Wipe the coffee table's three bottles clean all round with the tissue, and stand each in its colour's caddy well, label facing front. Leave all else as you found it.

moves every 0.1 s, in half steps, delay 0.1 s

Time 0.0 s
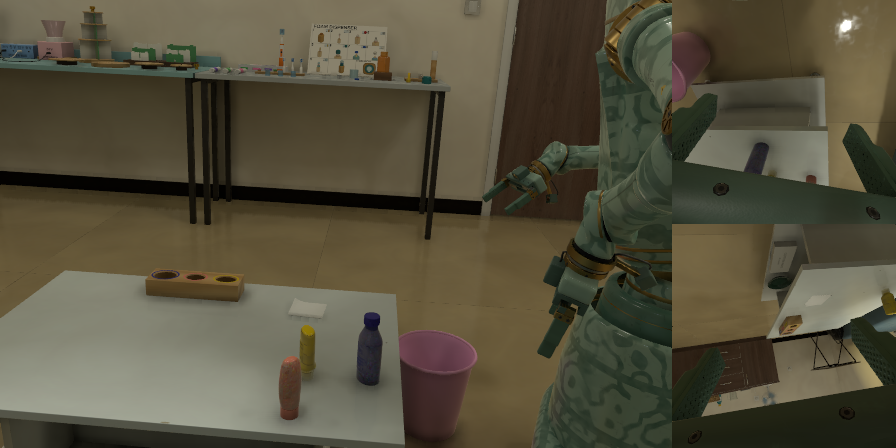C518 R613606630422560480526500403110e707555593 L590609455484596522456513411110e590515383

hold
R498498500
R490494497498502504500
R479486492491506507500e496504500
R463476489485510513500e494504501
R449464486480512518500e488508501
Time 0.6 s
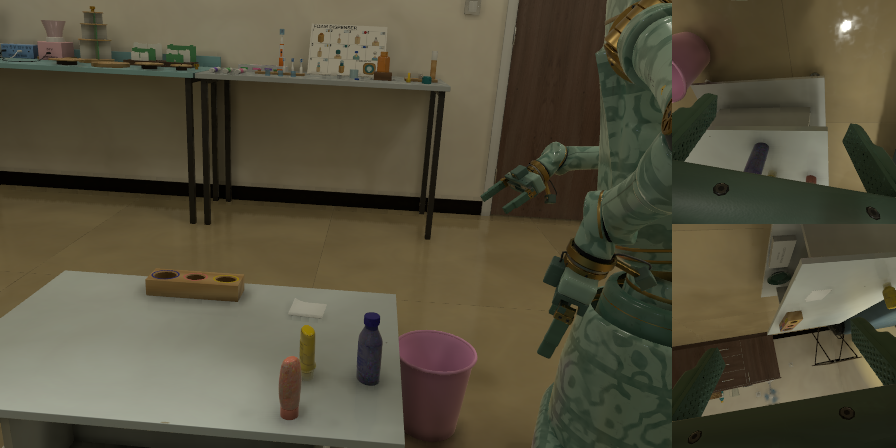C518 R610604629420556479523497403110e706556593 L590609455484596522456513411110e590516383

R439454481474516522500e484512499
R430444478466518525500e482514498
R422432475457520531500e478516500
R418422475449522532500e474518500
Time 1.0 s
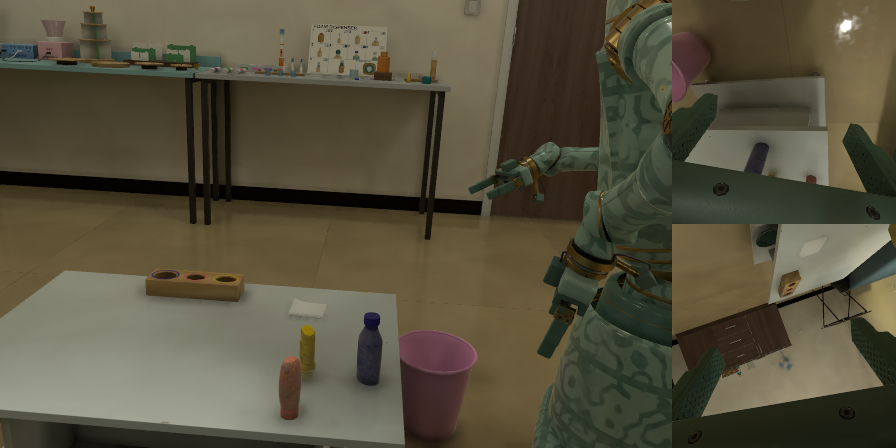C518 R596594625409536480513478403110e701558593 L590609455484596522456513411110e590516383

R418414475441522533500e470520497
R418406475431522534500e466522497
R422404477421520531500e464522499
R425406480411516529500e460520499
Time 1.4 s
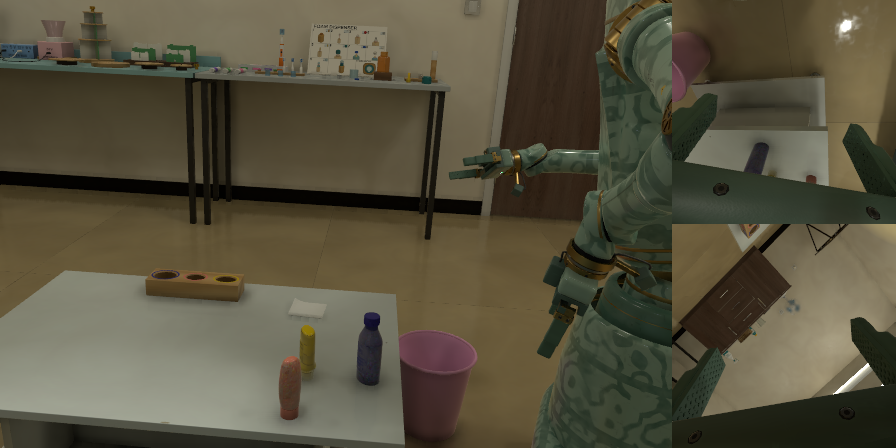C518 R578575619401504486508438422110e694563593 L590609455484596522456513411110e589516383

R429410480401512528500e456520498
R434420478396508523500e454520498
R436432474390502517500e452520500
R436446471389494511500e450516504
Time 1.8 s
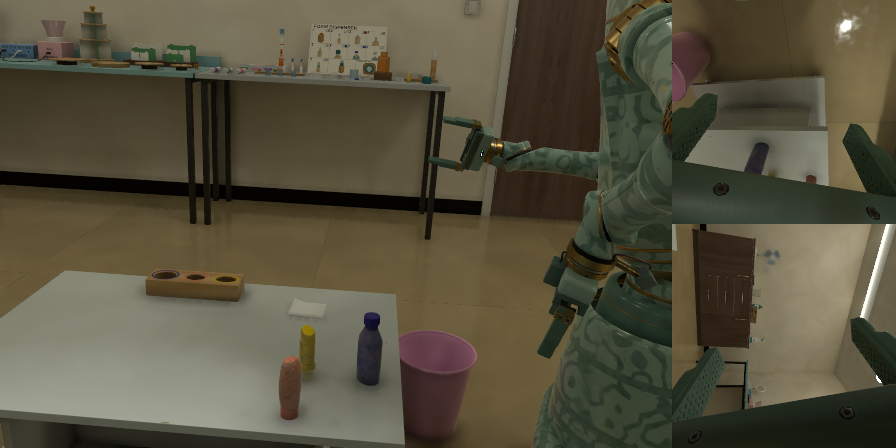C518 R562557615402481500519403483110e684567594 L590609455484596522456513411110e590516383

R437460463389490503500
R436474452394484493500
R438490447405480484500e445498531
R442504445418480473500
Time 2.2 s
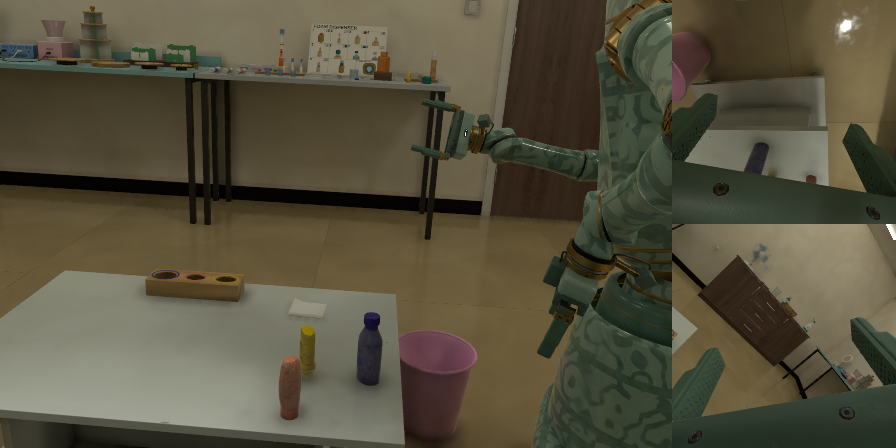C518 R548550606401484507517421560110e673568598 L590609455484596522456513411110e590516383

R453516442433478464500
R464528447448478455500
R478538456460480448500
R495542467473482445500
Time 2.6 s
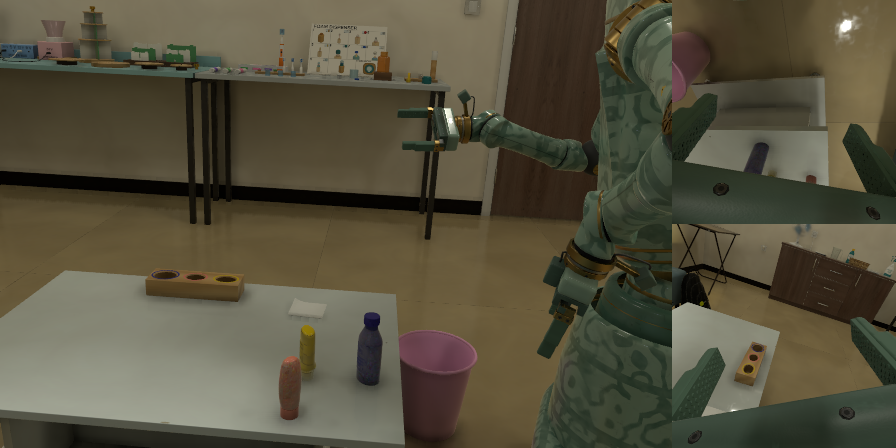C518 R538554595401513494489458590110e661562610 L590609455484596522456513411110e590516383

R510544481483484444500
R525544492489488445500
R536540503495490445500
R541532510498492448500
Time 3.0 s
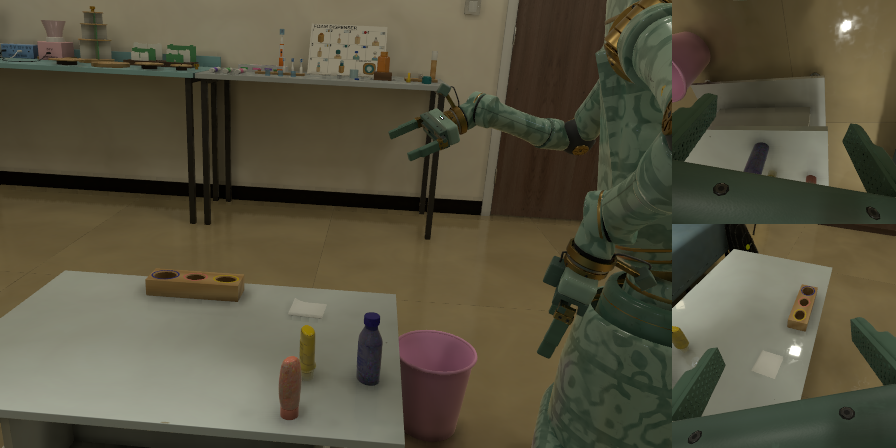C518 R541564591415549481468480592110e655552623 L590609455484596522456513411110e590516383

R547526516500494452500e482446545
R548522520502496458500e489448539
R548516522501496462500e493454534
R544510522503498466500e494460526
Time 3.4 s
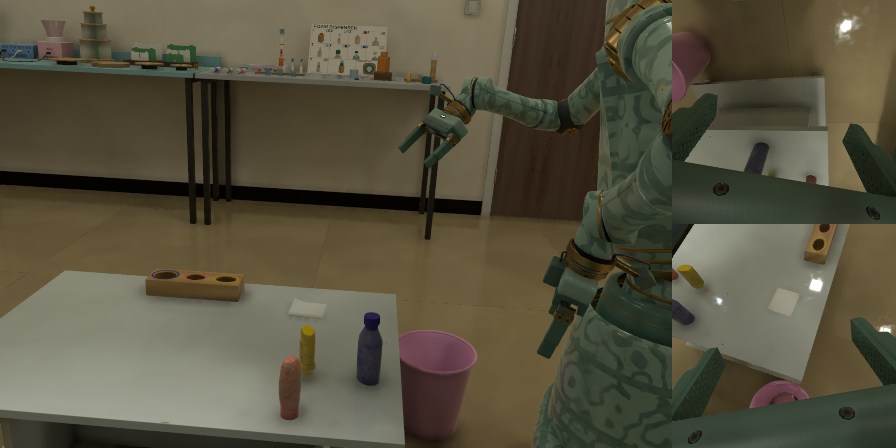C518 R551569594437574478460493591110e653541631 L590609455484596522456513411110e590516383

R539504519502498472500e496468520
R533502517504500478500e499474516
R525502512503500484500
R515500507501500490500
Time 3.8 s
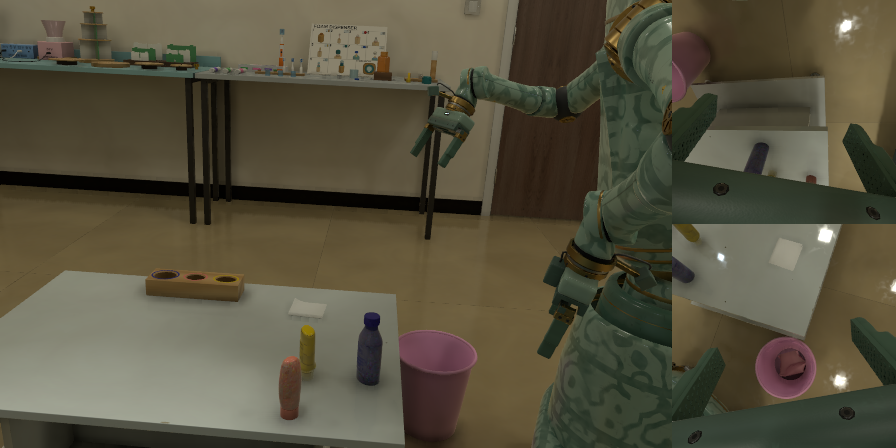C518 R559570598452585479458499591110e652535634 L590609455484596522456513411110e590516383

R508500505
hold
hold
R500498498
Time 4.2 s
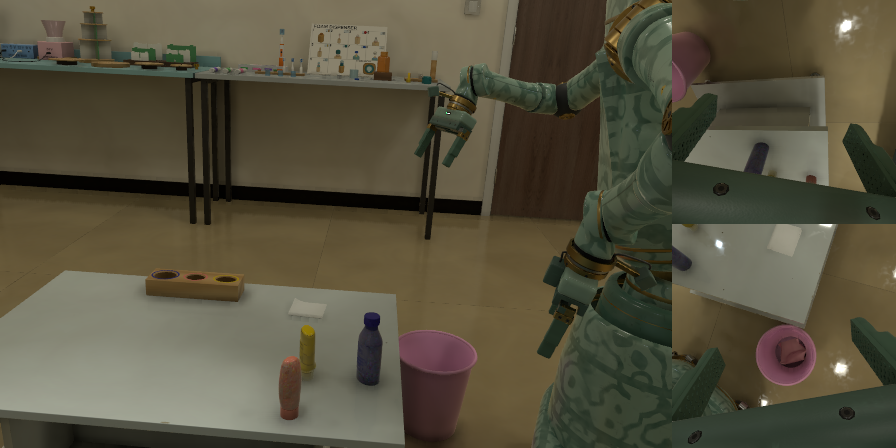C518 R560570599454587479458500591110e652535635 L590609455484596522456513411110e590516383

hold
R500514502504494498462 L479500506500498504460
R497544508512484495500 L442502519497492508460
R495576512521470490500 L417502531497490510460
R494600518532452483500 L413496537499492510471
R496614522538436477500 L410488545501492510500
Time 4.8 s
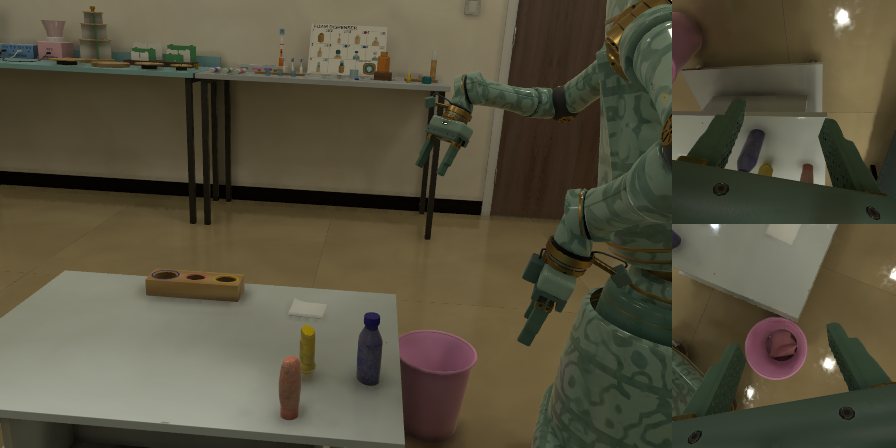C518 R560582601463591482444493582072e647539631 L577610459478595520460510409050e591524385

R496616524538428473500 L407482554503494508500
R496612522532430473500 L404470564503498506500
R496604520526438474500 L399456576505500506500
R496588518518452477500 L405444582507504507500e459562553
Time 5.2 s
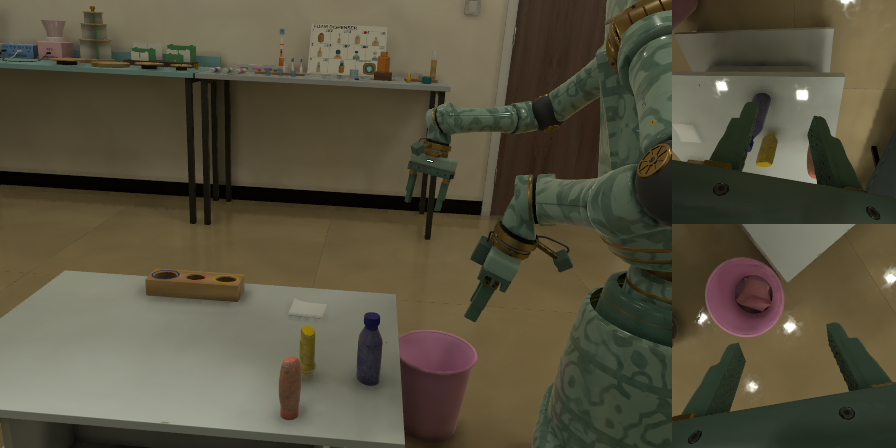C518 R559607605489599494409492541072e633545623 L557605472472594521462509408045e586537393

R497568514511466485500 L415436583510508505500e453552556
R497544510507482493500 L425426582510512505500e445538558
R500518504504494498500 L433418581510516505500e437526561
L443406581507520507500e430516564
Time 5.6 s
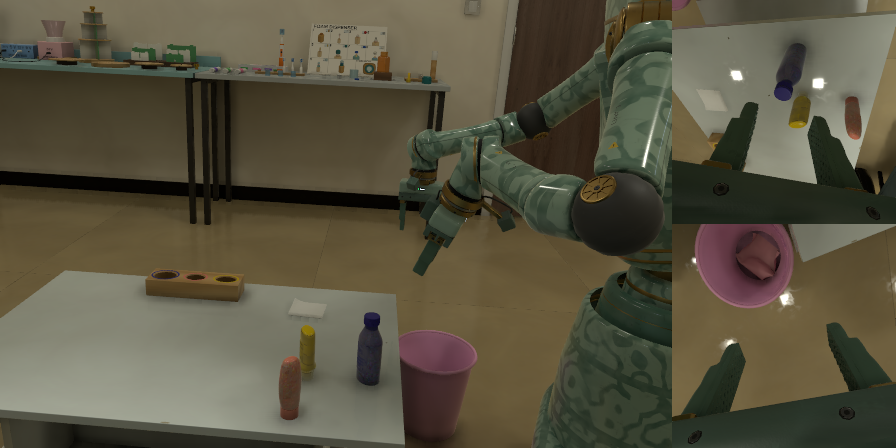C518 R558621608500600500402500520072e627547617 L537588492471591530453514413045e574546406

R500498500500500500500 L449398582507524507500e426504568
L457394577507526509500e426492568
L468394568505526508500e428482562
L479396560503526510500
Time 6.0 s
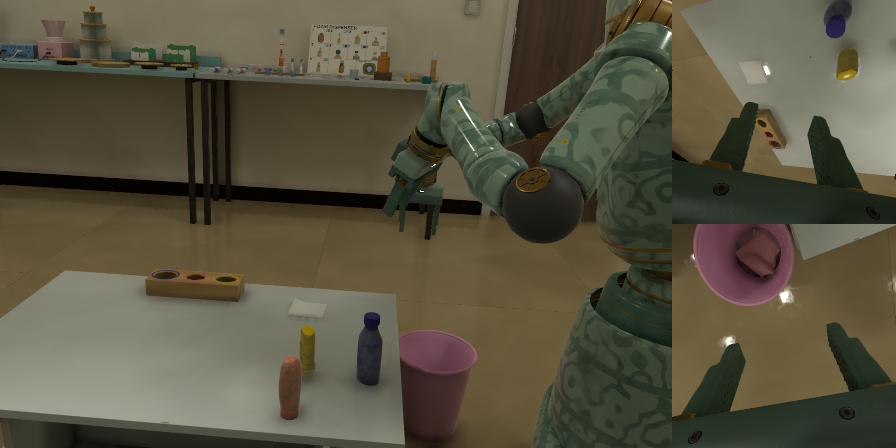C518 R558621608500600500402500520072e627547617 L529569506472588538439514422045e558545421

L485392555503528512500
L492394549501528512500
L498400542499528514500
L503406534499526514500e456452544
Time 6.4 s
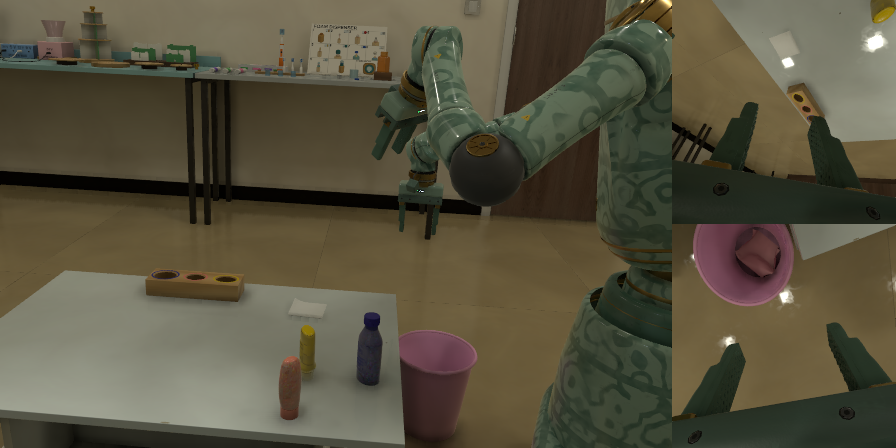C518 R558621608500600500402500520072e627547617 L526547518473585544423509436045e544534432

L507408531497526514500e460448543
L508428523497520512500
L505466510499510506500
L502492500
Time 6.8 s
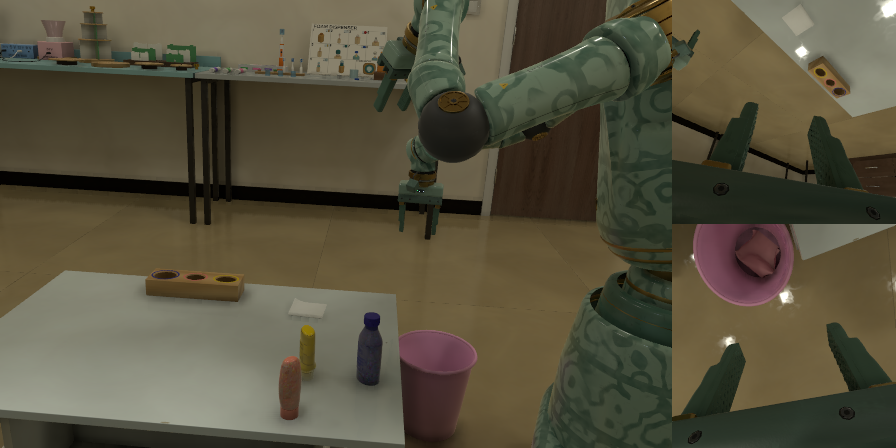C518 R558621608500600500402500520072e627547617 L527530524472584547413499450045e538526439

hold
hold
L502500500
hold
B501501505
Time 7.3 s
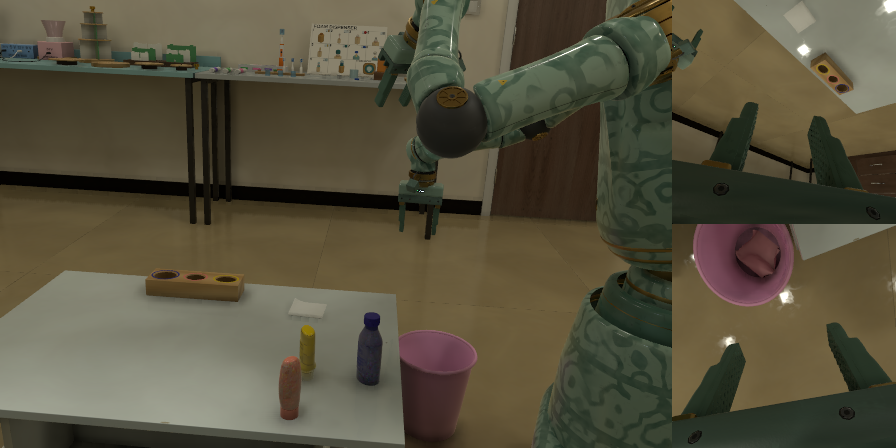C518 R558621608500600500402500520072e627547617 L527530523473584547413500450045e538526438

B504502515
B506503526
B508504536
B510505545
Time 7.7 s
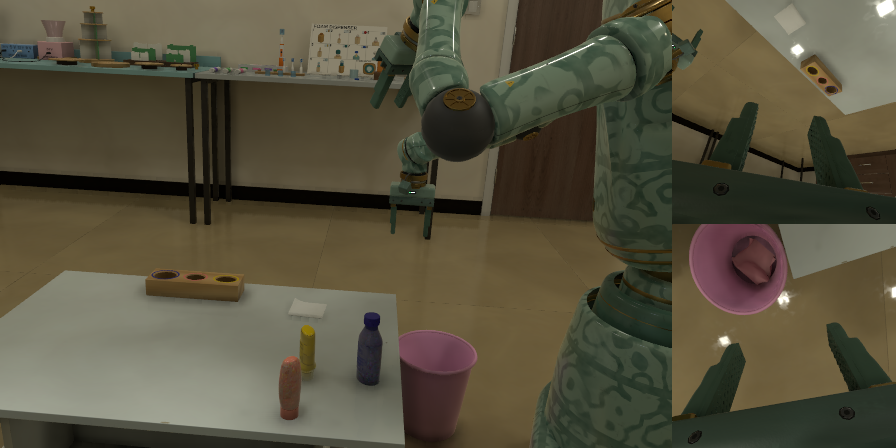C518 R548621600500600500401500513072e616547614 L523530514469584545417500444045e540526430

B513506554
B515507561
B516508567
B517509573
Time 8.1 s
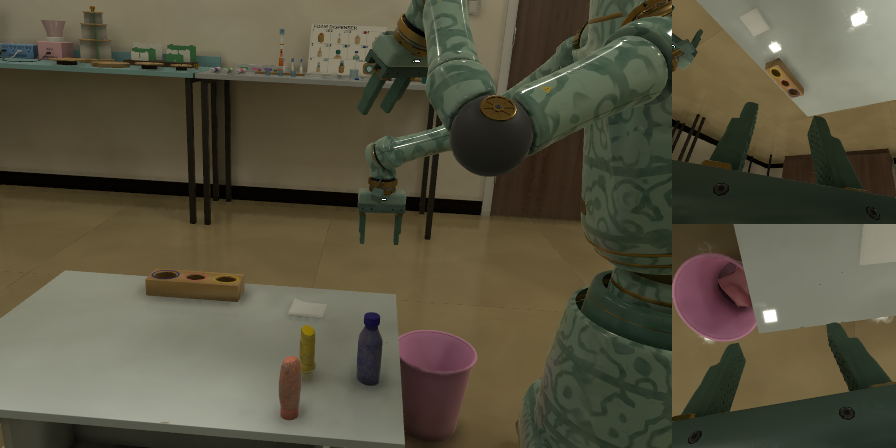C518 R524621577500600500400500495072e589547603 L515530488462584539428500430045e548526408

B517510577
B518510579
B519510580
B518510579
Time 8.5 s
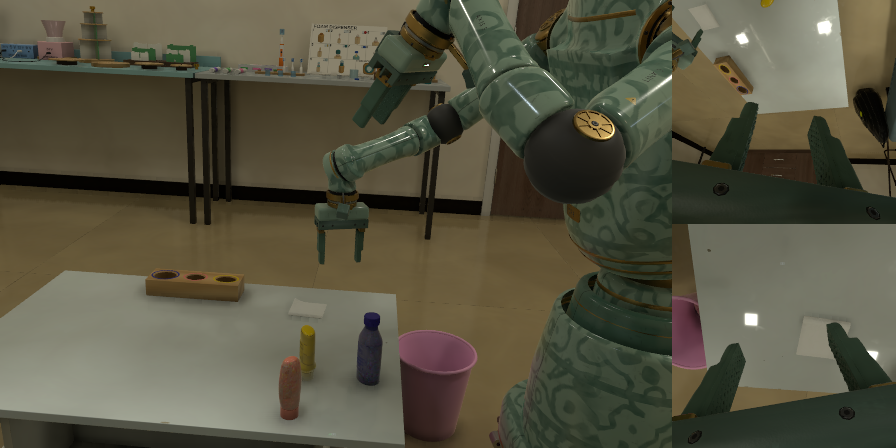C518 R501621541500600500404500472072e558547581 L513530452454584529447500415045e563526382

B518510578
B517509575
B516508569
B515507563
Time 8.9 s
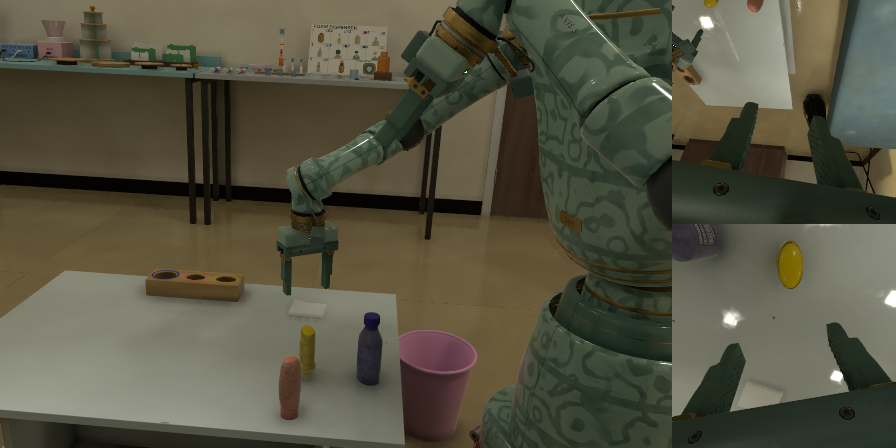C518 R487621502500600500413500451072e533547554 L519530418448584518467500406045e583526361

B513507556
B511506548
R502498500 B509505538
B507503529
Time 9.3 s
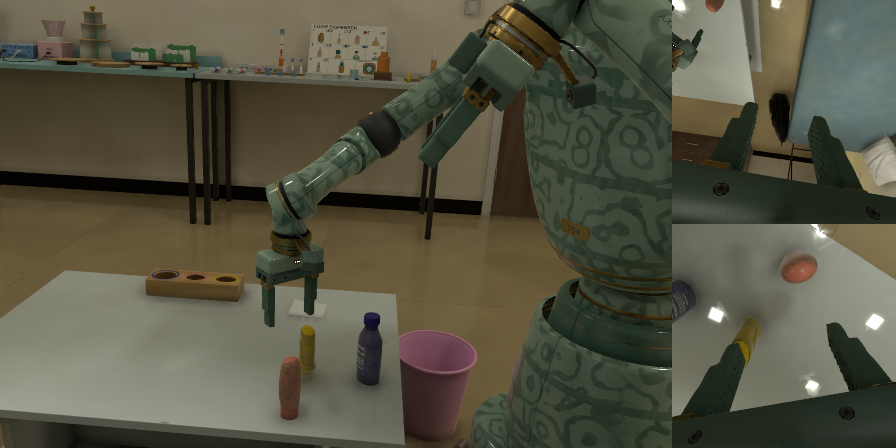C518 R483621475500600500421500439072e521547534 L527530397446584510481500402045e599526350

B504502519
hold
hold
hold
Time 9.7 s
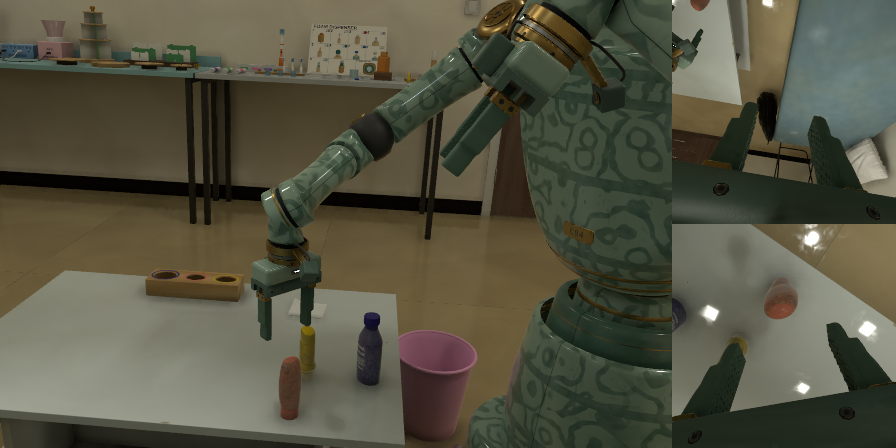C518 R482621469500600500423500436072e518547529 L529530392446584508485500401045e603526348

hold
hold
hold
R509530493500498500500
R515560483500496500500
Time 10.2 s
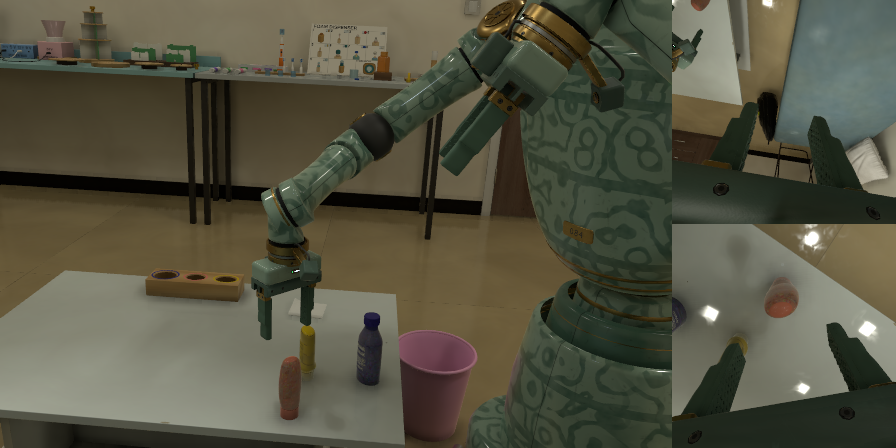C518 R482621469500600500423500436072e519548528 L529530392446584508485500401045e602526348

R513572487500496500500
R506566495
R502552500
R502540500
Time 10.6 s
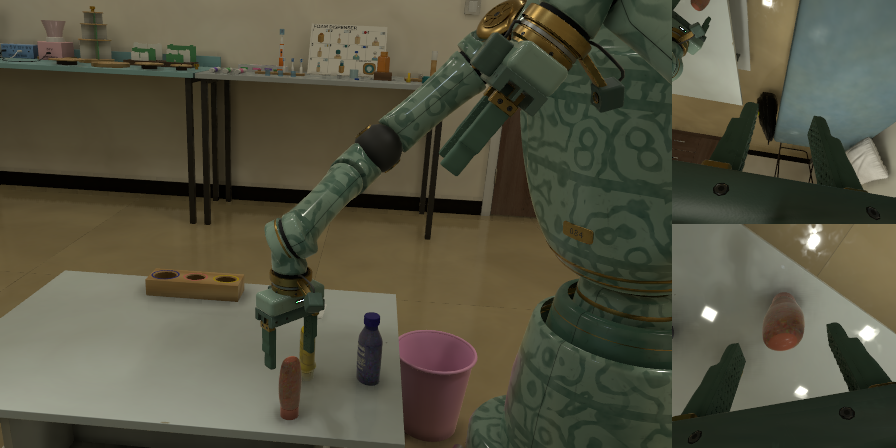C518 R485636467501600500425501434072e523552520 L529530392446584508485500401045e602526348

R500522500
hold
R500498500
R500498500500500500460
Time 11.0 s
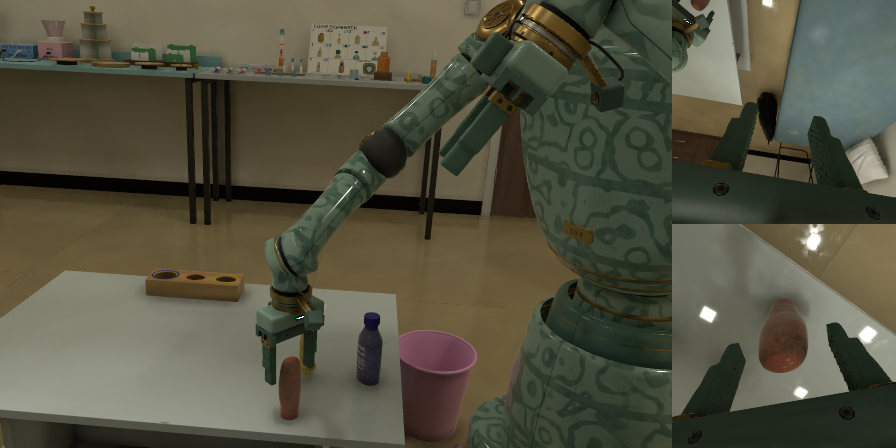C518 R485640467500600500425500434072e524553518 L529530392446584508485500401045e602526348

R502498500500500500460
R500498500500500500460
R500500502500500500490
R500498500500500502490
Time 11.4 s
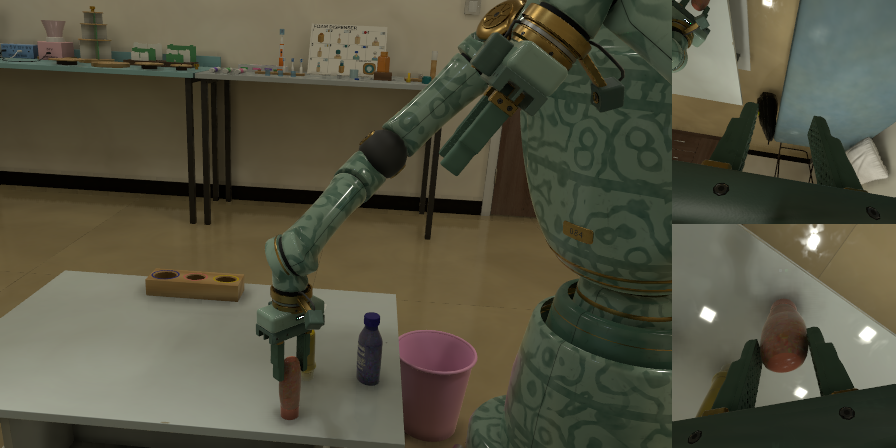C518 R485640467500600500425501434039e524553518 L529530392446584508485500401045e603526348

R502498500500500502490
R502498500500500500490
R500498500
hold
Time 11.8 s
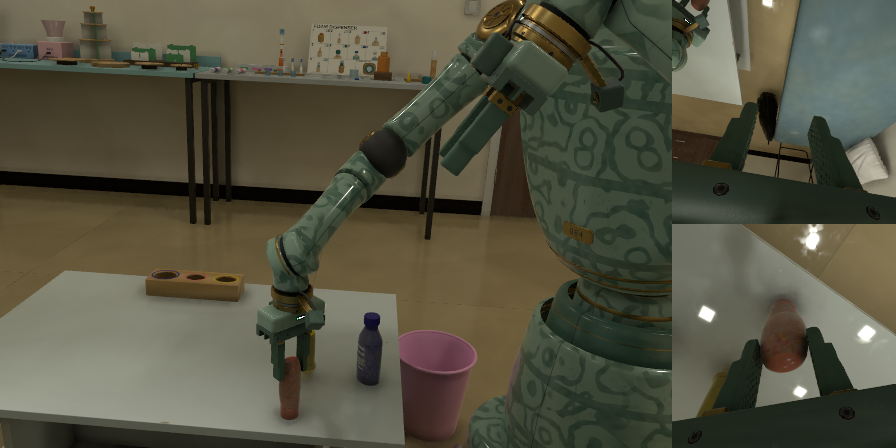C518 R485640467500600500425500434039e524553518 L529530392446584508485500401045e603526348

hold
hold
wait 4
R502466500498500500500
R502430500496502500500
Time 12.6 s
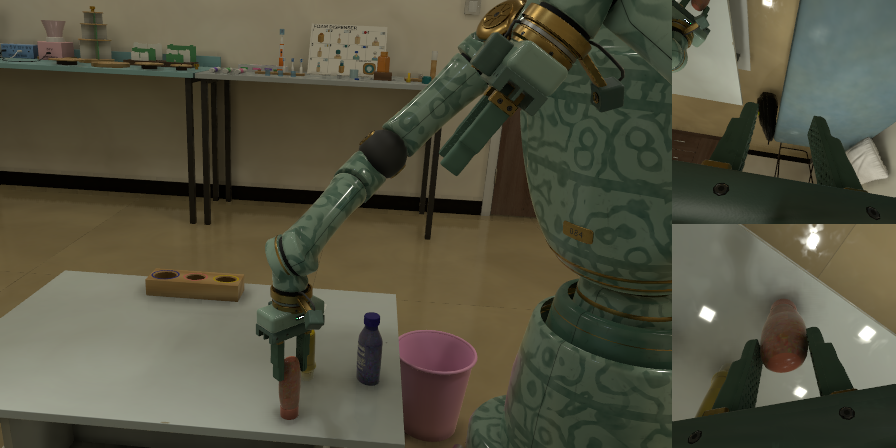C518 R485638467500600500425500434039e523552520 L529530392446584508485500401045e603526348

R506398499486508499500
R514382495472518496500
R521374494462524495500
R523372492456526492500
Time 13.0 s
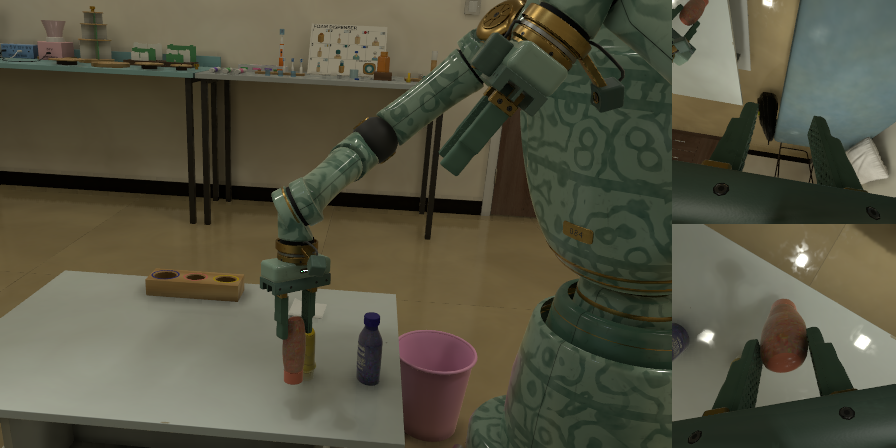C518 R487614466500598482418489444039e521548538 L529530392446584508485500401045e603526348

R525372492455526488500
R525376494459524488500
R522394496469518489500
R516416497479512492500
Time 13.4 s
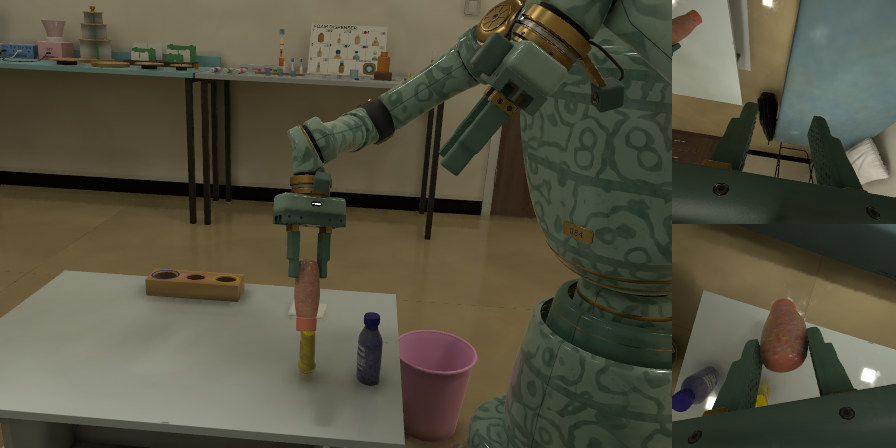C518 R492588464500589455409482463039e522541555 L529530392446584508485500401045e603526348

R510450497488506495500
hold
hold
hold
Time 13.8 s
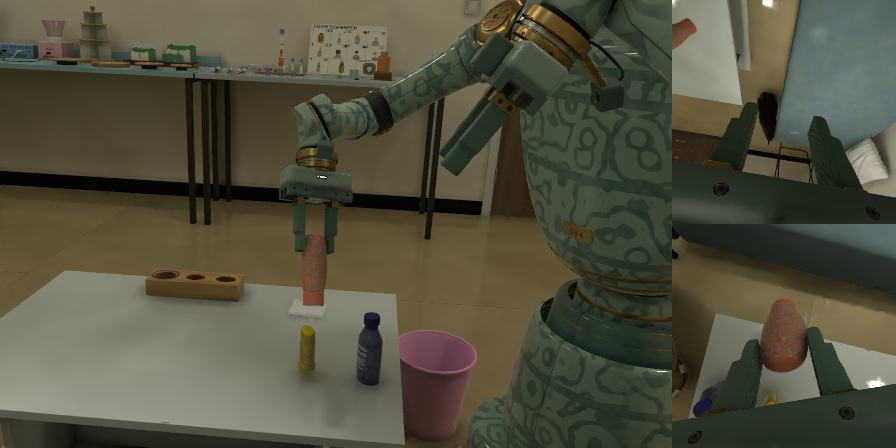C518 R493582464501587450407482467039e522539557 L529530392446584508485500401045e603526348

B498499501
B490498503
B479496506
B468494509
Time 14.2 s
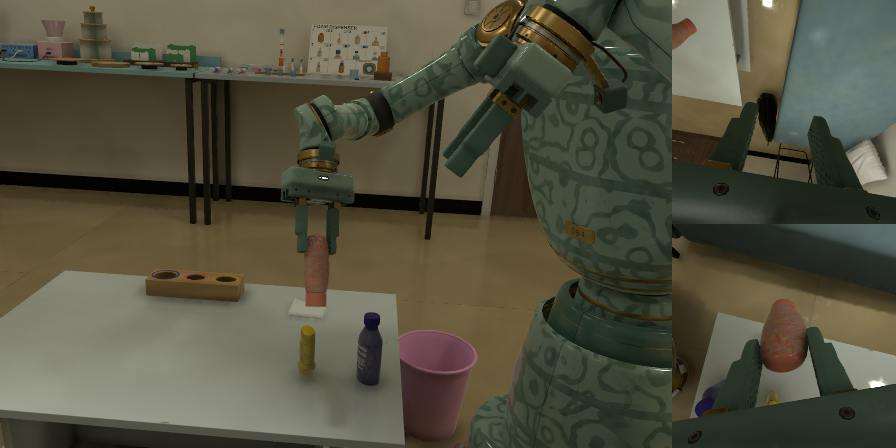C518 R497583465502587450408482466039e525539559 L533531394446584508486500401045e607526351

B459491513
B451489515
B444488517
B439487518
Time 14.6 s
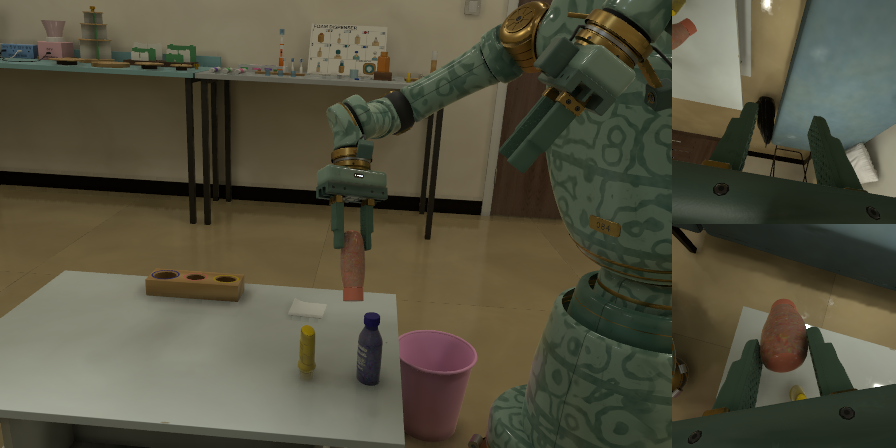C518 R514583472504587450409482462039e538539567 L553530403446584505490500401045e629526363

B436486520
B435486520
B435486520
B438487519
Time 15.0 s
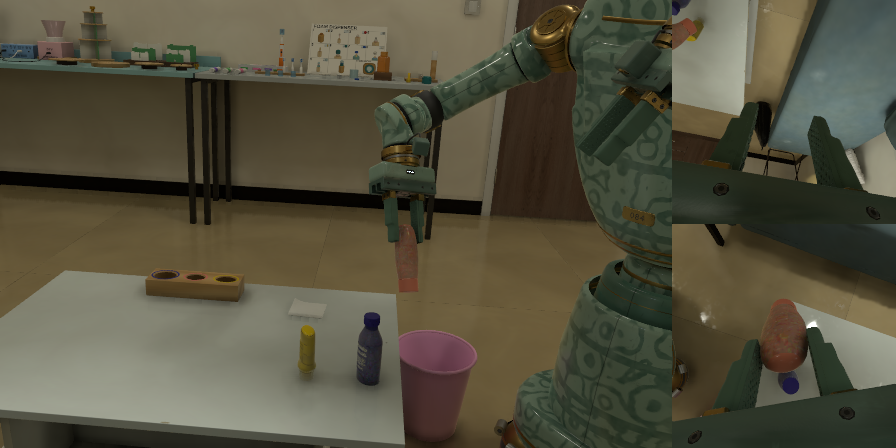C518 R537582483507587451412482456039e555539579 L581530416445584502496500400045e659526381

B443488517
B449489515
B457490513
B466493510
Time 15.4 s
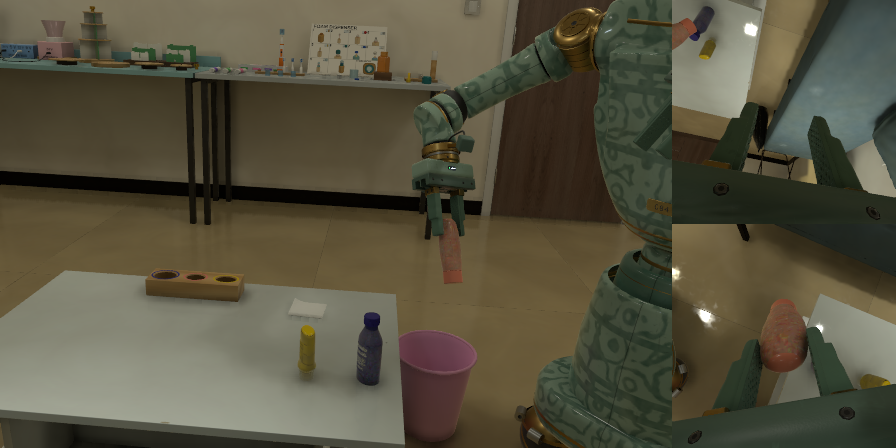C518 R555582493509587451414482452039e569539590 L602530428445584499501500400045e682526396

B476495507
B487497504
hold
B498496501
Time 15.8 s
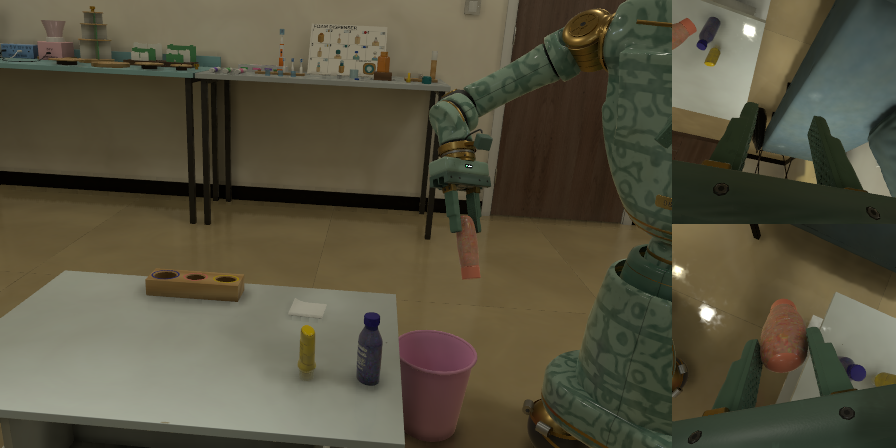C518 R561582496510587451415482451039e573539593 L608530432445584499502500400045e688526401

B495491503
B491486505
B488481506
B485476507
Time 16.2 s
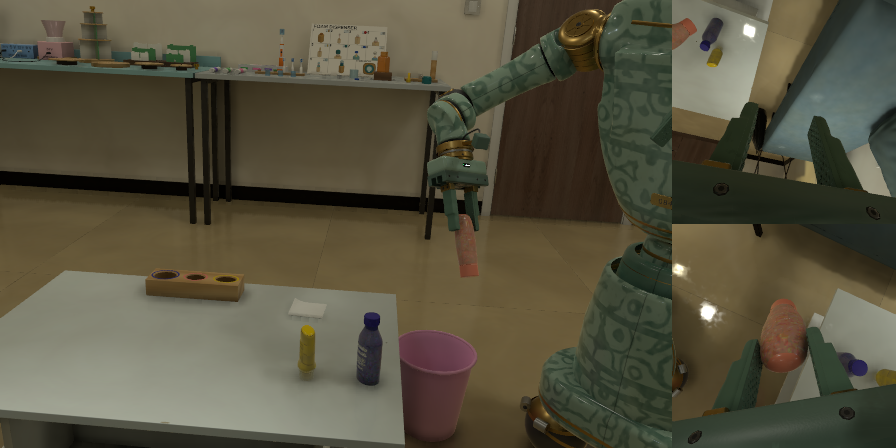C518 R561582501510587451415482450039e571539598 L609530437445584498503500400045e689526408

B482472508
B480468510
B478465511
B476462512
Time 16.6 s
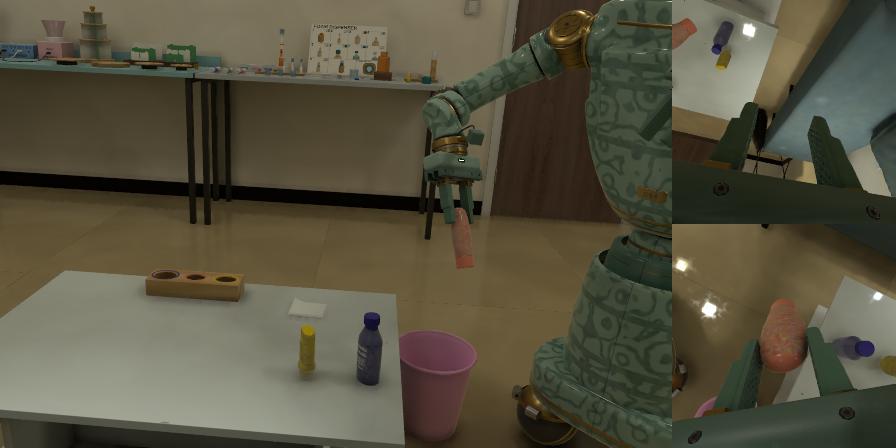C518 R560582513512587452417482448039e568539610 L611530451445584497506500400045e692526423

B474458513
B472455514
B471453515
B470452515
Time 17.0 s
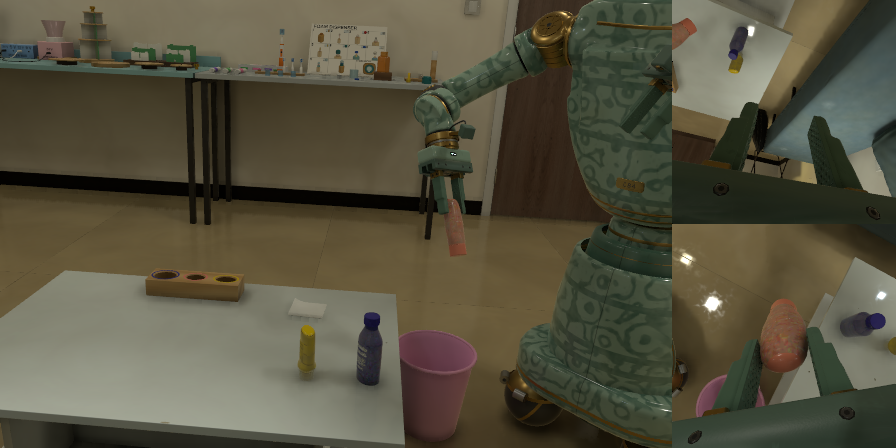C518 R560582530514587452419482444039e564539627 L613530470446584494510500401045e695526446

B469450515
B469449515
R500498502 B469449516
B469449516
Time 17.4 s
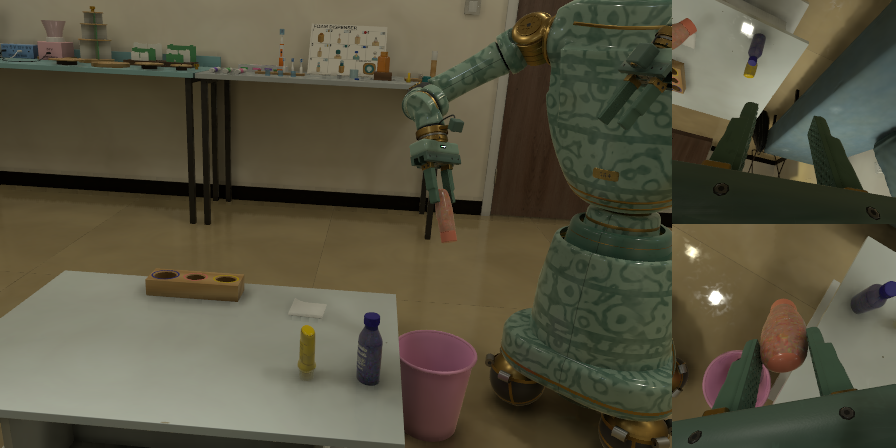C518 R558582549516587453422482441039e558539647 L614530492446584492515500401045e697526471

B469450516
B470452515
B470453514
B472455514
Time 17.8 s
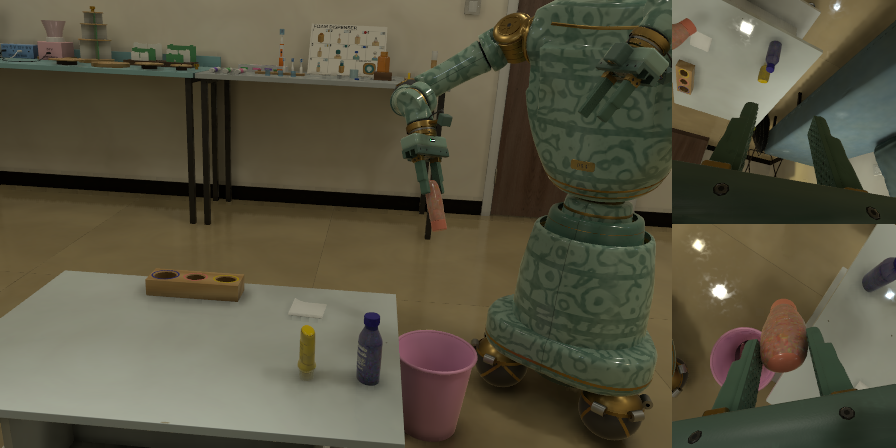C518 R556582568518587454424482437039e551539665 L614530513446584489519500402045e698526496

B474458513
B476461512
B477464511
B480467510
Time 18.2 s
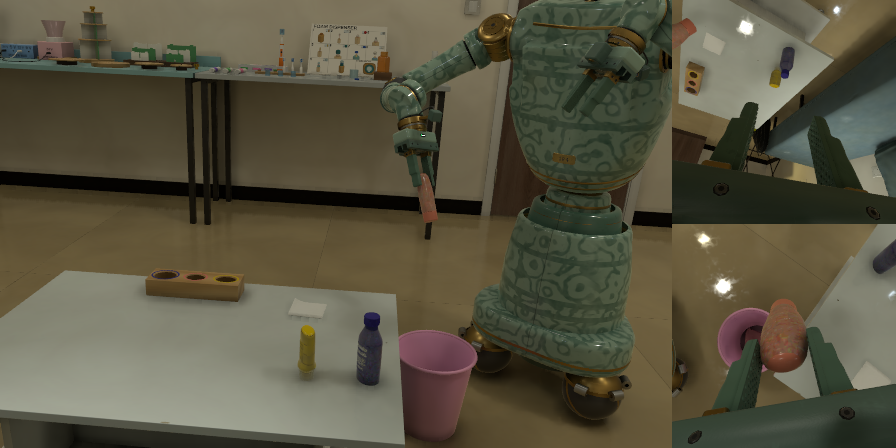C518 R553582583520587454427482434039e545539680 L613530530447584487523500403045e698526517

B482472509
B485476507
B488481506
B491485505
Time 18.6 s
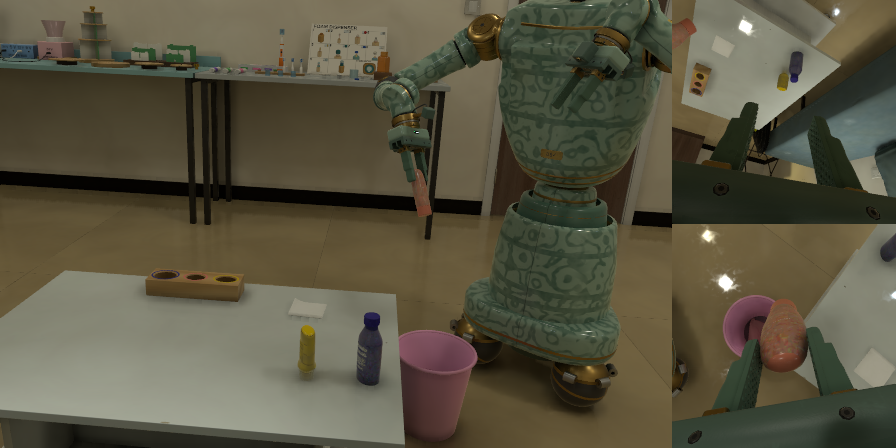C518 R551582592521587455428482433039e540539689 L613530541447584486525500403045e698526530

B494490503
B497495501
B499497501
B502494502
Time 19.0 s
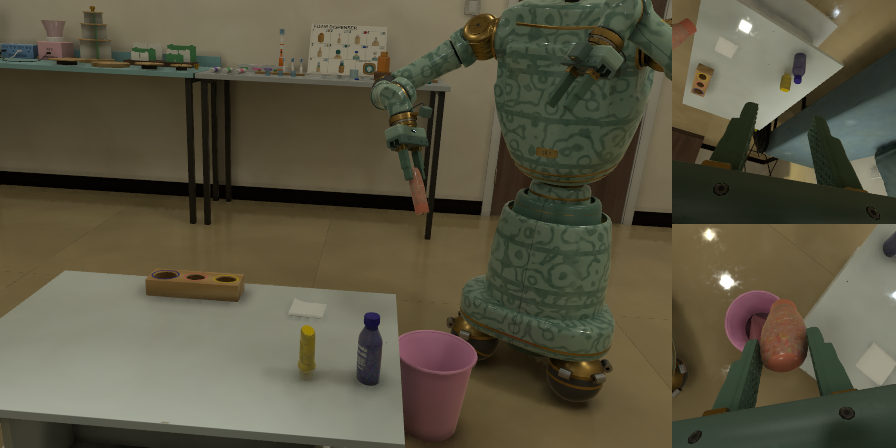C518 R551582594521587455429482432039e539539691 L612530543447584486526500403045e697526533

B505488504
B507482505
B509476507
B511470509
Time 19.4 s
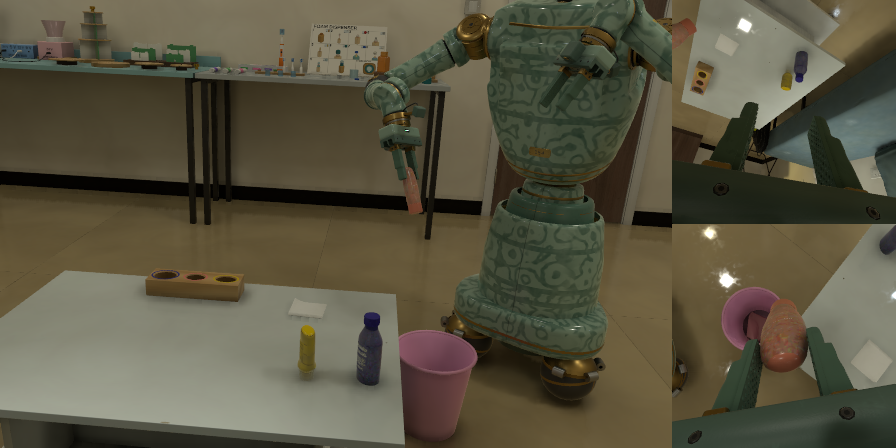C518 R545582595522587455430482431039e531539692 L607530545447584485527500404045e692526536

B513464510
B515459511
B517455513
B518451515
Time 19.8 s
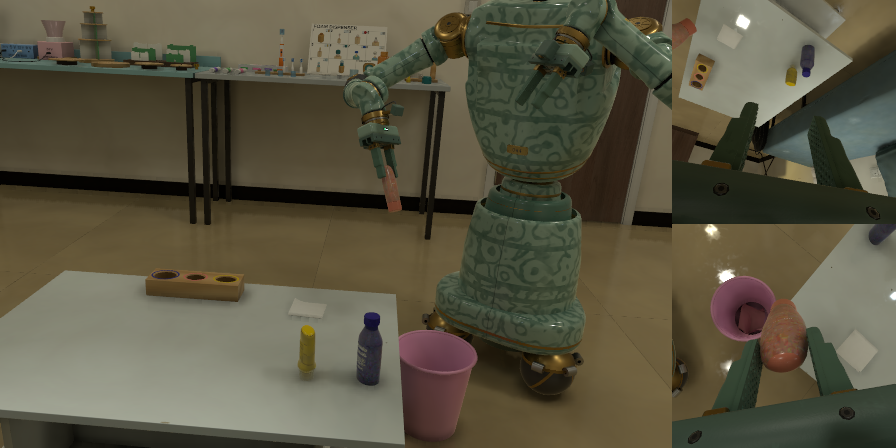C518 R530582597523587456432482429039e513539693 L594530549448584483531500405045e679526543

B519448516
B521445516
B522442517
B523439517
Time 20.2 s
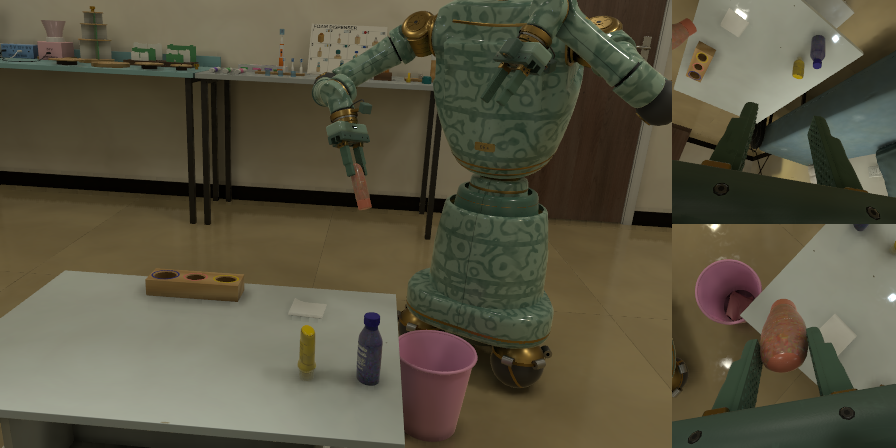C518 R510582598525587457436482425039e489539693 L576530553449584481535500406045e662526551

B523438518
B524438518
B524438518
B523438518
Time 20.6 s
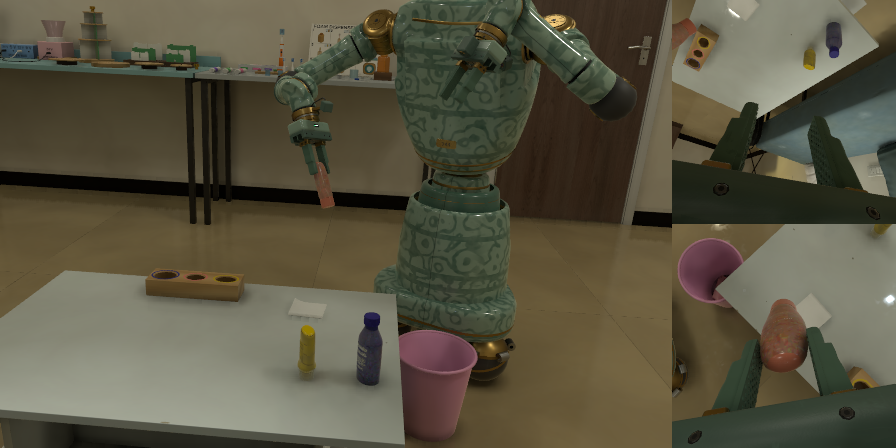C518 R486582598528587459440482422039e460539692 L555530557450584478540500409045e641526560

B523439518
B522440517
B522443517
B521446516
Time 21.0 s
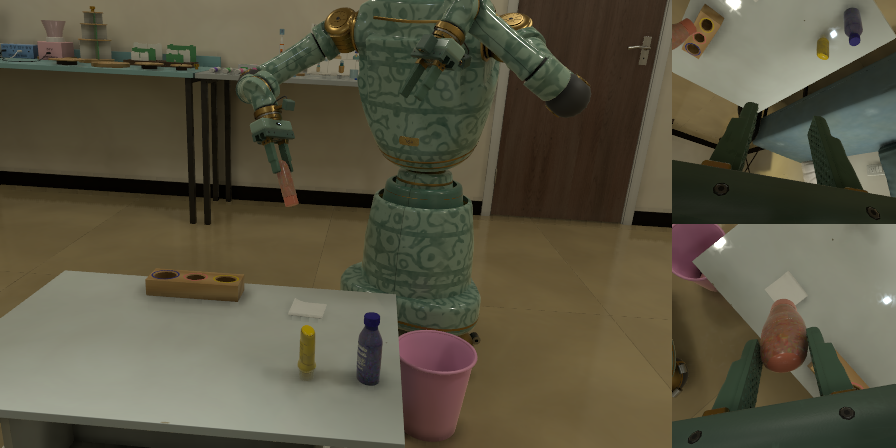C518 R464583598530587460444482419039e433539690 L535530560451584475545500411045e621526567

B519449515
B517453514
B516457512
B514462511
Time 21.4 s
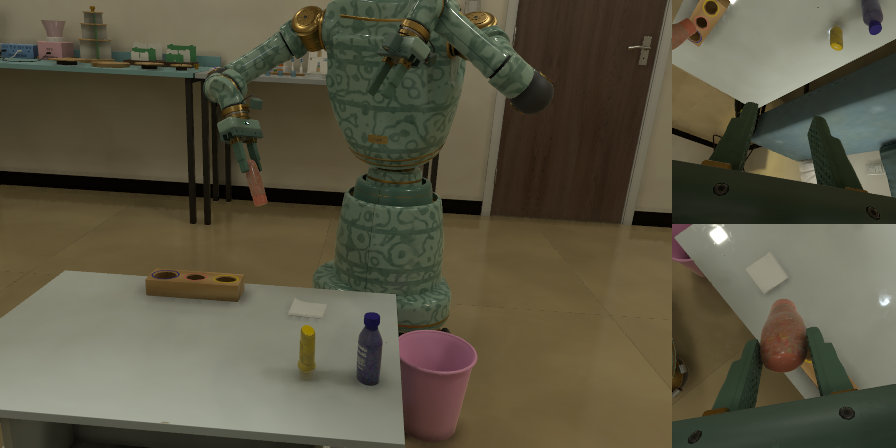C518 R446582596532587461448482417039e412539687 L519530562452584473549500413045e604526573

B512467510
B510473508
B508479506
B506485504
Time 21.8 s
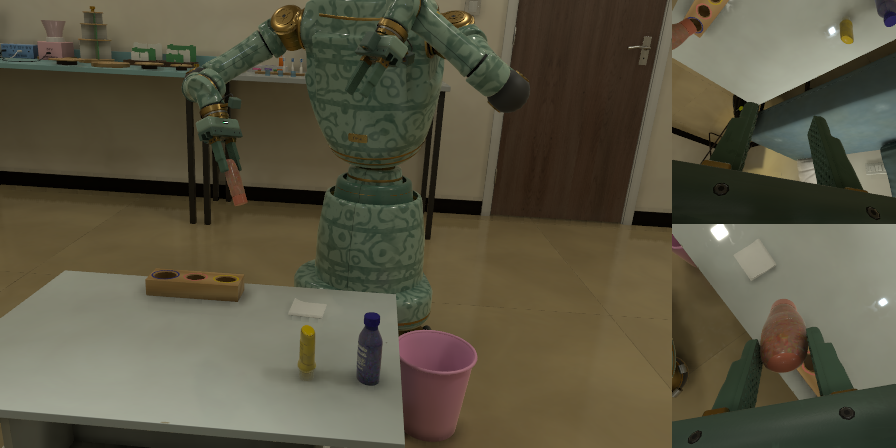C518 R436583595533587462450482415039e399539685 L509530562453584472551500414045e594526575

B503490503
hold
hold
hold
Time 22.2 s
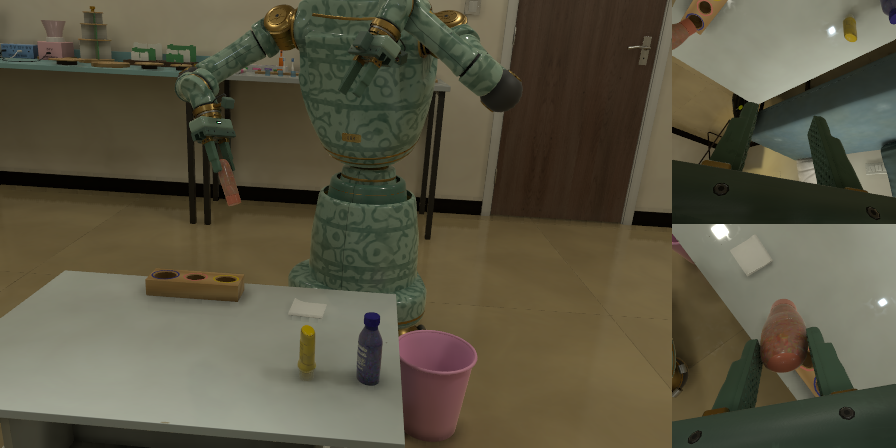C518 R434582595533587462450482415039e396539685 L507530563453584472551500414045e592526576

hold
hold
hold
L500504502
L492532505502492498500
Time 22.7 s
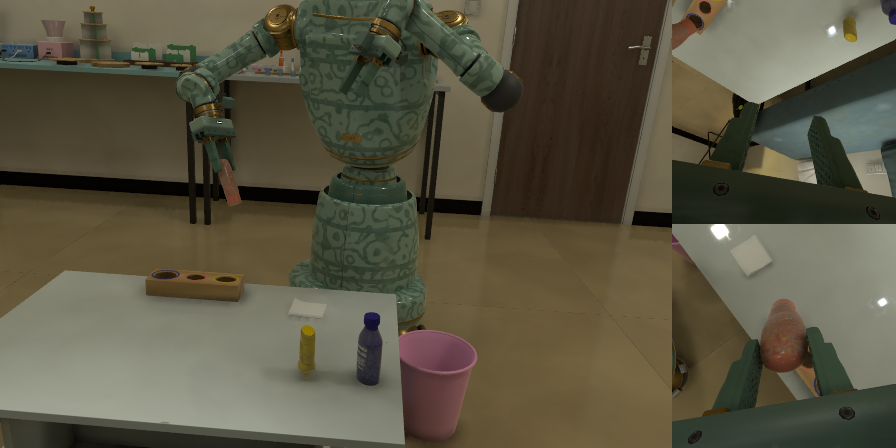C518 R434582595533587462450482415039e396539685 L507530563453584472552500414045e592526576

L483564513504484496500
L477588516506476497500
L475600516508468495500e468554521
L474604518510462495500e460556523
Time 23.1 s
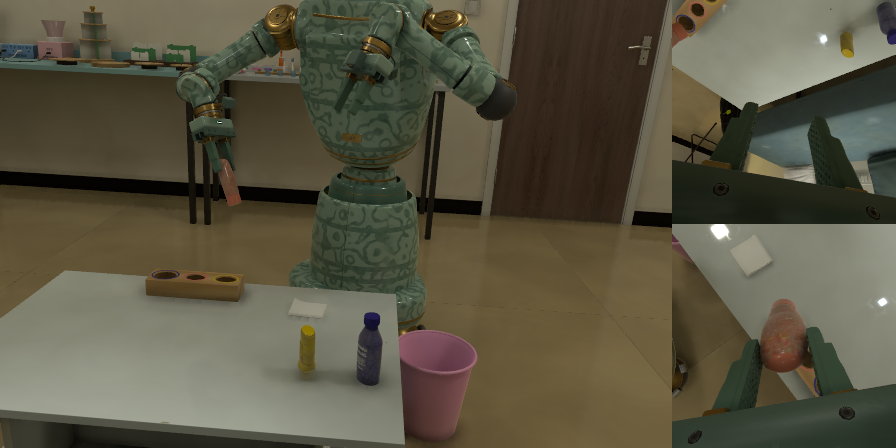C518 R434582595533587463450482415039e396539685 L503545565459586469563502422045e587535579

L474606520511456493500e458552525
L474606518507454493500e453550528
L474604518504454494500e453550532
L476606518504454496500e453550536
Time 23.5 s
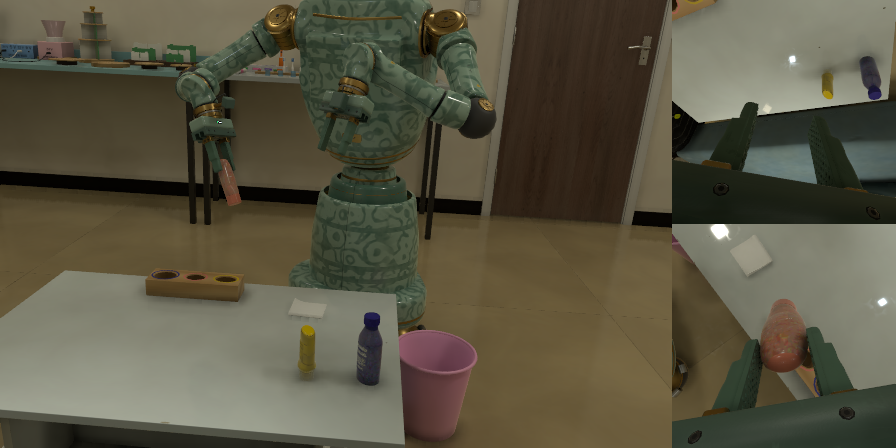C518 R434582595533587462450482415039e396539685 L498569569475590464585503447045e578546585

L476604518504456496500e452546540
L476600518502462496500
L476596518500466496500
L479582514498476498500
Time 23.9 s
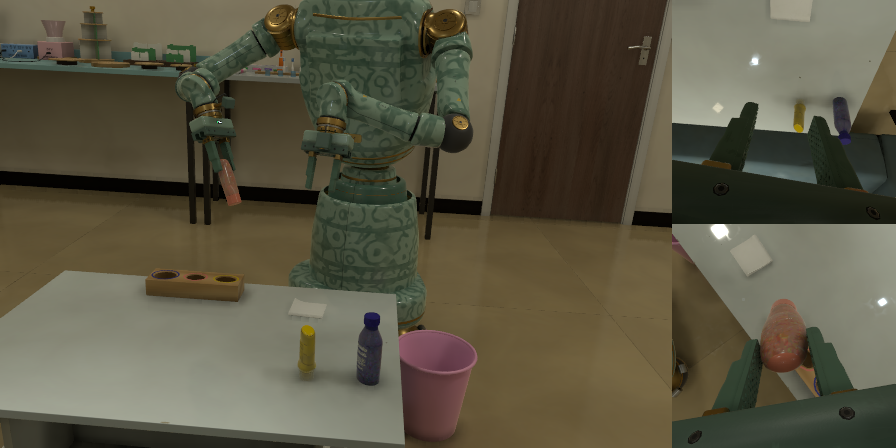C518 R434582595533587462450482415039e396539685 L492591572490592461597501476045e568555594

L483562511498484500500
L491534507
L498510502500498500500
hold
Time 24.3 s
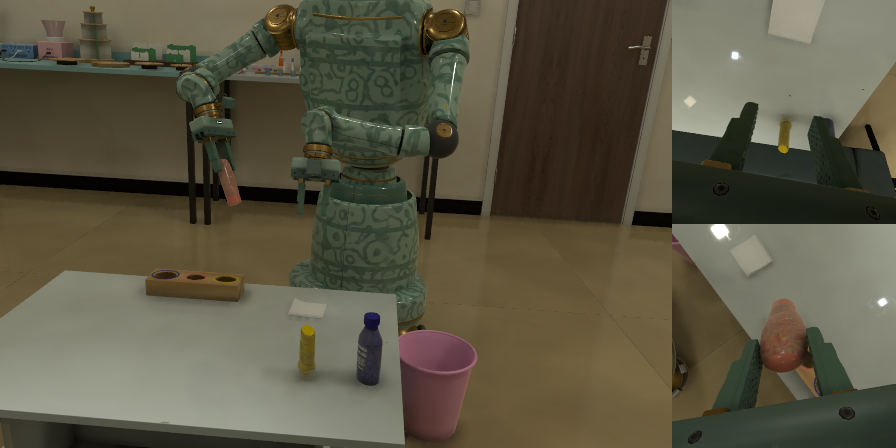C518 R434582595533587462450482415039e396539685 L489602574495591460599500486045e564558597

hold
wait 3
L500496500
hold
hold
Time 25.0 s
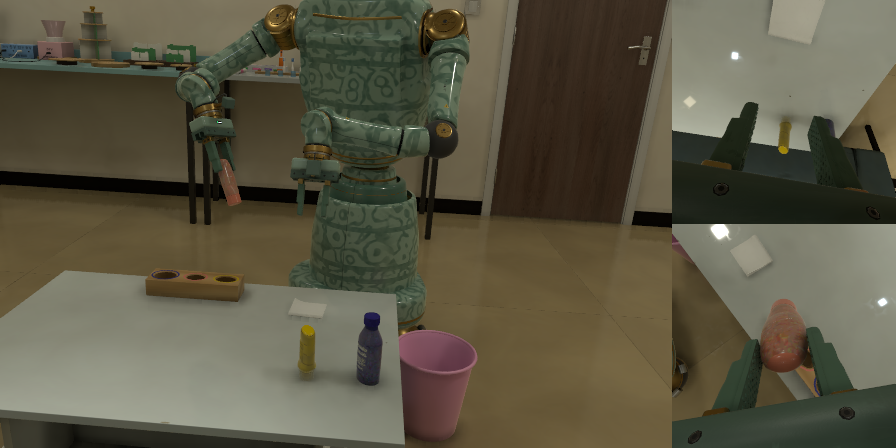C518 R434582595533587462450482415039e396539685 L489602574495591460599500486045e564558597

hold
R500502500 L502504502
R500514500e494510498 L502514502e500518500
R502528502e488522495 L500528502e498538498
R500542502502500498500e486534495 L500542500502500500500e498552496
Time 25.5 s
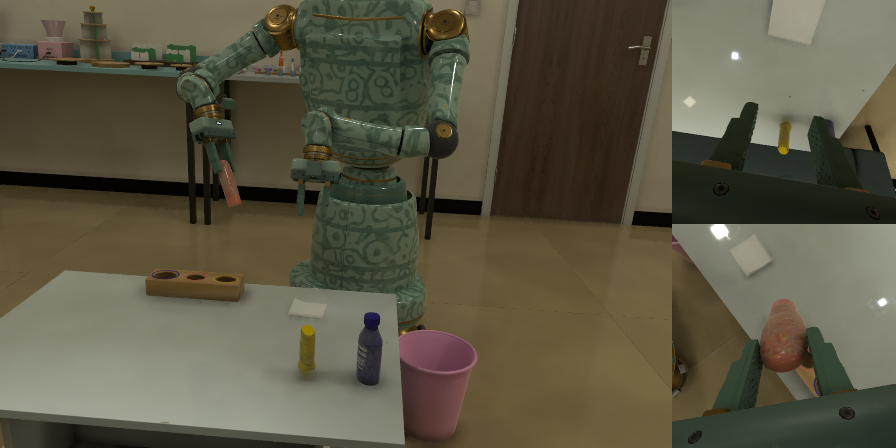C518 R434585595533587463450482415039e396541684 L489604574495591460599500486045e564561597

R500548500e486538495 L500550500e498556496
R502552500e488542495 L502554502e498556498
R500548502e488540497 L500548502e498554498
R500540502e488538497 L500542500e498552498
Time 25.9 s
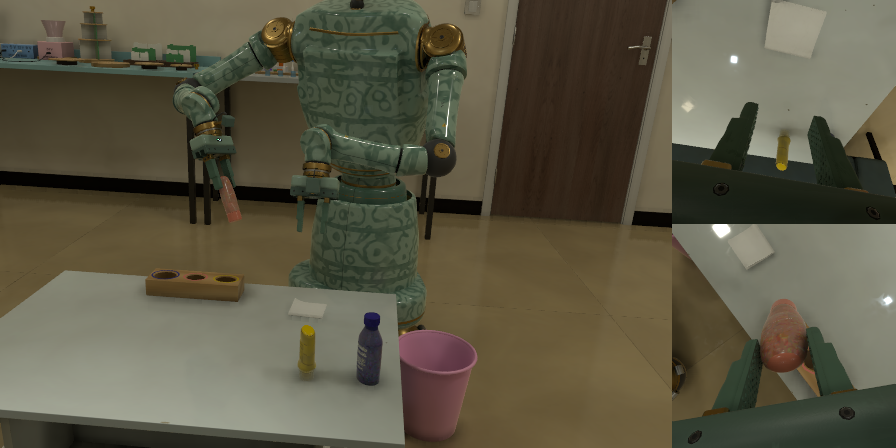C518 R434596595533587463450483415039e393550683 L489616574495592461599500486045e564574596

R500536500e488538495 L500538500500500500500e496552498
R500538500e488538495 L502540502e496554498
R500538500e488538495 L500538502e496554498
R502540502e488538495 L500540500e496554498
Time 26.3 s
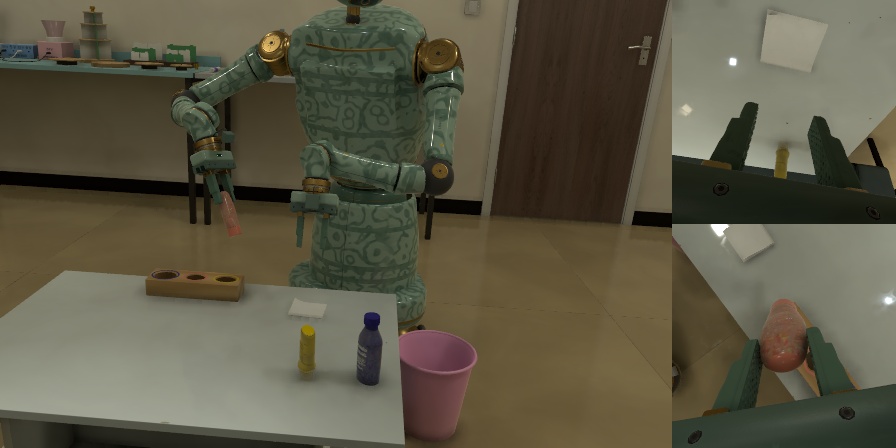C518 R434605595533587463450483415039e390559682 L489625575495592461599500486045e564585595

R500540502e488538495 L500540500e496554500
R500538500e488538495 L500538500e498554502
R500534500e488536495 L500534500e496554504
R502532500e486534495 L500534500498500500500e496554506
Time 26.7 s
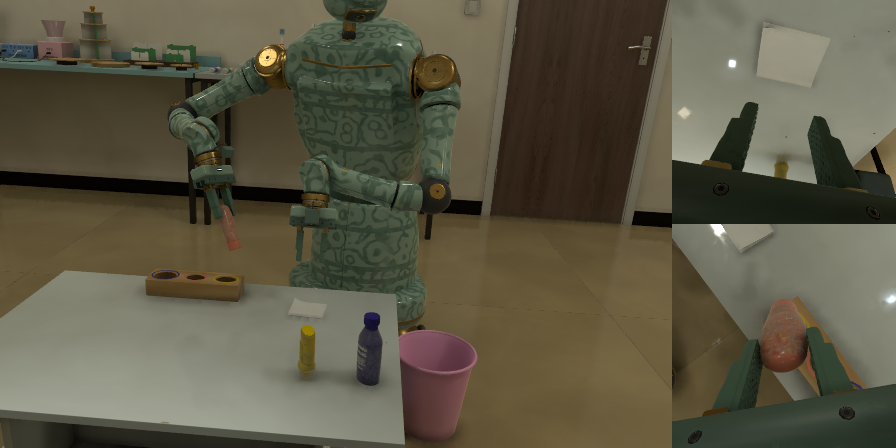C518 R434614595533587463450483415039e388567681 L489633574495592461599500486045e563597596

R500526500e486530495 L500528500e495556508
R500514500498500500500e488520497 L500514500e495544512
L500504500498500500500e497522512
L500498500
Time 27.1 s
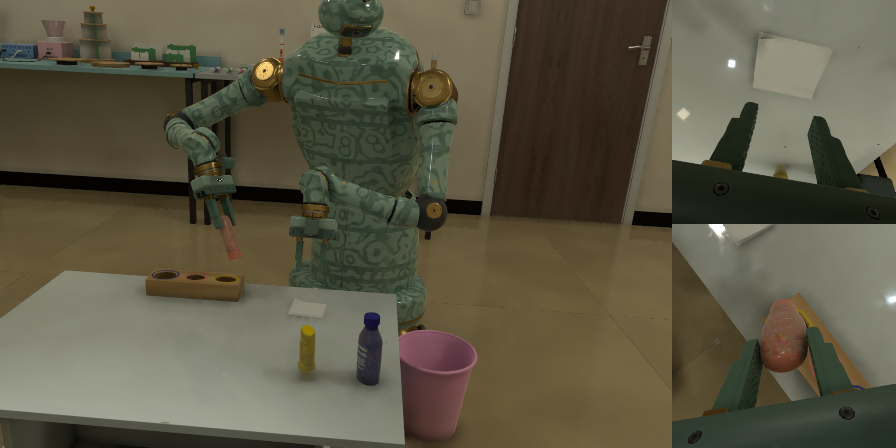C518 R434619595533587463450482415039e386571681 L489638574495592460599500486045e562606598

R502498502
hold
R500500502500500502500
L500510498
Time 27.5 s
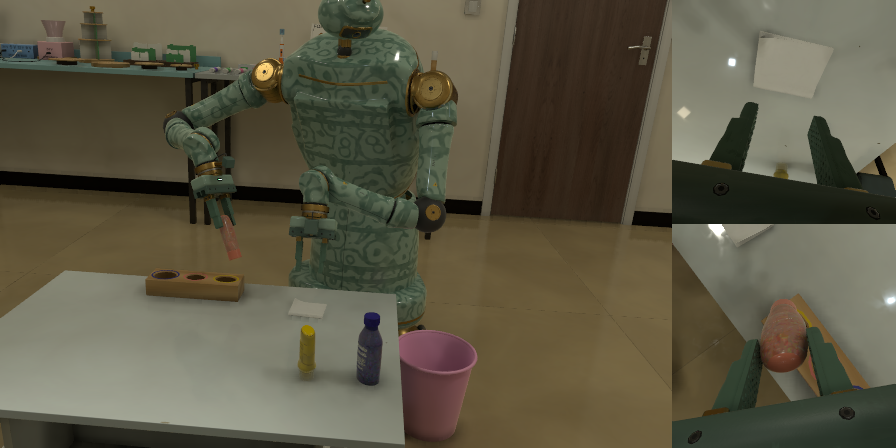C518 R434619595533587463450482415039e386571681 L489638574495591460599500486045e562606598

R500500500500500500500 L499544486500498500500
L500574476
L500584478500500502500
L499572484
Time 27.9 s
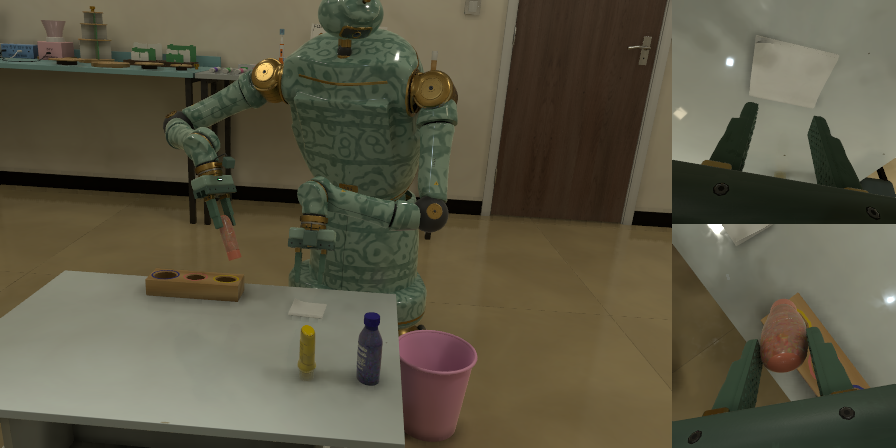C518 R434619595533587463450482415039e386571681 L489649570495591460599499487045e564604594

L501540492500500502500
hold
hold
hold
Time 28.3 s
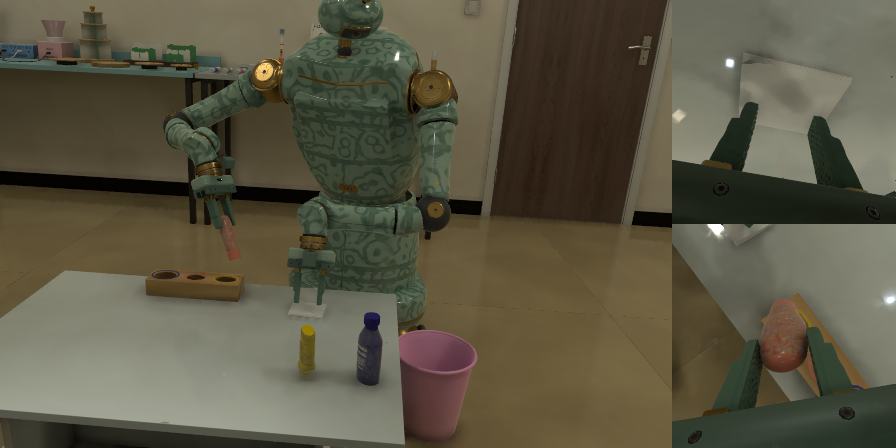C518 R434619595533587463450482415039e386571681 L489657569494591460599500487045e564603593

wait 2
L500502502
L500508502
L500510500
L500510500
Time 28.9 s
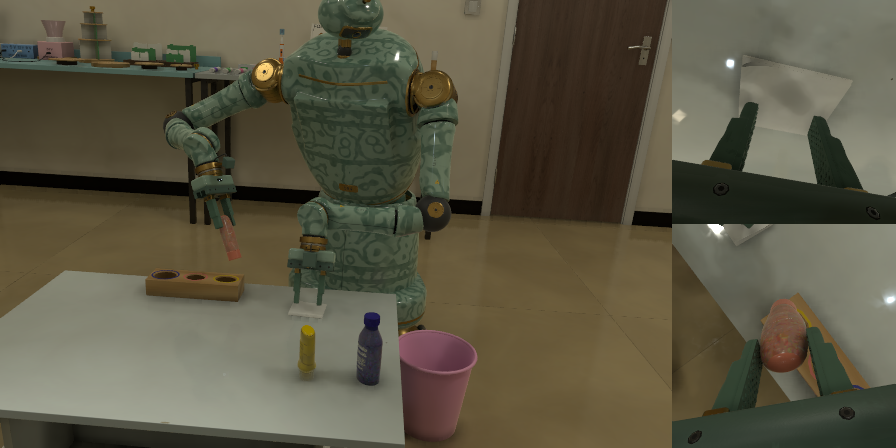C518 R434619595533587463450482415039e386571681 L489658569495591460599500487045e564603593

L500510502
L500510502
L500510500
L500498500
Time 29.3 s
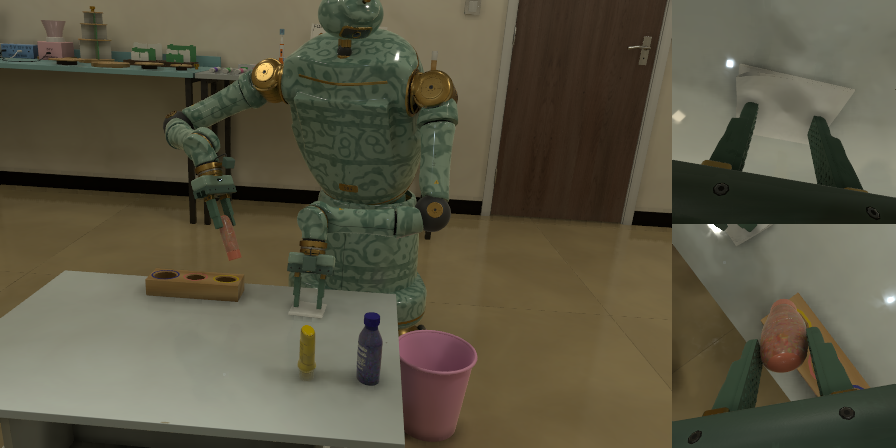C518 R434619595533587462450482415039e386571681 L489660569494591459599500487045e564603593

hold
hold
hold
hold
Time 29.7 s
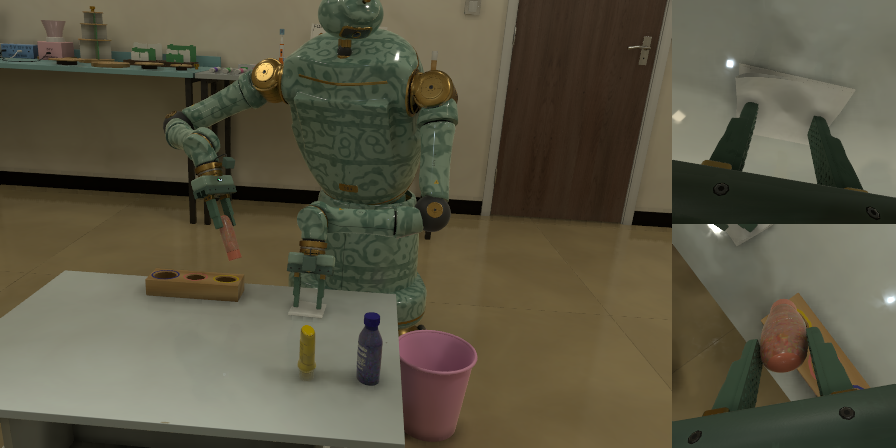C518 R434619595533587463450482415039e386571681 L489660569494591460599500487045e564603593

hold
L502500502500500500490
L502500500500500500490
L500500500500500500490
L500500500500500500490
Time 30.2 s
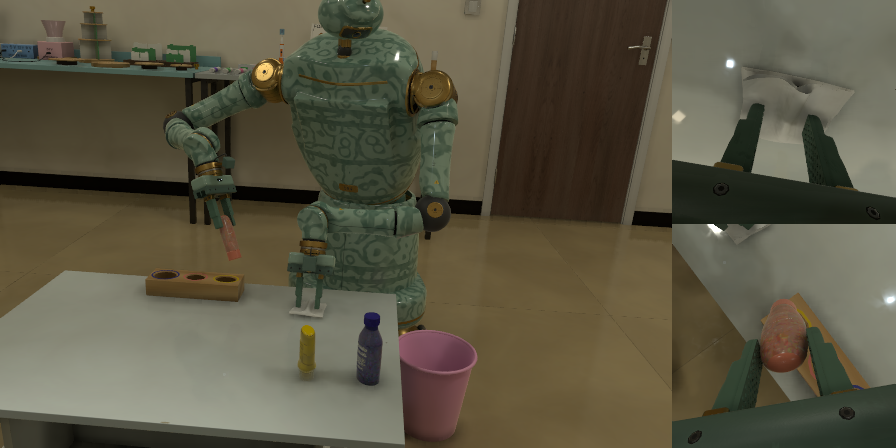C518 R434619595533587463450482415039e386571681 L489660569494591460599500487026e564603593

L500502500500500500490
L500502500500500500490
L502500500500500500492
L502500500500500500492
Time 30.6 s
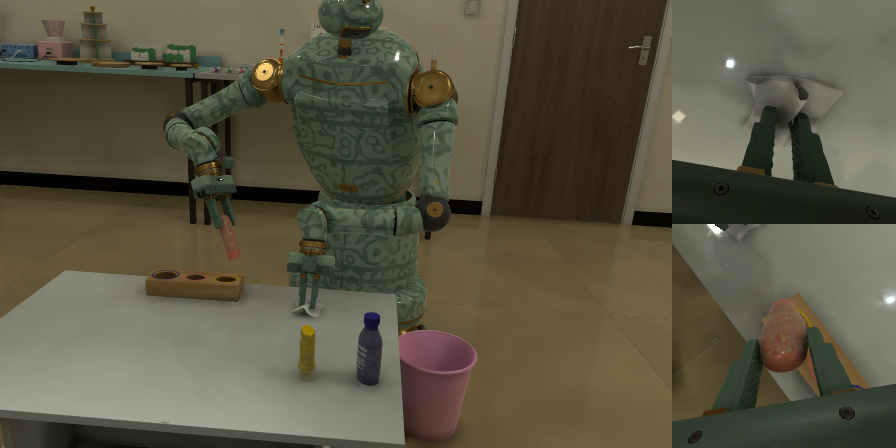C518 R434619595533587463450482415039e386571681 L489660569494591460599500487006e564603593

hold
L500502500500500500495
hold
L500500502
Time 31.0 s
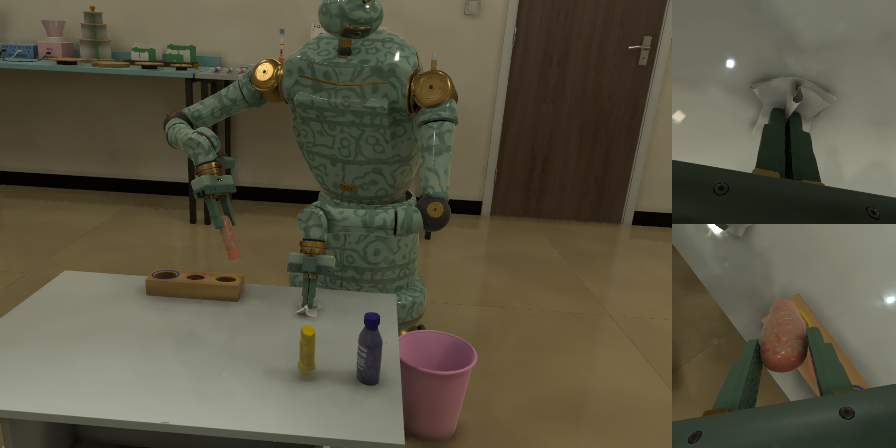C518 R434619595533587463450482415039e386571681 L489660569495591460599500487002e564603593

hold
L500502500
hold
hold
L500500500
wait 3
R530506497500498498500 L500476502
R563514491499498494500 L500450502504496504500
R587520487497496490500 L500442498516476521500
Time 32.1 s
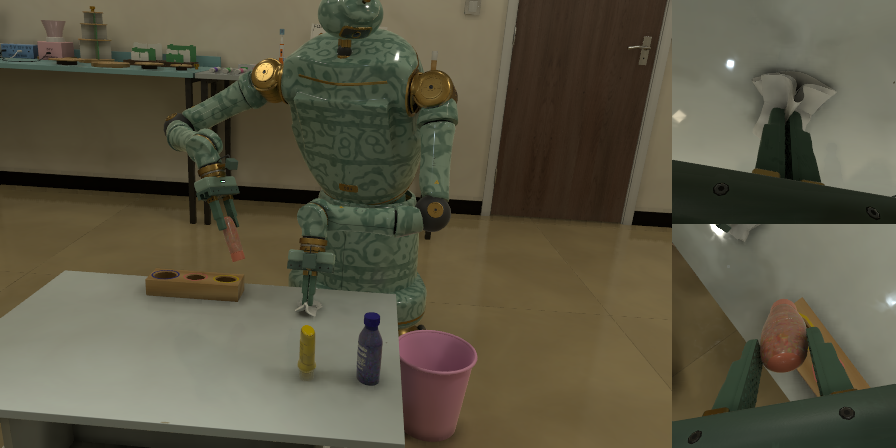C518 R440621594535586463451483415039e388575678 L489655569494592461599502488002e565603593

R597522488497496486500 L496448496531456541500
R602526487497494484500 L496458496540448548500
R602530487498494482500 L497462494544446544500
R593538488497496484500 L497466492547446540500
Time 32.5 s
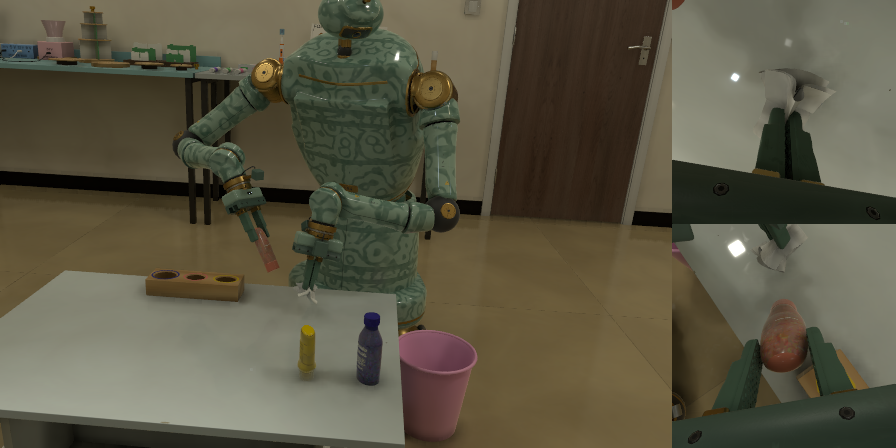C518 R462627590546581463452487413039e397586671 L488645568475595481591530528002e571604595

R579546491497496488500 L497468490551446536500
R553550494499496492500 L499466488556448531500
R526550498499498494500 L499464488558450527500
R508530499 L501460484558452521500
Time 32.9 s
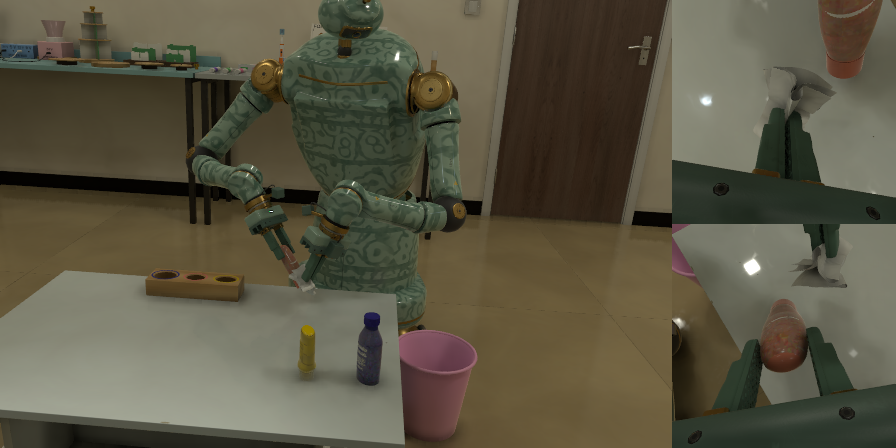C518 R474638589553577463454490412039e406594669 L488638565455589506564527572002e575604595

R502510502 L502460482555458517500
L501472488535476509500
L500488496512492503500
hold
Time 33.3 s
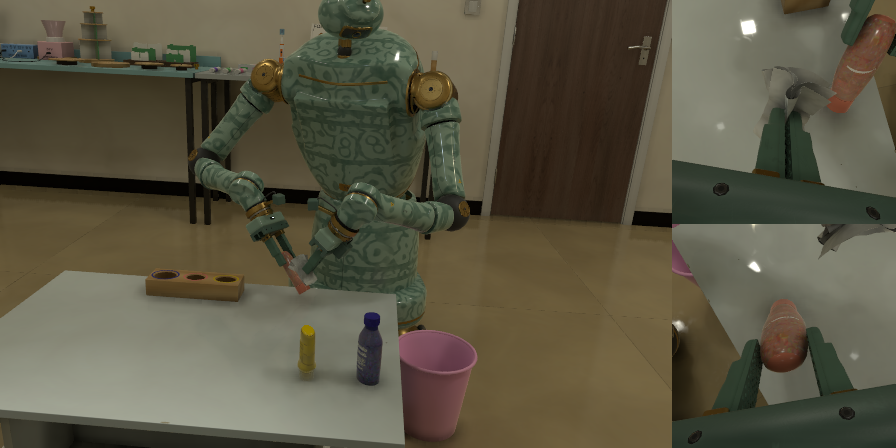C518 R474639589553576463454490412039e406595670 L488632563446582519546509588002e575602592

hold
L502500502500500500500
hold
L494502518
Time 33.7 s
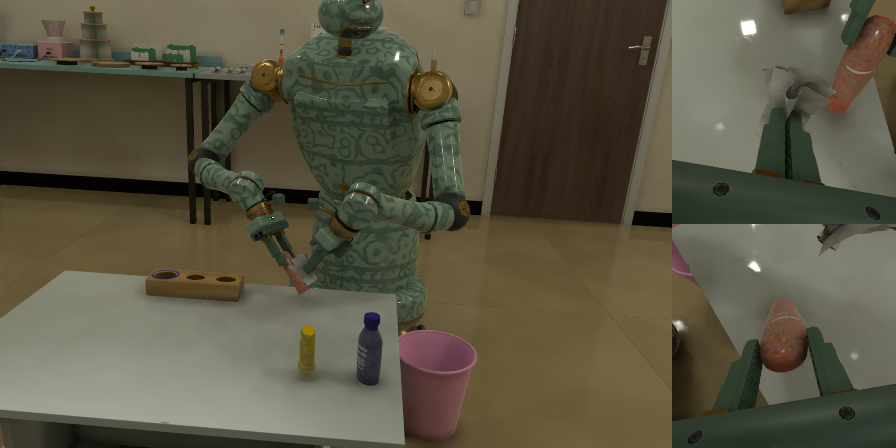C518 R474639589553576463454490412039e406595670 L488632563446582519546510588002e576602593

L486506549
L478508574
L477508580
L477510580e492520545
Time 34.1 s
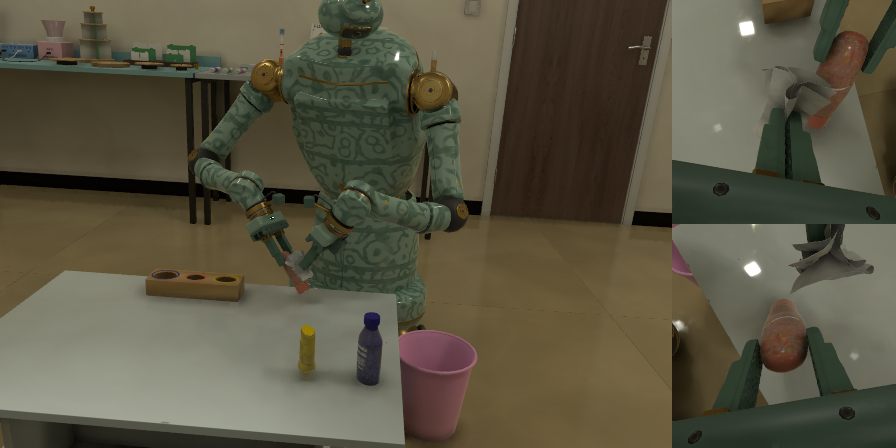C518 R474639589553576463454490412039e406595670 L484634576446582519546510588002e576605599

L477510580e488520549
L481506563
L491502531
hold
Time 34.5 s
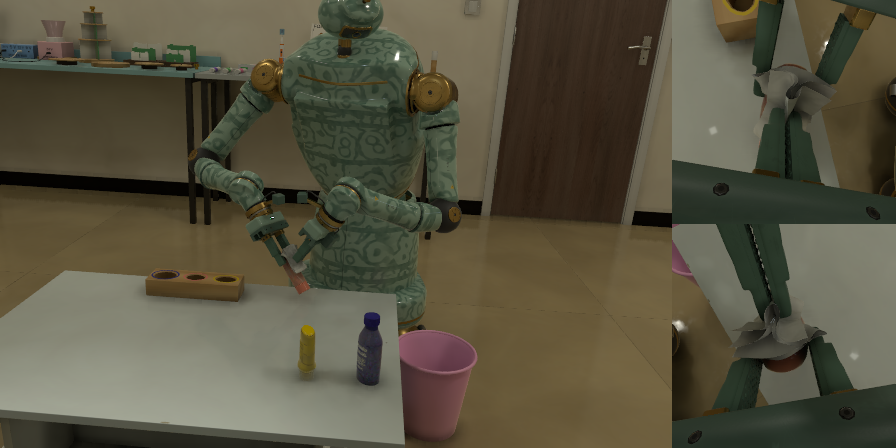C518 R474639589553576463454490412039e406595670 L480635589446582519546510588002e574608607

hold
hold
hold
L498500500
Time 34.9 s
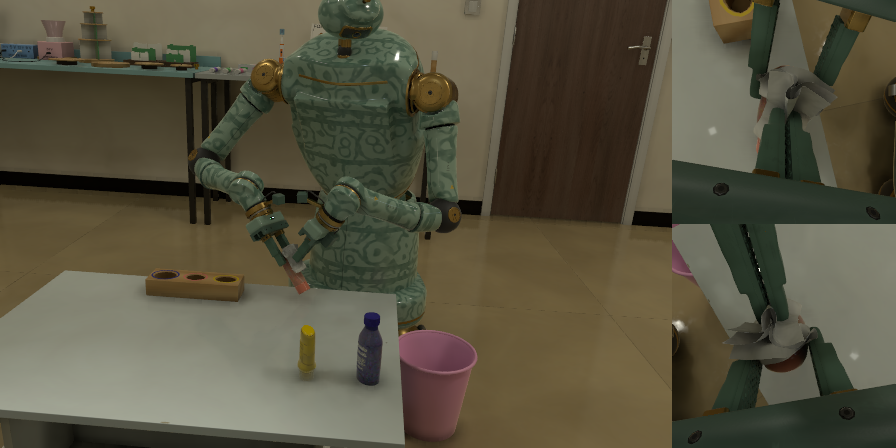C518 R474639589553576463454490412039e406595670 L480635589446582519546510588002e574608606

L496502502
L494504503
L496504504
L496504504
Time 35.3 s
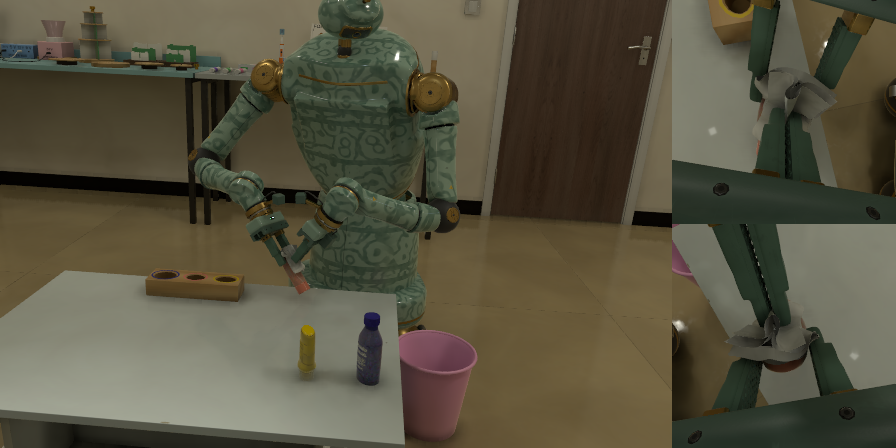C518 R474639589553577463454490412039e406595670 L479636589446582519546510588002e573609607

R500498500 L494506503
L502498500
R502496500
hold
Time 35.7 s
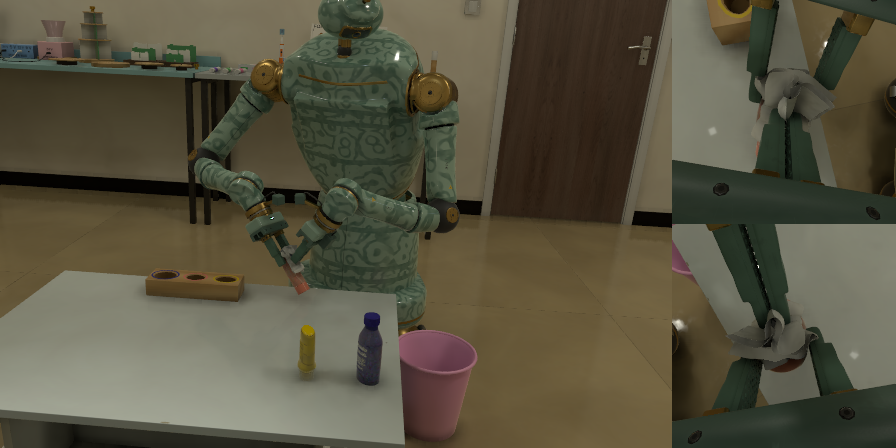C518 R474639589553577463454490412039e406595670 L479636589446582519546510588002e573609607

hold
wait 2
L498498500
hold
L498500502
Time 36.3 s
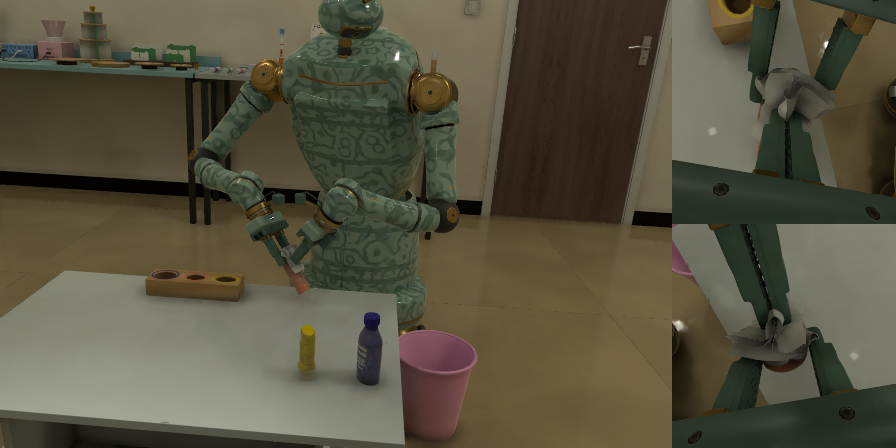C518 R474639589553577463454490412039e406595670 L479636589446582519546510588002e573609607

hold
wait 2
L500502498
hold
L483484509
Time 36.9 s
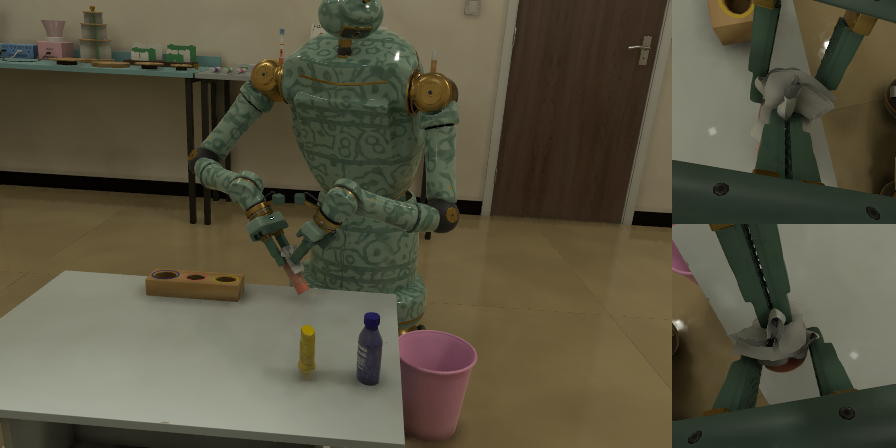C518 R474639589553577463454490412039e406595670 L479637589446582519546510588002e573609607

R502496500498496500500 L470470518
R502496500487482507500 L492492503
R502498500477468514500 L517520485
R502498500477470514500 L504506494
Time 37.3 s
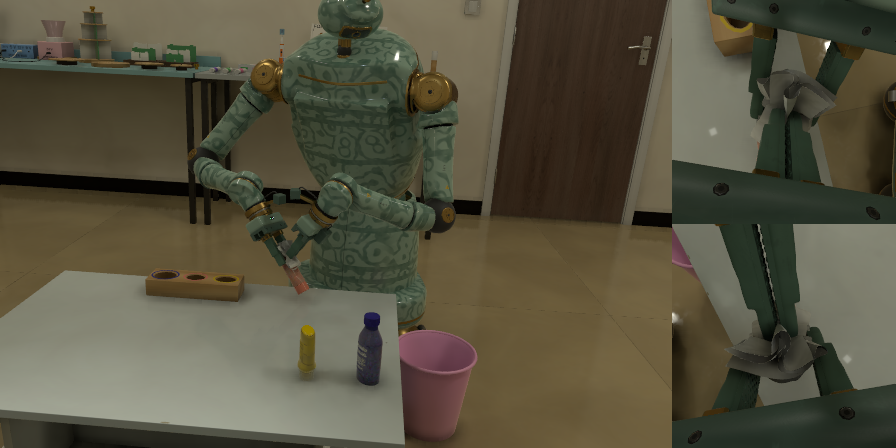C518 R474639589553577463466480408039e405594669 L478635589446582519546510588002e572608606

R500496502483478511500 L479478514
R502496502492488505500 L494494505
L517520487
L504506496e501502508
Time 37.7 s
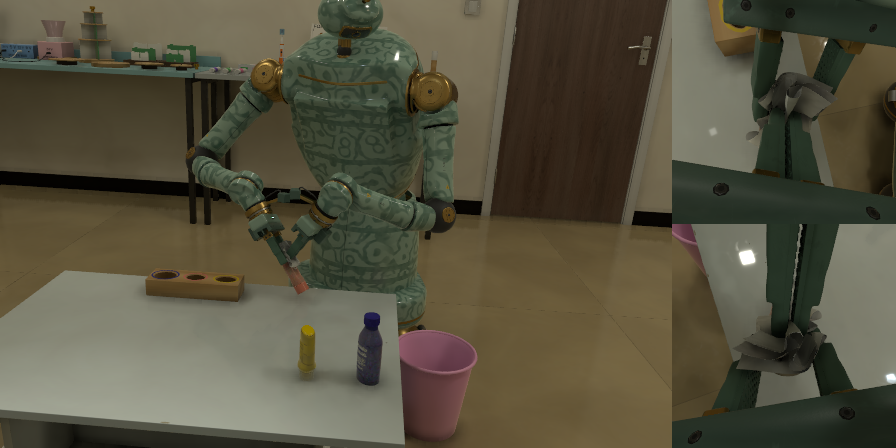C518 R474639589552577463477471407039e405593669 L478635589446582519546510588002e572608605

R502496502500502498500 L481480514
R500496502504508494500 L494494505
R502498500511516491500 L515522489
R502498500519528486500 L504508500
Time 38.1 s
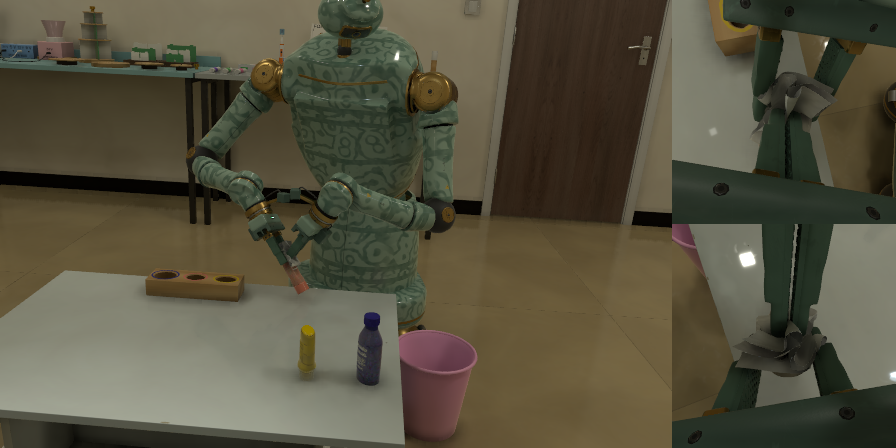C518 R474639589553577463470476408039e405594669 L478636588446582519546510588002e572608606

R502496500526536482500 L482480521
R502496500528542480500 L497494512
R502498500528542480500 L520522496
R502496500523532484500 L506506501
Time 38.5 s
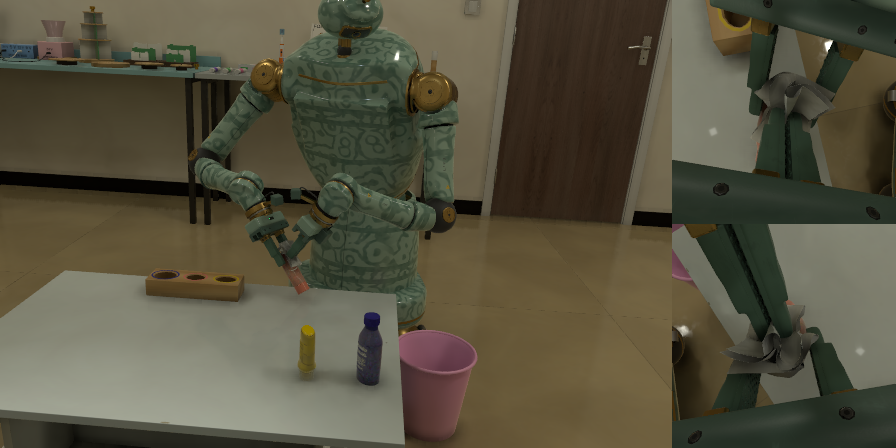C518 R474639589552577463443499418039e407595671 L478636590446582519546510588002e572608606

R502496500515522489500 L479478514
R502496500506512495500 L493494507
L519522494e517504513
R502496498500500498500 L504506498
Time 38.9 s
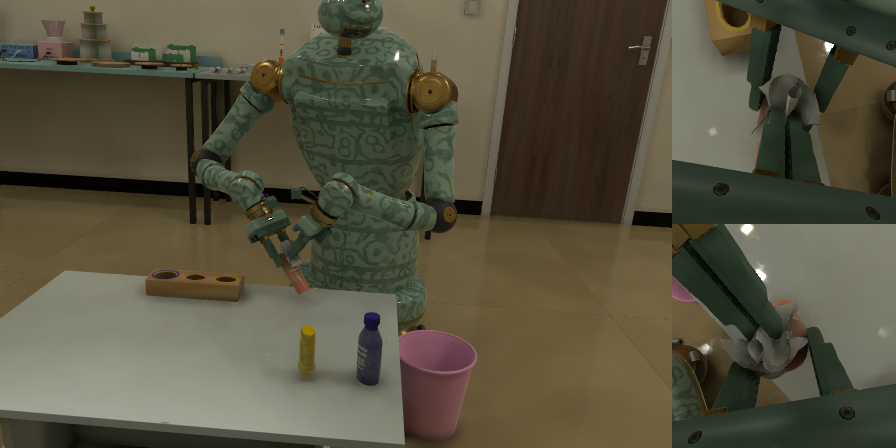C518 R474639589552577463435508425039e408596671 L478636590446582519546510588002e573609607

L479480512
L494494505
L519522494
L504508500
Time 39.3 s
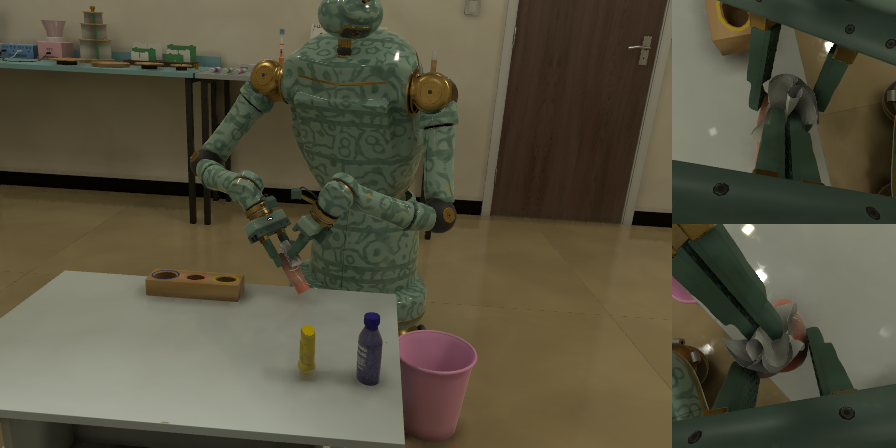C518 R474639589553577464435509425039e408596671 L478636590446582519546510588002e573609607

L475478516
L473476516
L491488507
L516480495
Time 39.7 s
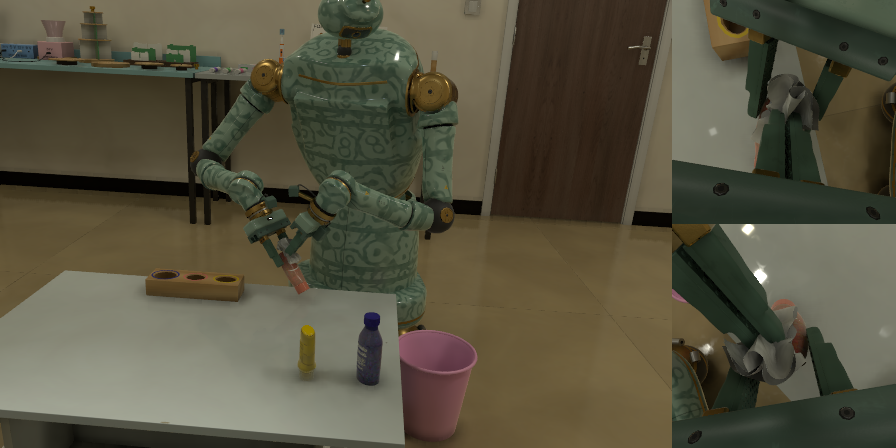C518 R474639589553577463435509425039e407596671 L475632591447582519546510588002e569608605

R500498500502506496500 L535468487500500502500
R498500500523534486500 L539484487e532496497
R500500502545562472500 L533508491
R502500502555576465500 L525516492
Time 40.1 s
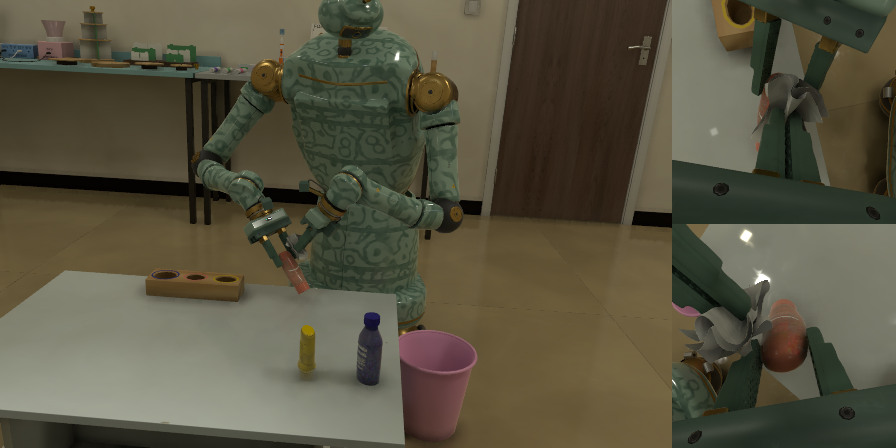C518 R474639589552577463421528445039e409597672 L483630589446582519546510588002e576608605

R502498500555580463500 L519512490
R500498502555580463500 L511506489
R500498502555580463500 L503500490
R502498500557580463500 L497496492
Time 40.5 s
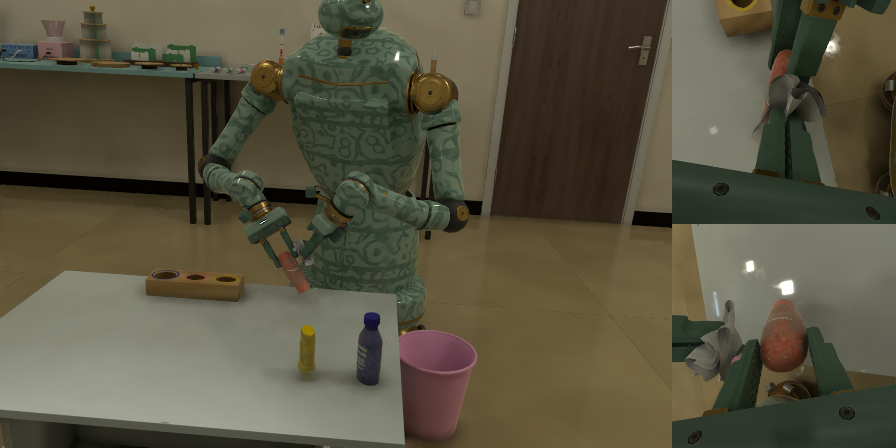C518 R474639589553577464422560514039e414601674 L485632587446582519546510588002e578607604

R500498500557580463500 L495498492
R500498500555580463500e529516512 L493500493
R500498500555580463500 L492500495
R502498500555582463500 L494500498
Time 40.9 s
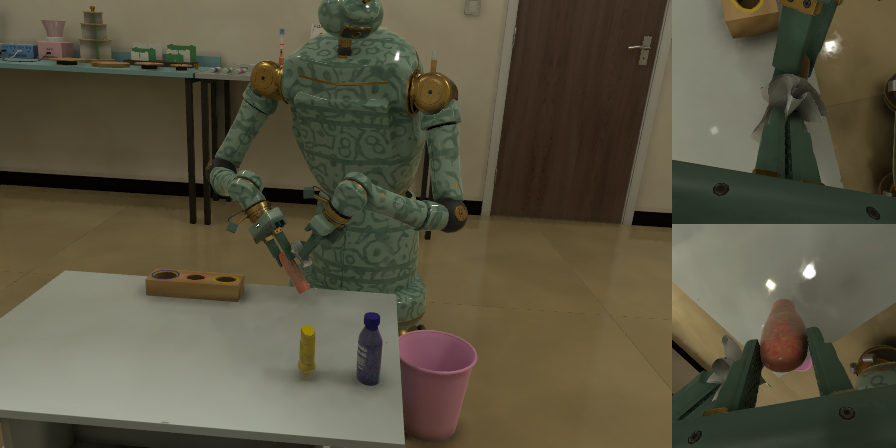C518 R474639589553577464468557575039e419604676 L484632585446582519546510588002e577607603

R502498500555582463500 L494504501
R502498500555580463500 L487514511
R500498500553574464500 L480522520
R500498500534548477500 L478522518
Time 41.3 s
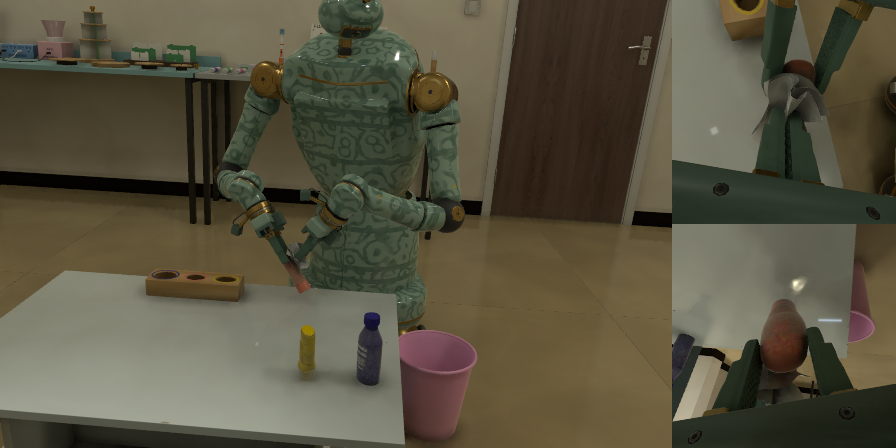C518 R474639589553577464532521593039e425606677 L481635587446582519546510588002e574608605

L483516511
R500498500
L496500504
hold
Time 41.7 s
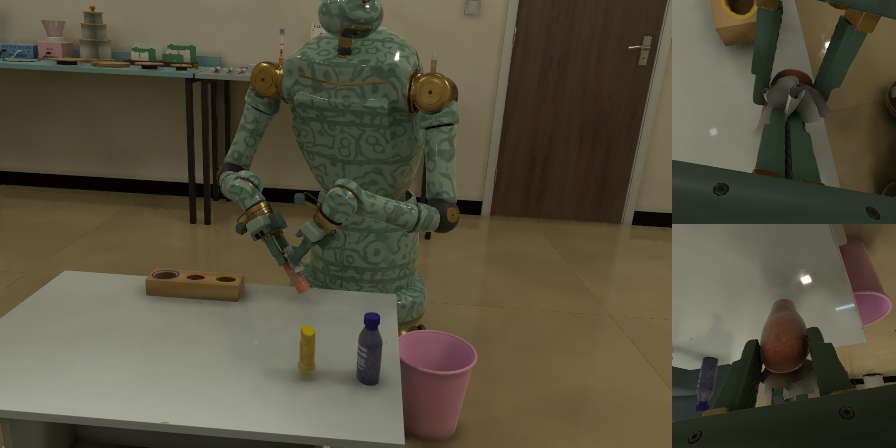C518 R474639589553577464539515591039e425607678 L479637588446582519546510588002e573608606

hold
L500500502
R504496500500502498500 L502502502
R504496500504510494500 L504504500
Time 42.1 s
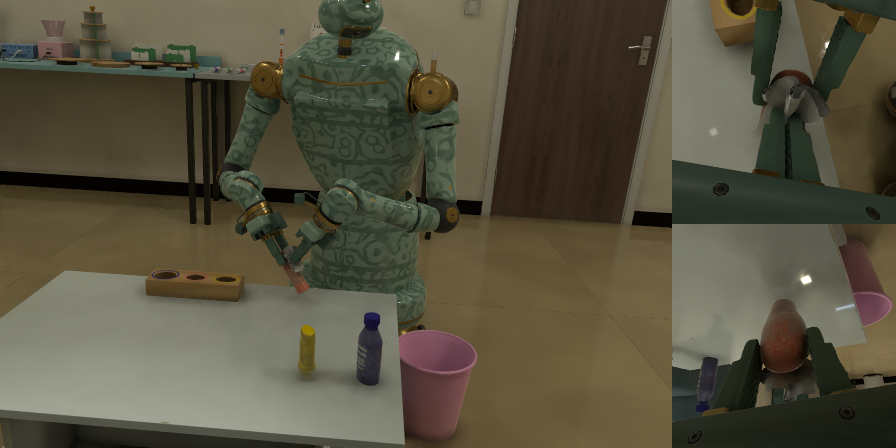C518 R474639589553577464540515591039e425607678 L479637588446582519546510588002e573608606

R504496498507512493500 L498496504
R502496498504506494500 L479476516e476504502
R502496500504506496500 L476474520498498500500
R502496500511516491500 L506506504494492503500
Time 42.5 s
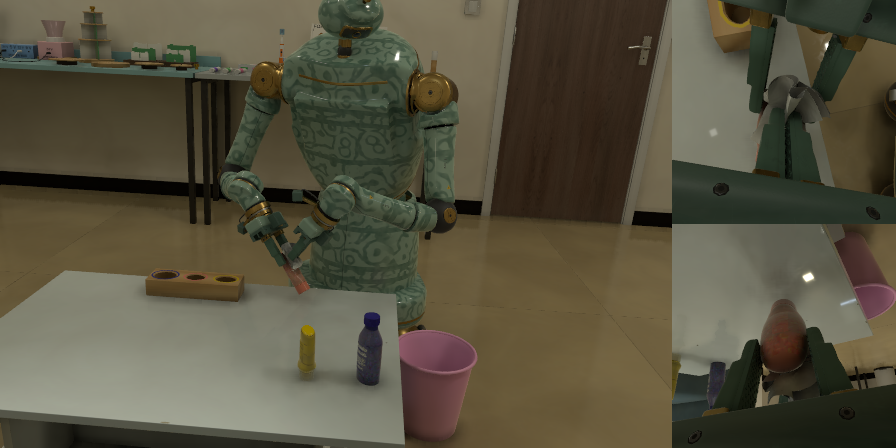C518 R474639589553577464547509588039e426607678 L476633590446582518545511588002e570609607

R504496500513520489500 L520522498491488507500
L497498510489484509500
L483482517489484507500
R502494500500500498500 L504506504
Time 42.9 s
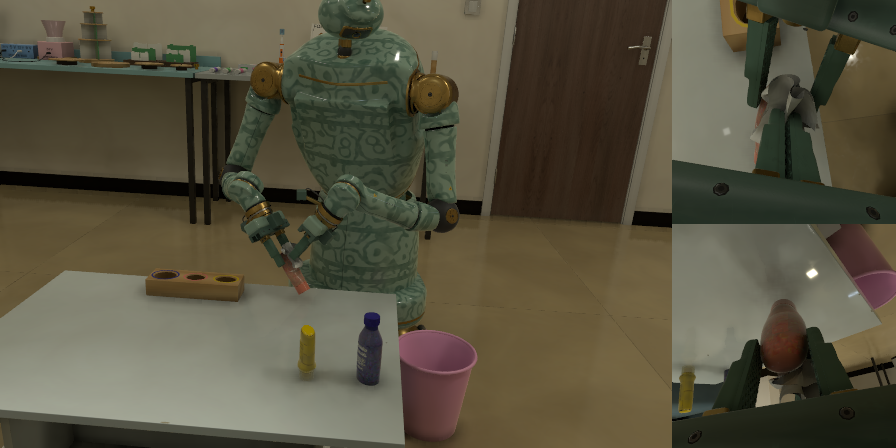C518 R474639589553577464555501584039e427608678 L477634591441580506535519592002e574611614

L516520495
L496498504
L481482510502504496500
R502494498 L502504498506510495500
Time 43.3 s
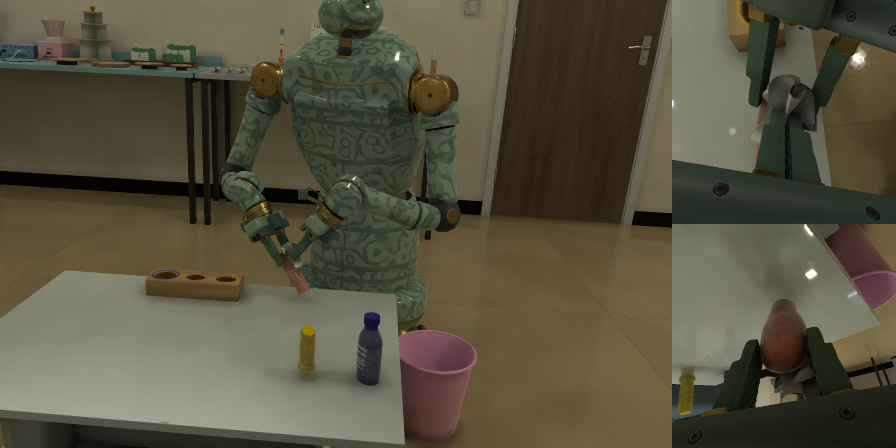C518 R474639589553577465555500583039e427607678 L476634591441580506535520592002e573611614

R504496498494496501500 L517520489511516493500
R504496498487484507500 L494496499513516493500
R502494500481472510500 L478480504508512495500
R504496500475464516500 L499502490504506496500e489496487
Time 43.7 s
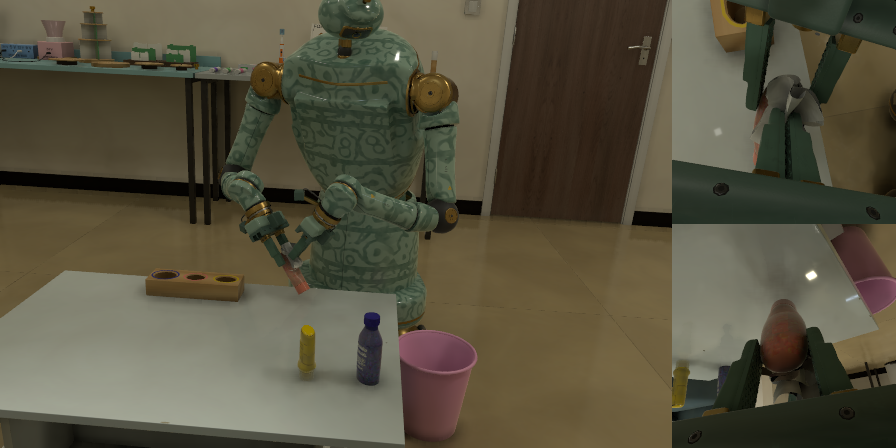C518 R473639589553577464546510588039e426607678 L476634591446582518545511588002e571609607

R506498502473462516500 L514516481
R504496500479470512500 L494496501
R502496500485480507500 L481480512
R504496502492490503500 L502502498
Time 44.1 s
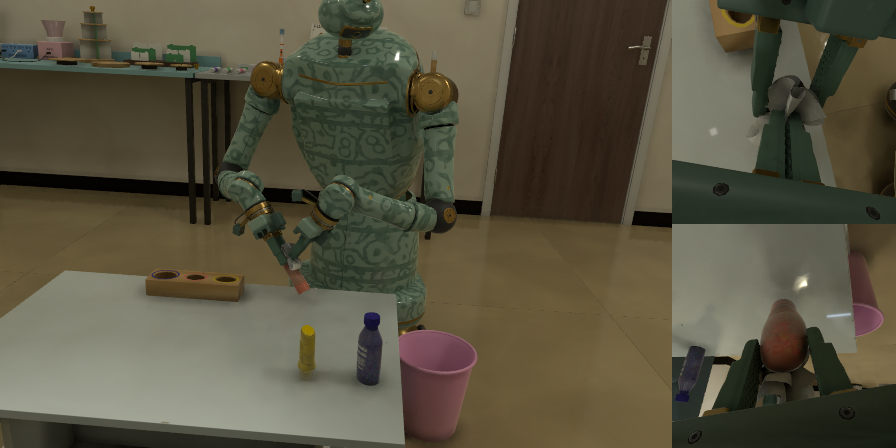C518 R474639589553577464524527593039e424606677 L476633590446582518546510588002e570609606

L517520487
R502496500 L496498504
L483482513
L502504498
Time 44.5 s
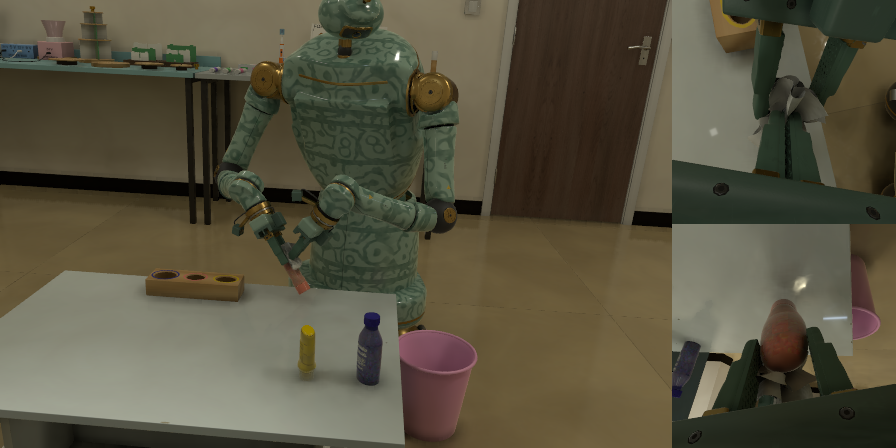C518 R474639589553577464523528593039e423606677 L476633590446582518546510588002e570608605

L515520487
L496498504
L476476520e474504504
L479482516
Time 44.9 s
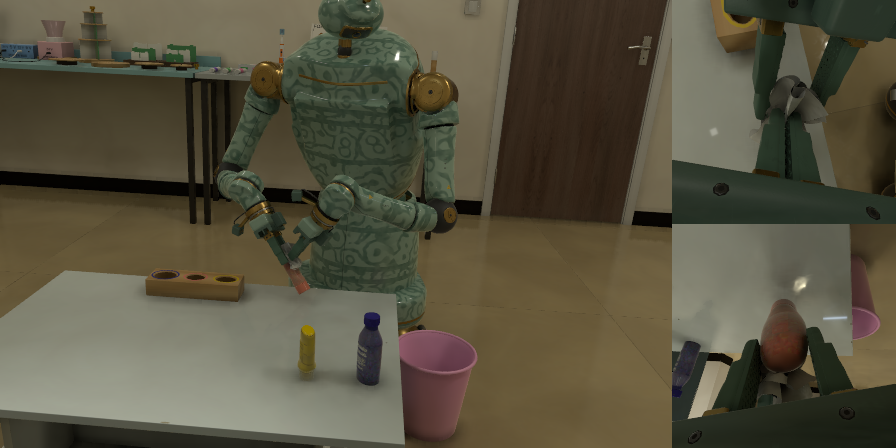C518 R474639589553577464523528593039e423606677 L475633590446582518546510588002e569609606

L500490502
L525476490
R502498500504506496500 L538470475
R500500502517522489500 L536486449
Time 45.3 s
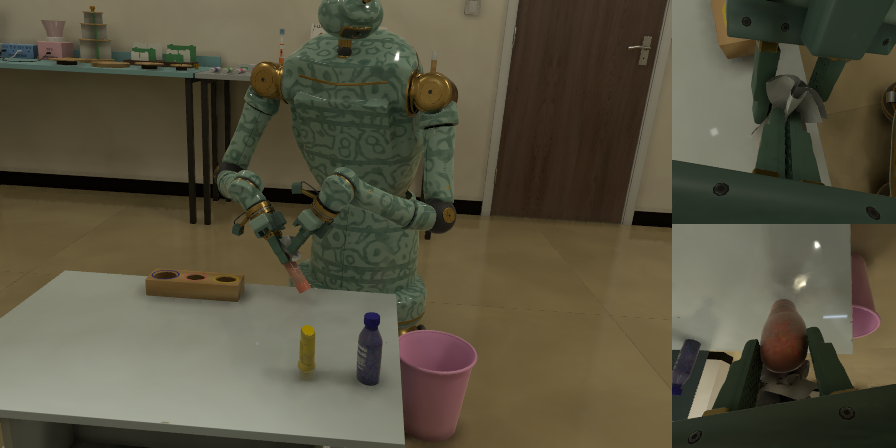C518 R474639589553576464525527593039e424606677 L479629588446582518546510588002e572608603

R500500502523530486500e518506504 L528504428
R500500500515520491500 L527510420
R500498500 L525510420e506486472
L525512420e502488474
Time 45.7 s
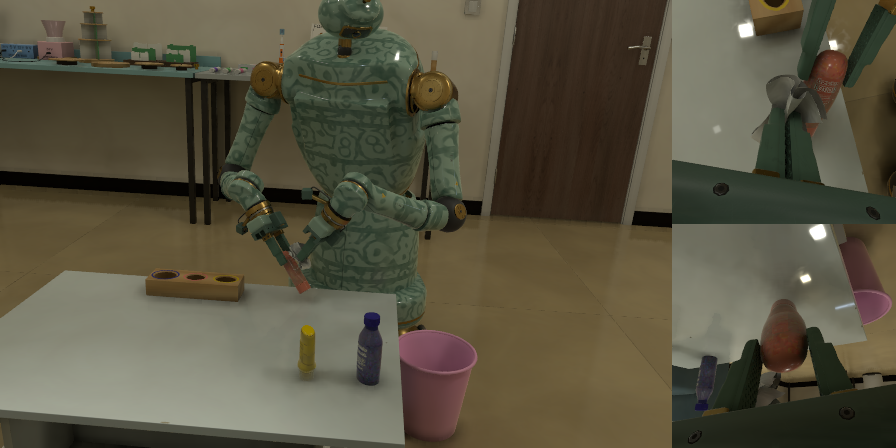C518 R474639589553577464539515591039e426607678 L485630571446582519546510588002e575604596

L522510436e500490478
L513504465
hold
hold
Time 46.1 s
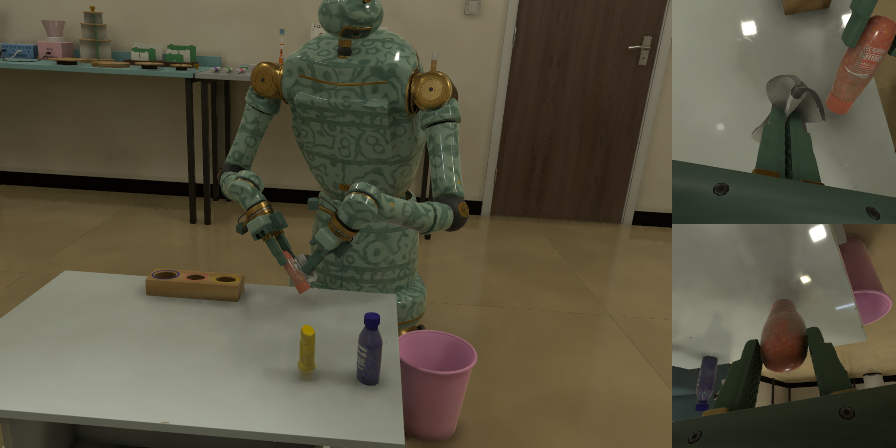C518 R474639589553577464539515591039e426607678 L488632563446582519546510588002e575603593

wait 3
L500500502
hold
hold
R504496498500476528500 L531490491
R508494495499450556500 L566482478
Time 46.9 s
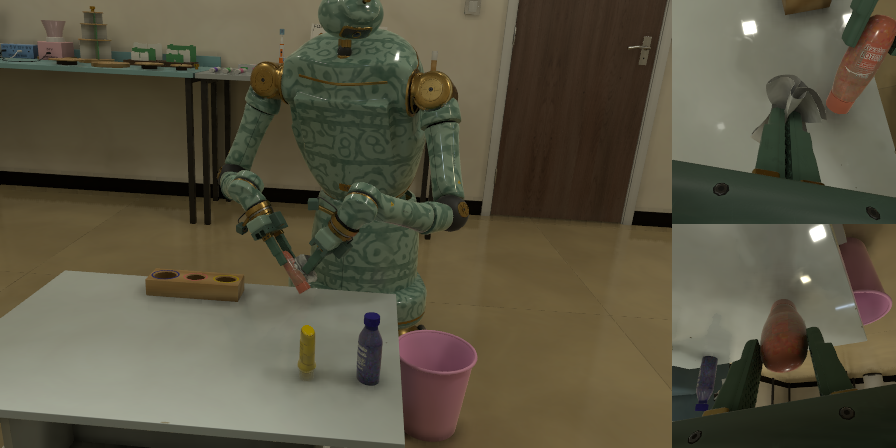C518 R474639589552578466537516592039e425607674 L488632563446582519546510588002e577602593

R508494495502438566500 L589476469
R506494497507434563500 L593474470e571474496
R504494496513432557500 L585476471e560476499
R504496494518434554500 L568482478
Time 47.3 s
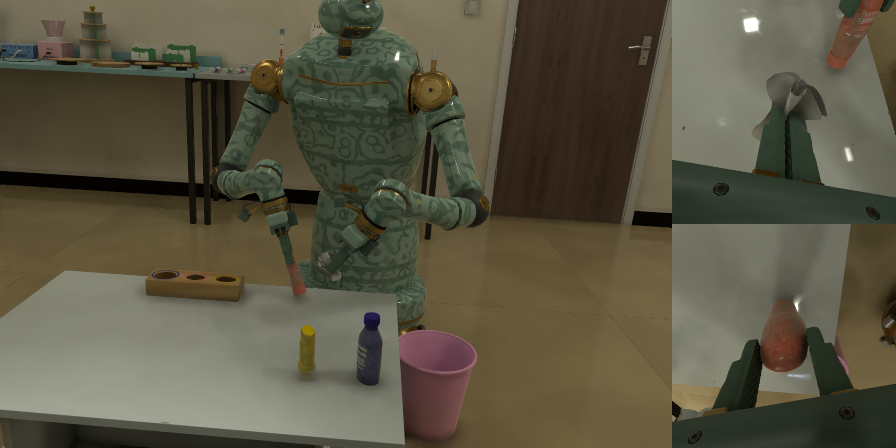C518 R476638588521597486483518597039e426601651 L507627556446582518546511588002e592597592

R502506496517452538500 L537490487
R500512498510470521500 L512496497
R500508502505486508500
R502502502502496502527
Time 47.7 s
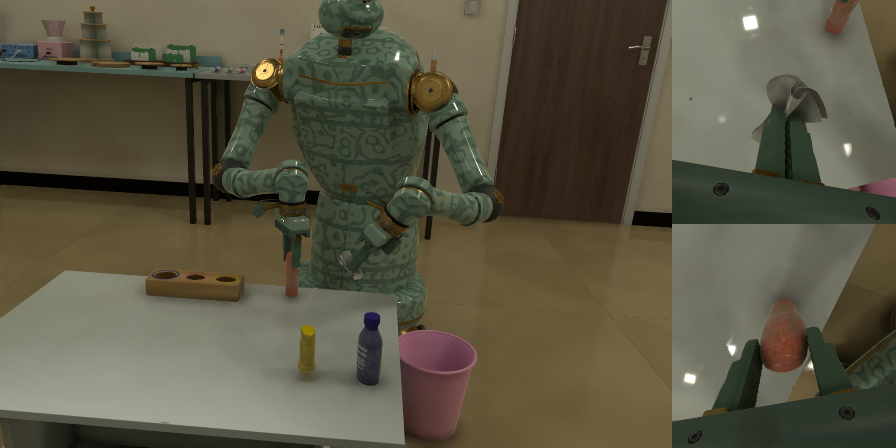C518 R476640587499600500451500587039e430597640 L514625554446582519546510588002e595595592

hold
R500500500
R500498500
R500498500500494500500
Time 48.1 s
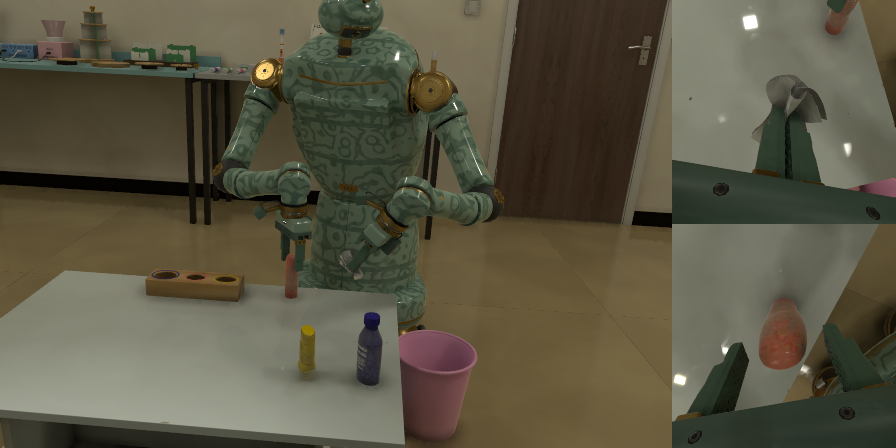C518 R477640587499600501450499587066e430597640 L514625554446582519546510588002e595595592

R500498502500456500500
R500500502500416500500e496498500
R500500500500396500500
R500500500500394500500
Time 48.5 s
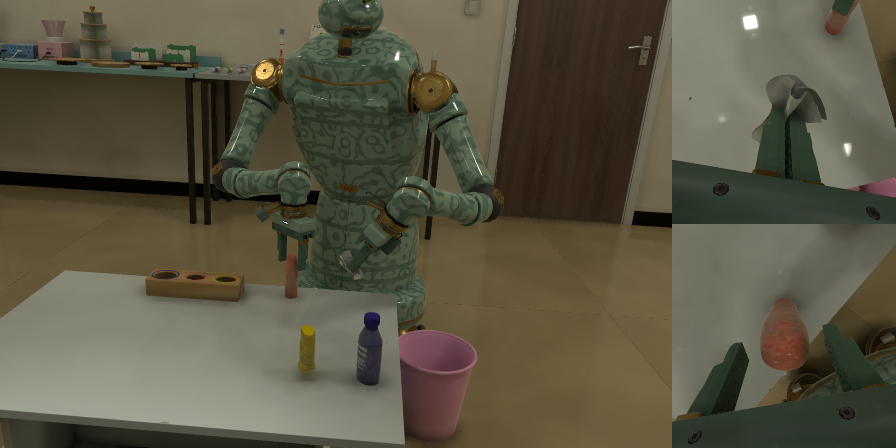C518 R477640587499600500419499559066e429597640 L514625554446582519546510588002e595595592

R500498500500394498500
R500498500500394498500
R500500502500394500500e496498498
R500500502500400500500
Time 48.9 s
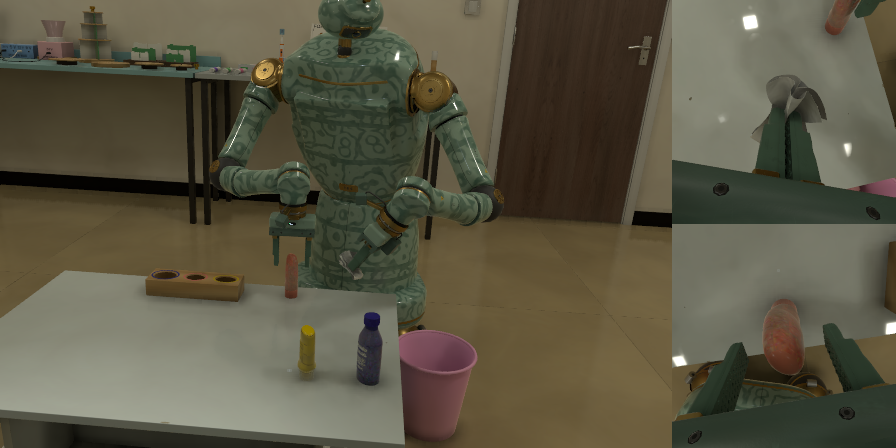C518 R477640587500600500401500484066e427595639 L514625554446582519546510588002e595595592

R500498500500438500500
R500498500500478500500
hold
hold
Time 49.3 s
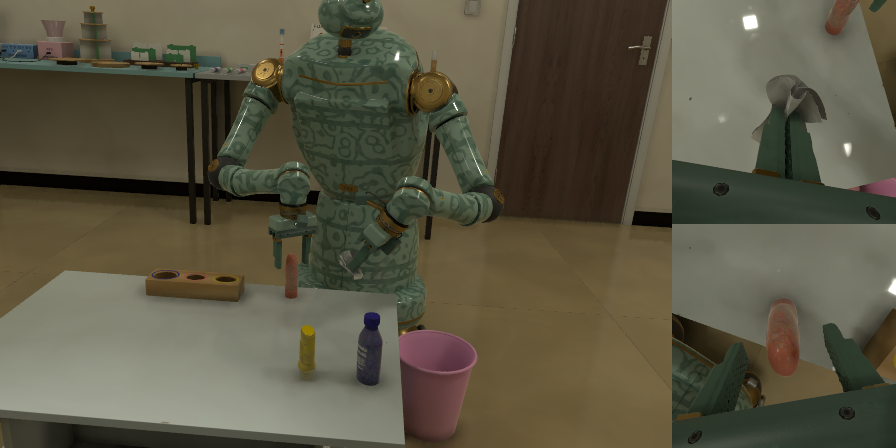C518 R477640587500600500415500448066e427595638 L514625554446582519546510588002e595595592

R500498500500500500460
R502498502500500500460
R502498502500500500460
R502500500500500500467
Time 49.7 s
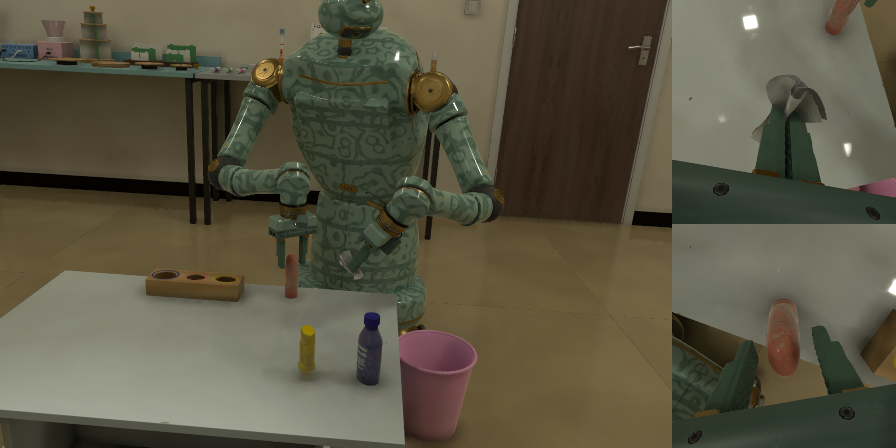C518 R477640587500600500415500448026e427595638 L514625554446582519546510588002e595595592

R500500500
hold
hold
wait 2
R500492502495534492500 L469506511
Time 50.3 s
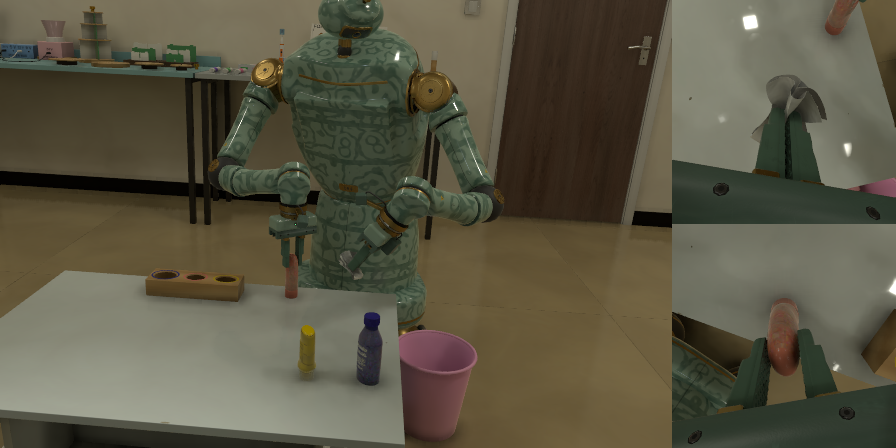C518 R477640587500600500415500448025e427595638 L514625554446582519546510588002e595595592

R498488502491568483500 L436516523
R496490504492584475500 L411520531e431530504
R498498504494586471500e491526557 L407522532e425530510
R498500502499588470500 L415520531e431522510
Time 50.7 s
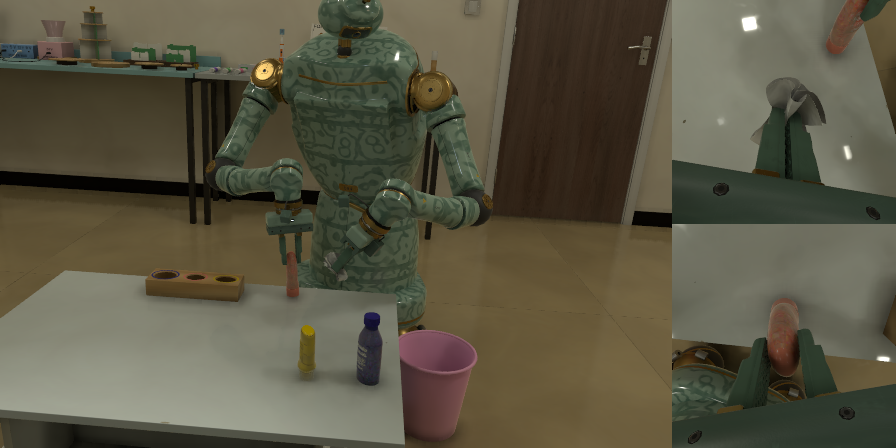C518 R476639588512599492401511494025e424599648 L499629559446582519546510588002e582601592

R498500502503588468500 L434514524
R500502502507588464500 L463508515
R498502502509586461500
R500500502512584459500 L500498500
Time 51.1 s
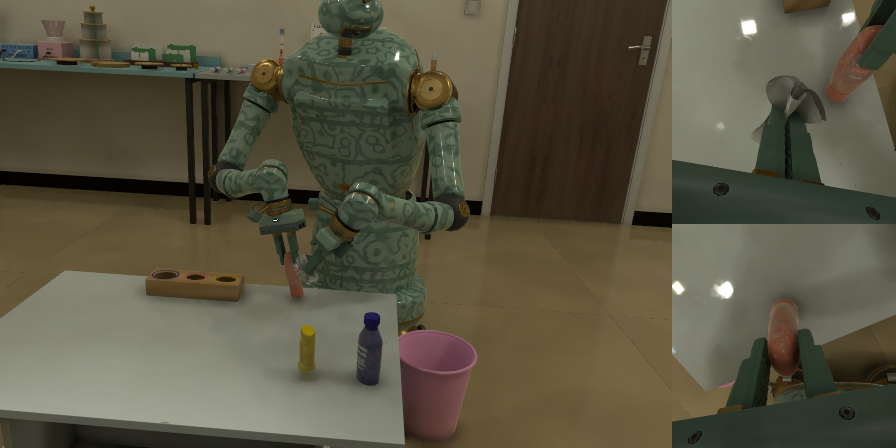C518 R476639588528594482424533556025e424604660 L488632563446582519546510588002e575603593

R498502502516582457500
R498502502522580456500e525520556
R498502502524578454500
R498502504526576452500
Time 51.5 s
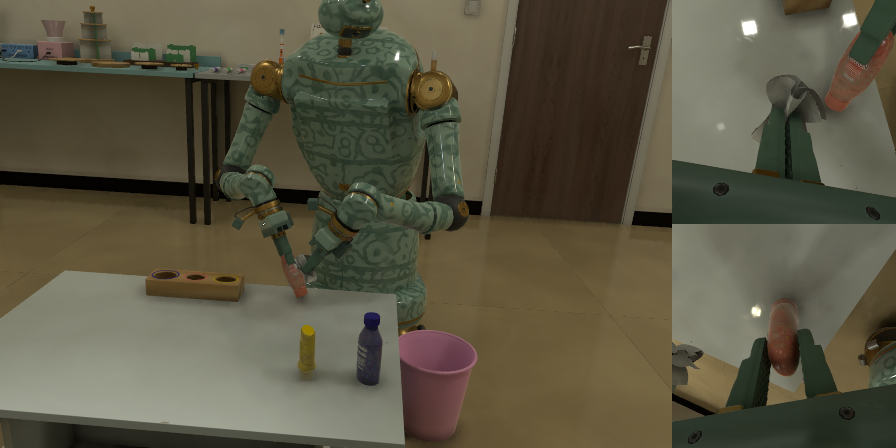C518 R475640588545584470492537593025e429608672 L488632563446582519546510588002e575602593

R494502503526568452500
R496502504517542469500
hold
hold
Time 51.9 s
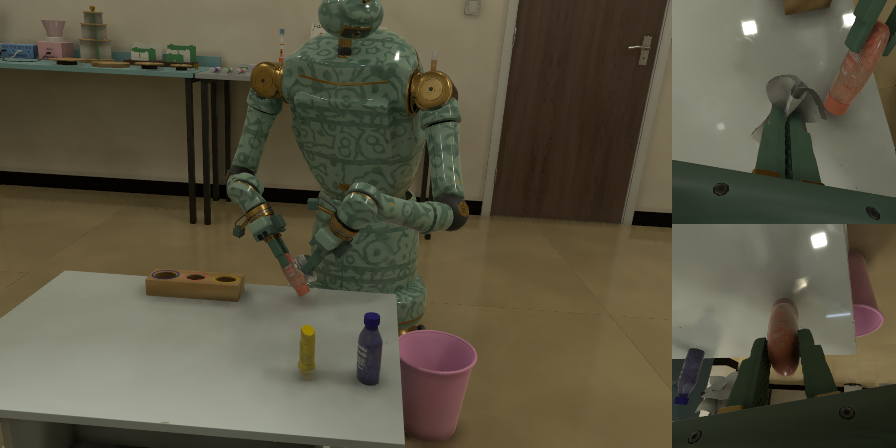C518 R474641589553577464530523593025e432609679 L488632563446582519546510588002e575602593

hold
R500498500500500500500
R500502500
R500506500
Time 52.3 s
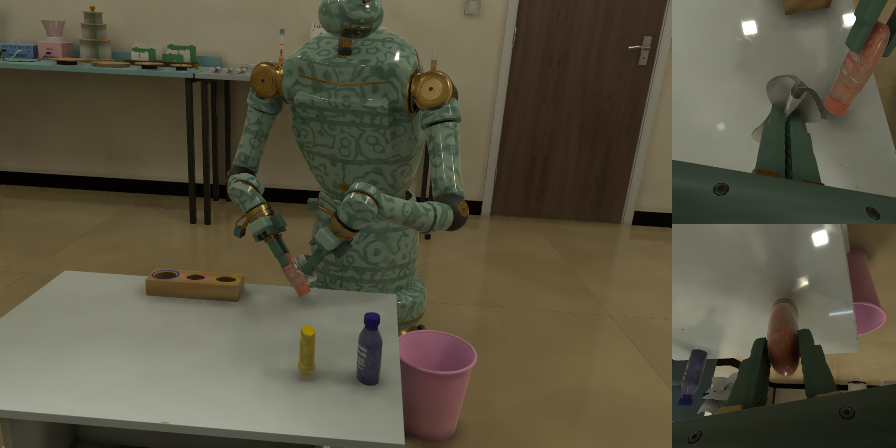C518 R474641589553577464530523593025e432609679 L488632563446582519546510588002e575602593

R500506500
R500506500
R500508500
R500508502
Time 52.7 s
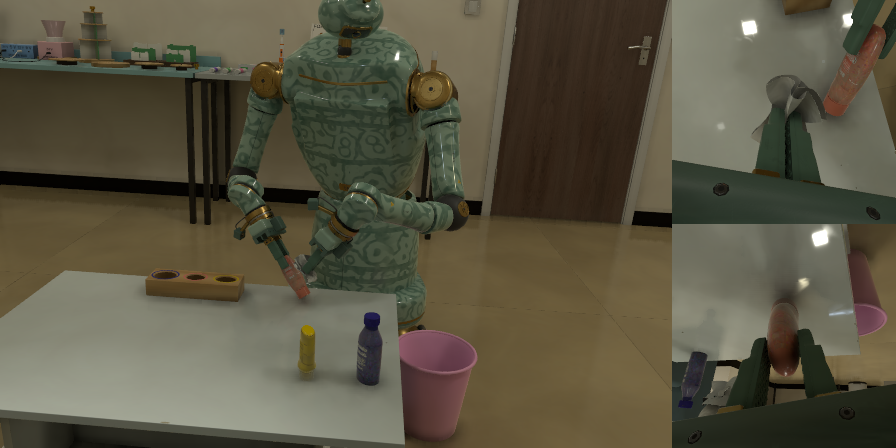C518 R474643589553577464530523593025e433609679 L488632563446582519546510588002e575602593

R500498500
hold
R502498500
hold
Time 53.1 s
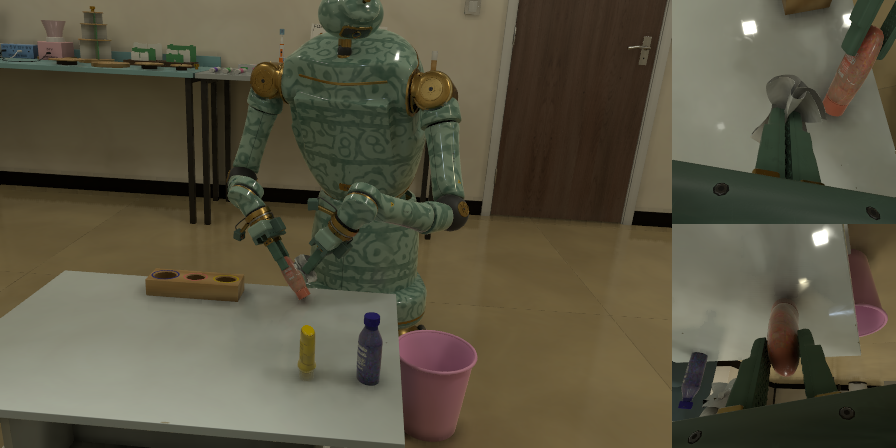C518 R474643589553577464530523593025e433609679 L488632563446582519546510588002e575602593

hold
hold
R500498502 L499500506
L497510530
L495520556
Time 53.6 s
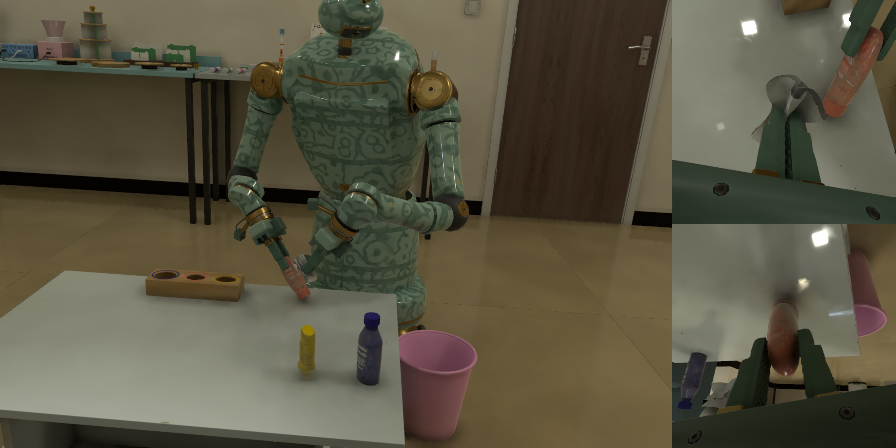C518 R474643589553577464530523593025e433609679 L487633565446582519546510588002e576603595

L496526570
L494526572
L494526570e506518553
L494526568e502518552
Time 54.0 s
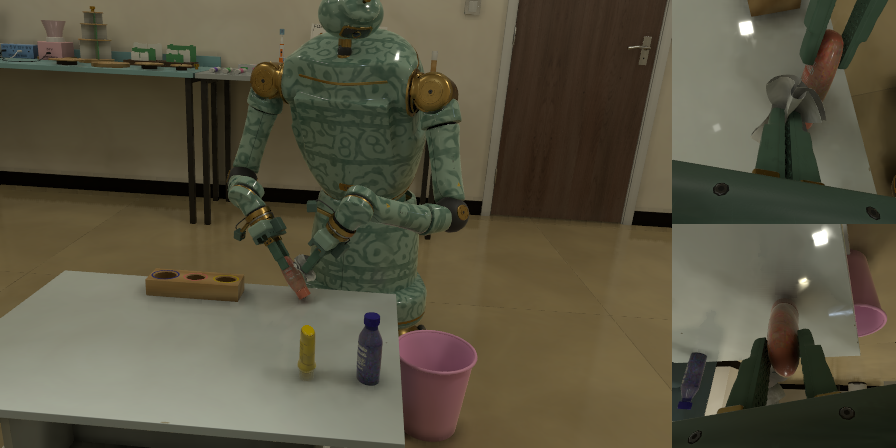C518 R474643589553577464530523593025e433609679 L486639580446582518546510588002e578607605

L488524545
L482518523
L487510507
hold
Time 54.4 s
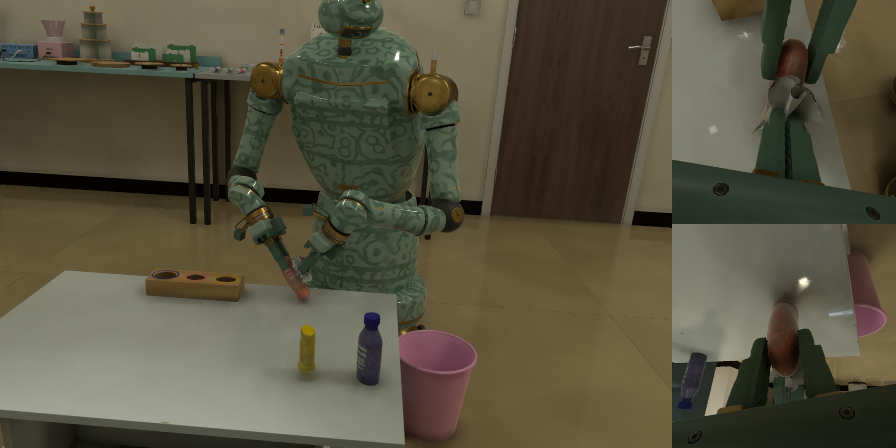C518 R474643589553577464530523593025e432609679 L484643586446582518546510588002e576609610

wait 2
L500500502
R502498500500500498500
R502498500504506496500 L500502500
R502498500506510495500 L506510495
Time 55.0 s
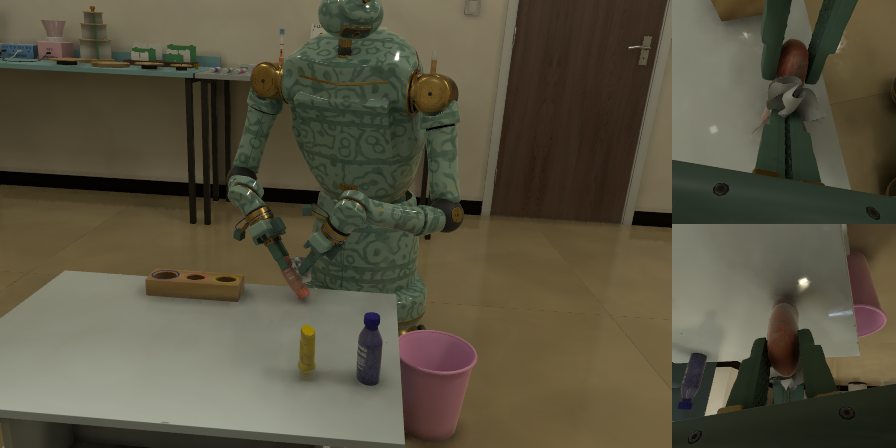C518 R474643589553577464532521592025e433609679 L484643586446582518546510588002e576609610

L526546478
L539574469
L517528491
R502498500498498500500 L487470513
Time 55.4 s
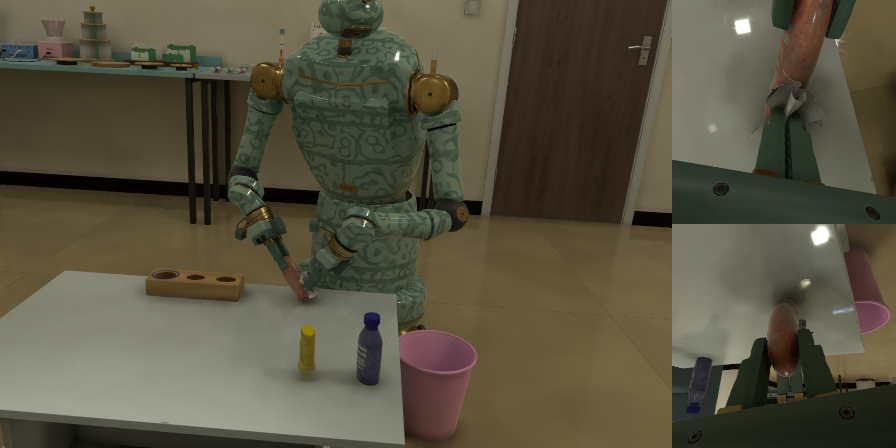C518 R474643589553577464535519592025e433609679 L489652583446582519546510588002e580609611

L496490504e494502503
R502498500496498500500 L515536487e501502508
L502506500e500500504
R500498500498496500500 L474442524e484500495
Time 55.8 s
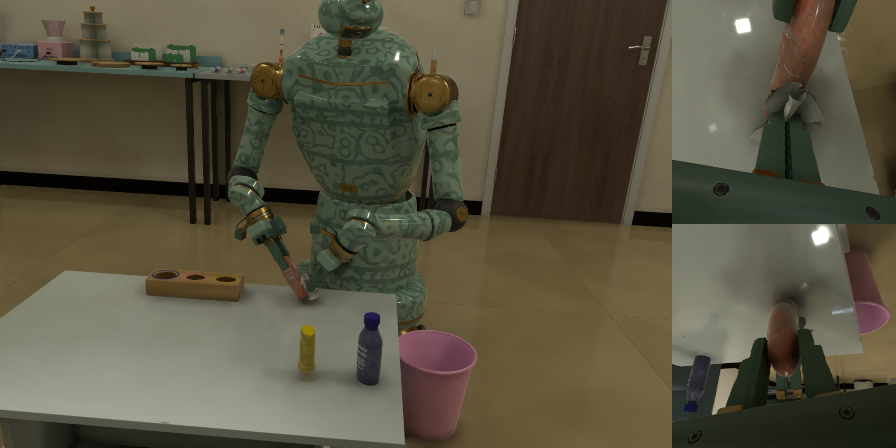C518 R474643589553577464533521592025e433609680 L489652583446582519546510588002e579609611

R500498500498496500500 L446412540
L434420541
R502498500498498500500 L447448532
R502498500498498502500 L474472518
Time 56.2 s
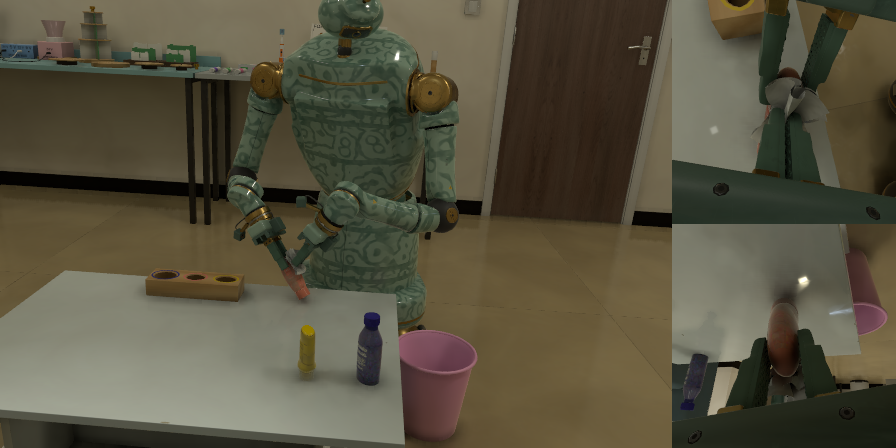C518 R474643589553577464531522593025e432609680 L478636590447583518546510588002e571609609

R502498498498498502500 L512468499
R502498498498498500500 L542470483
R500498500498498500500 L553540470e543498512
R500498502498498502500 L545608468e531506537
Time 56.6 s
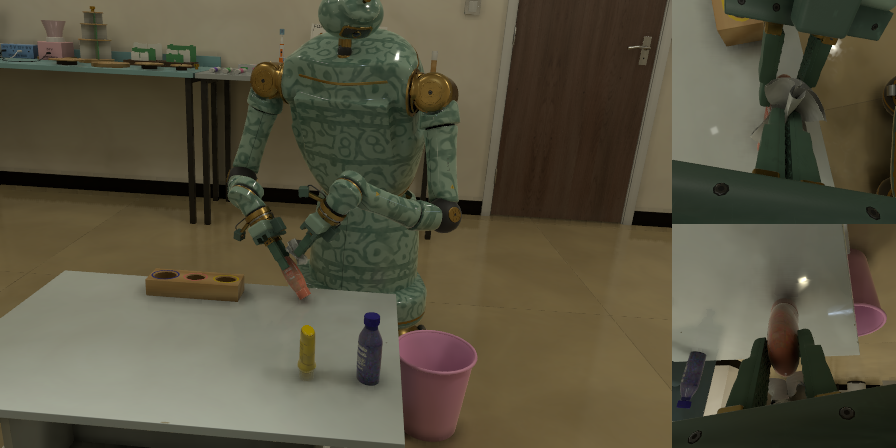C518 R474643589554576464529523593025e432609679 L484636587446582519546510588002e576608608

R500500502498498502500 L513572489
R500500500498496502500 L477490514
L458450527
R500498500498498500500 L453452528
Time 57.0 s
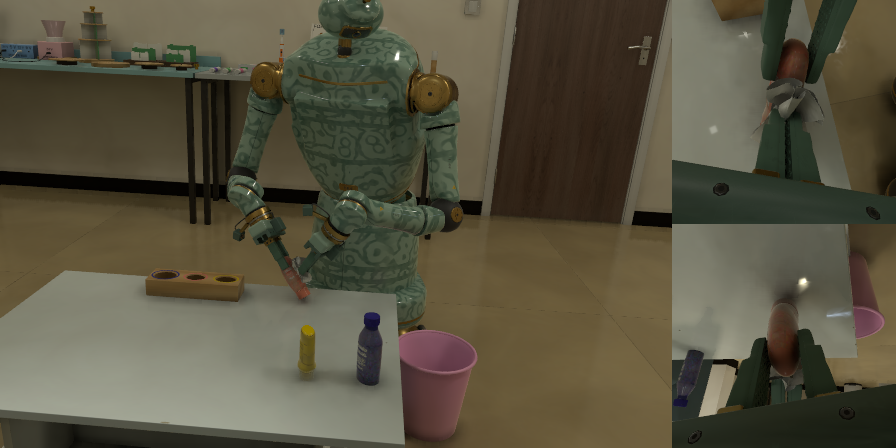C518 R474643589553577464527525593025e432609679 L481640588446582518546510588002e574609610

R500498500498498500500 L464468521
R502498500498498502500 L483480515
R502498500498498502500 L512472497
R502498500494492503500 L542464483e531492485
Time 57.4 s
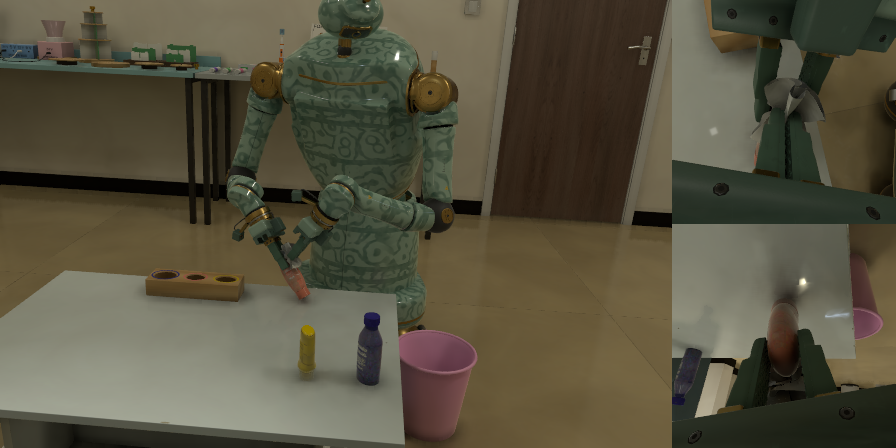C518 R474643589553577464525526593025e432609679 L478633590446582518546510588002e571609608

R500494500477468514500 L556498475e546494498
R500492502459442529500 L554546478e547498518
R500498502449428534500 L525576490e520506530
R502502500451430532500 L496584500e493510532
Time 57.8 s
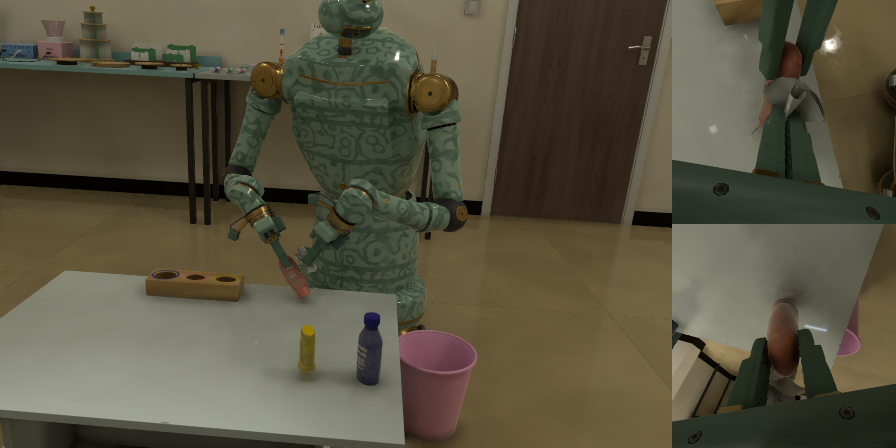C518 R474642589553577464485551585025e427607679 L488640586446582519546510588002e579609611

R500504500468454521500 L502582482e493506517
R500500502487482509500 L521566466
R500498500496494502500 L507512493
L477458530
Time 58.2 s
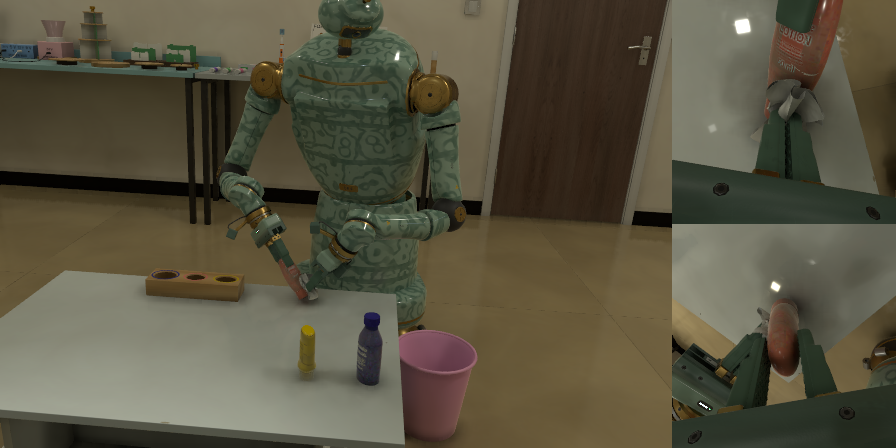C518 R474643589553577464462559571025e425607678 L489652583446582519546510588002e578609613

R500498500498498500500 L460436541
R502498502498498502500 L464448527
R502498502498496502500 L492490505
L523532486e513500507
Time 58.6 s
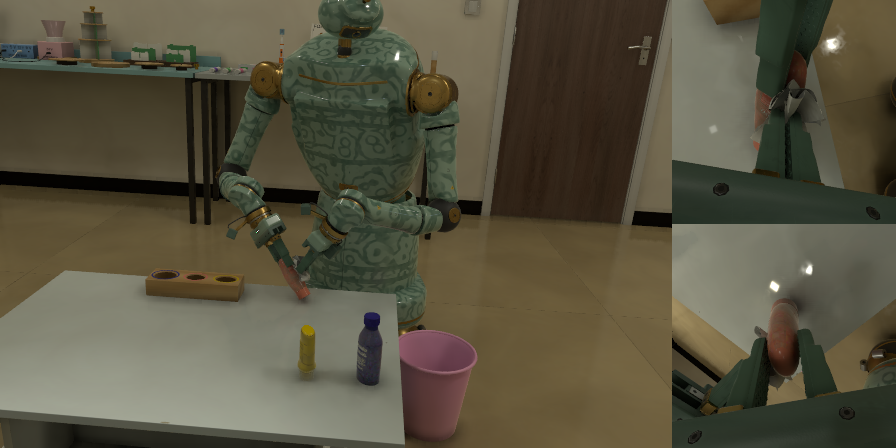C518 R474643589553577464460560569025e425606678 L483643588446582518546510588002e575610612

R502498500498498500500 L539560465e522498506
R500498500496496502500 L536560459e516496497
L507512493e502500500
R500498500498498500500 L477458532e489504507
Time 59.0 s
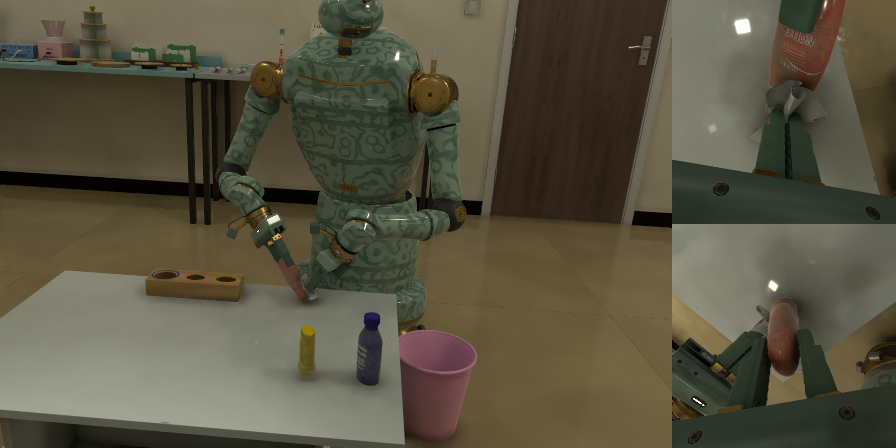C518 R474643589553577464458560567025e425606678 L488652583446582519546510588002e578609613

R500498500498496500500 L460436541
R500500500496496502500 L464448527
R502500500 L492490505
R502498500498498502500 L521532486
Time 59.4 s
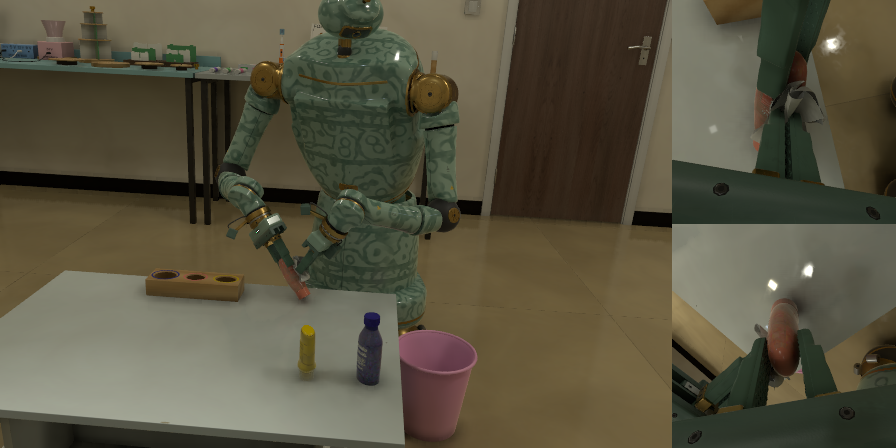C518 R474643589553577464456562565025e424606678 L483643588446582518546510588002e575610612

R502498500498496502500 L539558467
R502498500494492503500 L537560461
R500498500477468514500 L505512488e498500502
R500498500464448523500 L470460522e478504504
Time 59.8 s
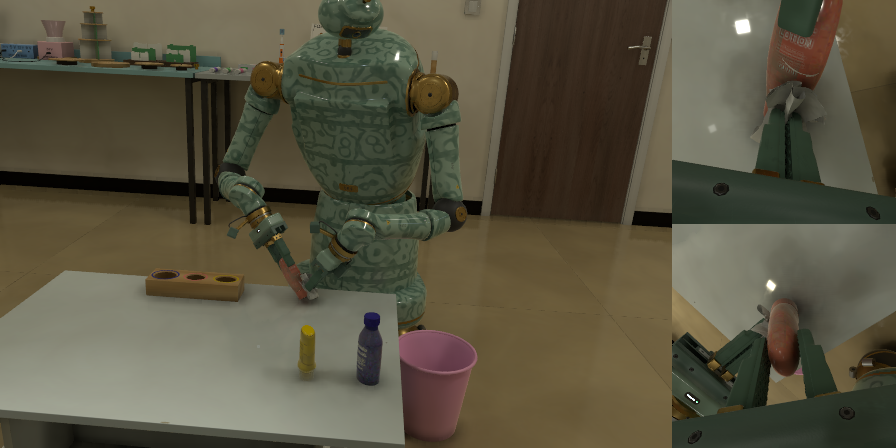C518 R474643589553577464445563555025e423606677 L488652583446582519546510588002e578609612

R502498502472460518500 L453438534e468504499
R500500502487482507500 L462446525e470502493
R502500500496494502500 L492488503
R500498500496496502500 L521534484
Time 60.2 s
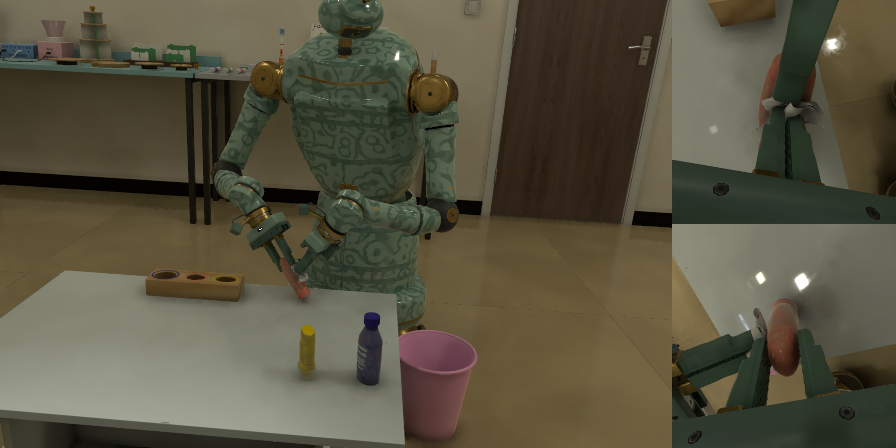C518 R474643589553577464431564534025e421605677 L482643587446582518546510588002e574610612

R500498500496496502500 L545560470
R502498500498496502500 L545558470
R502498500498496502500 L508510495
R500498502498496502500 L472464520
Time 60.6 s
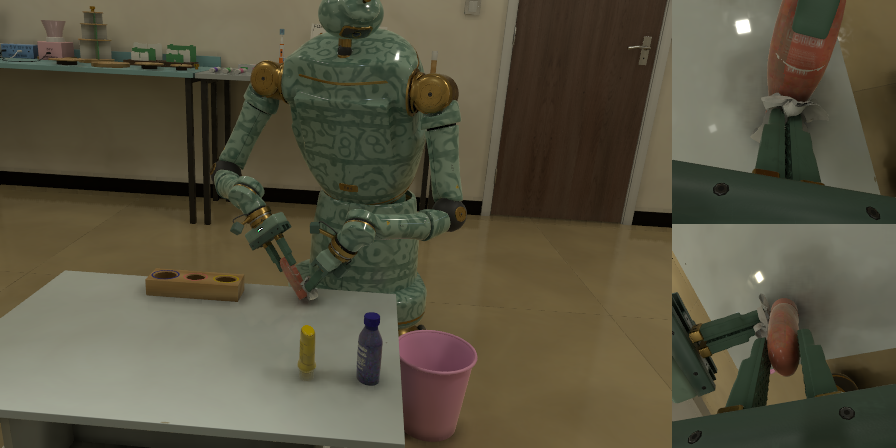C518 R474643589553577464429563531025e421605676 L488652582446582519546510588002e578609612

R500500502498498500500 L468460521
R500500500
hold
hold
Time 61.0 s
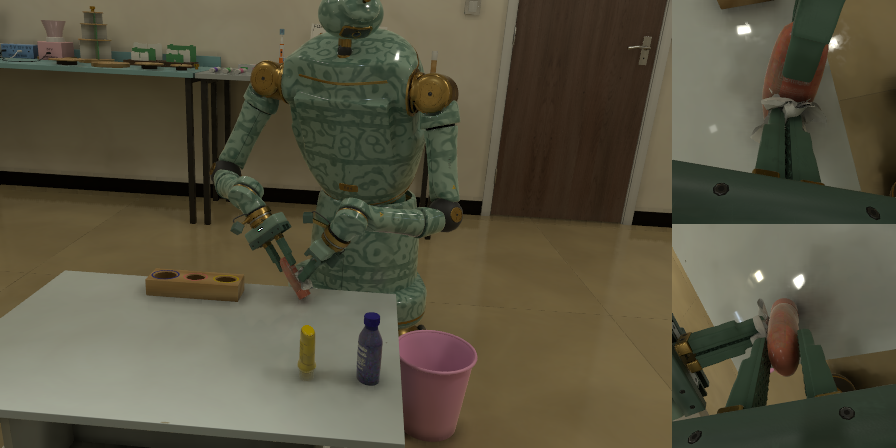C518 R474643589553577464429563530025e421605677 L484647585446582518546510588002e576609611

R500498500498498502500 L483476513e484504505
R500498500496496502500 L472460520
R502498500496496502500 L492488505
R502500500498496502500 L521532484
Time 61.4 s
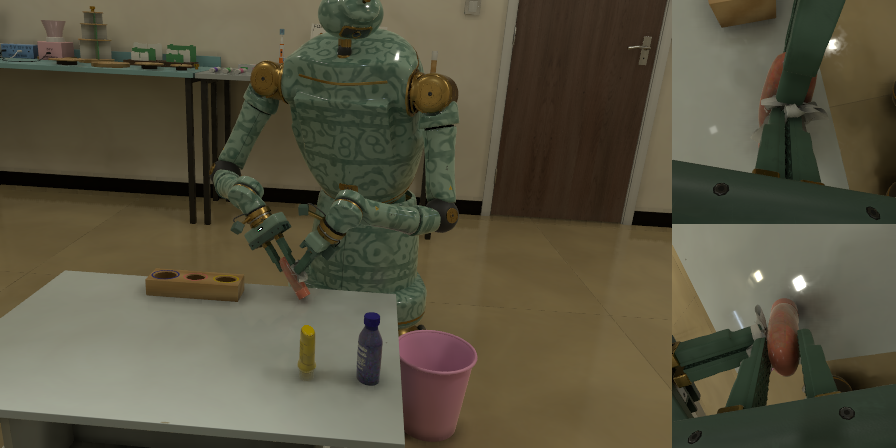C518 R474643589553577464427563527025e420605677 L481643587446582518546510588002e573610611

R502498500498496502500 L545560472
R500498500494492503500 L546560474
R500500500477468514500 L509510491
R502500500462448525500 L465458509e470502493
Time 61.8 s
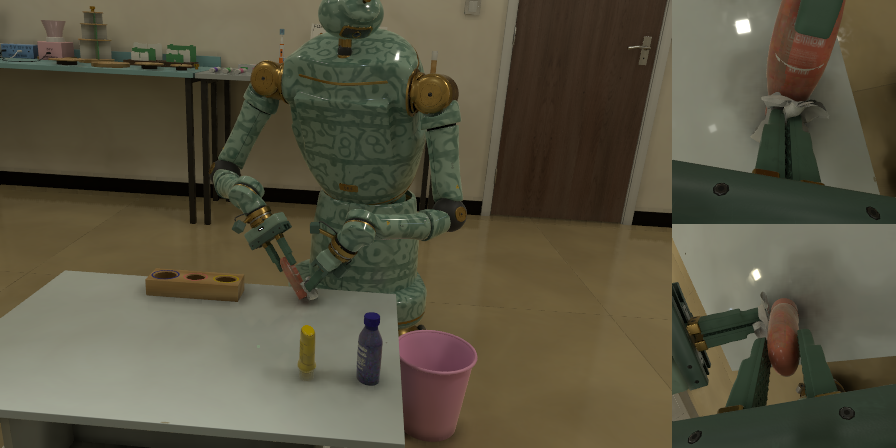C518 R474643589553577464421560513025e419604676 L488652582446582519546510588002e578609612

R502500502470460520500 L450436522e460504493
R500498502487482509500 L460444523e468502493
R500500500496494502500 L492488505
R502500500498496502500 L521530484
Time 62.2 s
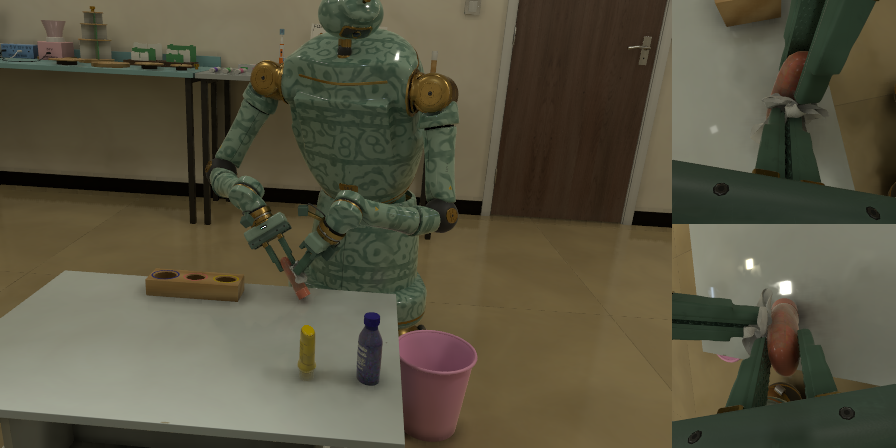C518 R474643589553576463416553489025e417603676 L481643585446582518546510588002e573610610

R502498500498496502500 L546560480
R502498500498496502500 L548562484
R500500500498496502500 L510512497
R500500500498496502500 L467458509
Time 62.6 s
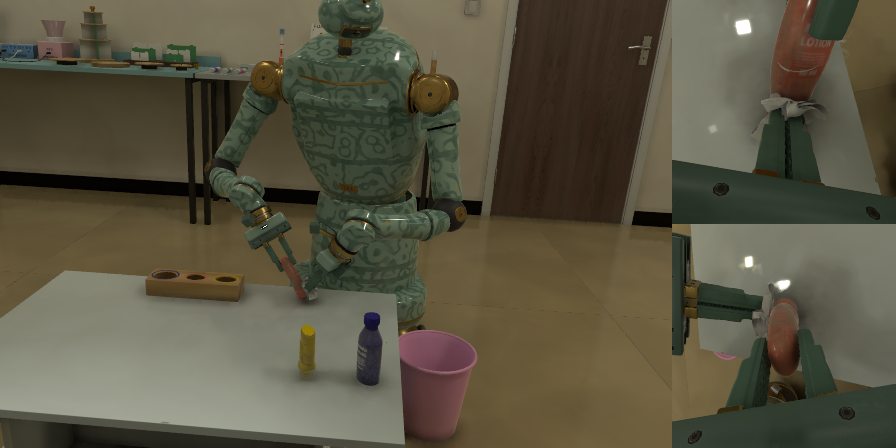C518 R474643589553577464415551486025e417603675 L488652582446582519546510588002e578609611

R500500500496496502500 L450436522e461504491
R500500500496496502500 L462446525e468504497
R500500500498496502500 L492488505e492500501
R500498500498496504500 L521530484e514498503
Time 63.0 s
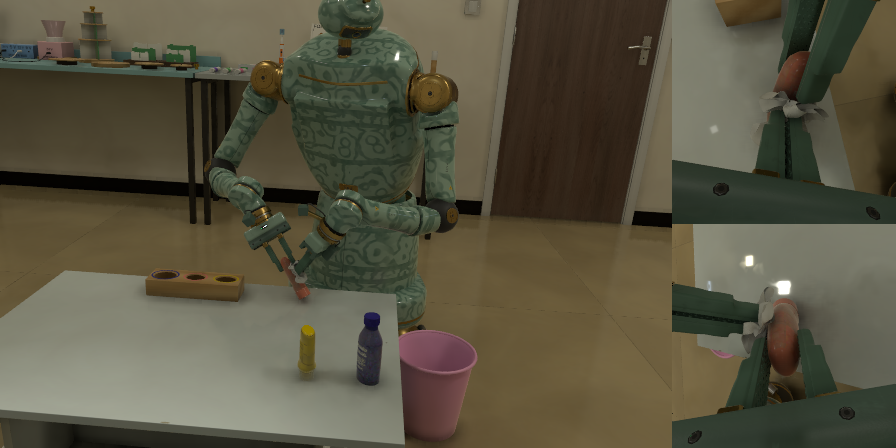C518 R474643589553576464416550482025e417602675 L481643585446582518546510588002e573609610

R502498500498496504500 L544560480e531500513
R502498500494492503500 L548562484
R502496500479470512500 L521508494
R502492500464448523500 L488450501
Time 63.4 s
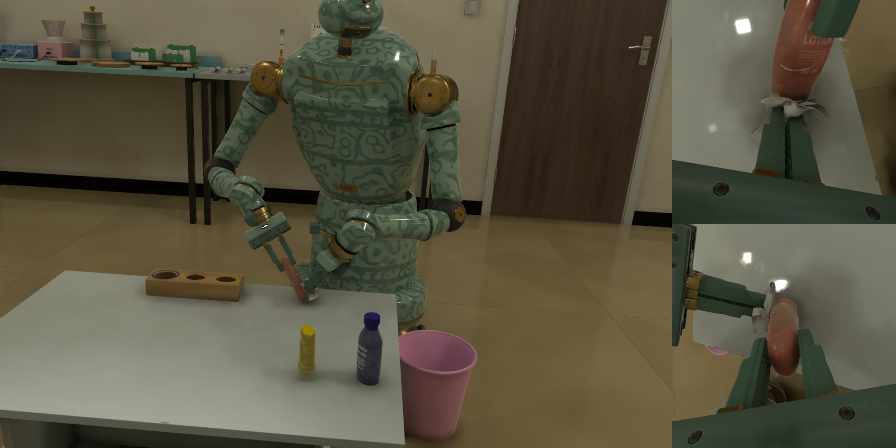C518 R474642589553577464416544469025e416602675 L489652582446582519546510588002e579609612

R500494502455440528500 L486450505
R500498502455438530500 L495478508
R500502502455436530500 L489486515
R498504500457440529500 L484490519
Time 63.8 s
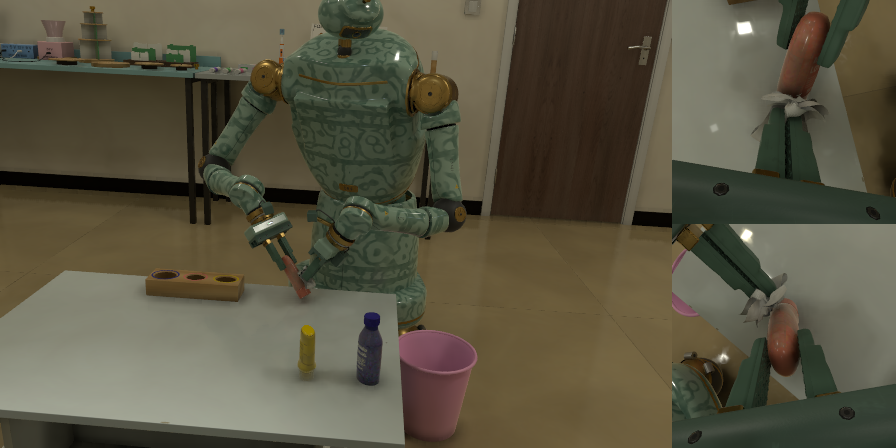C518 R474642589553577464435508424025e412599673 L486644583446582518546510588002e577609610

R500504502472462518500 L506534501
R500500502489484507500 L532570481e515502517
R502500500 L515528493
R500500500498498500500 L485470511
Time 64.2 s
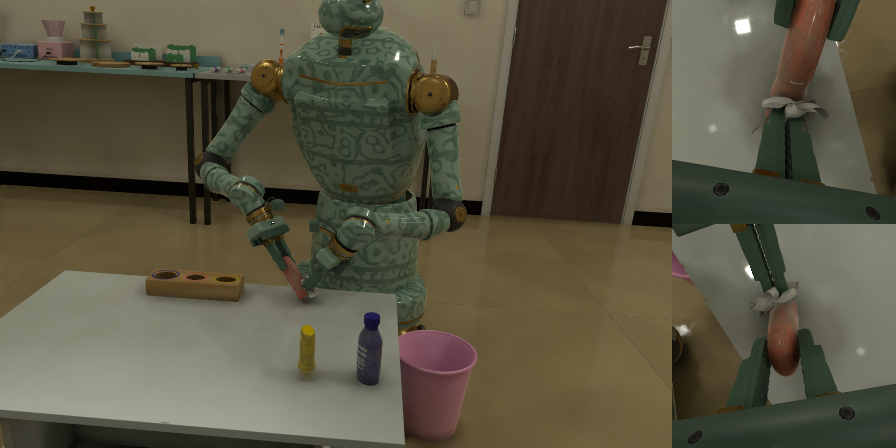C518 R474643589553577464450494414025e410598672 L488652582446582519546510588002e578609612

L494490503
R502500500498498502500 L515536489
L504506500
R502500500498498500500 L472442522
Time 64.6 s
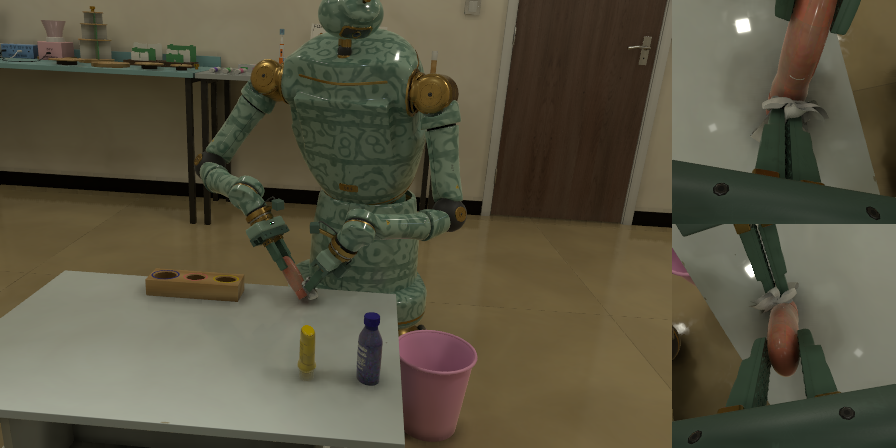C518 R474642589552577463452492413025e410598672 L488652583446582519546510588002e579609612

R502500500498498500500 L447414538e460504493
L436420545e444504495
R502500500500498502500 L449448534
R502500500498496502500 L475472516
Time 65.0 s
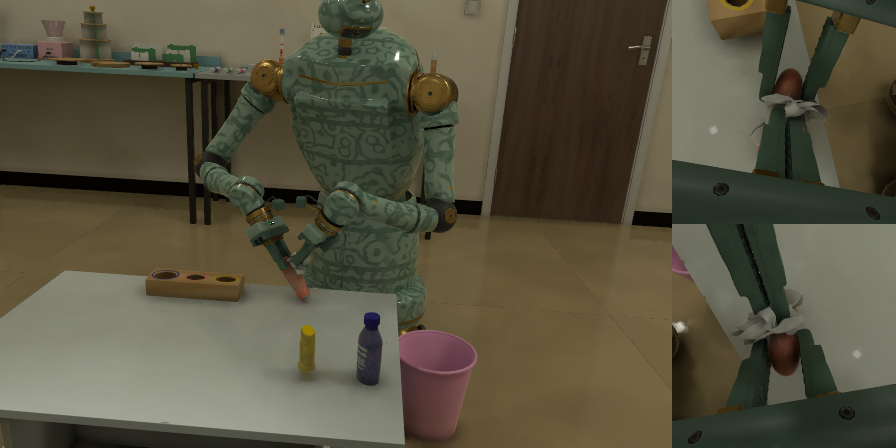C518 R474643589553577463453491412025e410598672 L478636590447583518546510588002e570610610

L510470499
R502498500498498500500 L542470481
R500498500498498502500 L553540466e544498508
R500500500498498502500 L543608466e530504531
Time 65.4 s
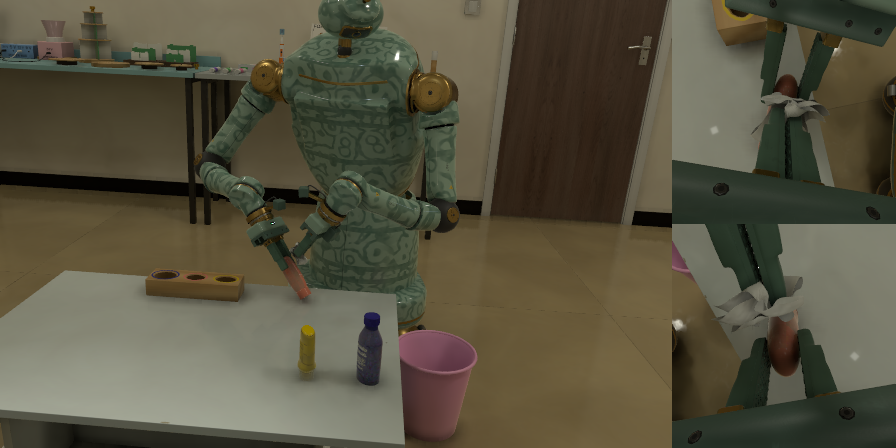C518 R474643589553577463455489412025e410598672 L484636587446582519546510588002e575609609

R500500500 L509570489
R500498502498498502500 L477488516
R500498502498496502500 L457450529
L455454530
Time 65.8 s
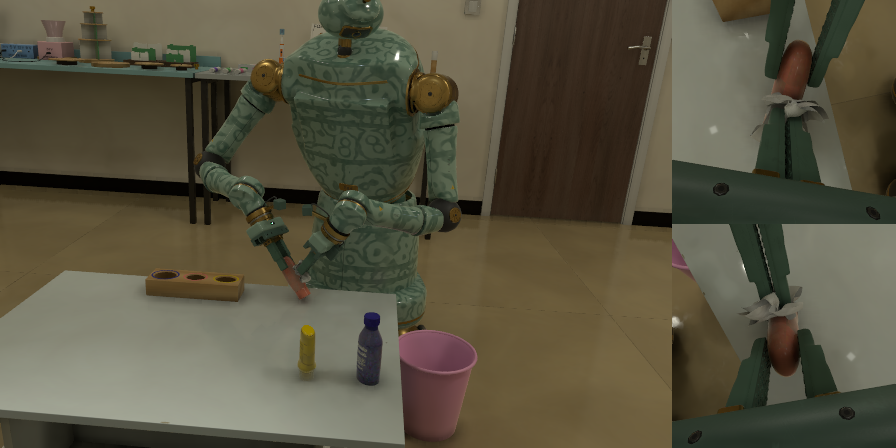C518 R474643589553577463457487411025e410598672 L481640588446582518546510588002e573610611

R500498500498498500500 L466468523
R502498500498498502500 L481480514
R502498500498498502500 L512472497
R502498500496492502500 L544466482e531494487
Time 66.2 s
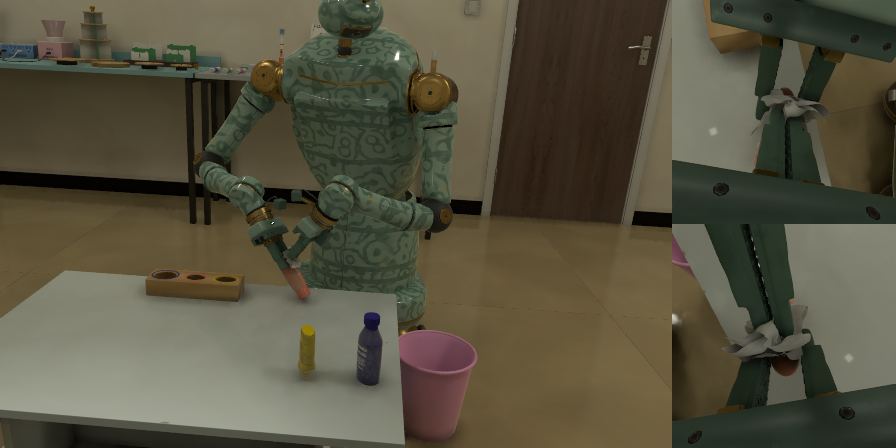C518 R474643589553577463459485410025e410598672 L479632589446582518546511588002e570609610

R500494500481472512500e496498498 L558498475e546496500
R500492500464450525500 L556540475e547498512
R500494500455438528500 L533540487
R500498500455436528500 L510524501
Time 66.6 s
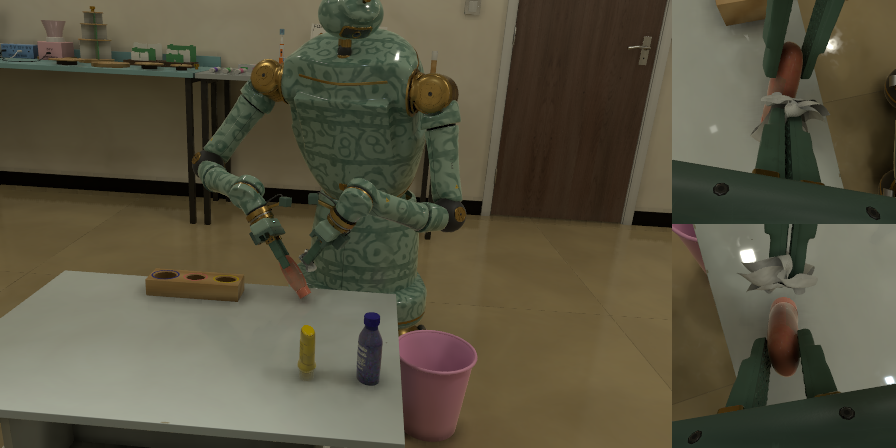C518 R474642589553577464492462408025e408596670 L488637586446582519546510588002e579609611

R498502502455438530500 L489540507
R500506502457440529500 L481562508
R500504502473462516500 L486546505
L496516504
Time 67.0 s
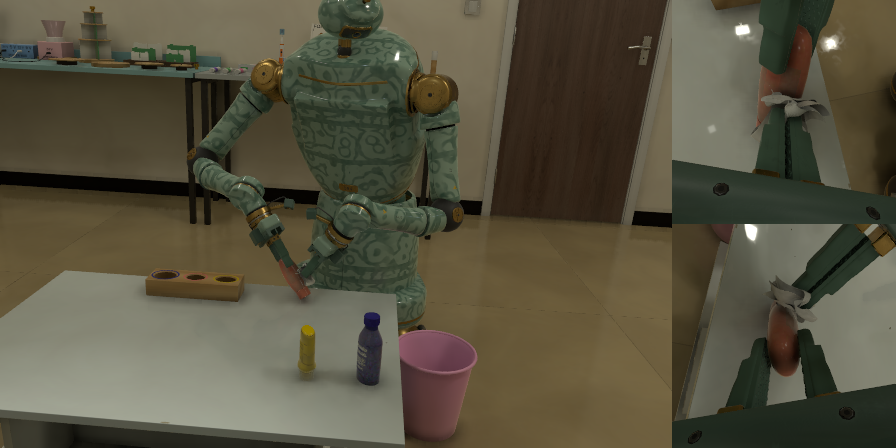C518 R474643589553576463535441427025e405594669 L486647587446582519546510588002e577610614

R500500502500498502500
hold
hold
R500500500500500500500 L516530475
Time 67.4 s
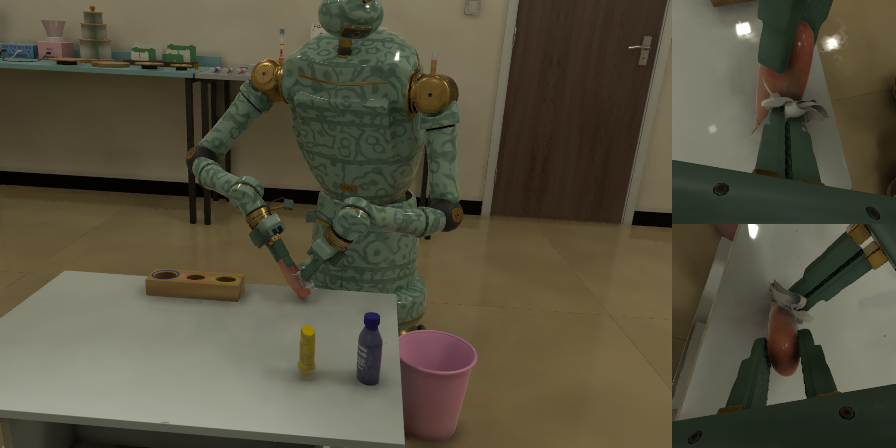C518 R474643589553576463536440428025e405593669 L486647587446582518546510588002e577610614

R500500500498498502500 L525550460e504498494
R502500500498496502500 L505512490
R502500500498496502500 L477460532
R500500500498498502500 L460442541
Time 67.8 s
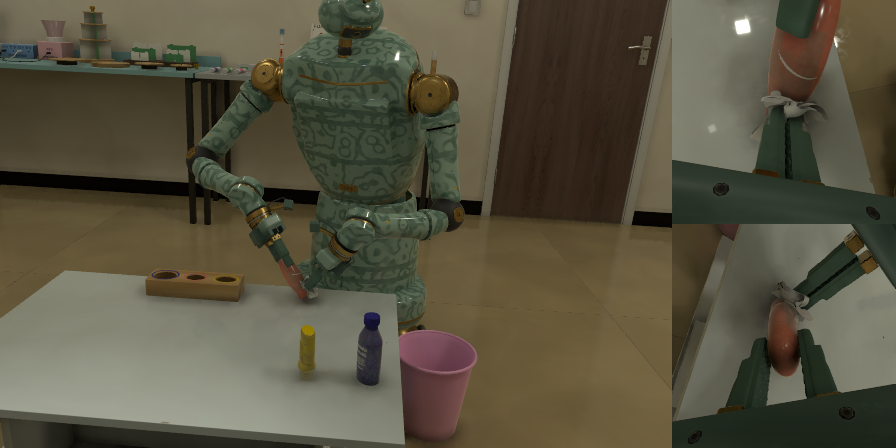C518 R474643589553576463538440430025e405593669 L487649585446582518546510588002e577610614

R500500500498498502500 L463450529
R500500500498496502500 L489488507
R502500500498496502500 L519530486
L537558465e520498504
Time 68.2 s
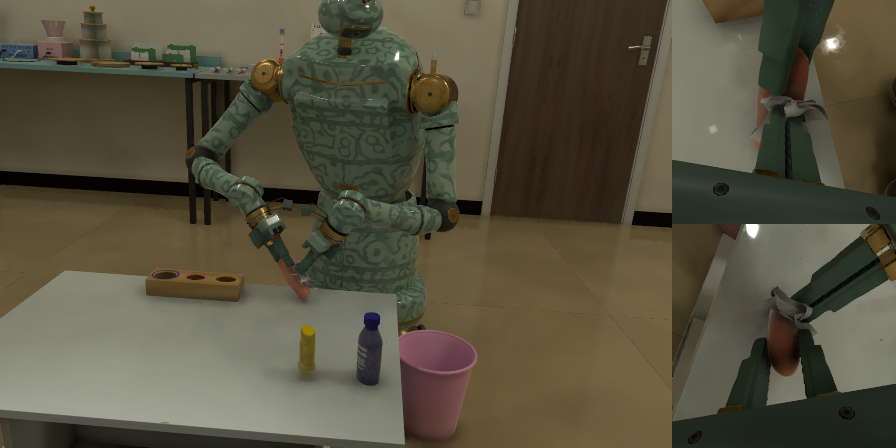C518 R474643589553576463540439432025e404593669 L485646587446582518546510588002e576610614

R502500500498498502500 L536560459
R502500500498496502500 L507512493
R500500498498496502500 L475460530
R500500500498496502500 L458440541
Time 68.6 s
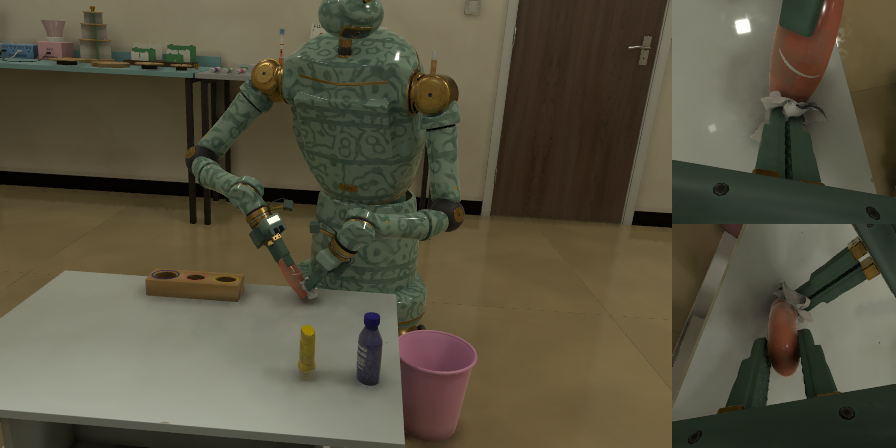C518 R474643589553576464542439433025e404593668 L486649585446582518546510588002e577610614

L463450529
R502500500498498502500 L489488507
R502500500498498502500 L519530488
R502500498498496502500 L539558467e522498506
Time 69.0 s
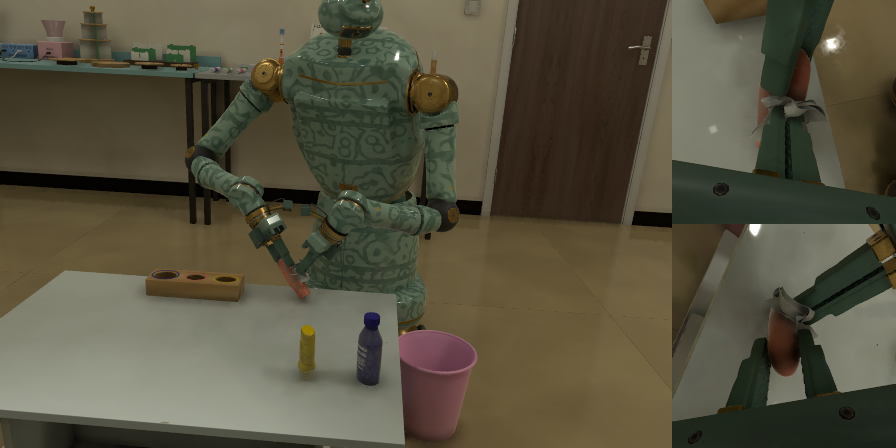C518 R474642589553576463544438435025e404593668 L484646587446582519546510588002e576610614

R502500498494492503500 L537560461
R502500500477468514500 L505514488
R500500500462448525500 L468462521
R500500500470460520500 L449438534
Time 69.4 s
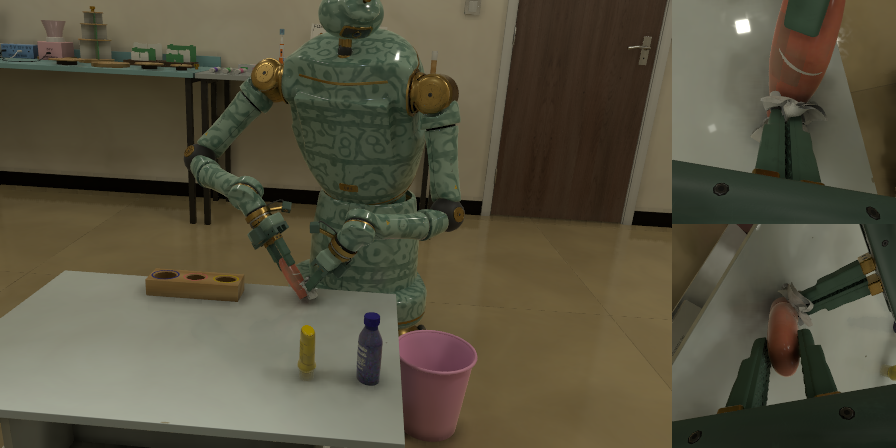C518 R474642589553576463563435456025e403591667 L486649585446582518546510588002e576610614

R502502500487482509500 L458446527
R502502498496494504500 L490488505
R502500498498496502500 L521532484e514500505
R500500498498496502500 L545560472e527500508
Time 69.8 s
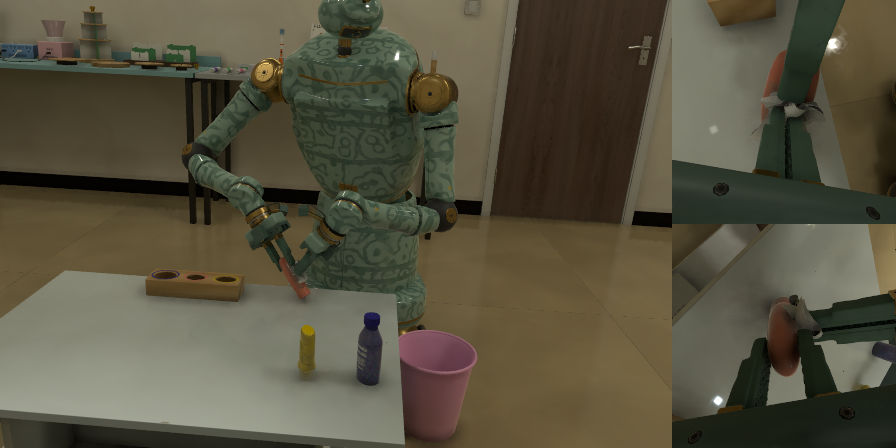C518 R474642589554576464569436467025e402590666 L483646586446582519546510588002e574610613

R500502500496496504500 L545560470e526498504
L509512493e504498502
R500502500498498502500 L470464522e478502500
R500502500498496502500 L451440532
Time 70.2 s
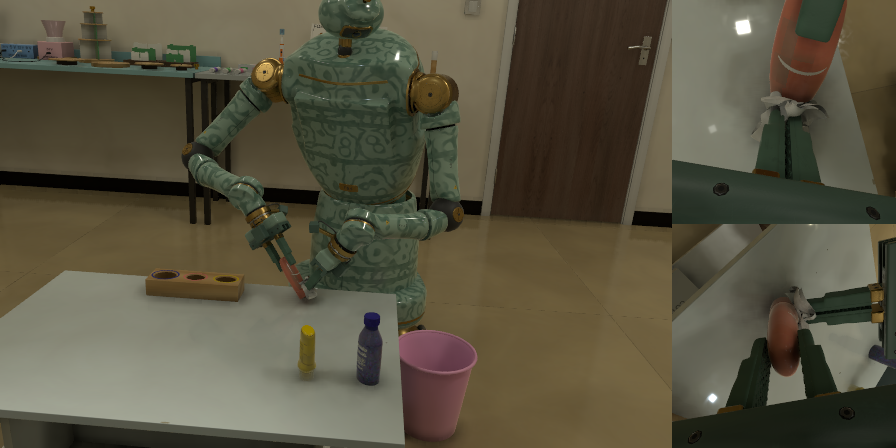C518 R474642589554576463571436470025e402590666 L485649584446582518546510588002e575610614

R500502500496496504500 L460446527
R500500498496496504500 L490486505
R500500498498496504500 L521532484
R502500498498496502500 L544560474
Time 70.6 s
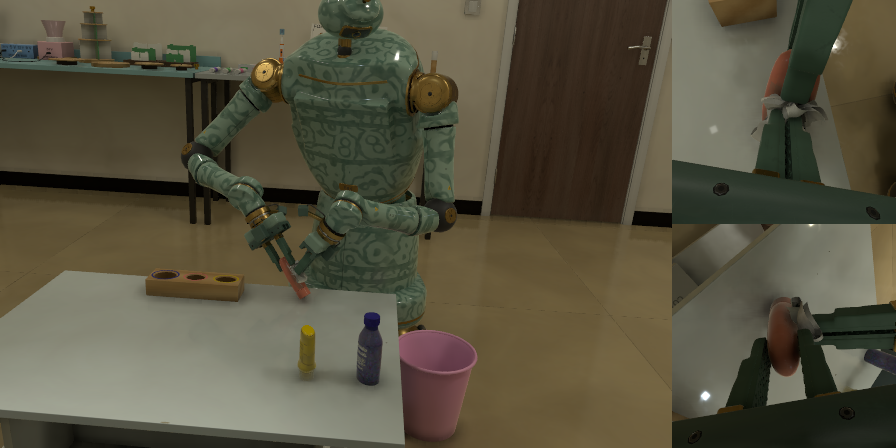C518 R474642589553576464573437474025e402590666 L483646585446582519546510588002e574610613

R502502500494492503500 L546560474
R500502500477470516500 L509510489e500500502
R500502500464448525500 L463460509
R500502502472458520500 L446438520
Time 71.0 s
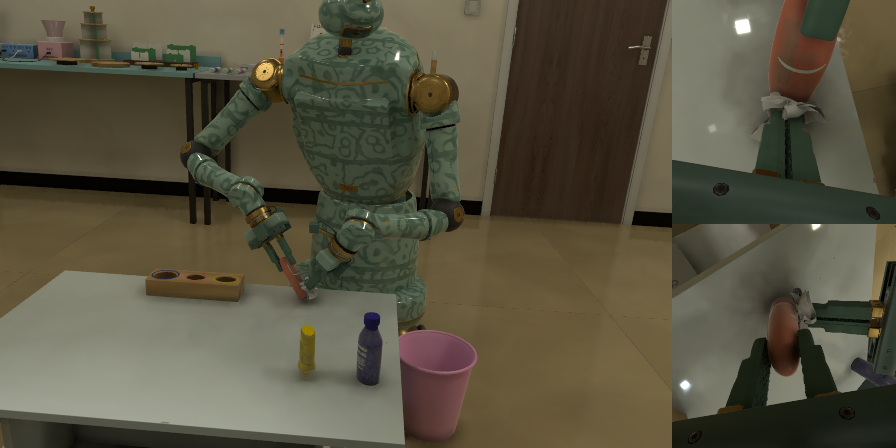C518 R474643589553576463582443500025e401589665 L485649583446582519546510588002e575610612

R502500502487480509500 L460446521
R502500500496492504500 L492486505
R502500500498496502500 L521528486
R502500500498496502500 L546558480
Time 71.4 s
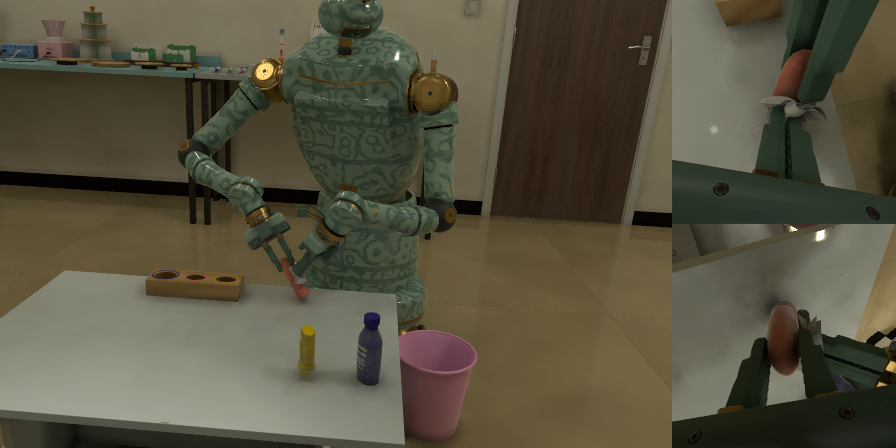C518 R474643589553576463584447512025e400588664 L483646584446582519546510588002e573610611

R502500500498496502500 L550562484e533500517
R502500500498496502500 L510512497e503502508
R500500500496496502500 L465458511e473502492
R500500500496496502500 L448436522e461502487
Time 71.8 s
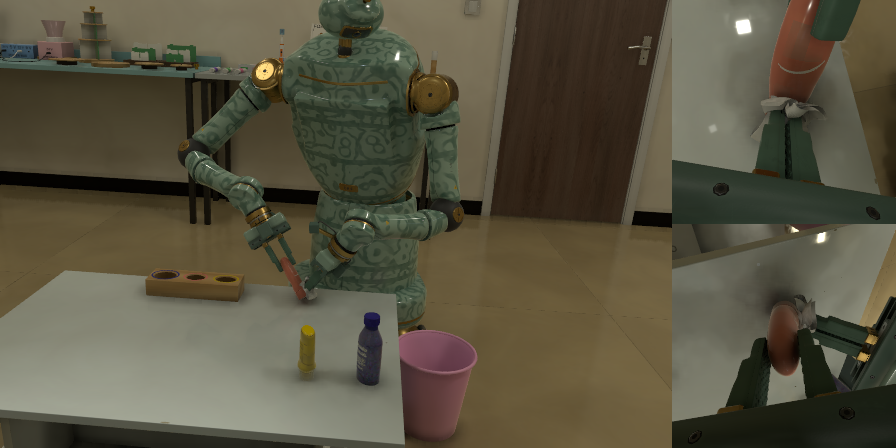C518 R474643589553576464584449516025e400588664 L485649583446582518546510588002e575610612

R502500500498496502500 L460446523e471502491
R502500500498496502500 L492488505e492500499
R502500500498496502500 L521530484
R502500500496496502500 L546560480
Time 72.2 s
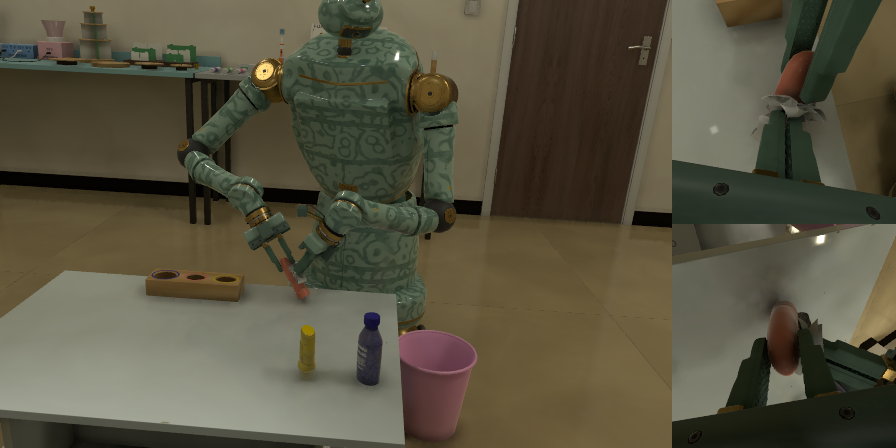C518 R474643589553576464585450519025e400587664 L484647583446582519546510588002e573610612

R500498500496496502500 L555562485
L545508488
R500494500 L526450482
R500488500 L504426458
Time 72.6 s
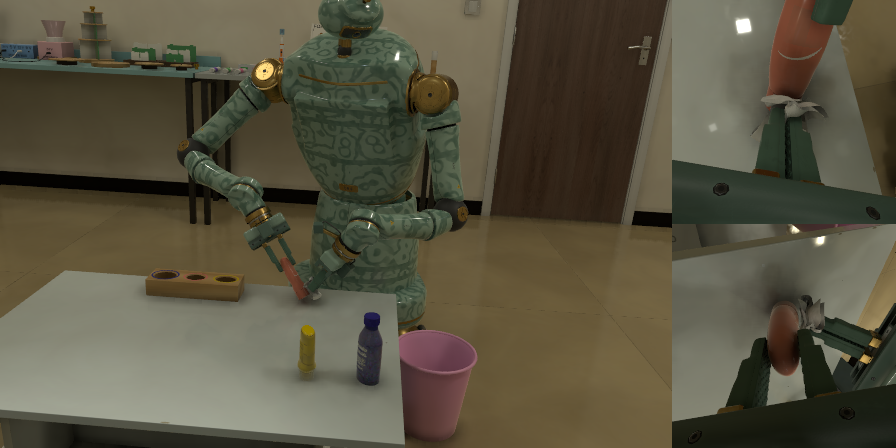C518 R474642589553576463584451521025e399587664 L492648580446582518546511588002e581608611

R500484500 L487430435e475484436
R500488500 L481434422e464480429
L480440426e466476433
L488462455
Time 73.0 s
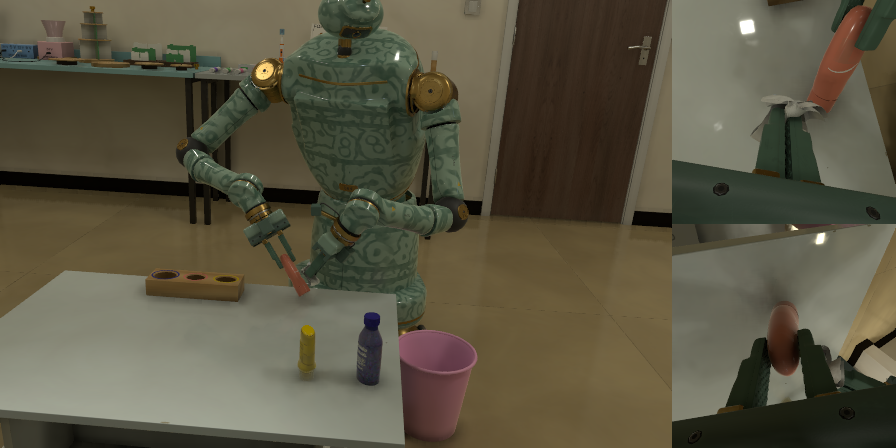C518 R474640589553576463585451521025e399587664 L488634565446582519546510588002e575604596

L495486486
hold
hold
R502500504504506498500 L495510530
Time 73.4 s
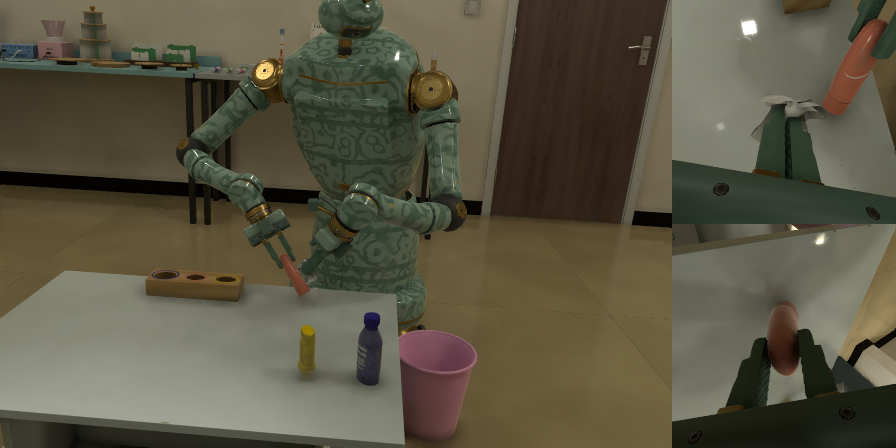C518 R474640589553576463585451521025e399587664 L488632563446582519546510588002e574603595

R503502506510514495500 L489522557
R503502506513518491500 L486526571
R502502502511516491500 L486524571
R500506502506510495500 L486524569
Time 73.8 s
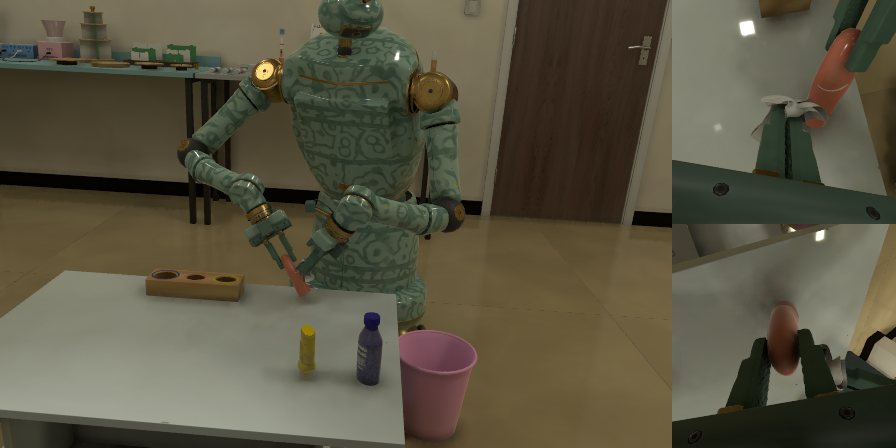C518 R474641590553576463583445508025e400588665 L485638577446582518546510588002e575607604

R500512500 L484526565e494518550
L482522545
L482518523
R500500502 L489510507
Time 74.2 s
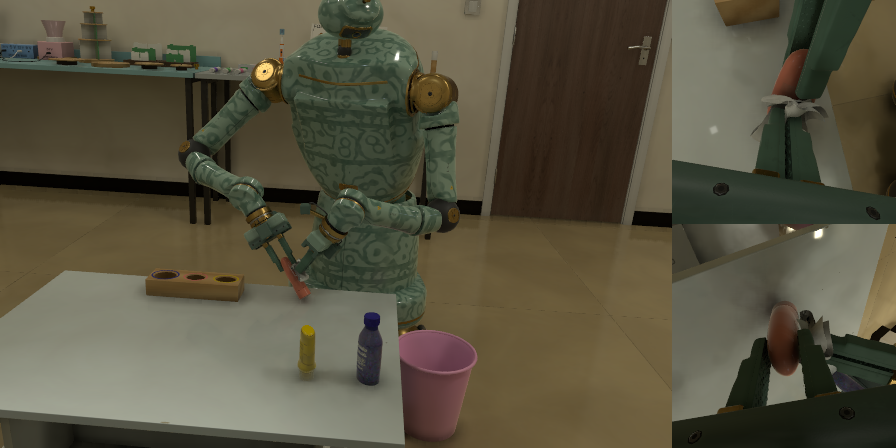C518 R474643590554576463583444506025e400588665 L481643586446582518546510588002e573610611

L496502502
hold
hold
L494494505
L489492507
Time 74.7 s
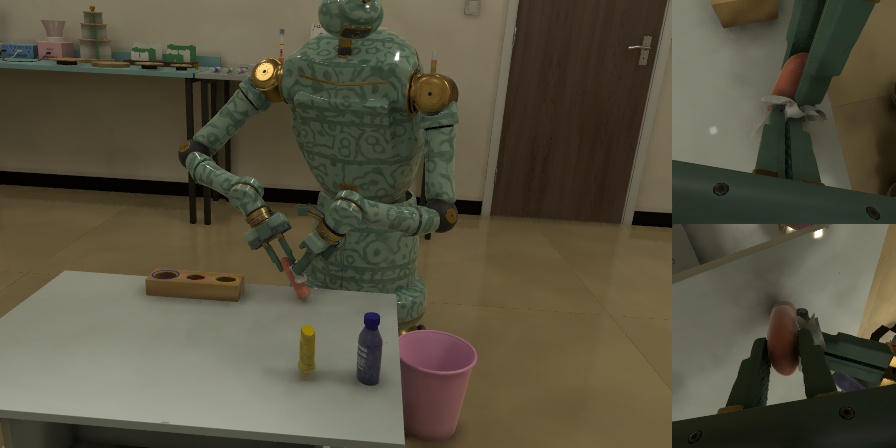C518 R474643590554576463583444506025e400588665 L481643587446582518546510588002e572610611

R500500500500498502500 L500504498
R502500500498496504500 L513518489
R502500500496494504500 L504506498
R502500500496492504500 L489488509
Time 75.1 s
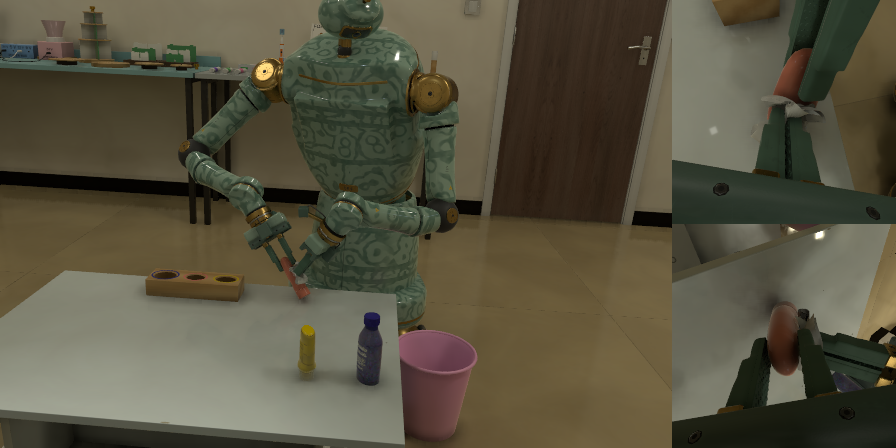C518 R474643590553576463584446509025e400588665 L481644586446582519546510588002e573610611

R500500498496492504500 L494496503
R502500498496494504500 L509514493
R502500498496494504500 L502506498
R502500500496494504500 L489488509
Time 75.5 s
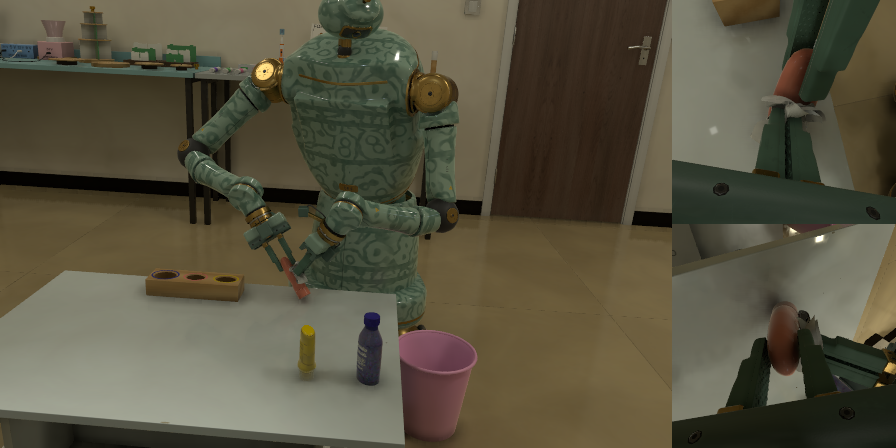C518 R474643590554576464584448514025e400588665 L481644586446582518546510588002e573610611

R500500500494494503500 L494496503
R502500500494494503500 L509514493
R502500498496494504500 L502504498
R502500498496494504500 L489488509e488502505
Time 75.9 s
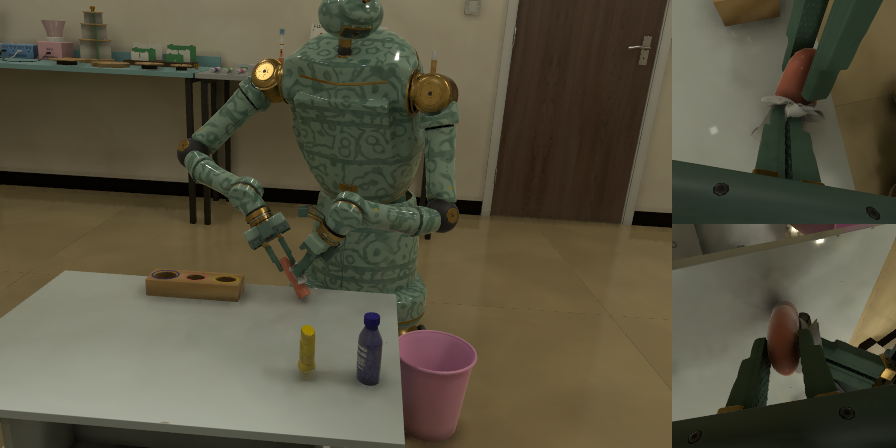C518 R474643590553576463585450520025e399587664 L481643586446582518546510588002e573610610

R500502500496494504500 L496498504
R500500500496494504500 L515514489
L534498481
R500496498 L542470475
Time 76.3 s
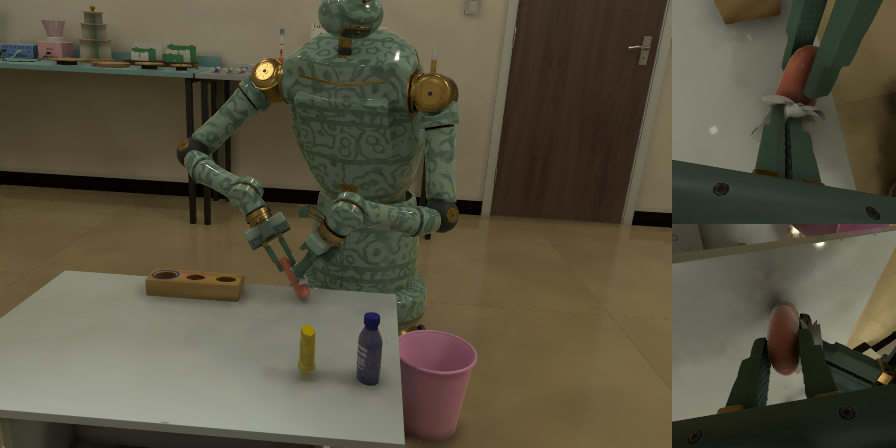C518 R474643590553576464584452524025e399587664 L484643584446582519546510588002e575609610

R500490500 L530458450
R502484500 L513462423e493482443
R500488500 L504464410e481478438
L503466416e483476442
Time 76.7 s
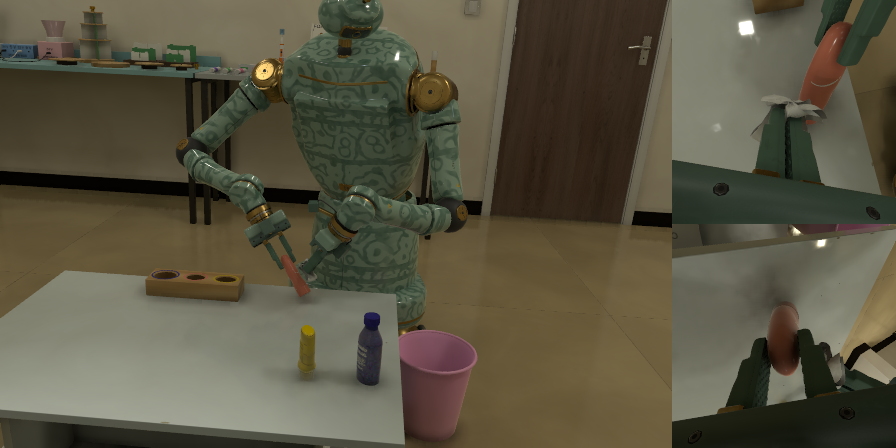C518 R474641590553577464585453524025e399586664 L488635570446582519546510588002e576605599

L502476448
hold
hold
hold
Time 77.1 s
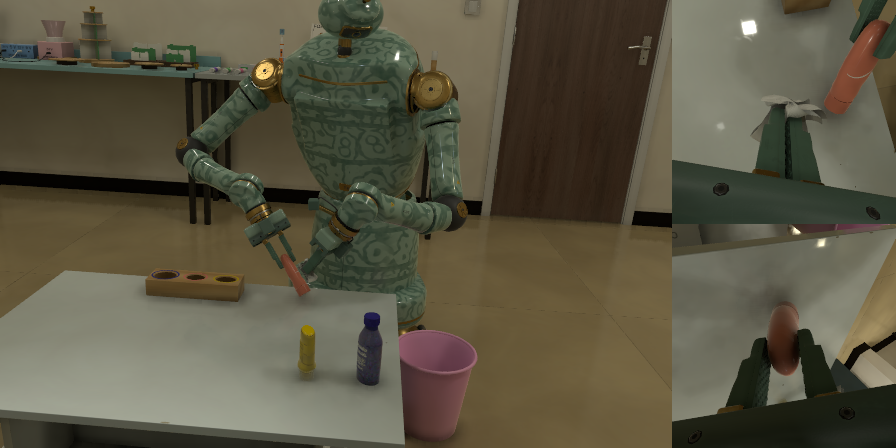C518 R474641590553577464585453524025e399586664 L488632563446582519546510588002e574603594

hold
hold
R502496500523532484500
R504496500545566470500e517522517
R504496500553578464500
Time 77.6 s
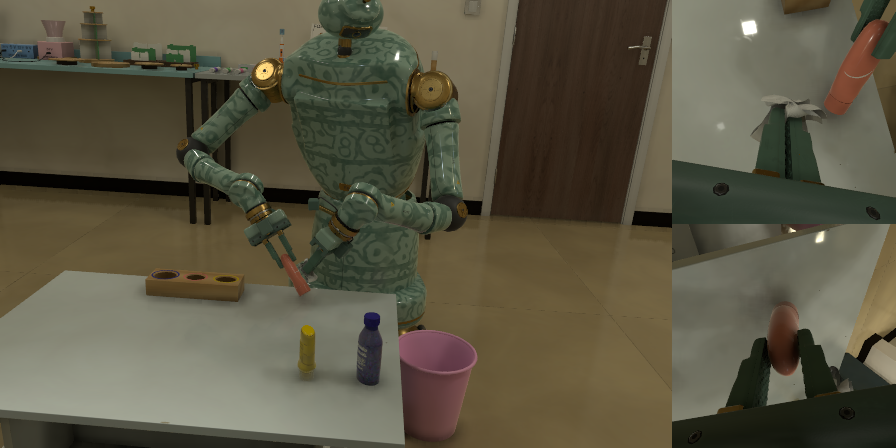C518 R474640590553576464581442496025e400588665 L488632563446582519546510588002e574603595

R504496500555580463500
R502496498555580463500
R502496498555580463500
R502496498555578463500
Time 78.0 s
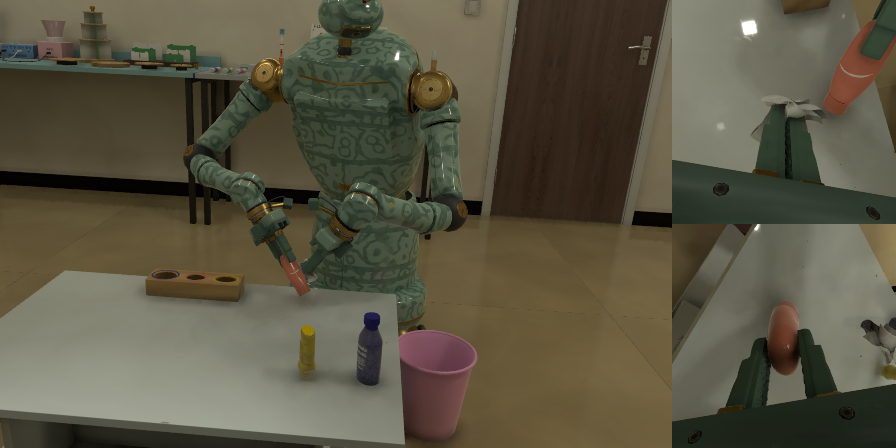C518 R475640590553576463540439432025e404593668 L488632563446582519546510588002e574603595

R502496498555578463500
R500498496555580465500
R500498498557580465500
R500498498557580463500
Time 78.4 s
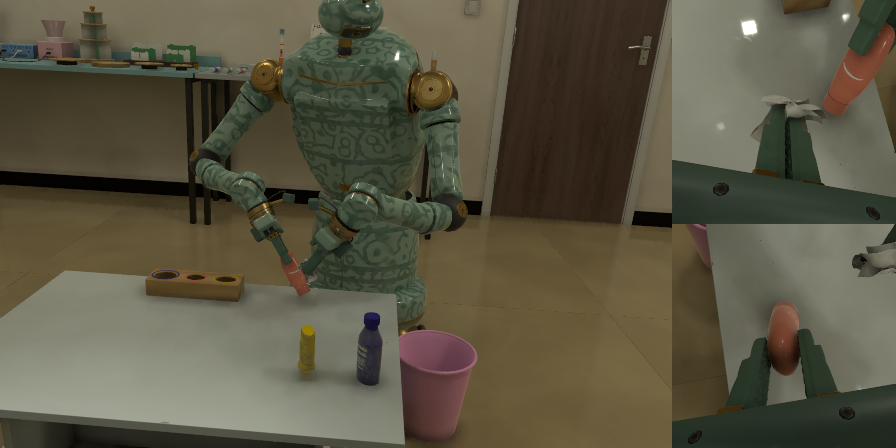C518 R475640589552577463477472407025e408596670 L488632563446582519546510588002e574603595

R498498498551574464500
R498498498532546479500
R500498500511516493500
hold
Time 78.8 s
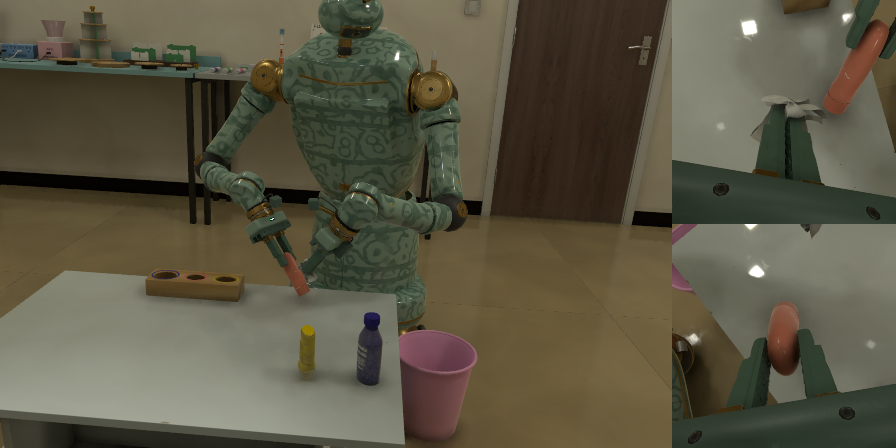C518 R475640588553577464442501418025e410598671 L488632563446582519546510588002e574603595

R500498500500500500500
R500498500
hold
R500498500504506496500 L500500504
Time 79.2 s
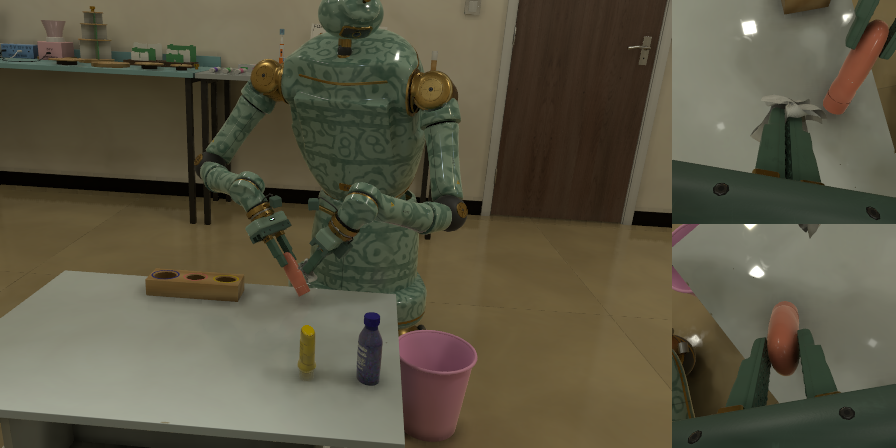C518 R475640588553577464442501418025e410598671 L488632563446582519546510588002e574603595

R500500500523534484500e515512507 L494510526
R498502500545564470500 L488520551
R498502498555578463500 L487522563
R498502498553576464500 L486522565
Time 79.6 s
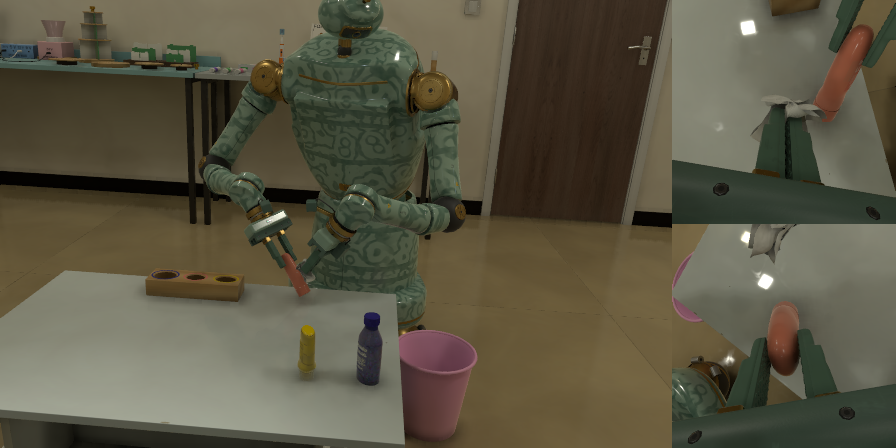C518 R474640588553577464419533451025e414601673 L486636572446582518546510588002e575606600

R500506500532548479500 L486524565
R500512502511518493500 L485524561
R500508500 L483520541e487512533
L480518520
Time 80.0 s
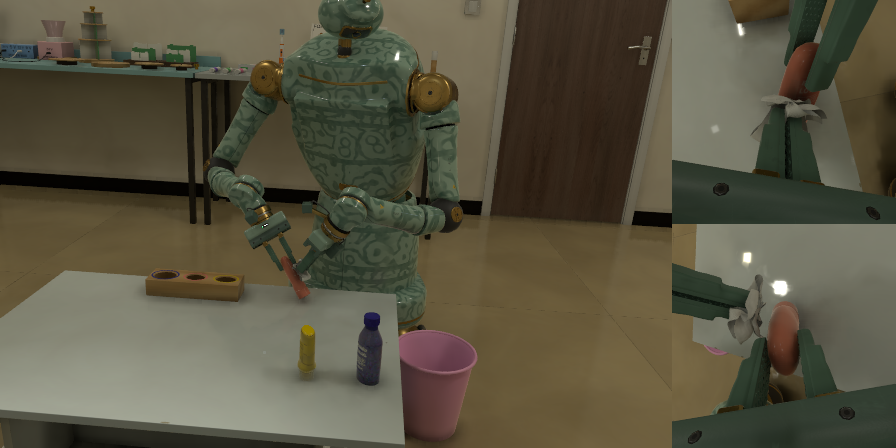C518 R474642588553577463415547476025e416602674 L483641584446582518546510588002e574609609

R500500500 L487510507
hold
hold
R502498500500500500500
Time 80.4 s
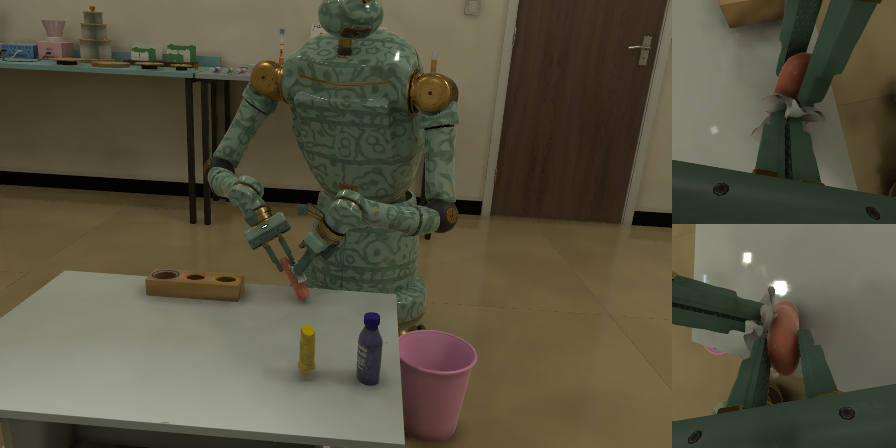C518 R474642588553577464415547475025e416602674 L481642584446582518546510588002e573609610

L498498504
L491492507
L494496505
R502500500502502498500 L506512497
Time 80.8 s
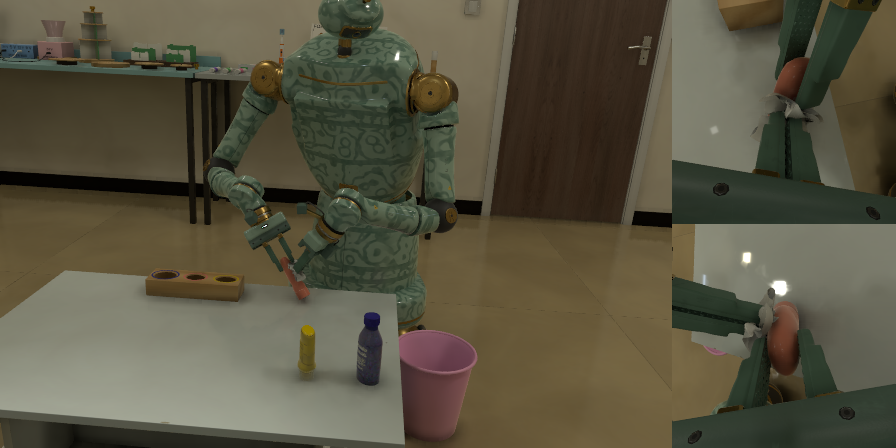C518 R474642588553577464415547476025e416602674 L480641585446582518546510588002e572609609

R502500500504506496500 L508516495
R502500500504506496500 L494498503
R502500500504506496500 L489490507
R502500500504506496500 L502506500
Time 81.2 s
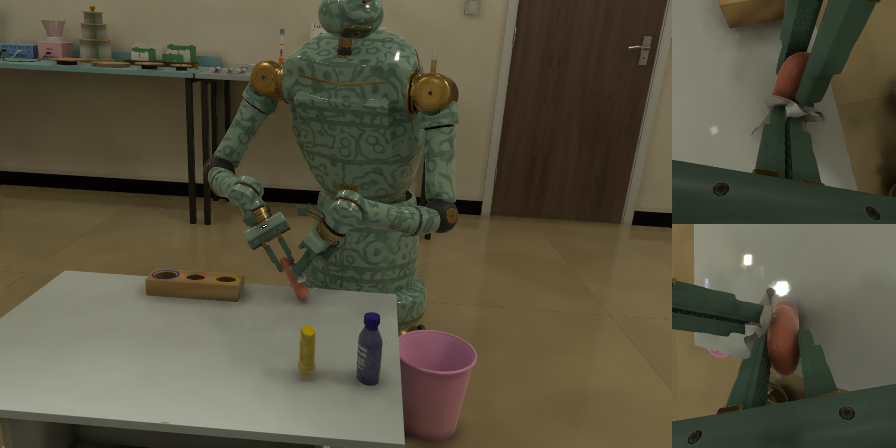C518 R474642588553577463415549481025e416602674 L480642585446582518546510588002e572609609

R502500500506506497500 L508514497
R502500500506506497500 L496496504
R502500502504506496500 L489488507
R504500502504506498500 L502506500
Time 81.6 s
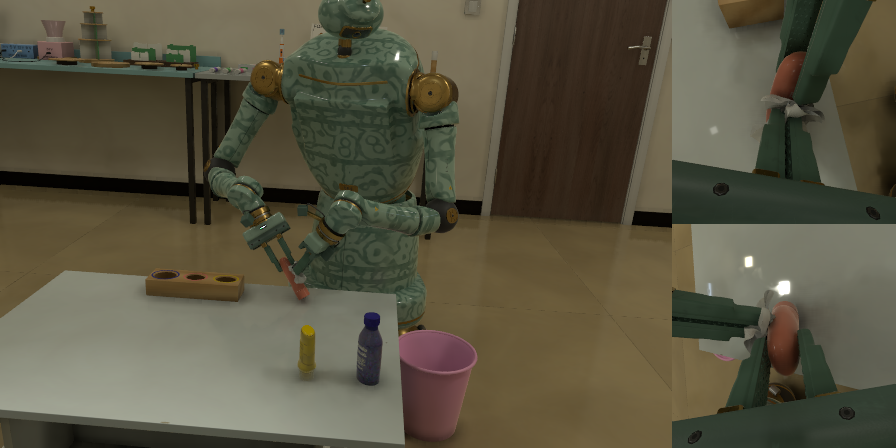C518 R474642588553576463416552487025e417602675 L480642585446582518546510588002e572609609

R502500500504506498500 L508514497
R502500500504504496500 L496496504
R502500500504504496500 L489488507
R502500500506506497500 L502506500
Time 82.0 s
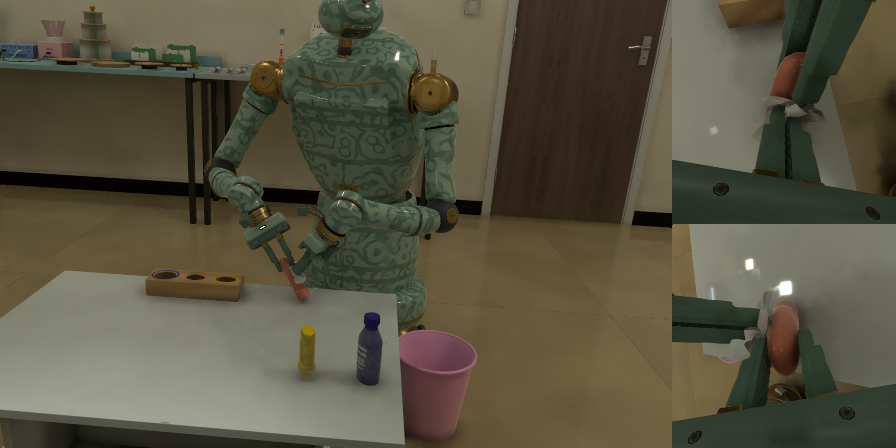C518 R474642588553577464416554491025e417603675 L480642585446582518546510588002e572609609

R502498500 L523510490e516500505
R502496500502502498500 L540488483e528494496
R500492500508514495500 L539464467e528488474
R498486502526540482500 L523460440e508482451
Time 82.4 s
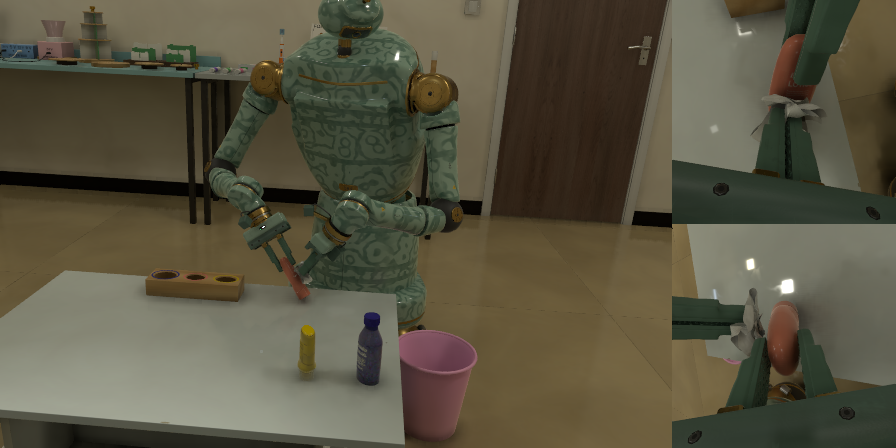C518 R474642588553577464417556499025e418603674 L487640581446582518546510588002e577608608

R498488502540558473500 L509464418e491480439
R498492500545564470500 L503464412e483476436
R500498502538552475500 L504470428
R500500502519528486500 L503484464
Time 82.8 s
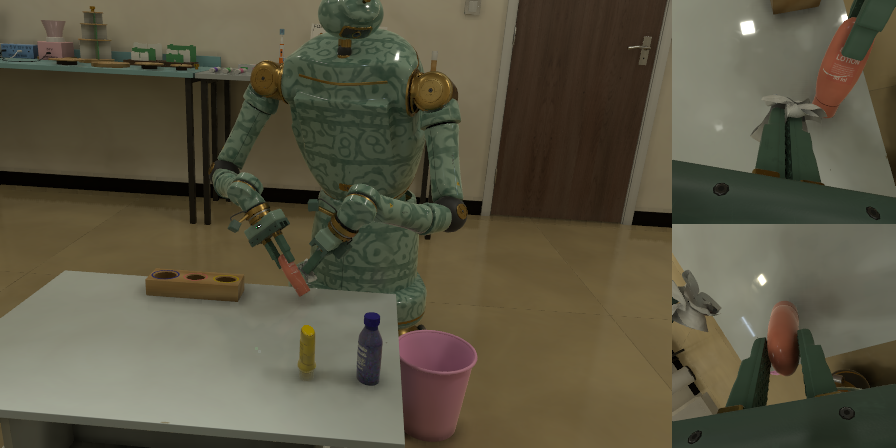C518 R473640588553577464440564548025e421605676 L488633564446582519546510588002e575603595

hold
R500498500
hold
R500498500498498502500
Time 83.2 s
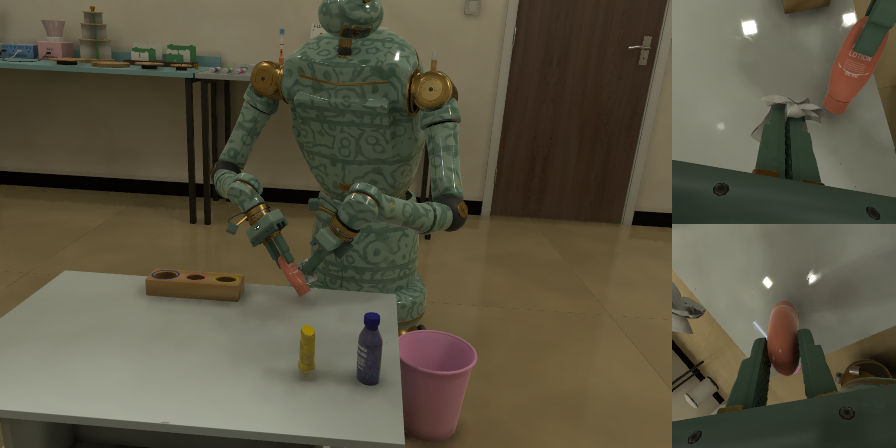C518 R473640588553576464443564552025e421605676 L488632563446582519546510588002e575603594

R502498500481472514500
R502496500457438529500
R502496500445420535500
R504496500443418537500e481488492
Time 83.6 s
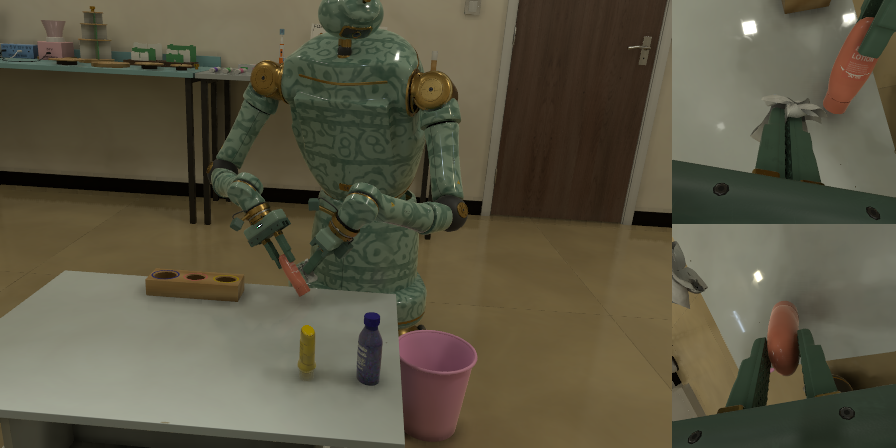C518 R474640588553577464418557500025e417603674 L488632563446582519546510588002e575603594

R502498502442418539500
R504498502440418539500
R504498502440418539500
R502498504440416539500
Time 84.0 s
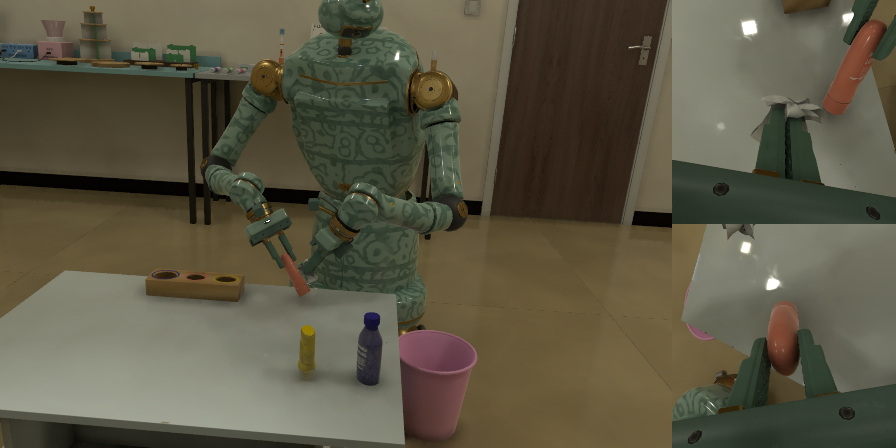C518 R475640588553577463424523439025e413600673 L488632563446582519546510588002e575603594

R502496504442416539500
R502498504443418537500
R502500504443416537500 L500498500
R500500504443418537500
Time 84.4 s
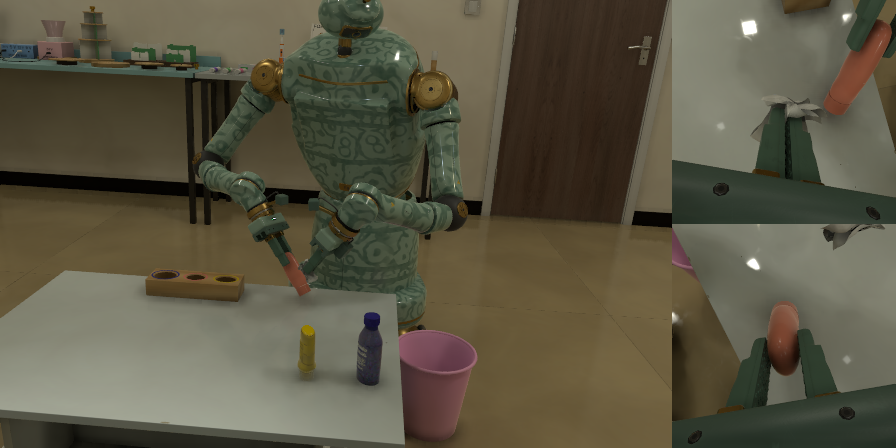C518 R475640589553577464475473407025e408596670 L488632563446582518546510588002e575603594

R500498502460444527500
R500498502
R500498502496496502500
hold
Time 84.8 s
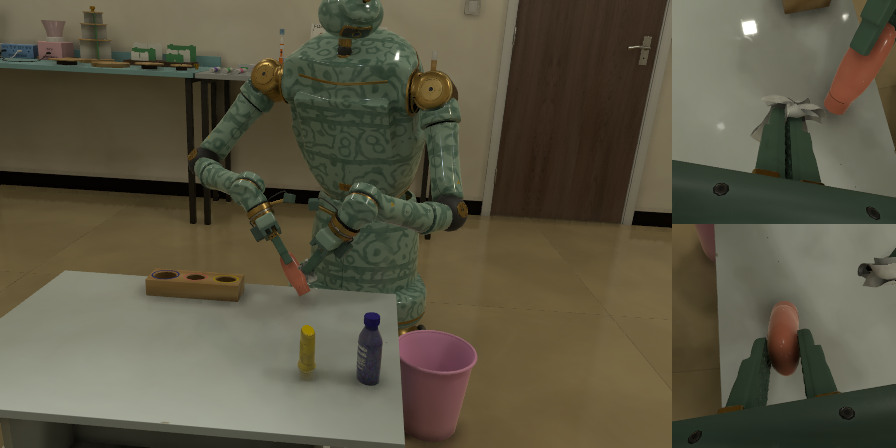C518 R475640589553577464503455411025e406594669 L488632563446582519546510588002e575603594

hold
R490466501504502502500e491492493
R472434502509504509500e473476482
R436432501517506515500
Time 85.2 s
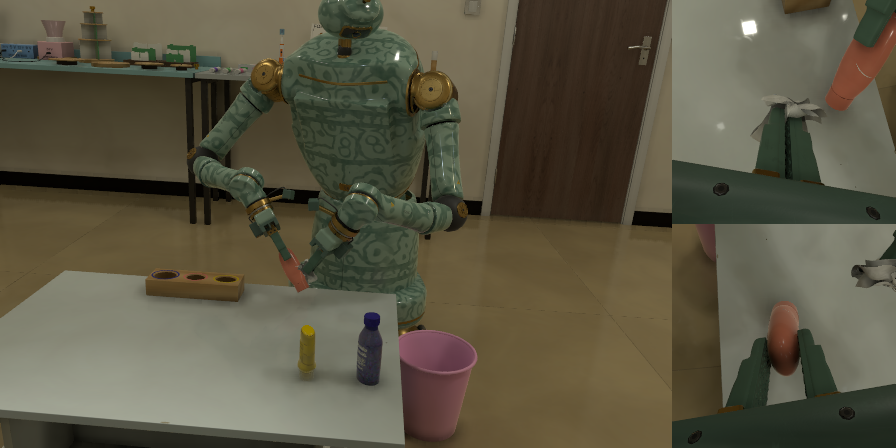C518 R471631589549580466503459409025e403592668 L488632563446582519546510588002e575603594

R402446500524508520500
R381458502530510527500
R373468503532514531500
R371472503531516533500
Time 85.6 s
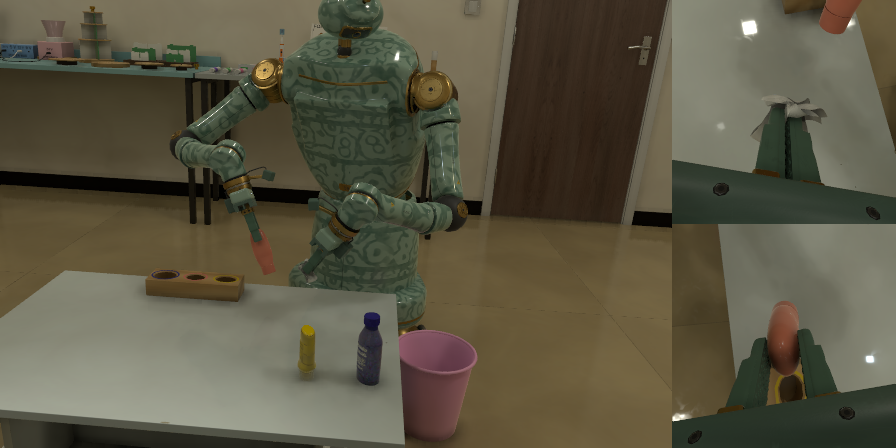C518 R449624590533592479501477403025e392578662 L488632563446582518546510588002e575603594

R369474503531514535500
R371482503527514532500
R381494502522512528500
R411518503516510519500
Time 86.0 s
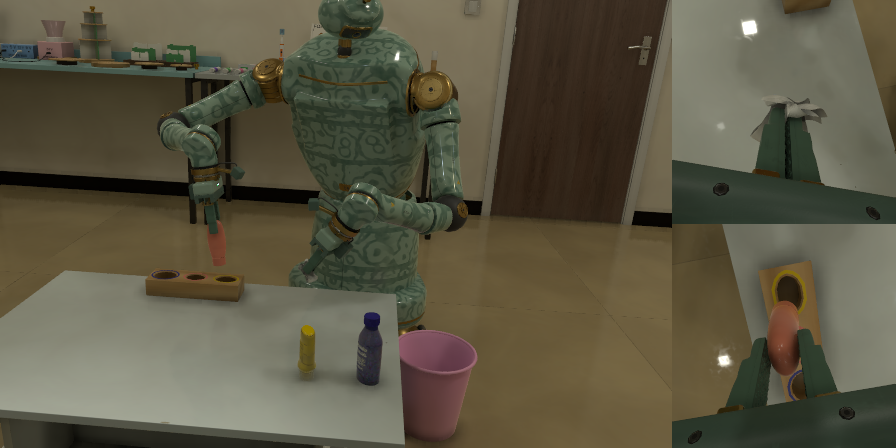C518 R423620590510599496494496400025e387567658 L488632563446582518546510588002e575603594

R446536501509506513500
R474530502503502508500
hold
hold
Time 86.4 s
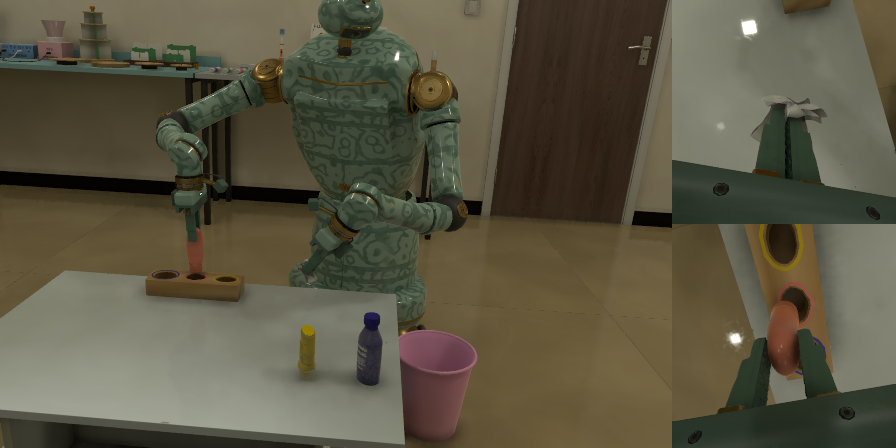C518 R415626590504600500492500400025e388568658 L488632563446582519546510588002e575603594

hold
R503506486
R506512472
R506508478
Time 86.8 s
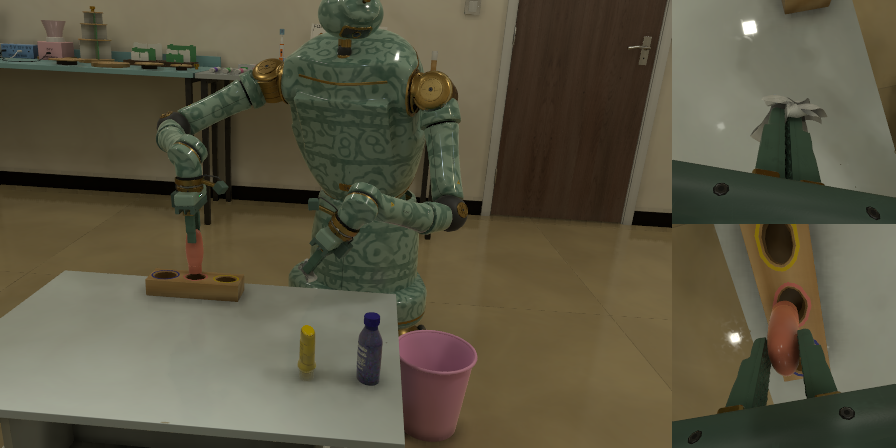C518 R416627588504600500492500400025e389569655 L488632563446582518546510588002e575603594

hold
R500498500
hold
hold
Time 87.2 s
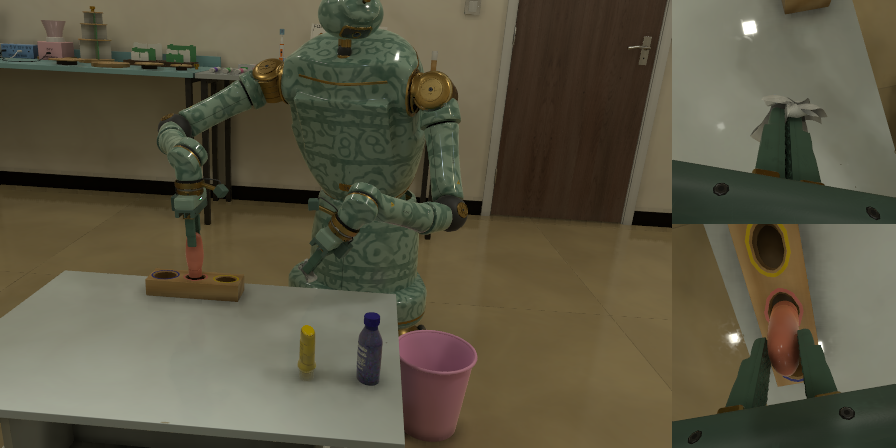C518 R416628586504600500492500400025e390569654 L488632563446582519546510588002e575603594

R500502502
R500506502
R500510500
R502508500
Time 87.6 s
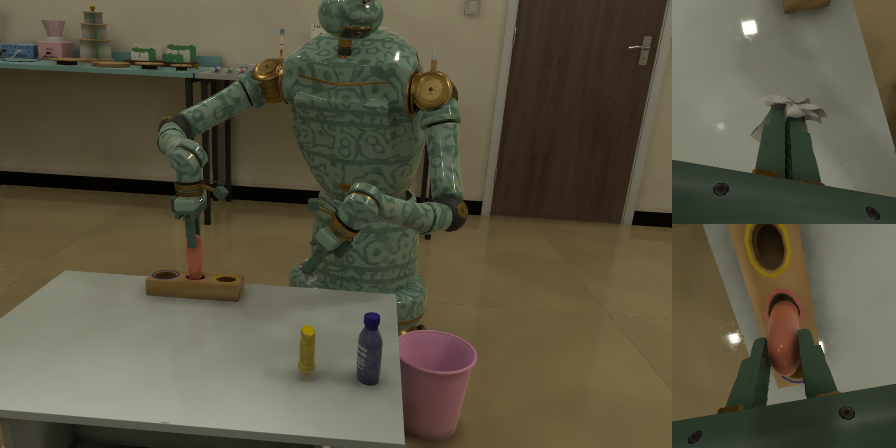C518 R416629586504600500492500400025e390570654 L488632563446582519546510588002e575603594

R502508500
R500508502
R500508502
R500508500
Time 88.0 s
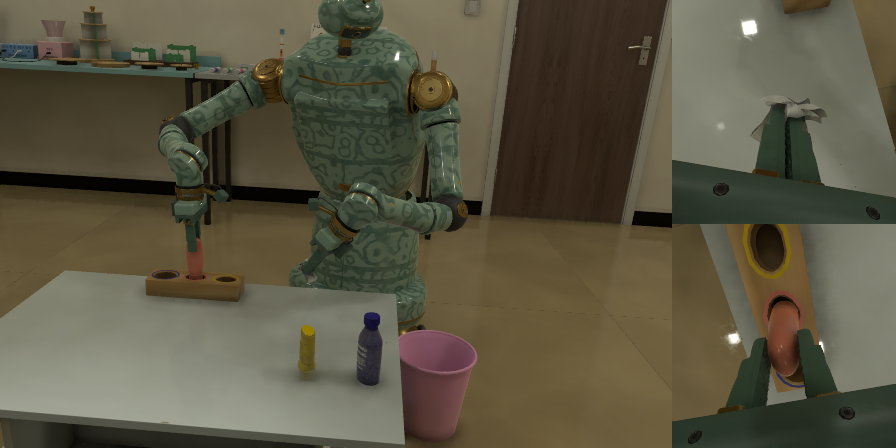C518 R416631587504600500492500400025e390571655 L488632563446582519546510588002e575603594

R502510500
R502510500
R500508500
R500508500
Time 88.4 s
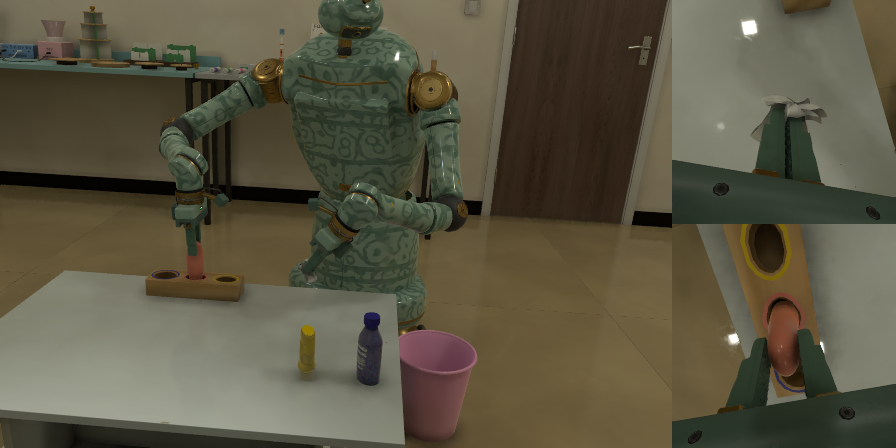C518 R416634586504600500492500400025e391572655 L488632563446582519546510588002e575603594

R500508502
R500508502
R500508502
R502508500
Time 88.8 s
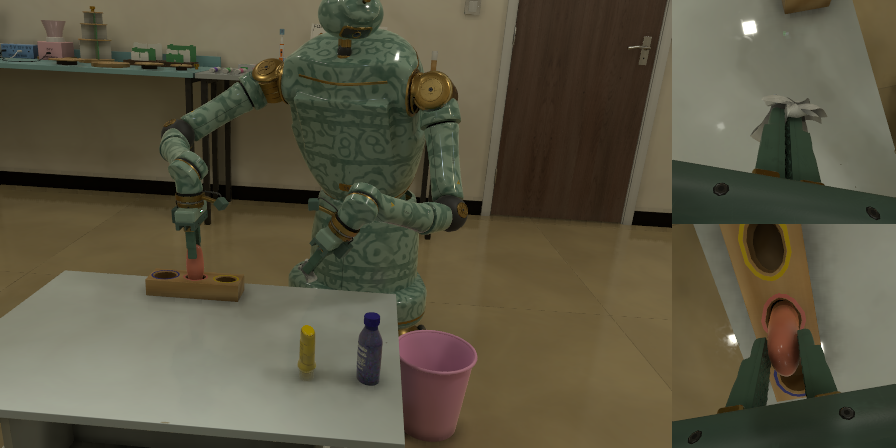C518 R416636587504600500492500400025e392573655 L488632563446582519546510588002e575603594

R500508500
R500508500
R500508500
R500508502
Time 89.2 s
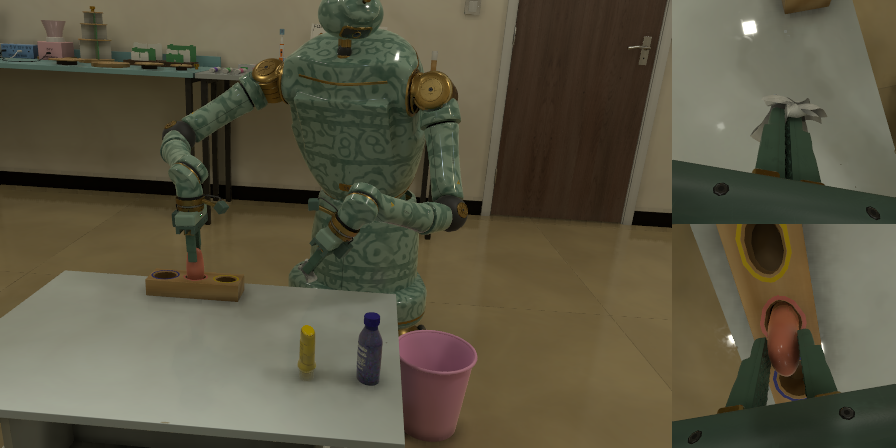C518 R416638586504600500492500400025e392574655 L488632563446582519546510588002e575603594

R500498500
hold
hold
hold
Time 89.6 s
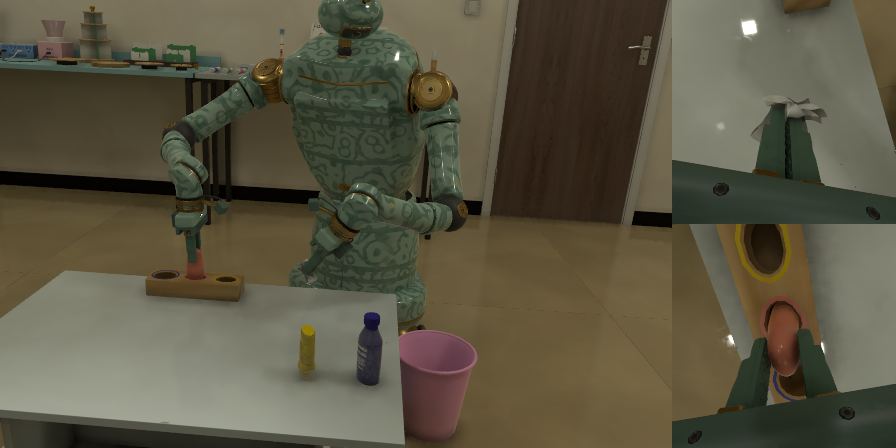C518 R416638586504600500492500400025e392574655 L488632563446582519546510588002e575603594

hold
hold
R500498502500500500518
hold
hold
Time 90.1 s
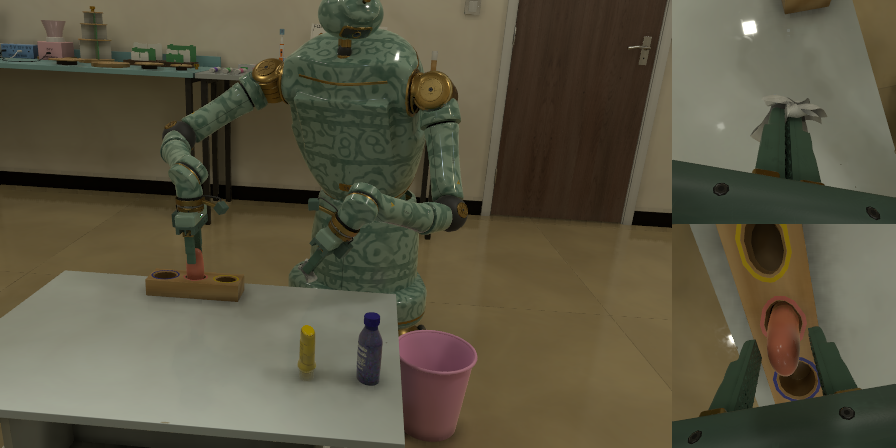C518 R416638587504600500492500400043e392574655 L488632563446582519546510588002e575603594

hold
R502496500500500500529 L504498500
R502478500 L530494501500498498500
R498454500500502500500 L562490499502496498500
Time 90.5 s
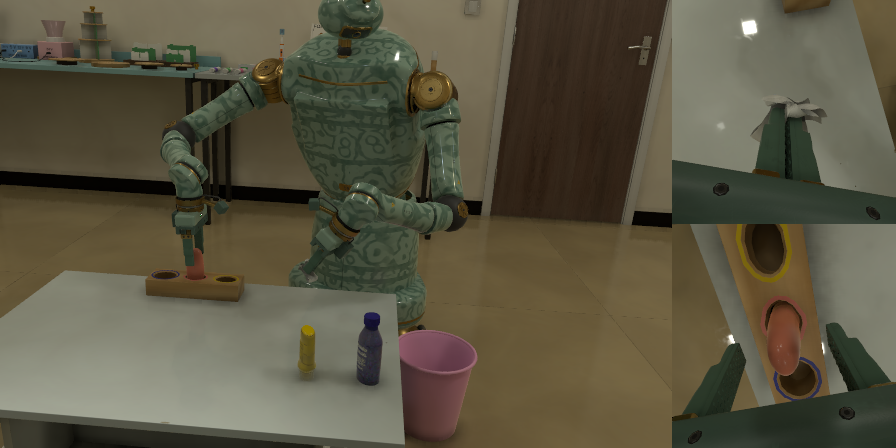C518 R416636586504600500492501400072e392574655 L490632563447583518546510588002e577603594

R478440494500508502500 L588486499504492496500
R457440484500514502500 L602484501505490492500e587480511
R432462474502522502500 L608484499505490492500e589472516
R411486466502530502500 L610484499505490492500e591464516
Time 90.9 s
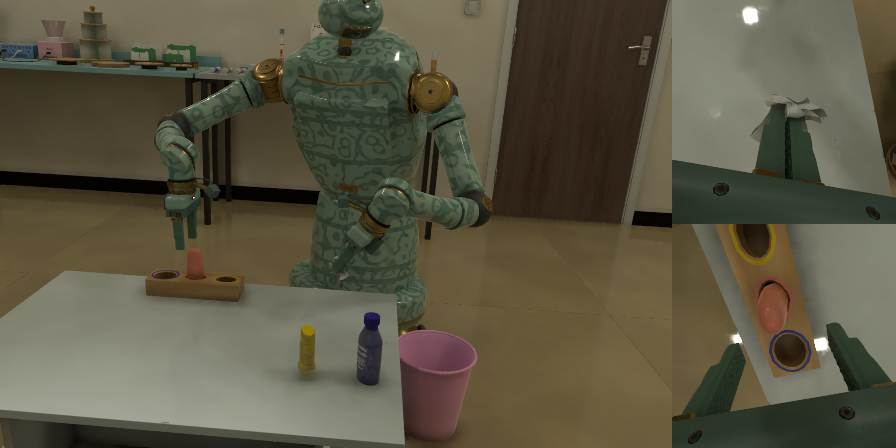C518 R407625583503600500481501402072e389567653 L512629562449584517539506592002e595599597

R407500464500530504500 L608484499505490492500e587460517
R411504466500528504500 L602484499505490492500e579458521
R422502471500524504500 L588486499504492494500
R438502477500516504500 L572490500502494496500
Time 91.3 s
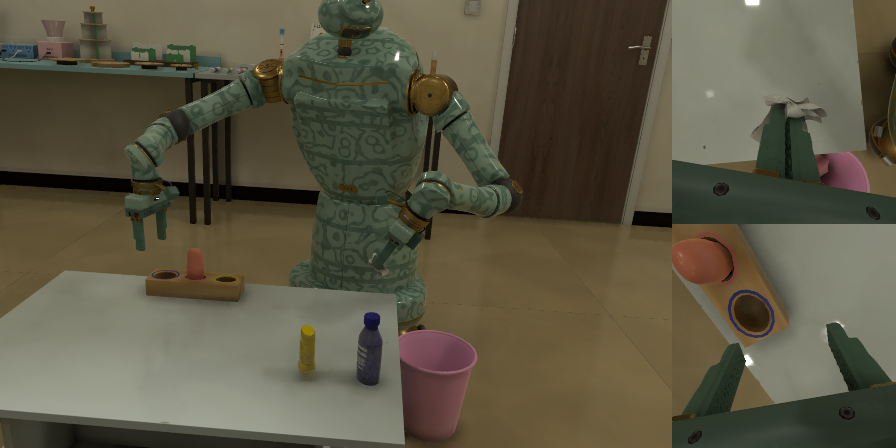C518 R388626576501600500461501408072e390565648 L533626562452586516533501594002e612590602

R465502487 L542494500
hold
R498500500
hold
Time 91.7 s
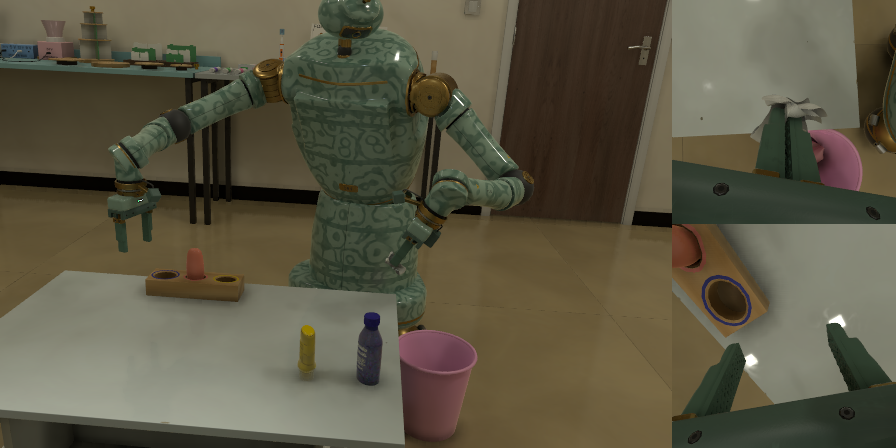C518 R383626575500600500459500409072e391565646 L538625562452587515532501595002e616587603

hold
B501500506
B503499517
L502500500 B505498530
B507498542
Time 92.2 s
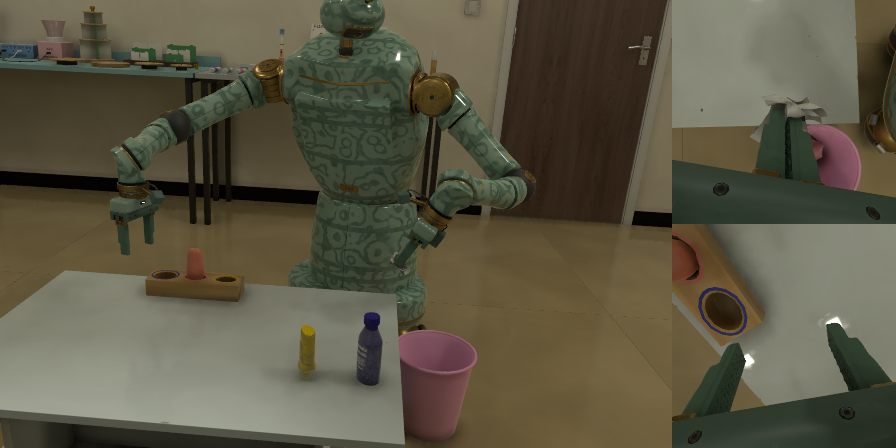C518 R389626567500600500463500407072e393565639 L544625562452587513527501596002e620587606

B509498552
B510498562
B512497569
B513497574
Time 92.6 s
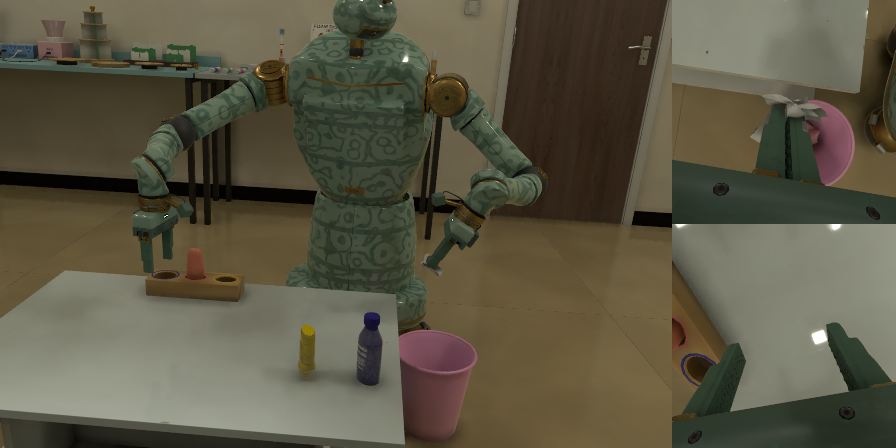C518 R413626540500600500480500402072e404565611 L566625563450587504510501600002e633587620

R500498500 B513497576
B512497576
B512497574
B512497569
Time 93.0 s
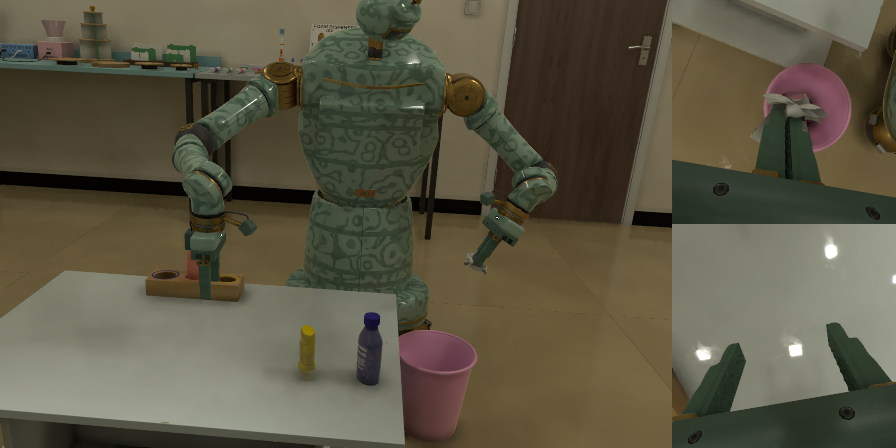C518 R449626513500600500503500400072e424565580 L593625570450587493487501599002e645587641

B511497563
B509498555
B507498544
B505498531
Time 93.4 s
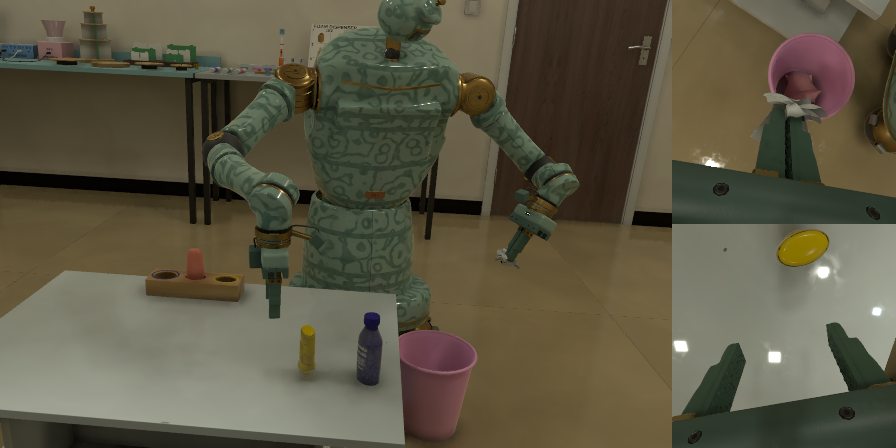C518 R479626498500600500520500402072e444565561 L612625579452587485471501596002e651587658

B503499519
hold
L500498500502500500500
hold
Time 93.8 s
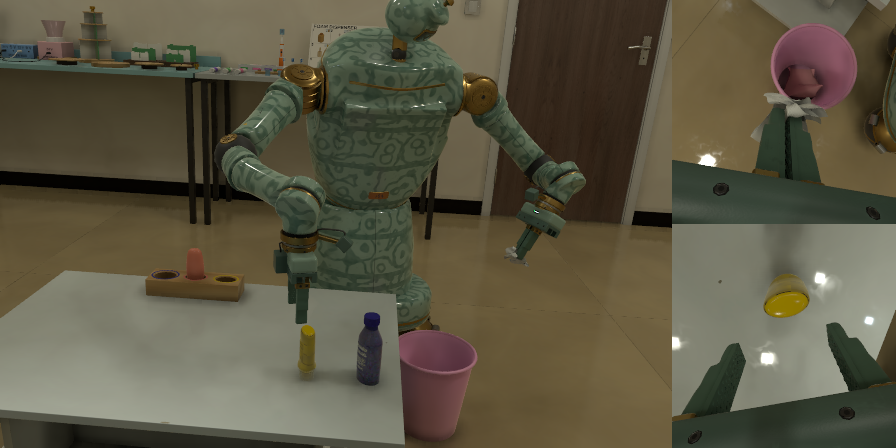C518 R485626496500600500523500403072e448565557 L615625581453587484468500595002e652587661

hold
hold
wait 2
R506498501
R512498501
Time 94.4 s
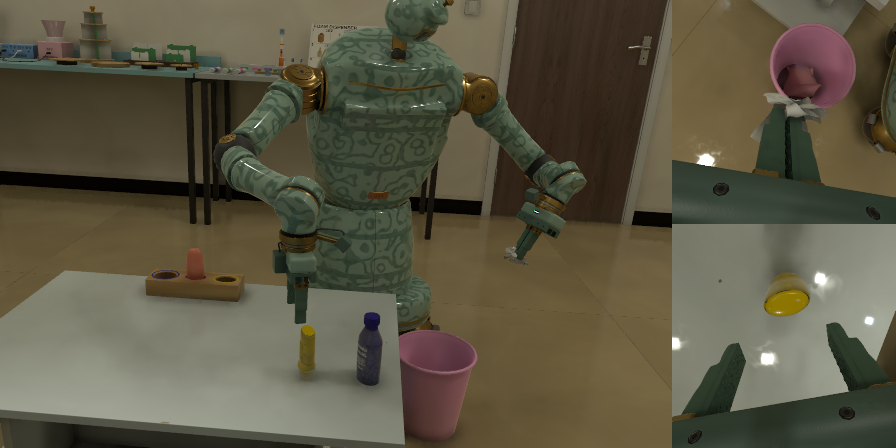C518 R486626496500600500523500403072e448565557 L615625581453587484468500595002e652587660

R510498503
R504498502
hold
hold
R514520497
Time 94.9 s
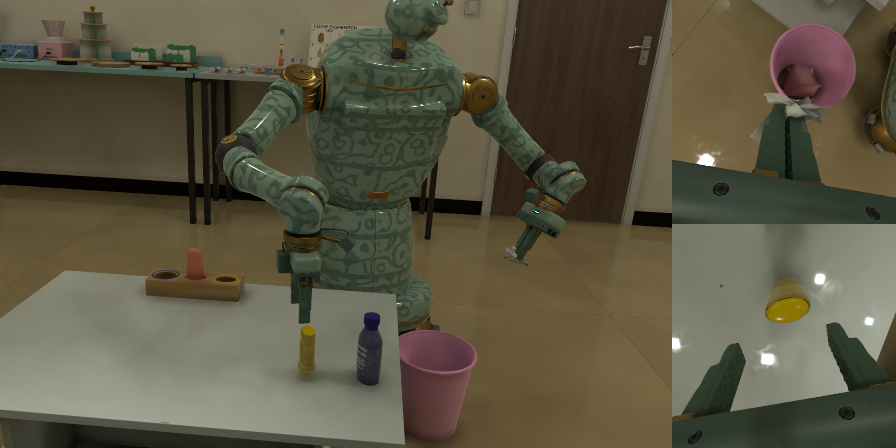C518 R487626496500600500523500403072e449565557 L615625581453587484468500595002e652587660

R529542494498498500500
R522552498
R508550501
R500542500
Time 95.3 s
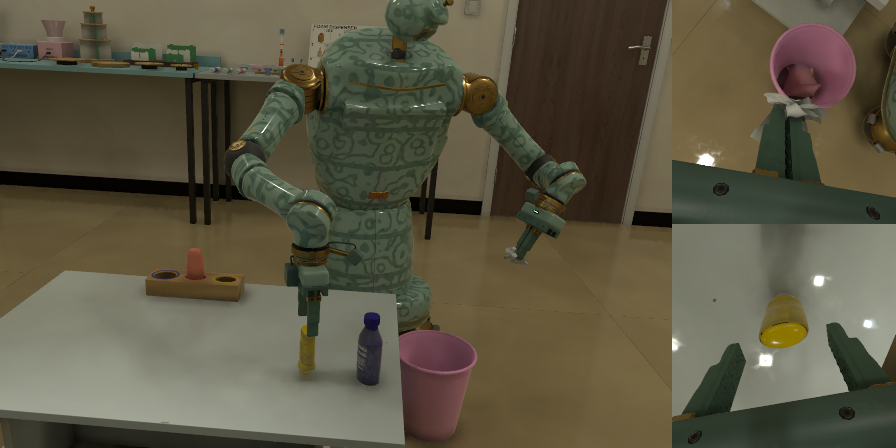C518 R491635496500600500524500403072e455570557 L615625581453587484468500595002e652587660

R502532500
R500518500
hold
hold
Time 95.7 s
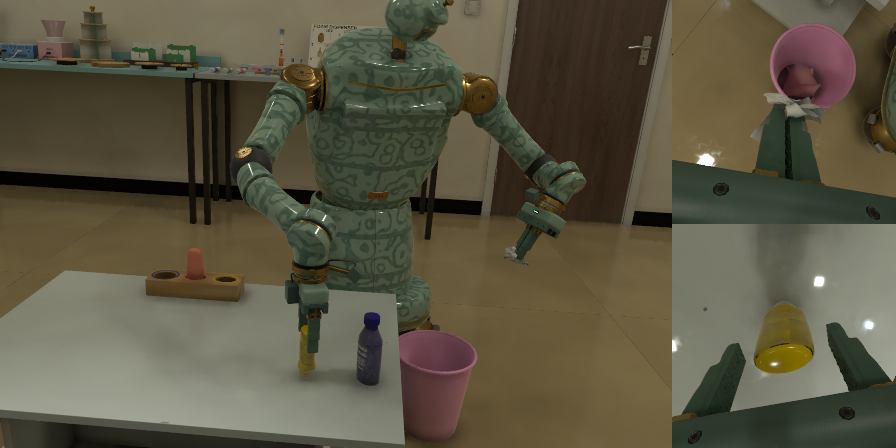C518 R491641496500600500524500403072e456572557 L615625581453587484468500595002e652587660

R500498502500500500460
R500498502500500500460
R500498500500500500460
R500498500500500500490
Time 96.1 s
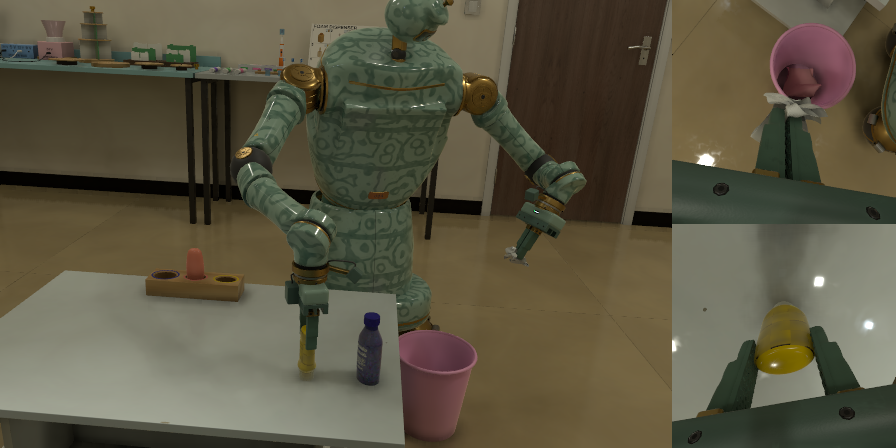C518 R491641496500600500524500403043e456572557 L615625581453587484468500595002e652587660

R500498500500500500490
R500498500500500500490
hold
hold
hold
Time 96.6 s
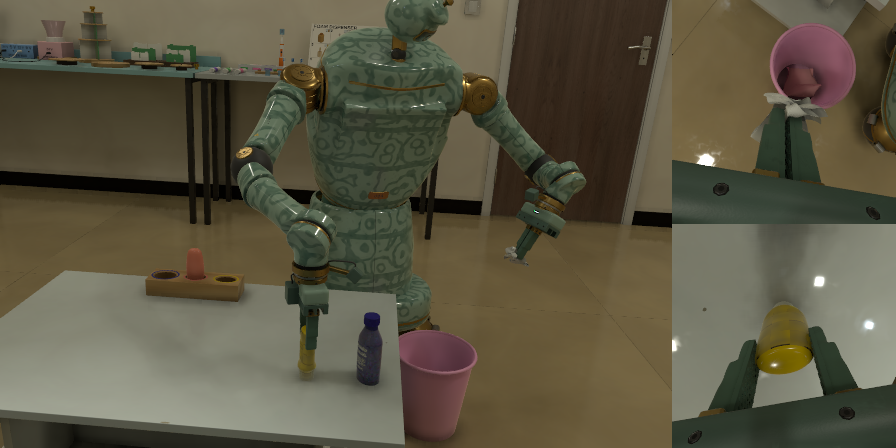C518 R491641496500600500524500403043e457572557 L615625581453587484468500595002e652587660

hold
R501464506500500498500 L470504479500502500500
R511434517501500494500 L436510454500506502500
R532446547501504484500 L415514439500510502500e457544420
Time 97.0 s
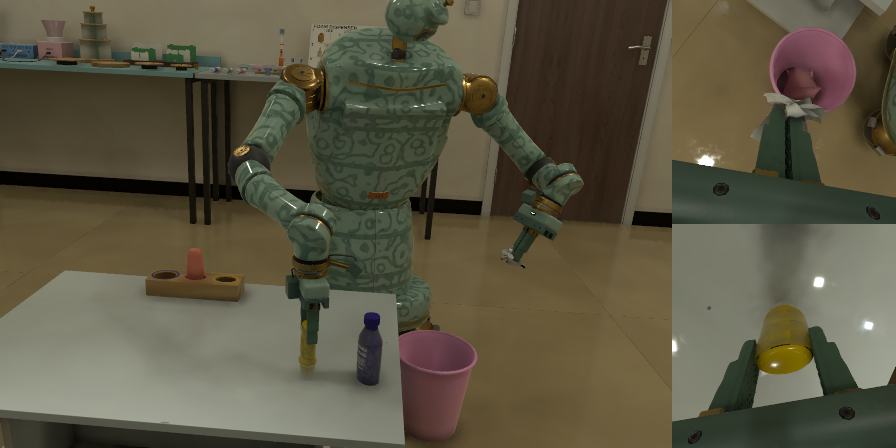C518 R492634497502600499524499403043e453570558 L609626576452586485470499595002e650590654

R557478583504506476500 L407516434498512502500e443546411
R568498600505508470500 L401516431498514504500e435540410
R571504604505510464500 L400516429498514504500e431532410
R571506604507510460500 L400516429498514504500e427522412
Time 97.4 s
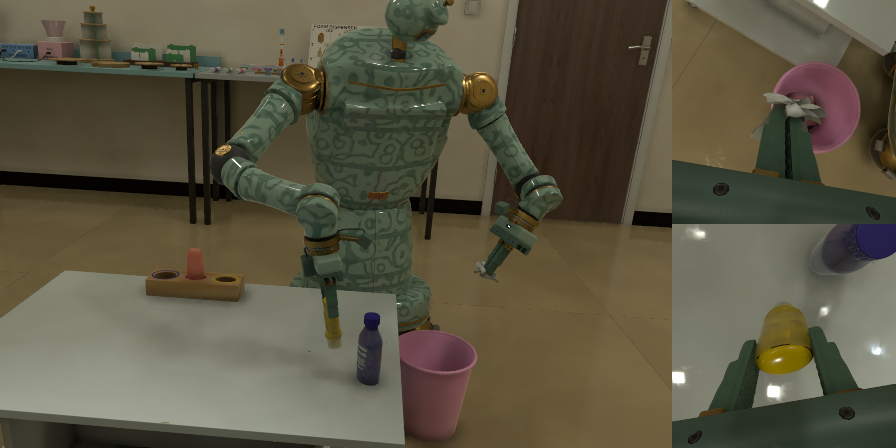C518 R506632516522598500517496402043e442573565 L588630561448585490480499598002e637598634

R573508605507508460500 L401516431498516504500e423514415
R573506605507508460500 L403514432498514504500e418508421
R573504605509508461500 L405514434498512504500
R570504602509508465500 L419514443498508504500
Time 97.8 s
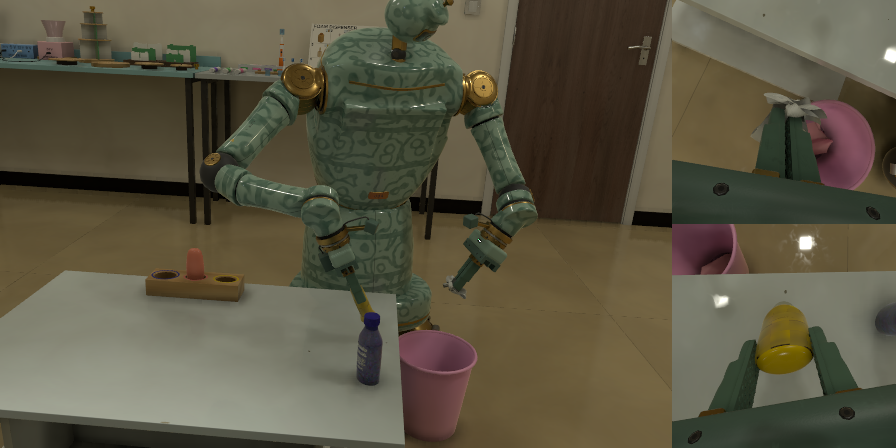C518 R521634537549587503510497401043e435581576 L567634546445583496491499600002e620600616

R566502596507508468500 L439510457498504502500
R555502583504504476500 L466504477
R541502564503502484500 L489502493
R523500536503502492500
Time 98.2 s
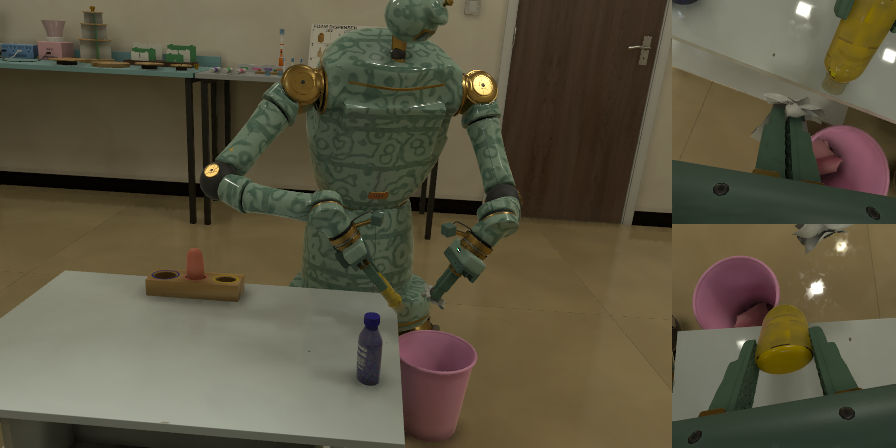C518 R533635554563577503506499400043e434587585 L558635540444583496493500600002e613599610

R509500515
hold
hold
hold
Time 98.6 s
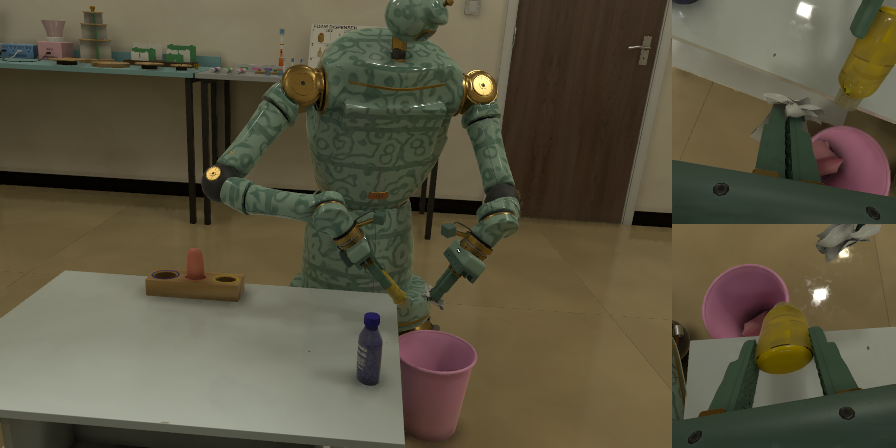C518 R534635556564577503506500400043e434588586 L559636540444583496493500600002e613599610

hold
L502498500
hold
hold
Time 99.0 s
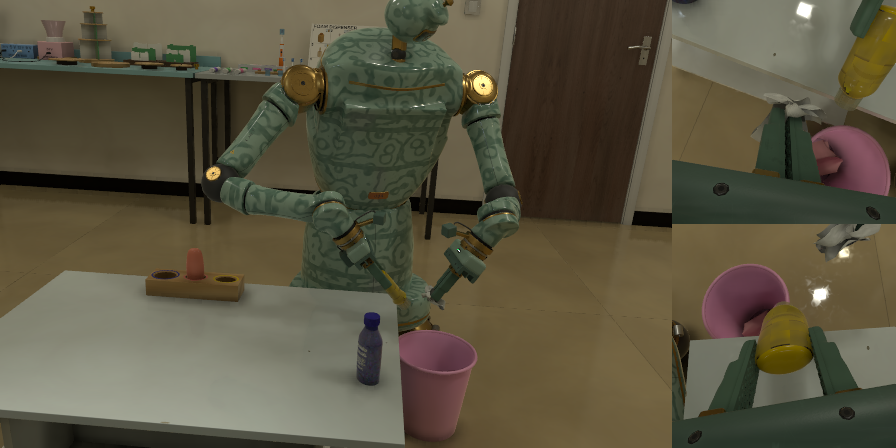C518 R534635556564577503506500400043e434588586 L559636540444583496493500600002e613599610

hold
B499500496
B496500483
B492501466
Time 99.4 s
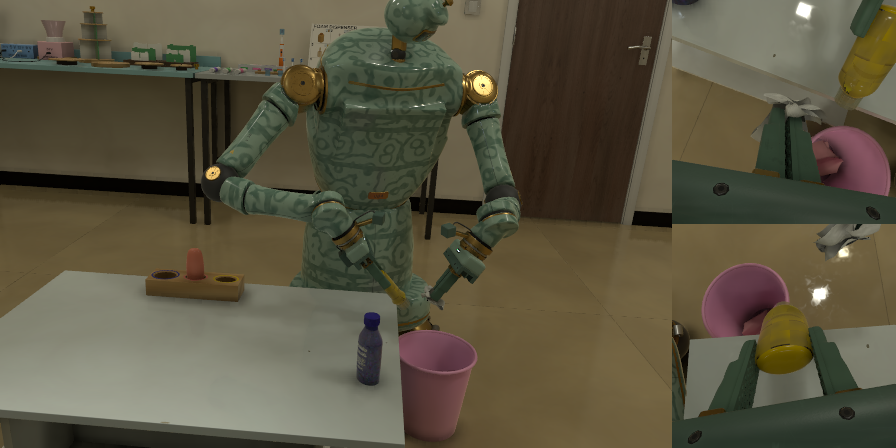C518 R530635557564577501502500400043e432588588 L554636540444583498496500600002e611599609

B488501450
B485501440
B484502436
B485502439
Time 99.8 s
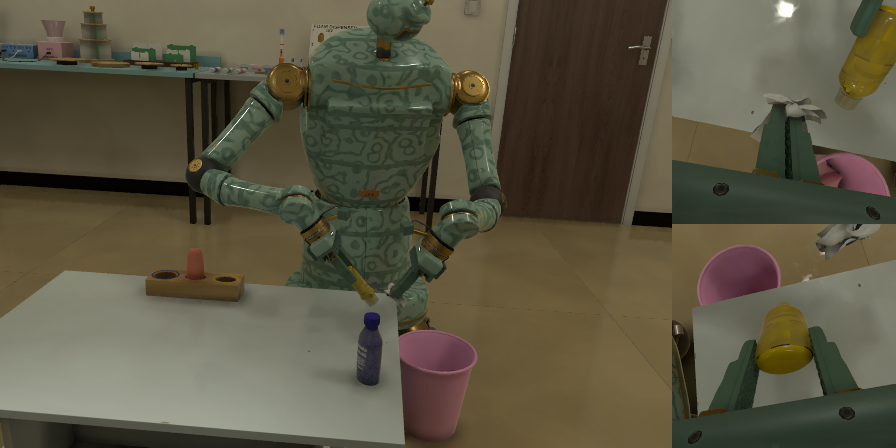C518 R509635563564577491487500401043e416588611 L530636543445583507512500599002e596599602

R500498500 B487501447
B490501460
B494500476
hold
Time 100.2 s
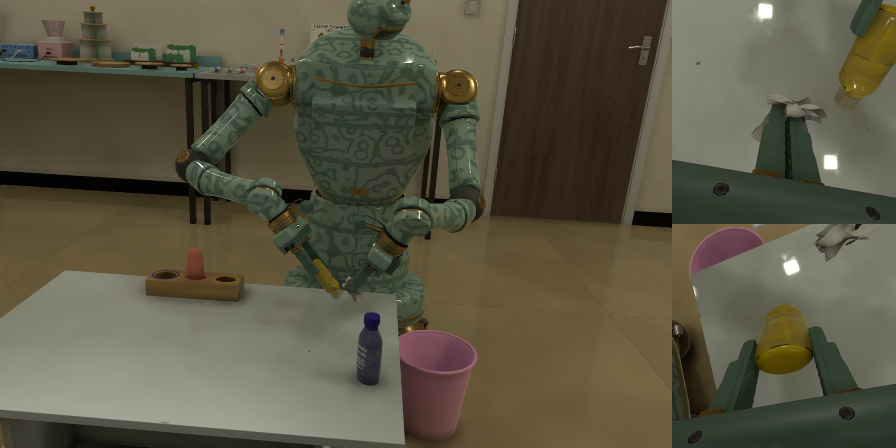C518 R493635571562577483474500403043e407588630 L511635548446583513524500597002e584599598

hold
hold
hold
hold
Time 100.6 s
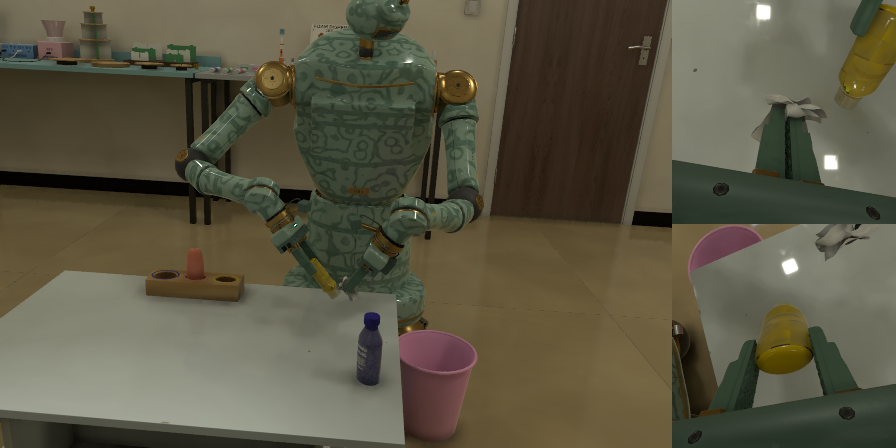C518 R493635570562577483474500403043e407588630 L511636548446583513524500597002e584599598

R500518500
R500534500
R500526500
R500508502
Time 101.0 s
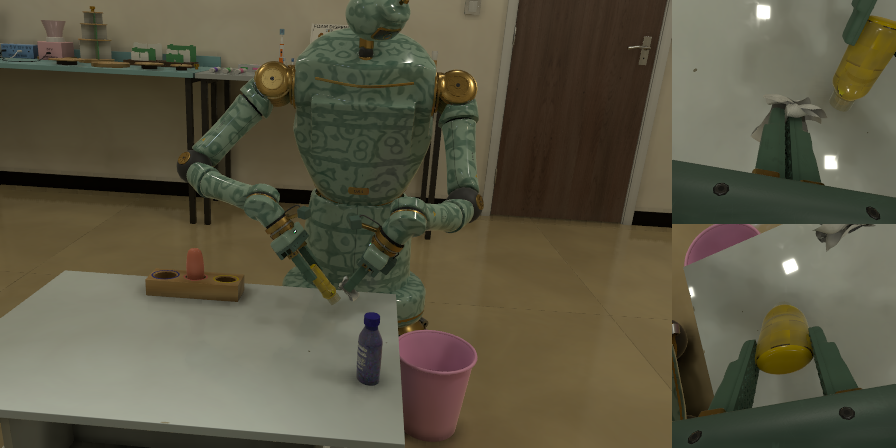C518 R493640570562577483474500403043e408589630 L511636548446583513524500597002e584599598

hold
hold
L483498531
L469496562
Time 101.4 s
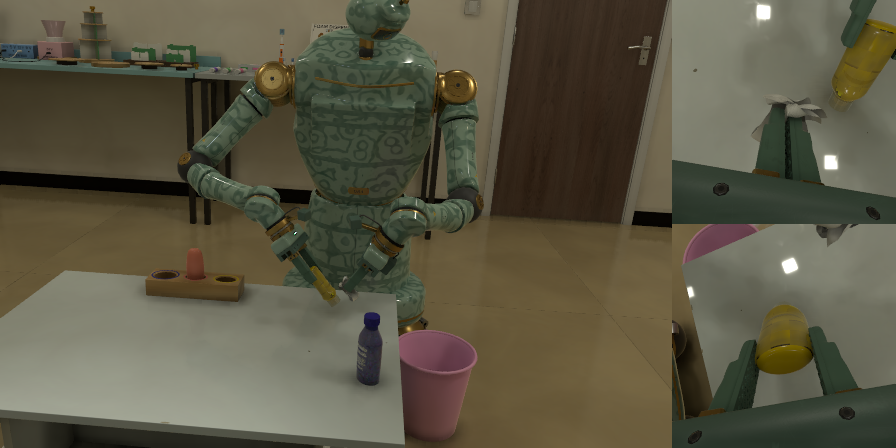C518 R493641570562577483474500403043e408590630 L510636550446583513524500597002e584599599

L462494573500502500500
L462496571
R500498500 L462496571
L462498569
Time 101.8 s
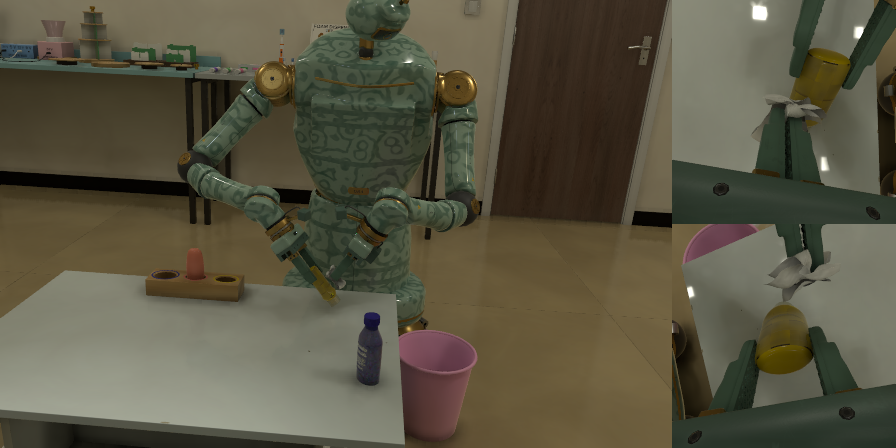C518 R493640570562577483474500403043e408589630 L502635565446583514525500597002e584604606

L468506545e482514527
L476512520
L488510505
hold
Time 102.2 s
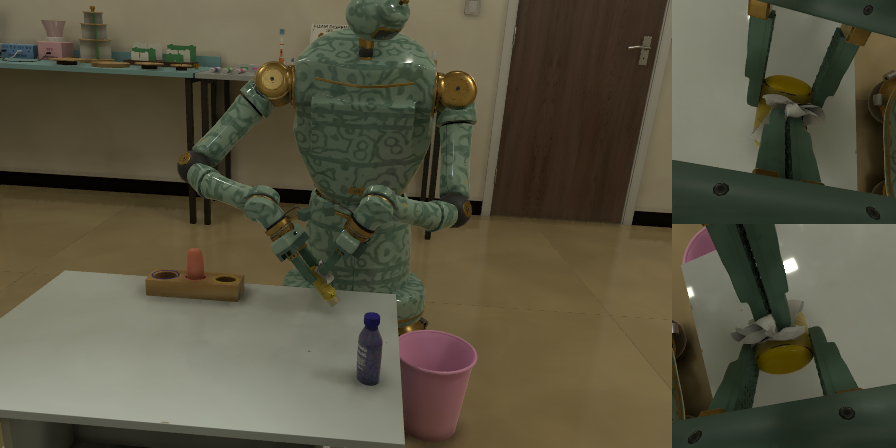C518 R493640570562577483474500403043e408590630 L497637572446583514525500597002e581606610

L500498500
hold
hold
L498500502
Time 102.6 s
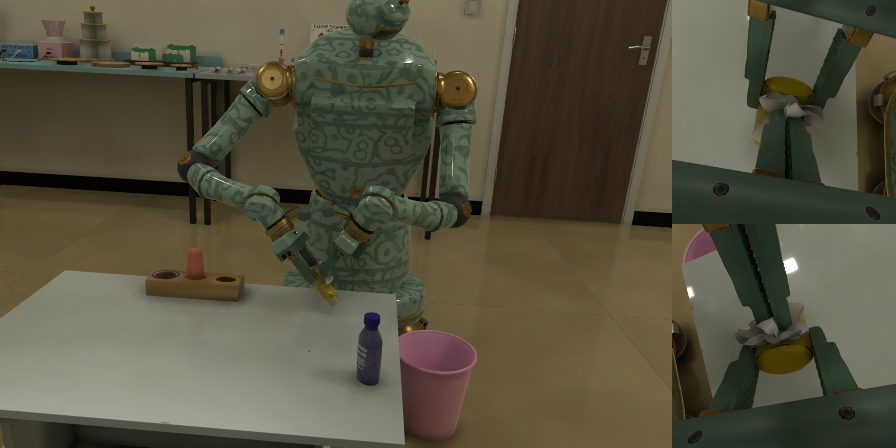C518 R493640570562577483474500403043e408590630 L497637571446583514525500597002e580606610

L496502502
hold
hold
hold
L504508498
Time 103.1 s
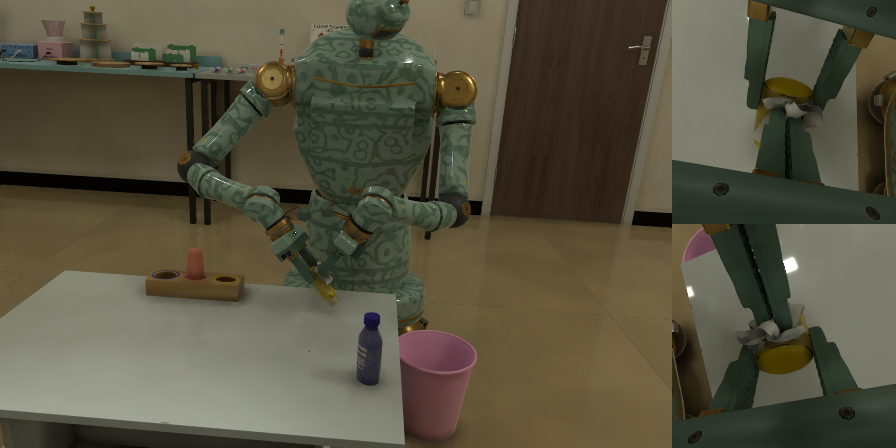C518 R493641570562577483474500403043e408589630 L496637572446583514525500597002e580606610

L506510499
L488490505
R502496500496496500500 L471472508
R502496500486482501500 L490492499
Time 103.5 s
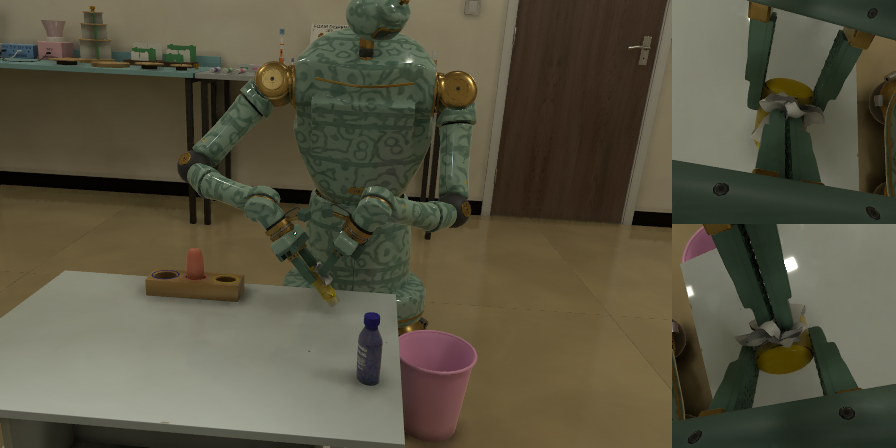C518 R493641570562577483476499403043e408589630 L494635572446583514525500597002e579605609

R502496500476470504500 L517522489
R502496500475472506500 L504506494
R502496500482480504500 L478478504
R502496502490488501500 L492494501
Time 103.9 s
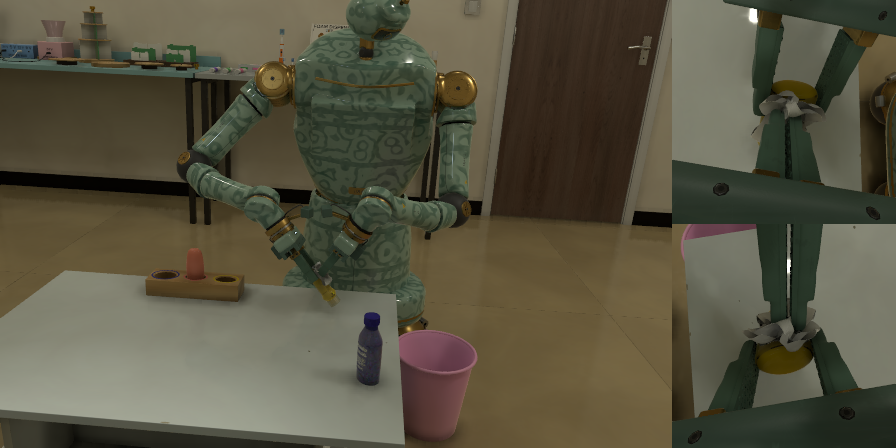C518 R493640570562577483494483402043e408589630 L494635571446583514525500597002e579605608

L518524496
R502498500 L506508501
R500496500502502498500 L479480506
R500496502506508499500 L492494505e490502505
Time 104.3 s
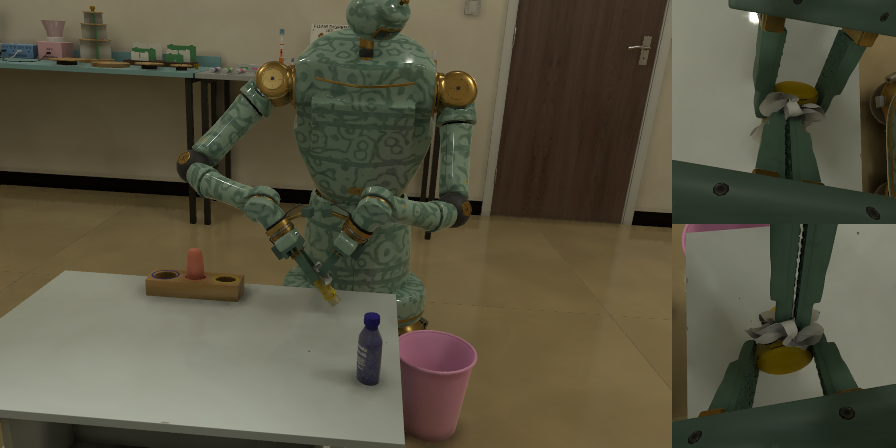C518 R493640570562577484496482402043e408589630 L494635570446583514525500597002e579605608

R502498500512514497500 L518524500
R502498500521526494500 L505510506
R500496500529536492500 L481482516
R500496502531538491500 L495494514
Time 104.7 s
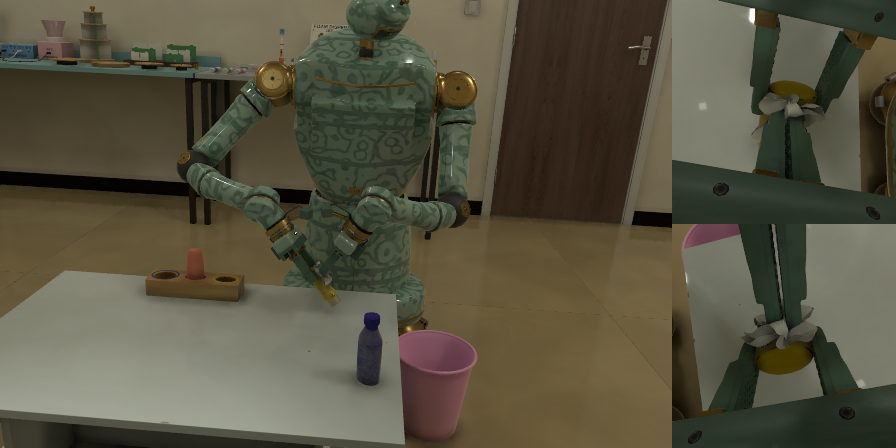C518 R493641570562577484478497403043e408589630 L494635572446583514525500597002e579605609

R502496500531538491500 L522522506
R502498498525532494500 L507508507
R502496500516522495500 L481478510
R502496502508510497500 L494494505
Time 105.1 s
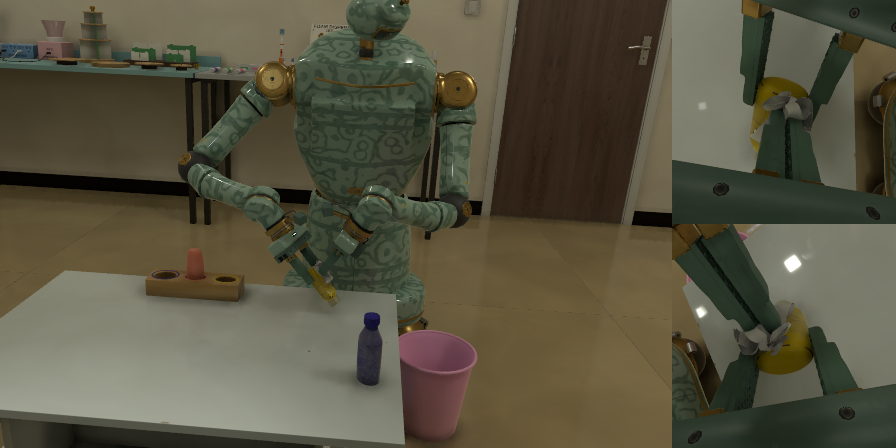C518 R493640570562577483457516411043e409590631 L495635573446583514525500597002e580606610

L518522500
L506508502
L479480508
L494494505500502500500
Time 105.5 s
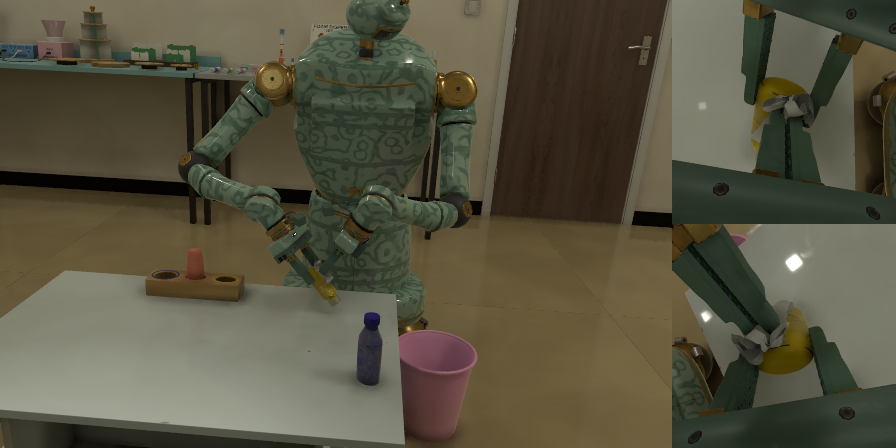C518 R493640571562577484456517412043e409590631 L495635573446583513525500597002e580606609

L518520500
L504508502
L479484506e478498498
L473478508
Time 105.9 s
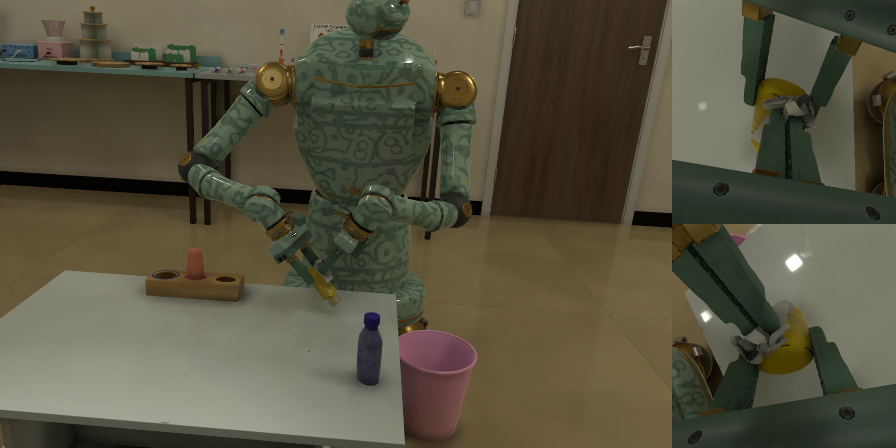C518 R493641571562577484456517412043e409590631 L495635573446583514525500597002e579605610

L490488505
L518482500
R502498500504506498500 L537468495
R500498500529534494500 L538478497
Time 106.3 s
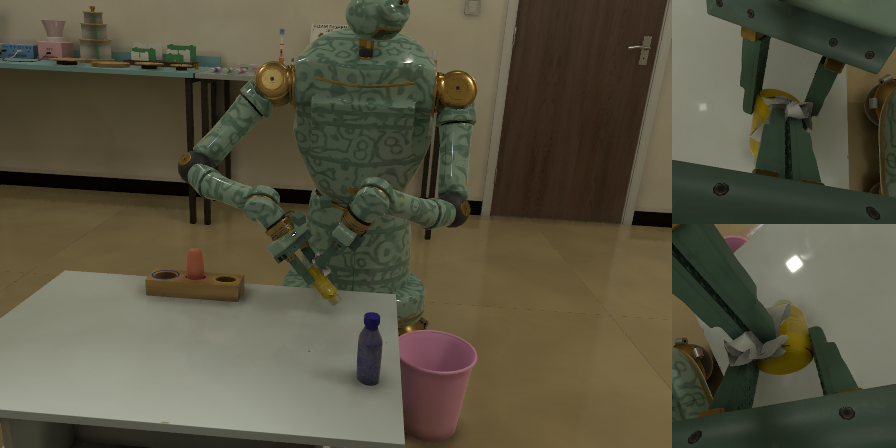C518 R493640570562577484454519413043e409590631 L497630573446583514525500597002e582605608

R498500500553564488500 L528498502
R498500500564578483500 L522510500
R500498502566580483500 L521510492
R500498502566580483500 L513504487
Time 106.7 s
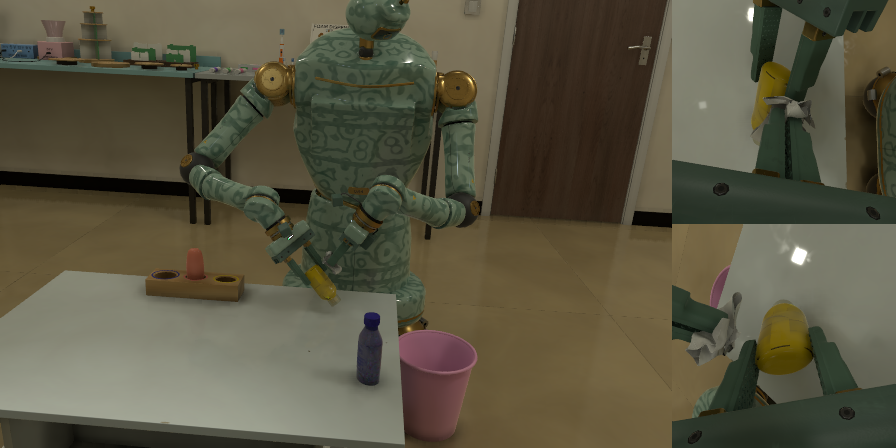C518 R493640570562577484424554463043e410591632 L503631572446583514525500597002e586605609

R500498500566580483500 L503498486
R500500500566582483500 L497498488
R500498500566582483500e511514511 L497500488
R500498502566580483500 L495500488
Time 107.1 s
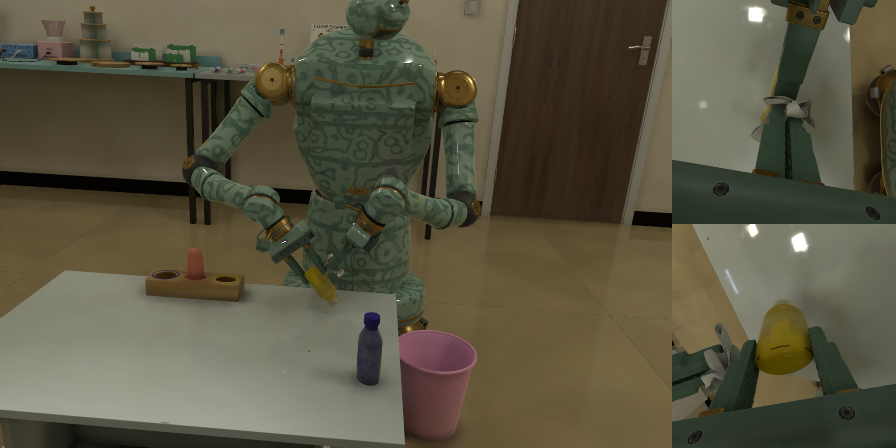C518 R493640570562577484433563539043e412593634 L503631569446583514526500597002e585604607

R500498502566580483500 L493502489
R500498500566580483500 L492502495
R502498500566580483500 L492506501
R502498500566580483500 L483516513
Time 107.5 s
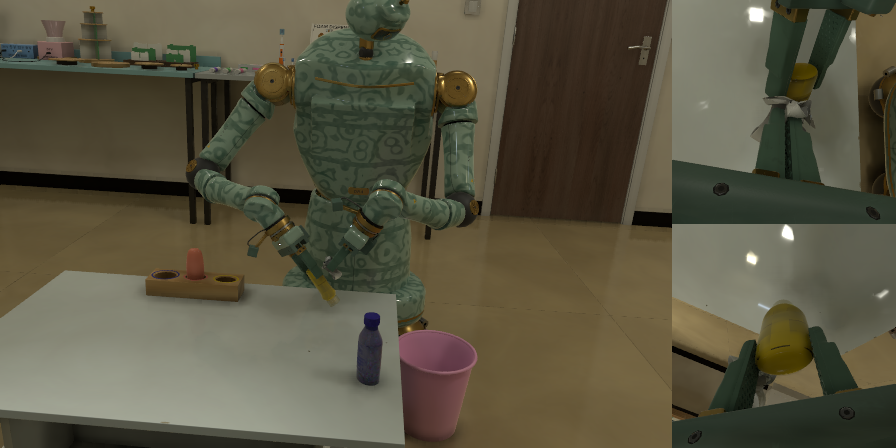C518 R493640570562577484481535592043e413595635 L501632568446583514526500597002e584604606

R500498500561576485500 L476522520
R500498502539548491500 L476520518
R500498502 L481516510
R500498500502502498500 L490508505
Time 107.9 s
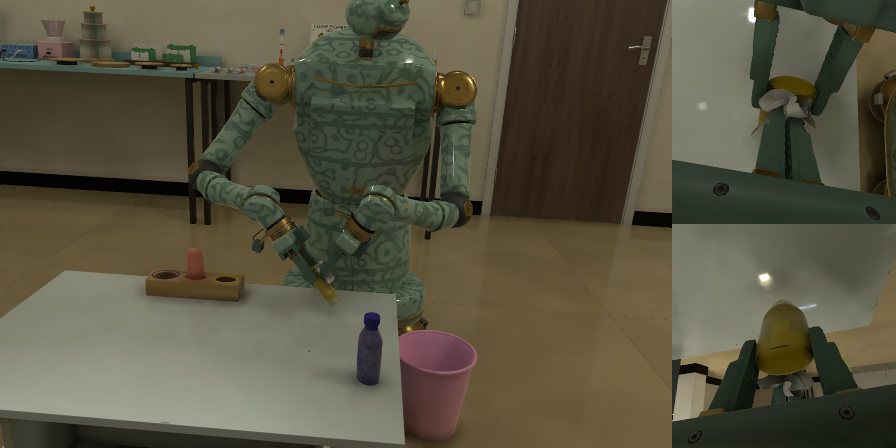C518 R493640570562577484518506598043e414596636 L496637571446583514525500597002e580605609

hold
hold
hold
R504496500504508498500 L506508502
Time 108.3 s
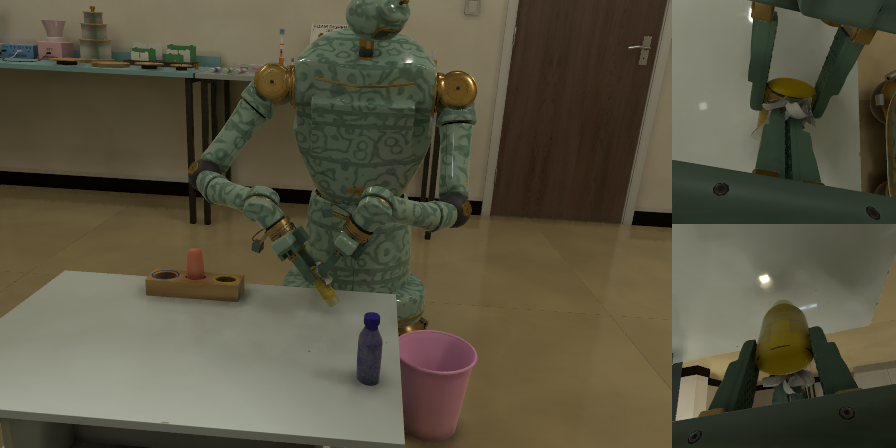C518 R493641570562577484518505598043e414596636 L496637571446583514525500597002e580605609

R504496500510514497500 L508508505
L489488507e488502505
R502494498502504496500 L471470512498500500500e476498498
R502496500508512495500 L491492509496496502500e499504512
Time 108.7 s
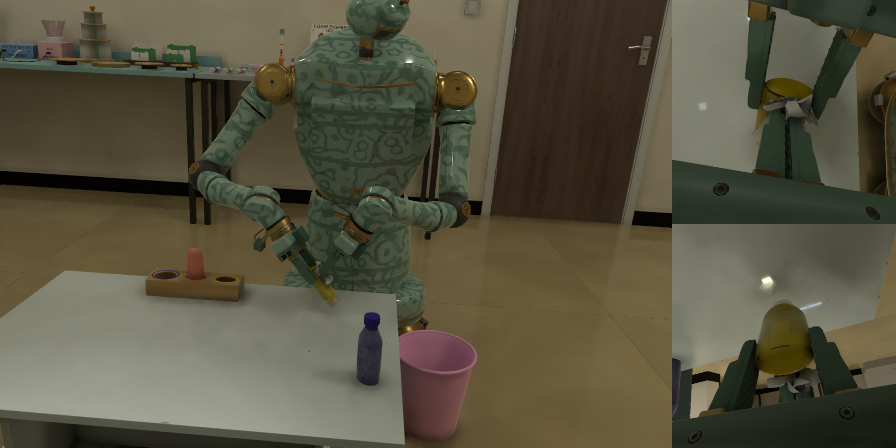C518 R493641570562577484525500597043e414596636 L495635572446583513525501597002e579606609

R502496500516520495500 L522522506492490503500e523514534
R504496498512516497500 L507508509490486503500
L479480514488486503500
L493496509492490501500
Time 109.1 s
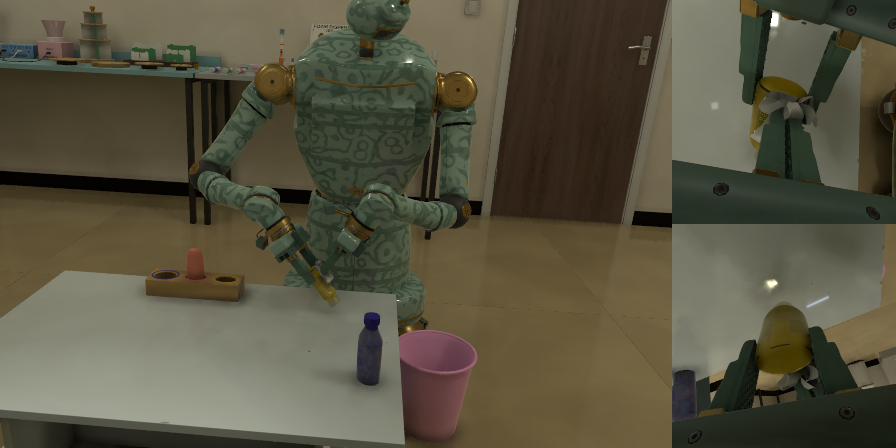C518 R493641570562577484535491593043e415597637 L495635573444583502516508598002e581608616

R502496500 L518522502
L504508502
L479480506
L492492501506508499500
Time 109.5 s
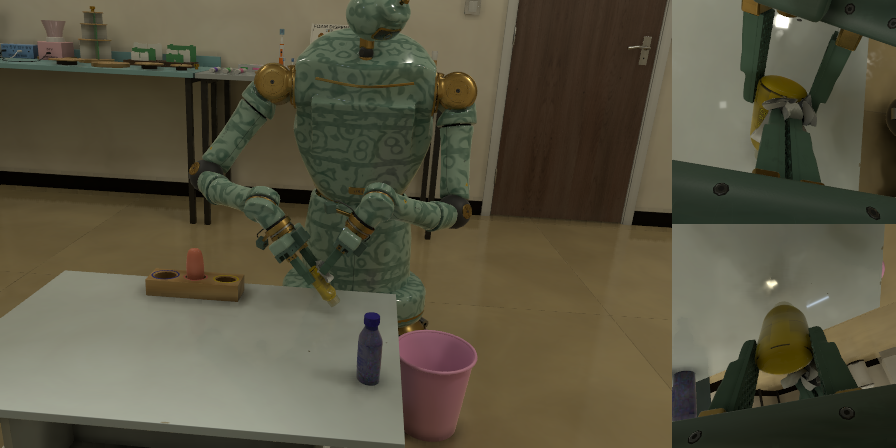C518 R492640571562577484535491593043e414596637 L495635573444583500514509599002e581608617

R504498498498498500500 L517520493512514499500
R504498498490488501500 L503506492512516497500
R502494500480476502500 L476478496508512497500
R502494502473468506500 L491494493506508499500
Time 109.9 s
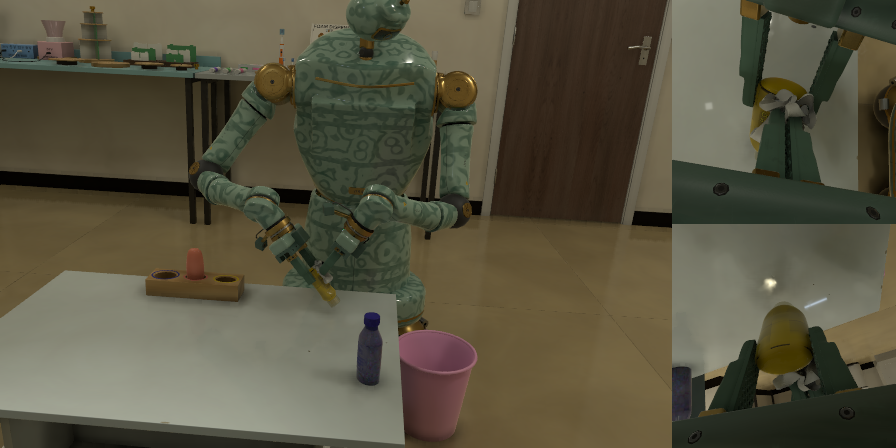C518 R492641570562577484527499596043e414596636 L495635572446583512524502597002e579606610

R504496502469464507500 L517522487
R504496500473468506500 L505506492
R502496502482478502500 L478478502
R502496502490488499500 L492492501e490500501
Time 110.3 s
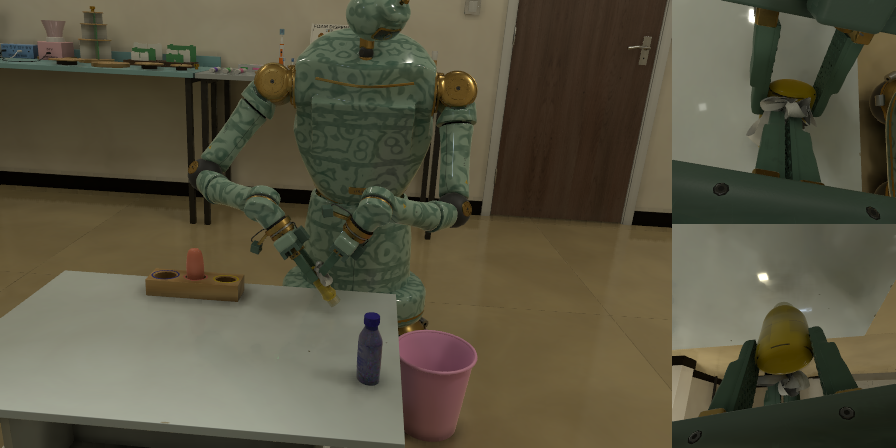C518 R493640570562577483506517598043e414596636 L494635571446583514525500597002e579605608

L518522496
R502498500500498500500 L504508500
L479480508
L494492503
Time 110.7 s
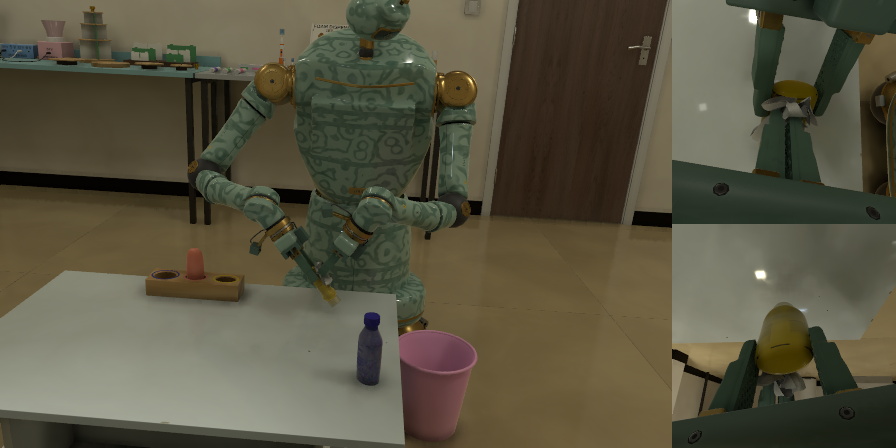C518 R493641570562577484504518598043e414595636 L494635571446583514525500597002e578605608

L520522496500500500500
L504508500
L473476510
L471474510
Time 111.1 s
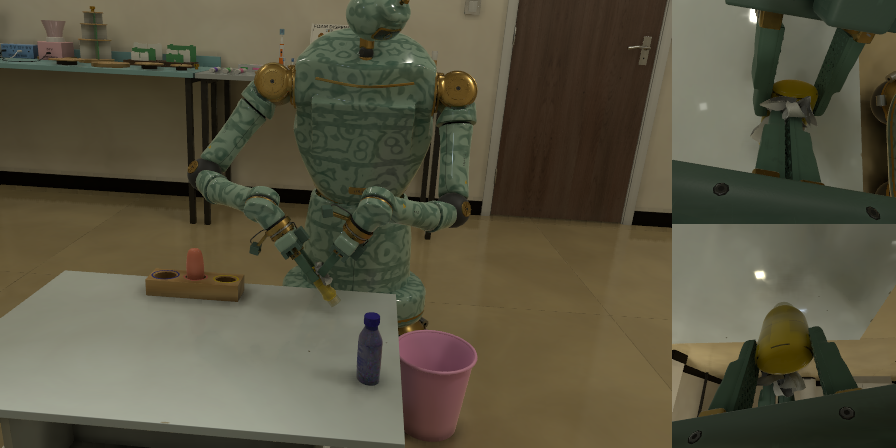C518 R493641570562577484504518598043e414595636 L494635571446583514525500597002e578605608

L492490503
L518480498
R504498502502502498500 L537466487
R500498502512516497500 L547482464e525492484
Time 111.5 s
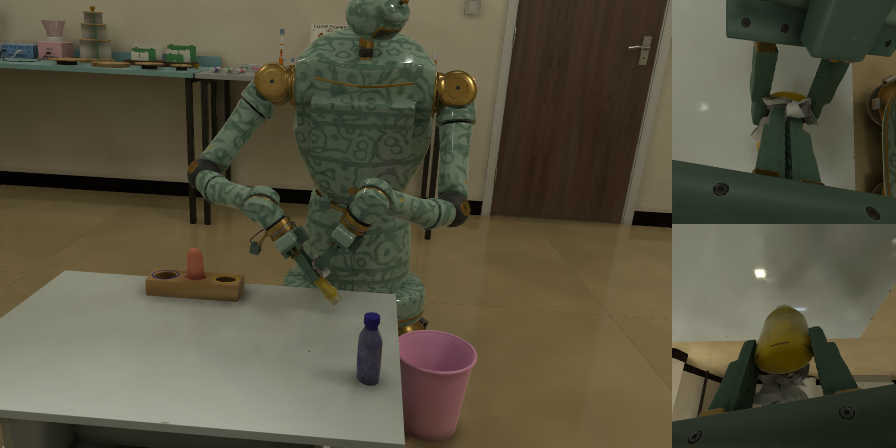C518 R493640570562576484504517598043e414596636 L497630570446583513525501597002e581604606

R498498500522528496500 L543506443
R500500500518522496500 L540518435
L540518431
R500498502 L540518433
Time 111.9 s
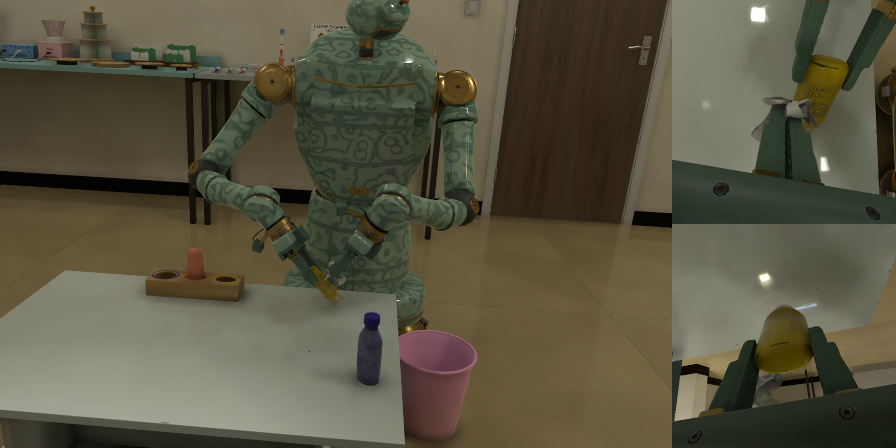C518 R493640570562577484519506598043e414596636 L506633556446583514526500597002e583601601

L537518437
L523510462
L509502487
L502498500
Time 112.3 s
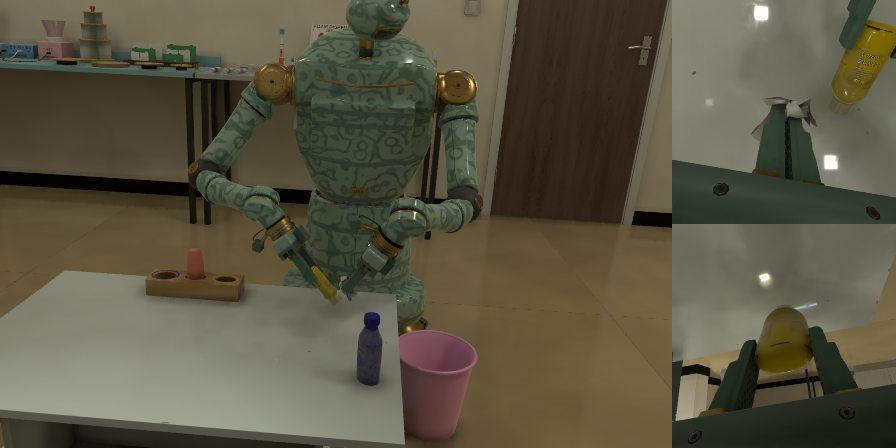C518 R493640570562576484518506598043e414596636 L511636547446583514525500597002e584598597

hold
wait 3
L498498502
hold
hold
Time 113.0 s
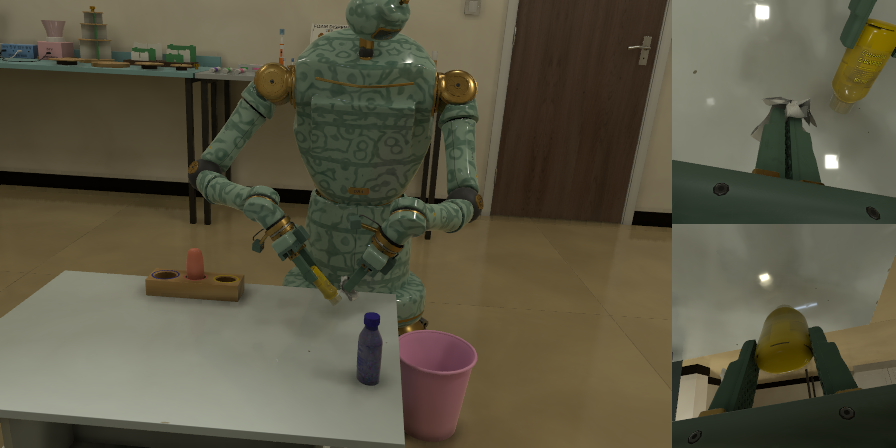C518 R493640570562576484518506598043e414596636 L511636548446583514525500597002e584598597

hold
R496502500490490503500 L482500527
R492504499482478504500 L466500551
R494502501480474504500 L457498563e485522535
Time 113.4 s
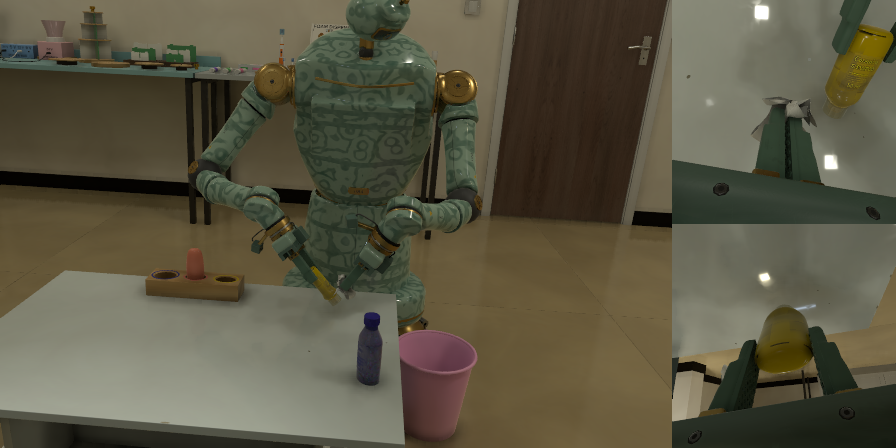C518 R492641570562577484510513599043e413596636 L507636553446583514525501597002e583600600

R498500500480476504500 L457498563
R500498500488484503500 L457498563
R500498500496494502500 L459500559
L467506539
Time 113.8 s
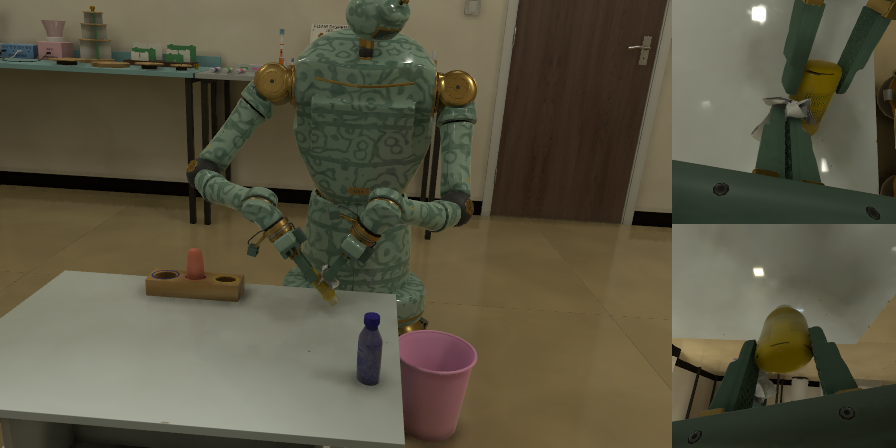C518 R492641570562577484498522598043e413595636 L498636566446583514525501597002e580604607

L474512518
L488510505
hold
hold
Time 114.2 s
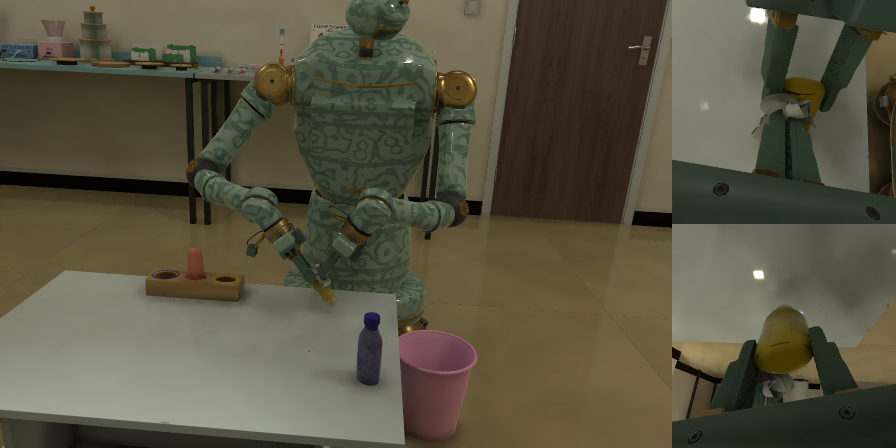C518 R491642570561577484499521598043e413595636 L495637568446583513525501597002e578605608

hold
L484490505
L477480508
R508494501498498498500 L494494503
R510498503498496498500 L516516497
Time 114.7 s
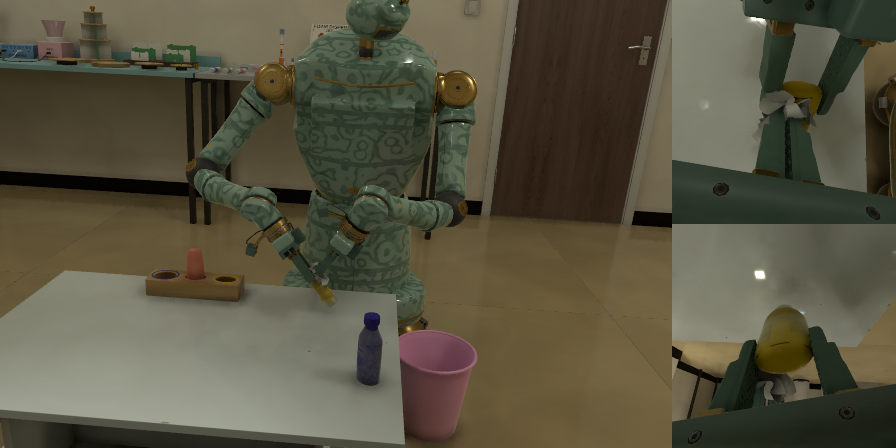C518 R491641570562577483499522598043e413595636 L493635569447584513525500597002e577604607

L504506498
R504494500496498500500 L480484504
L490494501
R508496503498496498500 L512516497
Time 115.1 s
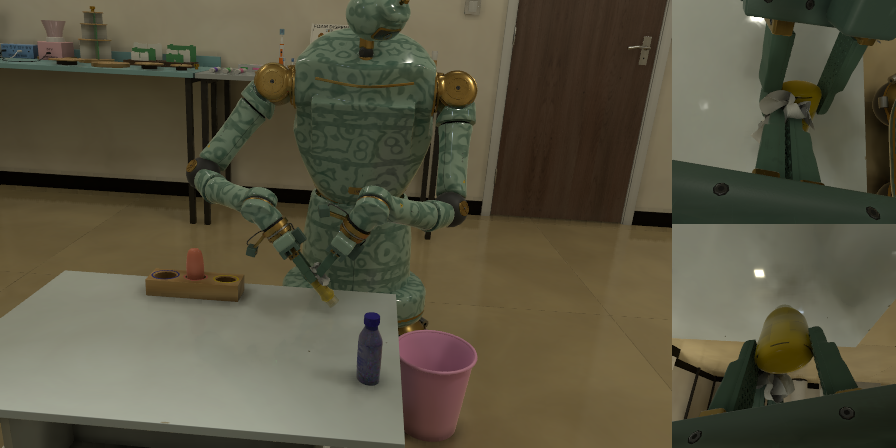C518 R491641570561577483498524597043e413595636 L494635568447584513525500597002e577604607

L504506498e497504508
R504492500498496500500 L482486504
R504494502498496500500 L490494501
R510498503498496498500 L512516497
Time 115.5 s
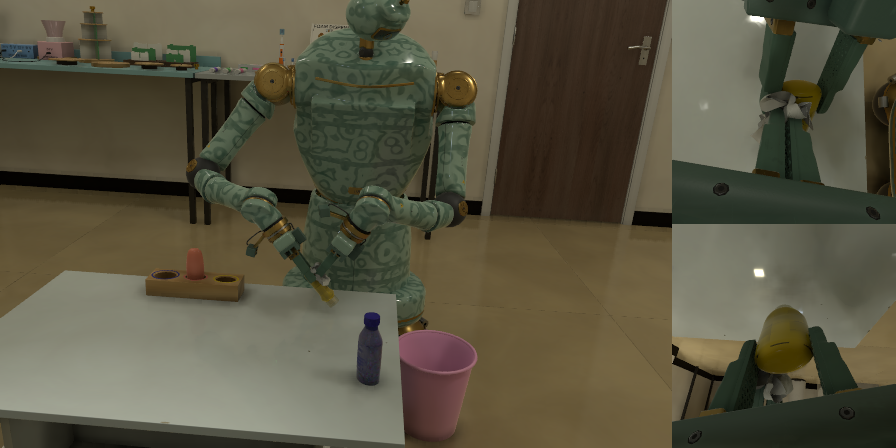C518 R491641570561577483496524597043e412595636 L494635568447584513525500597002e577604607

R510498503498496498500 L502506498
L482480502
L492460501
R508496503494492499500 L525458488
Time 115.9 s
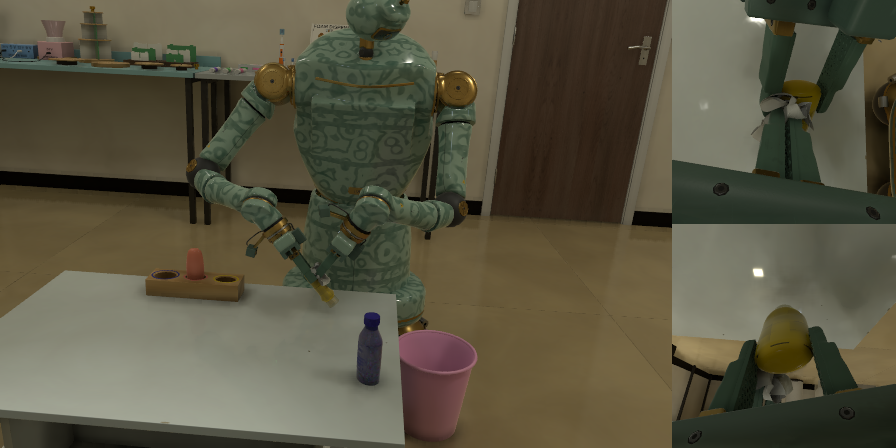C518 R491641570562577483495525597043e413595636 L493634568446583514525500597002e577604606

R504498498471466508500 L554486454
R500496496449438514500e501498494 L563512425
R500496496437424515500 L564526411
R502496498435420515500 L561524415
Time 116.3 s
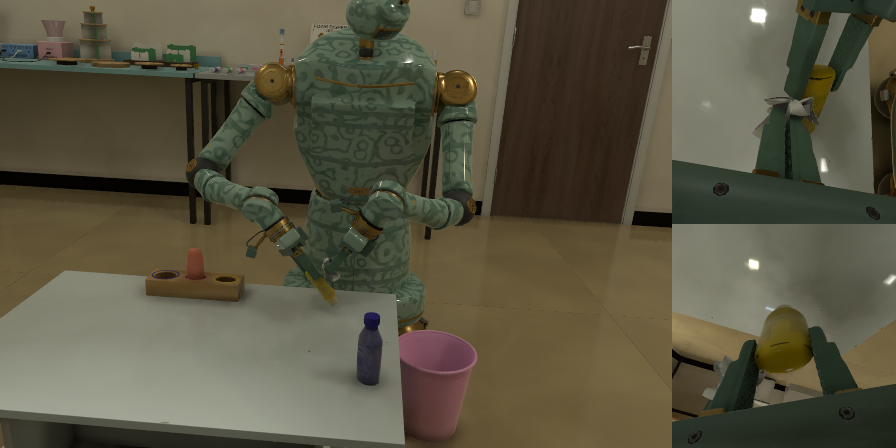C518 R492641569562576484457551575043e413594635 L506634554446583515526500597002e583600600

R502496500434420517500 L539514447
R504496500434422517500
R504496500434420517500
R504496500434420517500 L500500502
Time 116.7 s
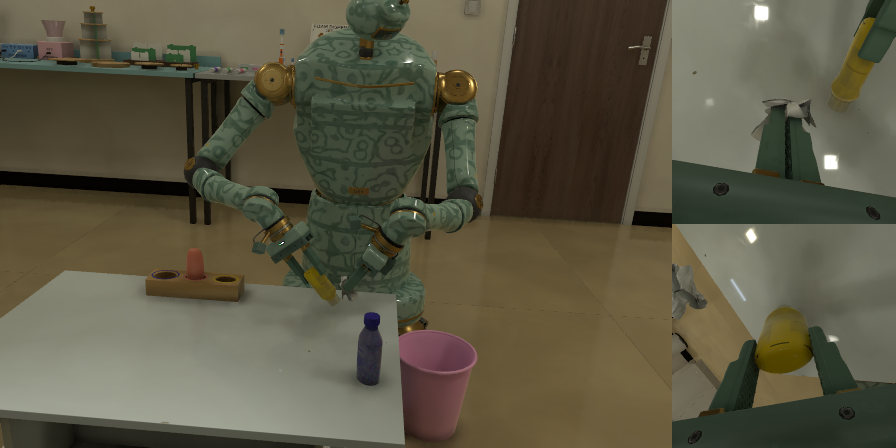C518 R493640569562576483425564517043e412593633 L511635548446583514525500597002e584598597

R502496502434420517500
R502496504434420517500
R504496504434420517500
R504496504434420517500
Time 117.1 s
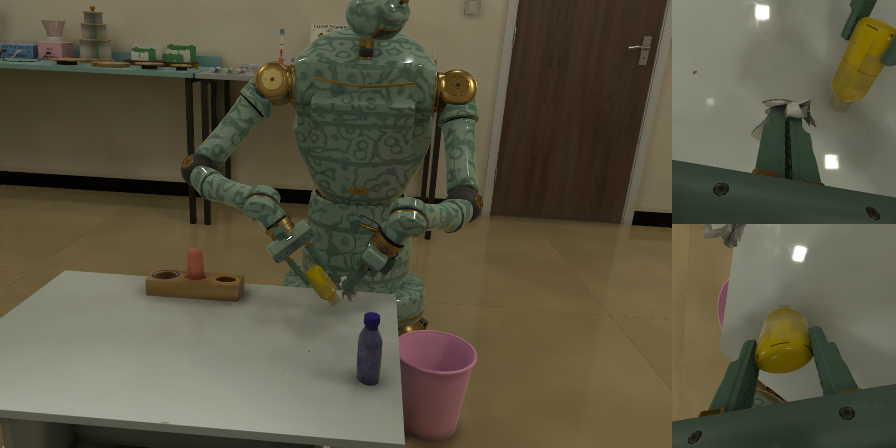C518 R493640570562577484430544444043e410591631 L511636548446583514525500597002e584598598

R502496504434420517500
R502498504439426515500
R502498502461454509500
R500498502486482503500
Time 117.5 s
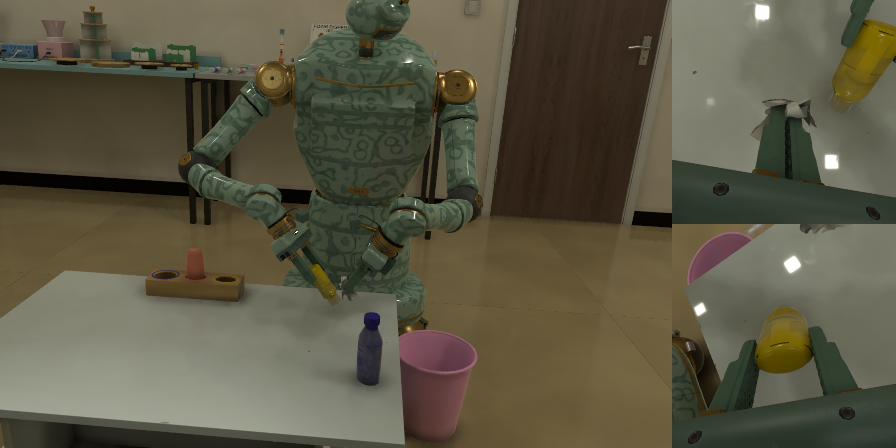C518 R494639570562577483471502404043e409589630 L511636548446583514525500597002e584598598

hold
hold
R500498500512516497500 L487496533e498516522
R500498500525530494500 L472494566
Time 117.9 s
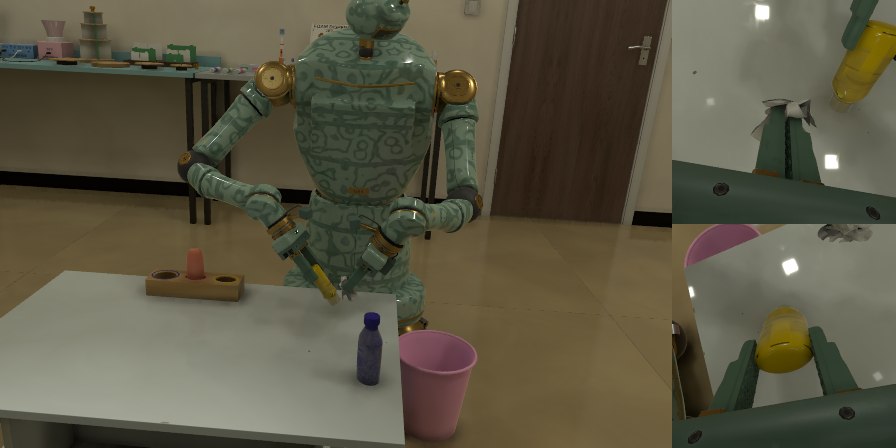C518 R494639570562577484474501404043e409589630 L511636548446583514525500597002e584600599

R500498500529534492500 L467494580
R500498498527532492500 L467494580
R500500500516520495500 L467494580
R500498500506508499500 L468494576
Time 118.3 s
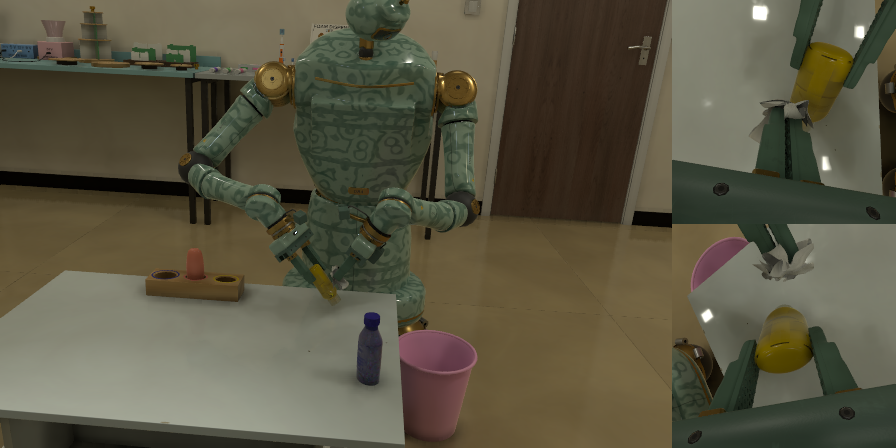C518 R494639570562576484452521415043e409590630 L504634565446583513525501597002e584605608

R500498500 L472504548
L478512520e481508516
L487510507
L494504503
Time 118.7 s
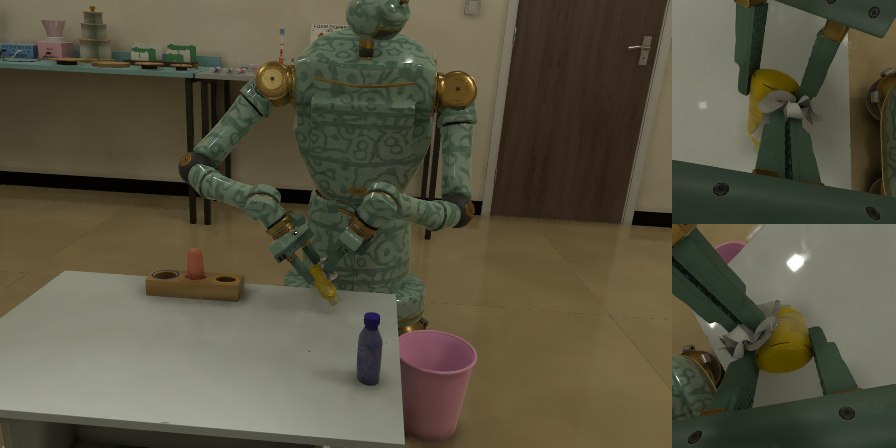C518 R493640570562577484451522415043e409590630 L499636573446583514525500597002e582607612

hold
hold
L486488505
L479478506
L494496503
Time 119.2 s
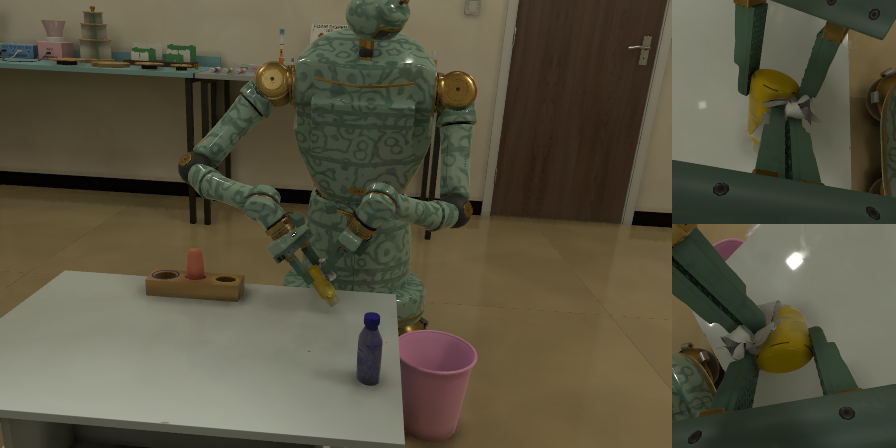C518 R493640570562577484451522415043e409590630 L498634574447583513525501597002e581606611

R506496499500504500500 L514518499
L504506500
R502494498502502498500 L484484505
R502494498502502496500 L492494503
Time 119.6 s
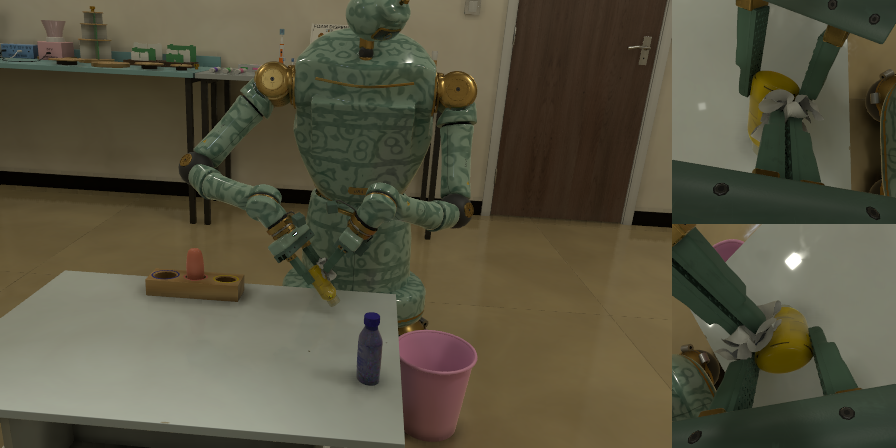C518 R493640570561577484450522416043e409590630 L498634573446583514525500597002e581606611

L512518501
R504496498500504498500 L504508502
L484486505
R502494498502502498500 L494496503
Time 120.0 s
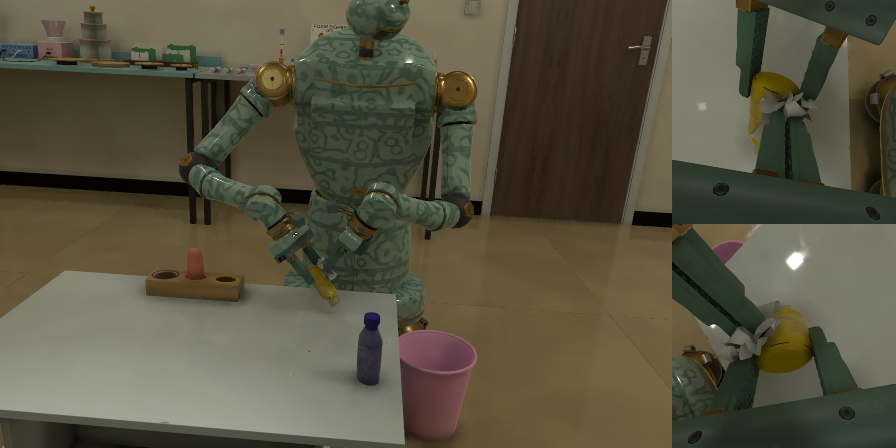C518 R493640570562577484449523417043e409590630 L498634573446583514525500597002e581606610

R506498499502504498500 L514518501
L504508502
L483480507e482498496
R500492498500502498500 L494458501
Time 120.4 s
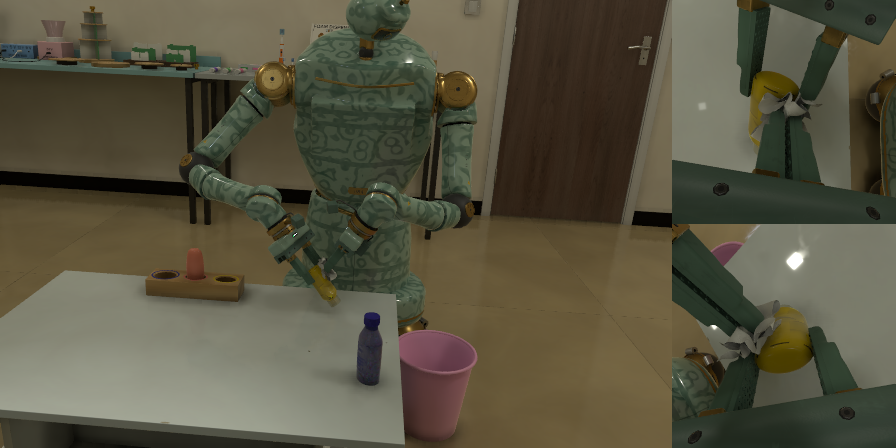C518 R493640570562577484448524418043e409590630 L498634573446583514525500597002e581606611

L525460490
R502500500496496502500 L539484461
R500500502492488503500 L536508435
R500498502490486503500 L533522422
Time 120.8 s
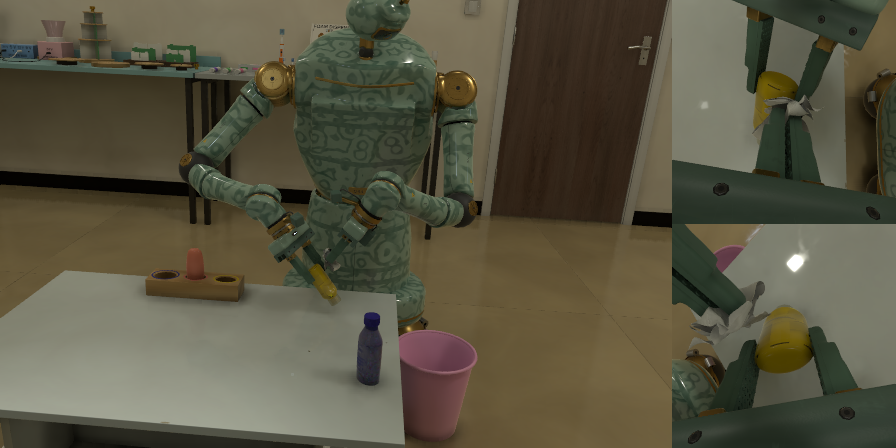C518 R494639570562577483450523417043e409590630 L503629568446583514525500597002e585603606

R500498502490486501500 L533524422e494486473
R500498502490488501500 L533524422
R500500502490488503500 L528522428
L518512455
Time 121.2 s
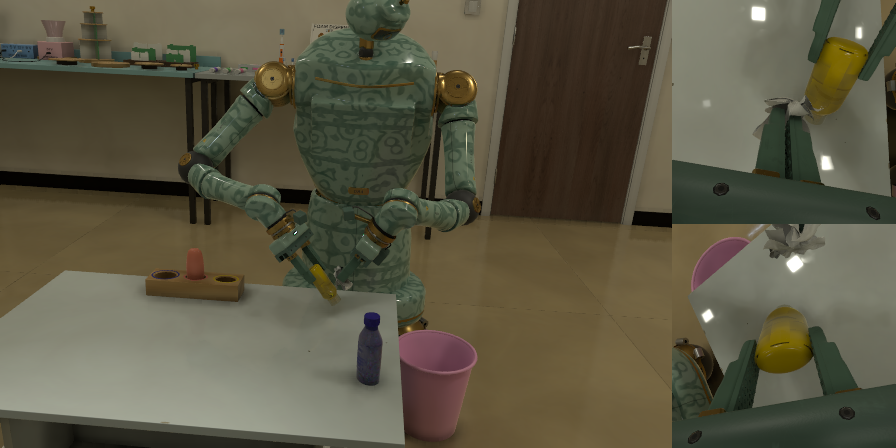C518 R494639570562577484458515411043e409590630 L509635551446583515526500597002e583600599

R500498500498498500500
hold
R500498502
hold
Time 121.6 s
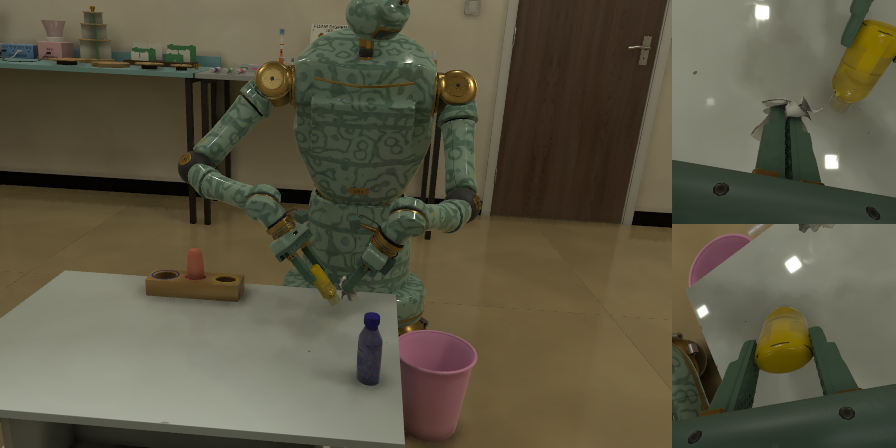C518 R494639570562577484460513409043e409590630 L511636548446583514525500597002e583599598

L500498502
R500498500506506499500 L489496529
R500498500512516497500 L477494562
R500496500516520495500 L471494582
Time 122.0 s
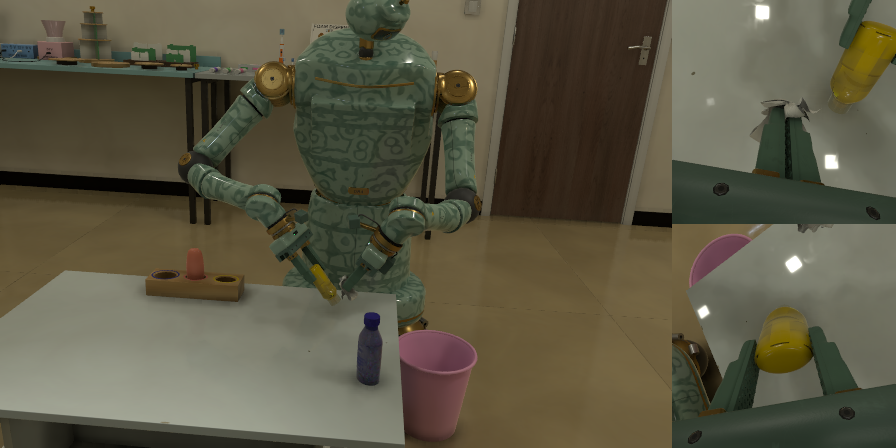C518 R494639570562577484457517411043e409590630 L509635552446583514525501597002e584601601

R500498500516520495500e505508506 L471494586e502526548
R500498498510514497500 L471494586
L469494584
L473504560
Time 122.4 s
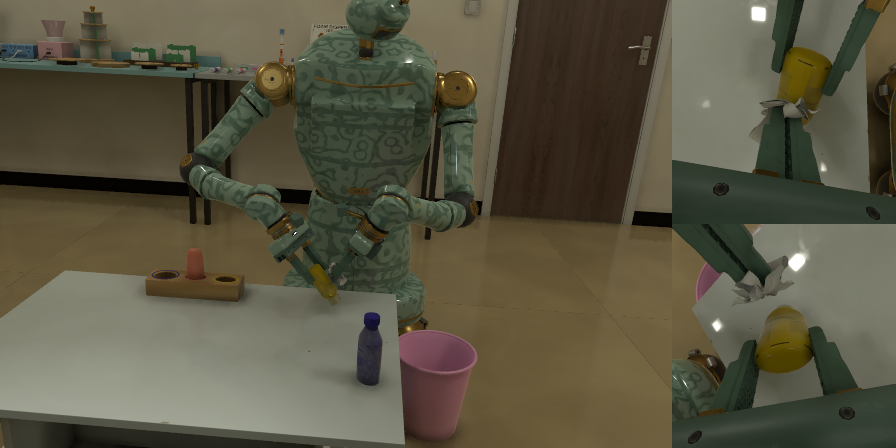C518 R494639570562576484447526419043e410591631 L503634570446583513525501597002e584606611

L476512528
L485512507
R504494498500502498500 L490506505
R508492499
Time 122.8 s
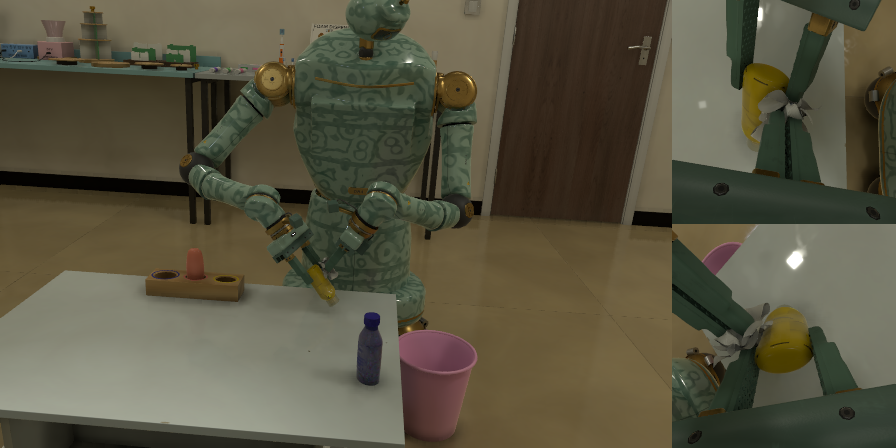C518 R493640570561577484447525419043e410591631 L500635575446583514525500597002e583607613

R508492499
hold
L486490505
L477476506
L490490505
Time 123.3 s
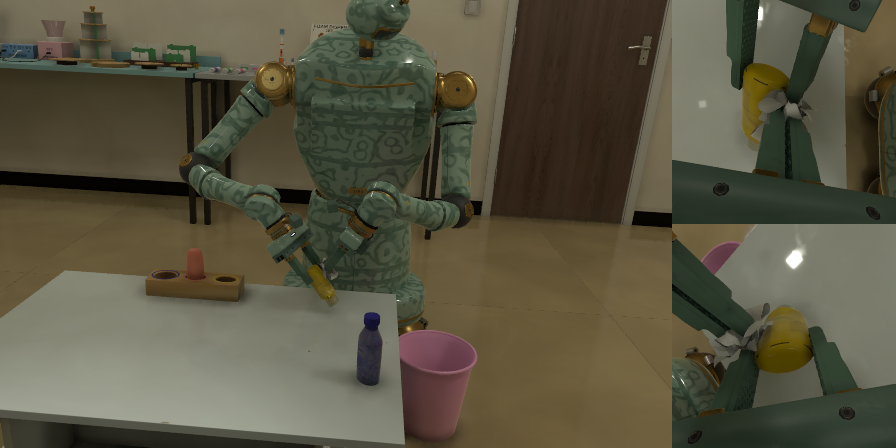C518 R493640570561577484447525419043e409590631 L499634575447584513525501597002e582607612

L512516501
R510496499502504498500 L506510501
L484486505e482500498
L488492503
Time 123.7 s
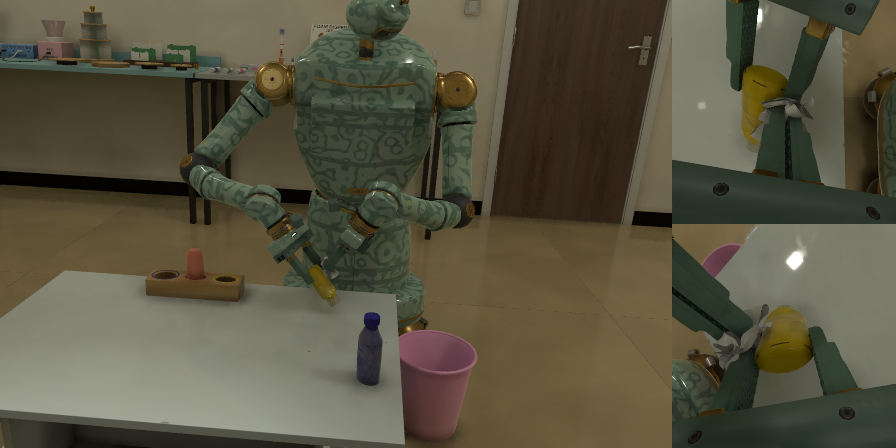C518 R493640570562577484447526420043e409591631 L500634575446583514525500597002e582607612

L508516501
R508498499500504498500 L504512500
R504494498 L482486504
R504492500502502498500 L486490503
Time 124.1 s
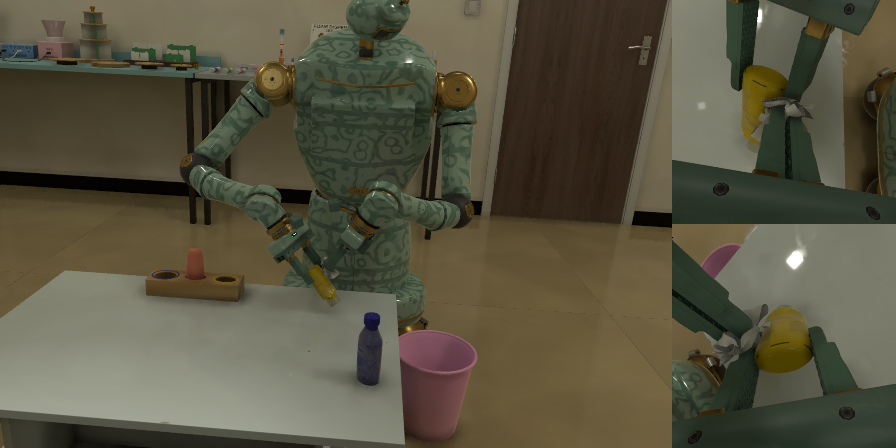C518 R493640570562577484446526420043e409591631 L499634575446583514525500597002e582607612

L510516501
R508496499500504498500 L506512501
R504494498 L482486504
L488462503
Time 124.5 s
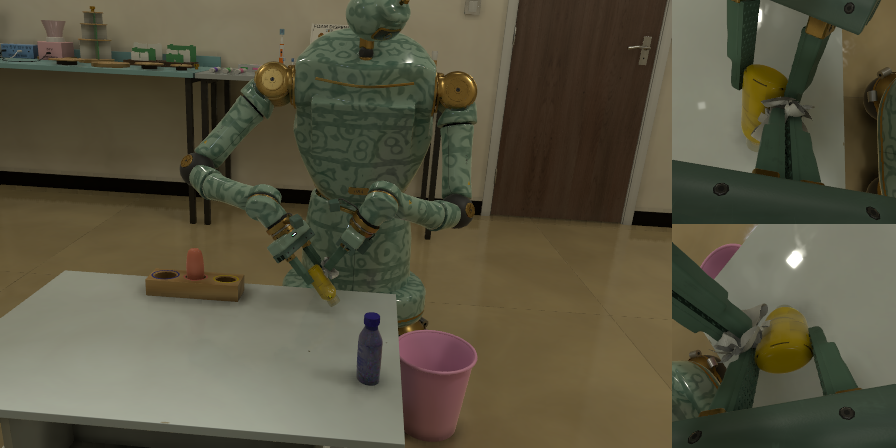C518 R493640570561577483445527421043e409591631 L500634575446583514525500597002e582607612

L516454495
R504500500496496502500 L537478463e518490481
R500498502492488503500 L534506435
R500498502488484503500 L529522420
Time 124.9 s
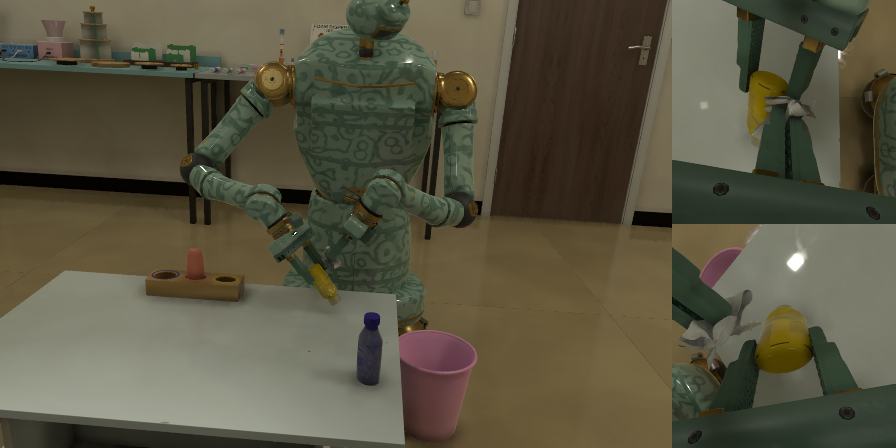C518 R494639570562577483447525419043e410591631 L503628570446583514525500597002e584604608

R502498502486484503500 L529524416
R500498502486484503500 L529524416
R500498502488484503500 L529524418
R500498500492488501500 L521516446
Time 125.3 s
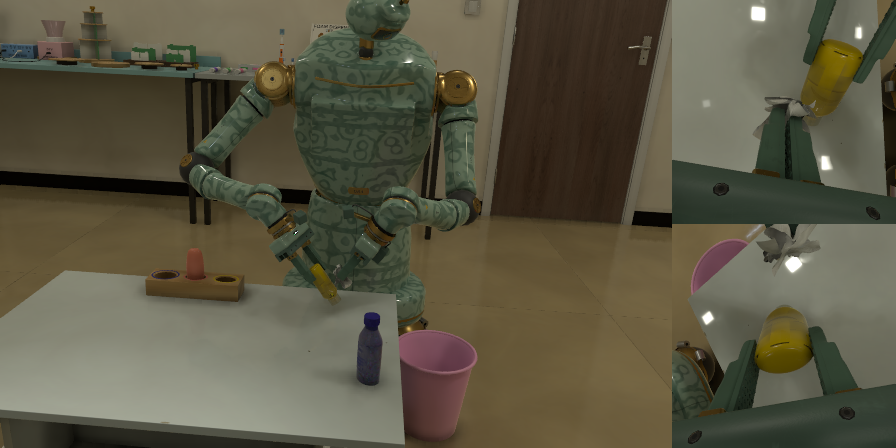C518 R494639570562577483457516411043e409590630 L509634552446583515526500597002e583600599

L508504479
hold
L500498500
hold
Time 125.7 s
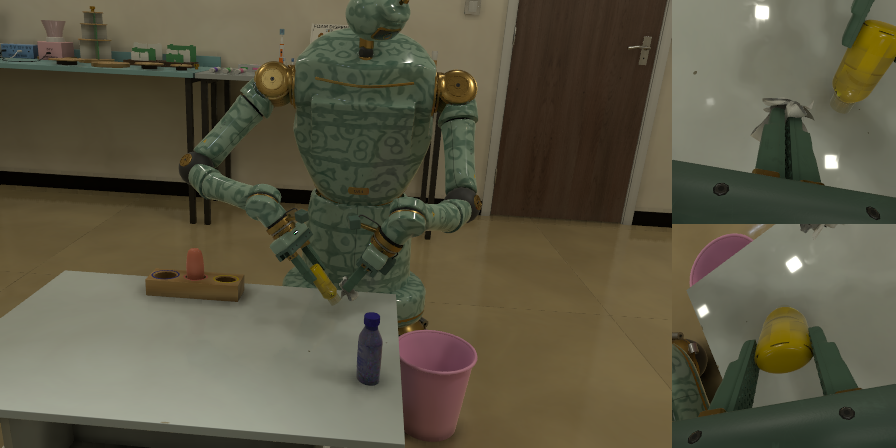C518 R494639570562577484460513409043e409590630 L511636547446583514525500597002e583599598

hold
R500498502500502500500 L498498506
R500498502504508498500 L485496531
R500498500510512497500 L473494556e495522534
R500498500512514497500 L466492569
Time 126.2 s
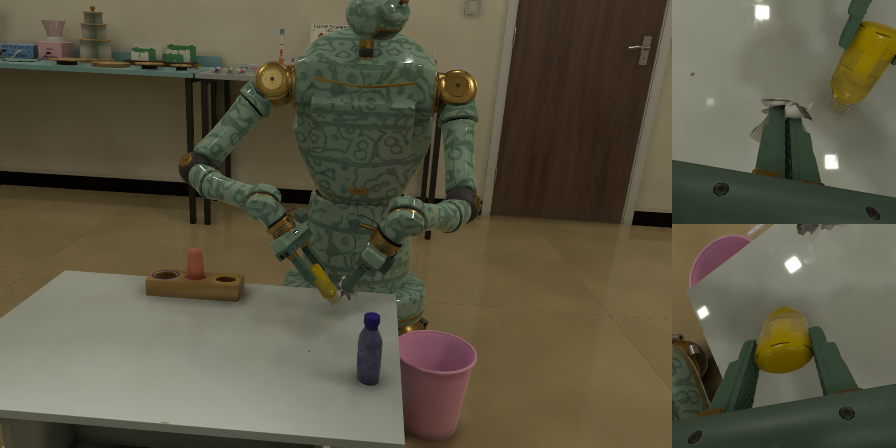C518 R494639570562577483457516411043e409590631 L509635552446583514525501597002e583601602

R500498500512516497500 L466494571
L466494571
L466494565
L470504544
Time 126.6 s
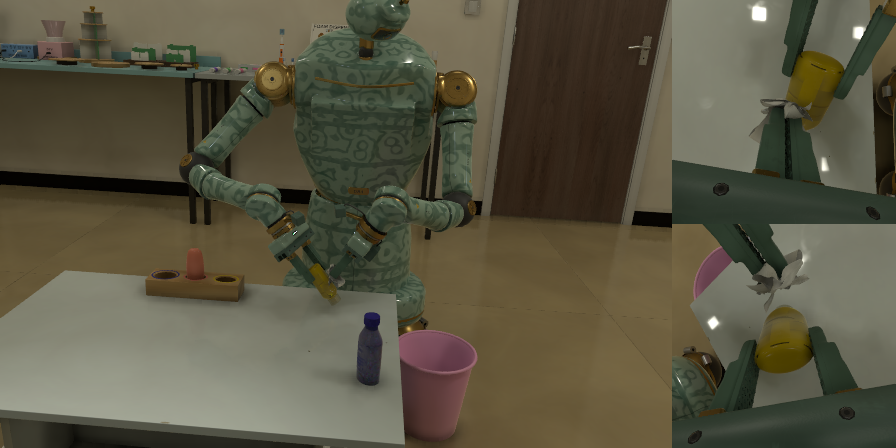C518 R494639570562577483450522416043e410591631 L501634567446583513525501597002e582605609

L478512518
L488510505
hold
hold
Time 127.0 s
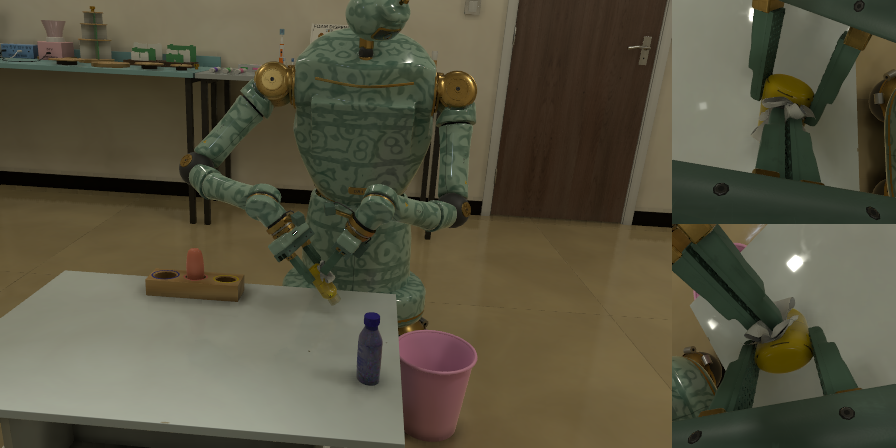C518 R494639570562577483450522416043e410591631 L498636571446583514525500597002e580606610

L486488505
L477480506
R502496500502502498500 L496498502
L518520498
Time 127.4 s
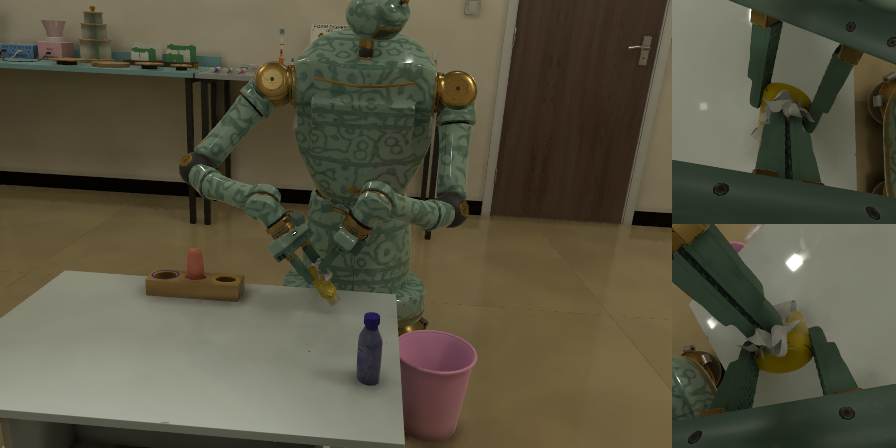C518 R493639570562577483450522416043e409591631 L495633571446583514525500597002e579605609

L506506501e499504508
R502496500500502500500 L484482505
L494494501
R502498500502502498500 L514518499
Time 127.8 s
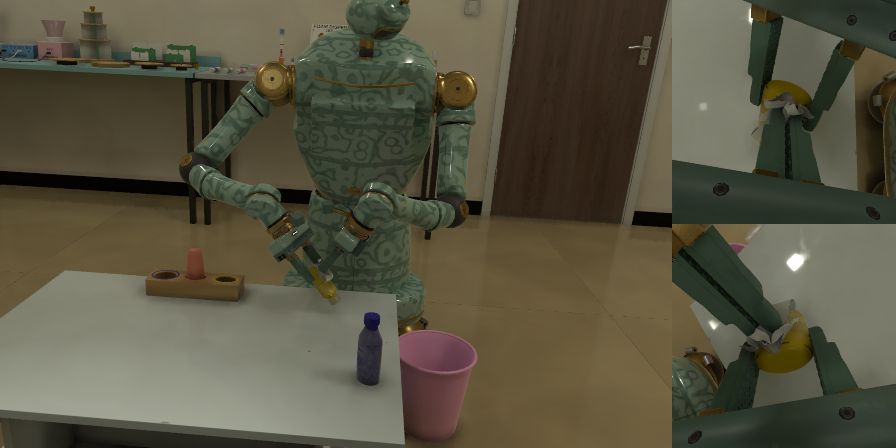C518 R493639570562577483449523417043e409591631 L496633571446583514525500597002e578606610

R502498500502502498500 L502506500
L482482504
R500496500500502498500 L494494503
R502498500502502498500 L514518499
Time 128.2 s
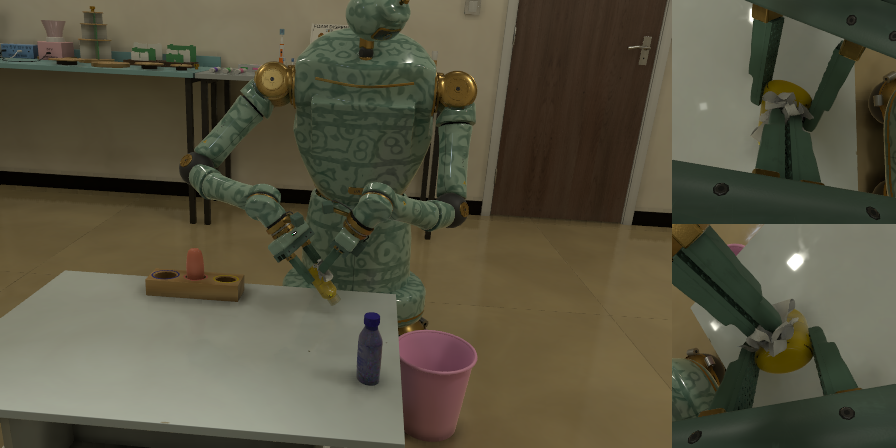C518 R493639570562577484448525418043e409591631 L496634571446583514525500597002e579606610

R502498500502502500500 L504506500
L484474505
L496456502
L527460488
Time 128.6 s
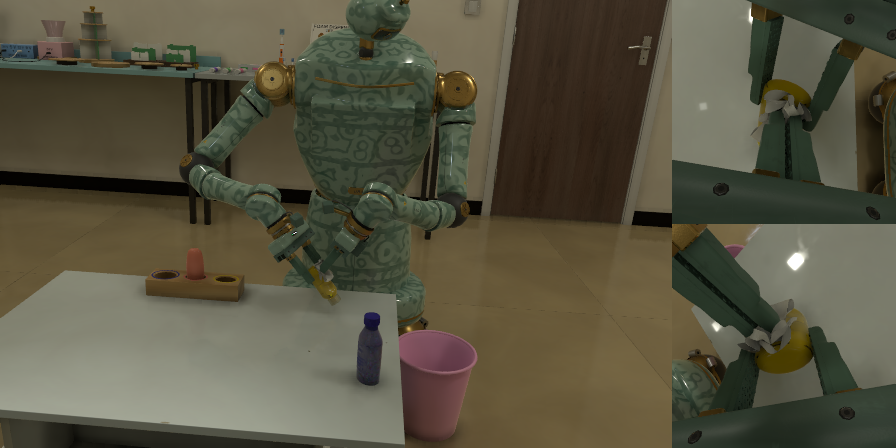C518 R494639570562577484447526419043e410591631 L495632571446583514525500597002e579605608

R500500500496496502500 L541484463e521492484
R500500502492490501500 L539508443e510490481
R500498502488486503500 L536520433
R500498502488486503500 L536522431
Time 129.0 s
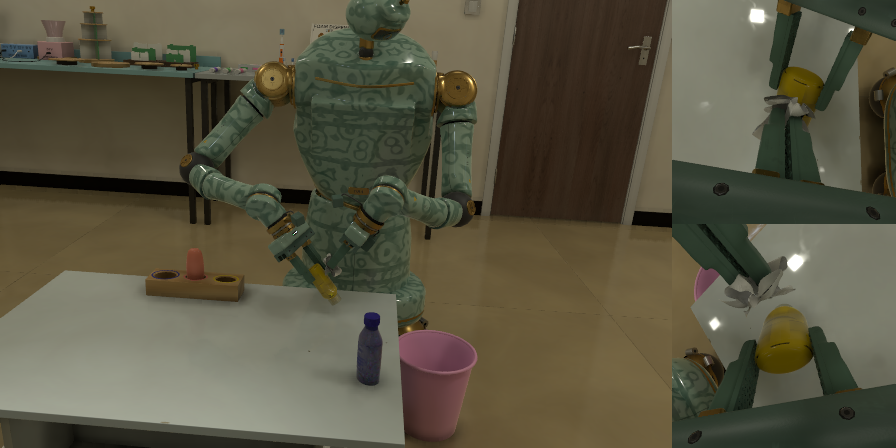C518 R494639570562577484451522416043e409591631 L504631562446583514526500597002e582603604

R500498502488486503500 L536522431
R500498500490486503500 L531520436
R502498500494492501500 L519512461
hold
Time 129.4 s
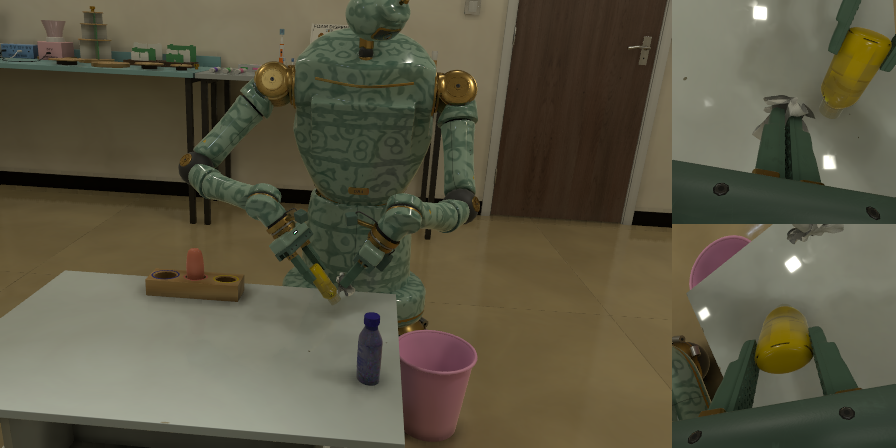C518 R494639570562577484459513410043e409590630 L511635548446583514526500597002e582599598

hold
L500498502
hold
hold
R504496500492478523500 L534488501
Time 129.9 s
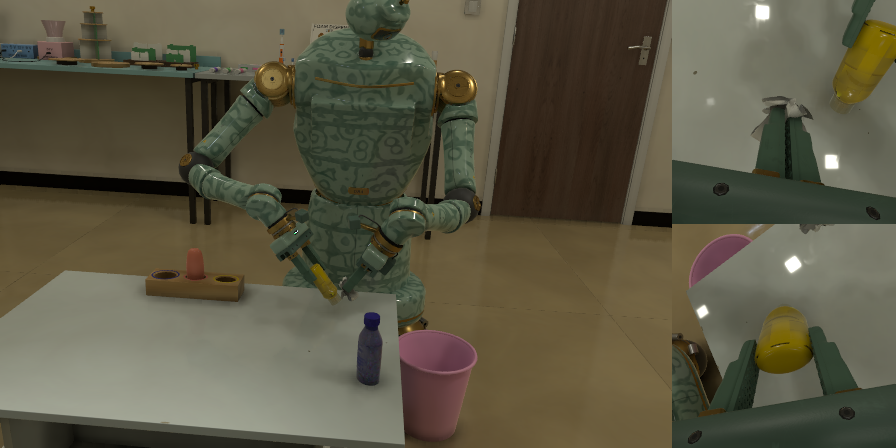C518 R494639570562577484459513410043e409590630 L511636547446583514525500597002e582599598

R506496501486458549500 L572478500
R506496499487448559500 L598474500e571498514
R502496498493444558500 L602474503e573494514
R502496498497442554500 L592474502e567490512
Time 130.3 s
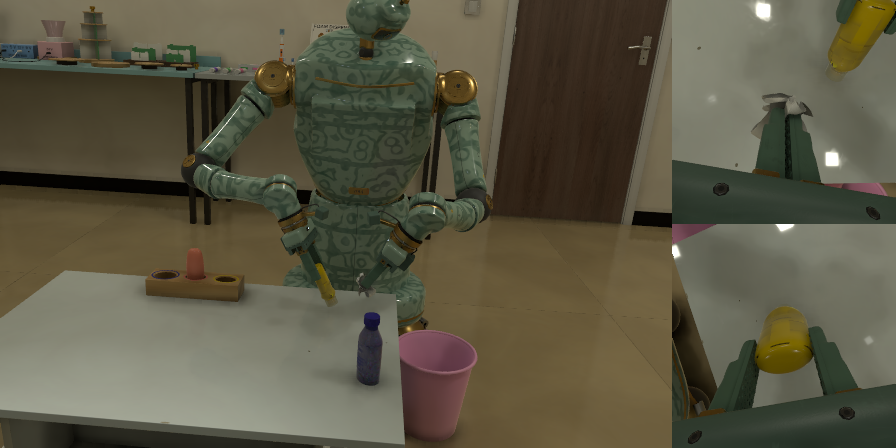C518 R495639570533594494492496400043e417588613 L529631547446583513525501597002e596599601

R502498498502446550500 L574480502
R500506500503460536500 L542488502
R500512500502478520500 L516494501
R498508500501490508500
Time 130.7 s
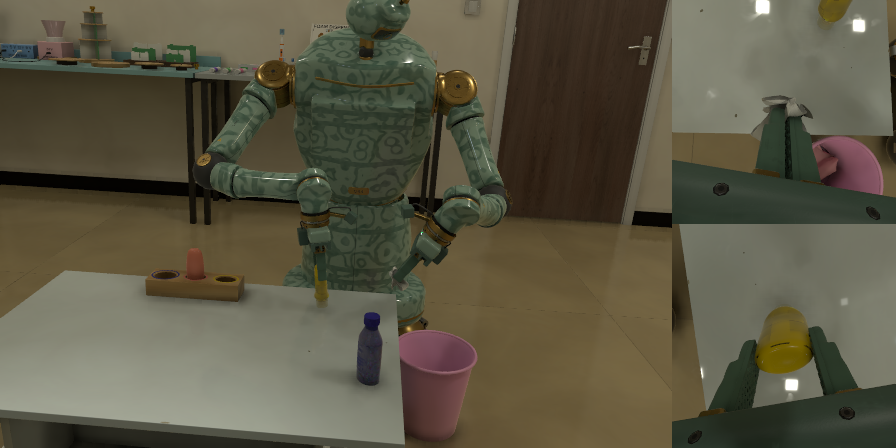C518 R496640570508600502521500402043e427585601 L539628548446583514525500597002e604597602

R500502502500496502523
R500498502500500500500
hold
hold
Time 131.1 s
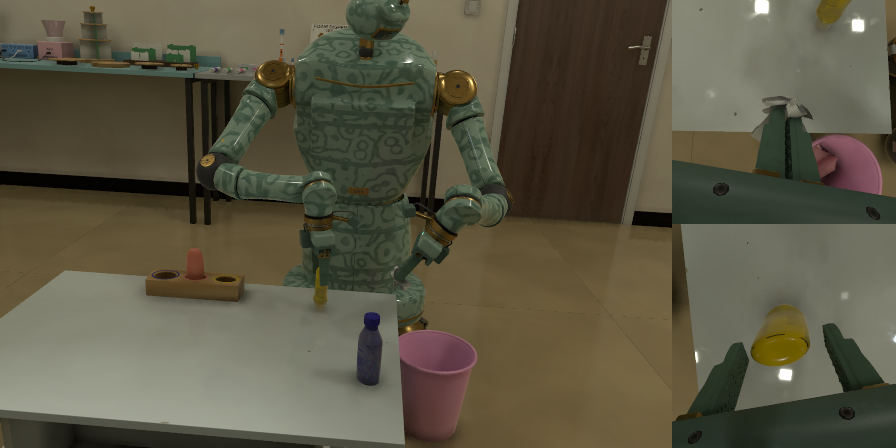C518 R496640570506600502524501403066e428585601 L539628548446583514526500597002e604597602

R500500500500494500500
R500500502498456500500
R500500502496416502500
R500500502494396501500
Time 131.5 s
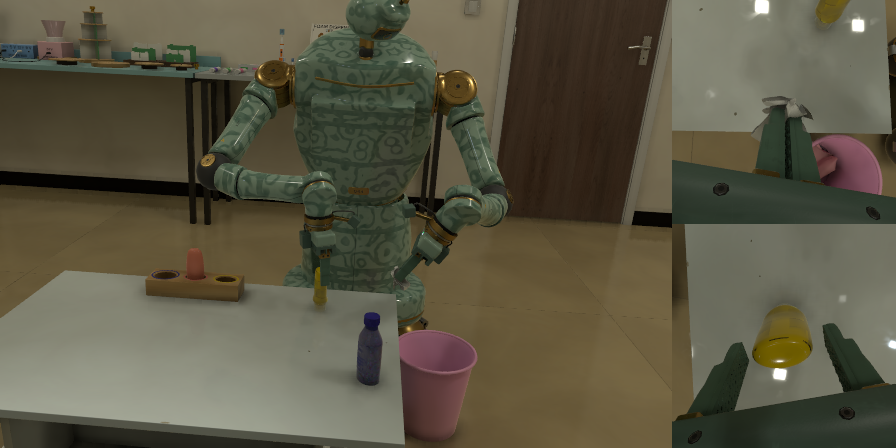C518 R495641570505600503544500410066e428584600 L539628548446583514525500597002e604597602

R502500500496394502500
R502498500496394502500
R500498500494392501500e506502499
R500500500494392501500
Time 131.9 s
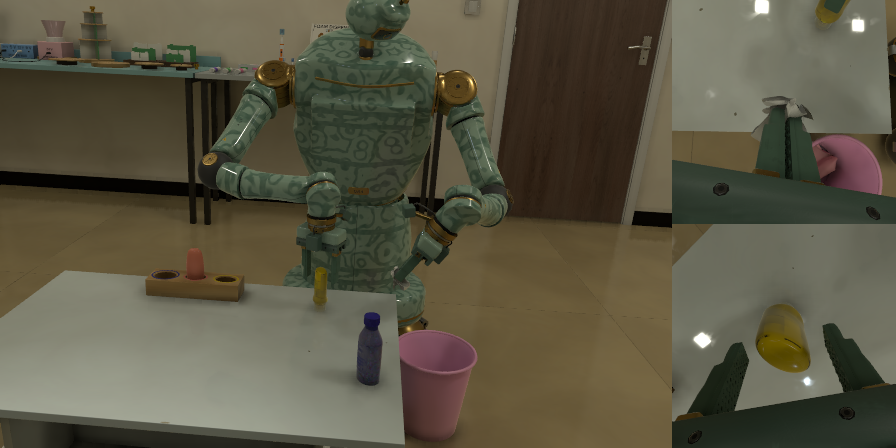C518 R496641570502600502595499469066e430584599 L539628548446583514525500597002e604597602

R502500500496402502500
R500500500498438500500
hold
R500498502
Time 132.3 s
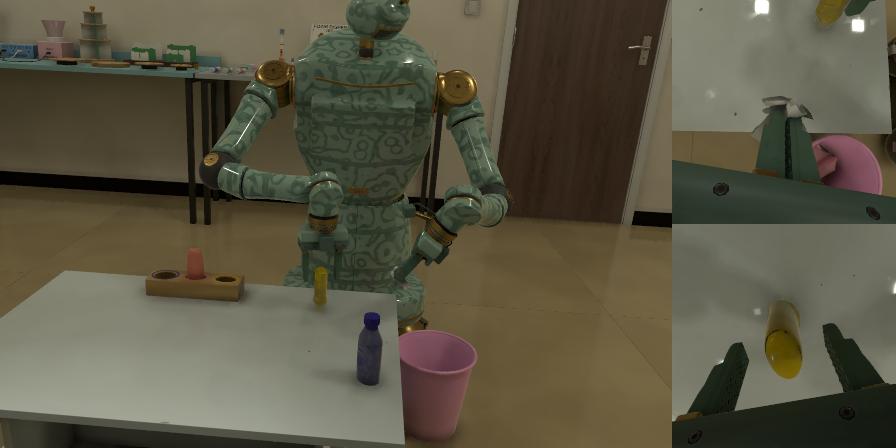C518 R496641570500600500596500526066e430584599 L539628548446583514525500597002e604597602

hold
R500498500500500500460
R500498500500500500460
R502498500500500500460
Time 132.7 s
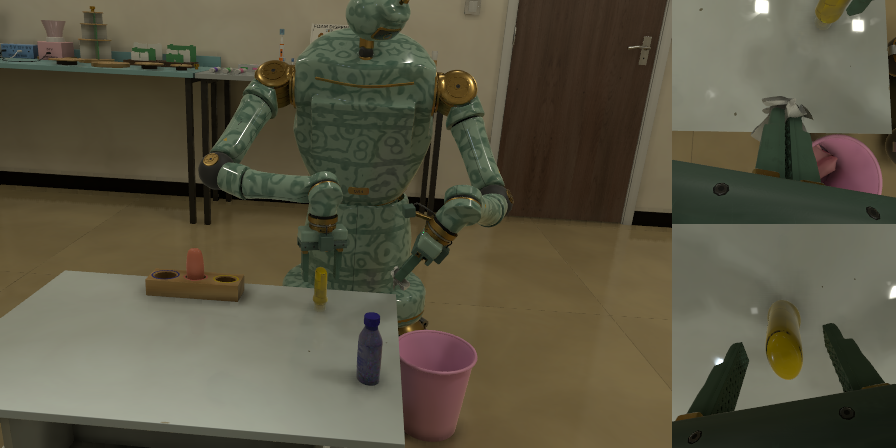C518 R496641570500600500596500526042e430584599 L539628548446583514525500597002e604597602

R502498502500500500473
hold
hold
hold
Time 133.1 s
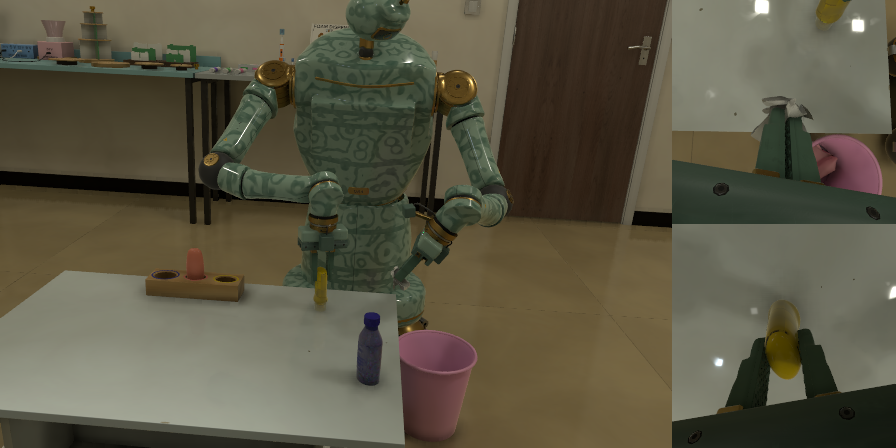C518 R496641570500600500596499526025e430584599 L539628548446583514525500597002e604597602

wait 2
R498498504493506465500 L464508501
R494498505484510428500 L428518500
R488504505482510410500 L404522500
R488506503481510412500 L402524500e420512493
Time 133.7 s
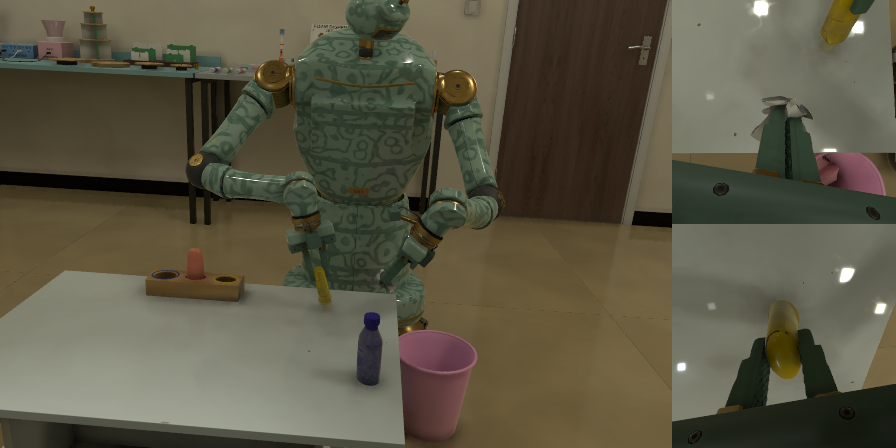C518 R495641571541591491590462523025e414587617 L526631548446583515526500597002e595598600

R488502499485508441500 L410522500
L426518500
R498500498496502496500 L458510500
R500500500 L486502501
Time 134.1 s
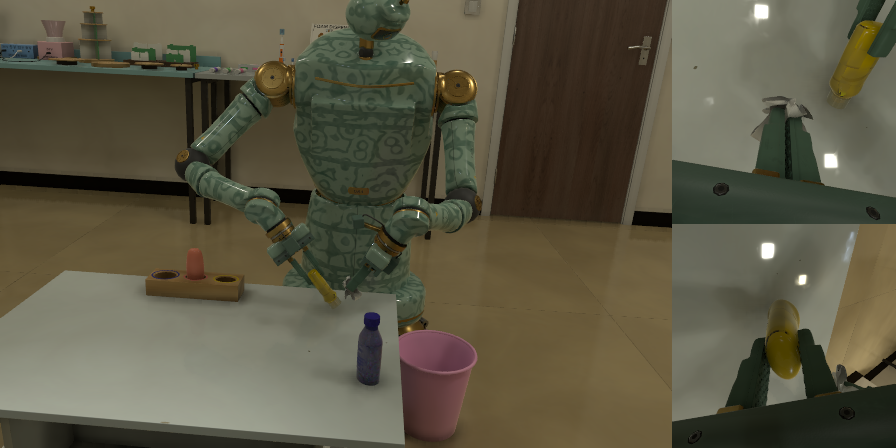C518 R493642570562576484578442524025e407588628 L511636547446583514526500597002e582599598

L498498502
hold
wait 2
R500502502
R500506502
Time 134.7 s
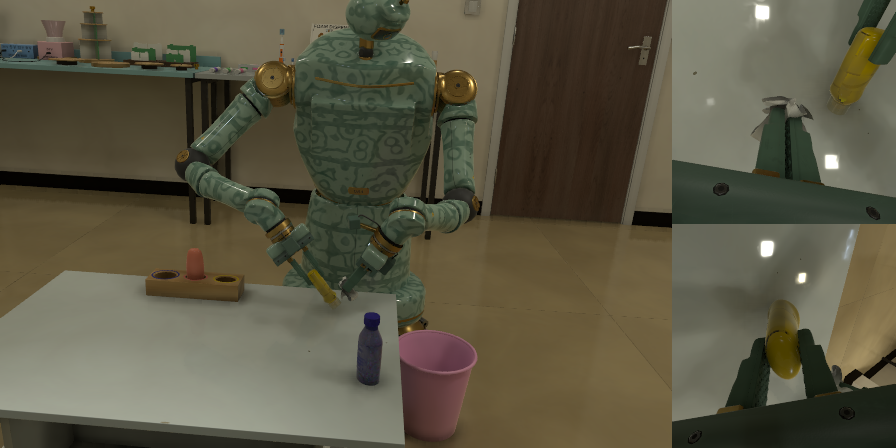C518 R493642570562576483578442524025e407588629 L511636548446583514525500597002e582599599

R500508500
R502506500
R502506500
R500508502
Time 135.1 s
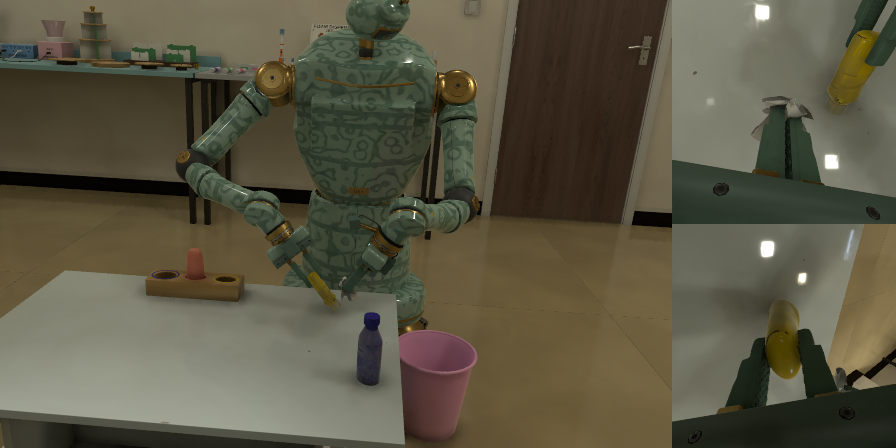C518 R493643570563576483578442524025e408588629 L511636548446583514525500597002e582599599

R500498502
hold
hold
R500498500
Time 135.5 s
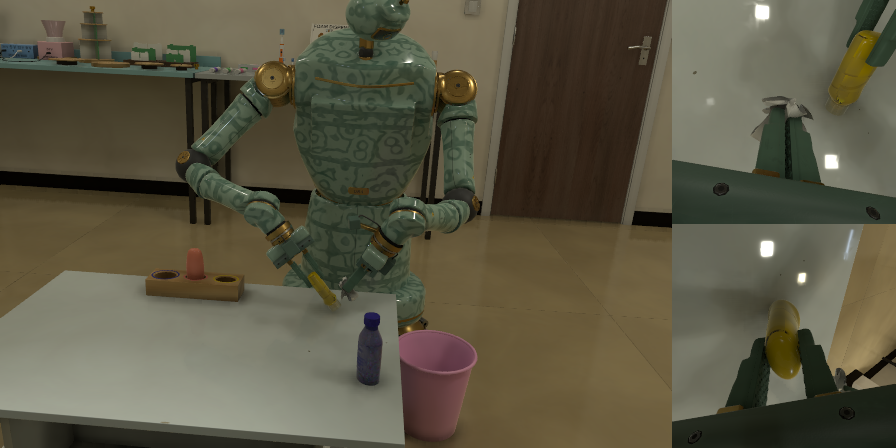C518 R493644570562576483578442524025e408588629 L511636548446583514525500597002e582599599

hold
hold
L490506527
L478516552
L473520564
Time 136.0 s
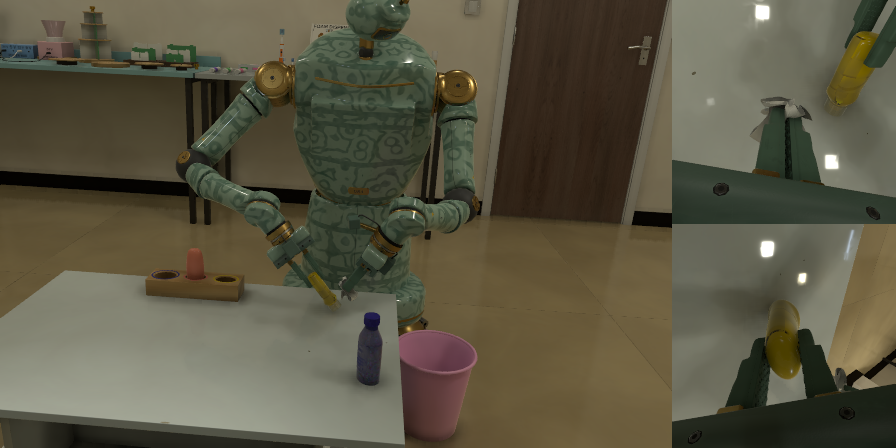C518 R493644570562576483578442524025e408588629 L509637553446583514525501597002e582602602

L473520564
L473520564
L473518558
L475518540
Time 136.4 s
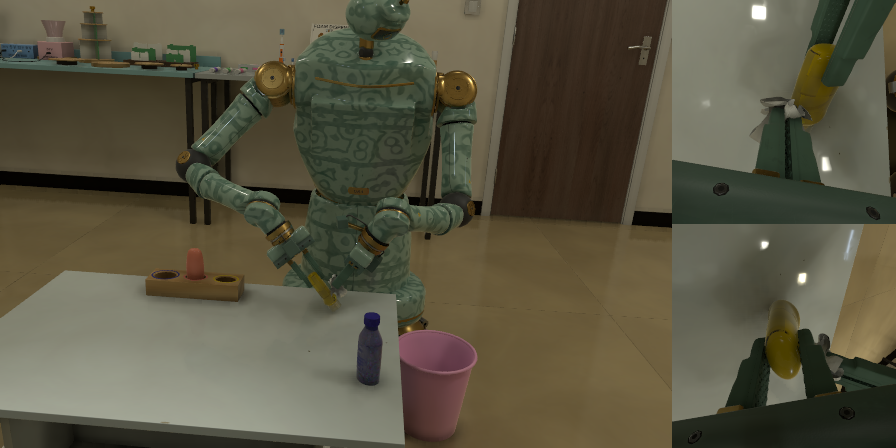C518 R493643570562576483578442524025e408588629 L503641565446583514525501597002e582606611

L478518518
L488510505
L496502502
R502498500500500500500
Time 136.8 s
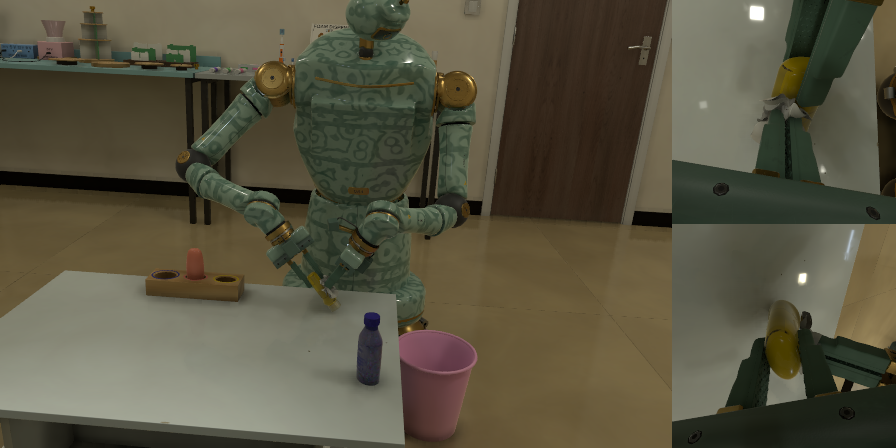C518 R493644570562577483578442524025e408588629 L500644568446583514525500597002e580607612

hold
hold
hold
R502498500496494502500 L516520497
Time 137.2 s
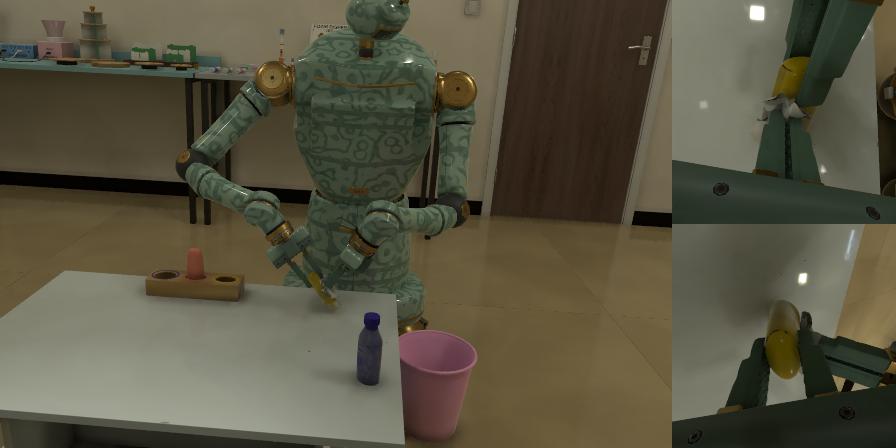C518 R493644570562577483578442523025e408588629 L500644568446583514525500597002e580607612

R502498500492488501500 L533538495e513506515
L538548501
L534544507
R502498500500502500500 L508514503
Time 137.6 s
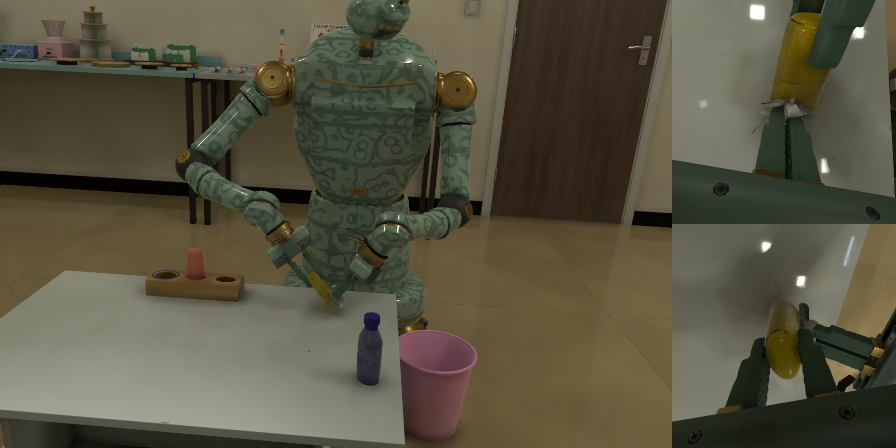C518 R493644570562577484577444529025e408588628 L507652568446583514525500597002e584608616

R502498500502502500500 L476474494
R502498500502502498500 L454446500
R504500502502502498500 L449444510
L477476506
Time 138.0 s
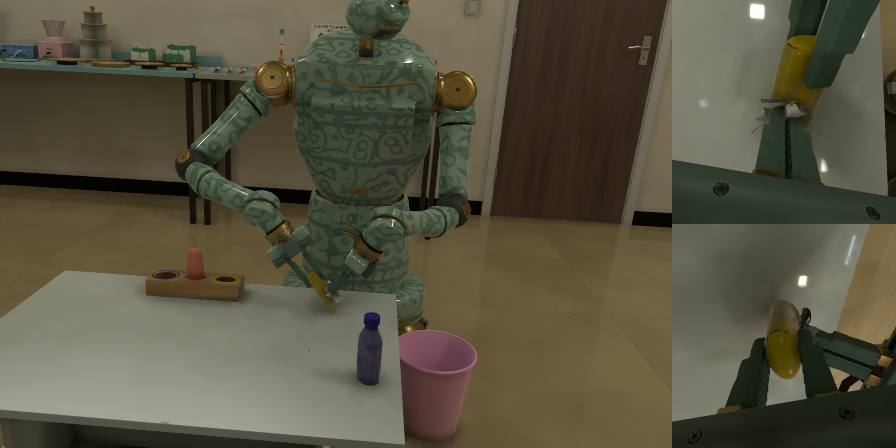C518 R493643570562577484578443527025e408588628 L500644568446583514525500597002e580607612

R502498500502502498500 L506508499
R502498500502502498500 L504504500
R502498500502502498500 L490488505
L504506500
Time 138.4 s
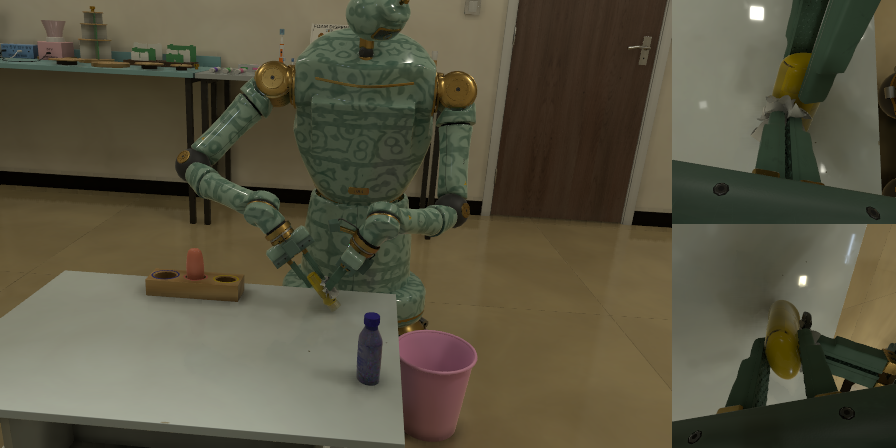C518 R493644570562577484578442525025e408588628 L499643568446583514525500597002e579607612

R502498500502504498500 L535542493
L546556498
L538548507
R502498500500502498500 L508514505e499504510
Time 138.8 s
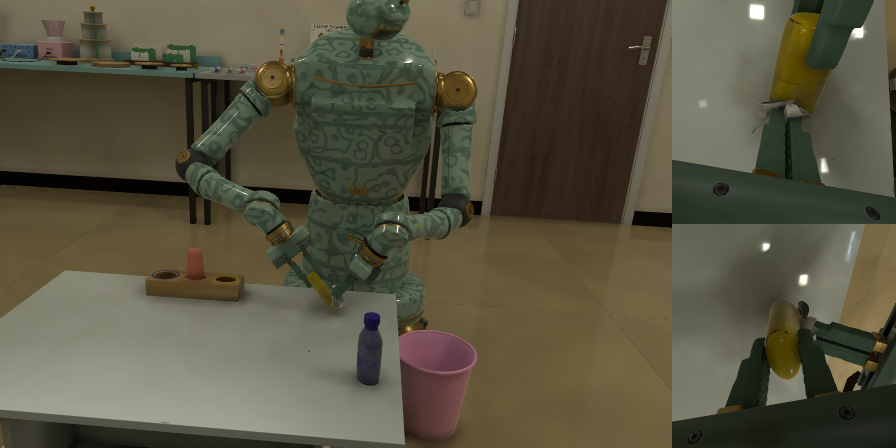C518 R493644570562577484578442523025e408588628 L507652568446583514525500597002e584608615

R502498500502502498500 L476474496e479498492
R502498500502502498500 L454446500
R504500502502502498500 L451444510
L477476506
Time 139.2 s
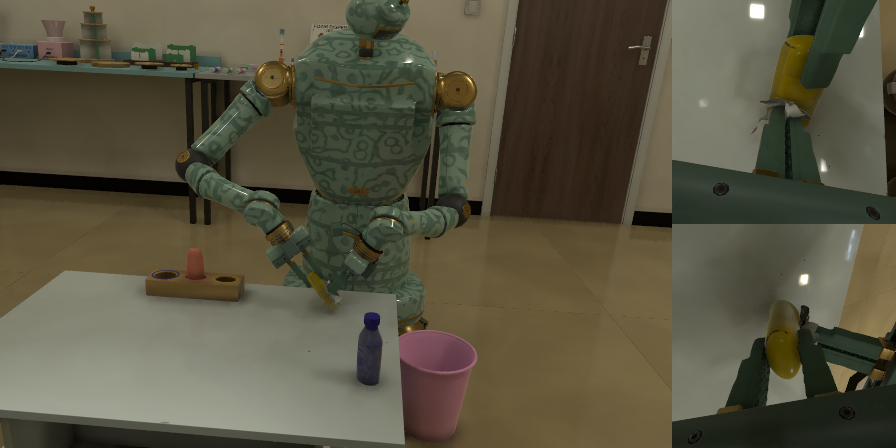C518 R493643570562577484578441521025e408588628 L500644568446583514525500597002e579607613

R502498502500502498500 L506510499
R502498500502502498500 L504504500
R502498500502502498500 L490488505
R502498500502502500500 L504508498
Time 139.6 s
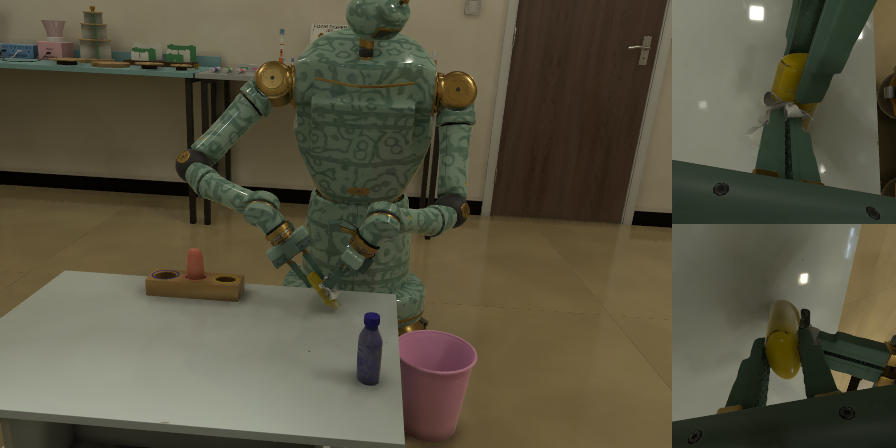C518 R493644570562577484578441519025e408588628 L499643569446583514525500597002e579607613

R502498502502502500500 L535542493
R502498500502502498500 L547556496
R502500500504506496500 L538546505
R502500500521526494500 L509514509
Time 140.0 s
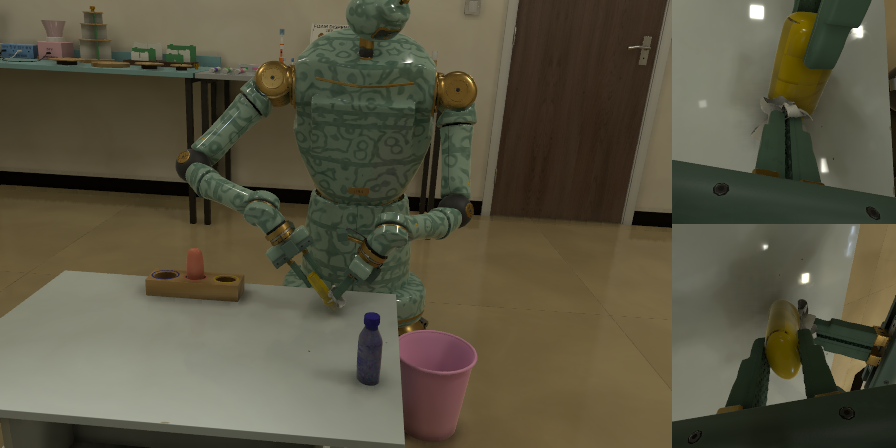C518 R493644570562577484578440515025e408588628 L507652568446583514525500597002e584608615

R502498500537544491500 L484482505
R502498502529534492500 L494494501
R502500500512516495500 L514520503e501504512
L504508504
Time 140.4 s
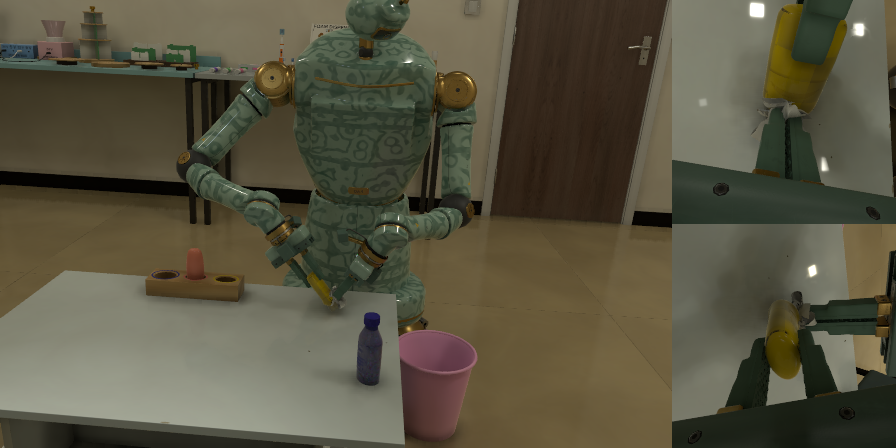C518 R493644570562577484576436486025e408589629 L507653569446583514525500597002e584608616

R502498500502504498500 L475472506
R502498500502504498500 L453448510
R502498500502504498500 L451446514
L488488505
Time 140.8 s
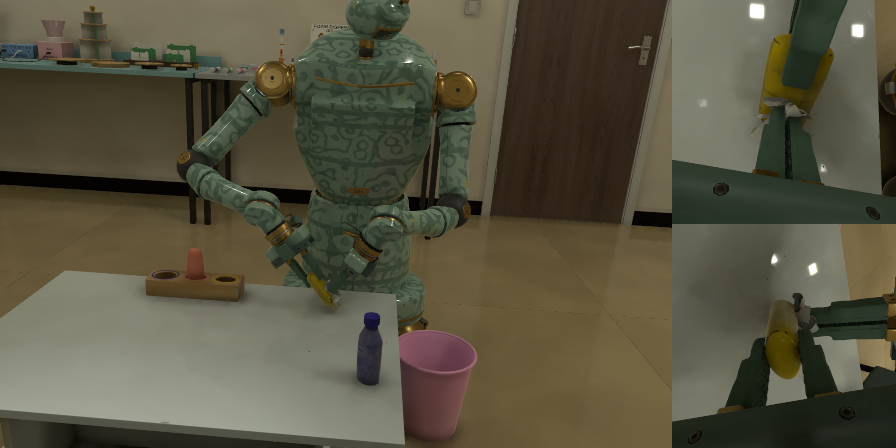C518 R493644570562577484575436483025e408589629 L500644570446583514525501597002e580607614

R502498500502502498500 L529536494
R502498500502504498500 L547554490
R502498500502504498500 L537546493
R502498500502504498500 L508512501
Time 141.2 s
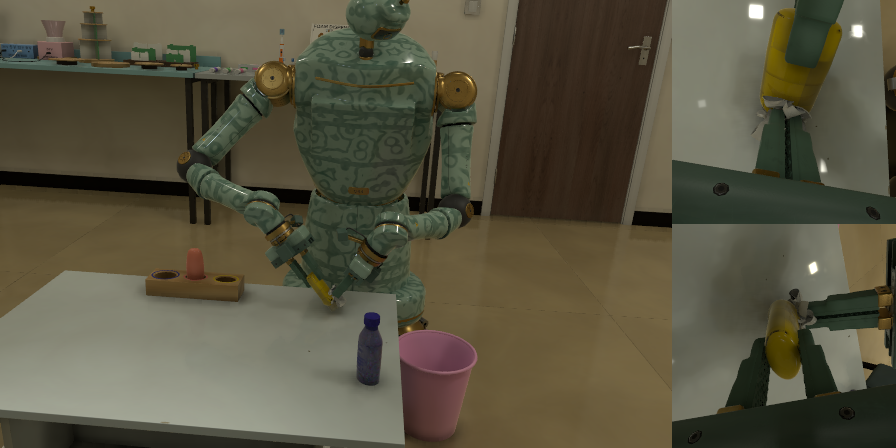C518 R493644570562577484574436480025e408589629 L507652569446583514525500597002e584608616

R502498500502502498500 L477474508
R502498500502502498500 L455448512
R504498500502504498500 L451444514e467498491
R504498500502504498500 L488488505
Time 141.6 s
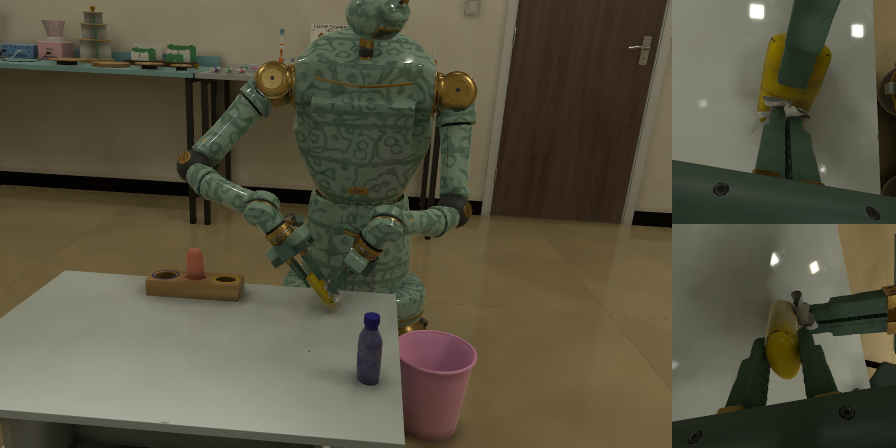C518 R493643570562577484573436477025e408589629 L500644571446583514525501597002e580608615

R502498500502504498500 L531536495
L545556488
R502498500506506497500 L535546489
R502500500523528492500 L510510505
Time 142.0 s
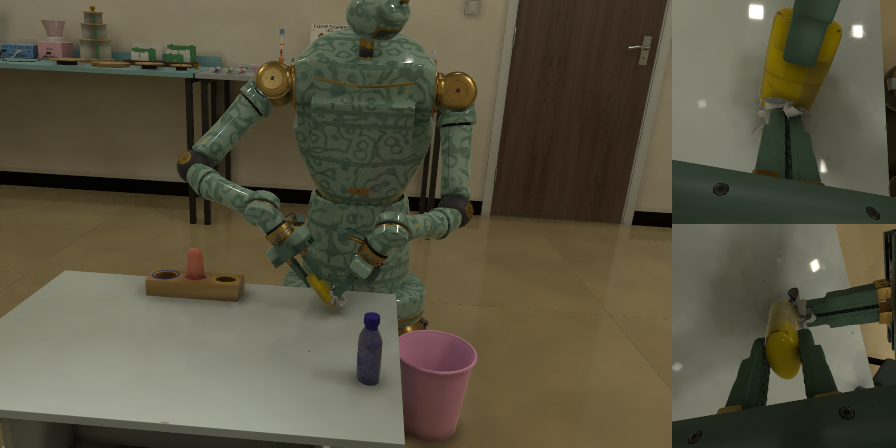C518 R493644570562577484572436473025e408589629 L507652569446583514525500597002e584608616

R502498500537546491500 L491480517
R502498500527534492500 L495494508
R502498500510514495500 L511520491
R502498498504506496500 L502508500
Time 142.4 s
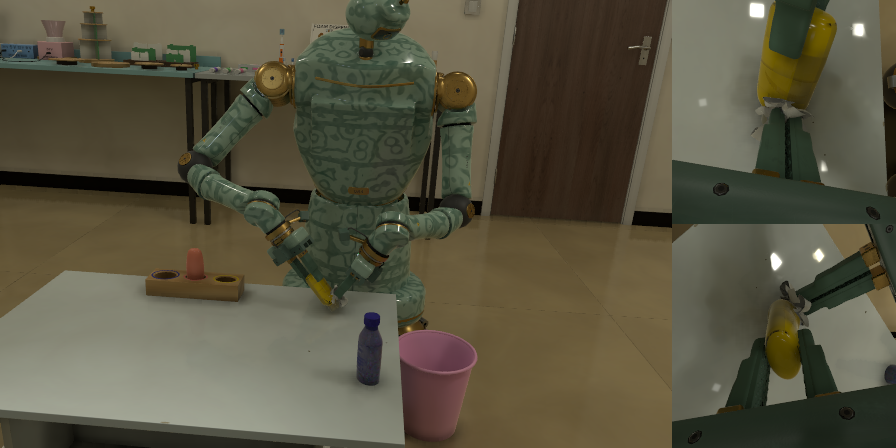C518 R493644570562577484560440447025e409590630 L507652569446583514525500597002e585608616

R502498500 L485476515
L483474517
L489488509
hold
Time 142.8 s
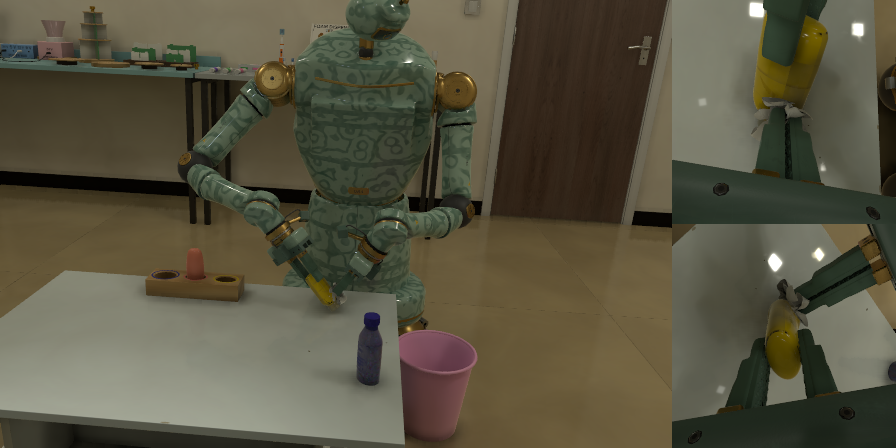C518 R493644570562577484559441446025e409590630 L505649571446583514525500597002e584608617

hold
hold
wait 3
R502498500500502498500 L475472508
L457452510
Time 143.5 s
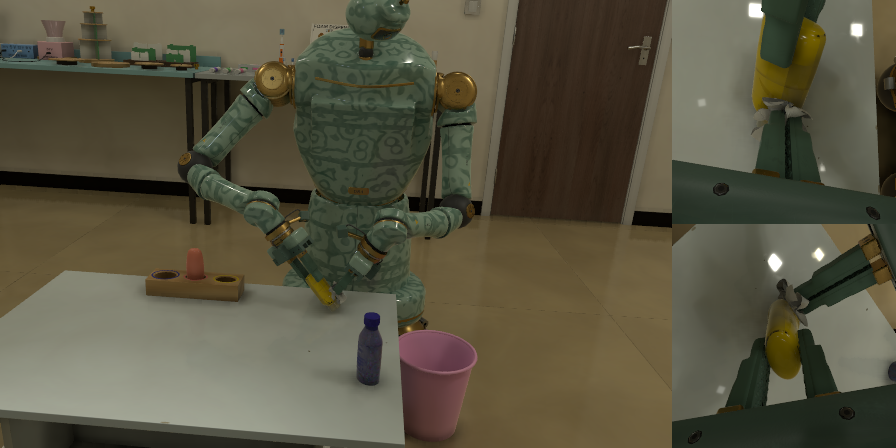C518 R493644570562577484559441445025e409590630 L504647572446583514525500597002e583608616

R502498500500502498500 L477476506
R502498498502502498500 L508508501e499502508
L504504502
R502498500502502500500 L488486505
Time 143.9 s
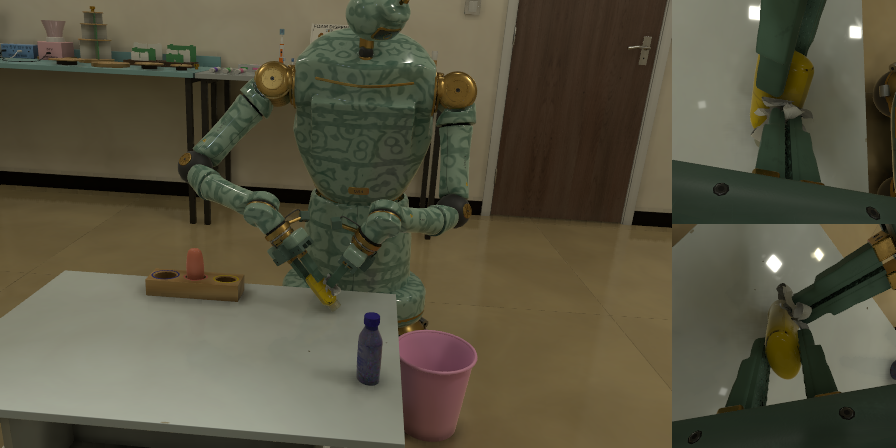C518 R493644570562577484558441444025e409590630 L502644572446583514525500597002e582608616

R502498500500504498500 L504506500
R502498500500504498500 L533540491
L542556481
R502498500502502498500 L530548478
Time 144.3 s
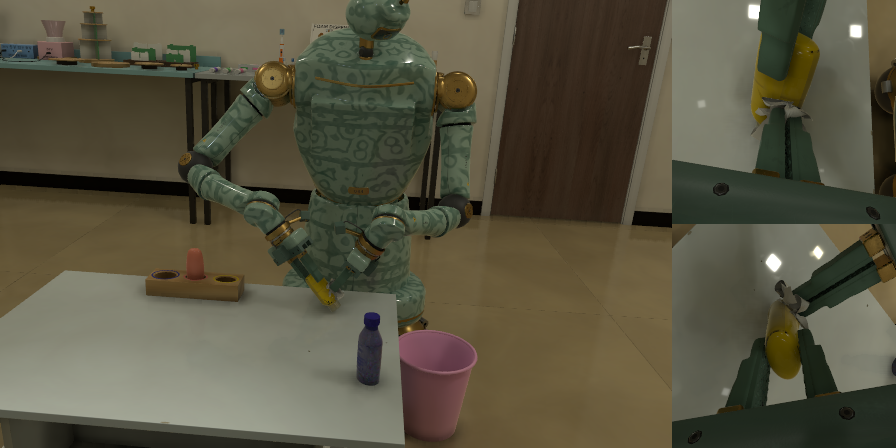C518 R493644570562577483557442442025e409590630 L506650571445583514525500597002e584608617

R502498500502502498500 L504512496
R502498500502502498500 L483472517
L462446525
R502498500500502498500 L452444518
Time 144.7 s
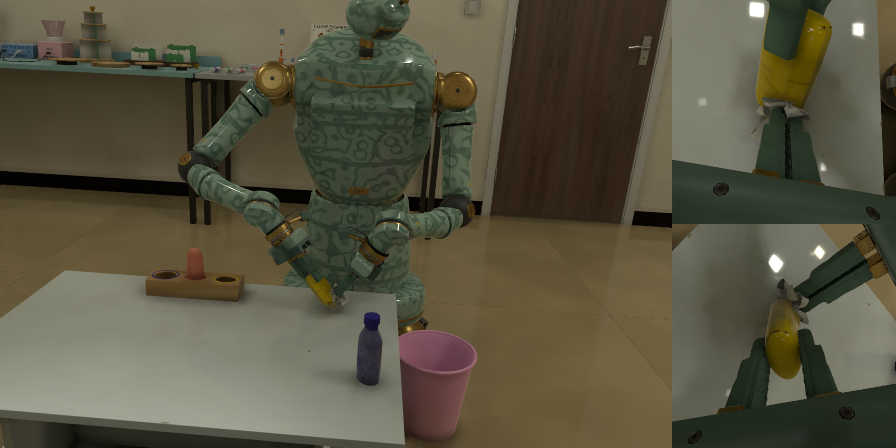C518 R493644571562577484556443440025e409590630 L504647572446583513525501597002e584608616

R500498498500504498500 L477476508
L506508499e499502506
R502498500502502500500 L502502500e496502506
R502498500502502500500 L488486503
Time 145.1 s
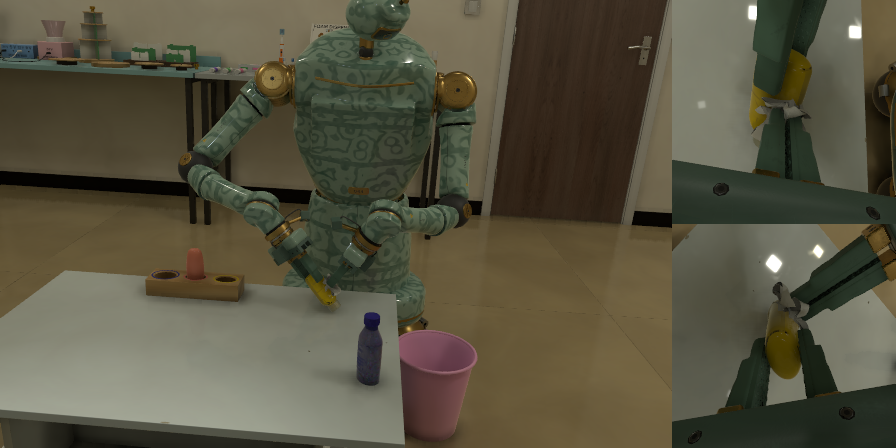C518 R493644570562577484554443438025e409590630 L502644572446583514525500597002e582608616

R502498500502502498500 L506508501
R502498500502502498500 L535540493
L542556481
R502498500504506498500 L530546476
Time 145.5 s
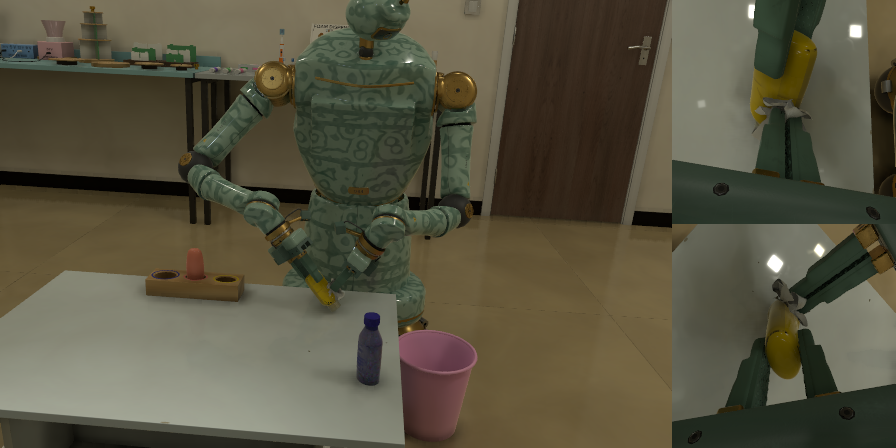C518 R493644570562577484553444436025e409590630 L507651570445583514525500597002e584608617

R502494500525530492500 L510500495
R502492500543554488500 L497452514
R500492502551566486500 L495454512
R498498502555568487500 L496478498
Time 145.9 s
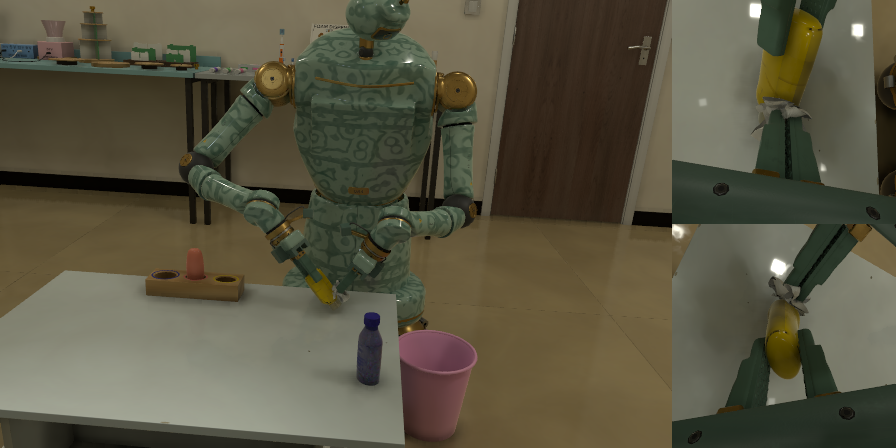C518 R493642570562576483523461411025e409591631 L507646571446583513525501597002e586608616

R500504502555566487500 L480488494
R500506500551562488500 L468488497e471500491
R498504500533540493500 L490506495e486502501
R500500500512516495500 L521528494e507502509
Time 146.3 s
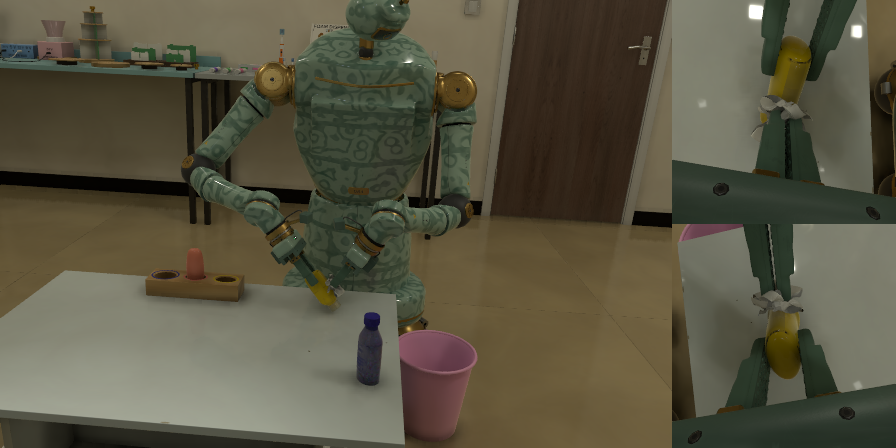C518 R493644570562577483481494402025e410592632 L504645570446583514525500597002e582608615

R502498500504504498500 L529548494
R502498502502502498500 L518548496
L502514500
R502500500500502498500 L492474503
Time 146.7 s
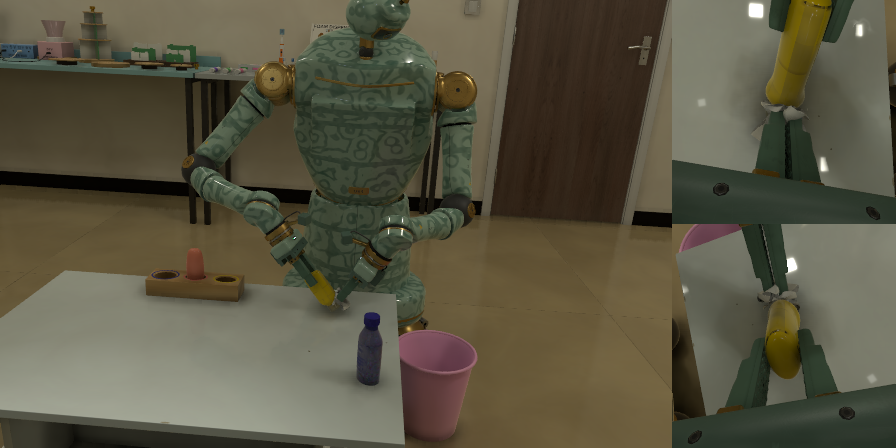C518 R492644570562577483478497403025e410592632 L508651569446583514525500597002e584608616

L496490502
L502526498
R504500500502502498500 L500510502
L490470503
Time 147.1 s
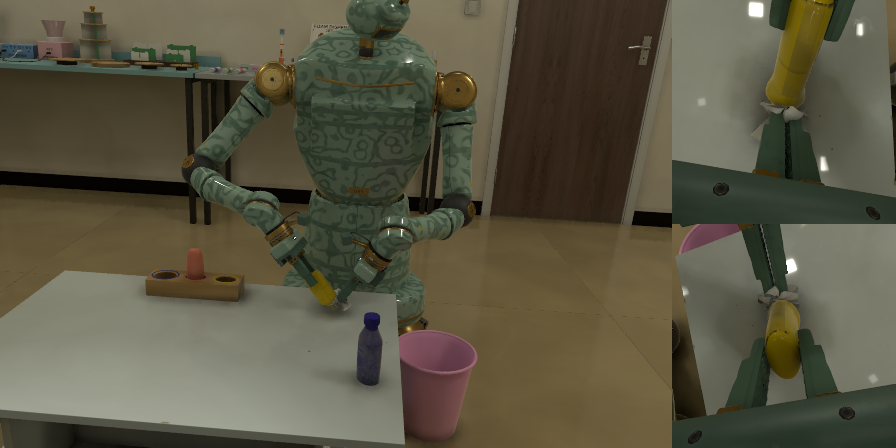C518 R493644570562576483476498403025e410592633 L508652569446583514525500597002e585608616

L496488502
R504500500500500500500 L502524500
R504500500502502500500 L500510502e494504505
L482462504
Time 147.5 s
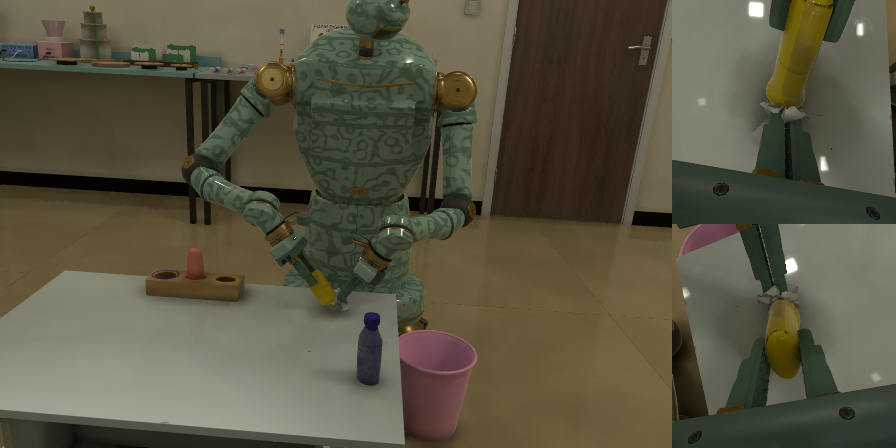C518 R493644570562577484475499403025e411592632 L508652569446583514525500597002e584608616

R502500500500502498500 L447420514
R504500500 L416406521
R502500500502502498500 L434434517
L467464509
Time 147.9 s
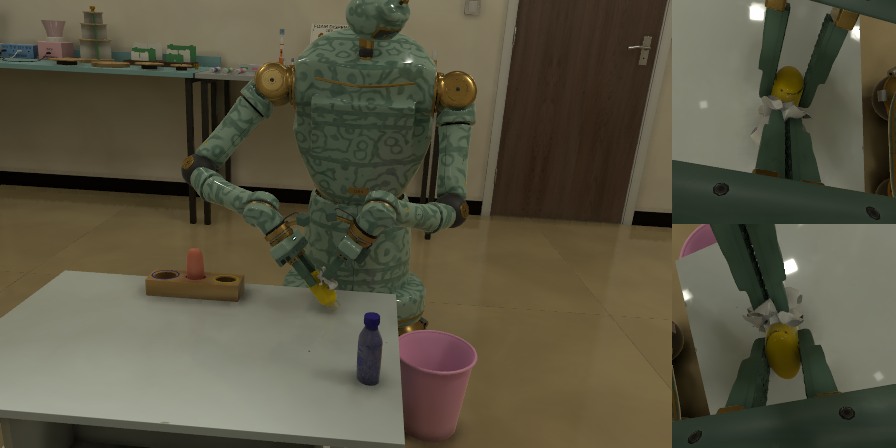C518 R492644570562576483474500404025e411592633 L496637571446583514525500597002e578606612

L510468497
R502496500500502500500 L543468488e531498495
L557540487e532508521
R498498502502502500500 L547610490e521514538
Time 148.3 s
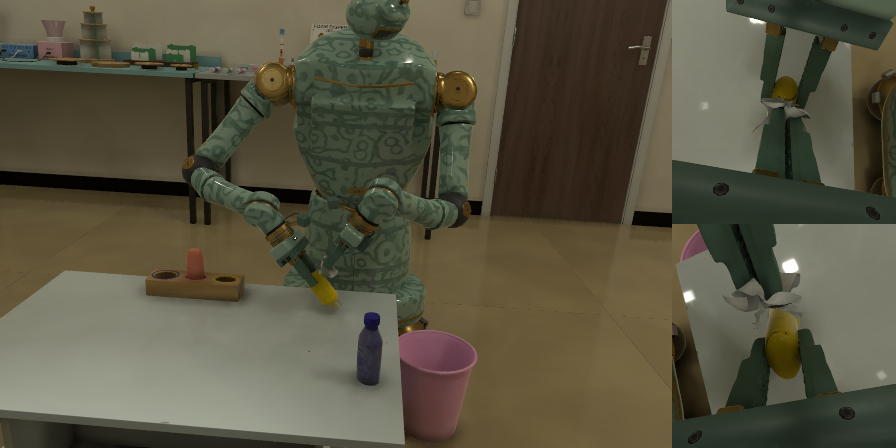C518 R493643570562576483473501404025e411592633 L502636570446583514525500597002e582607612

L510570499e498510524
R500498500502502500500 L475492508
L473470508
L488486503
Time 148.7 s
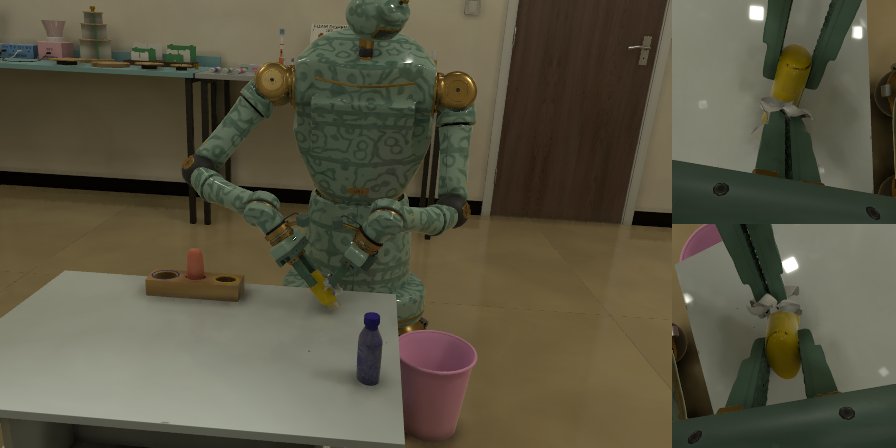C518 R493644570562577483471503404025e411592632 L501642570446583514525501597002e580607614

hold
hold
R502498500500500498500 L479480506
L463462511
R502498502500502498500 L463466509
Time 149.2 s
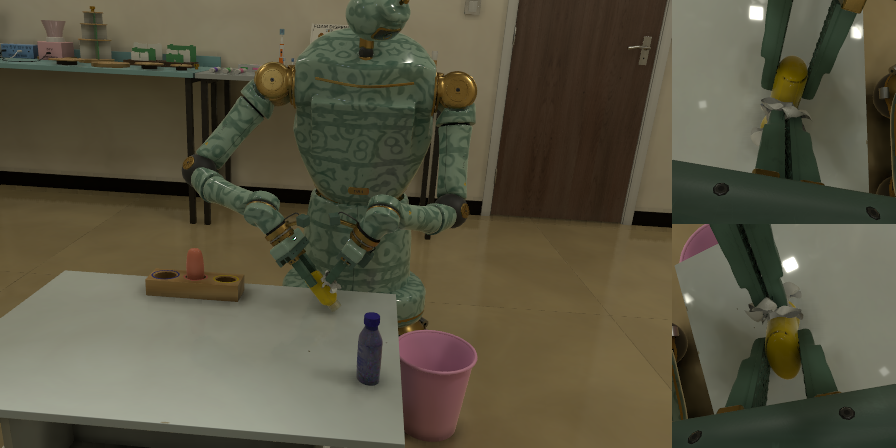C518 R493644570562577484471503404025e411592632 L498639571446583514525500597002e578607613

L479480506
R502498500502502498500 L512472497
R502496500506506499500 L541464489
R500494500525530494500 L556498481
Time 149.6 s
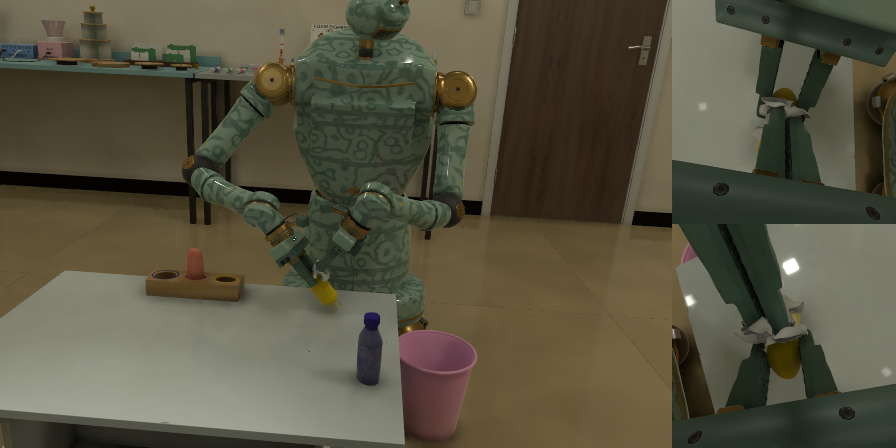C518 R493644570563576484469505405025e411592633 L498632571446583514525501597002e580606610

R498492500543554490500e507508511 L550538478e525504512
R500496502553564486500 L527540484
R500498502555566487500 L503526492
R500502502555568487500 L492548497
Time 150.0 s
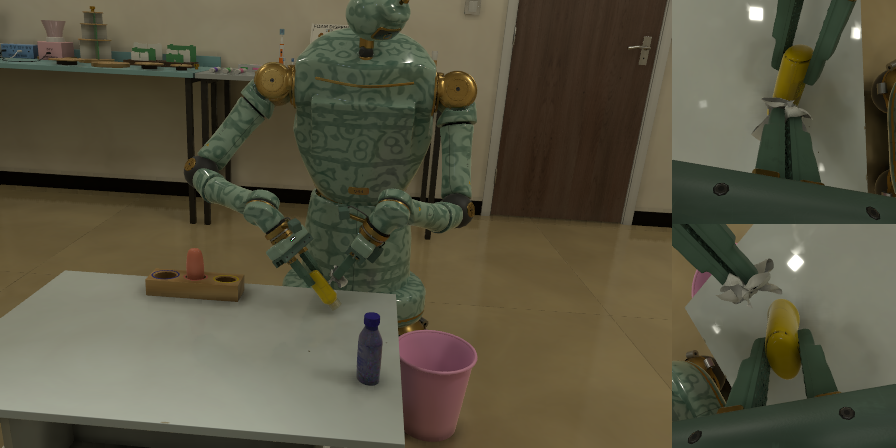C518 R493643570562576484438536430025e412594634 L506638567446583514525500597002e582606612

R500504502551564488500 L494578501
R500504502533540491500 L511576509
R500500500512516497500 L523550514
L503512506
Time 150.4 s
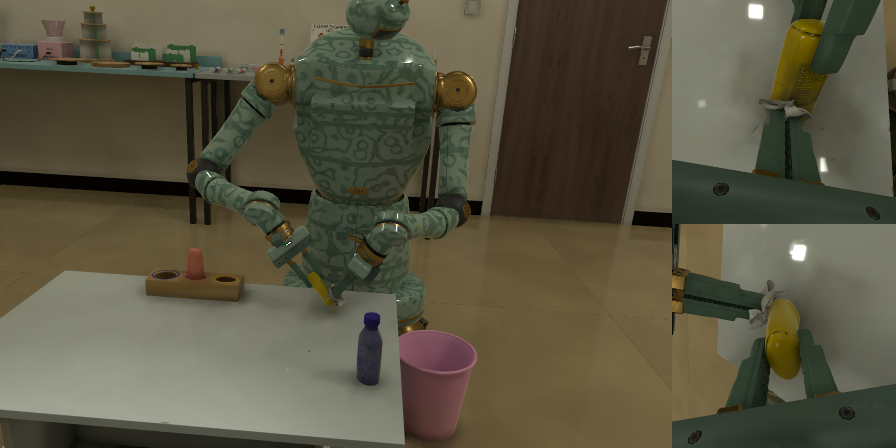C518 R493644571562577483423556471025e413595635 L506651567446583514525500597002e583608616

R502498500500502498500 L474472494
R502500500500502498500 L454446500
R504500500502500498500 L447442512e467496489
R504500500502500498500 L477476506e482500498
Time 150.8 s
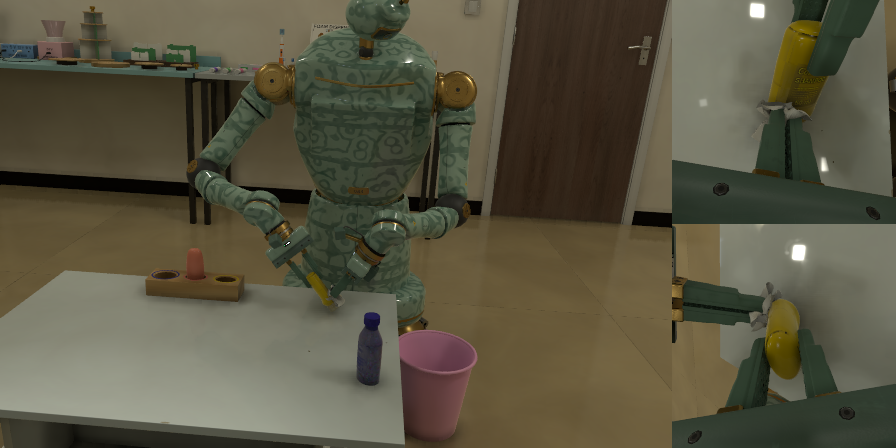C518 R492644571562577483422556473025e413595635 L501645568446583514525501597002e578607614

R504500500500502498500 L506510499
R504498502500502500500 L502504500
R504498500502500500500 L486486505
R502500500502500498500 L502506500
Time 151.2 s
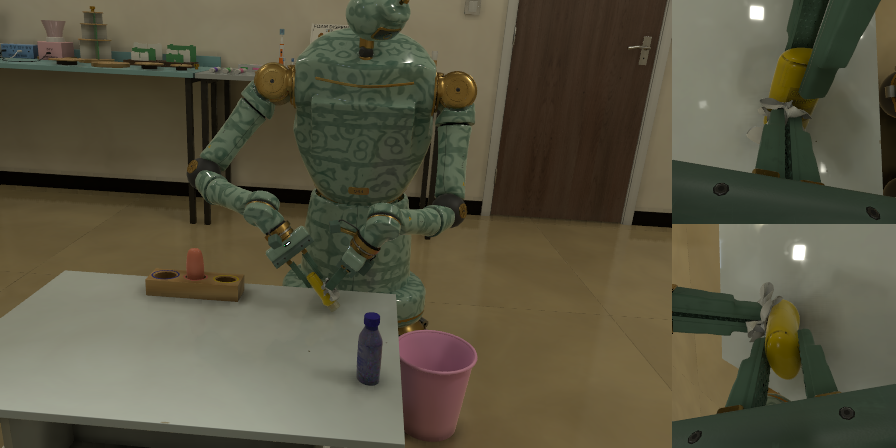C518 R493644571561577483422557475025e413595635 L500644568446583514525500597002e578607614

R502500500502502498500 L533542493
L546556500
L537546509
R504500502500502498500 L506512504
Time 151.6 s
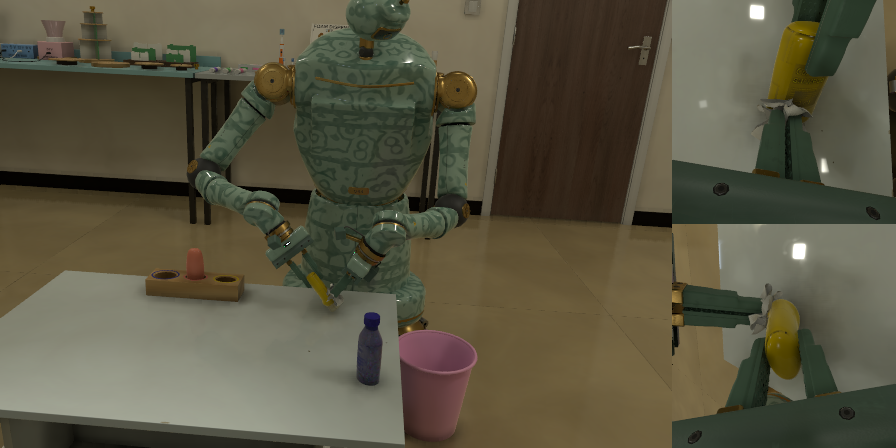C518 R493644570562577483422558477025e413595635 L506651568445583514525500597002e583608617

R502500502502502498500 L474472494
R502498500502502498500 L454448500
L447444510
R504500500500502498500 L479478508e482500500
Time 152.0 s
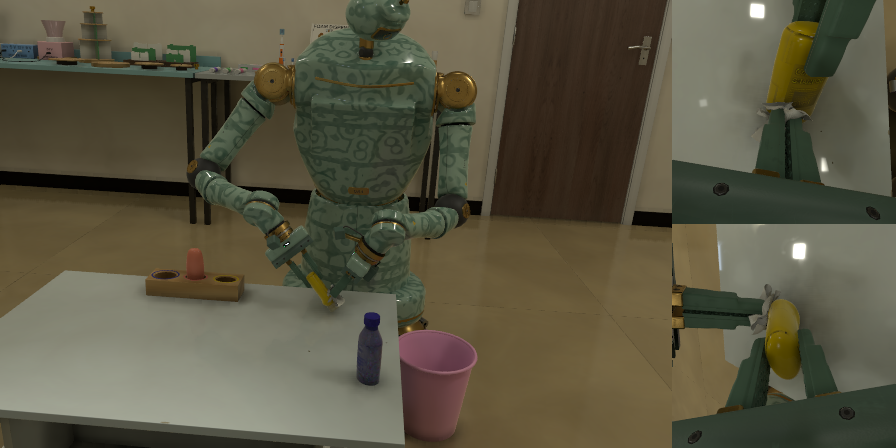C518 R492644570562577483422559479025e413595636 L501646568446583514525500597002e579607613

R504500500502502498500 L506508501
L502504500
R504500502502500500500 L488488505
R504500502500502500500 L504506500
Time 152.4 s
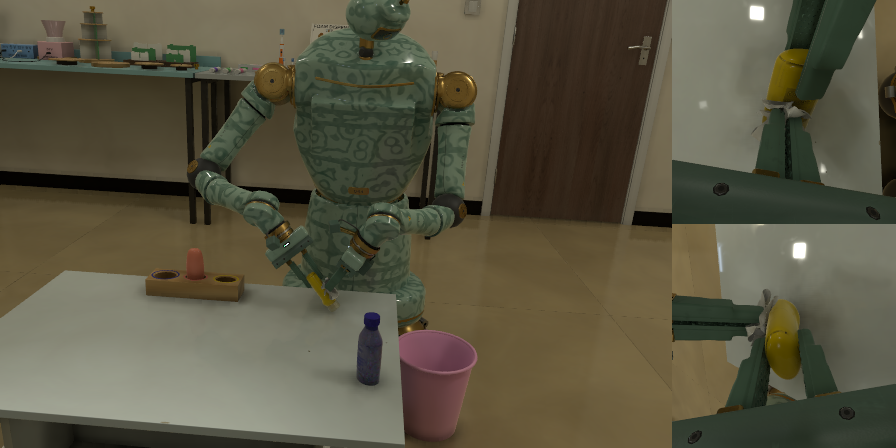C518 R492644570562577483422559481025e413595636 L500644568446583514525500597002e578607614

R504500502502502498500 L533540493
L546556498
R502500500506504499500 L538548507
R504500502521526494500 L507514509
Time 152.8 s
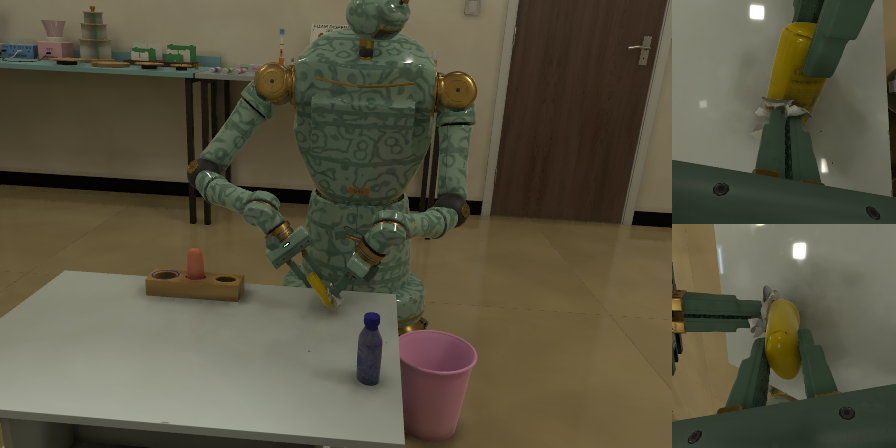C518 R493644570562577483422560484025e413595636 L506651568445583514525500597002e583608617

R502500502535544491500 L484482505
R502500502529534492500 L494494503
R504500500512514495500 L514518503
R504500500504506498500 L504508504
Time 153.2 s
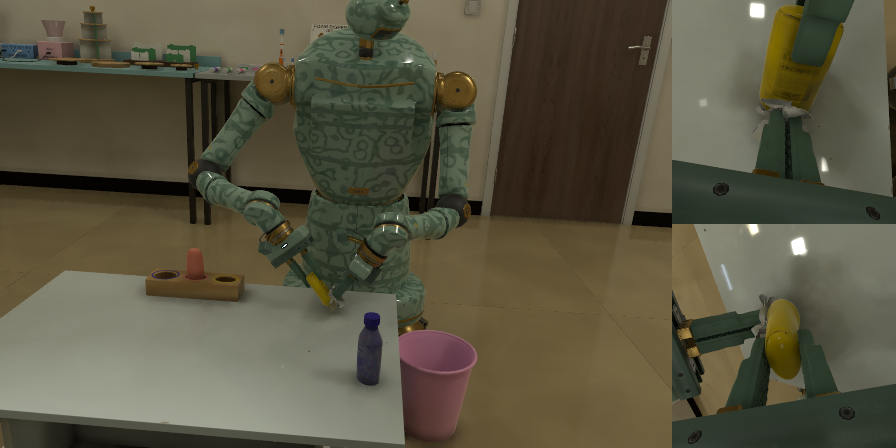C518 R493644571562577483424564513025e414596636 L506652569446583514525501597002e583608617

R502500502504504498500 L475474506
L453448510
R502500500502502498500 L449446514e467496491
R504500500502502498500 L487488507e488500503
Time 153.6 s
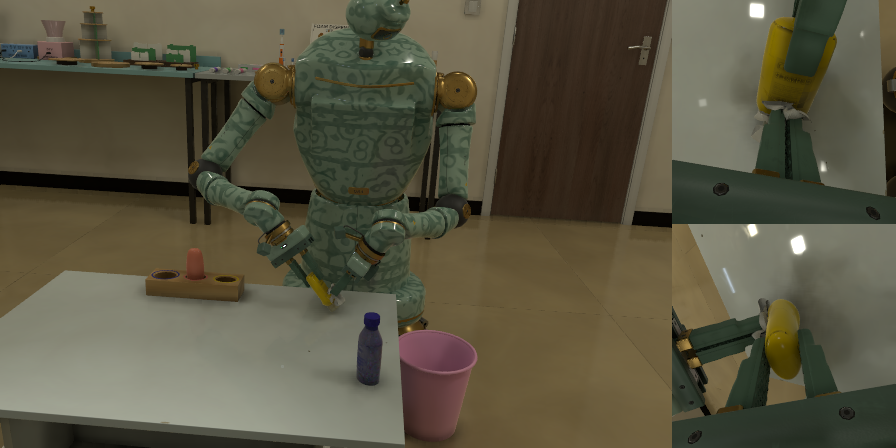C518 R493644571562577483425564516025e414596636 L501646570446583514525501597002e579608615

R504500500502504498500 L529536494e515504511
L545554490
R502500500502502498500 L537546493
R502500500504502498500 L508512501
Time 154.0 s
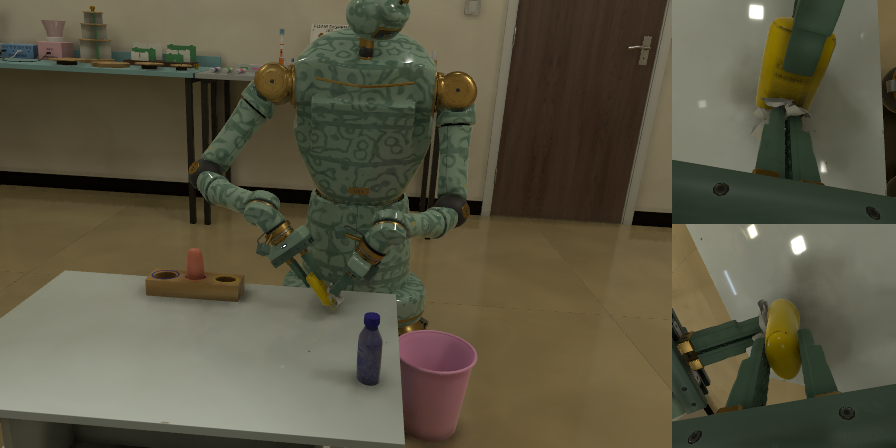C518 R493644571562577483426564519025e414596636 L506652569446583514525500597002e583609617

R502500500502504498500 L477474508
R502500502502504498500 L455448512
L448446516
R502500500502502498500 L486488505
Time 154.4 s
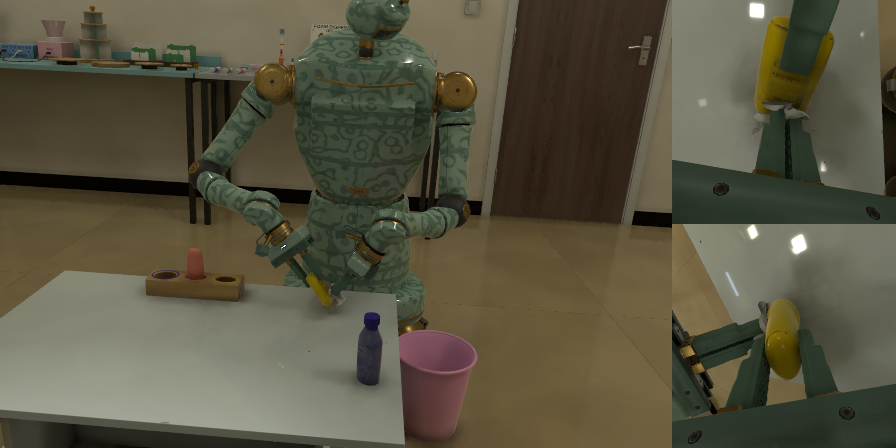C518 R493644571562577483427564523025e414596637 L501646570446583513525501597002e579608616

R504500500504504498500 L529536494
L545554488
R504500502506506499500 L535546489
R504500502523526494500 L510510505e501504510
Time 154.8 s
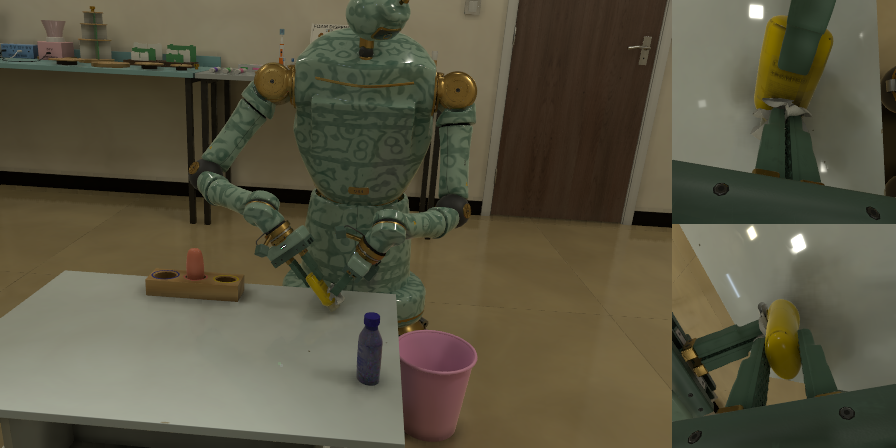C518 R493644570562577483428564526025e414596637 L506651569445583514525500597002e583608617

R502500502537544491500 L488476519
R502500502527534492500 L485474517
L491490507
R502500500
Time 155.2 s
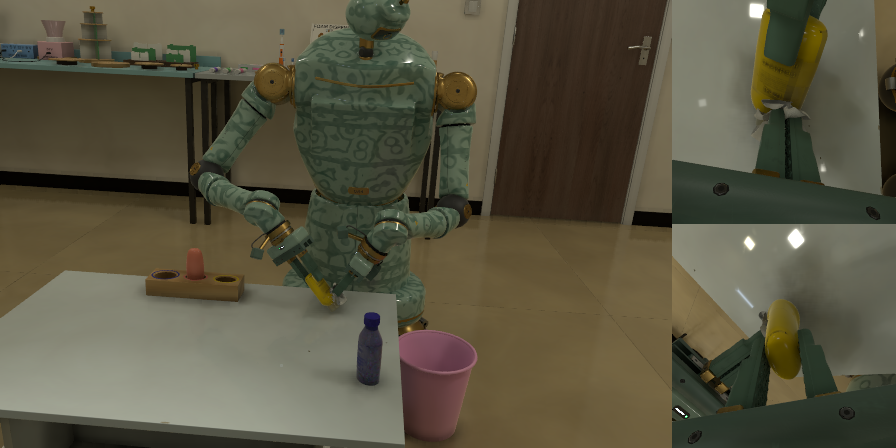C518 R493644571562577483440560552025e415597638 L505649571446583514525501597002e582609618

hold
hold
hold
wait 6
R502500500502500500500 L509518489
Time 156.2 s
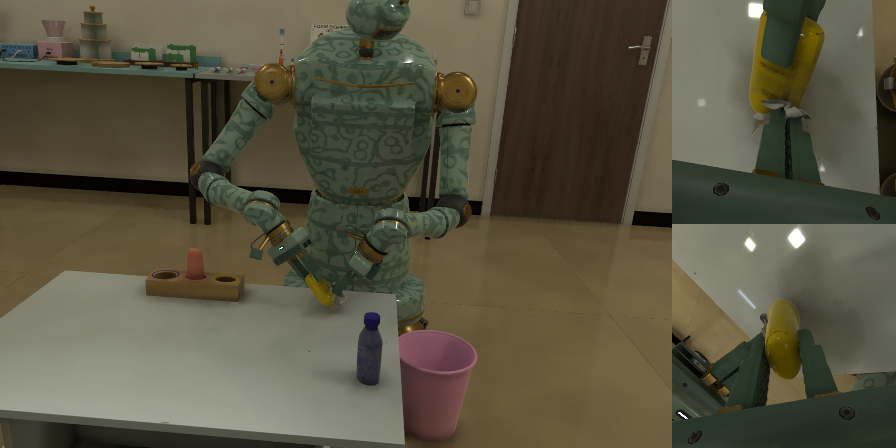C518 R493644571562577483440560553025e415597637 L505649571446583514525500597002e582609618

R502500500502502500500 L518532481
L504510496
R502500500502502498500 L481472516
L460448523
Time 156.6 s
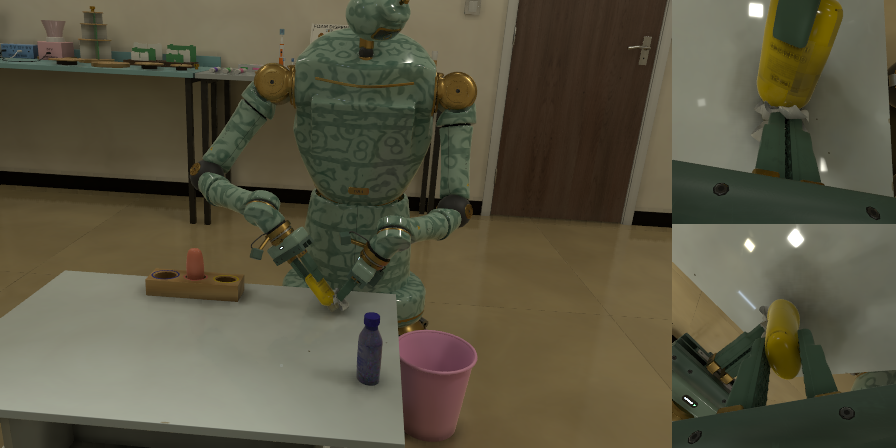C518 R493644571562577483441559555025e415597637 L506650571446583513525501597002e583609618

L452446518
R504500500500502500500 L477476506
R502500500502502500500 L506508499
R502500500502502498500 L502504500
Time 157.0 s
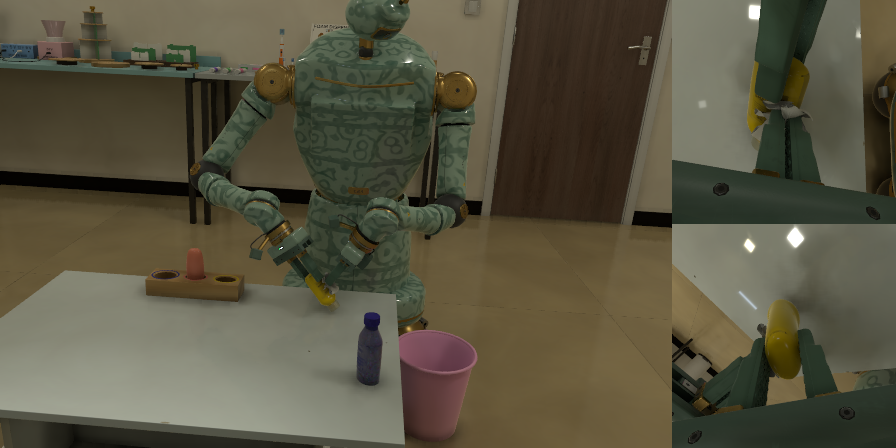C518 R493644571562577483442559556025e415597637 L501645572446583514526501597002e581608617

R502500502502502498500 L488488505
L506506501e497502508
R504500500502502500500 L535540493
R502500500 L542556481
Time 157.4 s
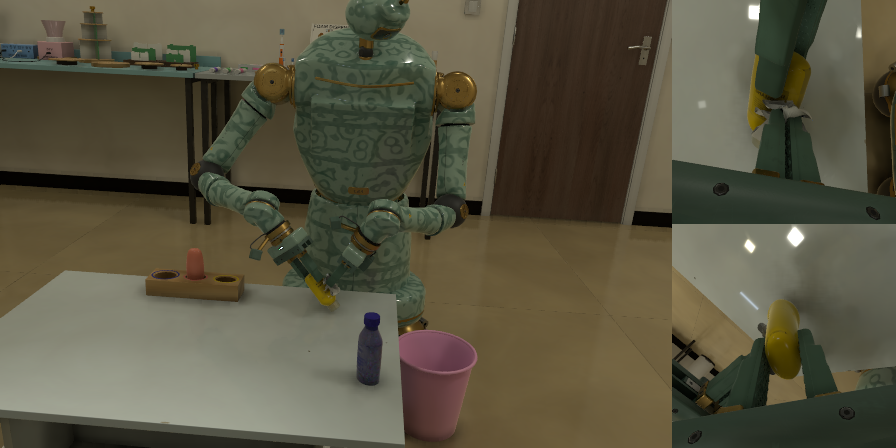C518 R493644571562577483443558558025e415597637 L504647572446583514525500597002e582609618

R502500500502502498500 L530546476
R502500500502502498500 L504512496
R502500500502502500500 L480470518
L460446525
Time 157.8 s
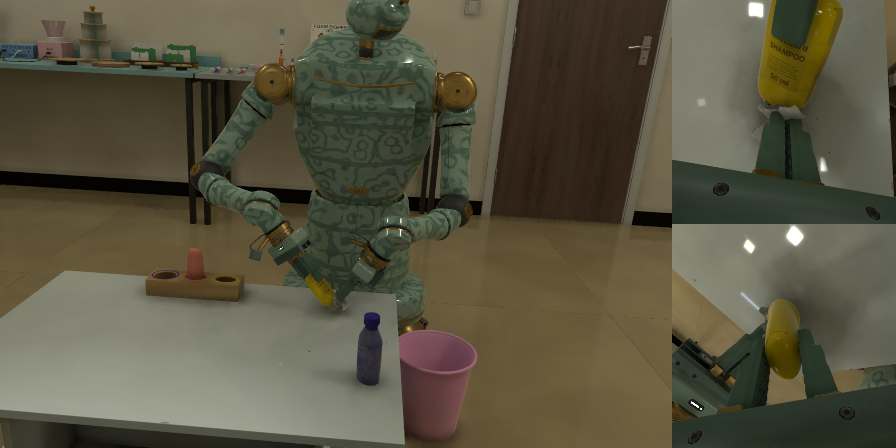C518 R493644571562577484444557560025e415597637 L506650571446583513525501597002e583609618

R502500500500502498500 L450444518
R502500500502502498500 L477476506
R502500500502502500500 L506508501
R502500500502502500500 L504504500
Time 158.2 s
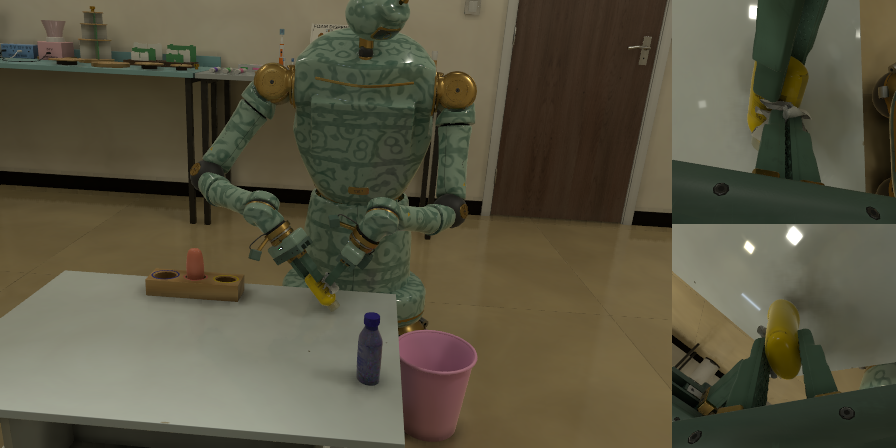C518 R493644571562577484445557561025e415597637 L502645573446583514525501597002e581608617

L488488503
R502500500502502498500 L504506500
L535540493e515504513
R502500500502502500500 L542556481
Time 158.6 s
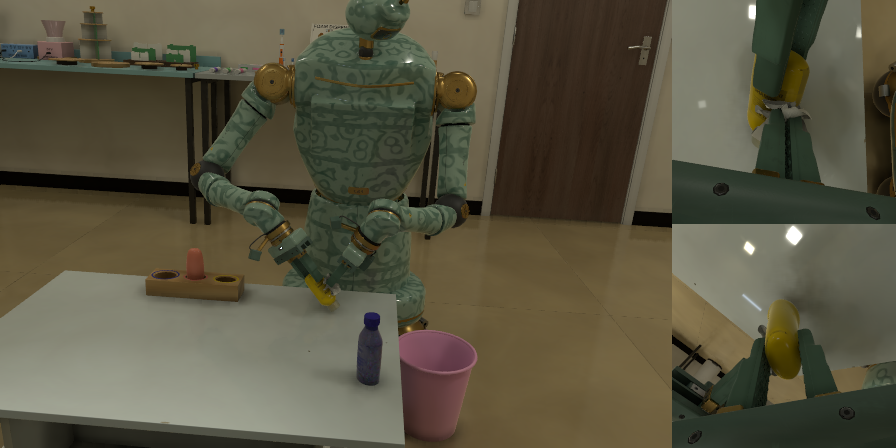C518 R493644571562577484447557563025e415597637 L504647572446583514525500597002e582609618

R502500500506508499500 L528544478
R502496500529536492500 L510498495
R502494502551564486500e511510509 L495450514
R502496502561576485500 L479446514
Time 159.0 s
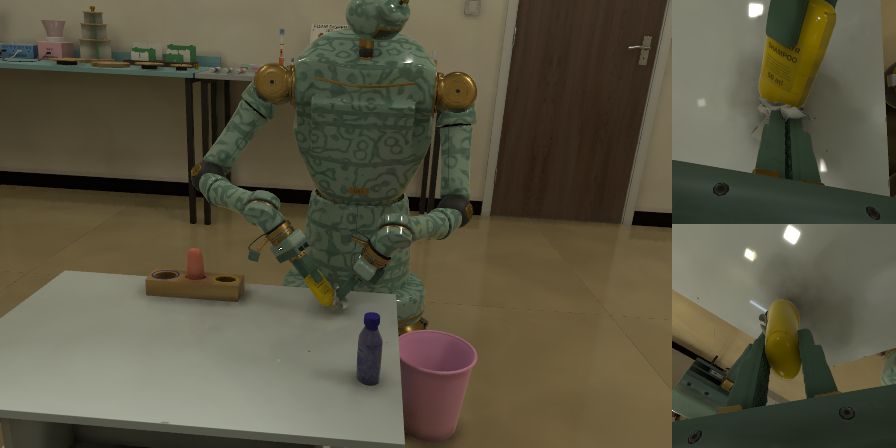C518 R493643571562577484468544584025e416598638 L507647571446583513525501597002e584609618

R500502500559574485500 L468472503
R500504498539548489500 L490502495
R500500500514518495500 L521528492
R502500502504504500500 L527548490
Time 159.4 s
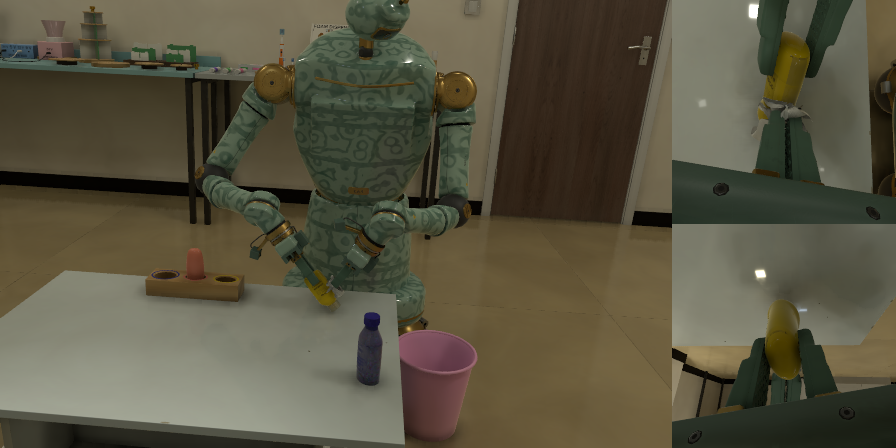C518 R493643570562577483505518598025e418599639 L505647570446583514525500597002e583608617

R500500502502502500500 L519548490
L502514500
R502500500502502500500 L491476507e494502503
L496490504
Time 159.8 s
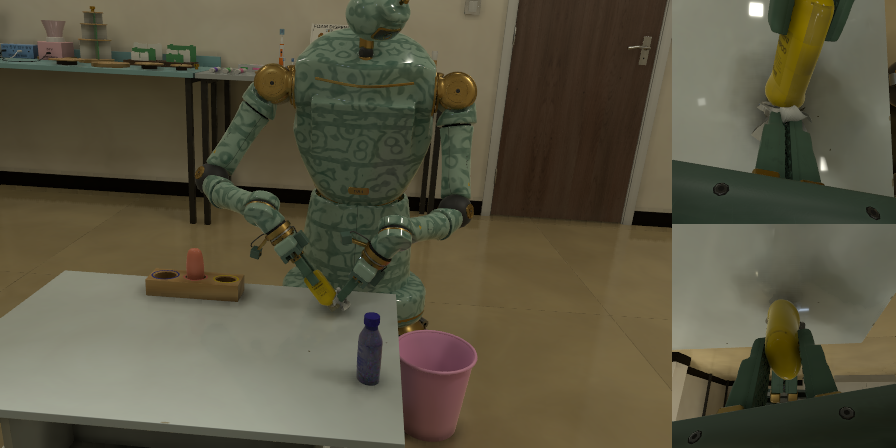C518 R493643571562577484506516599025e418599639 L508650569446583513525501597002e584608617

L502524496
R502500500502502498500 L500510500
L491472507
L496488504
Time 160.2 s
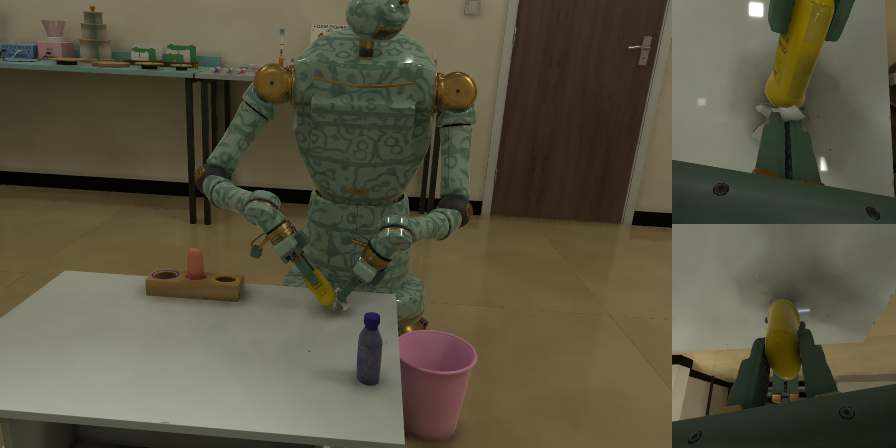C518 R493643571562577484508515599025e418599639 L507650569446583513525501597002e584609617

R504500500500502498500 L502524496
L500510500
R502500500502502498500 L483462509
L448422518e471496489
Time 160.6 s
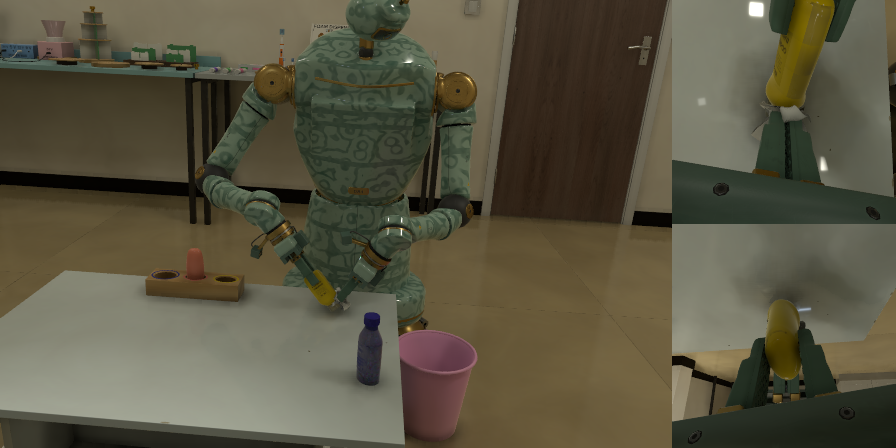C518 R493643571562577484509513599025e418599639 L505647570446583514525500597002e584608617

L420406523e447494481
R500500500500502500500 L436434519
L469466509
R502498500502502500500 L510466499
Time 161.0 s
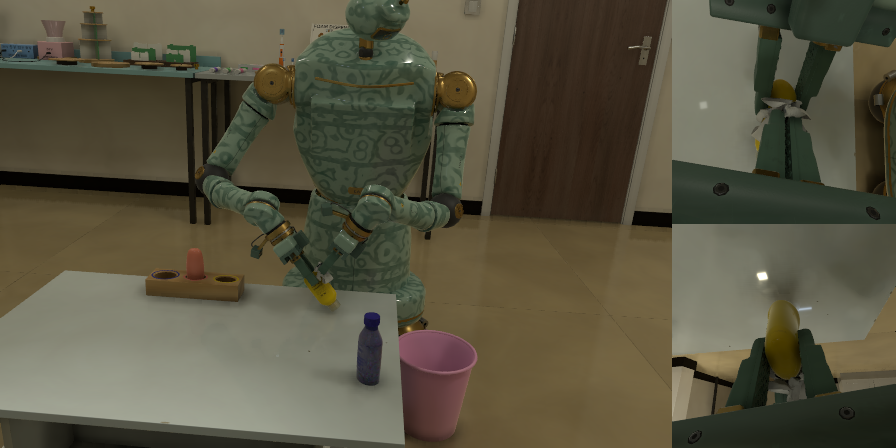C518 R493644571562577483510513599025e418600640 L495636573446583514525500597002e576607614

R502498498502502500500 L543468490
R500498500502502500500 L557540485
L547610488
R500500500500502498500 L510570499e496510526
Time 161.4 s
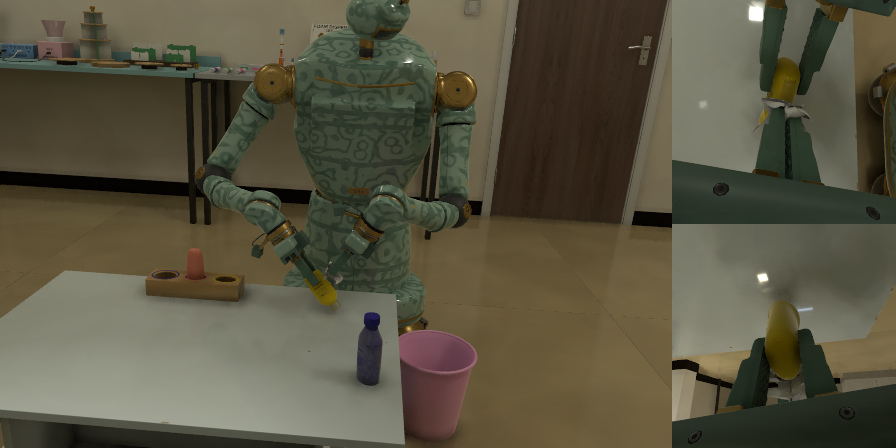C518 R493644571562577484511511599025e418600639 L505643570446583515526500597002e582608616

R500498500500502498500 L475492506
L473470508
L490488503
hold
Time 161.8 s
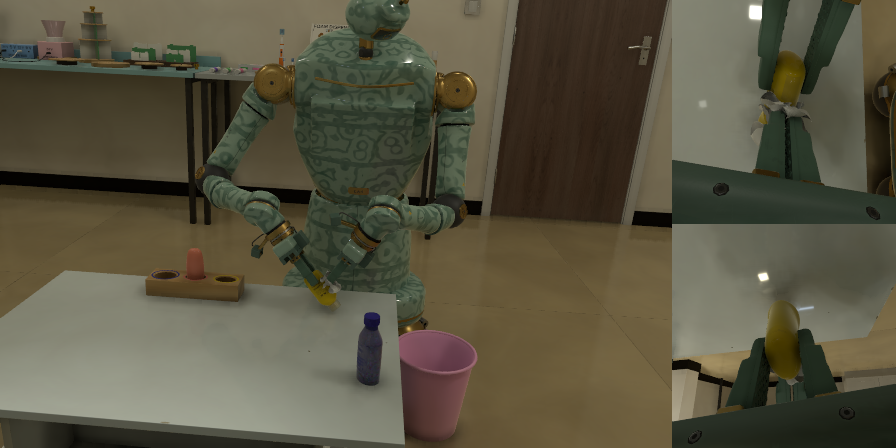C518 R493644571562577484512511599025e418600639 L501642571446583514525500597002e579608616

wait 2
R502498500502502500500 L479480506
L463462511
L463466511
R502498502500502498500 L479480506
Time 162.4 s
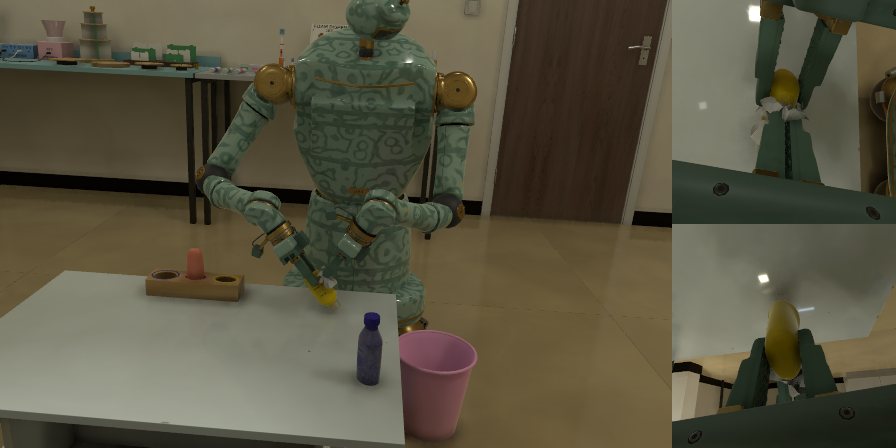C518 R493644571562577484513510599025e418600639 L496637572446583514525501597002e576607614

R502498502502502498500 L510472497
R502496502 L539462485
R500488500 L547478462e524490478
R500482500 L539502441e511486471
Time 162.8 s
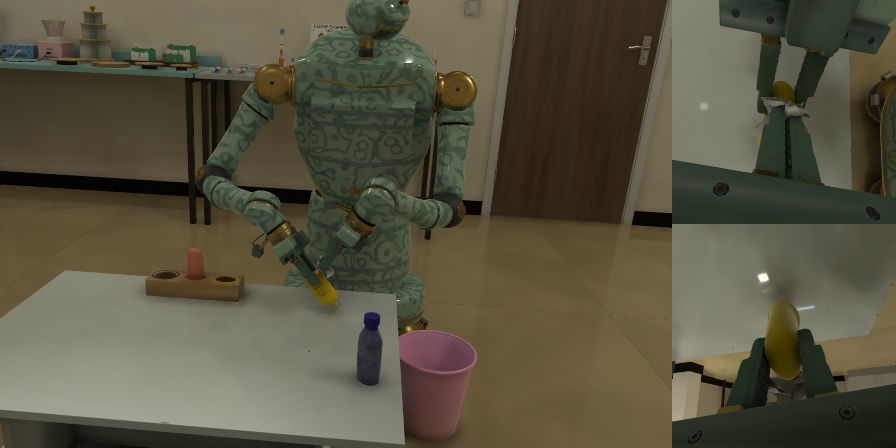C518 R493643571562577484514509599025e418599639 L500631570446583513525501597002e579606611

L532514430e503484466
R500496502 L532518428e501482464
L534516429e501480464
L532514432e499480466
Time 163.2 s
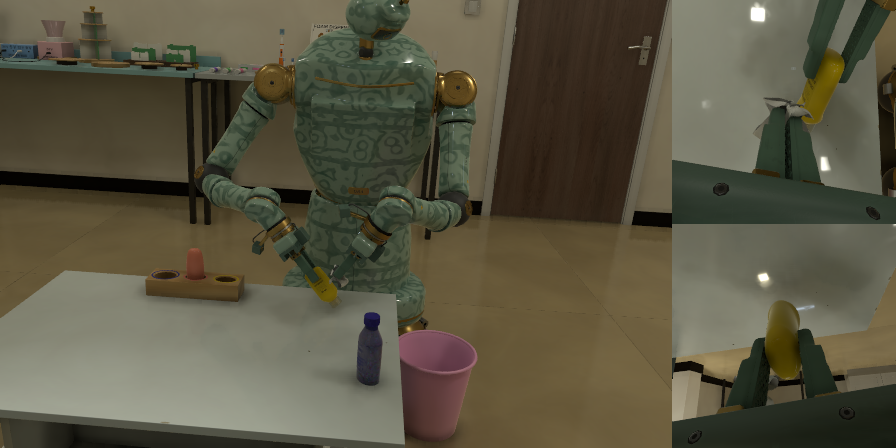C518 R493641571562577484514509599025e418599639 L507634555446583515526500597002e580602603

L519508460
hold
hold
hold
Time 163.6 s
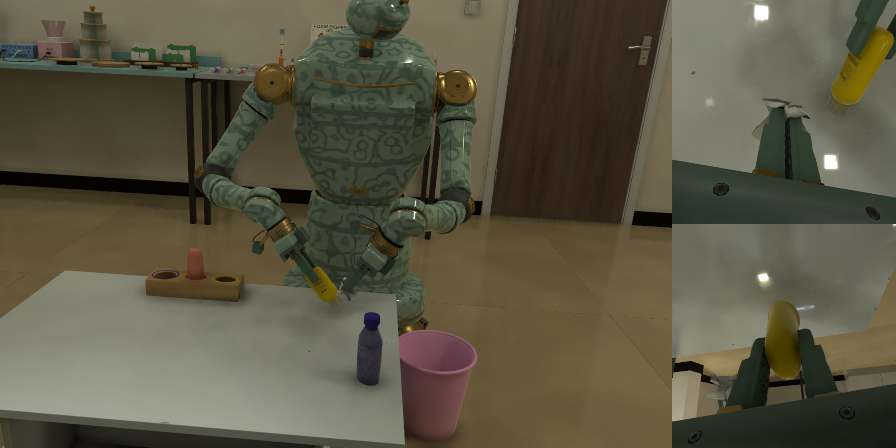C518 R493641571562577484514509599025e418599639 L511636548446583514525500597002e580600600

hold
hold
hold
R500498500
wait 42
R498500500471468508500
R496502500445434513500
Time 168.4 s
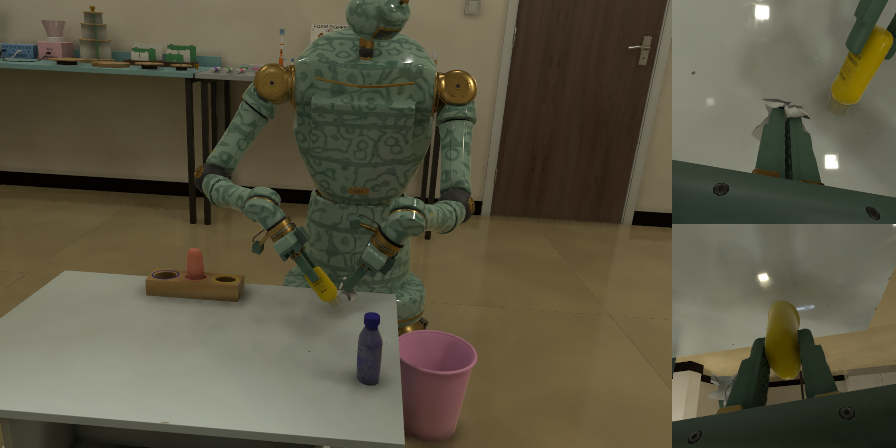C518 R493641571562577484511512599025e417599639 L511636548446583514525500597002e580601600

R496500500435420515500
R498498500434418517500e493494493
R500498498432418516500
R500498498432418516500
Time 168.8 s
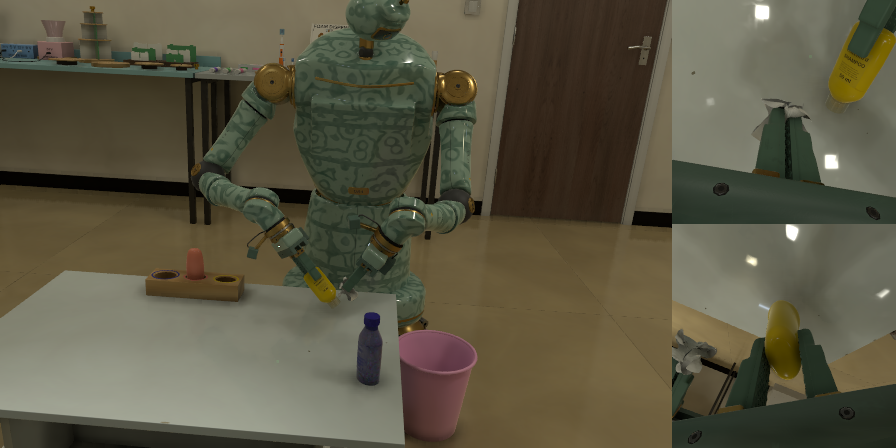C518 R493642570562577484454552572025e415597637 L511636548446583514525500597002e580601600

R500498500432418516500
R502496500432418516500
R502496498432420516500
R500498500432418516500
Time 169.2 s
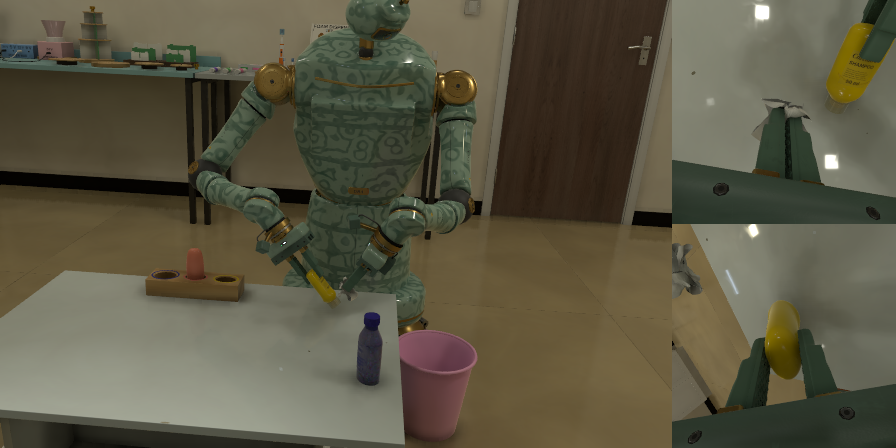C518 R493641570562577483423563501025e413595635 L511636548446583514525500597002e580601600

R500496500432418516500
R502498502434420517500
R502498500434420517500
R502498502432418516500e497496494
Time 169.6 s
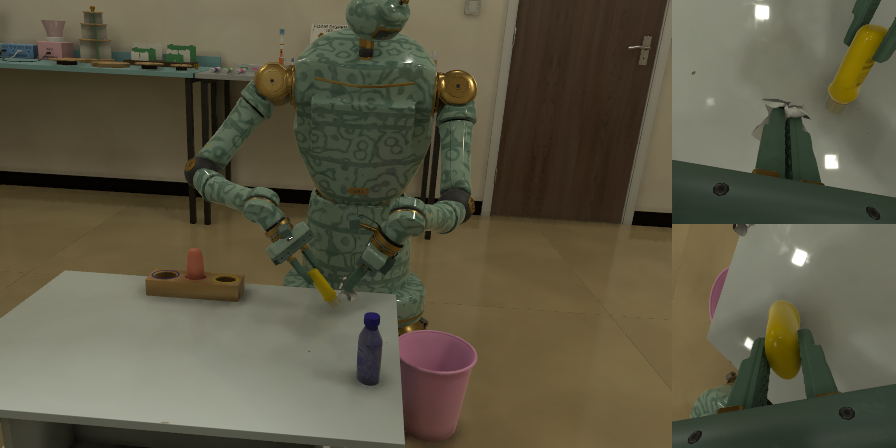C518 R493641570562576483438536430025e412593633 L511636548446583514525500597002e580601600

R502496502432418516500
R502496502432418516500 L500498500
R500498502432418516500
R500498504432418516500
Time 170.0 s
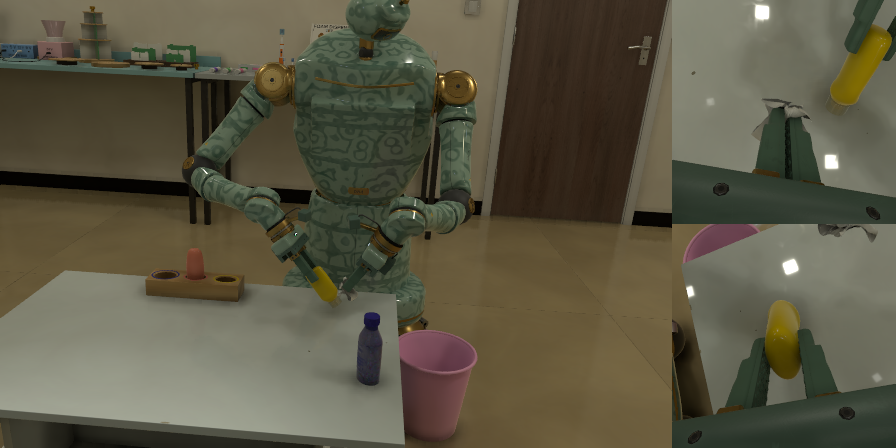C518 R493641570562576484491486401025e410592632 L511636548446583514525500597002e580601600

R500498504432418516500
R500498502432420516500
R500500502432420516500
R502498502437424515500
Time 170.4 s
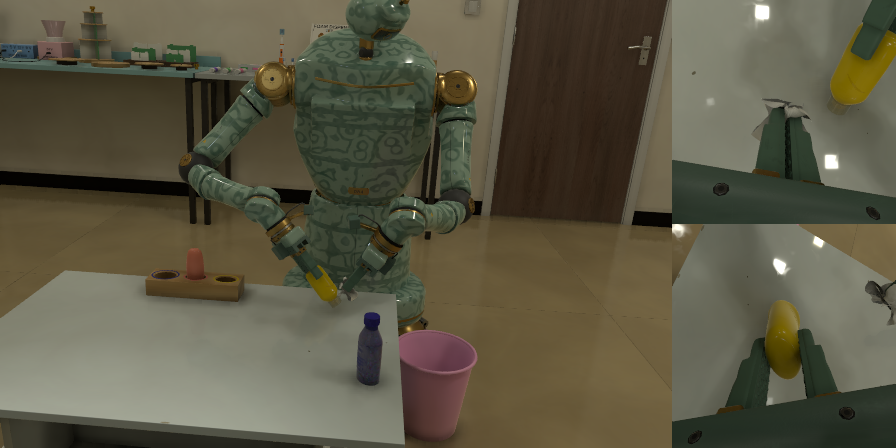C518 R493641571562577484549445432025e409590630 L511636548446583514525500597002e580601600

R500498502461452509500
R500498502486482503500
hold
hold
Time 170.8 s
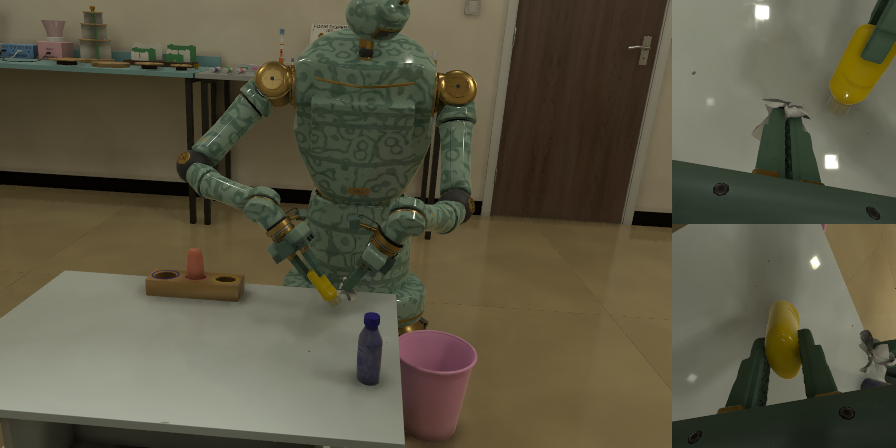C518 R493641571562576484569436465025e408589630 L511636548446583514525500597002e580601600

hold
hold
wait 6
R500500502482478504500 L498518526
R500502502463456509500 L496536552
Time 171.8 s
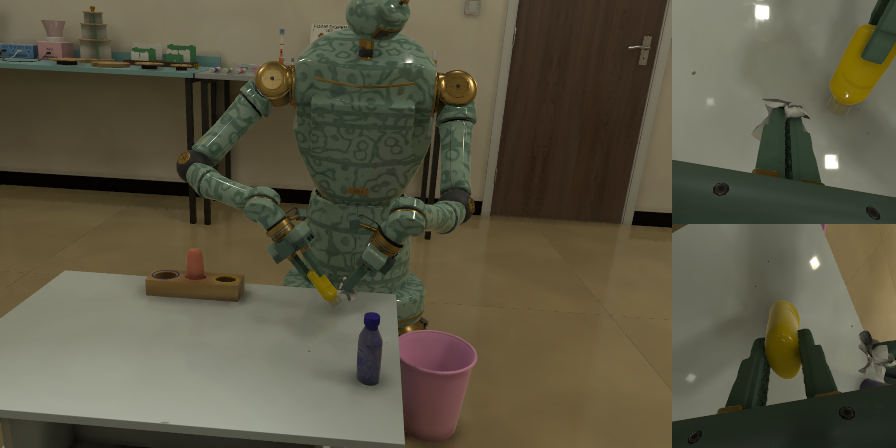C518 R493641571562576484571436472025e408589630 L511637550446583514525500597002e580602602

R498502502457448512500 L497544564
R498502500459450511500 L497544562
R500506500475468506500e504504502 L495544562
R500512500 L493542560
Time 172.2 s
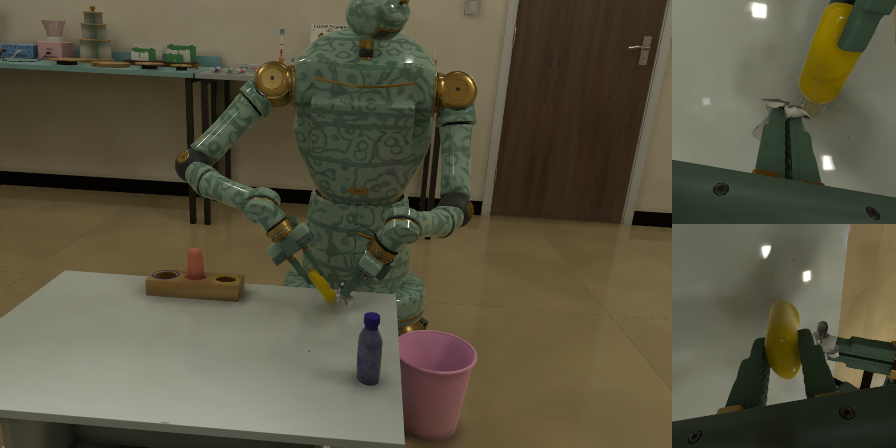C518 R493642571562577484578440514025e408588629 L510647563446583514525500597002e582607614

R500510502498500500500 L487532539
L483522517
L488510505
hold
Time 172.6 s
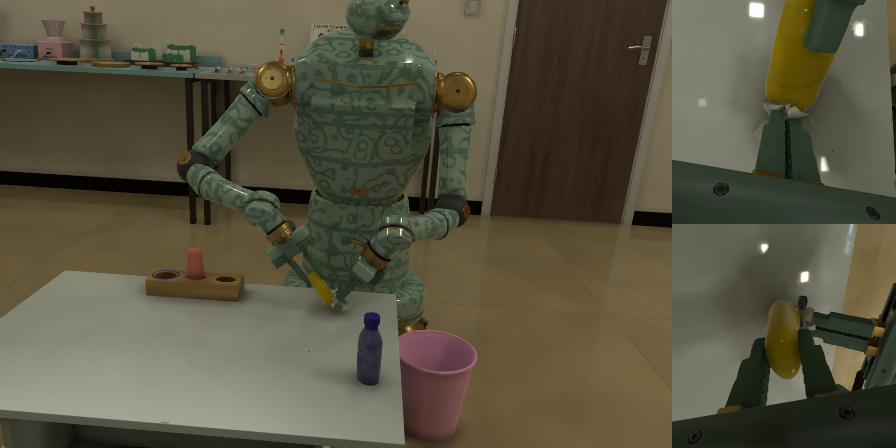C518 R493644571562576484578439515025e408589630 L507652568446583514525500597002e581609618

hold
hold
L488490499
R502498500500498500500 L482486498
R502498500498496500500 L500508504e493502507
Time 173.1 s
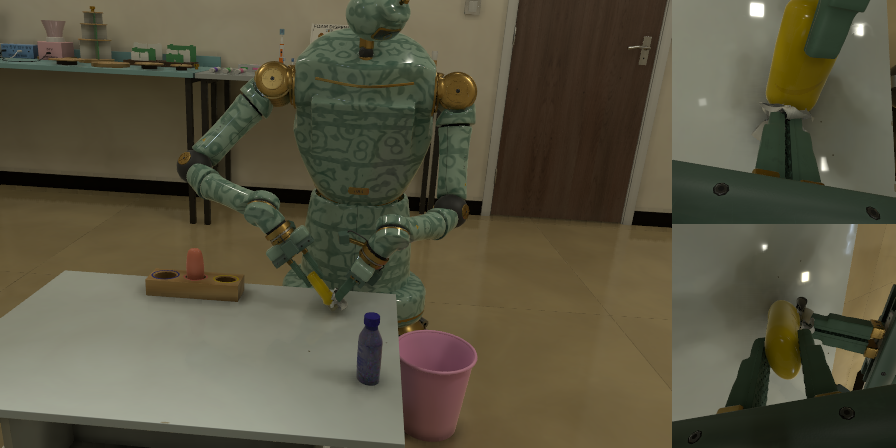C518 R493643571562577484579440515025e408589630 L506651568446583514525500597002e580609617

R504500500494494499500 L517528507
R504500500492492501500 L504506502
R504500500492490501500 L482476494
R502500500494492499500 L494494499
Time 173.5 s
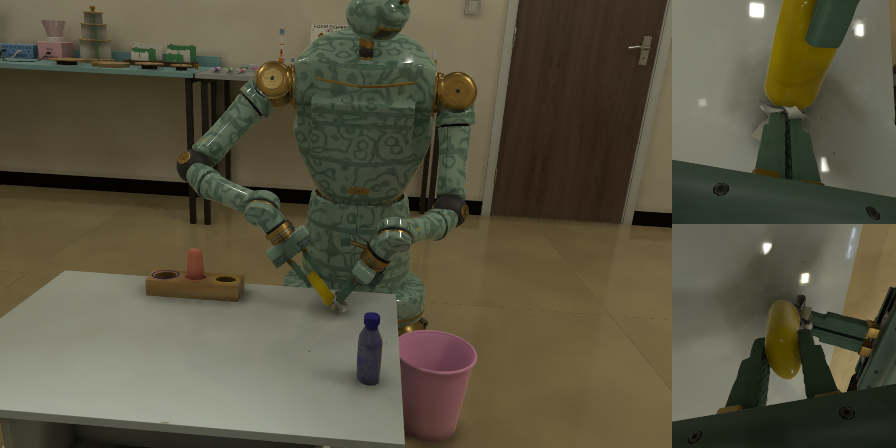C518 R493643571562577484578442522025e408589629 L506651568446583514525500597002e580609618

R504500500494492499500 L513524509
R504500500492492501500 L502508504
R504500500492492501500 L483476493
R502500500492490499500 L494494498
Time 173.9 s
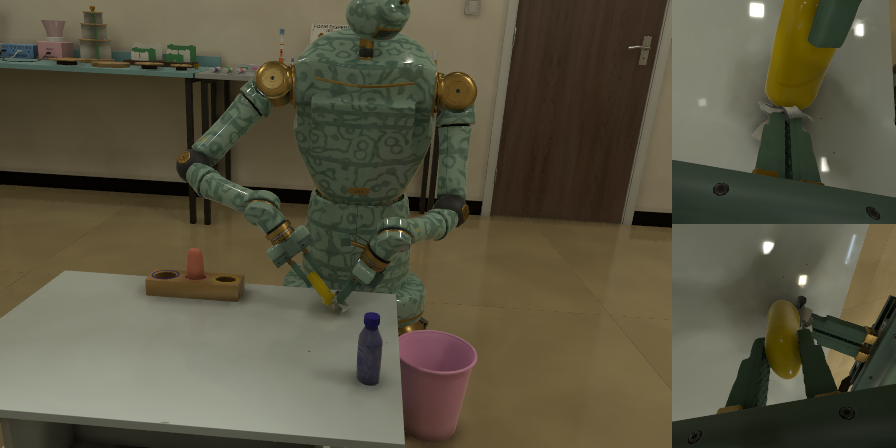C518 R493643571562577484578444529025e408588629 L506651568446583514525500597002e580609617

R504500500494490501500 L511524511
R504500500494492501500 L502508504
R502500500494492501500 L483468491
R502498500 L499450486
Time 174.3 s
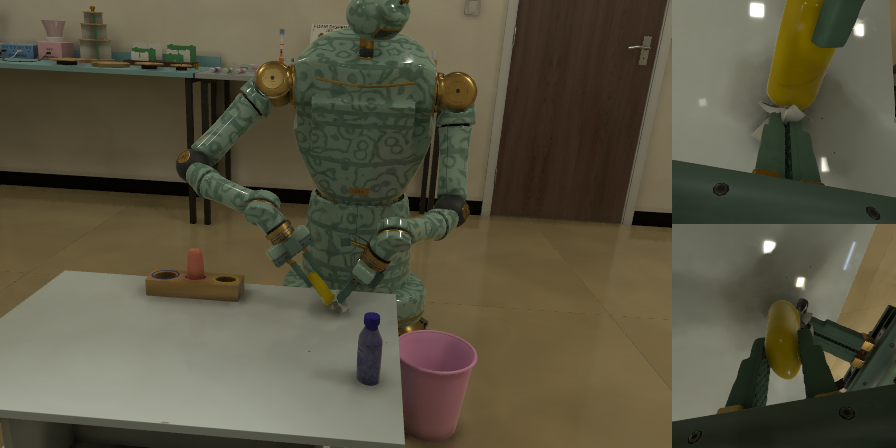C518 R493643571562577484576447537025e408588629 L506651568446583514525500597002e580608617

R504496500500500498500 L526448482e515494485
R502488500516520495500 L530454458e509488469
R500482500533542493500 L514456431
R500486498541550489500 L507456418
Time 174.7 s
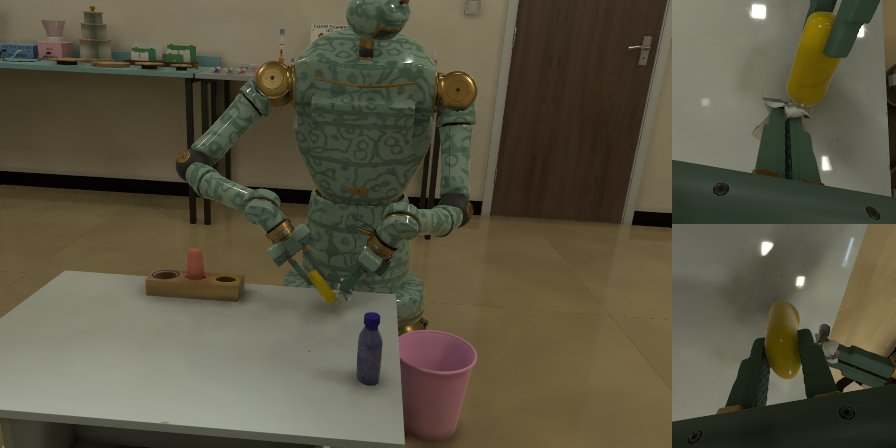C518 R493642571562577484578441519025e408588629 L510641559446583514525500597002e582605609

R502494500539548489500 L507458422
R502498500525530494500 L504474452
R500498500
hold
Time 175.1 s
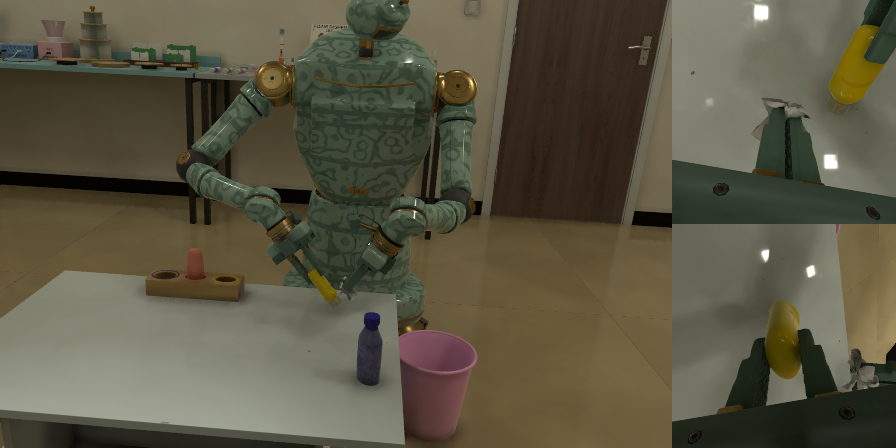C518 R493641571562577484576436489025e408589629 L511635548446583514525500597002e580600600

hold
hold
hold
L500498500
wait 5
R486464505510510503500
R467432509519524508500
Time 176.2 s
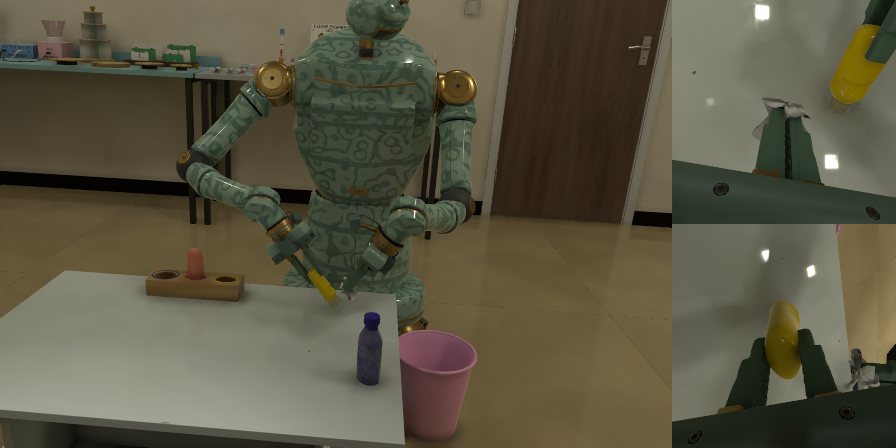C518 R493640571562577484576436488025e407587629 L511635548446583514525500597002e580601600

R432430516535542515500
R402444524546560522500
R385458526550572526500
R385468528550580530500
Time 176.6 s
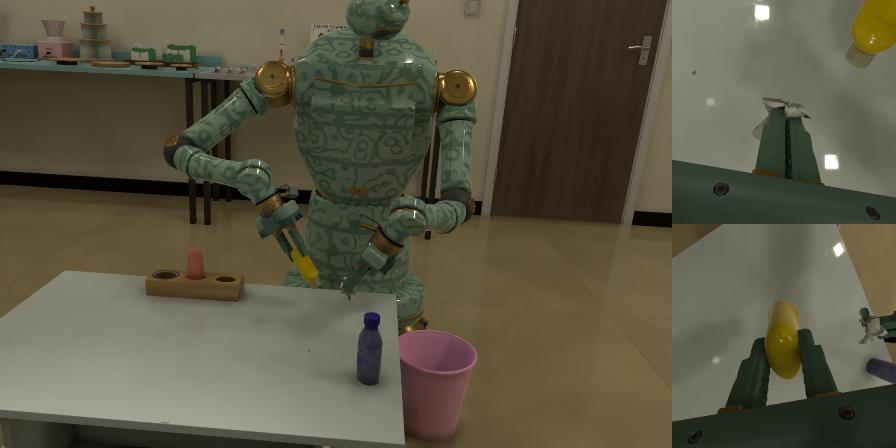C518 R477627575547587487571454446025e395573630 L511635548446583514525500597002e580600600

R387474529543584532500
R385476526537586533500
R379482528529584533500
R379492528523578532500
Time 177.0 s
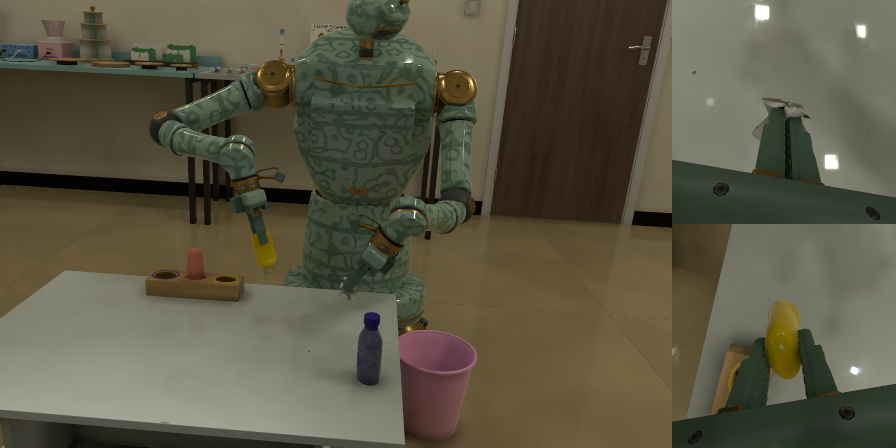C518 R453621580520598494528488405025e388560634 L511635548446583514525500597002e580601600

R408516524514558523500
R443538515509536517500
R471530508503518510500
R492510503500506504500
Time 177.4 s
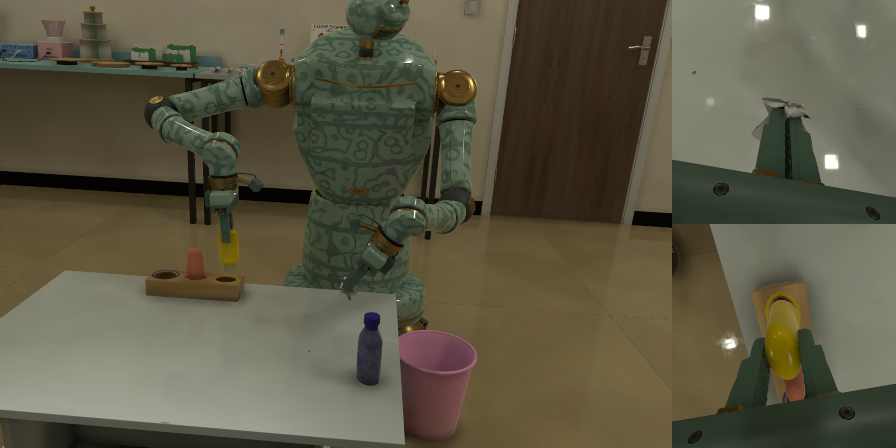C518 R436626585503600499492499400025e386557637 L511635548446583514525500597002e580601600

hold
hold
hold
hold
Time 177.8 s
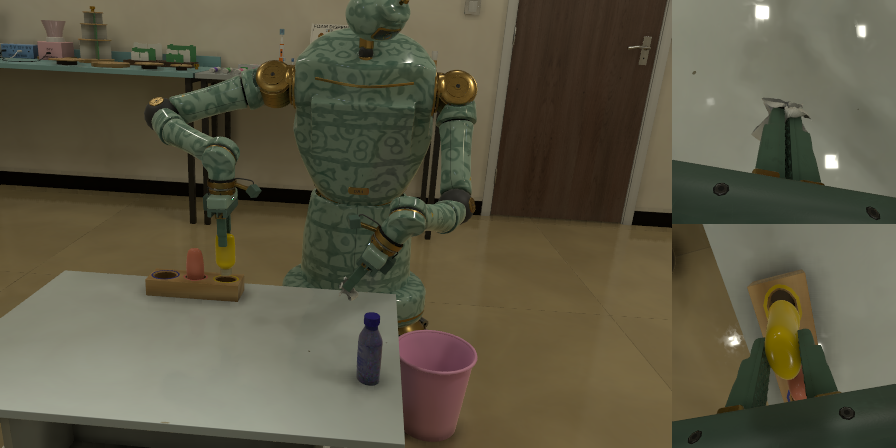C518 R435626585502600499491499400025e386557638 L511635548446583514525500597002e580600600

hold
hold
hold
hold
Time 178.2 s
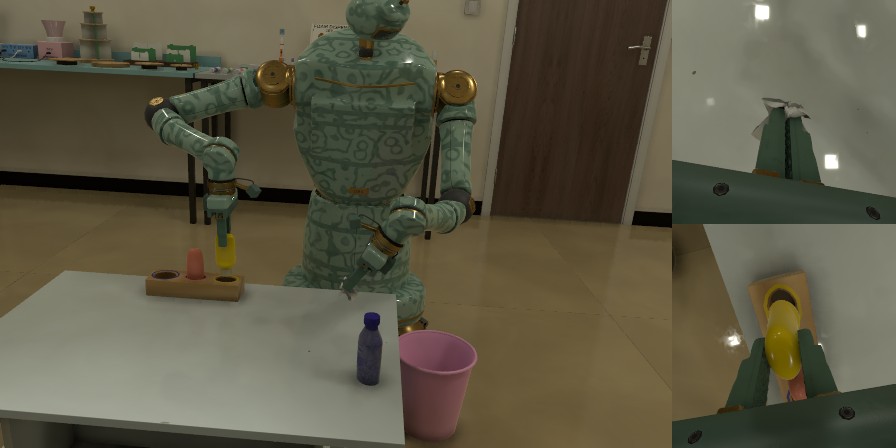C518 R435626585502600499491499400025e386557638 L511635548446583514525500597002e580600600

hold
hold
hold
R500508500
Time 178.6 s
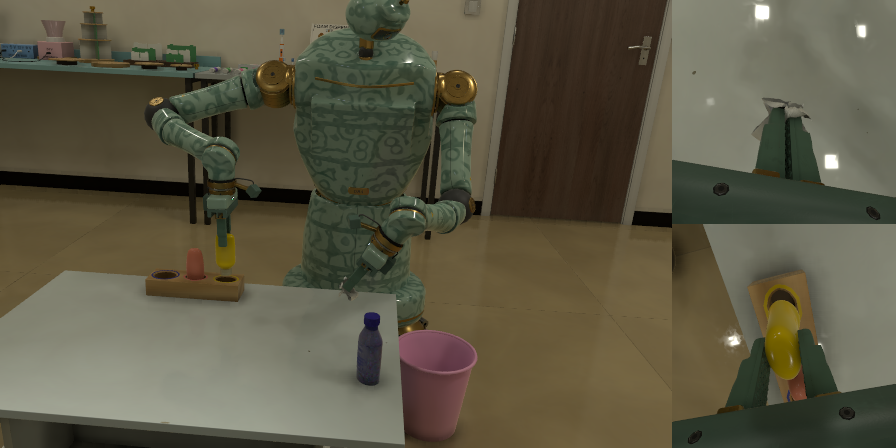C518 R435626585502600499491499400025e386557638 L511635548446583514525500597002e580600600

R500514500
R500510500
R502502502
hold
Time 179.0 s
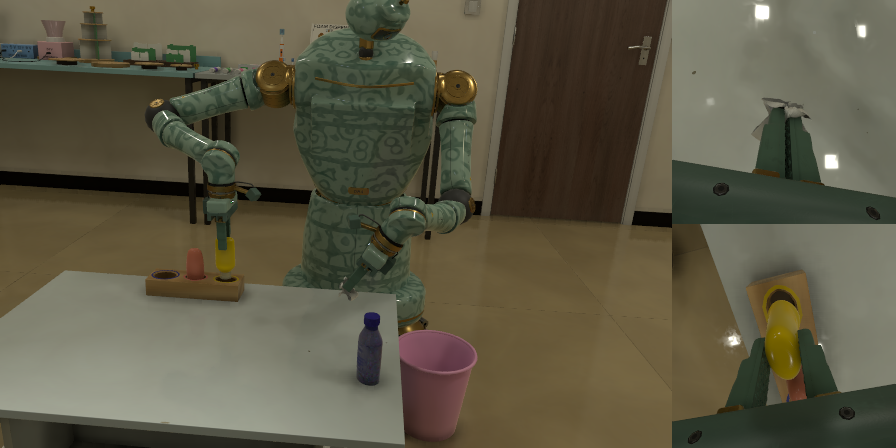C518 R435629585502600499491499400025e386558638 L511635548446583514525500597002e580600600

hold
R500498500
R500500500
R500504500
R500508500
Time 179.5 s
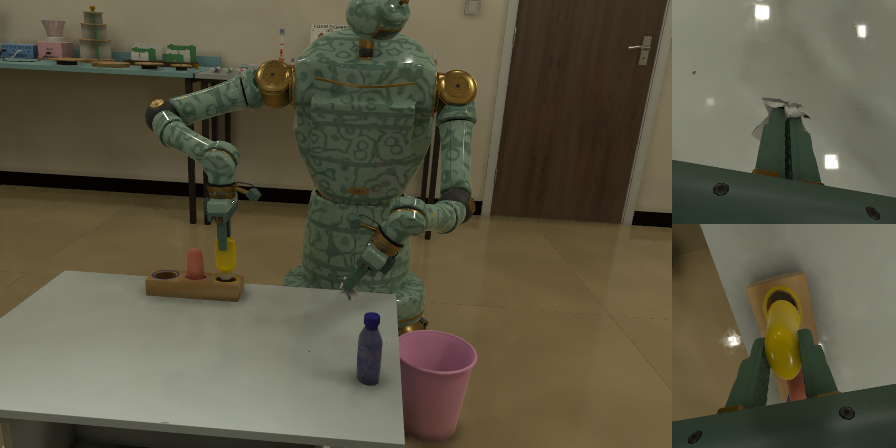C518 R435629585502600499491499400025e387558638 L511635548446583514525500597002e580600600

R500510500
R500510502
R500510502
R500510500
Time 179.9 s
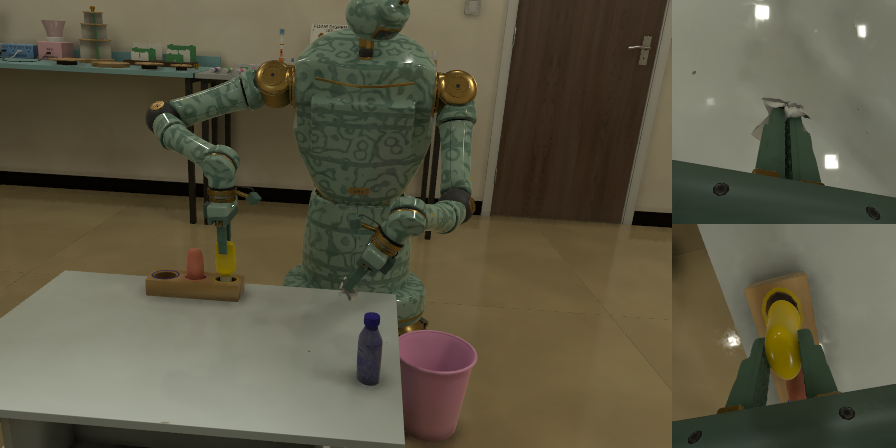C518 R435632585502600499491499400025e387559638 L511635548446583514525500597002e580600600

R500510500
R502510502
R502510502
R500510500
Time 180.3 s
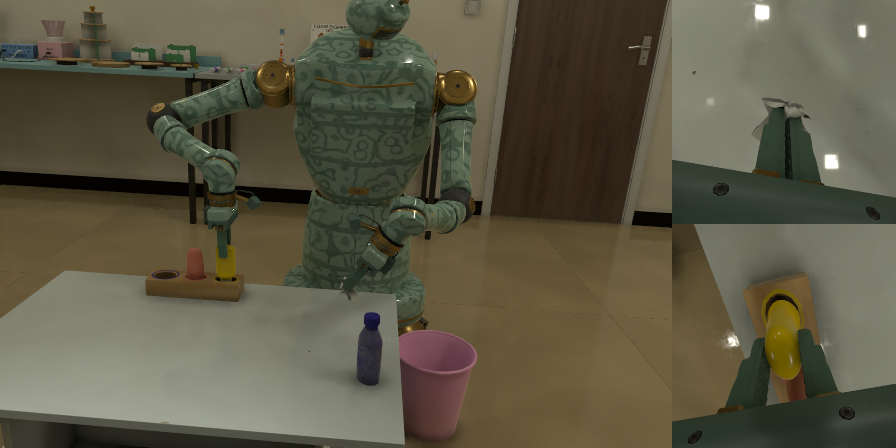C518 R435634585502600499491499400025e387561637 L511635548446583514525500597002e580600600

R500508500
R500508502
R500510502
R500510500
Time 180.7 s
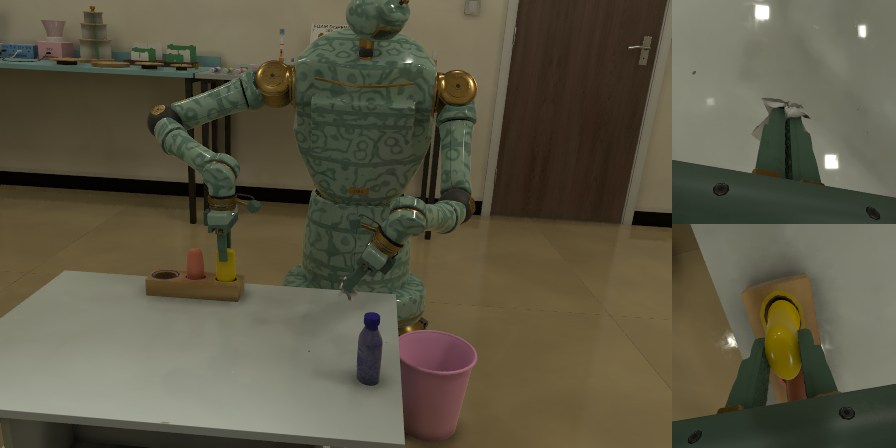C518 R435637585503600499491499400025e388562637 L511635548446583514525500597002e580600600

R500510500
R500510500
R500510502
R500510502
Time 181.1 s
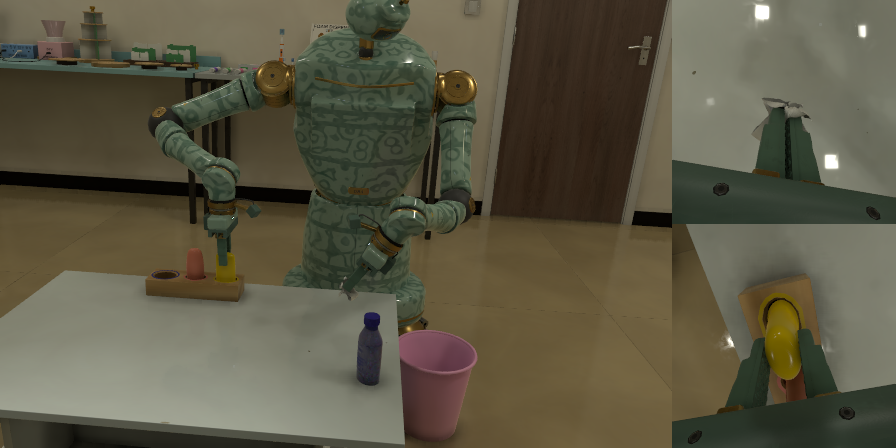C518 R435639585502600499491499400025e388563637 L511635548446583514525500597002e580600600

R502510500
R500498500
hold
hold
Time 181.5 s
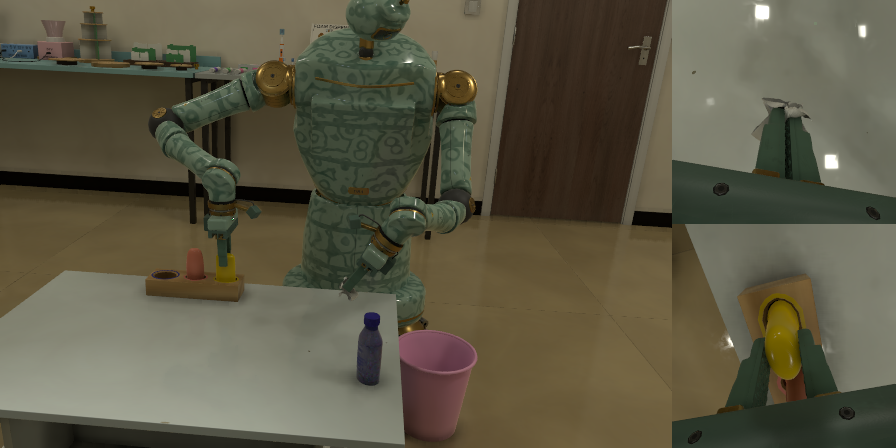C518 R435639585502600499491499400025e388563637 L511636548446583514525500597002e580601600

hold
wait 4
R502498502500500500518
hold
hold
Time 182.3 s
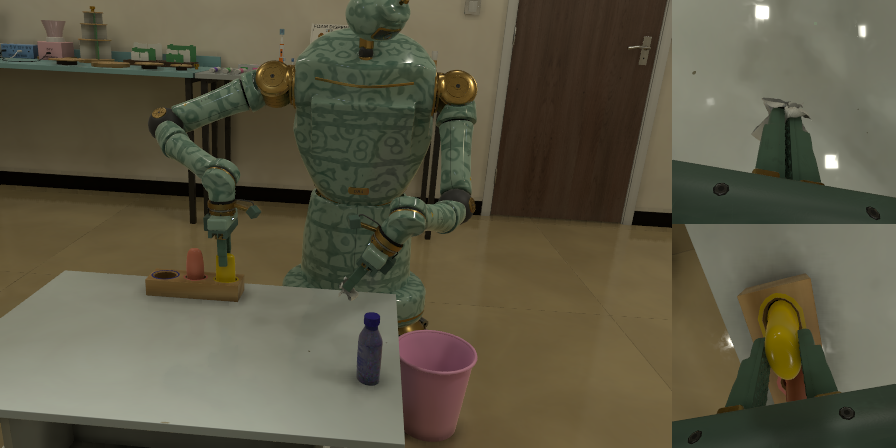C518 R435639585502600499491499400042e388563637 L511635548446583514525500597002e580600600

hold
R500498500500500500515
R500476500 L525494508500498500500
R500446500500498500500 L561488519500496498500
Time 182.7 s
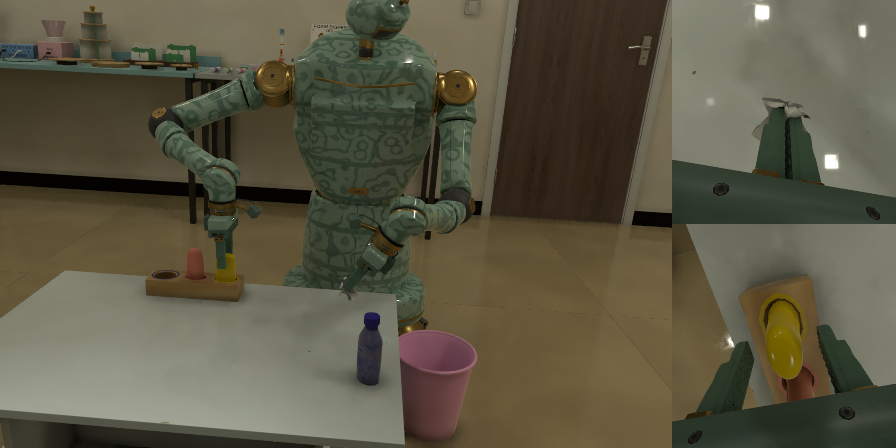C518 R435639585502600499491499400058e388562637 L511635548446583514525500597002e582601601

R508428473500496500500 L592484528500492498500
R520428435500494500500 L608482533500488496500
R530446406502490502500 L614482534500486496500e594504550
R533466390502488502500 L616482534500486496500e592496554
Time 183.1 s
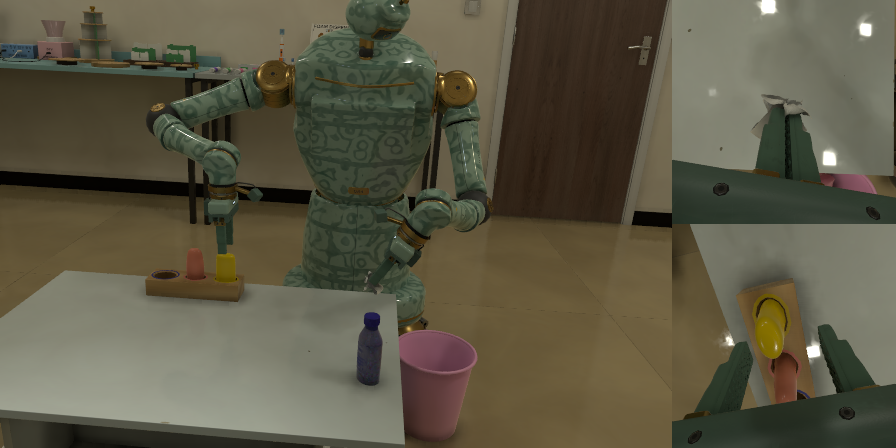C518 R439624573502600499496499400058e391562628 L535631555447585508516501599002e601603610

R536480385500486502500 L615482536502486496500e592488556
R538486383498486502500 L615480536502484496500e591480558
R538488383498486502500 L614482534500486496500e587474560
R538490383500486502500 L612482534500488498500e581468561
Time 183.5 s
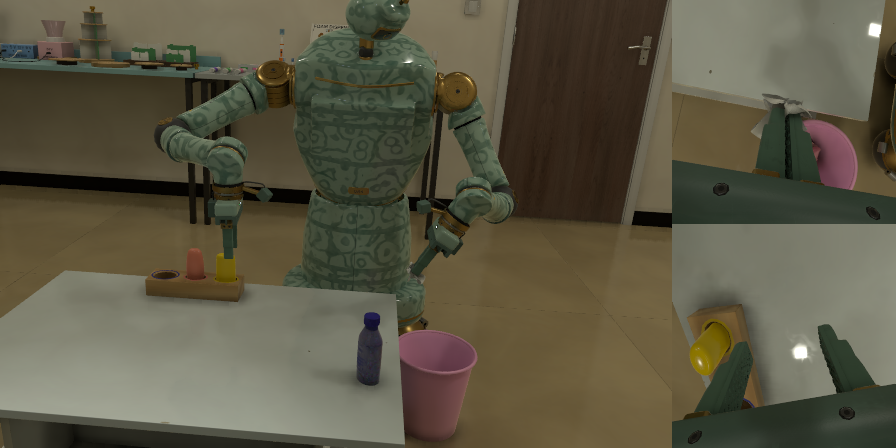C518 R446620551502600500505500400058e405567607 L556628561449586503506500600002e620599623

R538490383500488502500 L600482531500490498500e567468558
R536490387498488502500 L580486525500492498500e550472546
R531490400496490502500 L551492516
R525492416496494502500 L522496506
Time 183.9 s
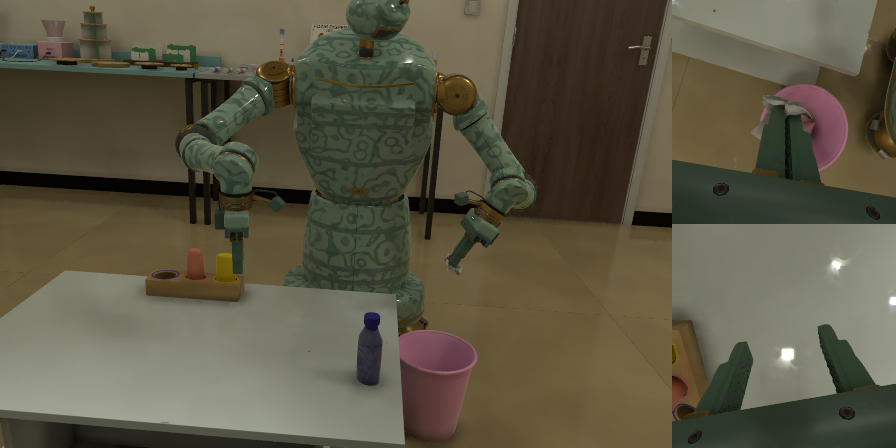C518 R454618526501600502514501401058e424566589 L576625567450587499499500600002e631593633

R515494447
R506498480498500502500
R498500496
L500500502
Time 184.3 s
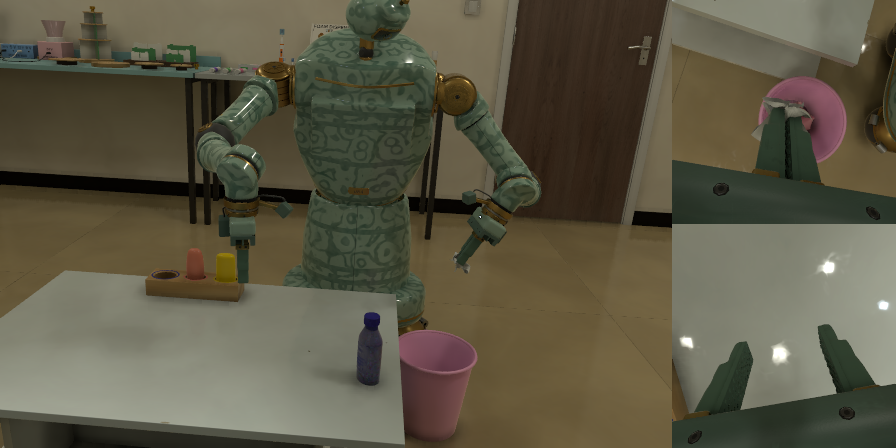C518 R457617517501600501516501401058e432564584 L577625567450587500500500600002e631593633

hold
B500500502
B502500511
B506500527
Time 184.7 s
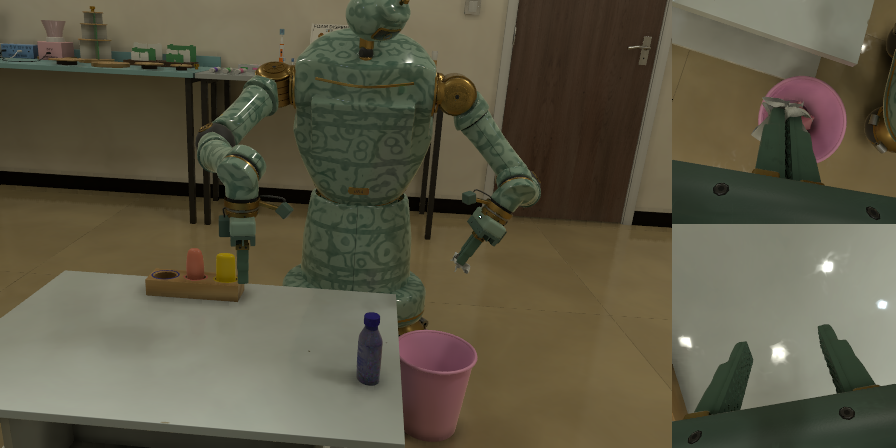C518 R457618517500600500517500401058e433564583 L578625568450587499499500600002e632593634

B509500543
B511500554
B512501561
B512501563
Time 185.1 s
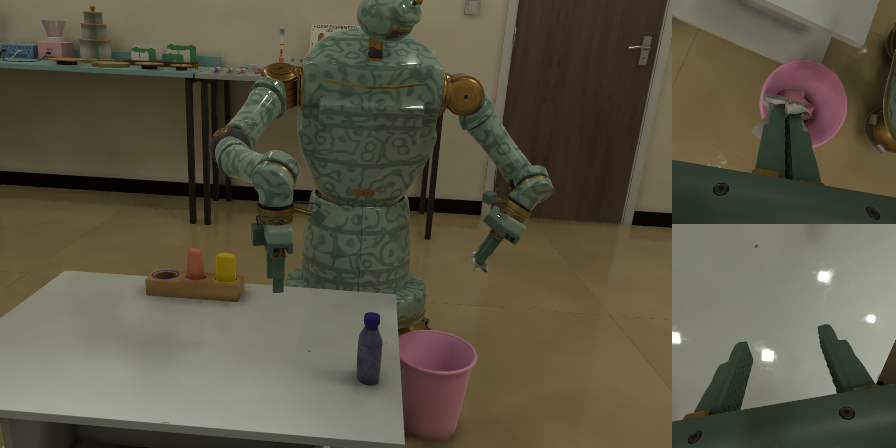C518 R482618505500600500530500405058e451564566 L595625572451587493486500599002e641593647

B511500560
B510500552
B508500539
B505500524
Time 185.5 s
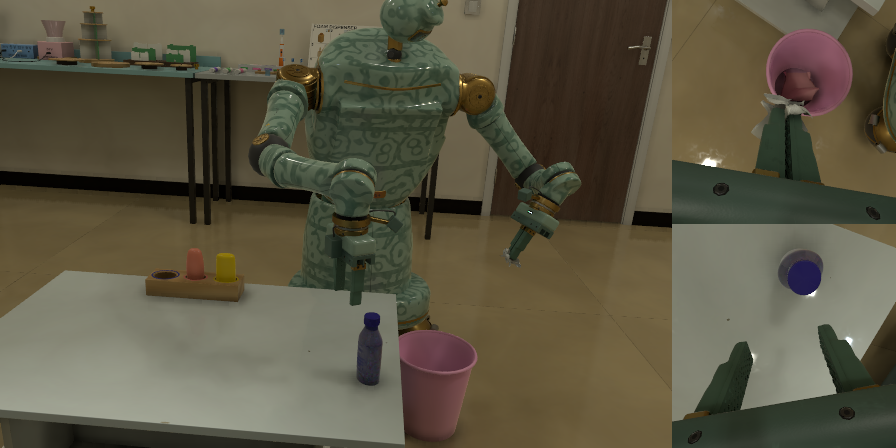C518 R515618496500600501545500411058e473564552 L615625581452587484469500595002e647593661

hold
hold
hold
hold
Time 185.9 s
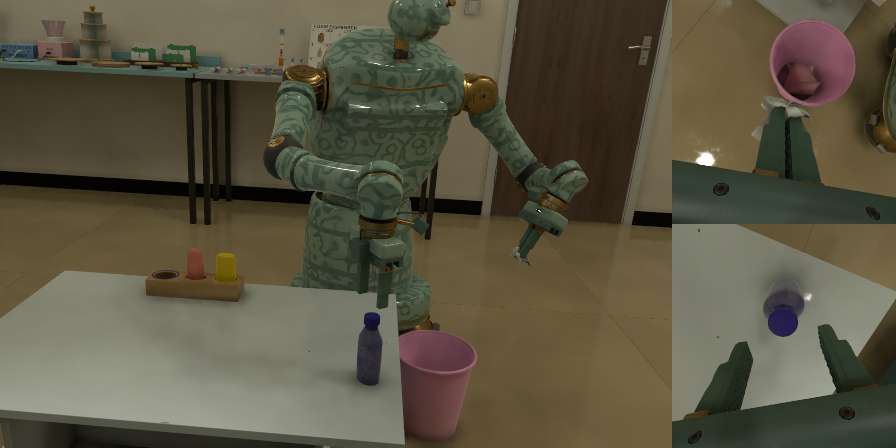C518 R520618495500600501548500412058e475564551 L618625583453587483467500594002e647593663

R492498495500502500500
R487498493
R490498495498502500500
hold
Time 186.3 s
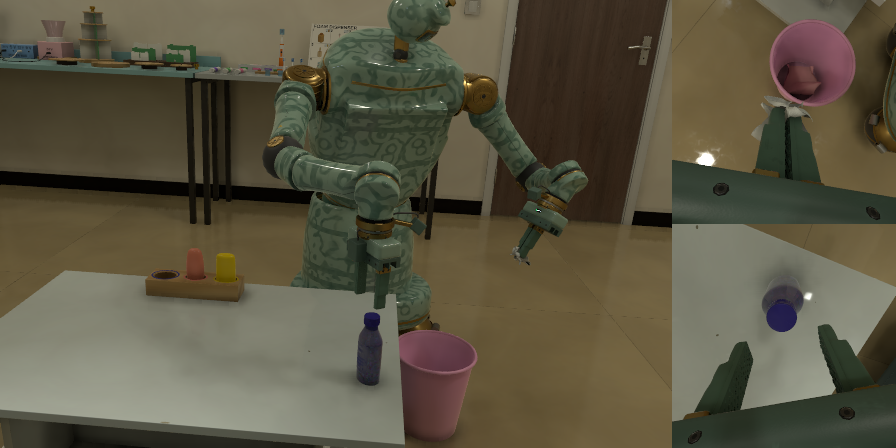C518 R519618494500600500547500412058e474564551 L618625583453587483467500594002e647593663

hold
R510518505500498500500
R519540512500496500500
R515548509500496500500
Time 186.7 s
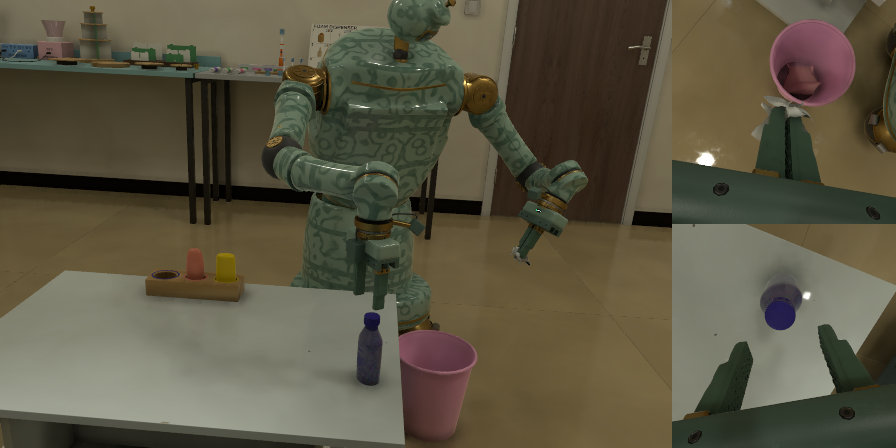C518 R520620495500600500547500412058e476566552 L618625583453587483467500594002e647593663

R506544504
R502536502500498500500
R502528502
R500516502
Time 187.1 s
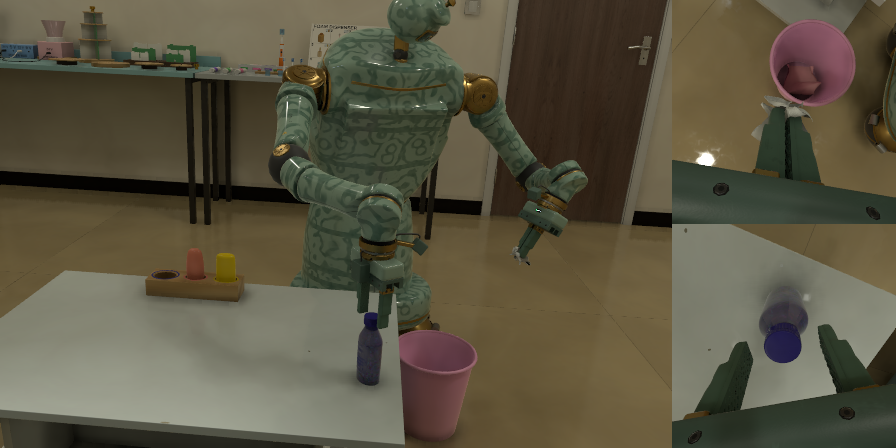C518 R522630496500600500549500413058e478569553 L618625583453587483467500594002e647593663

hold
R500498500
R500496500500500500460
R500498500500500500460
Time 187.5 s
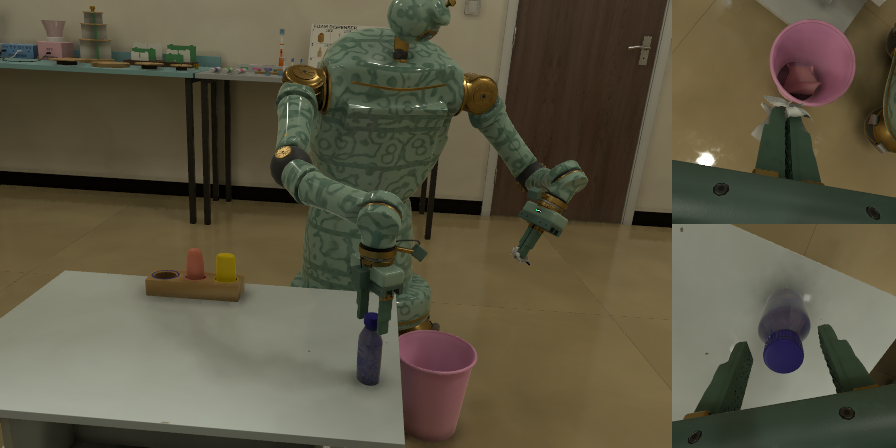C518 R522631496500600500549500413055e479569553 L618625583453587483467500594002e647593663

R500498500500500500460
hold
hold
hold
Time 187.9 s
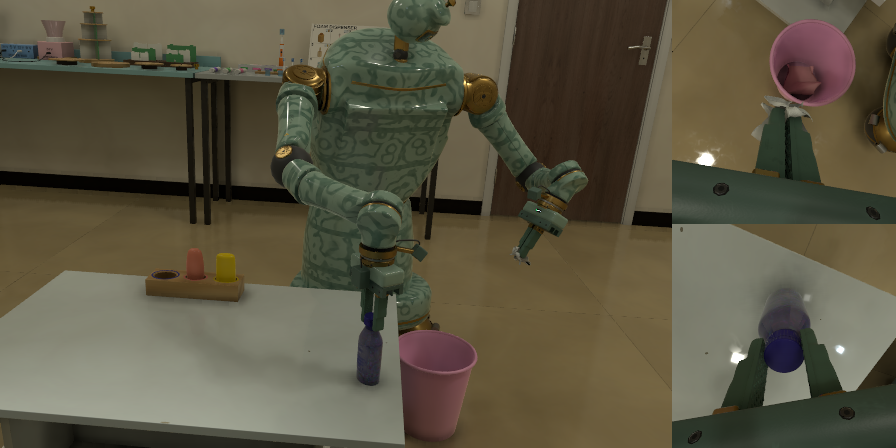C518 R522631496500600500549500413029e479569553 L618625583453587483467500594002e647593663

R501464506500494498500 L475500482498500498500
R506434519499482494500 L451502462496502496500
R518444554497456486500 L432502448495504492500e469528437
R532474591498430478500 L423504441495506490500e458532428
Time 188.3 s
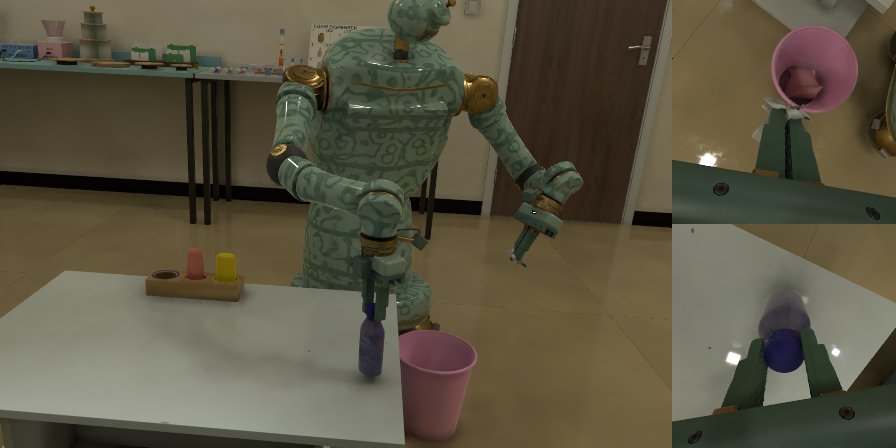C518 R523623498503600499558497418029e471569554 L611626577455587483468502595002e644597654

R536494599496418472500 L419504437493506489500e450528424
R534498595493414469500 L421502437491506487500e446522427
R533500589487412469500 L423502439493506487500e444518429
R533502587481414468500 L427502444495504490500e443514433
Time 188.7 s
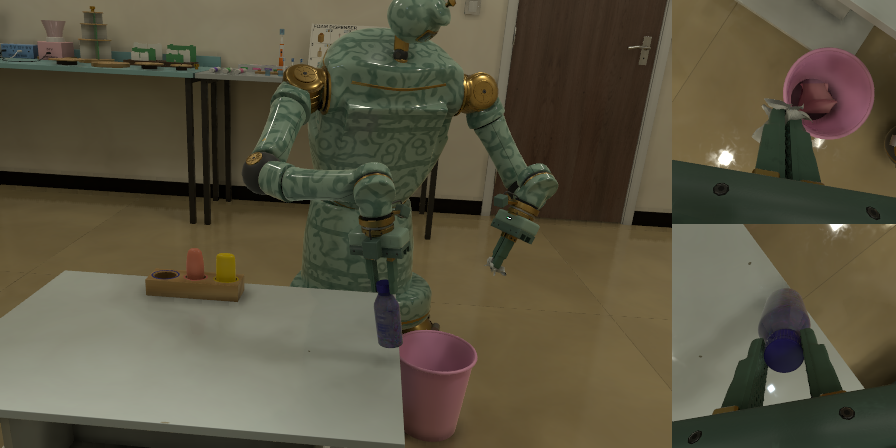C518 R531622519523597501592479466029e459577561 L594627564462590481473509596002e632602638

R531502583475416468500 L438502453495502494500
R531500583471418467500 L451500464496502496500
R531500585466420469500 L472500480498502498500
R533500587463422469500
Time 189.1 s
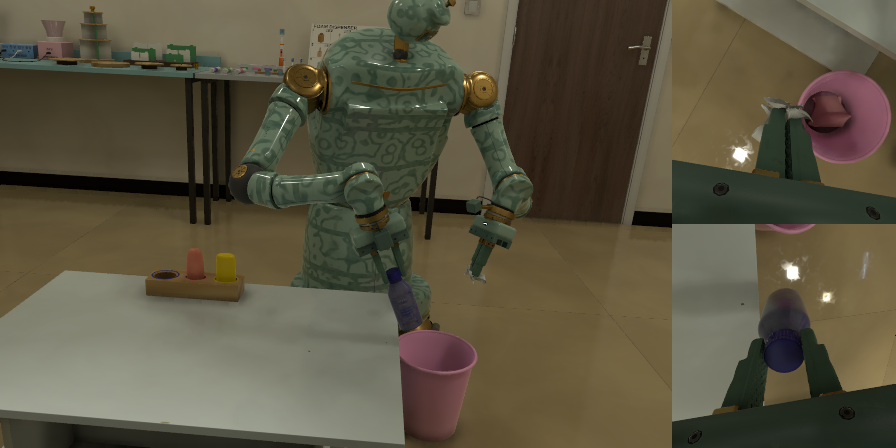C518 R537622536543590503586458531029e451586572 L581627554465592479476513596002e625603628

R534500591461426469500
R534498595459432468500
R531498587466446473500
R524500570475462482500
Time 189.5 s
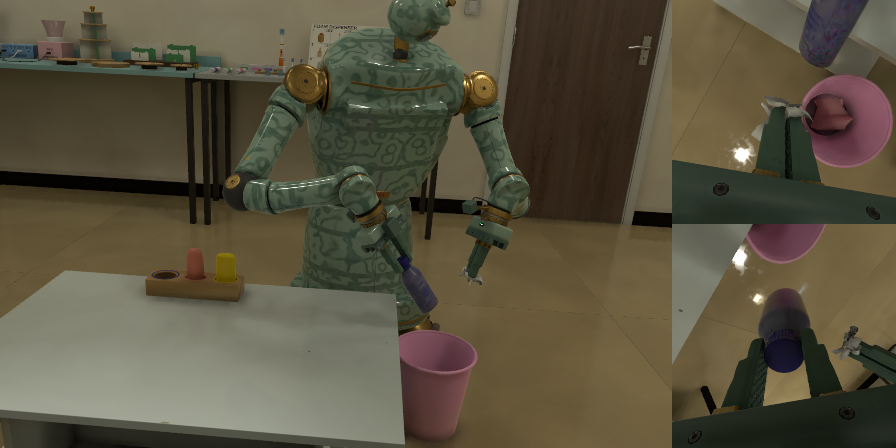C518 R545623556560580504546461580029e447593583 L581628554465592479476513596002e624603629

R513500541487480491500
R505498516
hold
hold
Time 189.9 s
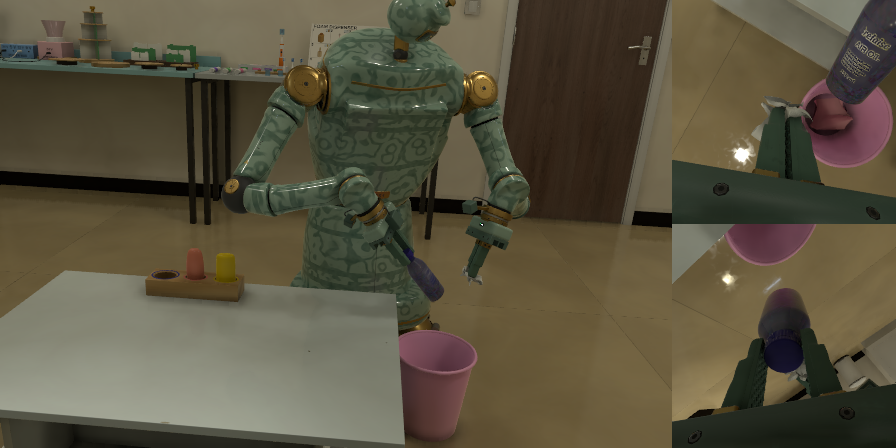C518 R547623563564577506533466588029e446595586 L581628554465592479476513596002e624603629

hold
B500500498
B499500489
B497499476
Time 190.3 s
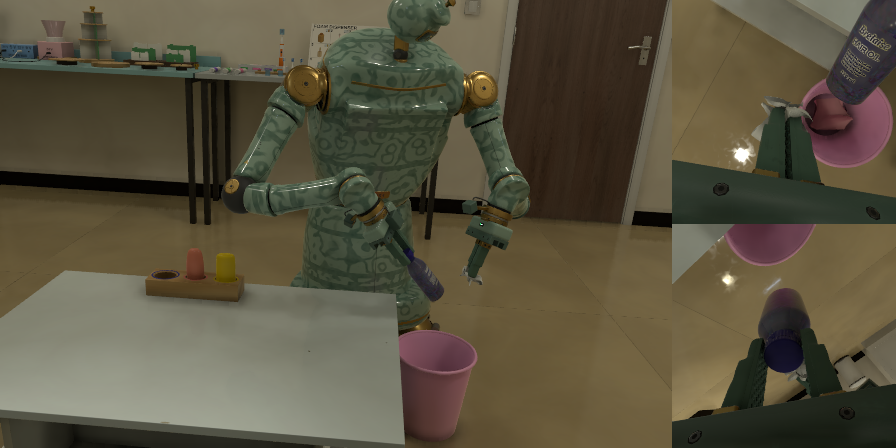C518 R546623563564577505535466587029e445595587 L579628553465591480477513597002e624603627

B496499462
B495498451
B493498441
B492498433
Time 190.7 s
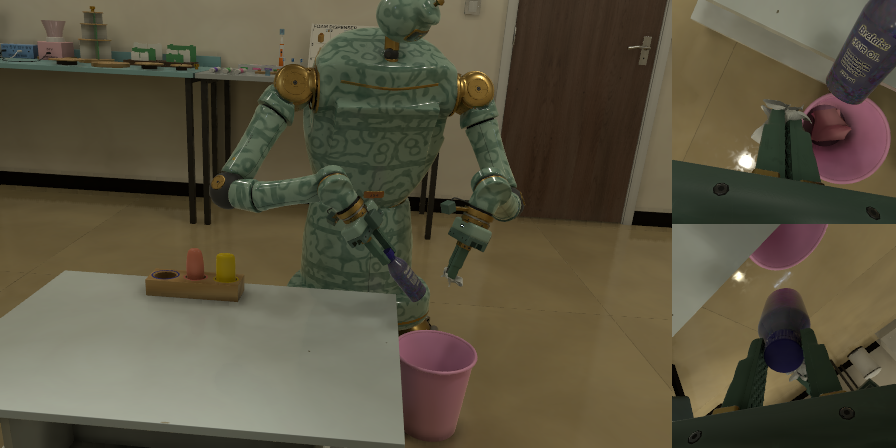C518 R530623563564577497545466583029e430595601 L562628549463591484489513599002e613603616

R500496502498500498500 B492498428
R500498500 B492498426
B492498426
R500498502 L500498502498500500500 B492498427
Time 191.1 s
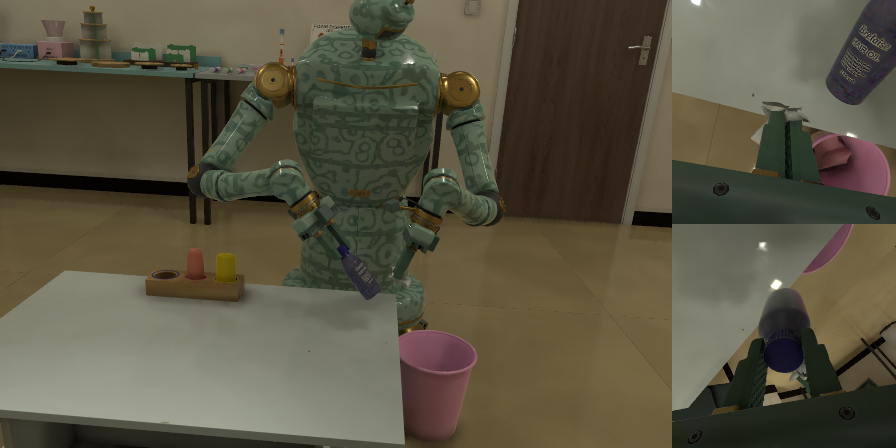C518 R501623568562576483561466571029e412595628 L530628548461592492510513599002e593603602

B492499433
B493499441
B495499451
B496498462
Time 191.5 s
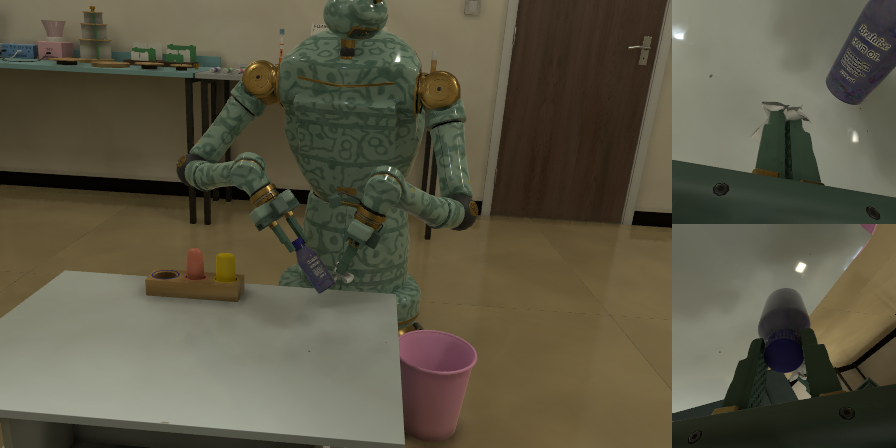C518 R477623578558576471574466558029e402595652 L501627553460592499529513595002e576603594

B497499474
B499500488
hold
hold
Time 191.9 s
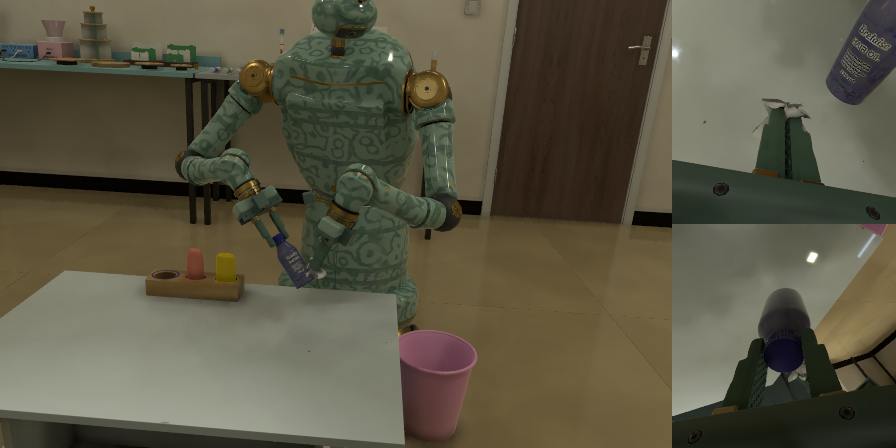C518 R470623582556576468578466553029e400595658 L492628555460592502535513593002e571603592

hold
hold
R500502500
R498518500
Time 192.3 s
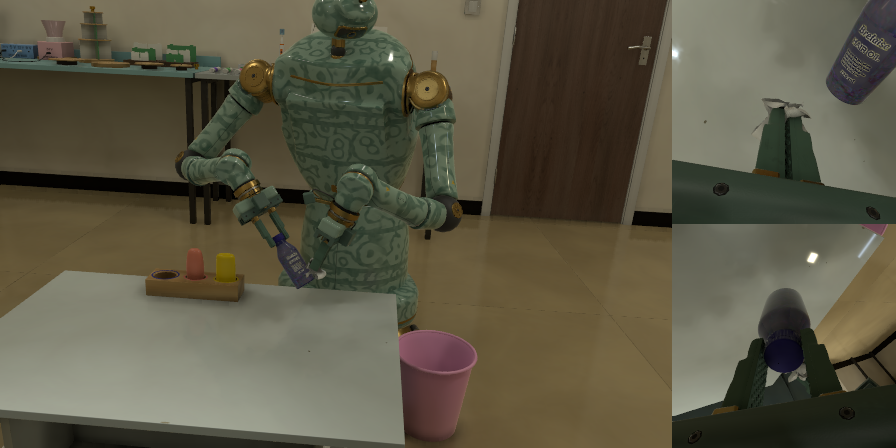C518 R470623582556576468577466553029e400595658 L492628555460592502535513593002e571603592

R496536500
R498544500
R500540502500500500500
R500524502
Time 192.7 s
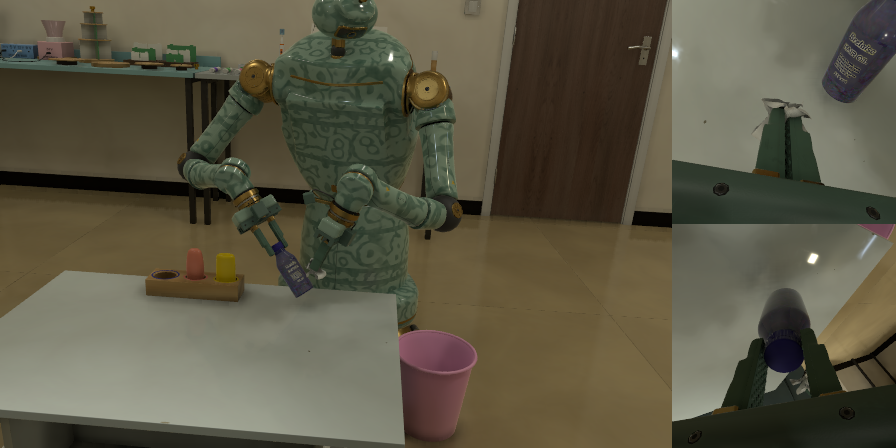C518 R469631581556576468577466553029e402597661 L492628555460592502535513593002e571603592

hold
hold
hold
hold
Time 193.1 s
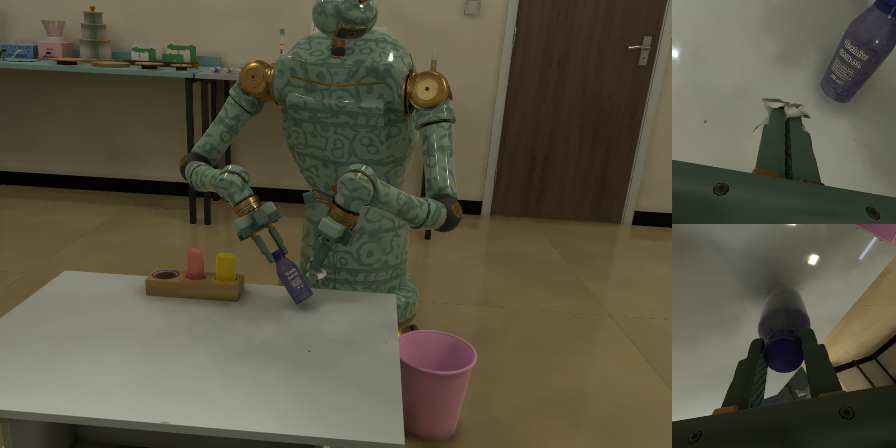C518 R469633581556577468577466553029e402597661 L492628555460592502535513593002e571603592

R500502500
R500506500
R500508502
R500506502
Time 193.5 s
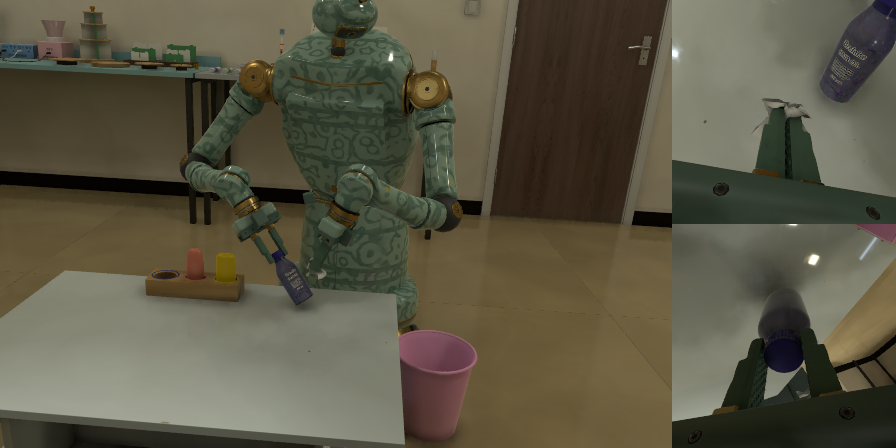C518 R469634581556577468577466553029e402597661 L492628555460592502535513593002e571603592

R502506500
R502506500
R502506502
R500498502
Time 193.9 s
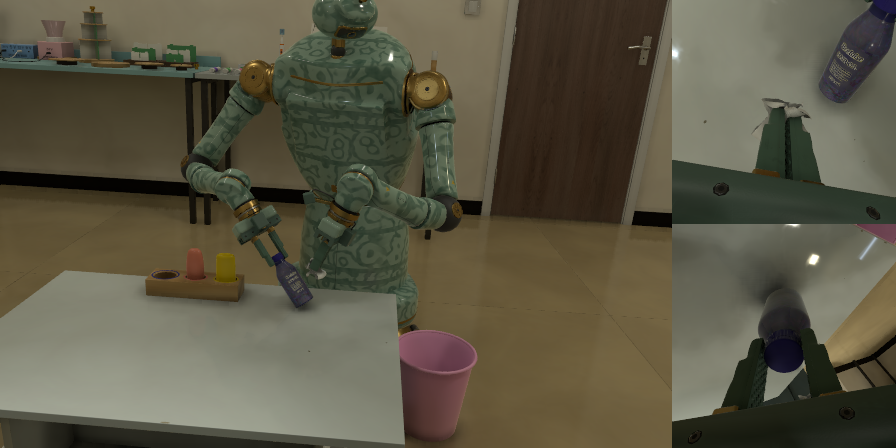C518 R469636581556576468577466553029e403598662 L492628555460592502535513593002e571603592

hold
hold
hold
hold
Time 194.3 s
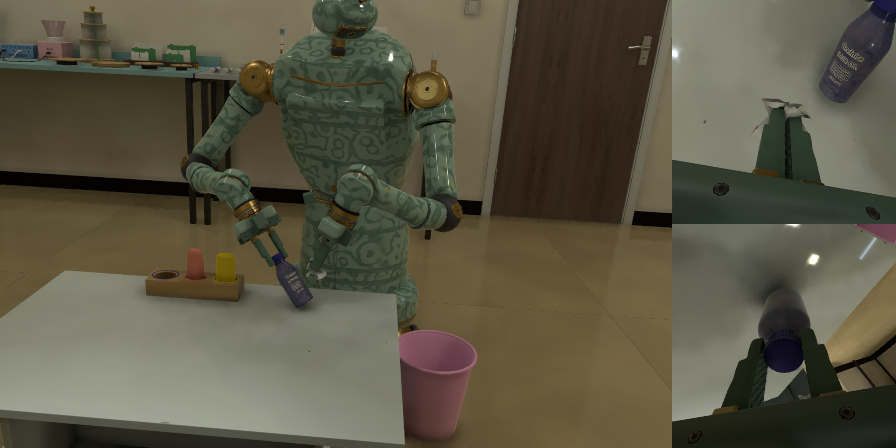C518 R469636581556577468577466553029e403598661 L492628555460592502535513593002e571603592

hold
L491514531
L483528561
L480534573
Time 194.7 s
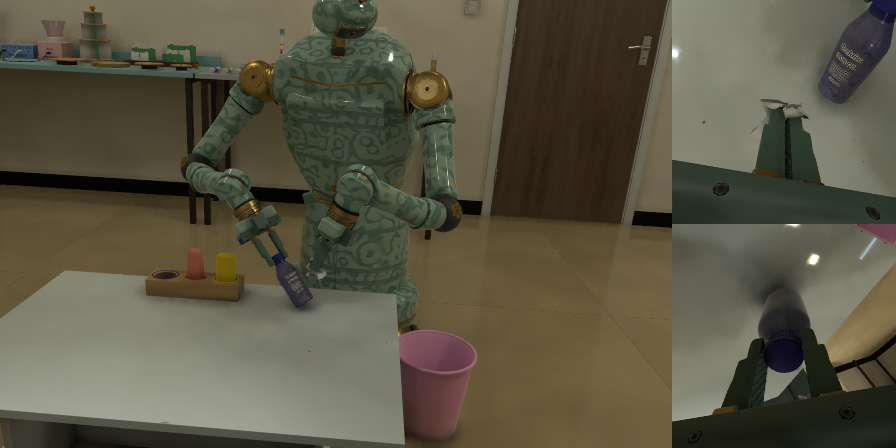C518 R469636581556577468577466553029e403598661 L491630560460592502535513593002e571605596

L480534573
L480534575e493520554
L478532568e492518551
L478528544
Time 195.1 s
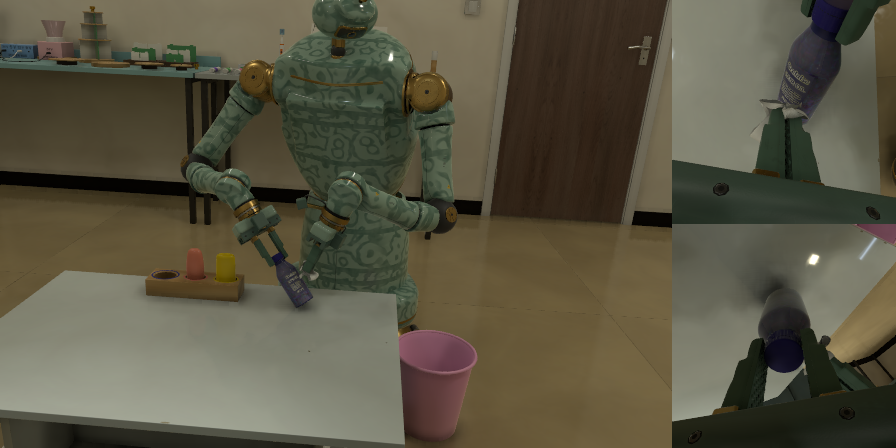C518 R469636581556577468577466553029e403597661 L487637575460591502535513593002e570609607

L480520518
L490510505
L496502502
hold
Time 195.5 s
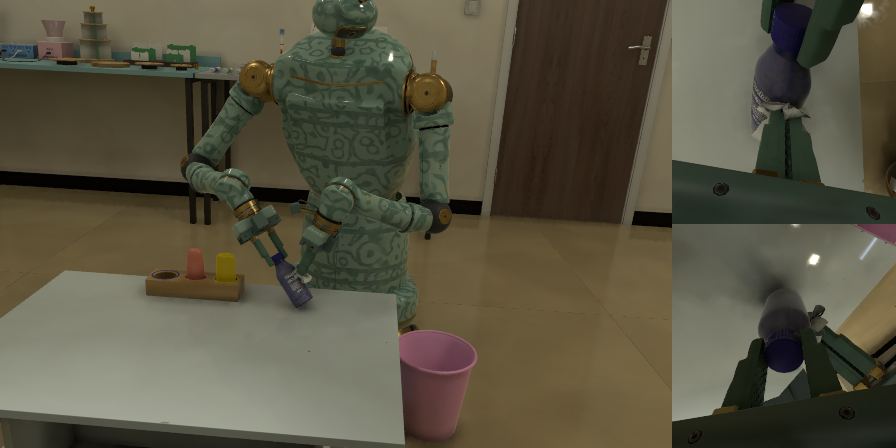C518 R469636581556577468578466553029e402597662 L483641579460592502535514593002e568610609

hold
hold
R502498502498498500500 L521524488
R502498502498496502500 L542548477
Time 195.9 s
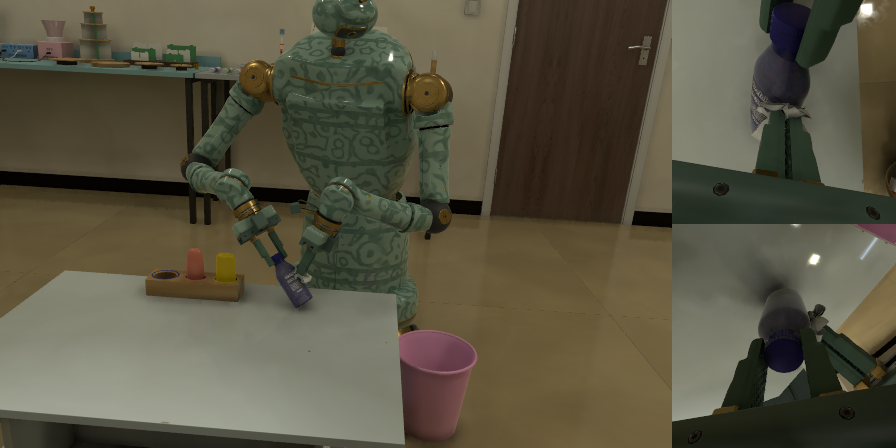C518 R469636581556577468578466553029e402597662 L484641579460591502535514593002e570610609

R502498500 L546558474
L532548481
L500504498
L466456519
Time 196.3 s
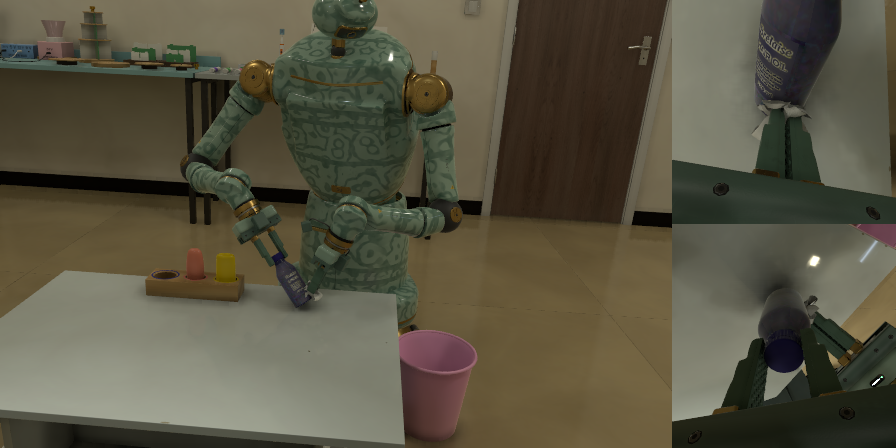C518 R469636581555577468577467555029e402597661 L492652574460591502535513593002e575609609

L447428532e448506498
L443424533e440506497
L441440527e438502493
L448462518e447500491
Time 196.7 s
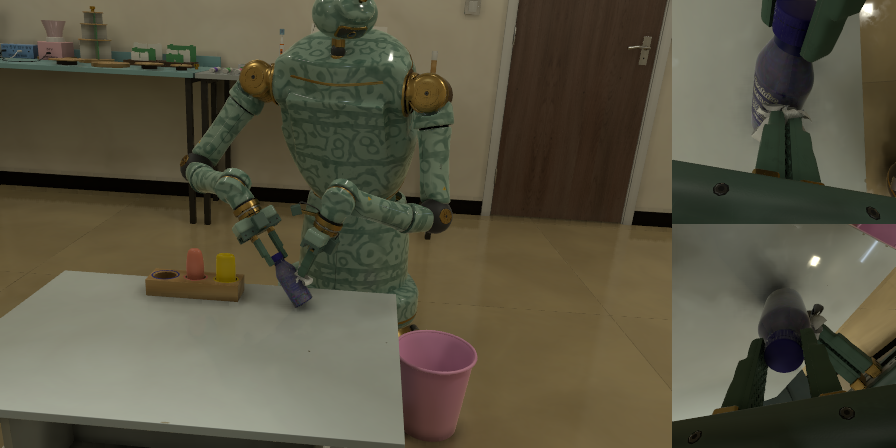C518 R469636582555577468577467555029e402597661 L481638580460592501535514593002e564610608

L488492503e488500497
L529518492e532500505
L552548480e555500509
R500498500 L492494503e486500497
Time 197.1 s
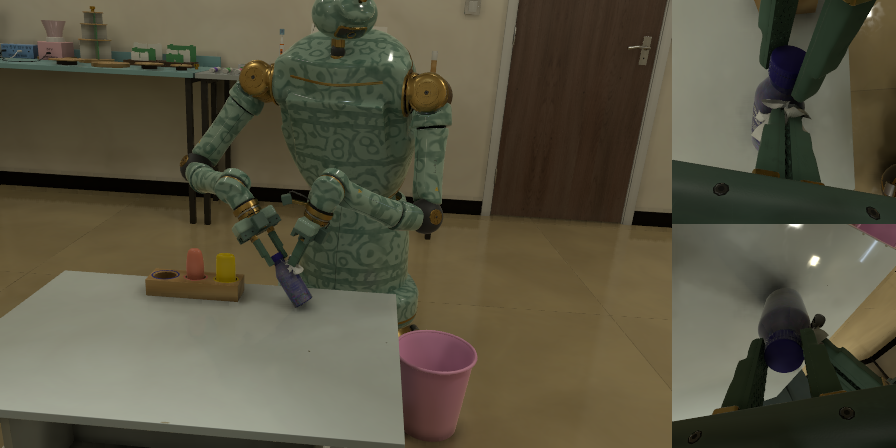C518 R469636582555577468577468555029e402597661 L481638580459591502535513593002e568610609

hold
R504498502
hold
hold
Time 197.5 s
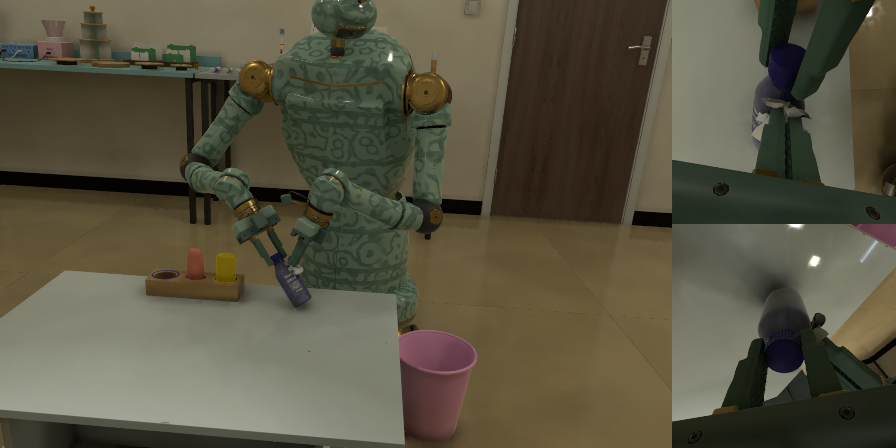C518 R469635582555577468577467555029e402597661 L478636581460592502535513593002e563610608

hold
hold
hold
hold
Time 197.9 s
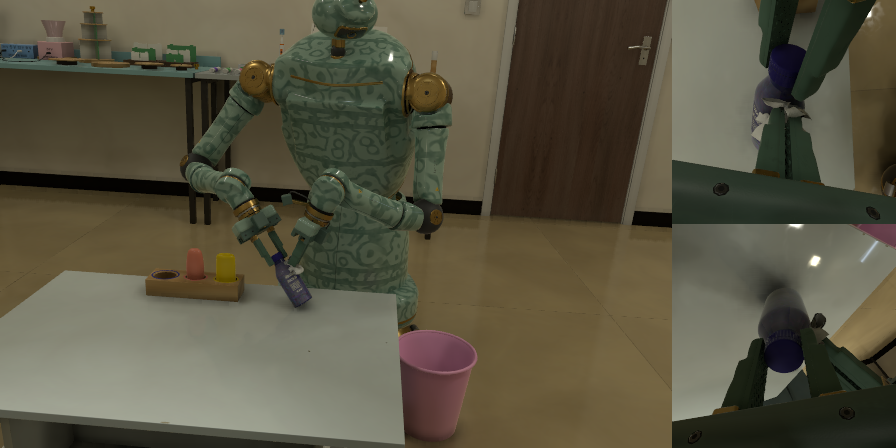C518 R469636582555577468577467555029e402597661 L478636581460592502535513593002e563610608

hold
hold
hold
hold
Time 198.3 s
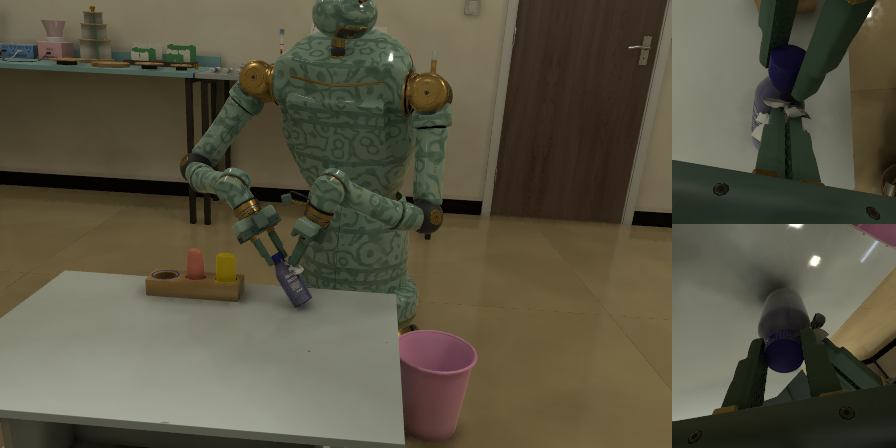C518 R469636582555577468577467555029e402597661 L478636581460592502535513593002e563610608

hold
R502500500 L496498502
R504500500498498498500
L512508497
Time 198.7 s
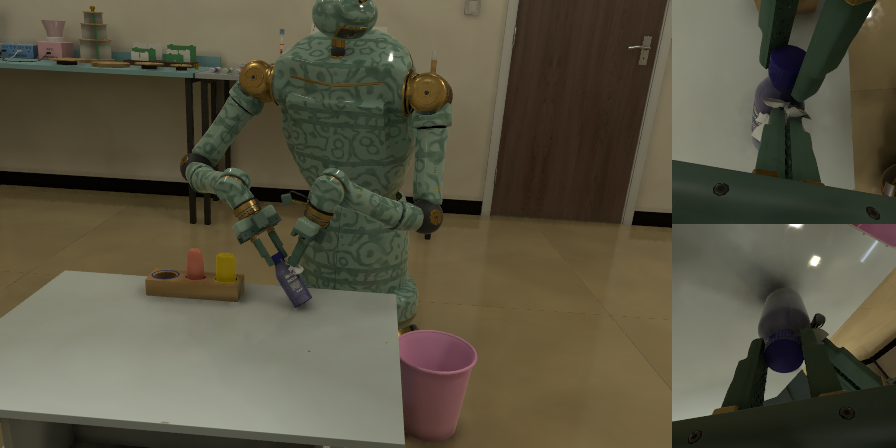C518 R469636581555577468577467555029e402597661 L478636581460592502535513593002e562610608

R502500500500500498500 L527516494
L506504501
L481488506
L494496501
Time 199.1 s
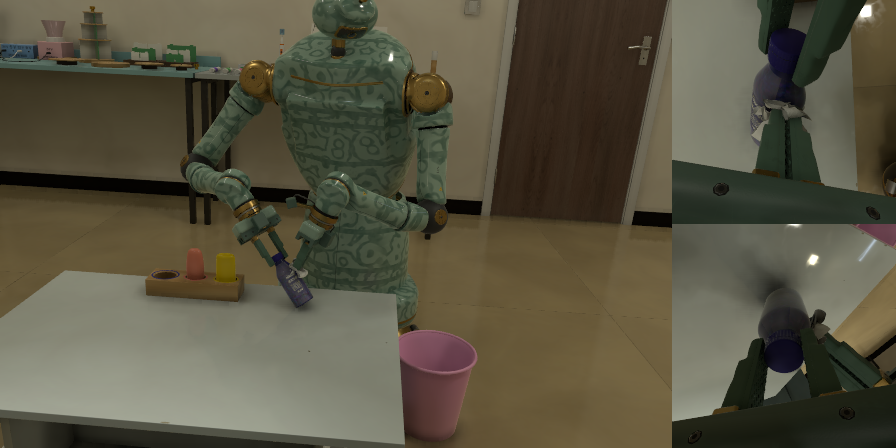C518 R469636581556576468577467555029e402597662 L480637581459591502535513593002e563610608

L519510494500502500500
R502498500 L506504499
L481488506
L494496503
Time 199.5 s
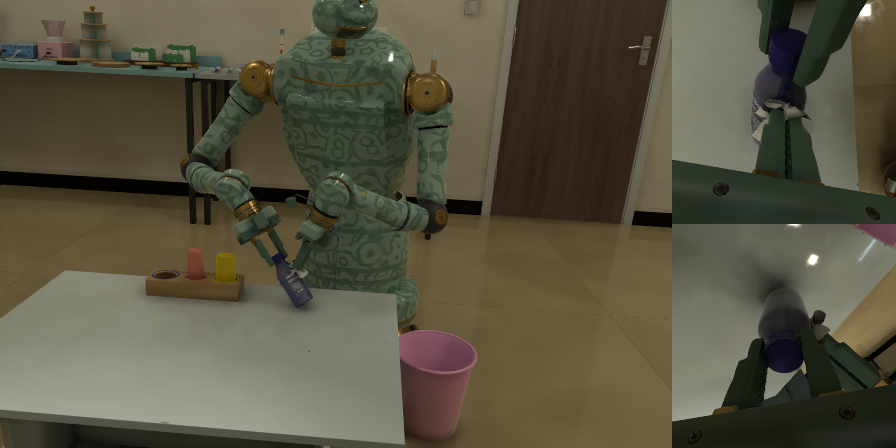C518 R469636581556576468577467555029e402597661 L480637580460591502535513593002e564610607

R502498500504506498500 L521512494
R502494500525534486500 L531504489
R502490498547564472500 L521488490
R502492498557578467500 L492482497
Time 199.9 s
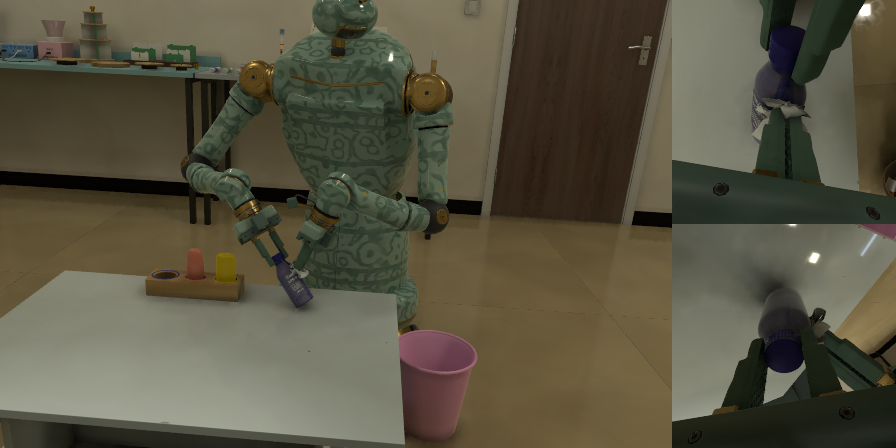C518 R469635581556576468582455537029e403598662 L483637579460591502535513593002e568609607

R504500498557576469500e522516506 L467486505
R502502498536548481500 L486500501
R502500500513518493500 L515512491
L506504499e503502508
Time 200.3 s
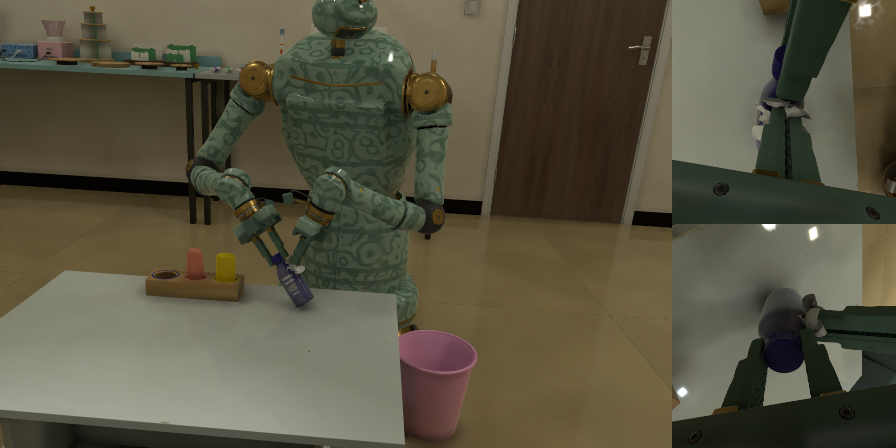C518 R470635581556577468576437483029e406600663 L481636579460592502535513593002e566609606

L483490509
R500498502 L494496503
L517510493
L506504499
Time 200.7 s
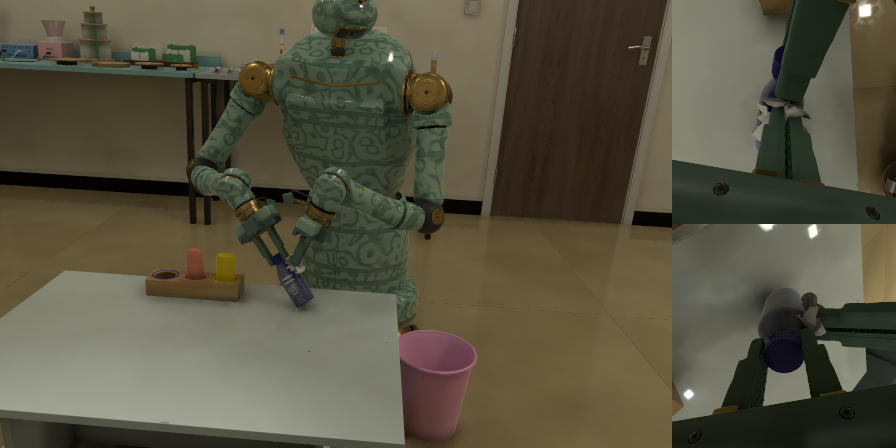C518 R470635581556576467576437483029e406600663 L480636579460592502535513593002e565610607

L481490508
L494496503
R502498500504506496500 L519510492
R502494500525536484500 L525506484
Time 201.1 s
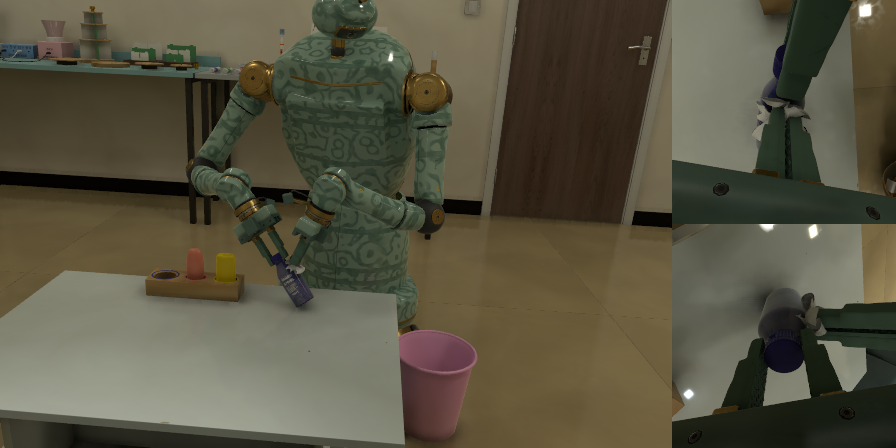C518 R470635581556576468576437482029e406600663 L481636579460592502535513593002e566609606

R500492500551568472500 L513492487
R498498500561582465500 L482488504
R498506502559580467500e523514512 L460496517
R498506502538552479500 L484508505
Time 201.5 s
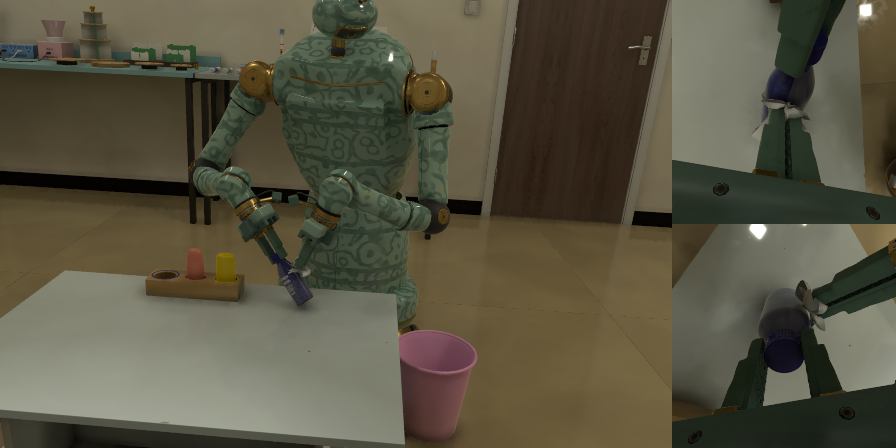C518 R469635581556576468540441430029e410602664 L480635578460591503536513593002e563609605

L513514491
R502500500502502498500 L504504498
L485488511
L496496504
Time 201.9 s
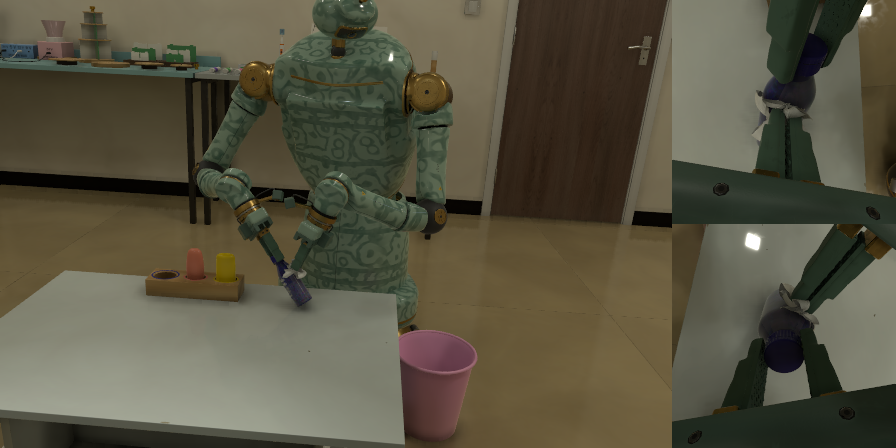C518 R469635581556576467525447419029e410603665 L479636578460591502535513593002e563609605

L515510491
L504504498
L485490511
R502498500500500500500 L496496504
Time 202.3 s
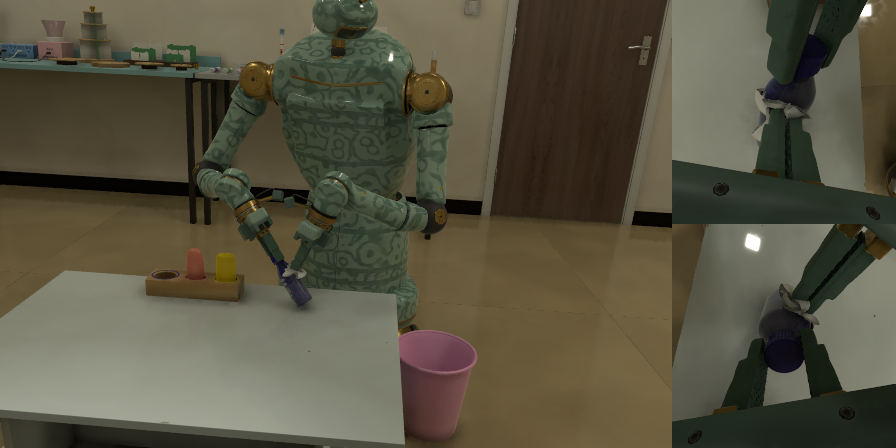C518 R469635581556576467525447419029e410603665 L479636578460592502535513593002e563609605

R502498500504506498500 L517512489e513502507
R500496502523530488500 L523510490e517502507
R498496502542556475500 L512498499
R496498502551570470500 L485490515
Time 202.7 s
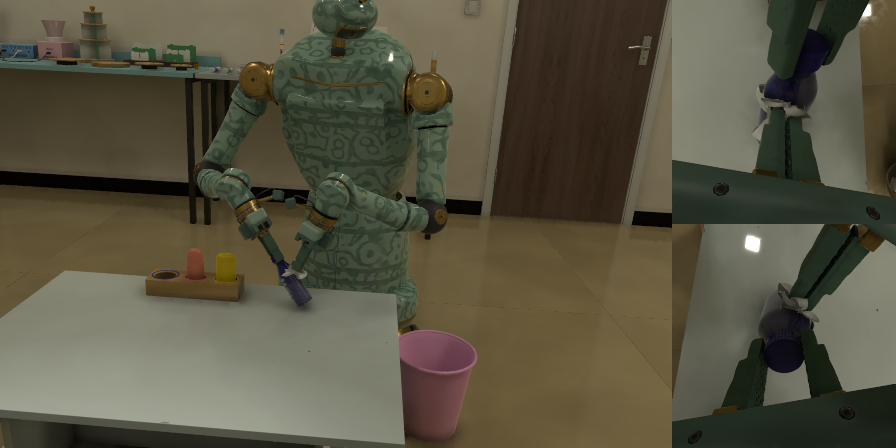C518 R469635581556577468509456411029e412604665 L482637577460591502535513593002e566609606

R496504502551568472500 L468494523
R496504500532542483500e518508506 L487506513
R500500500510514495500 L514514497
L504502500
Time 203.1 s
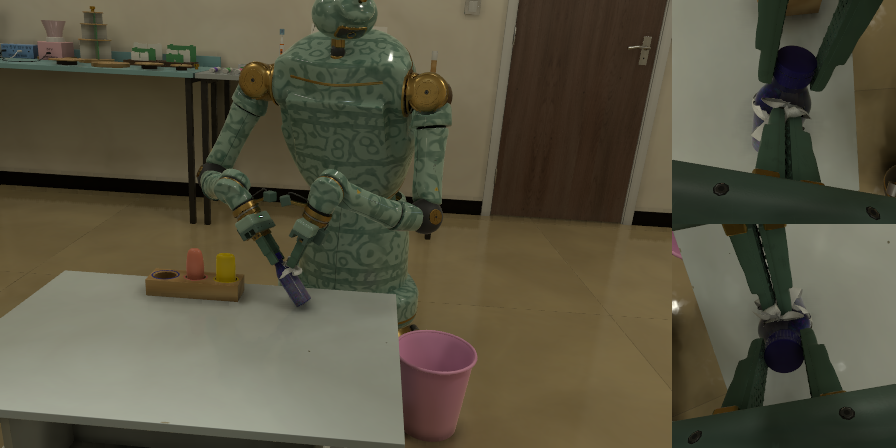C518 R469636581556577468467485407029e414605666 L479638579460592502535514593002e564610607

R500500500 L485488509
L496496504
L517512493
R500500500500502500500 L504502498
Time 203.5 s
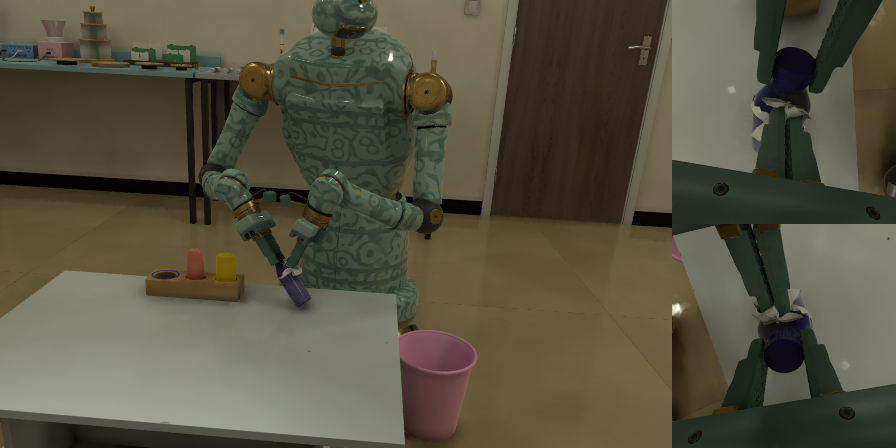C518 R469636581556577468468485407029e414605666 L479638579460592502535514593002e564609607

L485488509
L496496504
L517514493
L519514492
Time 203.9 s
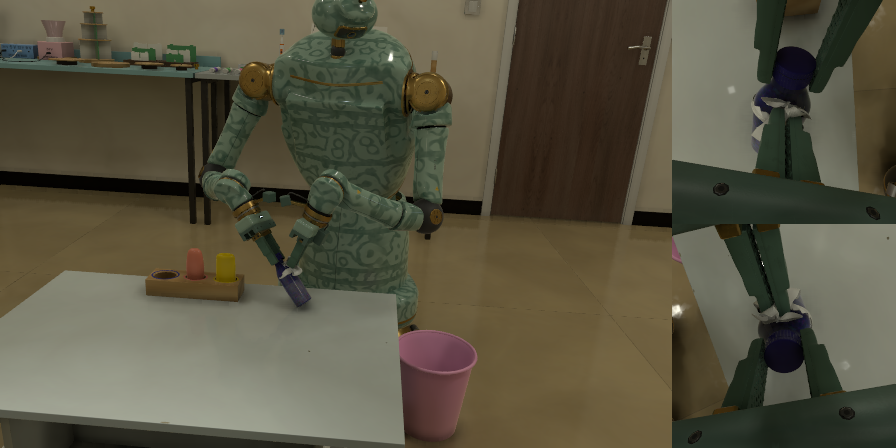C518 R469636582556576468467485407029e414605667 L479638579460592502535514593002e564609607

hold
hold
L500502502
hold
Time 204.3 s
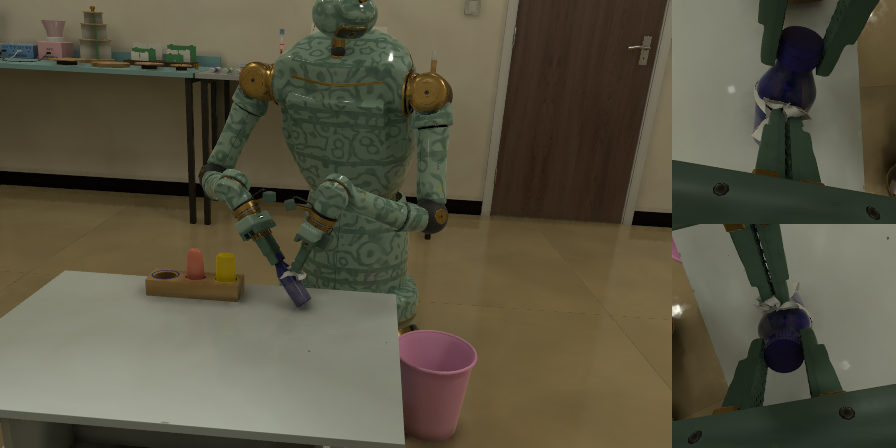C518 R469636582556577468467485407029e414605666 L480639579460591502535514593002e565609607

R500498500500502500500
R500496500517524491500 L508496503
R500492500540554479500 L514490505
R502494498551570472500 L497484510
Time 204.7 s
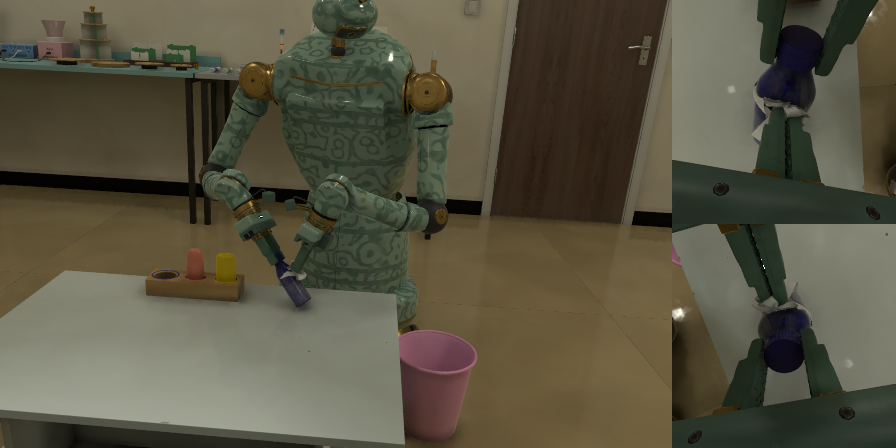C518 R469636582556577468455496411029e415606666 L481638579460591502535514593002e567609607

R500500498551570470500 L473484516
R500502498536550479500 L483498509
L514512497
L510506497
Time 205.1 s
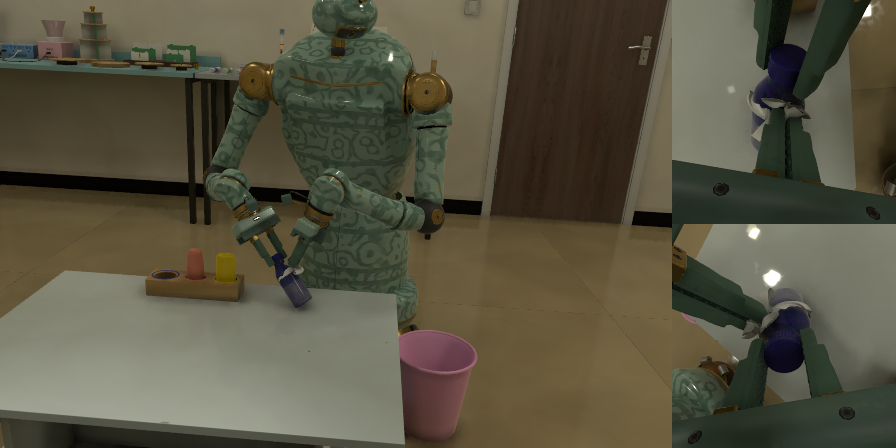C518 R469636581556577468425530441029e418607667 L479637581460592502535513593002e565609607

L483490507
L490492505
L516510495e513502509
L510506497
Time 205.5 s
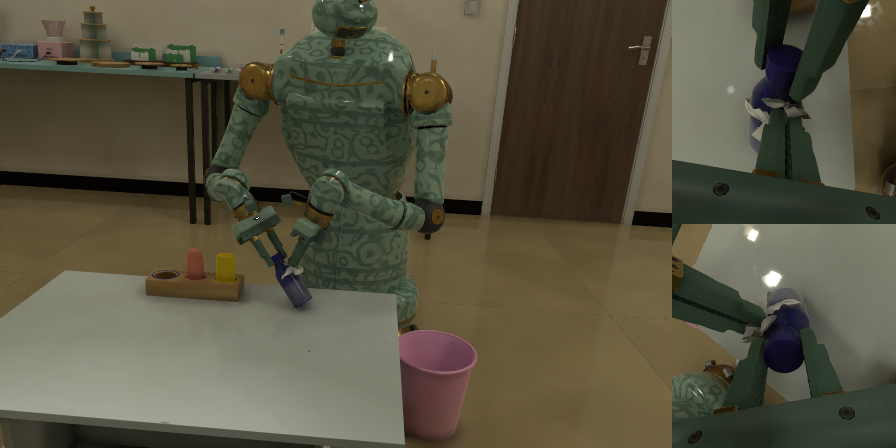C518 R469636581556577468425530440029e418607667 L479637581460592502535513593002e565610607

L484488505
L488492503
R502498502502504498500 L518512496
R502494500521530488500e516508501 L531508491
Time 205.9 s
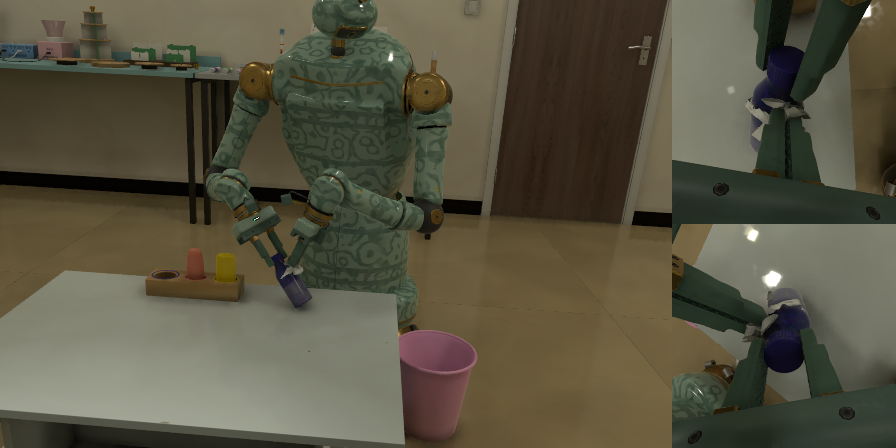C518 R469636581556577468425530441029e418607667 L479637581460592502536513593002e565610607

R504490500546564474500 L525490490
R502492498561582465500 L496480496
R502498498561584465500e528508502 L469484505
R500502500542558477500 L482498502
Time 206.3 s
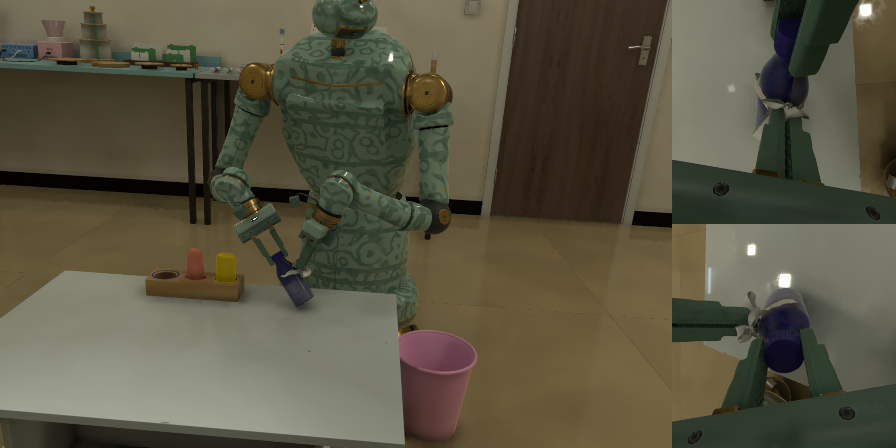C518 R469635581556577469418557495029e423609667 L481636579460591502535514593002e564609606

R502500500517524489500 L513512493
L508506497
L483492509
L489496507
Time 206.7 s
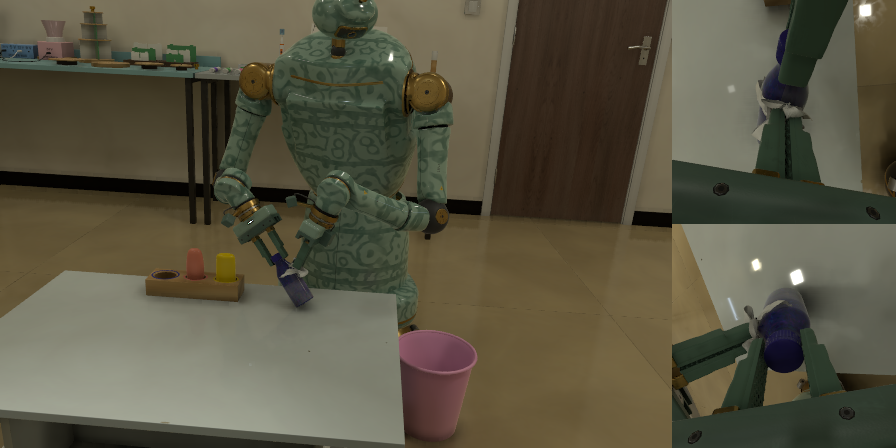C518 R469635581556577468424562517029e424609668 L480636579460591502535513593002e564609606

L514510495
L508506497
L483490507
L490496505
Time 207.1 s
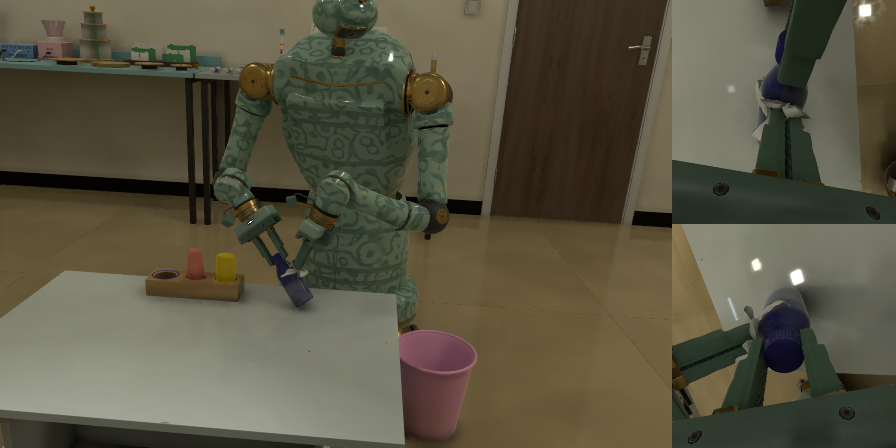C518 R469635581556577468424562517029e424609668 L480636579460591502535513593002e564609606

R502498500500502498500 L517510493
R502496500521530488500 L527510486
R502492500546562474500 L515496485
R500494502561582465500e528508502 L488488501e484502501
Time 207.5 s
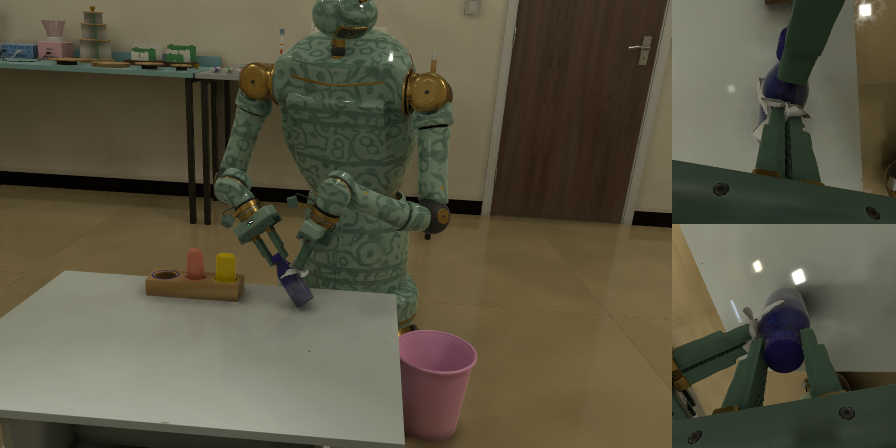C518 R470635581556577468432564536029e426610668 L483637577460591502535513593002e567609605

R498502502563584465500 L464492517
R498506502542560477500 L477504510
R500500500515524491500 L509514493
L508508497
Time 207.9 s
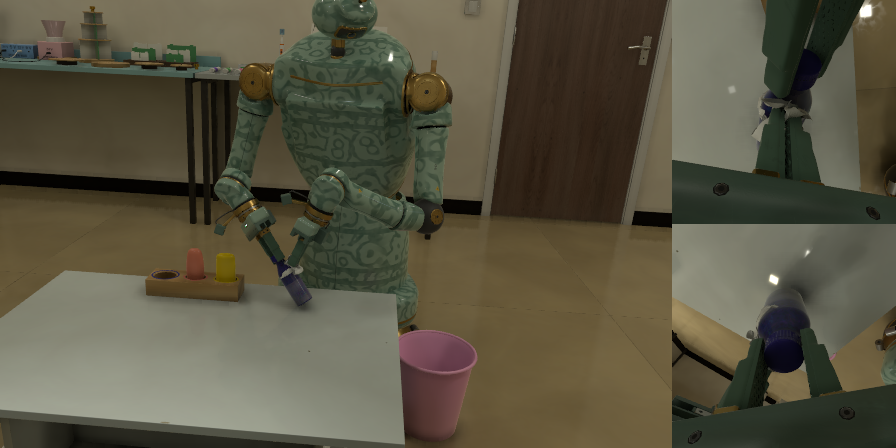C518 R469636582556577468474552581029e430611669 L479636578460592502535514593002e564609605

L485494511
L491496507
R502498500 L515512493
L508508495
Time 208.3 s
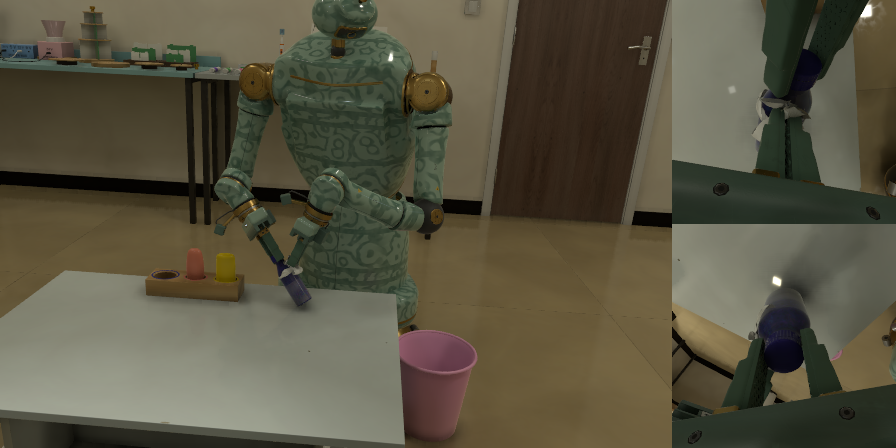C518 R469636581556577468475552582029e430611669 L479636578460592502535514593002e564609605

L485492511
L491496507
R502498500500502498500 L515512493
R502496500513518493500 L525514488
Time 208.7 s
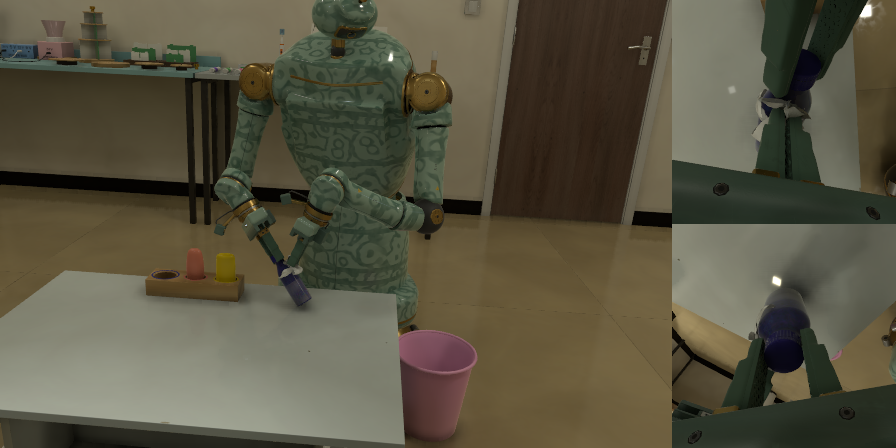C518 R469636581556577468475552582029e430611669 L479636578460592502535514593002e564609605

R500494500527536484500 L516502495
R498496502536548479500e522504502 L493492509
R498504502536550479500 L468492521
R498506502523534486500 L481502512
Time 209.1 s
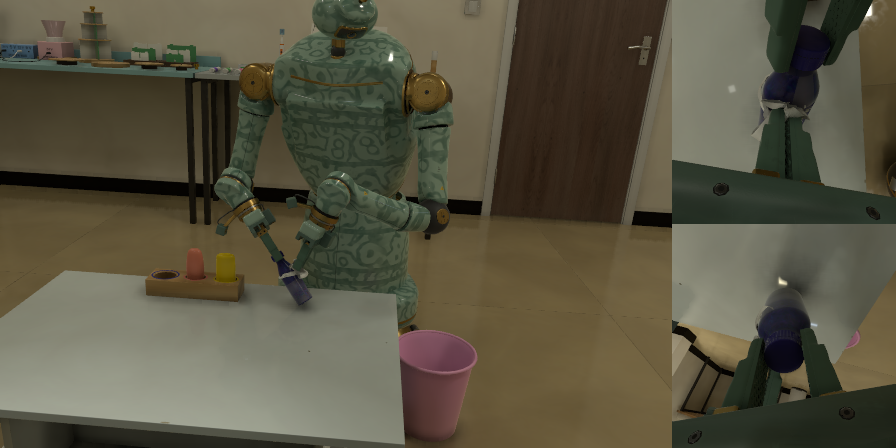C518 R469635582556577469505535594029e434611669 L480637578460591502535513593002e563609605

R500500500508514495500 L510514497
R502498498502504498500 L508510499
L487492509
L492496505e489502507
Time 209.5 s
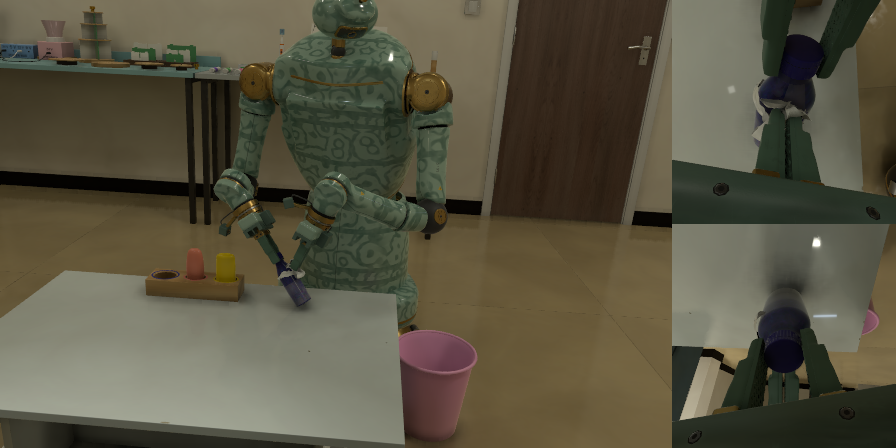C518 R469636582556577469517527595029e434612669 L479637579460592502535514593002e563609605

L513512493
L508508497
L487492509
L492496505
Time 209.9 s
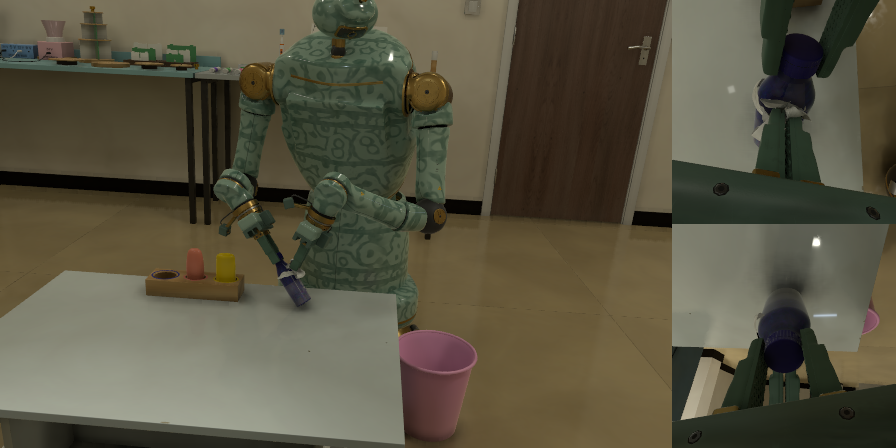C518 R469636582556577469517527595029e434611669 L479637579460592502535513593002e563609606

L515516491
L536542479
L546562474
L536556483
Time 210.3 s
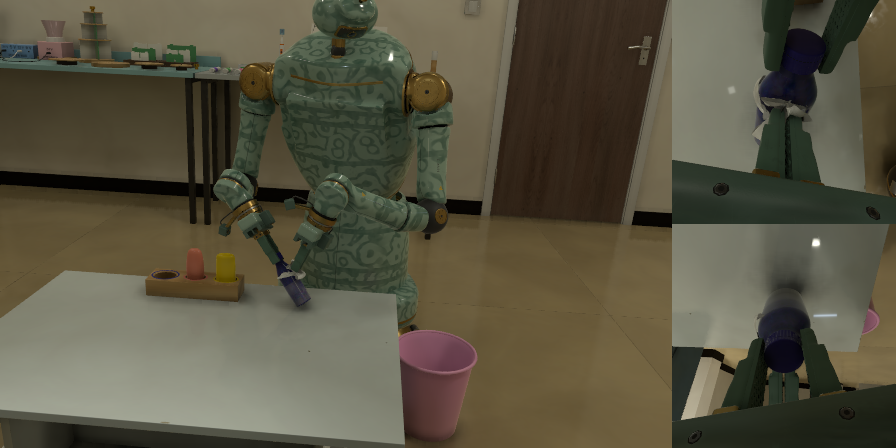C518 R469636582556577469517527595029e434611669 L483642577459591502535514593002e569609606

hold
hold
L500506502
hold
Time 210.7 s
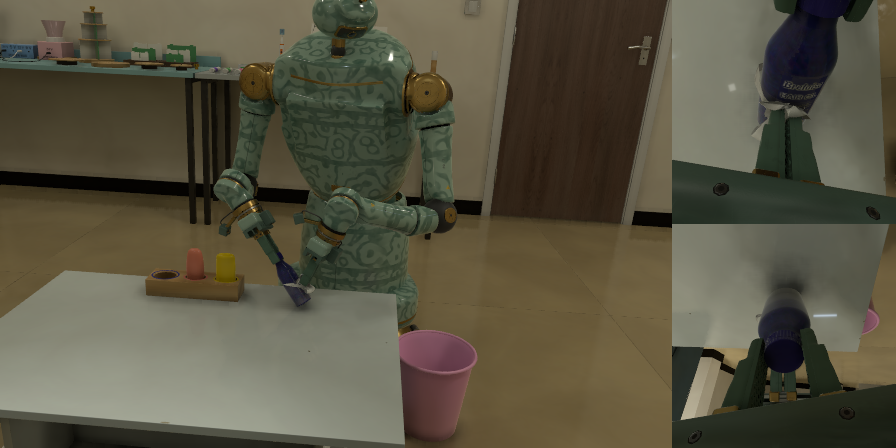C518 R469636582556577469517527595029e434611669 L486646575460591502535514593002e571609607

L506514499
L529542486
L536550483
L500502502
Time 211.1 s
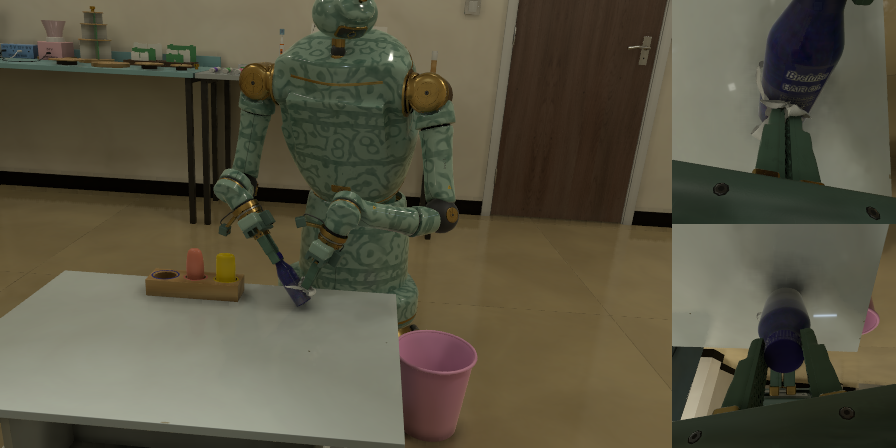C518 R469636582556577469517527595029e434611669 L490651573460591502535513593002e575608607

L462450523e466506501
L441424533
L453440528
L498498504
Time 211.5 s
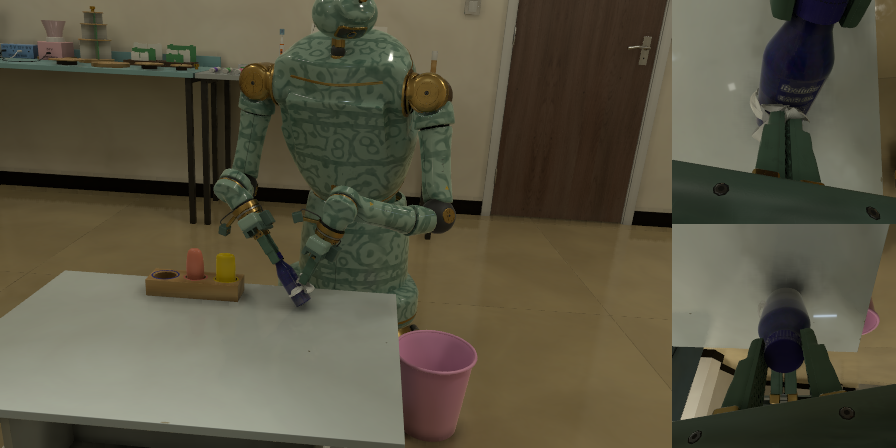C518 R469636582556577469517527595029e434612669 L482641577460592502535514593002e567609606

L536552481
L551572470
R504498500494492501500 L546558474
R504494500479472510500 L530518482
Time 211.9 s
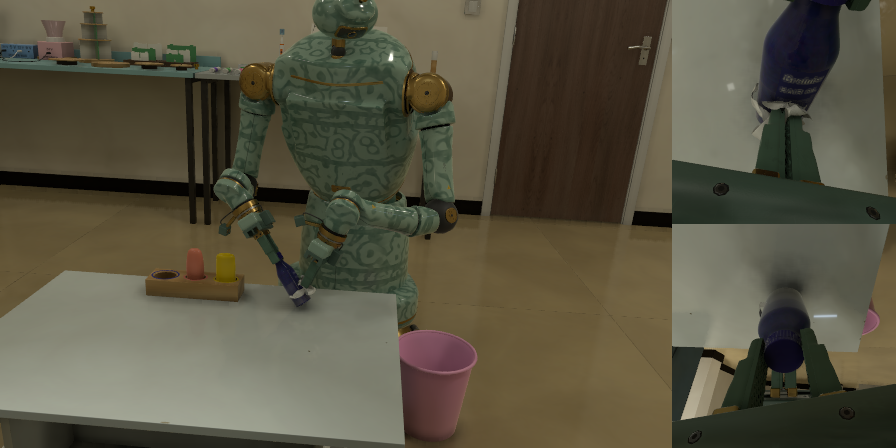C518 R469636582556577468516527595029e434612669 L489651573460591503536513593002e575608607

R504492500466456517500 L515490489
R500496500462450519500 L504496494
R502502500466456517500 L494504501
R500502500481476510500 L473478514
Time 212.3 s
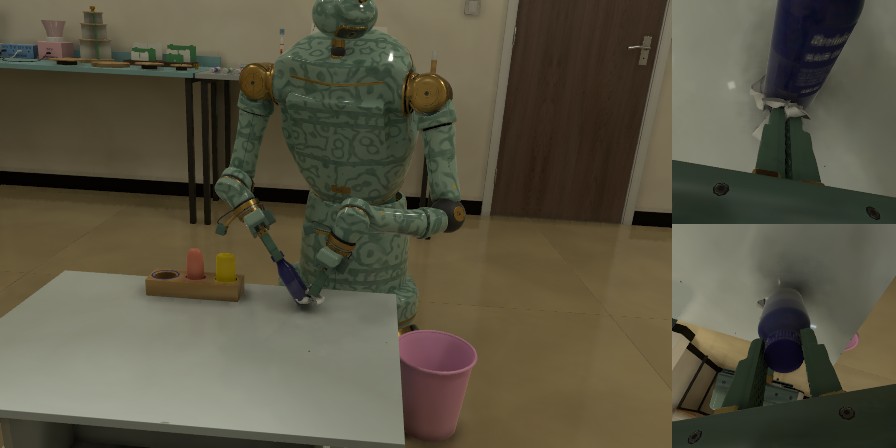C518 R469635581556577468482548586029e430611669 L492652571460592502535513593002e576608606

R500498502494492503500 L456444524e462506499
L445426531e448506498
L456440526
L498498502
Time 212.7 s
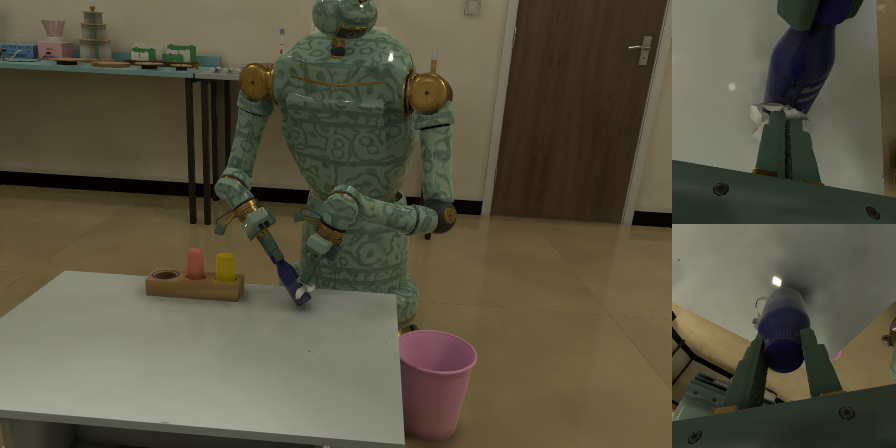C518 R469635581556577468475552582029e430611669 L483640576460591502535514593002e567609605

L538554479
L557578469
L544560476
L500502500
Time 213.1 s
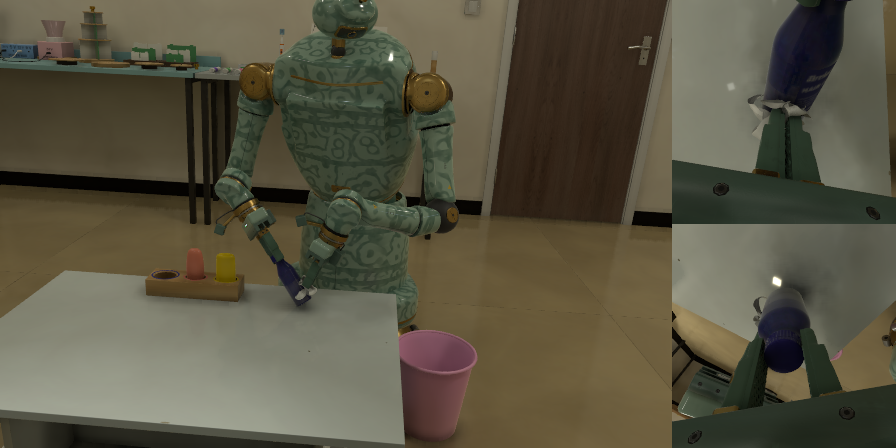C518 R469635582556577468475552582029e430611669 L490651572460592503536513593002e575608607

L460448523
R502500500 L445426533
R502498498492488503500e504502498 L453432528e454504494
R504494498469456515500 L483450515
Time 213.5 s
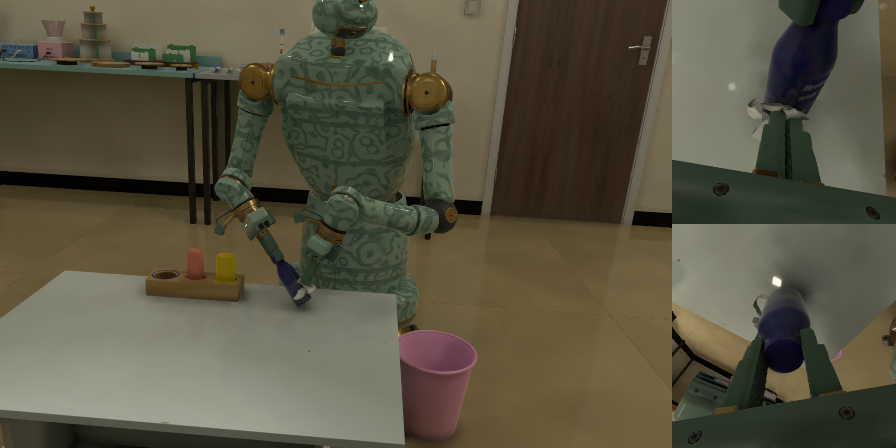C518 R469635582556577468474552581029e430611668 L484641576460592502535514593002e568609605

R504492498445428529500 L506472504
R500498500437416535500 L503494506
R498504502443424531500e478494498 L501516506
R498502500466456517500 L521542492
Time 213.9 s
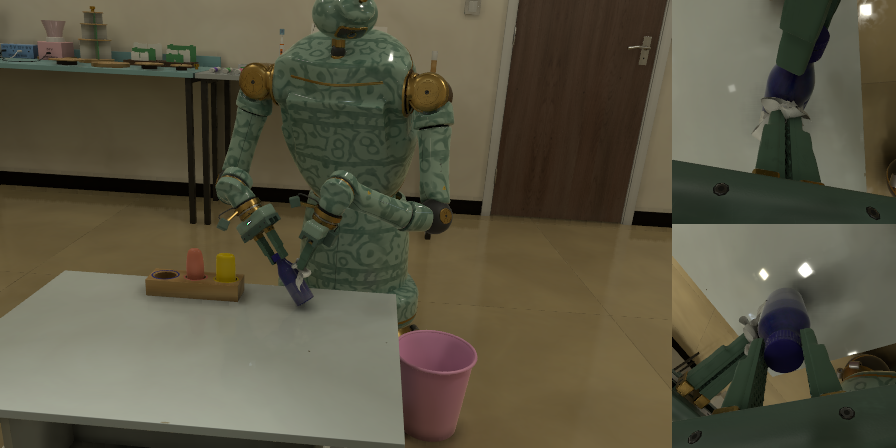C518 R470635581556577468430564532029e425609668 L483637577460591502536513593002e568609605

L542560477
L553574470
L542558477
L502500500
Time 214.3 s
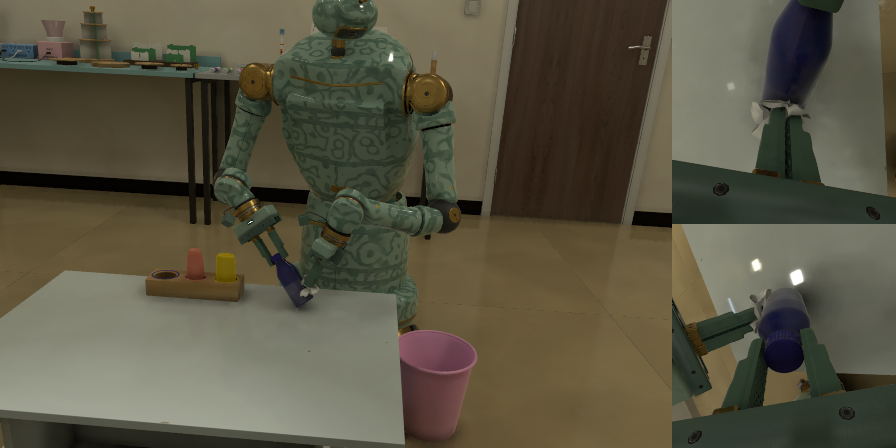C518 R469635581556577468424562518029e424609667 L492650573460592503536513593002e577608607

L460446525e464504499
L441420535e442506495
L452436526
L498498502
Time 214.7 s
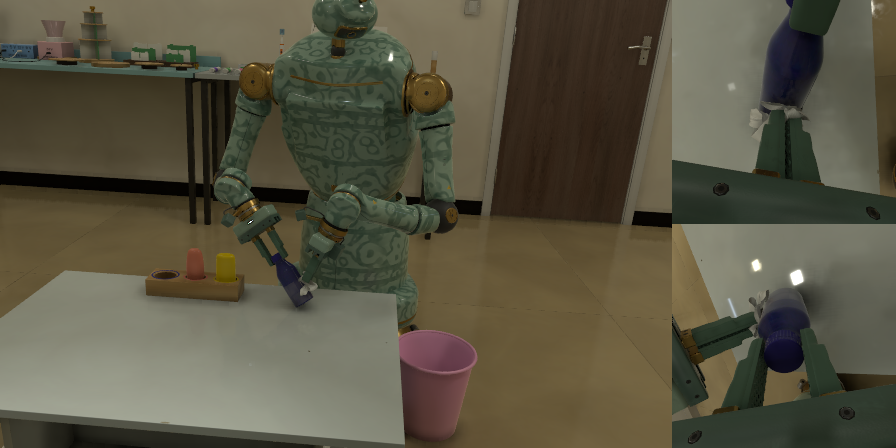C518 R469635581556577468424562518029e424609668 L484640577460592502535514593002e568609606

L538552479
L553572470
R502498502492488503500 L546556478
R500496502468456517500 L529520492
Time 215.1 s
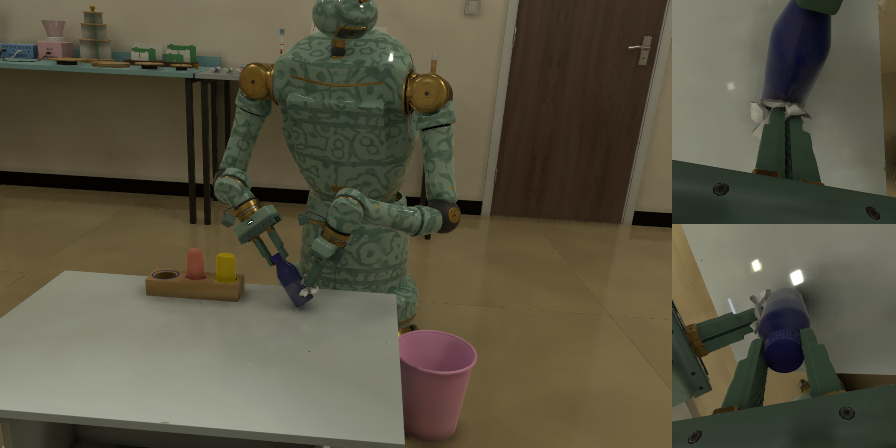C518 R469635581556577468423562516029e424609668 L491650573460591503536513593002e577608607

R498496502445428529500 L512496505
R496500502437414535500e476490498 L497506508
R496506502443424531500 L485514511
R498504500466456517500 L468482517
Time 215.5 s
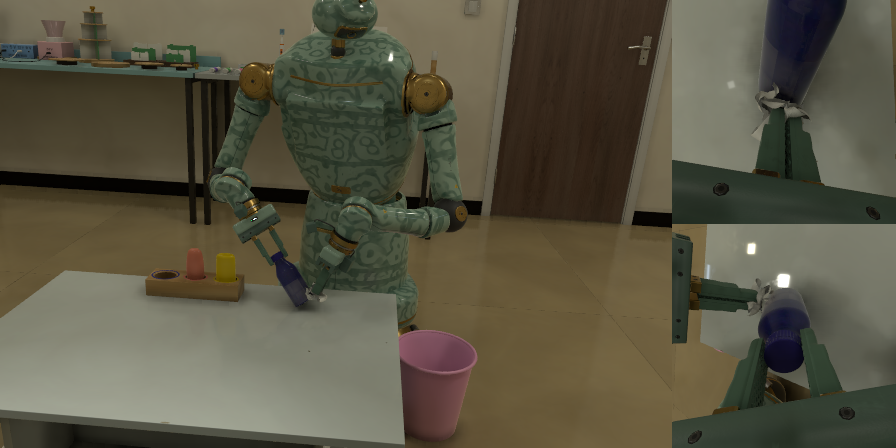C518 R469635581556577468420539454029e419607667 L493652573460592502535513593002e577609609

L456446524
L445428529e446506497
L456442524
L498498502
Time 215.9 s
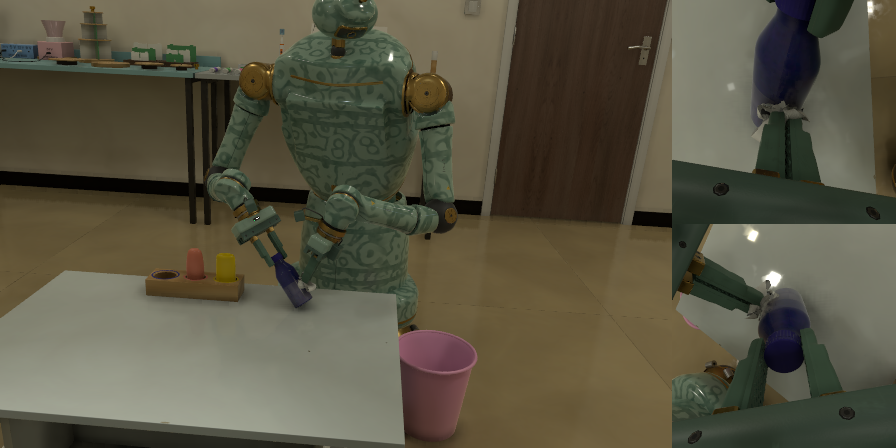C518 R469636581556577468425530441029e418607667 L483641579460591502535514593002e568610608

L540554479
L559578469
L546560476
L502500500
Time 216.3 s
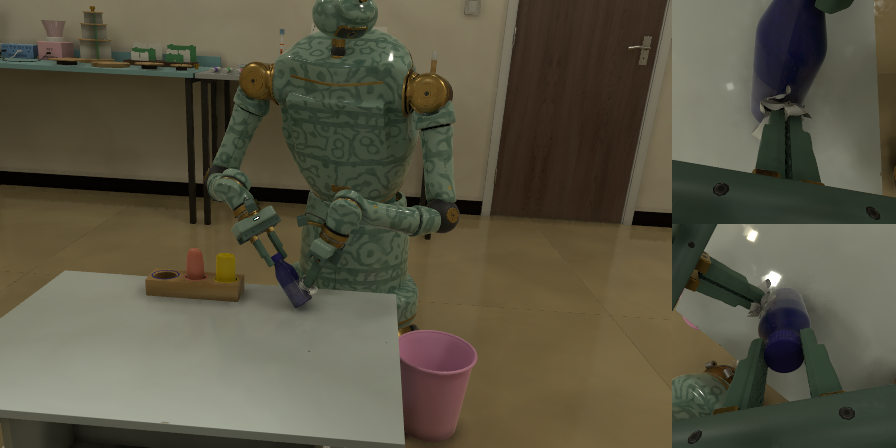C518 R469636581555577468425530441029e418607667 L491652575460592503536513593002e576609609

L468456517
L471460516
hold
hold
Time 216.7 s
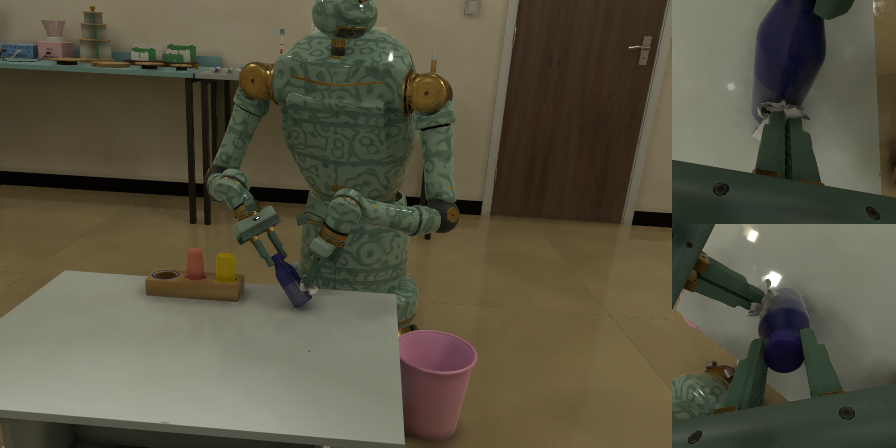C518 R469636581556577468425530441029e419607667 L487647577460592502535513593002e573609608

hold
hold
hold
hold
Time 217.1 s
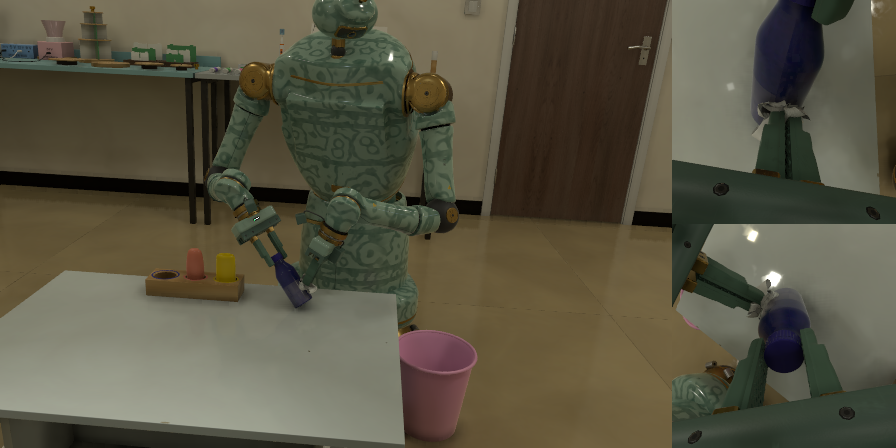C518 R469636581556577468425530441029e419607667 L487646577460592502535513593002e573609608

hold
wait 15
L477470514
R502498502496494502500 L458446523
R500496502477470512500 L473456516e466504499
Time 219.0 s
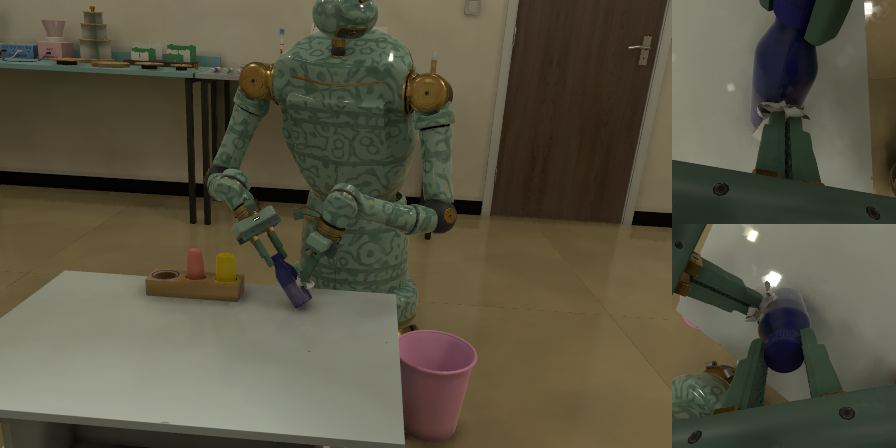C518 R469636581556577468426529440029e418607667 L483641579460592502535513593002e569609607

R500494500458444523500 L494478503
R500498500447430528500 L494496498
R500502500449432528500 L491512493
R500502502468458517500 L511536485
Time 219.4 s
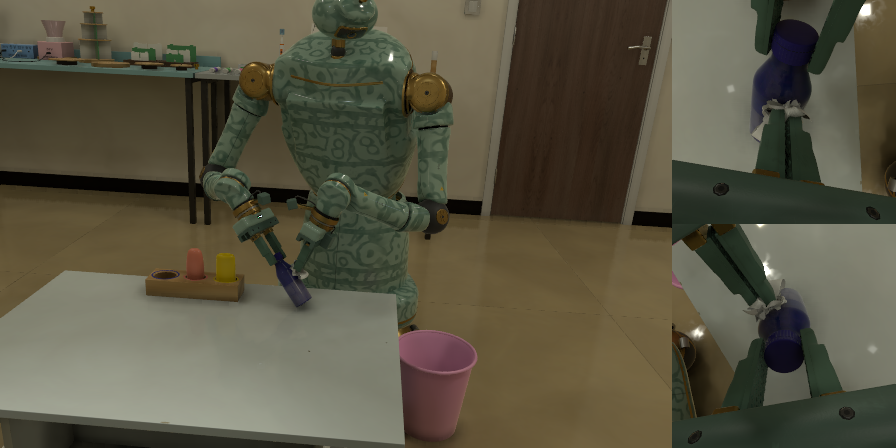C518 R469636581555577468460491409029e414605666 L481639579460592502536513593002e566610607

R502500502488484505500 L538558477
L553574472
L548570474
L508518495
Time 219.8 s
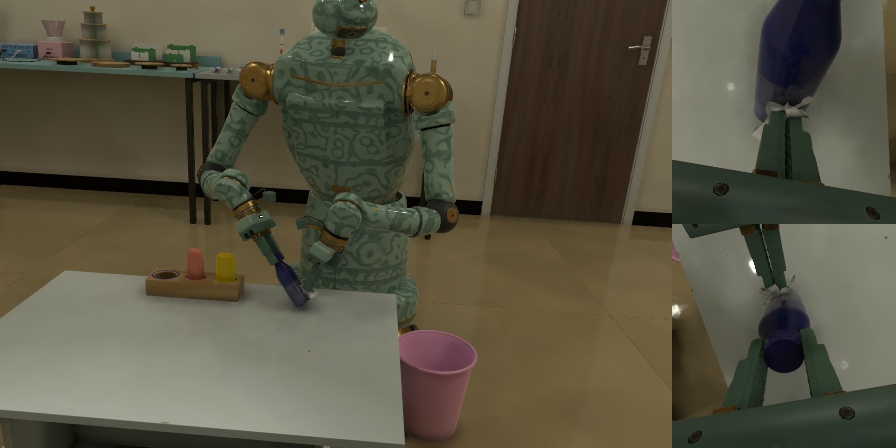C518 R468636581555577468467485407029e413605666 L490652573460591502535513593002e575609608

R502500500 L466458519
L441426533
L445432531e446504497
L487486509
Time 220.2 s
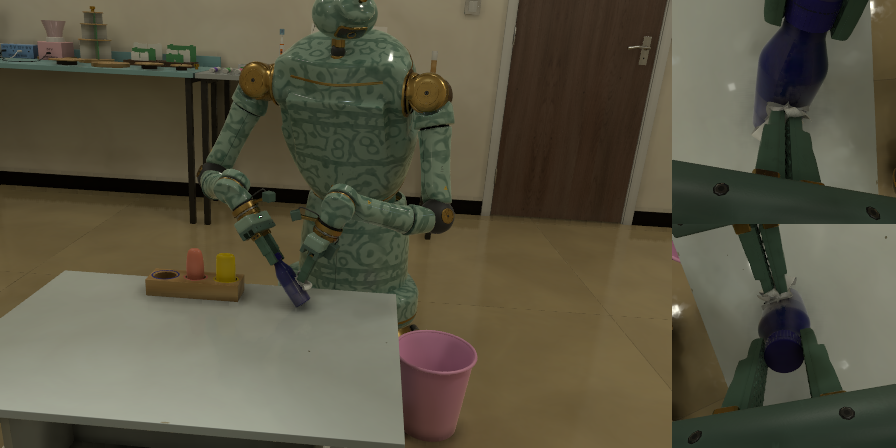C518 R468636581556577468467485407029e413604666 L482641578460592502535514593002e567609607

L529544484
L551572472
R504498500498496502500e508504499 L548566474
R506494501479470512500 L534530481
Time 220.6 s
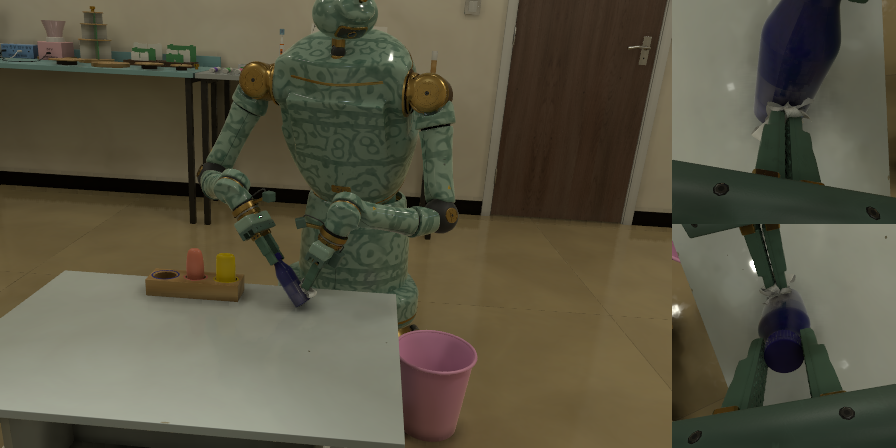C518 R468636581555577468468484407029e414605666 L490652573460591502536513593002e574609608

R506492499458442523500 L517494487
R504494498447430528500 L505492492
R502500500450434526500 L496504496
R502500500469458515500 L477484508
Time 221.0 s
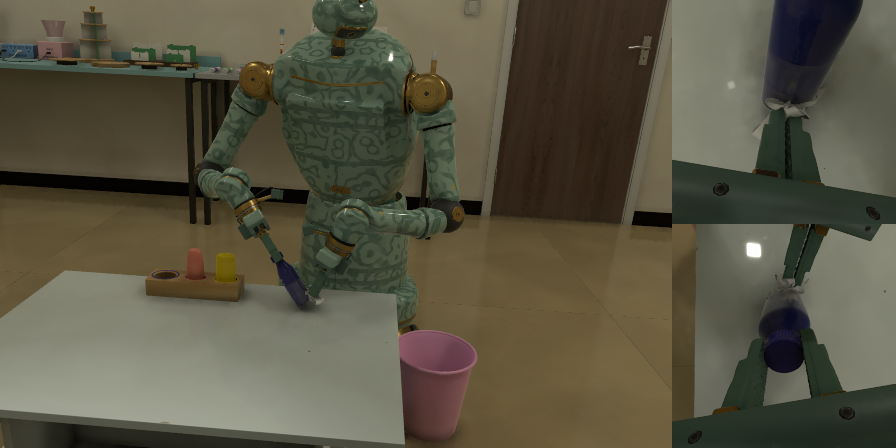C518 R469635581555577468517452414029e410603665 L491652571460592502535513593002e575608607

R502500500488484505500 L460450523
L445430531e450506498
L447434530
L481480510
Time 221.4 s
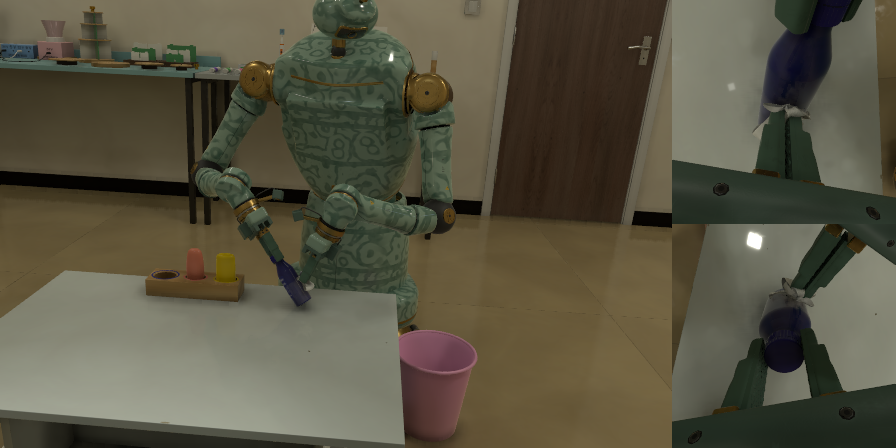C518 R469635581555577468525448418030e410602664 L482640576460592502535514593002e567609606

R504500500500500498500 L531546485
L555578471
L550572474
L510518497
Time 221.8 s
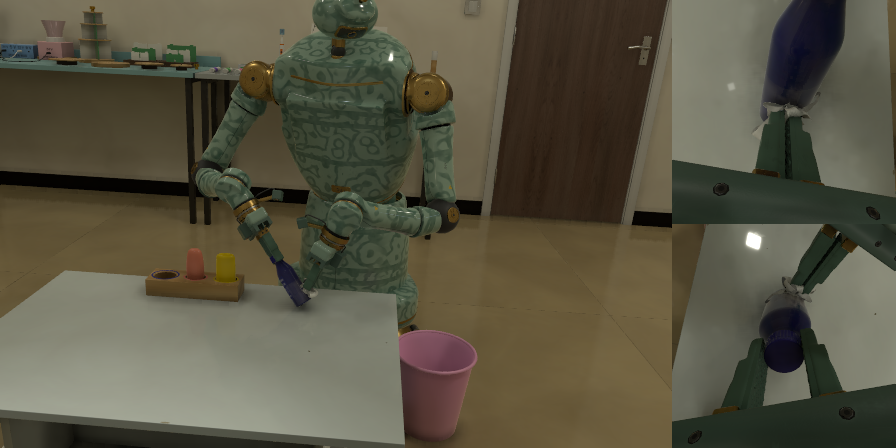C518 R469635581555577468525448418029e410602664 L490651571459591502535513593002e575608607

L468462519
L445432531
R504498500496494500500 L449432530
R506494501473464514500e498500498 L476448518e472502498
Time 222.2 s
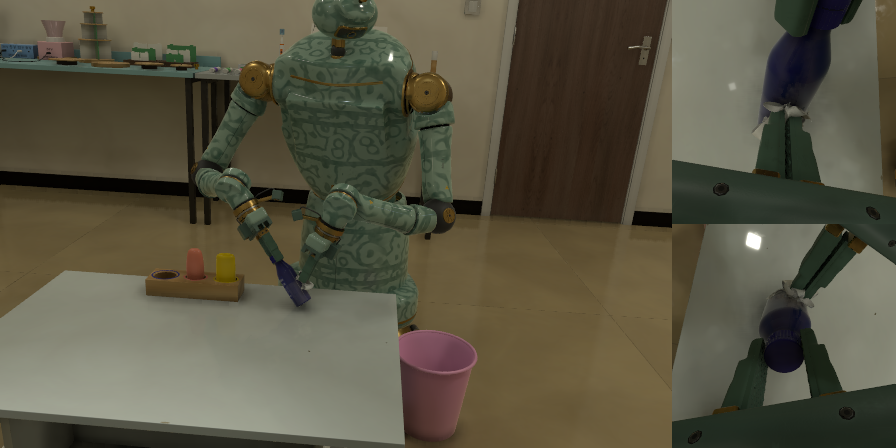C518 R469635581555577468527447419029e409602664 L483640576460592502535514593002e568609605

R506490501450432526500 L503468506
R504494500437416533500 L501488506
R500504500439418533500 L499512508
R500506502462450521500 L516536497
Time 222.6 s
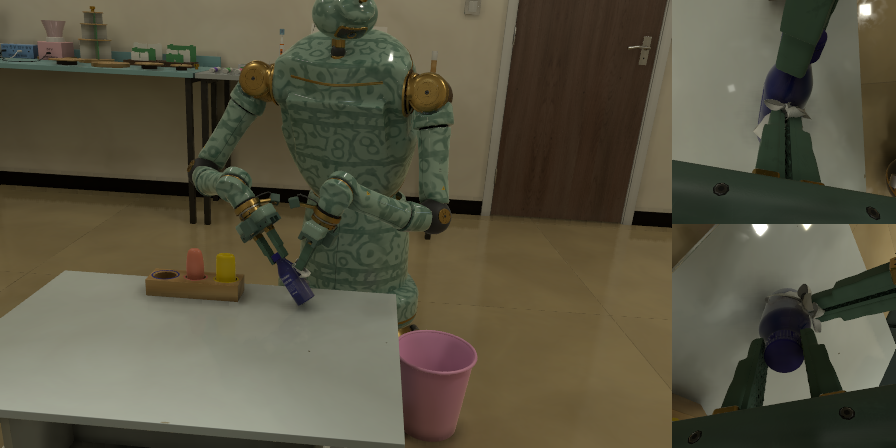C518 R469635581555577468572436473029e406600662 L483638577460592502536513593002e567609606

R504498502486482505500 L534552483
L527542484
R500498500500500498500 L500500500
L498498502500500500500
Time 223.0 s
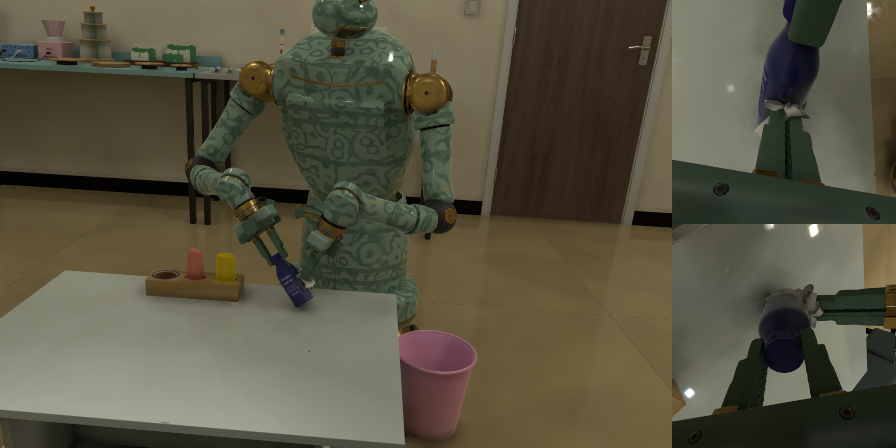C518 R469635581555577467576438483029e405600663 L486642576460591502535513593002e571609606

hold
hold
hold
R504498502 L513516493
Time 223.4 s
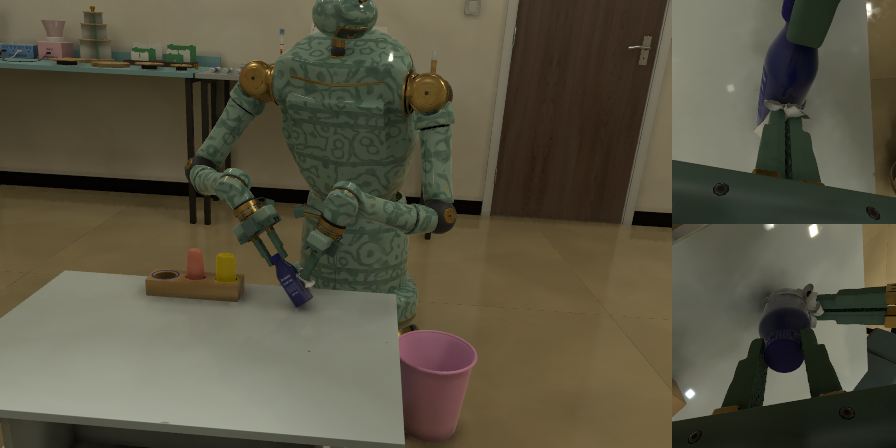C518 R469635581555577467576437482029e405600662 L486642576459591503535513593002e571609607

R506496502500498500500 L525534486498500500500
L538550479
R504498500 L538552479
R504498500 L504508498
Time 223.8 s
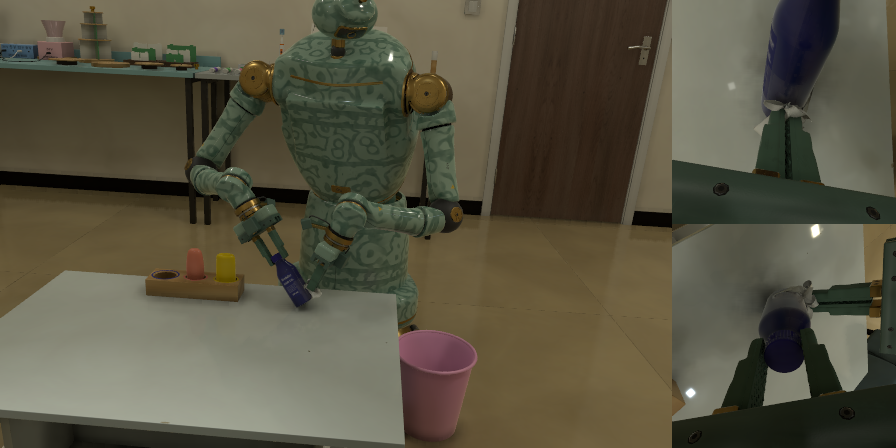C518 R469635581555577468577438482029e405600662 L493651572459591502535514593002e577608608

L466454521
L447430530
L454438526
L483478511
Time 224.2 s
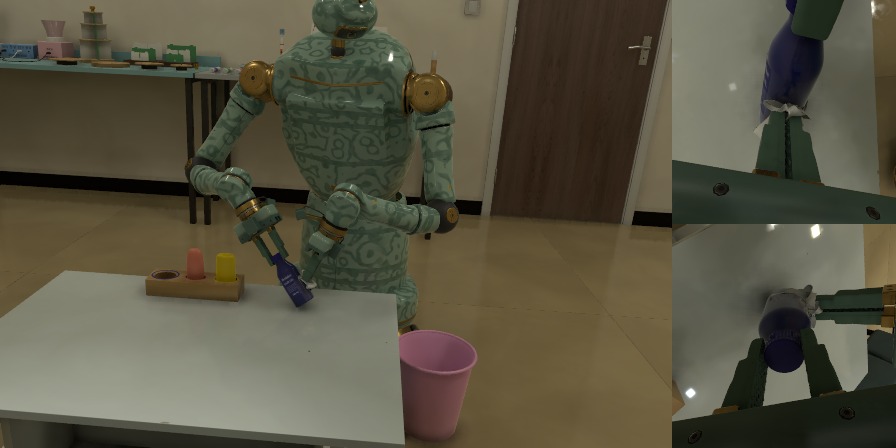C518 R470635581555577468577438483029e405600662 L485641577460592502535514593002e570609606

L506512497e503502506
L500502500e495502508
L485482507
L500504500
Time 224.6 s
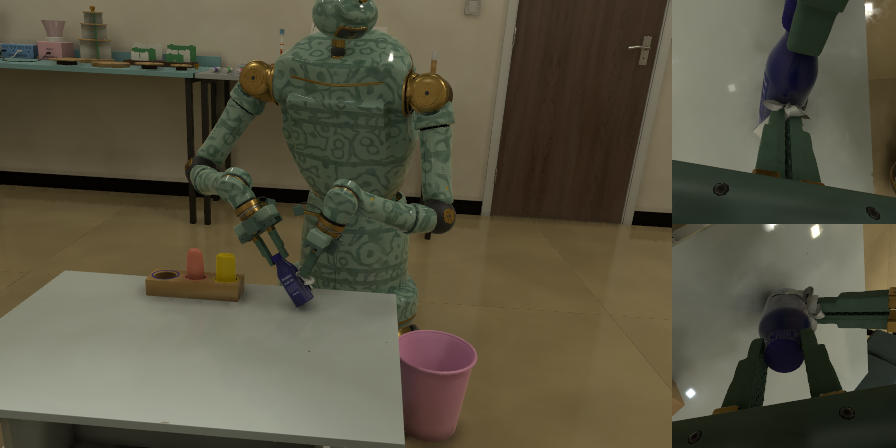C518 R470635581555577468577438483029e405600662 L484640577460591502535514593002e569609606

L529542484500500500500
L548568474
L546566474
L517524489
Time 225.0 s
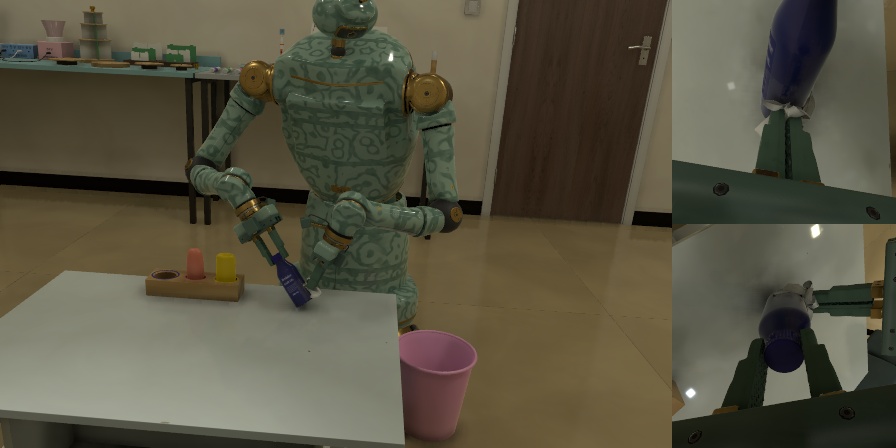C518 R470635581555577468577438482029e406600662 L492651572460591502535513593002e577608607

L487484507
L492490505
R502498500496494500500 L510512497
R502496502475466510500 L516508497
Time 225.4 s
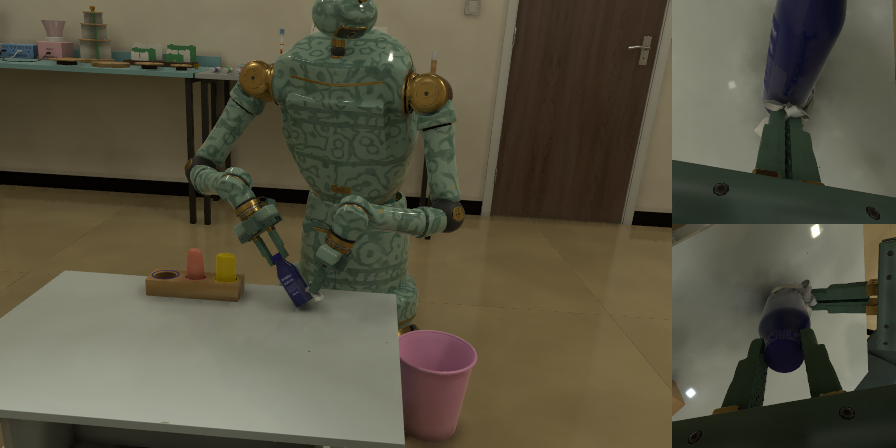C518 R470635581555577468577439484029e405600662 L493651572460591502535513593002e577608607

R500494502452436524500 L510492505
R496498502441422531500 L497500510
R496506504443422531500 L487514509
R498506504464450519500 L473490516e473508508
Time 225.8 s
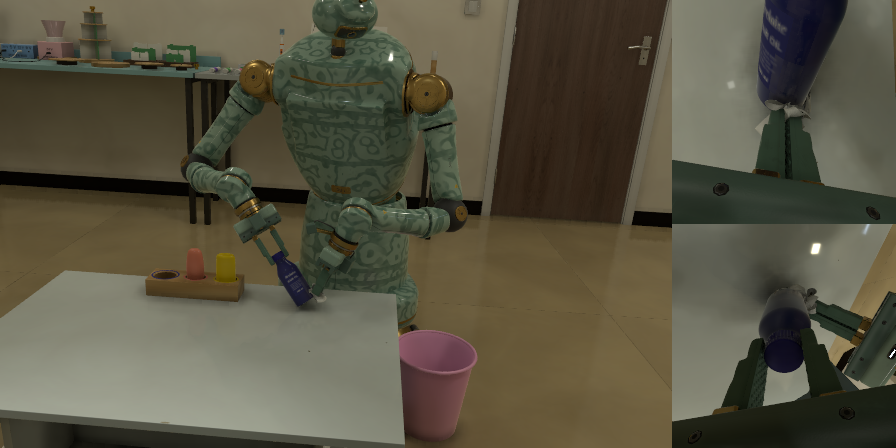C518 R469636581555577467580462547029e402597661 L493653574460591503535513593002e577608608

R502500504 L460452523
L452436526
R504498502500498498500 L456442522
L488484505
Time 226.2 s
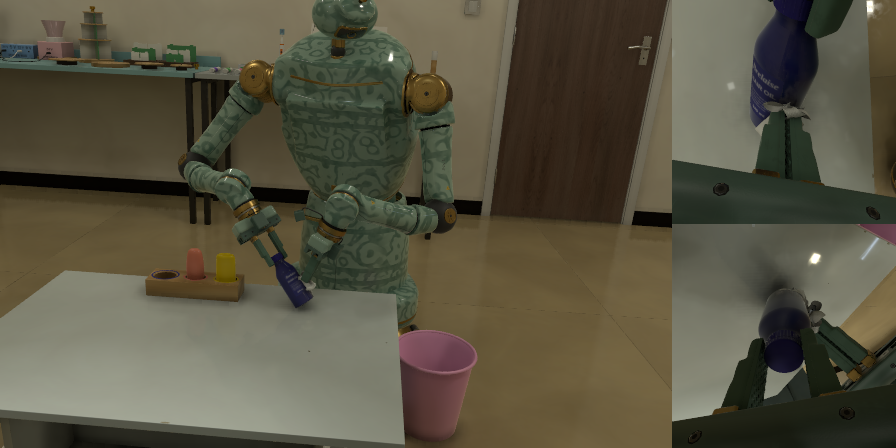C518 R469636581555576467577468555029e401596661 L484642578460592502535513593002e570610608

L523534486
L546566474
L546564474
L510514495
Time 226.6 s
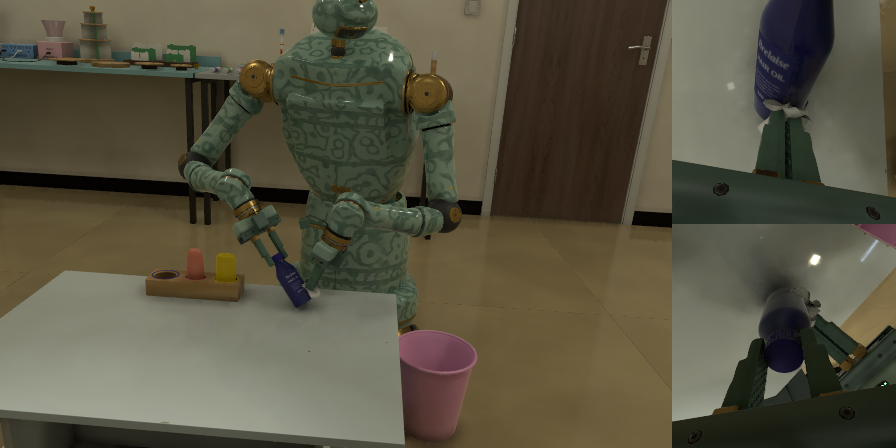C518 R469636581555577467577468555029e401596661 L492652574459591502535513593002e577609608

L470460518e472506502
L468458517
L485482509
hold
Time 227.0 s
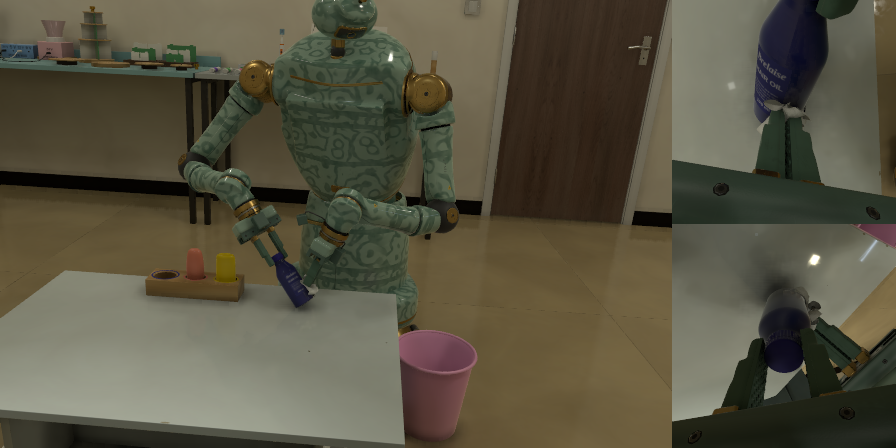C518 R469636581555577468577468555029e401596661 L488647576460592502535514593002e573609609

hold
hold
L477470514
L458444525
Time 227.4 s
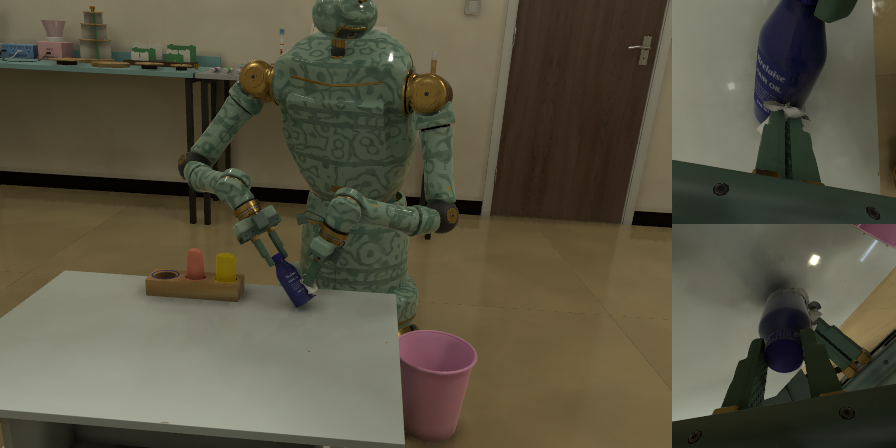C518 R469636581555577468577468555029e401596661 L486644577460592502535514593002e571610608

L454446524
L460462517
L485486507
L512508497
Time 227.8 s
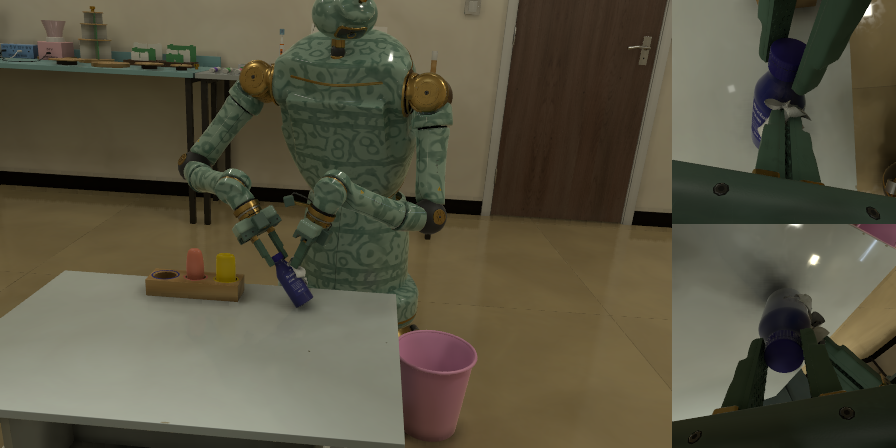C518 R469636581556576468577467555029e401596661 L480637581460592502535514593002e565610607

L504502498
L486490505
L496496502
L514510497
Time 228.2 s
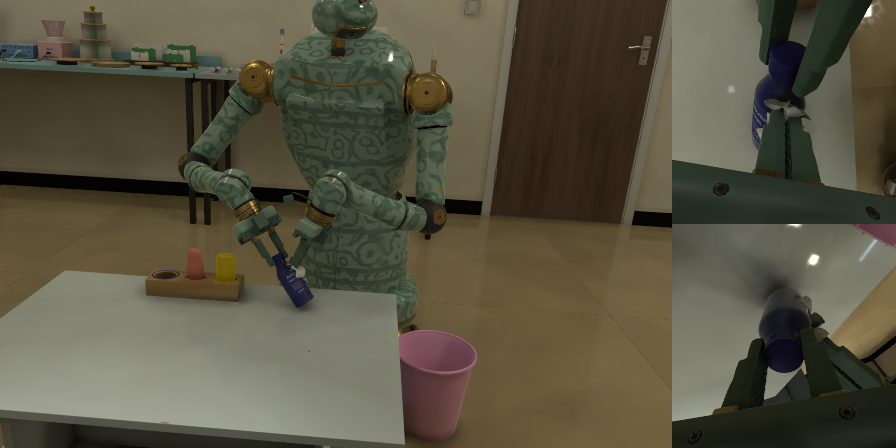C518 R469636581556576468577467555029e401596661 L480637580460592502535514593002e565610607

L504502500
L486490505
L494498501
L516514495
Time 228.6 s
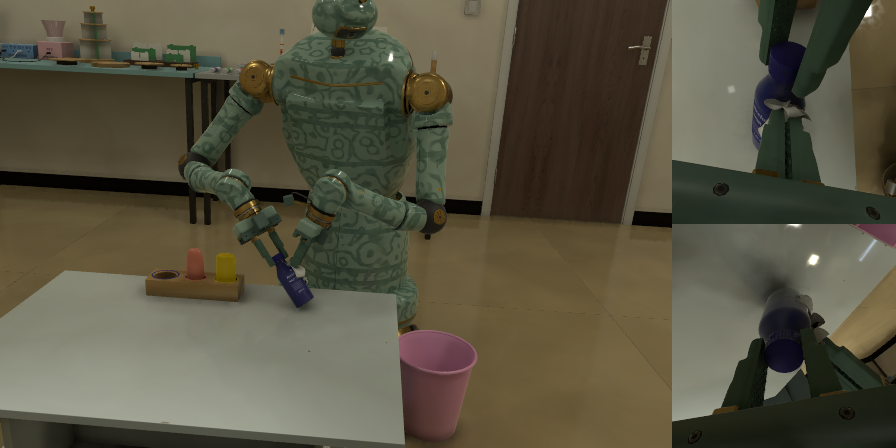C518 R469636581556576468577467555029e401596661 L479637581460592502535514593002e565610606

L525522490e523502510
L521526490
L519530490
L517528489
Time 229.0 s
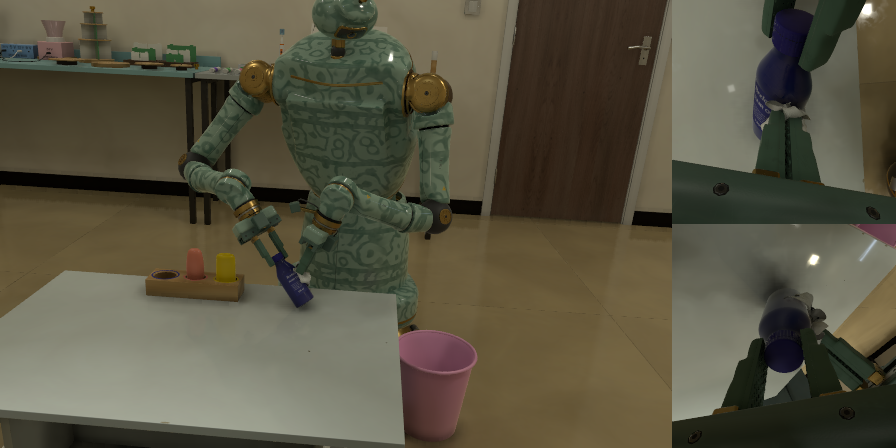C518 R469636581556576468577467555029e401596661 L485642578460591502535514593002e569610608

L513520493
hold
hold
hold
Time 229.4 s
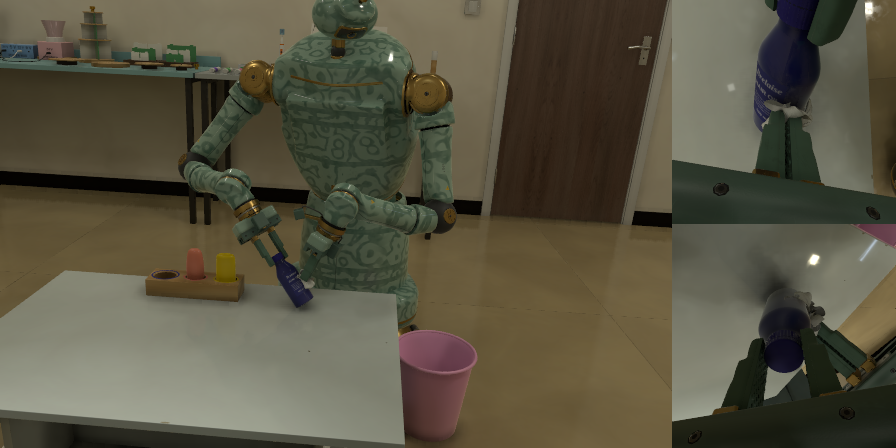C518 R469636581556577468577467555029e401596661 L486644577460591502535514593002e571610608

hold
R502496500 L520482496
R502494500 L542462483
R500488502e502500500 L532450451
R498484504 L511446417
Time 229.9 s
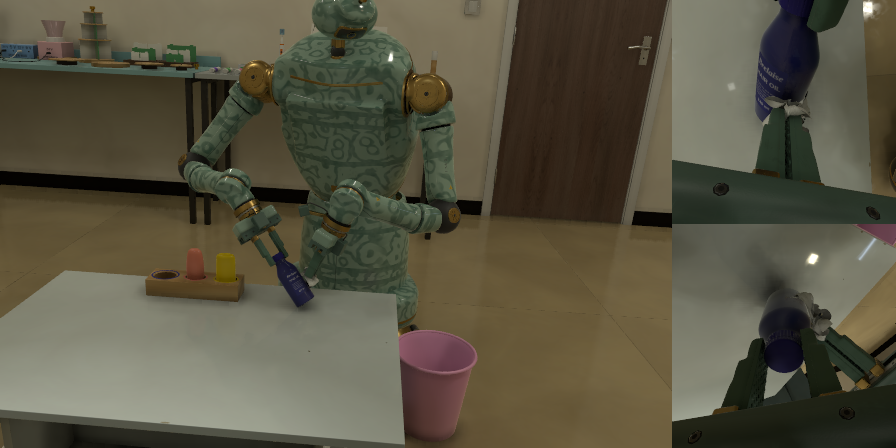C518 R470635581556576467577467555029e401597661 L491639575459591502535514593002e575608604

L502444402
L502444404e478470432
R500500504 L501462436
hold
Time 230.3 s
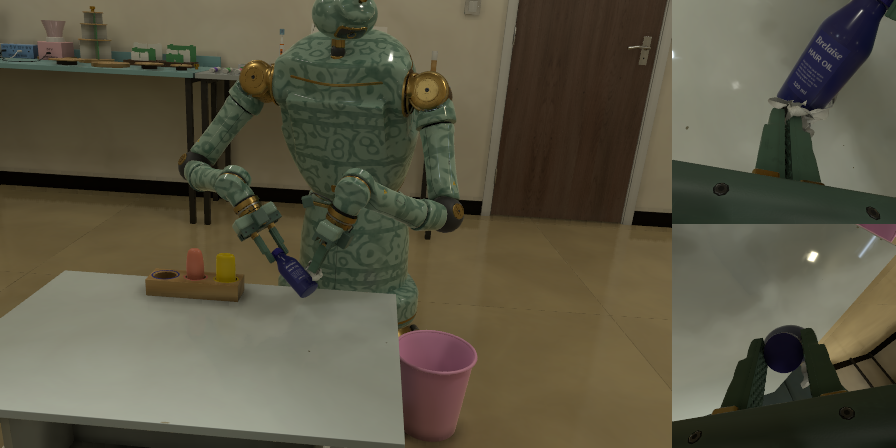C518 R469633581556576467577467555030e401596661 L491628556460591503536513593002e571602591

hold
hold
hold
hold
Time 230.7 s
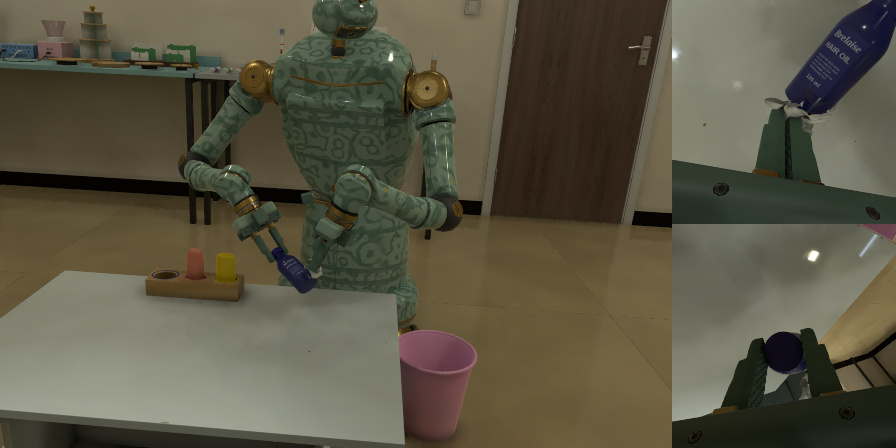C518 R469633581556576466577467554030e401596661 L491628555460592503536513593002e571602591

R504494500517514493500 L493500493
R508488495529530486500 L483504487
R509486493535534485500 L481506486
R507486493537534485500 L483508489500500500500
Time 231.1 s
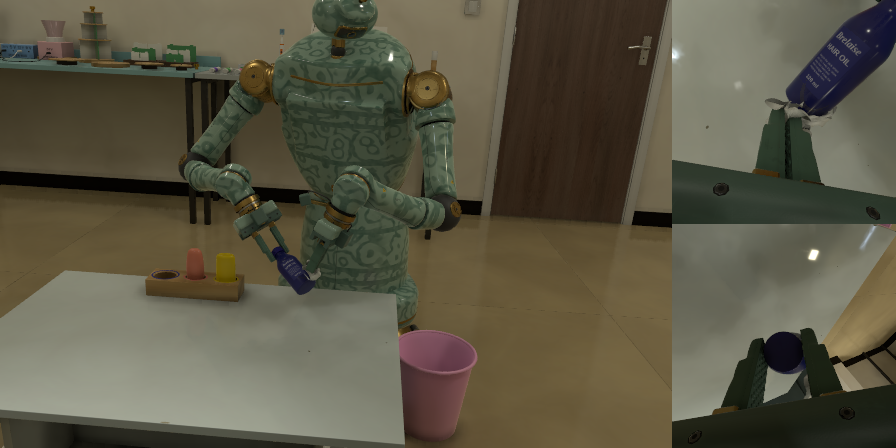C518 R470632580556577469581455537030e402596658 L489629553460592502536513592002e568602590

R507486493535534487500 L483510493
R509488493535534489500 L484510495
R508488495535536487500 L486512497
R507488493535536489500e510502479 L488514497
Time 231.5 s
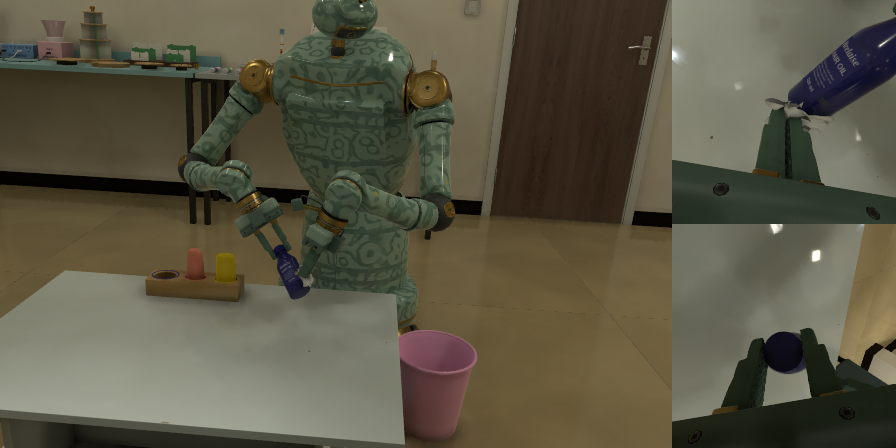C518 R472629579557579476581442501030e403596652 L486631551460592503536513593002e564602589

R507490493535536489500 L490514501
R507490493535536491500 L490514503
R508492495535536491500 L492516505
R507494493535536493500 L493518507
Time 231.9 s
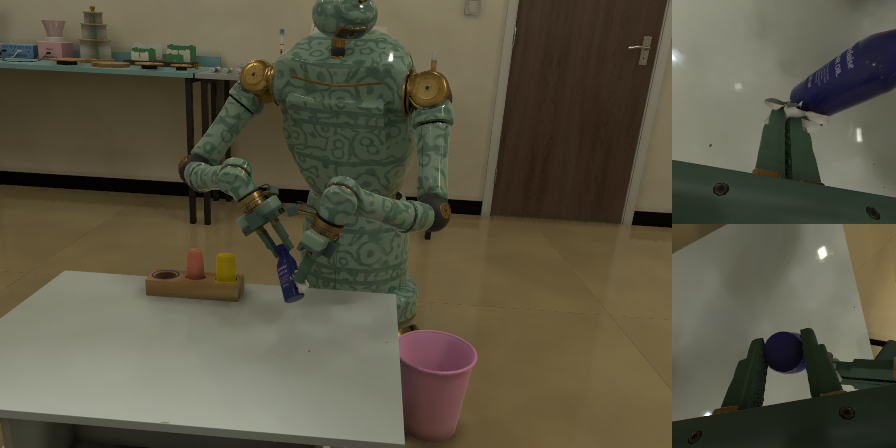C518 R473628577557580482572441464030e405595647 L483635551460592503536513593002e563603590

R509494493537538493500 L495520510
R507494493535538493500 L497520510
R506496495535538495500 L497522510
R506498495537536495500 L499526510
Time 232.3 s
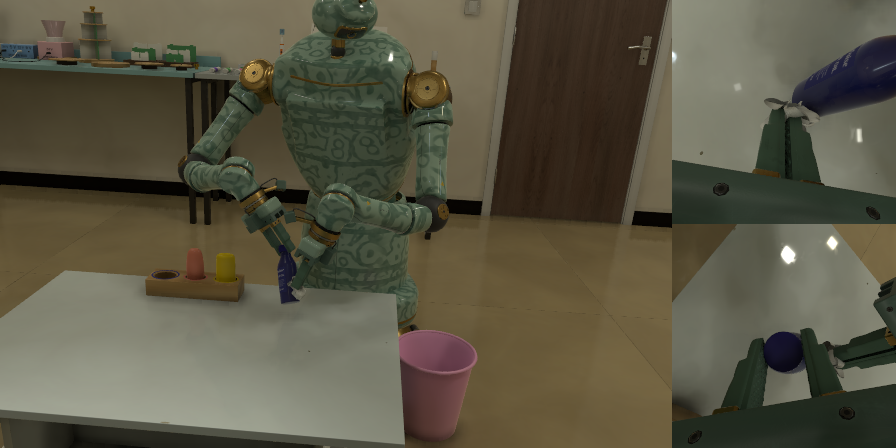C518 R475627575557581488554452431030e406594642 L482639553460592503536513593002e562604592

R509498493534536497500 L501528512
R509500493534538497500 L503528514
R506500495536538499500 L503526516e502510522
R506500495536538499500 L504526518
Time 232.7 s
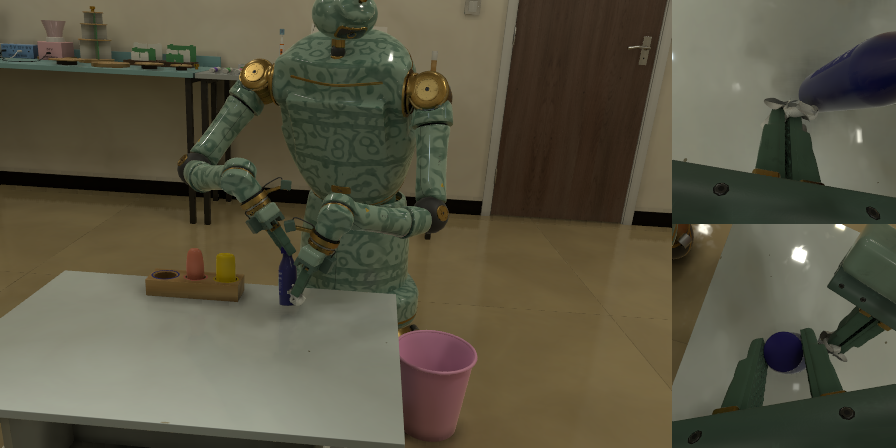C518 R477627574557582494530473408030e407592637 L482646556460592502536513593002e563606596

R507500493534538499500 L506524521
R506502495532536501500 L508522521
R504500496520522500500 L505512514
hold
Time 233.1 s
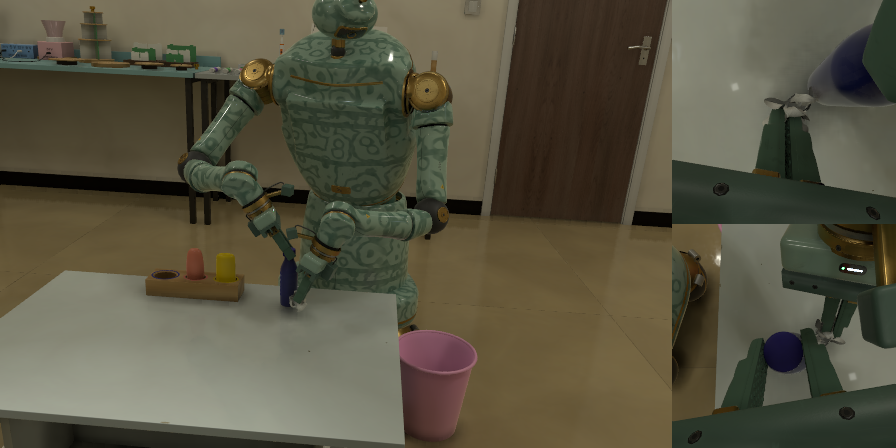C518 R478628572556583500504497400030e408590633 L483651560460592502535513593002e565607600

R500498500500500500500
hold
hold
R500498502500500500500
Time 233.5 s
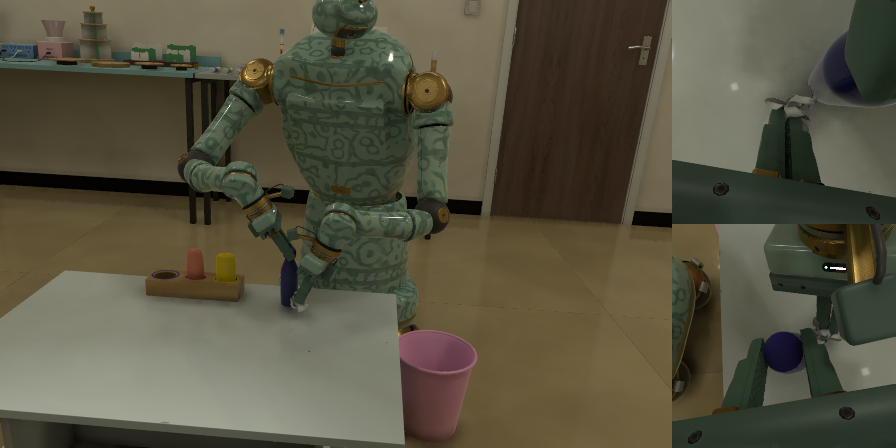C518 R478628572556583500503498400030e408590633 L483651560460592503535513593002e565607600

R500500502
R500504500
R502506500
R502506500
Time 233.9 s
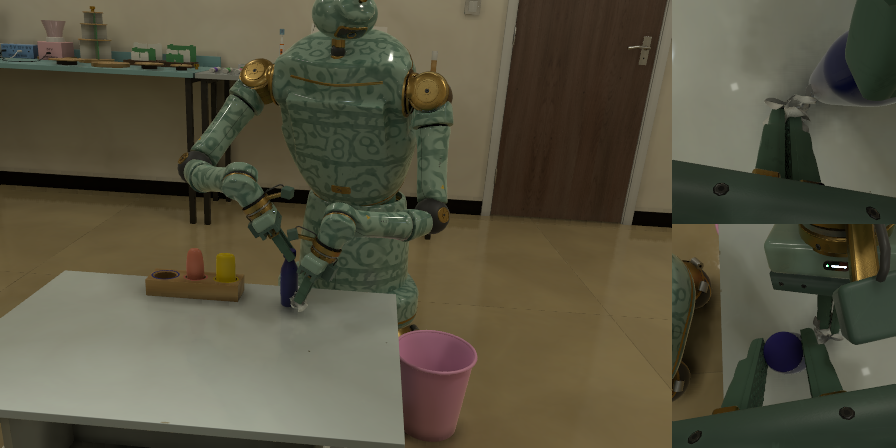C518 R478629572556583500503498400030e408591633 L483651560460592503535513593002e565607600

R500506502
R500506502
R500506500
R500506500e508508505
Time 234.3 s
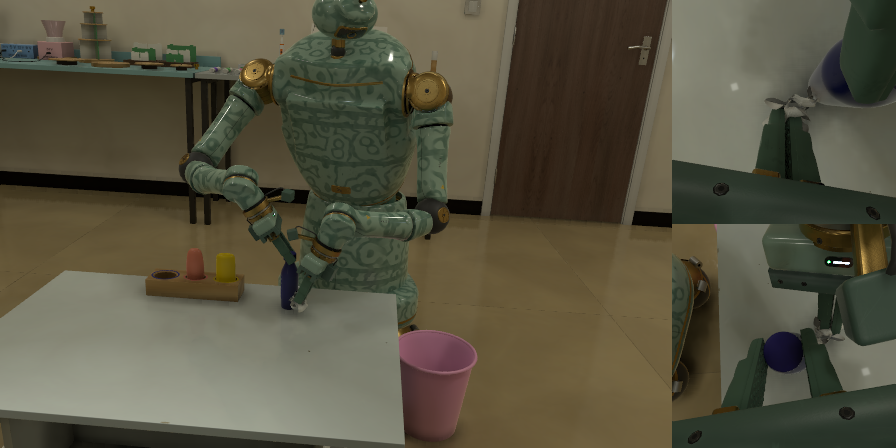C518 R478631572556583500503498400030e409591633 L483651560460592503535513593002e565607600

R500508500
R500498500500500500500
hold
hold
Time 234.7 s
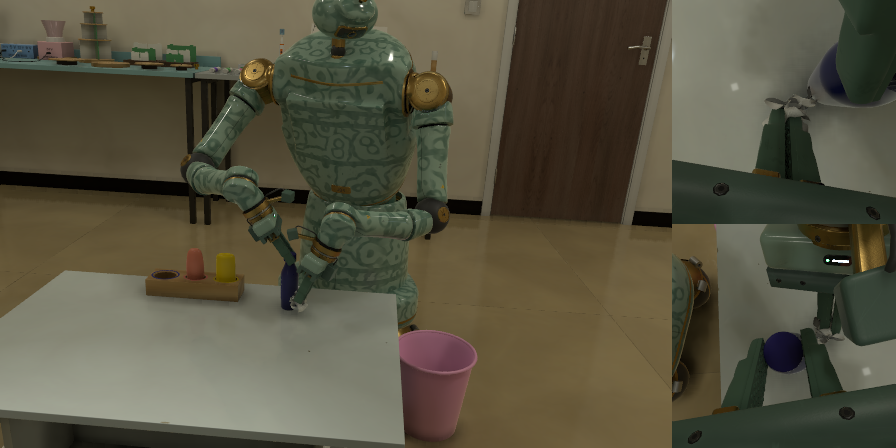C518 R478631572556583501503499400030e410592633 L483651560460592503536513593002e565607600

R500498502
hold
hold
hold
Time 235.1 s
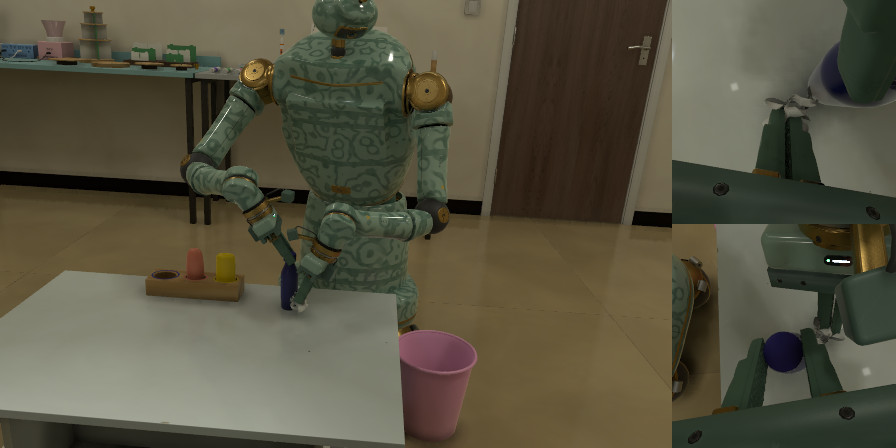C518 R478631572556583500503499400030e409592633 L483651560460592503535513593002e565607600

R500500500 L500504498
R500502500 L499510494
R500504502 L499512492
R500506502 L499510492
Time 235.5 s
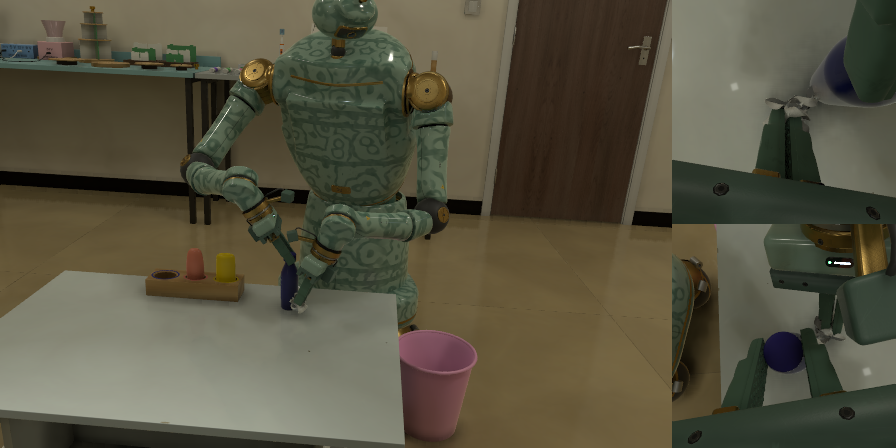C518 R478631572556583501503499400030e410592633 L483652559460592503535513593002e564607599

L500506496
hold
hold
hold
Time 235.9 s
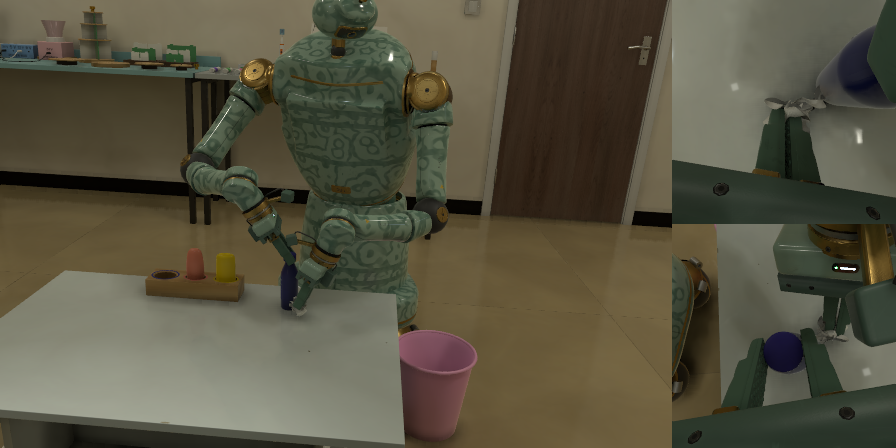C518 R478631572556583500503499400030e410592633 L483654558460592502535513593002e564607599

hold
L502498496
L502498494
L503500492
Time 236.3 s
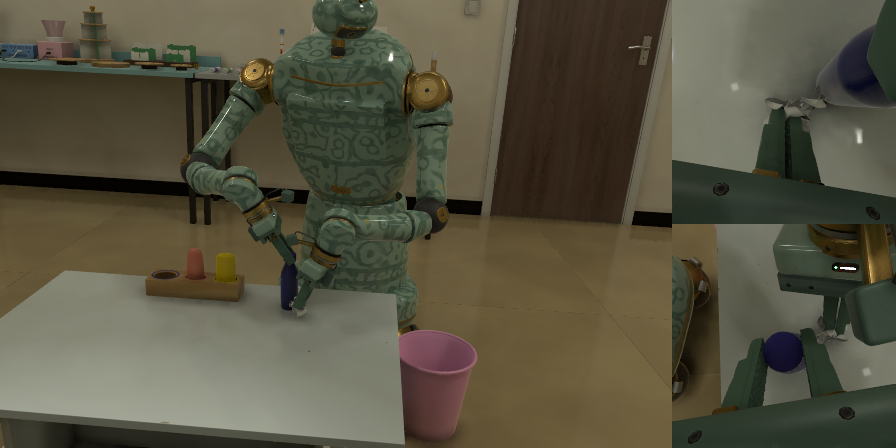C518 R478631572556583500503499400030e410592633 L483654558460592502535513593002e564607599

L505500492
L505498492
L505498490
L505498490
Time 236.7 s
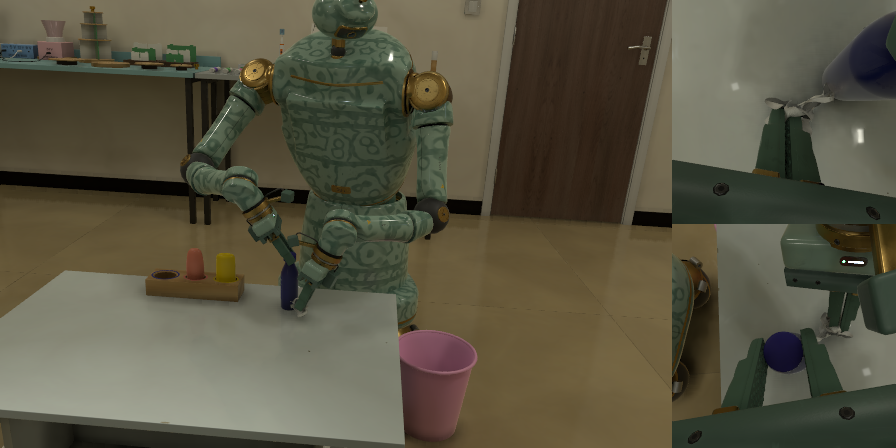C518 R478631572556583500503499400030e410592633 L484654556460592503536513593002e564606598

L505498492
L505498490
L505500490
L505500490
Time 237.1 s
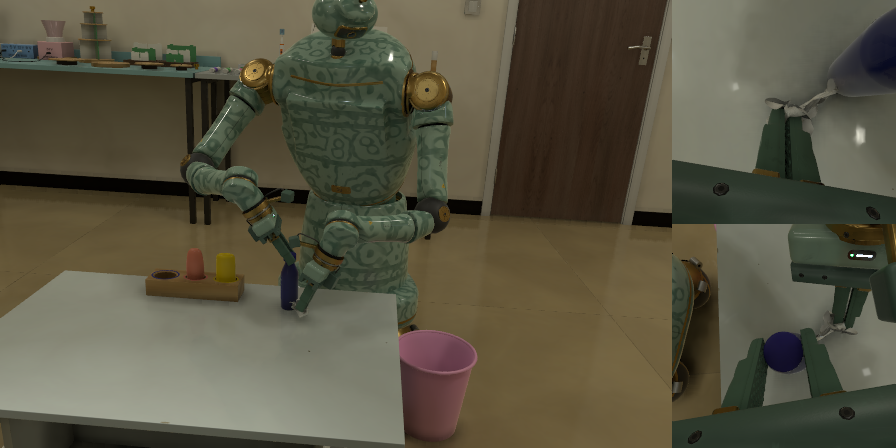C518 R478631572557582500502498400030e410592633 L485654555460591503536513593002e565606597

L505498490
L505498488
L507500489
L507500489
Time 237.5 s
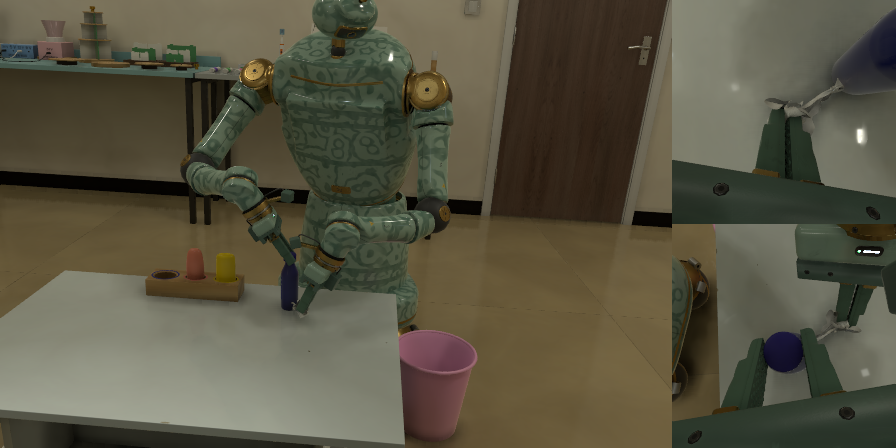C518 R478631572557582499502498400030e410592634 L485654553460591503536512593002e565606596

L507498489
L507498487
L507498487
L507498487
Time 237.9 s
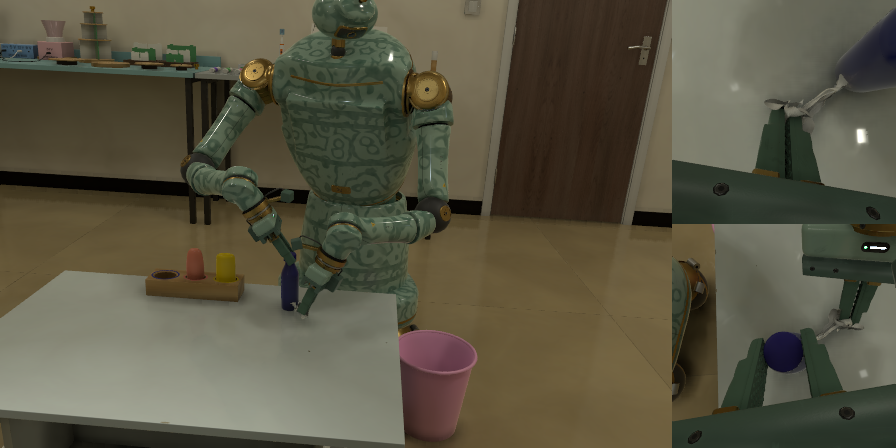C518 R478630572557582499502497400030e410592634 L486654552459591504536512593002e565605595

L509498487
L509500485
L509500485
L507498487
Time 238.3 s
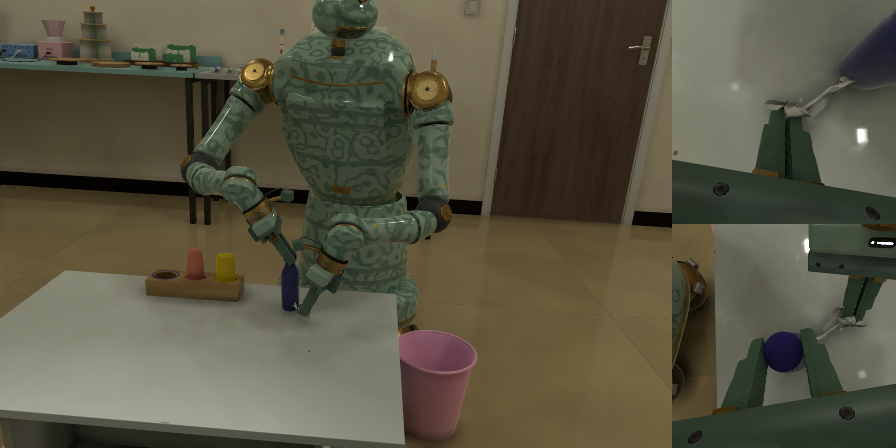C518 R478630572557582499502497400030e410592634 L487654549460591503536513593002e565605594

L505498492
hold
hold
hold
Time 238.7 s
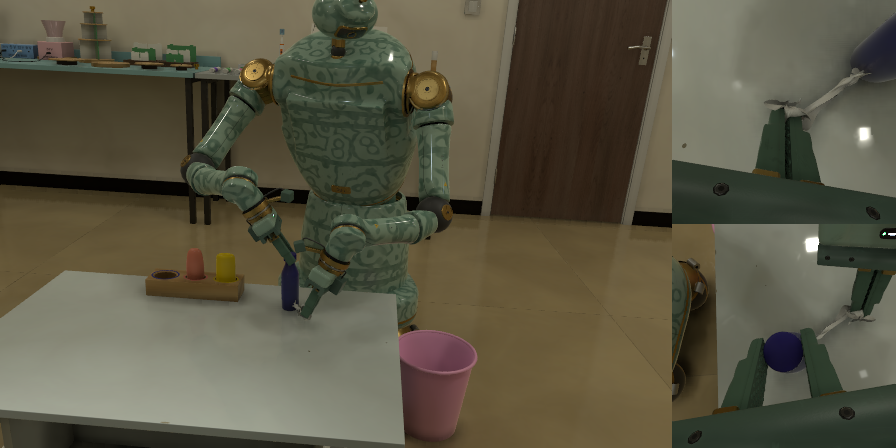C518 R478630572557582499502497400030e410592634 L488654548460592503536513593002e565604594

R500510504
R499512506
hold
L500500498
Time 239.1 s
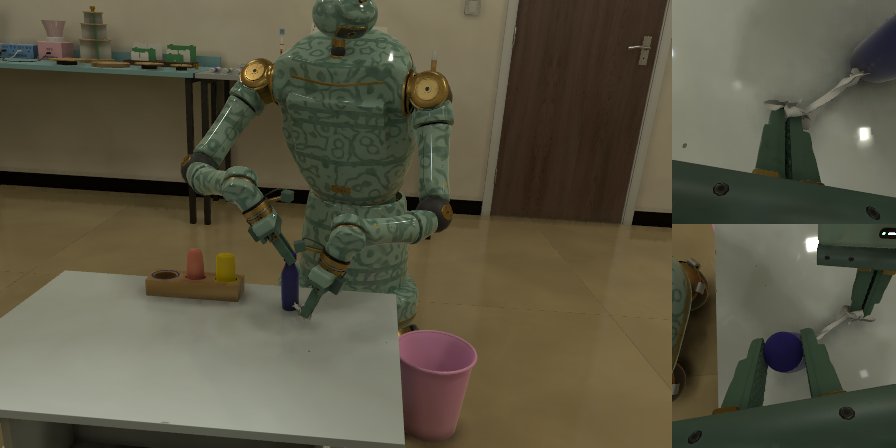C518 R478630572557582499502497400030e410592634 L488654548460592503536513593002e565604594

hold
hold
hold
L502498496
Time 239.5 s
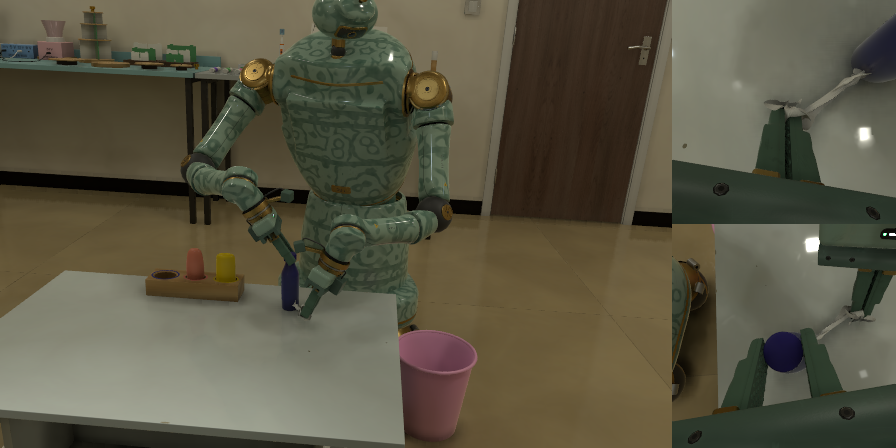C518 R478630572557582499502497400030e410592634 L488654548460592503536513593002e565604594

L505498492
L507500491
L505500490
L505498490
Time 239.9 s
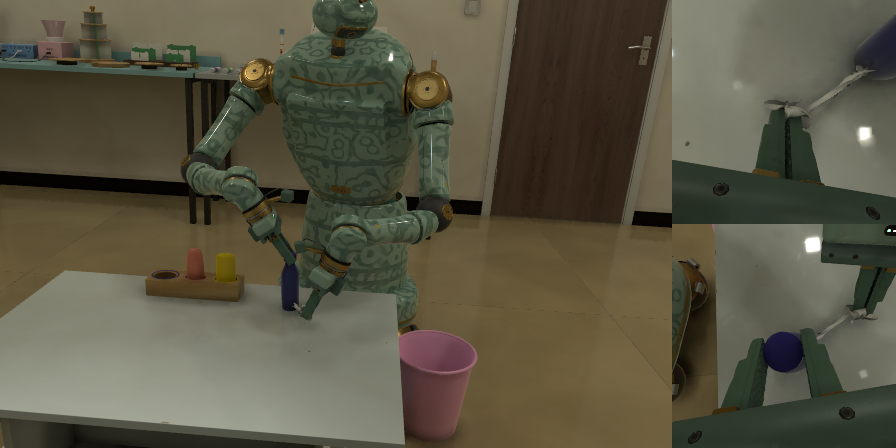C518 R478630572557582499502497400030e410592634 L489654547460592503536513593002e565604593

L505498492
L505498490
L505498490
L505498488
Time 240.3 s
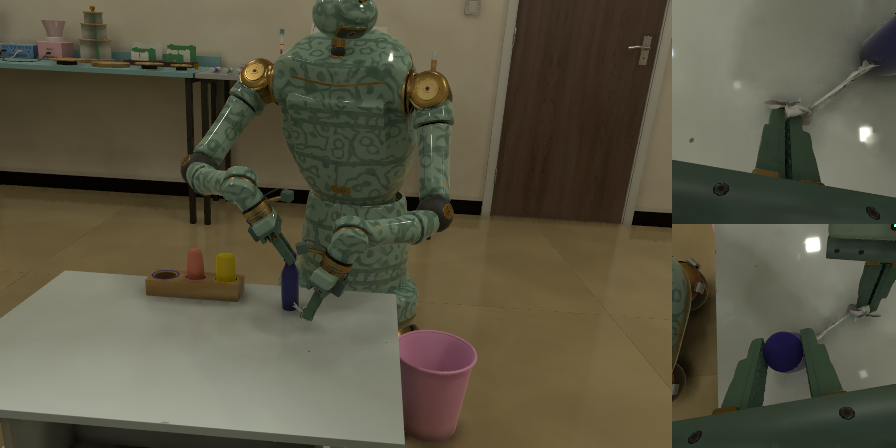C518 R478630572557582499502497400030e410592634 L489654546460591503536513593002e565603592

L507500489
L507500489
L507500491
L507498489
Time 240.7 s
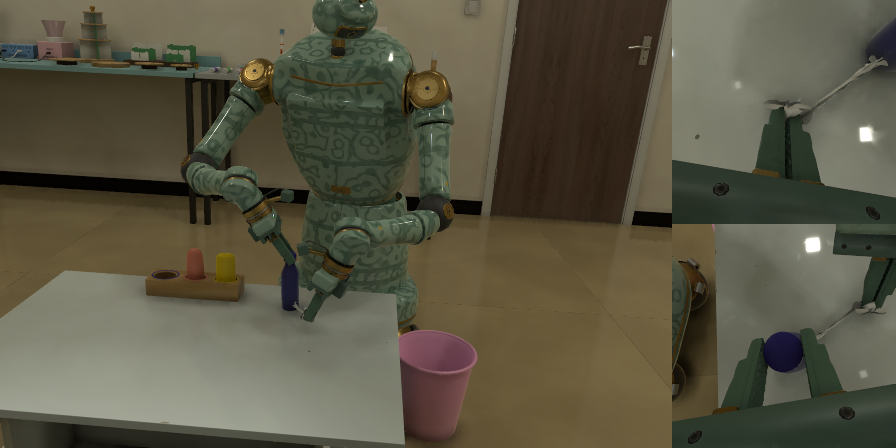C518 R478630572557582499502497400030e410592634 L490654544459591503536513593002e565603591

L507498489
L507498487
L507498487
hold
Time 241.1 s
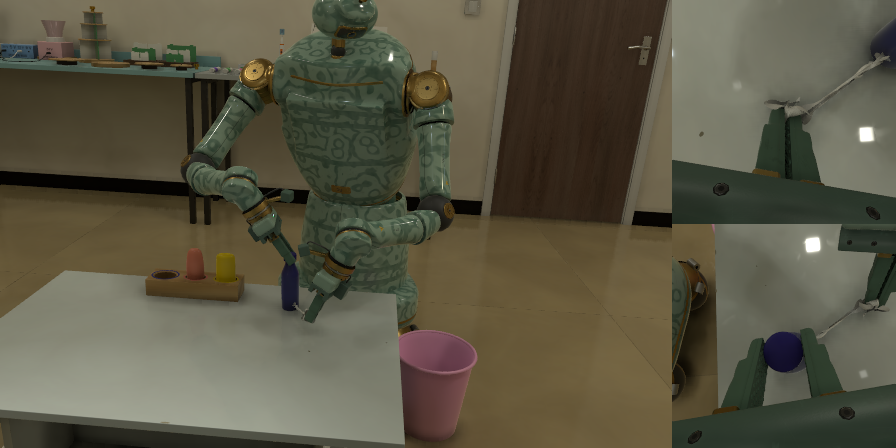C518 R478630572557582499502497400030e410592634 L491654543459591504536512593002e565603591

hold
R498514506
hold
hold
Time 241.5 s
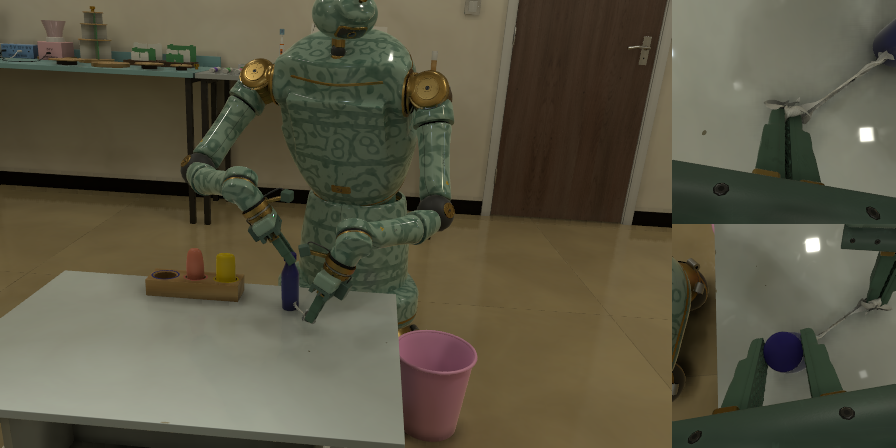C518 R478630572557582499502497400030e410592634 L491654542459591504536512593002e565603590

R499518506
R499522506
R499524506
hold
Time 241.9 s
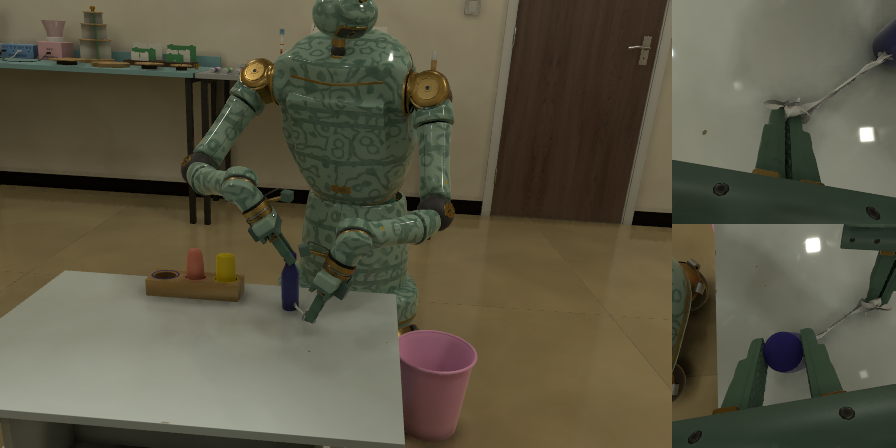C518 R478630572557582499502497400030e410592634 L491653542459591503536512593002e565602590

hold
L507500491
L507500489
L507500487
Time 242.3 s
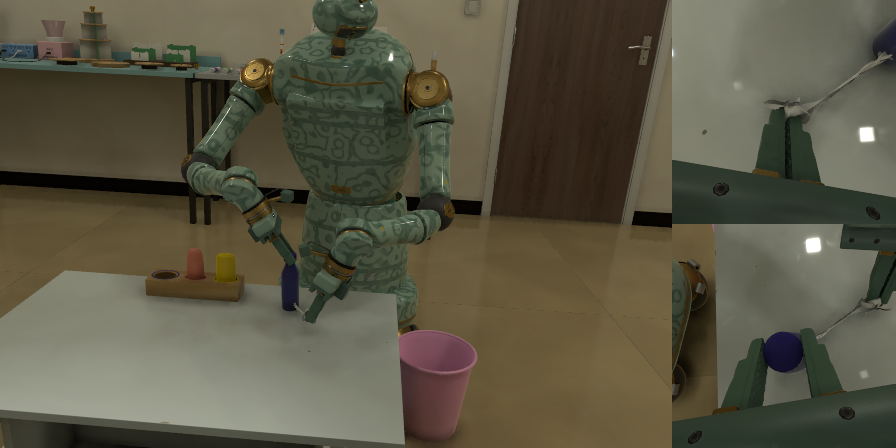C518 R478630572557582499502497400030e410592634 L491654542459591504536512593002e565602590

L509500485
L509500483
L509498483
L509498483
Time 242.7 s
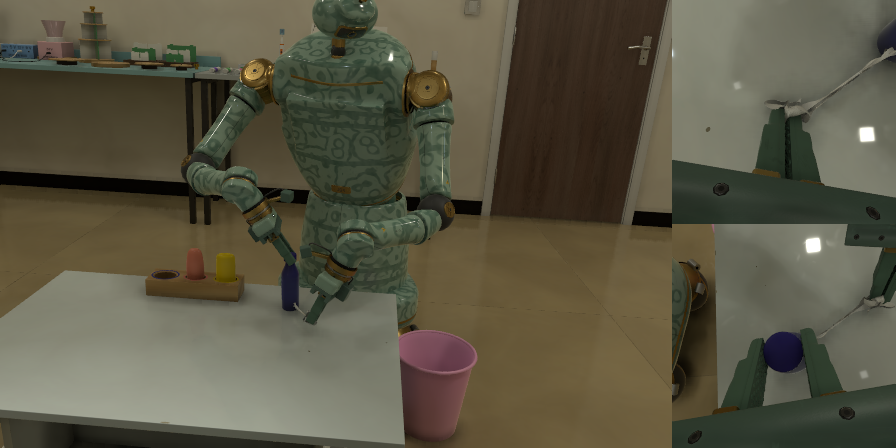C518 R478630572557582499502497400030e410592634 L492654541459591504536512593002e565602589

L511500483
L511500483
L511498483
L512498481
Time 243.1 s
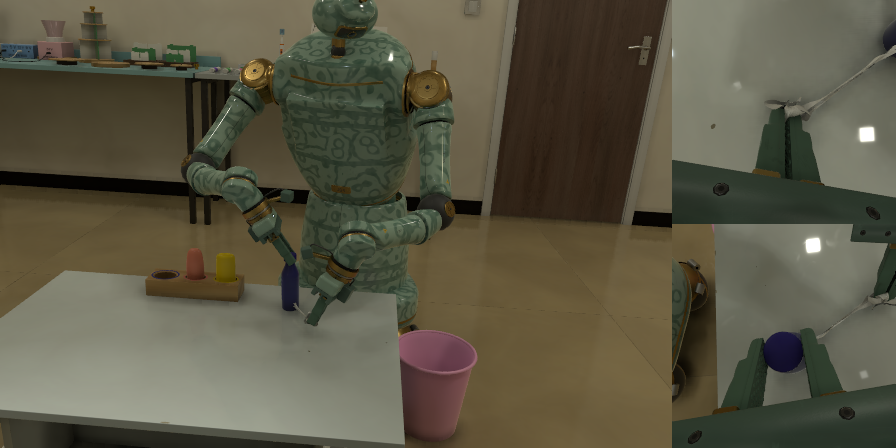C518 R478630572557582499502497400030e410592634 L492654539459591504536512593002e565601589

L512500481
R497524508 L512500481
L512500481
L512498481
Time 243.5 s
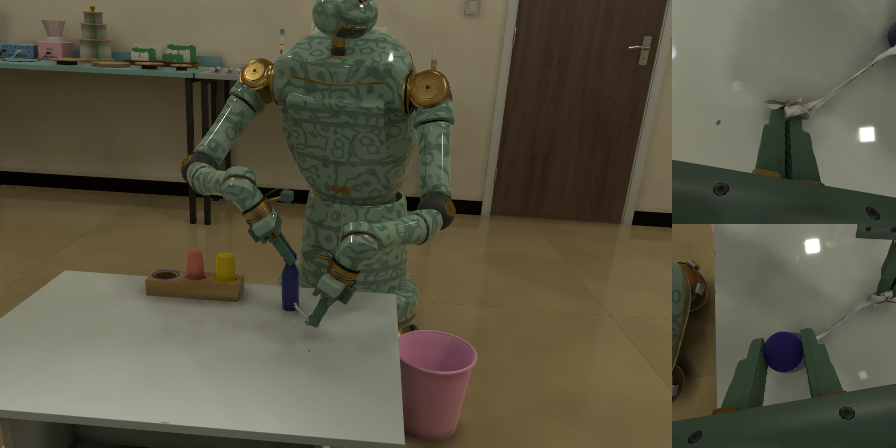C518 R478630571558582499502497400030e410592634 L493654538459591504536512593002e565601588

L512498481
L511500483
hold
hold
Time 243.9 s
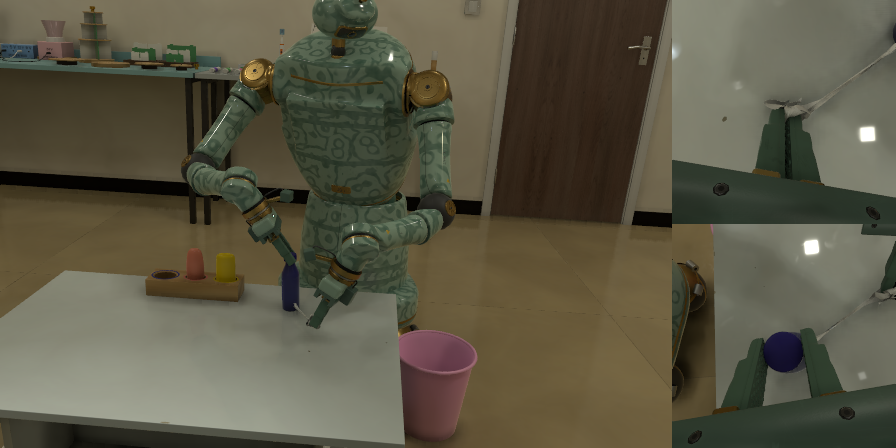C518 R478630571558581498502496400030e410592634 L494654536459591504536512593002e565601587

hold
R497528510
R497530510
hold
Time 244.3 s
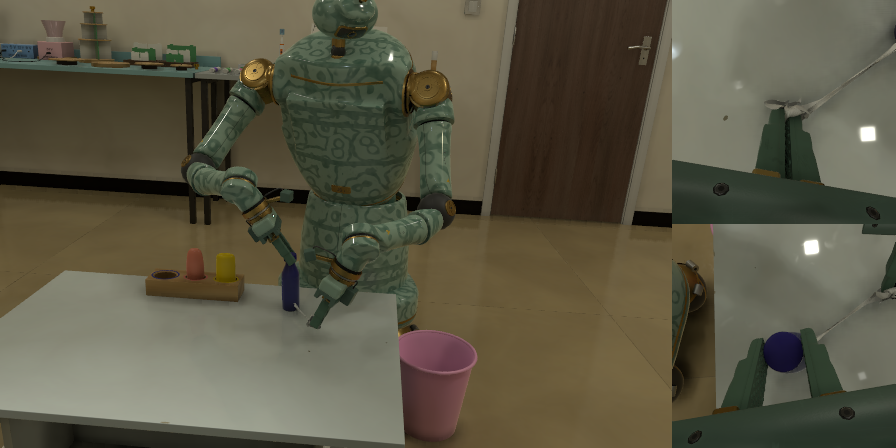C518 R478630571558581498502496400030e410592634 L494654536459591504536512593002e565600587

hold
L509498489
L509496485
L511494483
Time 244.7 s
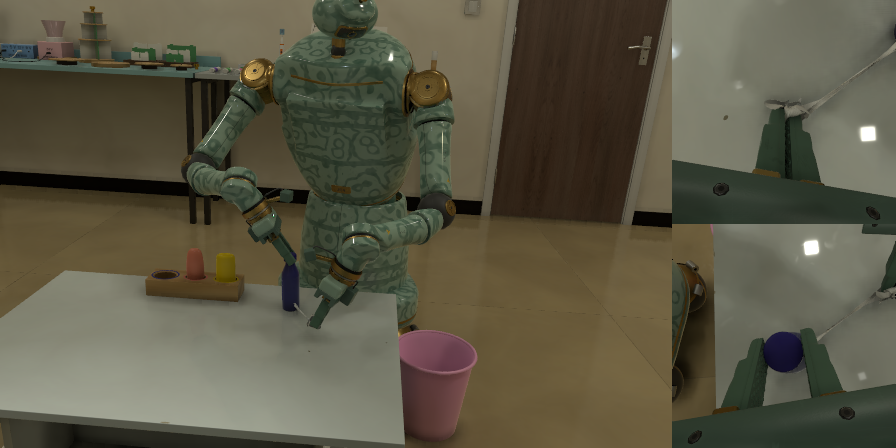C518 R478630571558581498502496400030e410593634 L494653536459591504536512593002e565600587

L511494483
L511494483
L509494483
L512492481
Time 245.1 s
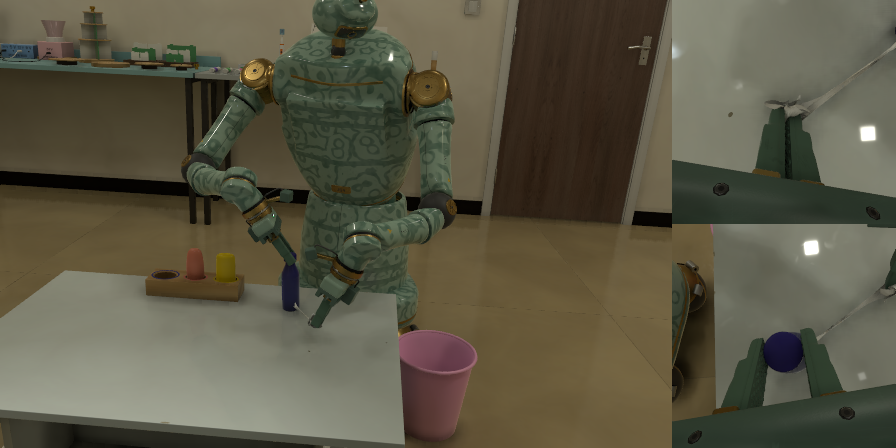C518 R478630571558581498502496400030e410593634 L495652535459591504536512593002e566600586

L512492481
L512492481
L512492481
L512492481
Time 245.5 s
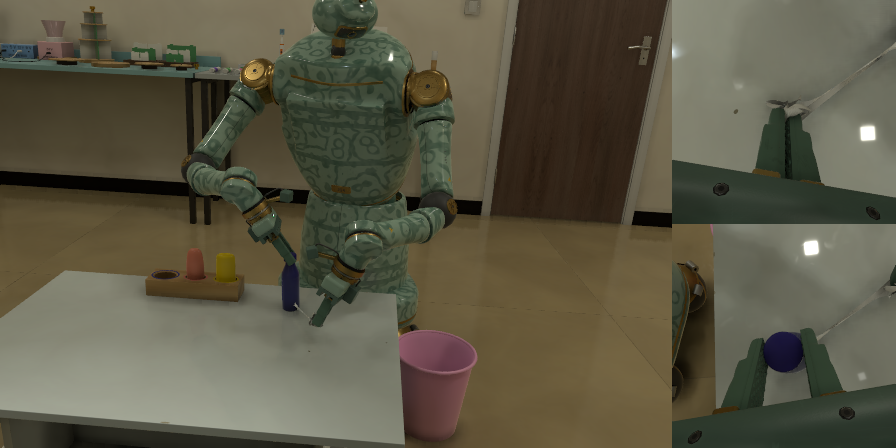C518 R478630571558581498502496400030e410593634 L495651534459591505536512593002e566599585

L512492481
L512492479
L512492479
L512492479
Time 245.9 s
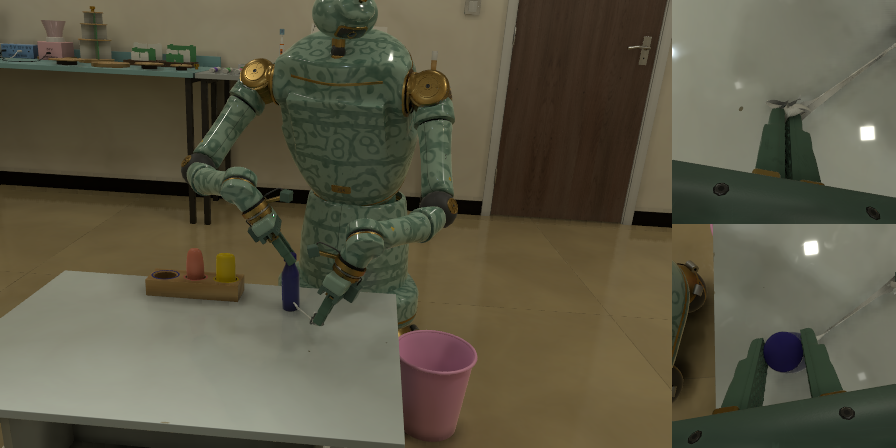C518 R478630571558581498502496400030e410593634 L496650532459591505536511593002e566599584

L514492479
L512492479
hold
L509496485
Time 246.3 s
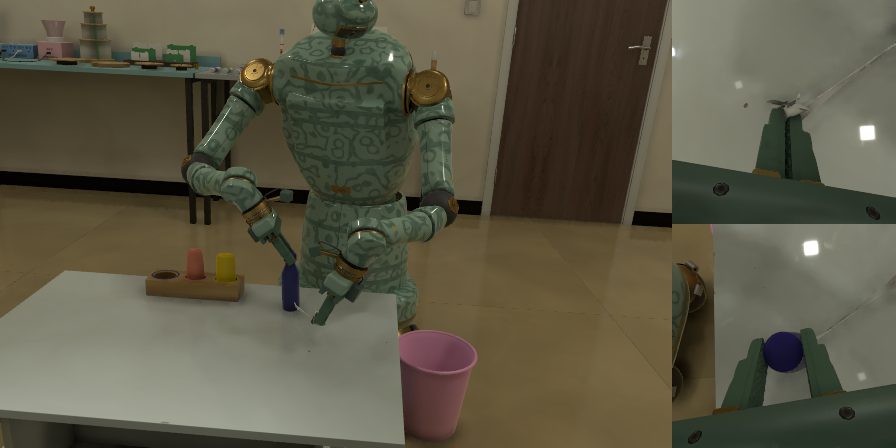C518 R478630571558581498502496400030e410593634 L496649531459591505536511593002e566598583

hold
hold
R497532510
R497534510
R497536510
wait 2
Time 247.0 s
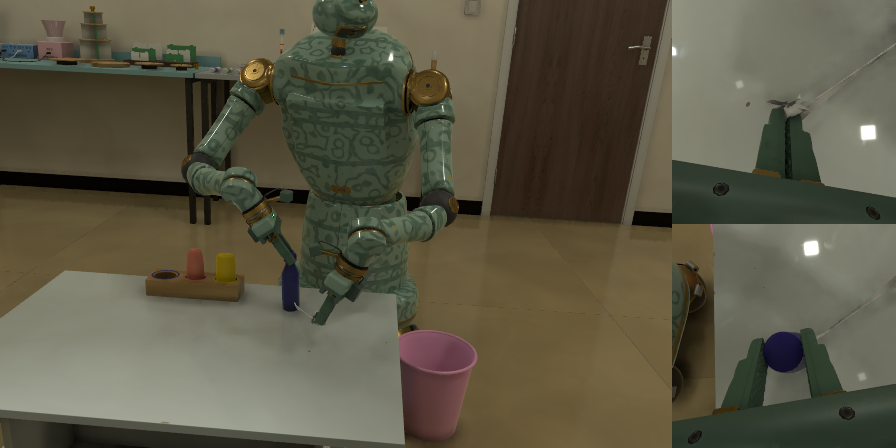C518 R478630571558581498502496400030e410592634 L497649531459591504536512593002e566598583

L509498485
L511498483
L514500481
L516502481
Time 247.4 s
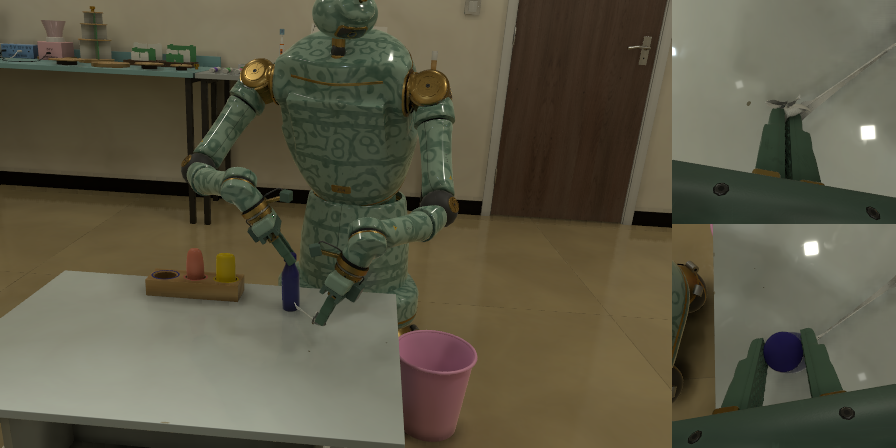C518 R478630571558581498502496400030e410593634 L497649531459591505536512593002e566598583

L516500479
L516500479
L518500479
L518500477
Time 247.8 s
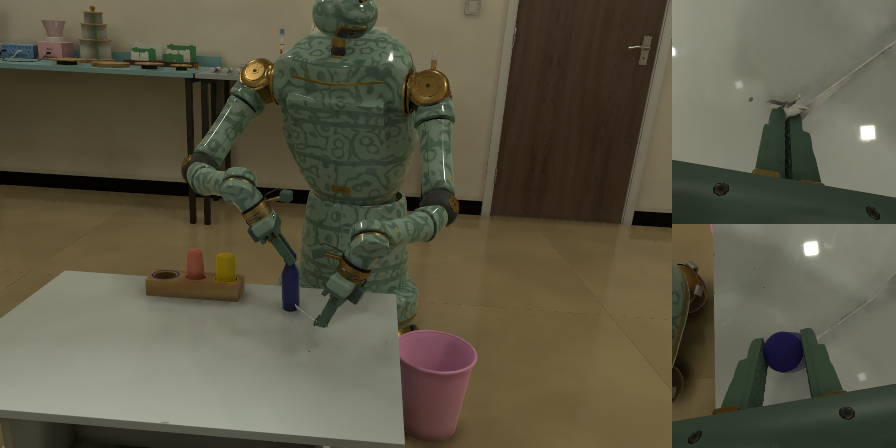C518 R478630571558581498502496400030e410593634 L498649530459591505536511593002e566598583

L518502477
L516502477
L518500477
L518500477
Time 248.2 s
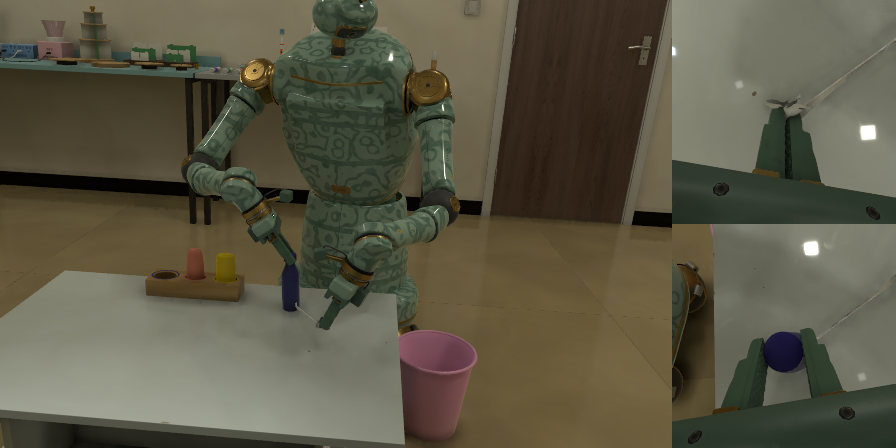C518 R478630571558581498502496400030e410593634 L500650527459591504536512593002e567597582

L513502483
L513502483
L516502481
L516500481
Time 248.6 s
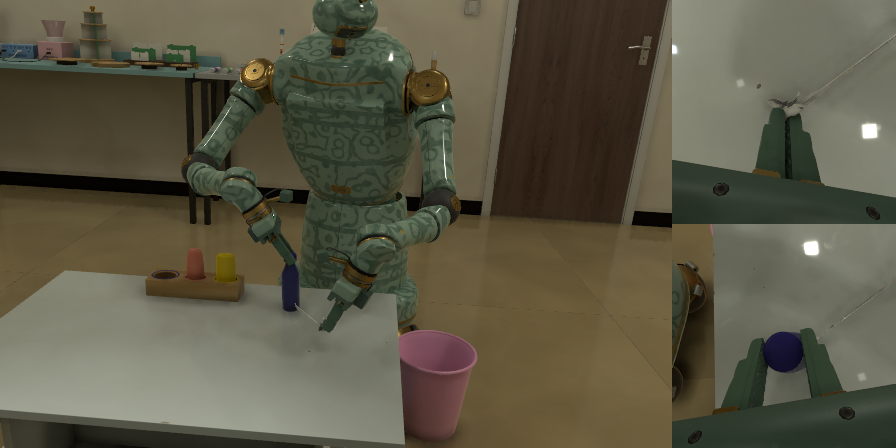C518 R478630571558581498502496400030e410593634 L501651527459591505536512592002e567597582

L516500479
L516500479
L516500477
R500500498500500500500 L500502500500500500500
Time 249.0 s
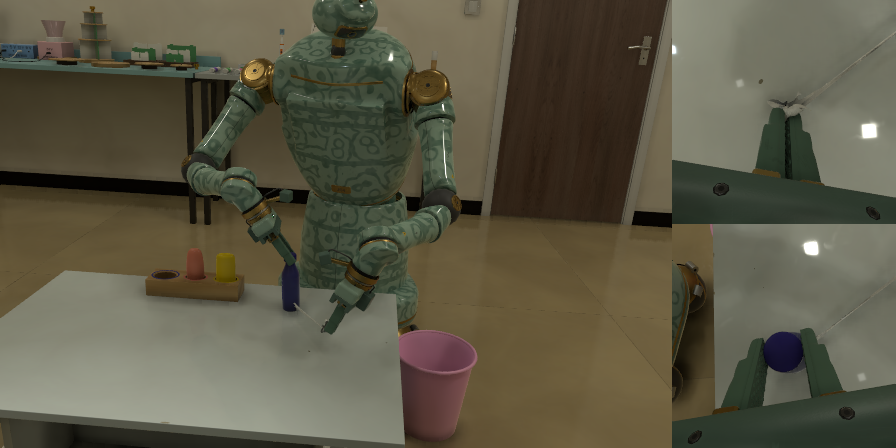C518 R478630571559581498502496400030e410593634 L502651526459591505537511592002e567596581

hold
R502502502
hold
hold
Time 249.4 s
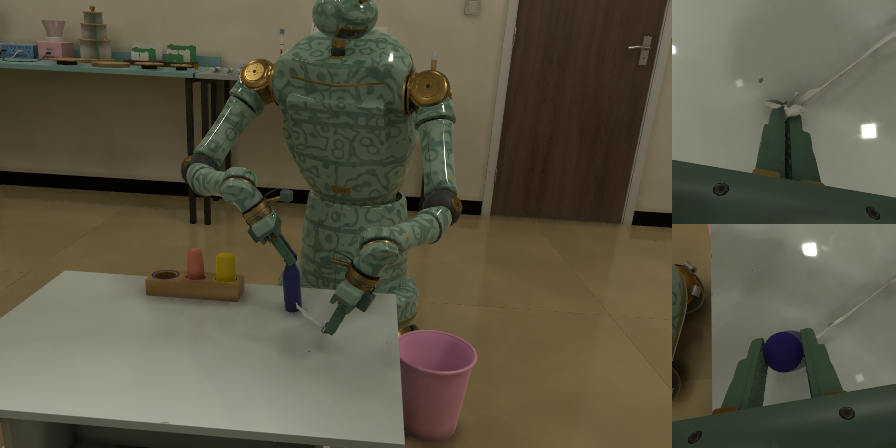C518 R479630570559581497502495400030e410593634 L502651526459591505536511592002e567597582

L500500500
hold
L495508508
L491518515
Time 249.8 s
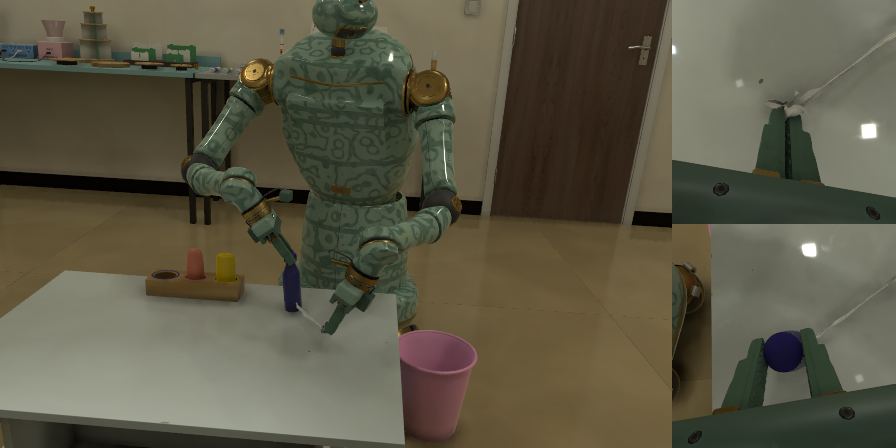C518 R478630571559581497502495400030e410593634 L502652526459591505537511592002e567597582

R502502500506500502500 L490524519
R504502496507500507500 L490524519
R506502495509500507500 L490524521
R506500495507500507500 L490522519
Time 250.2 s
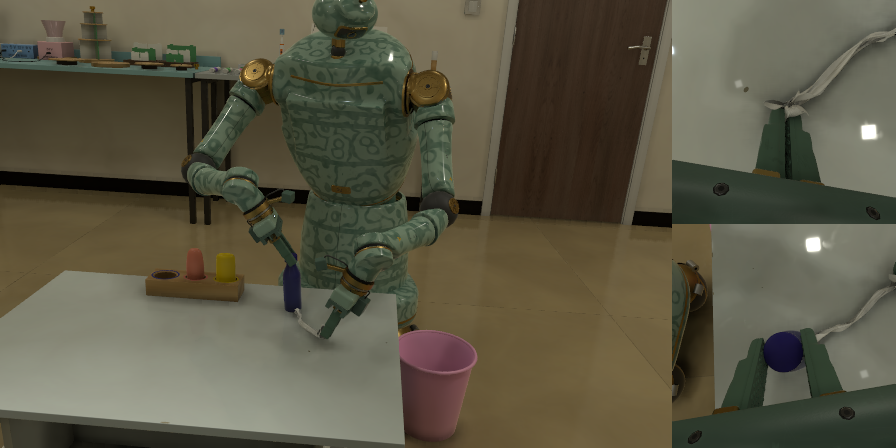C518 R479630570556583501502499400030e411591631 L499657530459591505536511592002e566599584

R504500496506500504500 L493514513
hold
hold
R500500502
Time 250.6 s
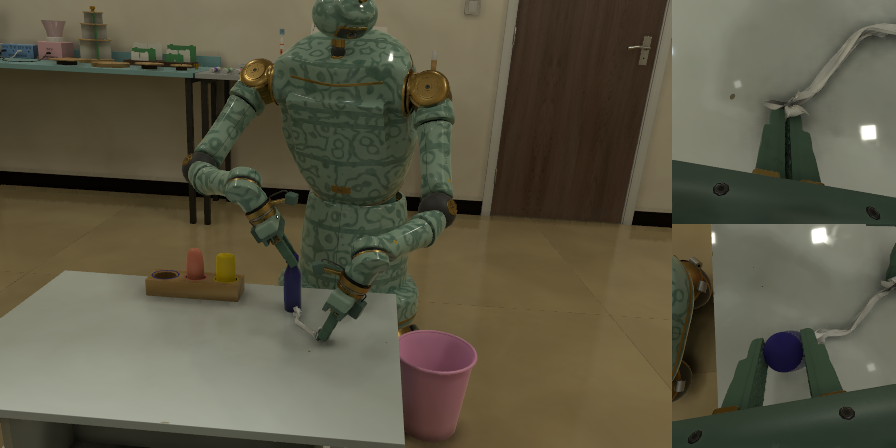C518 R480630569555584503502502400030e412590629 L498659532459591505536511592002e566600586

hold
hold
R500500500500500500539 L500498500500500500540
L500498500500500500540
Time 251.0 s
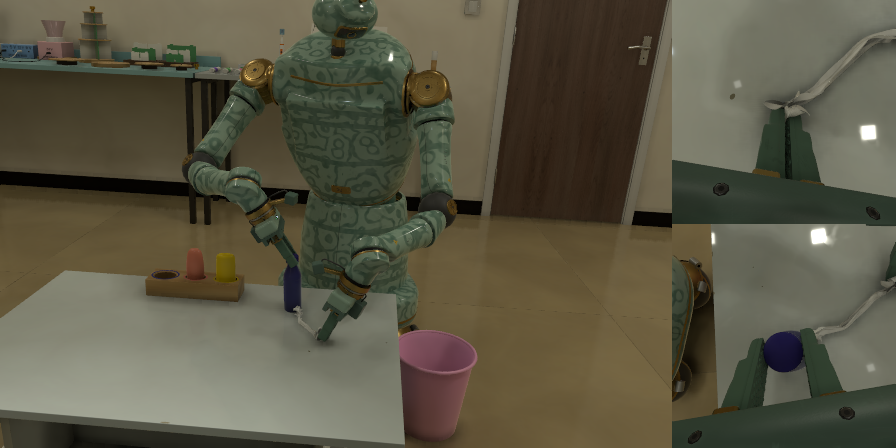C518 R480631569555584503502502400044e412590629 L498659532459591505536511592007e566599585

L500500502500500500540
L500500502500500500522
hold
hold
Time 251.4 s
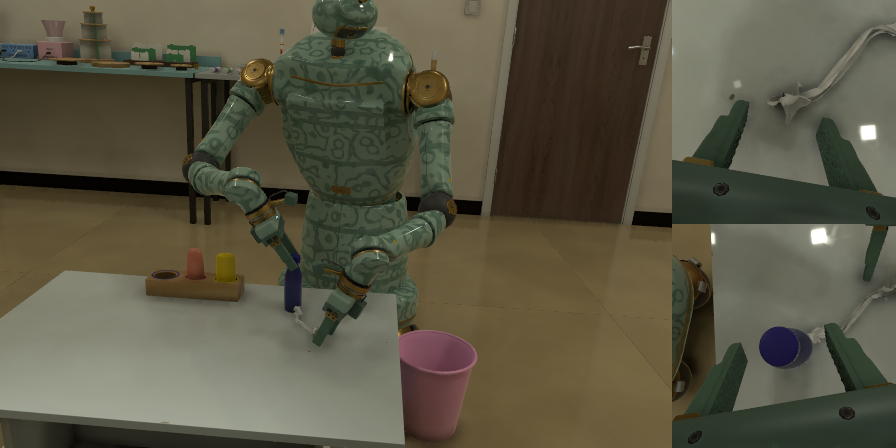C518 R480631569555584503502502400069e412590629 L498659532459591505536511592060e566599585

hold
R500500502
hold
R500476502
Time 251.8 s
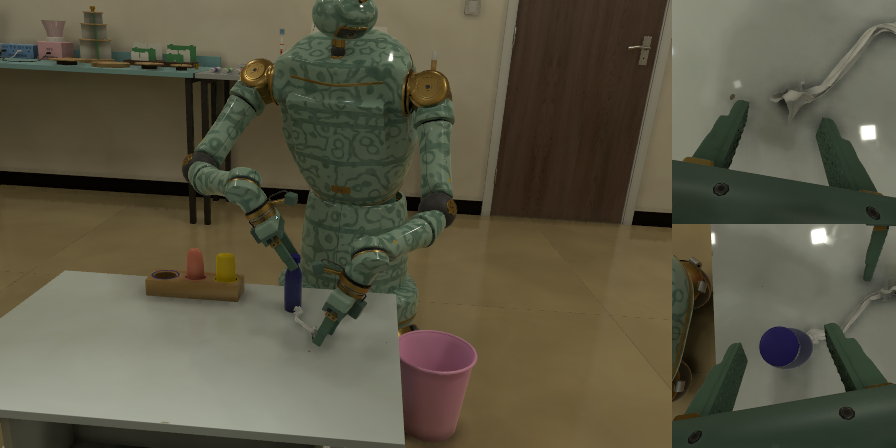C518 R480631569555584503502502400069e412591629 L498659532459591505536511592060e566599585

R500440500500504502500
R504432518499528506500 L500476504500502500500
R508450547499562514500 L497440508502506500500
R507488557499584514500e477522556 L479436536510524501500
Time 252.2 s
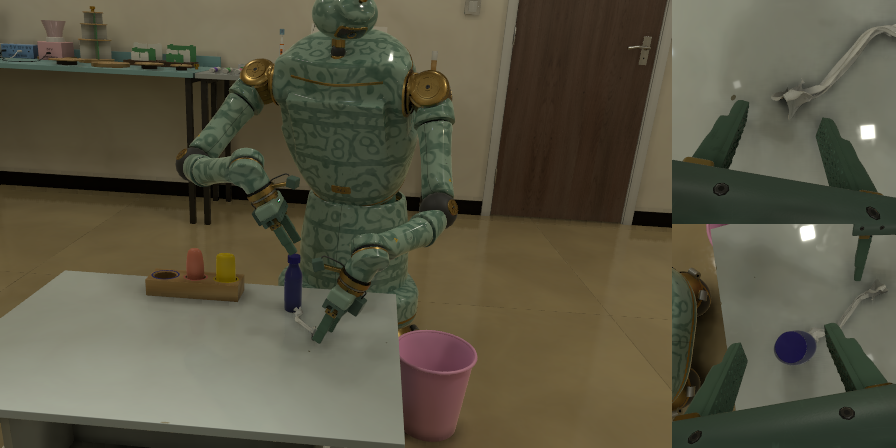C518 R480619574549587490479500402069e406587631 L498653533459591506538511592060e567599585

R504526545495592508500e506548569 L457464579520546502500
R502552526490594501500e529564579 L448490594522550504500
R499560510486594497500e549568586 L455498586518540506500
R496566502481592490500e562566596 L471500558512526503500
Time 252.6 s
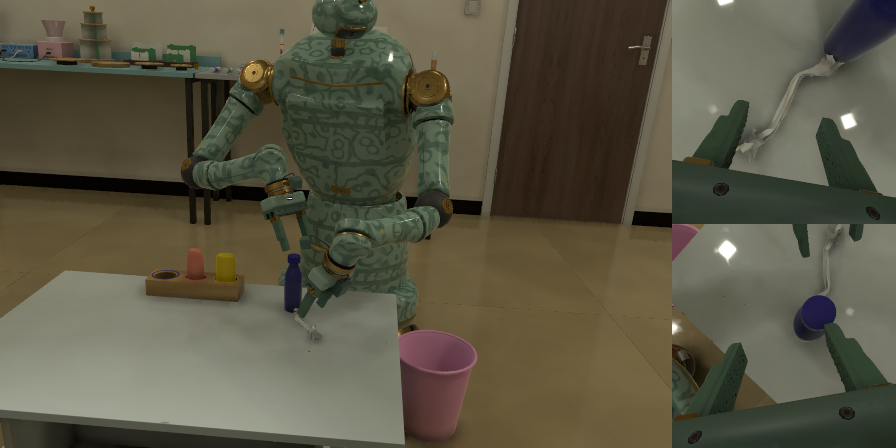C518 R481628580528586457422495438069e411599647 L489649550463588530565501576060e561598584

R492570497475590486500e568558600 L488500525
R492572495473580484500e565542588
R494570496475564484500 L500498502500500502500
R496552500483540489500
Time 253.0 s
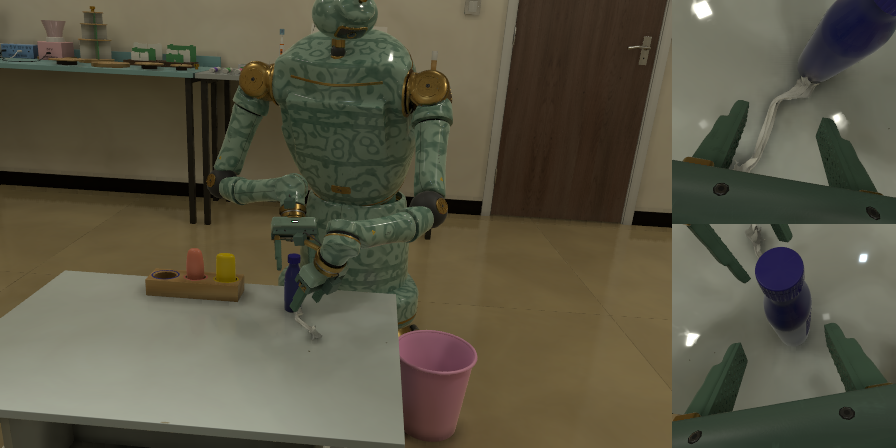C518 R479643579505573432400499492069e424609665 L487649553464587534568500573060e560598584

R498524500492516495500
R500506500
hold
R502502502500500500500
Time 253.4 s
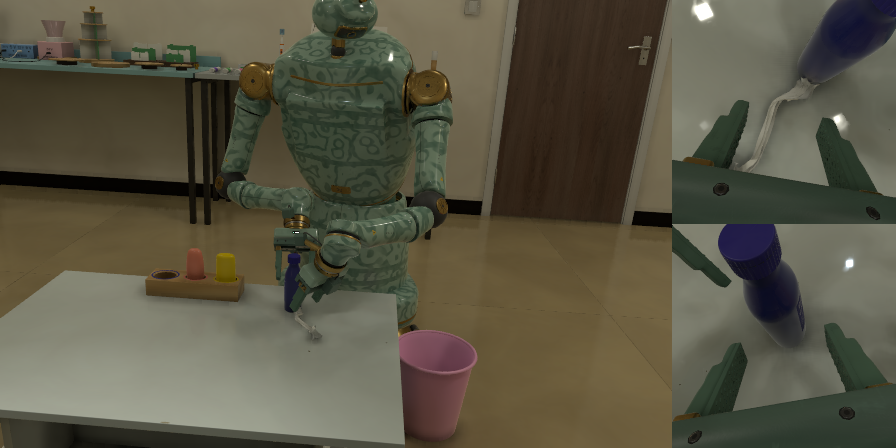C518 R479646579501571430400501499069e426610668 L487649553463587534568500573060e560598584

R500500500
R500500500 L500498500
R498500498
hold
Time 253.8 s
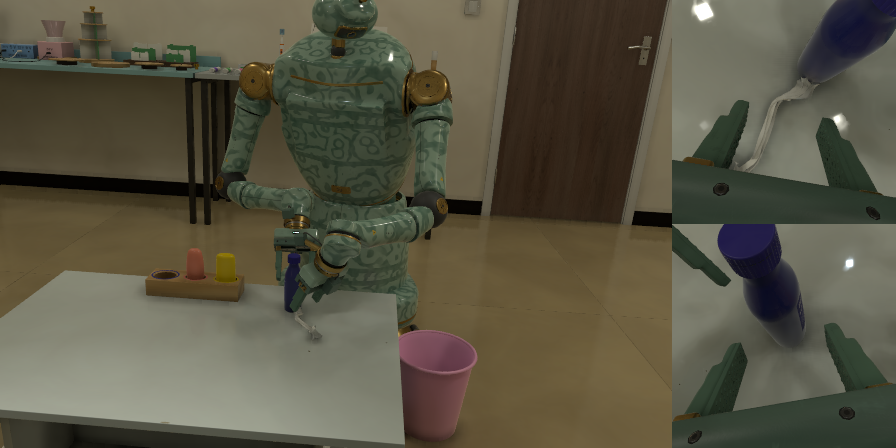C518 R479647579501571430400501500069e426610668 L487649553463587534568500573060e560598584

hold
R500502498
R499512484
R501524470
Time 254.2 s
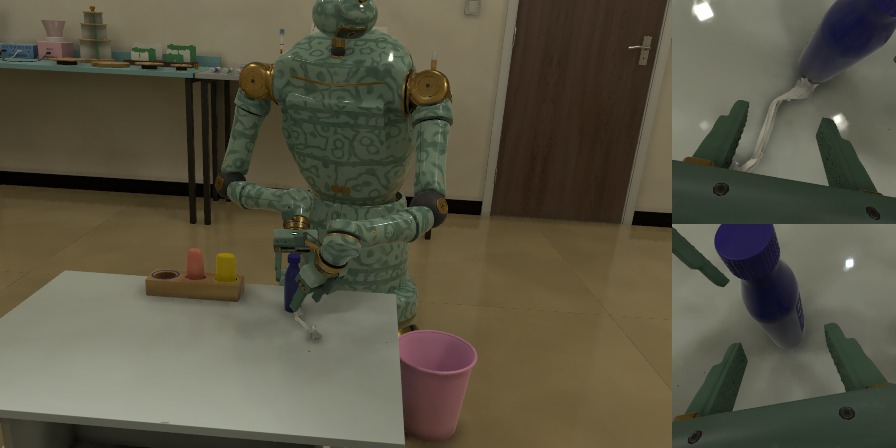C518 R478648577501571430400501500069e426610666 L487649553463587534568500573060e560598584

R499528464
R499528464
R501524470
R500518478
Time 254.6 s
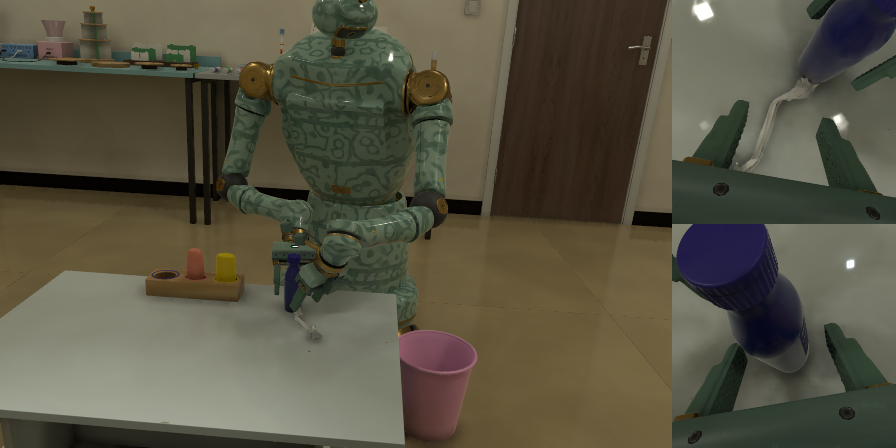C518 R478654570501571430400501500069e428610661 L487649553463587534568500573060e560598584

R501510490
R500502498
Re494498496
R498498500500500500460
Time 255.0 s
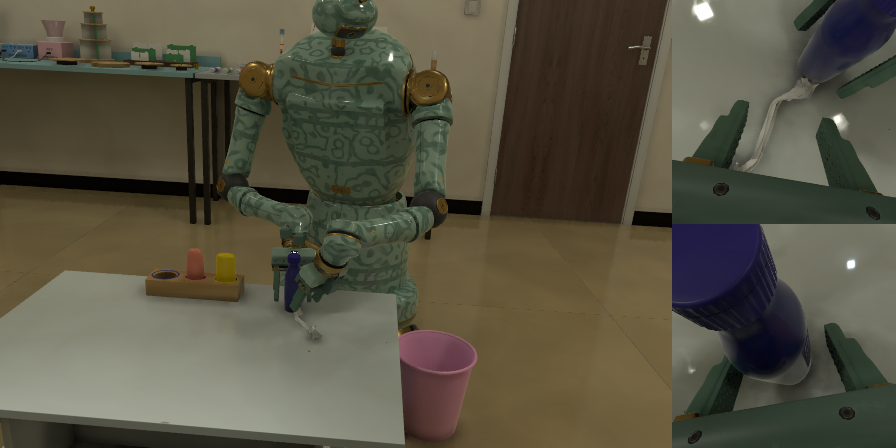C518 R478656568501571430400501500069e428609659 L487649553463587534568500573060e560598584

R500498500500500500460
R500498500500500500460
R500500502500500500460
hold
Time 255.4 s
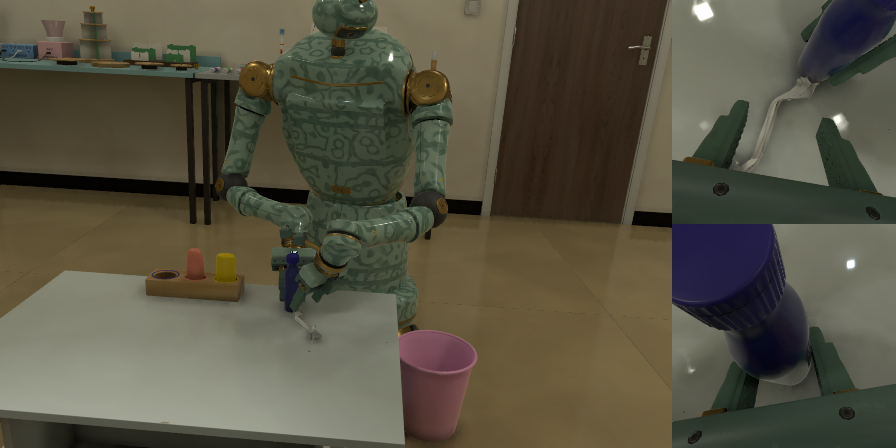C518 R478656568501571430400501500040e428609659 L487649553463587534568500573060e560598584

hold
hold
hold
R502484500
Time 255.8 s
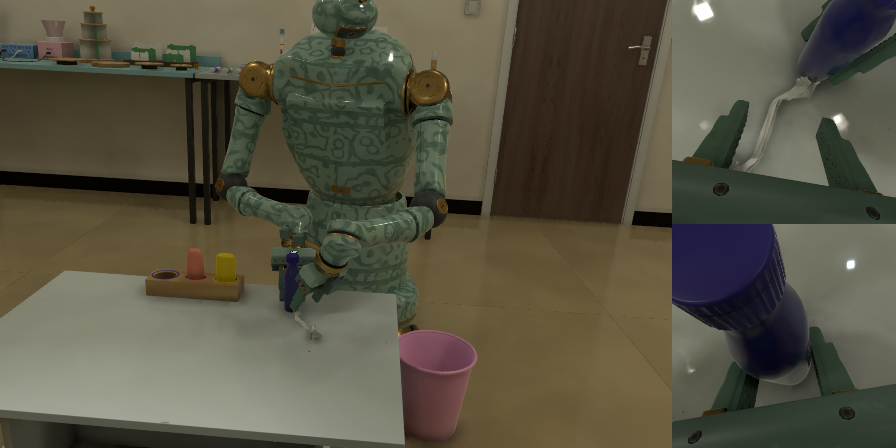C518 R478656568501571430400501500040e428609659 L487649553463587534568500573060e560598584

R502468500
R500460500
R500462500
R500476500
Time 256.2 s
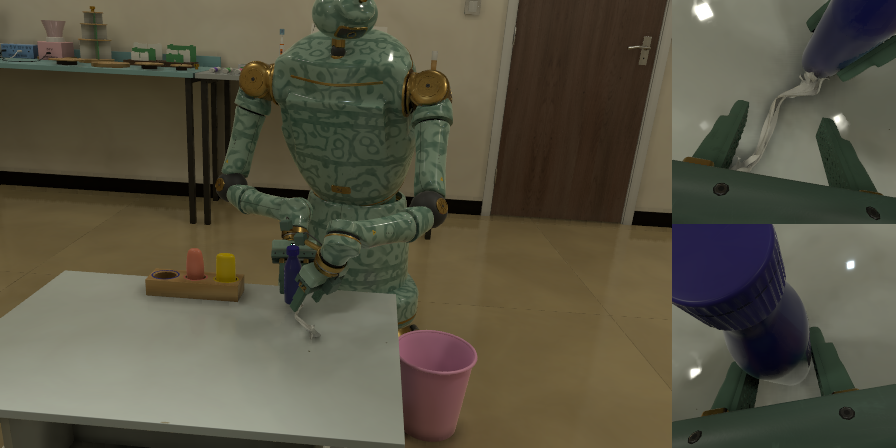C518 R478649568501571430400501500040e428609659 L487649553463587534568500573060e560598584

hold
hold
hold
hold
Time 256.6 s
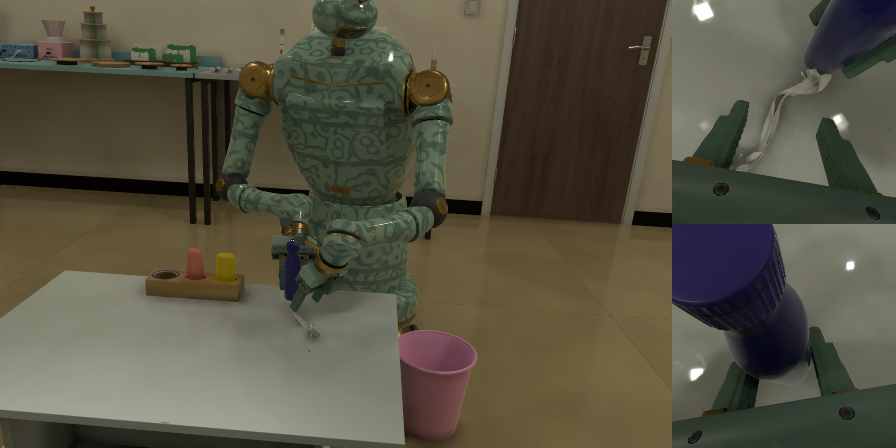C518 R478648568501571430400501500040e428609659 L487649553463587534568500573060e560598584

R500496502
R502496502
hold
hold
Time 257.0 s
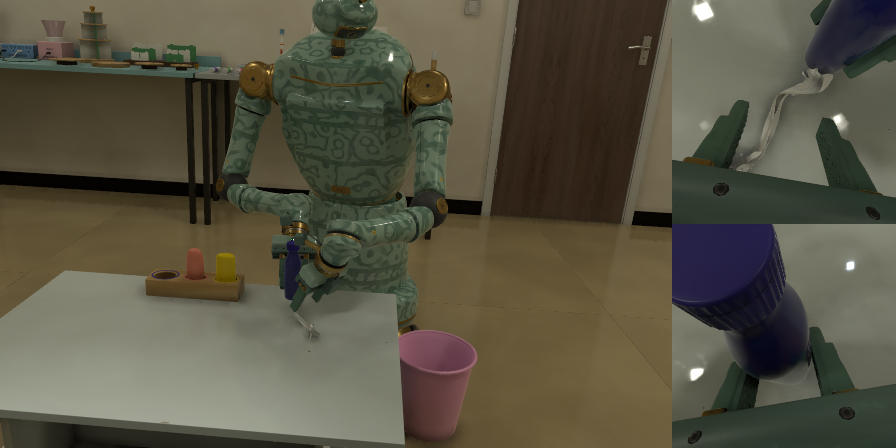C518 R479648568501571430400501500040e428610660 L487649553463587534568500573060e560598584

hold
L492508519
L485516537
L482520547
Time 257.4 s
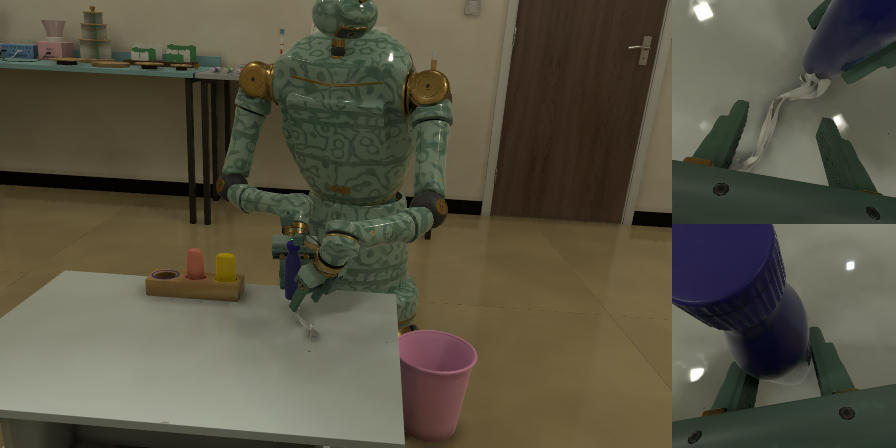C518 R479648568501571430400501500040e429610660 L485651558463587534568500573060e560600586

L483520541
L490526527
L497528510
L500520502
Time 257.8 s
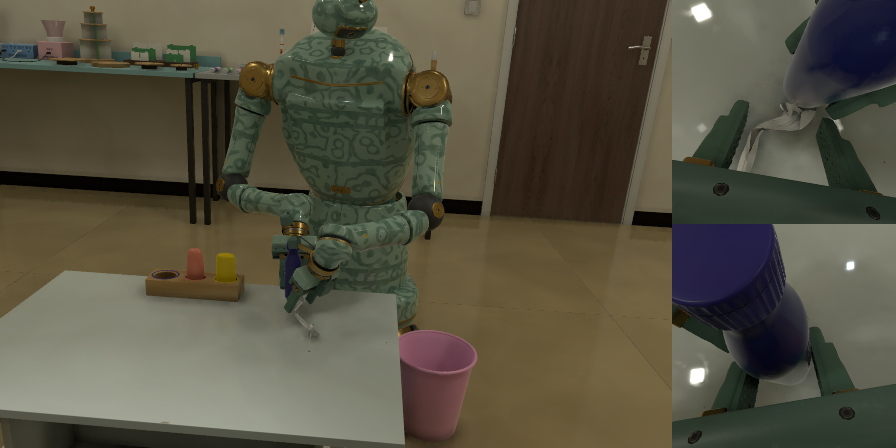C518 R479648568501571430400501500040e428610659 L483656562463586534568500573060e559602590

hold
hold
L502498500500500500460
L502498500500500500460
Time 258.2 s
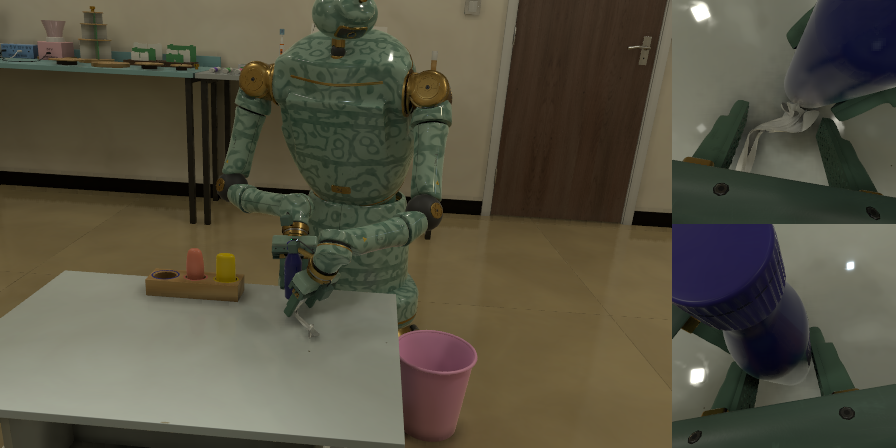C518 R479648568501571430400501500040e428610659 L483657562463586534568500573045e558602590

L500498500500500500460
L500498502500500500490
L500498502500500500495
hold
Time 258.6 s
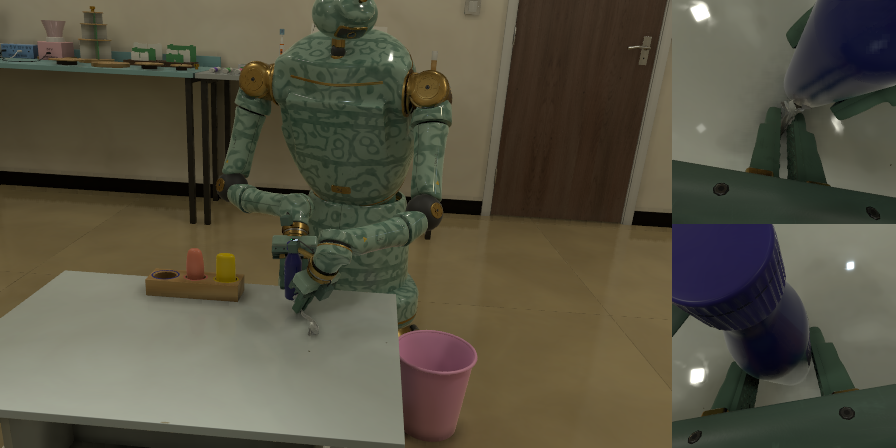C518 R478648568501571430400501500040e428610659 L483657562463586535568500573005e558602590

hold
hold
hold
hold
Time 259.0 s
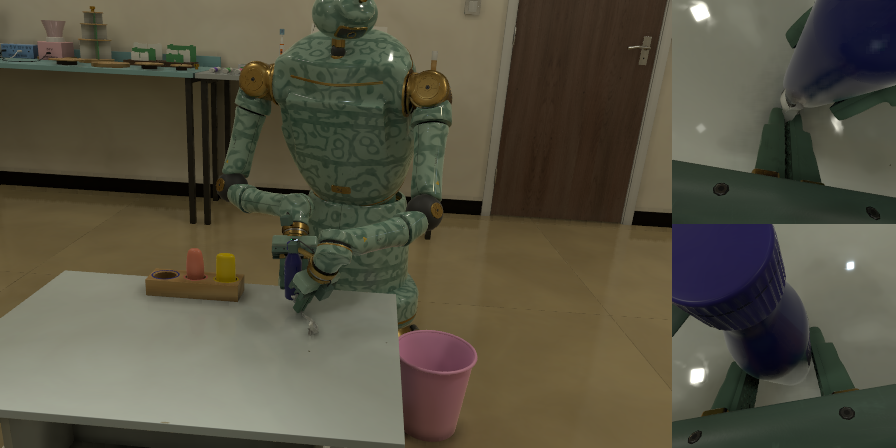C518 R478648568501571430400501500040e428610660 L483657562463586535568500573002e558602590

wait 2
R500496502
R498492502
R498490504
R498490504
R498488504
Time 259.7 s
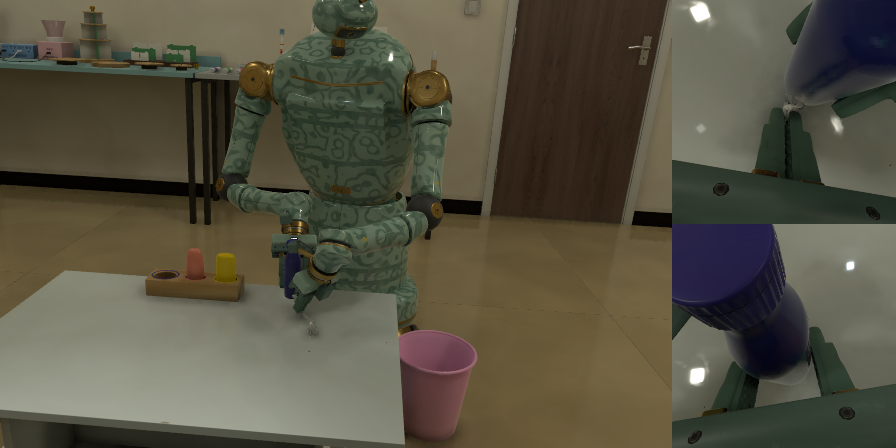C518 R478646569501571430400501500040e428610660 L483657562463586535568500573002e558602590

R498486502
R500488504e494498498
R498486504
R498484504
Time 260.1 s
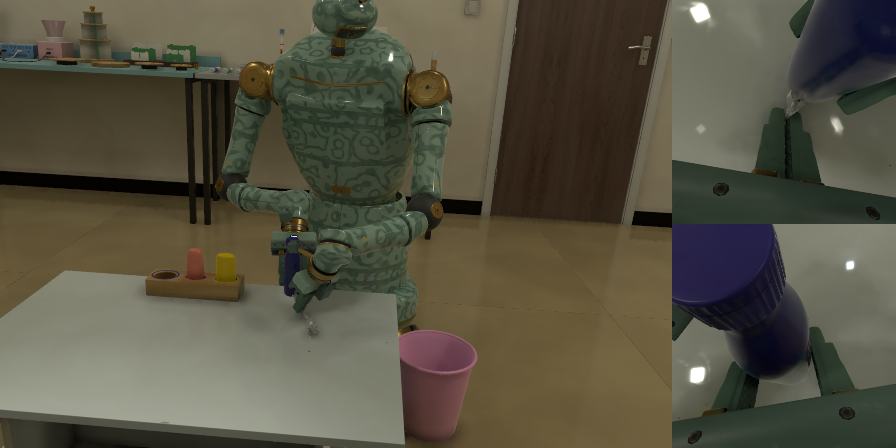C518 R478645569501571430400501500040e427609660 L483657563463586535568500573002e558602590

R498488506
R498488506 L502502498498500498500
R498486504
R500502500 L498498502500500502500
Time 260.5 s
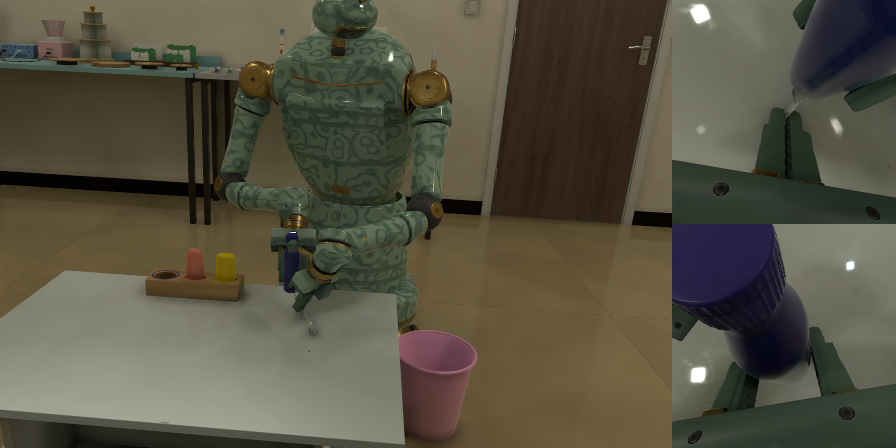C518 R477643570501571430400501499040e427609660 L483657562463586535568500573002e558602590

hold
L500498502
hold
hold
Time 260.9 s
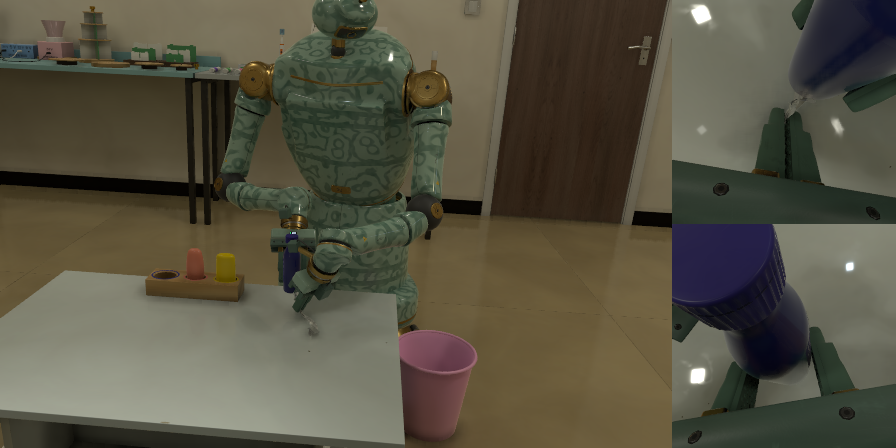C518 R478643570501571430400501500040e427609660 L483657563463586535568500573002e559602590

hold
R500496502
R500494504
R498490504
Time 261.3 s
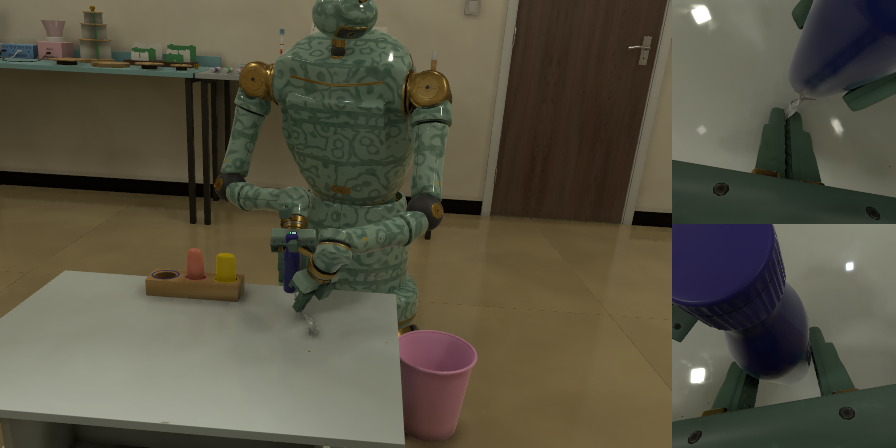C518 R477643570501571430400501500040e427609660 L483657563463586535568500573002e559602590

R498490504
R498488504
R498488504
R498488504
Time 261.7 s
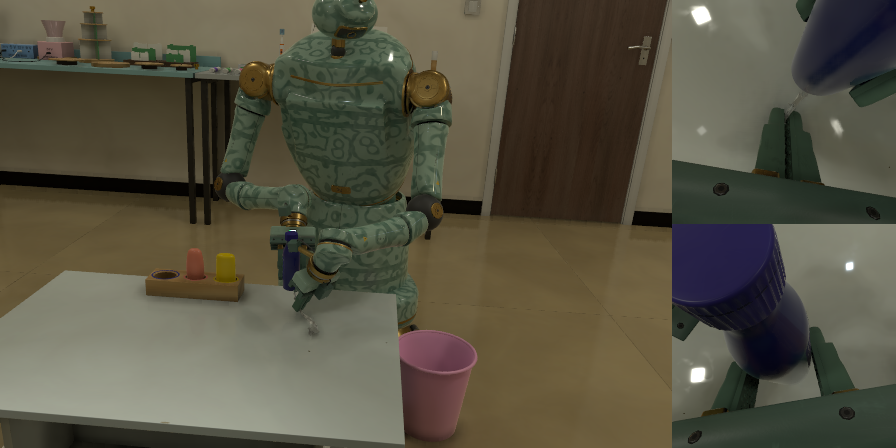C518 R477642570501571430400501499040e427609661 L483656563462586535568500573002e559602590

R498488506 L502500498500500498500
R498486506
R498488506
R498490504
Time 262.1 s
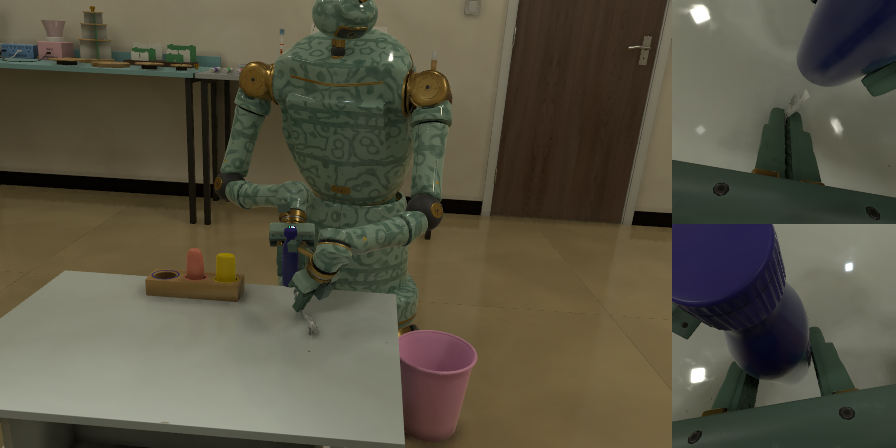C518 R476639571501571430400501500040e427609662 L483657562463586535568500573002e558602590

R500490504
R500490504
R500490504
R498490504
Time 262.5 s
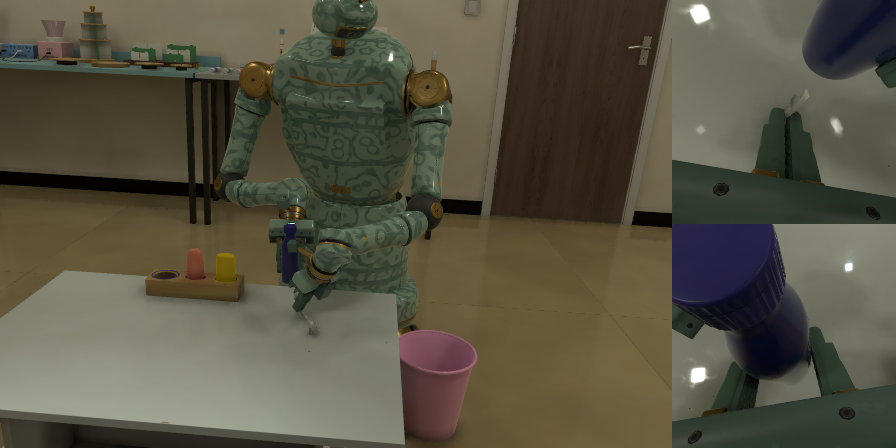C518 R476638572501571430400501500040e427609662 L483657562463586535568500573002e558602590

R498490504
R498490504
R498490504
R498490504
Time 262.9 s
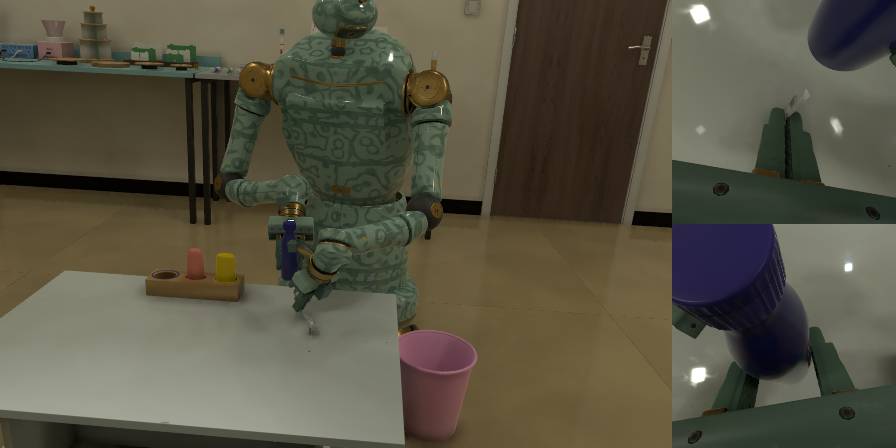C518 R476636572501571430400501500040e426609663 L483657562463586535568500573002e558602590

R498490502
R498490502
R498488504
hold
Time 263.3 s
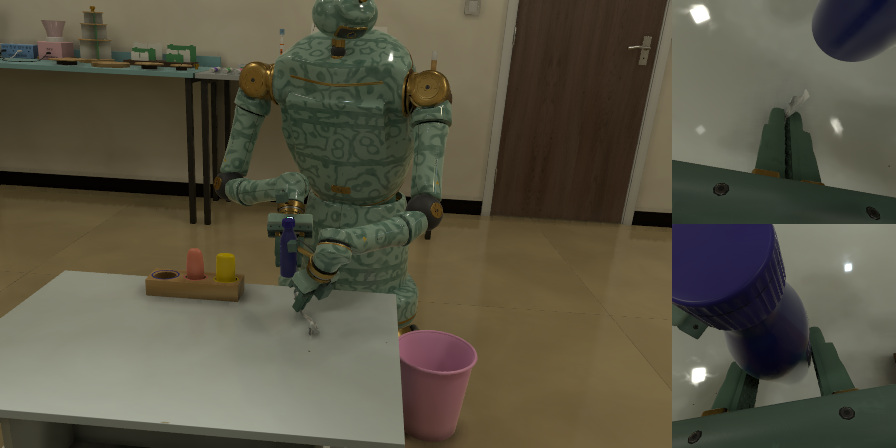C518 R475634573501571430400501500040e426609663 L483657562463586535568500573002e558602590

R500496502
hold
hold
R497520508e488496505 L500488476496474496500
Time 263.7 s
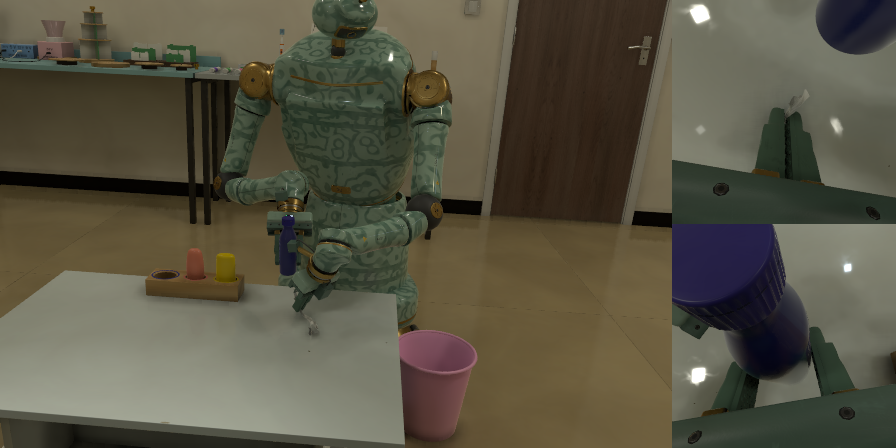C518 R475634573501571430400501500040e426609663 L483657562463586535568500573002e558602590

R493544511e481494510 L502478448493450489500
R491556513e481496514 L505478436491440487500
R493556515e485496515 L507486436493444487500
R491554515e489496515 L517500445495464492500
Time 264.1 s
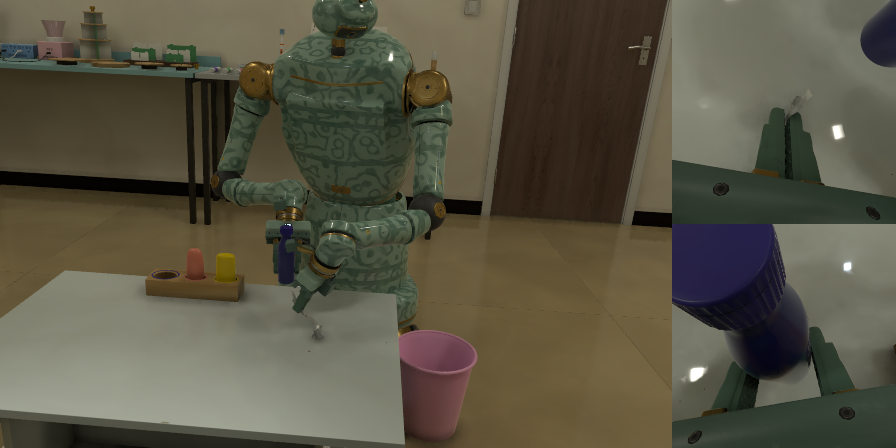C518 R474643575501571430400501500040e422608666 L484653552461590518539499592002e560602589

R493550513e491498511 L522510456
R495542510e496500506 L518514473
R498530504e500500502 L509510487500500500540
R500514502e502500500 L504502494500500500540
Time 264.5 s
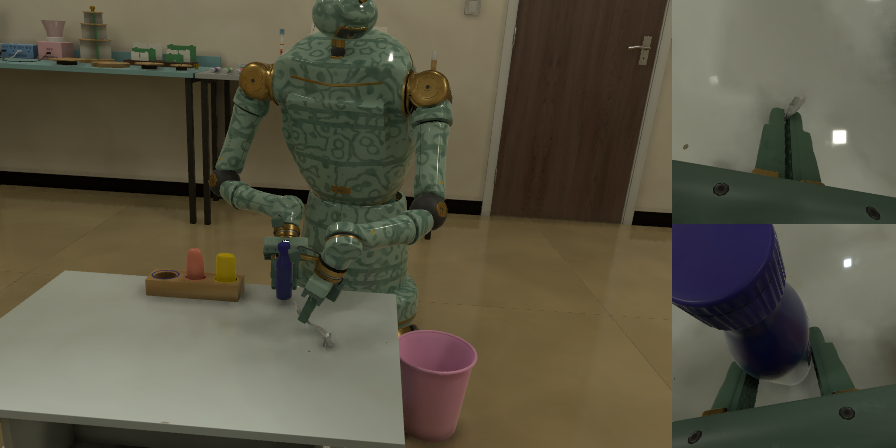C518 R472654577501571430400501500040e421608668 L487655544461591512530500596005e560601587

L502500498500500500540
L500498500500500500520
hold
hold
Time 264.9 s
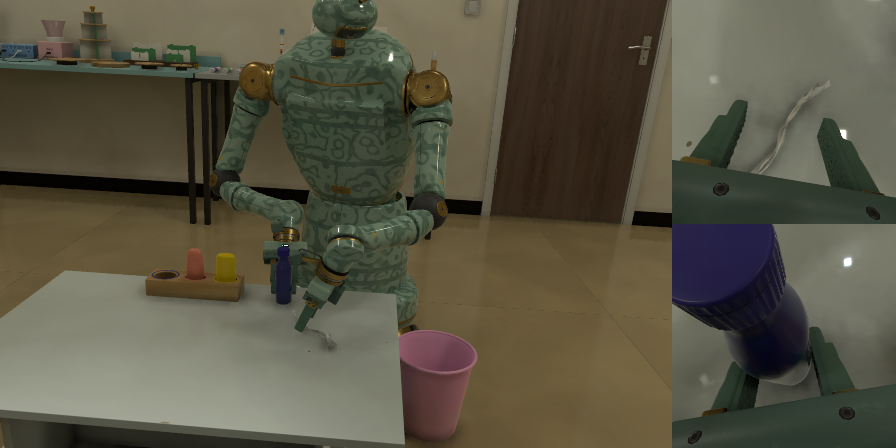C518 R472655578501571430400501500040e422608668 L488656543461591512529499596062e560601587

hold
hold
L502496502
L506478504
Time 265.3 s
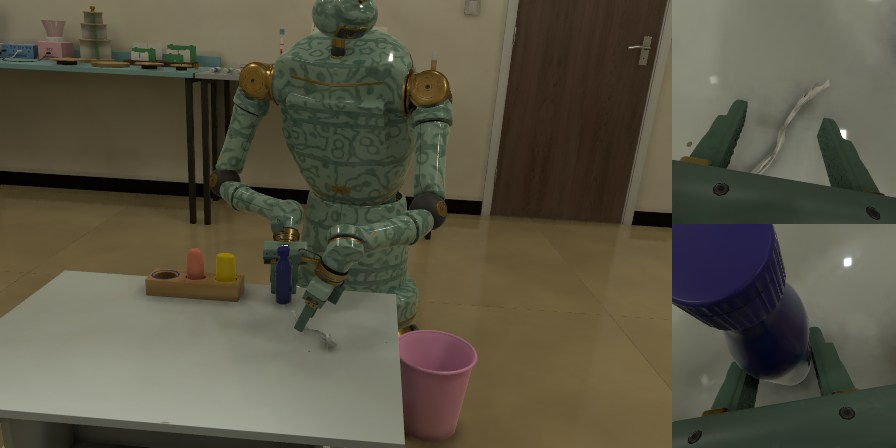C518 R472655578501571430400501500040e422608668 L487656543461591513529499596062e560601587

L511456509
L515438511
L515436511
L509460507
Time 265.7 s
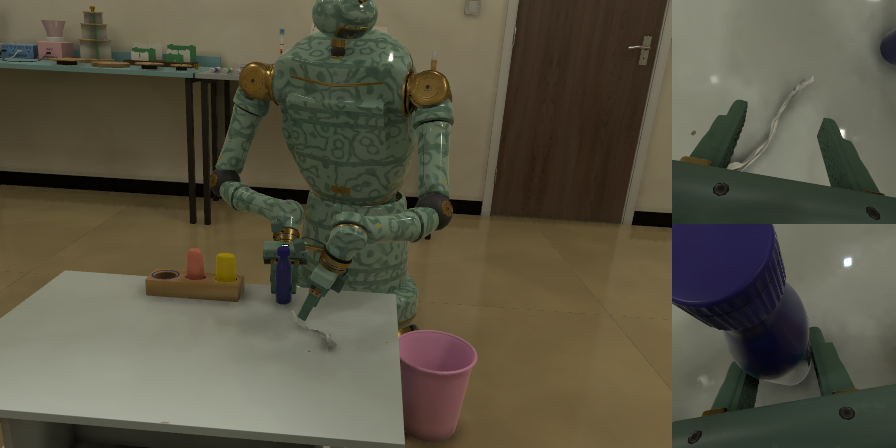C518 R472655577501571430400501500040e422608668 L490646545461591512529500596062e566600586

hold
L500498500
hold
hold
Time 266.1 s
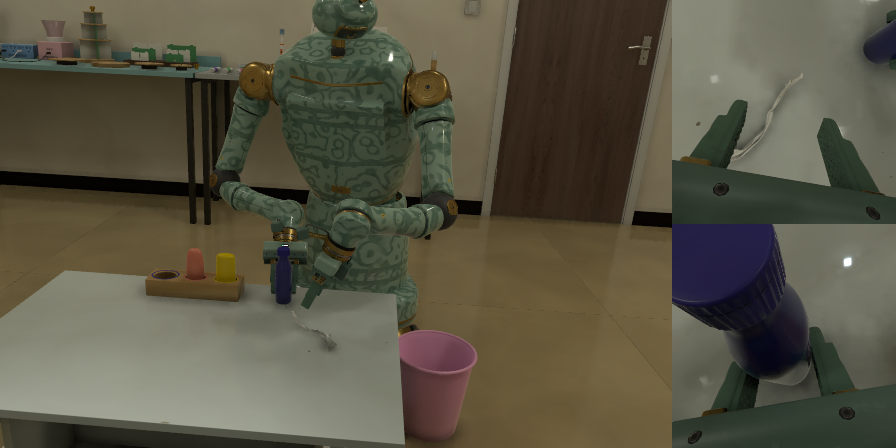C518 R472655578501571430400501500040e422608668 L491642546461591512529499596062e566600586

hold
R500500500
R500502500
R500504500
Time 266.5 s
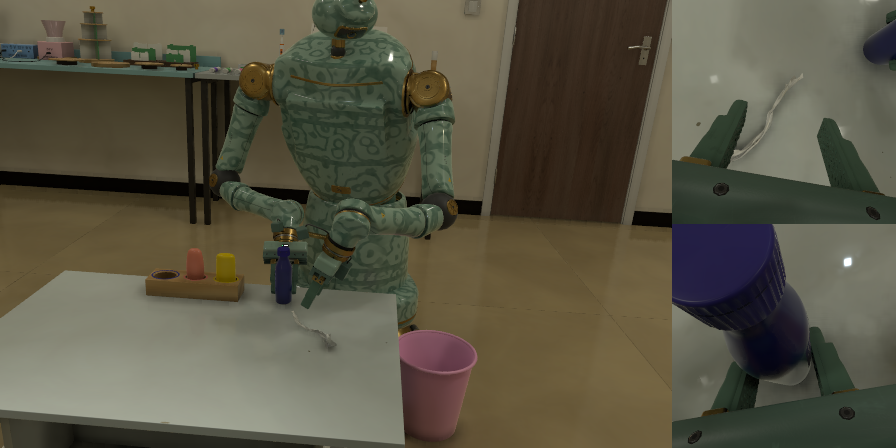C518 R472655577501571430400501500040e422608668 L491642546461591513529499596062e566600586

R500504500
R500498500
hold
hold
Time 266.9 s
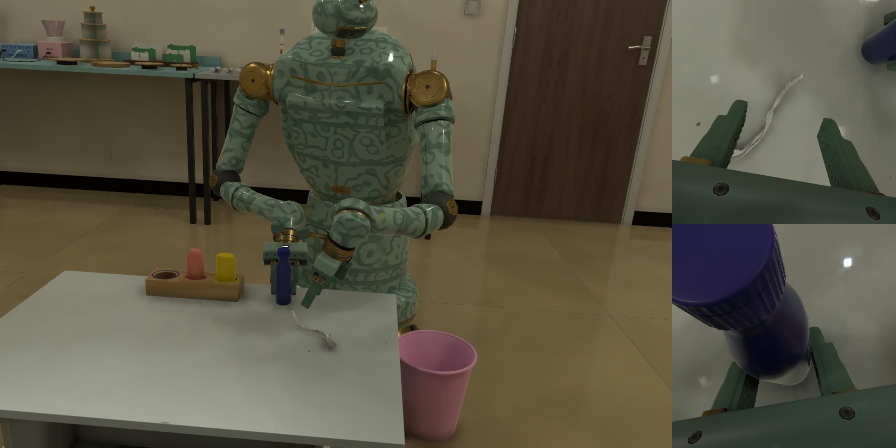C518 R472656577501571430400501500040e422608667 L491643546461591513529499596062e566600586

R500498502
hold
hold
R500498500500500500528 L502500498500496498474
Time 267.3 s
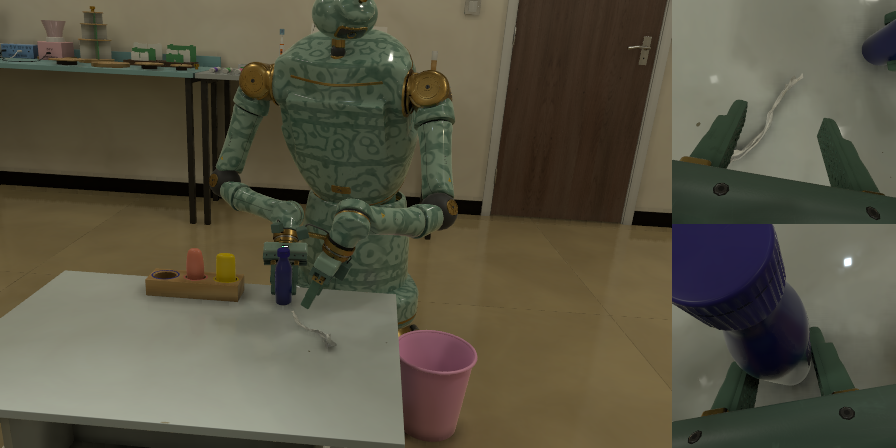C518 R472656577501571430400501500040e422608668 L491642546461591513529499596062e566600586

L516504481503472486500
R500496504 L531510463506446474500
R500484522 L536512457507430468500
R500470542 L536512459503424468500
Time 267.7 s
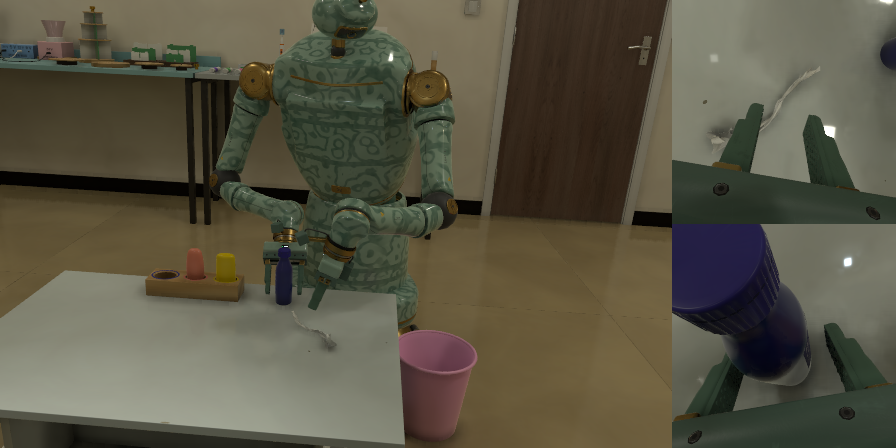C518 R472655578501571430400501500068e421608669 L495644540471595506502494600036e565598584

R500462550 L536510457499426470500
R498458548500500502490 L536510459496434476500
R497442532505492510500e489494513 L522504474497458486500
R496424522512478519500e489496487
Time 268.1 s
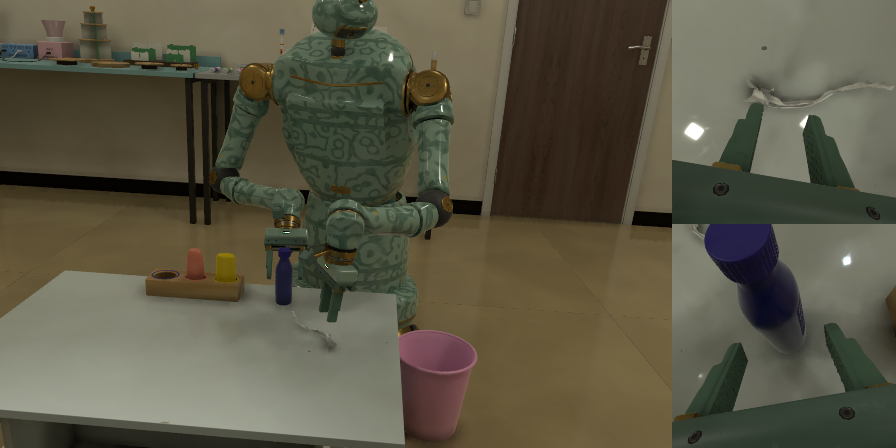C518 R472646588501572430400500499058e419607676 L502647531490599496452499588036e562597582

R489422531525458534500e488498471
R484430545536440547500e493500461
R483434537540428548500e509504443
R487438515540424544500e532510426
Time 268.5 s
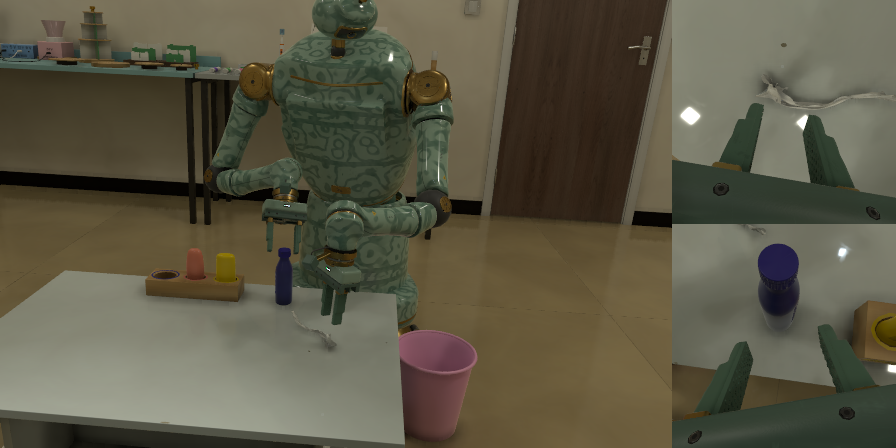C518 R469630596501585447410478463058e418607668 L503647531491599496450499587036e561597582

R495452488537426535500e548510412
R503464468534432527500e531492392
R506470452532432521500e482454358
R507472440535426519500e446410335
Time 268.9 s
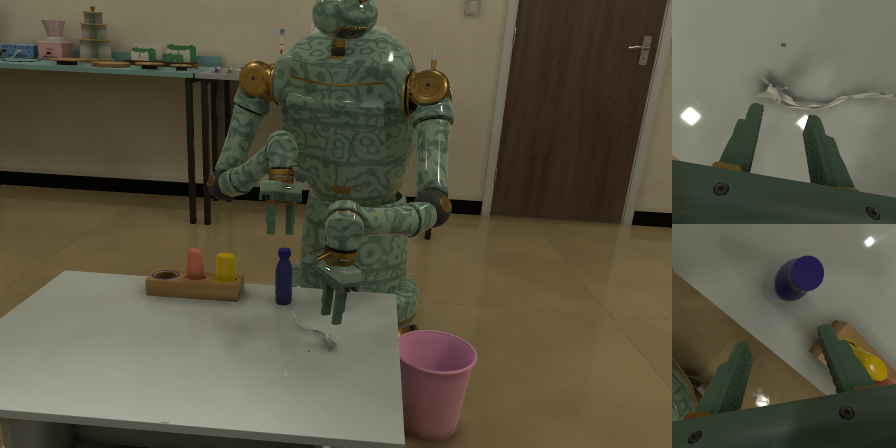C518 R469621593502596473448477417058e421604645 L503647531491599496450499587036e561597582

R503484440537428515500e454400356
R502506448531440509500e488432411
R505520464522458502500e508472456
R504514482510480499500e507492485
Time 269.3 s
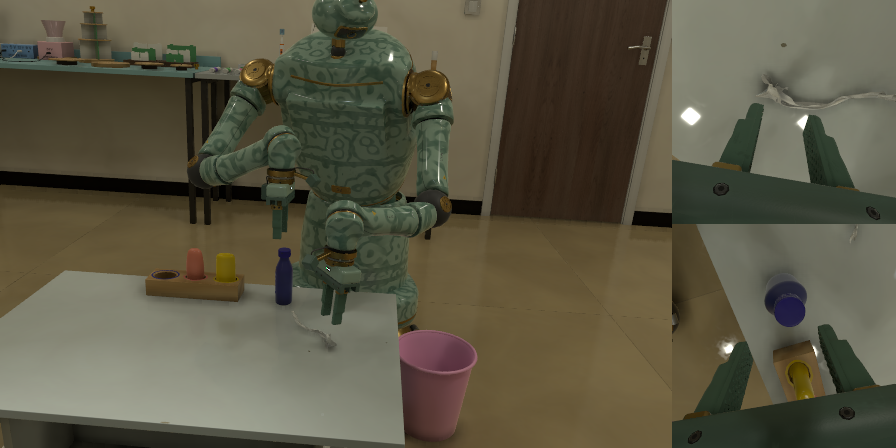C518 R470620581500600497495497400058e417589623 L503647531491599496450499587036e561597582

hold
hold
hold
R512516501e508506503 L499518508509500483496
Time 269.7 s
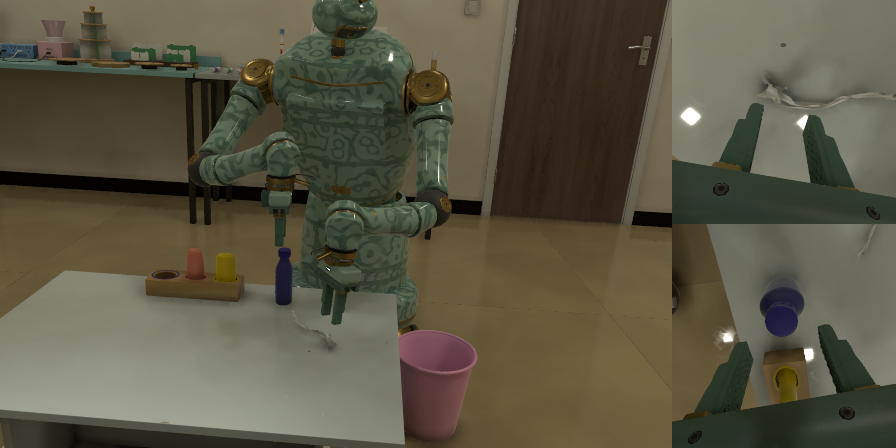C518 R470621579500600500500500400058e417589623 L503647531491599496450499587036e561597582

R520532502e514510503 L501532516517500469500
R514536501 L499534514512500477500
R506530501 L499530506
R502524500 L502524500500500498500
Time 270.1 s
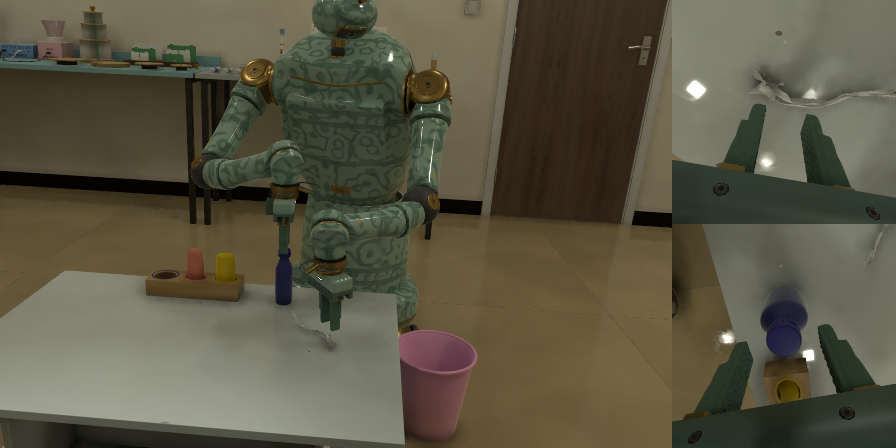C518 R473628579500600500500500400058e420592625 L502653533506600504450500587032e553595580

R500518500 L500518500
R500510502 L500508500
R500502502500500500460
R500498500500500500460
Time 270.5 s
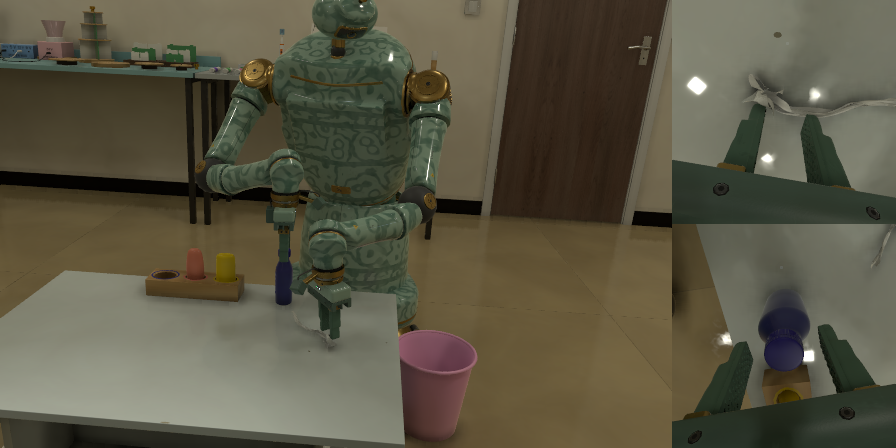C518 R473631579500600500500500400058e421594626 L502657533506600504450500587032e552595580

R500498500500500500460
R502498500500500500490
R502498502498500500490
R500498502498500500490
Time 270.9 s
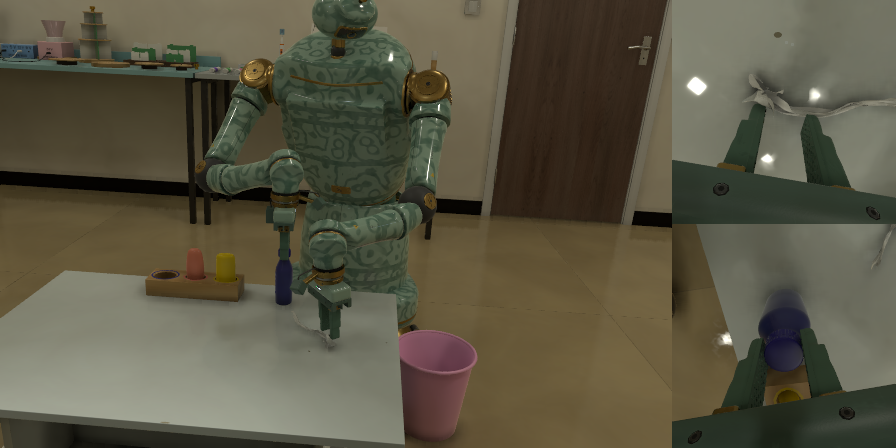C518 R473631579500600500500500400029e421594626 L502657533506600504450500587032e552595580

hold
hold
hold
hold
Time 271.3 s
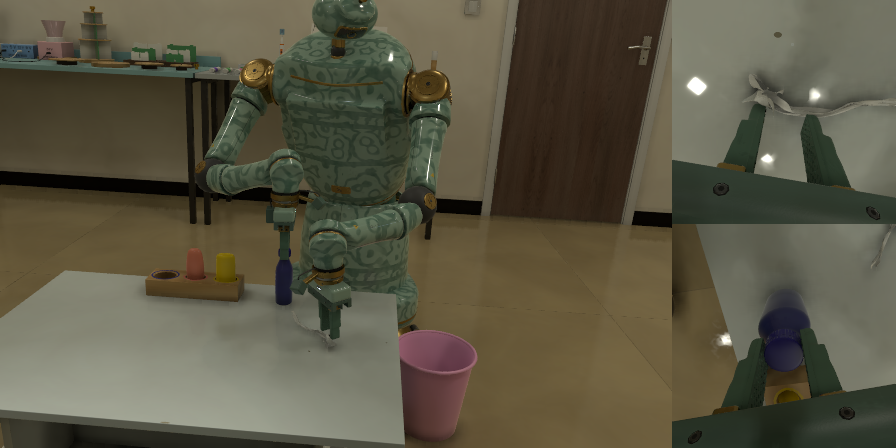C518 R473631579501600499500499400029e421594627 L503657533506600504450500587032e552595580

hold
L500500502
L500504502
L500508500
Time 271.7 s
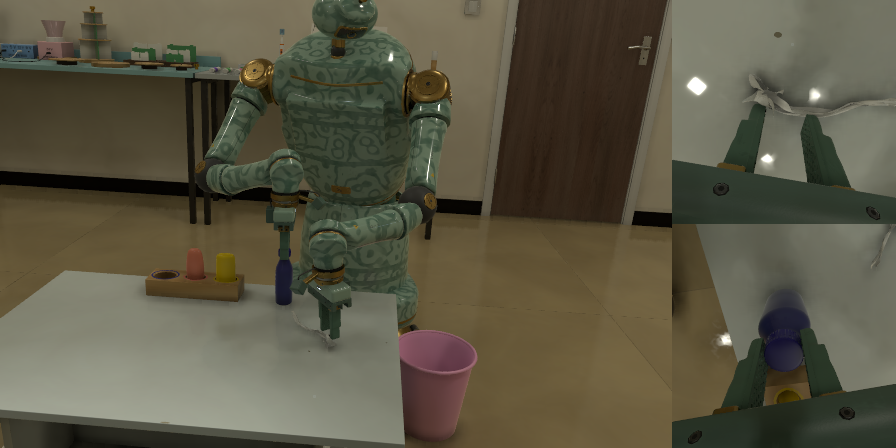C518 R473631579501600499500499400029e421594627 L502657533506600504450500587032e552595580

L500510500
L500508500
L500508502
L500508500
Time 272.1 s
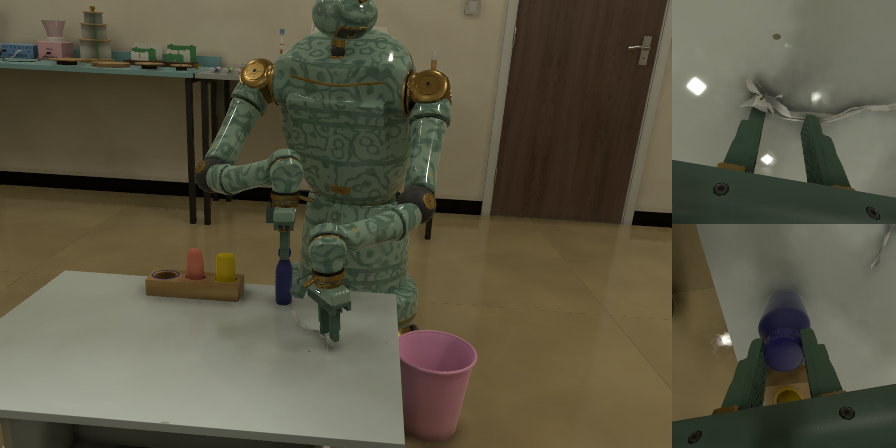C518 R473631579501600499500499400029e421594627 L502659533506600504450500587032e552595580

L500508500
L502508500
L502510502
L500498502
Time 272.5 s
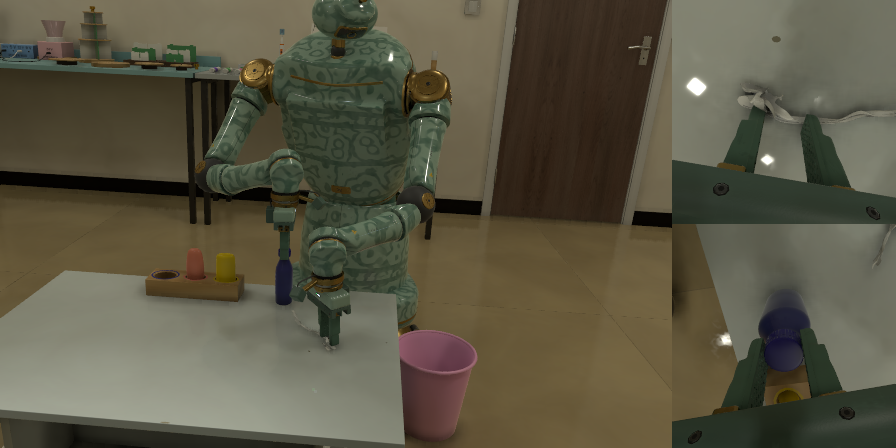C518 R473631579501600499500499400029e421594627 L502661533506600504450500587032e551595580

hold
hold
L502498500
hold
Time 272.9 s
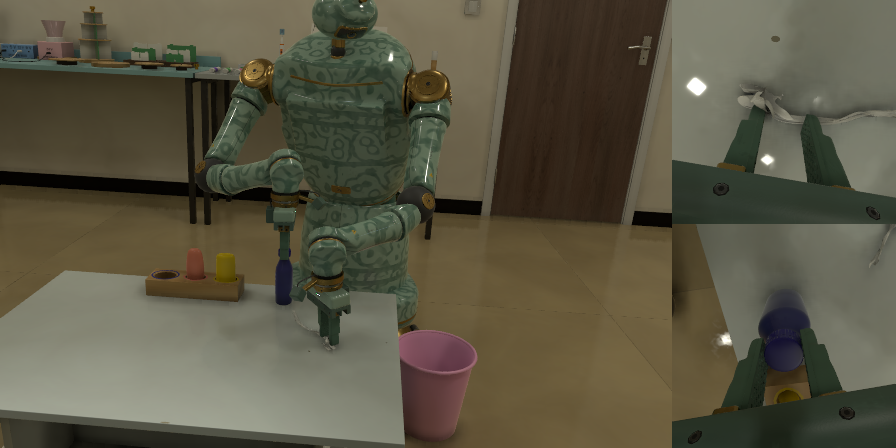C518 R473631579501600499500499400029e421594627 L502661533506600504450500587032e551595580

hold
L500500500500500500490
L500500500500500500490
L500500502500500500490
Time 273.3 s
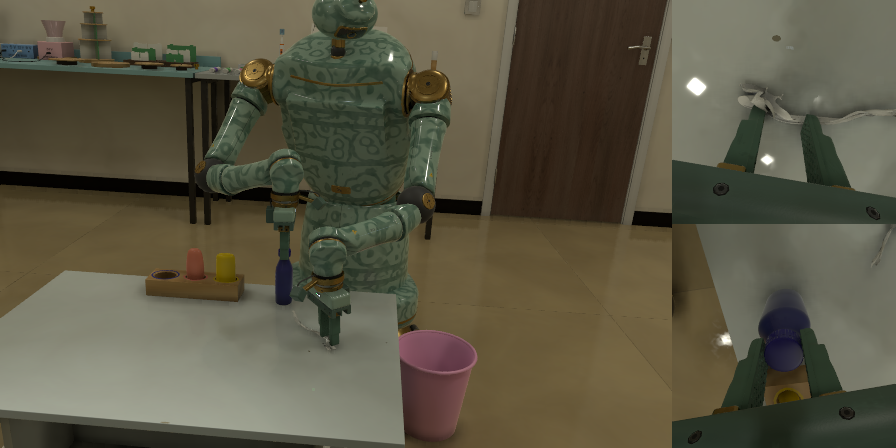C518 R473631579501600499500499400029e421594627 L502661533506600504450500587022e551595580

L500500502500500500490
L502500502500500500493
L502500502500500500494
hold
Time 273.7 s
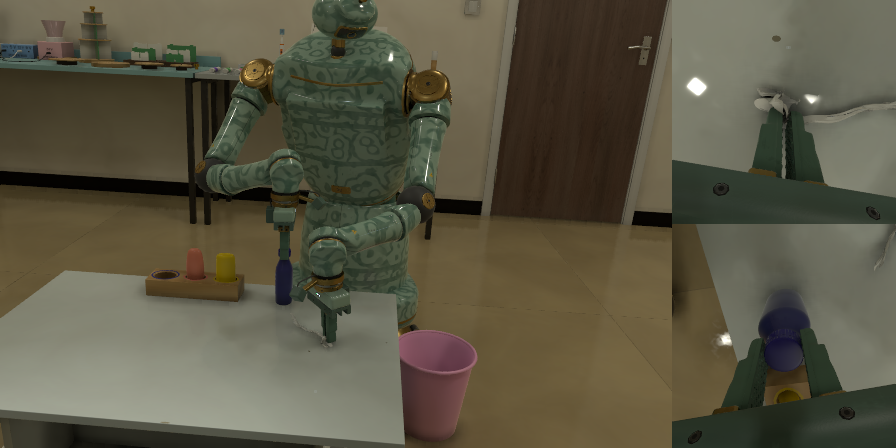C518 R473631579501600499500499400029e421594627 L503661533506600504450500587003e551595580

L500502500500500500495
hold
L500500500
hold
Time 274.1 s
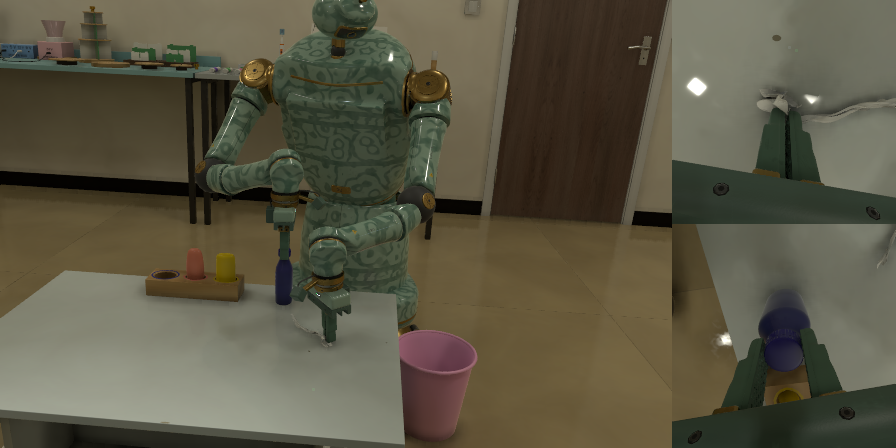C518 R473631579501600499500499400029e421594627 L503661533506600504450500587002e551595580

hold
hold
hold
hold
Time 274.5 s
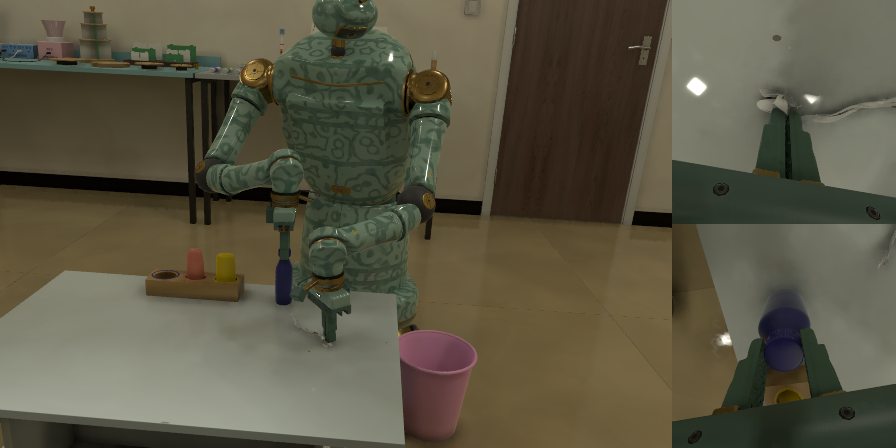C518 R473631579501600499500499400029e421594627 L502661533506600504450500587002e551595580

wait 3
R498470502493500487500 L500476502
R496446504484498471500 L498448504500504504500
R491470511474496450500 L491426515501526514500
R485512513465496435500 L484420529500548526500
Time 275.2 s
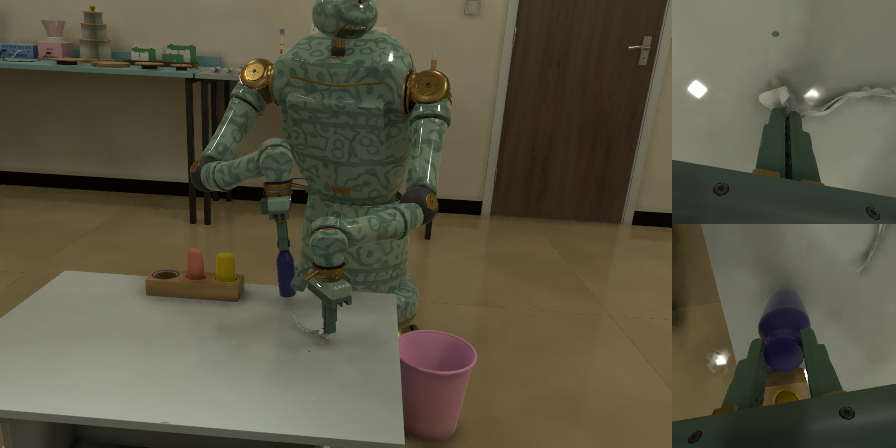C518 R472625581528595486500485401029e415597637 L501649535499600503462497592002e555596581

R483538509461498436500 L476426542497564534500
R486546503464500447500e516538648 L472432552493572540500
R492532501477500468500e517520588 L469438560487572539500
R496516502 L471442562483568539500
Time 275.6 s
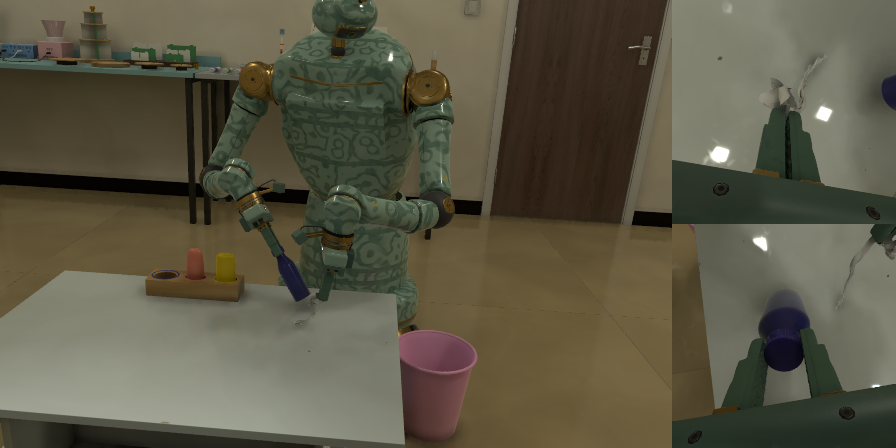C518 R469633581555577469493467406029e417606666 L496637545476597502506499600002e566599585

L473448558483556533500
L476456550486542525500
L485474531493522513500
R502498500500500498500 L495490514
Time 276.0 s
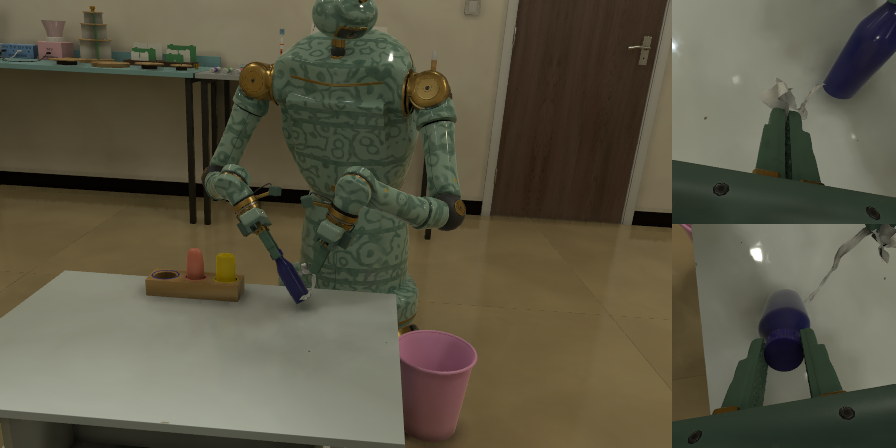C518 R469633581555577468493466406029e417606666 L492628555460592502535513593002e572601589

L500498504500502500500
hold
hold
hold
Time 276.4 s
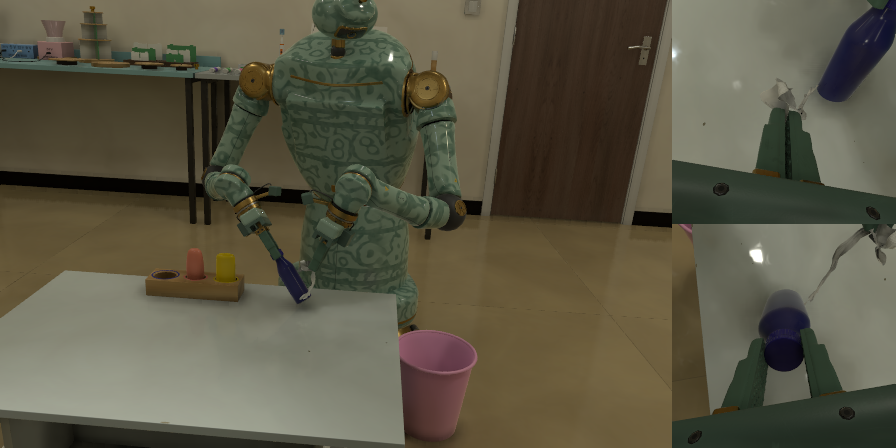C518 R469633581556577468493466406029e417606666 L492628555460592503535513593002e572601589

hold
L500498500
hold
hold
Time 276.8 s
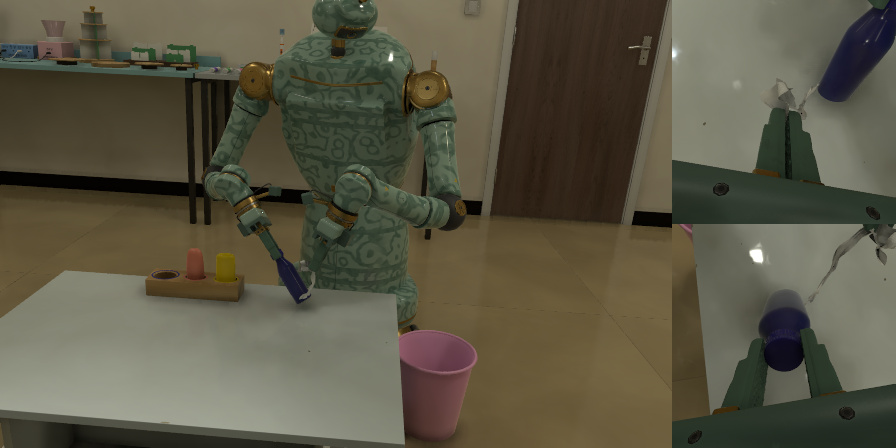C518 R469633581556577468493466406029e417606666 L492628555460592503535513593002e572601589

R500500500492490503500 L499512516
R502500500479474510500 L495534538
R502500500471464516500 L491546553
R500498500471462516500 L491550557
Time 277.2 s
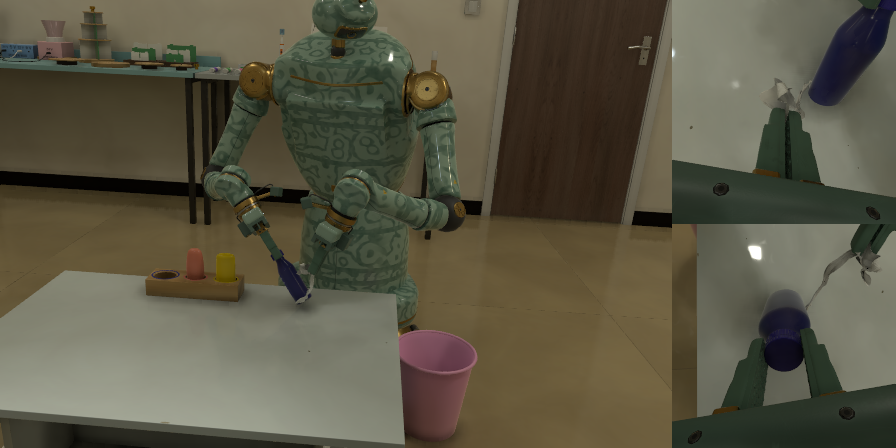C518 R469634581556577468511455411029e415606666 L491634562460592503535512593002e573604594

R500502500479472510500 L491550557e503524554
R502510502490486505500 L493548556e501520554
R500510502 L494536542
L498516520
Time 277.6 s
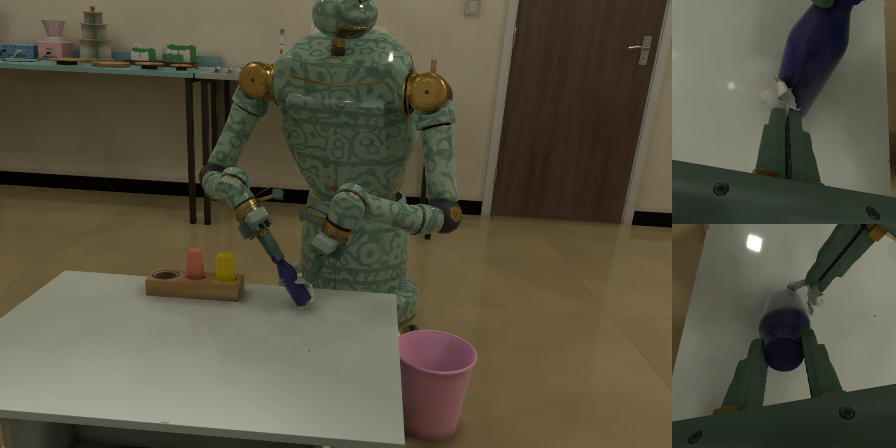C518 R469635581556576468525448419029e415605666 L489644573460592503535513593002e573608605

R500500500
hold
hold
hold
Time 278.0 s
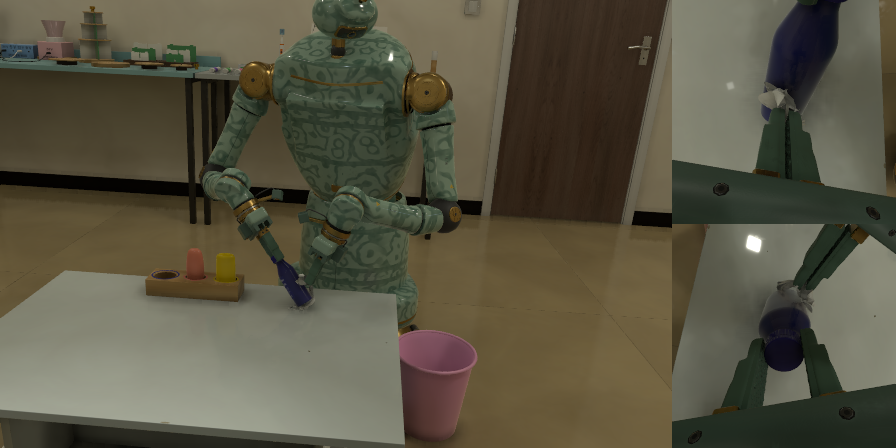C518 R469635581556576468525448419029e415605666 L489644573460592503535513593002e574608605

hold
L500498498
hold
hold
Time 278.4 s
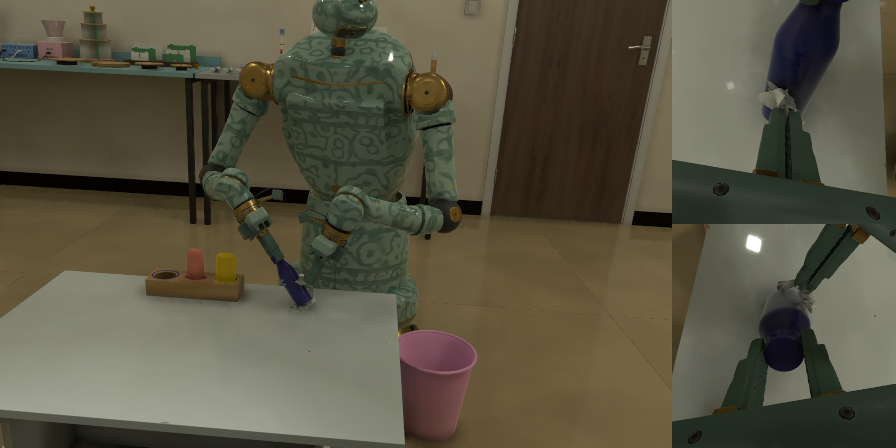C518 R469635581556576468525448418029e415605666 L489644573460592503535513593002e574608605

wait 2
L498502502
L496504502
L494504501
L494502501
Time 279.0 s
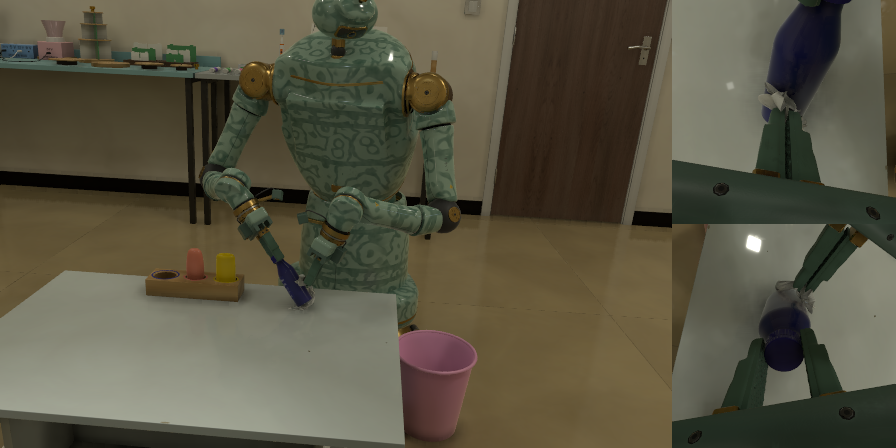C518 R469635581556576468525448418029e415605666 L488645573460592503535512593002e573608605

L496502502
L496504502
L494504501
L494504503
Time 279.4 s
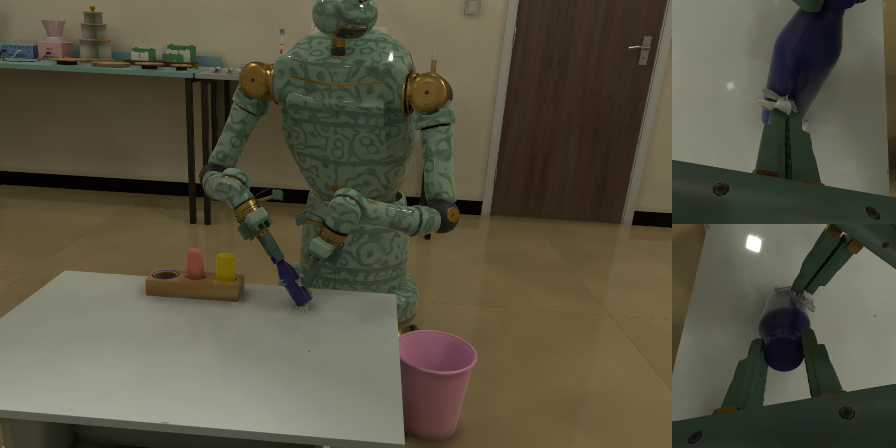C518 R469635581556576468525448418029e415605666 L487646573460592503535513593002e572608605

R500498500 L500498502
hold
hold
hold
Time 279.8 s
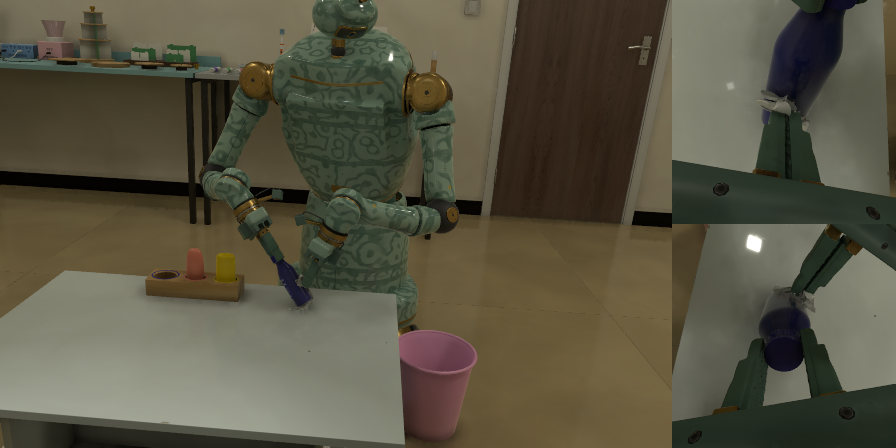C518 R469635581556576468525448418029e415605666 L487646573460592503535513593002e572608605

hold
hold
L500500502
L502504502498500500500
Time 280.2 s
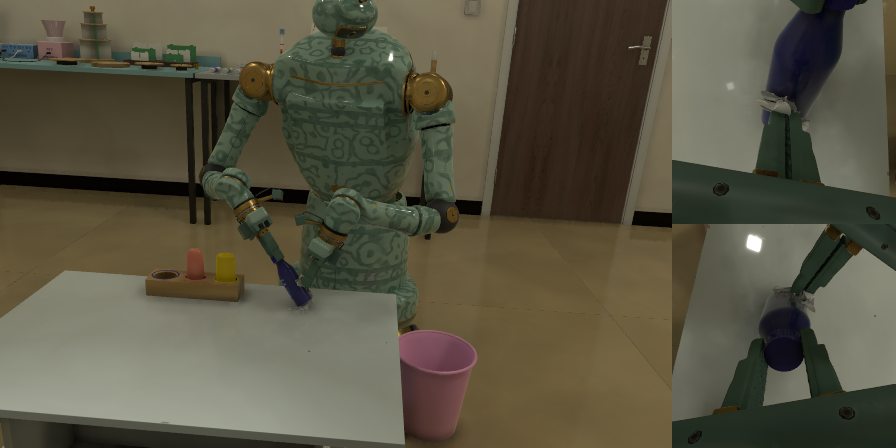C518 R469635581556576468525448418029e415605666 L487646573460592503535513593002e572608605

L517526491
L529540484
L500502500
L468458519
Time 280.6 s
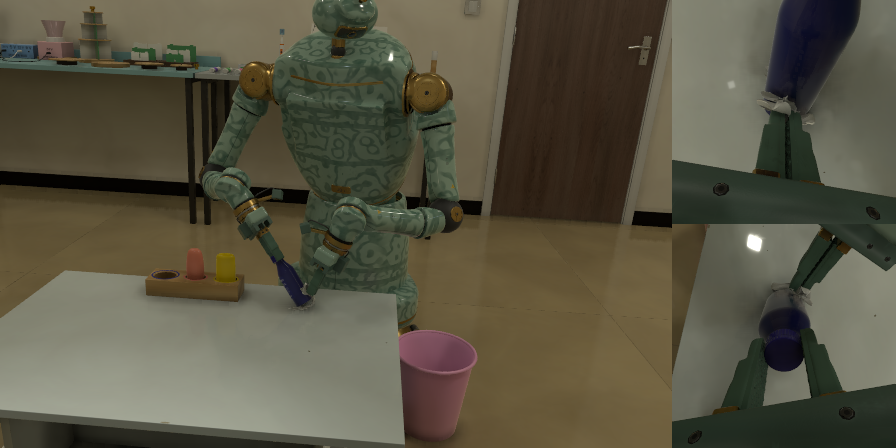C518 R469635581556577468525448418029e415605666 L490650572460592502535513593002e574608606

L491488507
L527536484
L506510497
L470462518
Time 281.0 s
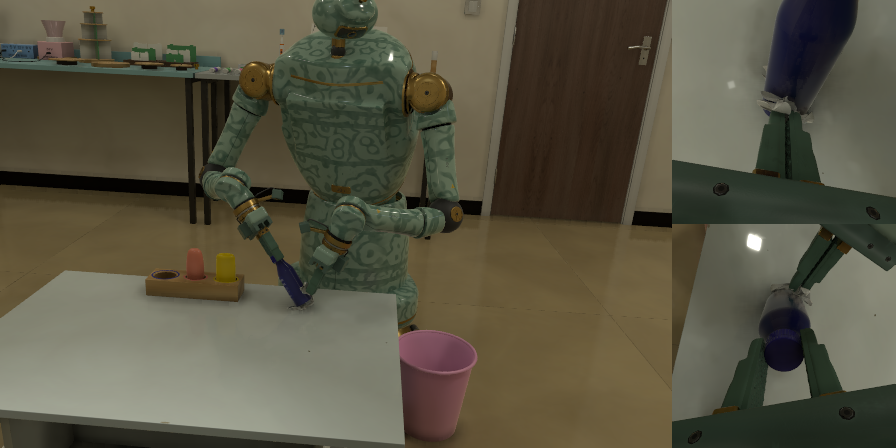C518 R469635581556577468525448418029e415605666 L490650572460592502535513593002e575608605

L491488507
L527536484e519500510
L511514493
L475466516
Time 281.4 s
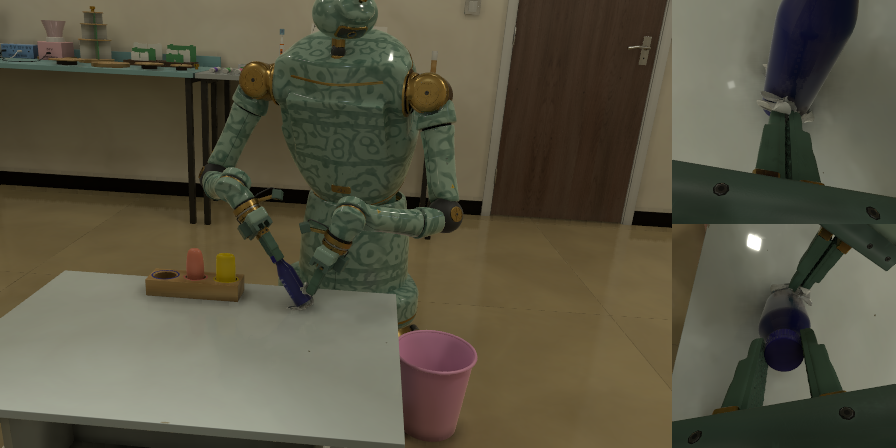C518 R469635581556577468525448418029e415605666 L490650572460592502535513593002e575608606

L470460518
L487482509
hold
hold
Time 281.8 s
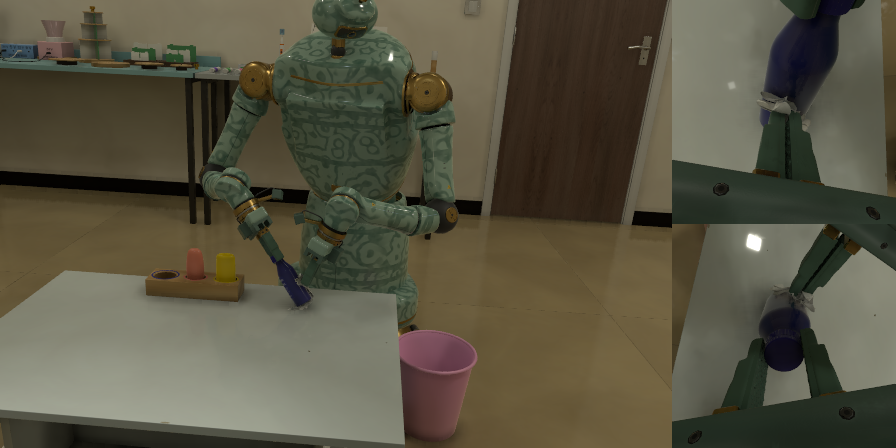C518 R469635581556577468525448418029e415605666 L487645574460592502535513593002e572608605

L496498500
L498504496
L517530485
L532548481
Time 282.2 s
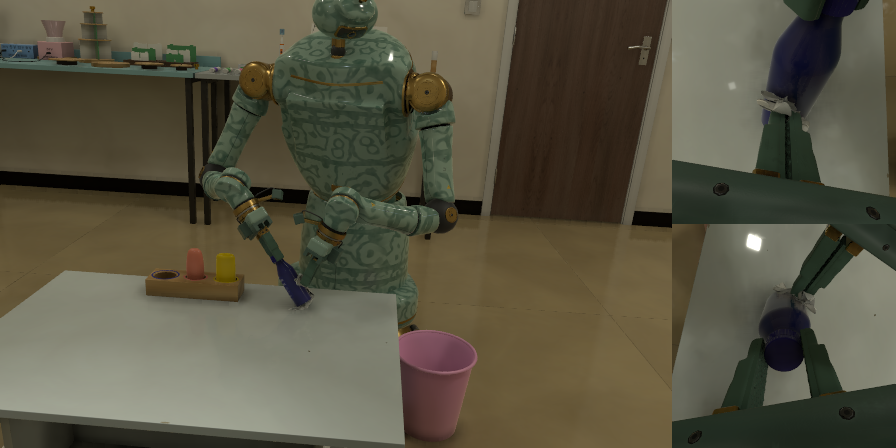C518 R469635581556577468525448418029e415605666 L488648572460592502535513593002e573608605

L502506500
L470462520
L489488507
L525538484
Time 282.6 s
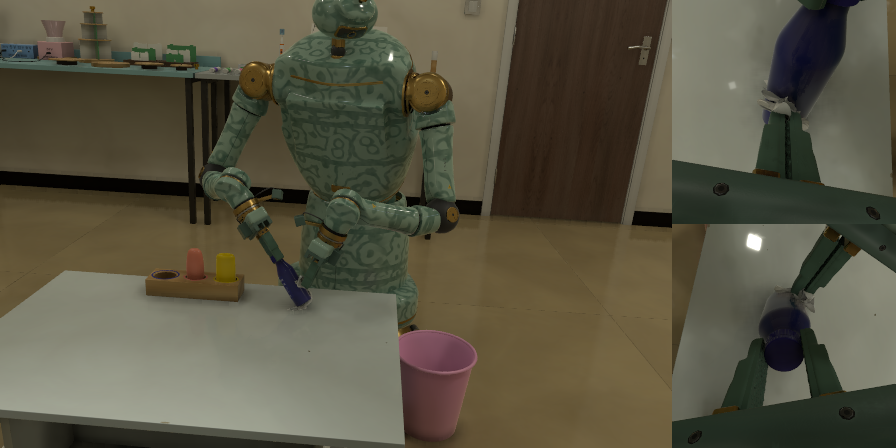C518 R469635581556577468525448418029e415605666 L488648572460592502535513593002e572608605

L510518495
L477468516
L470462518
L485484507
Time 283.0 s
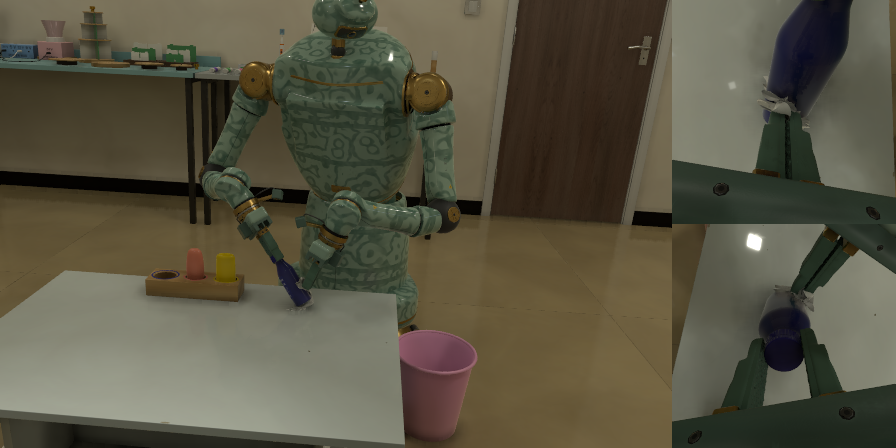C518 R469635581556577468525448418029e415605666 L486646573460592502535513593002e572608604

Le493502507
hold
hold
R504500500494492501500 L500500504
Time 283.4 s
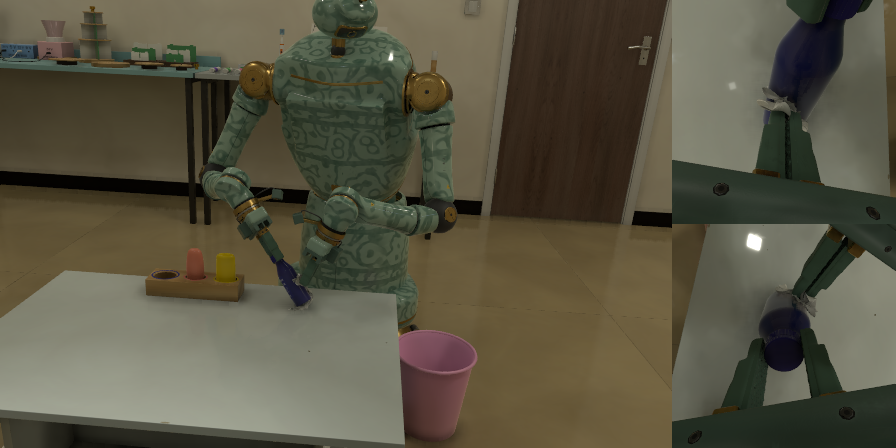C518 R469635581556577468526448419029e415605666 L486645573460592502535514593002e571608605

R504498500488484505500 L504504502
R502498500485480507500 L521528492
R502498498485480507500 L531544485
R502498498486482505500 L504506498
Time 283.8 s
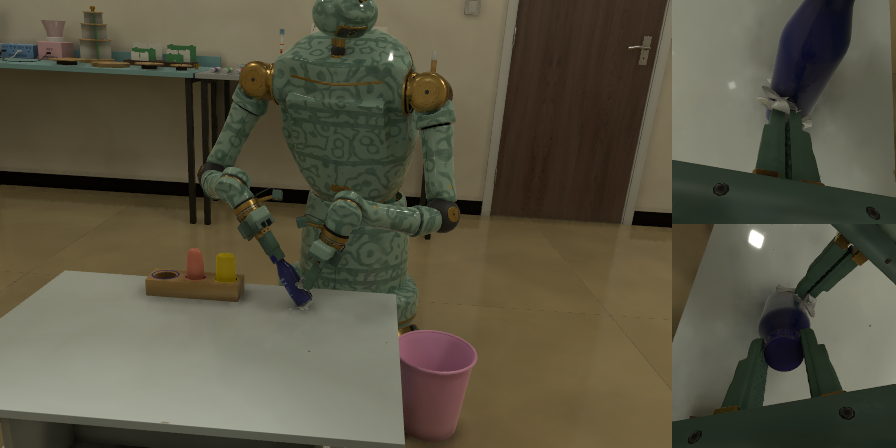C518 R469635581556577469538443427029e413604665 L490650571460592502535513593002e574608605

R502500498486486505500 L475464516
R502500500488488503500 L492490505
R504498500490488503500 L525536488
R504498498492488503500 L515522493
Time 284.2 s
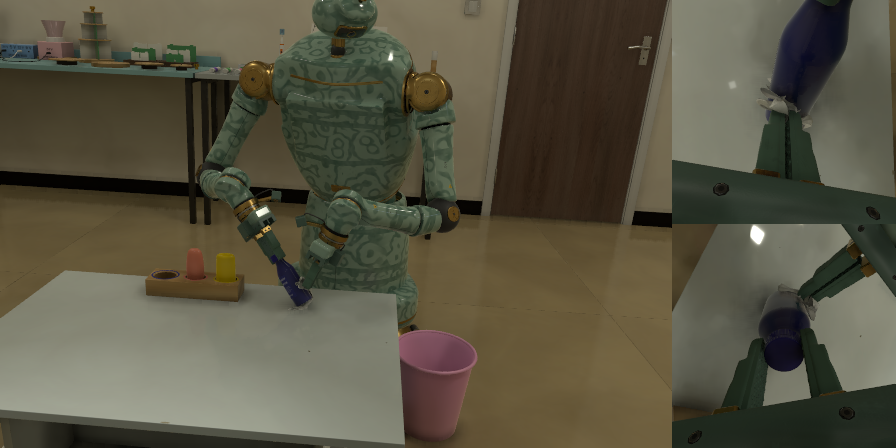C518 R469635581556577468547439436029e413604665 L490650571460592502535513593002e575608605

R502498498492490503500 L485478511
L472462518
R502498498496498500500 L477470516
L485482509
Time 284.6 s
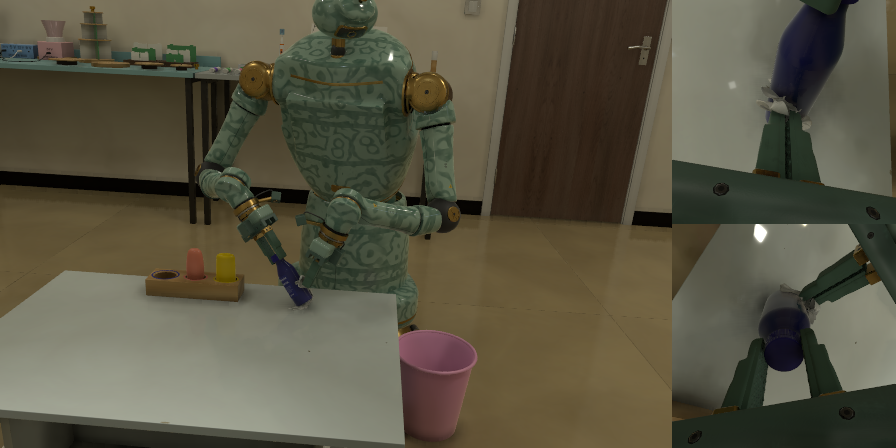C518 R469635581556577469551438440029e412604665 L487645573460592502535513593002e572608604

hold
hold
hold
hold
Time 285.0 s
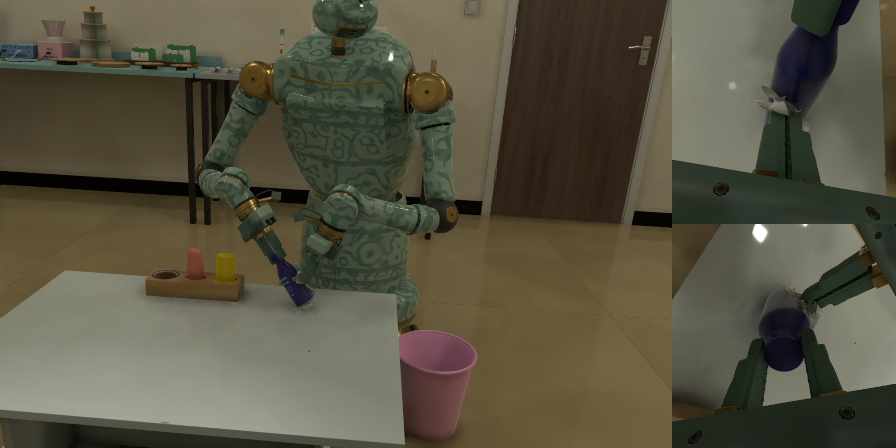C518 R469635581556577469551438440029e412604665 L486644573460592502535513593002e571608604

hold
L483478513
L466458521e466504499
R502498500500504498500 L458456525e458504498
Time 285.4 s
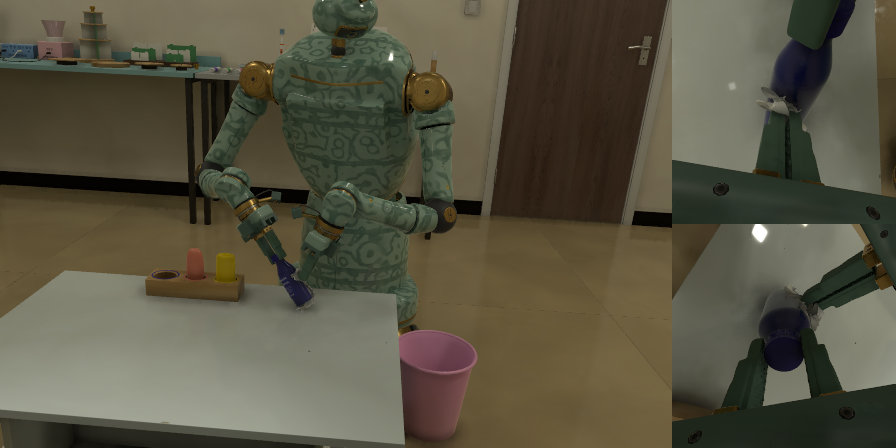C518 R469635581556577469551438440029e412604665 L483640575460592502535514593002e568608604

R502498500502506496500 L462468521e462502499
R504498498502506496500 L485490511502502502500
R502498498502506496500 L510508495
R502498500504506496500 L504504500
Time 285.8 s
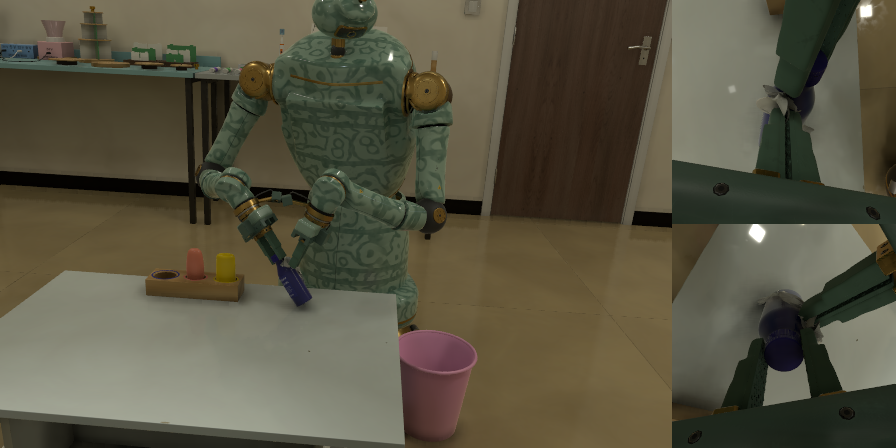C518 R469635581556577468548439437029e413604665 L480636577459591502535513593002e565608604

R500498500504506496500 L485494509
R502498500504506496500 L494498503
R502498500504506496500 L515510493
R502498500504506496500 L504504500
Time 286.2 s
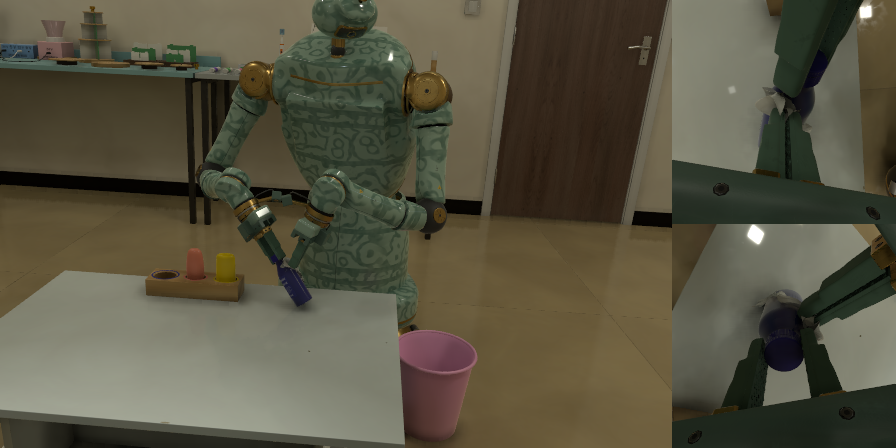C518 R469635581556576468543440433029e413604665 L480637577459591502535513593002e565608603

R500498500504506496500 L485494509
R500498500504506496500 L494498503
R502498500504506496500 L514510495
R502498500504506498500 L504504502
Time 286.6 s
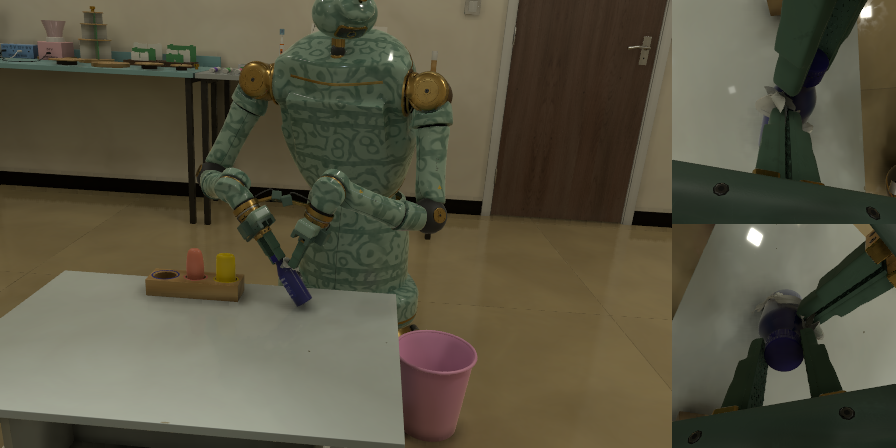C518 R469635581556576468539441429029e413604666 L480637577459591502535513593002e565608603

R500498500504506498500 L485494511
R500498500504506496500e508506501 L494498503
R502498500504504496500 L513510493
R502498500504504496500 L506506499
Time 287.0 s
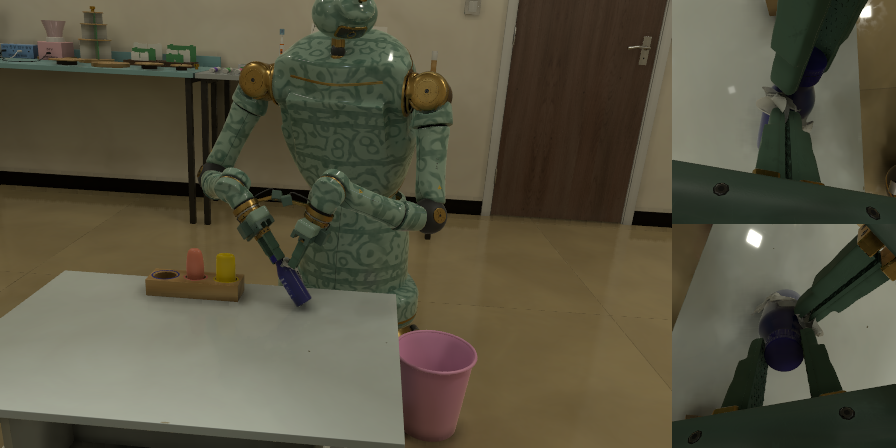C518 R469635581556576468535443425029e414605666 L480637577459591502535513593002e565608603

R502498500504504496500 L489492509
R502494500502504498500 L501476506
R502488500502504498500 L525468492
R500486502513518493500 L535472467e521490484
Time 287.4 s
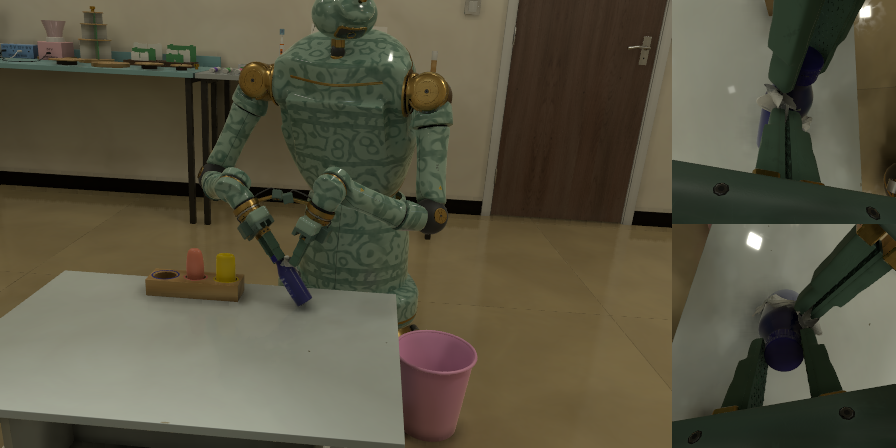C518 R469634581556576468531445423029e414605665 L481633577459591502535513593002e566608602

R496490502525534486500 L533482445e516488473
R498494502530540482500 L532486432e515484465
R500498502530542482500 L530486430e513482465
R500498502532542483500 L530484432
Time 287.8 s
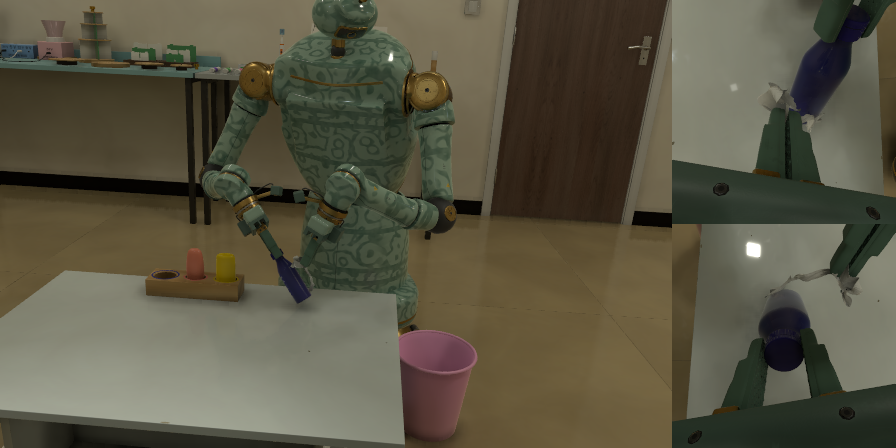C518 R469633581556576468502460408029e415605666 L488629564460591503535513593002e569605595

R498500502530538482500 L527486438
R498500500517524489500 L517490459
hold
R502498502500502500500
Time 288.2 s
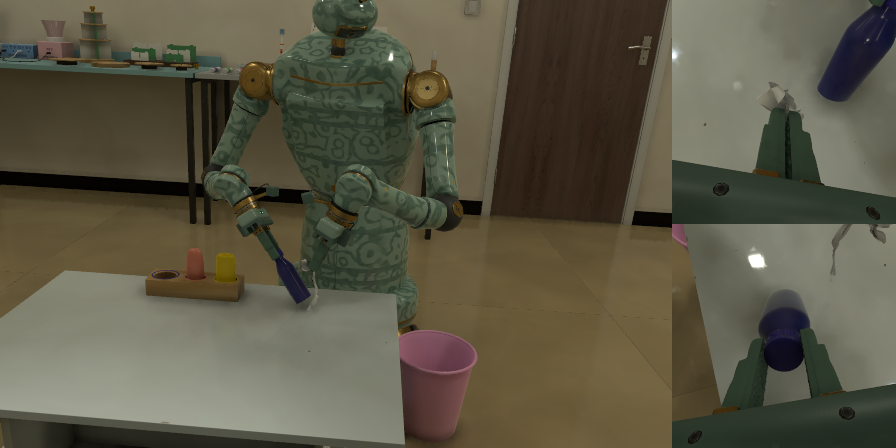C518 R469633581556576468481474405029e416606667 L492627555460591502535513593002e571602590

L500500502
R500498500
hold
hold
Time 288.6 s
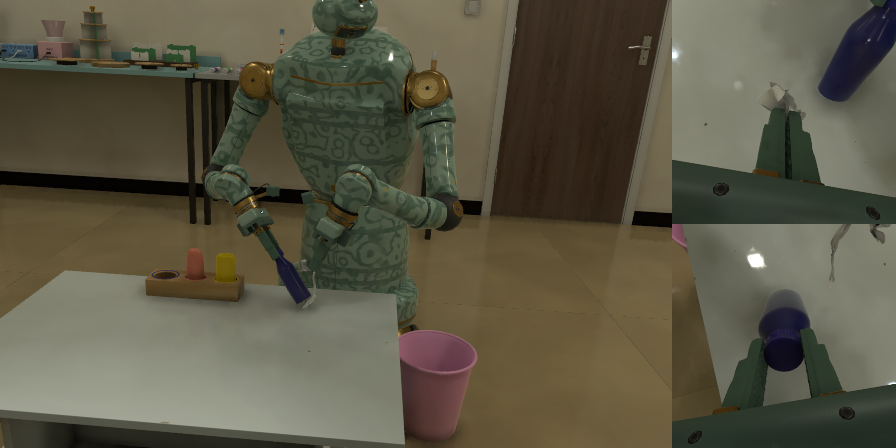C518 R469633581556576468481474405029e416606667 L492628555460591502535513593002e571602591

hold
L500500502
hold
L500498502
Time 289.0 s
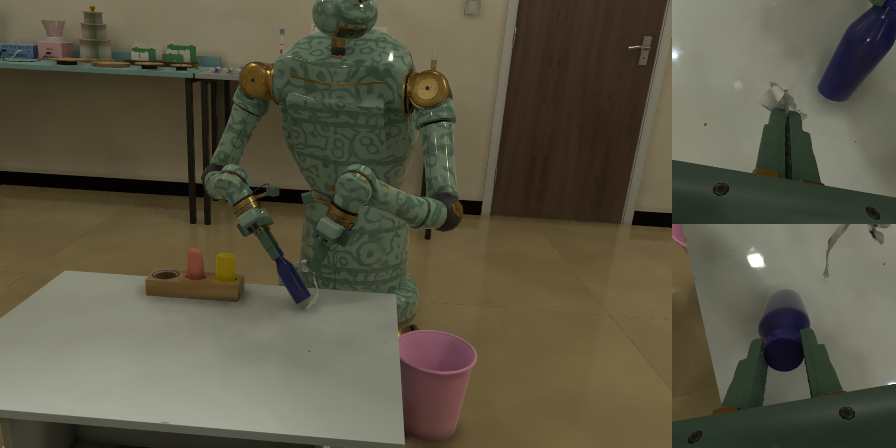C518 R469633581556576468481474405029e416606667 L491628555460591502535513593002e571602591

hold
hold
hold
hold
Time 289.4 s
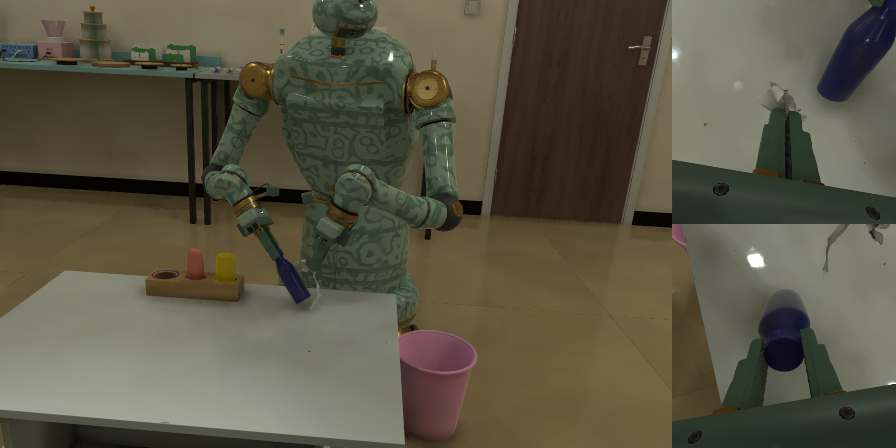C518 R469633581556576468481474405029e416606667 L491628555460591502535513593002e571602591

hold
hold
hold
hold
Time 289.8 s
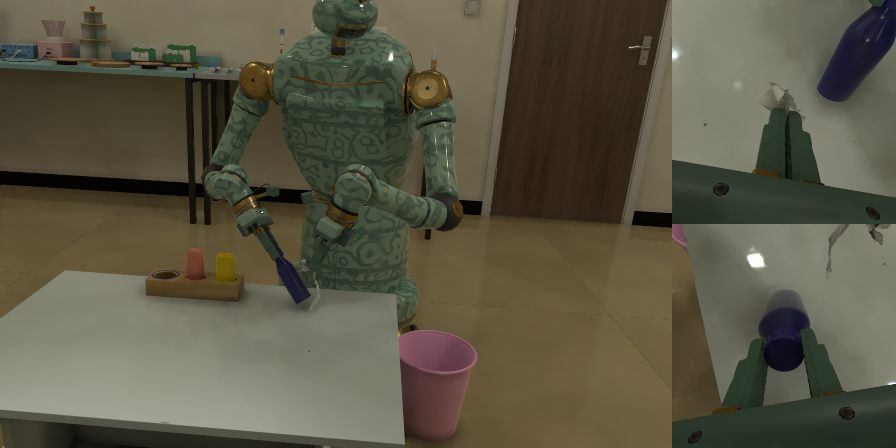C518 R469633581556576468481474405029e416606667 L491628555460591502535513593002e571602591

hold
hold
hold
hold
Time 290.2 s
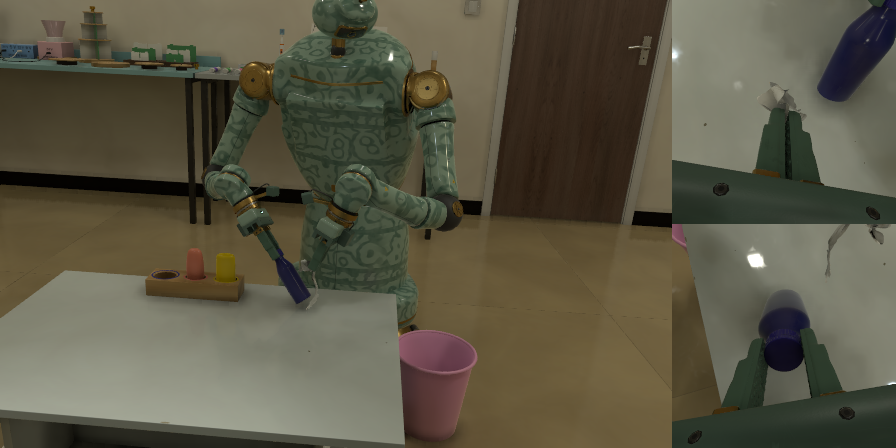C518 R469633581556576468481474405029e416606667 L491628555460591502535513593002e571602591

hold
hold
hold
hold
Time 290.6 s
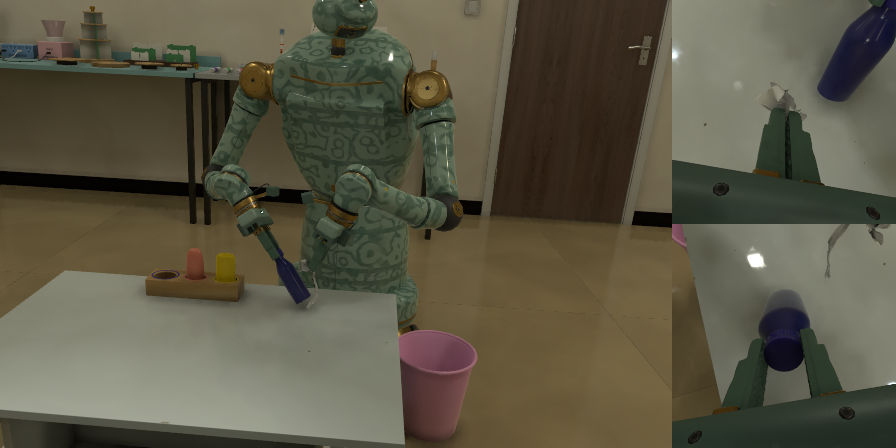C518 R469633581556576468481474405029e416606667 L491628555460591502535513593002e571602591

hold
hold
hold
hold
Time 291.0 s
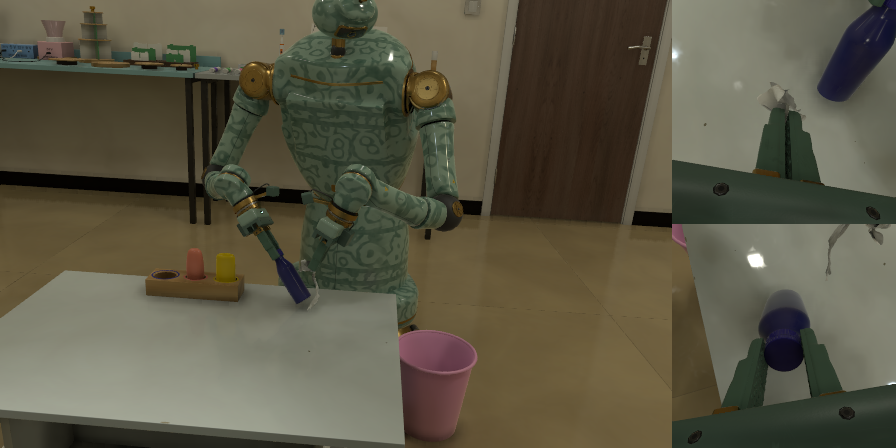C518 R469633581556576468481474405029e416606667 L491628555460591502535513593002e571602591

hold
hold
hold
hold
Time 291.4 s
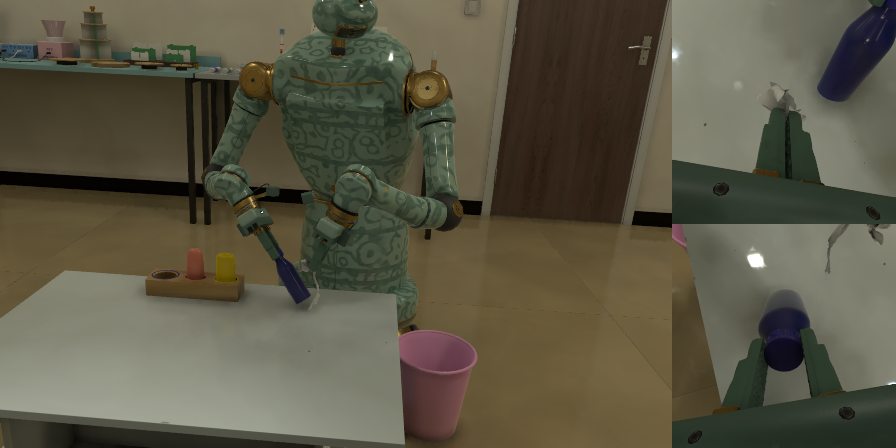C518 R469633581556576468481474405029e416606667 L491628555460591502535513593002e571602591

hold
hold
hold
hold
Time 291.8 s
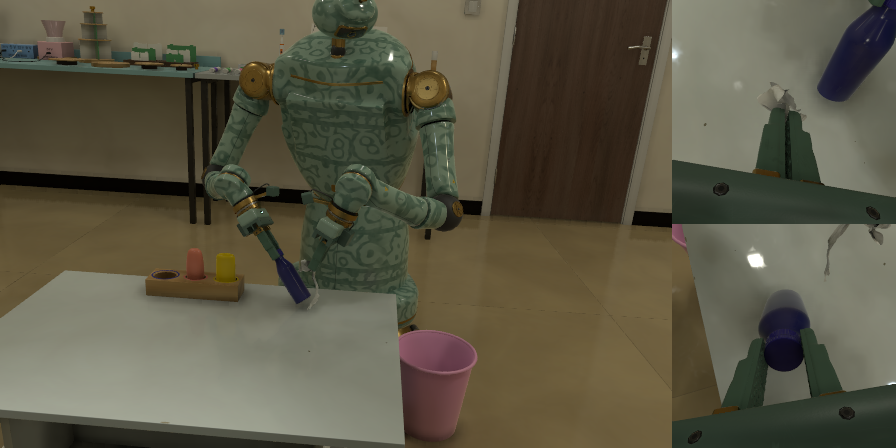C518 R469633581556576468481474405029e416606667 L491628555460591502535513593002e571602591

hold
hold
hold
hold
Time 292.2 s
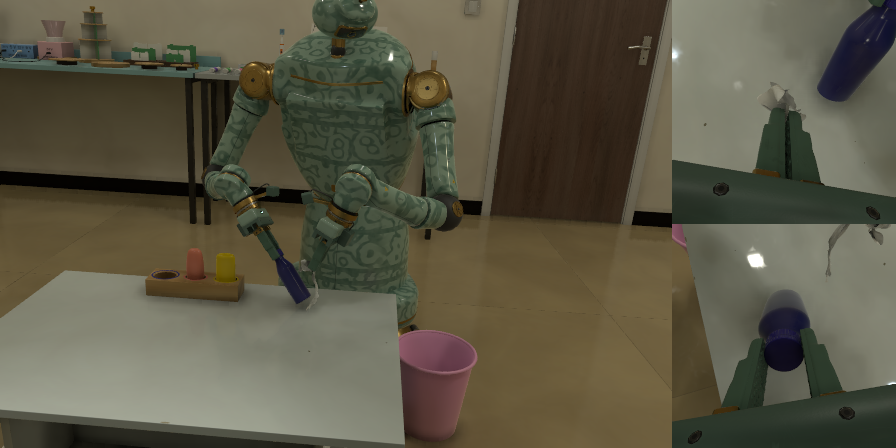C518 R469633581556576468481474405029e416606667 L491628555460591502535513593002e571602591

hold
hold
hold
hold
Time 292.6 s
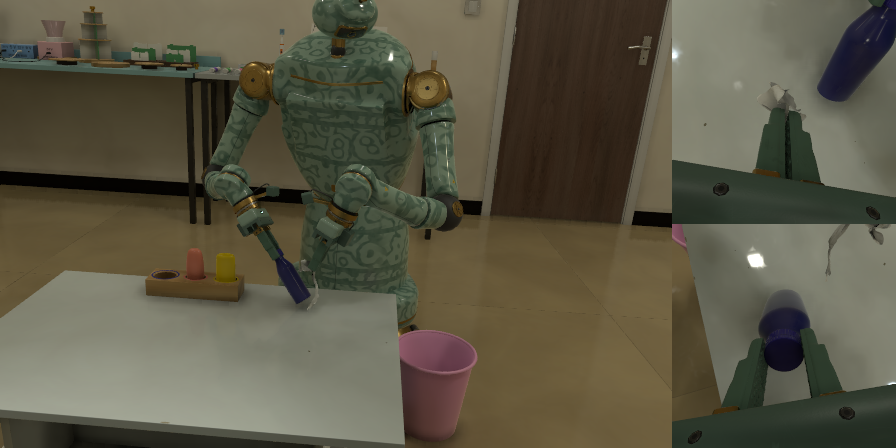C518 R469633581556576468481474405029e416606667 L491628555460591502535513593002e571602591

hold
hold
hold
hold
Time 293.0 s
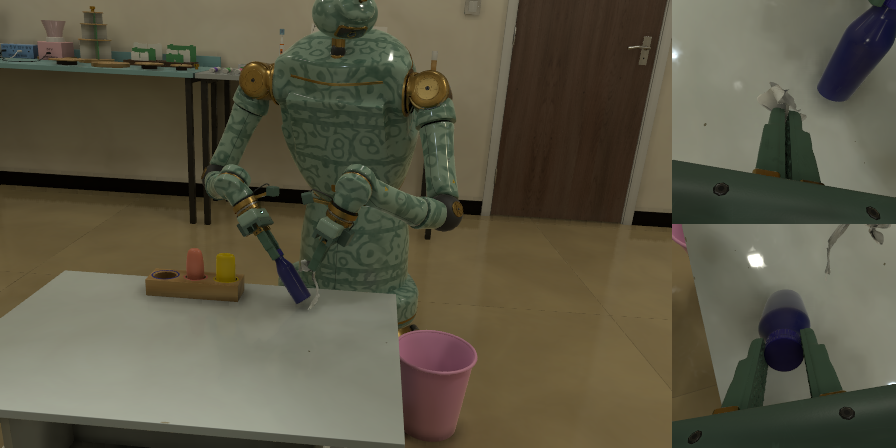C518 R469633581556576468481474405029e416606667 L491628555460591502535513593002e571602591

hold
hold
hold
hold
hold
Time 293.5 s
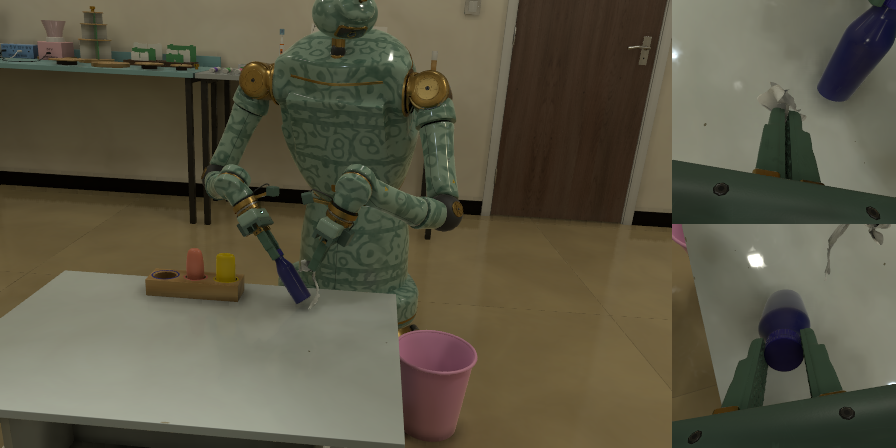C518 R469633581556576468481474405029e416606667 L491628555460591502535513593002e571602591

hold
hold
R502498500483478509500 L498520526
R502500500466456517500e492498495 L494540552
R502500500460446521500 L493546562
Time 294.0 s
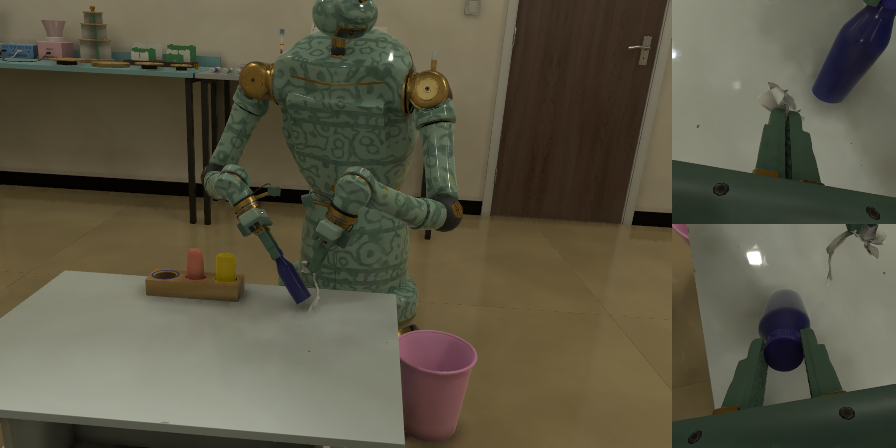C518 R469633581556576468499462408029e415605666 L491632560460592502535513593002e572604595

R502498500464450519500 L493546560
R502504500477470512500 L493546560
R500510502 L491546557e501516554
R500508502 L487536539
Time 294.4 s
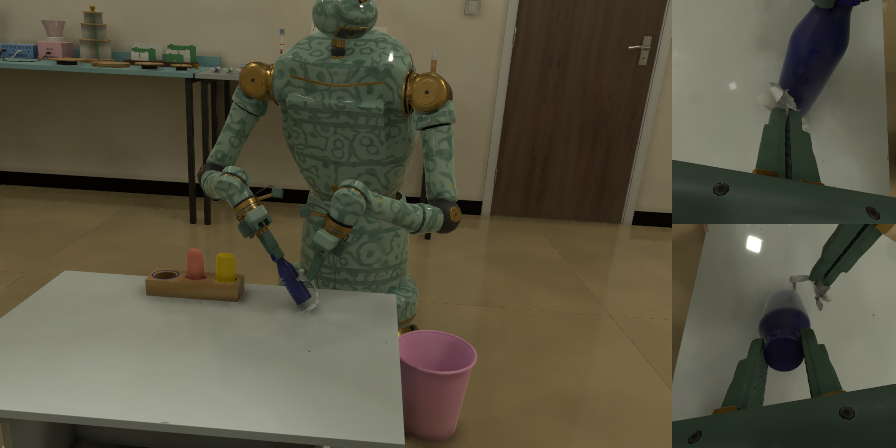C518 R469635581556576468524448418029e414605666 L489642573460591502535513593002e573608606

L483522517
L488510505
hold
L498500502
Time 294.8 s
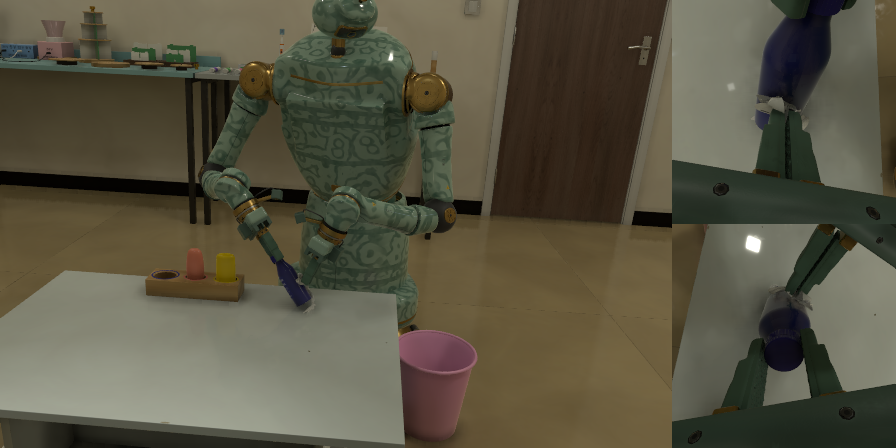C518 R469635581556576468524448418029e414605666 L487645575460591502535513593002e571609608

hold
hold
hold
L502506500
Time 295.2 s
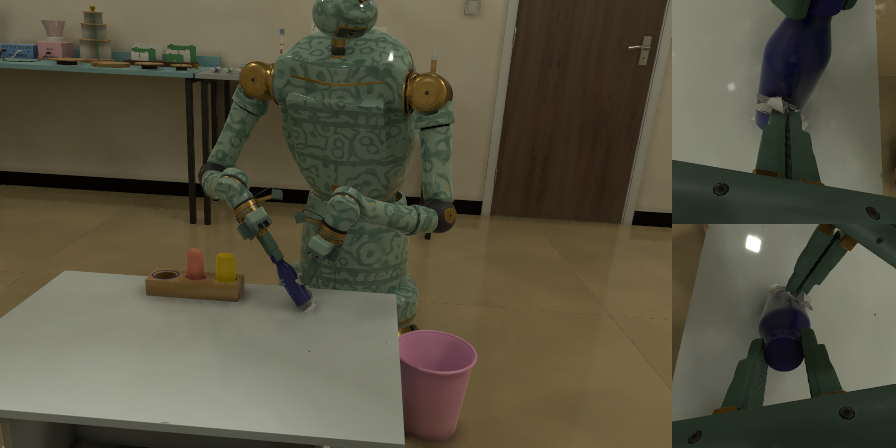C518 R469635581556576468524448418029e414605666 L487645575460591502535513593002e571609608

L519530490
L534548483
L504508498
L470462518
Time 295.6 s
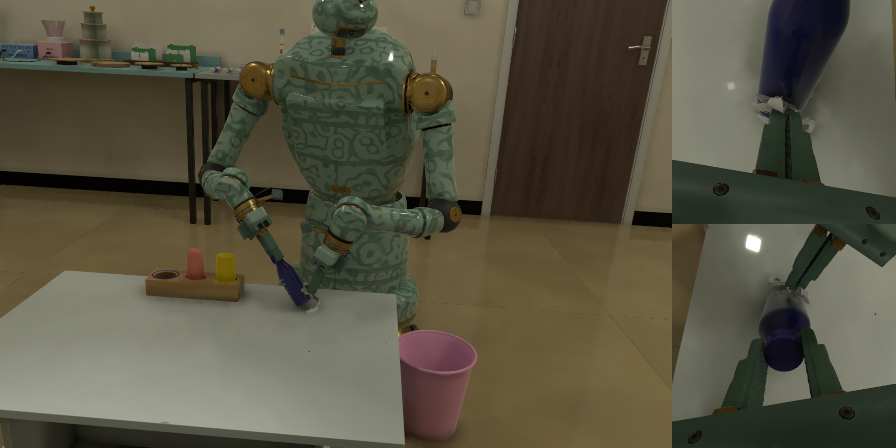C518 R469635581556576468524448418029e414605666 L490650573459591502535513593002e574609608

L490488505
L525536486
L506512497
L473462516
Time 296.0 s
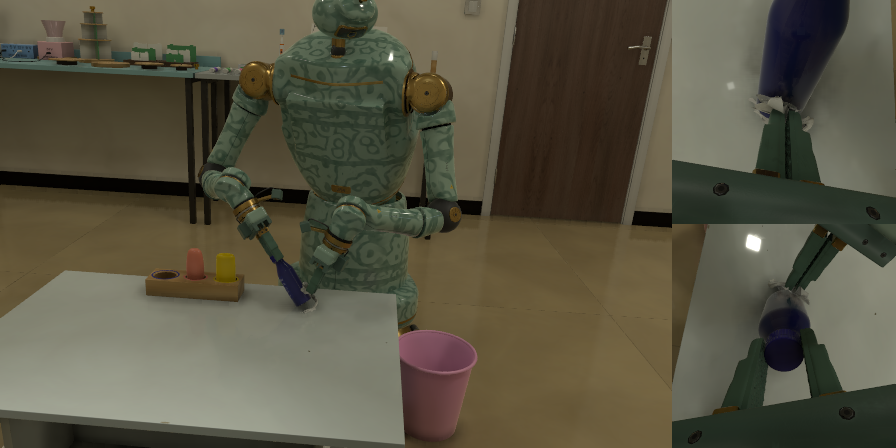C518 R469635581556577468524448418029e414605666 L490650573459591502535513593002e574609608

L492488505e490504505
L527538486
L515520493
L477470512
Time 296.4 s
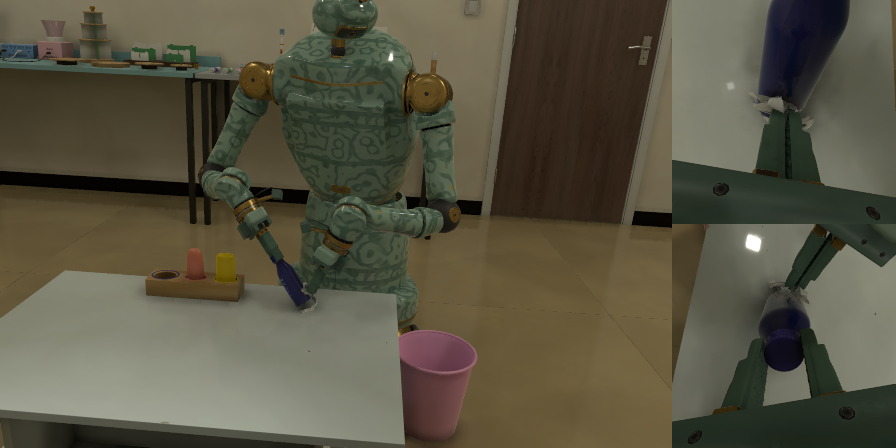C518 R469635581556577468524448418029e414605666 L490651573459591503535513593002e574609609

L458446523
L462448523
L475468514
hold
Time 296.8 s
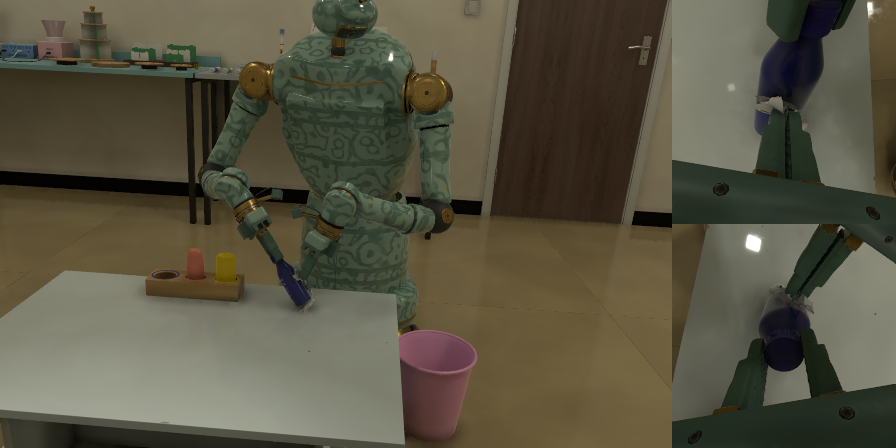C518 R469635581556576468524448418029e414605666 L484642577460592502535513593002e568609607

hold
L498498504
hold
hold
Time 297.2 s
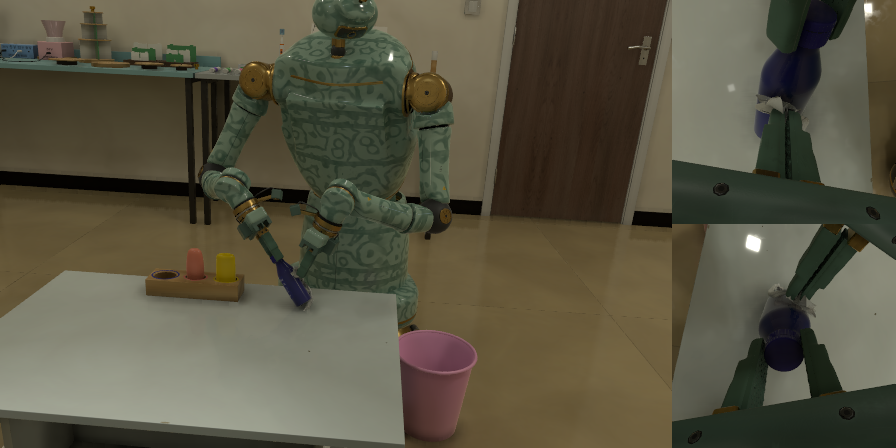C518 R469635581556576468524448418029e414605666 L484641577460591502535513593002e568609607

R504498498490484505500 L506510495
R504498498479472510500 L517524485
R502498498481478508500 L536550477
R502498500490490503500e506504502 L542560475
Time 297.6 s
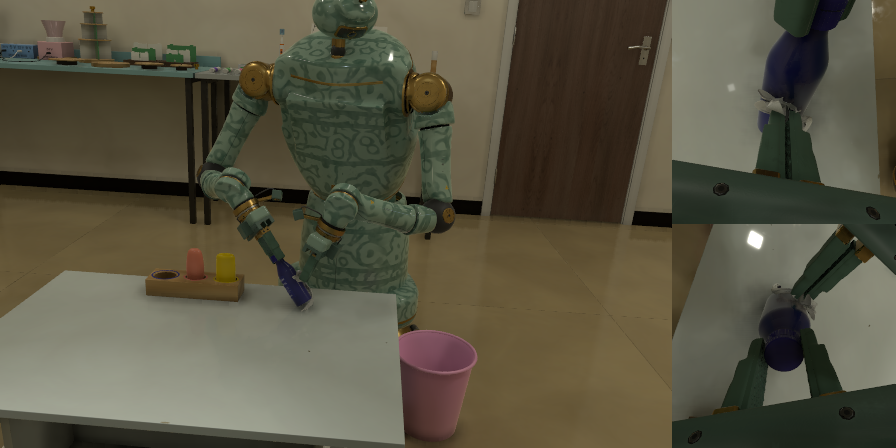C518 R469635581556576468537442427029e413604666 L488647574460591502535513593002e572609607

R504500500496494502500 L508514497
R504500500496494502500 L471462516
L490488505
R502500498496496500500 L523536486
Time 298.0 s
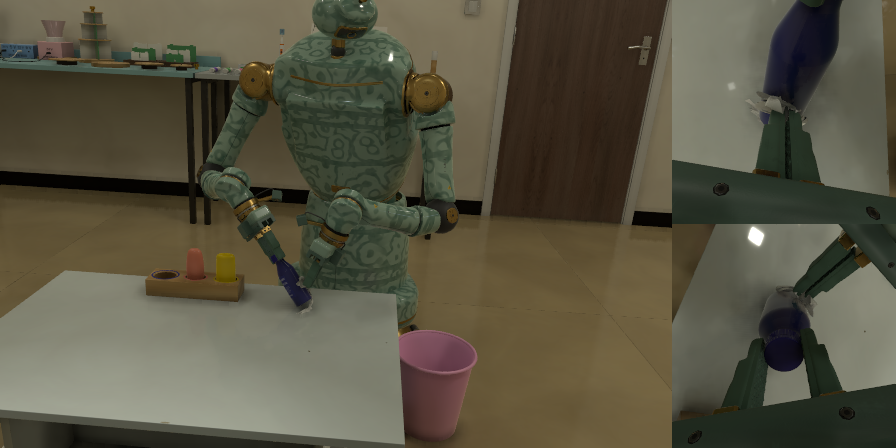C518 R469635581556577468540441430029e413605666 L488647574460592502535513593002e572609607

R504500498496496500500 L506510499e501502508
R504500500496496500500 L470462518
R502500500496496500500 L490490505
R502500498496496502500 L525538486
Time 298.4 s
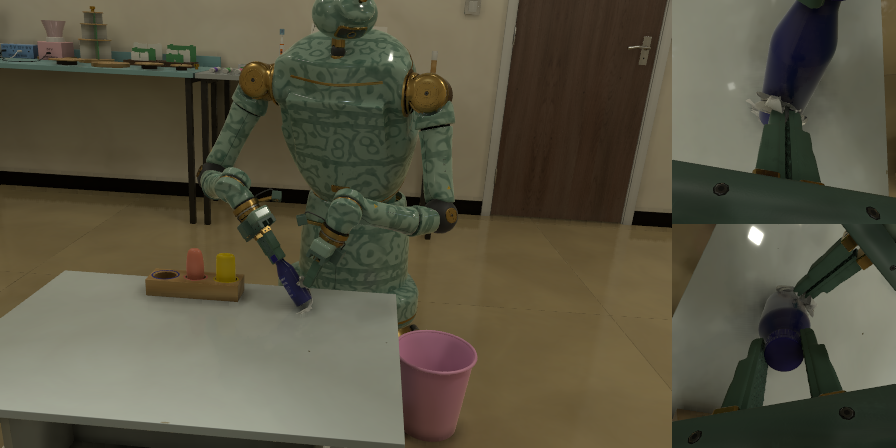C518 R469635581556576468543440432029e413604666 L488647574460592502535513593002e572609608

R504500498496496502500 L510516495
R504500500496496500500 L475466516
L470462518
L485484507
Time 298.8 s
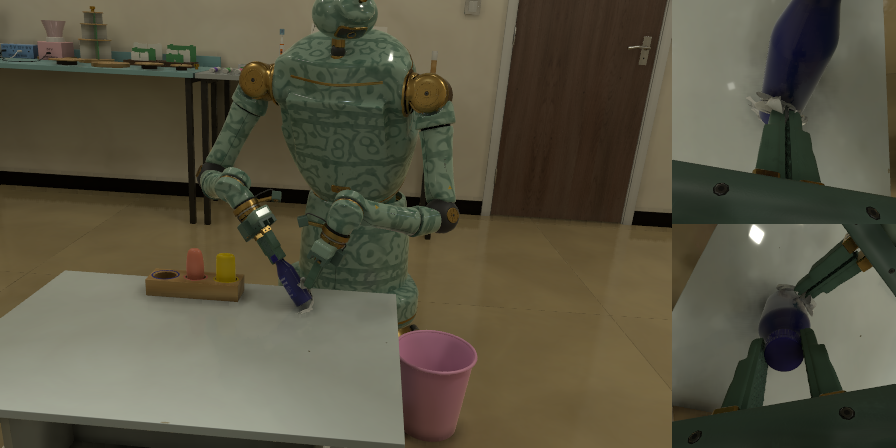C518 R469635581556576468545439434029e413604666 L487645574460592502535513593002e572609607

hold
hold
hold
R502500500517522489500 L487482513
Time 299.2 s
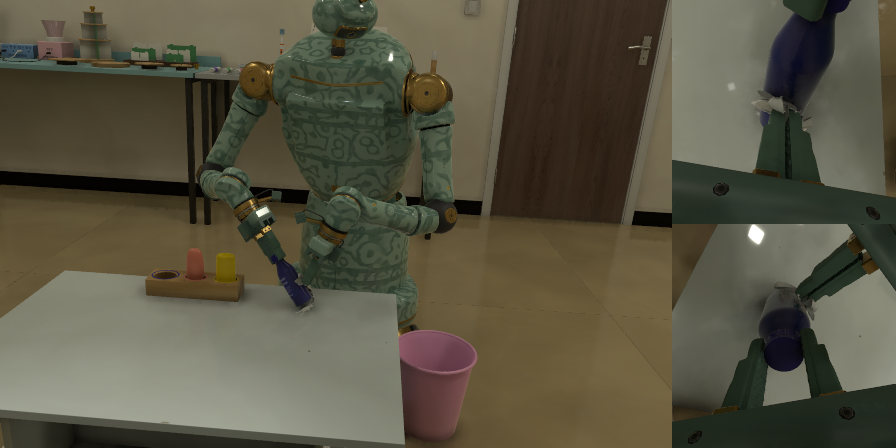C518 R469635581556576468545440434029e413604666 L487645574460591502535513593002e571609607

R502500500532542481500 L478468520
R502500500523532486500 L485474513
R500500500508512497500
hold
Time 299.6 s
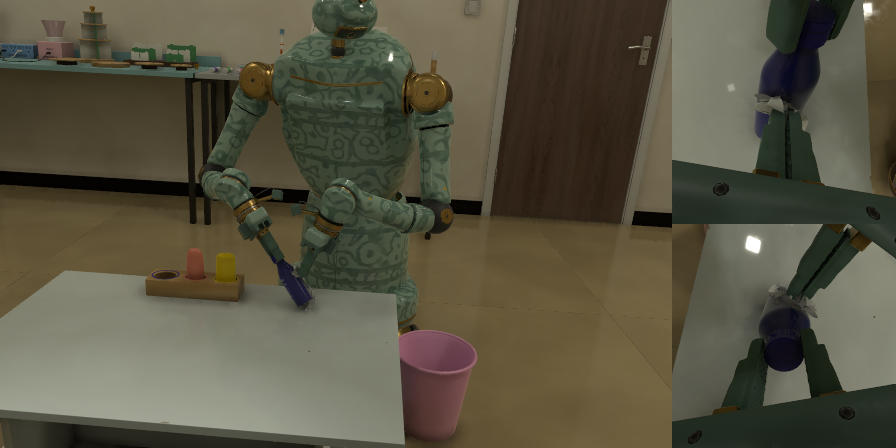C518 R469635581556576468524448418029e414605666 L484641577460591502535513593002e569609607

R500498500500500500500
L500498500
hold
hold
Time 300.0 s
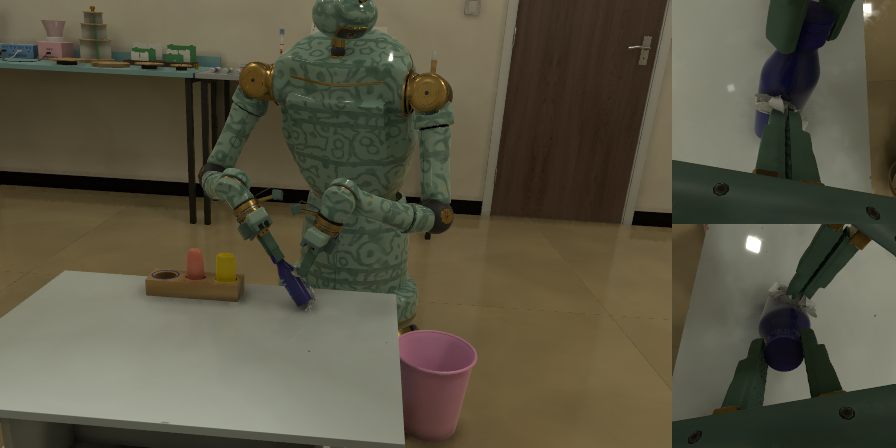C518 R469635581556576468524448418029e414605666 L484641577460591502535513593002e569609607

hold
hold
hold
hold
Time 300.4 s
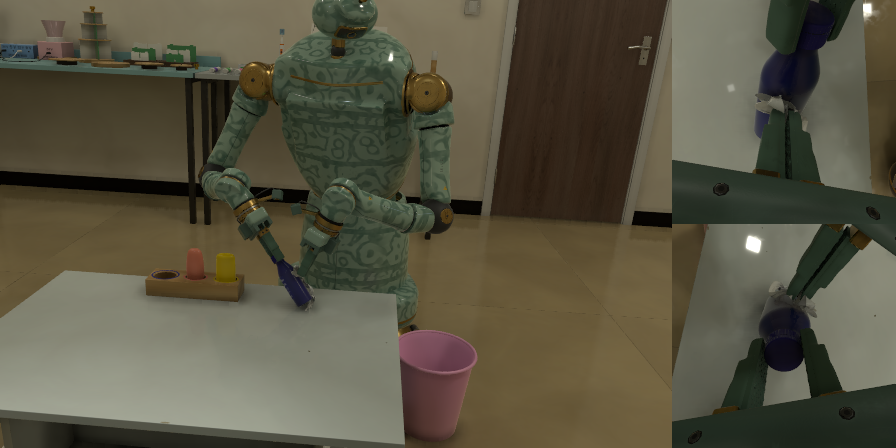C518 R469635581556576468524448418029e414605666 L484641577460591502535513593002e569609607

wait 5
R500494502 L518484498
R500488502504506498500 L533468489e523496494
R498486502525534486500 L529466468e514490481
R498490500547564472500e518508506 L517470447e499486464
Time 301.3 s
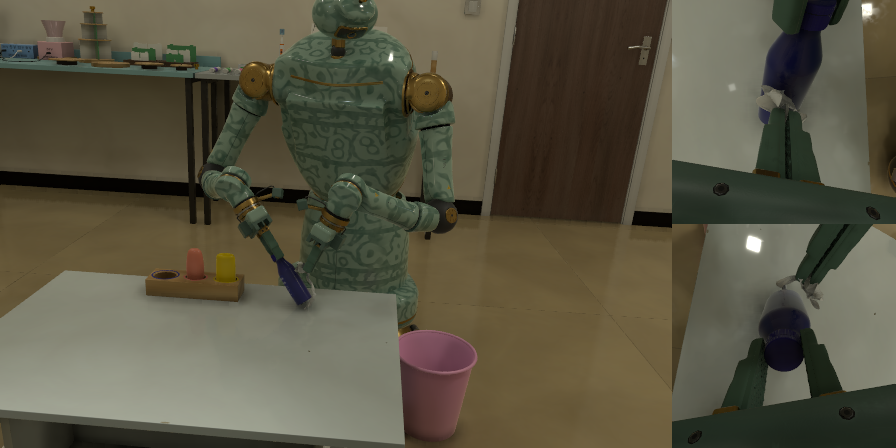C518 R469633581556577468513454412029e414605666 L489636573459591502535513593002e572608605

R498496502557578467500e523512508 L509470439
R500500502559580467500 L507470438
R500498502559580467500 L509470437
R500498500559580467500e524508504 L509472441
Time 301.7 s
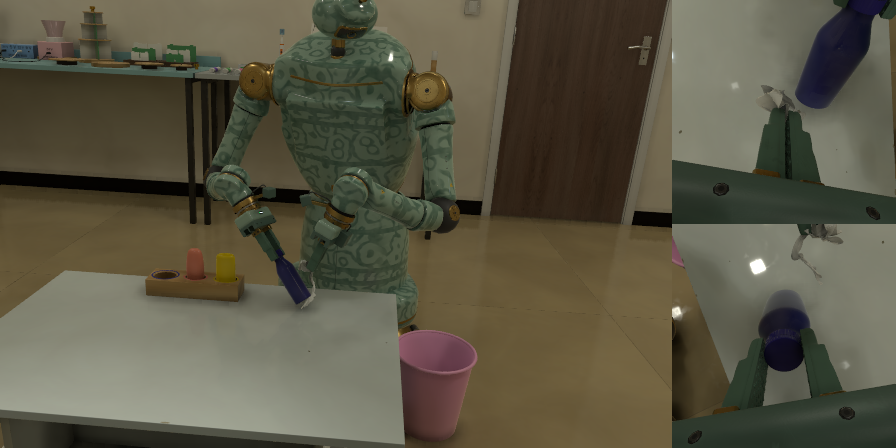C518 R469633582556576467452498412029e419607667 L491630560460591503536513593002e571604595

R502496500559580465500 L505482464
R502496498559582465500
R504496498559580467500e528510498
R504496498561580467500
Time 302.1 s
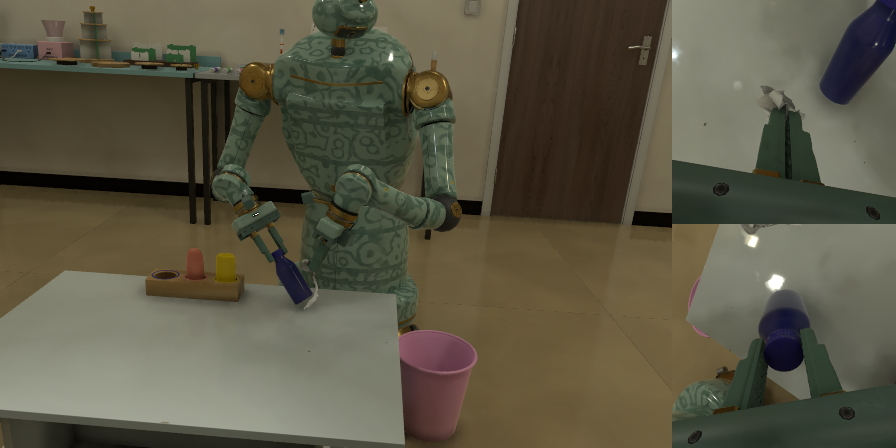C518 R469633581556577467418544464029e424609668 L492628555460592502535513593002e570603591

R504494500561580465500
R502494500559580467500e528508500
R500496500559582467500
R500498500559582467500
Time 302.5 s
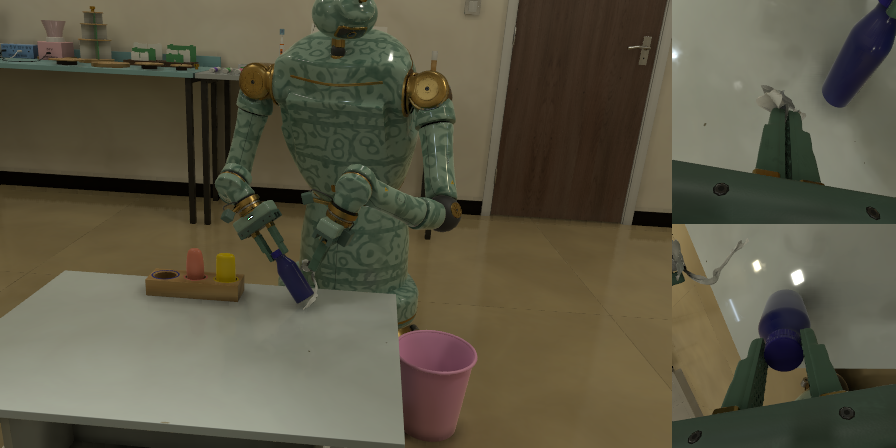C518 R469632581555577468433564538029e430611668 L492628555460591502535513593002e570603591

R500500502559580465500e530506503
R498500502555576469500
R500498500534548481500
R500498500
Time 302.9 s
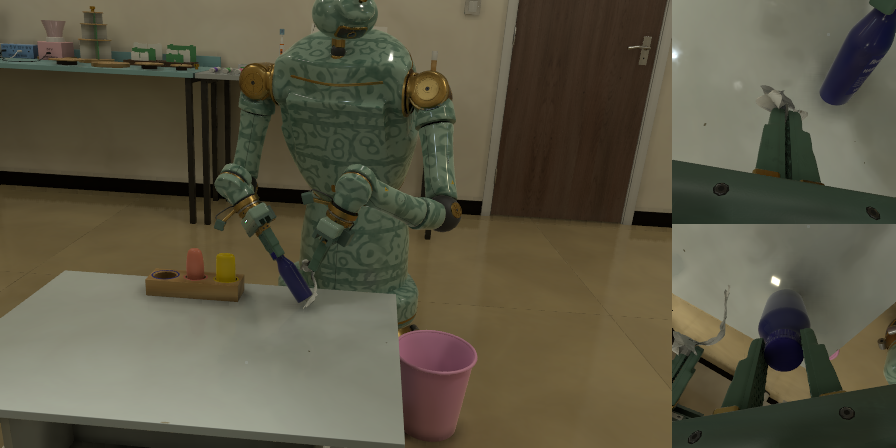C518 R469633581555577468477551583029e435612668 L491628555460591502535513593002e570603591

R500498500502502498500
hold
hold
R502498502
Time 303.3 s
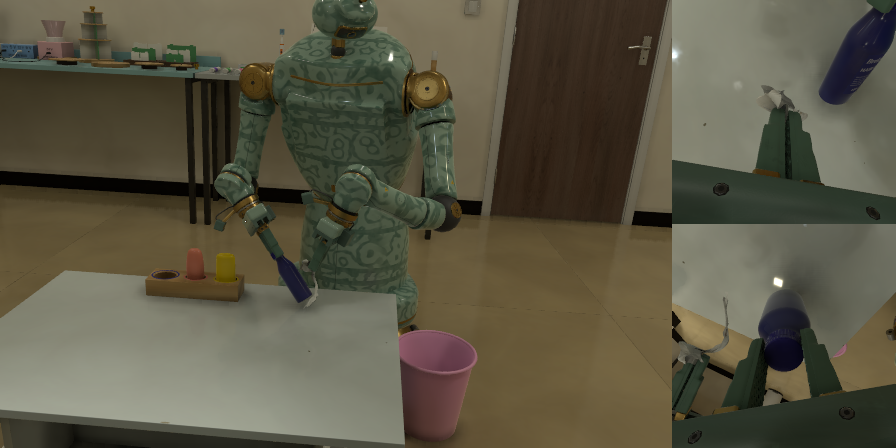C518 R469633581555577468478550584029e435612668 L491628555460591502535513593002e570603592

hold
hold
hold
hold
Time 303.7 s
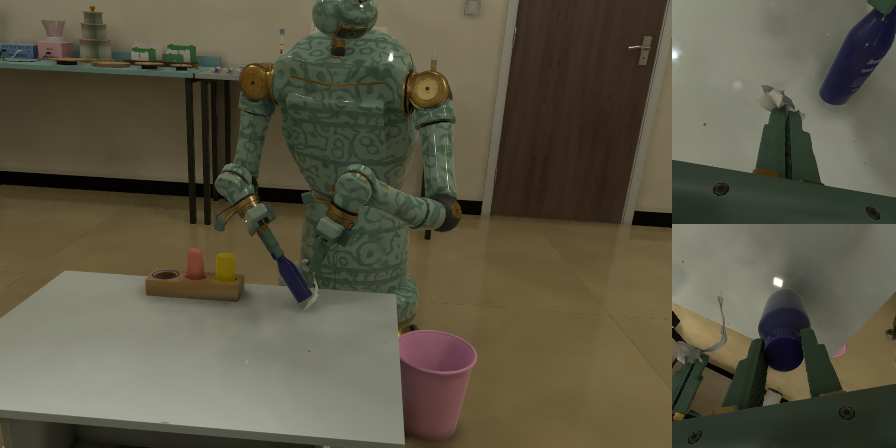C518 R469633581555577468478550584029e435612668 L491628555460591502535513593002e570603592

hold
hold
hold
hold
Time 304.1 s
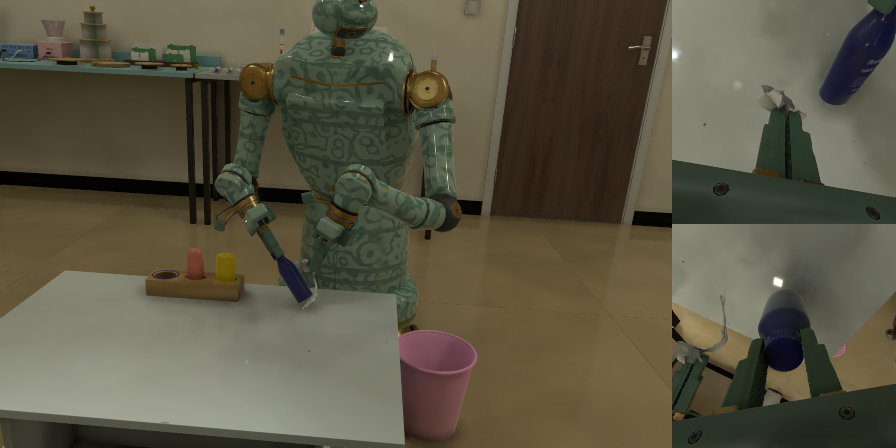C518 R469633581555577468478550584029e435612668 L491628555460591502535513593002e570603592

hold
hold
hold
hold
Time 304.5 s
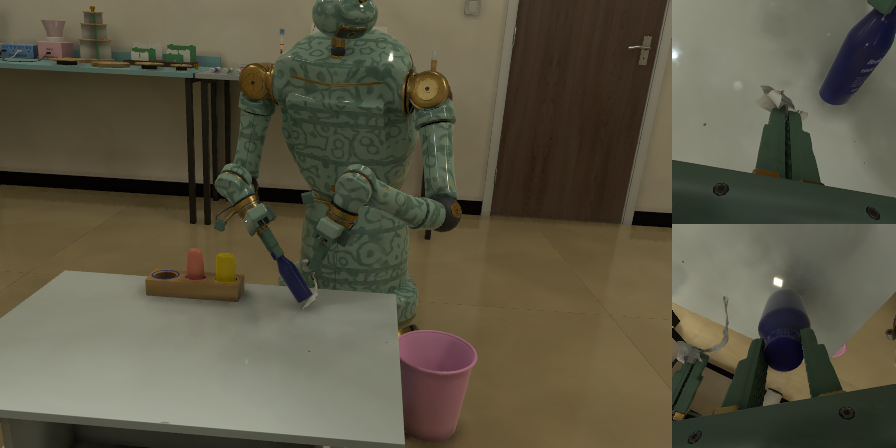C518 R469633581555577468478550584029e435612668 L491628555460591502535513593002e570603592

hold
hold
hold
hold
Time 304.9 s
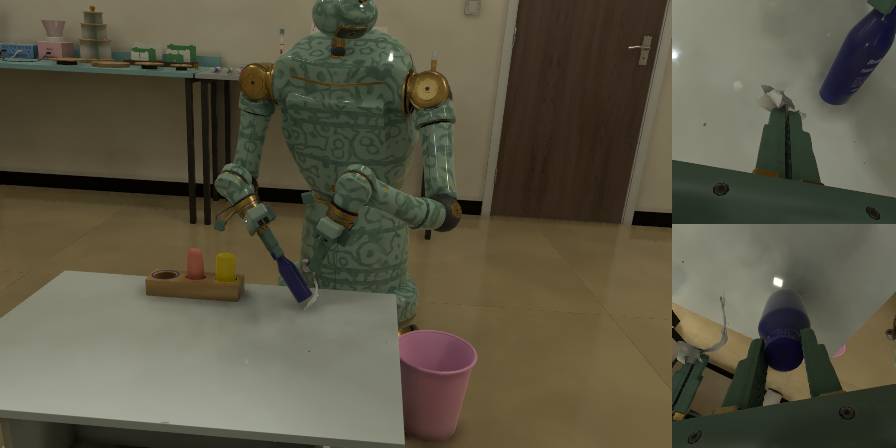C518 R469633581555577468478550584029e435612668 L491628555460591502535513593002e570603592

hold
hold
hold
R500498500477470512500
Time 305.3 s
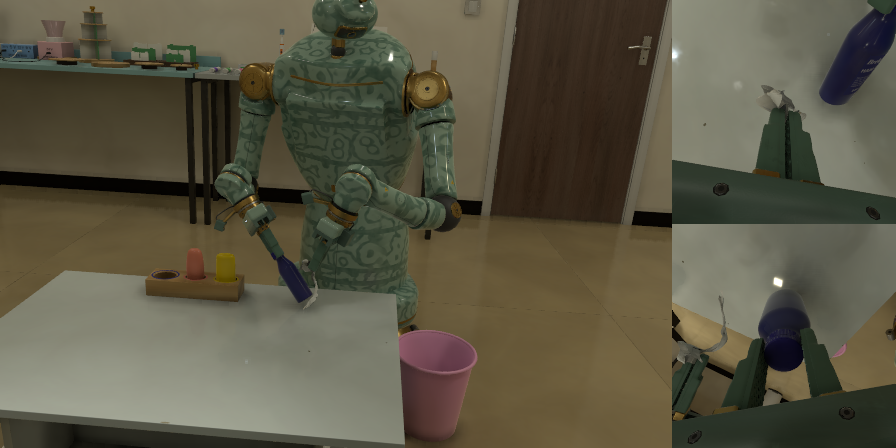C518 R469633581555577468478550584029e435612668 L491628555460591502535513593002e570603592

R502496500454438524500
R502496500443426529500e478496498
R502496500443424531500
R500498500443424531500
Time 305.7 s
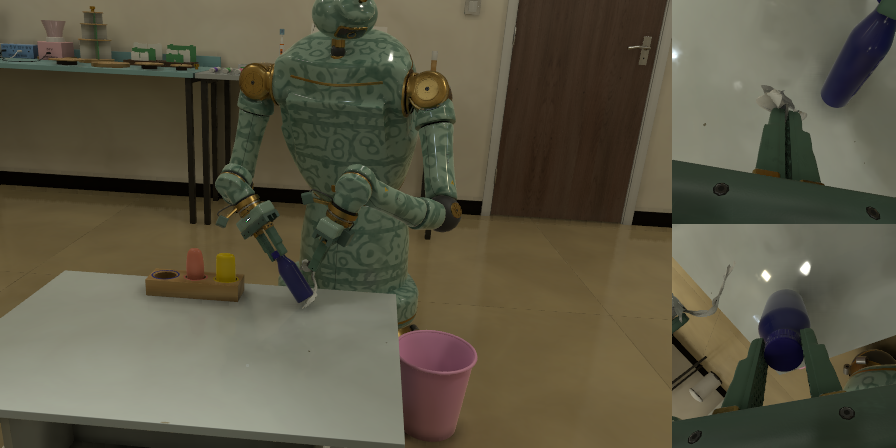C518 R470633581555577468433564538029e430611668 L491628555460591502535513593002e570603591

R498498502443424531500e478492500
R498500504443426529500
R498500502447430528500
R498500502468456519500
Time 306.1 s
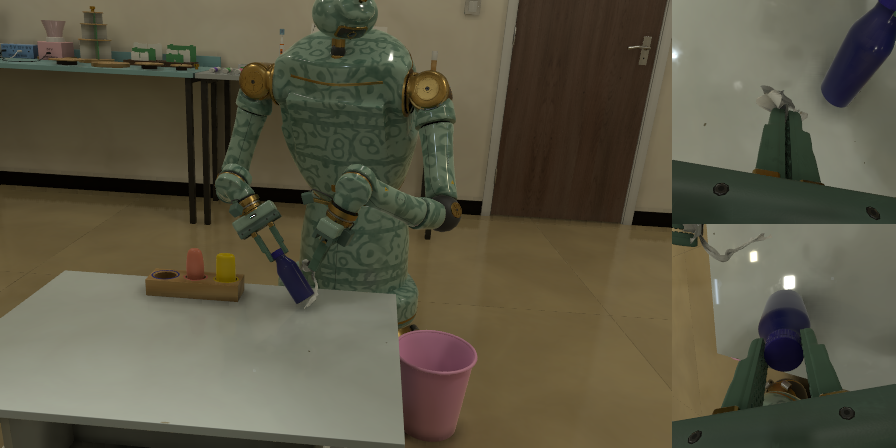C518 R469633581556576468417548471029e425609668 L491628555460591502535513593002e570603592

R500498500487484507500
R500498502
hold
hold
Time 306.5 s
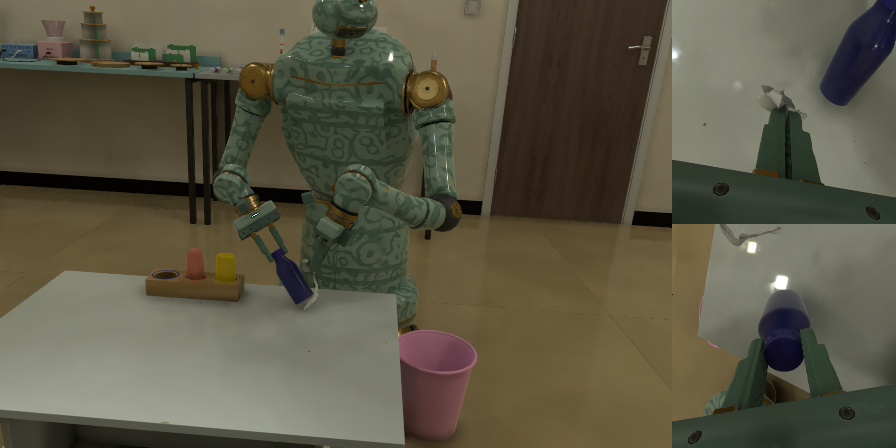C518 R469633581556576467418544463029e424609668 L491628555460591502535513593002e570603592

hold
hold
hold
hold
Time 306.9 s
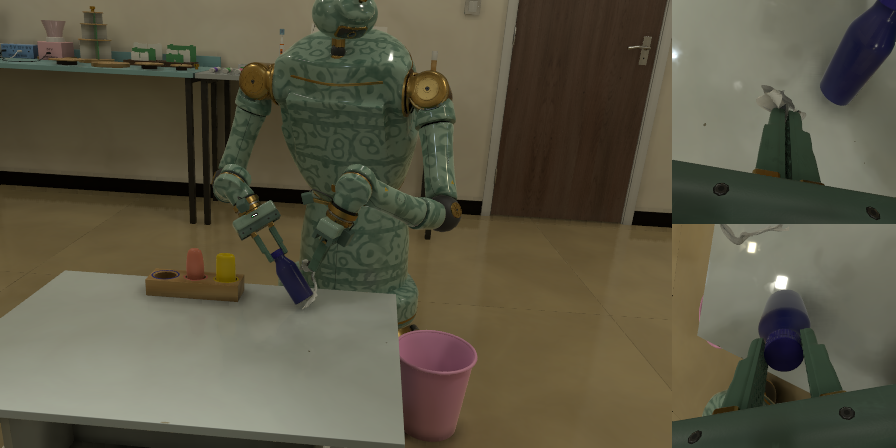C518 R469633581556577467418544463029e424609668 L491628555460591502535513593002e570603592

hold
hold
hold
hold
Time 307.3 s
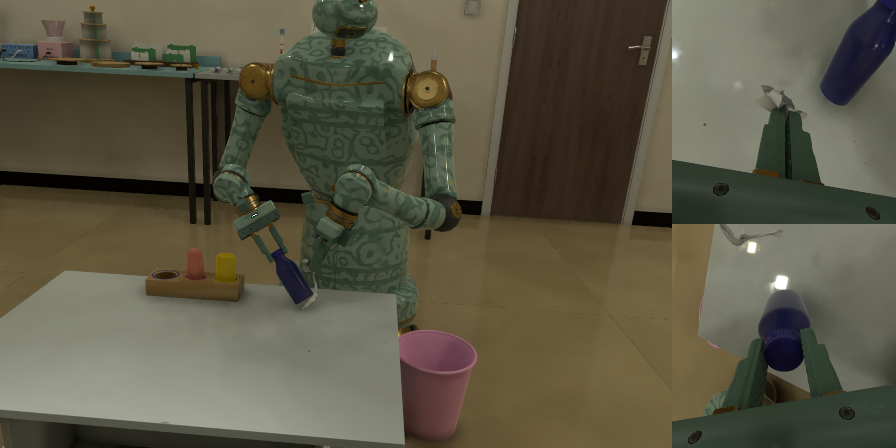C518 R469633581556577467418544463029e424609668 L491628555460591502535513593002e570603592

hold
hold
hold
hold
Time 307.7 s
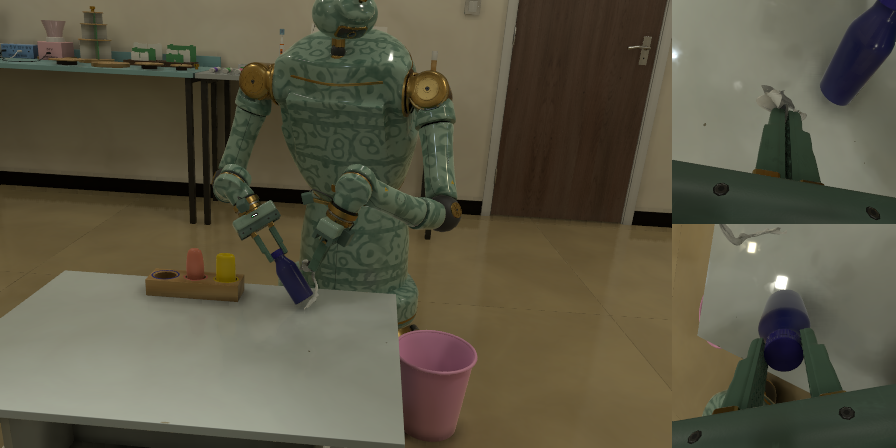C518 R469633581556577467418544463029e424609668 L491628555460591502535513593002e570603592

hold
hold
R500462502502500502500
R498422502504502504500e473488464
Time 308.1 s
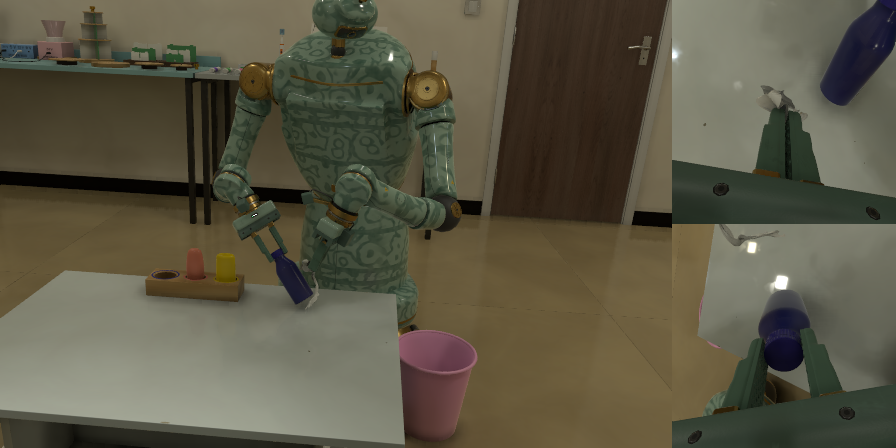C518 R469630581555577468418543463029e422608667 L491628555460591502535513593002e570603592

R492396501507504507500e457478442
R486388503509504507500e438462423 L500502502500498500500
R478384504511506509500e421440411 L499522512502484502500
R468386503513508513500e414418406 L496544524506470504500
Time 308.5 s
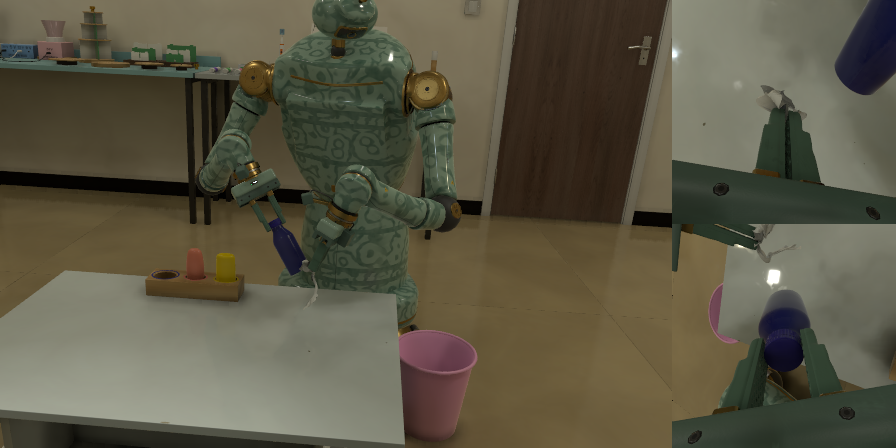C518 R466607582549582471414541470029e410600651 L491630556459591501531513594002e570604594

R453390506515508515500e409396414 L495556534506462504500
R437398507517510515500e409384434 L495560540506460504500
R419412507517510515500e415382465 L492560547507460507500
R403428508517510517500e424390494 L492558551507462507500
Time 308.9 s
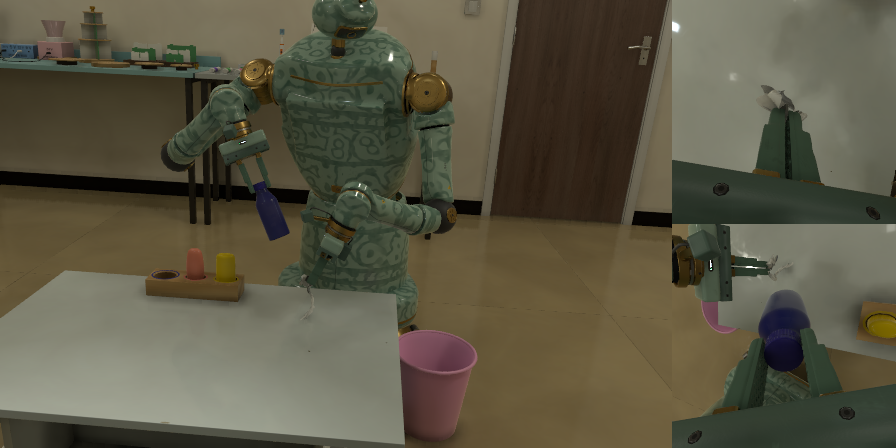C518 R453586583537590478408533480029e391577638 L490643564456590494502508600002e571610609

R389450509517512517500e436410521 L491554553506464504500
R381470510515514517500e447430538 L492550551506466504500
R377492512514514519500e458448547 L492542545504470504500
R377510510514512519500e468464547 L493536540504474502500
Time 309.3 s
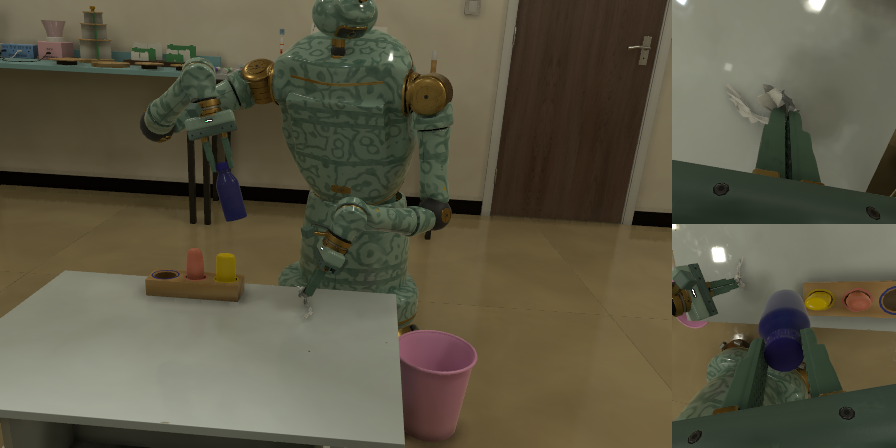C518 R429579585523596486403522492029e379561644 L488654575455588487477503597002e570612625

R381528510513512517500e480486546 L495526534504480502500
R387548510513512517500 L496518526502488502500
R405570510510510519500 L499508512500494500500
R423588508509510517500 L500502504
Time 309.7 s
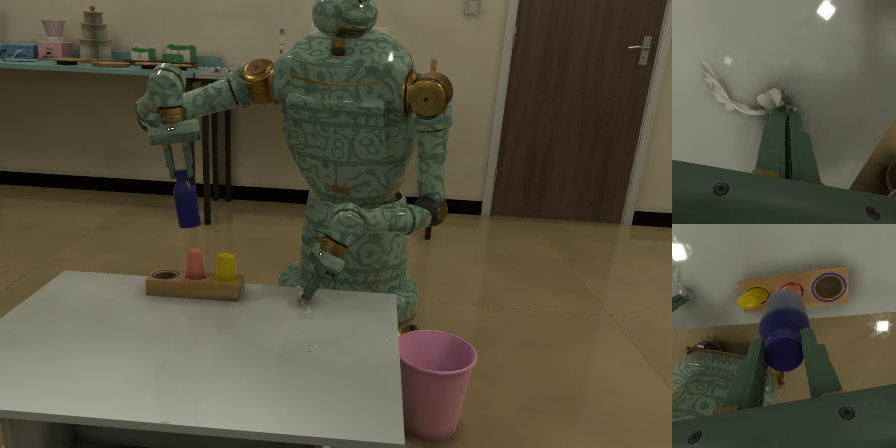C518 R405590587510599494401511501029e377561654 L487658580456588484466501594002e570612631

R445600505509510515500
R467602505507508513500e525560512
R484590505505504510500e529558511
R494572503503504506500e525546508
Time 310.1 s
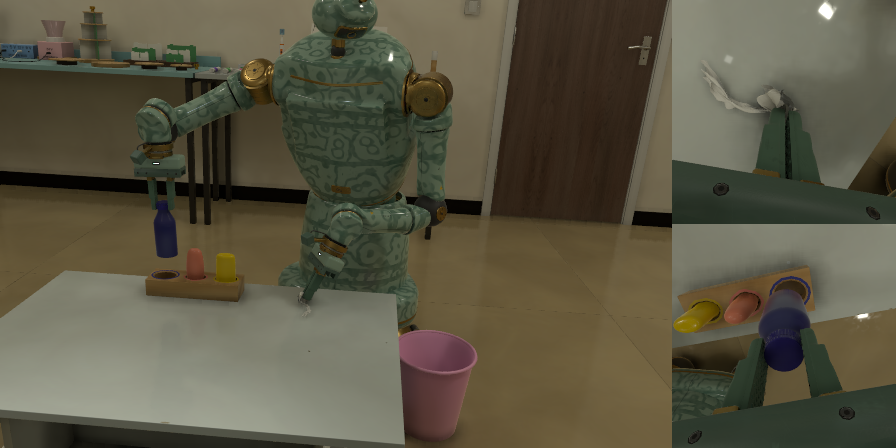C518 R397611588501600499400501507029e381573657 L487658580456588484466501594002e570612631

R498538502
R500512502
hold
hold
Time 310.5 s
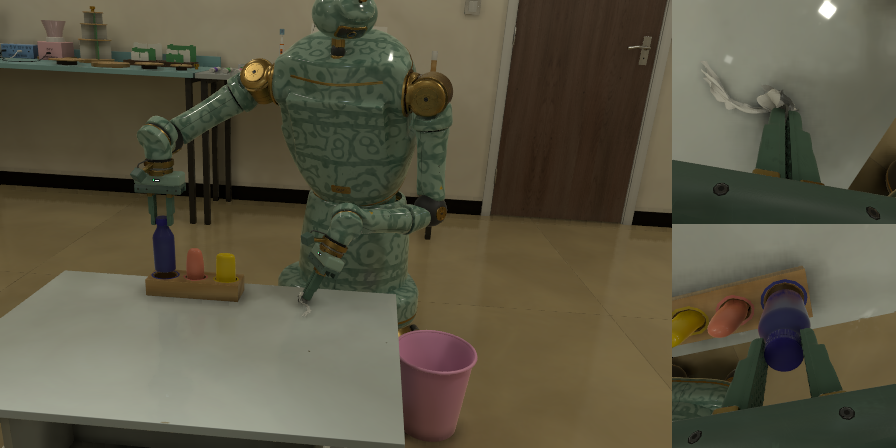C518 R396616588500600500400500508029e383576658 L487658580456588484466501594002e570612631

hold
hold
R502508500
R502516500
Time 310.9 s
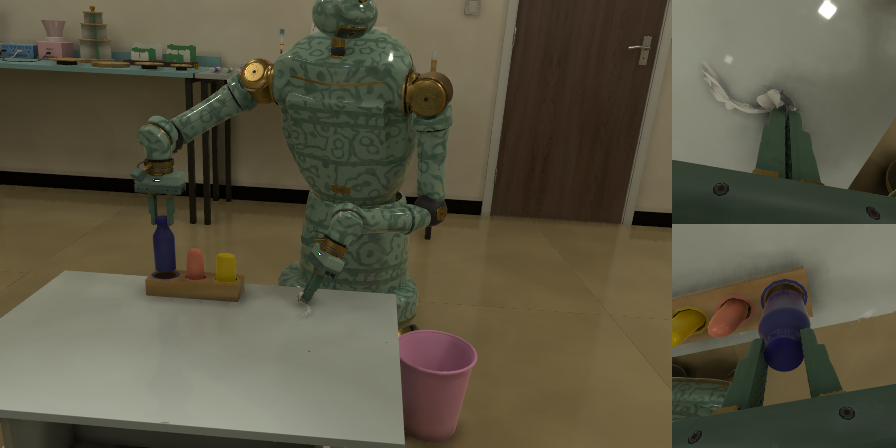C518 R396617588500600500400500508029e383576658 L487658580456588484466501594002e570612631

R500512500
hold
R500498502500500502500
hold
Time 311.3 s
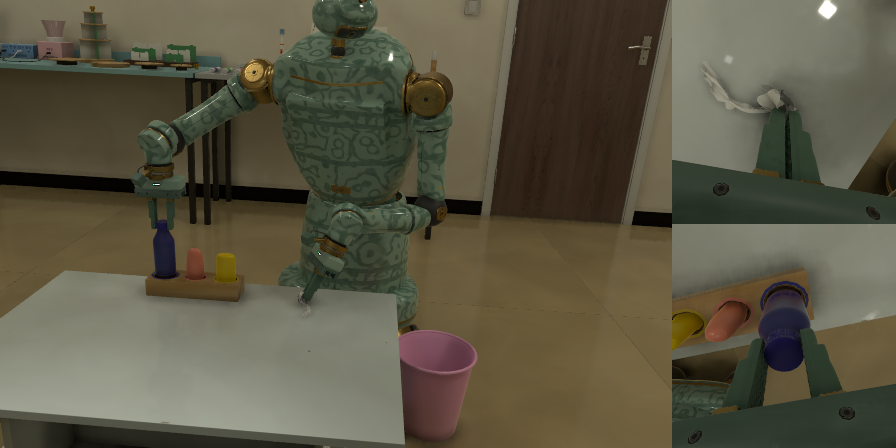C518 R396619588500600500400500508029e384577658 L487658580456588484466501594002e570612631

hold
R500498500
R500502500
R502506500
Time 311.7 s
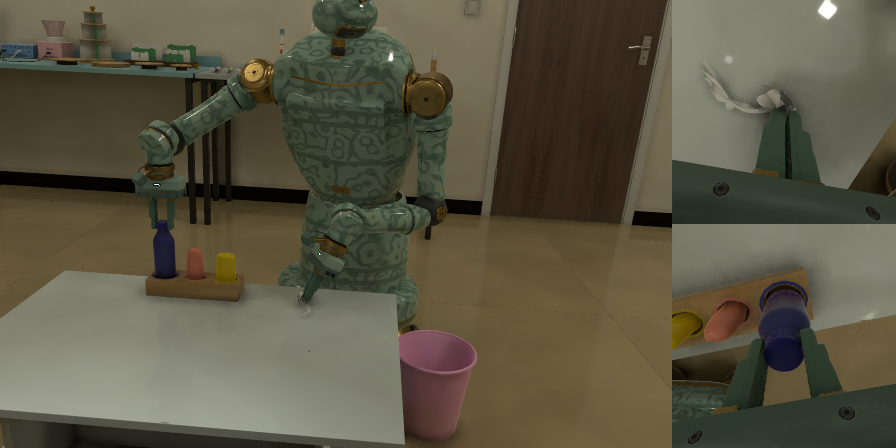C518 R396619588499600500400499508029e384578658 L487658580456588484466501594002e570612631

R502508500
R500510500
R500510500
R502508500
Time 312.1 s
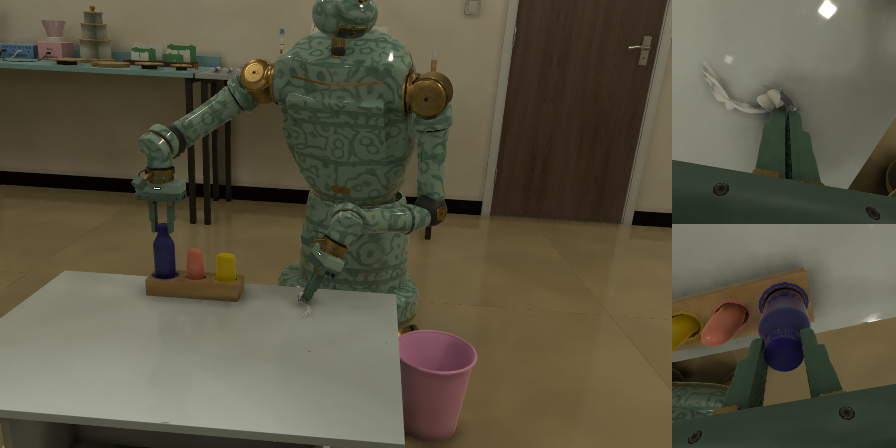C518 R396622588499600500400499508029e385579658 L487658580456588484466501594002e570612631

R502508502
R500510502
R500510500
R500508500
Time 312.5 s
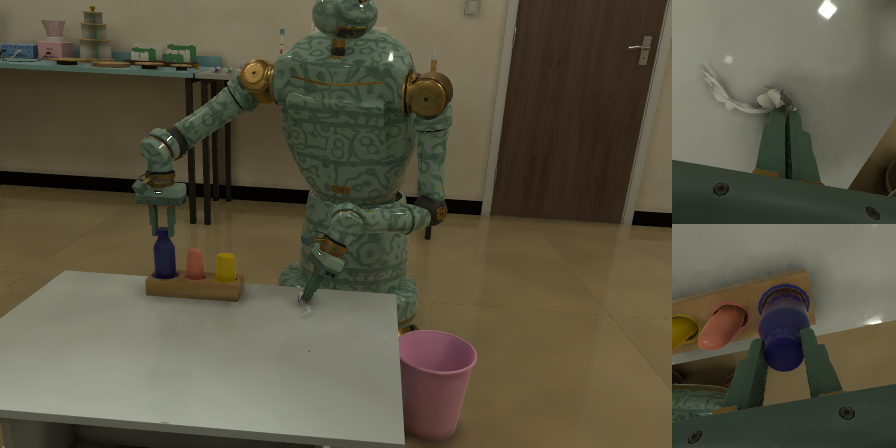C518 R396624588499600500400499508029e386580659 L487658580456588484466501594002e570612631

R502508502
R502508502
R500508500
R500510500
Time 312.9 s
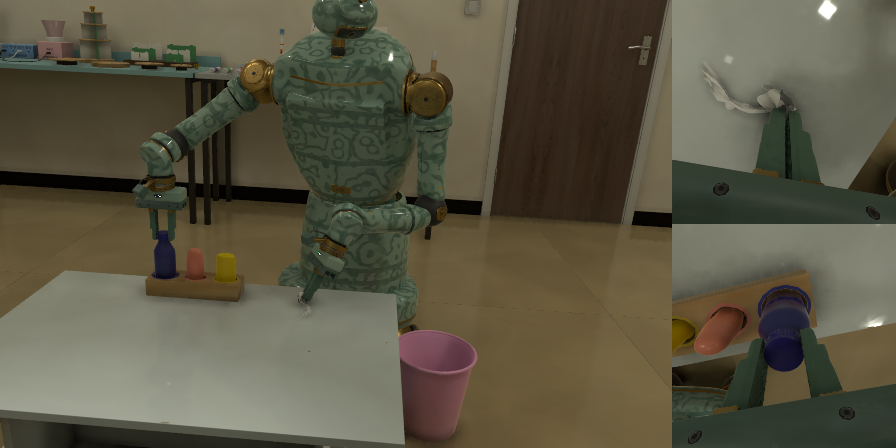C518 R396626588499600500400499508029e387582659 L487658580456588484466501594002e570612631

R500510500
R500508502
R502508502
R502508500
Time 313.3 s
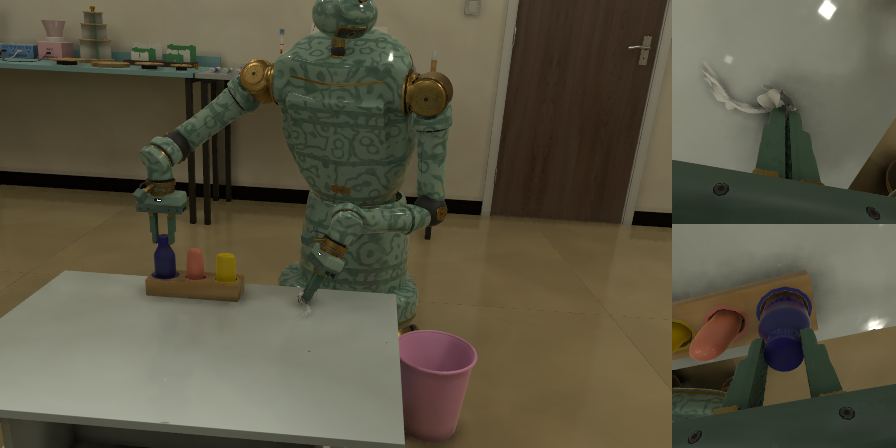C518 R396629588499600500400499508029e388583659 L487658580456588484466501594002e570612631

R500508500
R500498502
hold
hold
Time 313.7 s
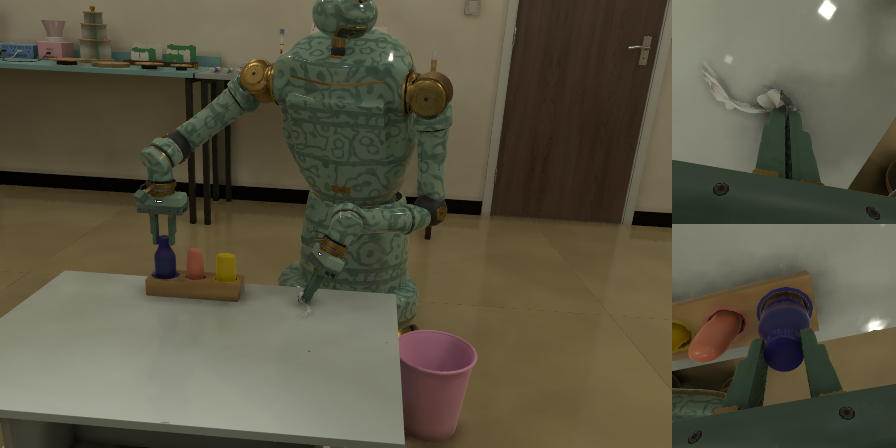C518 R397629588499600500400499508029e387583660 L487658580456588484466501594002e570612631

R500498500
hold
hold
R500498500500500500518 L500498500500500500540
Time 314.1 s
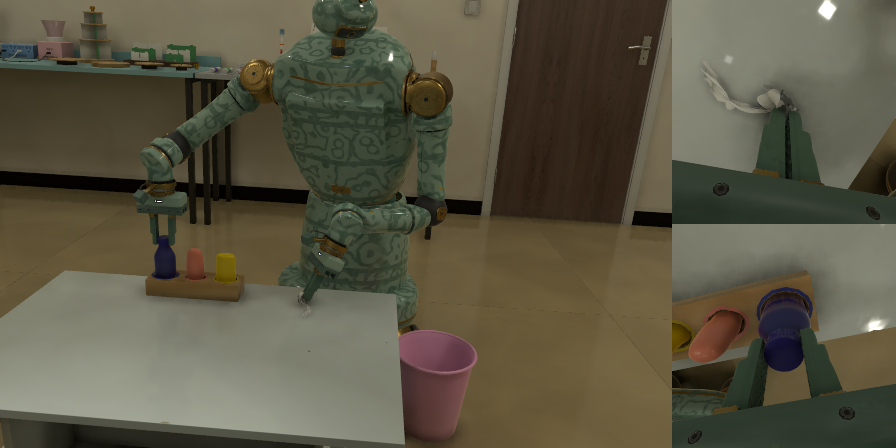C518 R396629588499600500400499508029e388583659 L487658580456588484466501594002e570612631

L500498500500500500540
L500498500500500500531
hold
hold
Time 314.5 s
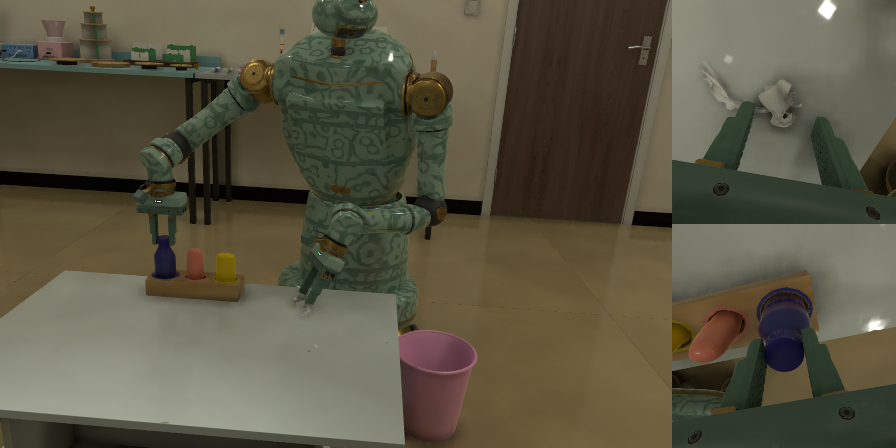C518 R396629588499600500400499508047e388583659 L487658580456588484466501594050e569612631

hold
R500490502498500500508
R500466502
R507442507490496497500 L500486502
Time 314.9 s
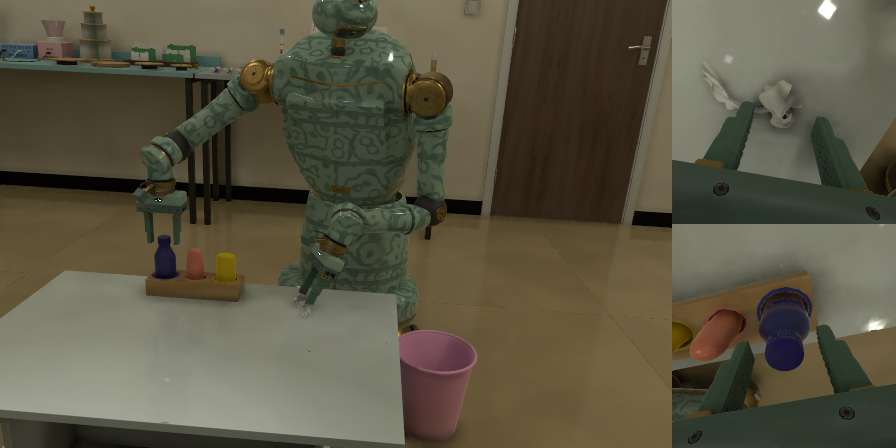C518 R396626588500600499400500508055e386581660 L487658580456588484466501594050e569612631

R528430522472486496500 L502450502
R547432538456478494500e489490601 L504416502
R558446549448474494500e501492629 L510398505
R560462551448476496500e502476637 L515392507
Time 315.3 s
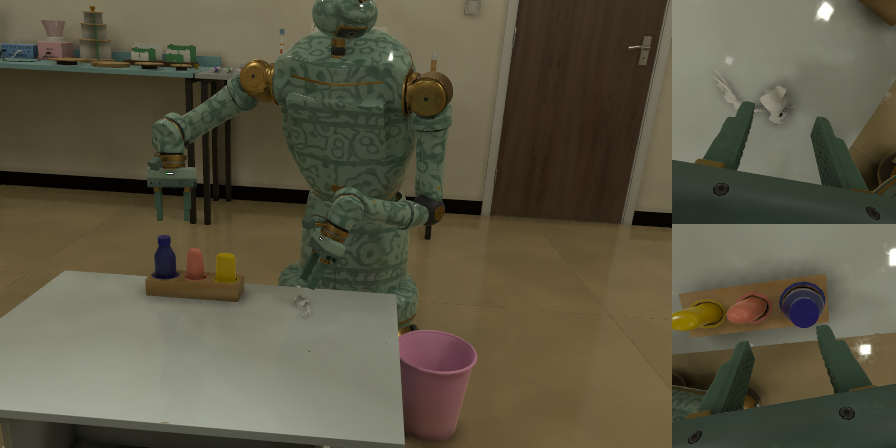C518 R405612595505596471400503494055e384577678 L488643580456588484466501594050e567612633

R556470547458480498500 L519388508
R545476538470486499500 L521390508
R524488524 L521402508
R507498509496498500500 L515424507
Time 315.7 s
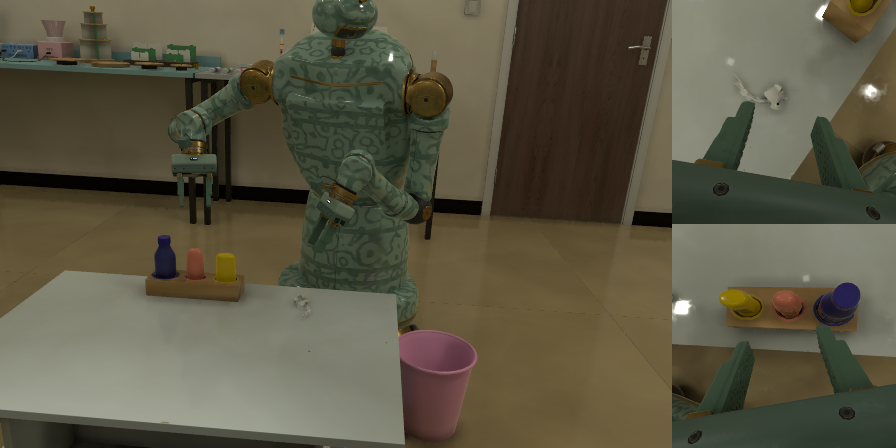C518 R414608603509587451402500482055e387574697 L493620582456588483466501594050e556612636

L508458503
hold
hold
hold
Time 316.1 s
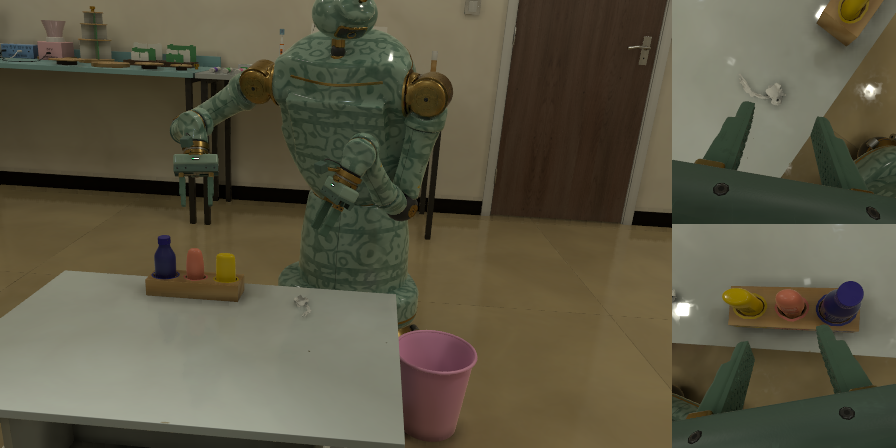C518 R414608603509587451402501482055e387575697 L493615582456588483466501594050e550611638

hold
hold
hold
hold
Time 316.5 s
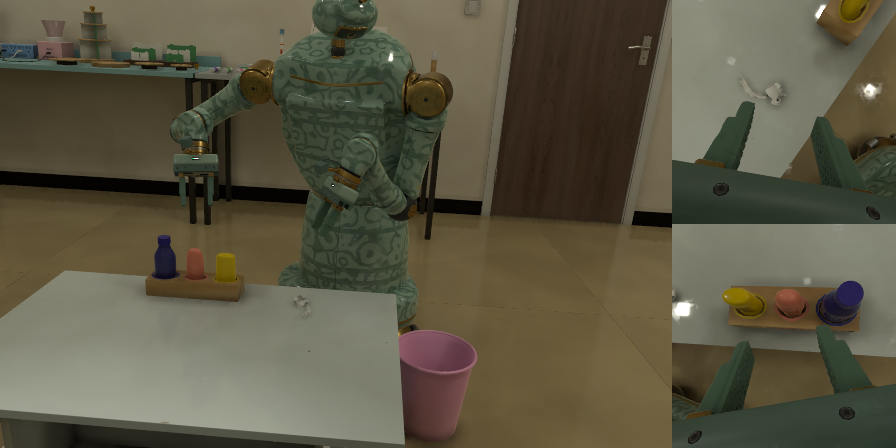C518 R414608603509587451402501482055e387575697 L493615582456588483466501594050e550611638

hold
hold
hold
hold
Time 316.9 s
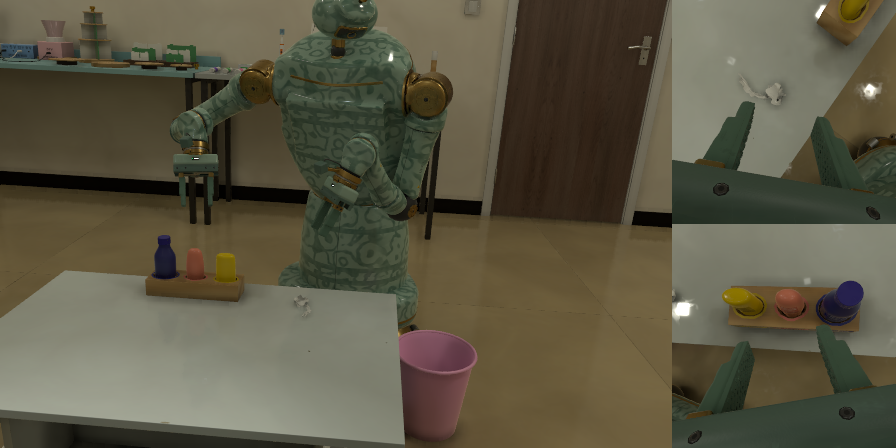C518 R414608603509587451402501482055e387575697 L493615582456588483466501594050e550611638

done
